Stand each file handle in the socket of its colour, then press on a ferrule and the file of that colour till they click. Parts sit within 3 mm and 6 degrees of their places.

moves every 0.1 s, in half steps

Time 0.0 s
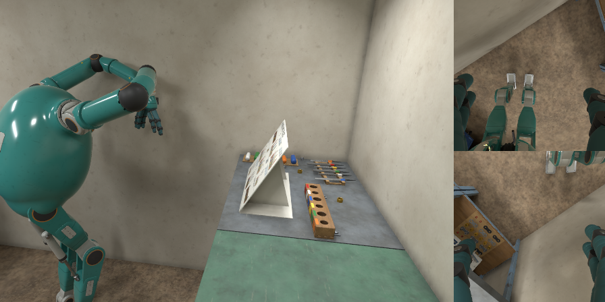C518 R418583568500600500427500569126t500425646i512574647m488574647e423538494 L397600633500600500573500432126t500575645i512426647m488426647e331521663

hold
R501500503
R506500506503498497500
R516496517508498494500
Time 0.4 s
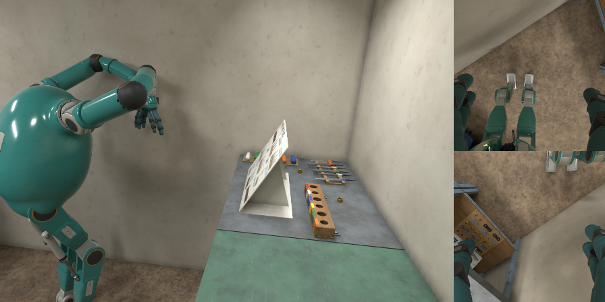C518 R419583568502600501427500568126t500425646i512574647m488574647e422536494 L397600633500600500573500432126t500575645i512426647m488426647e331521663

R530496530516496490500
R544490541522494484500
R555486553527490479500
R567476561530486472500
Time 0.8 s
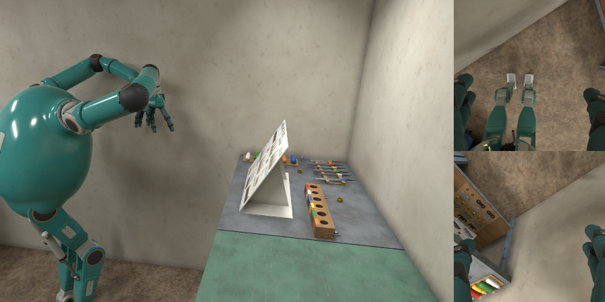C518 R428581577512598516424498565126t500425646i512574647m488574647e423538494 L397600633500600500573500432126t500575645i512426647m488426647e331521663

R578466566532484464500
R587452571534482458500e503496503
R597438574536478450500e501500503
R608414577538472438500e498496499
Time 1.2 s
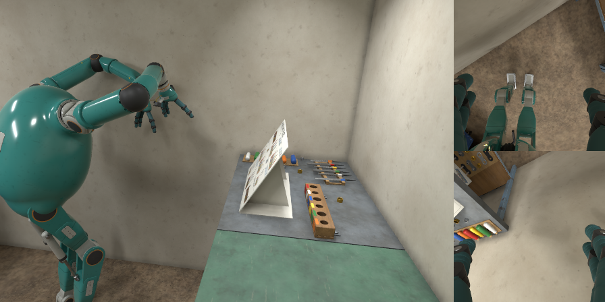C518 R450569594538580545415511552126t500425646i512574647m488574647e423538495 L397600633500600500573500432126t500575645i512426647m488426647e331521663

R606402570534470431500e498496499
R594390561527470425500e496492499
R587376552523470417500
R575366542517470411500
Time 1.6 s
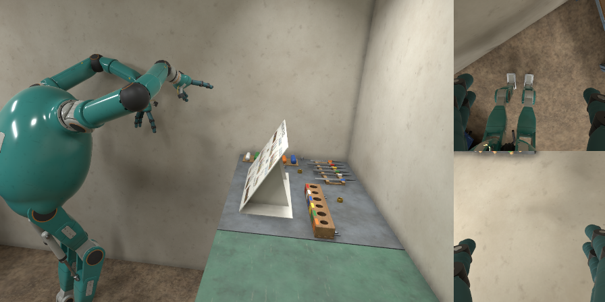C518 R470543607560542568422549539126t500425646i512574647m488574647e424538495 L397600633500600500573500432126t500575645i512426647m488426647e331521663

R560364531511470405500
R539370523504472401500
R519376519498474399500
R502392515491476399500
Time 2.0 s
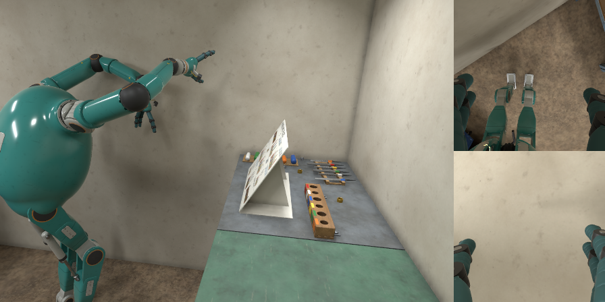C518 R477518611560502580460588528126t500425646i512574647m488574647e424538495 L397600633500600500573500432126t500575645i512426647m488426647e331521663

R486410512485478399500e496494499
R476432509481480400500e495494496
R468448509477482399500e498498499
R468478509472486408500e499500502
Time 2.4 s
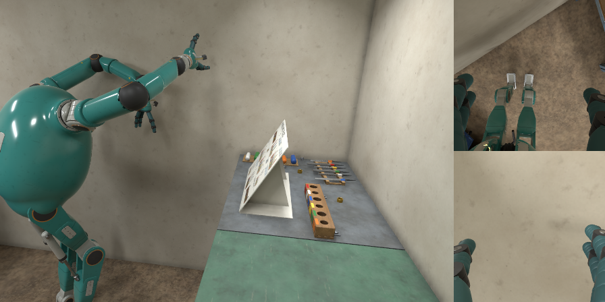C518 R471502614535476591536593510126t500425646i512574647m488574647e423537494 L397600633499600500573500432126t500575645i512426647m488426647e331521663

R467494506472486414500
R471510506470486422500
R476528503470488428500
R481534500470490434500
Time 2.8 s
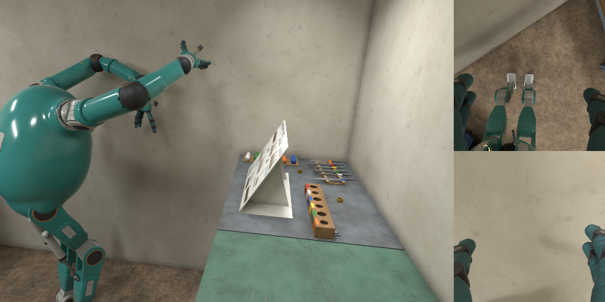C518 R464506615514483598580560499126t500425646i512574647m488574647e423537494 L397600633499600500573500432126t500575645i512426647m488426647e331521663

R489538496472490443500
R493540496475490452500
R495536494478492462500
R498532493480494469500
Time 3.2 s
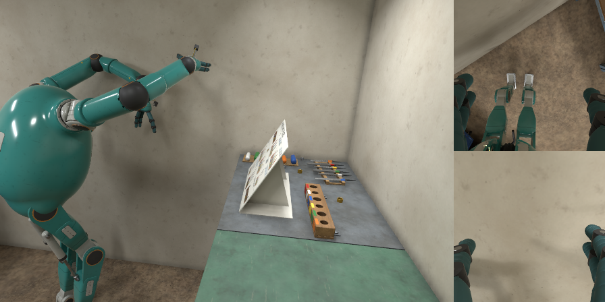C518 R463514614505499600596529496126t500425646i512574647m488574647e423537494 L397600633500600500573500432126t500575645i512426647m488426647e331521663

R500526494484496476500
R501518496490498486500
R501508498495498494500
hold
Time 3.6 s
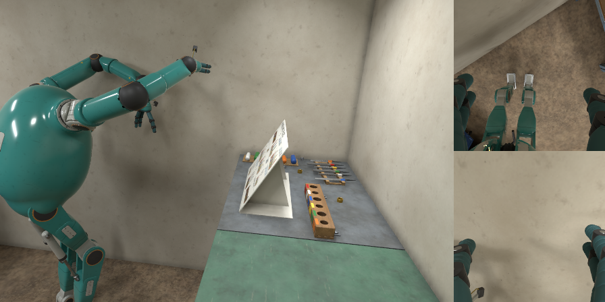C518 R463517613503505600598520496126t500425646i512574647m488574647e423537494 L397600633500600500573500432126t500575645i512426647m488426647e331521663

R500500500500500500500
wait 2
L494484498500492500500
L489462496500482500500
L477430493500466500500
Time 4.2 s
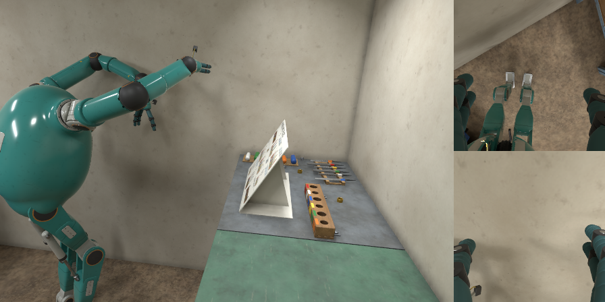C518 R463517613503505600598520496126t500425646i512574647m488574647e423537494 L396596633500600500577500437126t500575645i512426647m488426647e329518662

L468404490500454500500
L462386488500444500500
L460380488500440500500e447430475
L460380488499440502500e445432468
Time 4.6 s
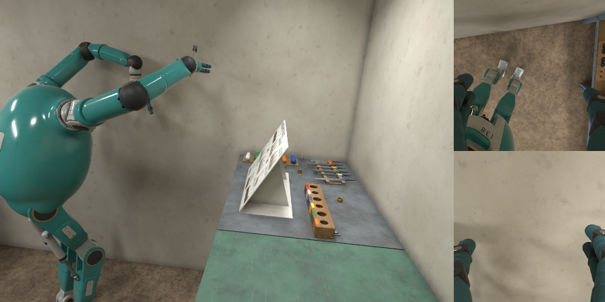C518 R463517613503505600598520496126t500425646i512574647m488574647e423537494 L388574630500600500596500471126t500575645i512426647m488426647e319505659

L458384487499440502500e449442469
L458398487500438500500e458464487
L458410487500436500500e465480504
L459422490500434500500e472490510
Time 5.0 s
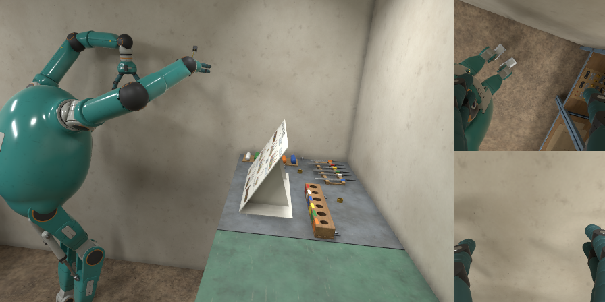C518 R463517613503505600598520496126t500425646i512574647m488574647e423537494 L381553628500600500599500511126t500575645i512426647m488426647e309496656

L459426490500436500500e474488504
L459432490500438500500e473486498
L462438488500444500500
L471454491499456502500e482486490
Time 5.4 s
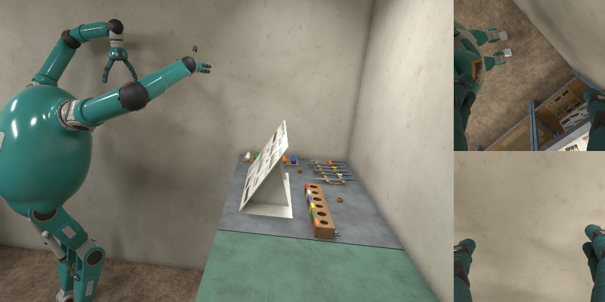C518 R463517613503505600598520496126t500425646i512574647m488574647e423537494 L371536625501600500581499558126t500575645i512426647m488426647e303492655

L483472495499472502500e496498499
L494488498e501502503
Le501502503
L500498500500500500500
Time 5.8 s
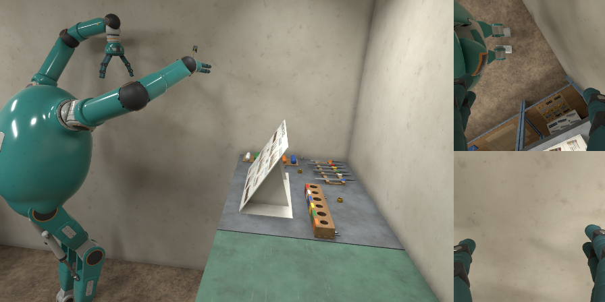C518 R463517613503505600598520496126t500425646i512574647m488574647e423537494 L369532624500600500573500568126t500575645i512426647m488426647e302492655

L500500500
hold
B501499499
B503496496
B505493493
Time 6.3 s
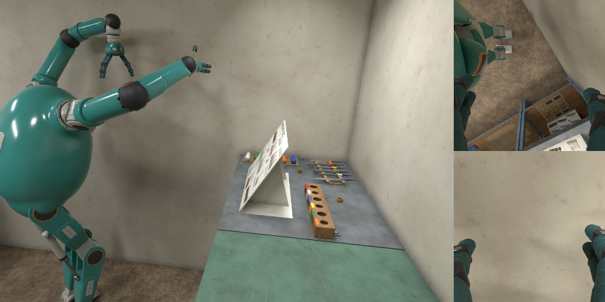C518 R463517613504505600598520496126t500425646i512574647m488574647e424537494 L369532624500600500574500568126t500575645i512426647m488426647e304492655

B507491490
B509488487
B511485484
B513482481
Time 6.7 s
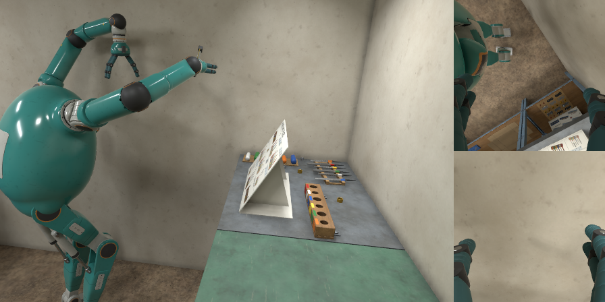C518 R471517606507505600598520492126t500425646i512574647m488574647e427537489 L378532621500600500576500565126t500575645i512426647m488426647e313492655

B515480478
B517478476
B518475474
B520473472
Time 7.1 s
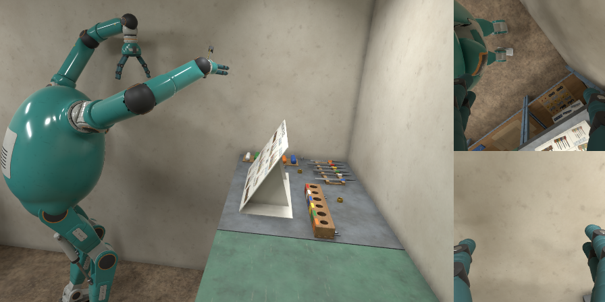C518 R485517593514505599597520485126t500425646i512574647m488574647e433537479 L393532614500600500581500559126t500575645i512426647m488426647e331492653

B521471469
B522469467
B524467465
B525466463
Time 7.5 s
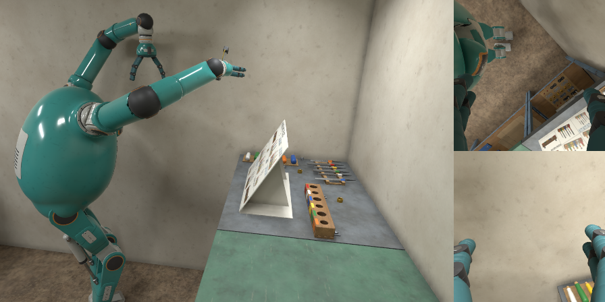C518 R503517573524505597595520476126t500425646i512574647m488574647e439537465 L413532603500600500586500551126t500575645i512426647m488426647e355492648

B526464461
B526462460
B527461460
B528460458
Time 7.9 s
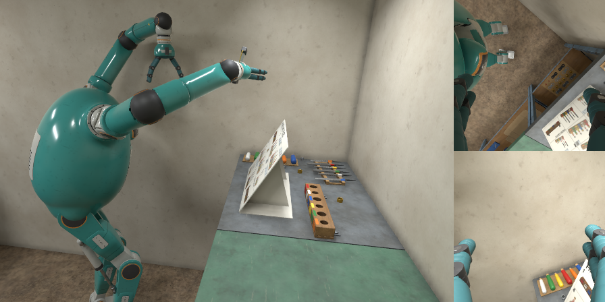C518 R519517550534505594592520466126t500425646i512574647m488574647e445537447 L433532590500600500591500542126t500575645i512426647m488426647e383492638

B529459457
B530459456
B530459457
B529459456
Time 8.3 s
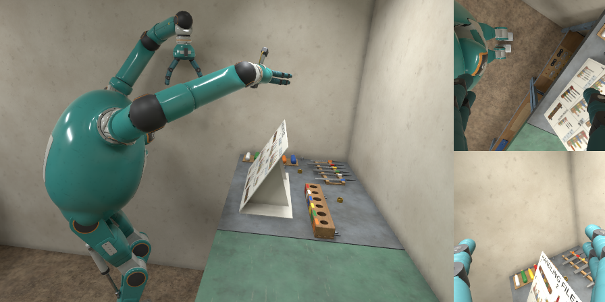C518 R539517516547505588586520453126t500425646i512574647m488574647e450537427 L459532567500600500596500528126t500575645i512426647m488426647e413492625

B529458456
B530458456
B530459457
B529460457
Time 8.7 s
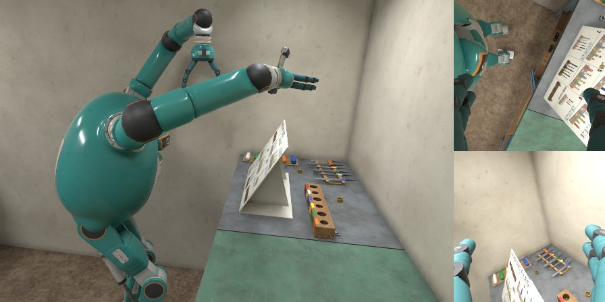C518 R551517482558505581579520442126t500425646i512574647m488574647e452537406 L479532544500600500599500516126t500575645i512426647m488426647e441492607

B528460458
B527461459
B527462460
B526464462
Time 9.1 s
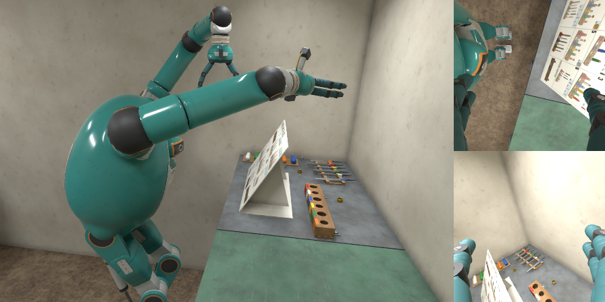C518 R559517449568505573571520433126t500425646i512574647m488574647e451537386 L495532519500600500600500503126t500575645i512426647m488426647e466492587

B525466464
B523468465
B522469467
B521471469
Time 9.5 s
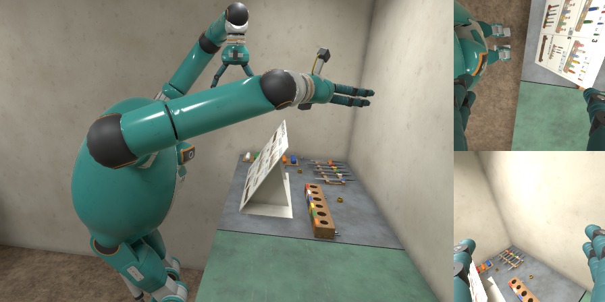C518 R562517421575505566564520426126t500425646i512574647m488574647e448537369 L506532497500600500600500493126t500575645i512426647m488426647e484492567

B520473471
B518475473
B517477476
B515480479
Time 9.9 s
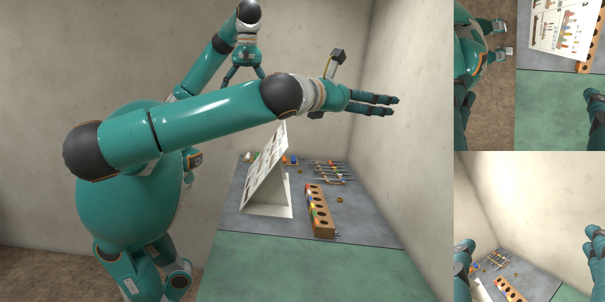C518 R563517399580505559558520421126t500425646i512574647m488574647e445537356 L513532479500600500599500484126t500575645i512426647m488426647e497492551

B513482481
B511485484
B509488487
B507491490
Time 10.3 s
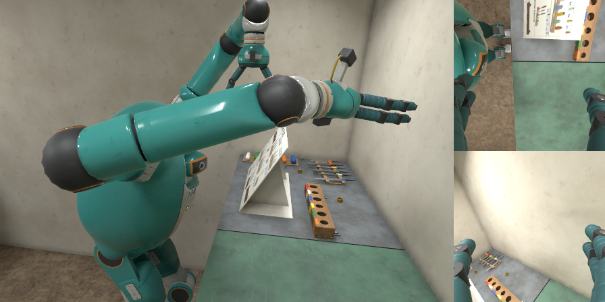C518 R562517385583505555553520418126t500425646i512574647m488574647e442537349 L517532468500600500598500480126t500575645i512426647m488426647e504492540

B505493492
B504496495
hold
hold
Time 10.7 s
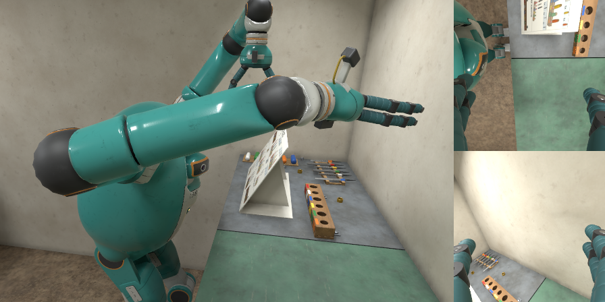C518 R562517381584505554552520417126t500425646i512574647m488574647e442537347 L518532464500600500598500478126t500575645i512426647m488426647e506492537

hold
hold
hold
hold
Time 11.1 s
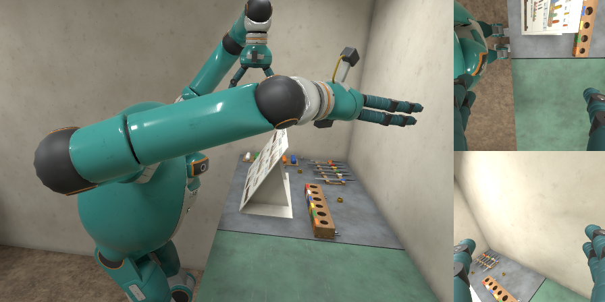C518 R562517381584505554552520417126t500425646i512574647m488574647e442537347 L518532465500600500598500478126t500575645i512426647m488426647e506492537

hold
hold
L501506517499502498500t500495500i500505500m500505500
L503512536497504500500t500488500i500512500m500512500
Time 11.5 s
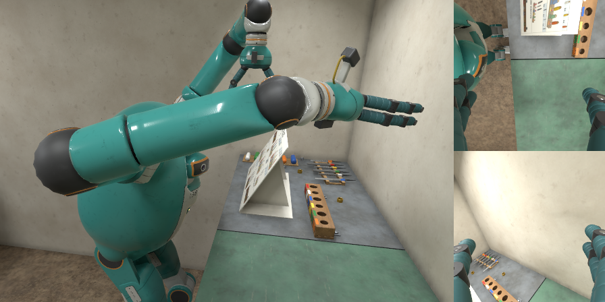C518 R562517381584505554552520417126t500425646i512574647m488574647e442537347 L518533467500600499597499477126t500572646i512429647m488429647e506492539

L506522569494506499500t500488500i500512500m500512500
L509530598492508499500t500490500i500511500m500511500
L509538618492510499500t500493500i500511500m500511500
L511540624492510499500t500494500i500511500m500511500e489542634
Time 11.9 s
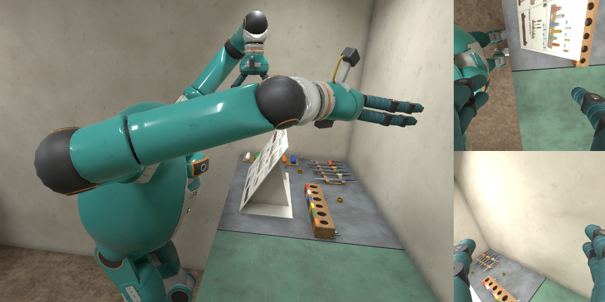C518 R562517381584505554552520417126t500425646i512574647m488574647e442537347 L519538485500600494596498472102t500560646i512442647m488442647e508497561

L510540625492510499500t500495500i500511500m500511500e477550633
L510538622493510501500t500494500i500511500m500511500e470560626
L511540624493510501500t500493500i500511500m500511500e462570619
L511542627493510501500t500492500i500511500m500511500e451576613
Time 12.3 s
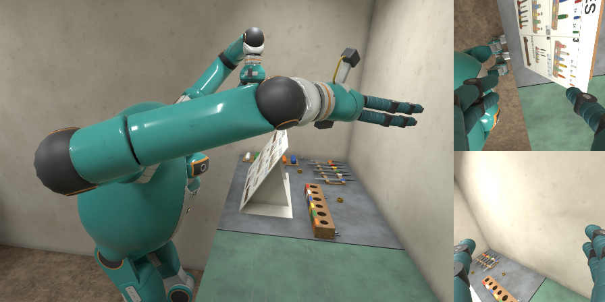C518 R562518381584505554552520417126t500425646i512574647m488574647e442537347 L521547511500599487593496465081t500553646i512455647m488455647e501510589

L510538625493512501500t500491500i500512500m500512500
L508540623493512501500t500491500i500512500m500512500
L512546621494508499500t500491500i500512500m500512500
L515550616t500492500i500505500m500505500
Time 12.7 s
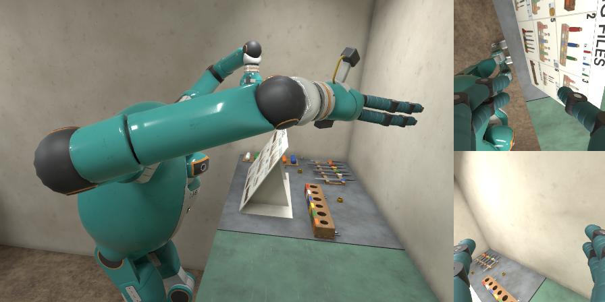C518 R562517381584505554552520417126t500425646i512574647m488574647e442537347 L524557541499598480590492457055t500542646i512470647m488470647e487527609

L519560608500498497500t500489500i500506500m500506500
L522572602503494495500t500488500
L524578598506490495500t500495499i500502499m500502499e440552527
L526578594506490495500t500489497i500510497m500510497e446546519
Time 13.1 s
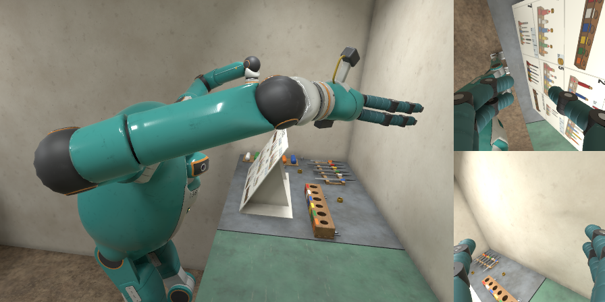C518 R562517381584505554552520417126t500425646i512574647m488574647e442537347 L529573563502598481592490462041t500531646i512474647m488474647e473540617

L526580594506490495500t500496500i500501500m500501500e448540515
L526582597508488494500t500490498i500506499m500506499
L526580594508488494500t500500501i500496501m500496501
L526582594506488495500
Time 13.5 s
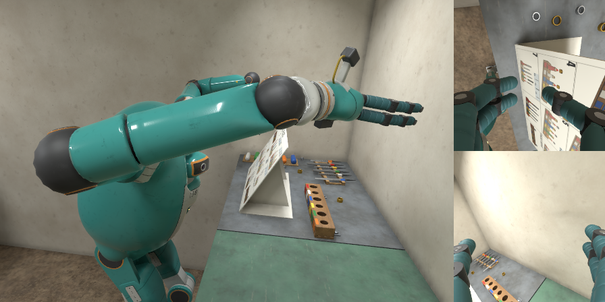C518 R562517381584505554552520417126t500425646i512574647m488574647e441536347 L534591583507599486594489469030t500524645i512477646m488477646e462546619

L528580593506488495500
L527582596508488494500e487510500
L529580594508490494500e496508501
L529580594506488495500e503502500
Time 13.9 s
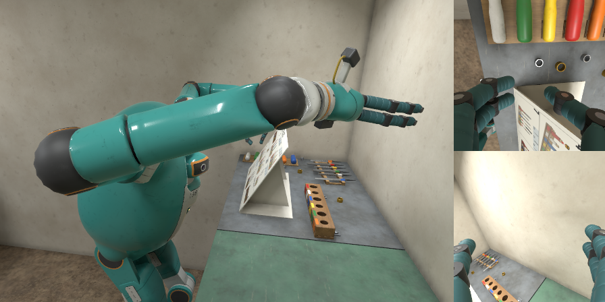C518 R562517381584505554552520417126t500425646i512574647m488574647e442537347 L540609604512599491596486476035t500527645i512475646m488475646e458548620

L527576589506488495500e510496500
L525572580506490495500e522494498
L520552558505494496500e522492498
L511534537503496498500e517496499
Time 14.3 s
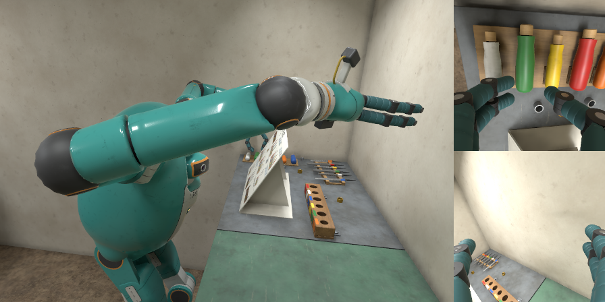C518 R562518381584505554552520417126t500425646i512574647m488574647e442537347 L544622619514599496597485482035t500527645i512474646m488474646e462547619

L506514518e507496499
Le503500500
hold
hold
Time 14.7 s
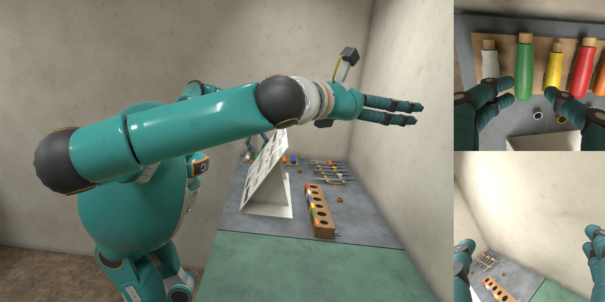C518 R562517381584505554552520417126t500425646i512574647m488574647e441536347 L545623621515599497597484482035t500527645i512474646m488474646e463547619

L499512498
L499522498
L499534498e513488497
L500540497e522482495
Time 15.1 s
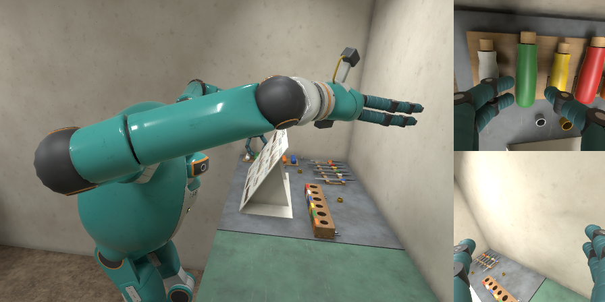C518 R562517381584505554552520417126t500425646i512574647m488574647e442537347 L545628621515599497597484482035t500527645i512474646m488474646e465546619

L500534497
L500522500
hold
L496514501498500501500
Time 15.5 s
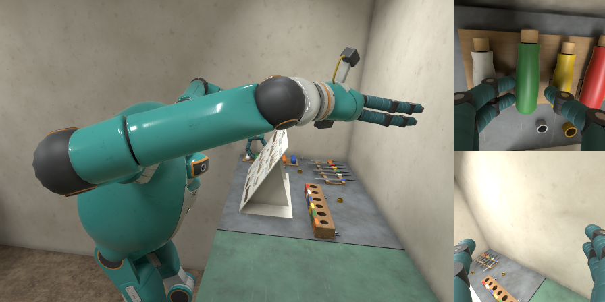C518 R562517381584505554552520417126t500425646i512574647m488574647e442537347 L545631621515599497597485482034t500527645i512476646m488476646e467544619

Li500498501m500498501
hold
L497510502500500500500m500497501
L501508502504500515500i500497501m500497501
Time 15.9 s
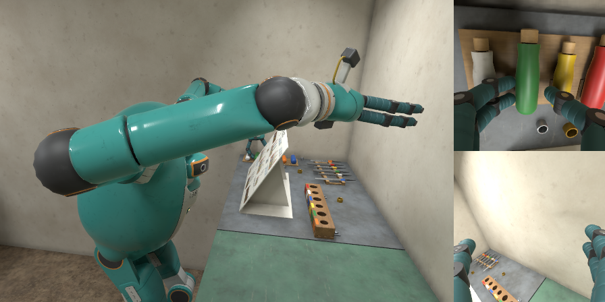C518 R562518381584505554552520417126t500425646i512574647m488574647e442537347 L545632621512599497598488482034t500527645i512476646m488476646e469544618

L506508501504498528500i500497501
L506508501503498520500m500497501
L503504500m500499500
L500502500i500499500m500501500
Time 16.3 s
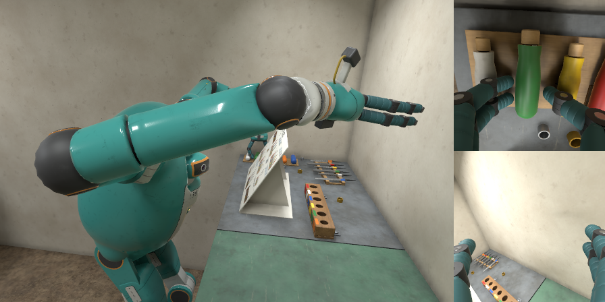C518 R562517381584505554552520417126t500425646i512574647m488574647e442537347 L546633621499600500598500483034t500525645i512474647m488474647e478542617

L500502500500500500500t500503501i500500499
Li500500499
Li500499500
Lt500503501i500499501
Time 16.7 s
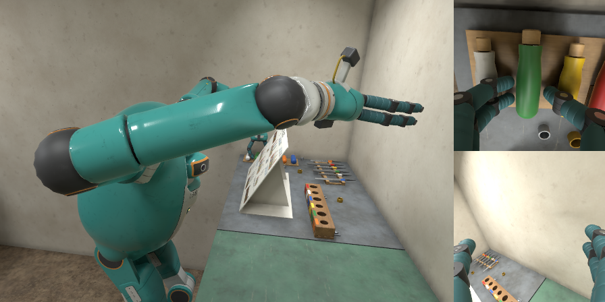C518 R562517381584505554552520417126t500425646i512574647m488574647e442537347 L546633621499600500598501483034t500525645i512474646m488475647e478542617

hold
Lt500504501
hold
hold
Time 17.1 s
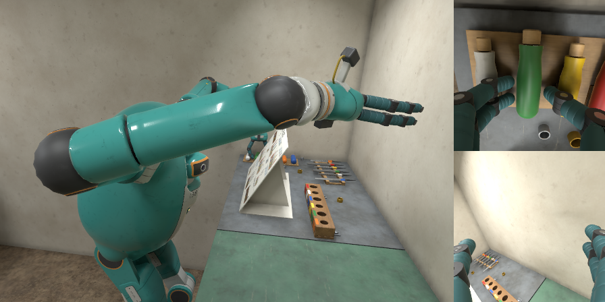C518 R562517381584505554552520417126t500425646i512574647m488574647e442537347 L546633621499600500598501483034t500526646i512474647m488475647e478542617

Lm500499499
hold
Lt500504500m500499500
Lt500505500
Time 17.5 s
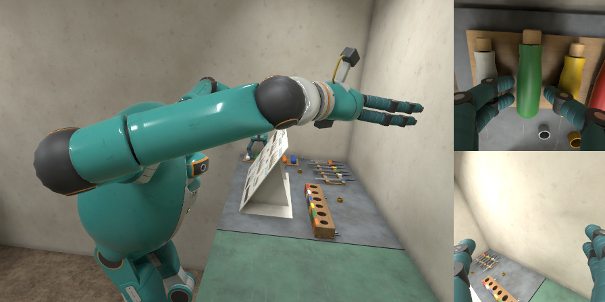C518 R562517381584505554552520417126t500425646i512574647m488574647e442537347 L546633621499600500598501483035t500526645i512474647m488474646e478542617

Li500499500
hold
hold
hold
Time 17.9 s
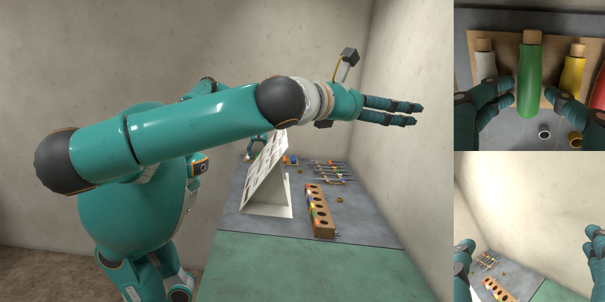C518 R562517381584505554552520417126t500425646i512574647m488574647e442537347 L546633621499600500598501483035t500527645i512475647m488475646e478542617

hold
Lt500505502
hold
hold
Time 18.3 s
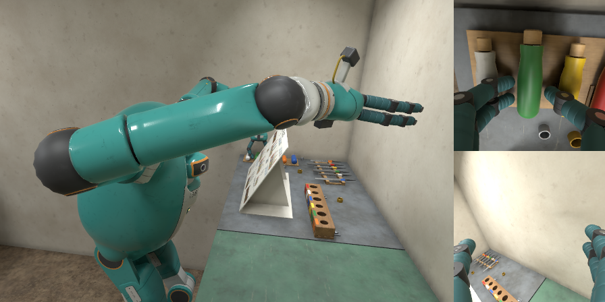C518 R562517381584505554552520417126t500425646i512574647m488574647e442537347 L546633621499600500598501483035t500527645i512475647m488475646e478542617

hold
hold
Li500498500
hold
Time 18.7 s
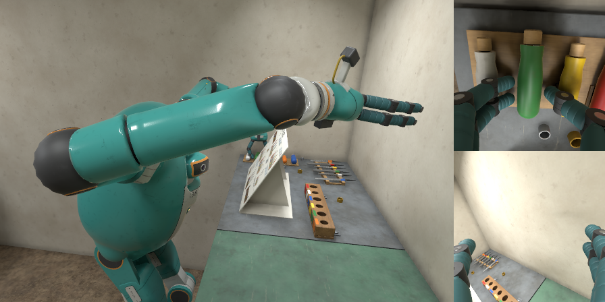C518 R562517381584505554552520417126t500425646i512574647m488574647e442537347 L546633621499600500598501483035t500526646i512475647m488475646e478542617

hold
hold
hold
Lm500499501
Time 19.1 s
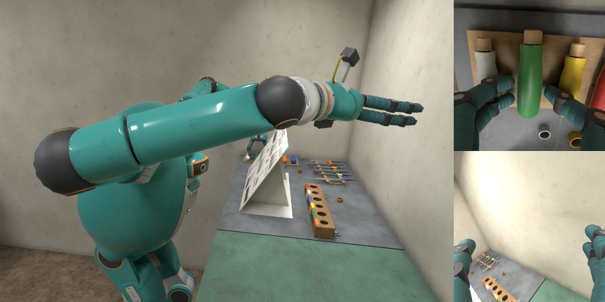C518 R562517381584505554552520417126t500425646i512574647m488574647e442537347 L546633621499600500598501483035t500527646i512475646m488475646e478542617

hold
hold
Lt500505500i500498500
hold
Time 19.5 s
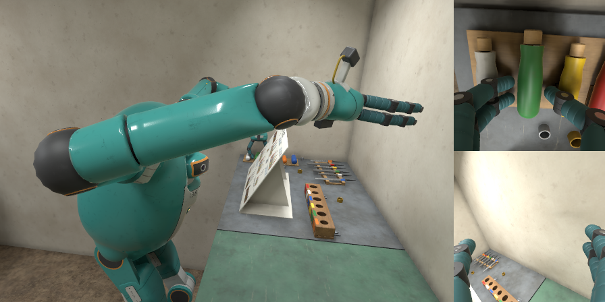C518 R562517381584505554552520417126t500425646i512574647m488574647e442537347 L546633621499600500598501483035t500527645i512475646m488475647e478542617

Li500497501m500498500
hold
Lt500505501
hold
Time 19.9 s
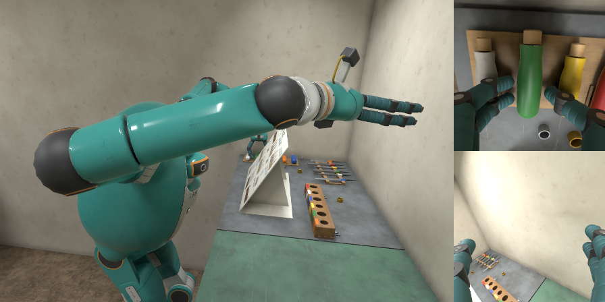C518 R562517381584505554552520417126t500425646i512574647m488574647e442537347 L546633621499600500598501483036t500527645i512474647m488474647e478542617

hold
Li500498500
hold
hold
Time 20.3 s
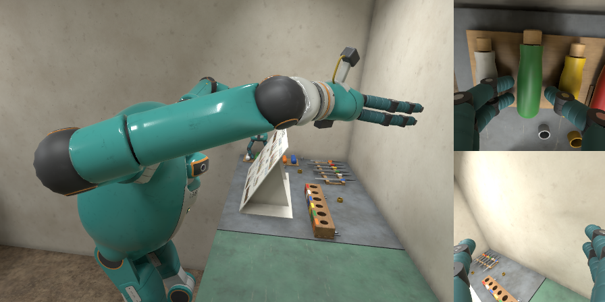C518 R562517381584505554552520417126t500425646i512574647m488574647e442537347 L546633621499600500598501483035t500527645i512474647m488474647e478542617

Lt500506502m500499500
hold
Rt500503500i500497500m500497500 Lt500501502i500502501m500503500
Rt500512500i500489500m500489500 Lt500496500i500504500m500505500
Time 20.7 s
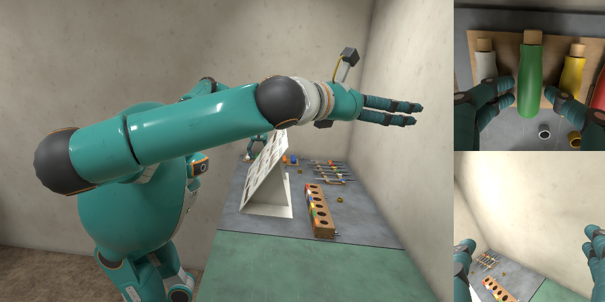C518 R562517381584505554552520417126t500427646i512572647m488572647e442537347 L546633621499600500598501483034t500526646i512475647m488475647e478542617

Ri500488500m500488500 Lt500495500i500505500m500505500
Rt500510499i500489499m500489499 Lt500494500i500506500m500505500
Rt500507499i500490499m500490499 Lt500494500i500505500m500501500
Rt500506500i500489500m500489500 Lt500497500i500499500
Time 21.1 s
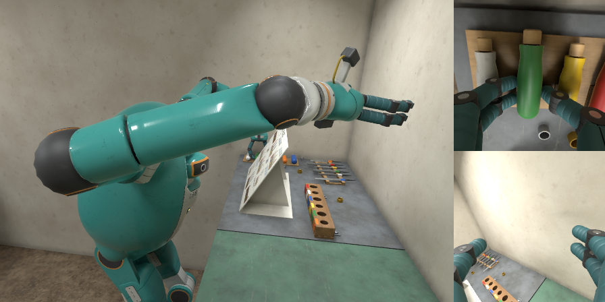C518 R562517381584505554552520417100t500440645i512557646m488557646e442537347 L546633621499600500598501483026t500521646i512479647m488478647e478542617

Rt500506500i500488500m500488500 Lt500496498i500503499m500504499
Rt500506500i500487500m500487500 Lt500493497i500506498m500508498
Rt500507500i500488500m500488500 Lt500490496i500510497m500510497
Rt500508500i500488500m500488500 Li500509497
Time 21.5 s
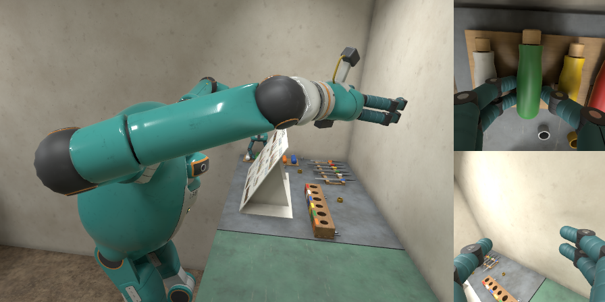C518 R562517381584505554552520417078t500447645i512543646m488543647e442537347 L546633621499600500598501483024t500520645i512479647m488479647e478542617

Rt500509500i500488500m500488500 Li500509497
Rt500509500i500488500m500488500
Rt500509500i500495500m500495500
Rt500509500i500495500m500495500
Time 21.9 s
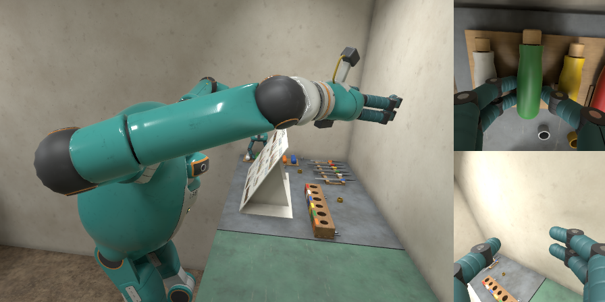C518 R562517381584505554552520417058t500457646i512532647m488532647e442537347 L546633621499600500598501483024t500520645i512479646m488479647e478542617

Rt500512500i500496500m500497500
Rt500511500
Rt500503500i500496500m500496500
Rt500502500i500499500m500499500
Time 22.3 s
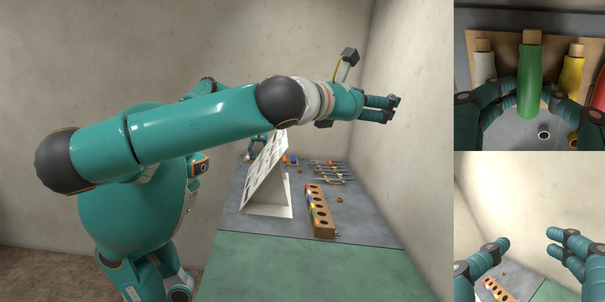C518 R562517381584505554552520417043t500467646i512527647m488528647e442537347 L546633621499600500598501483024t500520645i512479646m488479647e478542617

R500500503t500503500i500498500m500498500
R497504515498492501500t500507499i500496499m500496499 L500492500
R492506532495484504500t500501500i500500499m500499500 L497480500500502500500
R486510562491470505500t500501500i500502500m500501500 L492458486502512499500
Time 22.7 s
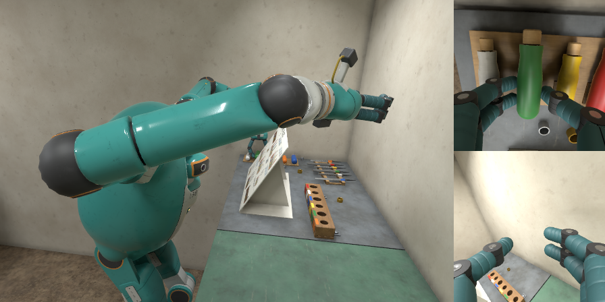C518 R561518386579508561559519421037t500471645i512526646m488526646e443537346 L545630621499600500598501481024t500520645i512479646m488479647e477542617

R478516591487456506500t500499500 L486436470506524498500
R473520611482446506500 L479420451510538497500
R470522620479442506500 L472408433513550494500
R472522622480444503500e593520511 L469406422515556493500
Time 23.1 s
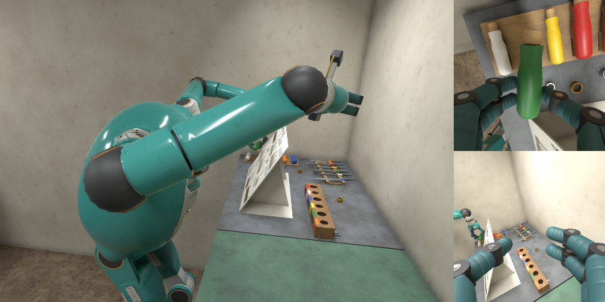C518 R554523411549520585584513448040t500471645i512528646m488528646e457543346 L541612608504600507588500452024t500520645i512479646m488479647e466543619

R470524623478448502500e596510521 L468404418514560492500
R468526620474458503500e581502525 L467408419512560493500
R466536619471470505500e571492528 L465410420511558491500
R462532619468478502500e556480529 L468404418508558488500
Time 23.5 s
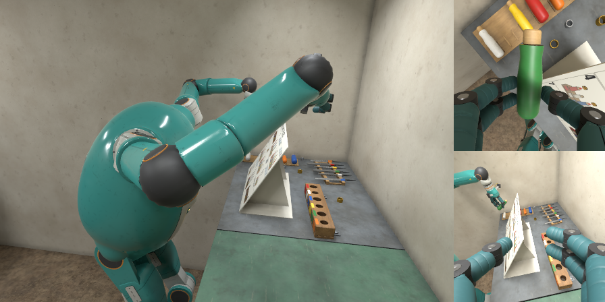C518 R547530438524538589596508471040t500471645i512528646m488528646e475543351 L534592591516598511558500419024t500520645i512479646m488480647e459545619

R459540619468484502500e557470537 L468406418507560489500
R459540619468488502500e555466541 L468406418504560489500
R461540618467488500500e562460553 L468408418503560488500
R463536614467488500500 L468408418503560488500
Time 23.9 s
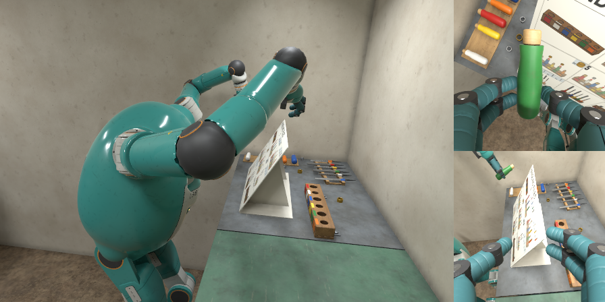C518 R539538460515557581598503479040t500471645i512528646m488528646e488536360 L528573576529596506523500403024t500520645i512479646m488480647e460546619

R464536605470490501500 L471410418500560487500
R472528581477494500500 L475418417497562487500
R481516551486496498500 L483430417497562487500
R492508522 L496458414496562488500
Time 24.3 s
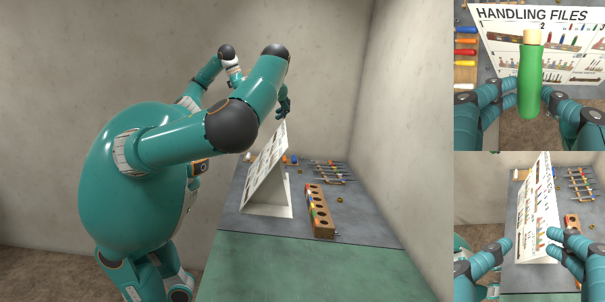C518 R532544479511571570599500485040t500471645i512528646m488528646e498529373 L523555556540591489473500404024t500520645i512479646m488480647e467541618

L509484411493564488500
R500500500500500500500 L516502411492564486500
L520510413490562487500
L521512414490564490500
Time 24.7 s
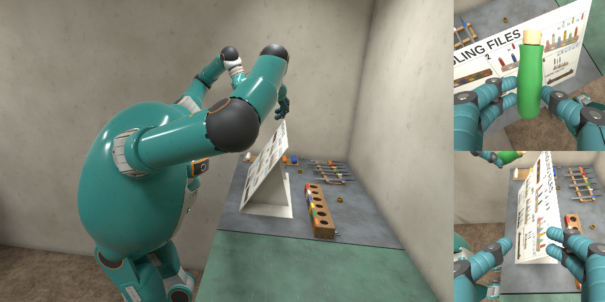C518 R532544479511571570599499485040t500471645i512528646m488528646e498529373 L526555536537586465432500426024t500520645i512479646m488480647e471538617

L523512413488564492500
L523512413485564491500
L523512410484564492500
L523512413483562495500
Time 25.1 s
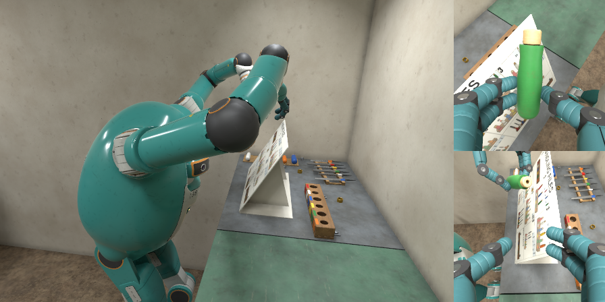C518 R532544479511571570599499485040t500471645i512528646m488528646e498529373 L530557517521579443406499465024t500520645i512479646m488480647e480534614

L524512412485562497500
L524512417485560497500e575474459
L522510421484556500500e578476451
L515506442487542500500e562486459
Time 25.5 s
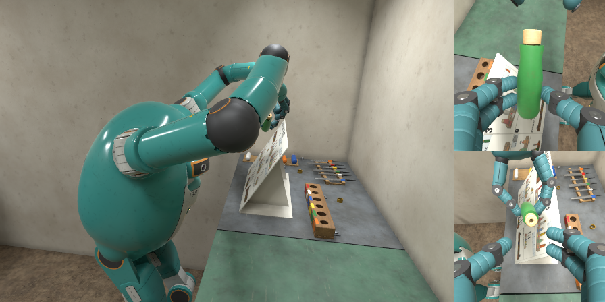C518 R532544479511571570599500485040t500471645i512528646m488528646e498529373 L534559501497573431400498502024t500520645i512479646m488480647e496528605

R500500500 L510506464493528501500e542494472
L505502483497514500500
L501500494499504498500
hold
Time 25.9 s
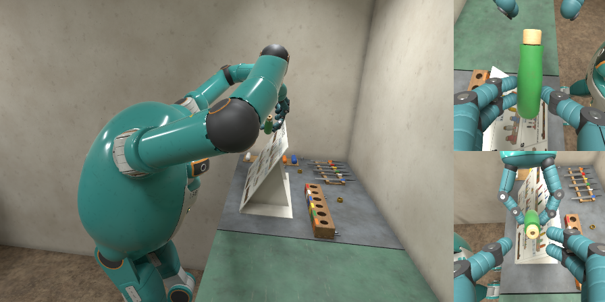C518 R532544479511571570599499485040t500471645i512528646m488528646e498529373 L536560496489570430401499515024t500520645i512479646m488480647e502527601

hold
R506510513503498500500t500503500i500497500m500497500
R510518525507498499500t500505500i500495500m500495500
R508526532
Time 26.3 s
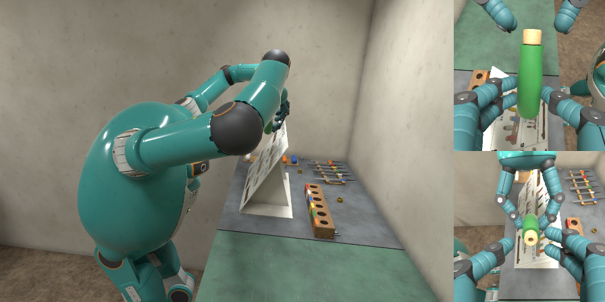C518 R534547482511568572599500486034t500474645i512525646m488525646e500531374 L536560496489570430401499515024t500520645i512479646m488480647e502527601

R505528532t500504500i500495500m500495500
R504522525t500504500i500495500m500495500
R502516516t500504500
Rt500504500i500495500m500495500
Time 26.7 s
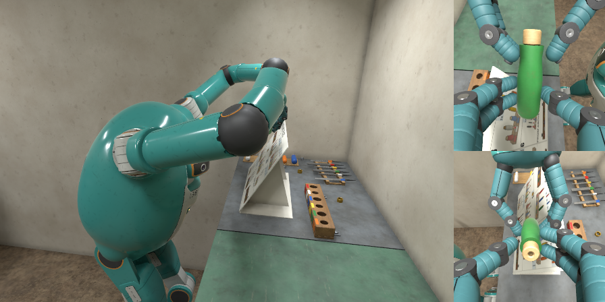C518 R534551487511568572599500486024t500479645i512520646m488520646e503532377 L536560496489570430401499515024t500520645i512479646m488480647e502527601

Rt500504500i500496500m500495500
Rt500504500i500496500
Rt500504500i500495500m500495500
R500500500t500499500m500501500
Rt500501500i500499500m500499500
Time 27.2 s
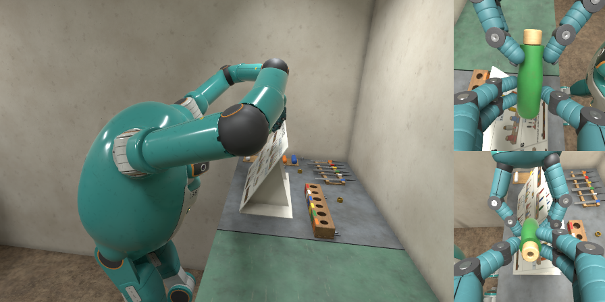C518 R534551487511568572599500486019t500481646i512515647m488517647e503532377 L536560496489570430401499515024t500520645i512480646m488480647e502527601

Rt500509497i500495498m500493498
Rt500516494i500491496m500488496
Ri500490495m500488495
Rt500515494i500489496m500487495
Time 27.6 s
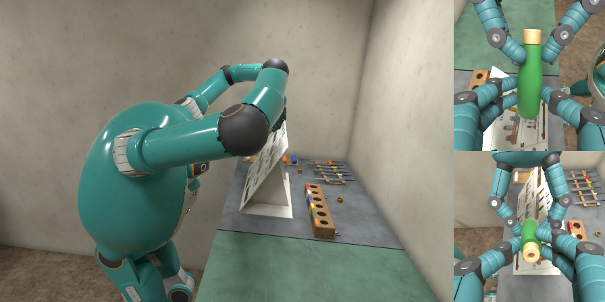C518 R534551487511568572599500486014t500483645i512514646m488516647e503532377 L536560496489570430401499515024t500520645i512480646m488480647e502527601

hold
Ri500491497m500487495
hold
Lt500492497i500506498m500507498
Lt500497499i500502499m500502499
L500498500t500501500i500499500m500499500
Lt500502500i500498500m500498500
Lt500503500i500497500m500497500
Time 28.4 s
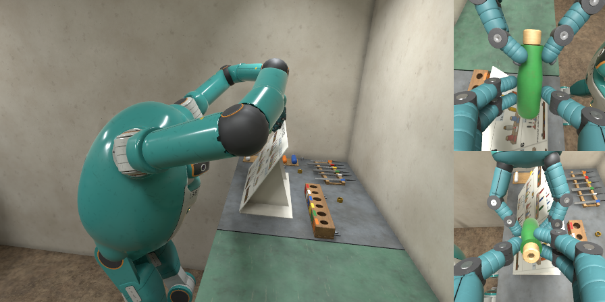C518 R534551487511568572599500486014t500484645i512513646m488516647e503532377 L536560496489570430401499515026t500522646i512478647m488478647e502527601

L500500500t500504500i500496500m500496500
Lt500506500i500496500m500495500
Lt500504500i500497500
Li500498500
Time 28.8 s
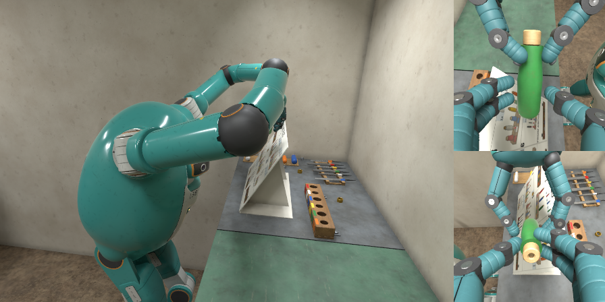C518 R534551487511568572599500486014t500484645i512513646m488516647e503532377 L536560496489570430401499515036t500527646i512474647m488474647e502527601

hold
L500500503
L502498509
L503494520
L505490539500498500500
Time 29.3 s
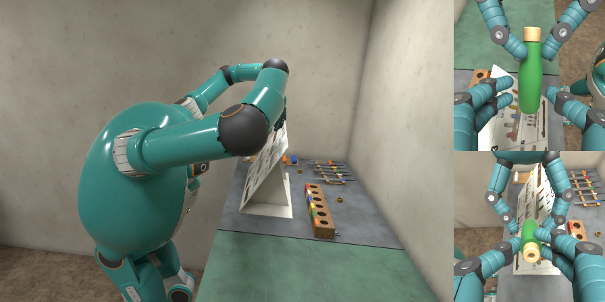C518 R534551487511568572599500486014t500484645i512513646m488516647e503532377 L536559498489570430401499515038t500528646i512473647m488473647e501528602

R502498499 L506488556503492500500
R506496485493502501500e492488496 L505496565508478501500
R515492465487504503500e488480497 L503506569513462500500
R530482435477508503500 L500516571518450501500
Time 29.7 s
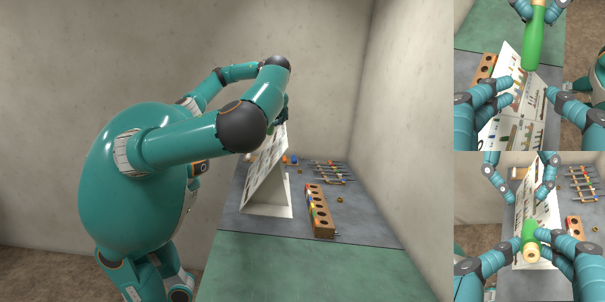C518 R536550483511572569599500484014t500484645i512513646m488516647e502530377 L537558512500574433400499499038t500528646i512473647m488473647e491531609

R546476410467512506500 L500522571521442501500
R553476397461514508500t500515493m500485494 L502526570521438504500
R555484403461514508500t500517492i500490496m500484493 L502526570521436507500
R558516431463514509500t500519491i500489496m500482493 L501526568519436511500
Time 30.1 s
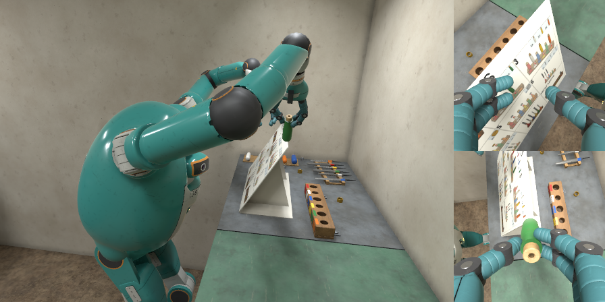C518 R547546462512588547597500475014t500484645i512513646m488516647e500524379 L538564527523584450410499456038t500528646i512473647m488473647e480535614

R560550463468512508500t500520490i500488495m500481492 L502526570517438512500
R563584496473510508500t500520491e537508547 L502526570517438515500
R563604519476508509500i500488496 L503524569515438516500
R564614529478508507500t500517493i500490497m500482493 L503526569514436517500
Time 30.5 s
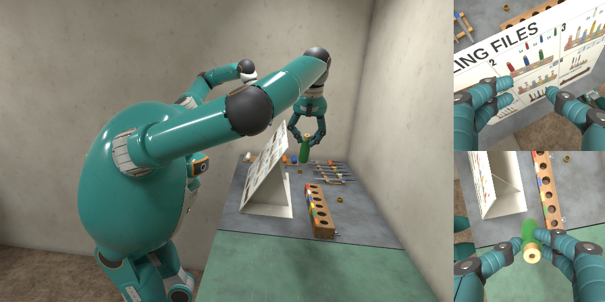C518 R560562459509596527595501468013t500484645i512513645m488516647e507526388 L538570543531592474439499421038t500528646i512473647m488473647e476536616

R563618532479508506500t500519491i500489496m500481492 L503530572511436517500
R563618532479508506500 L500538577508436517500e489514506
R562616530479508506500 L499546582505436516500
R561610528479508506500 L499554585501436514500
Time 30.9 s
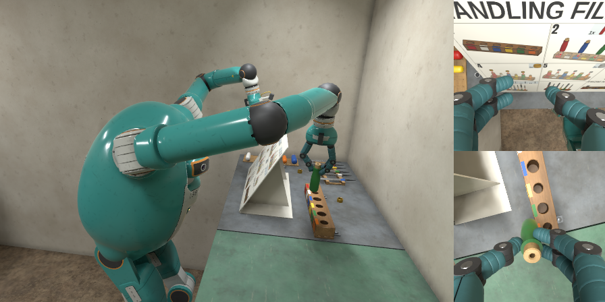C518 R573588465504599511593501462013t500484645i512512646m488516647e518536405 L538578560526596495482499402038t500528646i512473647m488473647e473539617

R557602527481506505500 L497564589500434513500
R542576521487504503500 L494566589499436511500
R526548513491504502500 L494566589499436511500
R512522506 L495566591497436510500e470512504
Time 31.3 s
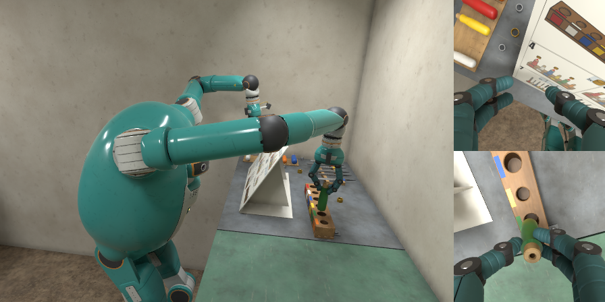C518 R582604469501600501591500459013t500484645i512512646m488516647e523546423 L537590577518598503524499403038t500528646i512473647m488473647e465542618

Rt500514494i500493497m500485494 L495568591497436510500e475514504
Rt500513495i500494498 L494568592495436509500e478508502
L496566592493434508500
L494568592491434507500
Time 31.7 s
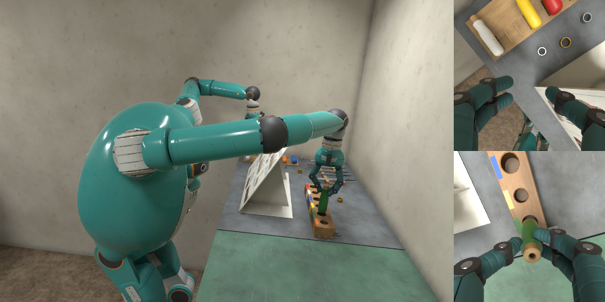C518 R582606469501600500591499458014t500484645i512513646m488516647e523547423 L536607599506600506571500430038t500528646i512473647m488473647e460543619

L495568591491436507500
L496566588491440505500
L496560579492444503500
L497544561494458502500e511504501
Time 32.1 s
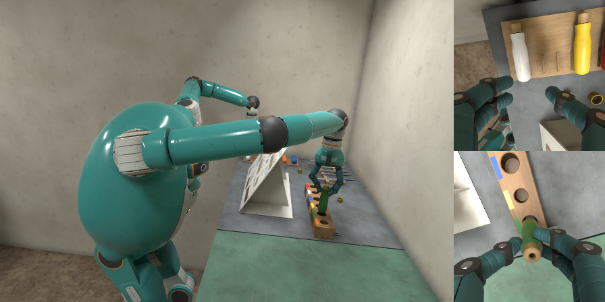C518 R582606469501600500591499458014t500484645i512513646m488516647e523547423 L534621618499600500595501469038t500528646i512473647m488473647e462542618

L497528538496474501500
L500512516499488498500
hold
hold
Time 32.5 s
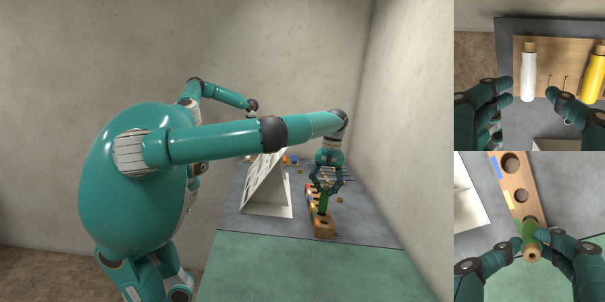C518 R582606469501600500591499458014t500484645i512513646m488516647e523547423 L534625623499600499598501481038t500528646i512473647m488473647e463543619

hold
R499506498502500499500 L500510500498500501500t500496500i500504500m500504500
R499512498505500496500 L499520498t500497499i500502499m500503499
R499516498 L499532498t500497500i500503500m500503500
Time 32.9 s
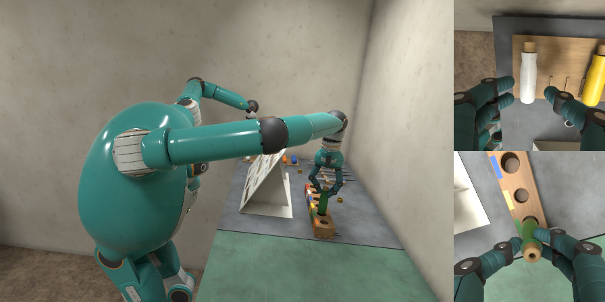C518 R582607469501600501591499458014t500484645i512513646m488516647e523547421 L534626623499600498598501481035t500526646i512474647m488474647e464543619

R500516500 L499538498t500497499i500502499m500503499
R500524500 L499532498498500501500t500499500i500501500m500501500
R500532500 L500520500t500497500i500502500m500502500
R500532500 Lt500501501i500500501m500500501
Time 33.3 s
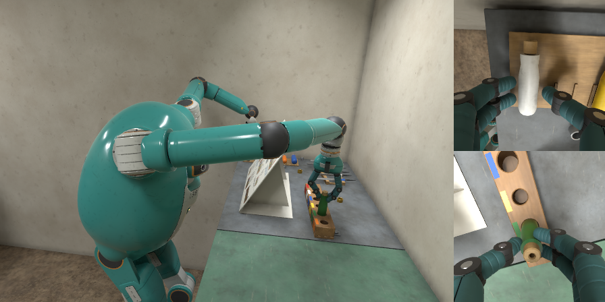C518 R582611469502600502591499458014t500484645i512513646m488516647e523550420 L534633623498600498598501481030t500524645i512476646m488477646e467543618

R500528500 L500502500
R500518500
R500510500 Lt500501500
R500504500
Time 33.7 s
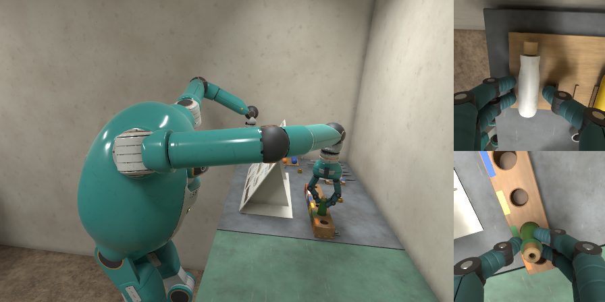C518 R582616469502600502591499458014t500484645i512513646m488516647e524552420 L533634623498600498598501482031t500524646i512476647m488477647e467542618

hold
Rt500516493i500492497m500483493
Rt500518492i500490496m500482492
R500500500t500520491i500489495m500480491
hold
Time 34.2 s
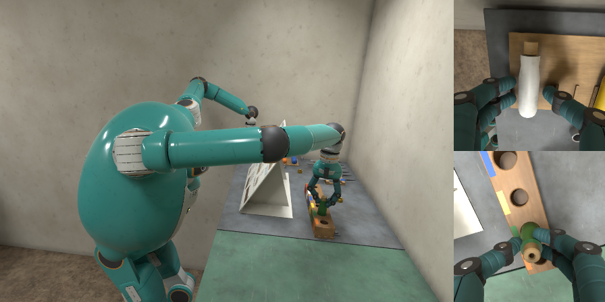C518 R582616469502600502591499458013t500484645i512512646m488516646e524552420 L533634623498600498598501481031t500525646i512476647m488477647e467542618

Ri500489496
Ri500490496
Rt500517493i500491497m500483493 Lt500497500i500503500m500504500
Rt500507498i500496499m500493498 Lt500494500i500506500m500506500
Rt500499500i500501500m500501500 Lm500506500
Rt500498500i500502500m500502500 Lt500494500i500506500m500506500
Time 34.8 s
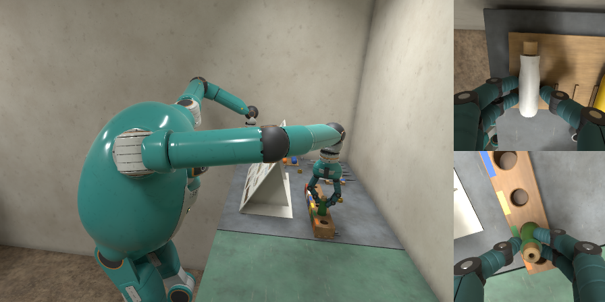C518 R582616469502600502591499458015t500483645i512513646m488517647e524552420 L533634623498600498598501481023t500520646i512480647m488481647e467542618

Rt500497500i500503500m500503500 Lt500497500i500506500m500506500
Rt500497500i500504500m500503500 Lt500497499i500502499m500503499
Rt500495500i500508500m500505500 Lt500494497i500505498m500505497
Rm500503500 Lt500490496i500507497m500508497
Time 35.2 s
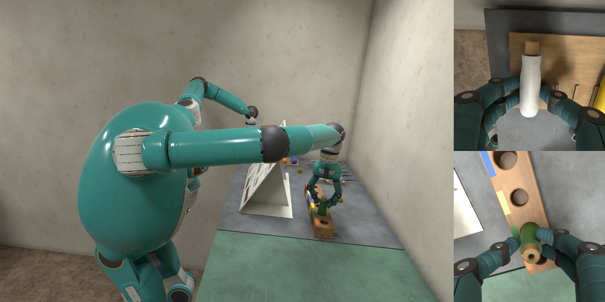C518 R582616469502600502591499458023t500479645i512517646m488521647e524552420 L533634623498600498598501481020t500519646i512482647m488482647e467543618

Lt500489496m500508497
Ri500503501 Li500508497
Lm500508497
R500494500 L500492500
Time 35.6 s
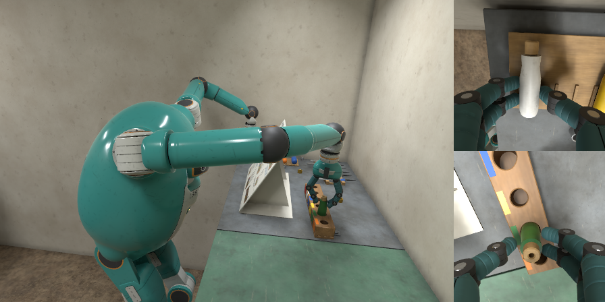C518 R582616469502600502591499458029t500476645i512523647m488522647e524552420 L534634623498600498598501481019t500519645i512483647m488483647e467543618

R499484498 L499482498502500499500
R496462495502500499500 L496464482502504499500
R490442490503502498500 L493448462502510499500
R479420476509504495500 L492440432502518499500
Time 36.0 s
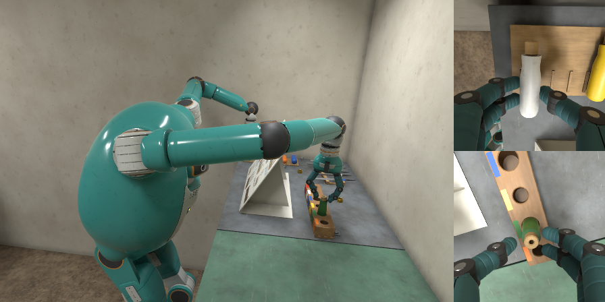C518 R581609468503600503591498458029t500476645i512523647m488522647e523547417 L533627619499600498598501478019t500519645i512483647m488483647e462542619

R466408460517508492500 L491438408501524502500
R456400448523510490500 L490436393501530502500e493504501
R448398441524512489500 L489436389500532500500e501506502
R444394439524512489500 L487436387500532500500e513502500
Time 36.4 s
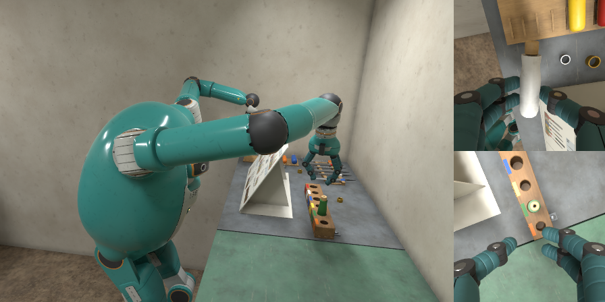C518 R573588458512598517587498451029t500476645i512523647m488522647e515537394 L531613597499600499591501458019t500519645i512483647m488483647e460543619

R446394441526512487500 L487438387498530501500e529494498
R444400439524512486500 L489440386498530501500e543492496
R445398437526512485500 L489436386498532501500
R439404433526514485500 L489436389498532501500
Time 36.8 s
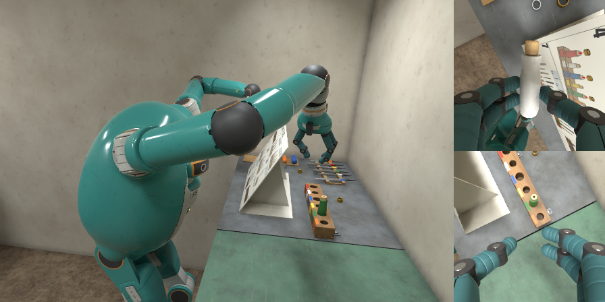C518 R561565445525591533582498443029t500476645i512523647m488522647e498530372 L528599573499600500579501438019t500519645i512483647m488483647e468541618

R436414428526514482500 L489440389498530501500
R432418424528514478500 L489440386498530501500
R431422422528516478500e364502429 L490440388500532500500
R432424424528516478500 L489444383500534500500
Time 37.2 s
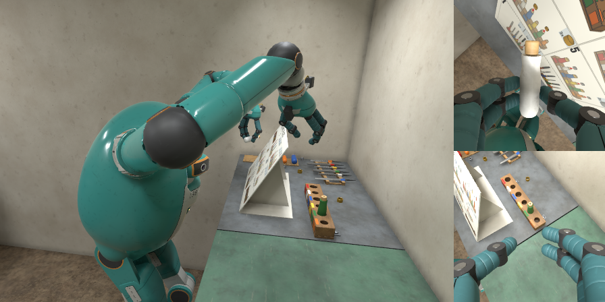C518 R547546430543577547575498434029t500476645i512523647m488522647e472530355 L526586549498600500562501422019t500519645i512483647m488483647e486534612

R434430430527514479500 L488452382498532501500e592448435
R449446446519512482500 L490456378498532501500e589442422
R469466464511508488500 L490460378498534501500e581444413
R486486483506502495500 L490464378498534501500e575450402
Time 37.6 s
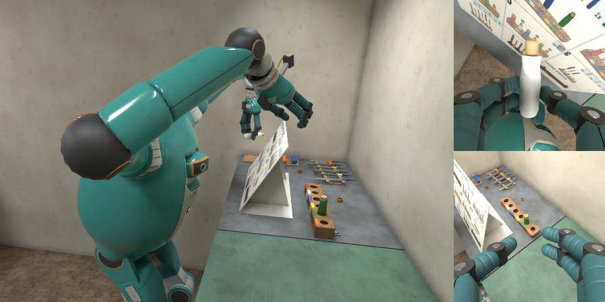C518 R536534418557563553568499427029t500476645i512523647m488522647e449532348 L523576523498600501541502409019t500519645i512483647m488483647e506522595

R498496494 L490462378498534501500e566454394
R500498500500500500500 L489460376498534501500e557458388
R500500500 L487462377498534501500e548464383
L487460377499534498500e535466380
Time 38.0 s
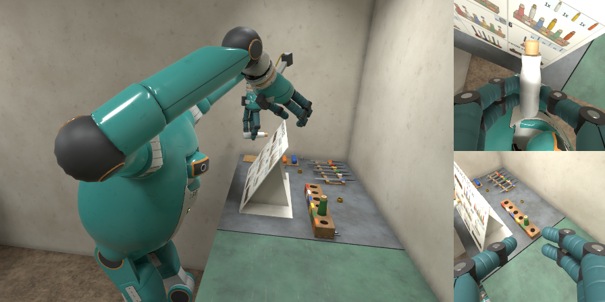C518 R536533417558562553568499427029t500476645i512523647m488522647e448532348 L521569500498600502520502402019t500519645i512483647m488483647e519513571

L487462377499534498500e527474379
L487464380498534501500e517480380
L489464386498532501500
L491472415500524500500
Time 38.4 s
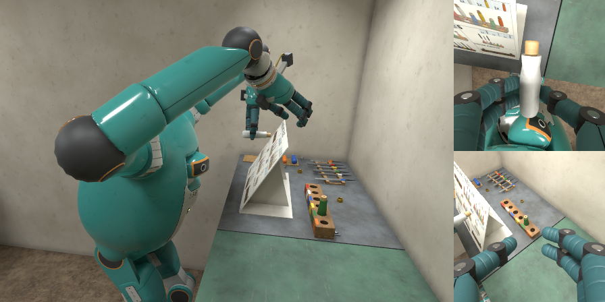C518 R536533417558562553568499427029t500476645i512523647m488522647e448532348 L518560471498600502492502400019t500519645i512483647m488483647e523508545

L494482444499516498500
L497492474
hold
L500500500498500501500
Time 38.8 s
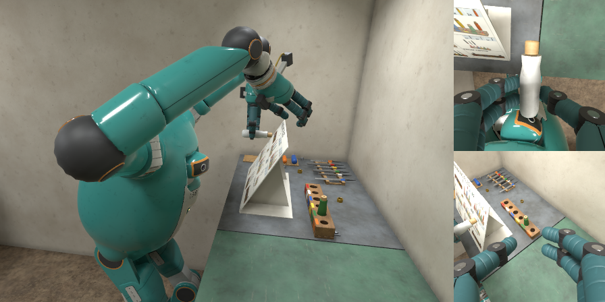C518 R536533417558562553568499427029t500476645i512523647m488522647e448532348 L518557463499600502485502401019t500519645i512483647m488483647e522507537

hold
hold
B497503505
B492509516
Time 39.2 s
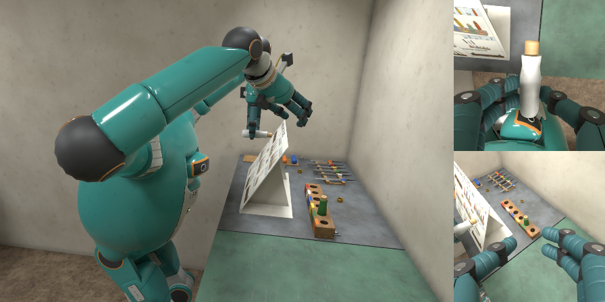C518 R536533418558562554569499427029t500476645i512523647m488522647e448532349 L518557463498600501485501401019t500519645i512483647m488483647e522507538

B485516530
B478523543
B472528552
B469530558
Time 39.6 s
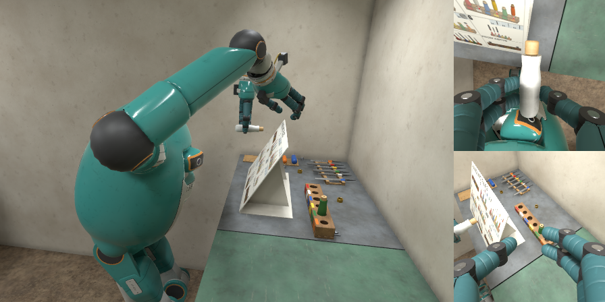C518 R536534436552562559575499434029t500476645i512523647m488522647e457532361 L513557479498600501495501400019t500519645i512483647m488483647e508507557

B467531561
B468531559
B471529555
B476524547
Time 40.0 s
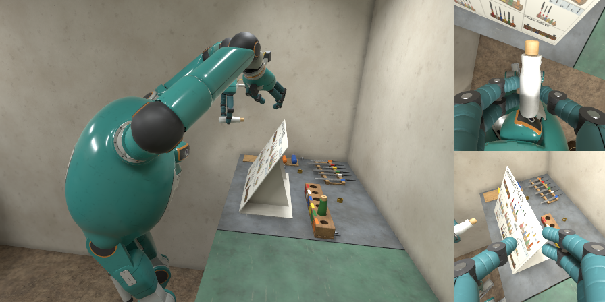C518 R529533473540562568587499450029t500476645i512523647m488522647e466532381 L498557511498600501515501401019t500519645i512483647m488483647e482507583

B481519537
B487513524
B495505511
B506500509
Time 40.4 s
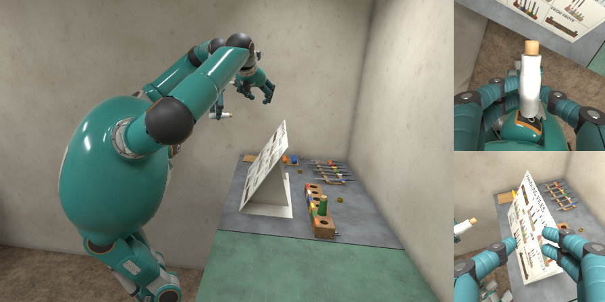C518 R525533487534562571590499457029t500476645i512523647m488522647e469532390 L491557523498600500522501403019t500519645i512483647m488483647e469507594

B520497519
B534496534
B546495547
B554495557
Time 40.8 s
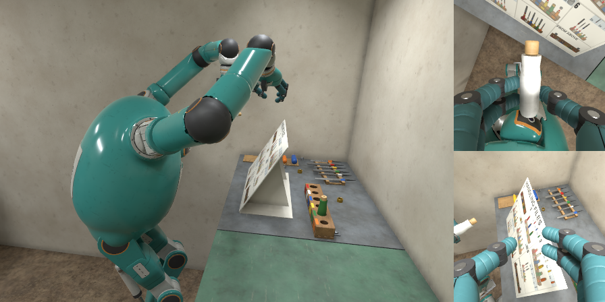C518 R536533495529562573593499464029t500476645i512523647m488522647e493532397 L500557529498600501529501404019t500519645i512483647m488483647e474507600

B560495564
B560496564
B559496562
B552496555
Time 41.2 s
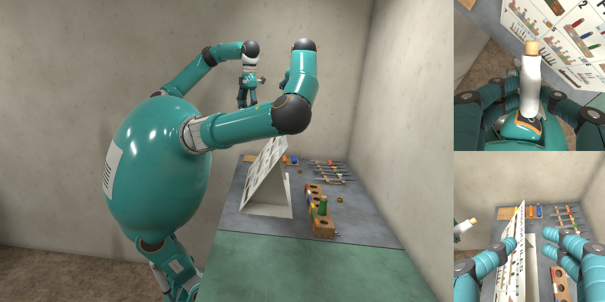C518 R566534528513562577599499484029t500476645i512523647m488522647e539532420 L524557553498600500549501413019t500519645i512483647m488483647e482507615

B543496546
B531497534
B516498518
hold
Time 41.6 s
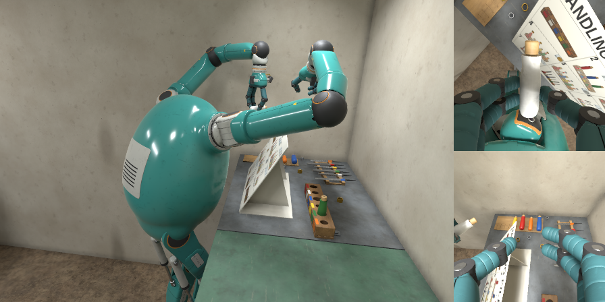C518 R578534547505562578600499495029t500476645i512523647m488522647e562532436 L533558568498600499558501418019t500519645i512483647m488483647e485507624

hold
hold
hold
hold
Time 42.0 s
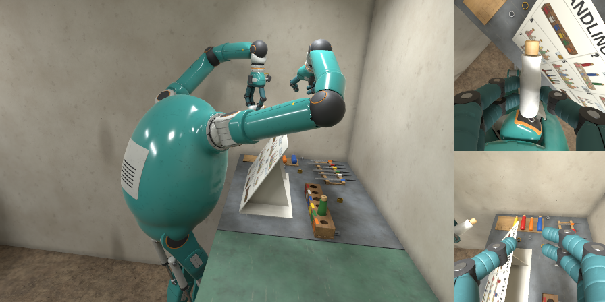C518 R576533546505562578600499494029t500476645i512523647m488522647e561532435 L531557566498600500557501418019t500519645i512483647m488483647e484507624

hold
hold
hold
hold
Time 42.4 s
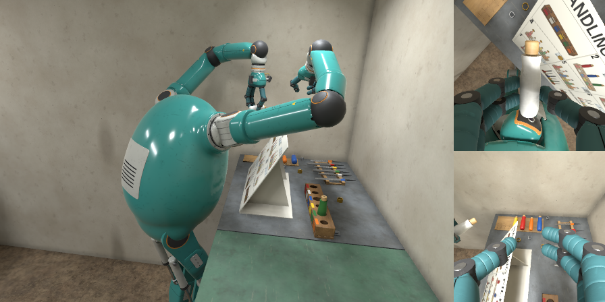C518 R577533546505562578600499494029t500476645i512523647m488522647e561532436 L532557567498600500557501418019t500519645i512483647m488483647e484507624

hold
R491490509496492500500t500497500i500503500m500504500 L503500492502506496500
R480476520490480499500 L506500478507514491500
R467456535482466498500m500503500 L513502463510526481500
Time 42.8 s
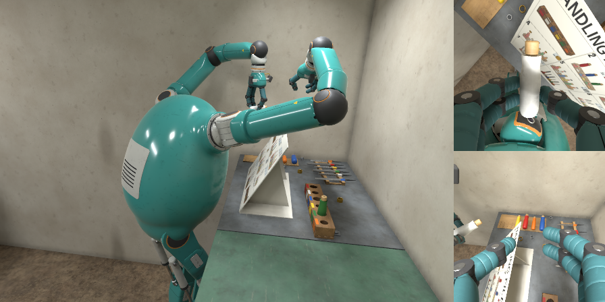C518 R575531548500565576600499501033t500474645i512525647m488525647e564531440 L533557565501600502554501416019t500519645i512483647m488483647e485507622

R456446542478452498500 L521504450513536473500
R456460524480442496500 L524504440513544467500
R460484494488436497500 L526504434511548463500
R472510457498434500500 L524504432508548461500
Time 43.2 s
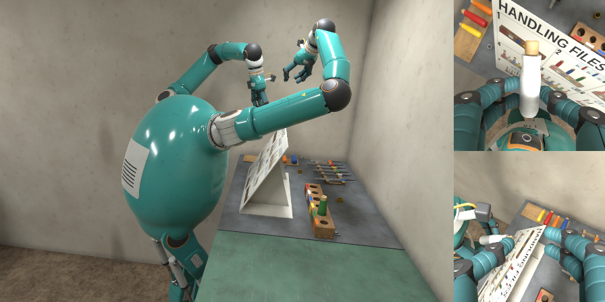C518 R566523553477574563594499535035t500473645i512526647m488526647e573527458 L538558555522597507530501404019t500519645i512483647m488483647e488504615

R482530432506434505500e500528474 L524506432506546460500e504492482
R487544420507434507500 L526506434502548460500e503498490
R491550421505436507500 L526506438498548462500
R505564426502440504500 L525506442495544463500
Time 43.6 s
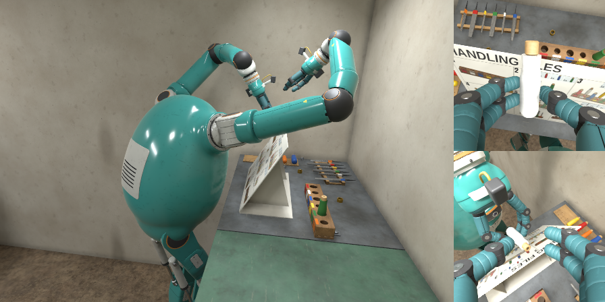C518 R561532536445571544562499579035t500473645i512526647m488526647e574534453 L545560538552585495490500401019t500519645i512483647m488483647e489504613

R516570431502446500500 L523504448493540465500
R517560447500460500500 L516504461492530475500
R513542465498476500500e499508492 L510502475493520485500
R508522483498488498500 L505500490497510494500
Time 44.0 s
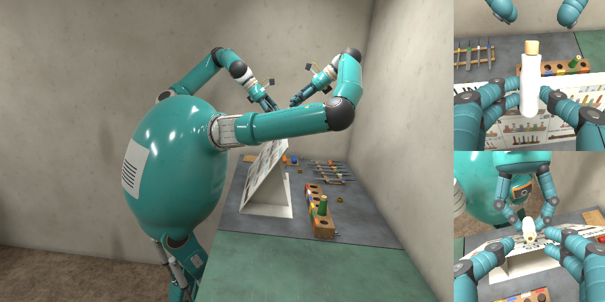C518 R564544524433570526536499593035t500473645i512526647m488526647e574538450 L549561529564573478467500405019t500519645i512483647m488483647e492508615

hold
hold
L500500500
R498500502t500504500i500495500m500495500
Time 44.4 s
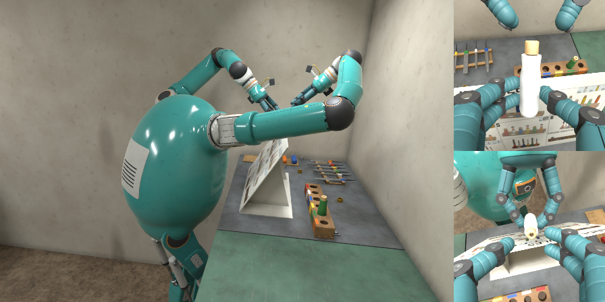C518 R564545523434571525534499594035t500473645i512526647m488526647e574538449 L549561529565573477466500406019t500519645i512483647m488483647e492508615

R489506505500498500500t500505500i500494500m500494500
R481514510 L500500500
R475524512t500505500i500494500m500494500
R471528509t500505500i500494500m500494500 Lt500489496m500507498
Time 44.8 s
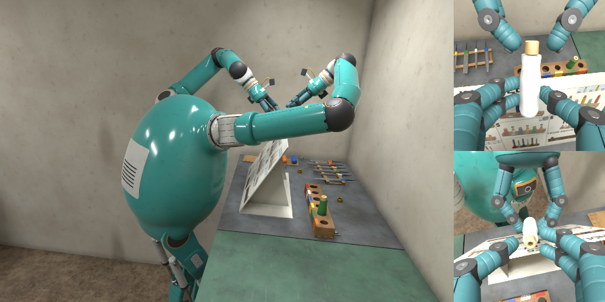C518 R561548525433571524533499594024t500479645i512520647m488520647e573539449 L549561529565573477466500406019t500519645i512483647m488483647e492508615

R477522508i500494500m500494500
R486514505t500505500i500494500m500494500
R494508501t500505500i500494499m500494499
Ri500494499m500499499
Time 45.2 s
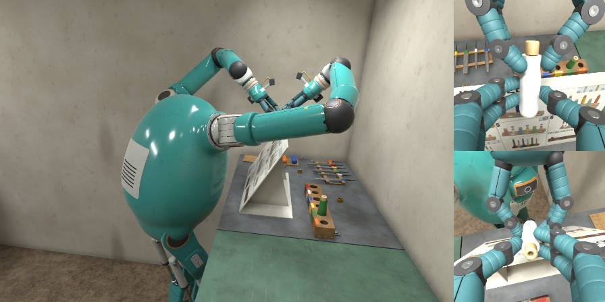C518 R557552526434571524533499594013t500484646i512513647m488514647e573539447 L549561529564573477466500406019t500519645i512483647m488483647e492508615

R500500500t500499500i500494500
Rt500505498i500497499m500494498
Rt500513495i500493497m500488496
Rt500517493i500492496m500486495
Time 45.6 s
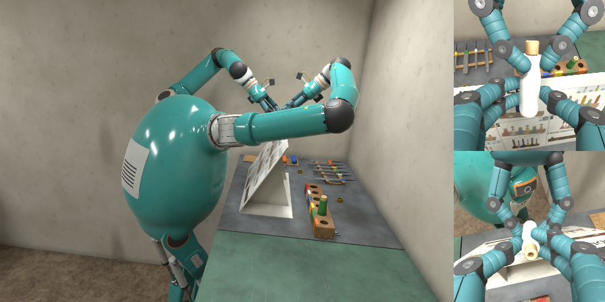C518 R557552526433571524533499594009t500485645i512509646m488514647e573539447 L549561529565573477466500406019t500519645i512482647m488483647e492508615

Rt500515493m500486495 Lt500492497i500506498m500506498
Ri500493497m500485495 Lt500497499i500502499m500502499
Rt500514494m500484494 Lt500501500i500499500m500499500
Lt500502500i500498500m500498500
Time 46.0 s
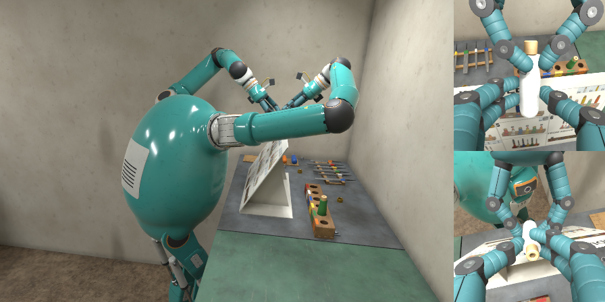C518 R557552526434571524533499594008t500487645i512508645m488515647e573539447 L549561529565573477466500406022t500520646i512481647m488482647e492508615

Lt500503500i500497500m500496500
Lt500504500i500496500m500495500
Lt500506500i500495500m500494500
Lt500504500
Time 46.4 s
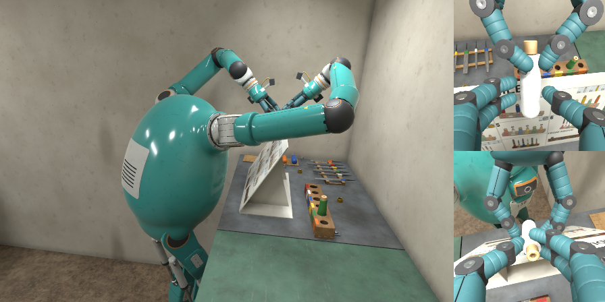C518 R557552526434571524533499594007t500487645i512508645m488515647e573539447 L549561529565573477466500406030t500524646i512478647m488477647e492508615

hold
Lm500499500
L500498500
L494494501
L487488505
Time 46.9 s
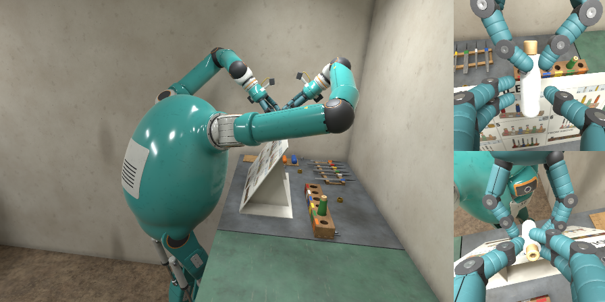C518 R557552526433571524533499594007t500487645i512508645m488515647e573539447 L549560529565573477466500406034t500526646i512475647m488475647e491508615

L477476508
R502498500i500495498m500483493 L469462511
R518498504497502494500 L469448513
R537498508493508485500 L475442510
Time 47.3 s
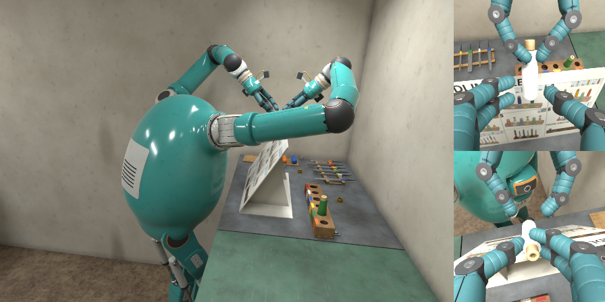C518 R559552526435572524534499594007t500487645i512508645m488515647e573539448 L543552531565573476466500406034t500526646i512475647m488475647e486505618

R567502510488518473500 L485450507
R586514506483526462500 L494466501
R577546493479534462500t500514494m500482493e493490493 L498482500
R556580477479540466500t500516492i500493497m500480491e476496460
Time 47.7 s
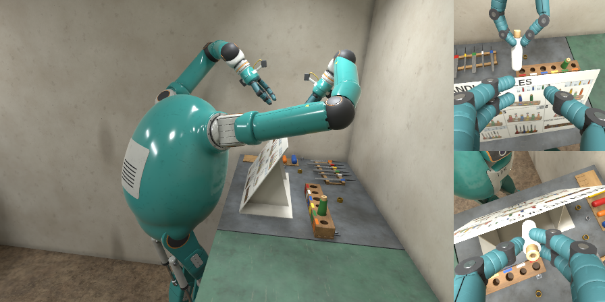C518 R573554528454585525547500588007t500487645i512508645m488515647e574538451 L541545532564573476466500406034t500526646i512475647m488475647e483502619

R540606462479544470500t500518491i500491496m500479490e465504441
R530620455477548472500t500513494i500496498m500483493e462508438
R526624454476548476500e466504453
R524624456474546479500i500497499
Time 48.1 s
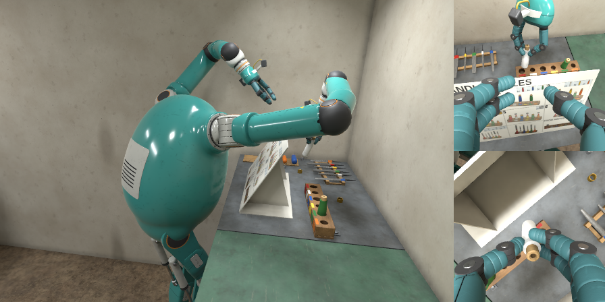C518 R583581518484597518576500565007t500487645i512508645m488515647e567539439 L541544532564573476466500406034t500526646i512475647m488475647e483503619

R526620456474546481500
R524614460473544483500
R519584472481532488500
R512552483489520493500
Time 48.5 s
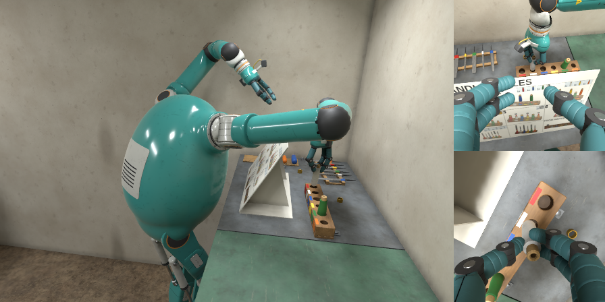C518 R588604510499600503592500539007t500487645i512508645m488515647e566542437 L541544532564573476466500406034t500526646i512475647m488475647e483503619

R505524490494510497500
hold
hold
R498506504499500492500
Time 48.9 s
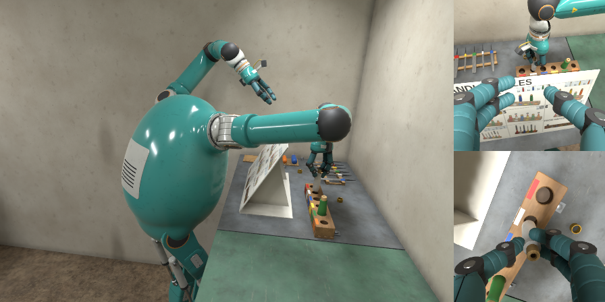C518 R589607508500600500594500535007t500487645i512508645m488515647e567542437 L541544532564573476466500406034t500526646i512475647m488475647e483503619

R495516506499500484500
R496518504
R498518500
R500524500
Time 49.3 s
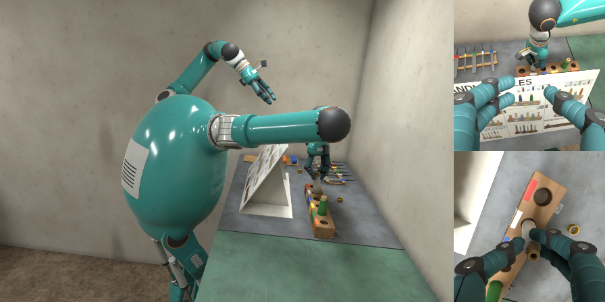C518 R588611509507600500593493535007t500487645i512508645m488515647e567543437 L541544532564573476466500406034t500526646i512475647m488475647e483503619

R500532500
R500532500m500482493
R500528500
R500518500
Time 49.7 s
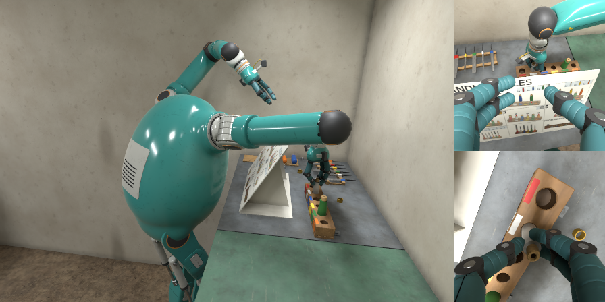C518 R589617509507600500594493535007t500487645i512508645m488515647e568545438 L541544532564573476466500406034t500526646i512475647m488475647e483503619

R500510500
hold
Rt500515493i500495498m500480491
Rt500517492i500493497m500478490 L502500500
Rt500519491i500492497m500477489
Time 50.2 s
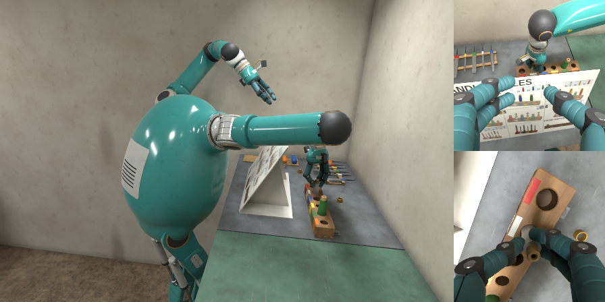C518 R589618509507600500593493535007t500487644i512507645m488515647e568545438 L541544532564573476466500406034t500526646i512475647m488475647e483503619

Le492492497
L500500498e477476492
Rm500477489 L498500498e461462486
L498500498502502500500e454458482
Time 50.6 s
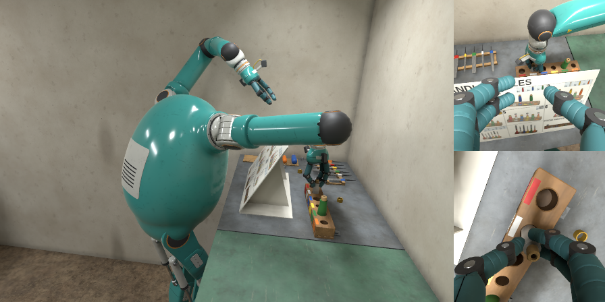C518 R589618509507600500593493535006t500487644i512507645m488514647e568545438 L541544532565573476466500406034t500526646i512475647m488475647e479498617

Le452458477
L500502500e454462476
Le458466476
Rt500516492i500496498m500479490
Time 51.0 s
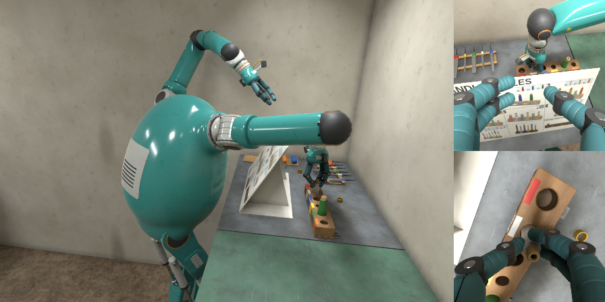C518 R588618509507600500593493535006t500487644i512506645m488514647e568545438 L541544532565572477466500406034t500526646i512475647m488475647e469490612

Rt500518491i500495498m500477489
Rt500519491
Ri500494498
L500500498
R500500500
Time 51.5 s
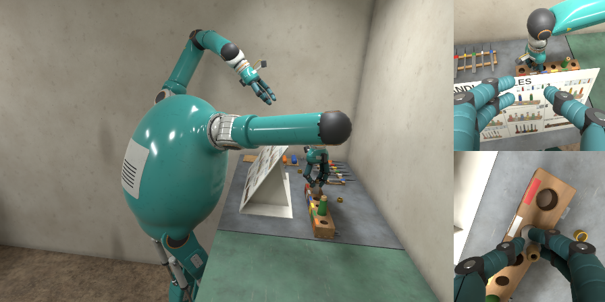C518 R589618509507600500593493535006t500487644i512507645m488514647e568545438 L541544532565573476466500406034t500526646i512475647m488475647e469489612

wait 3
Rt500514494i500496498m500482492 Lt500501500i500499500m500499500
R500502498t500505498i500499499m500494498
Rt500499500i500501500m500501500 L500498500e507506507
Rt500498500i500502500m500502500 Le509508507
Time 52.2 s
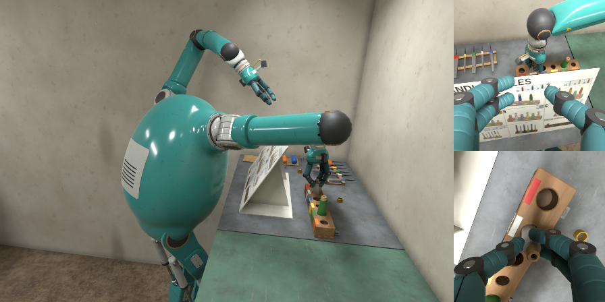C518 R588618509507600500593493535008t500486645i512507645m488516647e568545438 L541544532565573477466500406036t500527646i512475647m488474647e469490612

Rt500497500i500503500m500503500
Rt500496500i500505500m500503500
Rt500493500i500512501m500505499 L500500500
Rt500495500i500512501m500503499
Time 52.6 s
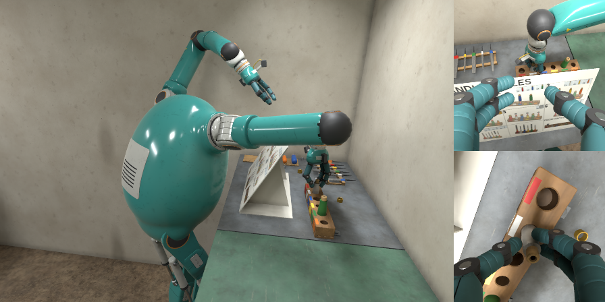C518 R589618509507600500593493535015t500483645i512511645m488519647e568545438 L541544532565573476466500406036t500527646i512474647m488474647e470490613

Ri500508501m500501500
hold
R500498500 L500500502500498502500
R500490500t500500501 L495502516501492506500e505506509
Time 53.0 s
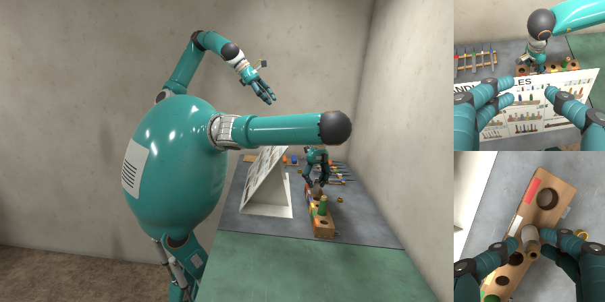C518 R589618509507600500593493535025t500479645i512520646m488521647e568545438 L541544532565573477466500406036t500527646i512474647m488474647e470490613

R498474500 L489502535503484510500e510514519
R500448500 L480504566506472523500e513524531
R500430498 L471506592507460533500e507524537
R500434498 L464506609504452539500
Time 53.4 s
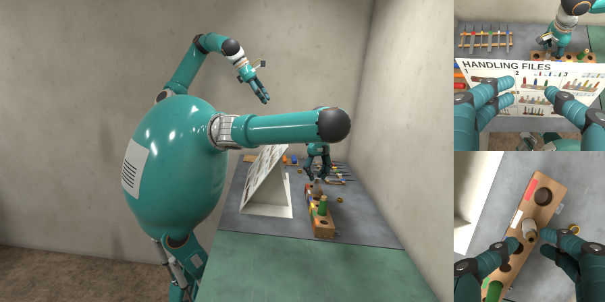C518 R588610509507600500593493535025t500478646i512520646m488520647e566542437 L537545542558581488481499402036t500527646i512474647m488474647e472495619

R500448500502500500500 L461506615502448542500
R498474500 L463510619500448544500
R500492500 L467512617496448542500
L482526609493448535500e480520538
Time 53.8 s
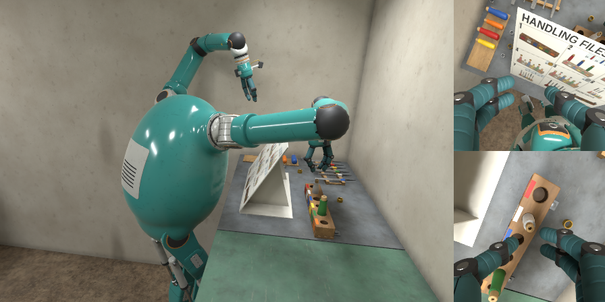C518 R588601509507600501593493535025t500478646i512520646m488520647e565541436 L527547570528596506522500402036t500527646i512474647m488474647e467498627

L499544594491450529500e493524533
L527572575492454519500e516530526
L551592561495458512500e534536519
L563604552497460508500e547540512
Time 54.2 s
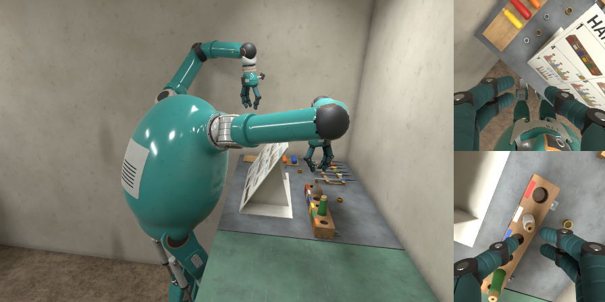C518 R588601509507600501593493535025t500478646i512520646m488520647e565541436 L532561587510599507554500416036t500527646i512474647m488474647e469504634

L566606548497460506500e549542509
L566608550496460504500e550546507
L564608550496460504500
L566608550496460504500
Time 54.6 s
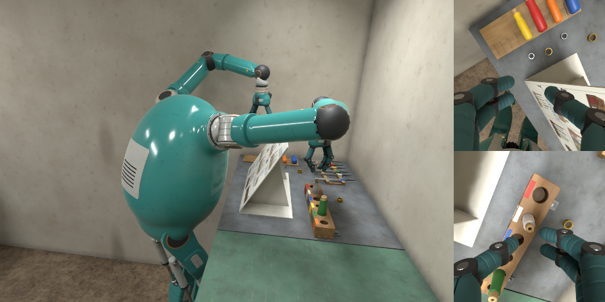C518 R588602509507600501593493535025t500478646i512520646m488520647e565541436 L545585598504600506577501436036t500527646i512474647m488474647e480515635

L566606548496460502500
R500500500 L566608550496460502500
L564606550494460501500
L562604548494460501500
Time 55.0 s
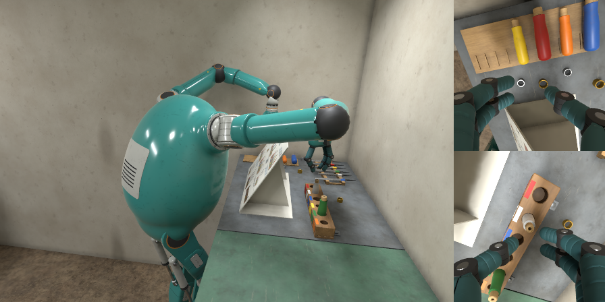C518 R588601509507600501593493535025t500478646i512520646m488520647e565541436 L557605608500600504591502458036t500527646i512474647m488474647e492530635

L556594543496464500500e543566486
L541570532498474500500e532548485
L526544521498484500500
L513518509498492498500
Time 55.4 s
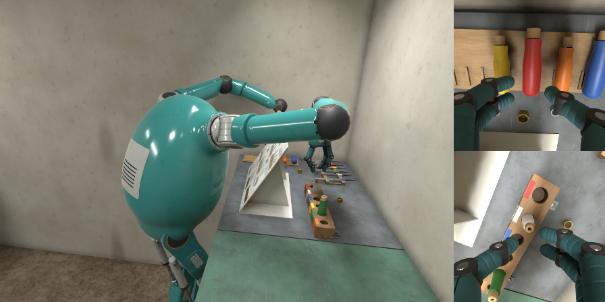C518 R588601509507600501593493535025t500478646i512520646m488520647e565541436 L568623616499600501598502481036t500527646i512474647m488474647e499542633

L504506502
hold
hold
L500508500
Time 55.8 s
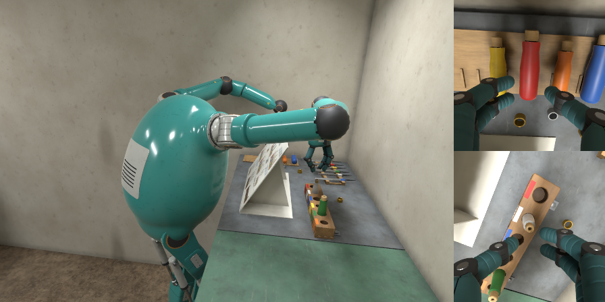C518 R588601509507600501593493535025t500478646i512520646m488520647e565541436 L569624617500600501598501482036t500527646i512474647m488474647e499542633

L500520502
L500532502
L500538502500502500500
L500532502
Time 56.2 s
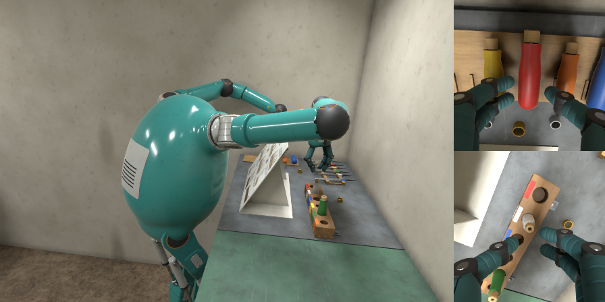C518 R588602509507600501593493535025t500478646i512520646m488520647e565541436 L569630617499600501598501481036t500527646i512474647m488474647e500546633

L500520502
hold
L500504500
hold
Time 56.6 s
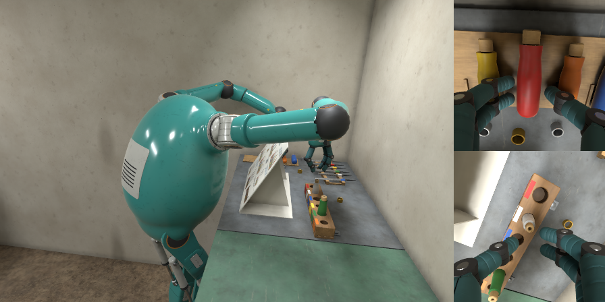C518 R588601509507600501593493535025t500478646i512520646m488520647e565541436 L569632617499600501598501481035t500527646i512475647m488475647e500547633

hold
Lt500499500i500501500m500501500
Rt500492500i500508501m500508500 Lt500495500i500505500m500505500
hold
Ri500507500 Lt500495500i500505500m500505500
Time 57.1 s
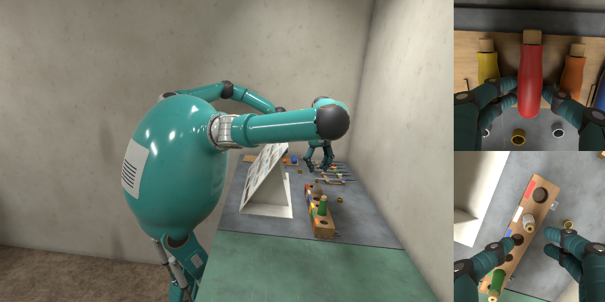C518 R588602509507600501593493535037t500472646i512526647m488526647e565541436 L569633617499600501598501481028t500523646i512479647m488479647e501547633

L500500500t500495500i500505500m500505500
Lt500499500i500501500m500501500
Lt500495498i500503499m500503499
Lt500492497i500506498m500505498
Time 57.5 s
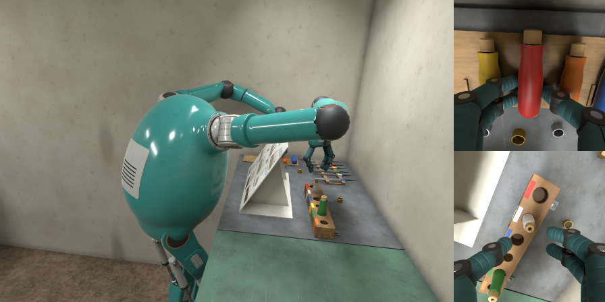C518 R588602509507600501593493535040t500471646i512528647m488528647e565541436 L569633617499600501598501481025t500522646i512480647m488480647e500547633

Lt500489496i500508497m500508497
L500494500
L500484500502500498500
L499458494504506498500
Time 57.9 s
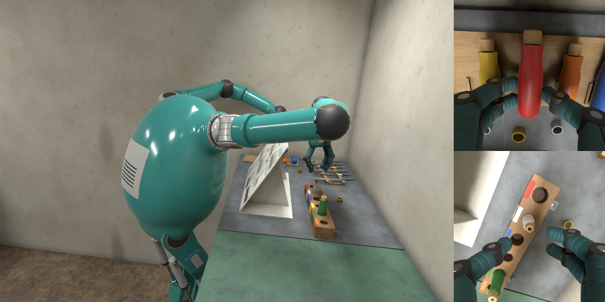C518 R588602509507600501593493535041t500471646i512528647m488528647e565541436 L569630617500600502598500481024t500521645i512480646m488480646e500546633

L495428486508514497500
L496400476513524495500
L495384465514534495500
L492376461516540496500e480416476
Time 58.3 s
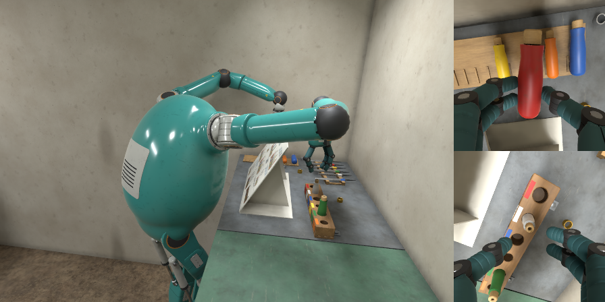C518 R588601509507600501593493535041t500471646i512528647m488528647e565541436 L568608611505599510592500461024t500521645i512480646m488480646e497533631

L492374459519542494500
L492372459517542492500
L492374459515540489500
L490376459515542487500
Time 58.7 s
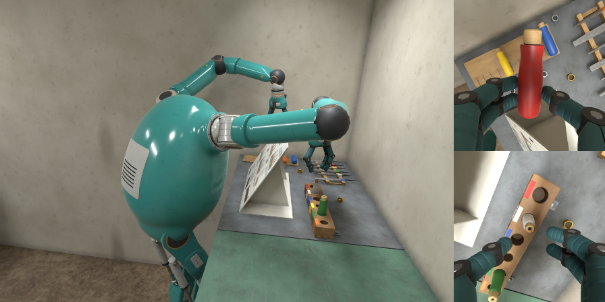C518 R588601509507600501593493535041t500471646i512528647m488528647e565541436 L567584604514597519578500438024t500521645i512480646m488480646e491517626

L490376457515542487500
R498492502502496500500 L485396444513544485500
R494480503506490503500 L479424426514548483500e463454487
R483458508515480507500 L471456405512552479500e467460487
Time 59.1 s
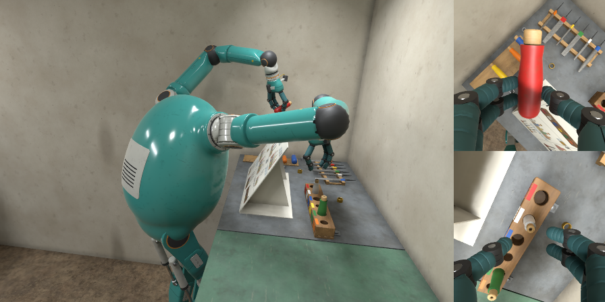C518 R587599509505600504592493539041t500471646i512528647m488528647e564540435 L563561589535591521549501413024t500521645i512480646m488480646e483506623

R475432514523470514500 L462480386510556477500
R468414519528462519500 L459496378508558475500
R466404523530458523500 L459498376507558472500
R464400523530456527500 L461500376502558474500
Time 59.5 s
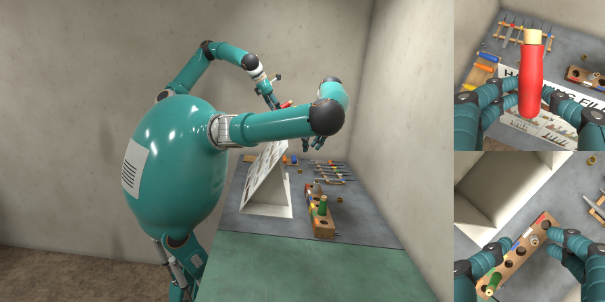C518 R580579514487596524578495563041t500471646i512528647m488528647e560537432 L555559562558581506508501400024t500521645i512480646m488480646e479501621

R464400525529454531500 L462502374500558476500e501490484
R464402525525454532500 L469504379498552480500e512494475
R464400525523454536500 L477506381495544486500e525498464
R466406525519456536500 L487508402497532492500e529502465
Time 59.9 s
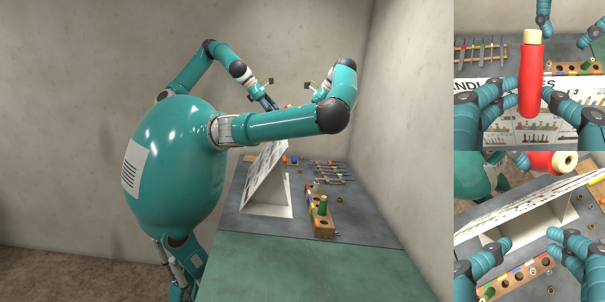C518 R572560519459586531557497582041t500471646i512528647m488528647e566537438 L550560539566574485476501403024t500521645i512480646m488480646e482499615

R470412525515460534500 L494506433496520496500e523502472
R474430520510468527500 L497504464498512498500
R483452514506480519500
R489476507503490512500
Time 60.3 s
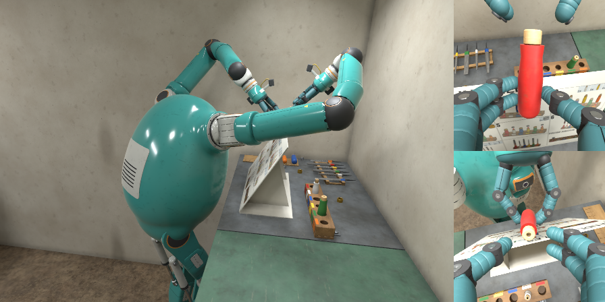C518 R566544523435572525535499594041t500471646i512528647m488528647e573538449 L549561529565572477466501406024t500521645i512480646m488480646e485499611

L500500500
R500500500
R500502500500500500500
Rt500502500i500499500m500498500
R496510502500500502500t500506500i500495500m500494500
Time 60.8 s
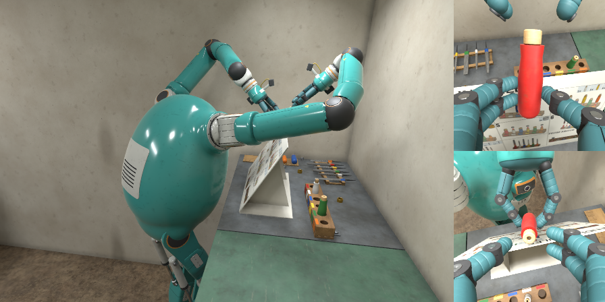C518 R565544523434571525535499594040t500471646i512528647m488528647e574538450 L549561529565572477466501406024t500521645i512480646m488480646e485499611

R488522501501500506500
R478530504t500506500i500495500m500494500
R471532507502500502500t500506500i500495500m500494500e490500483
R473528510t500506500i500495500m500494500e489496485
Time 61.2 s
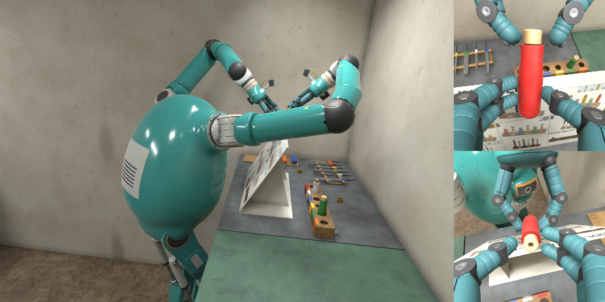C518 R561549524432569525534499594027t500478646i512523647m488521647e573539447 L549561529565572477466501406024t500521645i512480646m488480646e485500611

R483518506t500506500i500495500m500494500
R492508503t500506500i500495500m500494500
Rt500501500i500495500m500494500
Ri500495500m500499499
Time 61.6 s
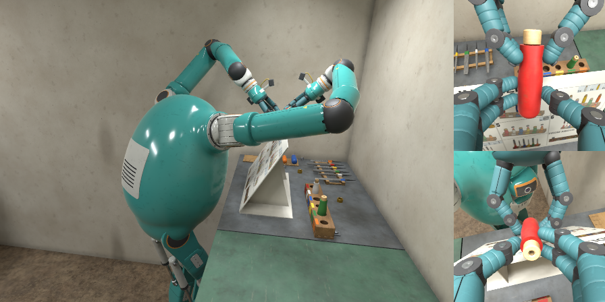C518 R559552525432569526535499594018t500482646i512518647m488516648e572539446 L549561529565572477466501406024t500521645i512480646m488480646e485500611

R498500500t500507498i500497499m500495498 L500500500
Rt500516493i500492496m500490495
Rt500523489i500486494m500484493
Rt500523489i500484494m500483493
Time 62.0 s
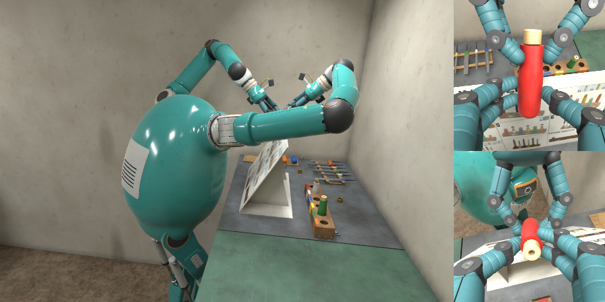C518 R558552525432569526535499594015t500484646i512517646m488515647e572539446 L549561529566572477466501406024t500521645i512480646m488480646e485499611

Rt500521490i500484494 Lt500495499i500504499m500503499
Lt500501500i500500501m500499500
L500500500t500502500i500498500m500498500
Lt500503500i500497500m500497500
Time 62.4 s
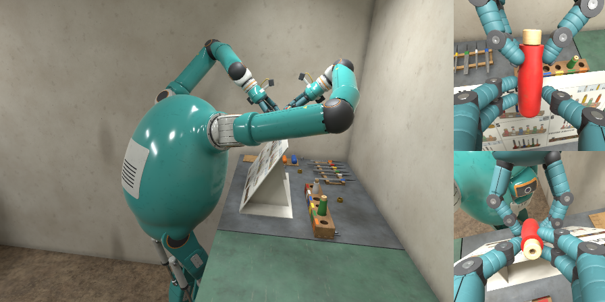C518 R558552525432569526535499594013t500485645i512517646m488514646e572539446 L549561529566572477466501406027t500523646i512479647m488479647e485499611

Lt500503500i500496500m500496500
Lt500505500i500495500m500495500
Ri500483493m500486495 Lm500496500
Li500497500m500497500
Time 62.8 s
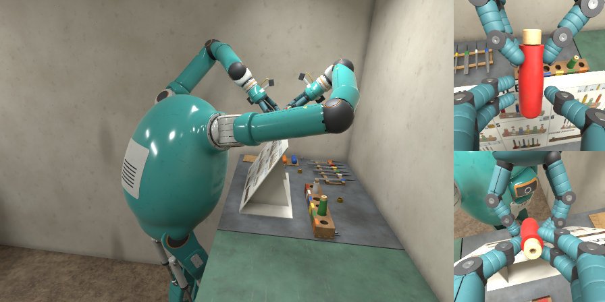C518 R558552525432569526535499594013t500485645i512517646m488513646e572539446 L549561529565572477466501406036t500528646i512474647m488475647e485500611

hold
hold
L494498501
L486496505
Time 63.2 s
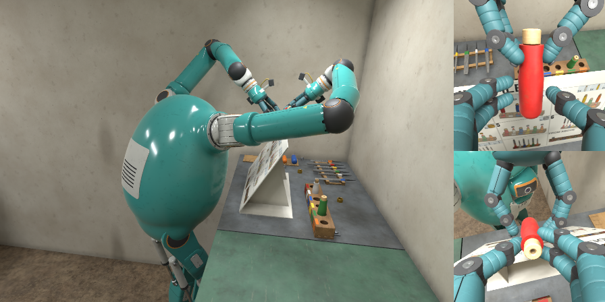C518 R558552525432569526535499594013t500485645i512517646m488513646e572539446 L548561529565572477466501406039t500529646i512473647m488473647e485499611

L473488514500498502500
L460480522502498504500
R507496509498504496500 L462472539507494513500
R516490520497512492500 L477466556512486527500
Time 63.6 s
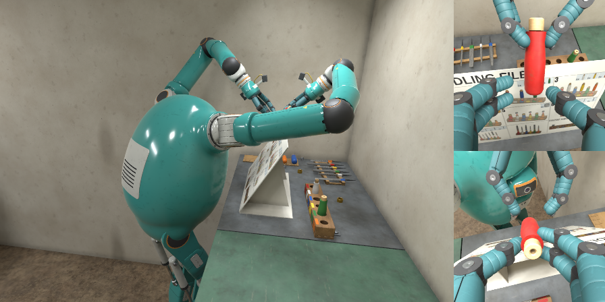C518 R559552526433570526536499593013t500485645i512517646m488513646e572539446 L541557534563575480468501405039t500529646i512473647m488473647e479497615

R532480539492524483500t500517493i500485494m500490496 L495458572514478541500
R551468561486536473500t500514495i500487495m500492497 L508456581517474552500
R565460576481546468500 L514464586515466552500
R567462579477550468500t500515493i500486494 L512480582510458545500
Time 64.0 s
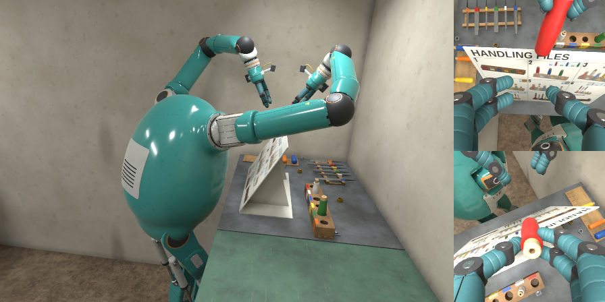C518 R569546537453582533557500582013t500485645i512517647m488513646e576535457 L541548551536593498486504401039t500529646i512473647m488473647e479497616

R561488562475550470500t500517492i500484494m500490496e510462565 L511494579507448535500e511502487
R549526531476546474500t500519491i500483493m500488495 L511508575506440525500e505498488
R537568495478542480500t500520490i500482492 L509514573504436518500
R527600466479538484500 L511516571502434516500
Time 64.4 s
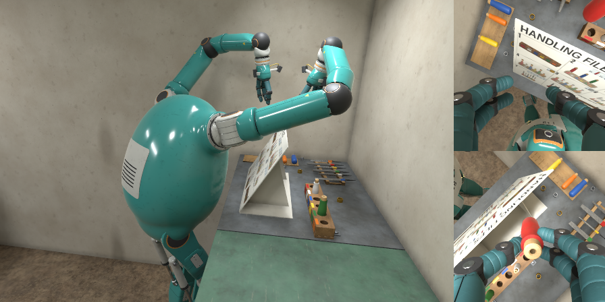C518 R581550545481594528581499558013t500485645i512517646m488513646e577531464 L542549568514598512527508404039t500529646i512473647m488473647e481498614

R523620452481534488500m500487495 L511520573499436516500
R521624450481534490500 L511518575496436518500
R519624450481534490500 L511524575497438516500
R521622452481534492500e489520463 L511536571495442514500e510520519
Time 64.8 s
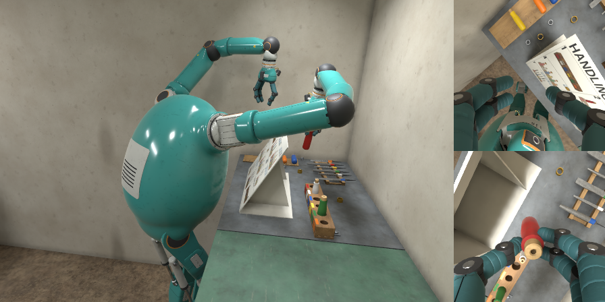C518 R586577534495598517593499536012t500486645i512518646m488513646e575537453 L544553584495599512567512427039t500529646i512473647m488473647e483501617

R521620452480534494500e492518473 L514560566495450510500
R518614454480532496500e499522486 L519586558497462506500
R515594463482526496500e503520492 L521608554500472502500
R510564475488518497500 L523618552502476502500
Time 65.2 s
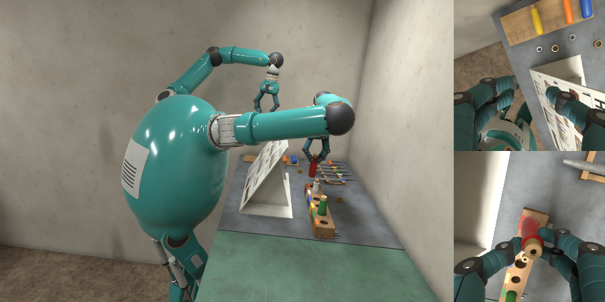C518 R590601524500600503599499514012t500486645i512518646m488513646e574542449 L548570597487599507585514450039t500529646i512473647m488473647e486509623

R505534486 L523620550502478500500
R502510496498502500500 L522620548500478500500
L522620548500478500500e526554519
L523622550500478500500
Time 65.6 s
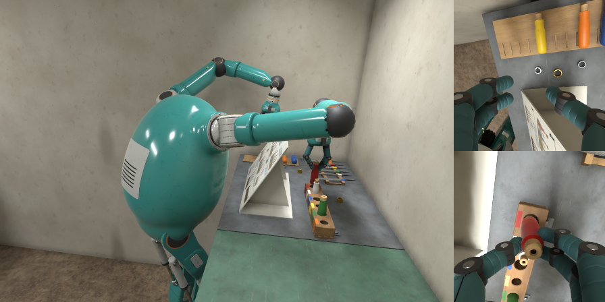C518 R591605522501600500600499510012t500486645i512518646m488513646e575543449 L552593606485599505592516463039t500529646i512473647m488473647e492521629

R500500500 L524620548500478500500
L522612546500480500500
L517592538502482500500
L512562525502488500500
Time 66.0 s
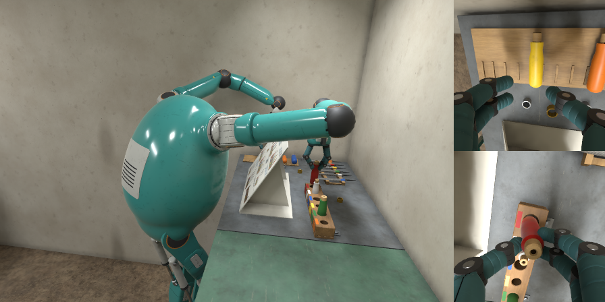C518 R591605522501600500600499510012t500486645i512518646m488513646e575543449 L557620618484599503597517480039t500529646i512473647m488473647e498535632

Rt500519492i500481492m500488495 L507530513500494498500
L502512504
hold
hold
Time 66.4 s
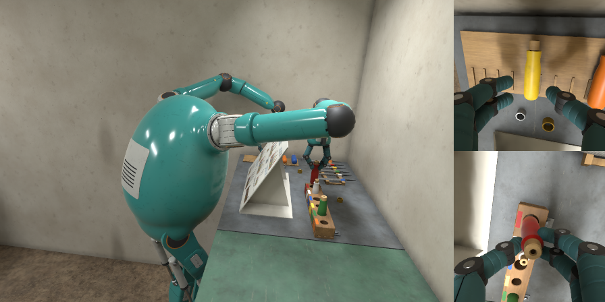C518 R591605522501600501600499510012t500486645i512518646m488513646e575543449 L557624619484599503597516482039t500529646i512473647m488473647e498538632

L500500500t500499500i500501500m500501500
R500506498502502498500 L500508500t500498500i500502500
R498510496504502496500 L498518502t500495499i500504499m500504499
R498514496 L498532502t500499500i500501500m500501500
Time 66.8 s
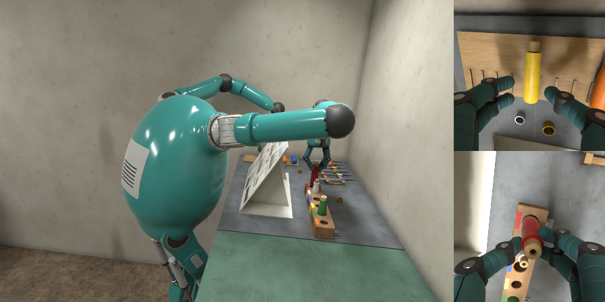C518 R591607522502600502600497509012t500486645i512518646m488513646e574543448 L557627620484599503597516482034t500526645i512475646m488475646e499539632

R500516498 L500538500t500495499i500504499m500504499
R502524500 L500532500t500499500i500501500m500501500
R500532500 L500520500t500497500i500502500m500502500
R500532500 L500508500t500501501i500500501m500500501
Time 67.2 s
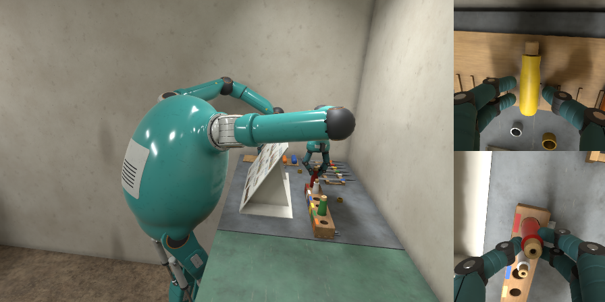C518 R591612522503600502600497509012t500486645i512518646m488513646e574544448 L557633620484599503597516482030t500523645i512477646m488477646e500543632

R500526500
R500518500 Lt500501500
R500510502 Lt500501500
hold
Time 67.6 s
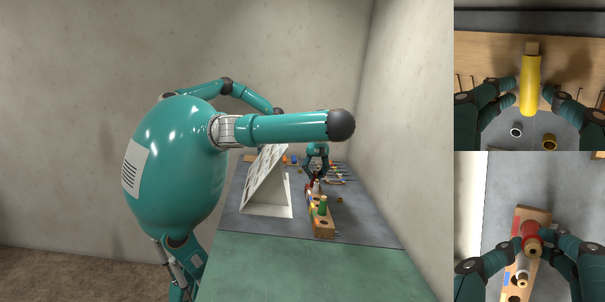C518 R591616522503600502600497509012t500486645i512518646m488513646e575546448 L557633620485599503597516482030t500524645i512477647m488476647e500543632

R500502500
hold
R500500500
Rt500514494i500485494m500491497 Lt500497501i500505500m500505500
Rt500505498i500495498m500497499 Lt500495500i500506500m500506500
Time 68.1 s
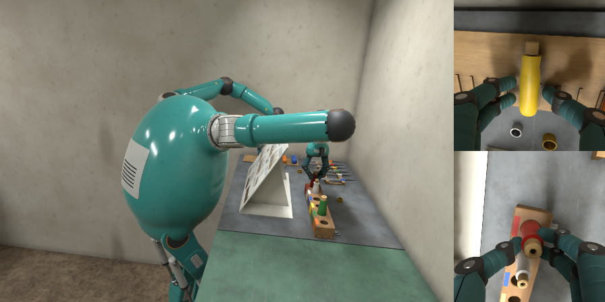C518 R591616522503600502600497509012t500486645i512518646m488513646e575546448 L557633620485599503597516482031t500524645i512477647m488476647e500543632

Rt500499500i500501500m500501500 Li500506500
Rt500498500i500502500m500502500 Lt500494500i500506500m500506500
Rt500497500i500503500m500503500 Lt500499500i500503500m500506500
Rt500496500i500504500m500504500 Lt500498499i500503499m500502499
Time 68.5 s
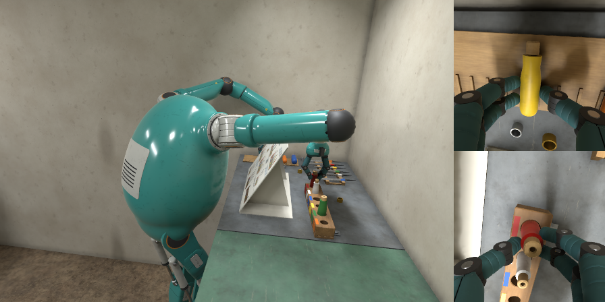C518 R591616522503600502600497509018t500483646i512520647m488515646e575546448 L557633620485599503597516482021t500520646i512482648m488482647e500543632

Rt500489500i500509500m500512500 Lt500494498i500505498m500504498
Rt500491500i500506500m500510500 Lt500490496i500508497m500506497
Ri500502500 Lt500489496m500507497
Lt500489496i500508497m500507498
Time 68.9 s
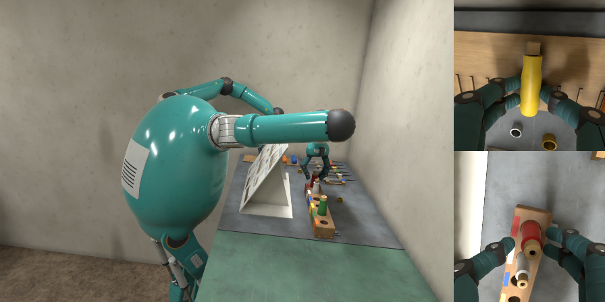C518 R591616522503600502600497509035t500473646i512527647m488525647e575546448 L557633620484599503597516482019t500519645i512483647m488483646e500543632

Ri500499500
L500490500
L498476496502502500500
L495446487504510498500
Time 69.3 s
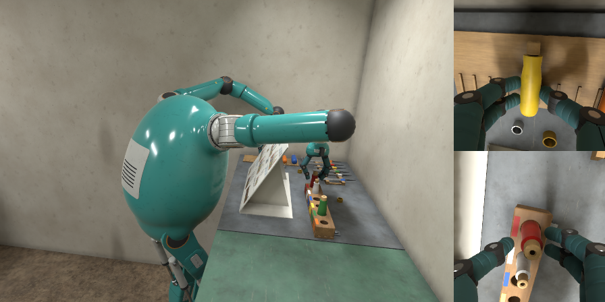C518 R591616522503600502600497509036t500473646i512526647m488526647e575546448 L557631619484599503597516482019t500519645i512483647m488483647e499541632

L490418477506518497500e483436490
L483394464508526497500e475420486
R500498500 L478382452511532495500e470410479
R498492500 L475382447511536495500
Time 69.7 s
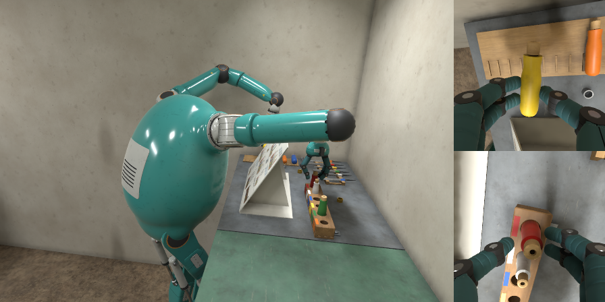C518 R591616522503600502600497509036t500473646i512526647m488526647e575546448 L554610612489599512593515466019t500519645i512483647m488483647e494525629

R500476500502498500500 L475378449511538493500
R500454504504494498500 L475376449509538493500
R497438510508488501500 L475380447509538493500
R494424522516476503500 L480392440509542491500e460438472
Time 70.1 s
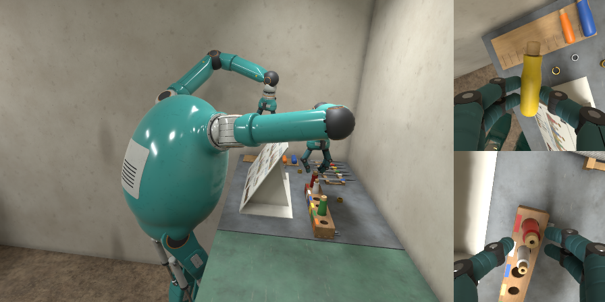C518 R590607523502600506599497514036t500473646i512526647m488526647e574543447 L549584601499598521580513442019t500519645i512483647m488483647e485510625

R495414534526462506500 L483406428509548487500
R494412542533452511500 L490430413510552483500
R493410550535446515500 L497450401510558481500
R493410552534444519500e512492525 L500460396508562479500
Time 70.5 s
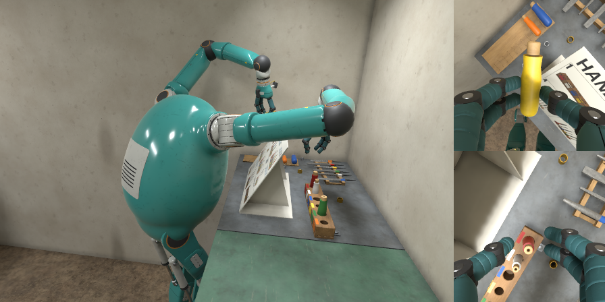C518 R589591530492597523592498540036t500473646i512526647m488526647e572541446 L547568586517596524558510419019t500519645i512483647m488483647e480500619

R492410547532444521500e519494536 L500462392504564476500
R479412528528448523500e517496532 L500464394500564476500e499494490
R465412505524450524500 L502464394498564476500e510510505
R448412475520454522500 L502468396494560475500e512510503
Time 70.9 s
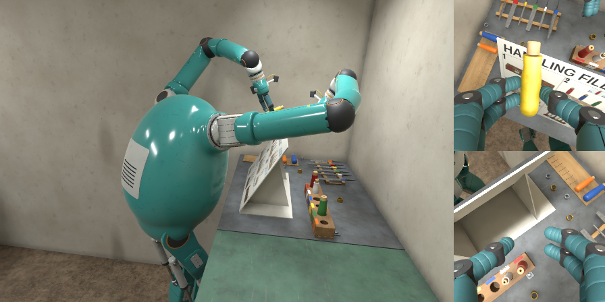C518 R583568538461585536566498575036t500473646i512526647m488526647e576539452 L548560560545589510510506401019t500519645i512483647m488483647e480498616

R434414452514458521500 L502478394492556473500e508504499
R427416439512462521500 L500498392491550471500e515504489
R433424442508464521500 L500516398489542471500e522508484
R450444457504474516500 L499520422488530475500
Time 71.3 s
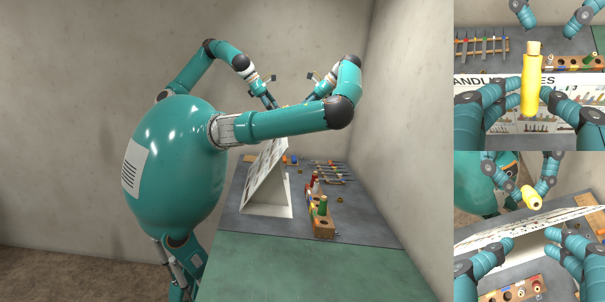C518 R568550527440574529542498591036t500473646i512526647m488526647e573537449 L549558536561577485474502404019t500519645i512483647m488483647e483499613

R468466473503484510500 L499518450492518483500
R485482487501492506500 L500510476
R494494495500496502500 L499504494498502498500
hold
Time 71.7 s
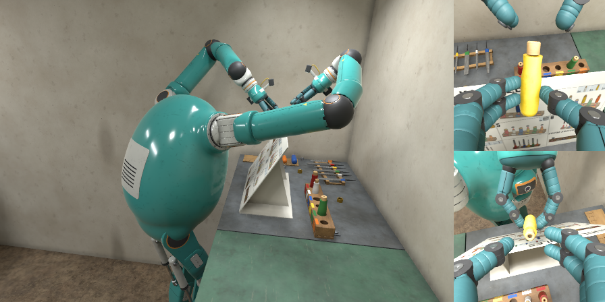C518 R564545523434571525534499594036t500473646i512526647m488526647e572536448 L549561529566572477466501406019t500519645i512483647m488483647e485500611

hold
hold
hold
R490512503498504498500t500505500i500495500m500495500
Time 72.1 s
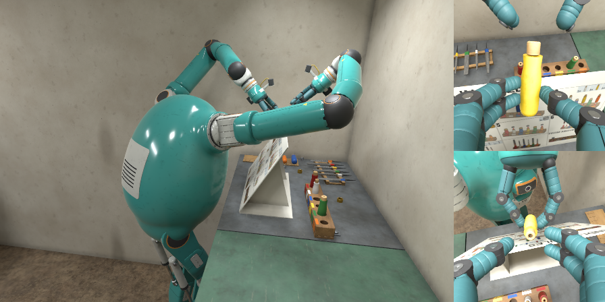C518 R564545523434571525534499594036t500473646i512526647m488526647e572536448 L549561529566572477466501406019t500519645i512483647m488483647e485500612

R479522508496506496500
R473530510496506496500t500505500i500495500m500495500
R473530510t500505500i500495500m500495500
R479524508t500505500i500495500m500495500
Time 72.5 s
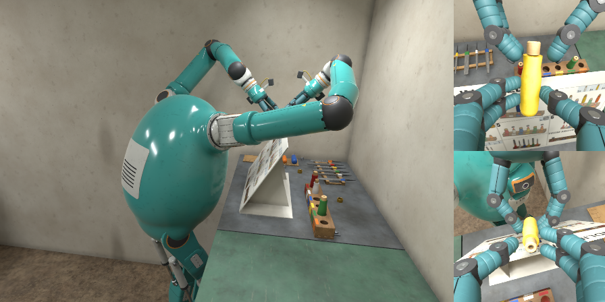C518 R559551525437573526537500593025t500479646i512520647m488520647e571537446 L549561529566572477466501406019t500519645i512483647m488483647e485500612

R486516505t500505500i500495500m500495500
R494508503t500505500i500495500m500495500
Rt500505500i500495500m500495500
R500500500t500505500i500495500m500495500
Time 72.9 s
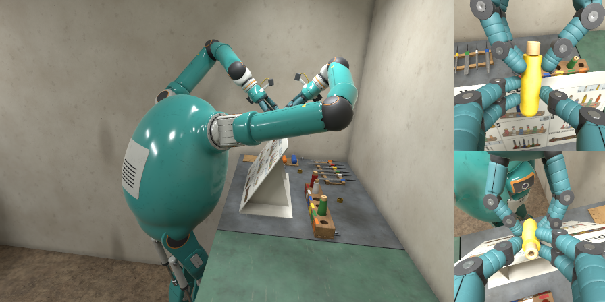C518 R557553526437573526537500593013t500484646i512515647m488514647e571537445 L549561529566572477466501406019t500519645i512483647m488483647e485500612

Rt500500499i500499500m500498500
Rt500508497i500494498m500494498
Rt500516493i500489495m500488495
Rt500522489i500484492m500484492 Lt500492497i500506498m500506498
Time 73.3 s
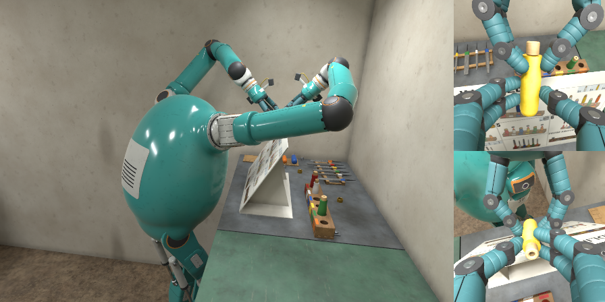C518 R557553526437573526537500593010t500486645i512513646m488513647e571537445 L549561529566572477466501406019t500519645i512483647m488483647e485500612

Lt500497499i500502499m500502499
Rt500520490i500485494m500483493 L502500500t500501500i500499500m500499500
R500498500 Lt500503500i500498500m500498500
L500500500t500504500i500497500m500497500
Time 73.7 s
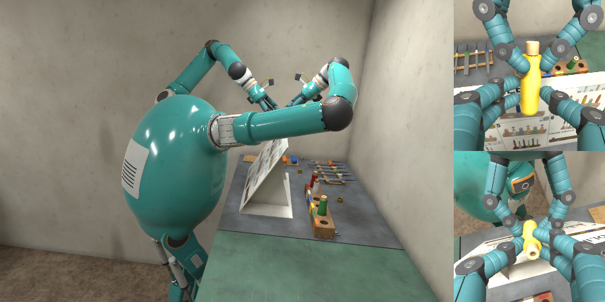C518 R557553526437573526538500593008t500487645i512512646m488513646e571537445 L549561529566572477466501406023t500521645i512481647m488481647e485500612

Rm500483493 Lt500505500i500496500m500496500
R500500500 Lt500506500i500494500m500494500
Lt500503500
hold
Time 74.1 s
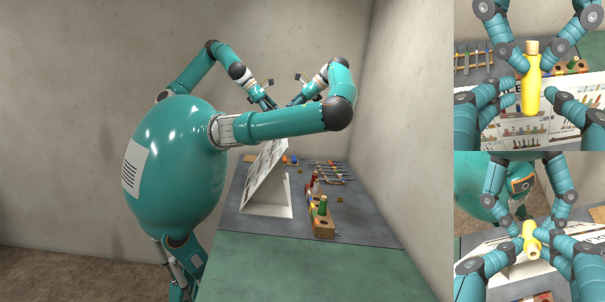C518 R557553526437573526537500593008t500487645i512512646m488513646e571537445 L549561529566572477466501406033t500526645i512476647m488476647e485500612

hold
hold
L494494501
L487486505
L477474508
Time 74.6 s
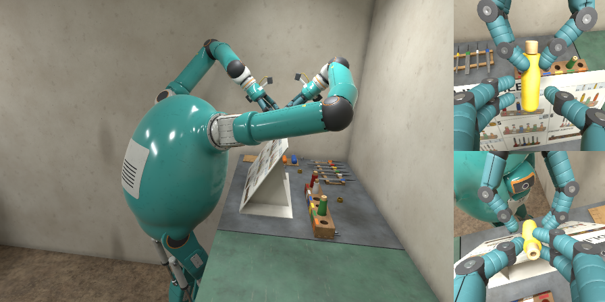C518 R557553526437573526537500593008t500487645i512512646m488513646e571537445 L547559530566572477466501406035t500526645i512475647m488475647e484499612

R500498500 L469464511
R509494495499506494500 L469450513
R519488490495514487500 L473444510
R534478479490528479500 L484450504
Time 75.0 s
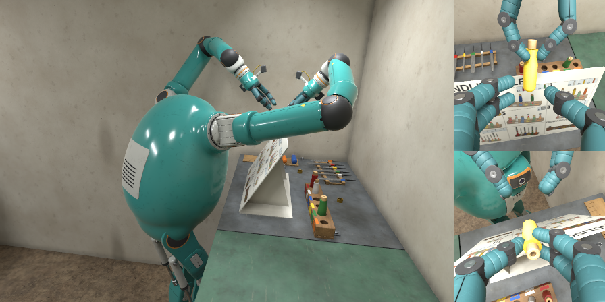C518 R559552525441576528542499591008t500487645i512512646m488513646e570536444 L541549532566572477466501406035t500526645i512475647m488475647e477496616

R549472470484540472500 L494464501
R555474465479546470500 L500480500
R554486463477546470500
R544522456476538474500
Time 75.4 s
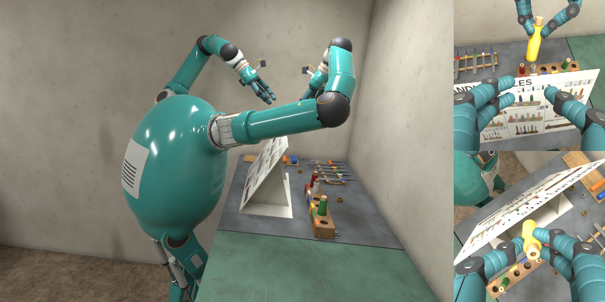C518 R571547518468590530568500573008t500487645i512512646m488513646e566534441 L540544532566572477466501406035t500526645i512475647m488475647e476495616

R533562449480530480500
R525594442481526484500
R520608438483522486500
R518612437483520488500
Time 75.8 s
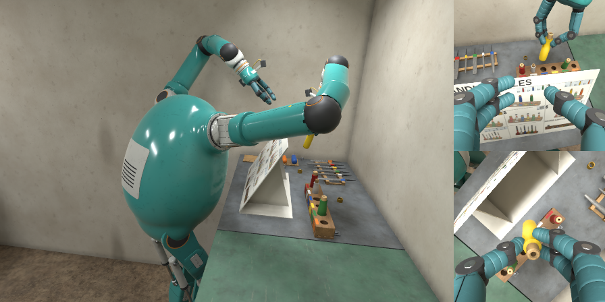C518 R578568504487597520582499557008t500487645i512512646m488513646e556535429 L541544532566572477466501406035t500526645i512475647m488475647e476496616

R518614437483520488500
R518614439483520490500e453502465
R518614439481520490500
R518608441483520490500
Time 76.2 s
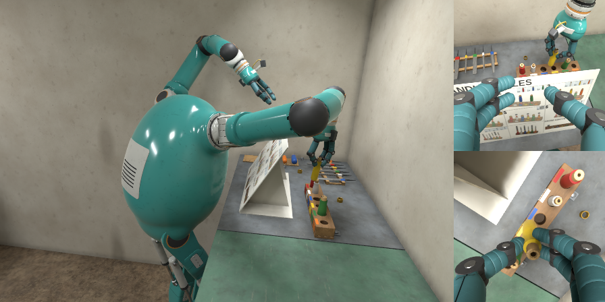C518 R582593490496600508590500544008t500487645i512512646m488513646e546535422 L541544532566572477466501406035t500526645i512475647m488475647e476495616

R517600445483518492500
R512572459489514493500
R506548474492508495500
R503520488496504498500
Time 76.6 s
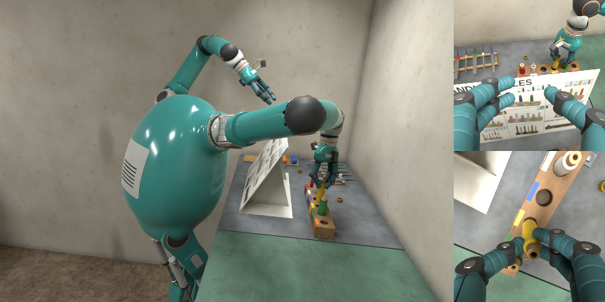C518 R584606482501600501593499536008t500487645i512512646m488513646e543534421 L541544532566572477466501406035t500526645i512475647m488475647e476495616

R502506496t500519491i500486494m500482492
hold
hold
R496508502500500496500
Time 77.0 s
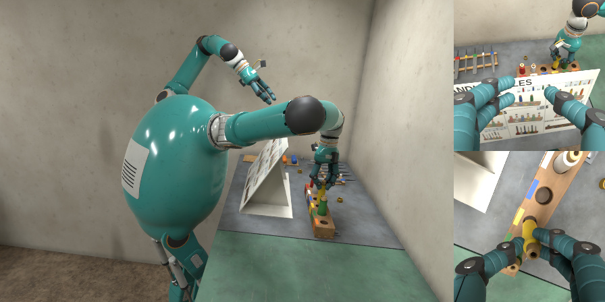C518 R585607482501600500594499535008t500487645i512512646m488513646e543534421 L541544532566572477466501406035t500526645i512475647m488475647e476495616

R494514501501500492500
R496516502501500492500
R498518502
R500526500
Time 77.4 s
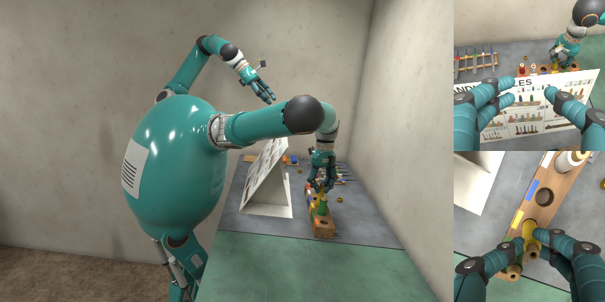C518 R584611482505600501593495535008t500487645i512512646m488513646e542533420 L540544532566572477466501406035t500526645i512475647m488475647e476495616

R500532500
R500532500
R500526500
R500518500
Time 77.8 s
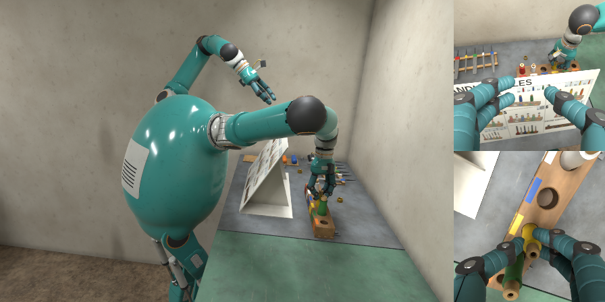C518 R584618482505600501593495535008t500487645i512512646m488513646e544534421 L541544532566572477466501406035t500526645i512475647m488475647e476495616

R500510500
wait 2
Rt500514494i500489496m500486494 Li500501500m500501500
Rt500505498i500496499m500495498 Lt500496499i500504499m500504499
Rt500499500i500501500m500501500 Lt500498500i500502500m500502500
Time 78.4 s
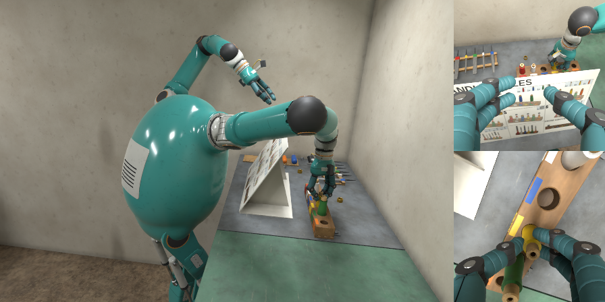C518 R584618482505600501593495535009t500486645i512512646m488513646e545534421 L540544532566572477466501406031t500525645i512477647m488477647e476495616

R500500500t500498500i500502500m500502500 Lt500497499i500504499m500503499
Rt500497500i500503500m500503500 Lt500500501i500499500m500499500
Rt500496500i500504500m500504500 Li500499500m500499500
Rt500494500i500507500m500505500
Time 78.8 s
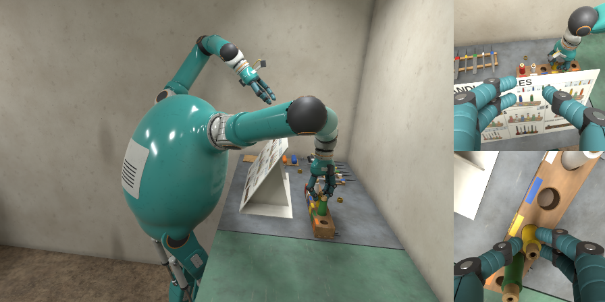C518 R584618482505600501593495535015t500483645i512515646m488516647e545534421 L541544532566572477466501406030t500524646i512477647m488477646e476495616

Rt500496500i500505500
hold
Rt500499500
R500498500 L502498504
R500488500 L502498516500494500500
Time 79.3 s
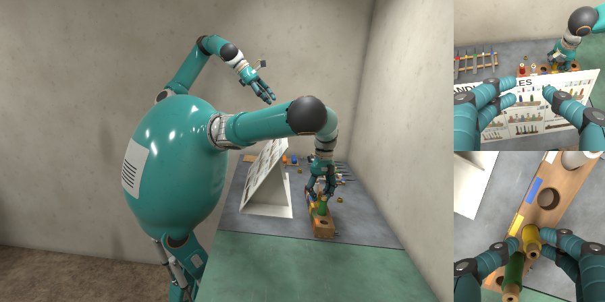C518 R584618482505600501593495535024t500479645i512520646m488520647e545534421 L541544532566572477466501406031t500524646i512477647m488477646e476496616

R500474500 L503498536500488502500
R500448500500502500500e487502493 L506498569502478504500
R500428500 L511496599502468504500
R500430500 L511494618500460504500
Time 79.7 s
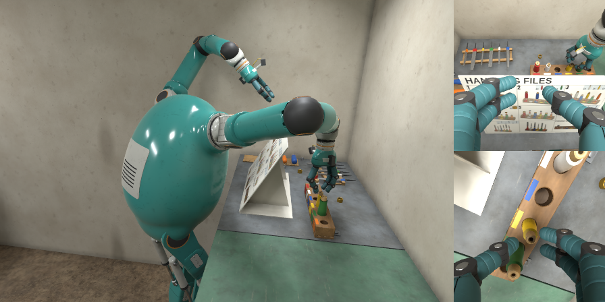C518 R584608482506600501594494535024t500479645i512520646m488520647e542534420 L542543546567573487481501402031t500524646i512477647m488477646e471496622

R500448500 L512494626500458504500
R500474500 L514494626502458504500
R500492500 L514492626501458506500
R500500500 L514494626499458506500e467510529
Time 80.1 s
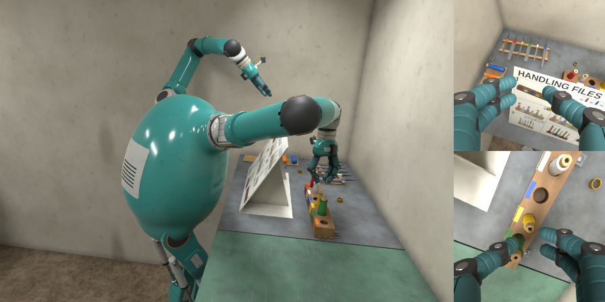C518 R584601482505600501594495534024t500479645i512520646m488520647e540533419 L545542573565576508511500401031t500524646i512477647m488477646e463499631

L517498624499458506500e474510524
L520516606499458508500e497510512
L528540585497458512500e522514504
L539572558492458517500e551516493
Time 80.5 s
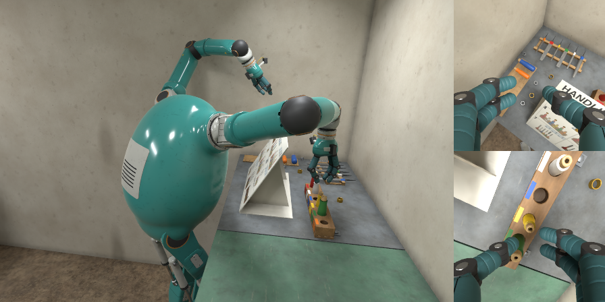C518 R584601482505600501594495534024t500479645i512520646m488520647e540534419 L549545597555580525541501409031t500524646i512477647m488477646e462502634

L547600537488458521500e574524485
L552614525486460523500e584532480
L550618521484460523500
L550616521482460520500
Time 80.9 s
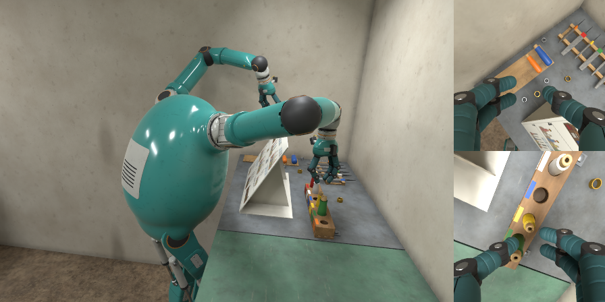C518 R584601482505600501594495534024t500479645i512520646m488520647e540533419 L557565604535589530564501423031t500524646i512477647m488477646e479509631

L550620523480460518500
L550618523476460516500
L550618523477460514500
L550618525477460514500
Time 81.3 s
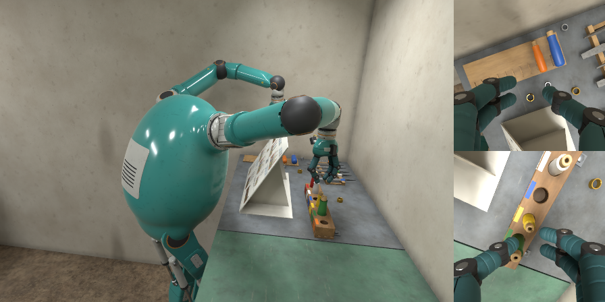C518 R584601482505600501594495534024t500479645i512520646m488520647e540533419 L569594609512597522586501449031t500524646i512477647m488477646e495525629

L548616525475460512500
L546610524475462508500
L542604522477464506500
L533576517484474502500
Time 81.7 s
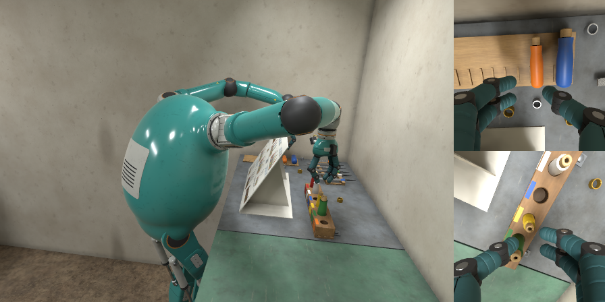C518 R584601482505600501594495534024t500479645i512520646m488520647e540533419 L578618613500600506597501475031t500524646i512477647m488477646e505546625

L521546510490484501500
L510520505
L502508502498498498500
L500500502
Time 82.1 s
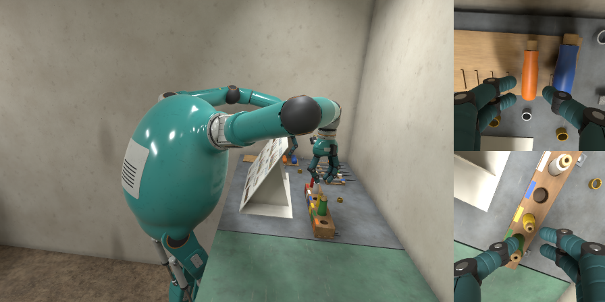C518 R584601482505600501594495534024t500479645i512520646m488520647e540533419 L581624614500600501598501482031t500524646i512477647m488477646e507552624

hold
hold
hold
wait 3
L502508500
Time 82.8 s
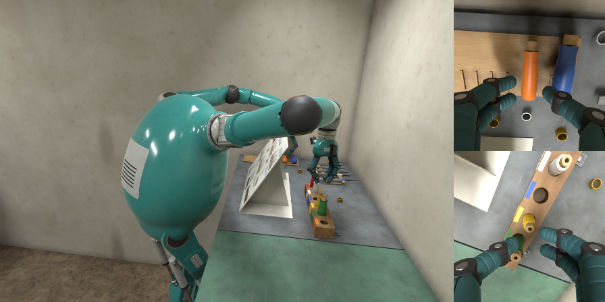C518 R584601482505600501594495534024t500479645i512520646m488520647e540533419 L581624615500600501598500482031t500524646i512477647m488477646e507552624

L502520500
L500534500500500502500
L500538500
L500532500
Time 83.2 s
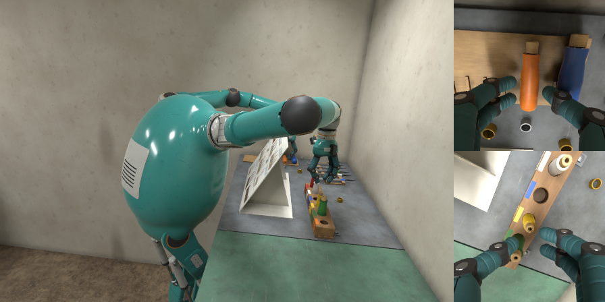C518 R584601482505600501594495534024t500479645i512520646m488520647e540533419 L581631615499600501598501482031t500524646i512477647m488477646e508556623

L500520500
L500508500
L500504500
Lt500501499
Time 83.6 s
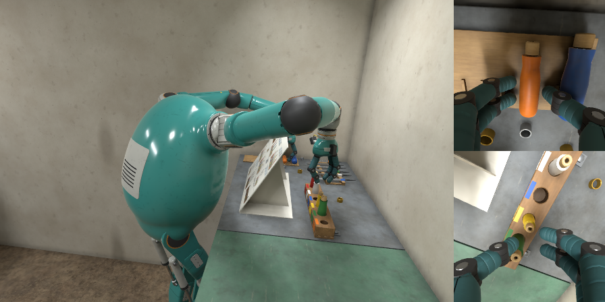C518 R584601482505600501594495534024t500479645i512520646m488520647e540533419 L581633615500600501598500482030t500524646i512477647m488477646e508557623

hold
hold
Lt500501500
Rt500494500i500506500m500505500 Lt500497501i500505500m500505500
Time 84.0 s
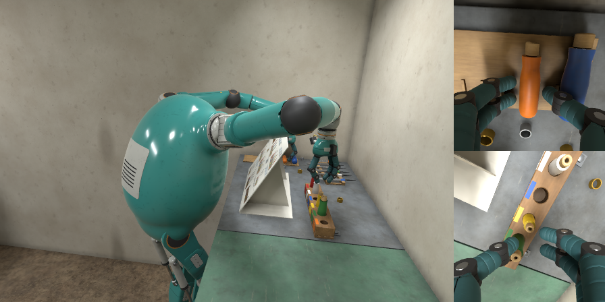C518 R584601482505600501594495534024t500479645i512520646m488520647e540533419 L581633615500600501598500482030t500524645i512477647m488477646e508557623

Rm500506500
Rm500505500 Lt500496500i500505500
Lt500495500i500505500m500505500
Lt500495500i500505500m500505500
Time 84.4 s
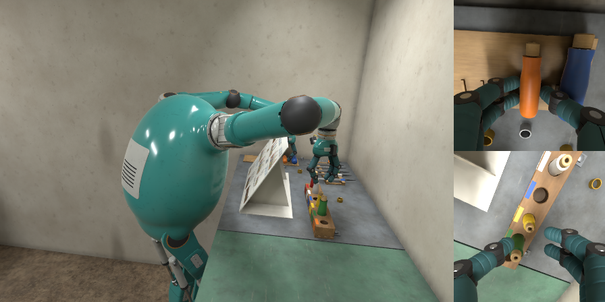C518 R584601482505600501594495534035t500473645i512526646m488526647e540533419 L581633615500600501598500482021t500520646i512482647m488482647e508557623

Lt500501500i500501500m500502500
Lt500497499i500503499m500502499
Lt500492497i500505498m500505498
L500498500t500489496i500507497m500506497
L500490500502502500500
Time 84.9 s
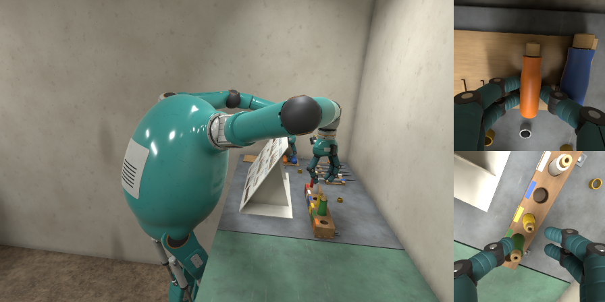C518 R584601482505600501594495534036t500473645i512526646m488526647e540533419 L581633615500600501598500482020t500519645i512483647m488483646e508557623

L500474498t500490496i500508497m500508497
L499446492502508500500m500508498
L499416486502514498500e494442499
L498392478504520498500
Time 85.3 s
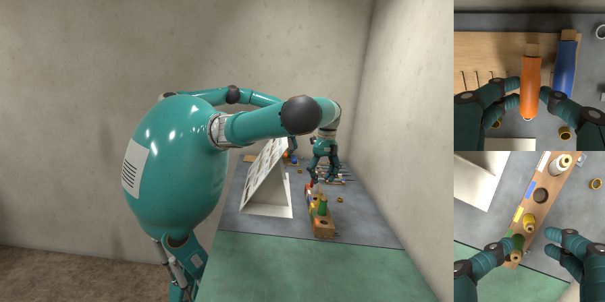C518 R584601482505600501594495534036t500473645i512526646m488526647e540533419 L581625614500600502598501478019t500519645i512483646m488483646e508550623

L499380472506526499500
L499372468506528499500
L497372468506530499500
L497372468506530499500
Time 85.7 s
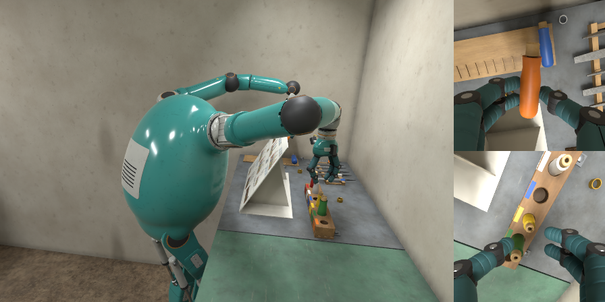C518 R584601482505600501594495534036t500473645i512526646m488526647e540533419 L581599608502600506592500460019t500519645i512483646m488483647e506535620

L497374468506530497500
L497378468506528497500
L494382461509530495500
L481404442513536491500
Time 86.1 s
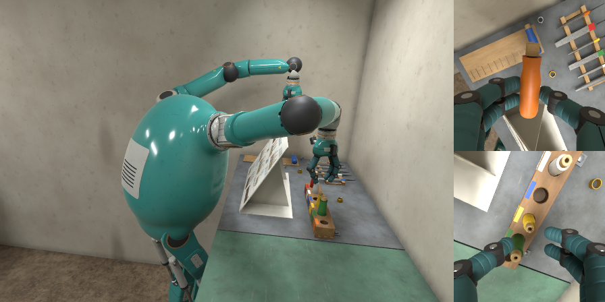C518 R584601482505600501594495534036t500473645i512526646m488526647e540533419 L580569599508599511579501438019t500519645i512483646m488483647e504523612

R500496502500498500500 L469434425515540485500
R501484510502492502500 L456460408518544480500e457442508
R504468520504486502500 L447478397518548476500e455444508
R506440539508474505500 L444488388517550473500e455450504
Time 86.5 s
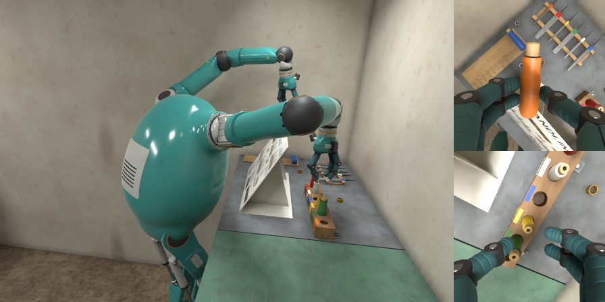C518 R584598484504600502592495539036t500473645i512526646m488526647e542534420 L572559581526595519555501417019t500519645i512483646m488483647e495510613

R509412557511462509500 L441492384515552471500
R512394569513454511500 L439492384513554467500
R509390573515450513500 L439490384509554467500
R491398572520452522500 L444498390505554470500
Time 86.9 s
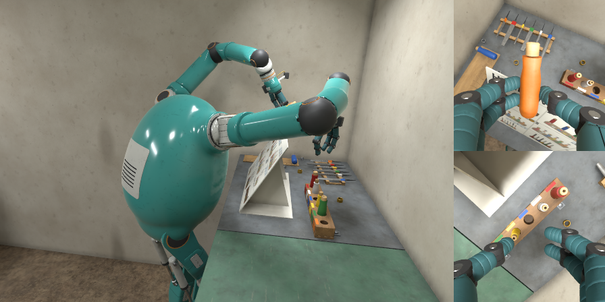C518 R586577498494599512575497566036t500473645i512526646m488526647e554535428 L560557556553584512519502402019t500519645i512483646m488483647e487502612

R473406570523456530500 L450504393500556474500
R455414568527460539500 L457514404498558480500e498500504
R442424565528464545500 L467520419497556486500
R434430562528466549500 L478518440497544490500
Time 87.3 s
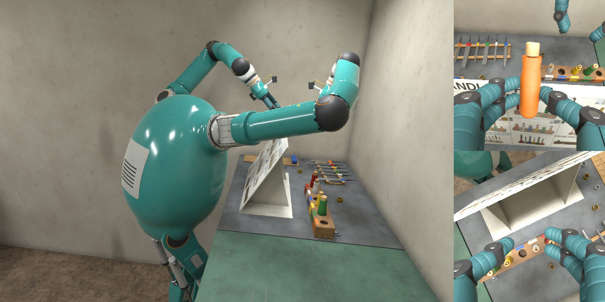C518 R576558513463590524552499585036t500473645i512526646m488526647e566536439 L551559535566574487478502402019t500519645i512483646m488483647e487501612

R438434561524468548500e536500550 L486512460496528496500
R454450546517476538500 L494506481498514498500
R469468531510484527500
R485486515505492514500
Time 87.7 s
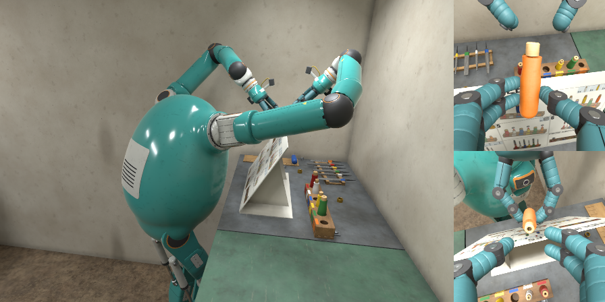C518 R565546523435572525535500593036t500473645i512526646m488526647e572536448 L549561529565572477465501406019t500519645i512483646m488483647e488504613

hold
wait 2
R500500500
hold
L500502500
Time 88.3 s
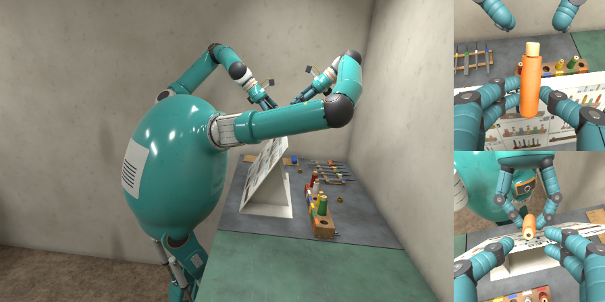C518 R564546524434571524535500594036t500473645i512526646m488526647e573536449 L549561529565572477465501406019t500519645i512483646m488483647e488504613

hold
hold
hold
R488510501500502498500t500504500i500495500m500495500
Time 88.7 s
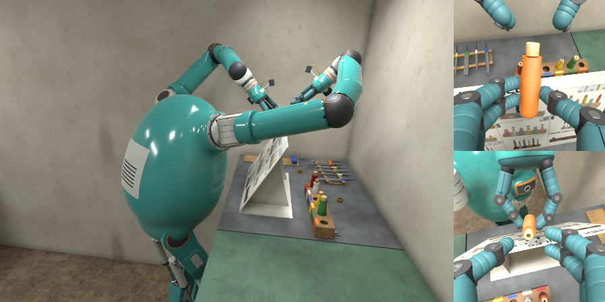C518 R564546524434571525535500594036t500473645i512526646m488526647e573536449 L549561529565572477466501406019t500519645i512483646m488483647e489504613

R476522502500504498500
R470528503t500504500m500495500
R471530507500502500500t500504500i500495500m500495500
R479524508t500504500i500496500m500495500
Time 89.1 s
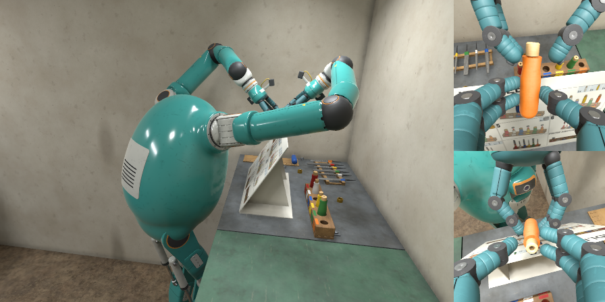C518 R558552525435571526537500593025t500478645i512520646m488520647e571537445 L549561529565572477465501406019t500519645i512483646m488483647e489504613

R487516507t500504500i500496500m500495500
R494506503t500504500i500495500m500495500
Rt500504500m500495500
Rt500504500i500496500m500495500
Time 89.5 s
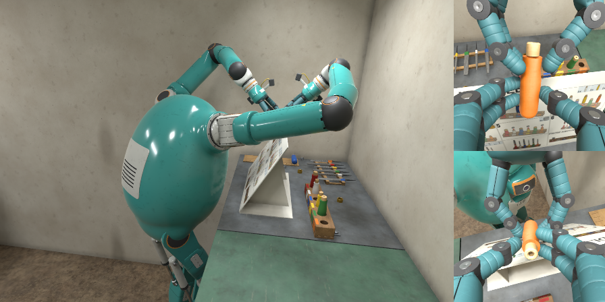C518 R557553526435571526537499593015t500483645i512515646m488515647e570537445 L549561529565572477465501406019t500519645i512483646m488483647e489504613

Rt500504500i500495500m500500499
Rt500499500
Rt500501500i500499500m500497499
Rt500507498i500496498m500491498
Rt500512495i500492496m500488496
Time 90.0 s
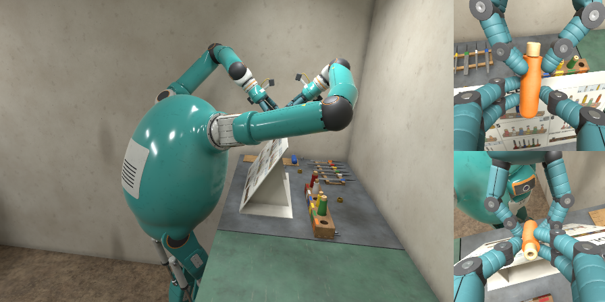C518 R557553526435571526537499593012t500485645i512513646m488514647e570537445 L549561529565572477465501406019t500519645i512483646m488483647e489504613

Rt500510496m500490497
Rt500511495i500492497m500488496
Rt500513494i500493497m500486494
hold
Ri500494498
Lt500493498i500506498m500506498
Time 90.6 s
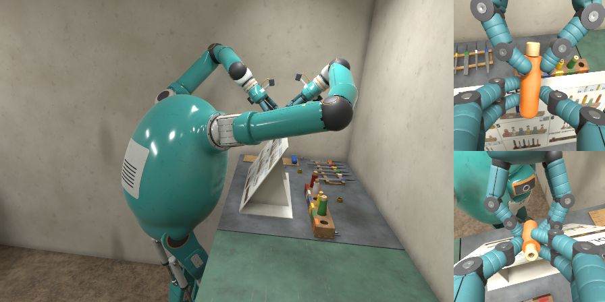C518 R557553526435571526537499593009t500486645i512510645m488514647e570537445 L549561529565572477465501406019t500519645i512483646m488483647e489504613

Lt500498499i500502499m500502499
Lt500501500i500499500m500499500
Lt500502500i500498500m500498500
Lt500503500i500496500m500496500
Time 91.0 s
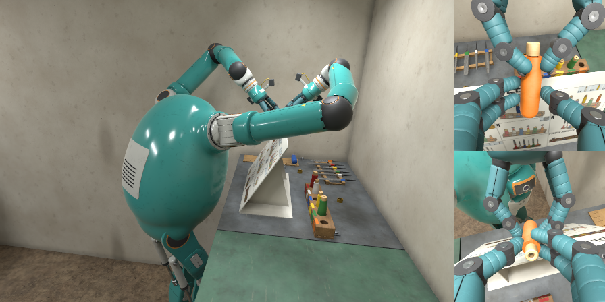C518 R557553526435571526537499593009t500486645i512510645m488514647e570537445 L549561529565572477466501406022t500521645i512482647m488482647e489504613

Lt500504500i500495500m500495500
Lt500506500i500494500m500494500
Lt500504500i500495500m500495500
Ri500495498m500485494
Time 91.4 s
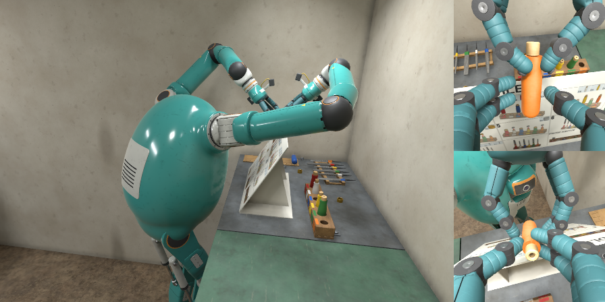C518 R557553525435571526537499593009t500486644i512510645m488514647e570537445 L549561529565572477466501406034t500527645i512475647m488475647e489504613

hold
L500498500
L492496503
L481494508
L468488517500498502500
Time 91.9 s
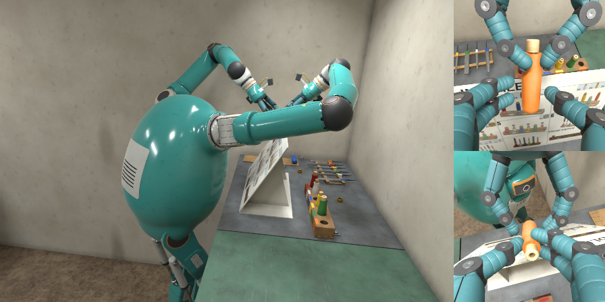C518 R557553525435571526537499593009t500486644i512510645m488514647e570537445 L547560530565572477465501406035t500527645i512474647m488474647e487503614

R500498498 L465484527500492504500
R503492490499506494500 L484484543501480510500
R510486479493514485500 L511486557502466518500
R518476455486526475500 L539490572500454524500
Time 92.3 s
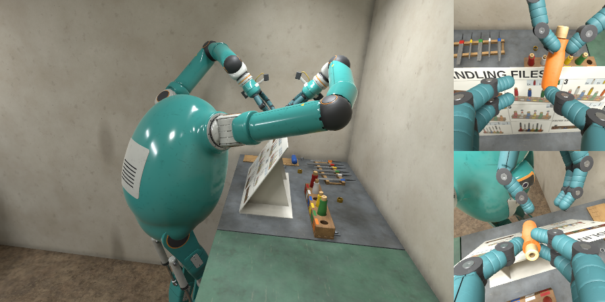C518 R558551523440575528541499591009t500486644i512510645m488514647e568536443 L544557539562577487479500402035t500527645i512474647m488474647e483501617

R524472434481536468500 L557494582497448528500e509504495
R526484412479546466500 L566498587495446532500e519510490
R528504396477550470500t500515493i500494498m500482492 L568498587491446533500e527518490
R527518384474554474500t500517492i500493497m500481491 L572500589487448535500e535528493
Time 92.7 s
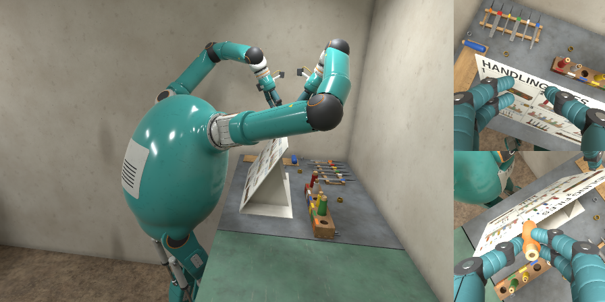C518 R563548509465589530564499577009t500486644i512510645m488514647e556534430 L555556555548588503514496401036t500527645i512474647m488474647e486503616

R527528378472558477500t500519491i500491497m500479491 L574502591483448533500
R529532378470558481500e413510442 L574502593481450530500
R529532382469556485500i500492497e424510457 L572504593477450528500
R528542394473546489500m500479490e429508465 L570508589476452524500
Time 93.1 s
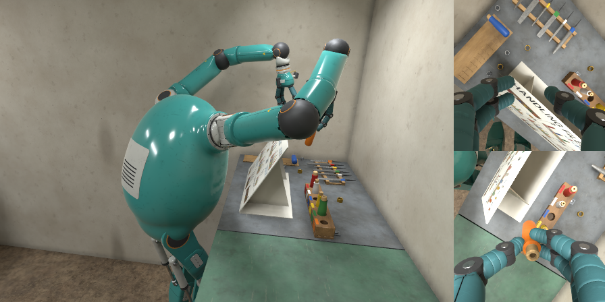C518 R570554482491598520590500543008t500487644i512509645m488514647e537536417 L570556574524597504551491414036t500527645i512474647m488474647e495511614

R524558412477534492500e436506474 L564520584478456520500
R520584434482518494500e442508478 L553544573483460512500
R516608453488502497500 L540576562487464505500
R515624465492492497500t500516493i500495498m500480491 L531600553494468501500
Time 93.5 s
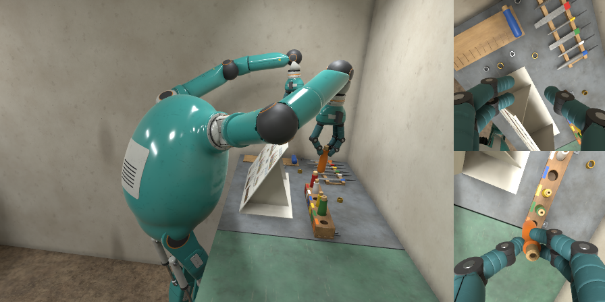C518 R575570464499600506597500523008t500487644i512508645m488514647e524537412 L582564590511599494576488436036t500527645i512474647m488474647e504523612

R515628471494488497500t500518492i500493498m500478490 L526612547498470498500
R515624473494488497500t500518491e482506494 L522620540500472498500
R513616473496488498500e494506497 L520622540498472498500
R510588481496490498500i500493497e500502500 L520624540498472498500
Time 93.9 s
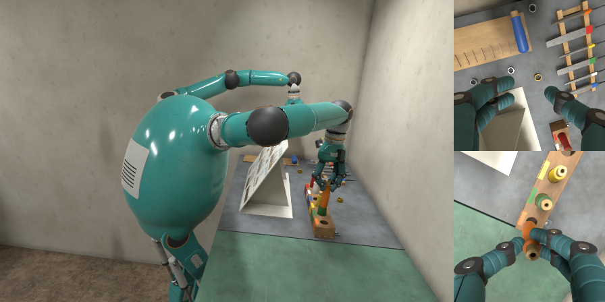C518 R579600457500600501595500532008t500487644i512509646m488514647e520538411 L587592601513599495589486457036t500527645i512474647m488474647e506535619

R505556488e502500500 L520622542500472498500
R502528496 L520620540500472498500
Rt500516493i500495498m500479490 L521606536498474498500
Rt500512495i500499499m500482492 L514582525498482500500
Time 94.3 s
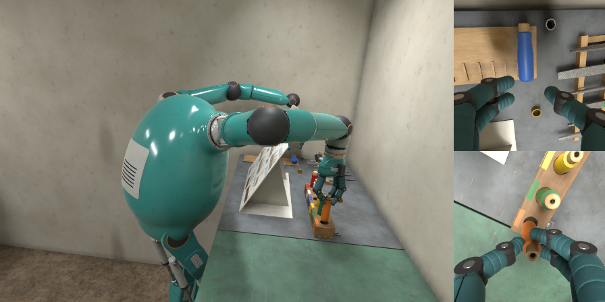C518 R580608455500600500594500535008t500487644i512508646m488514647e520538411 L592617610515599497596485476036t500527645i512474647m488474647e509549620

L508554517500488500500
L505526509
Ri500497499
hold
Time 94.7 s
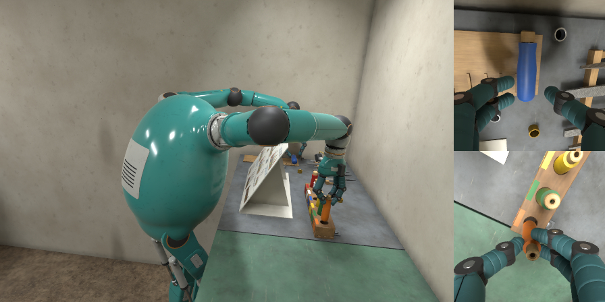C518 R580608455500600500594500534009t500486645i512510646m488514647e520538411 L593624612515599497597485481036t500527645i512474647m488474647e510554619

hold
R500500500500498500500
hold
R498506500502500496500 L500508500500498498500
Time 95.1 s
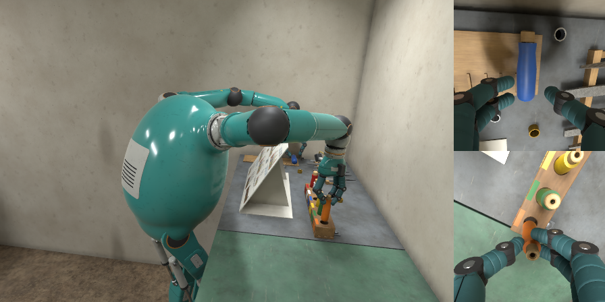C518 R580608455500600500594500535009t500486645i512510646m488514647e520538411 L593624612515599498597485481036t500527645i512474647m488474647e510554619

R498514500503500492500 L500518502
R498516500503498494500 L500530502
R500516502 L502536500502498498500
R500524500 L502534500
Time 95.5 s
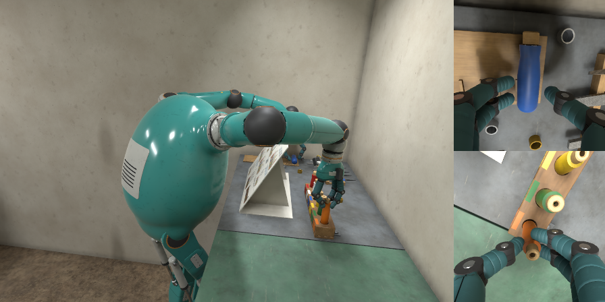C518 R579611455504600501593496536009t500486645i512510646m488514647e518538410 L593630613516599499597484482036t500527645i512474647m488474647e510557620

R500532500 L500522500500500500500
R500532500 L500510500
R500526500
R500518500
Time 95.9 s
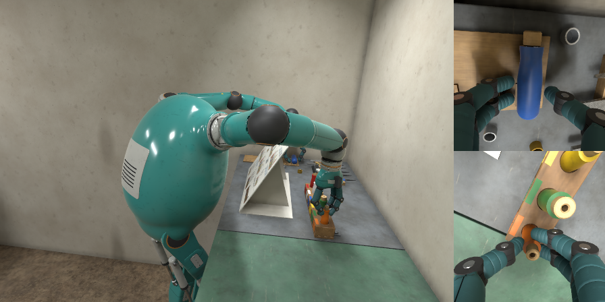C518 R579617455504600501593496536009t500486645i512510646m488514647e520538411 L593633613516599499597484482035t500527645i512474647m488474647e510559619

R500510500
R500504500
Rt500513494m500481491
Rt500515493i500496499m500479490
Rt500517492i500494498m500478489
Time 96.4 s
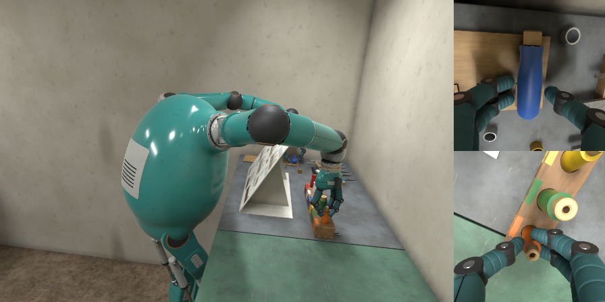C518 R579618455504600501593496536008t500486645i512510646m488514646e521538411 L593633613516599498597484482035t500527645i512474647m488475646e510559619

Rt500515493i500495498m500481491 Lt500497500i500503500m500503500
Rt500506498i500498499m500493497 Lt500495500i500505500m500505500
Rt500499500i500501500m500501500
Rt500498500i500503500m500502500 Lt500495500i500505500m500505500
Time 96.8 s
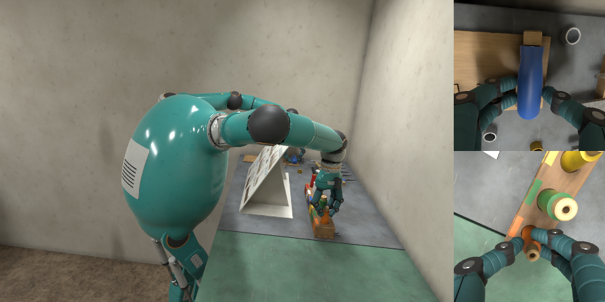C518 R579618455504600501593496536010t500486645i512510646m488515647e521538411 L593633613516599498597484482028t500523645i512478647m488478646e510559619

Rt500497500i500504500m500503500 Lt500498500i500505500m500505500
Rt500496500i500505500m500503500 Li500501500m500501500
Rt500487500i500515501m500511500 Lt500495498i500503499m500503499
Ri500515501m500511500 Lt500491497i500505498m500505498
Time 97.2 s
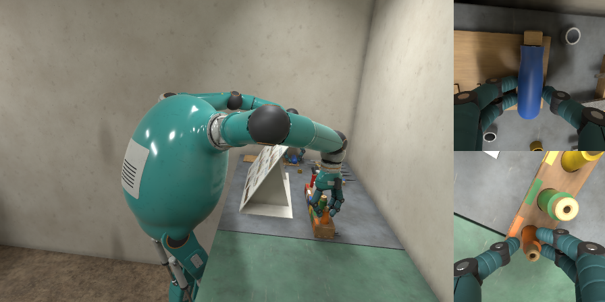C518 R579619455504600501593496536026t500477645i512519646m488522647e521538411 L593633613516599499597484482026t500522645i512479647m488479647e510559619

Lt500490496i500507497m500507497
Rt500496500m500504500 Lt500491497
L500498500t500491497i500508498m500508498
R500492500 L500490500
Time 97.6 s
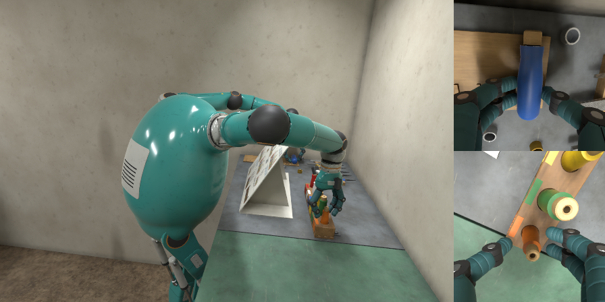C518 R579618455504600501593496536040t500471645i512528647m488528647e521538411 L593632613516599499597484482024t500521645i512480646m488480646e510559619

R500478500 L498478498
R500456504e488506497 L497450492502506500500
R497434512500496500500e490508495 L494420483502512502500
R491412527500488500500e498506498 L488394475502520502500
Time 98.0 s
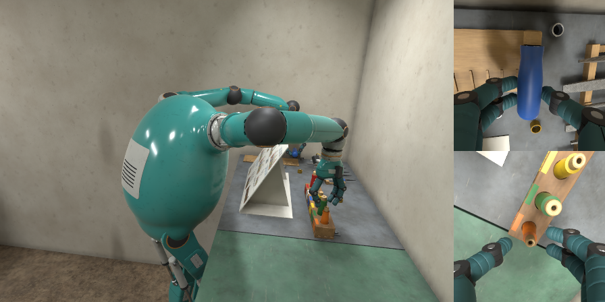C518 R579607457504600502592496538040t500471645i512528647m488528647e519539410 L592619610515599499596485477024t500521645i512480647m488480646e510552620

R486398545502480502500e514502501 L485380466502526500500
R482392559502472504500e533500507 L481378464504528502500
R482386565502470502500e549498511 L481370464504530502500
R482386565502470504500e565496518 L481374462504530502500
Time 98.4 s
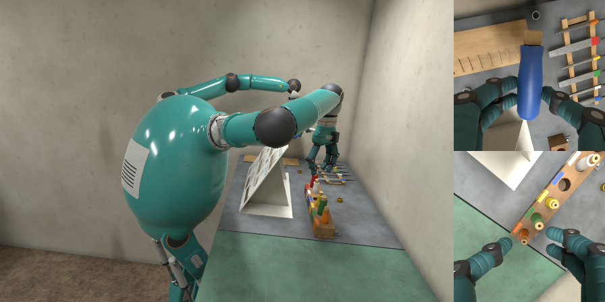C518 R575583470502600504583496555040t500471645i512528647m488528647e524539411 L588593603514599498589487456024t500521645i512480647m488480646e507537619

R482384567502468504500e578490527 L482372460504530500500
R481392573505468509500e589488538 L482376460504530500500
R483402577511468513500 L480376460504530498500
R486422587520468524500 L471404447508534497500
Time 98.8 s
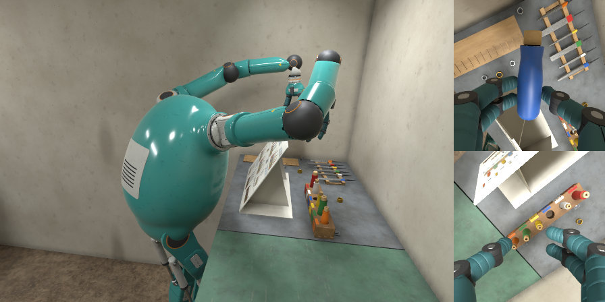C518 R571561486494599509568498573040t500471645i512528647m488528647e542536419 L584566593514599498577488437024t500521645i512480647m488480646e504524613

R489438597529466537500 L460426430515538491500
R491454598530468543500 L448460415519538486500
R491460596528470545500 L440482406522540480500e460458518
R491464596526472545500e568492571 L433494399522544476500e466464515
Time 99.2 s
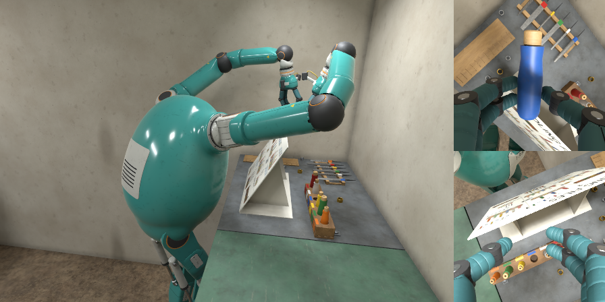C518 R568550507460588523549499587040t500471645i512528647m488528647e559534433 L573559575526596507553492416024t500521645i512480647m488480646e497513614

R493464598524472546500e567494579 L430498393523546474500e468464503
R492468582518476540500 L426496389519550470500e466458495
R495482556511484529500 L426504389517550469500
R497488530507492515500 L434500393513552467500
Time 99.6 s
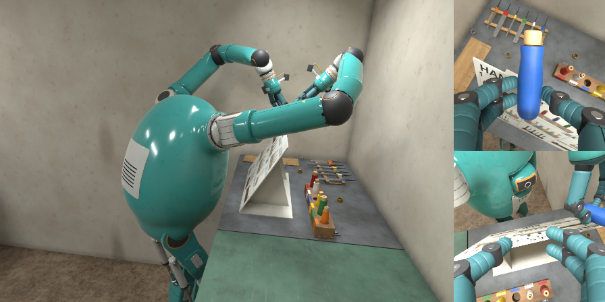C518 R566544522435572525535500594040t500471645i512528647m488528647e571534447 L558558551550586507518498402024t500521645i512480647m488480646e490505613

L443504400507556469500
R500500502 L458508414503556472500
R500502500500500500500 L473510427500554476500
L483510444498546482500
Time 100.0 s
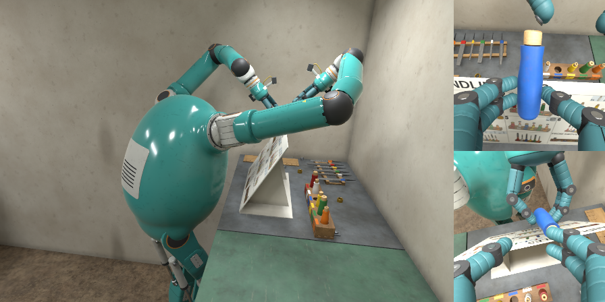C518 R566544523434571525535500594040t500471645i512528647m488528647e572534449 L550560533565575485477500403024t500521645i512480647m488480646e489504613

L489508463497532488500e503510512
L494504479499518494500
R500498500
hold
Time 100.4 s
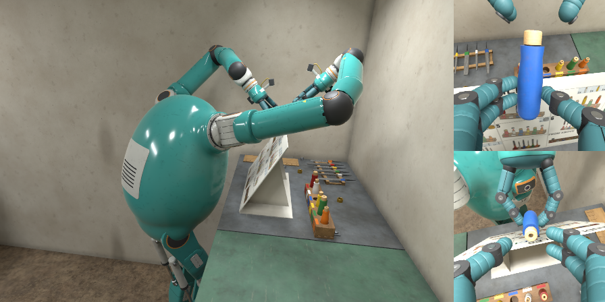C518 R566544523434571525535500594040t500471645i512528647m488528647e572534449 L549561529566572477466500406024t500521645i512480647m488480646e490506614

L502500502500500500500
Ri500499500m500499500
R492506501502500502500t500504501i500495500m500495500 L500500500
R484516504503500506500
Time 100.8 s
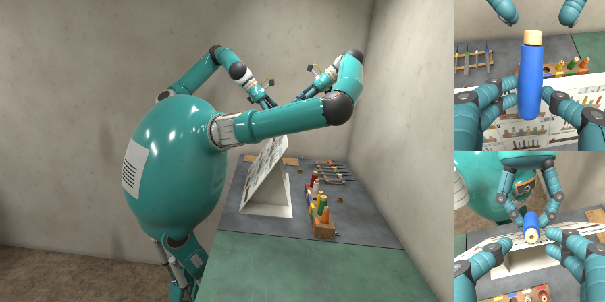C518 R565545523433570525535499594036t500472645i512526647m488526647e572534449 L549561529566572477466500406024t500521645i512480647m488480646e490506615

R475526508503500506500t500504500i500495500m500495500
R471530511t500505500i500495500m500495500
R475526510t500506500i500495500m500495500
R481518506i500495500m500495500
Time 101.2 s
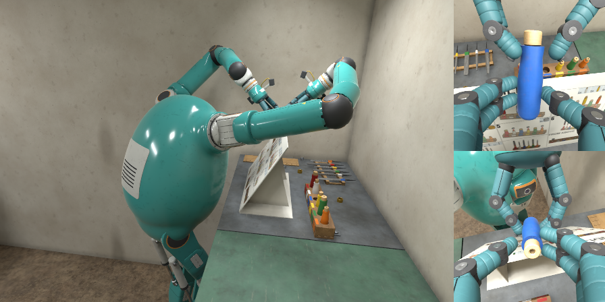C518 R559551525432568526535499594025t500478646i512520647m488520647e571536446 L549561529566572477466501406024t500521645i512480647m488480646e490506614

R492508503t500505500i500495500m500495500
R496504502t500506500i500495500m500495500
Ri500495500m500500499
R500500500t500501500i500499500m500499500
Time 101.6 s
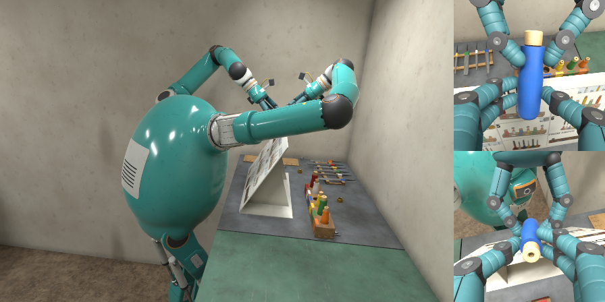C518 R558551526432569526535499594017t500483646i512516647m488518647e570536445 L549561529566572477466501406024t500521645i512480647m488480646e490506614

Rt500508496i500494497m500492497
Rt500514493i500489495m500486495
Rt500515493i500488495 Lt500492498i500508497
Rt500514494 Lt500496499i500504499m500503499
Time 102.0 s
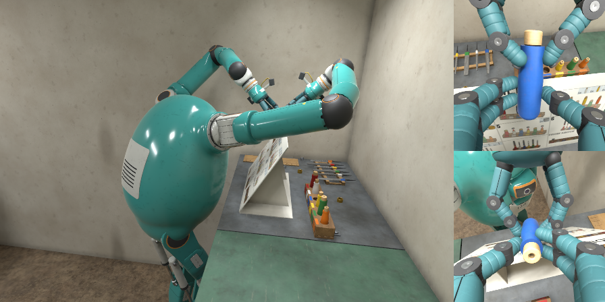C518 R558551526432569526535499594014t500484645i512515646m488517646e570536446 L549561529566572477466501406024t500522645i512480646m488480646e490506614

Lt500500499i500499500m500499500
L500500500t500501499i500498500m500498500
Lt500502500i500497500m500497500
Lt500503500i500496500m500496500
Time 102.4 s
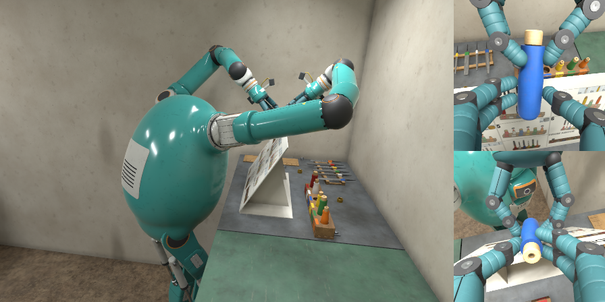C518 R558551525432569526535499594014t500484645i512515646m488516646e570536445 L549561529566572477466501406029t500524645i512478647m488478647e490506614

Lt500505500i500494500m500495500
hold
Li500497500m500497500
hold
hold
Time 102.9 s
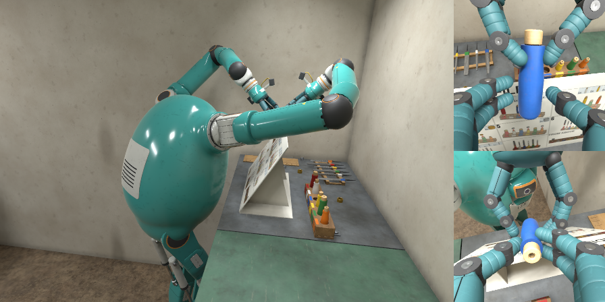C518 R558551525432569526535499594014t500484645i512515646m488516646e570536445 L549561529566572477466501406038t500528645i512473647m488473647e490506614

L494498501
L486496505
L471492513500498500500
L458490520500496502500
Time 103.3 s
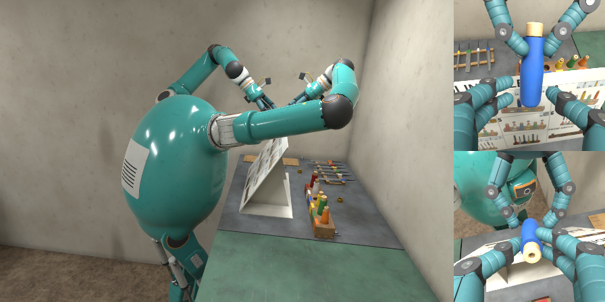C518 R559551525432568526535499594014t500484645i512515646m488516646e570536445 L545560531566572477467500406039t500528645i512473647m488473647e488505616

R504498500498506498500 L457508530503488510500
R510496499497514494500 L464534541506474521500
R520494498495526487500 L477562550507462531500
R531492495490540481500 L487580555504454539500e519508486
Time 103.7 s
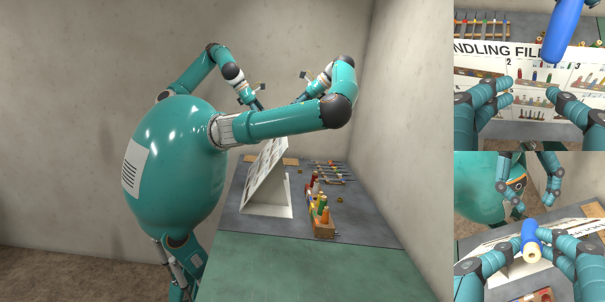C518 R562551525441574533548499588014t500484645i512515646m488516646e569535443 L538569541556583493488500401039t500528645i512473647m488473647e486503617

R539488496484552476500 L492590560502450542500e529522491
R540486498482558476500 L494592562500450542500e532532501
R542488500480558478500 L494594564494450542500e531544517
R542486498476558480500 L494592564490448541500
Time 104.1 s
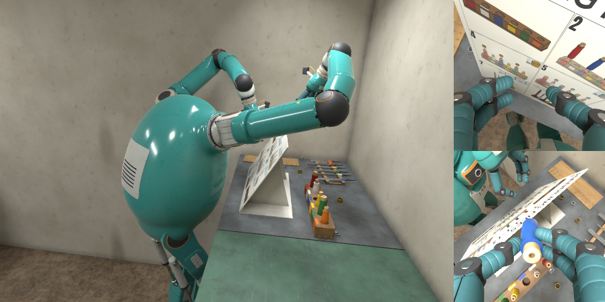C518 R570548525467585541576499565014t500484645i512515646m488516646e565533440 L535586553531595507521500402039t500528645i512473647m488473647e492510617

R542490500473558483500 L492592564488450539500
R542492500473560487500 L494588562487454537500
R537510491475560492500 L495568550485462529500
R530536479474562494500 L497548534488474519500
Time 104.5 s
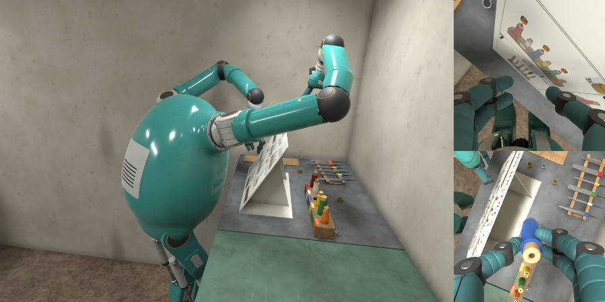C518 R580548524491594532596500526014t500484645i512515646m488516646e567531443 L533604565503600503553501415039t500528645i512473647m488473647e496523626

R519568464478562496500 L496526518495486510500
R513596451482564498500
R509612447484564502500
R509614447484564504500t500515493i500488495m500486495
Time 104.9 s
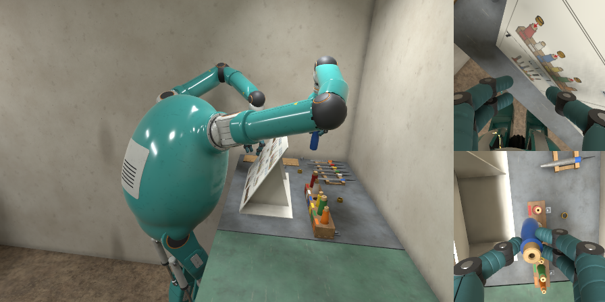C518 R583567514504598519598500479014t500484645i512515646m488516646e562534436 L533607567498600500558501418039t500528645i512473647m488473647e496526629

R509614449486564505500t500517492i500486494m500485494
R509612449485564507500t500519491i500485494m500483494
R509610447487562509500
R509604449489558509500
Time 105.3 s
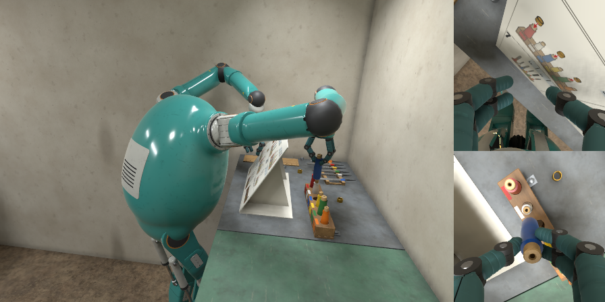C518 R586591503505600505578500437013t500485644i512514646m488515646e557537429 L533607567499600500558501418039t500528645i512473647m488473647e496526629

R508586459491548509500i500485494
R505558472493534505500
R503532486496520504500
hold
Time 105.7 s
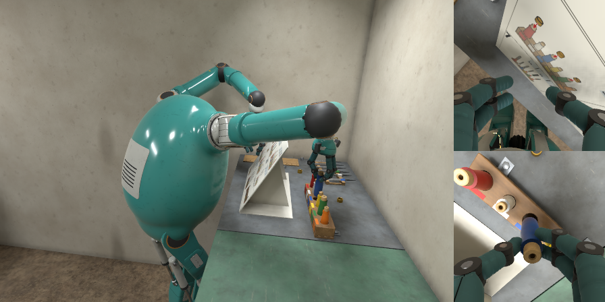C518 R587605496500600499558499418013t500485644i512514646m488515646e556538428 L533607567499600501558501418039t500528645i512473647m488473647e496526629

R500500500
R500498500
hold
R500504502500500498500
R500512504498498496500
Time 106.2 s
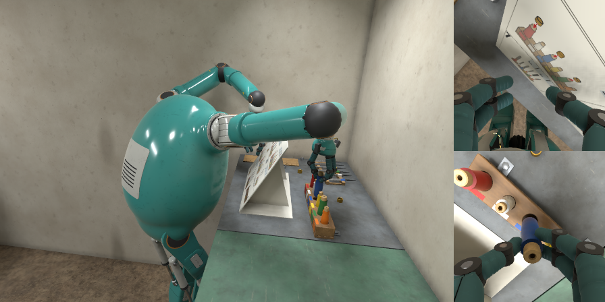C518 R587606496501600499558499418013t500485644i512514646m488515646e556538428 L533607567499600501558501418039t500528645i512473647m488473647e496526629

R500516504496498496500
R500516502
R500522500
R500530498
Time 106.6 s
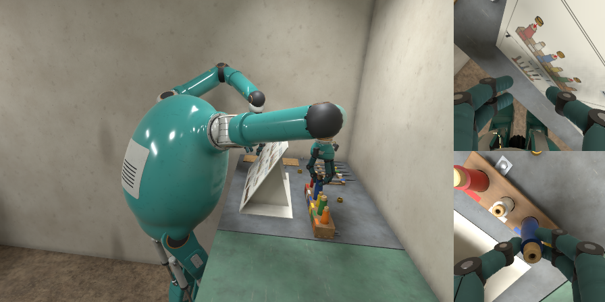C518 R587611496503600498558497419013t500485644i512514646m488515646e558538429 L533607567499600501558501418039t500528645i512473647m488473647e496526629

R502532500
R500528500
R500522500
R500514500
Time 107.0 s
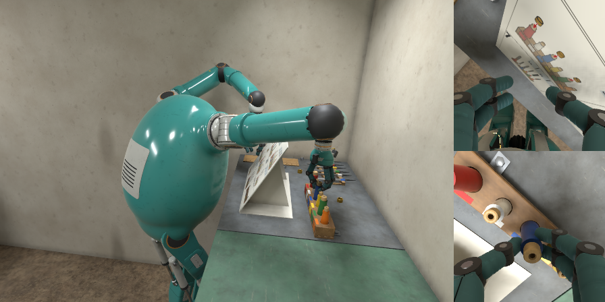C518 R587616496503600498558497419013t500485644i512514646m488515646e559539430 L533607567499600501558501418039t500528645i512473647m488473647e496526629

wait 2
Rt500518492m500485494
Rt500509497i500493498m500493498
Rt500499500i500501500m500500501
Rt500498500i500502500m500502500
Rt500497500i500503500m500503500
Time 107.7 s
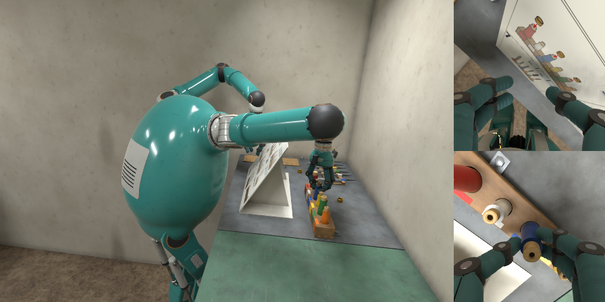C518 R587616496503600498559497419017t500483645i512516646m488517647e559540430 L533607567499600501558501418039t500528645i512473647m488473647e496526629

Rt500497499i500503499m500504499
Rt500494500i500506500m500507500
Ri500506500
Rt500496501i500505501m500504500
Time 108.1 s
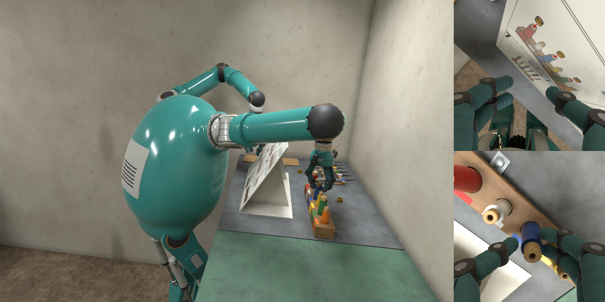C518 R587616496503600498559497419027t500477645i512521646m488522647e559540430 L533607567499600501558501418039t500528645i512473647m488473647e496526629

hold
hold
R500494500t500499500
R500486500
R502466502500504502500
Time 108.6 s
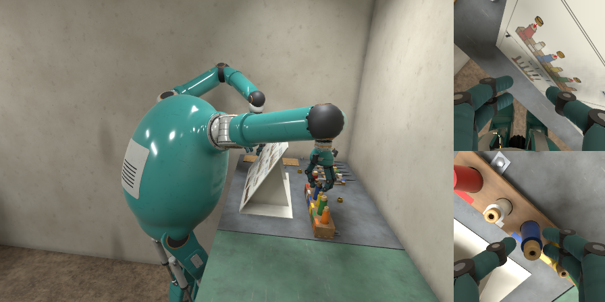C518 R587615496503600498559496419031t500475645i512524647m488524647e559539430 L533607567499600501558501418039t500528645i512473647m488473647e496526629

R502444504500510502500
R503420512500522502500
R506404523500538502500
R509392533502552504500
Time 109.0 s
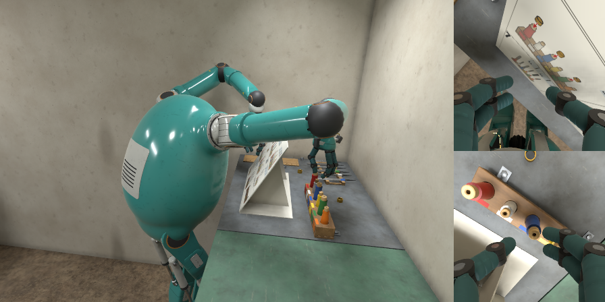C518 R588599499501600498544498410032t500475645i512524647m488524647e559538431 L533607567499600501558501418039t500528645i512473647m488473647e496526629

R511388537504560504500
R512392541504564502500
R512402545504566498500e534488545
R513426553503564494500e535484554
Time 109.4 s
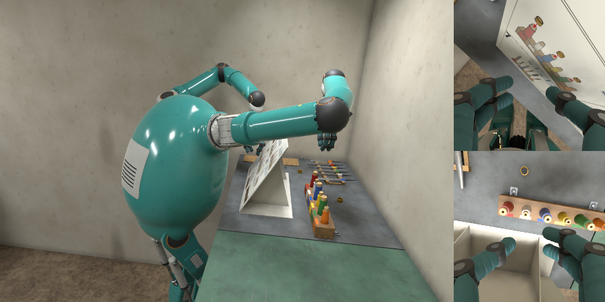C518 R590576508499600501499501400032t500475645i512524647m488524647e566536439 L533607567499600501558501418039t500528645i512473647m488473647e496526629

R514452562501564490500e535484557
R516476568499564488500
R518484570497566486500
R517488572496566484500
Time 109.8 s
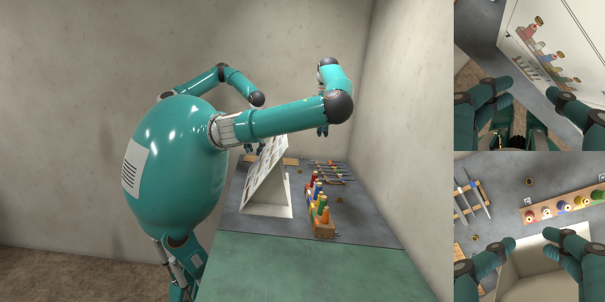C518 R593568522508600499454503412032t500475645i512524647m488524647e574533453 L533607567499600501558501418039t500528645i512473647m488473647e496526628

R517486574494566483500e529480593
R517488574491564485500e517464598
R517488574489564487500e503450597
R517486574489566489500e492444604
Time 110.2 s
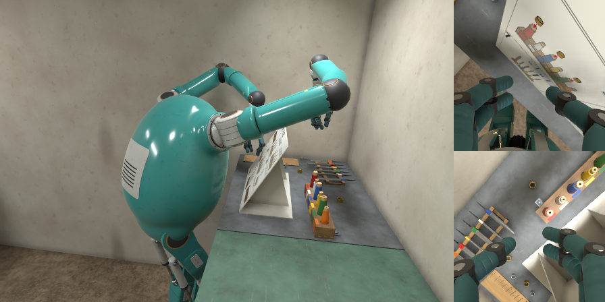C518 R597566537515598487418505442032t500475645i512524647m488524647e578526473 L533607567499600501558501418039t500528645i512473647m488473647e496526629

R517486574489566489500e483444613
R519490574487566491500e473448622
R519488574487564493500e462456627
R518490568486560495500e461476633
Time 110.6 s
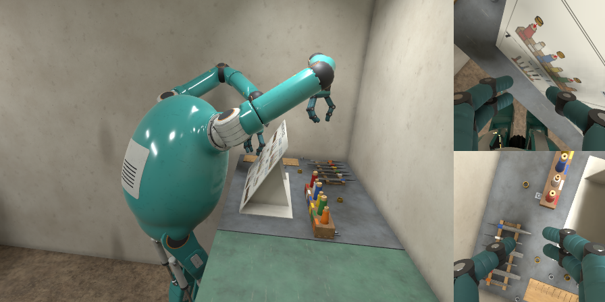C518 R601563553511595470401507487032t500475645i512524647m488524647e572516499 L533608567499600501558501418039t500528645i512473647m488473647e496526629

R517490560488554497500e460496623
R515500554490548497500e467520617
R509524553496544498500
R502554548504540498500
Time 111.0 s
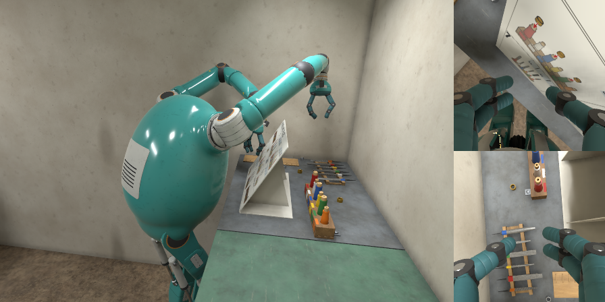C518 R603563565500592462403509524032t500475645i512524647m488524647e565519524 L533607567499600501558501418039t500528645i512473647m488473647e496526629

R494590538514532499500
R487612531520524498500
R481624526524520496500
R479628528525520494500
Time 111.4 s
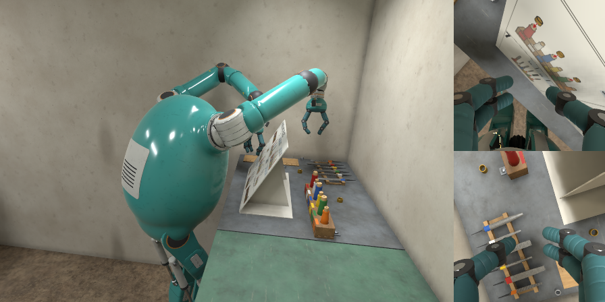C518 R601586573494597474410506544032t500475645i512524647m488524647e571526521 L533607567499600501558501418039t500528645i512473647m488473647e496526629

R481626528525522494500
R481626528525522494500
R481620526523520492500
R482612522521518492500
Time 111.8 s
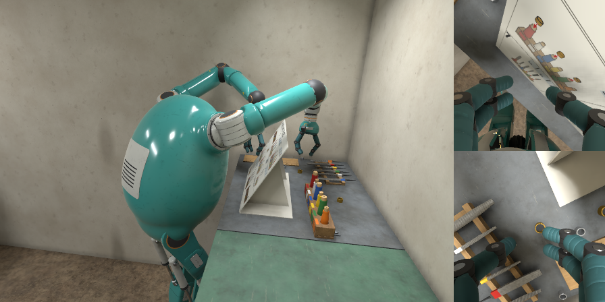C518 R597613579497600492418502558032t500475645i512524647m488524647e576533516 L533607567499600501558501418039t500528645i512473647m488473647e496526629

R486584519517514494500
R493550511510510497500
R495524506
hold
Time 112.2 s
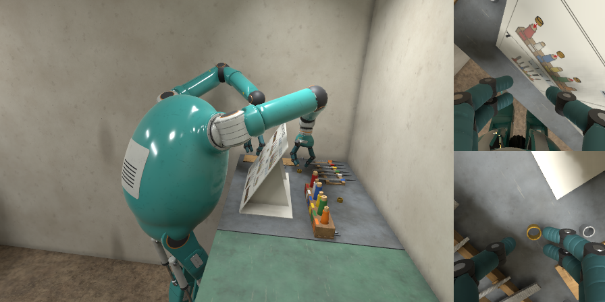C518 R594626582499600500423499564032t500475645i512524647m488524647e578538516 L533607567499600501558501418039t500528645i512473647m488473647e496526629

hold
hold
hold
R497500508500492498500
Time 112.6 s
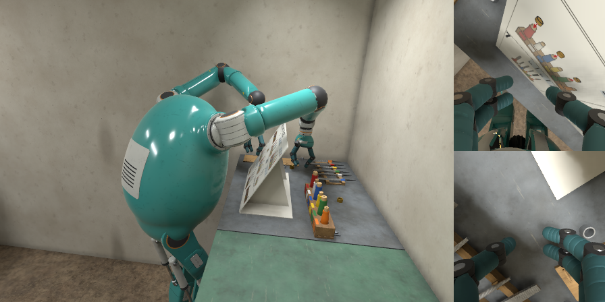C518 R594626582499600500423499564032t500475645i512524647m488524647e578538515 L533607567499600501558501418039t500528645i512473647m488473647e496526629

R493500515500482498500
R487498529500468498500
R483498537500456498500
R478498542500448500500
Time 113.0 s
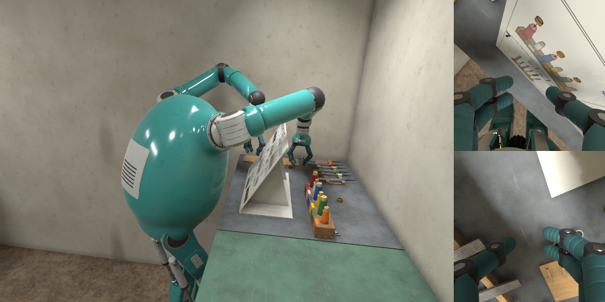C518 R592626587501600500411501545032t500475645i512524647m488524647e577539520 L533607567499600501558501418039t500528645i512473647m488473647e496526629

R478500542500450500500
R483500533500462498500
R490500519502476498500
R495500510502488500500
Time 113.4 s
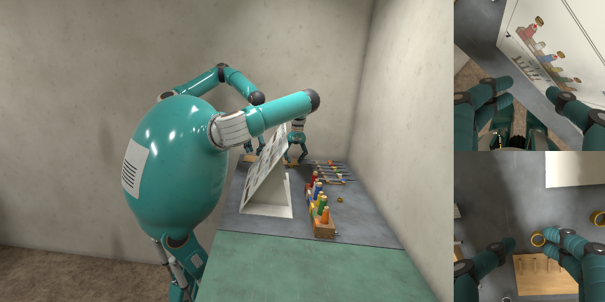C518 R588626594501600501402501518032t500475645i512524647m488524647e575542525 L533607567499600501558501418039t500528645i512473647m488473647e496526629

hold
hold
hold
R504498500498492500500
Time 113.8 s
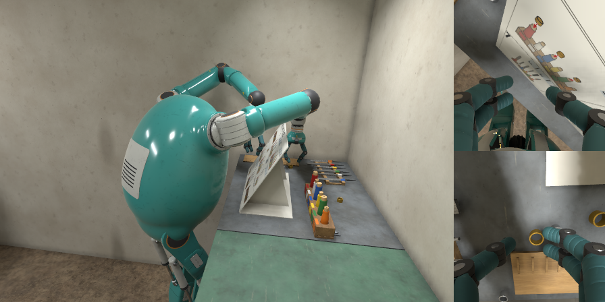C518 R588626595501600501401501516032t500475645i512524647m488524647e575542525 L533607567499600501558501418039t500528645i512473647m488473647e496526629

R506498499496480500500
R510498499494462499500
R514498501492448499500
R516498501490438499500
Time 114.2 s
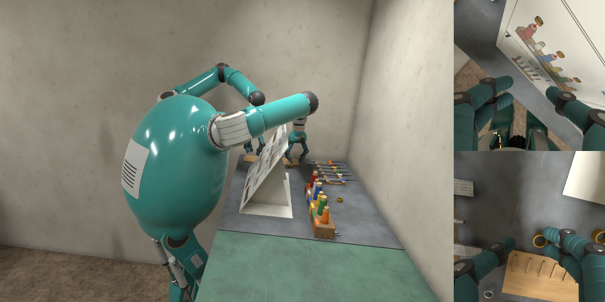C518 R590625595502600497400501490032t500475645i512524647m488524647e574544527 L533607567499600501558501418039t500528645i512473647m488473647e496526629

R518498502488436499500
R518498500488434497500
R516496499490434495500
R514496501493434493500
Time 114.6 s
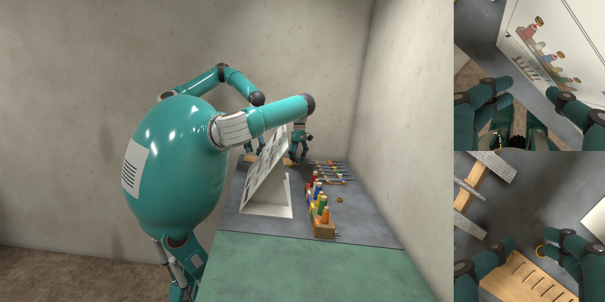C518 R594625595507599490417500445032t500475645i512524647m488524647e573547530 L533607567499600501558501418039t500528645i512473647m488473647e496526629

R512498501495434493500
R502500502498434498500
R489500505502434504500
R481502506503434508500
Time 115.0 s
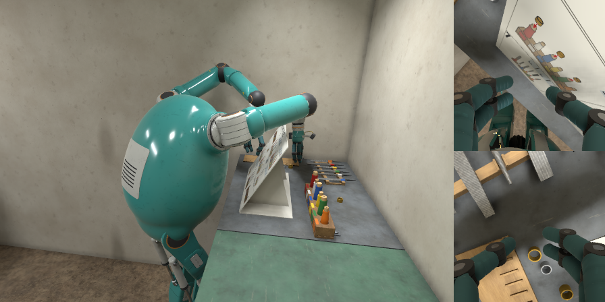C518 R594625596512599494458500409032t500475645i512524647m488524647e574546529 L533607567499600501558501418039t500528645i512473647m488473647e496526629

R479502508503434508500
R477504508503434510500e507502489
R475504508501434512500
R477504508499436512500
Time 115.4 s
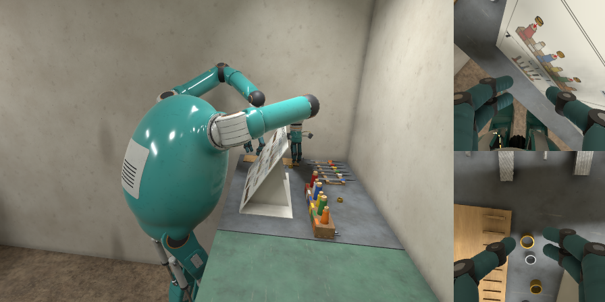C518 R589625597506600500506499400032t500475645i512524647m488524647e575547526 L533607567499600501558501418039t500528645i512473647m488473647e496526629

R479504508499442510500
R486502505499456508500
R490502503500472504500
R496502502500486502500
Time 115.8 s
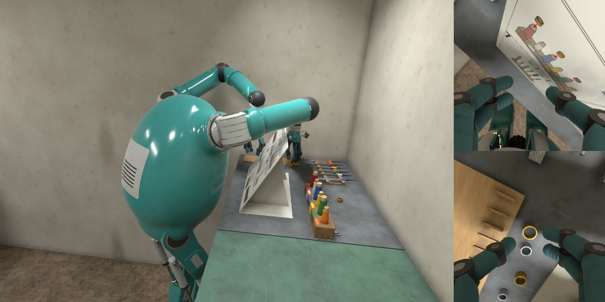C518 R586626598501600500534500406032t500475645i512524647m488524647e575549526 L533607567499600501558501418039t500528645i512473647m488473647e496526629

hold
R500500500
hold
R500500500
R500508500
R500520502
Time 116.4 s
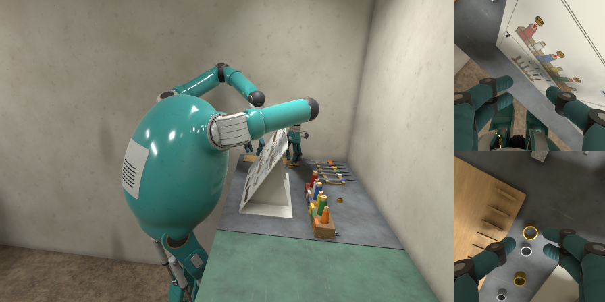C518 R586627598501600500535500406032t500475645i512524647m488524647e575550526 L533607567499600501558501418039t500528645i512473647m488473647e496526629

R500532502
R500538500
R500532500
R500518500
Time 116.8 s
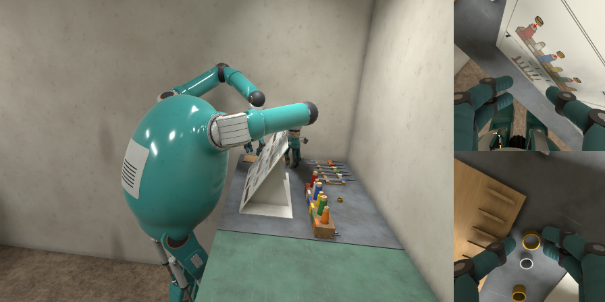C518 R586633599501600500535500406032t500475645i512524647m488524647e575554528 L533607567499600501558501418039t500528645i512473647m488473647e496526629

R500508500
R500504500
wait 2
Rt500503500i500496500m500496500
Rt500504500i500495500m500495500
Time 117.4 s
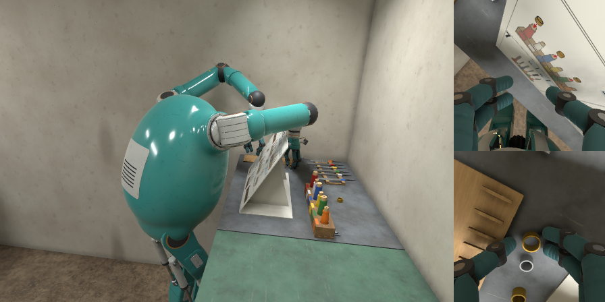C518 R586635599501600500535500406031t500476645i512524647m488524647e575555528 L533607567499600501558501418039t500528645i512473647m488473647e496526629

Rt500504500i500495500
Rt500504500i500495500m500495500
Rt500504500i500495500m500495500
Rt500504500i500495500m500495500
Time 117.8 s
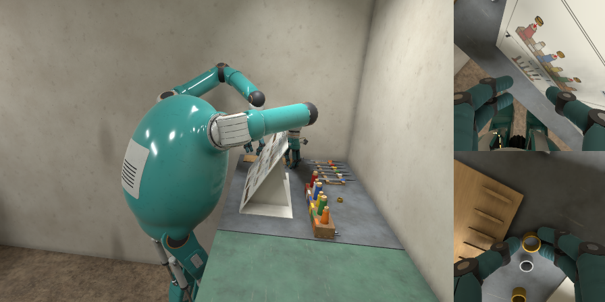C518 R586635599501600500535500406019t500481645i512517647m488518647e575555528 L533607567499600501558501418039t500528645i512473647m488473647e496526629

Rt500504500i500495500m500495500
Rt500499500i500495500m500495500
Rt500502499i500498499m500498499
Rt500506498i500496498m500497498
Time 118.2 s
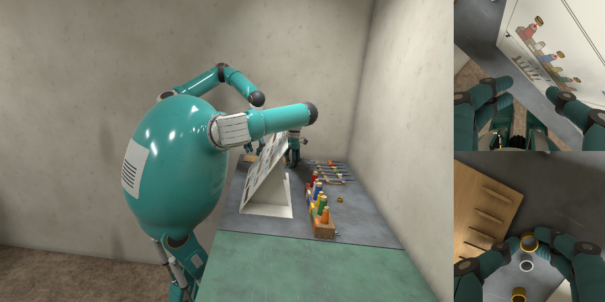C518 R586634599501600500535500406016t500481645i512514647m488514647e575555528 L533607567499600501558501418039t500528645i512473647m488473647e496526629

Rt500511496i500495497m500495497
hold
R500498500i500493498m500494498
R501490494m500493498
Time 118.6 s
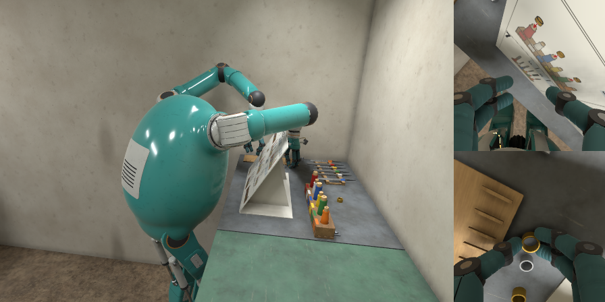C518 R586634599501600500535500406014t500484645i512514646m488514646e575555528 L533607567499600501558501418039t500528645i512473647m488473647e496526629

R503476486500504496500
R509454465503512490500
R514436439505520484500
R520422417506528480500e518416413
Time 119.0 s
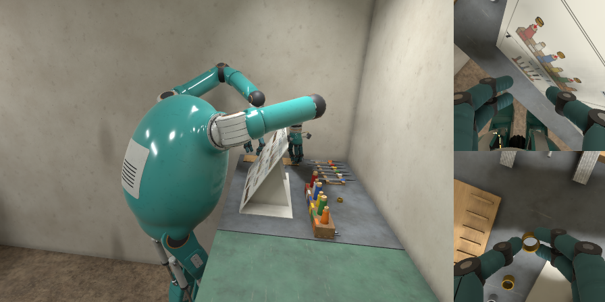C518 R588625591508600502527500404013t500484645i512514647m488514646e579546519 L533607568499600500558501418039t500528645i512473647m488473647e496526629

R521420406504532476500
R519420399502534476500 L500500500
R516428397500536482500
R513444387499544494500
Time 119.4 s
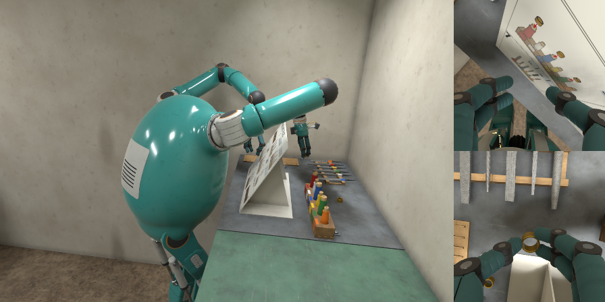C518 R593607567525597500498501400013t500484645i512514647m488514646e580529498 L533607567499600500558501418039t500528645i512473647m488473647e496526629

R507466380499550506500
R504486374502554516500e496492389
R500498369506556523500e487504380
R498500373508556525500e479510378
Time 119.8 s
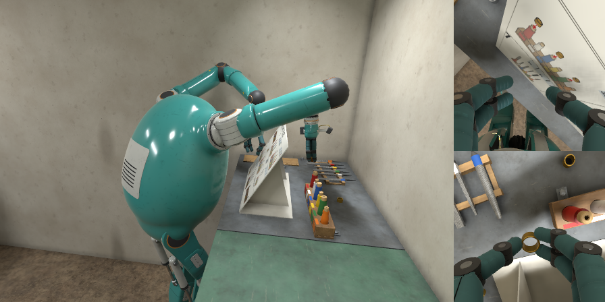C518 R593604540512599496458501409013t500484645i512514647m488514646e578527473 L533607567499600500558501418039t500528645i512473647m488473647e495526628

R497504383508550523500
R498498413509538515500
R497502443505526511500
R498500474501512506500
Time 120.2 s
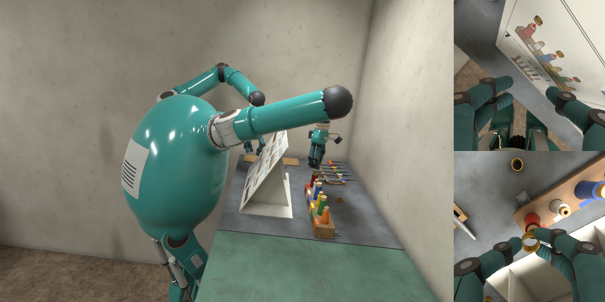C518 R592604524501600500438501422013t500484645i512514647m488514646e573531453 L533607567499600501558501418039t500528645i512473647m488473647e496526629

hold
hold
hold
R500502500
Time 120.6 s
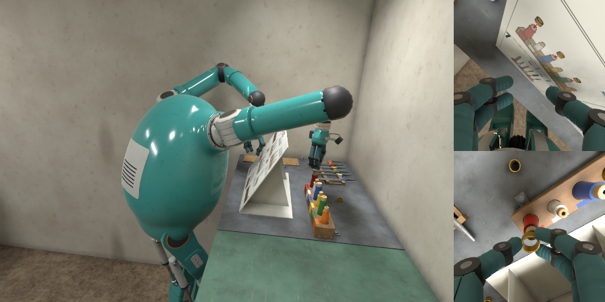C518 R592604523500600500437500423013t500484645i512514647m488514646e572531452 L533607567499600501558501418039t500528645i512473647m488473647e496526629

R500506500498500500500
R498510500
R498510500496500500500
R498510500496500502500
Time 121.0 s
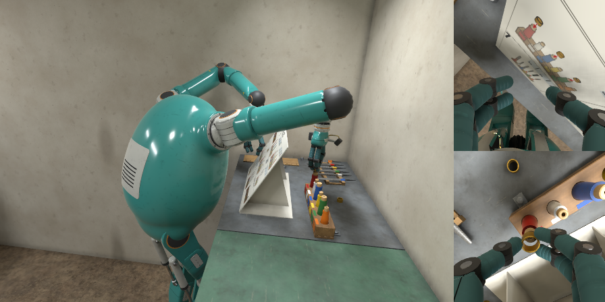C518 R592606523500600498437498423013t500484645i512514647m488514646e573531453 L533607567499600501558501418039t500528645i512473647m488473647e496526628

R500510500
R500512500
R500512500
R500512500
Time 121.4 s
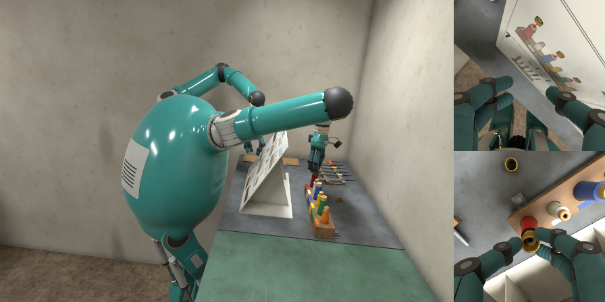C518 R592608523499600497437497423013t500484645i512514647m488514646e574532454 L533607567499600501558501418039t500528645i512473647m488473647e496526628

R500512500
R500512500
R500510500
R500506500
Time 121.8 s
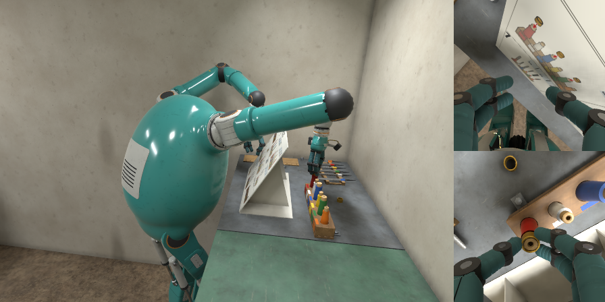C518 R592611523499600497437497423013t500484645i512514647m488514646e574532455 L533607567499600501558501418039t500528645i512473647m488473647e496526628

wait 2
Rt500504499i500496499m500497499
Rt500499500i500499500m500499500
Rt500498500i500502500m500502500
Rt500498500i500503500m500503500
hold
R500500500i500501500
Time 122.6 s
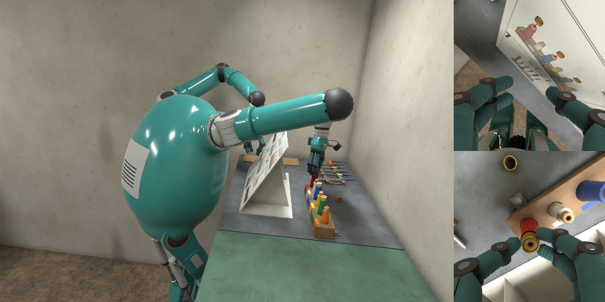C518 R592611523499600497437497423018t500481645i512516647m488516646e574533455 L533607567499600501558501418039t500528645i512473647m488473647e496526629

R500496500i500503500m500501500
R500492500i500502500m500501500
R500490500
R500488500502500498500m500501500
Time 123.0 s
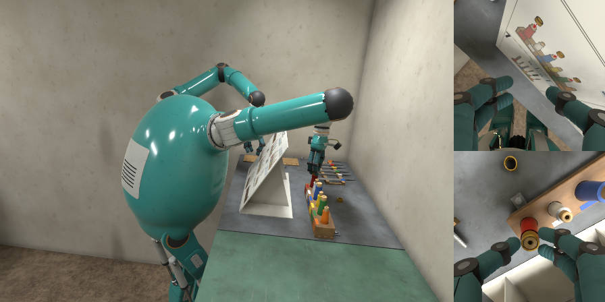C518 R592610523499600497437497423020t500481645i512518647m488518646e574532454 L533607567499600501558501418039t500528645i512473647m488473647e496526628

R500486502
R502488504504500498500
R504492504504500498500
hold
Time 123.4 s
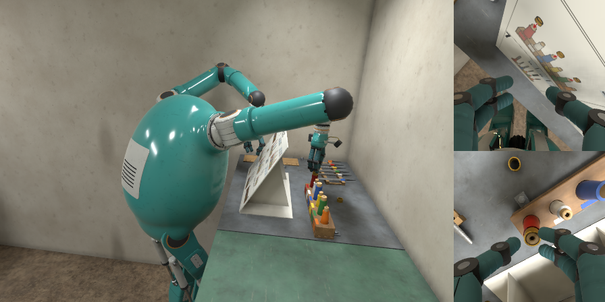C518 R592607523501600500437500423020t500481645i512518647m488518646e573532453 L533607567499600501558501418039t500528645i512473647m488473647e496526628

R500498500
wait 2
Rt500504500i500494499m500495500
hold
Ri500494500
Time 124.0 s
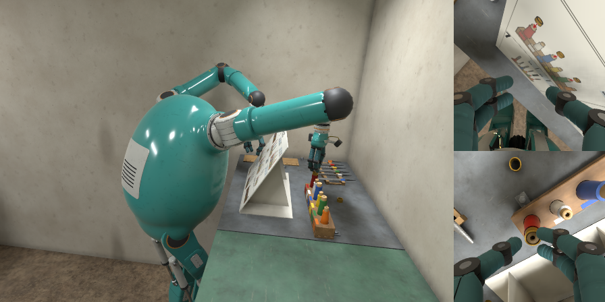C518 R592607523501600500437501423017t500483645i512516647m488517647e573532453 L533607567499600501558501418039t500528645i512473647m488473647e496526628

Rt500504500i500495500m500495500
Rt500504500i500496500m500495500
Ri500495500m500495500
Rt500504500i500495500m500495500
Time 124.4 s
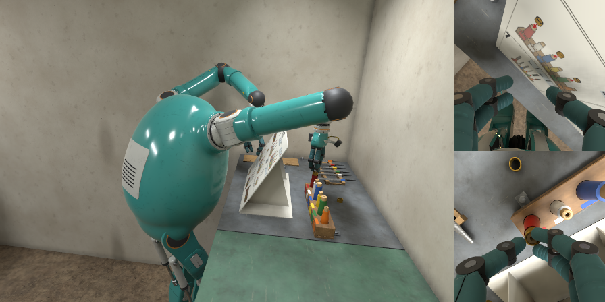C518 R592607523501600500437501423005t500488645i512510646m488510647e573532453 L533607567499600501558501418039t500528645i512473647m488473647e496526628

Rt500504500i500495500m500495500
Ri500496500m500495500
Rt500504501i500497500
R500502500t500502501i500499500m500499500
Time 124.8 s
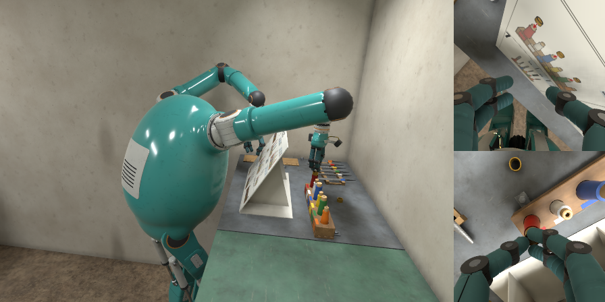C518 R592607523501600500437501423000t500491645i512505647m488506647e573532453 L533607567499600501558501418039t500528645i512473647m488473647e496526628

R502506500t500503499i500497499m500497499
R502512500t500506497i500494498m500494498
R500518500t500509495i500492497m500492497
R500526500t500507496i500494498m500494498
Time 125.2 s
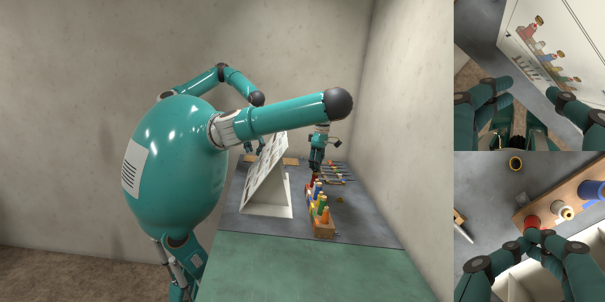C518 R592608523501600500437501423000t500493645i512502646m488502646e573532453 L532607567499600501558501418039t500528645i512473647m488473647e496526628

R500532498t500505498i500497499m500497499
R500534496
R500532496t500506498
Ri500498500m500498500
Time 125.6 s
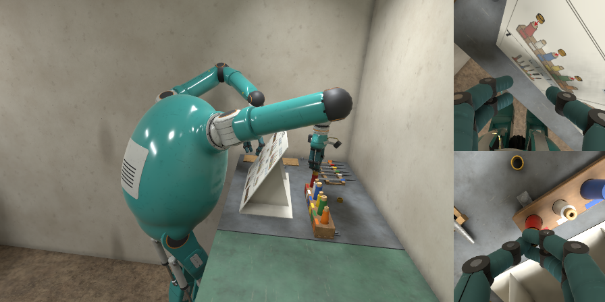C518 R592609524502600501437502423000t500493644i512500644m488500644e573532453 L532608567499600500558501418039t500528645i512473647m488473647e496526628

Rt500507497i500497500m500497500
hold
R500518496t500506497i500499500m500499500
R502494496498502502500t500496500i500509502m500509502e496492498
R517480490498510500500t500486501i500520503m500520503e492488495
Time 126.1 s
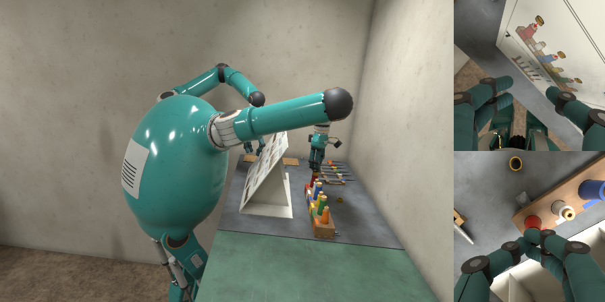C518 R593607523502600500436501424000t500492644i512504645m488504645e573532453 L533608567498600500558501418039t500528645i512473647m488473647e496526629

R536474479500522500500t500482501i500522502m500522502
R555494469500536502500
R572530461500546502500
R578568459500548500500
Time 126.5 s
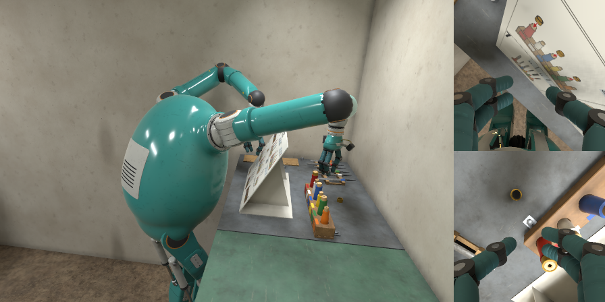C518 R604608517501600500419500441030t500476645i512522647m488523647e573533451 L532607567499600501558501418039t500528645i512473647m488473647e496526629

R570588464500542500500
R553584473500534500500
R534562481500522498500
R517536490500512498500
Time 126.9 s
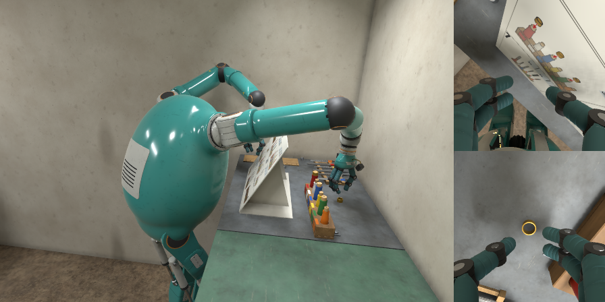C518 R615624511501600500407500463032t500475645i512524647m488524647e576538454 L533607567499600501558501418039t500528645i512473647m488473647e496526629

R506516497
hold
hold
hold
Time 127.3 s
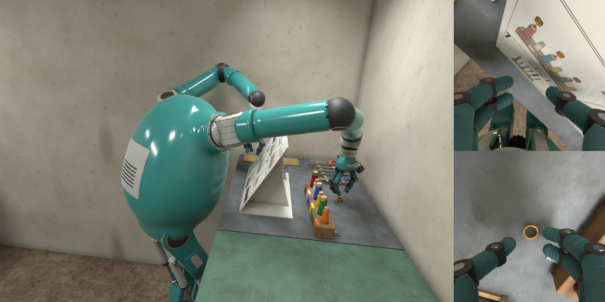C518 R616626511501600500406501465032t500475645i512524647m488524647e576539454 L533607567499600501558501418039t500528645i512473647m488473647e496526629

hold
R500508500
R500520500e505498507
R500532498
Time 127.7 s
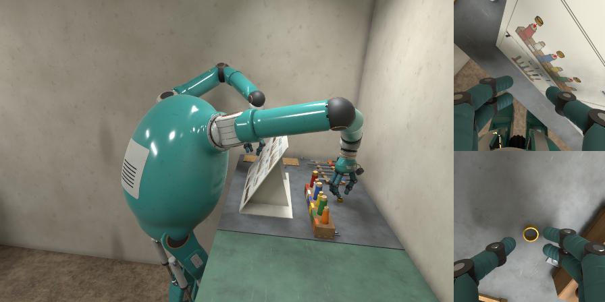C518 R616629511501600500407501465032t500475645i512524647m488524647e577539455 L533607567499600501558501418039t500528645i512473647m488473647e496526629

R500536500
R500534498
R500520500
hold
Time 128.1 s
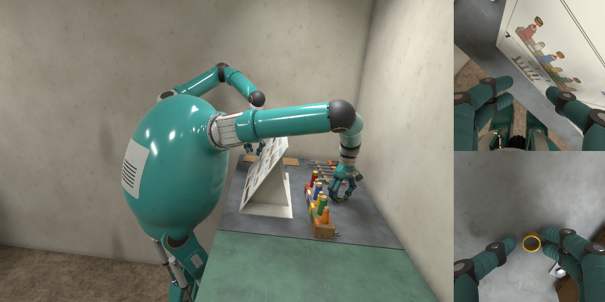C518 R616634510501600500406501465032t500475645i512524647m488524647e578541456 L533607567499600501558501418039t500528645i512473647m488473647e496526628

hold
hold
Rt500504500i500495500m500495500
hold
Rt500504500i500495500m500495500
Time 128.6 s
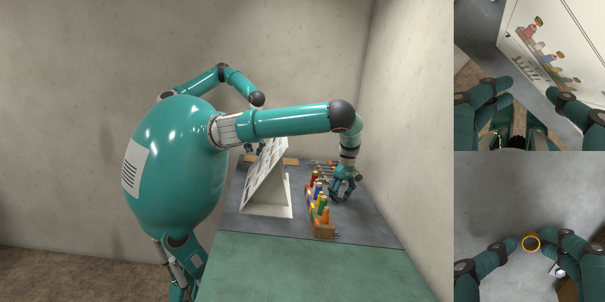C518 R616634510501600500407501464026t500478645i512521647m488521647e578541456 L533607567499600501558501418039t500528645i512473647m488473647e496526628

Rt500504500i500495500m500495500
Rt500504500i500495500m500495500
Rt500504500i500495500m500495500
Rt500504500i500495500m500495500
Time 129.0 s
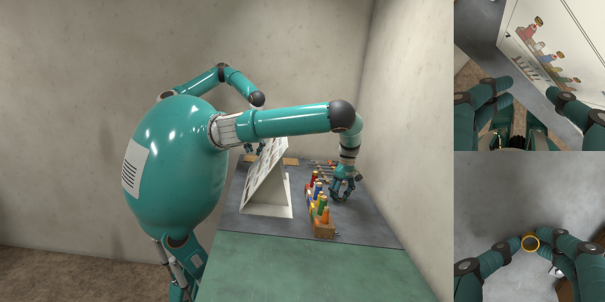C518 R616634510501600500407501464017t500482645i512516647m488516647e578541456 L533607567499600501558501418039t500528645i512473647m488473647e496526628

Rt500499500i500495500m500495500
Rt500503499i500498499m500498499
Rt500507498i500496498m500496498
Rt500512496i500495497m500495497
Rt500510496m500494497
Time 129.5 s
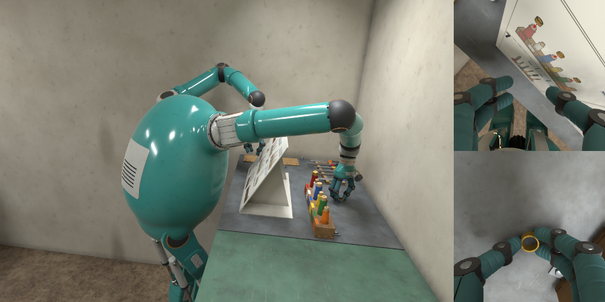C518 R616634510501600500407501465014t500483645i512514647m488514647e578541456 L533607567499600501558501418039t500528645i512473647m488473647e496526628

R498496496t500510496i500492497m500492497
R497484490504500500500
R493466469516498505500
R484446438531496513500
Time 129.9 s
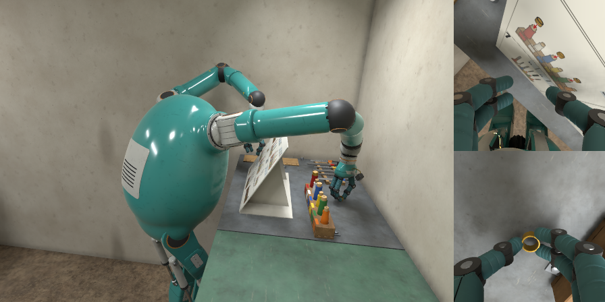C518 R616632509500600502407501464013t500484645i512514646m488514646e575540451 L533607568499600500558501418039t500528645i512473647m488473647e496526629

R470434411537494515500
R457432400533490513500
R439436404516484505500
R419442416492480497500
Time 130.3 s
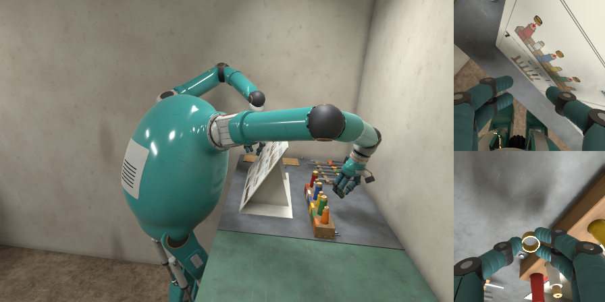C518 R606617488490596525409502457013t500484645i512514646m488514646e557540428 L533607567499600501558501418039t500528645i512473647m488473647e496526629

R407446423475480490500e408514431
R403450425467480483500e407520439
R419460438471482483500e422518457
R442472456479486488500e444510473
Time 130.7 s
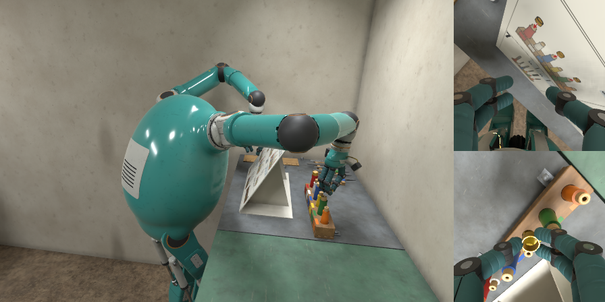C518 R589607474497600508416502446013t500484645i512514646m488514646e537543414 L533607567499600501558501418039t500528645i512473647m488473647e495526628

R468488477486492495500e473506487
R491492493494498497500
hold
hold
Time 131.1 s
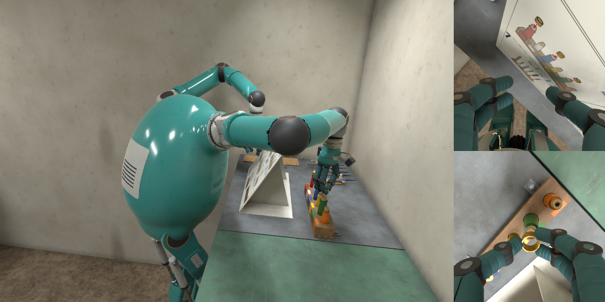C518 R583604469501600500418501442013t500484645i512514646m488514646e533544413 L533607567499600501558501418039t500528645i512473647m488473647e496526628

hold
R500502500500500502500
R500508498
R500512498502500504500
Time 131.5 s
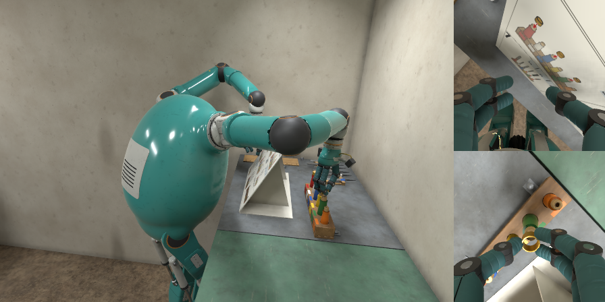C518 R583605469500600500418500442013t500484645i512514646m488514646e534544413 L533607567499600501558501418039t500528645i512473647m488473647e496526628

R500512498502500504500
R500510500
R500510500
R500512500
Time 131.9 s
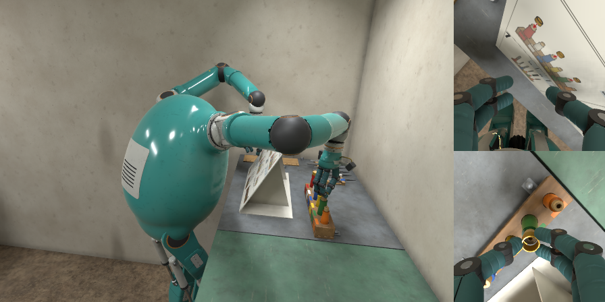C518 R583607469498600500418499442013t500484645i512514646m488514646e534544413 L533607567499600501558501418039t500528645i512473647m488473647e496526628

R500512500
R500512500
R500512500
R500510500
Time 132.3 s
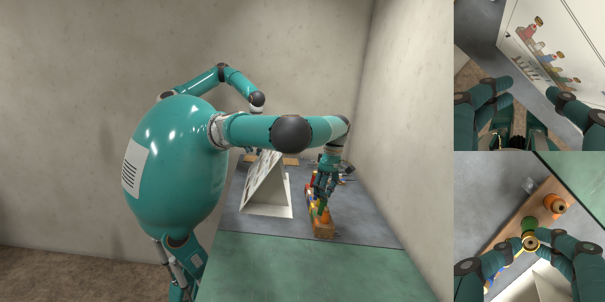C518 R583610469498600500419499442013t500484645i512514646m488514646e534543413 L533607567499600501558501418039t500528645i512473647m488473647e496526628

R500506500
hold
hold
Rt500508497
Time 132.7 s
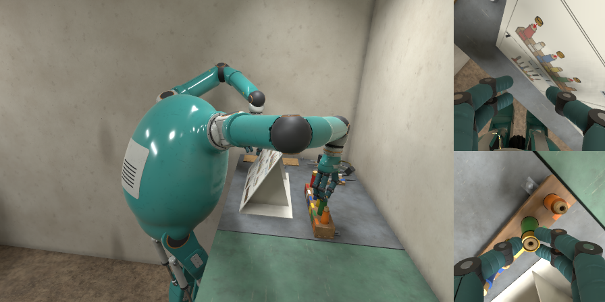C518 R583611469498600500419499442013t500484645i512514646m488514646e534543413 L533607567499600501558501418039t500528645i512473647m488473647e496526628

Rt500504499i500496499m500496499
Rt500499500i500501500m500501500
Rt500498500i500502500m500502500
Rt500498500i500503500m500503500
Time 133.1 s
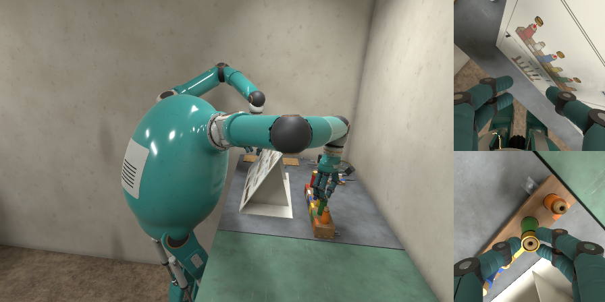C518 R583611469499600500419499442017t500482645i512515647m488516647e534543413 L533607567499600501558501418039t500528645i512473647m488473647e496526628

hold
Ri500501500m500501500
R500496500i500502500m500501500
R500492500m500501500
R500490500
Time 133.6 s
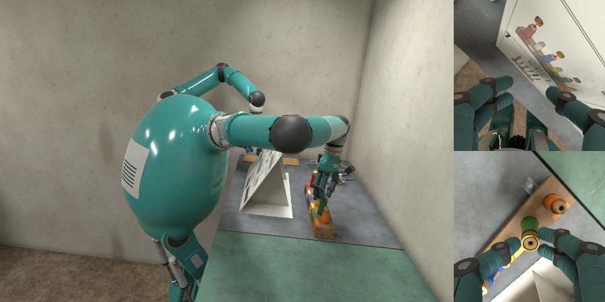C518 R583610469499600500419499442020t500481645i512518647m488518647e534543413 L533607567499600501558501418039t500528645i512473647m488473647e496526628

R500488500m500501500
R502488502498500498500
R504488504498500496500t500499500
R504492504
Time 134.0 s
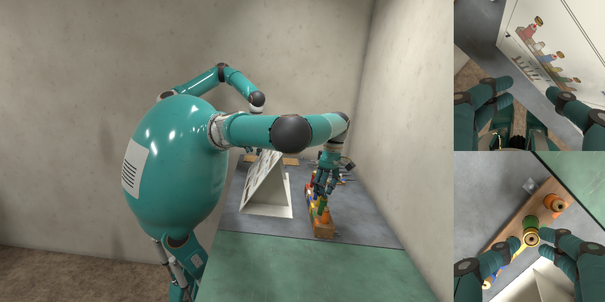C518 R583608469500600500418500442020t500481645i512518647m488518647e534543413 L533607567499600501558501418039t500528645i512473647m488473647e496526628

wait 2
Ri500499500m500499500
Rt500505500i500495500m500495500
hold
Ri500495500m500495500
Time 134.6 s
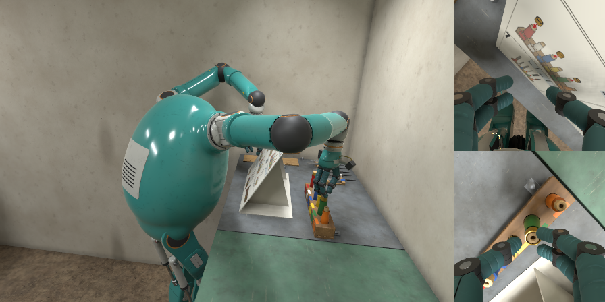C518 R584607469500600500418500442015t500483645i512515647m488515647e534543413 L533607567499600501558501418039t500528645i512473647m488473647e496526628

Rt500505500i500495500m500495500
Rt500505500i500495500m500495500
Ri500495500m500495500
Rt500505500i500495500m500495500
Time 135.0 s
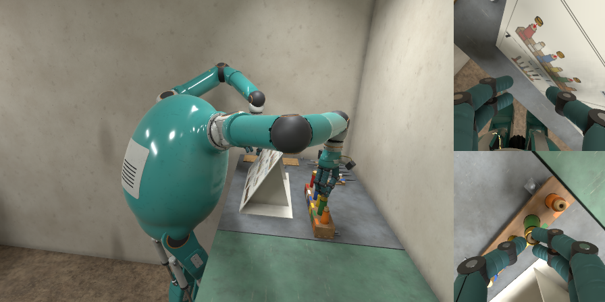C518 R584607469500600500418500442006t500488645i512511647m488511647e534543413 L533607567499600501558501418039t500528645i512473647m488473647e496526628

Rt500505500i500495500m500495500
Ri500495500m500495500
Rt500501499i500498499m500498499
R500502500t500504498i500496498m500496498
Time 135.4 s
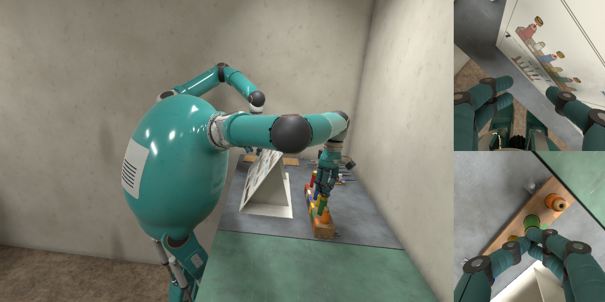C518 R584607469500600500418500442000t500493645i512505647m488505647e534543413 L533607567499600501558501418039t500528645i512473647m488473647e496526628

R500508498t500508496i500494497m500493497
R500514498t500509496i500493497m500493497
R500518500t500505499i500496499m500496499
R500524500t500503499i500498500m500498500e502506500
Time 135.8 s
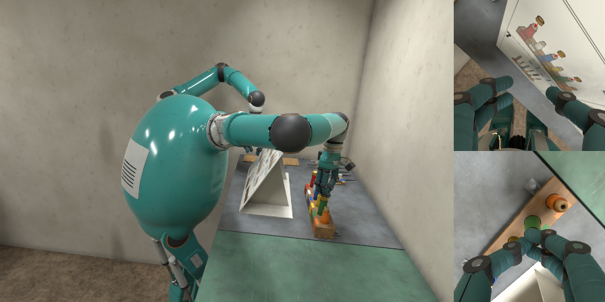C518 R584608469501600500419501442000t500494644i512503645m488503645e534543413 L532607568499600501558501418039t500528645i512473647m488473647e496526628

R500532498t500504499i500498500m500498500
R498534496
Rt500505498
Rt500506498i500499500m500499500
Rt500507497i500498500m500498500
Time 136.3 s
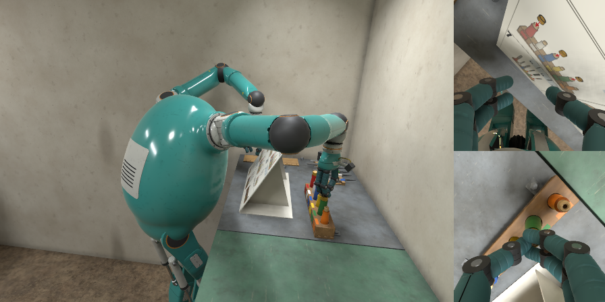C518 R584609470502600500419502442000t500494644i512501644m488500644e534544413 L532607568499600500558501418039t500528645i512473647m488473647e496526629

Rt500508497
R498514496 L504486498
R500490498500500502500 L504466498
R512460505500498500500t500508497i500497500m500497500 L504436498
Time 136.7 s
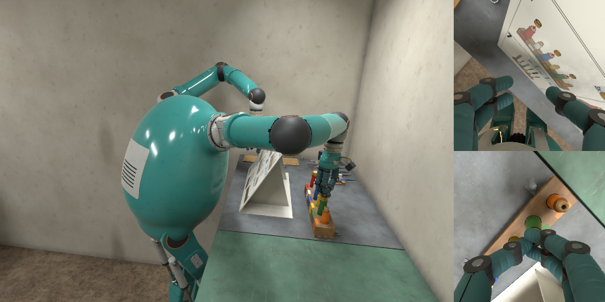C518 R584607469501600500419501442000t500495644i512502645m488502645e534544413 L533603567499600500558501418039t500528645i512473647m488473647e495525629

R523430514500496500500i500495498m500495498 L502404500
R540414524498494502500 L500404500
R553408531498492502500 L500430500
R551424531500492500500 L502464500t500500501
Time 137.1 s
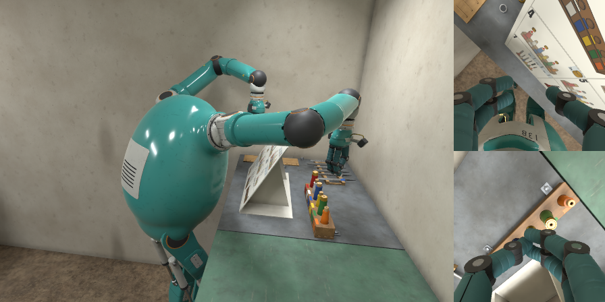C518 R593588475501600500421500438000t500495644i512502645m488502645e543541418 L533585567499600500558501418039t500528645i512473647m488473647e490518628

R536448521500494500500 L502486500
R519472512
R508490505t500501500i500500501m500500501
Ri500500501m500500501
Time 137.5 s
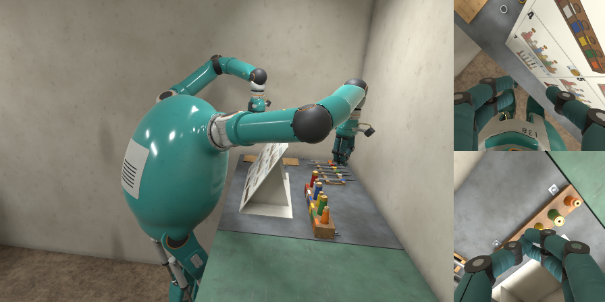C518 R597583477501600500423500437000t500495645i512503646m488503646e548539422 L533584567499600500558501418039t500529646i512473647m488473647e490517628

Ri500499500m500499500
Rm500499499
Ri500499499
hold
R500500500 B497501495
Rt500503499 B489503484
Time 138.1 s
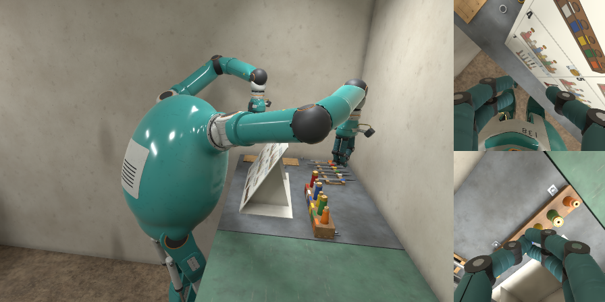C518 R597583477500600500422500437000t500494645i512503646m488503646e548539421 L533584567499600500557501418039t500529646i512473647m488473647e490517628

Rm500498500 B478505468
B468508454
Rt500502499 B460511443
Rm500499499 B455513434
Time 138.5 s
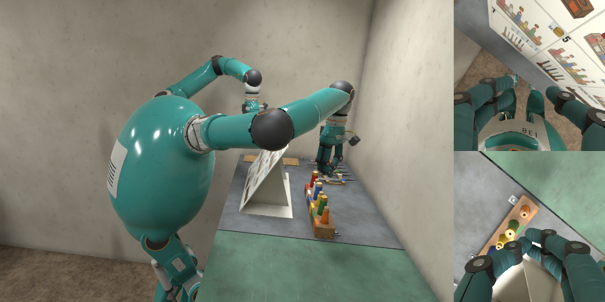C518 R577583455500600500415500447000t500495645i512503646m488503647e521539407 L526584553498600500546501411039t500529646i512473647m488473647e490517619

Ri500499500 B452514429
B450515426
B451515428
Ri500498499 B455514433
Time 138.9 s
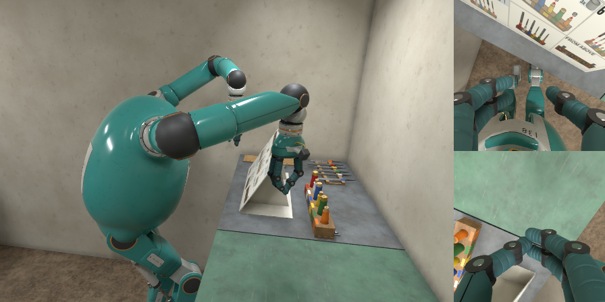C518 R532583423501600500405501469000t500495645i512504646m488503646e473539390 L506584530499600501524501403039t500529646i512473647m488473647e488517604

B460512441
B467509451
B476506465
B487503480
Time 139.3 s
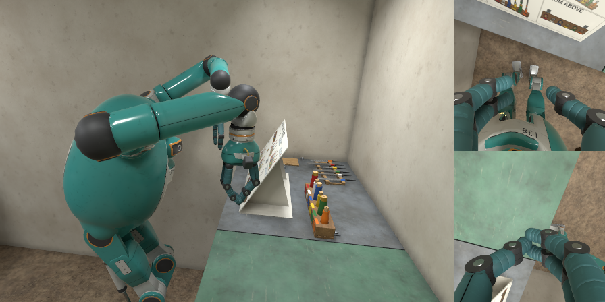C518 R505583410501600500402501482000t500495645i512503646m488503646e438539385 L492584519499600501511501401039t500529646i512473647m488473647e485517594

L506502499 B497500491
B505498489
B512495476
B517491461
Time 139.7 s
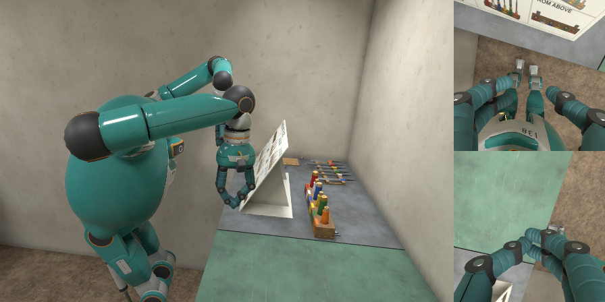C518 R503583406500600499401500486000t500495645i512503646m488503646e433539384 L495584516499600501507501400039t500529646i512473647m488473647e490517590

B522488448
B526486437
B529484430
B530483427
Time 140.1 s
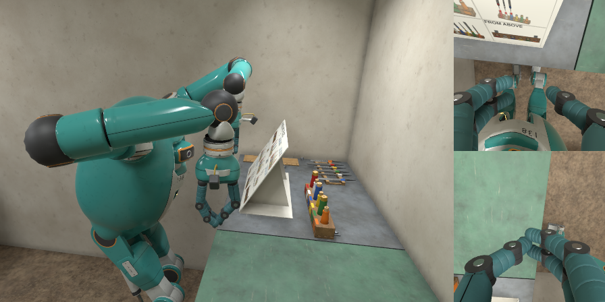C518 R491583383500600499400500507000t500495645i512503646m488503646e420539377 L506584492499600501486501401039t500529646i512473647m488473647e512517570

B530483427
B529484430
B527486436
B523488446
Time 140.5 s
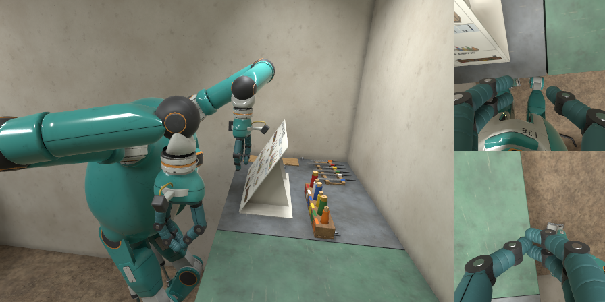C518 R474583363500600499404500526000t500495645i512503646m488503646e402539371 L511584467499600501467501406039t500529646i512473647m488473647e533517541

B517491459
B511494472
B505497486
hold
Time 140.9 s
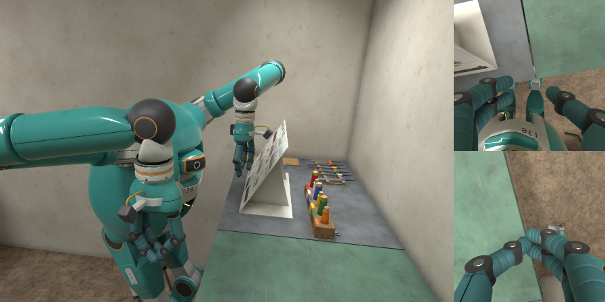C518 R467583357500600500406500533000t500495645i512503646m488503646e395539370 L511584458499600502460501408039t500529646i512473647m488473647e540517527

hold
hold
hold
hold
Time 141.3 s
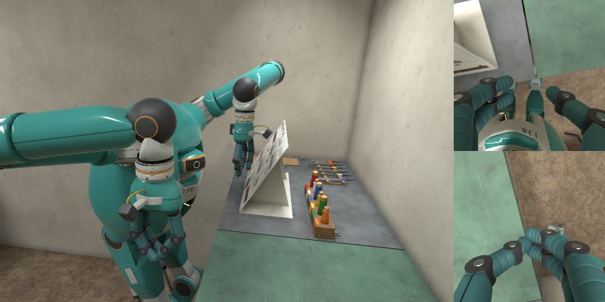C518 R467583358500600499406500533000t500495645i512503646m488503646e395539370 L511584459500600501460501408039t500529646i512473647m488473647e540517528

hold
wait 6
Le510514500
Le519534494
Re502508497 Le524550491
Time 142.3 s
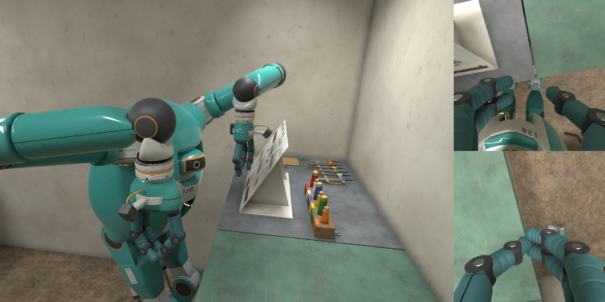C518 R467583358500600499406500533000t500495645i512503646m488503646e395539370 L511584459499600501460501408039t500529646i512473647m488473647e542520527

Re500496500 L503500500e526558489
Le521554488
L502504501500498500500e517546490
Le508522496
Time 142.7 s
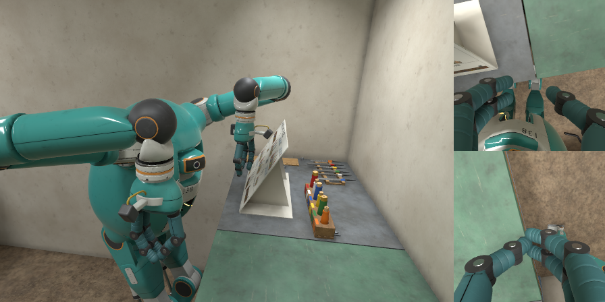C518 R467584358500600499406500533000t500495645i512503646m488503646e395539370 L511585459499600502460501408039t500529646i512473647m488473647e547532525

hold
hold
hold
hold
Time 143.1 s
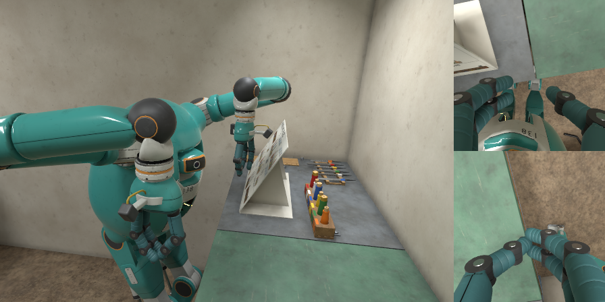C518 R467583358500600499406500533000t500495645i512503646m488503646e395539370 L511584459499600501460501408039t500529646i512473647m488473647e547532525

L504490511500492503500t500499500
L510474527501482508500t500495499i500503500m500503500
L519452552502468517500t500497500
L528436573503456522500t500496499
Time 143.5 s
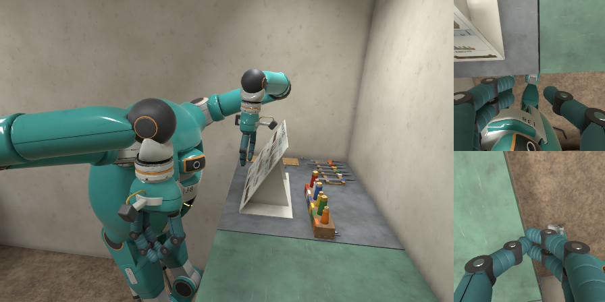C518 R467583358500600499406500533000t500495645i512503646m488503646e395539370 L513577467491600502477499403033t500525645i512475647m488475647e548531532

L534430588501448526500t500499500i500501500m500501500
L535432596499446524500
L537450605498448519500t500501500
L538472613499452512500e477500640
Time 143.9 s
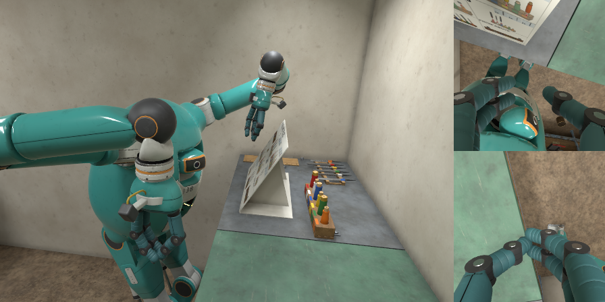C518 R467583358500600499406500533000t500495645i512503646m488503646e395539370 L521564487476597493517497401032t500525645i512476647m488476647e549529559

L542490621500454507500e463508650
L544498625501456506500e447512648
L544504625502456504500e434514635
L544504625500454503500e419516629
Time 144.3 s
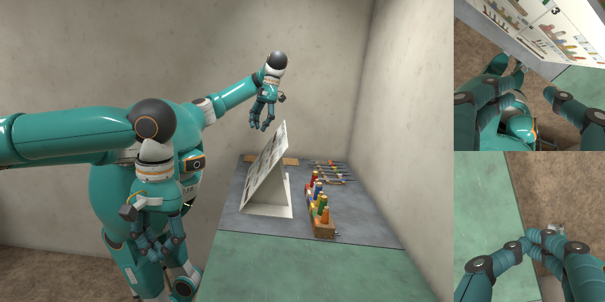C518 R467583358500600499406500533000t500495645i512503646m488503646e395539370 L530563514476596484548498412033t500525645i512476647m488476647e538531590

L544502625500456503500e408514616
L544502625502456501500
L542504624502456501500
L542504624500456503500
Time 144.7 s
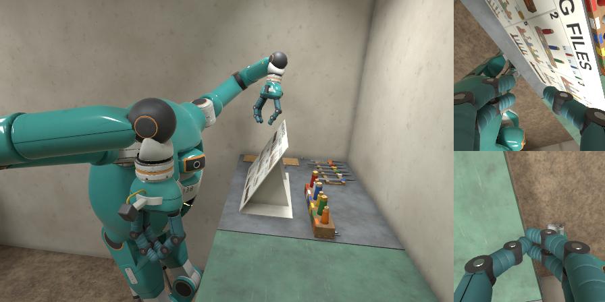C518 R467583358500600499406500533000t500495645i512503646m488503646e395539370 L539564537480595477572498430033t500525645i512476647m488476647e516534613

L544502625500456503500
L544502625502456501500
L542504624500456500500e428506529
L543504622499456502500e442506521
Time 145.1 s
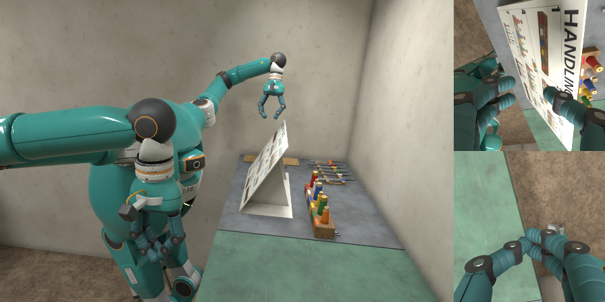C518 R467583358500600499406500533000t500495645i512503646m488503646e395539370 L550565567488595470592499461033t500525645i512476647m488476647e498535622

L542504624499456502500e455504514
L542506621500456500500e466500509
L540516610502456501500e474500505
L533532592503460500500e480498503
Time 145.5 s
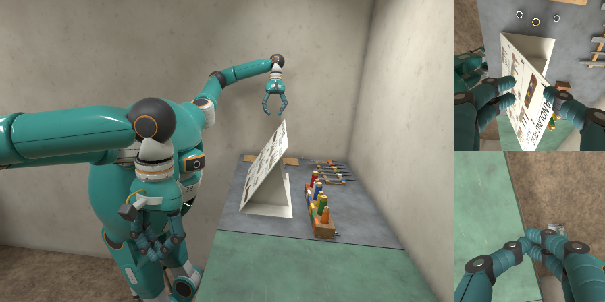C518 R467583358500600499406500533000t500495645i512503646m488503646e395539370 L558568592497594467600501493033t500525645i512476647m488476647e490536624

L524568558506466499500
L514598525510472500500
L508618503512476501500
L506626492512478501500e492500501
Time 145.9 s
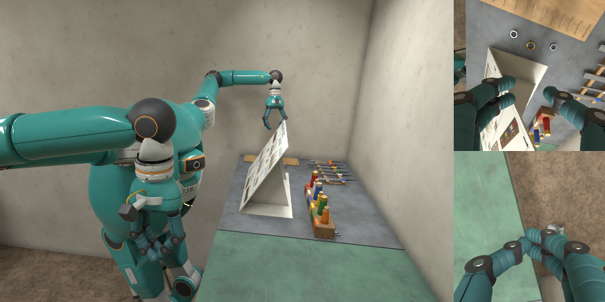C518 R467583358500600499406500533000t500495645i512503646m488503646e395539370 L561586598502596473599501511033t500525645i512476647m488476647e485535624

L503630490512478501500e504502501
L503628490512480501500e517500498
L504624491512480501500e528500496
L504614491509482502500
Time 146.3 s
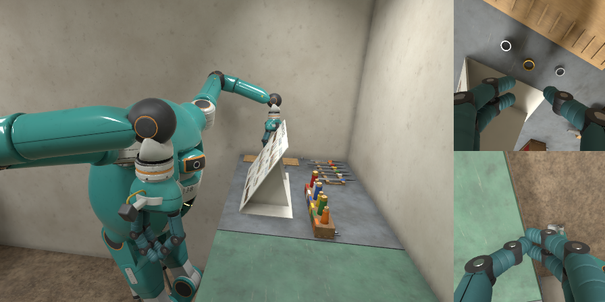C518 R467583358500600499406500533000t500495645i512503646m488503646e395539370 L562617596504598483596502529033t500525645i512476647m488476647e489535624

L502584494507486500500
L500552497504490501500
L500526497
hold
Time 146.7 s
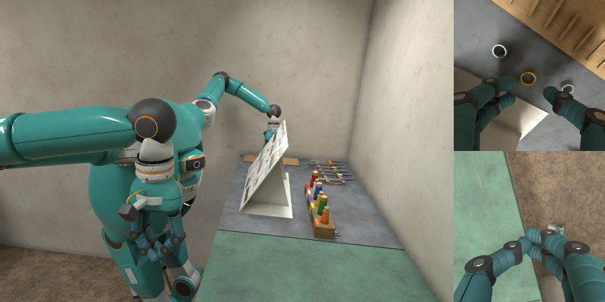C518 R467583358500600499406500533000t500495645i512503646m488503646e395539370 L562627595504599486594501535033t500525645i512476647m488476647e494536623

hold
hold
hold
hold
L499498502
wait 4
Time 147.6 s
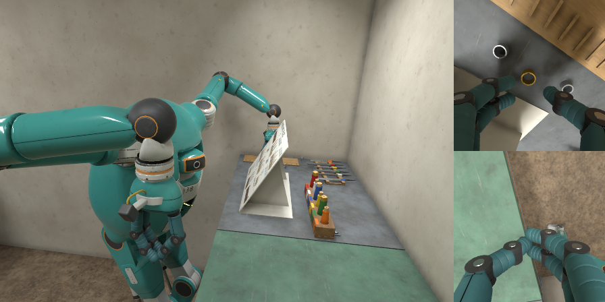C518 R467583358500600499406500533000t500495645i512503646m488503646e395539370 L561627595504599486594501534033t500525645i512476647m488476647e494536623

L500510500502500501500
L501520498
L501532498
L501538498501498498500
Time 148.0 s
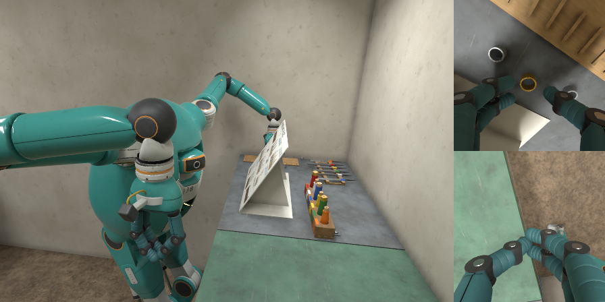C518 R467583358500600499406500533000t500495645i512503646m488503646e395539370 L562632595503599487594501535033t500525645i512476647m488476647e496536622

L500532497
L500518497500500500500
L500508500
hold
hold
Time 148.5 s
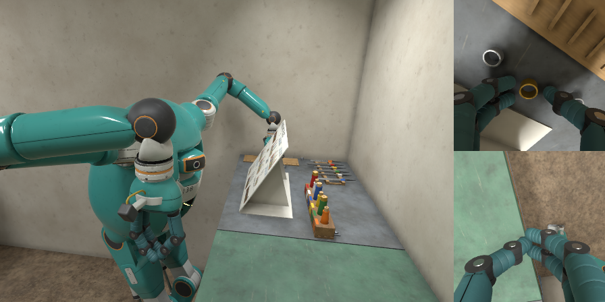C518 R467583358500600499406500533000t500495645i512503646m488503646e395539370 L561635595504599487594501535033t500525645i512476646m488476647e499537622

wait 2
Lt500495500i500504500m500505500
hold
Lm500505500
Lt500496500i500504500m500505500
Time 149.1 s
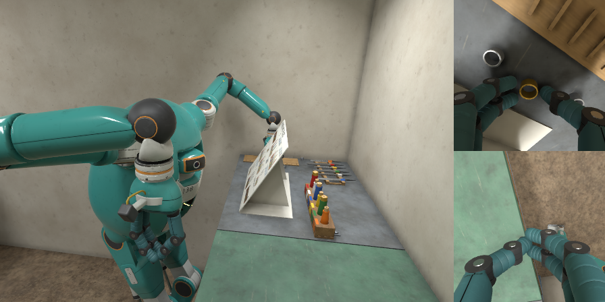C518 R467583358500600499406500533000t500495645i512503646m488503646e395539370 L561636595503599487594501535025t500521645i512477646m488480647e499537622

Lt500496500i500504501m500505500
Lt500496500m500505500
Lt500496500i500504501m500505500
Lt500496500i500505500m500505500
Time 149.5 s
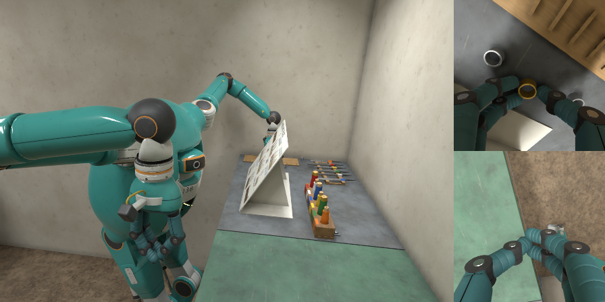C518 R467583358500600499406500533000t500495645i512503646m488503646e395539370 L561635595503599487594501535019t500517645i512479647m488484647e499537622

Lt500501500i500505500m500501500
Lt500501500i500505500
Li500505500
Li500505500
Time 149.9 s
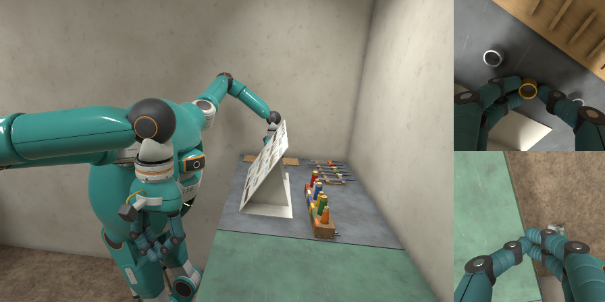C518 R467583358500600499406500533000t500495645i512503646m488503646e395539370 L561635595503599487594501535017t500518646i512483647m488486647e499537622

Lt500497499i500501500m500503499
Lt500493498i500503499m500506498
Lt500489496i500506498m500508497
hold
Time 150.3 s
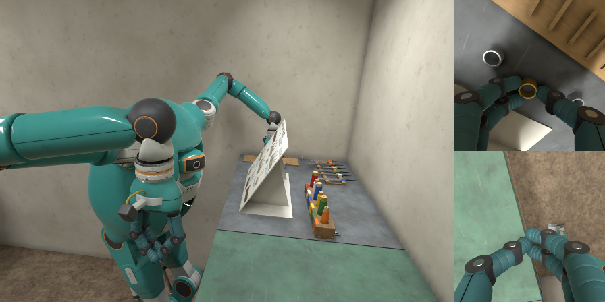C518 R467583358500600499406500533000t500495645i512503646m488503646e395539370 L561635595503599487594501535015t500516645i512483646m488487647e499537622

L502500501i500508498
L502496501m500507498
L502492501
L502488501498500499500i500508497
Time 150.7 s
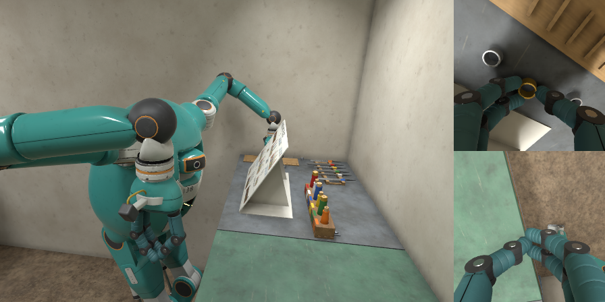C518 R467583358500600499406500533000t500495645i512503646m488503646e395539370 L562635595504599487594501535013t500515645i512483647m488488646e498537622

L500488500
hold
hold
hold
hold
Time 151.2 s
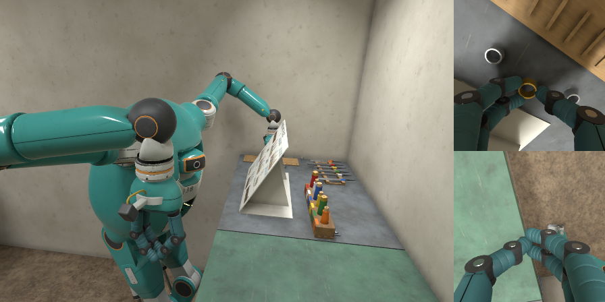C518 R467583358500600499406500533000t500495645i512503646m488503646e395539370 L562633595504599486594501535013t500515645i512483646m488488646e497536622

hold
Le504490495
hold
L500500500e510484490
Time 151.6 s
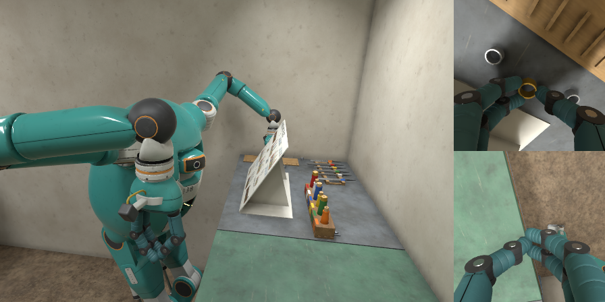C518 R467583358500600499406500533000t500495645i512503646m488503646e395539370 L562633595504599486594501535013t500515645i512483646m488488646e498535622

Le511482488
L500500500e510484490
Le507486490
Le508486489
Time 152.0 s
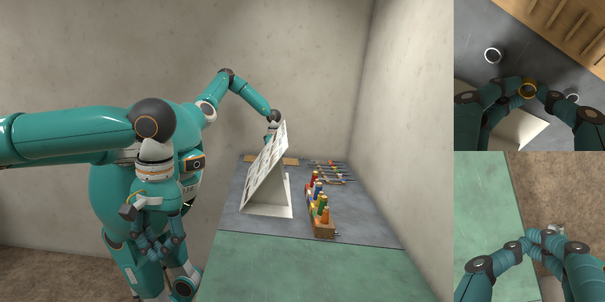C518 R467583358500600499406500533000t500495645i512503646m488503646e395539370 L562633595504599486593501536013t500515645i512483646m488488646e500531619

Le508486489
L501498498500502500500e508486489
Le510486490
Le511486488
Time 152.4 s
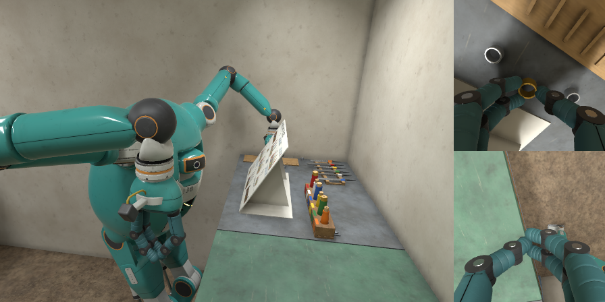C518 R467583358500600499406500533000t500495645i512503646m488503646e395539370 L562633595504599486594501535013t500515645i512483646m488488646e502528617

L500500497e510486487
Le511488486
Le510488487
hold
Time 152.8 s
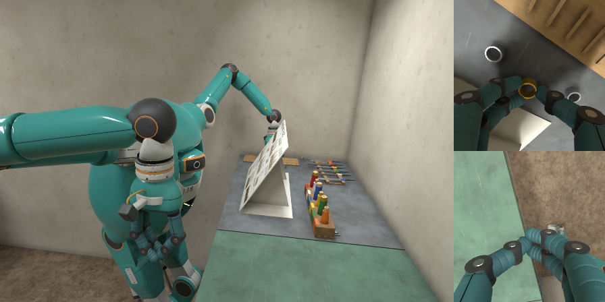C518 R467583358500600499406500533000t500495645i512503646m488503646e395539370 L562633595504599486594501535013t500515645i512483646m488488646e504525614

hold
hold
hold
hold
L510486500503506502500
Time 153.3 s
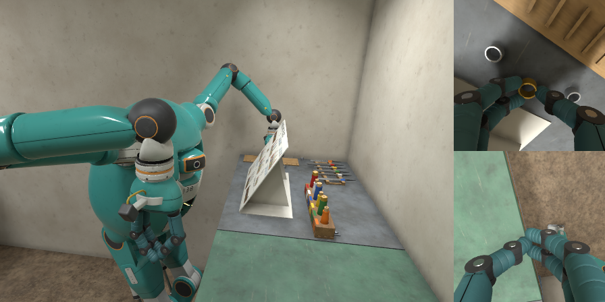C518 R467583358500600499406500533000t500495645i512503646m488503646e395539370 L562633595504599486594501535013t500515645i512483646m488488646e504525614

L522468501505514504500
L542442501507526508500
L557418500510536510500
L568402499514542511500
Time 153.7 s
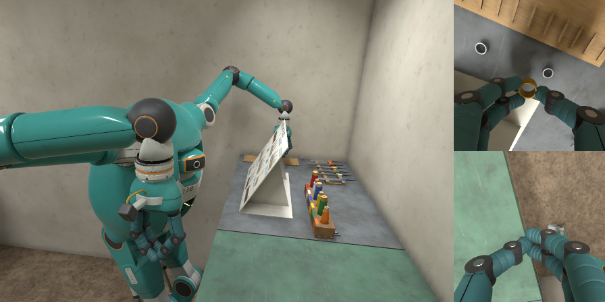C518 R467583358500600499406500533000t500495645i512503646m488503646e395539370 L570621595497600491598504518013t500515645i512483646m488488646e506528615

L571396498517544508500
L570396497517544508500
L567402487517542508500
L553422459515536506500e586584465
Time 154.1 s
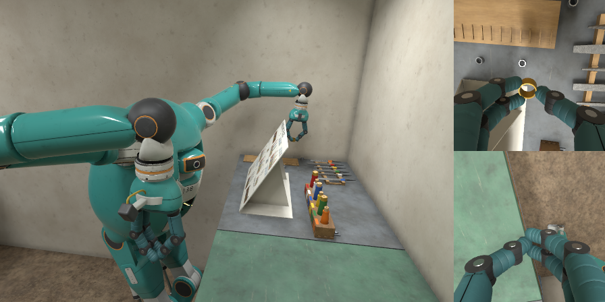C518 R467583358500600499406500533000t500495645i512503646m488503646e395539370 L585600594490599504598510485013t500515645i512483646m488488646e519546615

L537440428512530504500e577546450
L519456397509522504500e567514443
L510466380508518503500e561496438
L506472372506516502500e553480435
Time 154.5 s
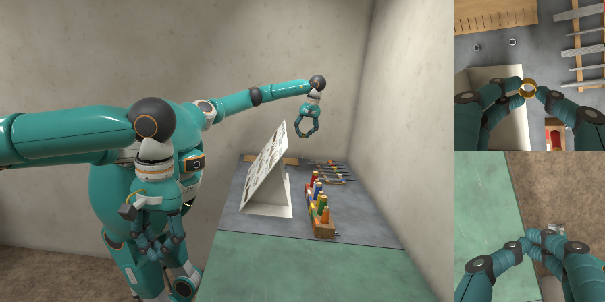C518 R467583358500600499406500533000t500495645i512503646m488503646e395539370 L590589574489599513593515467013t500515645i512483646m488488646e534551603

L507478370505514504500e553472425
L507474370503514502500e547460420
L505474369503516502500e543460412
L504472371503514502500e539462404
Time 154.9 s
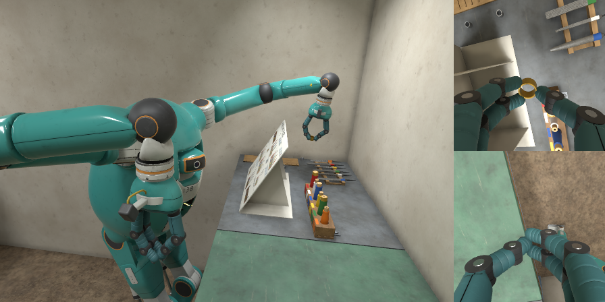C518 R467583358500600499406500533000t500495645i512503646m488503646e395539370 L591582543489598519588519457013t500515645i512483646m488488646e544544586

L506474372505514504500e536462392
L506478372505516504500e523450385
L505478374503516502500e511444381
L500488383497514500500e503454395
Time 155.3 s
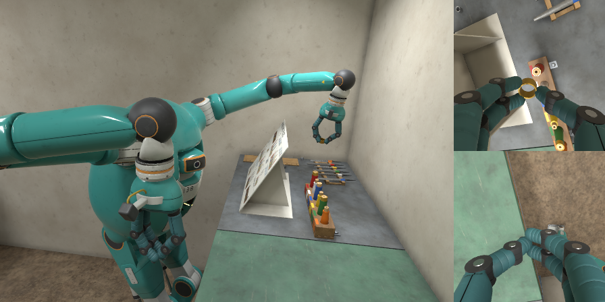C518 R467583358500600499406500533000t500495645i512503646m488503646e395539370 L593577519489597523583522449013t500515645i512483646m488488646e550533562

L495516396492512501500e500474420
L487554420480510500500e504504478
L481586441470508497500e508528529
L478604459463508500500
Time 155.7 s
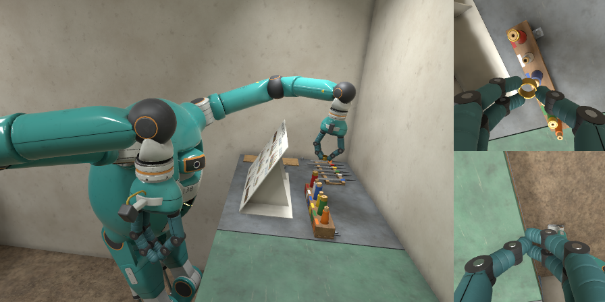C518 R467583358500600499406500533000t500495645i512503646m488503646e395539370 L590590499491599509579513440013t500515645i512483646m488488646e551533554

L477600468463508500500
L481578476470504500500
L486548485482502501500
L493522492490502500500
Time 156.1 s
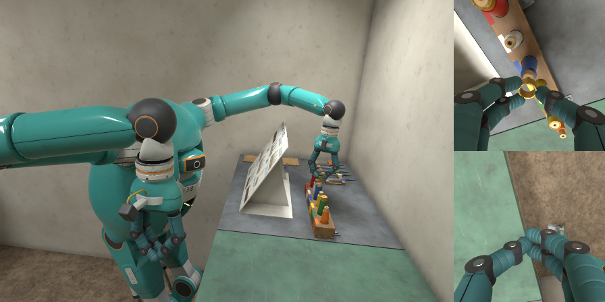C518 R467583358500600499406500533000t500495645i512503646m488503646e395539370 L586605494490599491577502436013t500515645i512483646m488488646e552541563

hold
hold
hold
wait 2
L502504501500500503500
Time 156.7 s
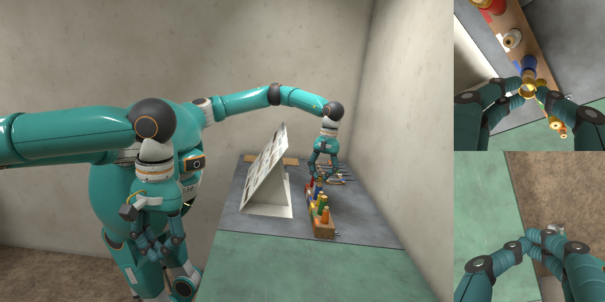C518 R467583358500600499406500533000t500495645i512503646m488503646e395539370 L586605494491599490577501436013t500515645i512483646m488488646e552542564

L503508502501500506500
L503512502502500507500
L502512501t500493497i500509497m500507497
L500512500
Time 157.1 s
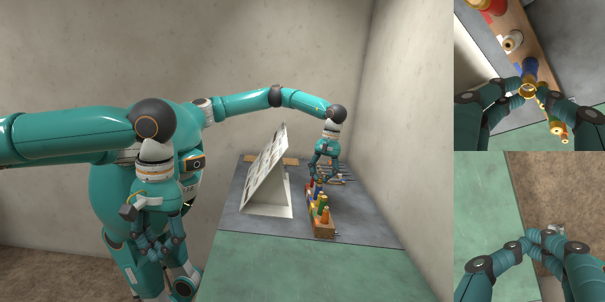C518 R467583358500600499406500533000t500495645i512503646m488503646e395539370 L586607495487599491577504436013t500515645i512483646m488488646e552543563

L500512500
L500512500
L500512500
L500512500
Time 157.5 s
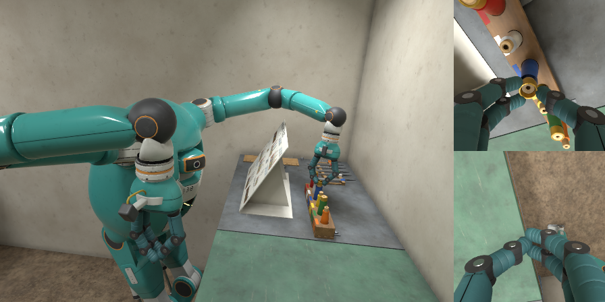C518 R467583358500600499406500533000t500495645i512503646m488503646e395539370 L586610495487599491577504436013t500516645i512484646m488488646e553544563

L500510500
L500506500
hold
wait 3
Lt500495498i500504498m500503499
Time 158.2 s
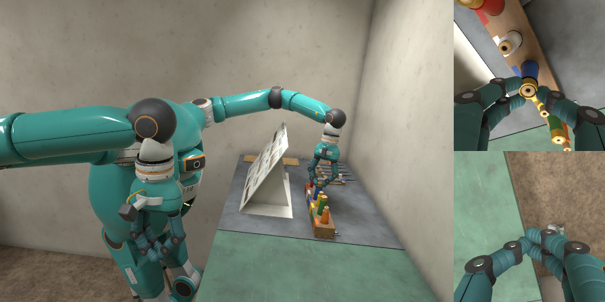C518 R467583358500600499406500533000t500495645i512503646m488503646e395539370 L586611495487599491577504436013t500516645i512484646m488488646e553545563

Lt500499500i500501500m500501500
Lt500501500i500499500m500499500
Lt500503500i500497500m500497500
Li500498500
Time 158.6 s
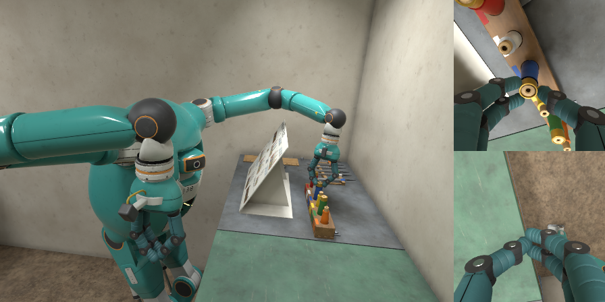C518 R467583358500600499406500533000t500495645i512503646m488503646e395539370 L586611495487599491577504436017t500518645i512483646m488487646e553545563

hold
L500498500t500499500
L500494500t500499500m500497500
L500490500502500497500t500500501m500497500
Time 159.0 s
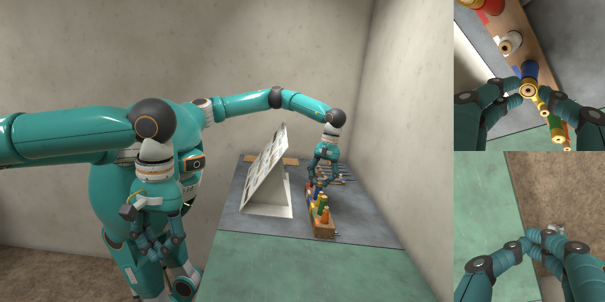C518 R467583358500600499406500533000t500495645i512503646m488503646e395539370 L586611495487599491577504436019t500519645i512482646m488485646e553545563

L498490499507500490500t500501500m500497500
L500492497511500486500
L502490494510500483500
L502490494508500486500
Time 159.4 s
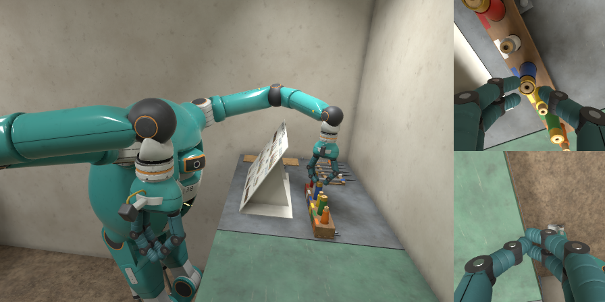C518 R467583358500600499406500533000t500495645i512503646m488503646e395539370 L587609494496600498577501436021t500520645i512482646m488482646e552542561

L501494498505500494500
hold
hold
hold
Lt500497500i500503500m500503500
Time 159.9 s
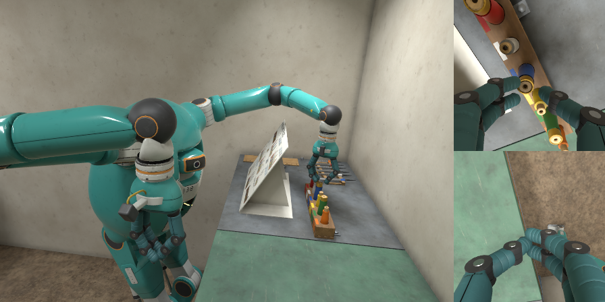C518 R467583358500600499406500533000t500495645i512503646m488503646e395539370 L587608494499600500577501436021t500520645i512482646m488482646e552541561

Lt500495500i500504500m500504500
Li500504500m500504500
Lt500496500i500504500m500504500
Lt500496500i500504500m500504500
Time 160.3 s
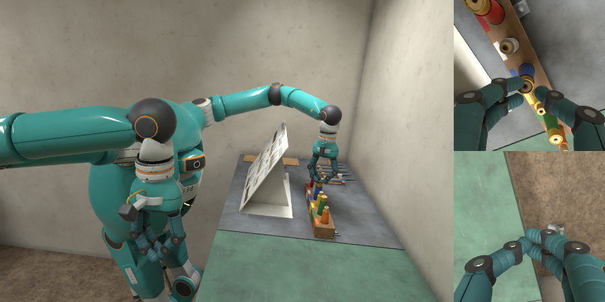C518 R467583358500600499406500533000t500495645i512503646m488503646e395539370 L587608494499600500577501436011t500514645i512486646m488486646e552541561

Lt500496500i500504500m500504500
Lt500496500i500504500m500504500
Lt500496500i500504500m500504500
Lt500496500i500504500m500504500
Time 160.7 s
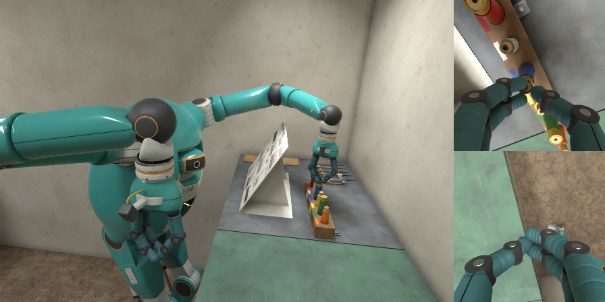C518 R467583358500600499406500533000t500495645i512503646m488503646e395539370 L587608494499600500577501436003t500510645i512490646m488490646e552541561

Lt500496500i500505500m500505500
Lt500496500i500505500m500505500
L500504500t500498499i500501499m500501499
L500510500501500498500t500495498i500504498m500504498
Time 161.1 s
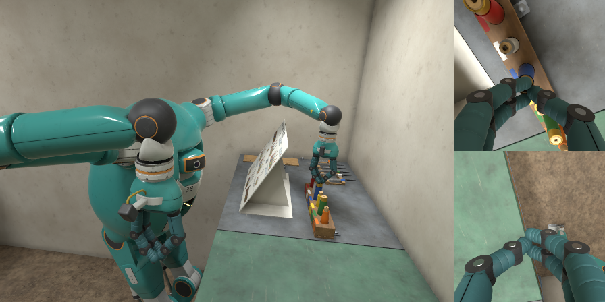C518 R467583358500600499406500533000t500495645i512503646m488503646e395539370 L587609494499600500577500436000t500506645i512495646m488495646e552541561

L500516500t500491496i500506497m500506497
L500522500i500506498m500506498
L500530500t500495499i500503500m500503500
L499536502
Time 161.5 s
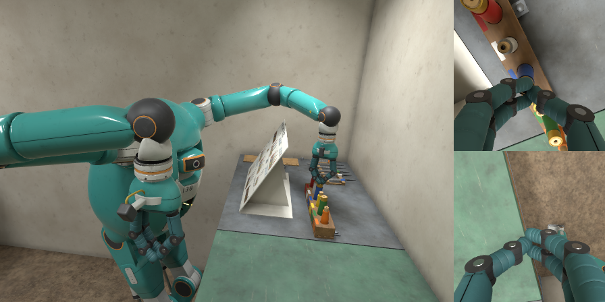C518 R467583358500600499406500533000t500495645i512503646m488503646e395539370 L587609494501600500577499436000t500506645i512496645m488497645e552542561

L499536502t500495498
L500536503t500494497i500502500
Lt500493497i500502500m500502500
hold
Lt500491496i500503500m500503499
L499522504t500493497i500502500m500502500
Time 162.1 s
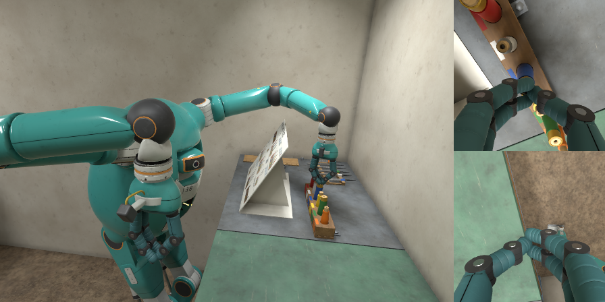C518 R467583358500600499406500533000t500495645i512503646m488503646e395539370 L587609494501600499577499436000t500506645i512498644m488497644e552542561

L499496504502500501500t500502499i500494502m500494501
L498464509t500513500i500484502m500485502
L498428519498496503500t500517501i500481502m500482502
L494400531496494505500
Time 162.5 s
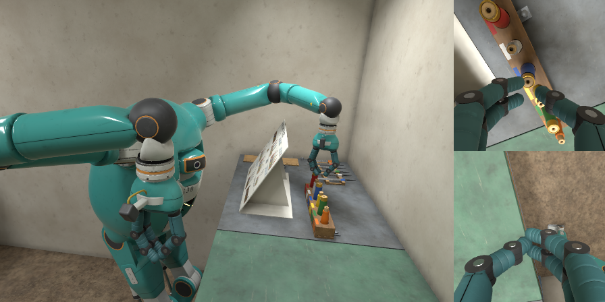C518 R467583358500600499406500533000t500495645i512503646m488503646e395539370 L587599496499600499578500437018t500518645i512483646m488483646e551539563

L493390542496492505500
L493384550496490505500t500503500
L494382555496488505500
L489394562495488504500
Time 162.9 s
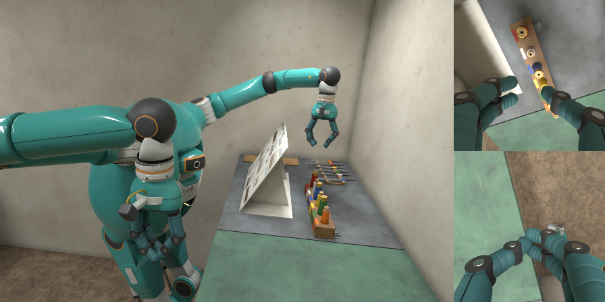C518 R467583358500600499406500533000t500495645i512503646m488503646e395539370 L585574507497600495582500443028t500523646i512478647m488479647e546530571

L478416576496488502500
L469446594499488502500e459482574
L462472611500486503500
L457490618500486503500
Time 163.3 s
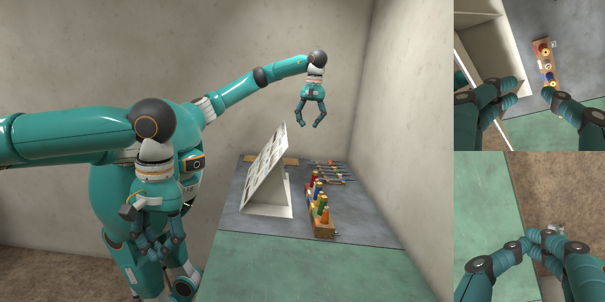C518 R467583358500600499406500533000t500495645i512503646m488503646e395539370 L578563528496600493588500452028t500523646i512478647m488478647e538527587

L454494625502486501500
L454494625502486501500
L454494625502486501500
L453494622502486501500
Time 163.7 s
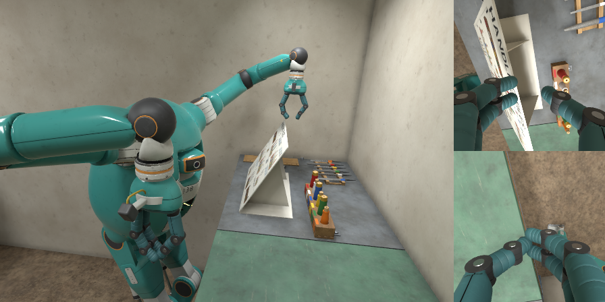C518 R467583358500600499406500533000t500495645i512503646m488503646e395539370 L569562552496600492592500460028t500523646i512478647m488478647e523531607

L455494624502486501500
L458494613502488501500
L464496595502488501500
L473498577503490500500
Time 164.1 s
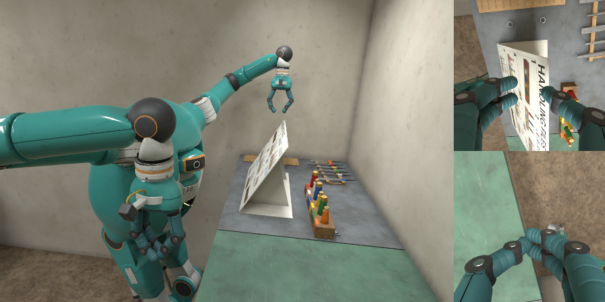C518 R467583358500600499406500533000t500495645i512503646m488503646e395539370 L559561578497600492595500470028t500523646i512478647m488478647e507537619

L475506571502492501500e446510525
L474530568502492501500e435506524
L477560565500492500500e425504524
L482592547500494500500
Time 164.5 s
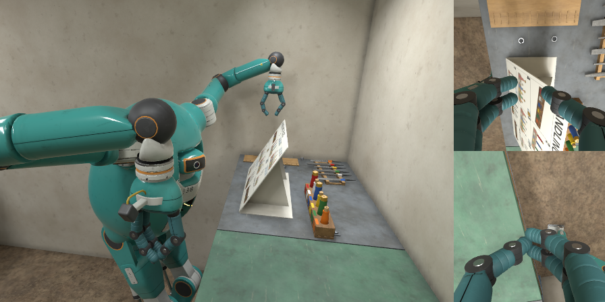C518 R467583358500600499406500533000t500495645i512503646m488503646e395539370 L555567590497600492597501475028t500523646i512478647m488478647e493539624

L488616529500494500500
L491632518
L491630516500496500500e465508506
L492630517500496500500e478508503
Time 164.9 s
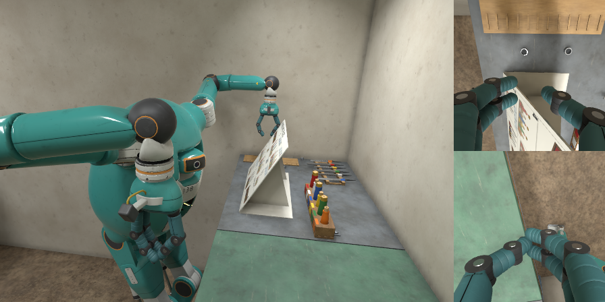C518 R467583358500600499406500533000t500495645i512503646m488503646e395539370 L552598596497600492598501479028t500523646i512478647m488478647e483540626

L492630517498496499500e489504502
L492626517498496499500e499502502
L492610514501496498500e507500500
L494582511501496498500
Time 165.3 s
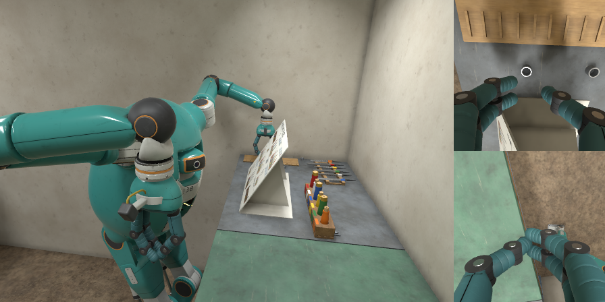C518 R467583358500600499406500533000t500495645i512503646m488503646e395539370 L550623600497600492598501482028t500523646i512478647m488478647e483540626

L498550506
L498522503
hold
L500500500
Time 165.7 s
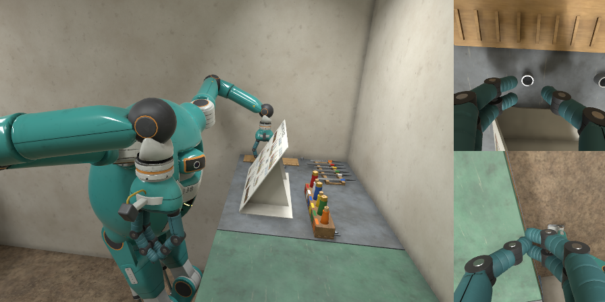C518 R467583358500600499406500533000t500495645i512503646m488503646e395539370 L549627600498600492599500483028t500523646i512478647m488478647e484540626

hold
hold
L500508500
L500518497
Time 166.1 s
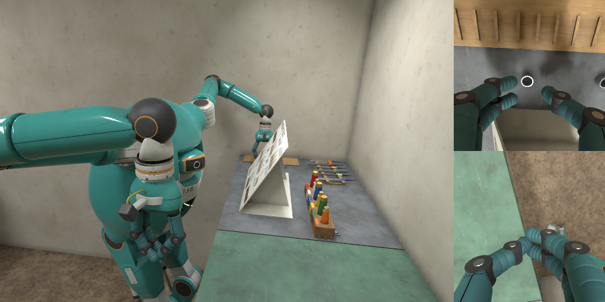C518 R467583358500600499406500533000t500495645i512503646m488503646e395539370 L549628600498600492599500483028t500523646i512478647m488478647e484540626

L500530497500500503500
L498536499
L500530500
L500518500
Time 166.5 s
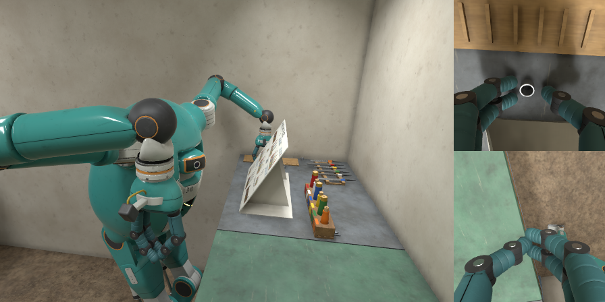C518 R467583358500600499406500533000t500495645i512503646m488503646e395539370 L549635600497600492599502483028t500523646i512478647m488478647e488540626

L500508500
hold
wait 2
Lt500497500i500502500m500503500
Lt500495500i500505500m500506500
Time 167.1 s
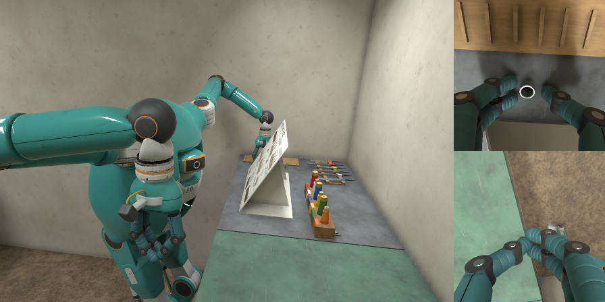C518 R467583358500600499406500533000t500495645i512503646m488503646e395539370 L549636600497600493599502483026t500522645i512478646m488479647e488540625

hold
Lt500495500m500506500
Lt500495500i500504500m500506499
Lt500495500i500504500m500506499
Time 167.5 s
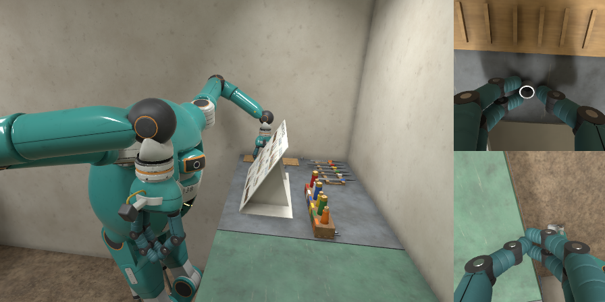C518 R467583358500600499406500533000t500495645i512503646m488503646e395539370 L549636600497600493599501483014t500516645i512483646m488487647e488540625

Lt500495500i500504500m500506500
Lt500495500i500504500m500505500
Lt500498499i500501500m500501500
Lt500495498i500503499m500502498
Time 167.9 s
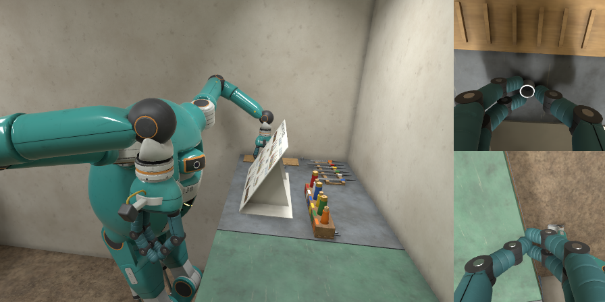C518 R467583358500600499406500533000t500495645i512503646m488503646e395539370 L549635600498600492599501483010t500514646i512485647m488489647e488540625

Lt500492496i500506498m500505497
Lt500490496i500507498m500507497
hold
L501492498i500507498
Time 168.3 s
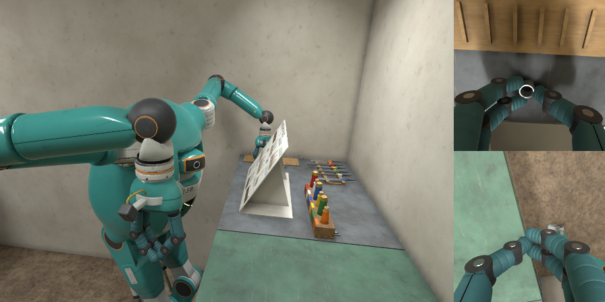C518 R467583358500600499406500533000t500495645i512503646m488503646e395539370 L549636600497600493599501483008t500513645i512485646m488490646e488540625

L501478498498498499500e485506504
L504444495498496499500i500508497e472506507
L506412492498494499500e469502504
L510388490497494500500e476498502
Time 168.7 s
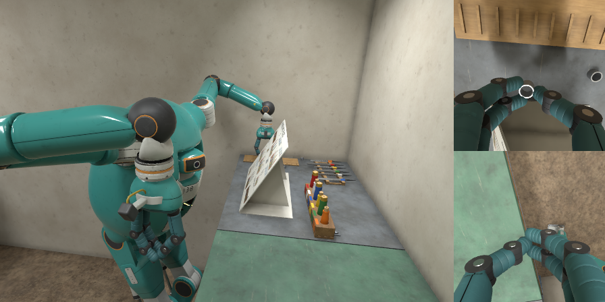C518 R467583358500600499406500533000t500495645i512503646m488503646e395539370 L551622599498600491599500486008t500512645i512485646m488491646e484541626

L511378486496494502500e487500500
L514368485497492500500e497500500
L514370485497492500500e511498498
L514370485496494502500e522496497
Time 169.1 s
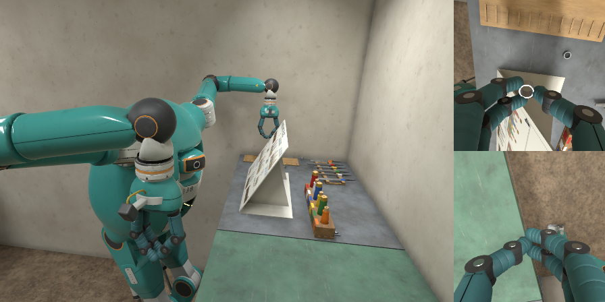C518 R467583358500600499406500533000t500495645i512503646m488503646e395539370 L554594595499599488600500491008t500512645i512485646m488491646e482541626

L514370485496494502500e535494494
L514374481497492500500e544490491
L513384472499490502500e555488486
L517408448499488502500
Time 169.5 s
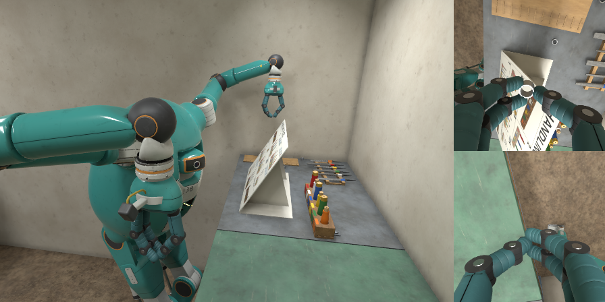C518 R467583358500600499406500533000t500495645i512503646m488503646e395539370 L557567590499599486600501497008t500512645i512485646m488491646e491539625

L519444422500482500500
L522472394502478501500
L521494378503476502500
L521502368502474501500
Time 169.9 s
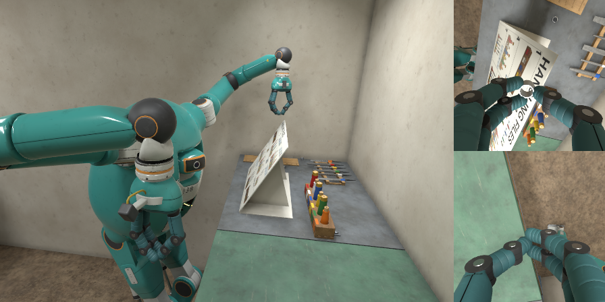C518 R467583358500600499406500533000t500495645i512503646m488503646e395539370 L561562567500599489599502513008t500512645i512485646m488491646e506536619

L521502368503474500500
L520502370503474500500
L521502371502474501500e587488427
L521502368502474501500e583482415
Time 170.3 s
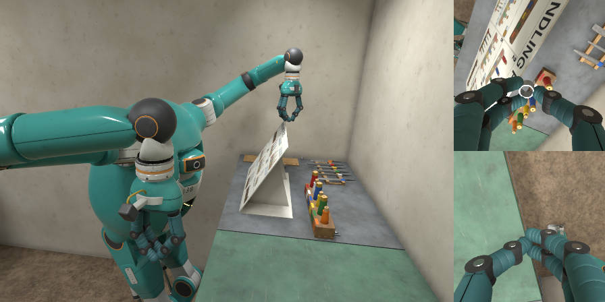C518 R467583358500600499406500533000t500495645i512503646m488503646e395539370 L565563539500600492595502532008t500512645i512485646m488491646e526534605

L523500370502474501500e578484406
L521502368502474501500e572488397
L521502371502474501500e563488389
L520500373502474501500e551484385
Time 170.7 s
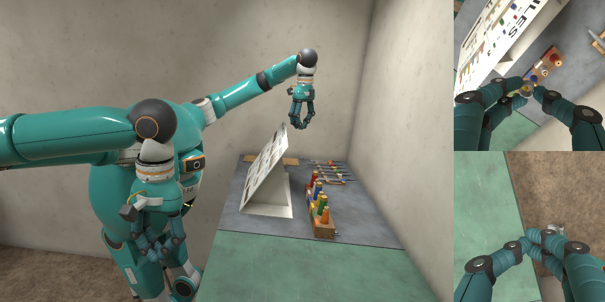C518 R467583358500600499406500533000t500495645i512503646m488503646e395539370 L570563511501600496587502549008t500512645i512485646m488491646e542530583

L519500372502474501500i500509496m500505498
L520502370502474501500
L521504368502474501500
L521512376500476500500
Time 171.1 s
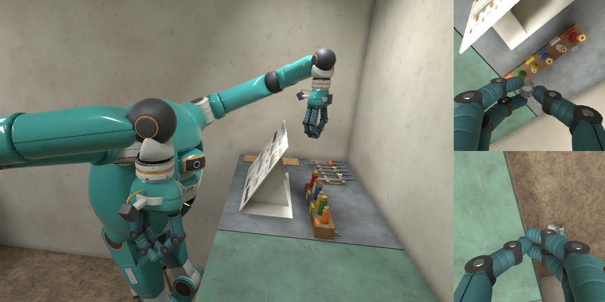C518 R467583358500600499406500533000t500495645i512503646m488503646e395539370 L574563483500600498576501566007t500512645i512485646m488491646e548528555

L519526387500478500500
L516556412500482497500
L512586434498488496500
L513610450497492498500
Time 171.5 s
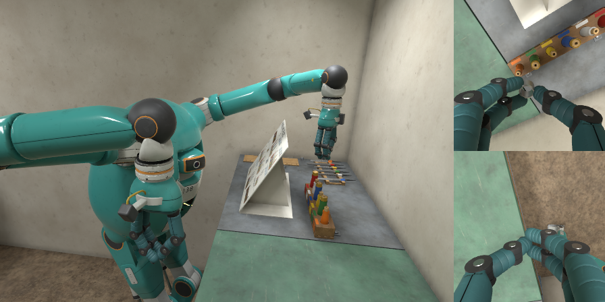C518 R467583358500600499406500533000t500495645i512503646m488503646e395539370 L577578465502600498567500574007t500512645i512485646m488491646e550532537

L512618457497494498500
L510618460495496496500
L508612463495496496500
L506586472
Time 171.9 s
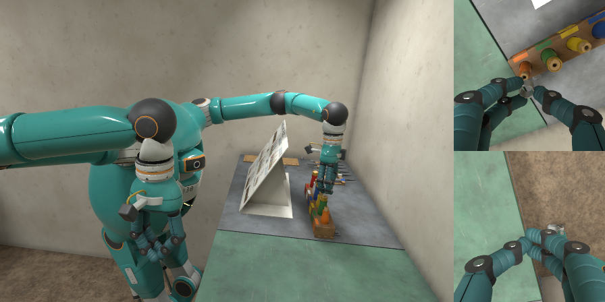C518 R467583358500600499406500533000t500495645i512503646m488503646e395539370 L579602457504600496564500576007t500512645i512485646m488491646e552545531

L503556482498498499500
L502528491
hold
hold
hold
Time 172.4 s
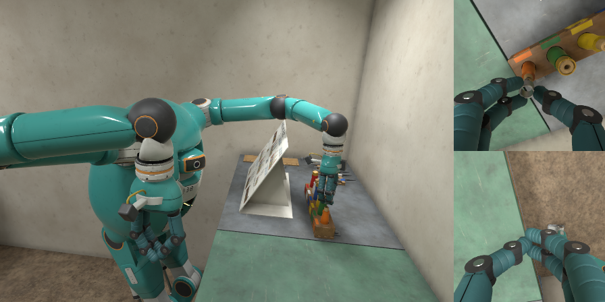C518 R467583358500600499406500533000t500495645i512503646m488503646e395539370 L580608455504600496564500577007t500512645i512485646m488491646e552549529

hold
L500504500498500499500
L500508503496500499500
L500510503494500501500
L500510503494500501500
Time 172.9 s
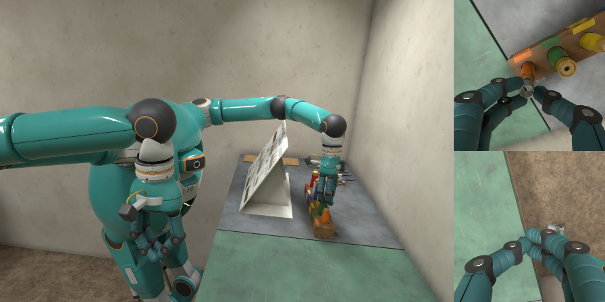C518 R467583358500600499406500533000t500495645i512503646m488503646e395539370 L580609456505600494564502577007t500512645i512485646m488491646e553550531

L500512500
L500512500
L500512500
L500512500
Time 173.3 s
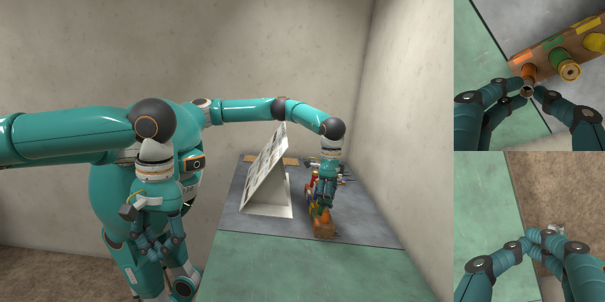C518 R467583358500600499406500533000t500495645i512503646m488503646e395539370 L580611456504600492564503577007t500512645i512485646m488491646e553551532

L500512500
L500512500
L500510500
hold
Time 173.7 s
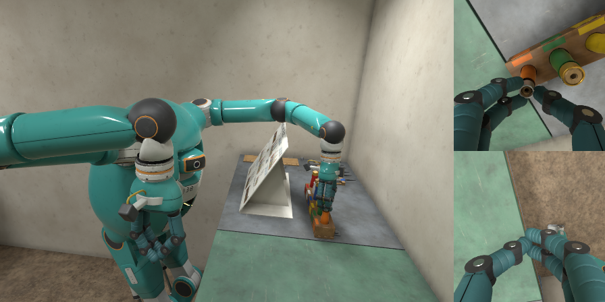C518 R467583358500600499406500533000t500495645i512503646m488503646e395539370 L580614456504600492564503577007t500512645i512485646m488491646e554552532

hold
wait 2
Lt500495498i500506498m500503499
Lt500499500i500501500m500501500
Lt500501500i500499500m500499500
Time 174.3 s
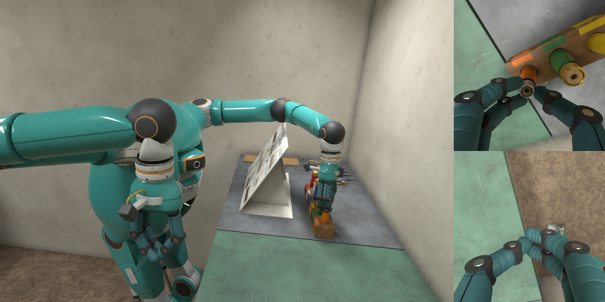C518 R467583358500600499406500533000t500495645i512503646m488503646e395539370 L580614456504600492564503577009t500513645i512485646m488490646e554552532

Lt500502500i500498500m500497500
Li500498500
Lt500501500
hold
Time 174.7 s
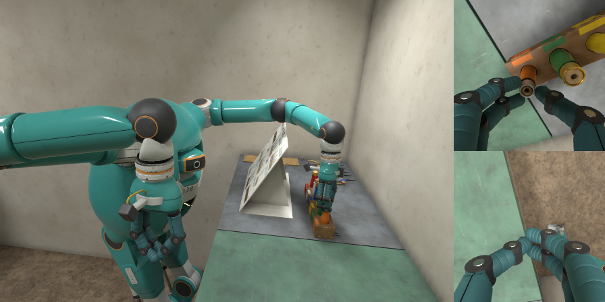C518 R467583358500600499406500533000t500495645i512503646m488503646e395539370 L580614456504600492564503577013t500515645i512483646m488488646e554552532

hold
L500498500t500502500i500501500m500497500
L500494500i500502500
L500490500502500501500m500497500
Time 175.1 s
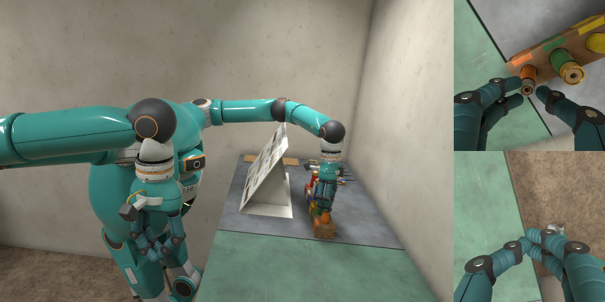C518 R467583358500600499406500533000t500495645i512503646m488503646e395539370 L580613456504600492564503577015t500517645i512483646m488485646e554552532

L500492500506500505500i500501500
L500494500511500506500
L501494498512500507500
L501492498510502507500
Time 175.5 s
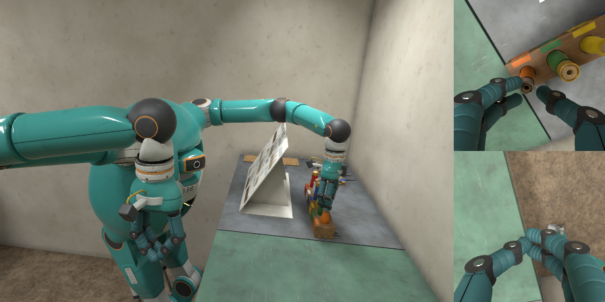C518 R467583358500600499406500533000t500495645i512503646m488503646e395539370 L580611456500600499564501577016t500517645i512484646m488484646e552551527

L500494500
L499498502502500501500
hold
L500500500
Lt500498500i500501500m500501500
Lt500495500i500504500m500504500
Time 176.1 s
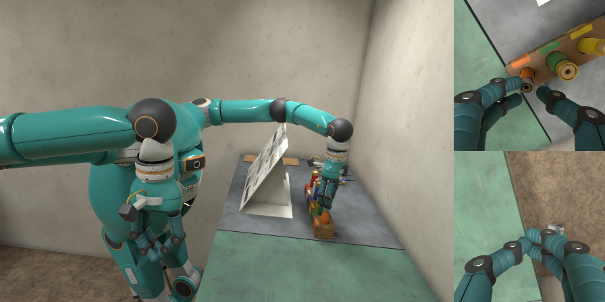C518 R467583358500600499406500533000t500495645i512503646m488503646e395539370 L580611456499600501564500576016t500517645i512484646m488484646e552551525

hold
Lt500495500i500504500m500504500
Lt500495500i500504500m500504500
Lt500495500i500504500m500504500
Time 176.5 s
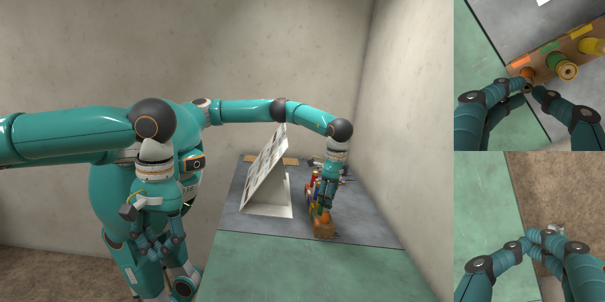C518 R467583358500600499406500533000t500495645i512503646m488503646e395539370 L580611456499600501564500576005t500511645i512488646m488489646e552551525

Lt500495500i500504500m500504500
Lt500496500i500505500m500504500
Li500504500m500504500
L500504500t500499500i500501500m500499500
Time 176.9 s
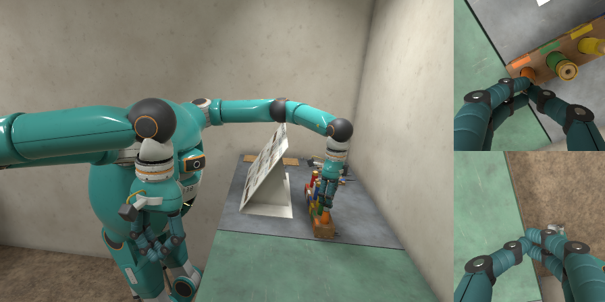C518 R467583358500600499406500533000t500495645i512503646m488503646e395539370 L580611456499600501564500576000t500506646i512493646m488493646e552551525

L503508500501500498500t500496498i500502499m500502499
L503514500t500494497i500503498m500503498
L500522500m500504499
L500530500500500500500t500495498i500503499
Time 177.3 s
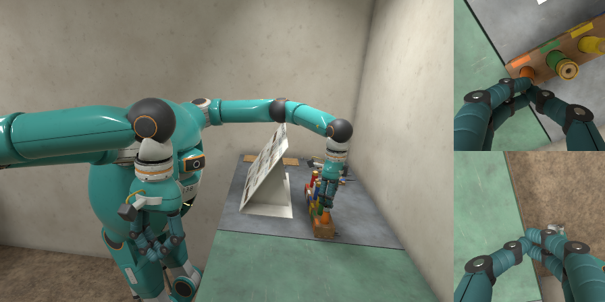C518 R467583358500600499406500533000t500495645i512503646m488503646e395539370 L580611456500600501564500576000t500505645i512494646m488494645e552551525

L502536501
L500538503
L502538504
hold
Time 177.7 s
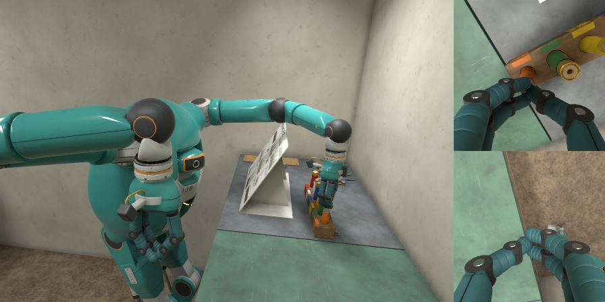C518 R467583358500600499406500533000t500495645i512503646m488503646e395539370 L580612455500600500564500577000t500505645i512494645m488495645e552552525

hold
hold
hold
L502510504502498501500t500496499i500502500m500501500
L502484511500496500500t500503500i500497501m500495501
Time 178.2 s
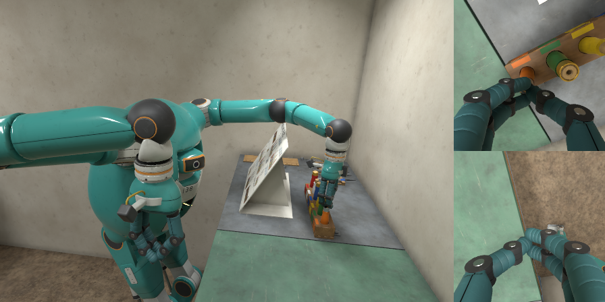C518 R467584358500600499406500533000t500495645i512503646m488503646e395539370 L580611456500600500564500577000t500505645i512494645m488495645e552552525

L506466535498488496500t500512501i500490501m500489501
L512452564496478492500t500516501i500487501m500487501
L517456598493464490500e510462610
L520466617491458488500e503462630
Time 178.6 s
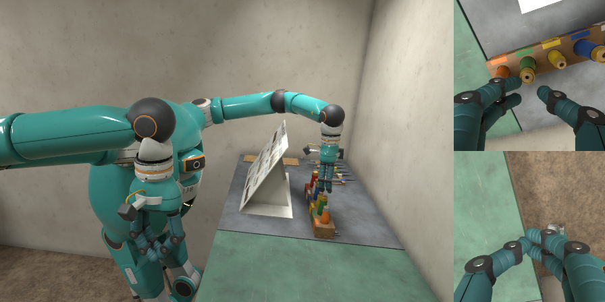C518 R467583358500600499406500533000t500495645i512503646m488503646e395539370 L583602472507600497547500588020t500519646i512482647m488482647e554545541

L521476626494456488500
L519482629497458490500
L516492629500464497500
L515504631500470503500
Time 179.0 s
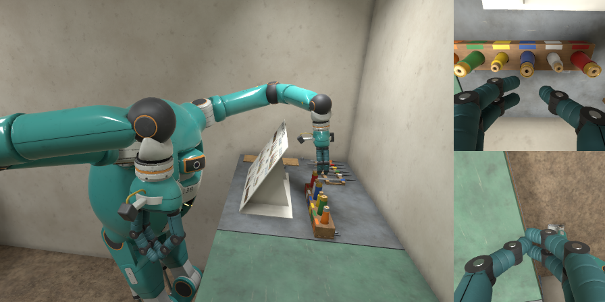C518 R467583358500600499406500533000t500495645i512503646m488503646e395539370 L587599500512599498520500598023t500520646i512481647m488481647e551541568

L515510631502472504500
L513512630501474506500
L513514630501474506500
L513514630501476506500e455500576
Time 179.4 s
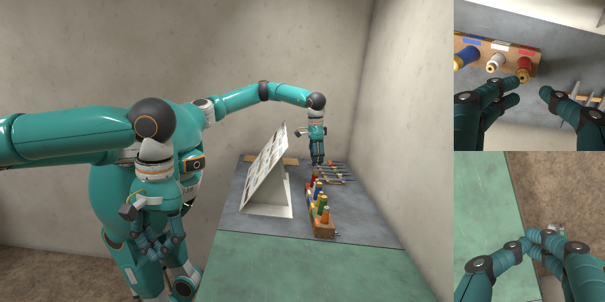C518 R467583358500600499406500533000t500495645i512503646m488503646e395539370 L589602524510600499502501600023t500520646i512481647m488481647e543541588

L513514632501476506500e451496568
L513514632500474507500e452496561
L513514632500474507500
L513516632501474506500
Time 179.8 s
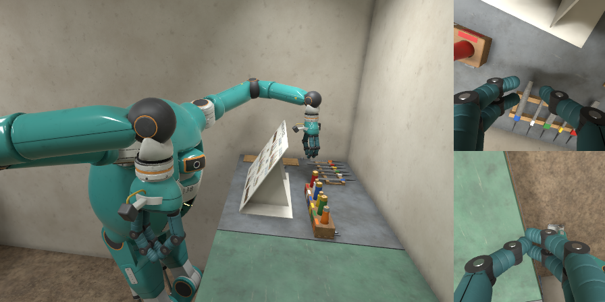C518 R467583358500600499406500533000t500495645i512503646m488503646e395539370 L592605556505600500481501598023t500520646i512481647m488481647e532541602

L513512630501476506500
L513512632501474506500
L515514631499474504500
L514518628498472503500
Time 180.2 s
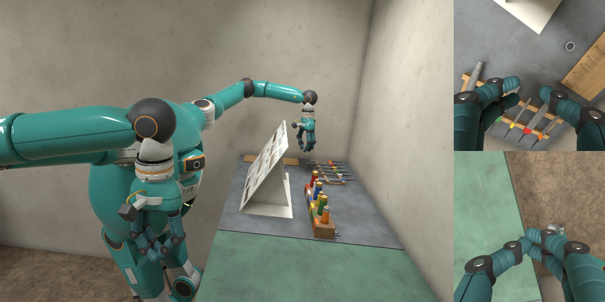C518 R467583358500600499406500533000t500495645i512503646m488503646e395539370 L595607581501600500465500594023t500520646i512481647m488481647e524542609

L517526620500464500500
L524536615502456497500
L528548606506446495500
L531556598509440492500
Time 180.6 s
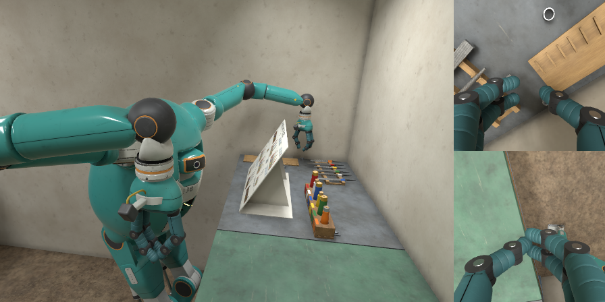C518 R467583358500600499406500533000t500495645i512503646m488503646e395539370 L601616609503600503432500574023t500520646i512481647m488481647e524544611

L533558592510440490500
L531552583512444491500
L523540562509456494500e531524478
L515526536505474496500e520516483
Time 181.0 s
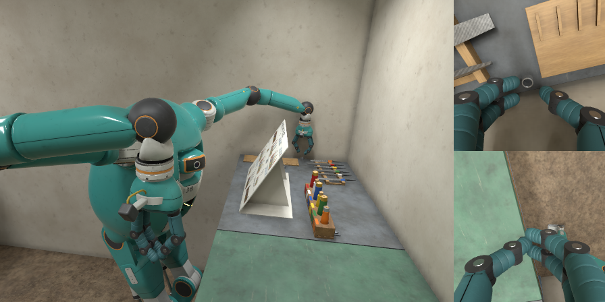C518 R467583358500600499406500533000t500495645i512503646m488503646e395539370 L606625624505599511412500547023t500520646i512481647m488481647e530550607

L508510516502488497500e510508493
Le504500498
hold
hold
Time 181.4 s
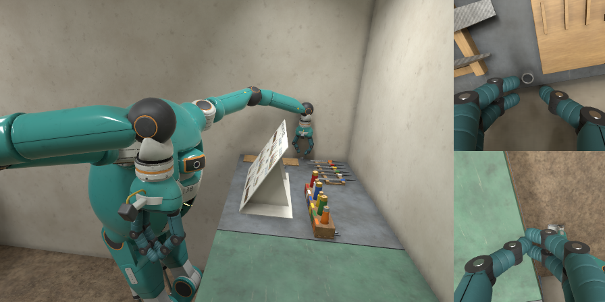C518 R467583358500600499406500533000t500495645i512503646m488503646e395539370 L607626627506599512409501542023t500520646i512481647m488481647e531551606

L500502500
hold
hold
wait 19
L503510500502502501500
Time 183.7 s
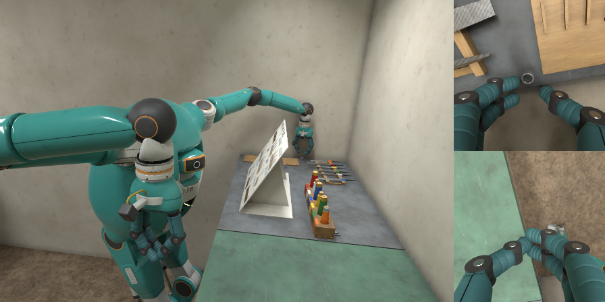C518 R467583358500600499406500533000t500495645i512503646m488503646e395539370 L607627627506599512409500542023t500520646i512481647m488481647e531551606

L503520500502506501500
L503534500502508501500
L503540500500506500500
L503532500
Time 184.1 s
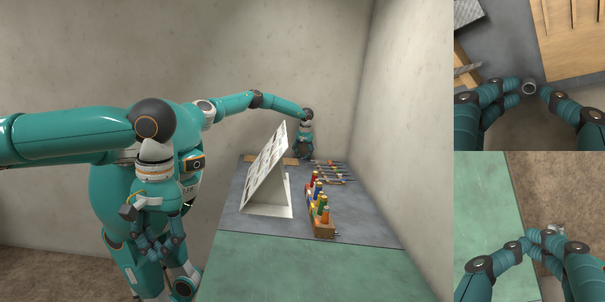C518 R467583358500600499406500533000t500495645i512503646m488503646e395539370 L608634627506599513411499546023t500520646i512481647m488481647e533554605

L502520501
L500510500
hold
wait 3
Lt500495500i500504501m500505500
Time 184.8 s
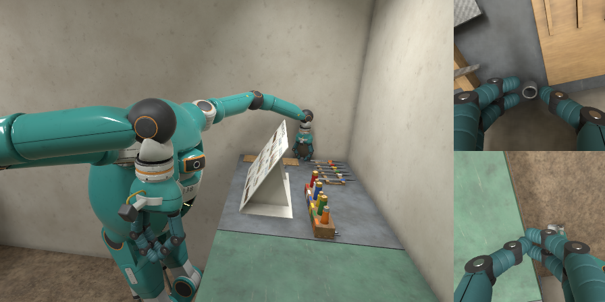C518 R467583358500600499406500533000t500495645i512503646m488503646e395539370 L608635627507599513411500546022t500520646i512481646m488481647e534555604

Li500504500
Lt500495500i500504500m500505500
Lt500495500i500505500m500506500
Lt500495500i500505500m500506500
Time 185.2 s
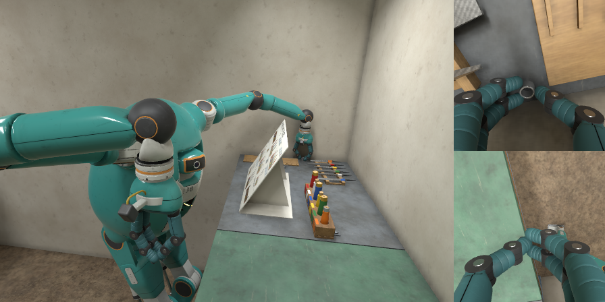C518 R467583358500600499406500533000t500495645i512503646m488503646e395539370 L608635626507599512411500546012t500514646i512485646m488486647e534555604

Lt500499500m500501500
Lt500498499i500501500m500502499
Lt500495498i500502499m500505498
Lt500490496i500505498m500508497
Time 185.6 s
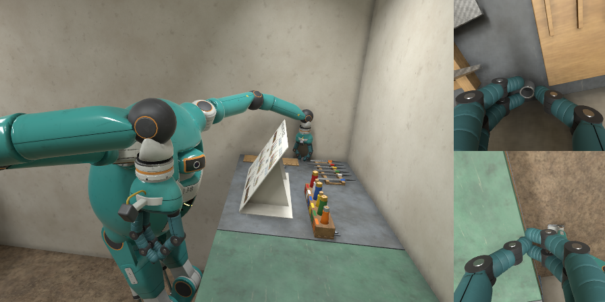C518 R467583358500600499406500533000t500495645i512503646m488503646e395539370 L608635626507599512411500546010t500514646i512486646m488487647e534555604

Lt500489495i500507497m500510496
L497500500500502503500i500507498
L498490496500504503500
L501472488500510500500
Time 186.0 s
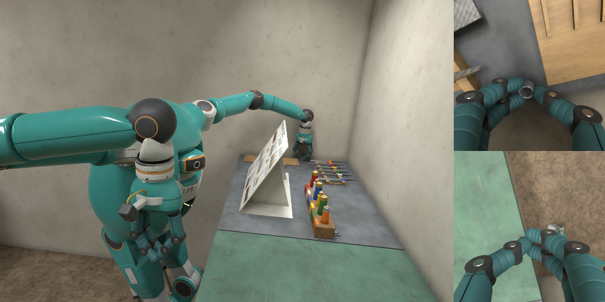C518 R467583358500600499406500533000t500495645i512503646m488503646e395539370 L608634626506599512412499548008t500512645i512486646m488488647e534555604

L502442474500524500500t500491497
L502416454499538502500
L503400440499550502500
L503398432499556502500
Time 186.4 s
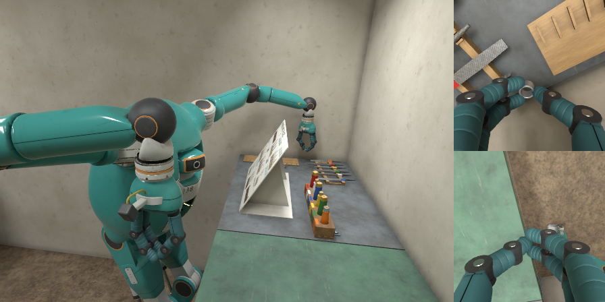C518 R467583358500600499406500533000t500495645i512503646m488503646e395539370 L608619617508599510427499568008t500512645i512486646m488488647e529547607

L499408422499558502500
L493426410499560502500
L485456396499560502500
L478482386499560502500
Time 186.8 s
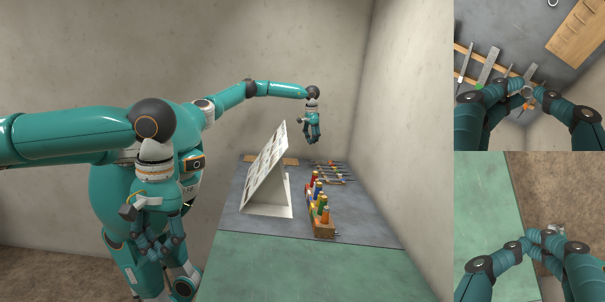C518 R467583358500600499406500533000t500495645i512503646m488503646e395539370 L607603598511599505464499593008t500512645i512486646m488488647e526542608

L472496377498560503500
L470500373498562503500
L471502371499562502500
L472502374499560502500e522496477
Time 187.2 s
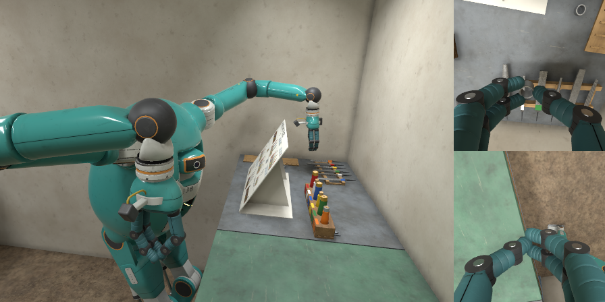C518 R467583358500600499406500533000t500495645i512503646m488503646e395539370 L600603567510600499514500599008t500512645i512486646m488488647e528542607

L470502373499562502500e527494470
L470500373497562500500e534498465
L470502373499560502500e537502458
L473502375499560502500
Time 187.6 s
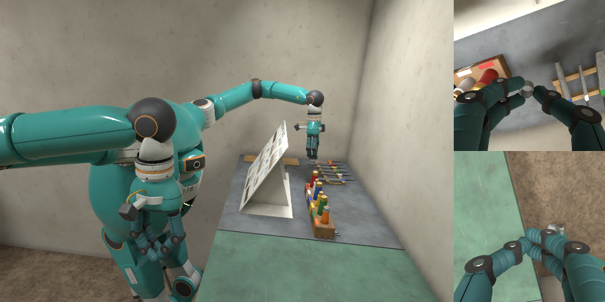C518 R467583358500600499406500533000t500495645i512503646m488503646e395539370 L593603540507600494557501582008t500512645i512486646m488488647e535541599

L477510378499562502500
L479514387497562500500
L482520397496560499500
L489522412496554499500
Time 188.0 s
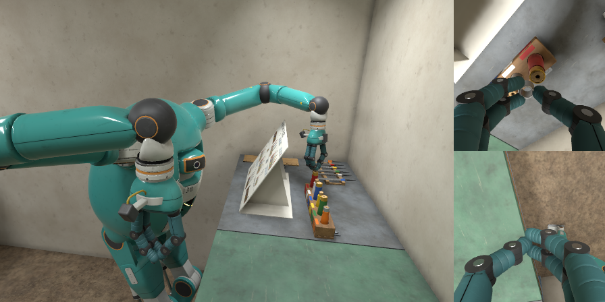C518 R467583358500600499406500533000t500495645i512503646m488503646e395539370 L589606516504599489587502549008t500512645i512486646m488488647e544543587

L493518435496540499500
L496510459497524498500
L498504483498512499500
hold
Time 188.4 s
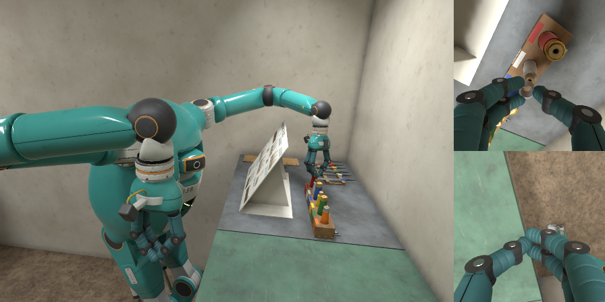C518 R467583358500600499406500533000t500495645i512503646m488503646e395539370 L588608508502599487594502534008t500512645i512486646m488488647e547546581

hold
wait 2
L500502500
L503506500500498500500
L504510501
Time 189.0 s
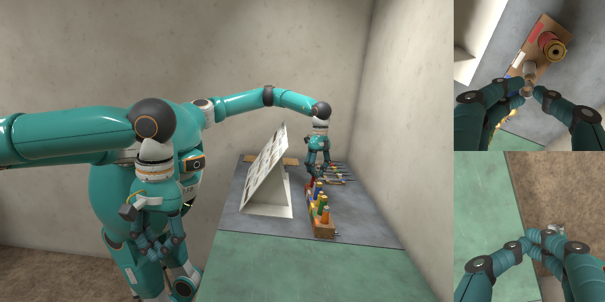C518 R467583358500600499406500533000t500495645i512503646m488503646e395539370 L588609508502599487594502535008t500512645i512486646m488488647e548546581

L504512501503498500500
L503510500
L501510498
L500512500
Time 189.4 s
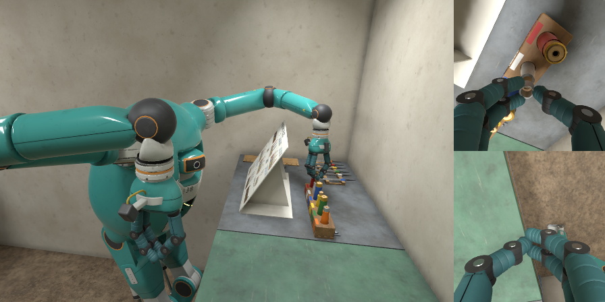C518 R467583358500600499406500533000t500495645i512503646m488503646e395539370 L589611508503599488594502535008t500512645i512486646m488488647e548547580

L500512500i500508497m500508497e500500500
L500512500e499498502
L500510500
L500510500t500491496i500507497
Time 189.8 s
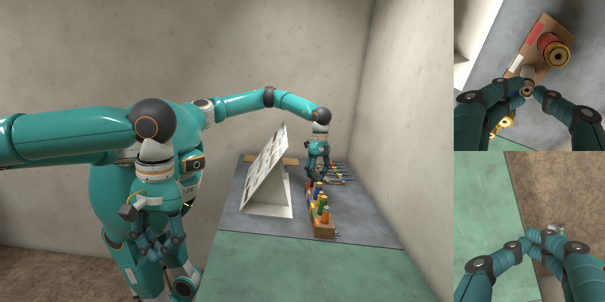C518 R467583358500600499406500533000t500495645i512503646m488503646e395539370 L589614509503599488594502535008t500512645i512486646m488488647e548547580

Lt500494497i500505498m500506498
hold
hold
hold
Lm500505499
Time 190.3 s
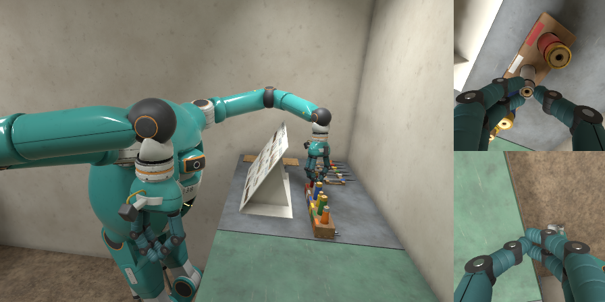C518 R467583358500600499406500533000t500495645i512503646m488503646e395539370 L589614509503599488594502535009t500513645i512487646m488488647e548547580

Lt500497499i500502499m500503499
Lt500501500i500499500m500500499
Lt500502500i500498500m500499500
Lt500503500i500497500m500497500
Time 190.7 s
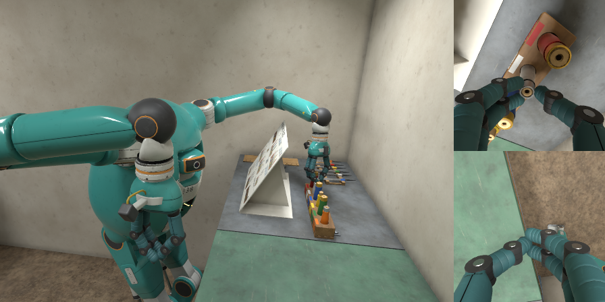C518 R467583358500600499406500533000t500495645i512503646m488503646e395539370 L589614509503599488594502535012t500515646i512485646m488487647e548547580

hold
hold
L500496500i500501500m500498500
L500492500t500501500i500501500
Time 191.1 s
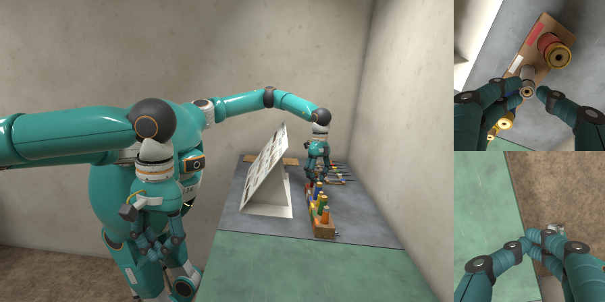C518 R467583358500600499406500533000t500495645i512503646m488503646e395539370 L589614509503599488594502535016t500517646i512483646m488485647e548547580

L500490500504500501500
L501492498510500503500
L501492498515500506500
L504492498515500506500i500500501
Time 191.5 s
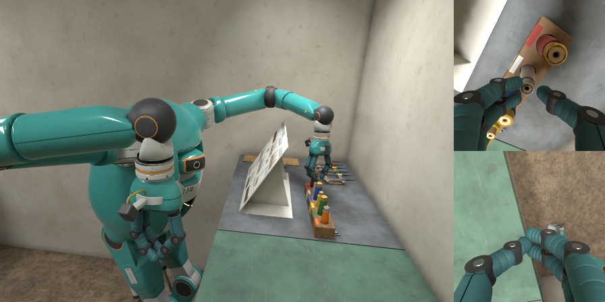C518 R467583358500600499406500533000t500495645i512503646m488503646e395539370 L589612509500600495594501535017t500517646i512484646m488484647e550546576

L503492500512500504500
hold
hold
L500500500
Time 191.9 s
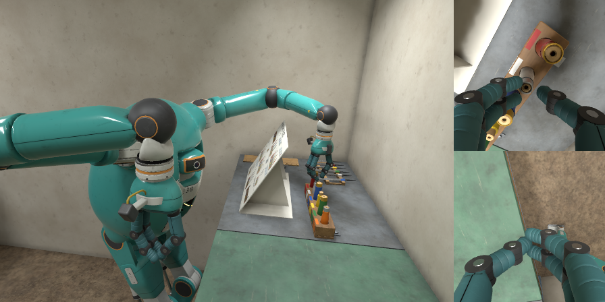C518 R467583358500600499406500533000t500495645i512503646m488503646e395539370 L589611509499600500594501535017t500517646i512484647m488483647e551546573

hold
Lt500495500i500506500m500506500
hold
Lt500495500i500506500m500506500
Lt500495500i500506499m500506499
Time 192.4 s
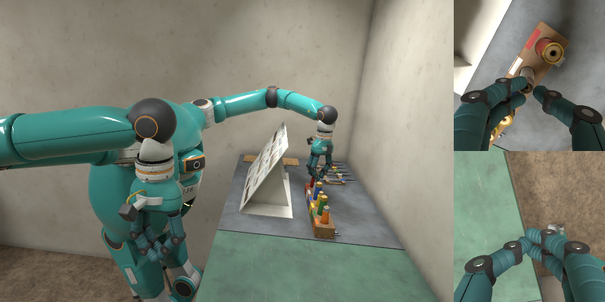C518 R467583358500600499406500533000t500495645i512503646m488503646e395539370 L589611509499600500594501535006t500512646i512490647m488489647e551546573

Lt500495500i500506500m500506500
Lt500495500i500506500m500506500
Lt500495500i500504500
L501506498t500498498i500502498m500502498
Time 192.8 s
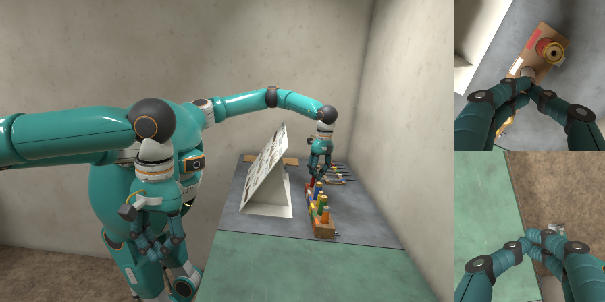C518 R467583358500600499406500533000t500495645i512503646m488503646e395539370 L589611508499600500594501535000t500507646i512494648m488494647e551546573

L503512500t500496497i500504497m500504497
L503518500t500494496i500506496m500506496
L504524501
L503528502
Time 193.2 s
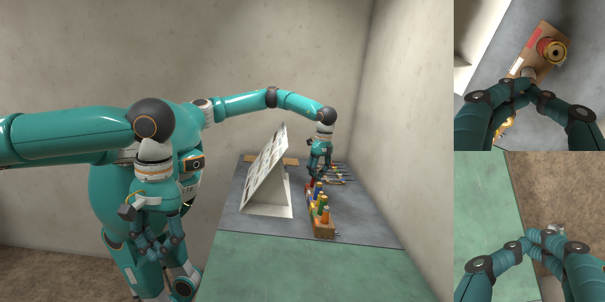C518 R467583358500600499406500533000t500495645i512503646m488503646e395539370 L589612508499600500594501535000t500504643i512493646m488494646e551546573

L503534502
L502534501
hold
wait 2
L503538502
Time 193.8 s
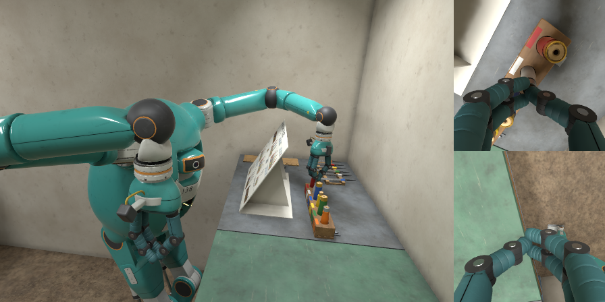C518 R467583358500600499406500533000t500495645i512503646m488503646e395539370 L589612508500600500594500535000t500504642i512492646m488493646e551547573

L503542502
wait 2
L500542503
L500546503
L502550504
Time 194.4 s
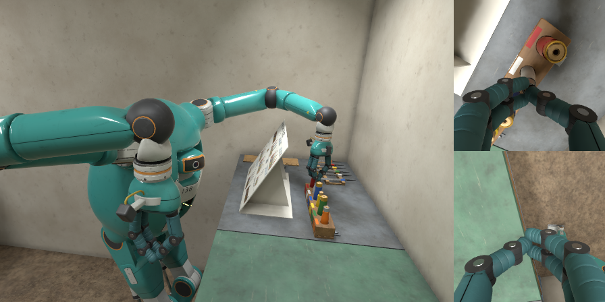C518 R466583358500600499406500533000t500495645i512503646m488503646e395539370 L589612508500600499594500535000t500504641i512492646m488492646e551547573

L502552504
hold
hold
hold
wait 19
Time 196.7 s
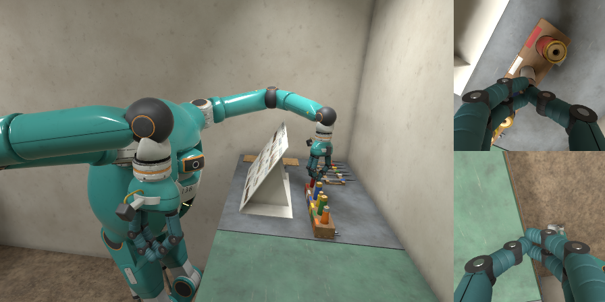C518 R466583358500600499406501533000t500495645i512503646m488503646e395539370 L589612508500600499594500535000t500503641i512491646m488492646e551547573

hold
L500546503
L500524503t500499501i500507498m500506498
L502500504t500504502i500502499m500501499
L503490502t500510504i500496500m500495501
L502488501t500511504i500494501m500493501
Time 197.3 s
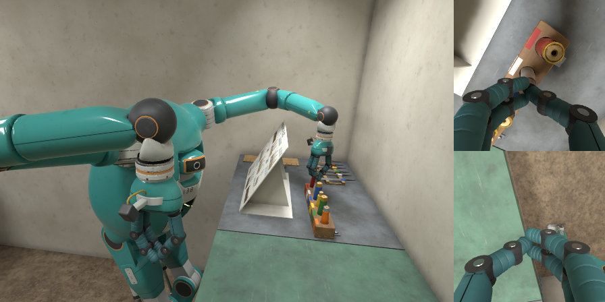C518 R467583358500600499406500533000t500495645i512503646m488503646e395540370 L589611508499600500594501535000t500506643i512491646m488492646e551547573

L498492499500500500500t500509503i500494501m500493501
Li500496500m500496500
Lt500502500i500499500m500499500
L502506501
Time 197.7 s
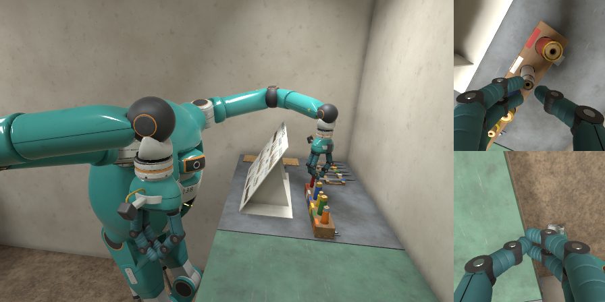C518 R467583358500600499406501533000t500495645i512503646m488503646e395539370 L589610508499600500594501535012t500515646i512486647m488486647e551546573

hold
hold
L500508500
L500510500
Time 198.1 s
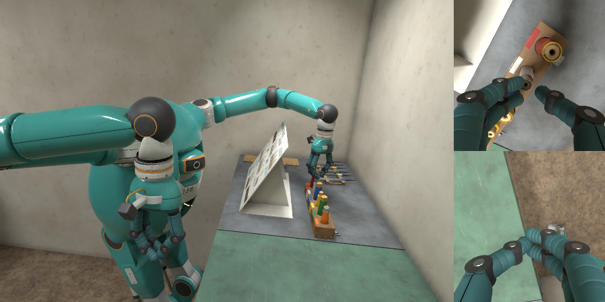C518 R467583358500600499406501533000t500495645i512503646m488503646e395539370 L589610508499600500594501535012t500515646i512486647m488486647e551546573

hold
hold
hold
hold
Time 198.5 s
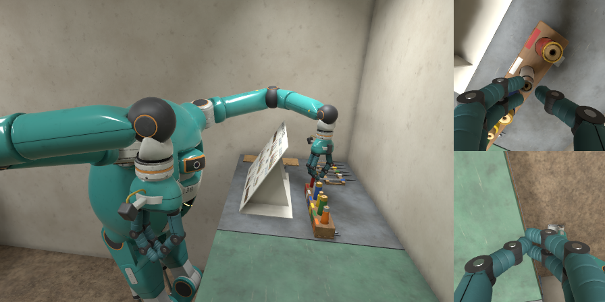C518 R467583358500600499406501533000t500495645i512503646m488503646e395539370 L589610508499600500594501535012t500515646i512486647m488486647e551546573

L500504500t500499500i500501500m500501500
Lt500495500i500506500m500505500
hold
Lt500495500i500506500m500505500
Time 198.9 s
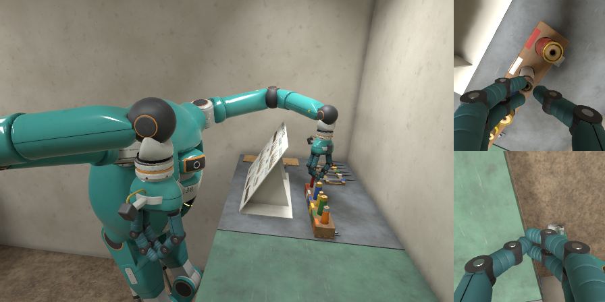C518 R467583358500600499406500533000t500495645i512503646m488503646e395539370 L589611508499600500594501535006t500512646i512490647m488489647e551546573

Lt500495500i500506500m500505500
Lt500495500m500505500
Lt500498499i500502499m500502499
L500506500t500495498i500505498m500504498
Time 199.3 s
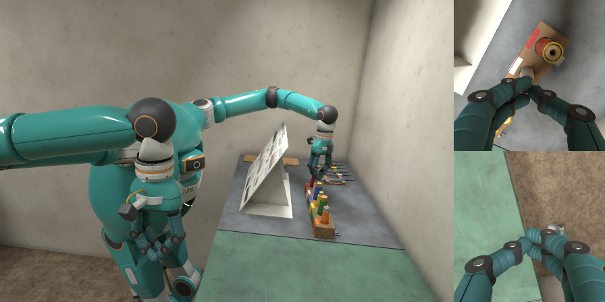C518 R467583358500600499406500533000t500495645i512503646m488503646e395539370 L589611508499600500594501535000t500507645i512495647m488494647e551546573

L499512502t500492496i500507497m500507497
L499518502t500491496i500508497m500507497
L499524502t500495498i500504499m500503499
L499530502t500496499i500502500m500502500
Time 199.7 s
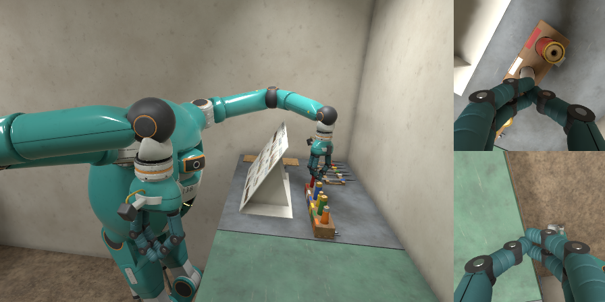C518 R467583358500600499406501533000t500495645i512503646m488503646e395539370 L589612508499600500594501535000t500505644i512498645m488497645e551547573

L499538502
L500538503t500495498i500502500
Lt500494498m500502500
Lt500493497i500503500
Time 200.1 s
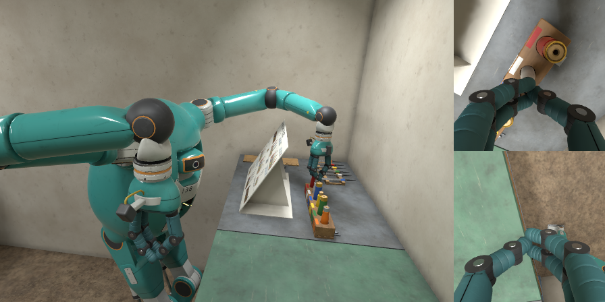C518 R466583358500600499406500533000t500495645i512503646m488503646e395539370 L589612508500600499594500535000t500506645i512499644m488498645e551547573

Lt500492496i500504499m500503499
hold
hold
L501512506
L502488511502504501500t500499499i500496501m500496501e494486508
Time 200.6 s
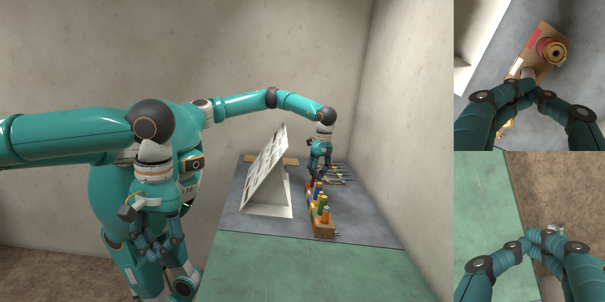C518 R467584358500600499406500533000t500495645i512503646m488503646e395539370 L589612509499600500594501535000t500506644i512499645m488498644e551547573

L509472534497512500500t500510500i500485502m500486502
L516462562496522499500t500517502i500481502m500481502
L523468597494532501500t500516502i500483502
L529478619493540500500i500490501
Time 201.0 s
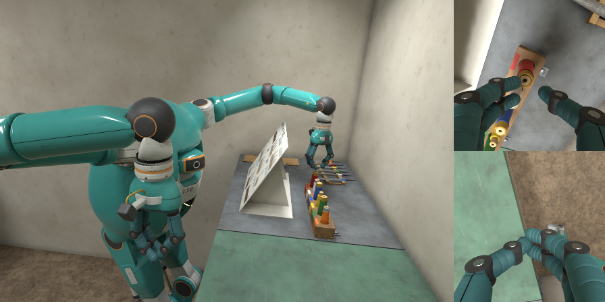C518 R467583358500600499406501533000t500495645i512503646m488503646e395539370 L592605521499600497598501520020t500519645i512482647m488482647e546544582

L534486628493544500500
L535486631493546500500
L533484627492546501500
L530486627493546502500
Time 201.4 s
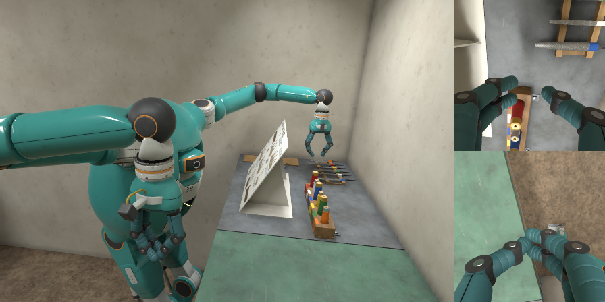C518 R467583358500600499406501533000t500495645i512503646m488503646e395539370 L599602548498600491599501488028t500523646i512478647m488478647e538544596

L521496623496550502500
L503512612497554500500
L473538597501558498500
L449560582506562495500
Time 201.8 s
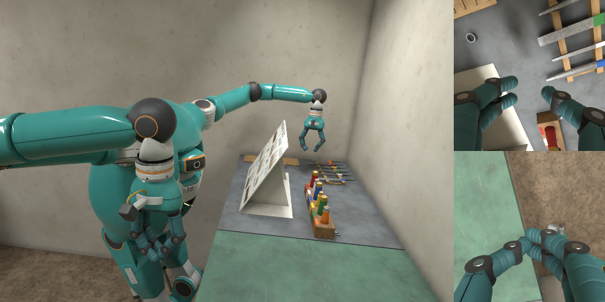C518 R467583358500600499406500533000t500495645i512503646m488503646e395539370 L598606575494599490584500446028t500523646i512478647m488478647e532545604

L434572575509564494500
L429576572508566493500
L429574569506564492500
L435568564505558494500
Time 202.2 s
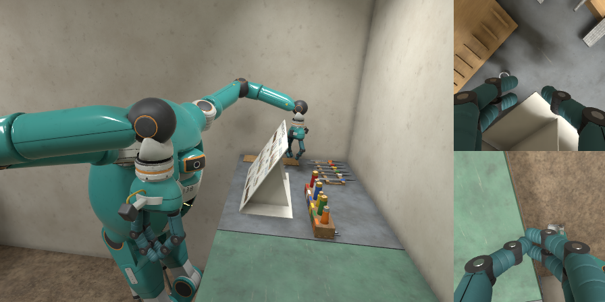C518 R467583358500600499406500533000t500495645i512503646m488503646e395539370 L583622590497600498551500414028t500523646i512478647m488478647e518542614

L450552547504544495500
L468532529502528497500
L488516513
L496506505500504500500
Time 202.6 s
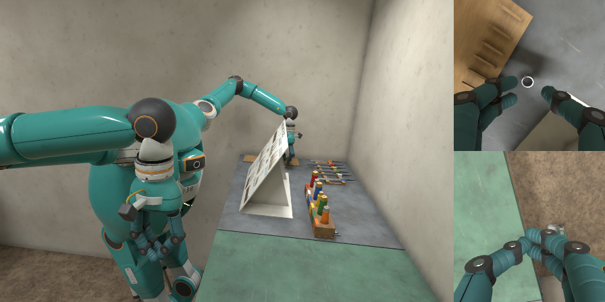C518 R467583358500600499406500533000t500495645i512503646m488503646e395539370 L577628596499600499535500406028t500523646i512478647m488478647e511540618

hold
hold
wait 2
L501498498
L501496498
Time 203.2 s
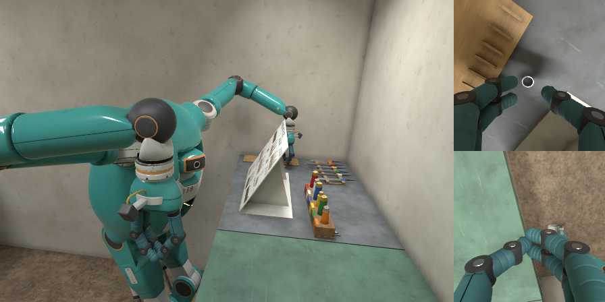C518 R467583358500600499406500533000t500495645i512503646m488503646e395539370 L577628596499600499535499406028t500523646i512478647m488478647e511540618

L501498498
hold
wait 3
L499510502
L497520500
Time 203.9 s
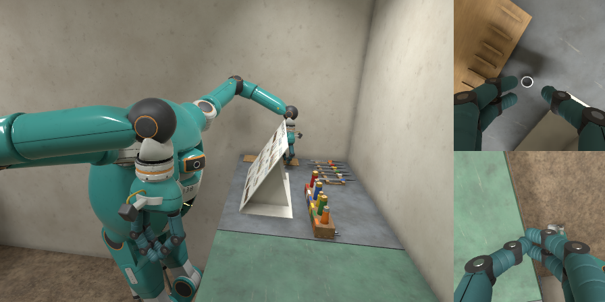C518 R467583358500600499406500533000t500495645i512503646m488503646e395539370 L577628596499600499535499406028t500523646i512478647m488478647e512540617

L497532500
L500538500
L500532500
L500520500
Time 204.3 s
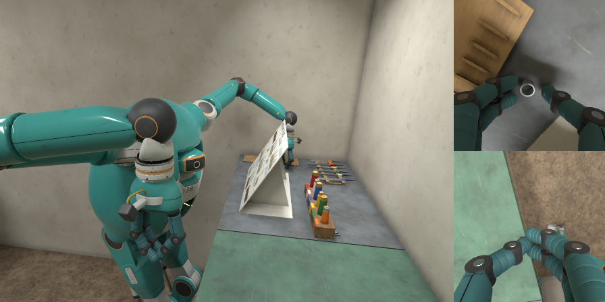C518 R467583358500600499406500533000t500495645i512503646m488503646e395539370 L577635596499600499535500406028t500523646i512478647m488478647e514542617

L500508500
hold
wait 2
Lt500495500i500505500m500505500
Lt500494500i500506500
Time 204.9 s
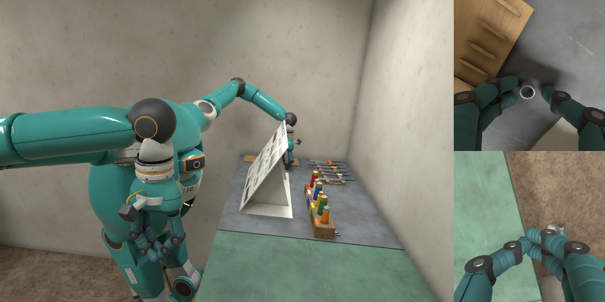C518 R467583358500600499406500533000t500495645i512503646m488503646e395539370 L577636596499600499535500406027t500523646i512479647m488479647e514542617

Lm500505500
Lt500494500i500506500m500506500
Lt500494500i500506500m500506500
Lt500494500i500506500m500506500
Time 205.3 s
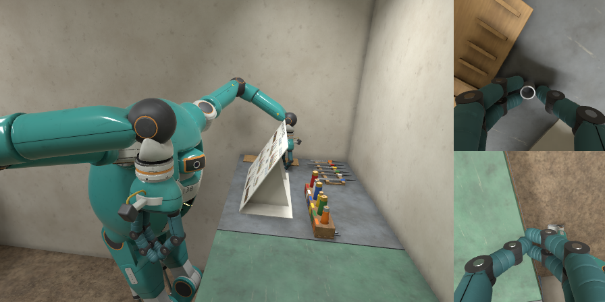C518 R467583358500600499406500533000t500495645i512503646m488503646e395539370 L577636596499600499535499406015t500517646i512485647m488484647e514542617

Lt500497500i500503500m500506500
Lt500498499i500502499m500501499
Lt500494497i500505498m500503498
Lt500491496i500507497m500505497
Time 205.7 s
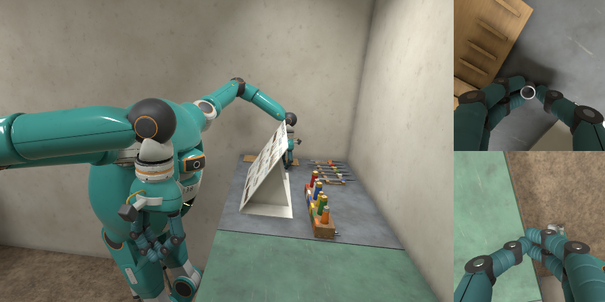C518 R467583358500600499406500533000t500495645i512503646m488503646e395539370 L577636596499600499535499406011t500515646i512487647m488488647e514542617

L500502500500498500500t500488495i500509496m500508497
L501492498499496502500t500489496
L504474495498494503500t500490496
L514442488496484509500
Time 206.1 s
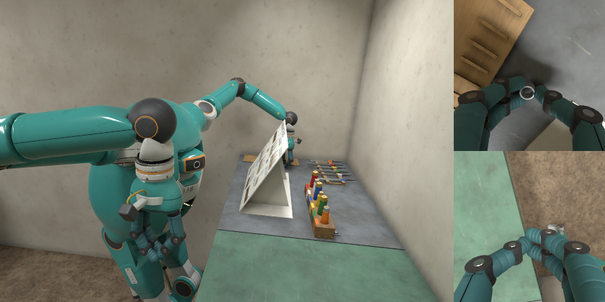C518 R467583358500600499406500533000t500495645i512503646m488503646e395539370 L577634596498600498537499407008t500513645i512488647m488488646e514542617

L526414479494474515500
L533396472491466518500
L537386468487460520500
L537382468484458521500e543502470
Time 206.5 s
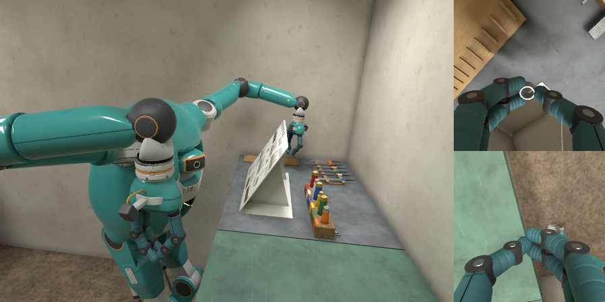C518 R467583358500600499406500533000t500495645i512503646m488503646e395539370 L583616591489599491555499416008t500513645i512488646m488488646e519542614

L538382466483458520500e548498463
L536382465484458518500e548496459
L533390462484458515500e547492458
L523406445487460510500
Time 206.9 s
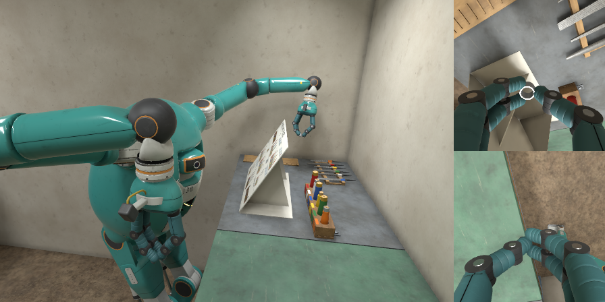C518 R467583358500600499406500533000t500495645i512503646m488503646e395539370 L592587582480594472580499440008t500513645i512488646m488488646e529541606

L511426426494460505500
L496450402504460498500
L483470385511460496500
L479478374514460495500
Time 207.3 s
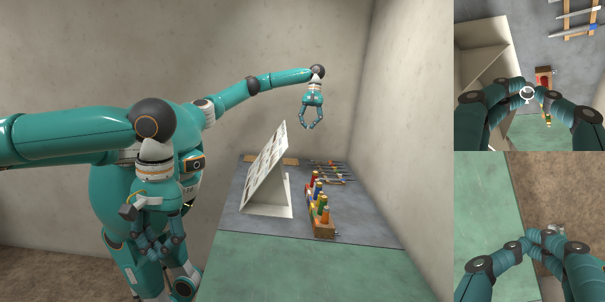C518 R467583358500600499406500533000t500495645i512503646m488503646e395539370 L592575561489594469594500466008t500513645i512488646m488489646e529538604

L479480372515460496500
L480480373517458498500
L480480373516458499500e539476442
L480480370516460499500
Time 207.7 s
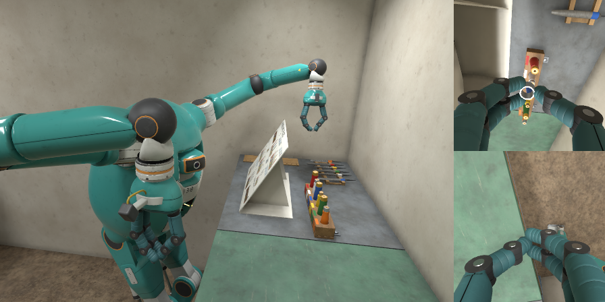C518 R467583358500600499406500533000t500495645i512503646m488503646e395539370 L587571534498598479600501495008t500513645i512488646m488489646e535535596

L480480370517460500500
L480482373516460502500
L482482374515460504500
L483494382512462504500
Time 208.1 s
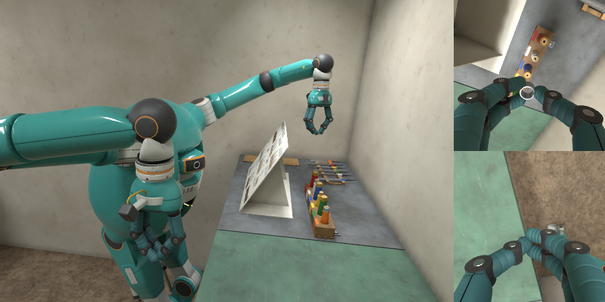C518 R467583358500600499406500533000t500495645i512503646m488503646e395539370 L583566507501600492597501524008t500513645i512488646m488489646e545530574

L486514395512464504500
L494550421508470503500
L503584442504476501500
L509612462502482501500e516536475
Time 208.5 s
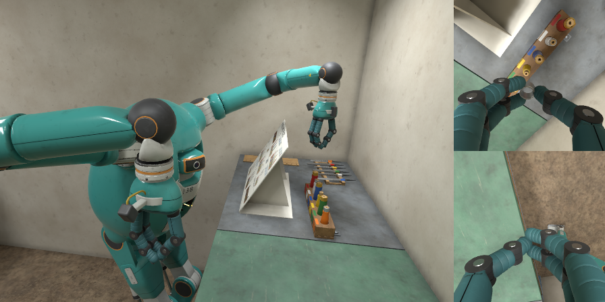C518 R467583358500600499406500533000t500495645i512503646m488503646e395539370 L581573490500600499590500543008t500513645i512488646m488489646e550531557

L510620470500484500500
L510618473500484500500
L511608476500486500500
L507580480500490500500
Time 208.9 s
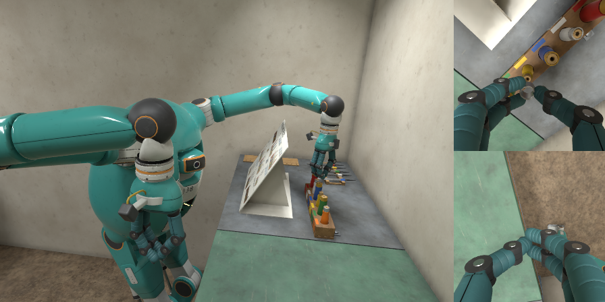C518 R467583358500600499406500533000t500495645i512503646m488503646e395539370 L583601483499600501583500555008t500513645i512488646m488489646e553541552

L504552488500494500500
L502522497
L500506500
hold
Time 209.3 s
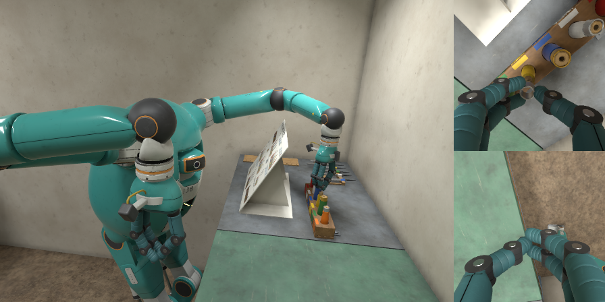C518 R467583358500600499406500533000t500495645i512503646m488503646e395539370 L584608482499600501582500557008t500513645i512488646m488489646e554544550

hold
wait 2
L500502500497500500500
L502508501496500502500
L502512504496500505500
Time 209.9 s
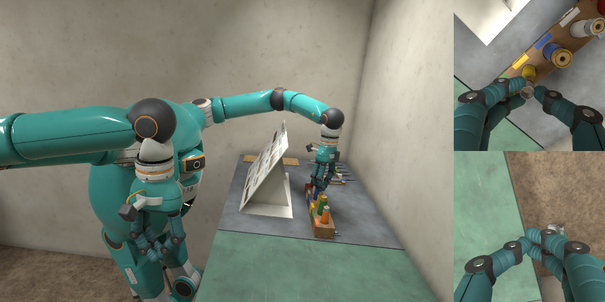C518 R467583358500600499406500533000t500495645i512503646m488503646e395539370 L584609482499600500582501557008t500513645i512488646m488489646e554545551

L500512503
L500512500499500502500
L500512500
L500512500
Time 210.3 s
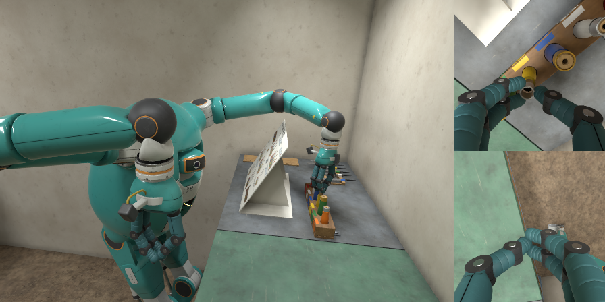C518 R467583358500600499406500533000t500495645i512503646m488503646e395539370 L584611482497600498582503557008t500513645i512488646m488489646e554547552

L500512500
L500512500
L500510500
L500506500
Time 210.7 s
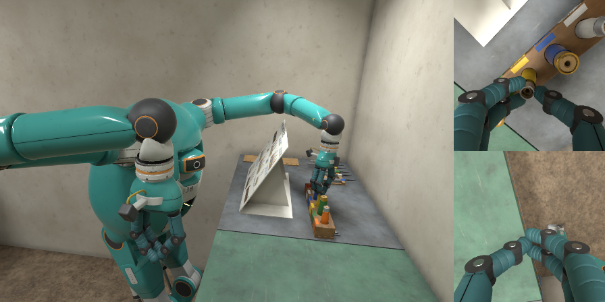C518 R467583358500600499406500533000t500495645i512503646m488503646e395539370 L584614482497600498582503557008t500513645i512488646m488489646e555548552

hold
hold
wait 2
Lt500495498i500505499m500504499
Lt500499500i500501500m500501500
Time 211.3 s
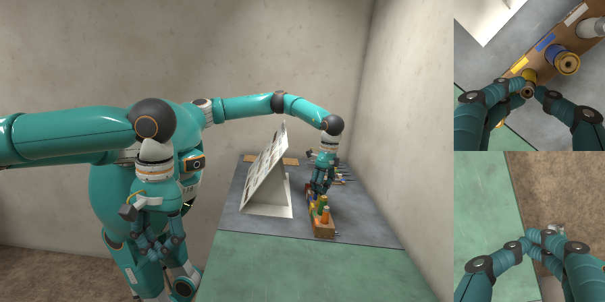C518 R467583358500600499406500533000t500495645i512503646m488503646e395539370 L584614482497600498582503557009t500514645i512487647m488488647e555548551

Lt500501500i500499500m500499500
Lt500503500i500498500m500497500
Li500497499
hold
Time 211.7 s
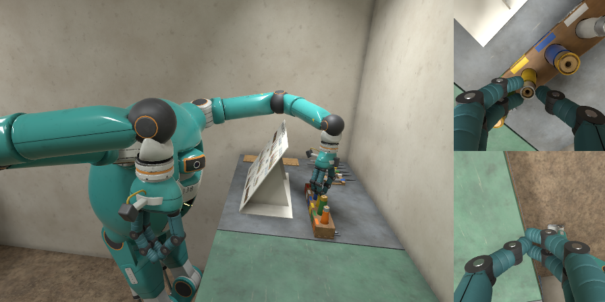C518 R467583358500600499406500533000t500495645i512503646m488503646e395539370 L584614482497600498582503557014t500516646i512485647m488486647e555548551

Lm500498500
Li500499500
L500498500
L500494500t500501500
L500490500
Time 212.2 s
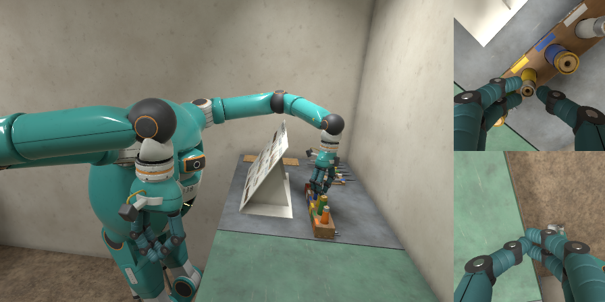C518 R467583358500600499406500533000t500495645i512503646m488503646e395539370 L584613482497600498582503557016t500517646i512484646m488484647e555548552

L500490500501500498500
L500492500
L502488501502500497500
L502488501
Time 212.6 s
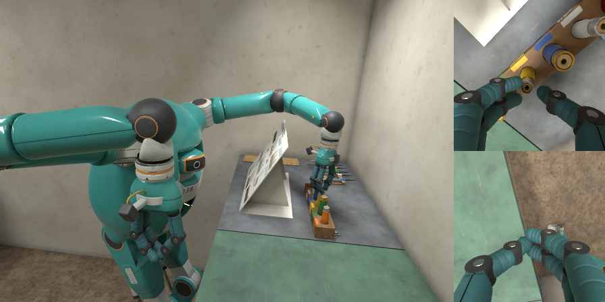C518 R467583358500600499406500533000t500495645i512503646m488503646e395539370 L584611482499600500582501557017t500518646i512484646m488484647e554546551

L502492501
hold
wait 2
Lt500496500i500503500m500504500
Lt500495500i500504500m500505500
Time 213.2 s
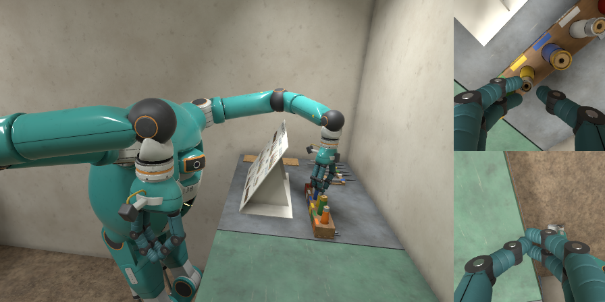C518 R467583358500600499406500533000t500495645i512503646m488503646e395539370 L584610482499600500582501557014t500516646i512485646m488485647e554546551

Lt500495500i500504500m500505500
Lt500495500i500504500m500505500
Lt500495500i500504500m500505500
Lt500495500i500504500m500505500
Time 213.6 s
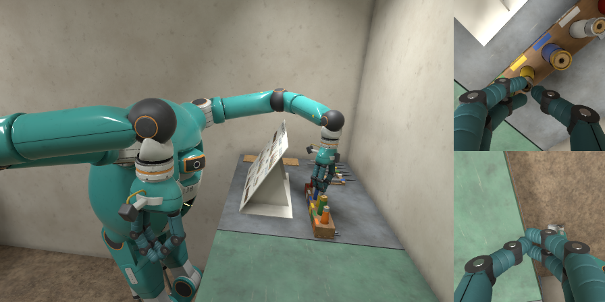C518 R467583358500600499406500533000t500495645i512503646m488503646e395539370 L584610482499600500582501557003t500510646i512489646m488491647e554546551

Lt500495500i500504500m500506500
Lt500496500i500505500
L500502500i500505500
L500508500t500498499i500501500m500502499
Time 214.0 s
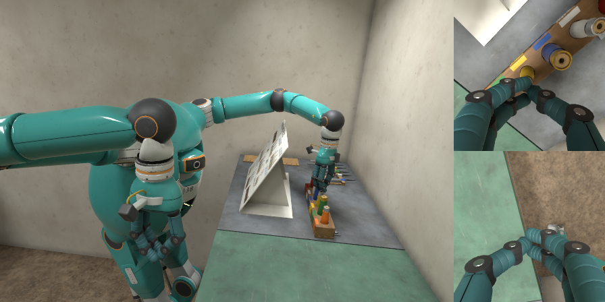C518 R467583358500600499406500533000t500495645i512503646m488503646e395539370 L584610482499600500582501557000t500506646i512494647m488495647e554546551

L500514500t500495498i500503499m500504498
L500518500t500493497i500504498m500506497
L500524500t500496499i500501500m500503500
L500530500t500493497i500502499m500505499
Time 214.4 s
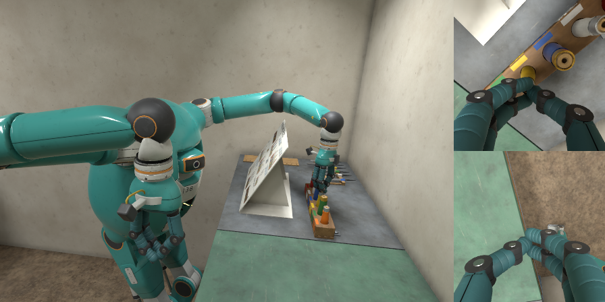C518 R467583358500600499406500533000t500495645i512503646m488503646e395539370 L584612482499600499582501557000t500506646i512496645m488497646e554546551

L500536503i500502499
L500538503t500491496i500503499m500506498
Lt500490496
hold
Lt500489495i500504499m500507498
hold
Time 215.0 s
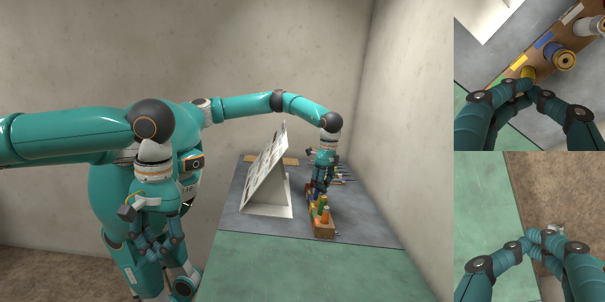C518 R467583358500600499406500533000t500495645i512503646m488503646e395539370 L584612482500600499582501557000t500506645i512496645m488498645e554547551

L502536504
L502516504
L500488503502500501500
L502452501
L502414501500498500500t500492496m500505497
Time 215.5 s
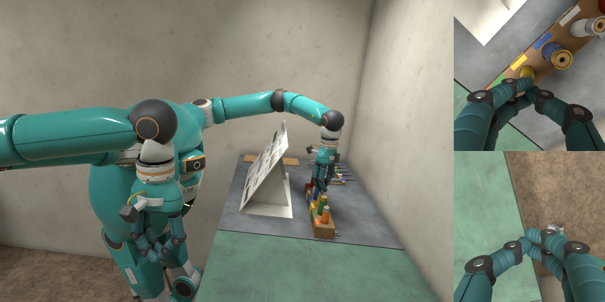C518 R467584358500600499406500533000t500495645i512503646m488503646e395539370 L584610482499600500582501557000t500504645i512496645m488497646e554545552

L499396502502498501500t500494497i500502499m500504498
L500390500502500501500
L501410498t500493497i500503499m500506498
L500438500i500504498m500506497
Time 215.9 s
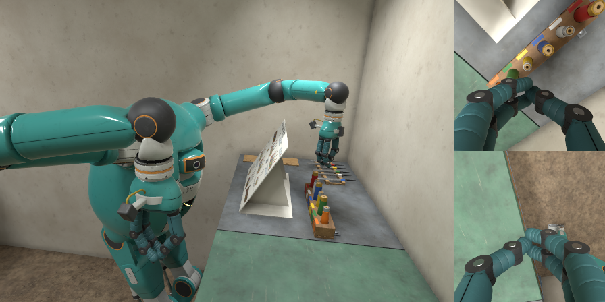C518 R467583358500600499406500533000t500495645i512503646m488503646e395539370 L585586482499600500582501558000t500504645i512496646m488497646e552536549

L500470500
Lt500497499i500501500m500503499
L500502500t500499500i500499501m500501500
hold
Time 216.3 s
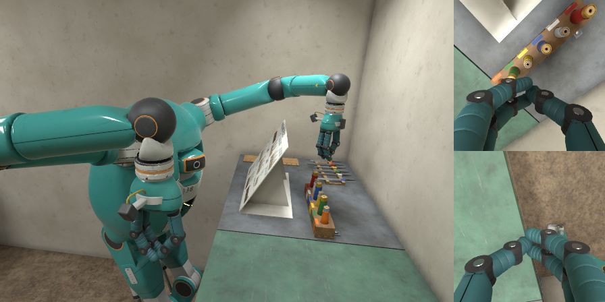C518 R467583358500600499406500533000t500495645i512503646m488503646e395539370 L585581482499600500582501558000t500504645i512495646m488497647e551534549

Lm500501499
Lt500499499m500501499
hold
L500504500
Lt500498499m500502499
Lt500497499i500501499
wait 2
Li500501500
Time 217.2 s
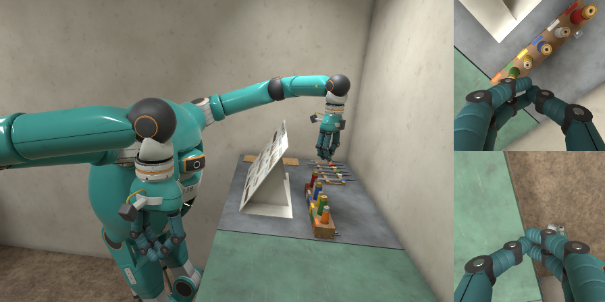C518 R467583358500600499406500533000t500495645i512503646m488503646e395539370 L585582482499600500582501558000t500504645i512495646m488496646e551534549

B500502495
B500507484
Lt500498499 B500513470
B500519456
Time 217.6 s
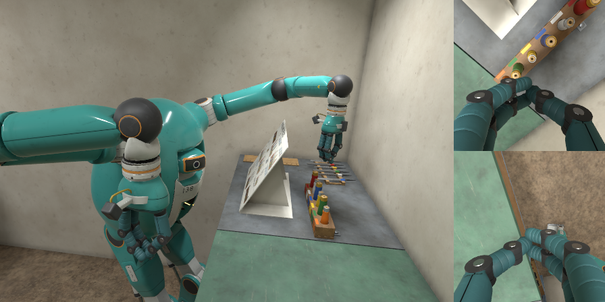C518 R462583359500600500407500537000t500495645i512503646m488503646e390539375 L584582477499600500584501554000t500504645i512495646m488496646e554534546

B501523444
B502527435
B502529430
B502531427
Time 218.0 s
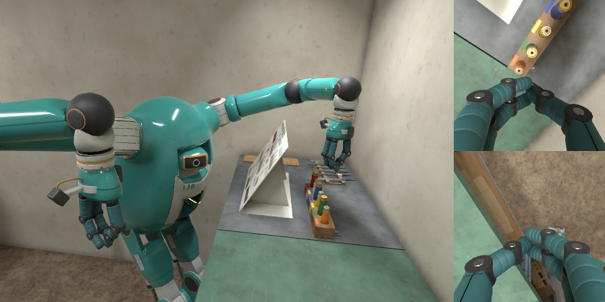C518 R437583368500600499417500556000t500495645i512503646m488503646e373539396 L583582458499600500594501535000t500504645i512495646m488496646e566534533

B502531426
B502529430
B502526436
B501522446
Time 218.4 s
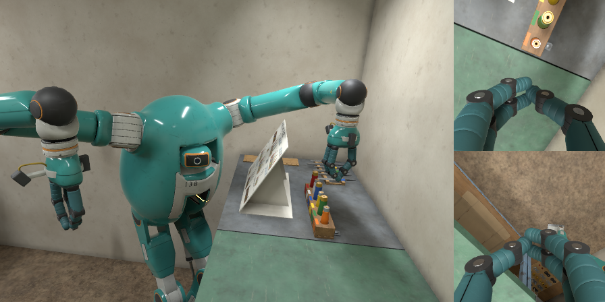C518 R419583381500600499429501570000t500495645i512503646m488503646e359539423 L578582443499600500599501517000t500504645i512495646m488496646e576534517

B501518458
B500512471
L500500500 B500506484
hold
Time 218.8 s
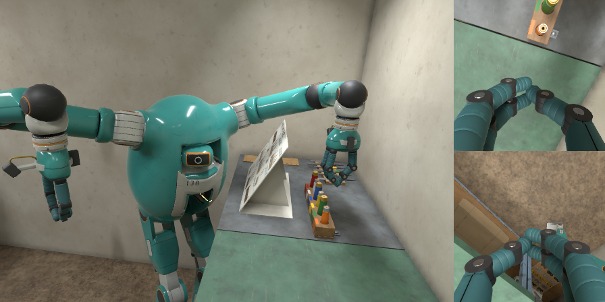C518 R410583388500600499436500577000t500495645i512503646m488503646e354539436 L574582434499600501600501507000t500504645i512495646m488496646e580534509

hold
hold
hold
hold
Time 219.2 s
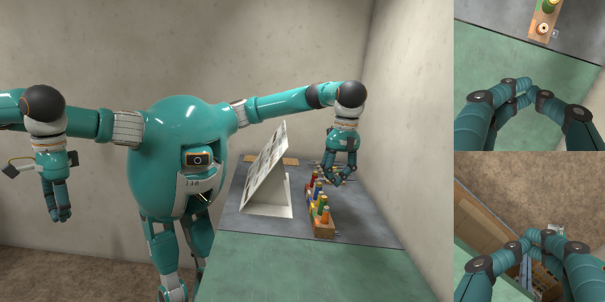C518 R410583388500600499436500577000t500495645i512503646m488503646e354539436 L574582434499600500600501508000t500504645i512495646m488496646e580534509

hold
hold
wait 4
L507506515500498500500t500499499i500500499
L517514534500494500500t500503500i500496500m500497500
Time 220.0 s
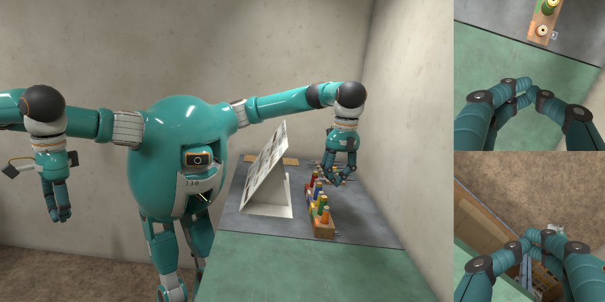C518 R410583388500600499436500577000t500495645i512503646m488503646e354539436 L575583436499600501600501509000t500505645i512495646m488496646e581534510

L534526562500490500500t500510500i500491500m500490500
L545536587502486500500t500513500i500488501m500487500
L552544604502484500500t500511500
L555546608502482502500
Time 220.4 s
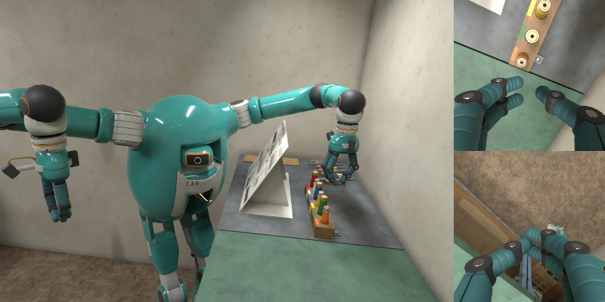C518 R410583388500600499436500577000t500495645i512503646m488503646e354539436 L585591456499600501598501519016t500517645i512484647m488485646e589537527

L555544610502482502500
L555544610502482500500
L557546612502482500500
L555546608502482500500
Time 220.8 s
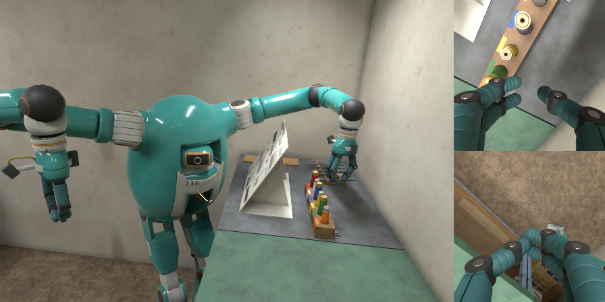C518 R410583388500600499436500577000t500495645i512503646m488503646e354539436 L597601480498600502595502533019t500518645i512483647m488483646e592540551

L557546608502482500500
L557546610502482502500
L555546610502482502500
L555546610502482500500
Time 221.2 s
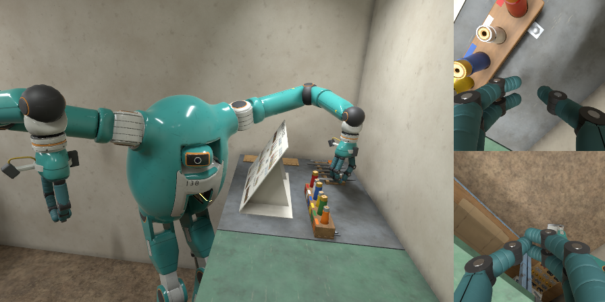C518 R410583388500600499436500577000t500495645i512503646m488503646e354539436 L609611503496600502589502545019t500518645i512483647m488483646e589541571

L555544612502482500500
L553540614502480500500
L542532617502474500500
L534524620500468500500
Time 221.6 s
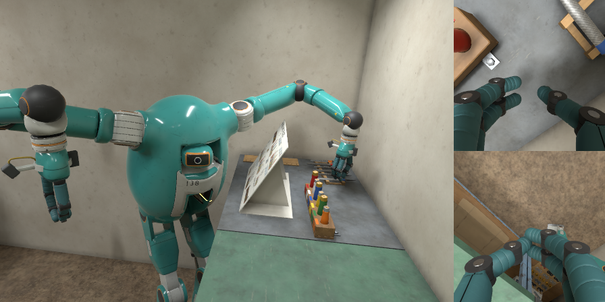C518 R410583388500600499436500577000t500495645i512503646m488503646e354539436 L618619525495600503581502558019t500518645i512483647m488483646e582540586

L525518625498466498500e453488566
L521514629498464498500
L519512629498462498500
L521512631500460498500
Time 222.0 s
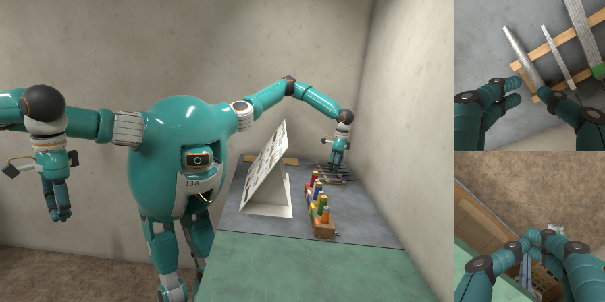C518 R410583388500600499436500577000t500495645i512503646m488503646e354539436 L623622553497600500563502578019t500518645i512483647m488483646e572537599

L521512629500462498500
L519512631500462500500e466496533
L519510631500462498500e471500527
L521510629500462498500e478502520
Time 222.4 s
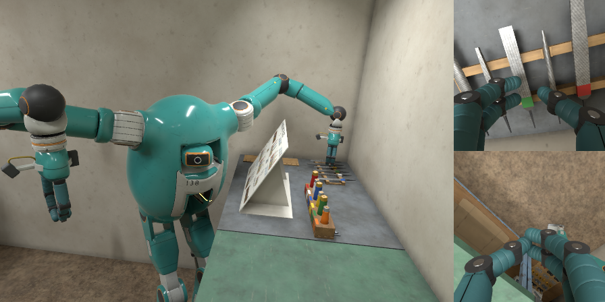C518 R410583388500600499436500577000t500495645i512503646m488503646e354539436 L628625585498600499535502594019t500518645i512482647m488483646e564535606

L519512625500464498500
L518510614500466498500
L511508586500474498500
L509504553500484498500
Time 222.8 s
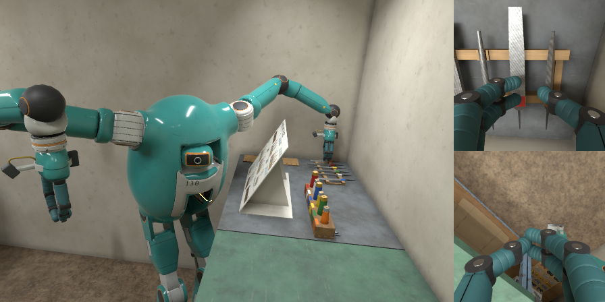C518 R410583388500600499436500577000t500495645i512503646m488503646e354539436 L631626605500600499515501599019t500518645i512483647m488483646e563536607

L504502524
L501502506502498500500
hold
hold
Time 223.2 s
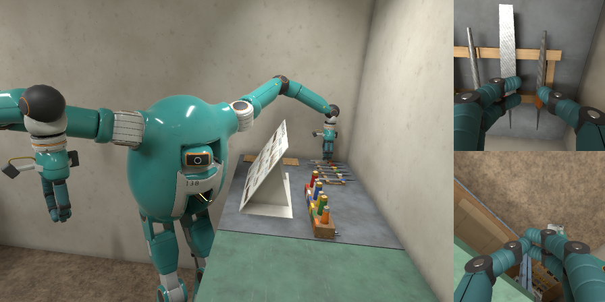C518 R410583388500600499436500577000t500495645i512503646m488503646e354539436 L632627608500600499511501599019t500518645i512483647m488483646e563537607

hold
hold
L498498498
hold
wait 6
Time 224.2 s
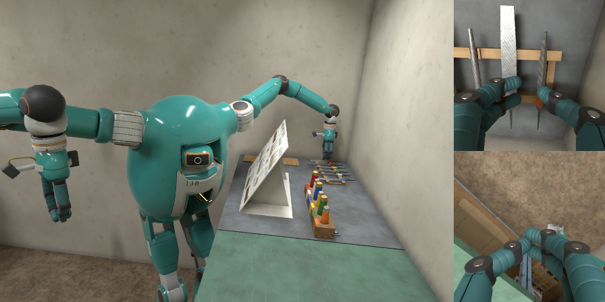C518 R410583388500600499436500577000t500495645i512503646m488503646e354539436 L632626608500600499511501599019t500518645i512483647m488483646e563536607

L499500508
L498498516500498500500
L498498522
L496500520500498500500
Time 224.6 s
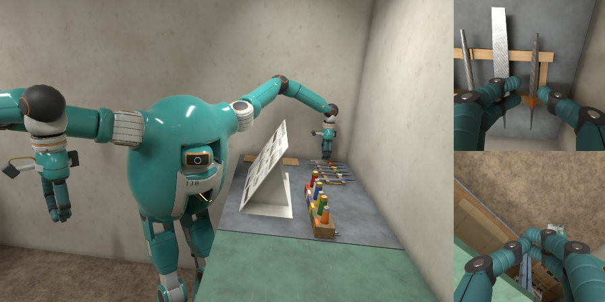C518 R410583388500600499436500577000t500495645i512503646m488503646e354539436 L631626611500600499511501599019t500518645i512482647m488483646e563536608

L497500512
L500500504
hold
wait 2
L500508500
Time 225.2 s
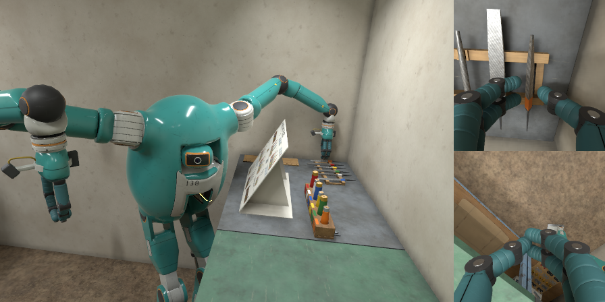C518 R410583388500600499436500577000t500495645i512503646m488503646e354539436 L631626612500600499510501600019t500518645i512482647m488483646e562537608

L500518500
L502530500e510514497
L502536500
L500530500500498502500
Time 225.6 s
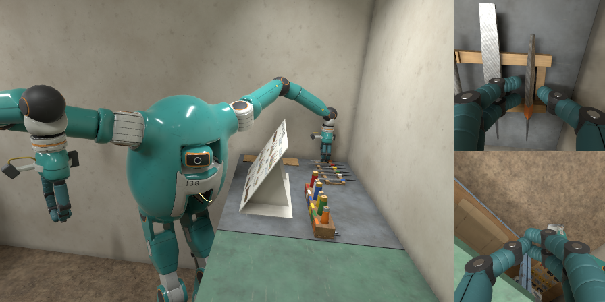C518 R410583388500600499436500577000t500495645i512503646m488503646e354539436 L631632612500600500510500599019t500518645i512483647m488483646e564539607

L498518500
hold
L500502500
hold
hold
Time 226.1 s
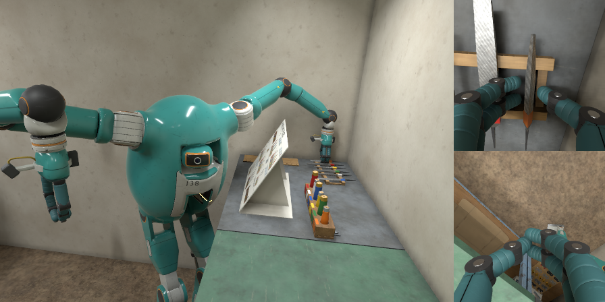C518 R410583388500600499436500577000t500495645i512503646m488503646e354539436 L631634613499600500509500600018t500518645i512483647m488483646e566539606

Lt500501501
hold
hold
hold
hold
hold
Lt500502501
hold
hold
L500502500
Lt500502500
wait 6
Lt500496501i500505500m500504501
Lt500496500m500504500
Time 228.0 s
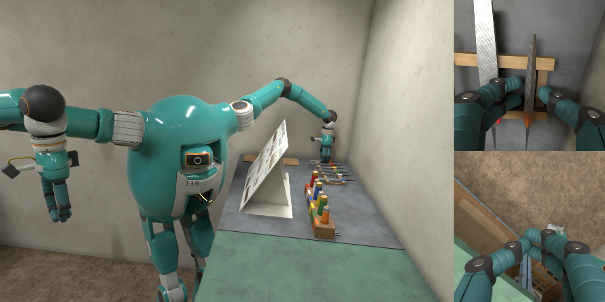C518 R410583388500600499436500577000t500495645i512503646m488503646e354539436 L631634613499600500509500600017t500518646i512484647m488484647e566539606

Lt500495500i500505500m500505500
Lt500494500i500506500m500506500
Lt500495500i500506500m500505500
Lt500499500i500506500m500501500
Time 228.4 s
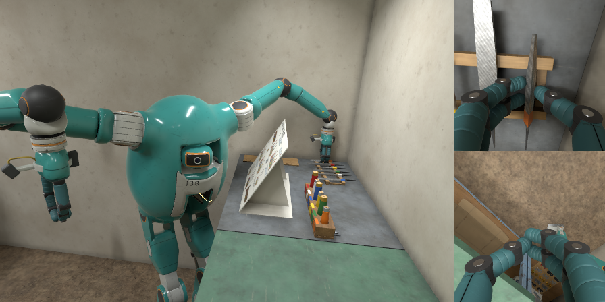C518 R410583388500600499436500577000t500495645i512503646m488503646e354539436 L631634613499600500509500600009t500514646i512489648m488488647e566539606

Lt500496498i500502498m500502498
Lt500493496i500504497m500505497
Lt500490495i500505496m500507497
Lt500491496
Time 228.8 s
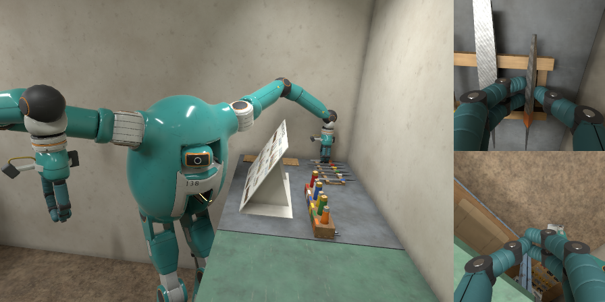C518 R410583388500600499436500577000t500495645i512503646m488503646e354539436 L631634613499600500509500600007t500513645i512489646m488489646e566539606

Li500506498m500506498
Lt500492497
hold
hold
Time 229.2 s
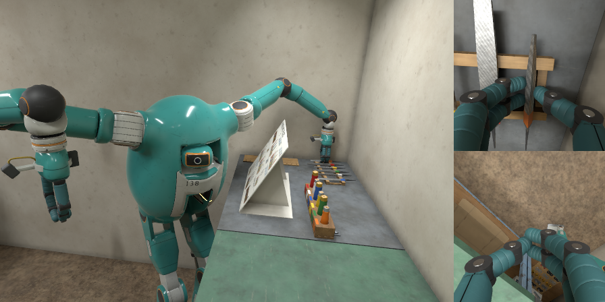C518 R410583388500600499436500577000t500495645i512503646m488503646e354539436 L631634612499600500509500600007t500513645i512489646m488489646e566539606

L500490500
L500476500502502498500
L500470502
L500472502
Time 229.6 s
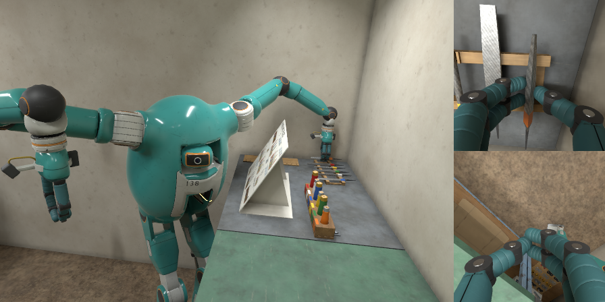C518 R410583388500600499436500577000t500495645i512503646m488503646e354539436 L631630612500600500510500599007t500513645i512489646m488489646e564538607

L500482500
hold
hold
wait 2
Le493512511
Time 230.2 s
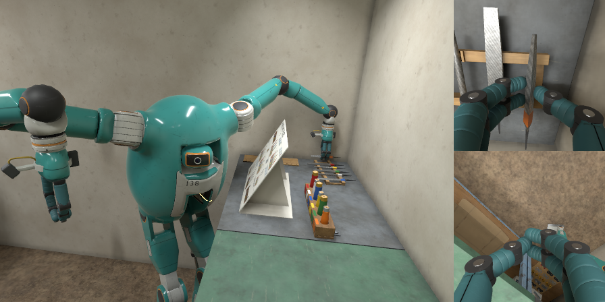C518 R410583388500600499436500577000t500495645i512503646m488503646e354539436 L631628612500600500510500599007t500513645i512489646m488489646e563537607

L500500502e488524519
Le488528519
Le488528517
Le488528517
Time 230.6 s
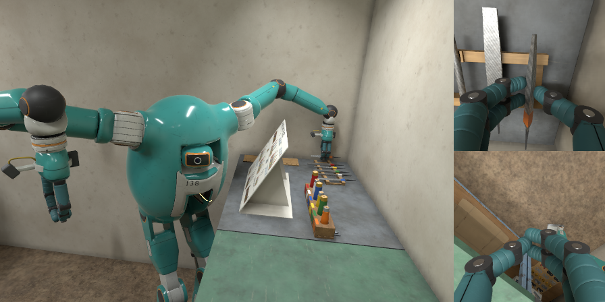C518 R410583388500600499436500577000t500495645i512503646m488503646e354539436 L631628612500600500510500599007t500513645i512489646m488489646e561543611

Le490530515
L500502502e488534515
L500502502500498498500e488536515
Le491530511
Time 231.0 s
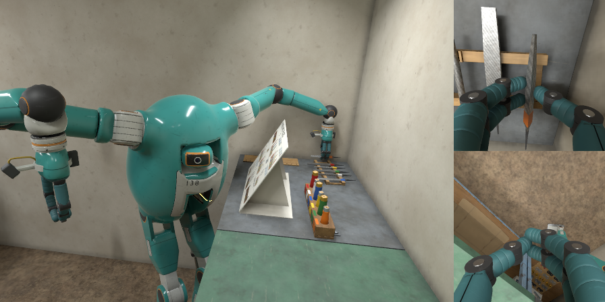C518 R410583388500600499436500577000t500495645i512503646m488503646e354539436 L631628613500600500510500599007t500513645i512489646m488489646e558550615

L500500500500500500500
hold
hold
hold
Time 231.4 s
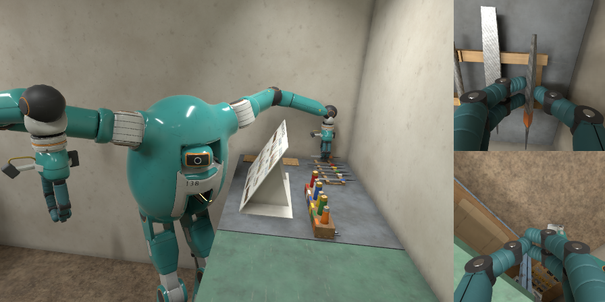C518 R410583388500600499436500577000t500495645i512503646m488503646e354539436 L631628613500600500510500600007t500513645i512489646m488489646e558552615

L495490485
L491480467502500502500e498474498
L482462440501502506500e501454492
L475450415501502508500e499456492
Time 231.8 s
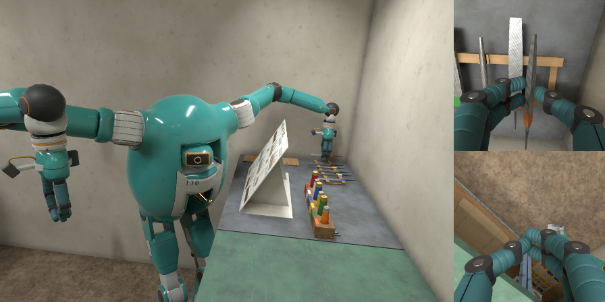C518 R410583388500600499436500577000t500495645i512503646m488503646e354539436 L629624606498600501510499599007t500513645i512489646m488489646e557546615

L468442400501502508500
L466436396499502508500
L467434394499502510500
L467436394501502510500e520492482
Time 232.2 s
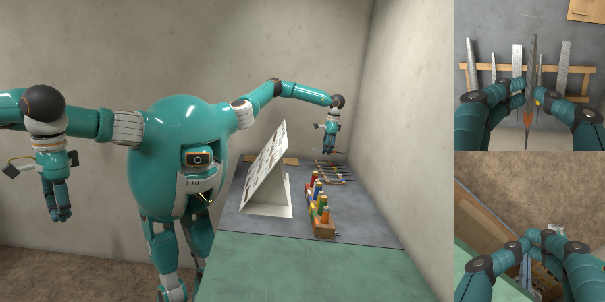C518 R410583388500600499436500577000t500495645i512503646m488503646e354539436 L621609581491600501512500599007t500513645i512489646m488489646e558541613

L467436392501504510500e528498479
L467436392499502510500e533498473
L468436396499502510500e537494468
L467438394501502510500e544494458
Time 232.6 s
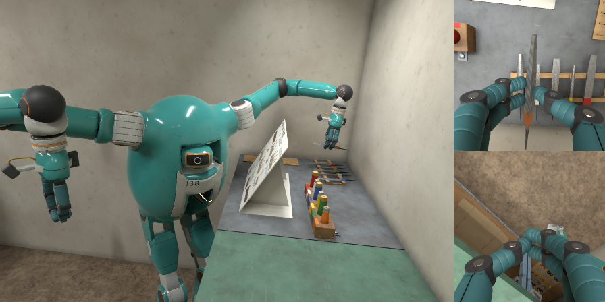C518 R410583388500600500436500577000t500495645i512503646m488503646e354539436 L614597560485599502514500599007t500513645i512489646m488489646e565540607

L467434392501502510500e547492453
L467436394501502510500e550492443
L469436394501502510500
L469438394501502510500
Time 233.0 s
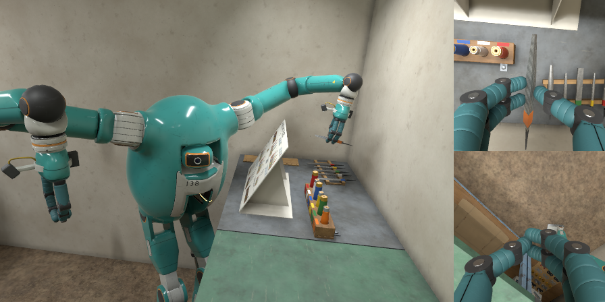C518 R410583388500600499436500577000t500495645i512503646m488503646e354539436 L607583537478597504516500599007t500513645i512489646m488489646e575538595

L467442394501498510500
L465452394501492514500
L461470391502482524500e537488415
L461488391501472530500e530490419
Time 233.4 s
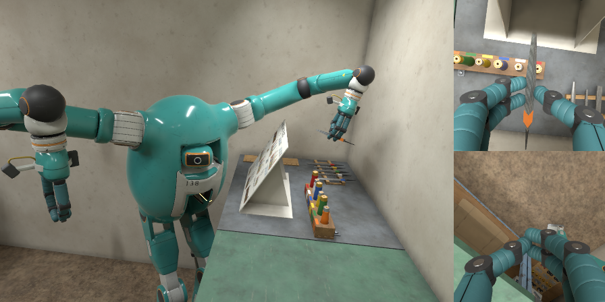C518 R410583388500600499436500577000t500495645i512503646m488503646e354539436 L598572511463593503507500600007t500513645i512489646m488489646e585536577

L468498416499472526500e518492444
L479504448500478520500e509500469
L484502462498482516500
L484506462497482514500
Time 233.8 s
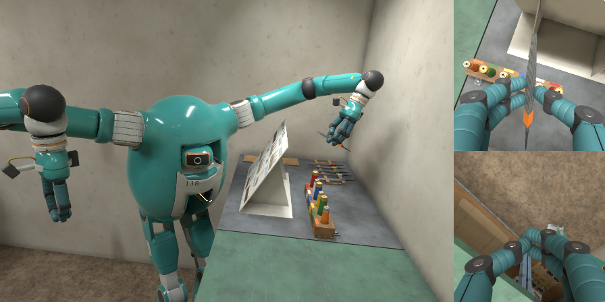C518 R410583388500600499436500577000t500495645i512503646m488503646e354539436 L593572499451587496491499600007t500513645i512489646m488489646e588535568

L484506460497482514500e499488486
L482506456498482516500e492468483
L479504450496480520500e488458479
L477506445494476519500e488460479
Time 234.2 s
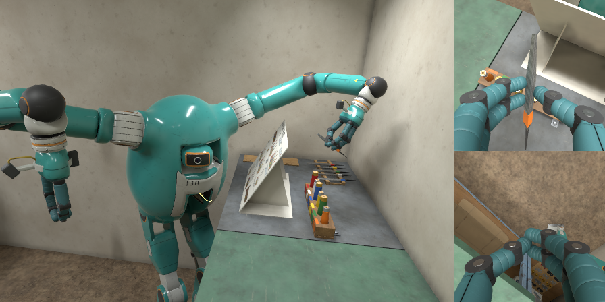C518 R410583388500600499436500577000t500495645i512503646m488503646e354539436 L589573488442580486476500597007t500513645i512489646m488489646e587530564

L477508445494474521500e490466477
L478512441491472527500e494480481
L479522433484466537500e505506486
L481532434480464542500e514532499
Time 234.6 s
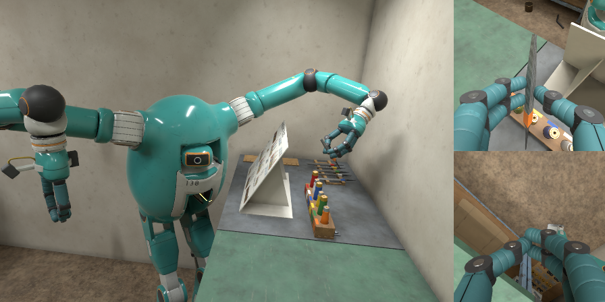C518 R410583388500600499436500577000t500495645i512503646m488503646e354539436 L584576474431564465454500589007t500513645i512489646m488489646e586526559

L486538442475464546500
L491540451469466547500
L493540455465468545500
L492540457466468541500
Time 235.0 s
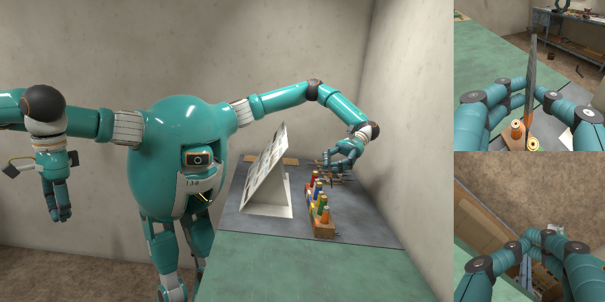C518 R410583388500600499436500577000t500495645i512503646m488503646e354539436 L582583464428534440436499577007t500513645i512489646m488489646e590535560

L490540457464470539500
L494534465469474531500
L496522478478482520500
L497510488487490511500
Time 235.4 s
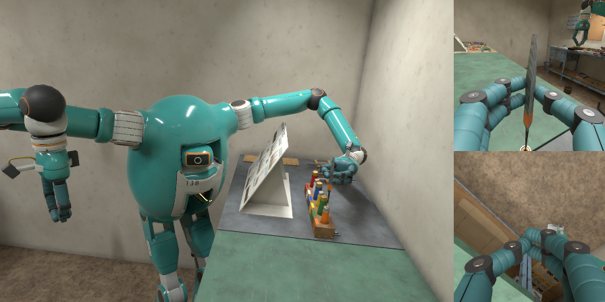C518 R410583388500600499436500577000t500495645i512503646m488503646e354539436 L581590456437503423423499563007t500513645i512489646m488489646e593545558

L498504496
hold
hold
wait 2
L498504500500500502500
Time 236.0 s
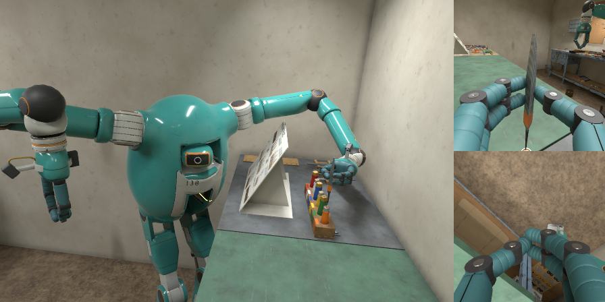C518 R410583388500600499436500577000t500495645i512503646m488503646e354539436 L581590455437501422422499563007t500513645i512489646m488489646e593546557

L498508498498500504500
L498512498
L500514500
L500520502
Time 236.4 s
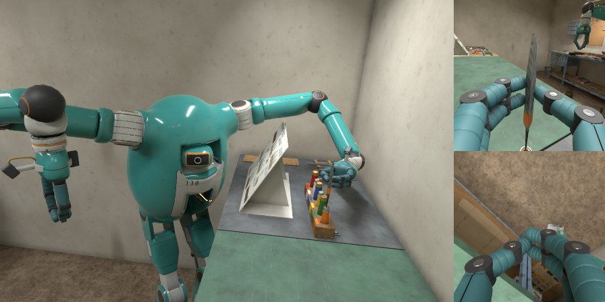C518 R410583388500600499436500577000t500495645i512503646m488503646e354539436 L581592455437499422422499563007t500513645i512489646m488489646e594547556

L500526502
L502536500
L502532500i500505498
L500522500t500497499i500503499m500503499
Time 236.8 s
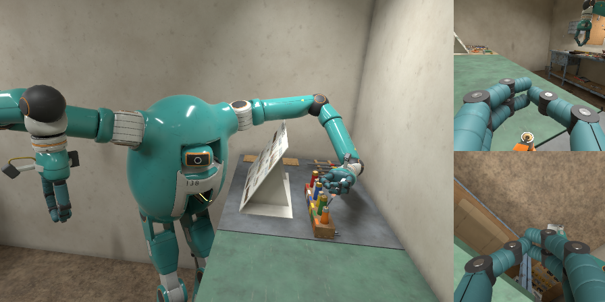C518 R410583388500600499436500577000t500495645i512503646m488503646e354539436 L581599455437499422422499563000t500506642i512495645m488494645e594550554

L498514500t500504503i500499502m500499502
Lt500502503i500500502m500501502
Lt500501503i500501502
Lt500498502m500502501
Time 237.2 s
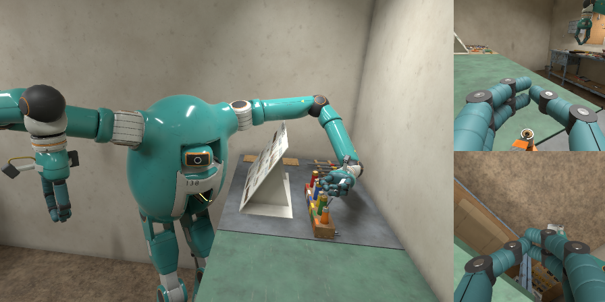C518 R410583388500600499436500577000t500495645i512503646m488503646e354539436 L581600455437499422422499563000t500508645i512495647m488495646e594551553

Lt500499500i500501500m500501500
Lt500496498i500504498m500504498
Lt500493496i500506497m500506497
Lt500492496i500507497m500507497
Lt500498500i500502500m500502500
hold
Lt500498500
Lt500498499
Li500501499m500501499
hold
hold
Li500502499m500502499
Lt500498499
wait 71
L498498498
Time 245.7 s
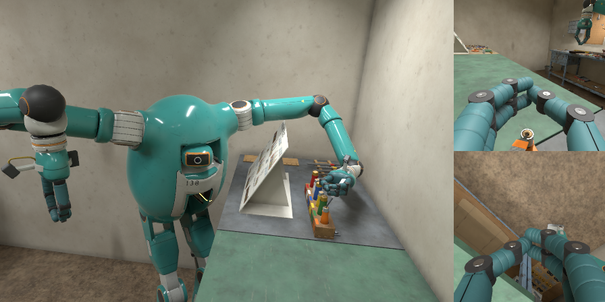C518 R410583388500600499436500577000t500495645i512503646m488503646e354539436 L581600455437499422422499563000t500506645i512496646m488496646e594551553

L494492495
L491488491
L487486489
L483482486
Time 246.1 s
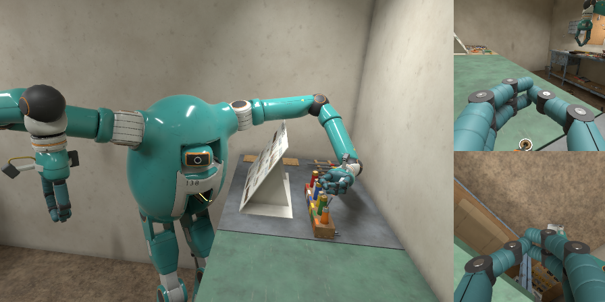C518 R410583388500600499436500577000t500495645i512503646m488503646e354539436 L578597453437499422422498563000t500506645i512496646m488496646e594550553

L482480484
L480482480
L478484480
L478484480
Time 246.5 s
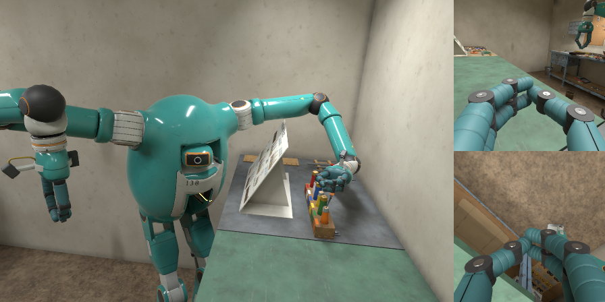C518 R410583388500600499436500577000t500495645i512503646m488503646e354539436 L574594449437499422422499563000t500506645i512496646m488496646e594549553

L478486480
L480490480
L480492480
L482494482
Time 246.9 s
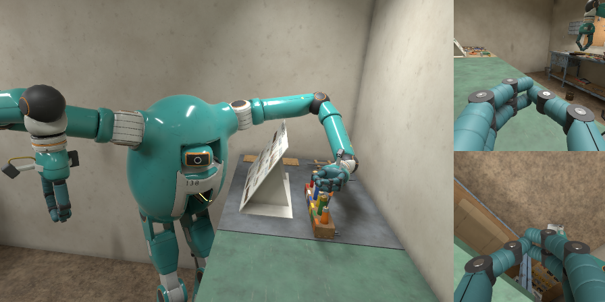C518 R410583388500600499436500577000t500495645i512503646m488503646e354539436 L570592445437499422422498563000t500506645i512496646m488496646e594548551

L484496484
L485498486
L487498489
L491498491
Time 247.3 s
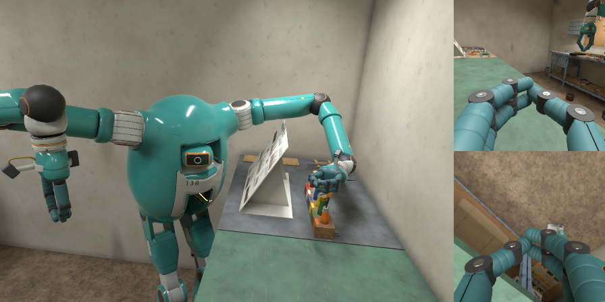C518 R410583388500600499436500577000t500495645i512503646m488503646e354539436 L567591442437500422422498563000t500506645i512496646m488496646e594548549

L493500493
L494500495
L496500498
hold
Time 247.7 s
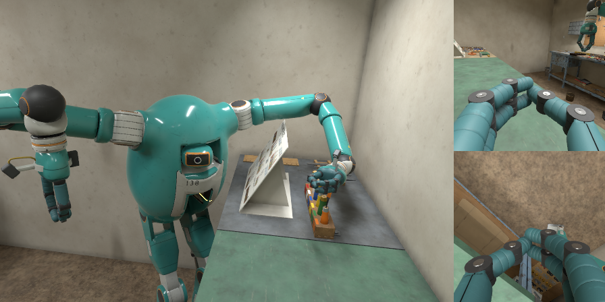C518 R410583388500600499436500577000t500495645i512503646m488503646e354539436 L566591441437500422422498563000t500506645i512496646m488496646e594548548

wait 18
Li500501500m500501500
Lt500506501i500493501m500493501
Lt500517501i500483501m500483501
Lt500521500i500479500m500479500
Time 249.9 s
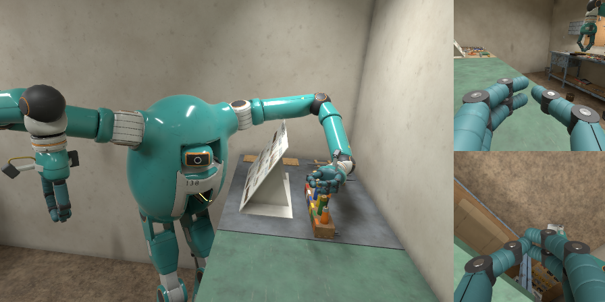C518 R410583388500600499436500577000t500495645i512503646m488503646e354539436 L566591441437500422422498563003t500511646i512491647m488491647e594548548

Lt500516500m500483500
hold
hold
Li500498500
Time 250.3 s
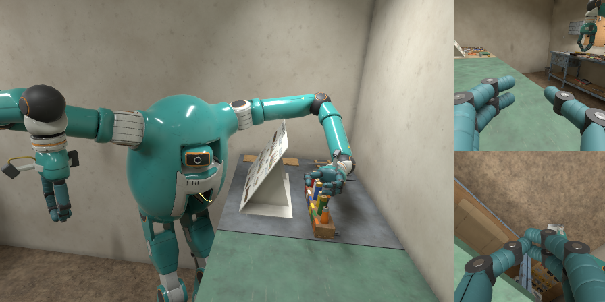C518 R410583388500600499436500577000t500495645i512503646m488503646e354539436 L566591441437500422422498563035t500527646i512475647m488475647e594548548

L504500500
L510500505
L517502512
L528502521
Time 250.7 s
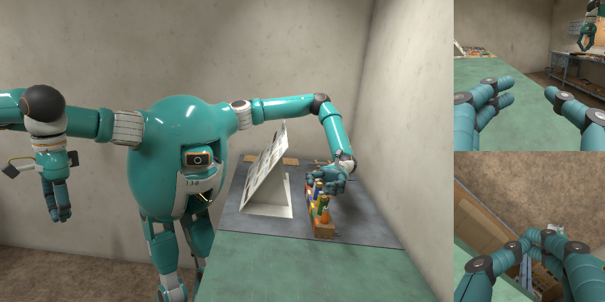C518 R410583388500600499436500577000t500495645i512503646m488503646e354539436 L568591442437500422422498563036t500527646i512474647m488474647e594548549

L537502528e499494514
L541500534e498492518
L539500536
L535502536
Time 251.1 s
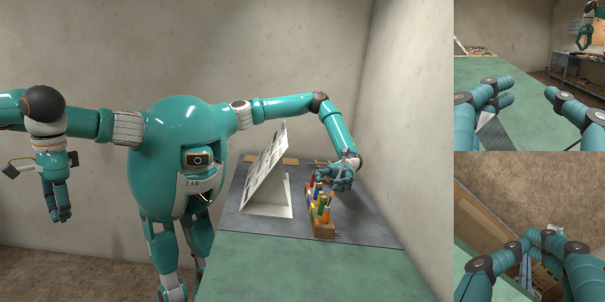C518 R410583388500600499436500577000t500495645i512503646m488503646e354539436 L577591450437499422422499563036t500527646i512474647m488474647e594547553

L529500531
L521502526
L514500518
hold
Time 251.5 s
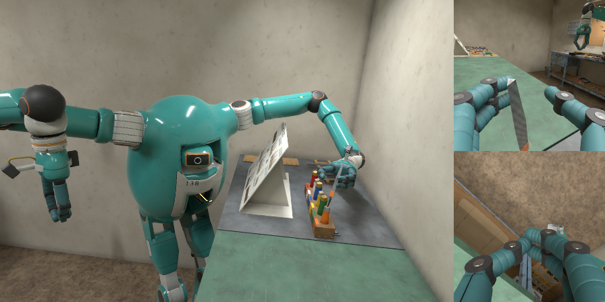C518 R410583388500600499436500577000t500495645i512503646m488503646e354539436 L581591455437499422422499563036t500527646i512474647m488474647e593547557

hold
hold
hold
hold
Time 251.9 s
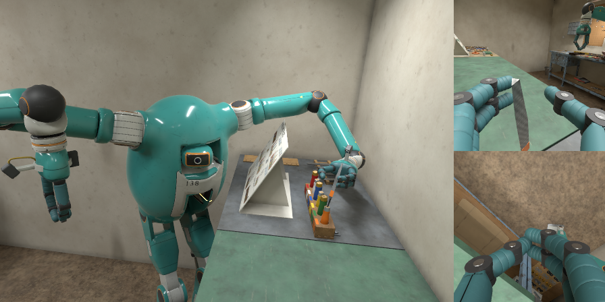C518 R410583388500600499436500577000t500495645i512503646m488503646e354539436 L581591455437499422422499563036t500527646i512474647m488474647e593547557

hold
hold
hold
hold
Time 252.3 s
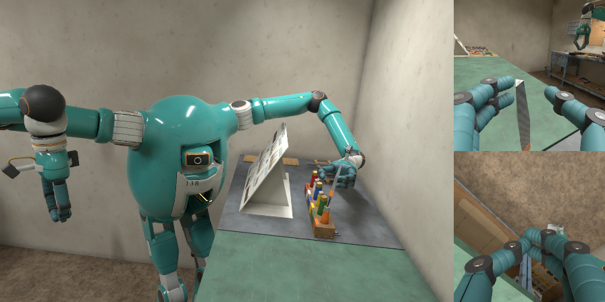C518 R410583388500600499436500577000t500495645i512503646m488503646e354539436 L581591455437499422422499563036t500527646i512474647m488474647e593547557

hold
hold
hold
hold
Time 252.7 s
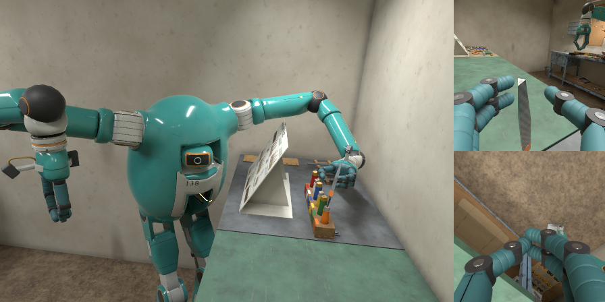C518 R410583388500600499436500577000t500495645i512503646m488503646e354539436 L581591455437499422422499563036t500527646i512474647m488474647e593547557

hold
hold
hold
hold
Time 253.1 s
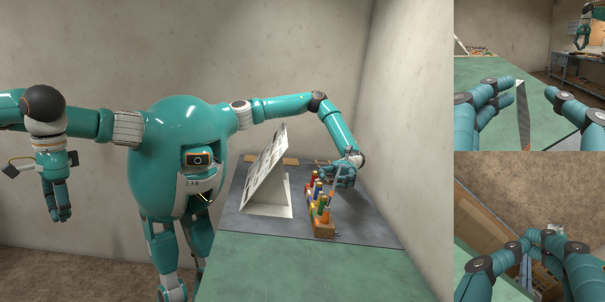C518 R410583388500600499436500577000t500495645i512503646m488503646e354539436 L581591455437499422422499563036t500527646i512474647m488474647e593547557

hold
hold
hold
hold
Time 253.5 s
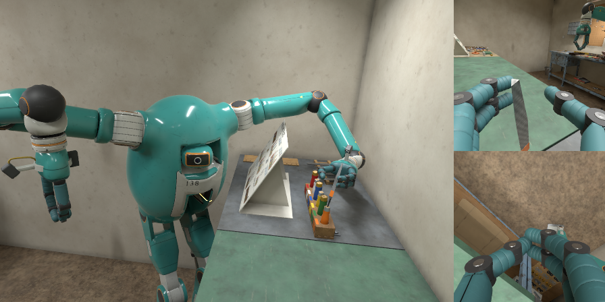C518 R410583388500600499436500577000t500495645i512503646m488503646e354539436 L581591455437499422422499563036t500527646i512474647m488474647e593547557

hold
hold
hold
hold
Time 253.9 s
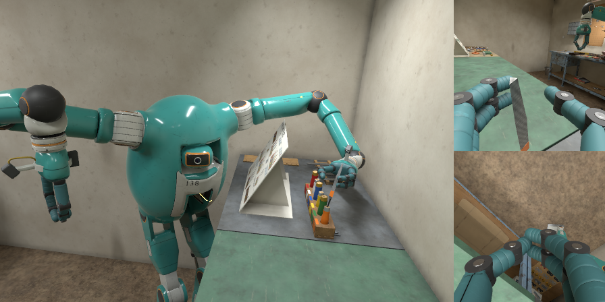C518 R410583388500600499436500577000t500495645i512503646m488503646e354539436 L581591455437499422422499563036t500527646i512474647m488474647e593547557

hold
hold
hold
hold
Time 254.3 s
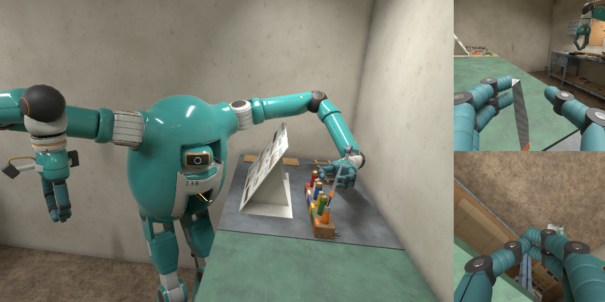C518 R410583388500600499436500577000t500495645i512503646m488503646e354539436 L581591455437499422422499563036t500527646i512474647m488474647e593547557

hold
hold
hold
hold
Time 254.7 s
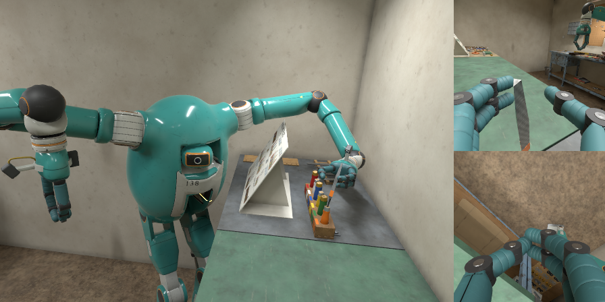C518 R410583388500600499436500577000t500495645i512503646m488503646e354539436 L581591455437499422422499563036t500527646i512474647m488474647e593547557

hold
hold
hold
hold
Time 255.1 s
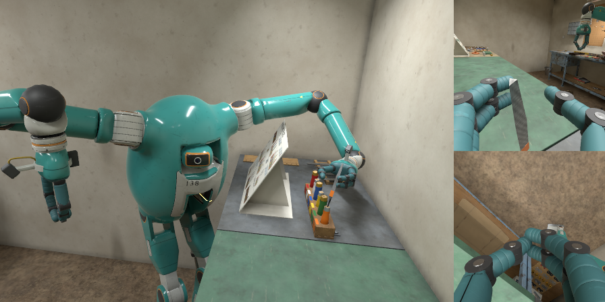C518 R410583388500600499436500577000t500495645i512503646m488503646e354539436 L581591455437499422422499563036t500527646i512474647m488474647e593547557

hold
hold
hold
hold
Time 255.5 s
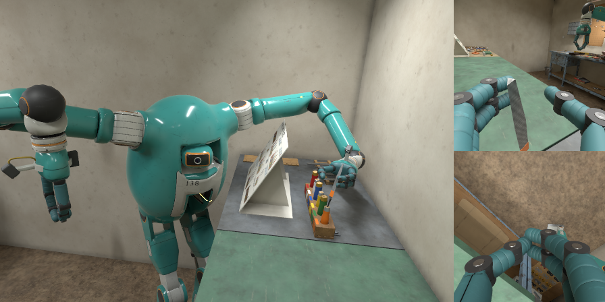C518 R410583388500600499436500577000t500495645i512503646m488503646e354539436 L581591455437499422422499563036t500527646i512474647m488474647e593547557

hold
hold
hold
hold
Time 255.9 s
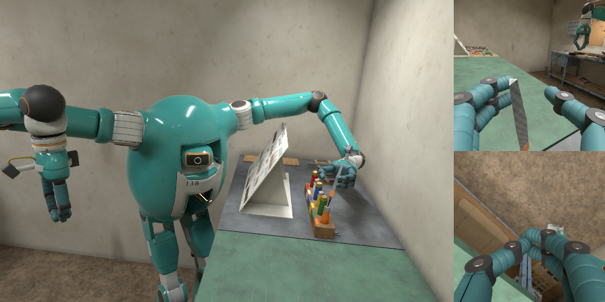C518 R410583388500600499436500577000t500495645i512503646m488503646e354539436 L581591455437499422422499563036t500527646i512474647m488474647e593547557

hold
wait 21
L504502504500498502500t500495500i500505500m500506500
L509504509497496506500
L516510516495490514500t500495500i500505500
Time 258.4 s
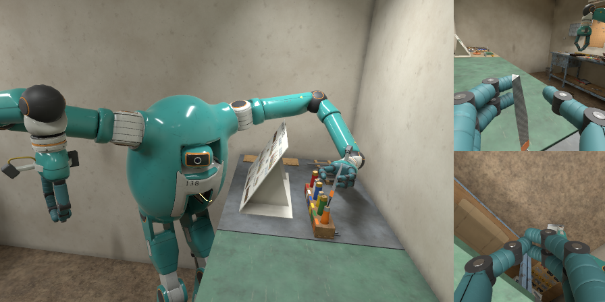C518 R410583388500600499436500577000t500495645i512503646m488503646e354539436 L582592456438498421421498562029t500524646i512477647m488478647e593548557

L522512520492486519500t500497499m500502499
L526514523492484521500t500493498i500505499m500505499
L526514523492484519500t500499500i500501500m500501500
L518510518492488515500
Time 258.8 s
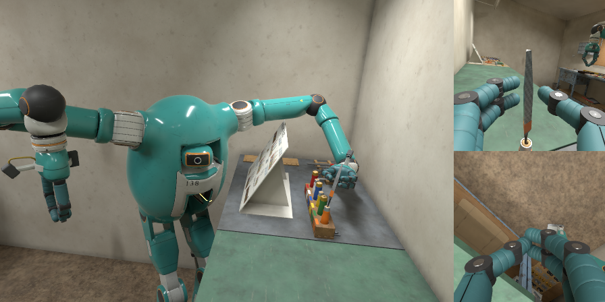C518 R410583388500600499436500577000t500495645i512503646m488503646e354539436 L586594460448486416416490554021t500519645i512481646m488481646e594552560

L511506511495492510500t500503501
Lm500499500
Lm500499500
hold
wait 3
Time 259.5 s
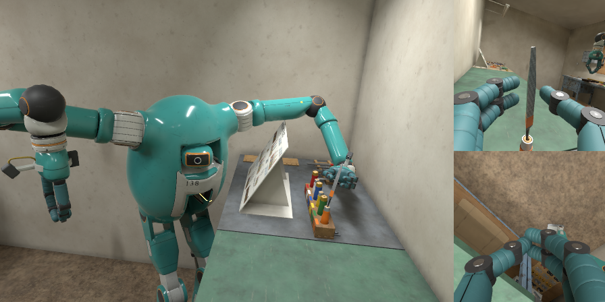C518 R410583388500600499436500577000t500495645i512503646m488503646e354539436 L589595462453481414414487550024t500521645i512480646m488480647e594553561

Lt500495500i500505500m500505500
hold
Lt500495500i500505500m500505500
Lt500495500i500505500m500505500
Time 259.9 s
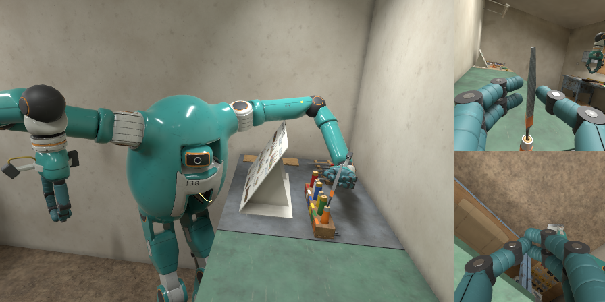C518 R410583388500600499436500577000t500495645i512503646m488503646e354539436 L589595462453481414414487550014t500516645i512485647m488485647e594553561

Lt500495500i500505500m500505500
Lt500495500i500505500m500505500
Lt500495500i500505500m500505500
Lt500500499i500500499m500503500
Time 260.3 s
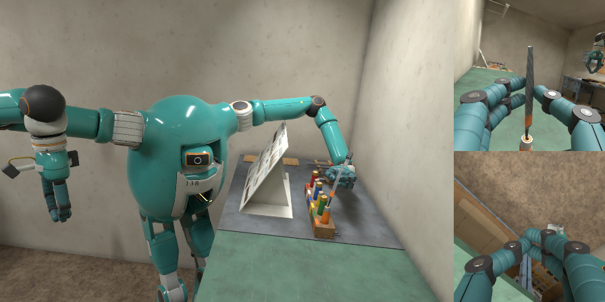C518 R410583388500600499436500577000t500495645i512503646m488503646e354539436 L588595462453481414414487550007t500513646i512488647m488489647e594553561

Lt500496498i500503498m500503498
Lt500493496i500505497m500505497
Lt500490496i500507498m500506497
hold
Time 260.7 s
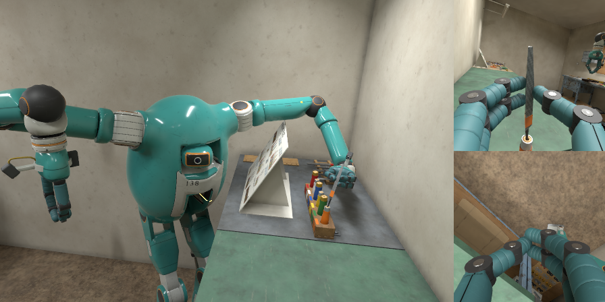C518 R410583388500600499436500577000t500495645i512503646m488503646e354539436 L589595462453481414414487550006t500512645i512489646m488490646e594553561

L498498500502500498500
L494496497505500494500
L491494493507500491500
L487494489509500487500
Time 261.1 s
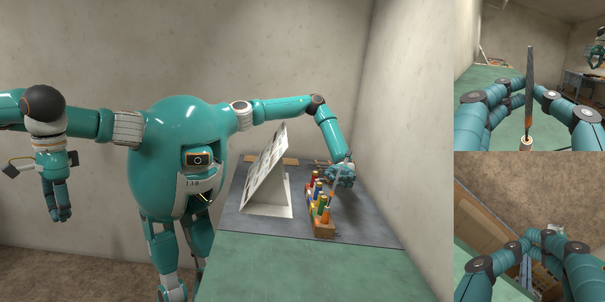C518 R410583388500600499436500577000t500495645i512503646m488503646e354539436 L587594461452487413414489549005t500512645i512489647m488489646e593551562

L485494488514500483500
L483492488514500481500
L483492486514500479500
L483494486514500481500e495474508
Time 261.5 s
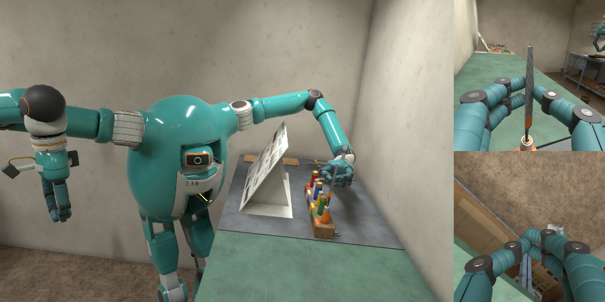C518 R410583388500600499436500577000t500495645i512503646m488503646e354539436 L584593458451501413413495549005t500512645i512489647m488489646e592547565

L485496488514500483500
L487496491511500487500
L491502493507500491500
hold
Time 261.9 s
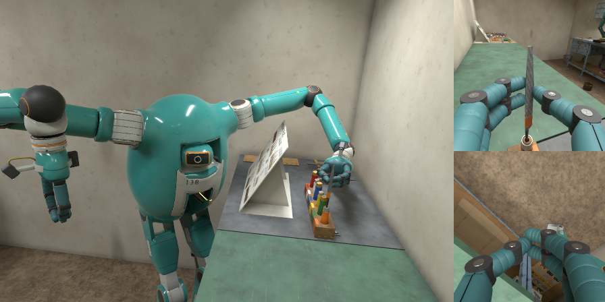C518 R410583388500600500436500577000t500495645i512503646m488503646e354538436 L581593456452513413413500549005t500512645i512489647m488489646e591543566

hold
hold
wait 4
L500500502
L500500504
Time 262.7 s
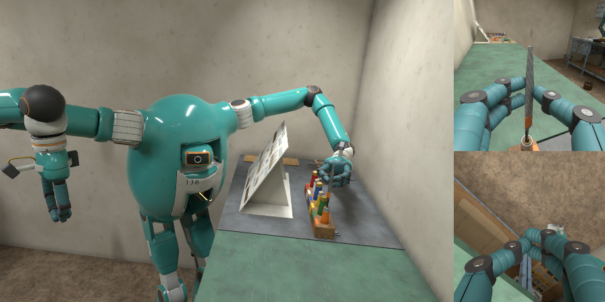C518 R410583388500600499436500577000t500495645i512503646m488503646e354538436 L581593456452513413413500549005t500512645i512489647m488489646e591543567

L500504504
L500508502
L500510500
L500510500
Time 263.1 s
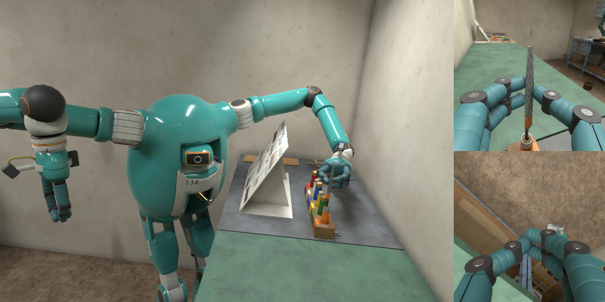C518 R410583388500600499436500577000t500495645i512503646m488503646e354538436 L581594457452513413413500549005t500512645i512489647m488489646e591543566

L500512500
L500512500
L500510500
L500508500
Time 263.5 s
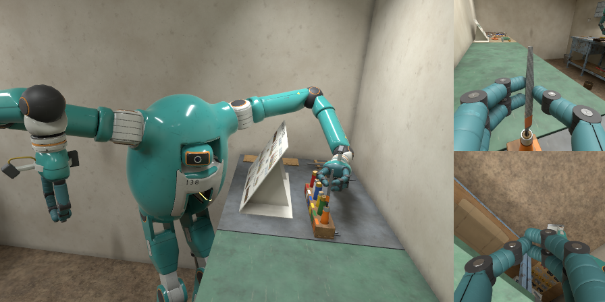C518 R410583388500600499436500577000t500495645i512503646m488503646e354538436 L581597457452513413413500549005t500512645i512489647m488489646e591544566

Lt500492497i500507497
hold
hold
hold
hold
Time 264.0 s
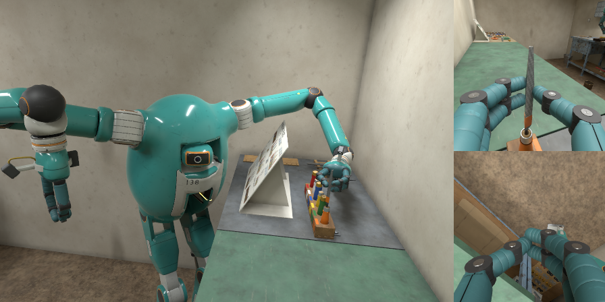C518 R410583388500600499436500577000t500495645i512503646m488503646e354538436 L581597457452513413413500549005t500512645i512489646m488490646e591545565

Lt500496499i500503499m500503499
Lt500500499i500501500m500501500
Lt500501500i500498500m500498500
Lt500503500i500497500m500497500
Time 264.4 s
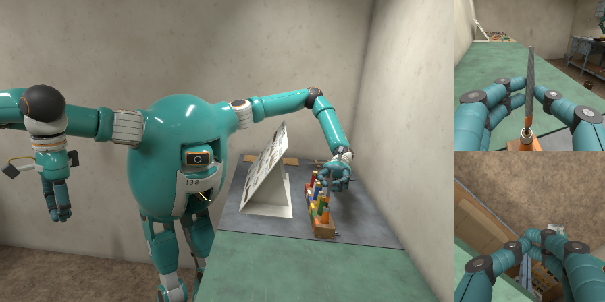C518 R410583388500600499436500577000t500495645i512503646m488503646e354538436 L581597457452513413413500549008t500513645i512489647m488489647e591545565

Lt500503500i500496500m500496500
Lt500508500i500492500m500492500
Lt500512500i500487500m500487500
Li500489500
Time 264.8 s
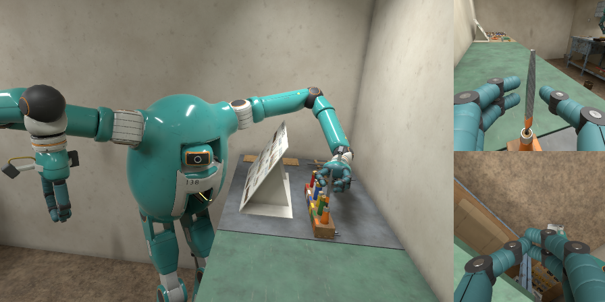C518 R410583388500600499436500577000t500495645i512503646m488503646e354538436 L581597457452513413413500549027t500523646i512479647m488479647e591545565

hold
hold
hold
hold
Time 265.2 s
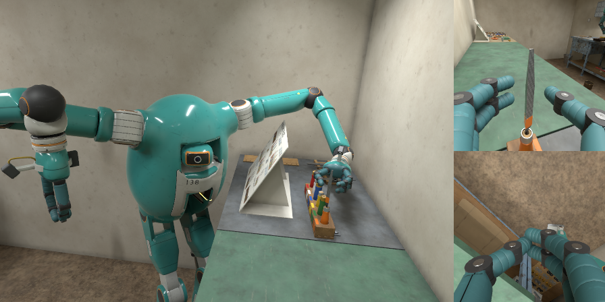C518 R410583388500600499436500577000t500495645i512503646m488503646e354538436 L581597457452513413413500549036t500527646i512474647m488474647e591545565

L500500500504504500500
L502500500506510497500
L502498498511522491500
L500498496520538486500
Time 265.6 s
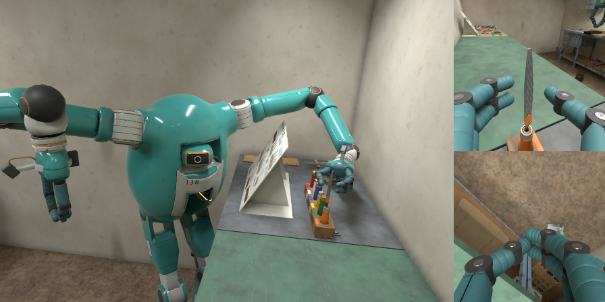C518 R410583388500600499436500577000t500495645i512503646m488503646e354538436 L581597457442520421419501559036t500527646i512474647m488474647e592544563

L503500494524548480500
L503500494525552476500e501476410
L501500494523554472500
L501498492519556470500
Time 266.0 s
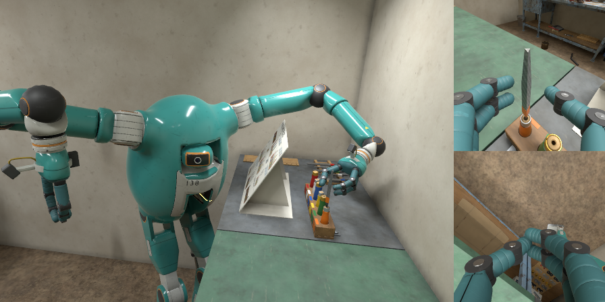C518 R410583388500600500436500577000t500495645i512503646m488503646e354539436 L581597456425541448444500583036t500527646i512474647m488474647e592539545

L501496494515556467500
L499500494513554467500
L497500494509554467500
L496500496506554464500
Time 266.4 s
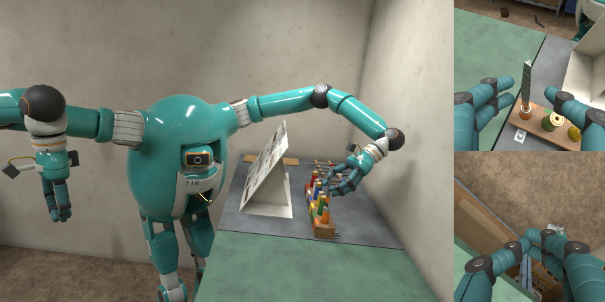C518 R410583388500600499436500577000t500495645i512503646m488503646e354539436 L581597456425566490487501599036t500527646i512474647m488474647e588537525

L496500496502552462500
L496504496498548460500
L494508495495546455500e468452477
L494510499491544453500e476450498
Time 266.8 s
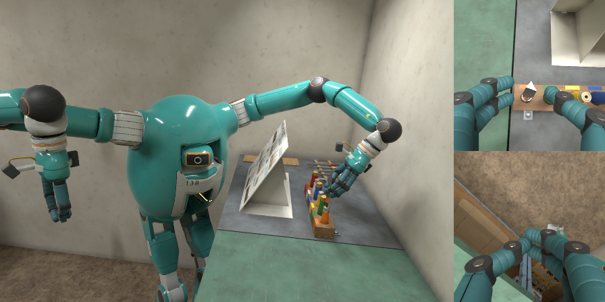C518 R410583388500600499436500577000t500495645i512503646m488503646e354539436 L580598456450586511523500597036t500527646i512474647m488474647e582530516

L494510499485542452500e486456515
L496510500481540454500e491458525
L496510500478540456500
L496514500478540458500
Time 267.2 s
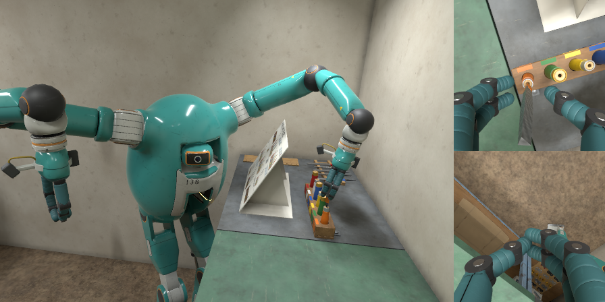C518 R410583388500600499436500577000t500495645i512503646m488503646e354538436 L580601456485598509551500586036t500527646i512474647m488474647e579520521

L496512500479532468500
L496504500484522478500
L500502502491512489500
L500502502496504496500
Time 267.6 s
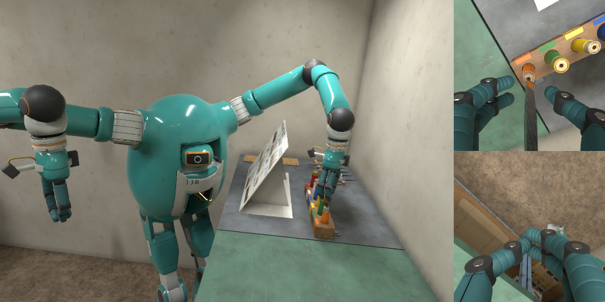C518 R410583388500600499436500577000t500495645i512503646m488503646e354538436 L580602456500600501563500577036t500527646i512474647m488474647e578516525

hold
L500500500
hold
hold
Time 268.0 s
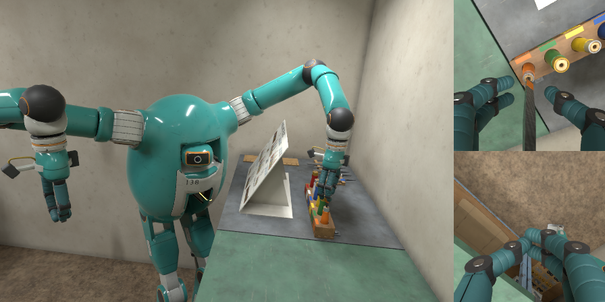C518 R410583388500600499436500577000t500495645i512503646m488503646e354538436 L580602456500600500563500577036t500527646i512474647m488474647e578516526

hold
hold
hold
hold
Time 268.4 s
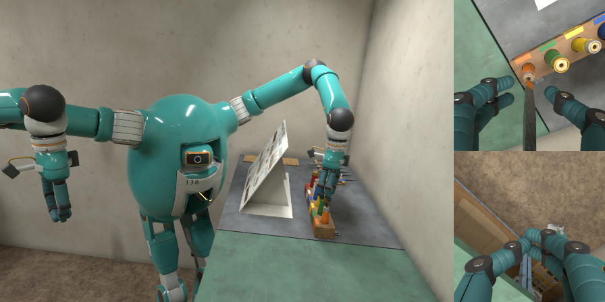C518 R410583388500600499436500577000t500495645i512503646m488503646e354538436 L580602456500600500563500578036t500527646i512474647m488474647e578516526

L502510500
L500518498
L500520498500502500500
L500516498
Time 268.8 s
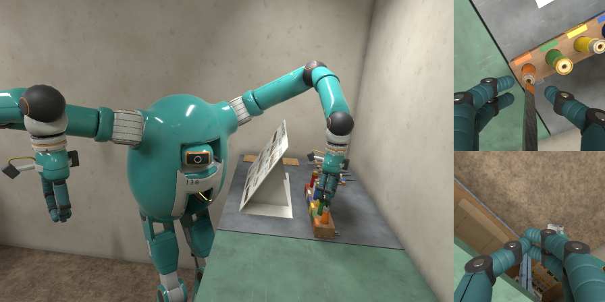C518 R410583388500600499436500577000t500495645i512503646m488503646e354538436 L580605456500600500564500577036t500527646i512474647m488474647e579517525

L500518500
L500522502
L500528502
L502534502
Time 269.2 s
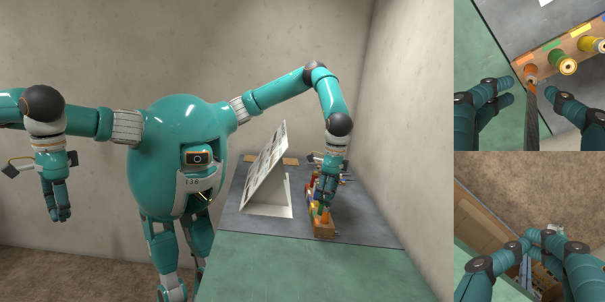C518 R409583388500600499436500577000t500495645i512503646m488503646e354538436 L580606455500600499564501577036t500527646i512474647m488474647e579517524

L504534504
hold
hold
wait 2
L503530508t500499500i500501500m500501500
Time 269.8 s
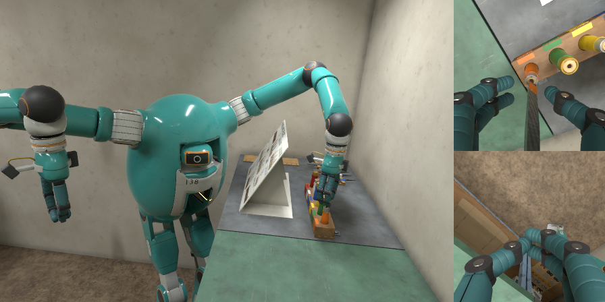C518 R409584388500600499436500577000t500495645i512503646m488503646e354538436 L580606455500600499564501577036t500527646i512474647m488474647e579518524

L506510505t500498500
L508490501502500500500t500495499i500504499m500504499
L519478488t500499500i500501500m500501500
L530472481500500500500t500496499i500503499m500503499
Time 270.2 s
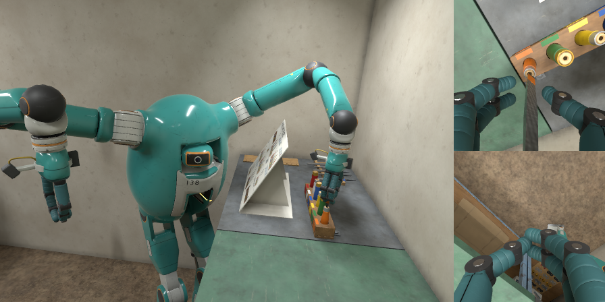C518 R410583388500600499436500577000t500495645i512503646m488503646e354539436 L583603453500600500564500577031t500524645i512476646m488476646e579518524

L546480487t500498500i500503500m500502500e507516493
L558494504i500501500m500501500e517524508
L568508539t500495499i500504500m500503500
L573510570500502500500t500499500i500500501m500500501
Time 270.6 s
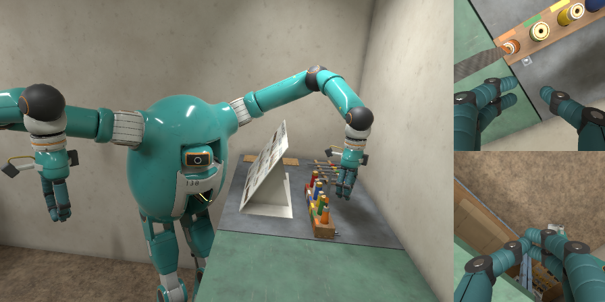C518 R410583388500600499436501577000t500495645i512503646m488503646e354539436 L596602458500600500564500577025t500520645i512479646m488478646e582521527

L573524596t500497499i500503499m500502499e536532584
L574522602500502500500t500502501i500500501m500501500
L578522604500502500500m500501500
L578524604502504500500i500499501e516532584
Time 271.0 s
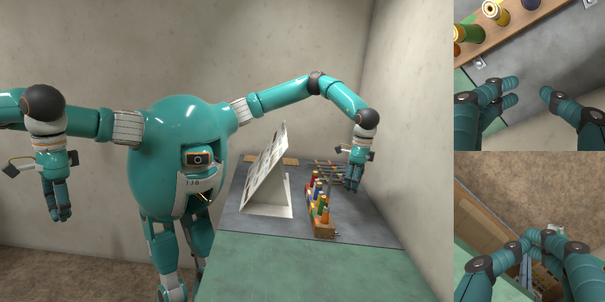C518 R410583388500600499436500577000t500495645i512503646m488503646e354539436 L611607480499600500566500575025t500521645i512479647m488479646e588527546

L576524604e510532577
L574522604t500501500
L570520604
L561522607502498500500
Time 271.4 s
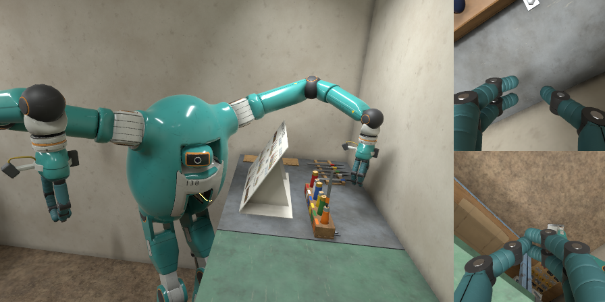C518 R410583388500600499436500577000t500495645i512503646m488503646e354539436 L625611499499600500567501575026t500522645i512479647m488479646e589533562

L543524613502488500500
L520524619500480500500
L503524625500472498500
L493522626500468498500
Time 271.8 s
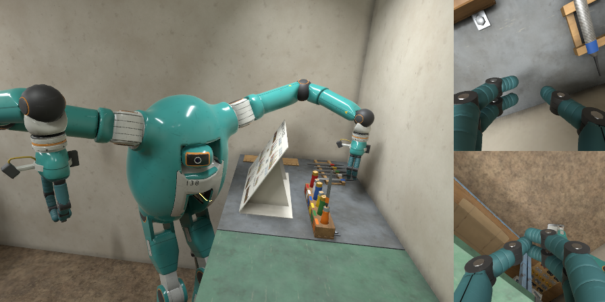C518 R410583388500600499436500577000t500495645i512503646m488503646e354539436 L631616525499600500556500583026t500522645i512479647m488479646e584539581

L489522626500466500500
L489522626502468500500
L491522624502468500500
L491524624500468500500
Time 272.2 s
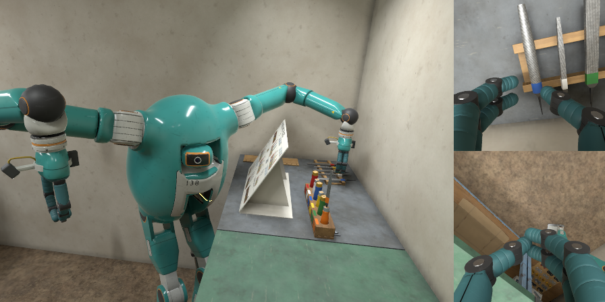C518 R410583388500600499436500577000t500495645i512503646m488503646e354539436 L628621555498600500532500595026t500522645i512479647m488479646e574544600

L490522620500468500500e446522561
L491520610500470500500e451522551
L494516580500478500500
L497510552500488500500
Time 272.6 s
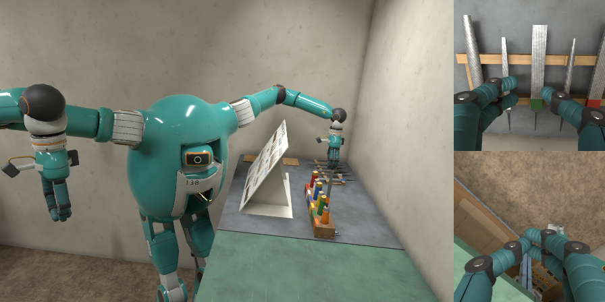C518 R410583388500600499436500577000t500495645i512503646m488503646e354539436 L626625576498600499513501599026t500522645i512479647m488479646e563548611

L500504522502494500500
hold
L500500500
hold
hold
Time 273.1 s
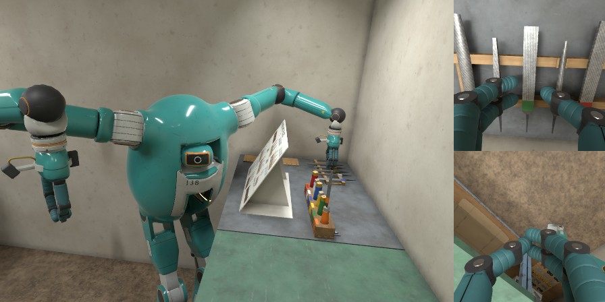C518 R410583388500600499436500577000t500495645i512503646m488503646e354539436 L626625578498600500511500599026t500522645i512479647m488479646e562548612

L500508498
L500518498
L498530498e507488491
L498536500498498500500e509488491
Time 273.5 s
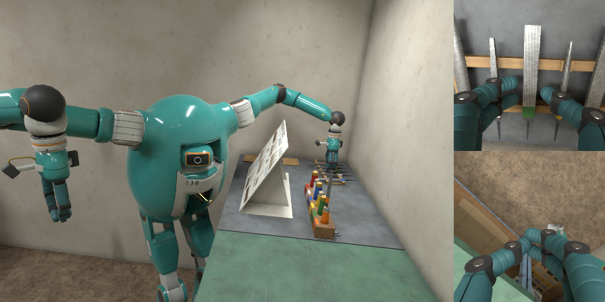C518 R410583388500600499436500577000t500495645i512503646m488503646e354539436 L626630577498600500511500599026t500522645i512479647m488479646e563547611

L498530500e507492493
L500518498e505492494
Le505494494
hold
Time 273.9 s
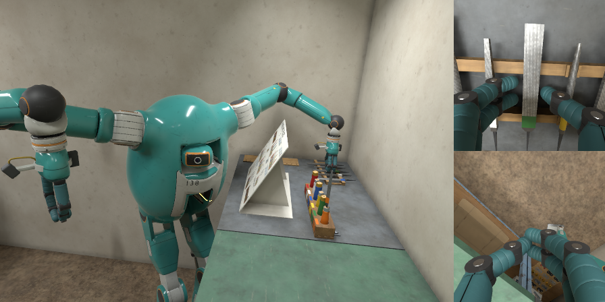C518 R410583388500600499436500577000t500495645i512503646m488503646e354539436 L626633577499600499510501599026t500522645i512479647m488479646e564546609

L500500500
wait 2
Lt500498500i500504499m500502500
Lt500495500i500506499m500504500
Lm500504500
Lt500495500i500505500m500504500
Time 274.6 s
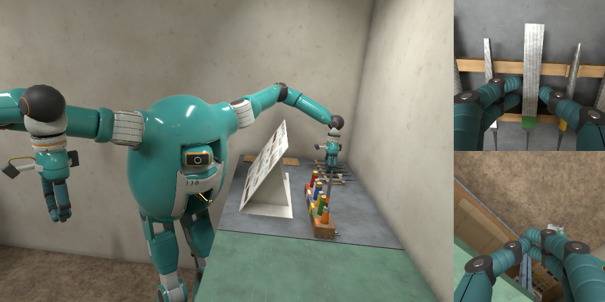C518 R410583388500600499436500577000t500495645i512503646m488503646e354539436 L626634577499600499510501599019t500519646i512483646m488482646e564546609

Lt500495500i500504500m500504500
Lt500499500i500499500m500504500
Lt500501500i500499500m500501500
Lt500494498i500504499m500503499
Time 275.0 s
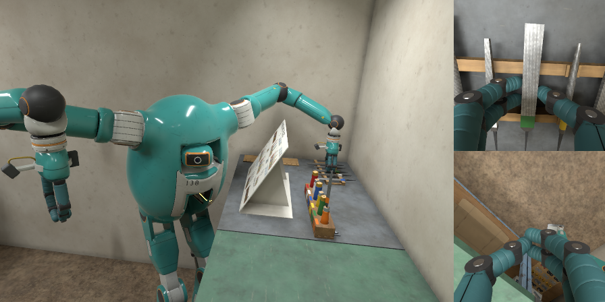C518 R410583388500600499436500577000t500495645i512503646m488503646e354539436 L626634577499600499510501599017t500518646i512484647m488484647e564546609

Lt500488495i500509497m500506497
Lt500484493i500512496m500510496
Lt500486494
L500492500
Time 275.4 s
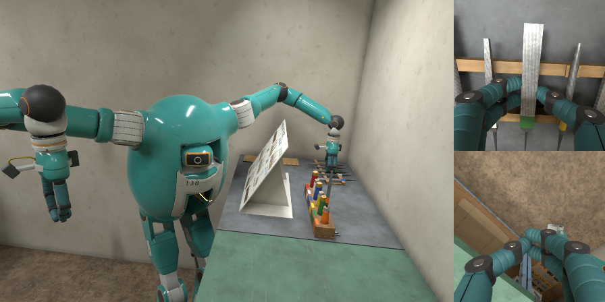C518 R410583388500600499436500577000t500495645i512503646m488503646e354539436 L626634577499600499510501599013t500515645i512485647m488485646e564546609

L498480498
L490466483501494508500
L480452462502488518500
L469444434503480532500
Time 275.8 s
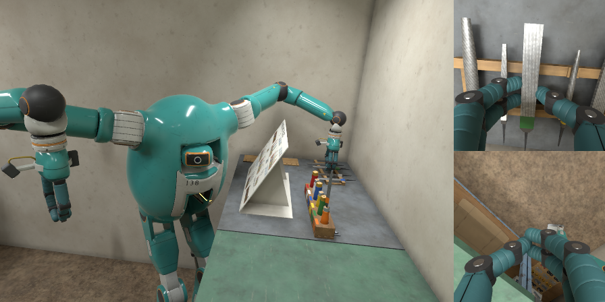C518 R410583388500600499436500577000t500495645i512503646m488503646e354539436 L623627573492600500506501600013t500515645i512485647m488485646e565544608

L457444409500474542500e547494453
L450446396497470546500e550496447
L449446394495468548500e546494446
L447444394491468549500
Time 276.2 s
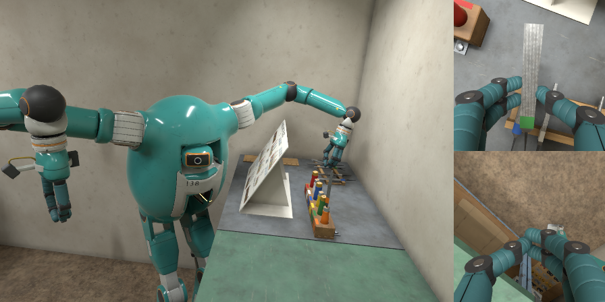C518 R410583388500600499436500577000t500495645i512503646m488503646e354539436 L614616555465594495487501599013t500515645i512485647m488485646e575543598

L447446394489468549500
L449450394487468547500
L448452396483466547500
L451454392479462546500
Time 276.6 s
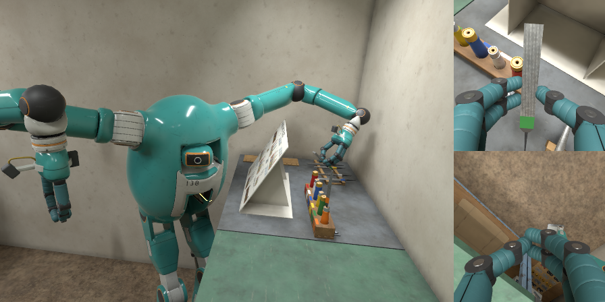C518 R410583388500600499436500577000t500495645i512503646m488503646e354539436 L601603529436572473461500592013t500515645i512485647m488485646e580541589

L455460389476460542500
L460464383472458539500
L462468381470456539500
L464470382468454537500
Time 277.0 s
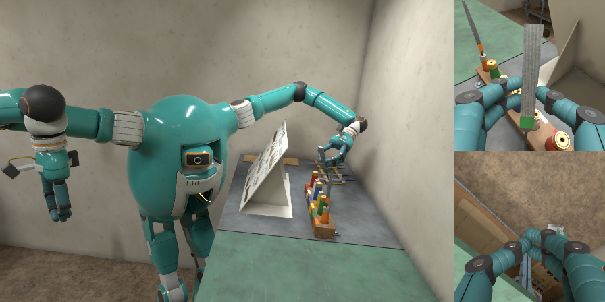C518 R410583388500600499436500577000t500495645i512503646m488503646e354539436 L593595507431547445438500578013t500515645i512485647m488485646e582541587

L464470382464452533500
L464470384461454528500
L465472390463456524500
L473480415472466517500
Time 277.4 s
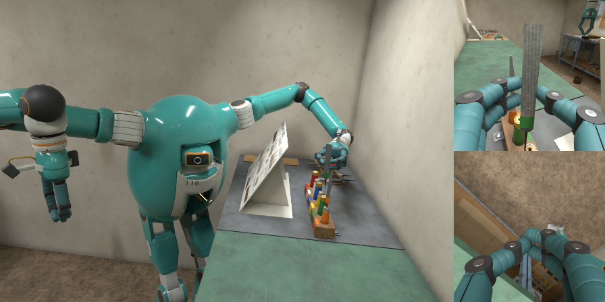C518 R410583388500600499436500577000t500495645i512503646m488503646e354539436 L585587478450511414414499550013t500515645i512485647m488485646e584542585

L481490446481476510500
L491498473489486505500
L497500492
hold
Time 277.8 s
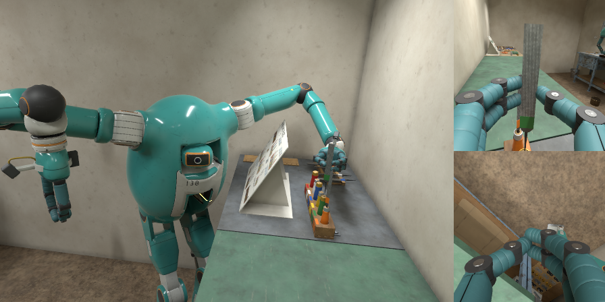C518 R410583388500600499436500577000t500495645i512503646m488503646e354539436 L583586470459501409409499541013t500515645i512485647m488485646e585542582

hold
hold
L500508498
L500516496500498502500
L500518496
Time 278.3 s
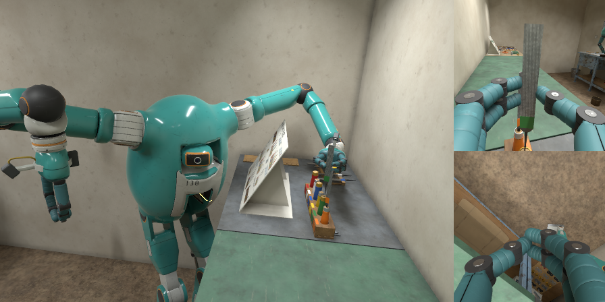C518 R410583388500600499436500577000t500495645i512503646m488503646e354539436 L583587470460501409408499540013t500515645i512485647m488485646e586543581

L500516498
L500520500t500488495i500512495m500511496
L500526500
L500528500
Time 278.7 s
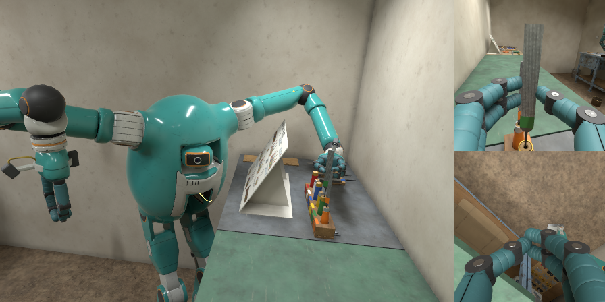C518 R410583388500600499436500577000t500495645i512503646m488503646e354539436 L583592470460501408408498540013t500515645i512485646m488485646e587544578

L500526500
L502520500
L500514500
hold
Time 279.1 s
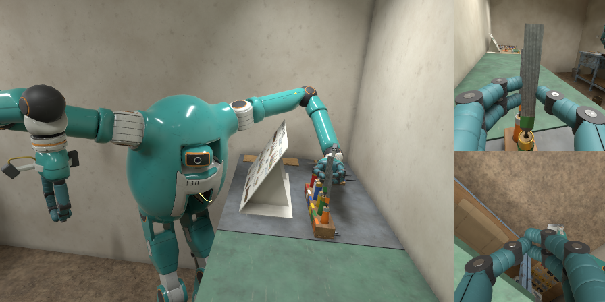C518 R410583388500600499436500577000t500495645i512503646m488503646e354539436 L583597470460501408408498540013t500515645i512486646m488485646e588545576

hold
hold
hold
Lt500492498i500507498m500506498
Lt500499500i500501500m500501500
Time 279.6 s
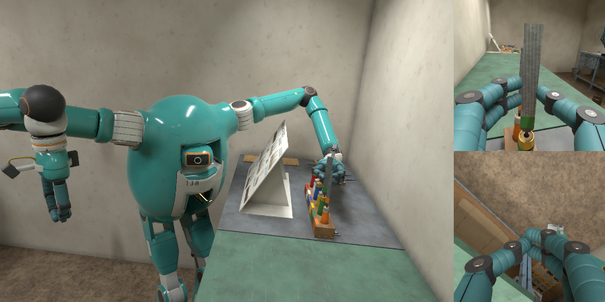C518 R410583388500600499436500577000t500495645i512503646m488503646e354539436 L583597470460501408408498540013t500515645i512486646m488485646e588545576

Lt500501500i500499500m500499500
Lt500502499i500497500m500497500
Lt500503499i500496499m500496499
Lt500506500i500493500m500494500
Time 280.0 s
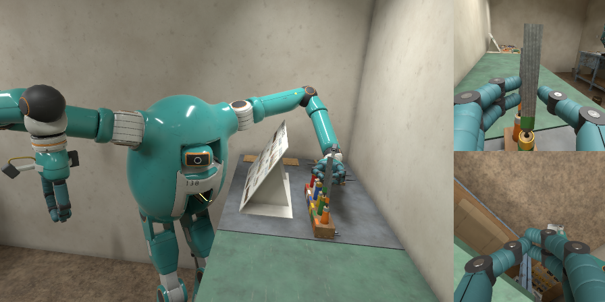C518 R410583388500600499436500577000t500495645i512503646m488503646e354539436 L583597470460501408408498540020t500519645i512482646m488482646e588545576

Lt500509500i500491500m500492500
hold
hold
Lm500498500
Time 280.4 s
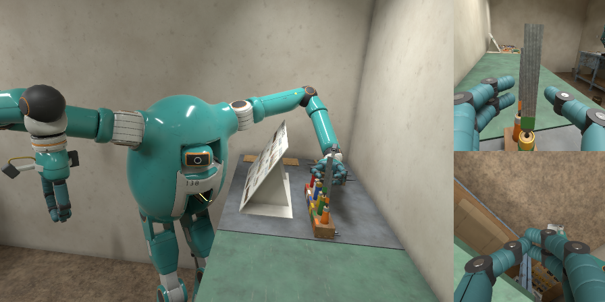C518 R410583388500600499436500577000t500495645i512503646m488503646e354539436 L583597470460501408408498540035t500527645i512474646m488475646e588545576

L502500502
L505500511
L510494521500502500500
L515486532504506500500
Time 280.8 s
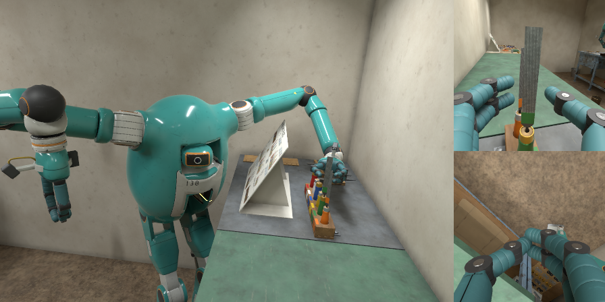C518 R410583388500600499436500577000t500495645i512503646m488503646e354539436 L585596473459501409409498541036t500527645i512474646m488475646e588545577

L517470532508514497500
L512446519517528492500
L506426505524540484500
L501414494526546479500
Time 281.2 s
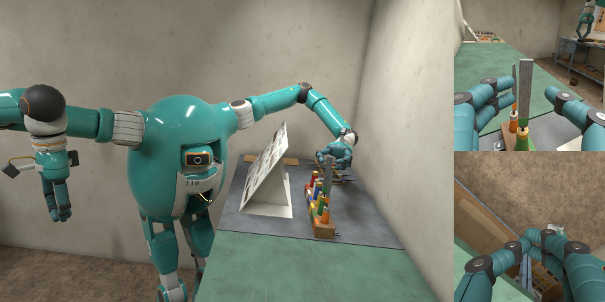C518 R410583388500600499436500577000t500495645i512503646m488503646e354539436 L586583476441516421420498560036t500527645i512474646m488475646e585542581

L499414488527548477500e513474447
L501424488527548475500e516464427
L501440488523548472500e513456409
L499462488519548470500e508456402
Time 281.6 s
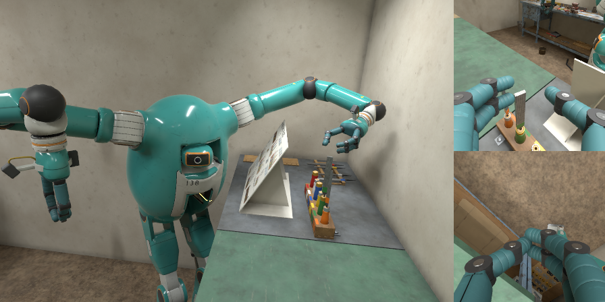C518 R410583388500600499436500577000t500495645i512503646m488503646e354539436 L586569474424538447442499582036t500527645i512474646m488475646e588535567

L499480488518548466500e504462398
L501492490516550463500e496468405
L499498490512550463500
L499498490508550465500
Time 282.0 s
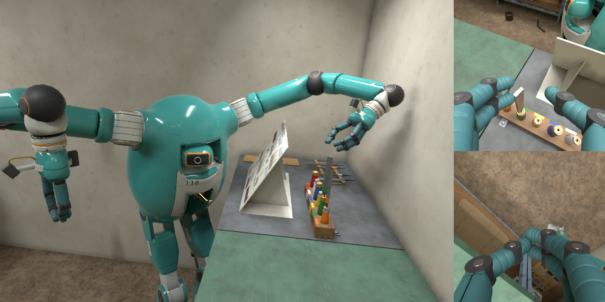C518 R410583388500600499436500577000t500495645i512503646m488503646e354539436 L586566473426566485480500598036t500527645i512474646m488475646e588527546

L499498492504550462500
L499498492500550462500
L499498492498550462500
L497500492494550461500e475464471
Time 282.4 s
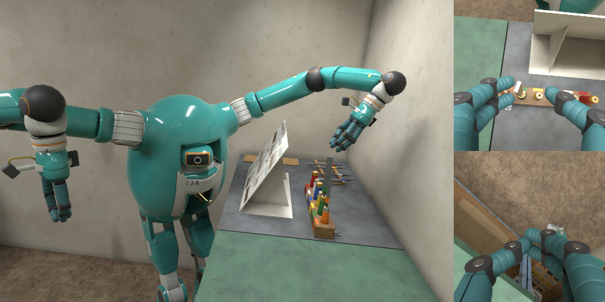C518 R410583388500600499436500577000t500495645i512503646m488503646e354539436 L586567472443582508513500599036t500527645i512474646m488475646e584522534

L497498492490548463500e477464490
L499498494486548464500e484470502
L496500496483550466500
L492506495481550468500
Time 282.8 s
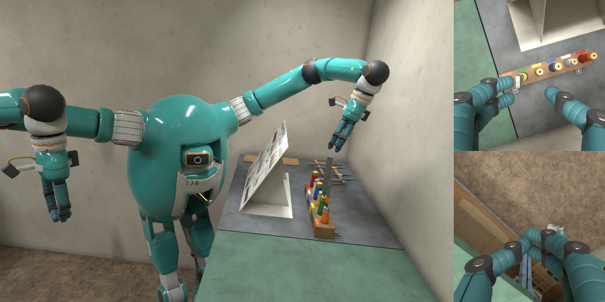C518 R410583388500600499436500577000t500495645i512503646m488503646e354539436 L586567471476596515553500585036t500527645i512474646m488475646e580516534

L487506493477548469500
L483508492477548473500
L481512492478544478500
L484512494483532486500
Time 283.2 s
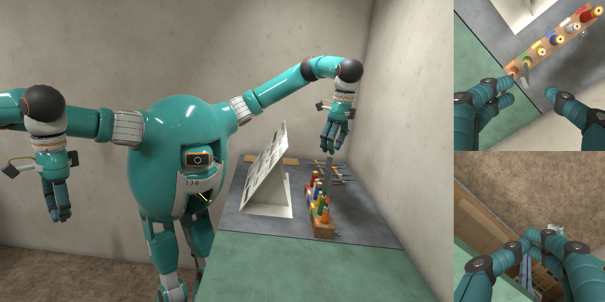C518 R410583388500600499436500577000t500495645i512503646m488503646e354539436 L583569469497600503578500563036t500527645i512474646m488475646e580514541

L490506495489518493500
L496502498494508497500
hold
hold
hold
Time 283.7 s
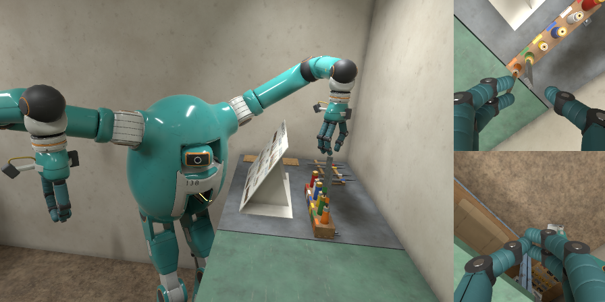C518 R410583388500600499436500577000t500495645i512503646m488503646e354539436 L582570468499600500581501558036t500527645i512474646m488475646e581514544

L500530500
L500564500
L500596500
L500612500
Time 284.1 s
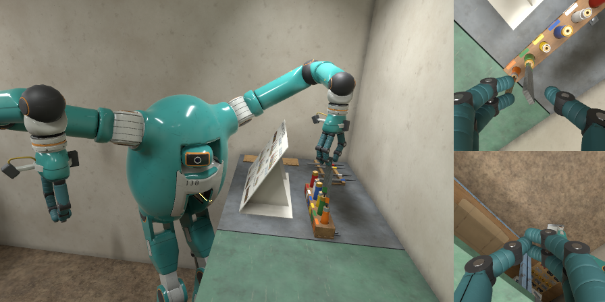C518 R410583388500600499436500577000t500495645i512503646m488503646e354539436 L582579468499600500581501558036t500527645i512474646m488475646e583518544

L498602500
L498572500500500500500
L498544500
L500526500
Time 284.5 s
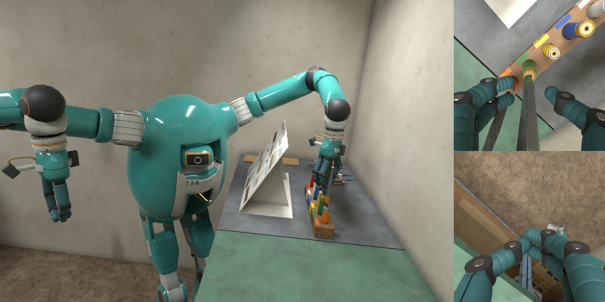C518 R410583388500600499436500577000t500495645i512503646m488503646e354539436 L582598469499600501581500558036t500527645i512474646m488475646e586523542

L500518500
L500522502
L502528502
L502530502
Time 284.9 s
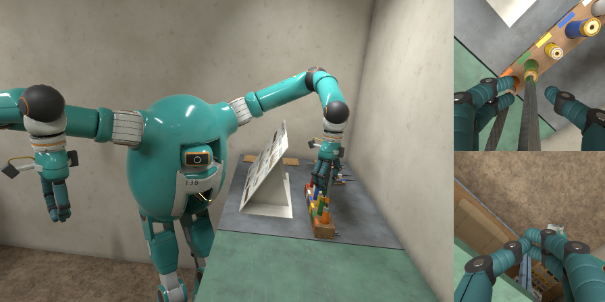C518 R409583388500600499436500577000t500495645i512503646m488503646e354539436 L581600468499600499581501558036t500527645i512474646m488475646e586523541

L504532504
L503532506504500502500
hold
hold
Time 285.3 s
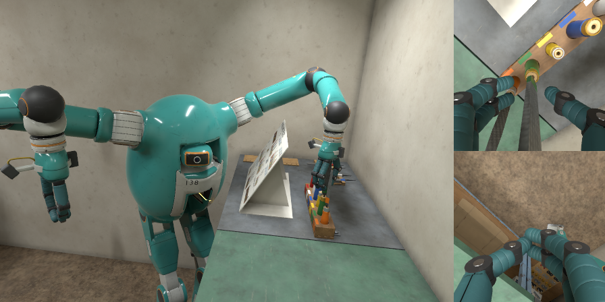C518 R409584388500600500436500577000t500495645i512503646m488503646e354539436 L581600468499600499581502558036t500527645i512474646m488475646e586524541

hold
L501510506t500499500i500501500m500501500
L499488512502500500500e495490508
L490478523t500494499i500505499m500504499
L482472538500500500500t500499500i500501500m500501500
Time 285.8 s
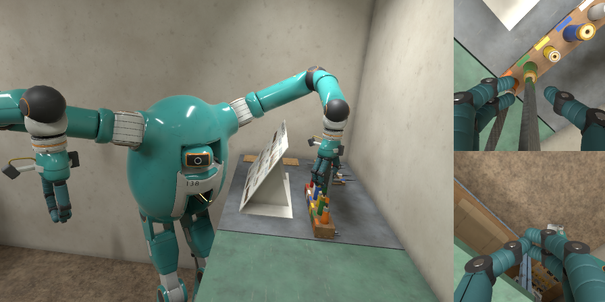C518 R410583388500600500436500577000t500495645i512503646m488503646e354539436 L580598470498600500581501558033t500526645i512475646m488476646e585522544

L488476555502496498500t500494499i500505499m500504499
L507486569502492498500t500500501i500500501m500500501
L542496581500488500500t500496500i500503500m500502500
L573500590498484500500t500502501i500499501m500499501
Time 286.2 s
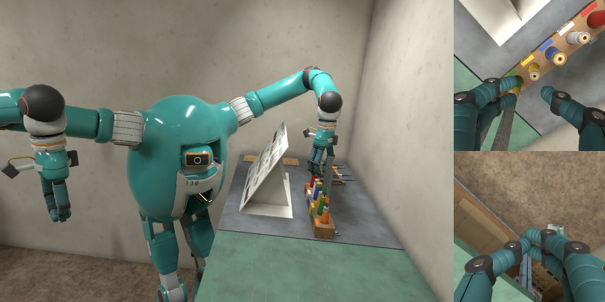C518 R410583388500600499436500577000t500495645i512503646m488503646e354539436 L582594484499600500578501562028t500522645i512478646m488477646e586524559

L589502594498482498500
L593502596498482498500i500499500
L593502596500482498500
L593504594500480498500
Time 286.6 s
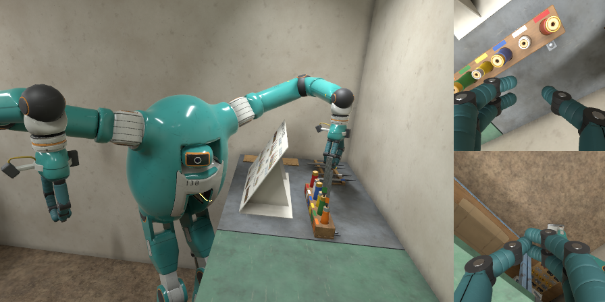C518 R410583388500600499436500577000t500495645i512503646m488503646e354539436 L602595505500600498569501572029t500524645i512477647m488477647e584534579

L593504594500480498500
L589506598498480498500
L572518602500478498500e478540556
L551532608502476498500
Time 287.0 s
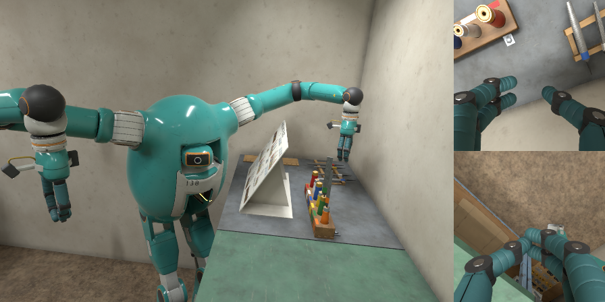C518 R410583388500600499436500577000t500495645i512503646m488503646e354539436 L620597526501600497557502582030t500524646i512477646m488477647e579542592

L531544612502476500500
L518552618502472500500
L512556620502472500500e451546561
L512556620502472500500
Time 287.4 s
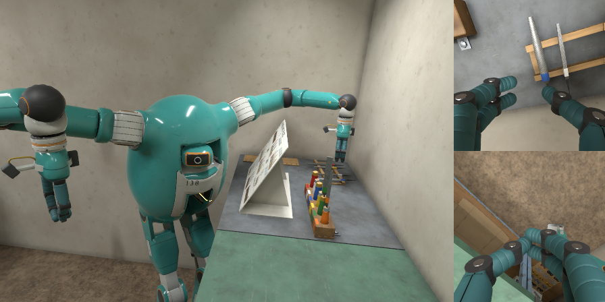C518 R410583388500600499436500577000t500495645i512503646m488503646e354539436 L625606548501600498543501590030t500524646i512477646m488477647e570552605

L512558620502472502500e453514543
L512556618502472502500e458486534
L510552614502474502500e468472523
L509548605502476502500e476466514
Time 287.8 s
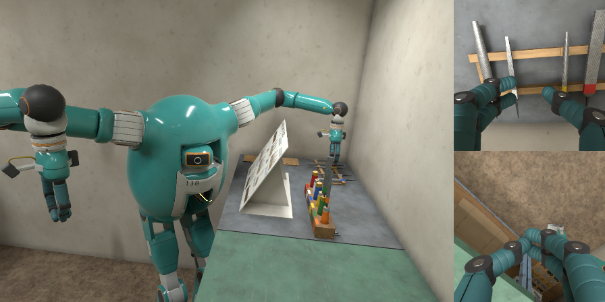C518 R410583388500600499436500577000t500495645i512503646m488503646e354539436 L627618573500600499523501597030t500524646i512477646m488477647e561551613

L508538579502482502500e490470503
L507522549500488500500e498476498
L504510521
L499502506
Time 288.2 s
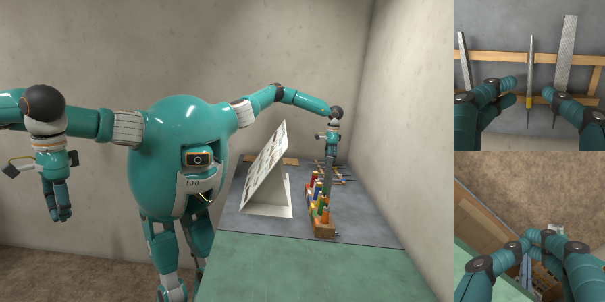C518 R410583388500600499436500577000t500495645i512503646m488503646e354539436 L629625589499600499511501599030t500524646i512477646m488477647e560547613

hold
L500500500
hold
Lt500498500i500501500m500502500
Lt500495500i500505500m500505500
hold
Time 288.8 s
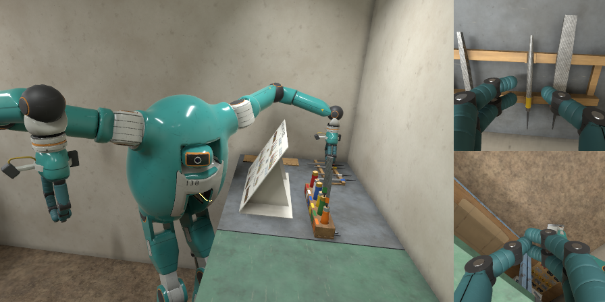C518 R410583388500600499436500577000t500495645i512503646m488503646e354539436 L628625589499600499511501599028t500523646i512478646m488478647e560547613

Lt500495500i500505500m500505500
Lt500498500i500501500m500501500
Lt500494498i500504499m500504499
Lt500499500i500501500m500501500
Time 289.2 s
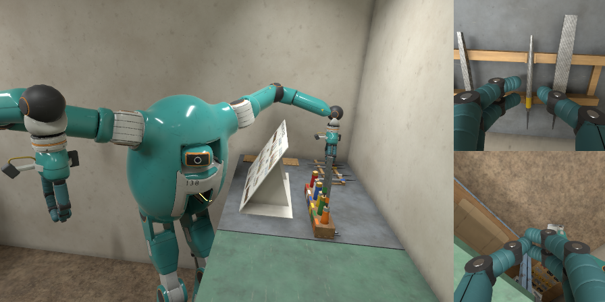C518 R410583388500600499436500577000t500495645i512503646m488503646e354539436 L628625589499600499511501599019t500518645i512482646m488482647e560547613

L500508500t500494498i500504499m500505499
L500516500502498500500t500502501i500500501m500500501
L500528500
L500538498t500503501m500499500e513490487
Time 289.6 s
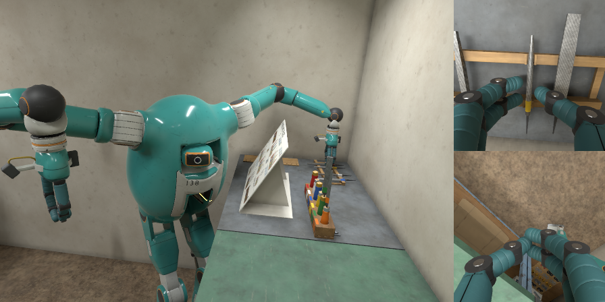C518 R410583388500600499436500577000t500495645i512503646m488503646e354539436 L628628589499600500510500599015t500516645i512484647m488484647e561547612

L502534498e516488486
L500522500
L500512500
hold
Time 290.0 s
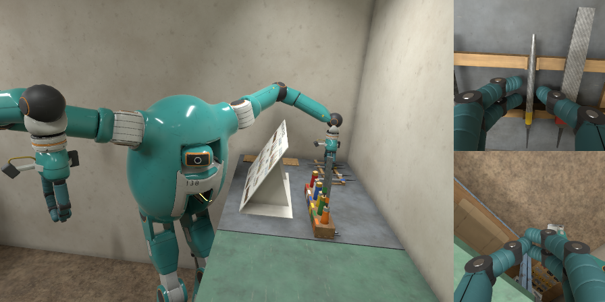C518 R410583388500600499436500577000t500495645i512503646m488503646e354539436 L629634589499600500510500600016t500517645i512484647m488484646e563545610

hold
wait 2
Lt500495500i500506499m500504500
hold
Lm500504500
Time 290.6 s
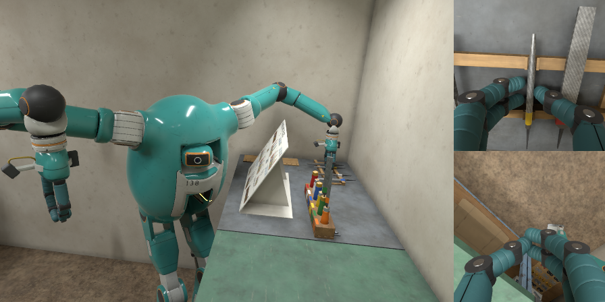C518 R410583388500600499436500577000t500495645i512503646m488503646e354539436 L629634589499600500510500600010t500514645i512487646m488487646e563545610

Lt500495500i500505500m500504500
Lt500495500m500504500
Lt500501500i500499500m500504500
Lt500497499i500502499m500501500
Lt500492496i500506497m500504498
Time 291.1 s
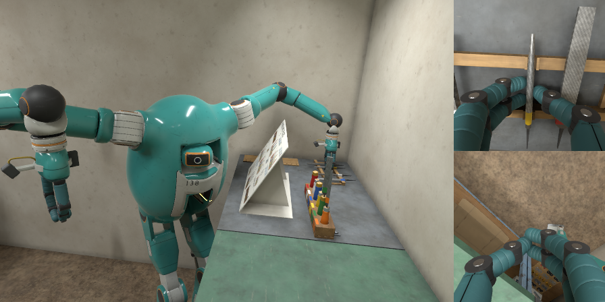C518 R410583388500600499436500577000t500495645i512503646m488503646e354539436 L629634589499600500510500600006t500513646i512489647m488490647e563545610

Lt500487494i500509496m500507496
Lt500486494i500510496m500509496
L500494500
L500486500t500488495
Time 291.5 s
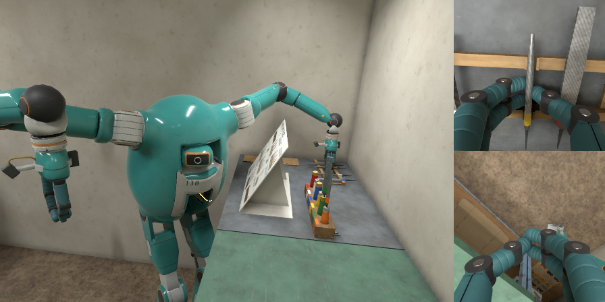C518 R410583388500600499436500577000t500495645i512503646m488503646e354539436 L629633589499600500510500600003t500510645i512490646m488490646e563545610

L495470491500496504500
L488452477499492512500m500509496
L478436456500486522500
L467428432501480532500e527492477
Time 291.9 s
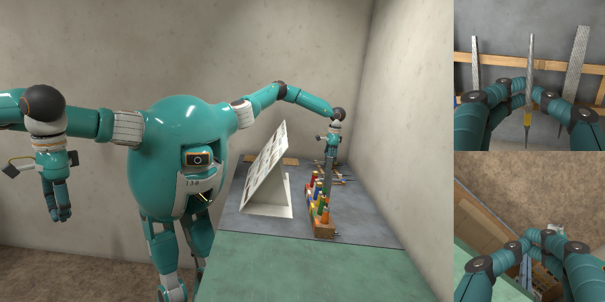C518 R410583388500600499436500577000t500495645i512503646m488503646e354539436 L627626585493600499506501600002t500510645i512490646m488490646e564543609

L458426415498474538500e537496468
L457426409496472542500e538494462
L455426409496472544500e538494460
L455424409494472544500e532496463
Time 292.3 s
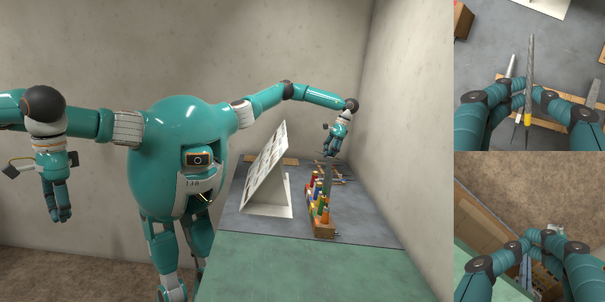C518 R410583388500600499436500577000t500495645i512503646m488503646e354539436 L616607565463593493484501599002t500510645i512490646m488490646e571542602

L455424411490470543500
L455430413488470543500
L455426411486472541500
L453428411484472541500
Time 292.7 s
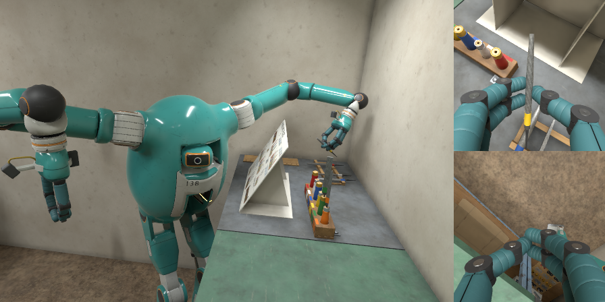C518 R410583388500600499436500577000t500495645i512503646m488503646e354539436 L606591545440576475463501593002t500510645i512490646m488490646e575541596

L453438407480472540500
L458458403478472538500
L460482395476472538500
L463506388474474540500
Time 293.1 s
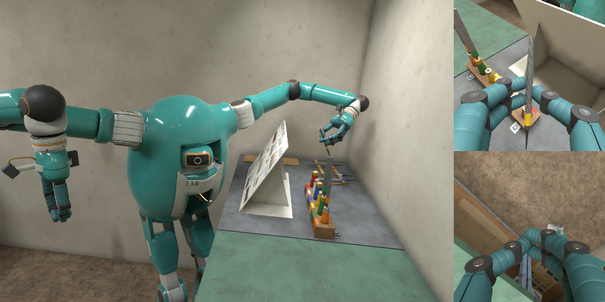C518 R410583388500600499436500577000t500495645i512503646m488503646e354539436 L598580526430555454446501584002t500510645i512490646m488490646e577541595

L466522384472474539500
L466528382470474537500
L468530384468474533500
L467530388469476531500
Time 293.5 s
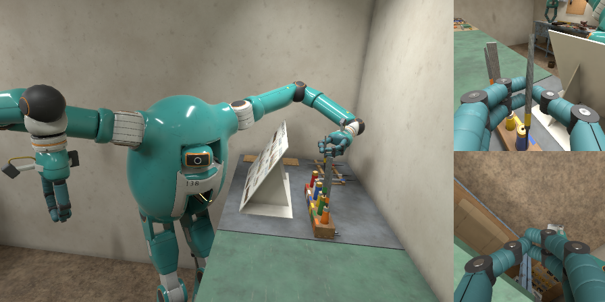C518 R410583388500600499436500577000t500495645i512503646m488503646e354539436 L590584497430519431430500571002t500510645i512490646m488490646e582542587

L473526409475480524500e527506449
L482520436482484514500e520504460
L490512465489490507500e510502477
hold
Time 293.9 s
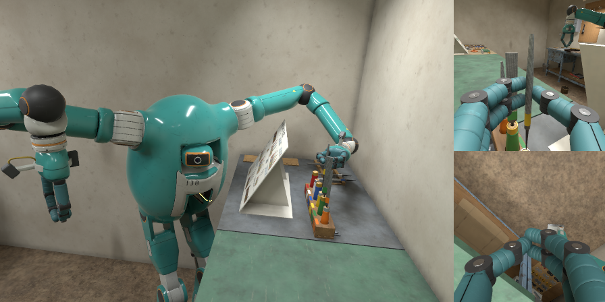C518 R410583388500600499436500577000t500495645i512503646m488503646e354539436 L586588483437501422422499563002t500510645i512490646m488490646e587543578

L500502498
hold
hold
hold
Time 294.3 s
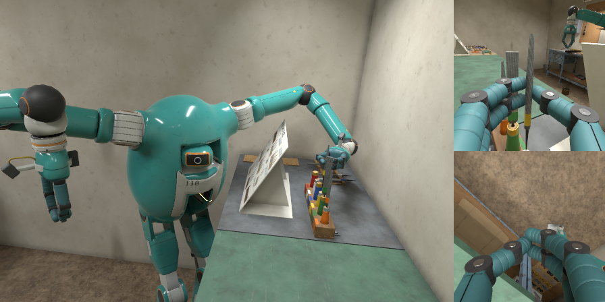C518 R410583388500600499436500577000t500495645i512503646m488503646e354539436 L586588482437500422422500563002t500510645i512490646m488490646e587543578

L498512500500498498500
L496522498500498496500
L496522498
L498516498
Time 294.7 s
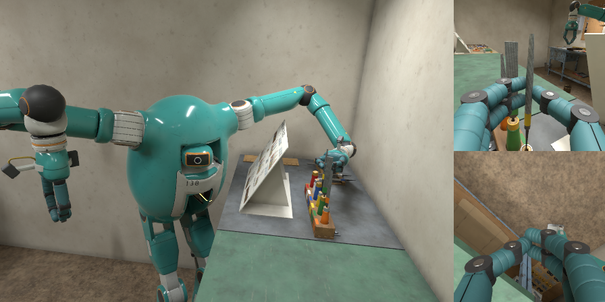C518 R410583388500600499436500577000t500495645i512503646m488503646e354539436 L585592482438502421421501562002t500510645i512490646m488490646e588544577

L500520500
L500526500
L500528500
L500526500
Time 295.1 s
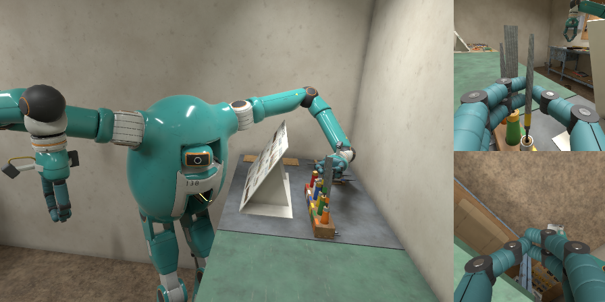C518 R410583388500600499436500577000t500495645i512503646m488503646e354539436 L585598482438502422422501562002t500510645i512490646m488490646e589545574

L500520500
L500514500
hold
L500502500
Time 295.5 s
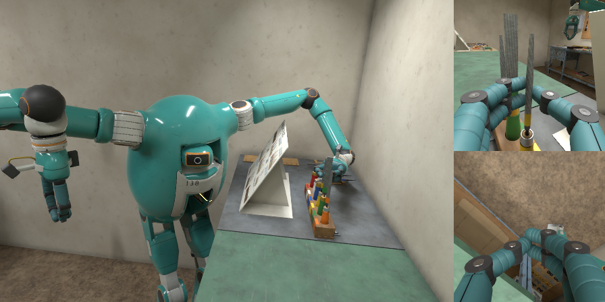C518 R410583388500600499436500577000t500495645i512503646m488503646e354539436 L585600482438502422422501562002t500510645i512490646m488490646e590546572

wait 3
Lt500493497i500506498m500506498
Lt500499500i500501500m500501500
Lt500501500i500499500m500499500
Lt500502500i500497500m500497500
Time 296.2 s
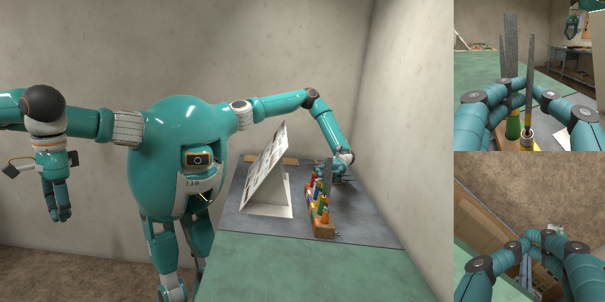C518 R410583388500600499436500577000t500495645i512503646m488503646e354539436 L585600482438502422422501562004t500511646i512490646m488490646e590546572

Lt500503499i500496499m500496499
Lt500507500i500494500m500494500
Lt500515500i500487500m500486500
Lm500488501
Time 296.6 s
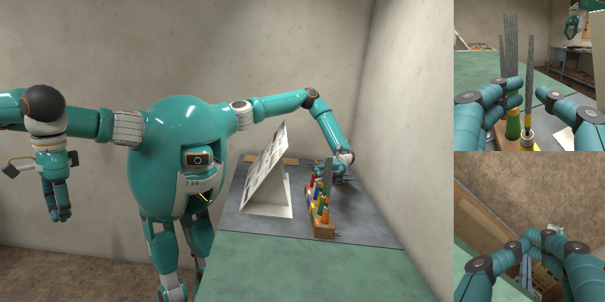C518 R410583388500600499436500577000t500495645i512503646m488503646e354539436 L585600482438502422422501562018t500518645i512483646m488483646e590546572

Li500491500
hold
hold
hold
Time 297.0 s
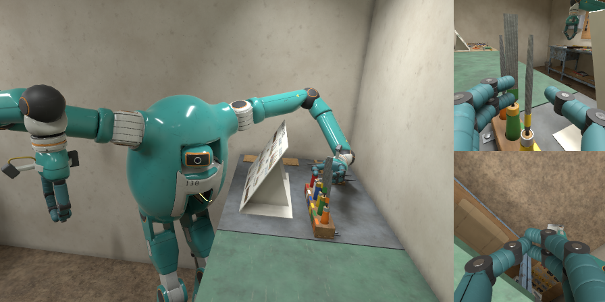C518 R410583388500600499436500577000t500495645i512503646m488503646e354539436 L585600482438502422422501562036t500527645i512474646m488475647e590546572

L504498502
L509498509
L514496518502502500500
L523490529506506497500
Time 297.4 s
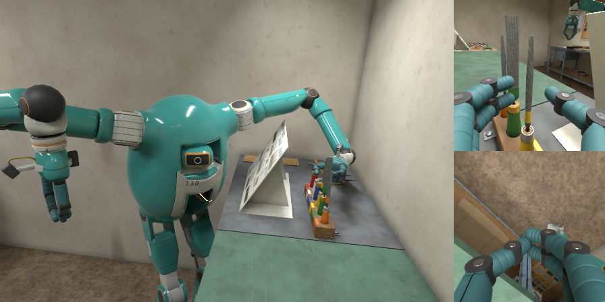C518 R410583388500600499436500577000t500495645i512503646m488503646e354539436 L587600484438502422422501562036t500527645i512474646m488475647e590546573

L527478529513512491500
L520462518520520482500
L512452505527528473500
L506446497532534463500
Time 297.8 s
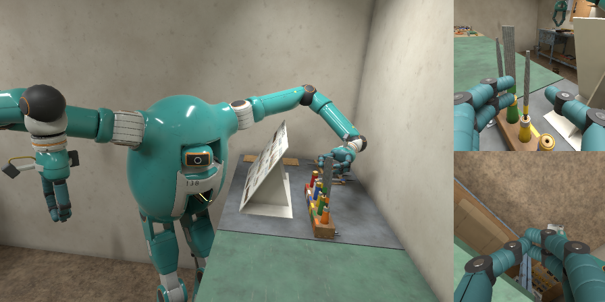C518 R410583388500600499436500577000t500495645i512503646m488503646e354539436 L591594488430516430429500571036t500527645i512474646m488475647e588543575

L503442492532536459500
L501440490531536457500
L501444492527538454500
L502452496523540456500
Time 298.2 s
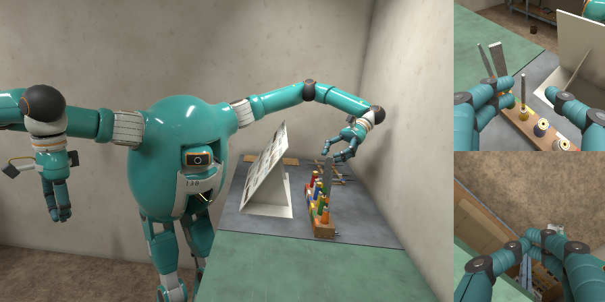C518 R410583388500600499436500577000t500495645i512503646m488503646e354539436 L591580487426556462455500589036t500527645i512474646m488475647e588536569

L506464505516544459500
L510478517510550463500
L513490529507556467500
L515498534503556470500
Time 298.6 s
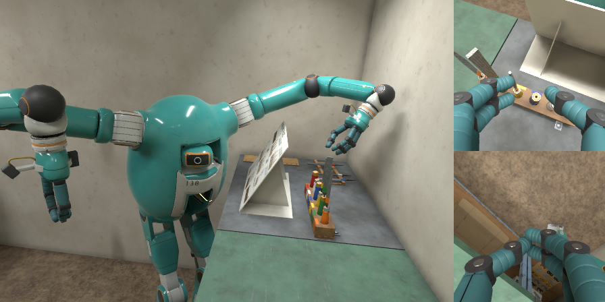C518 R410583388500600499436500577000t500495645i512503646m488503646e354539436 L592575490435575489484501599036t500527645i512474646m488475647e589531559

L515500534499558472500
L513502529497558474500e495484491
L508502521494560475500e494484495
L499500508492560479500e497488494
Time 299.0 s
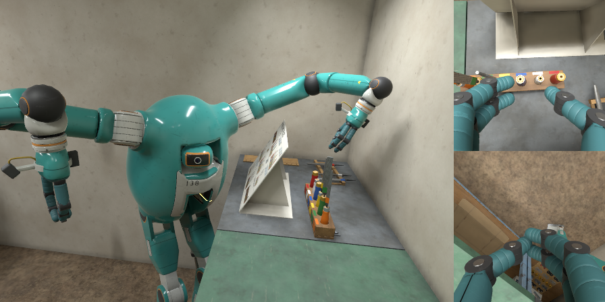C518 R410583388500600499436500577000t500495645i512503646m488503646e354539436 L596576498453587513527501596036t500527645i512474646m488475647e588529557

L493500493492562483500e497490488
L488502485491562487500e498490482
L484500478491562489500
L482498478489562491500
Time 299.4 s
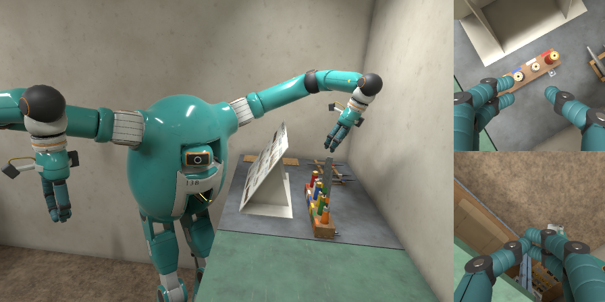C518 R410583388500600499436500577000t500495645i512503646m488503646e354539436 L594576496475594525572501570036t500527645i512474646m488475647e587526554

L482498478487562491500
L484500478487562493500
L484500478486564495500
L484500480486562497500
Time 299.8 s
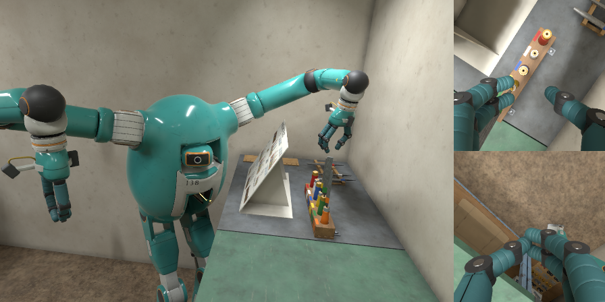C518 R410583388500600499436500577000t500495645i512503646m488503646e354539436 L590576491492597523596501529036t500527645i512474646m488475647e587526553

L484500480484562498500
L484500480484562500500e497496510
L486500480486564503500
L486498480485562505500
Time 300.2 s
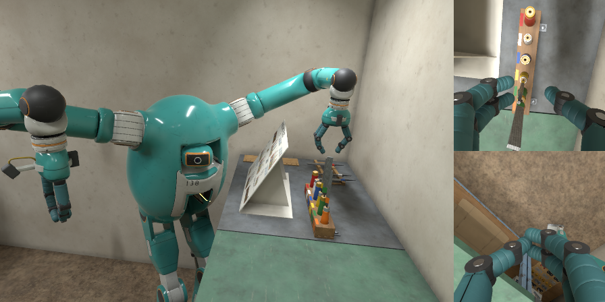C518 R410583388500600499436500577000t500495645i512503646m488503646e354539436 L587576487500599514598502483036t500527645i512474646m488475647e587525554

L486498480485560505500
L488500483487558507500
L489502485489550507500
L491500487491536505500
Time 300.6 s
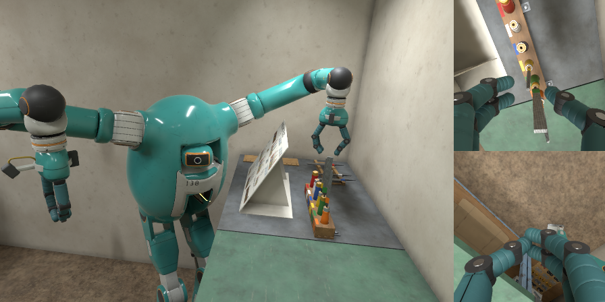C518 R410583388500600499436500577000t500495645i512503646m488503646e354539436 L585576483499600503583503444036t500527645i512474646m488475647e587527556

L495500493496522504500
L498500496498510502500
hold
hold
hold
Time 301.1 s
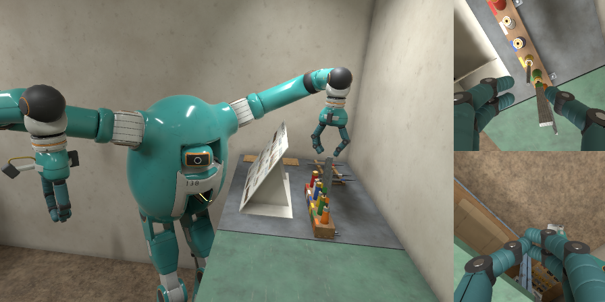C518 R410583388500600499436500577000t500495645i512503646m488503646e354539436 L584576481498600501576502436036t500527645i512474646m488475647e587527556

L498530500
L496564500
L496596502e508520503
L496612500e508520501
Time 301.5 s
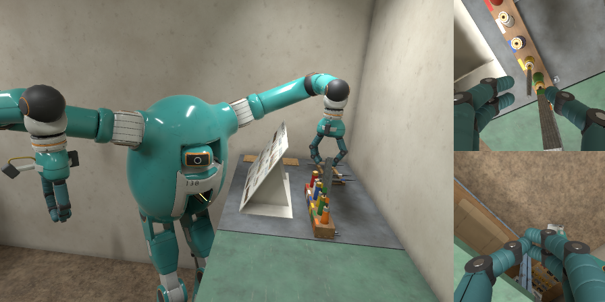C518 R410583388500600499436500577000t500495645i512503646m488503646e354539436 L583585481498600501577502436036t500527645i512474646m488475647e588530556

L496600500
L498576500
L500546500
L500526502
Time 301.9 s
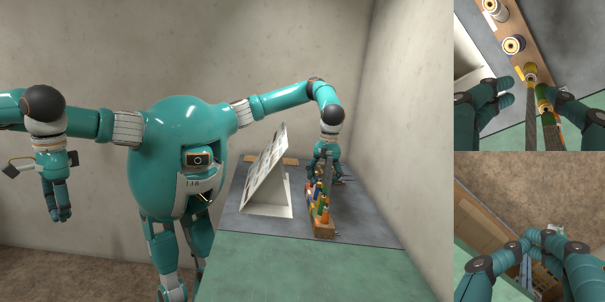C518 R410583388500600499436500577000t500495645i512503646m488503646e354539436 L583606482498600501577503436036t500527645i512474646m488475647e590534555

L500516500
L500520500
L500526502
L500530502
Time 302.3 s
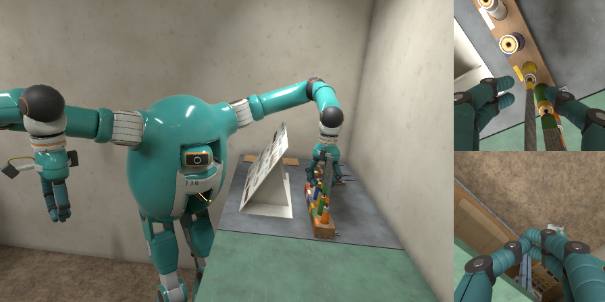C518 R409583388500600499436500577000t500495645i512503646m488503646e354539436 L582607481499600500577501436036t500527645i512474646m488475647e590534555

L502530504502500500500
hold
hold
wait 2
L501526506t500499500m500501500
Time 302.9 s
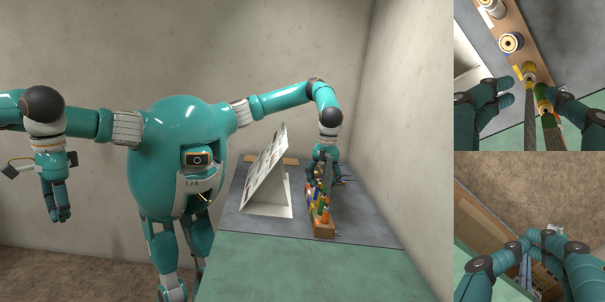C518 R409584388500600500436500577000t500495645i512503646m488503646e354539436 L582607481499600500577500436036t500527645i512474646m488475647e590534555

L503508506t500495500i500504500m500504500
L507488509
L516478518i500504500
L525472531500498500500t500497499m500503499
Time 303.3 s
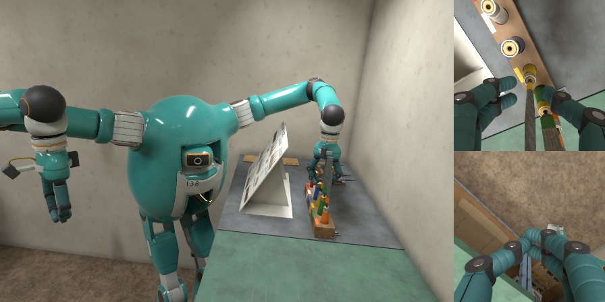C518 R410583388500600500436500577000t500495645i512503646m488503646e354539436 L583605482499600501577502436029t500523645i512477646m488478647e590534557

L534478544500492500500t500499500m500501500
L539488552500484500500t500496499i500503499m500503499
L538496558500468500500t500492498i500506499m500506499
L536502562500454500500t500501500i500500501m500500501
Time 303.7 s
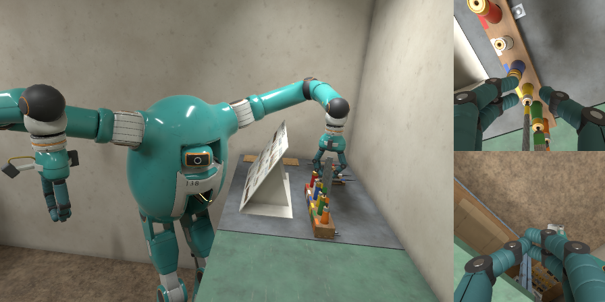C518 R410583388500600499436500577000t500495645i512503646m488503646e354539436 L592601493498600500584502446021t500519644i512480646m488481646e588535568

L534504564500444500500t500503501m500498501
L534506564502438500500i500497501
L534506562502438500500
L534506562500438500500
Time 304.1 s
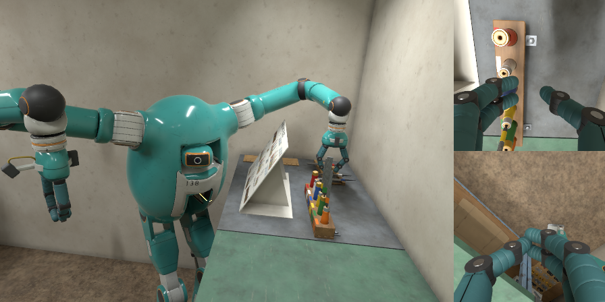C518 R410583388500600499436500577000t500495645i512503646m488503646e354539436 L599602507498600500599502487025t500521645i512479647m488479647e584538580

L534506564500438500500
L533506566502438500500
L533514566502438500500
L534522562500438498500
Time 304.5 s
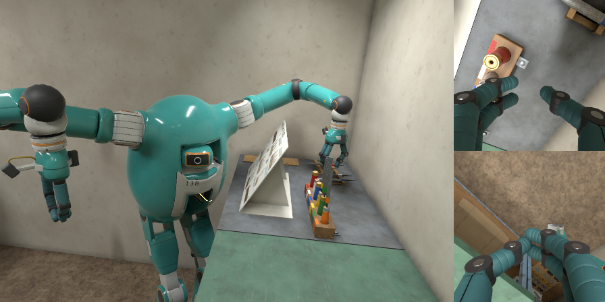C518 R410583388500600499436500577000t500495645i512503646m488503646e354539436 L605603519498600500596502527026t500521645i512479647m488479647e579539591

L534534564500438500500e478514538
L534540564500438500500
L532544564500440500500
L531546566502438500500
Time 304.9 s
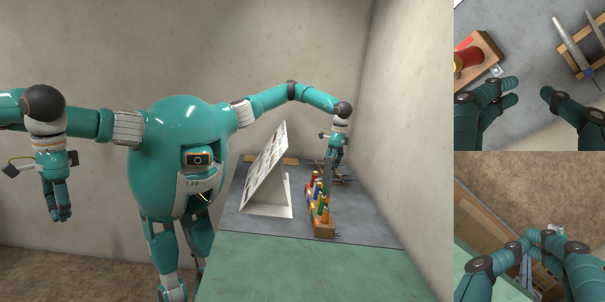C518 R410583388500600499436500577000t500495645i512503646m488503646e354539436 L612611533498600499574502568026t500521645i512479647m488479647e574541598

L534546564502438500500
L534544564500440498500
L532542562500442498500e488506515
L528538557500446500500e493508511
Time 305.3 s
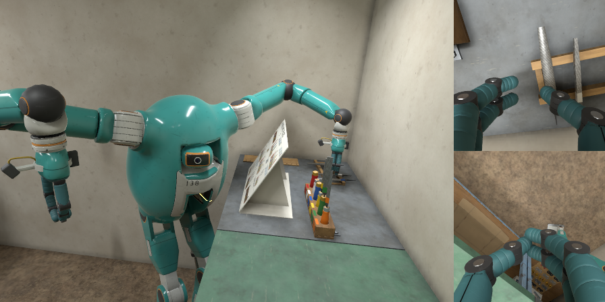C518 R410583388500600499436500577000t500495645i512503646m488503646e354539436 L620622549498600500531501595026t500521645i512479647m488479647e571542602

L520528538500460500500
L513518526500476500500
L507508511500490500500
hold
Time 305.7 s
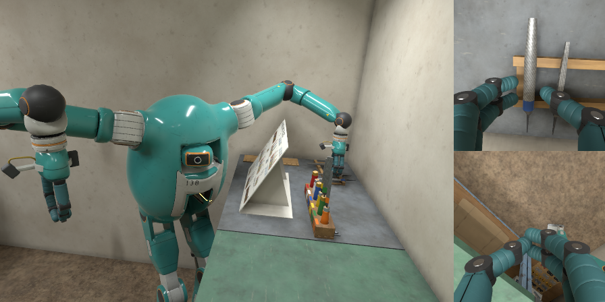C518 R410583388500600499436500577000t500495645i512503646m488503646e354539436 L624626555498600499510501599026t500522645i512479647m488479647e571542602

hold
hold
L498510500502500498500
L498520500
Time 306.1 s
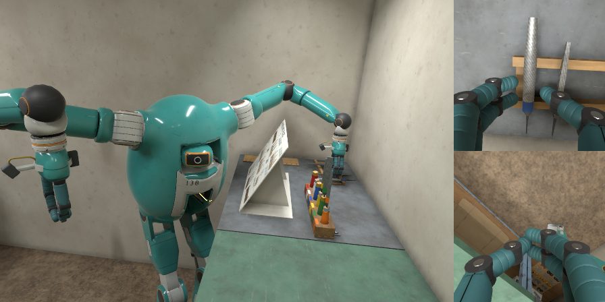C518 R410583388500600499436500577000t500495645i512503646m488503646e354539436 L623627555499600500510500600026t500522645i512479647m488479647e571542602

L500530500
L500536498
L500532500
L500518500
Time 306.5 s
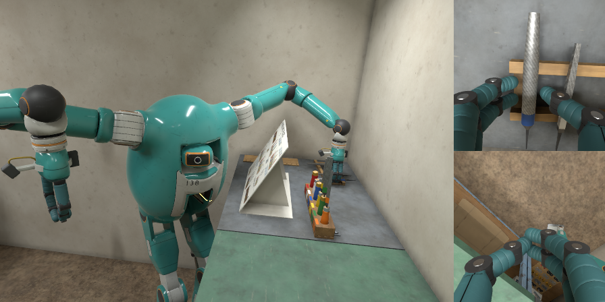C518 R410583388500600499436500577000t500495645i512503646m488503646e354539436 L623634555499600501510500600026t500522645i512479647m488479647e573542600

L500508500
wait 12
Lm500499500
hold
Lt500498500i500503500m500502500
Lt500495500i500505500m500505500
Li500505500
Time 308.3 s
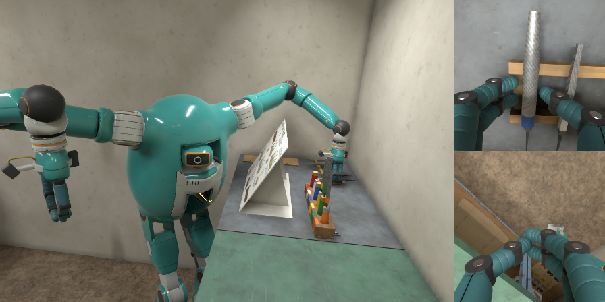C518 R410583388500600499436500577000t500495645i512503646m488503646e354539436 L623634555499600500510500600023t500520645i512481647m488480647e573542600

Lt500495500i500505500m500505500
Lt500495500i500505500m500505500
Lt500500501i500505500m500505500
Lt500498499i500502499m500502499
Lt500495497i500504498m500504498
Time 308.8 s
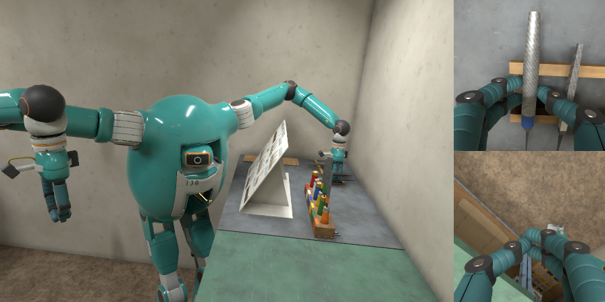C518 R410583388500600499436500577000t500495645i512503646m488503646e354539436 L623634555499600500510500600015t500517646i512485647m488485647e573542600

Lt500490496i500505498m500505498
Li500506498m500506498
hold
Li500507498m500507498
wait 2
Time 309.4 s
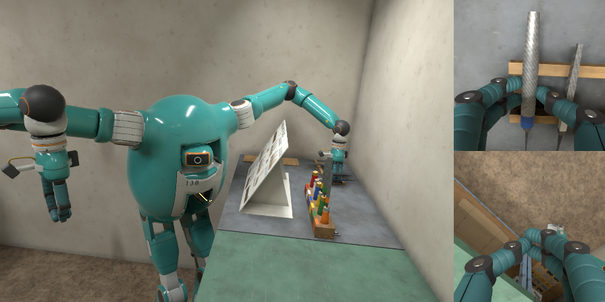C518 R410583388500600499436500577000t500495645i512503646m488503646e354539436 L623634555499600500510500600014t500515645i512485647m488485647e573542600

L500490500500500502500
L498476498500500504500
L487454487501496512500
L470432477502490524500
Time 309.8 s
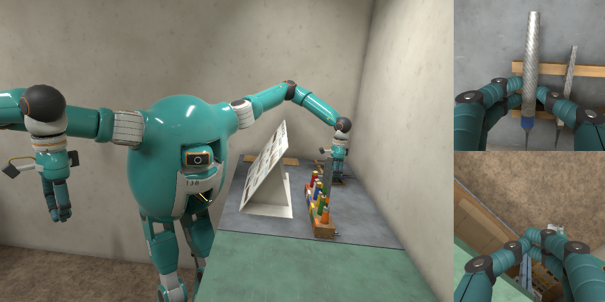C518 R410583388500600499436500577000t500495645i512503646m488503646e354539436 L622629554495600500509500600014t500516645i512485647m488485647e573542600

L450418463502484540500
L435412451500482554500
L427412446500480560500
L423410444498478562500
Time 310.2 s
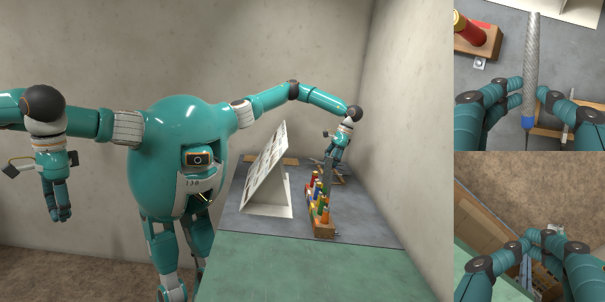C518 R410583388500600499436500577000t500495645i512503646m488503646e354539436 L611613546466594498498501600014t500516645i512485647m488485647e577540595

L423410446496478562500
L425414444492476561500
L440430440488472559500
L457450433486466555500
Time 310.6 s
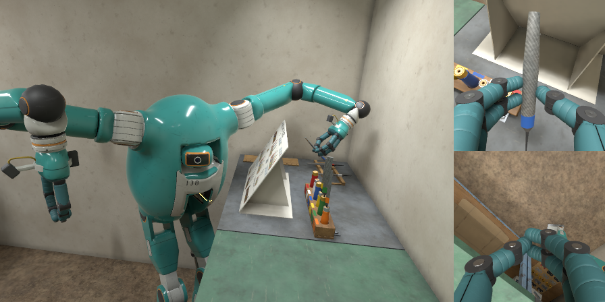C518 R410583388500600499436500577000t500495645i512503646m488503646e354539436 L593592531427566482477501597014t500516645i512485647m488485647e580540591

L474470425485460551500
L486486420481456546500
L490492417477454544500
L490494417476454542500
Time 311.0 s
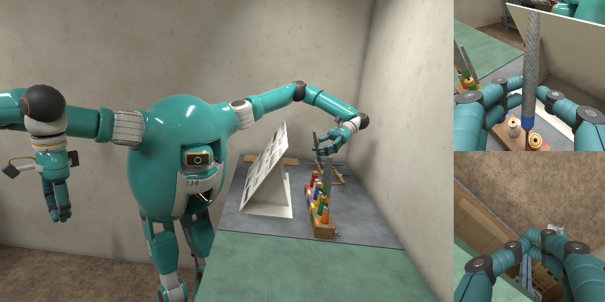C518 R410583388500600499436500577000t500495645i512503646m488503646e354539436 L589586513420534451448500585014t500516645i512485647m488485647e581541588

L490494421472454537500
L489496427473458531500
L494498445477466524500
L496500463484478514500
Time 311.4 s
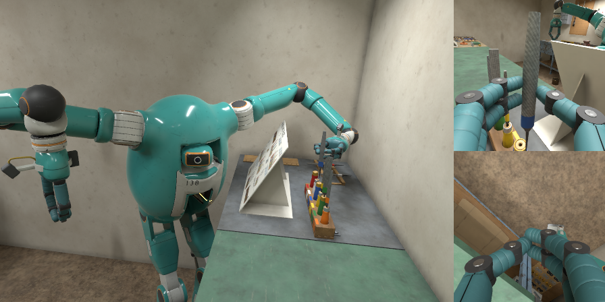C518 R410583388500600499436500577000t500495645i512503646m488503646e354539436 L588585498434505425425499567013t500516645i512485647m488485647e582542588

L498500482
L498500496498496502500
L500500500500498500500
hold
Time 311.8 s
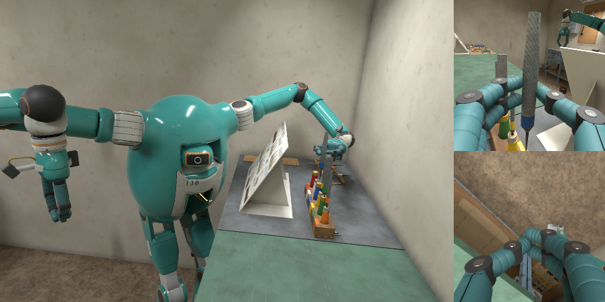C518 R410583388500600499436500577000t500495645i512503646m488503646e354539436 L588585496437501422422499563013t500516645i512485647m488485647e582542587

hold
L498502500500500498500
L498504502
L498504502502500496500
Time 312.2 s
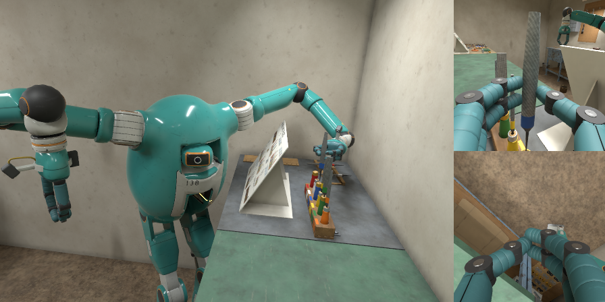C518 R410583388500600499436500577000t500495645i512503646m488503646e354539436 L588585496438502422422499562013t500516645i512485647m488485647e582542588

L500506500
hold
L500502500
hold
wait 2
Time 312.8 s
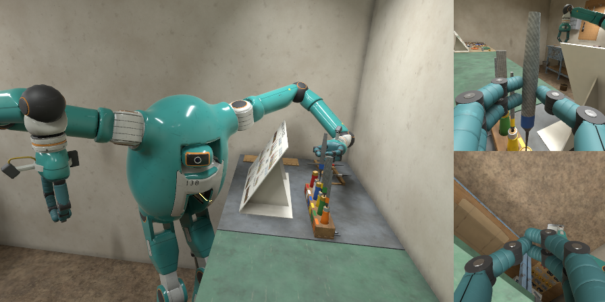C518 R410583388500600499436500577000t500495645i512503646m488503646e354539436 L588586496437503422422500563013t500516645i512485647m488485647e582542588

L500502500500498500500
L500504500
L500508500
L500514500
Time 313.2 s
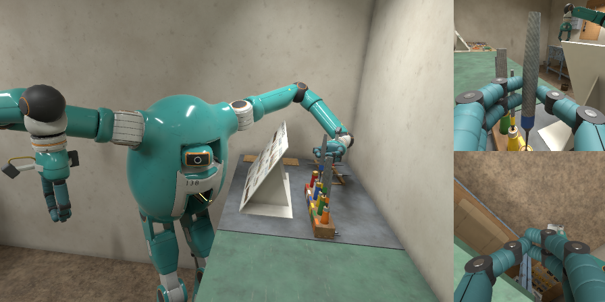C518 R410583388500600499436500577000t500495645i512503646m488503646e354539436 L588587496438503421421500562013t500516645i512485647m488485647e582542588

L500522500
L500526500
L500528500
L500526500
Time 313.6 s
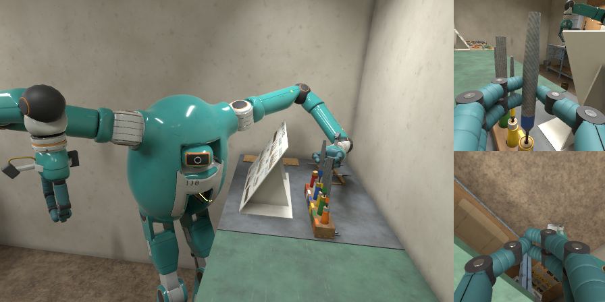C518 R410583388500600499436500577000t500495645i512503646m488503646e354539436 L588593496438503421421500562013t500516645i512485647m488485647e584543585

L500520500
L500514500
hold
hold
hold
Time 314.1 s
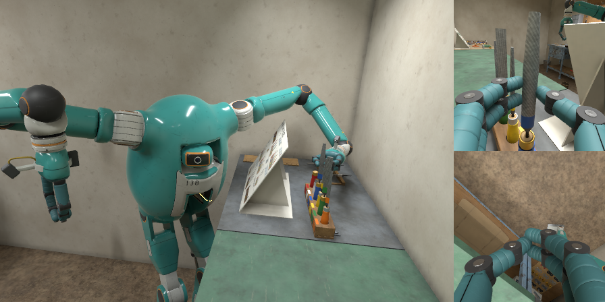C518 R410583388500600499436500577000t500495645i512503646m488503646e354539436 L588596496438503422421500562013t500516645i512485647m488485647e585544583

L500500500
Lt500495498i500503499m500503499
Lt500499500i500501500m500501500
Lt500501500i500499500m500499500
Lt500502500i500497500m500497500
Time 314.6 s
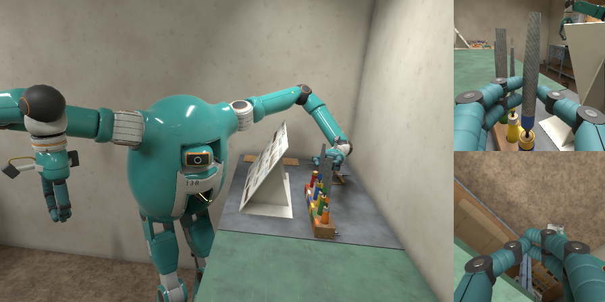C518 R410583388500600499436500577000t500495645i512503646m488503646e354539436 L588596496438504421421500562015t500517646i512485647m488485647e585544583

Lt500503500i500496500m500496500
Lt500506500i500494500m500494500
Lt500509500i500491500m500491500
hold
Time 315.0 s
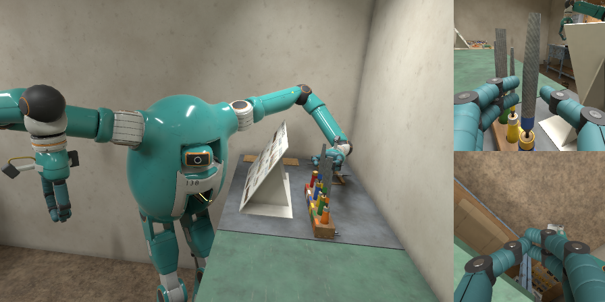C518 R410583388500600499436500577000t500495645i512503646m488503646e354539436 L588596496438504422421500562027t500523646i512479647m488479647e585544583

hold
hold
L502498502
L507498509
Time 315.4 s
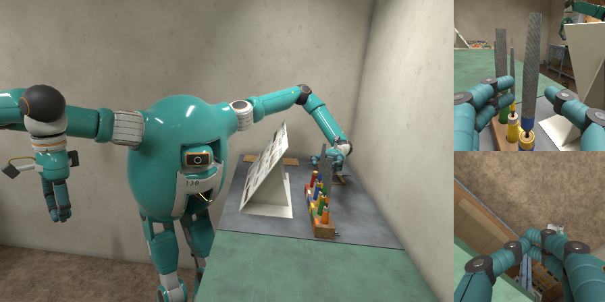C518 R410583388500600499436500577000t500495645i512503646m488503646e354539436 L588596496438504422421500562036t500527646i512474647m488474647e585544584

L516496518500502498500
L525488529504504496500
L525474533511512491500
L519454526520524482500
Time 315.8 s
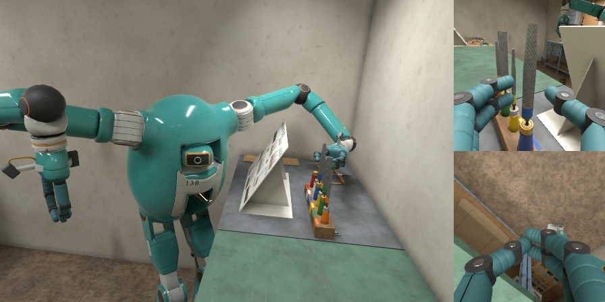C518 R410583388500600499436500577000t500495645i512503646m488503646e354539436 L592594501436506423423500564036t500527646i512474647m488474647e584543585

L510438517527532471500
L505430511532536463500
L501428508530536459500
L501428506529538457500
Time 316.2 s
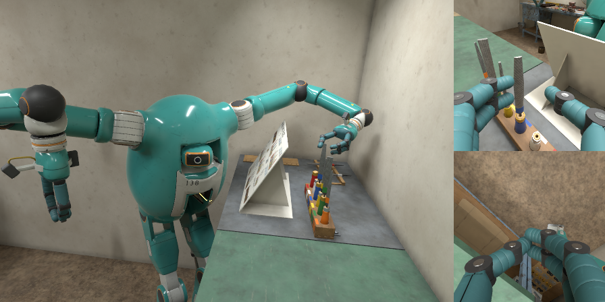C518 R410583388500600499436500577000t500495645i512503646m488503646e354539436 L593579505424539448443501582036t500527646i512474647m488474647e583540585

L500430502525540454500
L501442492521540454500
L502458480517542455500e517474435
L503476466513544455500e518472425
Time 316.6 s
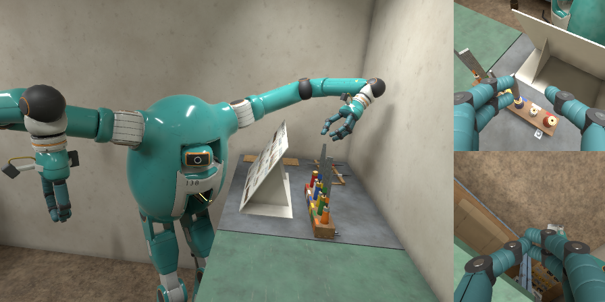C518 R410583388500600499436500577000t500495645i512503646m488503646e354539436 L593567504430567475467501594036t500527646i512474647m488474647e586536575

L503488456509546455500e512468425
L503496452504546456500e507472430
L503496450501546456500e505478436
L503496452497548455500e501482448
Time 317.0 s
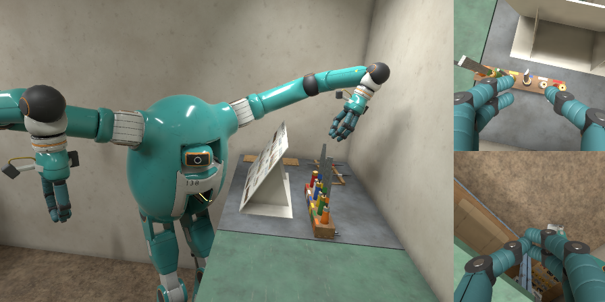C518 R410583388500600499436500577000t500495645i512503646m488503646e354539436 L594565494456590502506501600036t500527646i512474647m488474647e588530560

L500496460494548459500e498482464
L495500473491552467500
L489504489491556475500
L483504506490558481500
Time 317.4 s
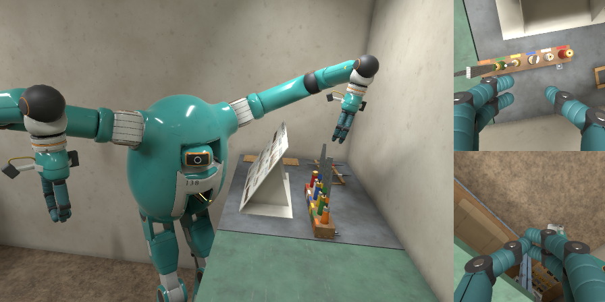C518 R410583388500600499436500577000t500495645i512503646m488503646e354539436 L594566489482598508544500590036t500527646i512474647m488474647e588528555

L478504516489562487500
L476504520491562489500
L478506518491560491500
L480506518491558493500
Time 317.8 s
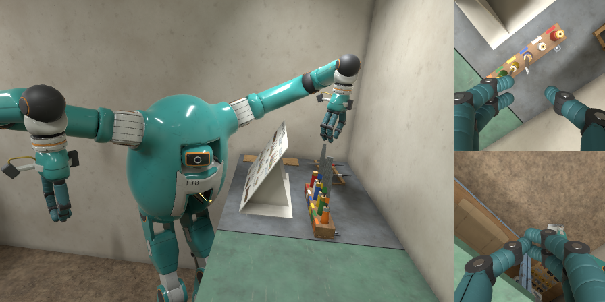C518 R410583388500600499436500577000t500495645i512503646m488503646e354539436 L589567492495600506580501561036t500527646i512474647m488474647e587529562

L482504516490552495500
L487502513492538497500
L491502507496522500500
L496502502498508500500
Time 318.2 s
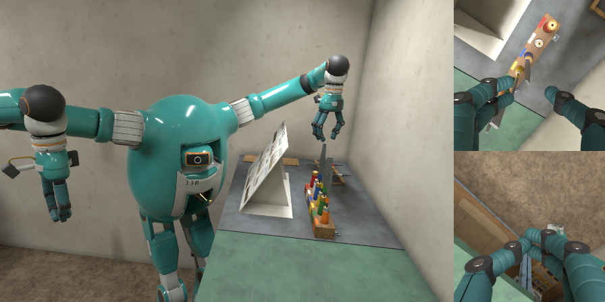C518 R410583388500600499436500577000t500495645i512503646m488503646e354539436 L586567495498600501593501536036t500527646i512474647m488474647e586530567

hold
L500500500500500500500
hold
hold
L500530500
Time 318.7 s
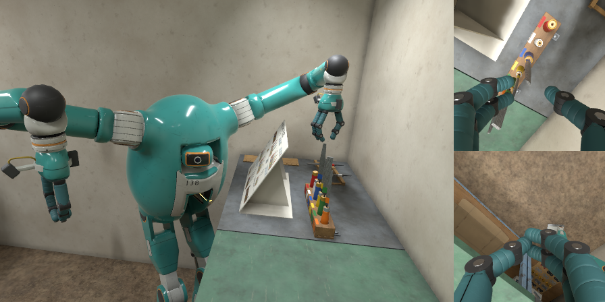C518 R410583388500600499436500577000t500495645i512503646m488503646e354539436 L586568495498600500594501534036t500527646i512474647m488474647e586530567

L500564500
L498596500
L498612500500502502500e503518512
L498604500e503516508
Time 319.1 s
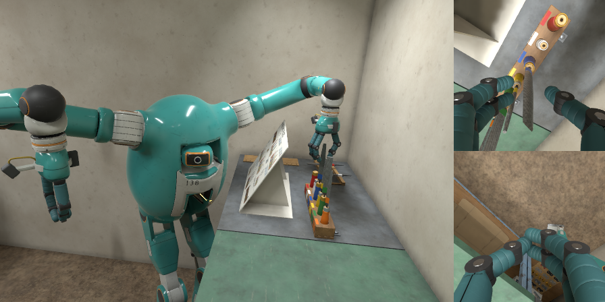C518 R410583388500600499436500577000t500495645i512503646m488503646e354539436 L586589495498600501594502534036t500527646i512474647m488474647e587534570

L498574500e502510504
L498546500
L498524500
L500516500
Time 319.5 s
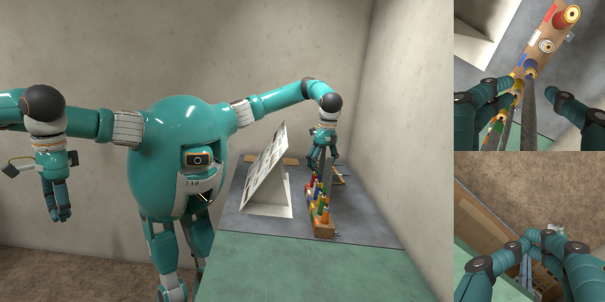C518 R410583388500600499436500577000t500495645i512503646m488503646e354539436 L585597495498600500594502534036t500527646i512474647m488474647e587535570

L500522502
L500528502
L502530502
L502532504
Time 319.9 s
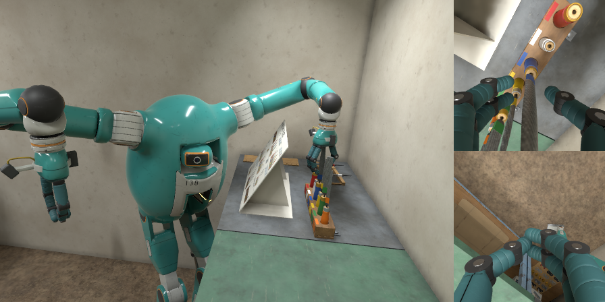C518 R409583388500600499436500577000t500495645i512503646m488503646e354539436 L585598494498600499594502534036t500527646i512474647m488474647e588535570

hold
hold
hold
L501510506t500498500i500502500m500502500
L501488512t500497499m500502499
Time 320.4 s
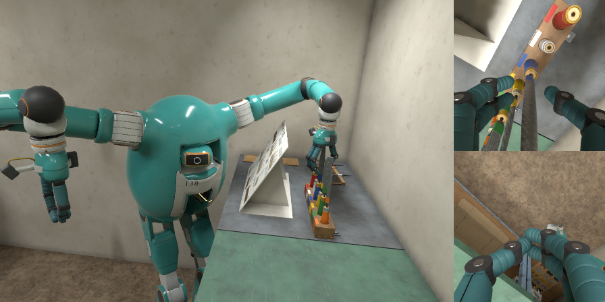C518 R409584388500600500436500577000t500495645i512503646m488503646e354539436 L585598495498600500594502534036t500527646i512474647m488474647e588536570

L495476528t500494498i500505499m500505499
L491474545500498500500t500498500i500502500m500502500
L497488564500490500500t500496499i500503499m500503499
L512506578500480500500t500501501i500501500m500500501
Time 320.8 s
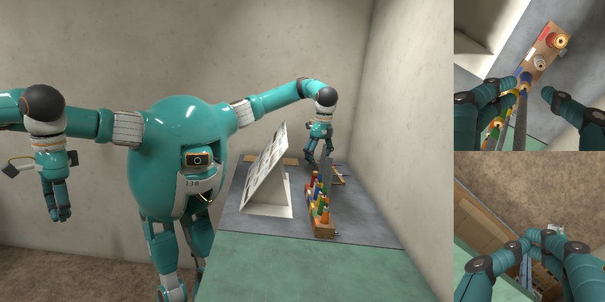C518 R410583388500600499436500577000t500495645i512503646m488503646e354539436 L584594504497600500593502536029t500523645i512477646m488477646e584536579

L537528588500466500500i500499500
L559546594502456500500t500502501i500499501
L570554600502450500500
L572554600500448500500
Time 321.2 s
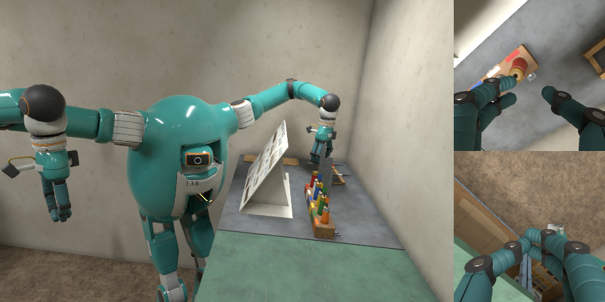C518 R410583388500600499436500577000t500495645i512503646m488503646e354539436 L597604526497600500575503567030t500524646i512477647m488477647e575539596

L572554600500446498500e461510550
L574554600502446498500e468510539
L574554598500448498500
L572558600502448500500
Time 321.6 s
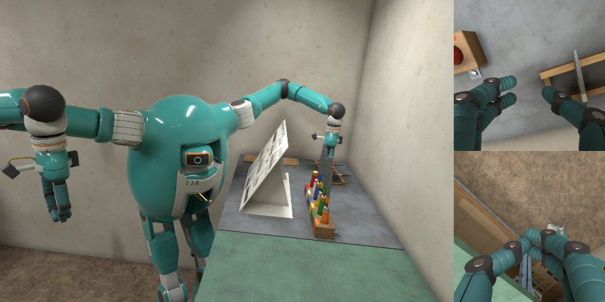C518 R410583388500600499436500577000t500495645i512503646m488503646e354539436 L613616548498600499543502590030t500524646i512477647m488477647e568541605

L569552595500450500500
L565548589500452498500e498504504
L549536569502464498500
L530522541502478498500
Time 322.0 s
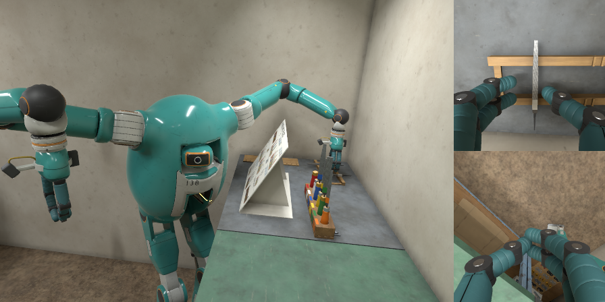C518 R410583388500600499436500577000t500495645i512503646m488503646e354539436 L625625565498600499514501599030t500524646i512477647m488477647e567541606

L514512520
hold
L500500498500500500500
hold
hold
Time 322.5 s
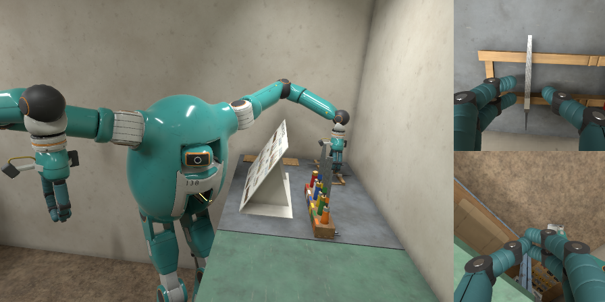C518 R410583388500600499436500577000t500495645i512503646m488503646e354539436 L626625567499600500511500599030t500524646i512477647m488477647e567541605

Lt500497500i500504500m500504500
Lt500495500i500506500m500506500
Lt500495500i500506500m500506500
Lt500499499i500502499m500502499
Lt500495499i500504499m500504499
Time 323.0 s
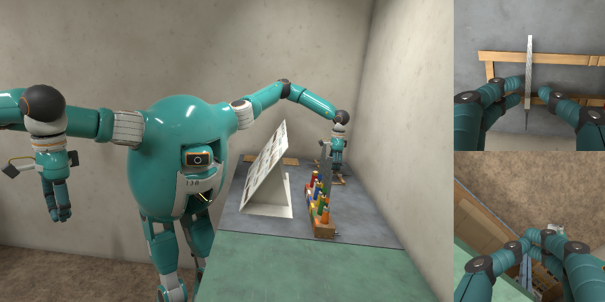C518 R410583388500600499436500577000t500495645i512503646m488503646e354539436 L626625566499600500511500599020t500519646i512482647m488482647e567541605

Lt500499500i500502500m500502500
Lt500496499i500504499m500504499
Lt500494498i500505498m500505498
Lt500500501i500499500m500499500
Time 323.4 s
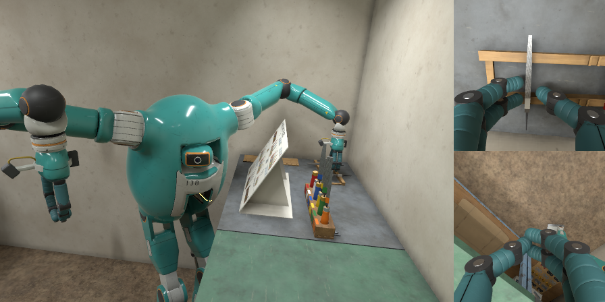C518 R410583388500600499436500577000t500495645i512503646m488503646e354539436 L626625566499600500511500599013t500515644i512486646m488486646e567541605

L500506500i500498501m500498501
L500516498498498500500
L500528496
L500536496
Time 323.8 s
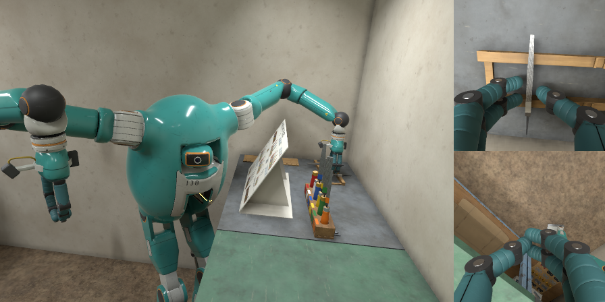C518 R410583388500600499436500577000t500495645i512503646m488503646e354539436 L626629566499600499510501600016t500517646i512484647m488484647e568541604

L500530498
L498520500
L498510500
hold
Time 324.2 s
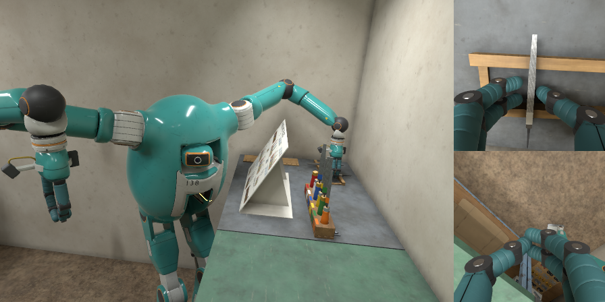C518 R410583388500600499436500577000t500495645i512503646m488503646e354539436 L626633566499600499510501600016t500517646i512484647m488484647e570541603

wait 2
Lt500497500i500503500m500503500
Lt500494500i500505500m500505500
Li500505500m500505500
Lt500494500i500505500m500505500
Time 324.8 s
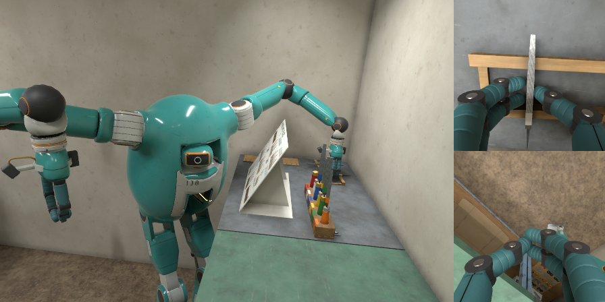C518 R410583388500600499436500577000t500495645i512503646m488503646e354539436 L626633566499600499510501600009t500514646i512487647m488487647e570541603

Lt500494500i500505500m500505500
Lt500498499i500501499m500501499
Lt500493496i500505497m500505497
Lt500488494i500509496m500509496
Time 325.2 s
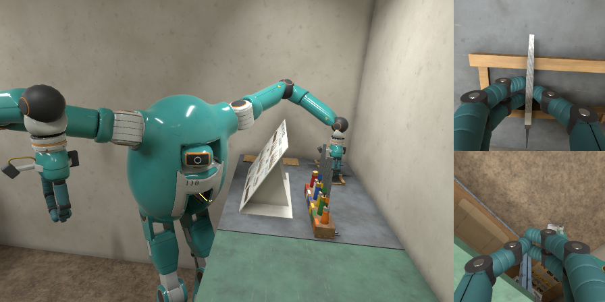C518 R410583388500600499436500577000t500495645i512503646m488503646e354539436 L626633566499600499510501600005t500511646i512489647m488489647e570541603

Lt500485492i500511495m500511495
L500492500
L500482500t500487494
L492458495501494508500
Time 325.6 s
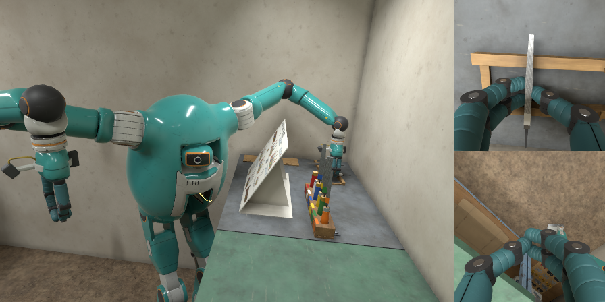C518 R410583388500600499436500577000t500495645i512503646m488503646e354539436 L626632566499600499510501600003t500509645i512490646m488490646e569541603

L483434486502486518500e500502500
L473414473501476532500e511504491
L460400460499468544500e520500478
L454396455497464550500e525496472
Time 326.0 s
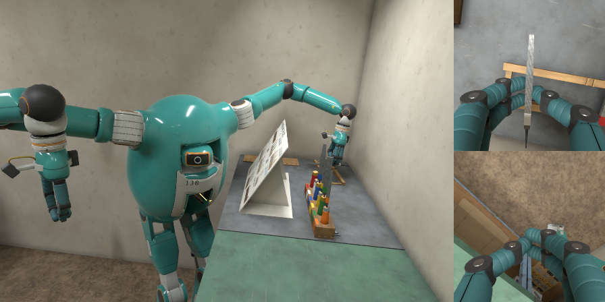C518 R410583388500600499436500577000t500495645i512503646m488503646e354539436 L620614560478597497493502600003t500510645i512490646m488490646e571541602

L450396455493462554500
L450396455489462553500
L450402455487462553500
L453422447481462550500
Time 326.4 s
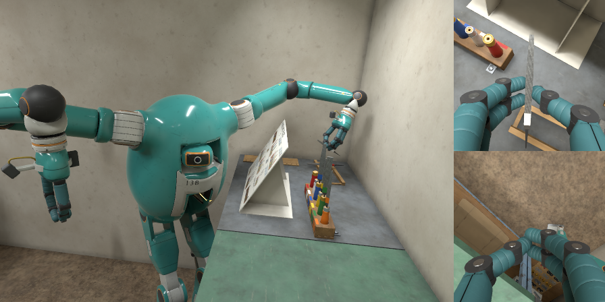C518 R410583388500600499436500577000t500495645i512503646m488503646e354539436 L609591550446582479465501594003t500510645i512490646m488490646e574540598

L456448437477464552500
L459480427473468551500
L464504418469470549500
L465516412467470549500
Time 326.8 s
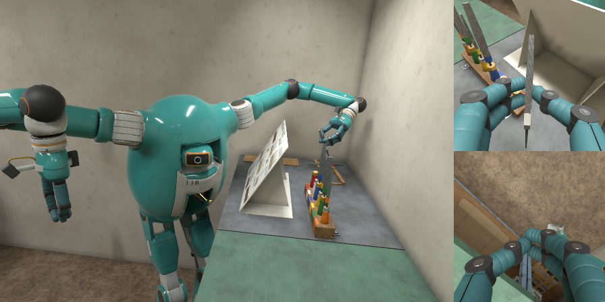C518 R410583388500600499436500577000t500495645i512503646m488503646e354539436 L600584534430551451443501582003t500510645i512490646m488490646e575540597

L463520412463470546500e509512493
L463520414461470542500
L464518420462472536500
L472516437471478529500
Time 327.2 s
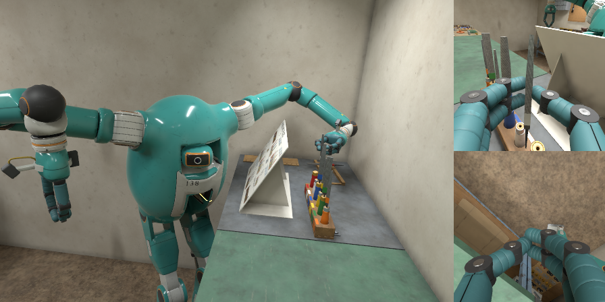C518 R410583388500600499436500577000t500495645i512503646m488503646e354539436 L593587515433513427426500568003t500510645i512490646m488490646e578542594

L482512460482484518500
L490506479489492509500
hold
hold
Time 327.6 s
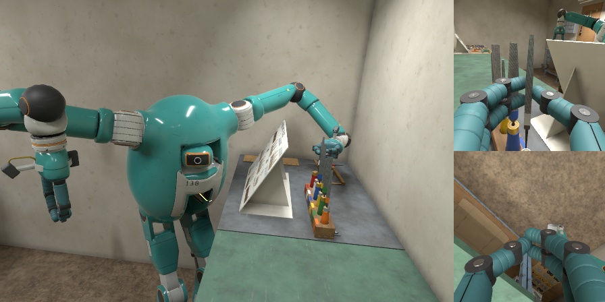C518 R410583388500600499436500577000t500495645i512503646m488503646e354539436 L591589509438500422422499562003t500510645i512490646m488490646e580543592

hold
hold
L498508502502500498500
L498516502502500496500
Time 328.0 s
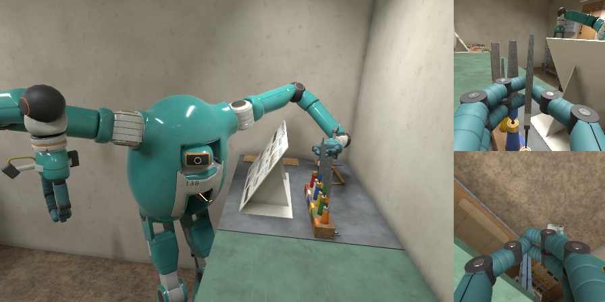C518 R410583388500600499436500577000t500495645i512503646m488503646e354539436 L590590510438501422422499562003t500510645i512490646m488490646e580543592

L498516500
L500516500
L500520500
L500526500
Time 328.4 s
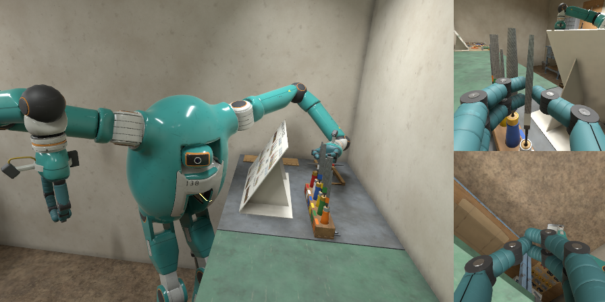C518 R410583388500600499436500577000t500495645i512503646m488503646e354539436 L590593510438502422422500562003t500510645i512490646m488490646e581543590

L500528500
L500528500
L500520500
L500514500
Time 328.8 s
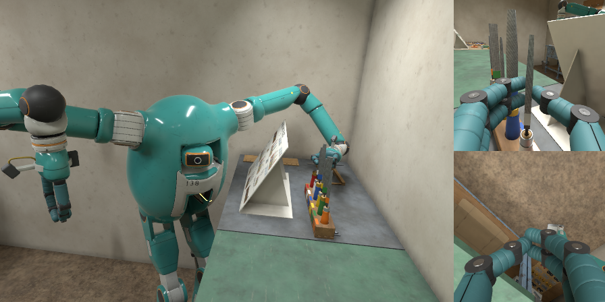C518 R410583388500600499436500577000t500495645i512503646m488503646e354539436 L590599510438502422422500563003t500510645i512490646m488490646e583544586

hold
hold
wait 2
Lt500492497i500507498m500507498
Lt500499500i500501500m500501500
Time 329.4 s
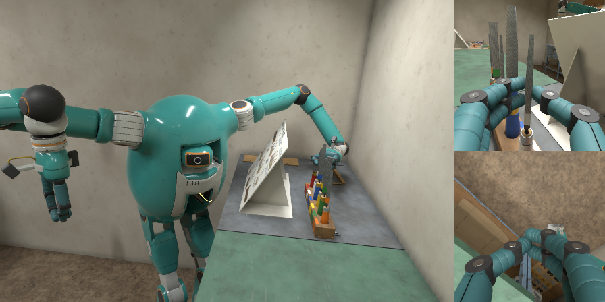C518 R410583388500600499436500577000t500495645i512503646m488503646e354539436 L590600510438502422422500562003t500510645i512490646m488490646e584544586

Lt500501500i500499500m500499500
Lt500502500i500498500m500498500
Lt500503499i500496499m500496499
Lt500507500i500493500m500494500
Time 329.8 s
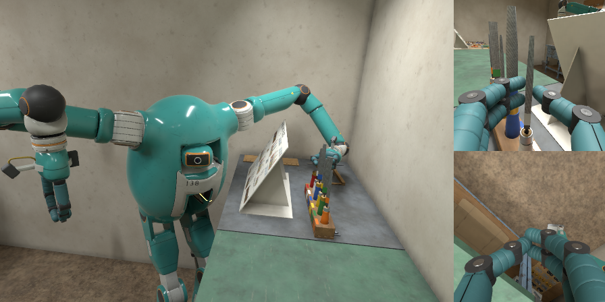C518 R410583388500600499436500577000t500495645i512503646m488503646e354539436 L590600510438502422422500562008t500512646i512487646m488487647e584544586

Lt500515500i500486500m500486500
Lt500513500i500489500m500488500
Li500492500
hold
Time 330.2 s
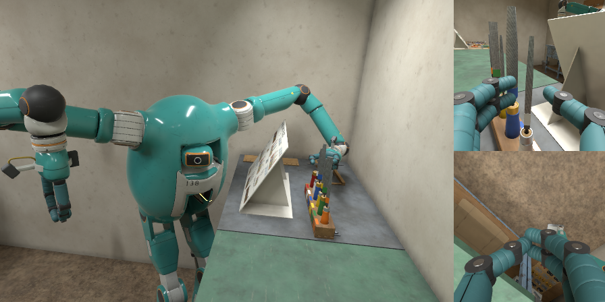C518 R410583388500600499436500577000t500495645i512503646m488503646e354539436 L590600510438502422422500562034t500526646i512476646m488475646e584544586

hold
hold
L502500502
L509498509
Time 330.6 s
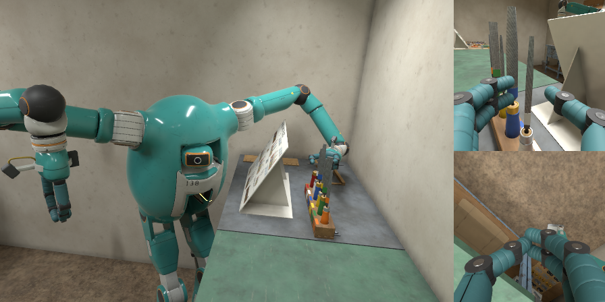C518 R410583388500600499436500577000t500495645i512503646m488503646e354539436 L590600510438502422422500562036t500527645i512474646m488474646e584544586

L516496518
L523490529504504496500
L525480533511512489500
L519466526520522478500
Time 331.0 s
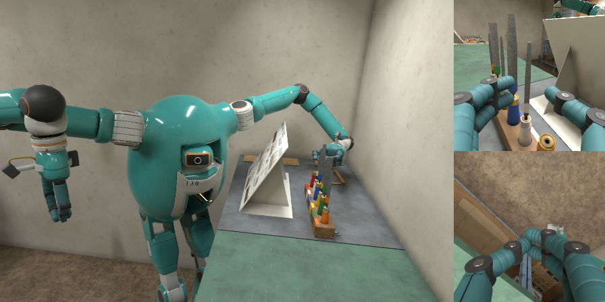C518 R410583388500600499436500577000t500495645i512503646m488503646e354539436 L595597515435507425424500565036t500527645i512474646m488474646e583544587

L510456517529530469500
L505452511534534463500
L503452508532536459500
L501450508531538455500
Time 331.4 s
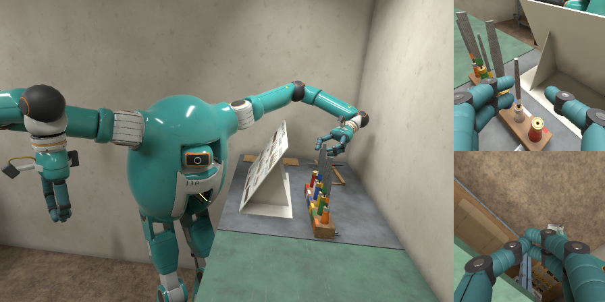C518 R410583388500600499436500577000t500495645i512503646m488503646e354539436 L596588518425540448443501582036t500527645i512474646m488474646e580541590

L501452506527538453500
L500456504523538450500
L498464500519540452500
L499472494513546455500
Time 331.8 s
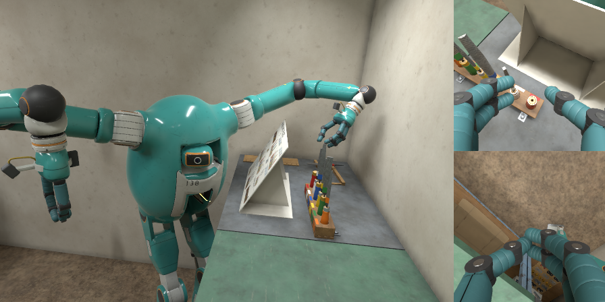C518 R410583388500600499436500577000t500495645i512503646m488503646e354539436 L595578520437575482474501596036t500527645i512474646m488474646e581539587

L499478490508548457500
L499482488504550456500
L497484490501550456500
L497484490497550455500
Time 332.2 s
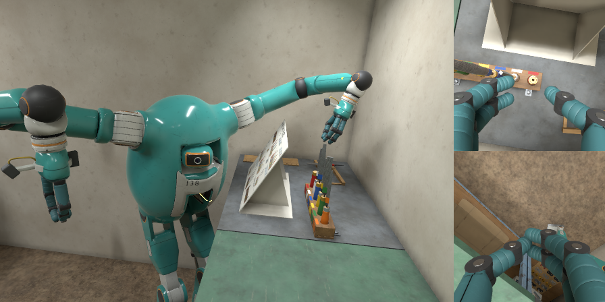C518 R410583388500600499436500577000t500495645i512503646m488503646e354539436 L595575518462592503511502599036t500527645i512474646m488474646e583536582

L497484490492550457500
L497484490488550459500
L495488489488550465500
L491496487487554474500
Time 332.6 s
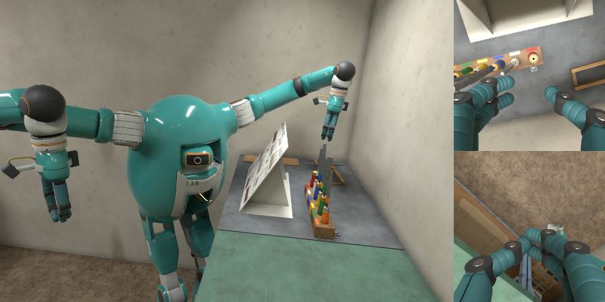C518 R410583388500600499436500577000t500495645i512503646m488503646e354539436 L595572516491600503548501588036t500527645i512474646m488474646e582535584

L486504482490558483500
L480510478495562491500
L476514475498564498500
L478514476498562500500
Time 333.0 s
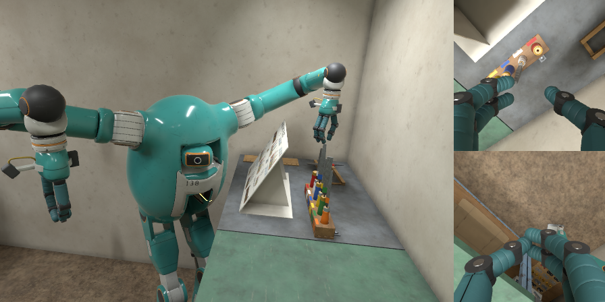C518 R410583388500600499436500577000t500495645i512503646m488503646e354539436 L591574511498600501582501557036t500527645i512474646m488474646e582535583

L480512478498554500500
L486510484498540500500
L491506491500524500500
hold
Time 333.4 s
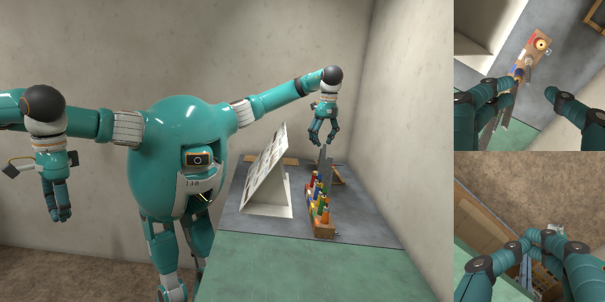C518 R410583388500600499436500577000t500495645i512503646m488503646e354539436 L588576508498600500594502534036t500527645i512474646m488474646e583535581

hold
hold
hold
L500530500
L498564500
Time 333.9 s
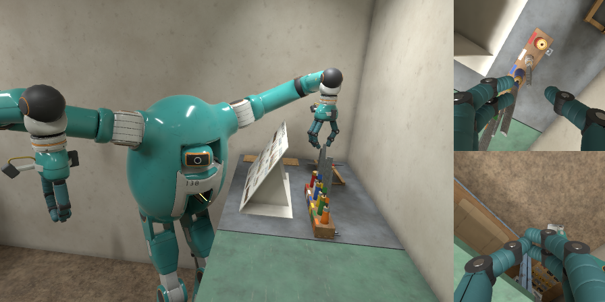C518 R410583388500600499436500577000t500495645i512503646m488503646e354539436 L588580508498600500594502534036t500527645i512474646m488474646e583535582

L498596500500500502500
L498612498
L498600500
L496574500
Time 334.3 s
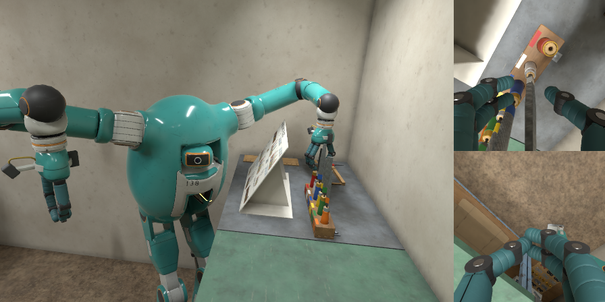C518 R410583388500600499436500577000t500495645i512503646m488503646e354539436 L587602508497600500594503535036t500527645i512474646m488474646e583538583

L498544500
L500524500
L500518500
L498520500
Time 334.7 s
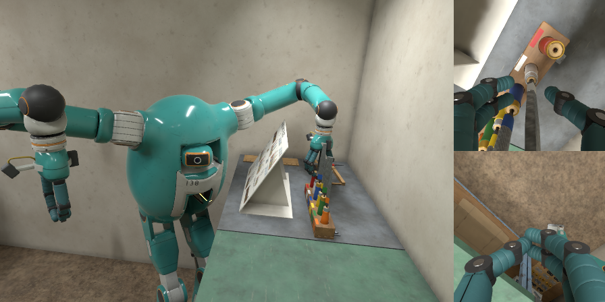C518 R410583388500600499436500577000t500495645i512503646m488503646e354539436 L587606508498600500594502535036t500527645i512474646m488474646e583538583

L498524502
L500528502
L502530504
L502530504502500502500
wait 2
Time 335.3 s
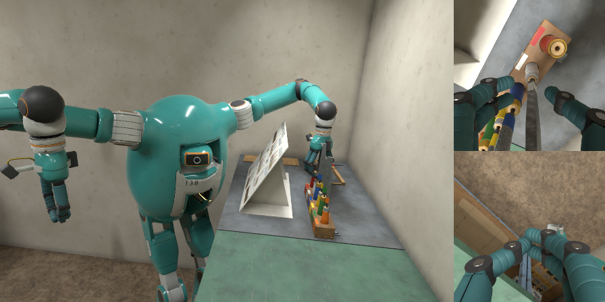C518 R409584388500600500436500577000t500495645i512503646m488503646e354539436 L587607507498600499594502534036t500527645i512474646m488474646e583538583

hold
L499526506t500499500
L499508508i500501500
L501488510t500494498i500504499m500504499
L498476524t500499500i500501500m500501500
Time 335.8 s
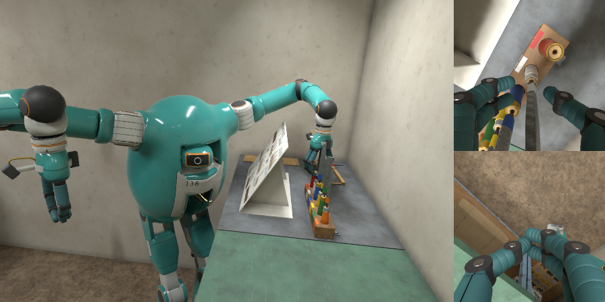C518 R410583388500600500436500577000t500495645i512503646m488503646e354539436 L587605509497600500594503534032t500524645i512476646m488475646e583539583

L492470543500498500500t500495499i500504499m500504499
L493482566502490500500t500500501i500502501m500502501
L506500583506482503500t500497500i500502500m500502500
L528518597511470507500t500493498i500506499m500506499
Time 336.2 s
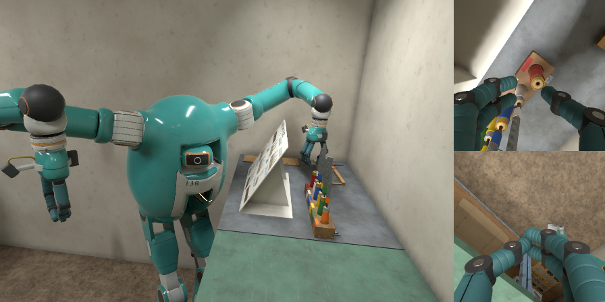C518 R410583388500600499436500577000t500495645i512503646m488503646e354539436 L587603524496600502590503543027t500522645i512478646m488477646e575537595

L547528607517458510500t500498500i500501500m500501500
L559532613517450512500t500502501i500499501e466500537
L561534613515448512500m500498501e473502527
L562536617513448511500e478500522
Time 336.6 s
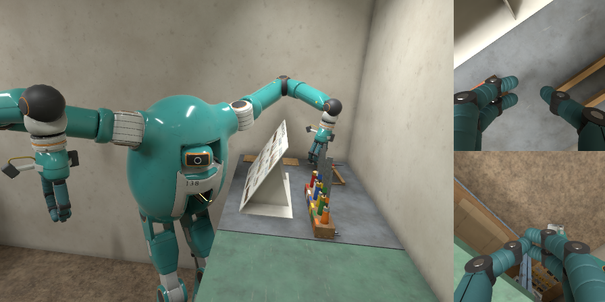C518 R410583388500600499436500577000t500495645i512503646m488503646e354539436 L598609545486599509571504570026t500522645i512479647m488479646e567537604

L562536617511452509500i500499500e482496514
L563536615504454500500e478496518
L563538615497458492500e474498521
L561536615493460485500e471500523
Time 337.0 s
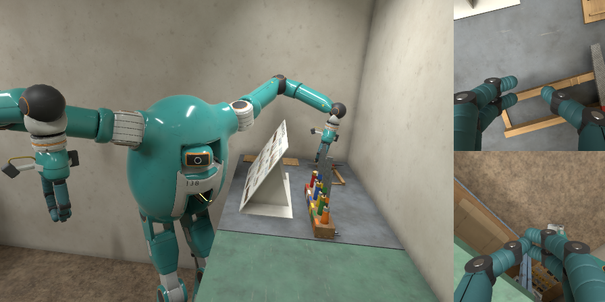C518 R410583388500600499436500577000t500495645i512503646m488503646e354539436 L613618573483598504540503592027t500523645i512478647m488478646e563536608

L561538615494462481500e476504520
L559536611496462479500e484506514
L552532598498466482500e493508509
L541526575499474486500
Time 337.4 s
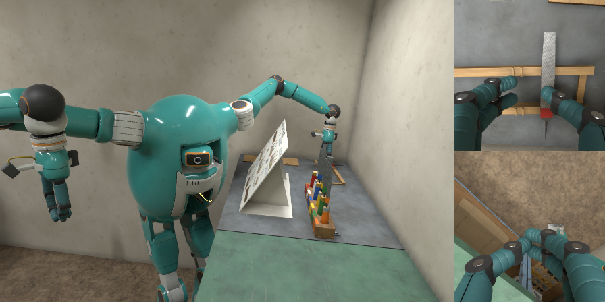C518 R410583388500600499436500577000t500495645i512503646m488503646e354539436 L625625596495600499514502599028t500523645i512478647m488478646e559538611

L525518547499484490500
L512508521
hold
L500500500
hold
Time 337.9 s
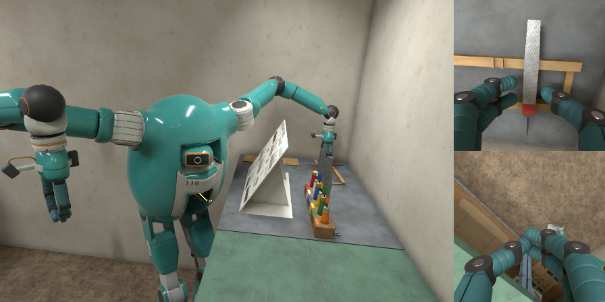C518 R410583388500600499436500577000t500495645i512503646m488503646e354539436 L628627601499600499510502600028t500523645i512478647m488478646e560538611

L500500500
hold
L502506500
L502516500502500498500
L502526498
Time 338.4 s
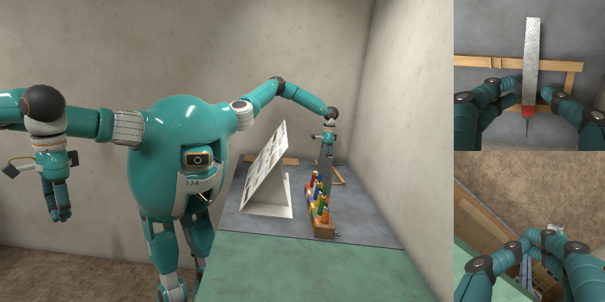C518 R410583388500600499436500577000t500495645i512503646m488503646e354539436 L628629601500600500510500600028t500523645i512478647m488478646e560539610

L502532500
L502528500
L502518500
L500508500
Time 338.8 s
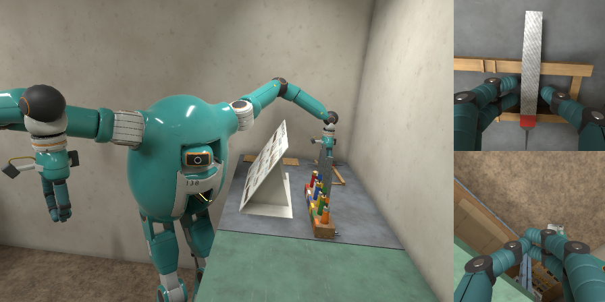C518 R410583388500600499436500577000t500495645i512503646m488503646e354539436 L628634601500600500510500600028t500523645i512478647m488478646e562539609

hold
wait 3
Lt500495500i500505500m500505500
hold
Lt500495500i500505500
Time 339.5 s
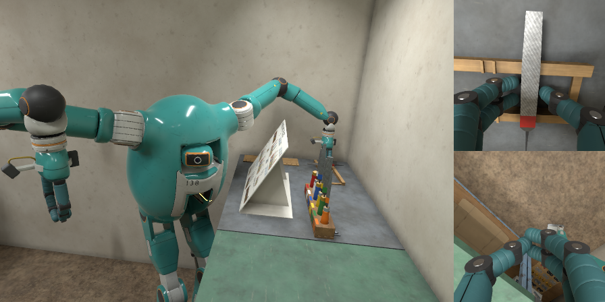C518 R410583388500600499436500577000t500495645i512503646m488503646e354539436 L628634601500600500510500600022t500519646i512481647m488481647e562539609

Lt500495500i500506500m500505500
Lt500499500i500506500m500505500
Lt500498500i500502500m500501500
Lt500493497i500505498m500504498
Lt500487495i500508496m500507497
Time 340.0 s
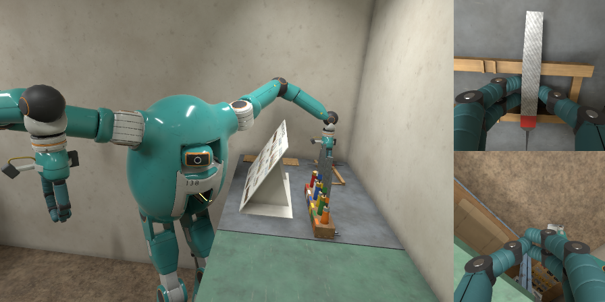C518 R410583388500600499436500577000t500495645i512503646m488503646e354539436 L628634601500600500510500600017t500518646i512484647m488484647e562539609

L500498500t500485493i500510495m500510496
L500488498t500486494i500510496
L495474491502496504500t500486494i500511496m500511496e491498505
L485456474503490512500e496494500
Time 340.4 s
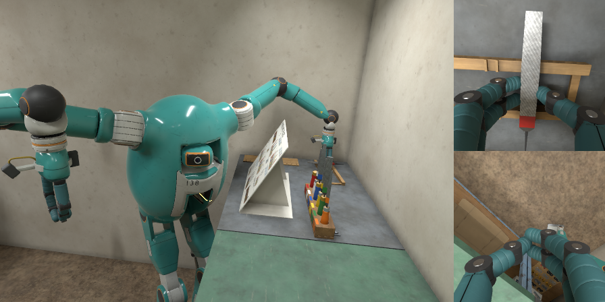C518 R410583388500600499436500577000t500495645i512503646m488503646e354539436 L628631600498600500509500600015t500516645i512484646m488484646e562539610

L471442453502484524500e505490490
L455436429500474538500e520492480
L445434412497468548500e531496473
L439436407495466552500e533500471
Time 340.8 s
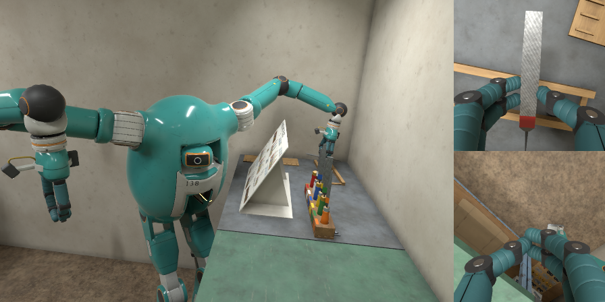C518 R410583388500600499436500577000t500495645i512503646m488503646e354539436 L620620588478598498494500600015t500516645i512484646m488484646e565537606

L437438405491464553500e531504473
L442440404486464555500e529506475
L449444406484466555500e529508475
L457452407480466554500
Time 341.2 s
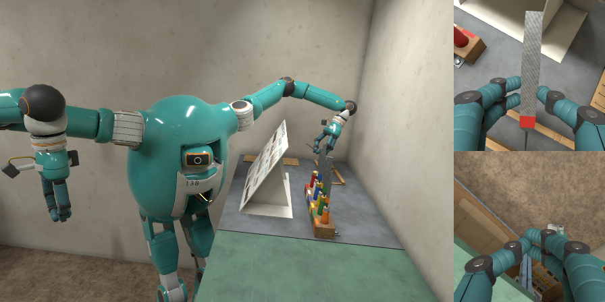C518 R410583388500600499436500577000t500495645i512503646m488503646e354539436 L606605565442579479466500594015t500516645i512484646m488484646e570538601

L465458408477466552500
L471460409473466551500
L473462409469466551500
L473464411467466549500
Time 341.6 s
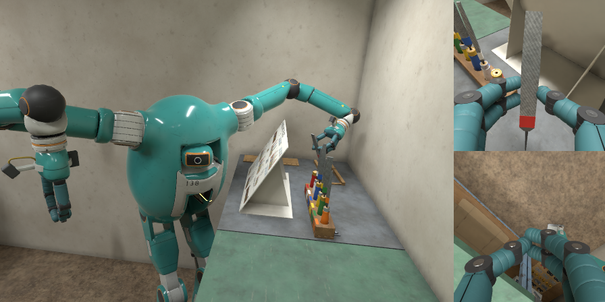C518 R410583388500600499436500577000t500495645i512503646m488503646e354539436 L599595545427547450443500582015t500516645i512484646m488484646e575540597

L473464411465466545500
L473466415464466541500
L476470425466470533500
L483478446475478524500
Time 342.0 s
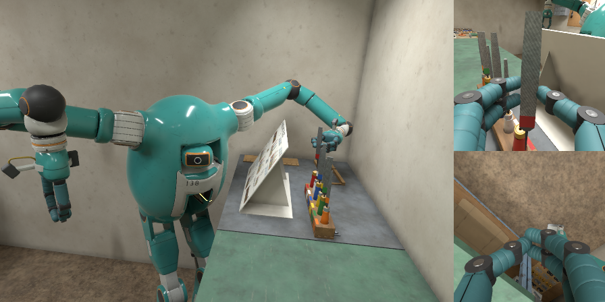C518 R410583388500600499436500577000t500495645i512503646m488503646e354539436 L594587526434510426426499567015t500516645i512484646m488484646e575540597

L491488469484488514500
L495496487493494505500
hold
hold
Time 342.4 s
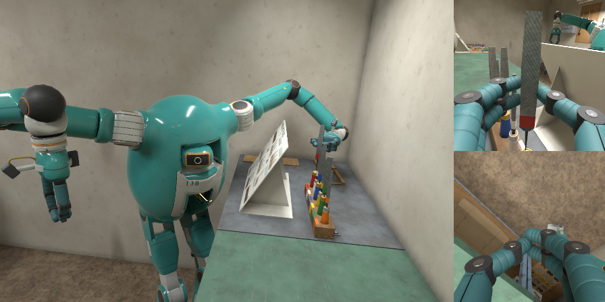C518 R410583388500600499436500577000t500495645i512503646m488503646e354539436 L593585522438501422422499562015t500516645i512484646m488484646e575540597

hold
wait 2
L498504502
L498510502502500498500
L498514502
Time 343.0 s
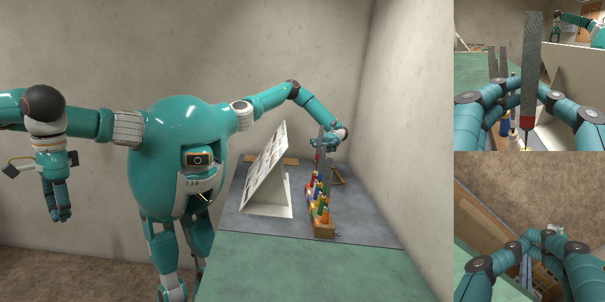C518 R410583388500600499436500577000t500495645i512503646m488503646e354539436 L593586522438501422422499562015t500516645i512484646m488484646e575540597

L498514500
L500520500
L500526500
L500528500
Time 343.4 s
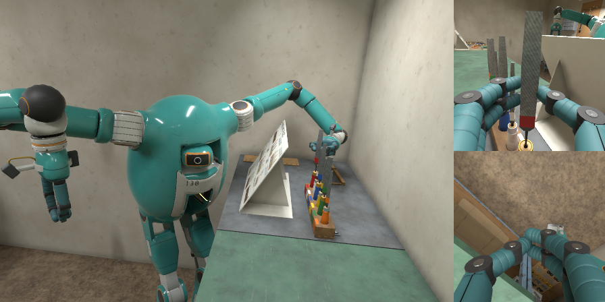C518 R410583388500600499436500577000t500495645i512503646m488503646e354539436 L592590523438502422422499562015t500516645i512484646m488484646e577541595

L500526500
L500522500
L500514500
L500506500
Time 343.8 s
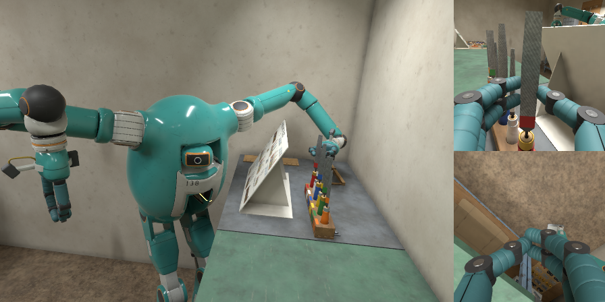C518 R410583388500600499436500577000t500495645i512503646m488503646e354539436 L592595523438502422422499562015t500516645i512484646m488484646e579542592

hold
L500500500
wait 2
Lt500489496i500510497m500510496
Lt500495499i500504499m500504499
Lt500501500i500499500m500499500
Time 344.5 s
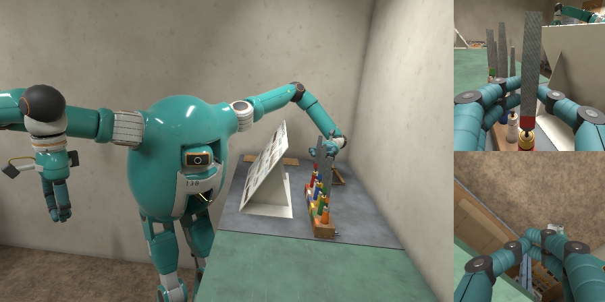C518 R410583388500600499436500577000t500495645i512503646m488503646e354539436 L592596523438502422422499562016t500516645i512484647m488484646e579542592

Lt500502500i500498500m500498500
Lt500503500i500497500m500497500
Lt500503500i500496500m500496500
Lt500508500i500492500m500492500
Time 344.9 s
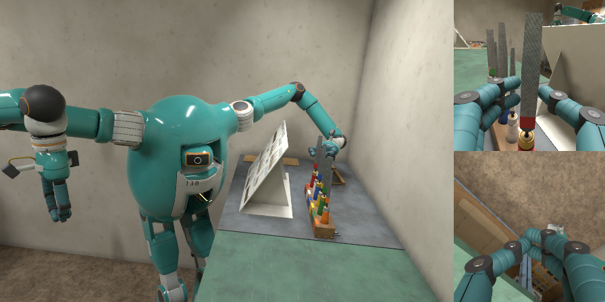C518 R410583388500600499436500577000t500495645i512503646m488503646e354539436 L592596523438502422422499562022t500520646i512481647m488481647e579542592

hold
hold
hold
Lt500501500
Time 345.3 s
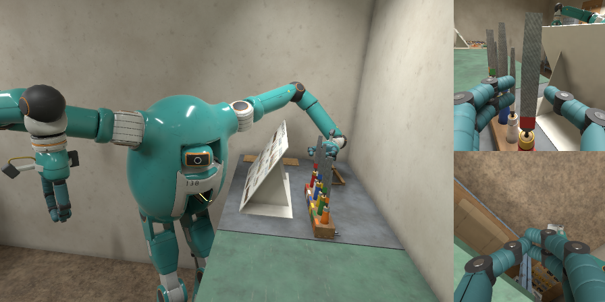C518 R410583388500600499436500577000t500495645i512503646m488503646e354539436 L592596523438502422422499562035t500526646i512474647m488474647e579542592

L505498507
L511496513
L520490524504502496500
L527482533509504493500
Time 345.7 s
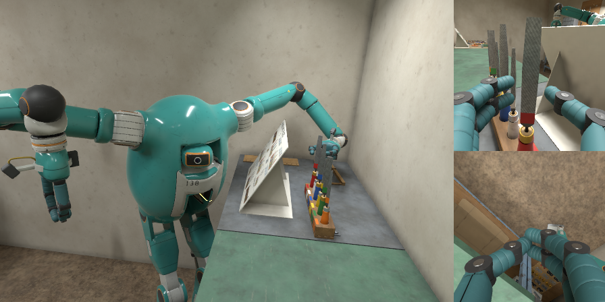C518 R410583388500600499436500577000t500495645i512503646m488503646e354539436 L594595524438503422422499562036t500527646i512474647m488474647e579542592

L525460533518508482500
L517440526529514473500
L510422521538516464500
L504416517541518458500
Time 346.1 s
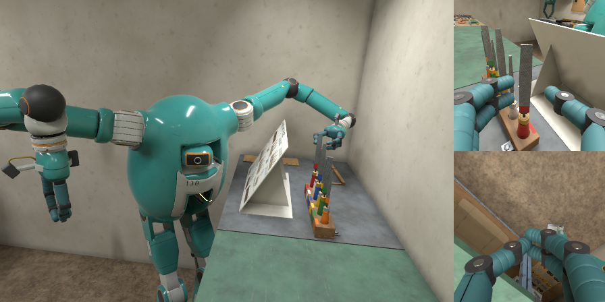C518 R410583388500600499436500577000t500495645i512503646m488503646e354539436 L598583531434529431428500569036t500527646i512474647m488474647e572538599

L503416514541518454500e476488522
L503422512541518454500e487486505
L499436506537522454500e497476490
L492458497533528455500e504472480
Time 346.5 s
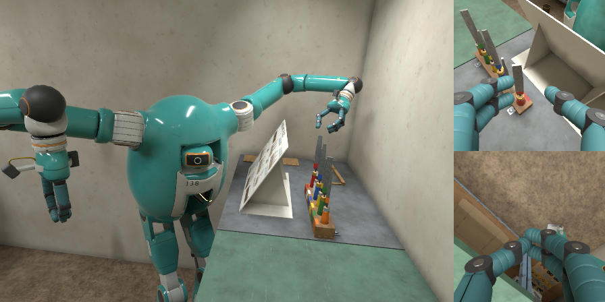C518 R410583388500600500436500577000t500495645i512503646m488503646e354539436 L599568534442568455439500579036t500527646i512474647m488474647e569534601

L485474488527536454500e506478481
L482490484525540454500e508486483
L482496482521540454500e505488486
L482496482517542453500e497482490
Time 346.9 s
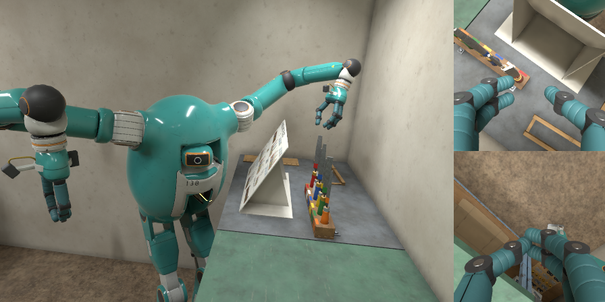C518 R410583388500600499436500577000t500495645i512503646m488503646e354539436 L595565532461591484464501593036t500527646i512474647m488474647e570530597

L482500482510546461500e495478489
L484502482505550470500e495480489
L490502481502556478500e497482488
L494506481499562486500e502486484
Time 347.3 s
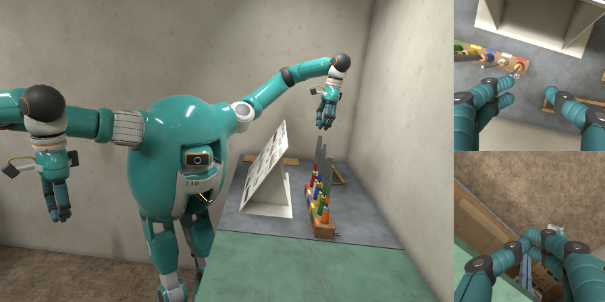C518 R410583388500600499436500577000t500495645i512503646m488503646e354539436 L593565529480598498495501600036t500527646i512474647m488474647e570526594

L494504479497564490500e499484486
L494504481497562492500e505494490
L494504483497564490500
L496504483495564491500
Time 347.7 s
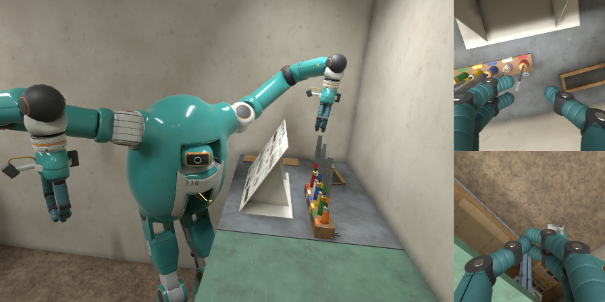C518 R410583388500600499436500577000t500495645i512503646m488503646e354539436 L592567526489599503542502591036t500527646i512474647m488474647e571525592

L496506483493560493500
L496506483493558493500
L497502488495544493500
L497502494496528498500
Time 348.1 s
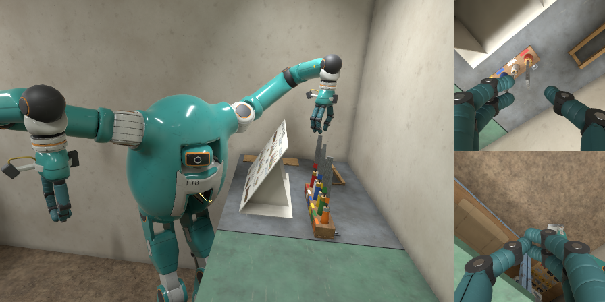C518 R410583388500600499436500577000t500495645i512503646m488503646e354539436 L591568522497600500578502562036t500527646i512474647m488474647e572527592

L498502496498514500500
L500500498498506500500
hold
hold
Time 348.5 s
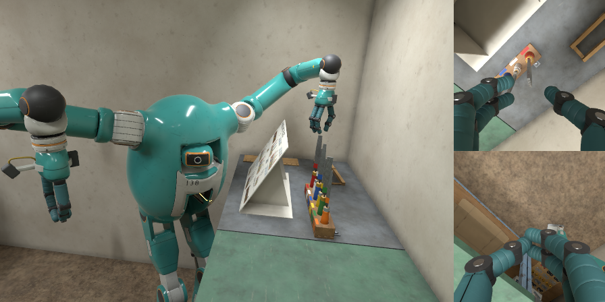C518 R410583388500600499436500577000t500495645i512503646m488503646e354539436 L591568521497600499583503556036t500527646i512474647m488474647e572526592

hold
L500530502502498500500
L500564500
L498596500
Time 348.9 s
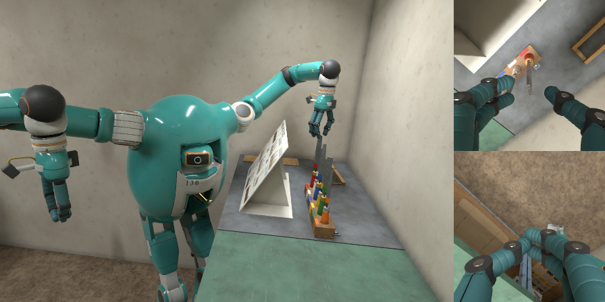C518 R410583388500600499436500577000t500495645i512503646m488503646e354539436 L590574521497600500582503557036t500527646i512474647m488474647e570525593

L498612500
L498602500
L498576498
L500546500
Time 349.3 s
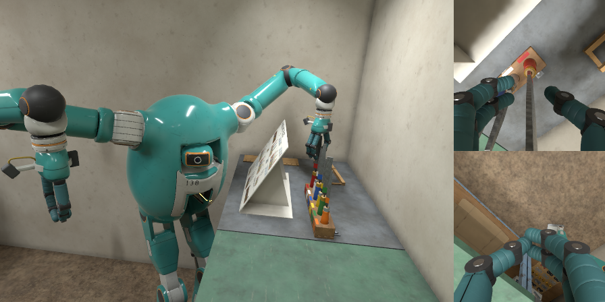C518 R410583388500600499436500577000t500495645i512503646m488503646e354539436 L590595521497600500582502558036t500527646i512474647m488474647e570525593

L500524500
L500516500
L498522500
L500528500
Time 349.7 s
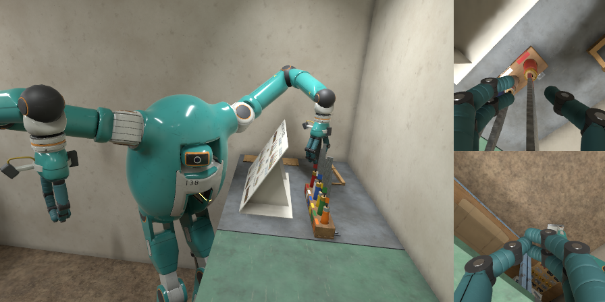C518 R409583388500600499436500577000t500495645i512503646m488503646e354539436 L590598521498600499582502558036t500527646i512474647m488474647e571525592

L500532502
L500532502
hold
hold
hold
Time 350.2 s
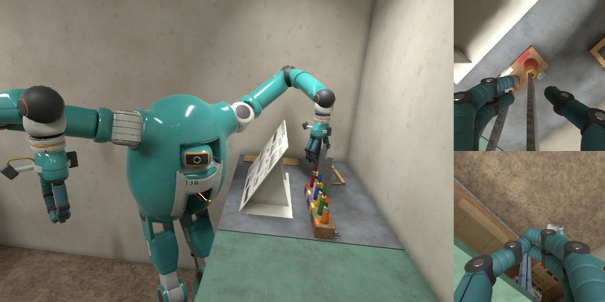C518 R409584388500600500436500577000t500495645i512503646m488503646e354539436 L590598521498600499582502558036t500527646i512474647m488474647e571525592

hold
Ri500499500 L499510506t500505500i500495500m500495500
Rt500492501i500509501m500509501 L497490512502498502500t500512500i500488500m500488500
Rt500476502i500525502m500524502 L492478523500498500500e470480519
Rt500468501i500527501m500531501 L480468534
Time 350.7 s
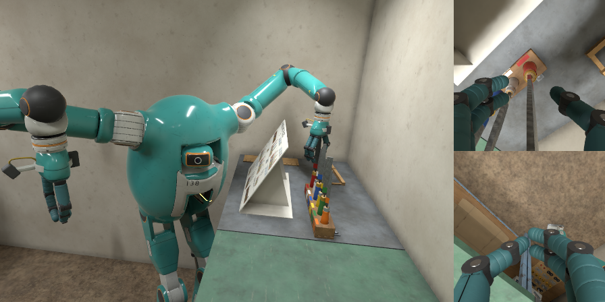C518 R410583388500600499436500577006t500487646i512511647m488511647e354539436 L589596523497600500581503558053t500536646i512466647m488466647e568523594

Rt500474500i500527500m500527500 L466458537506502505500
Ri500517499 L457448530513504509500
Rt500494499m500508499 L455428511517508512500t500501500
L456408496515508510500e526514487
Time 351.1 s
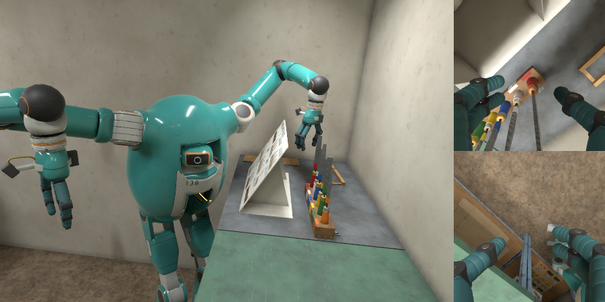C518 R410583388500600499436500577058t500462646i512536647m488537647e354539436 L580584529492600506583503556059t500539646i512463647m488463647e562520597

L461398486500502500500e508506497
L465398484485494488500e478492514
L457400488481492488500e473486513
L449412489489494493500e488488501
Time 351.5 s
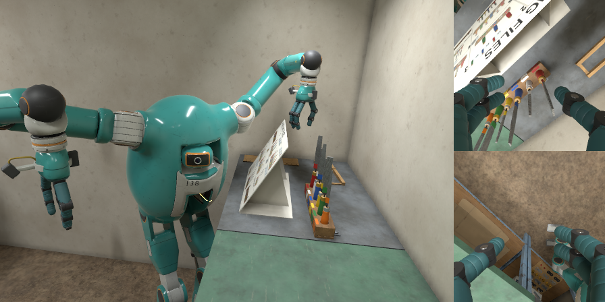C518 R410583388500600499436500577060t500461646i512538647m488538647e354539436 L572562526497600500582502557060t500539646i512462647m488462647e560519598

L457434492e499488490
L471460493e501490486
L486482497
L496494500
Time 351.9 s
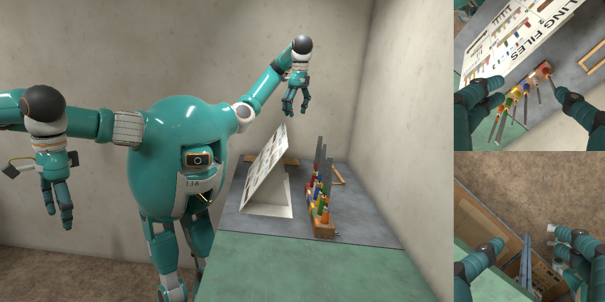C518 R410583388500600499436500577060t500461646i512538647m488538647e354539436 L565552525498600499582502558060t500539646i512462647m488462647e560517596

hold
hold
hold
hold
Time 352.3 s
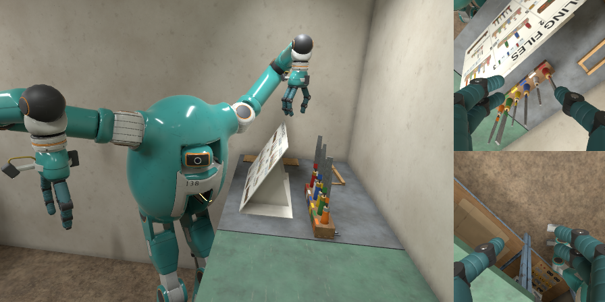C518 R410583388500600499436500577060t500461646i512538647m488538647e354539436 L565551525498600499582502558060t500539646i512462647m488462647e560517596

hold
hold
hold
hold
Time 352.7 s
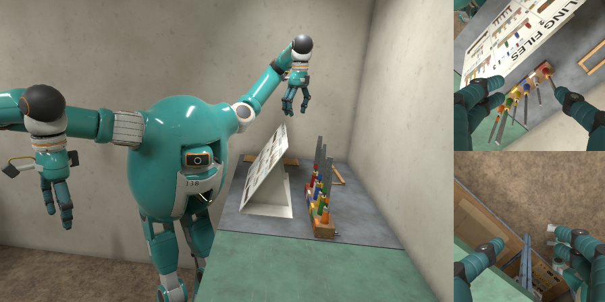C518 R410583388500600499436500577060t500461646i512538647m488538647e354539436 L565551525498600499582503558060t500539646i512462647m488462647e560517596

hold
hold
hold
hold
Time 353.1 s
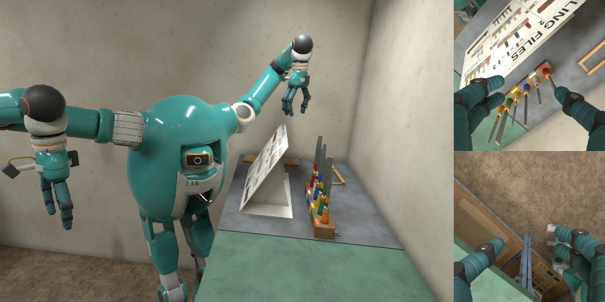C518 R410583388500600499436500577060t500461646i512538647m488538647e354539436 L565551525498600499582503558060t500539646i512462647m488462647e560517596

hold
hold
hold
hold
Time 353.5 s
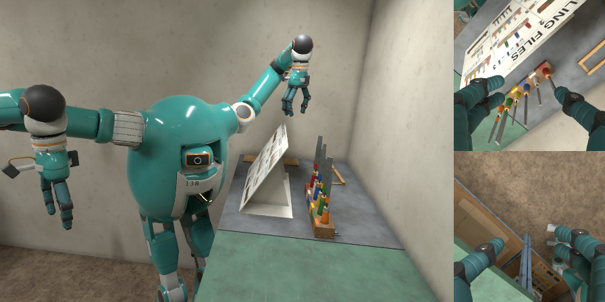C518 R410583388500600499436500577060t500461646i512538647m488538647e354539436 L565551525498600499582503558060t500539646i512462647m488462647e560517596

hold
hold
hold
hold
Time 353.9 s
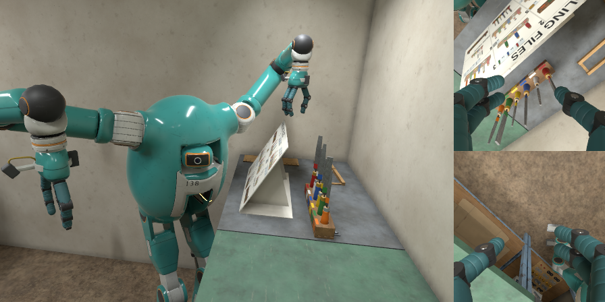C518 R410583388500600499436500577060t500461646i512538647m488538647e354539436 L565551525498600499582503558060t500539646i512462647m488462647e560517596

done
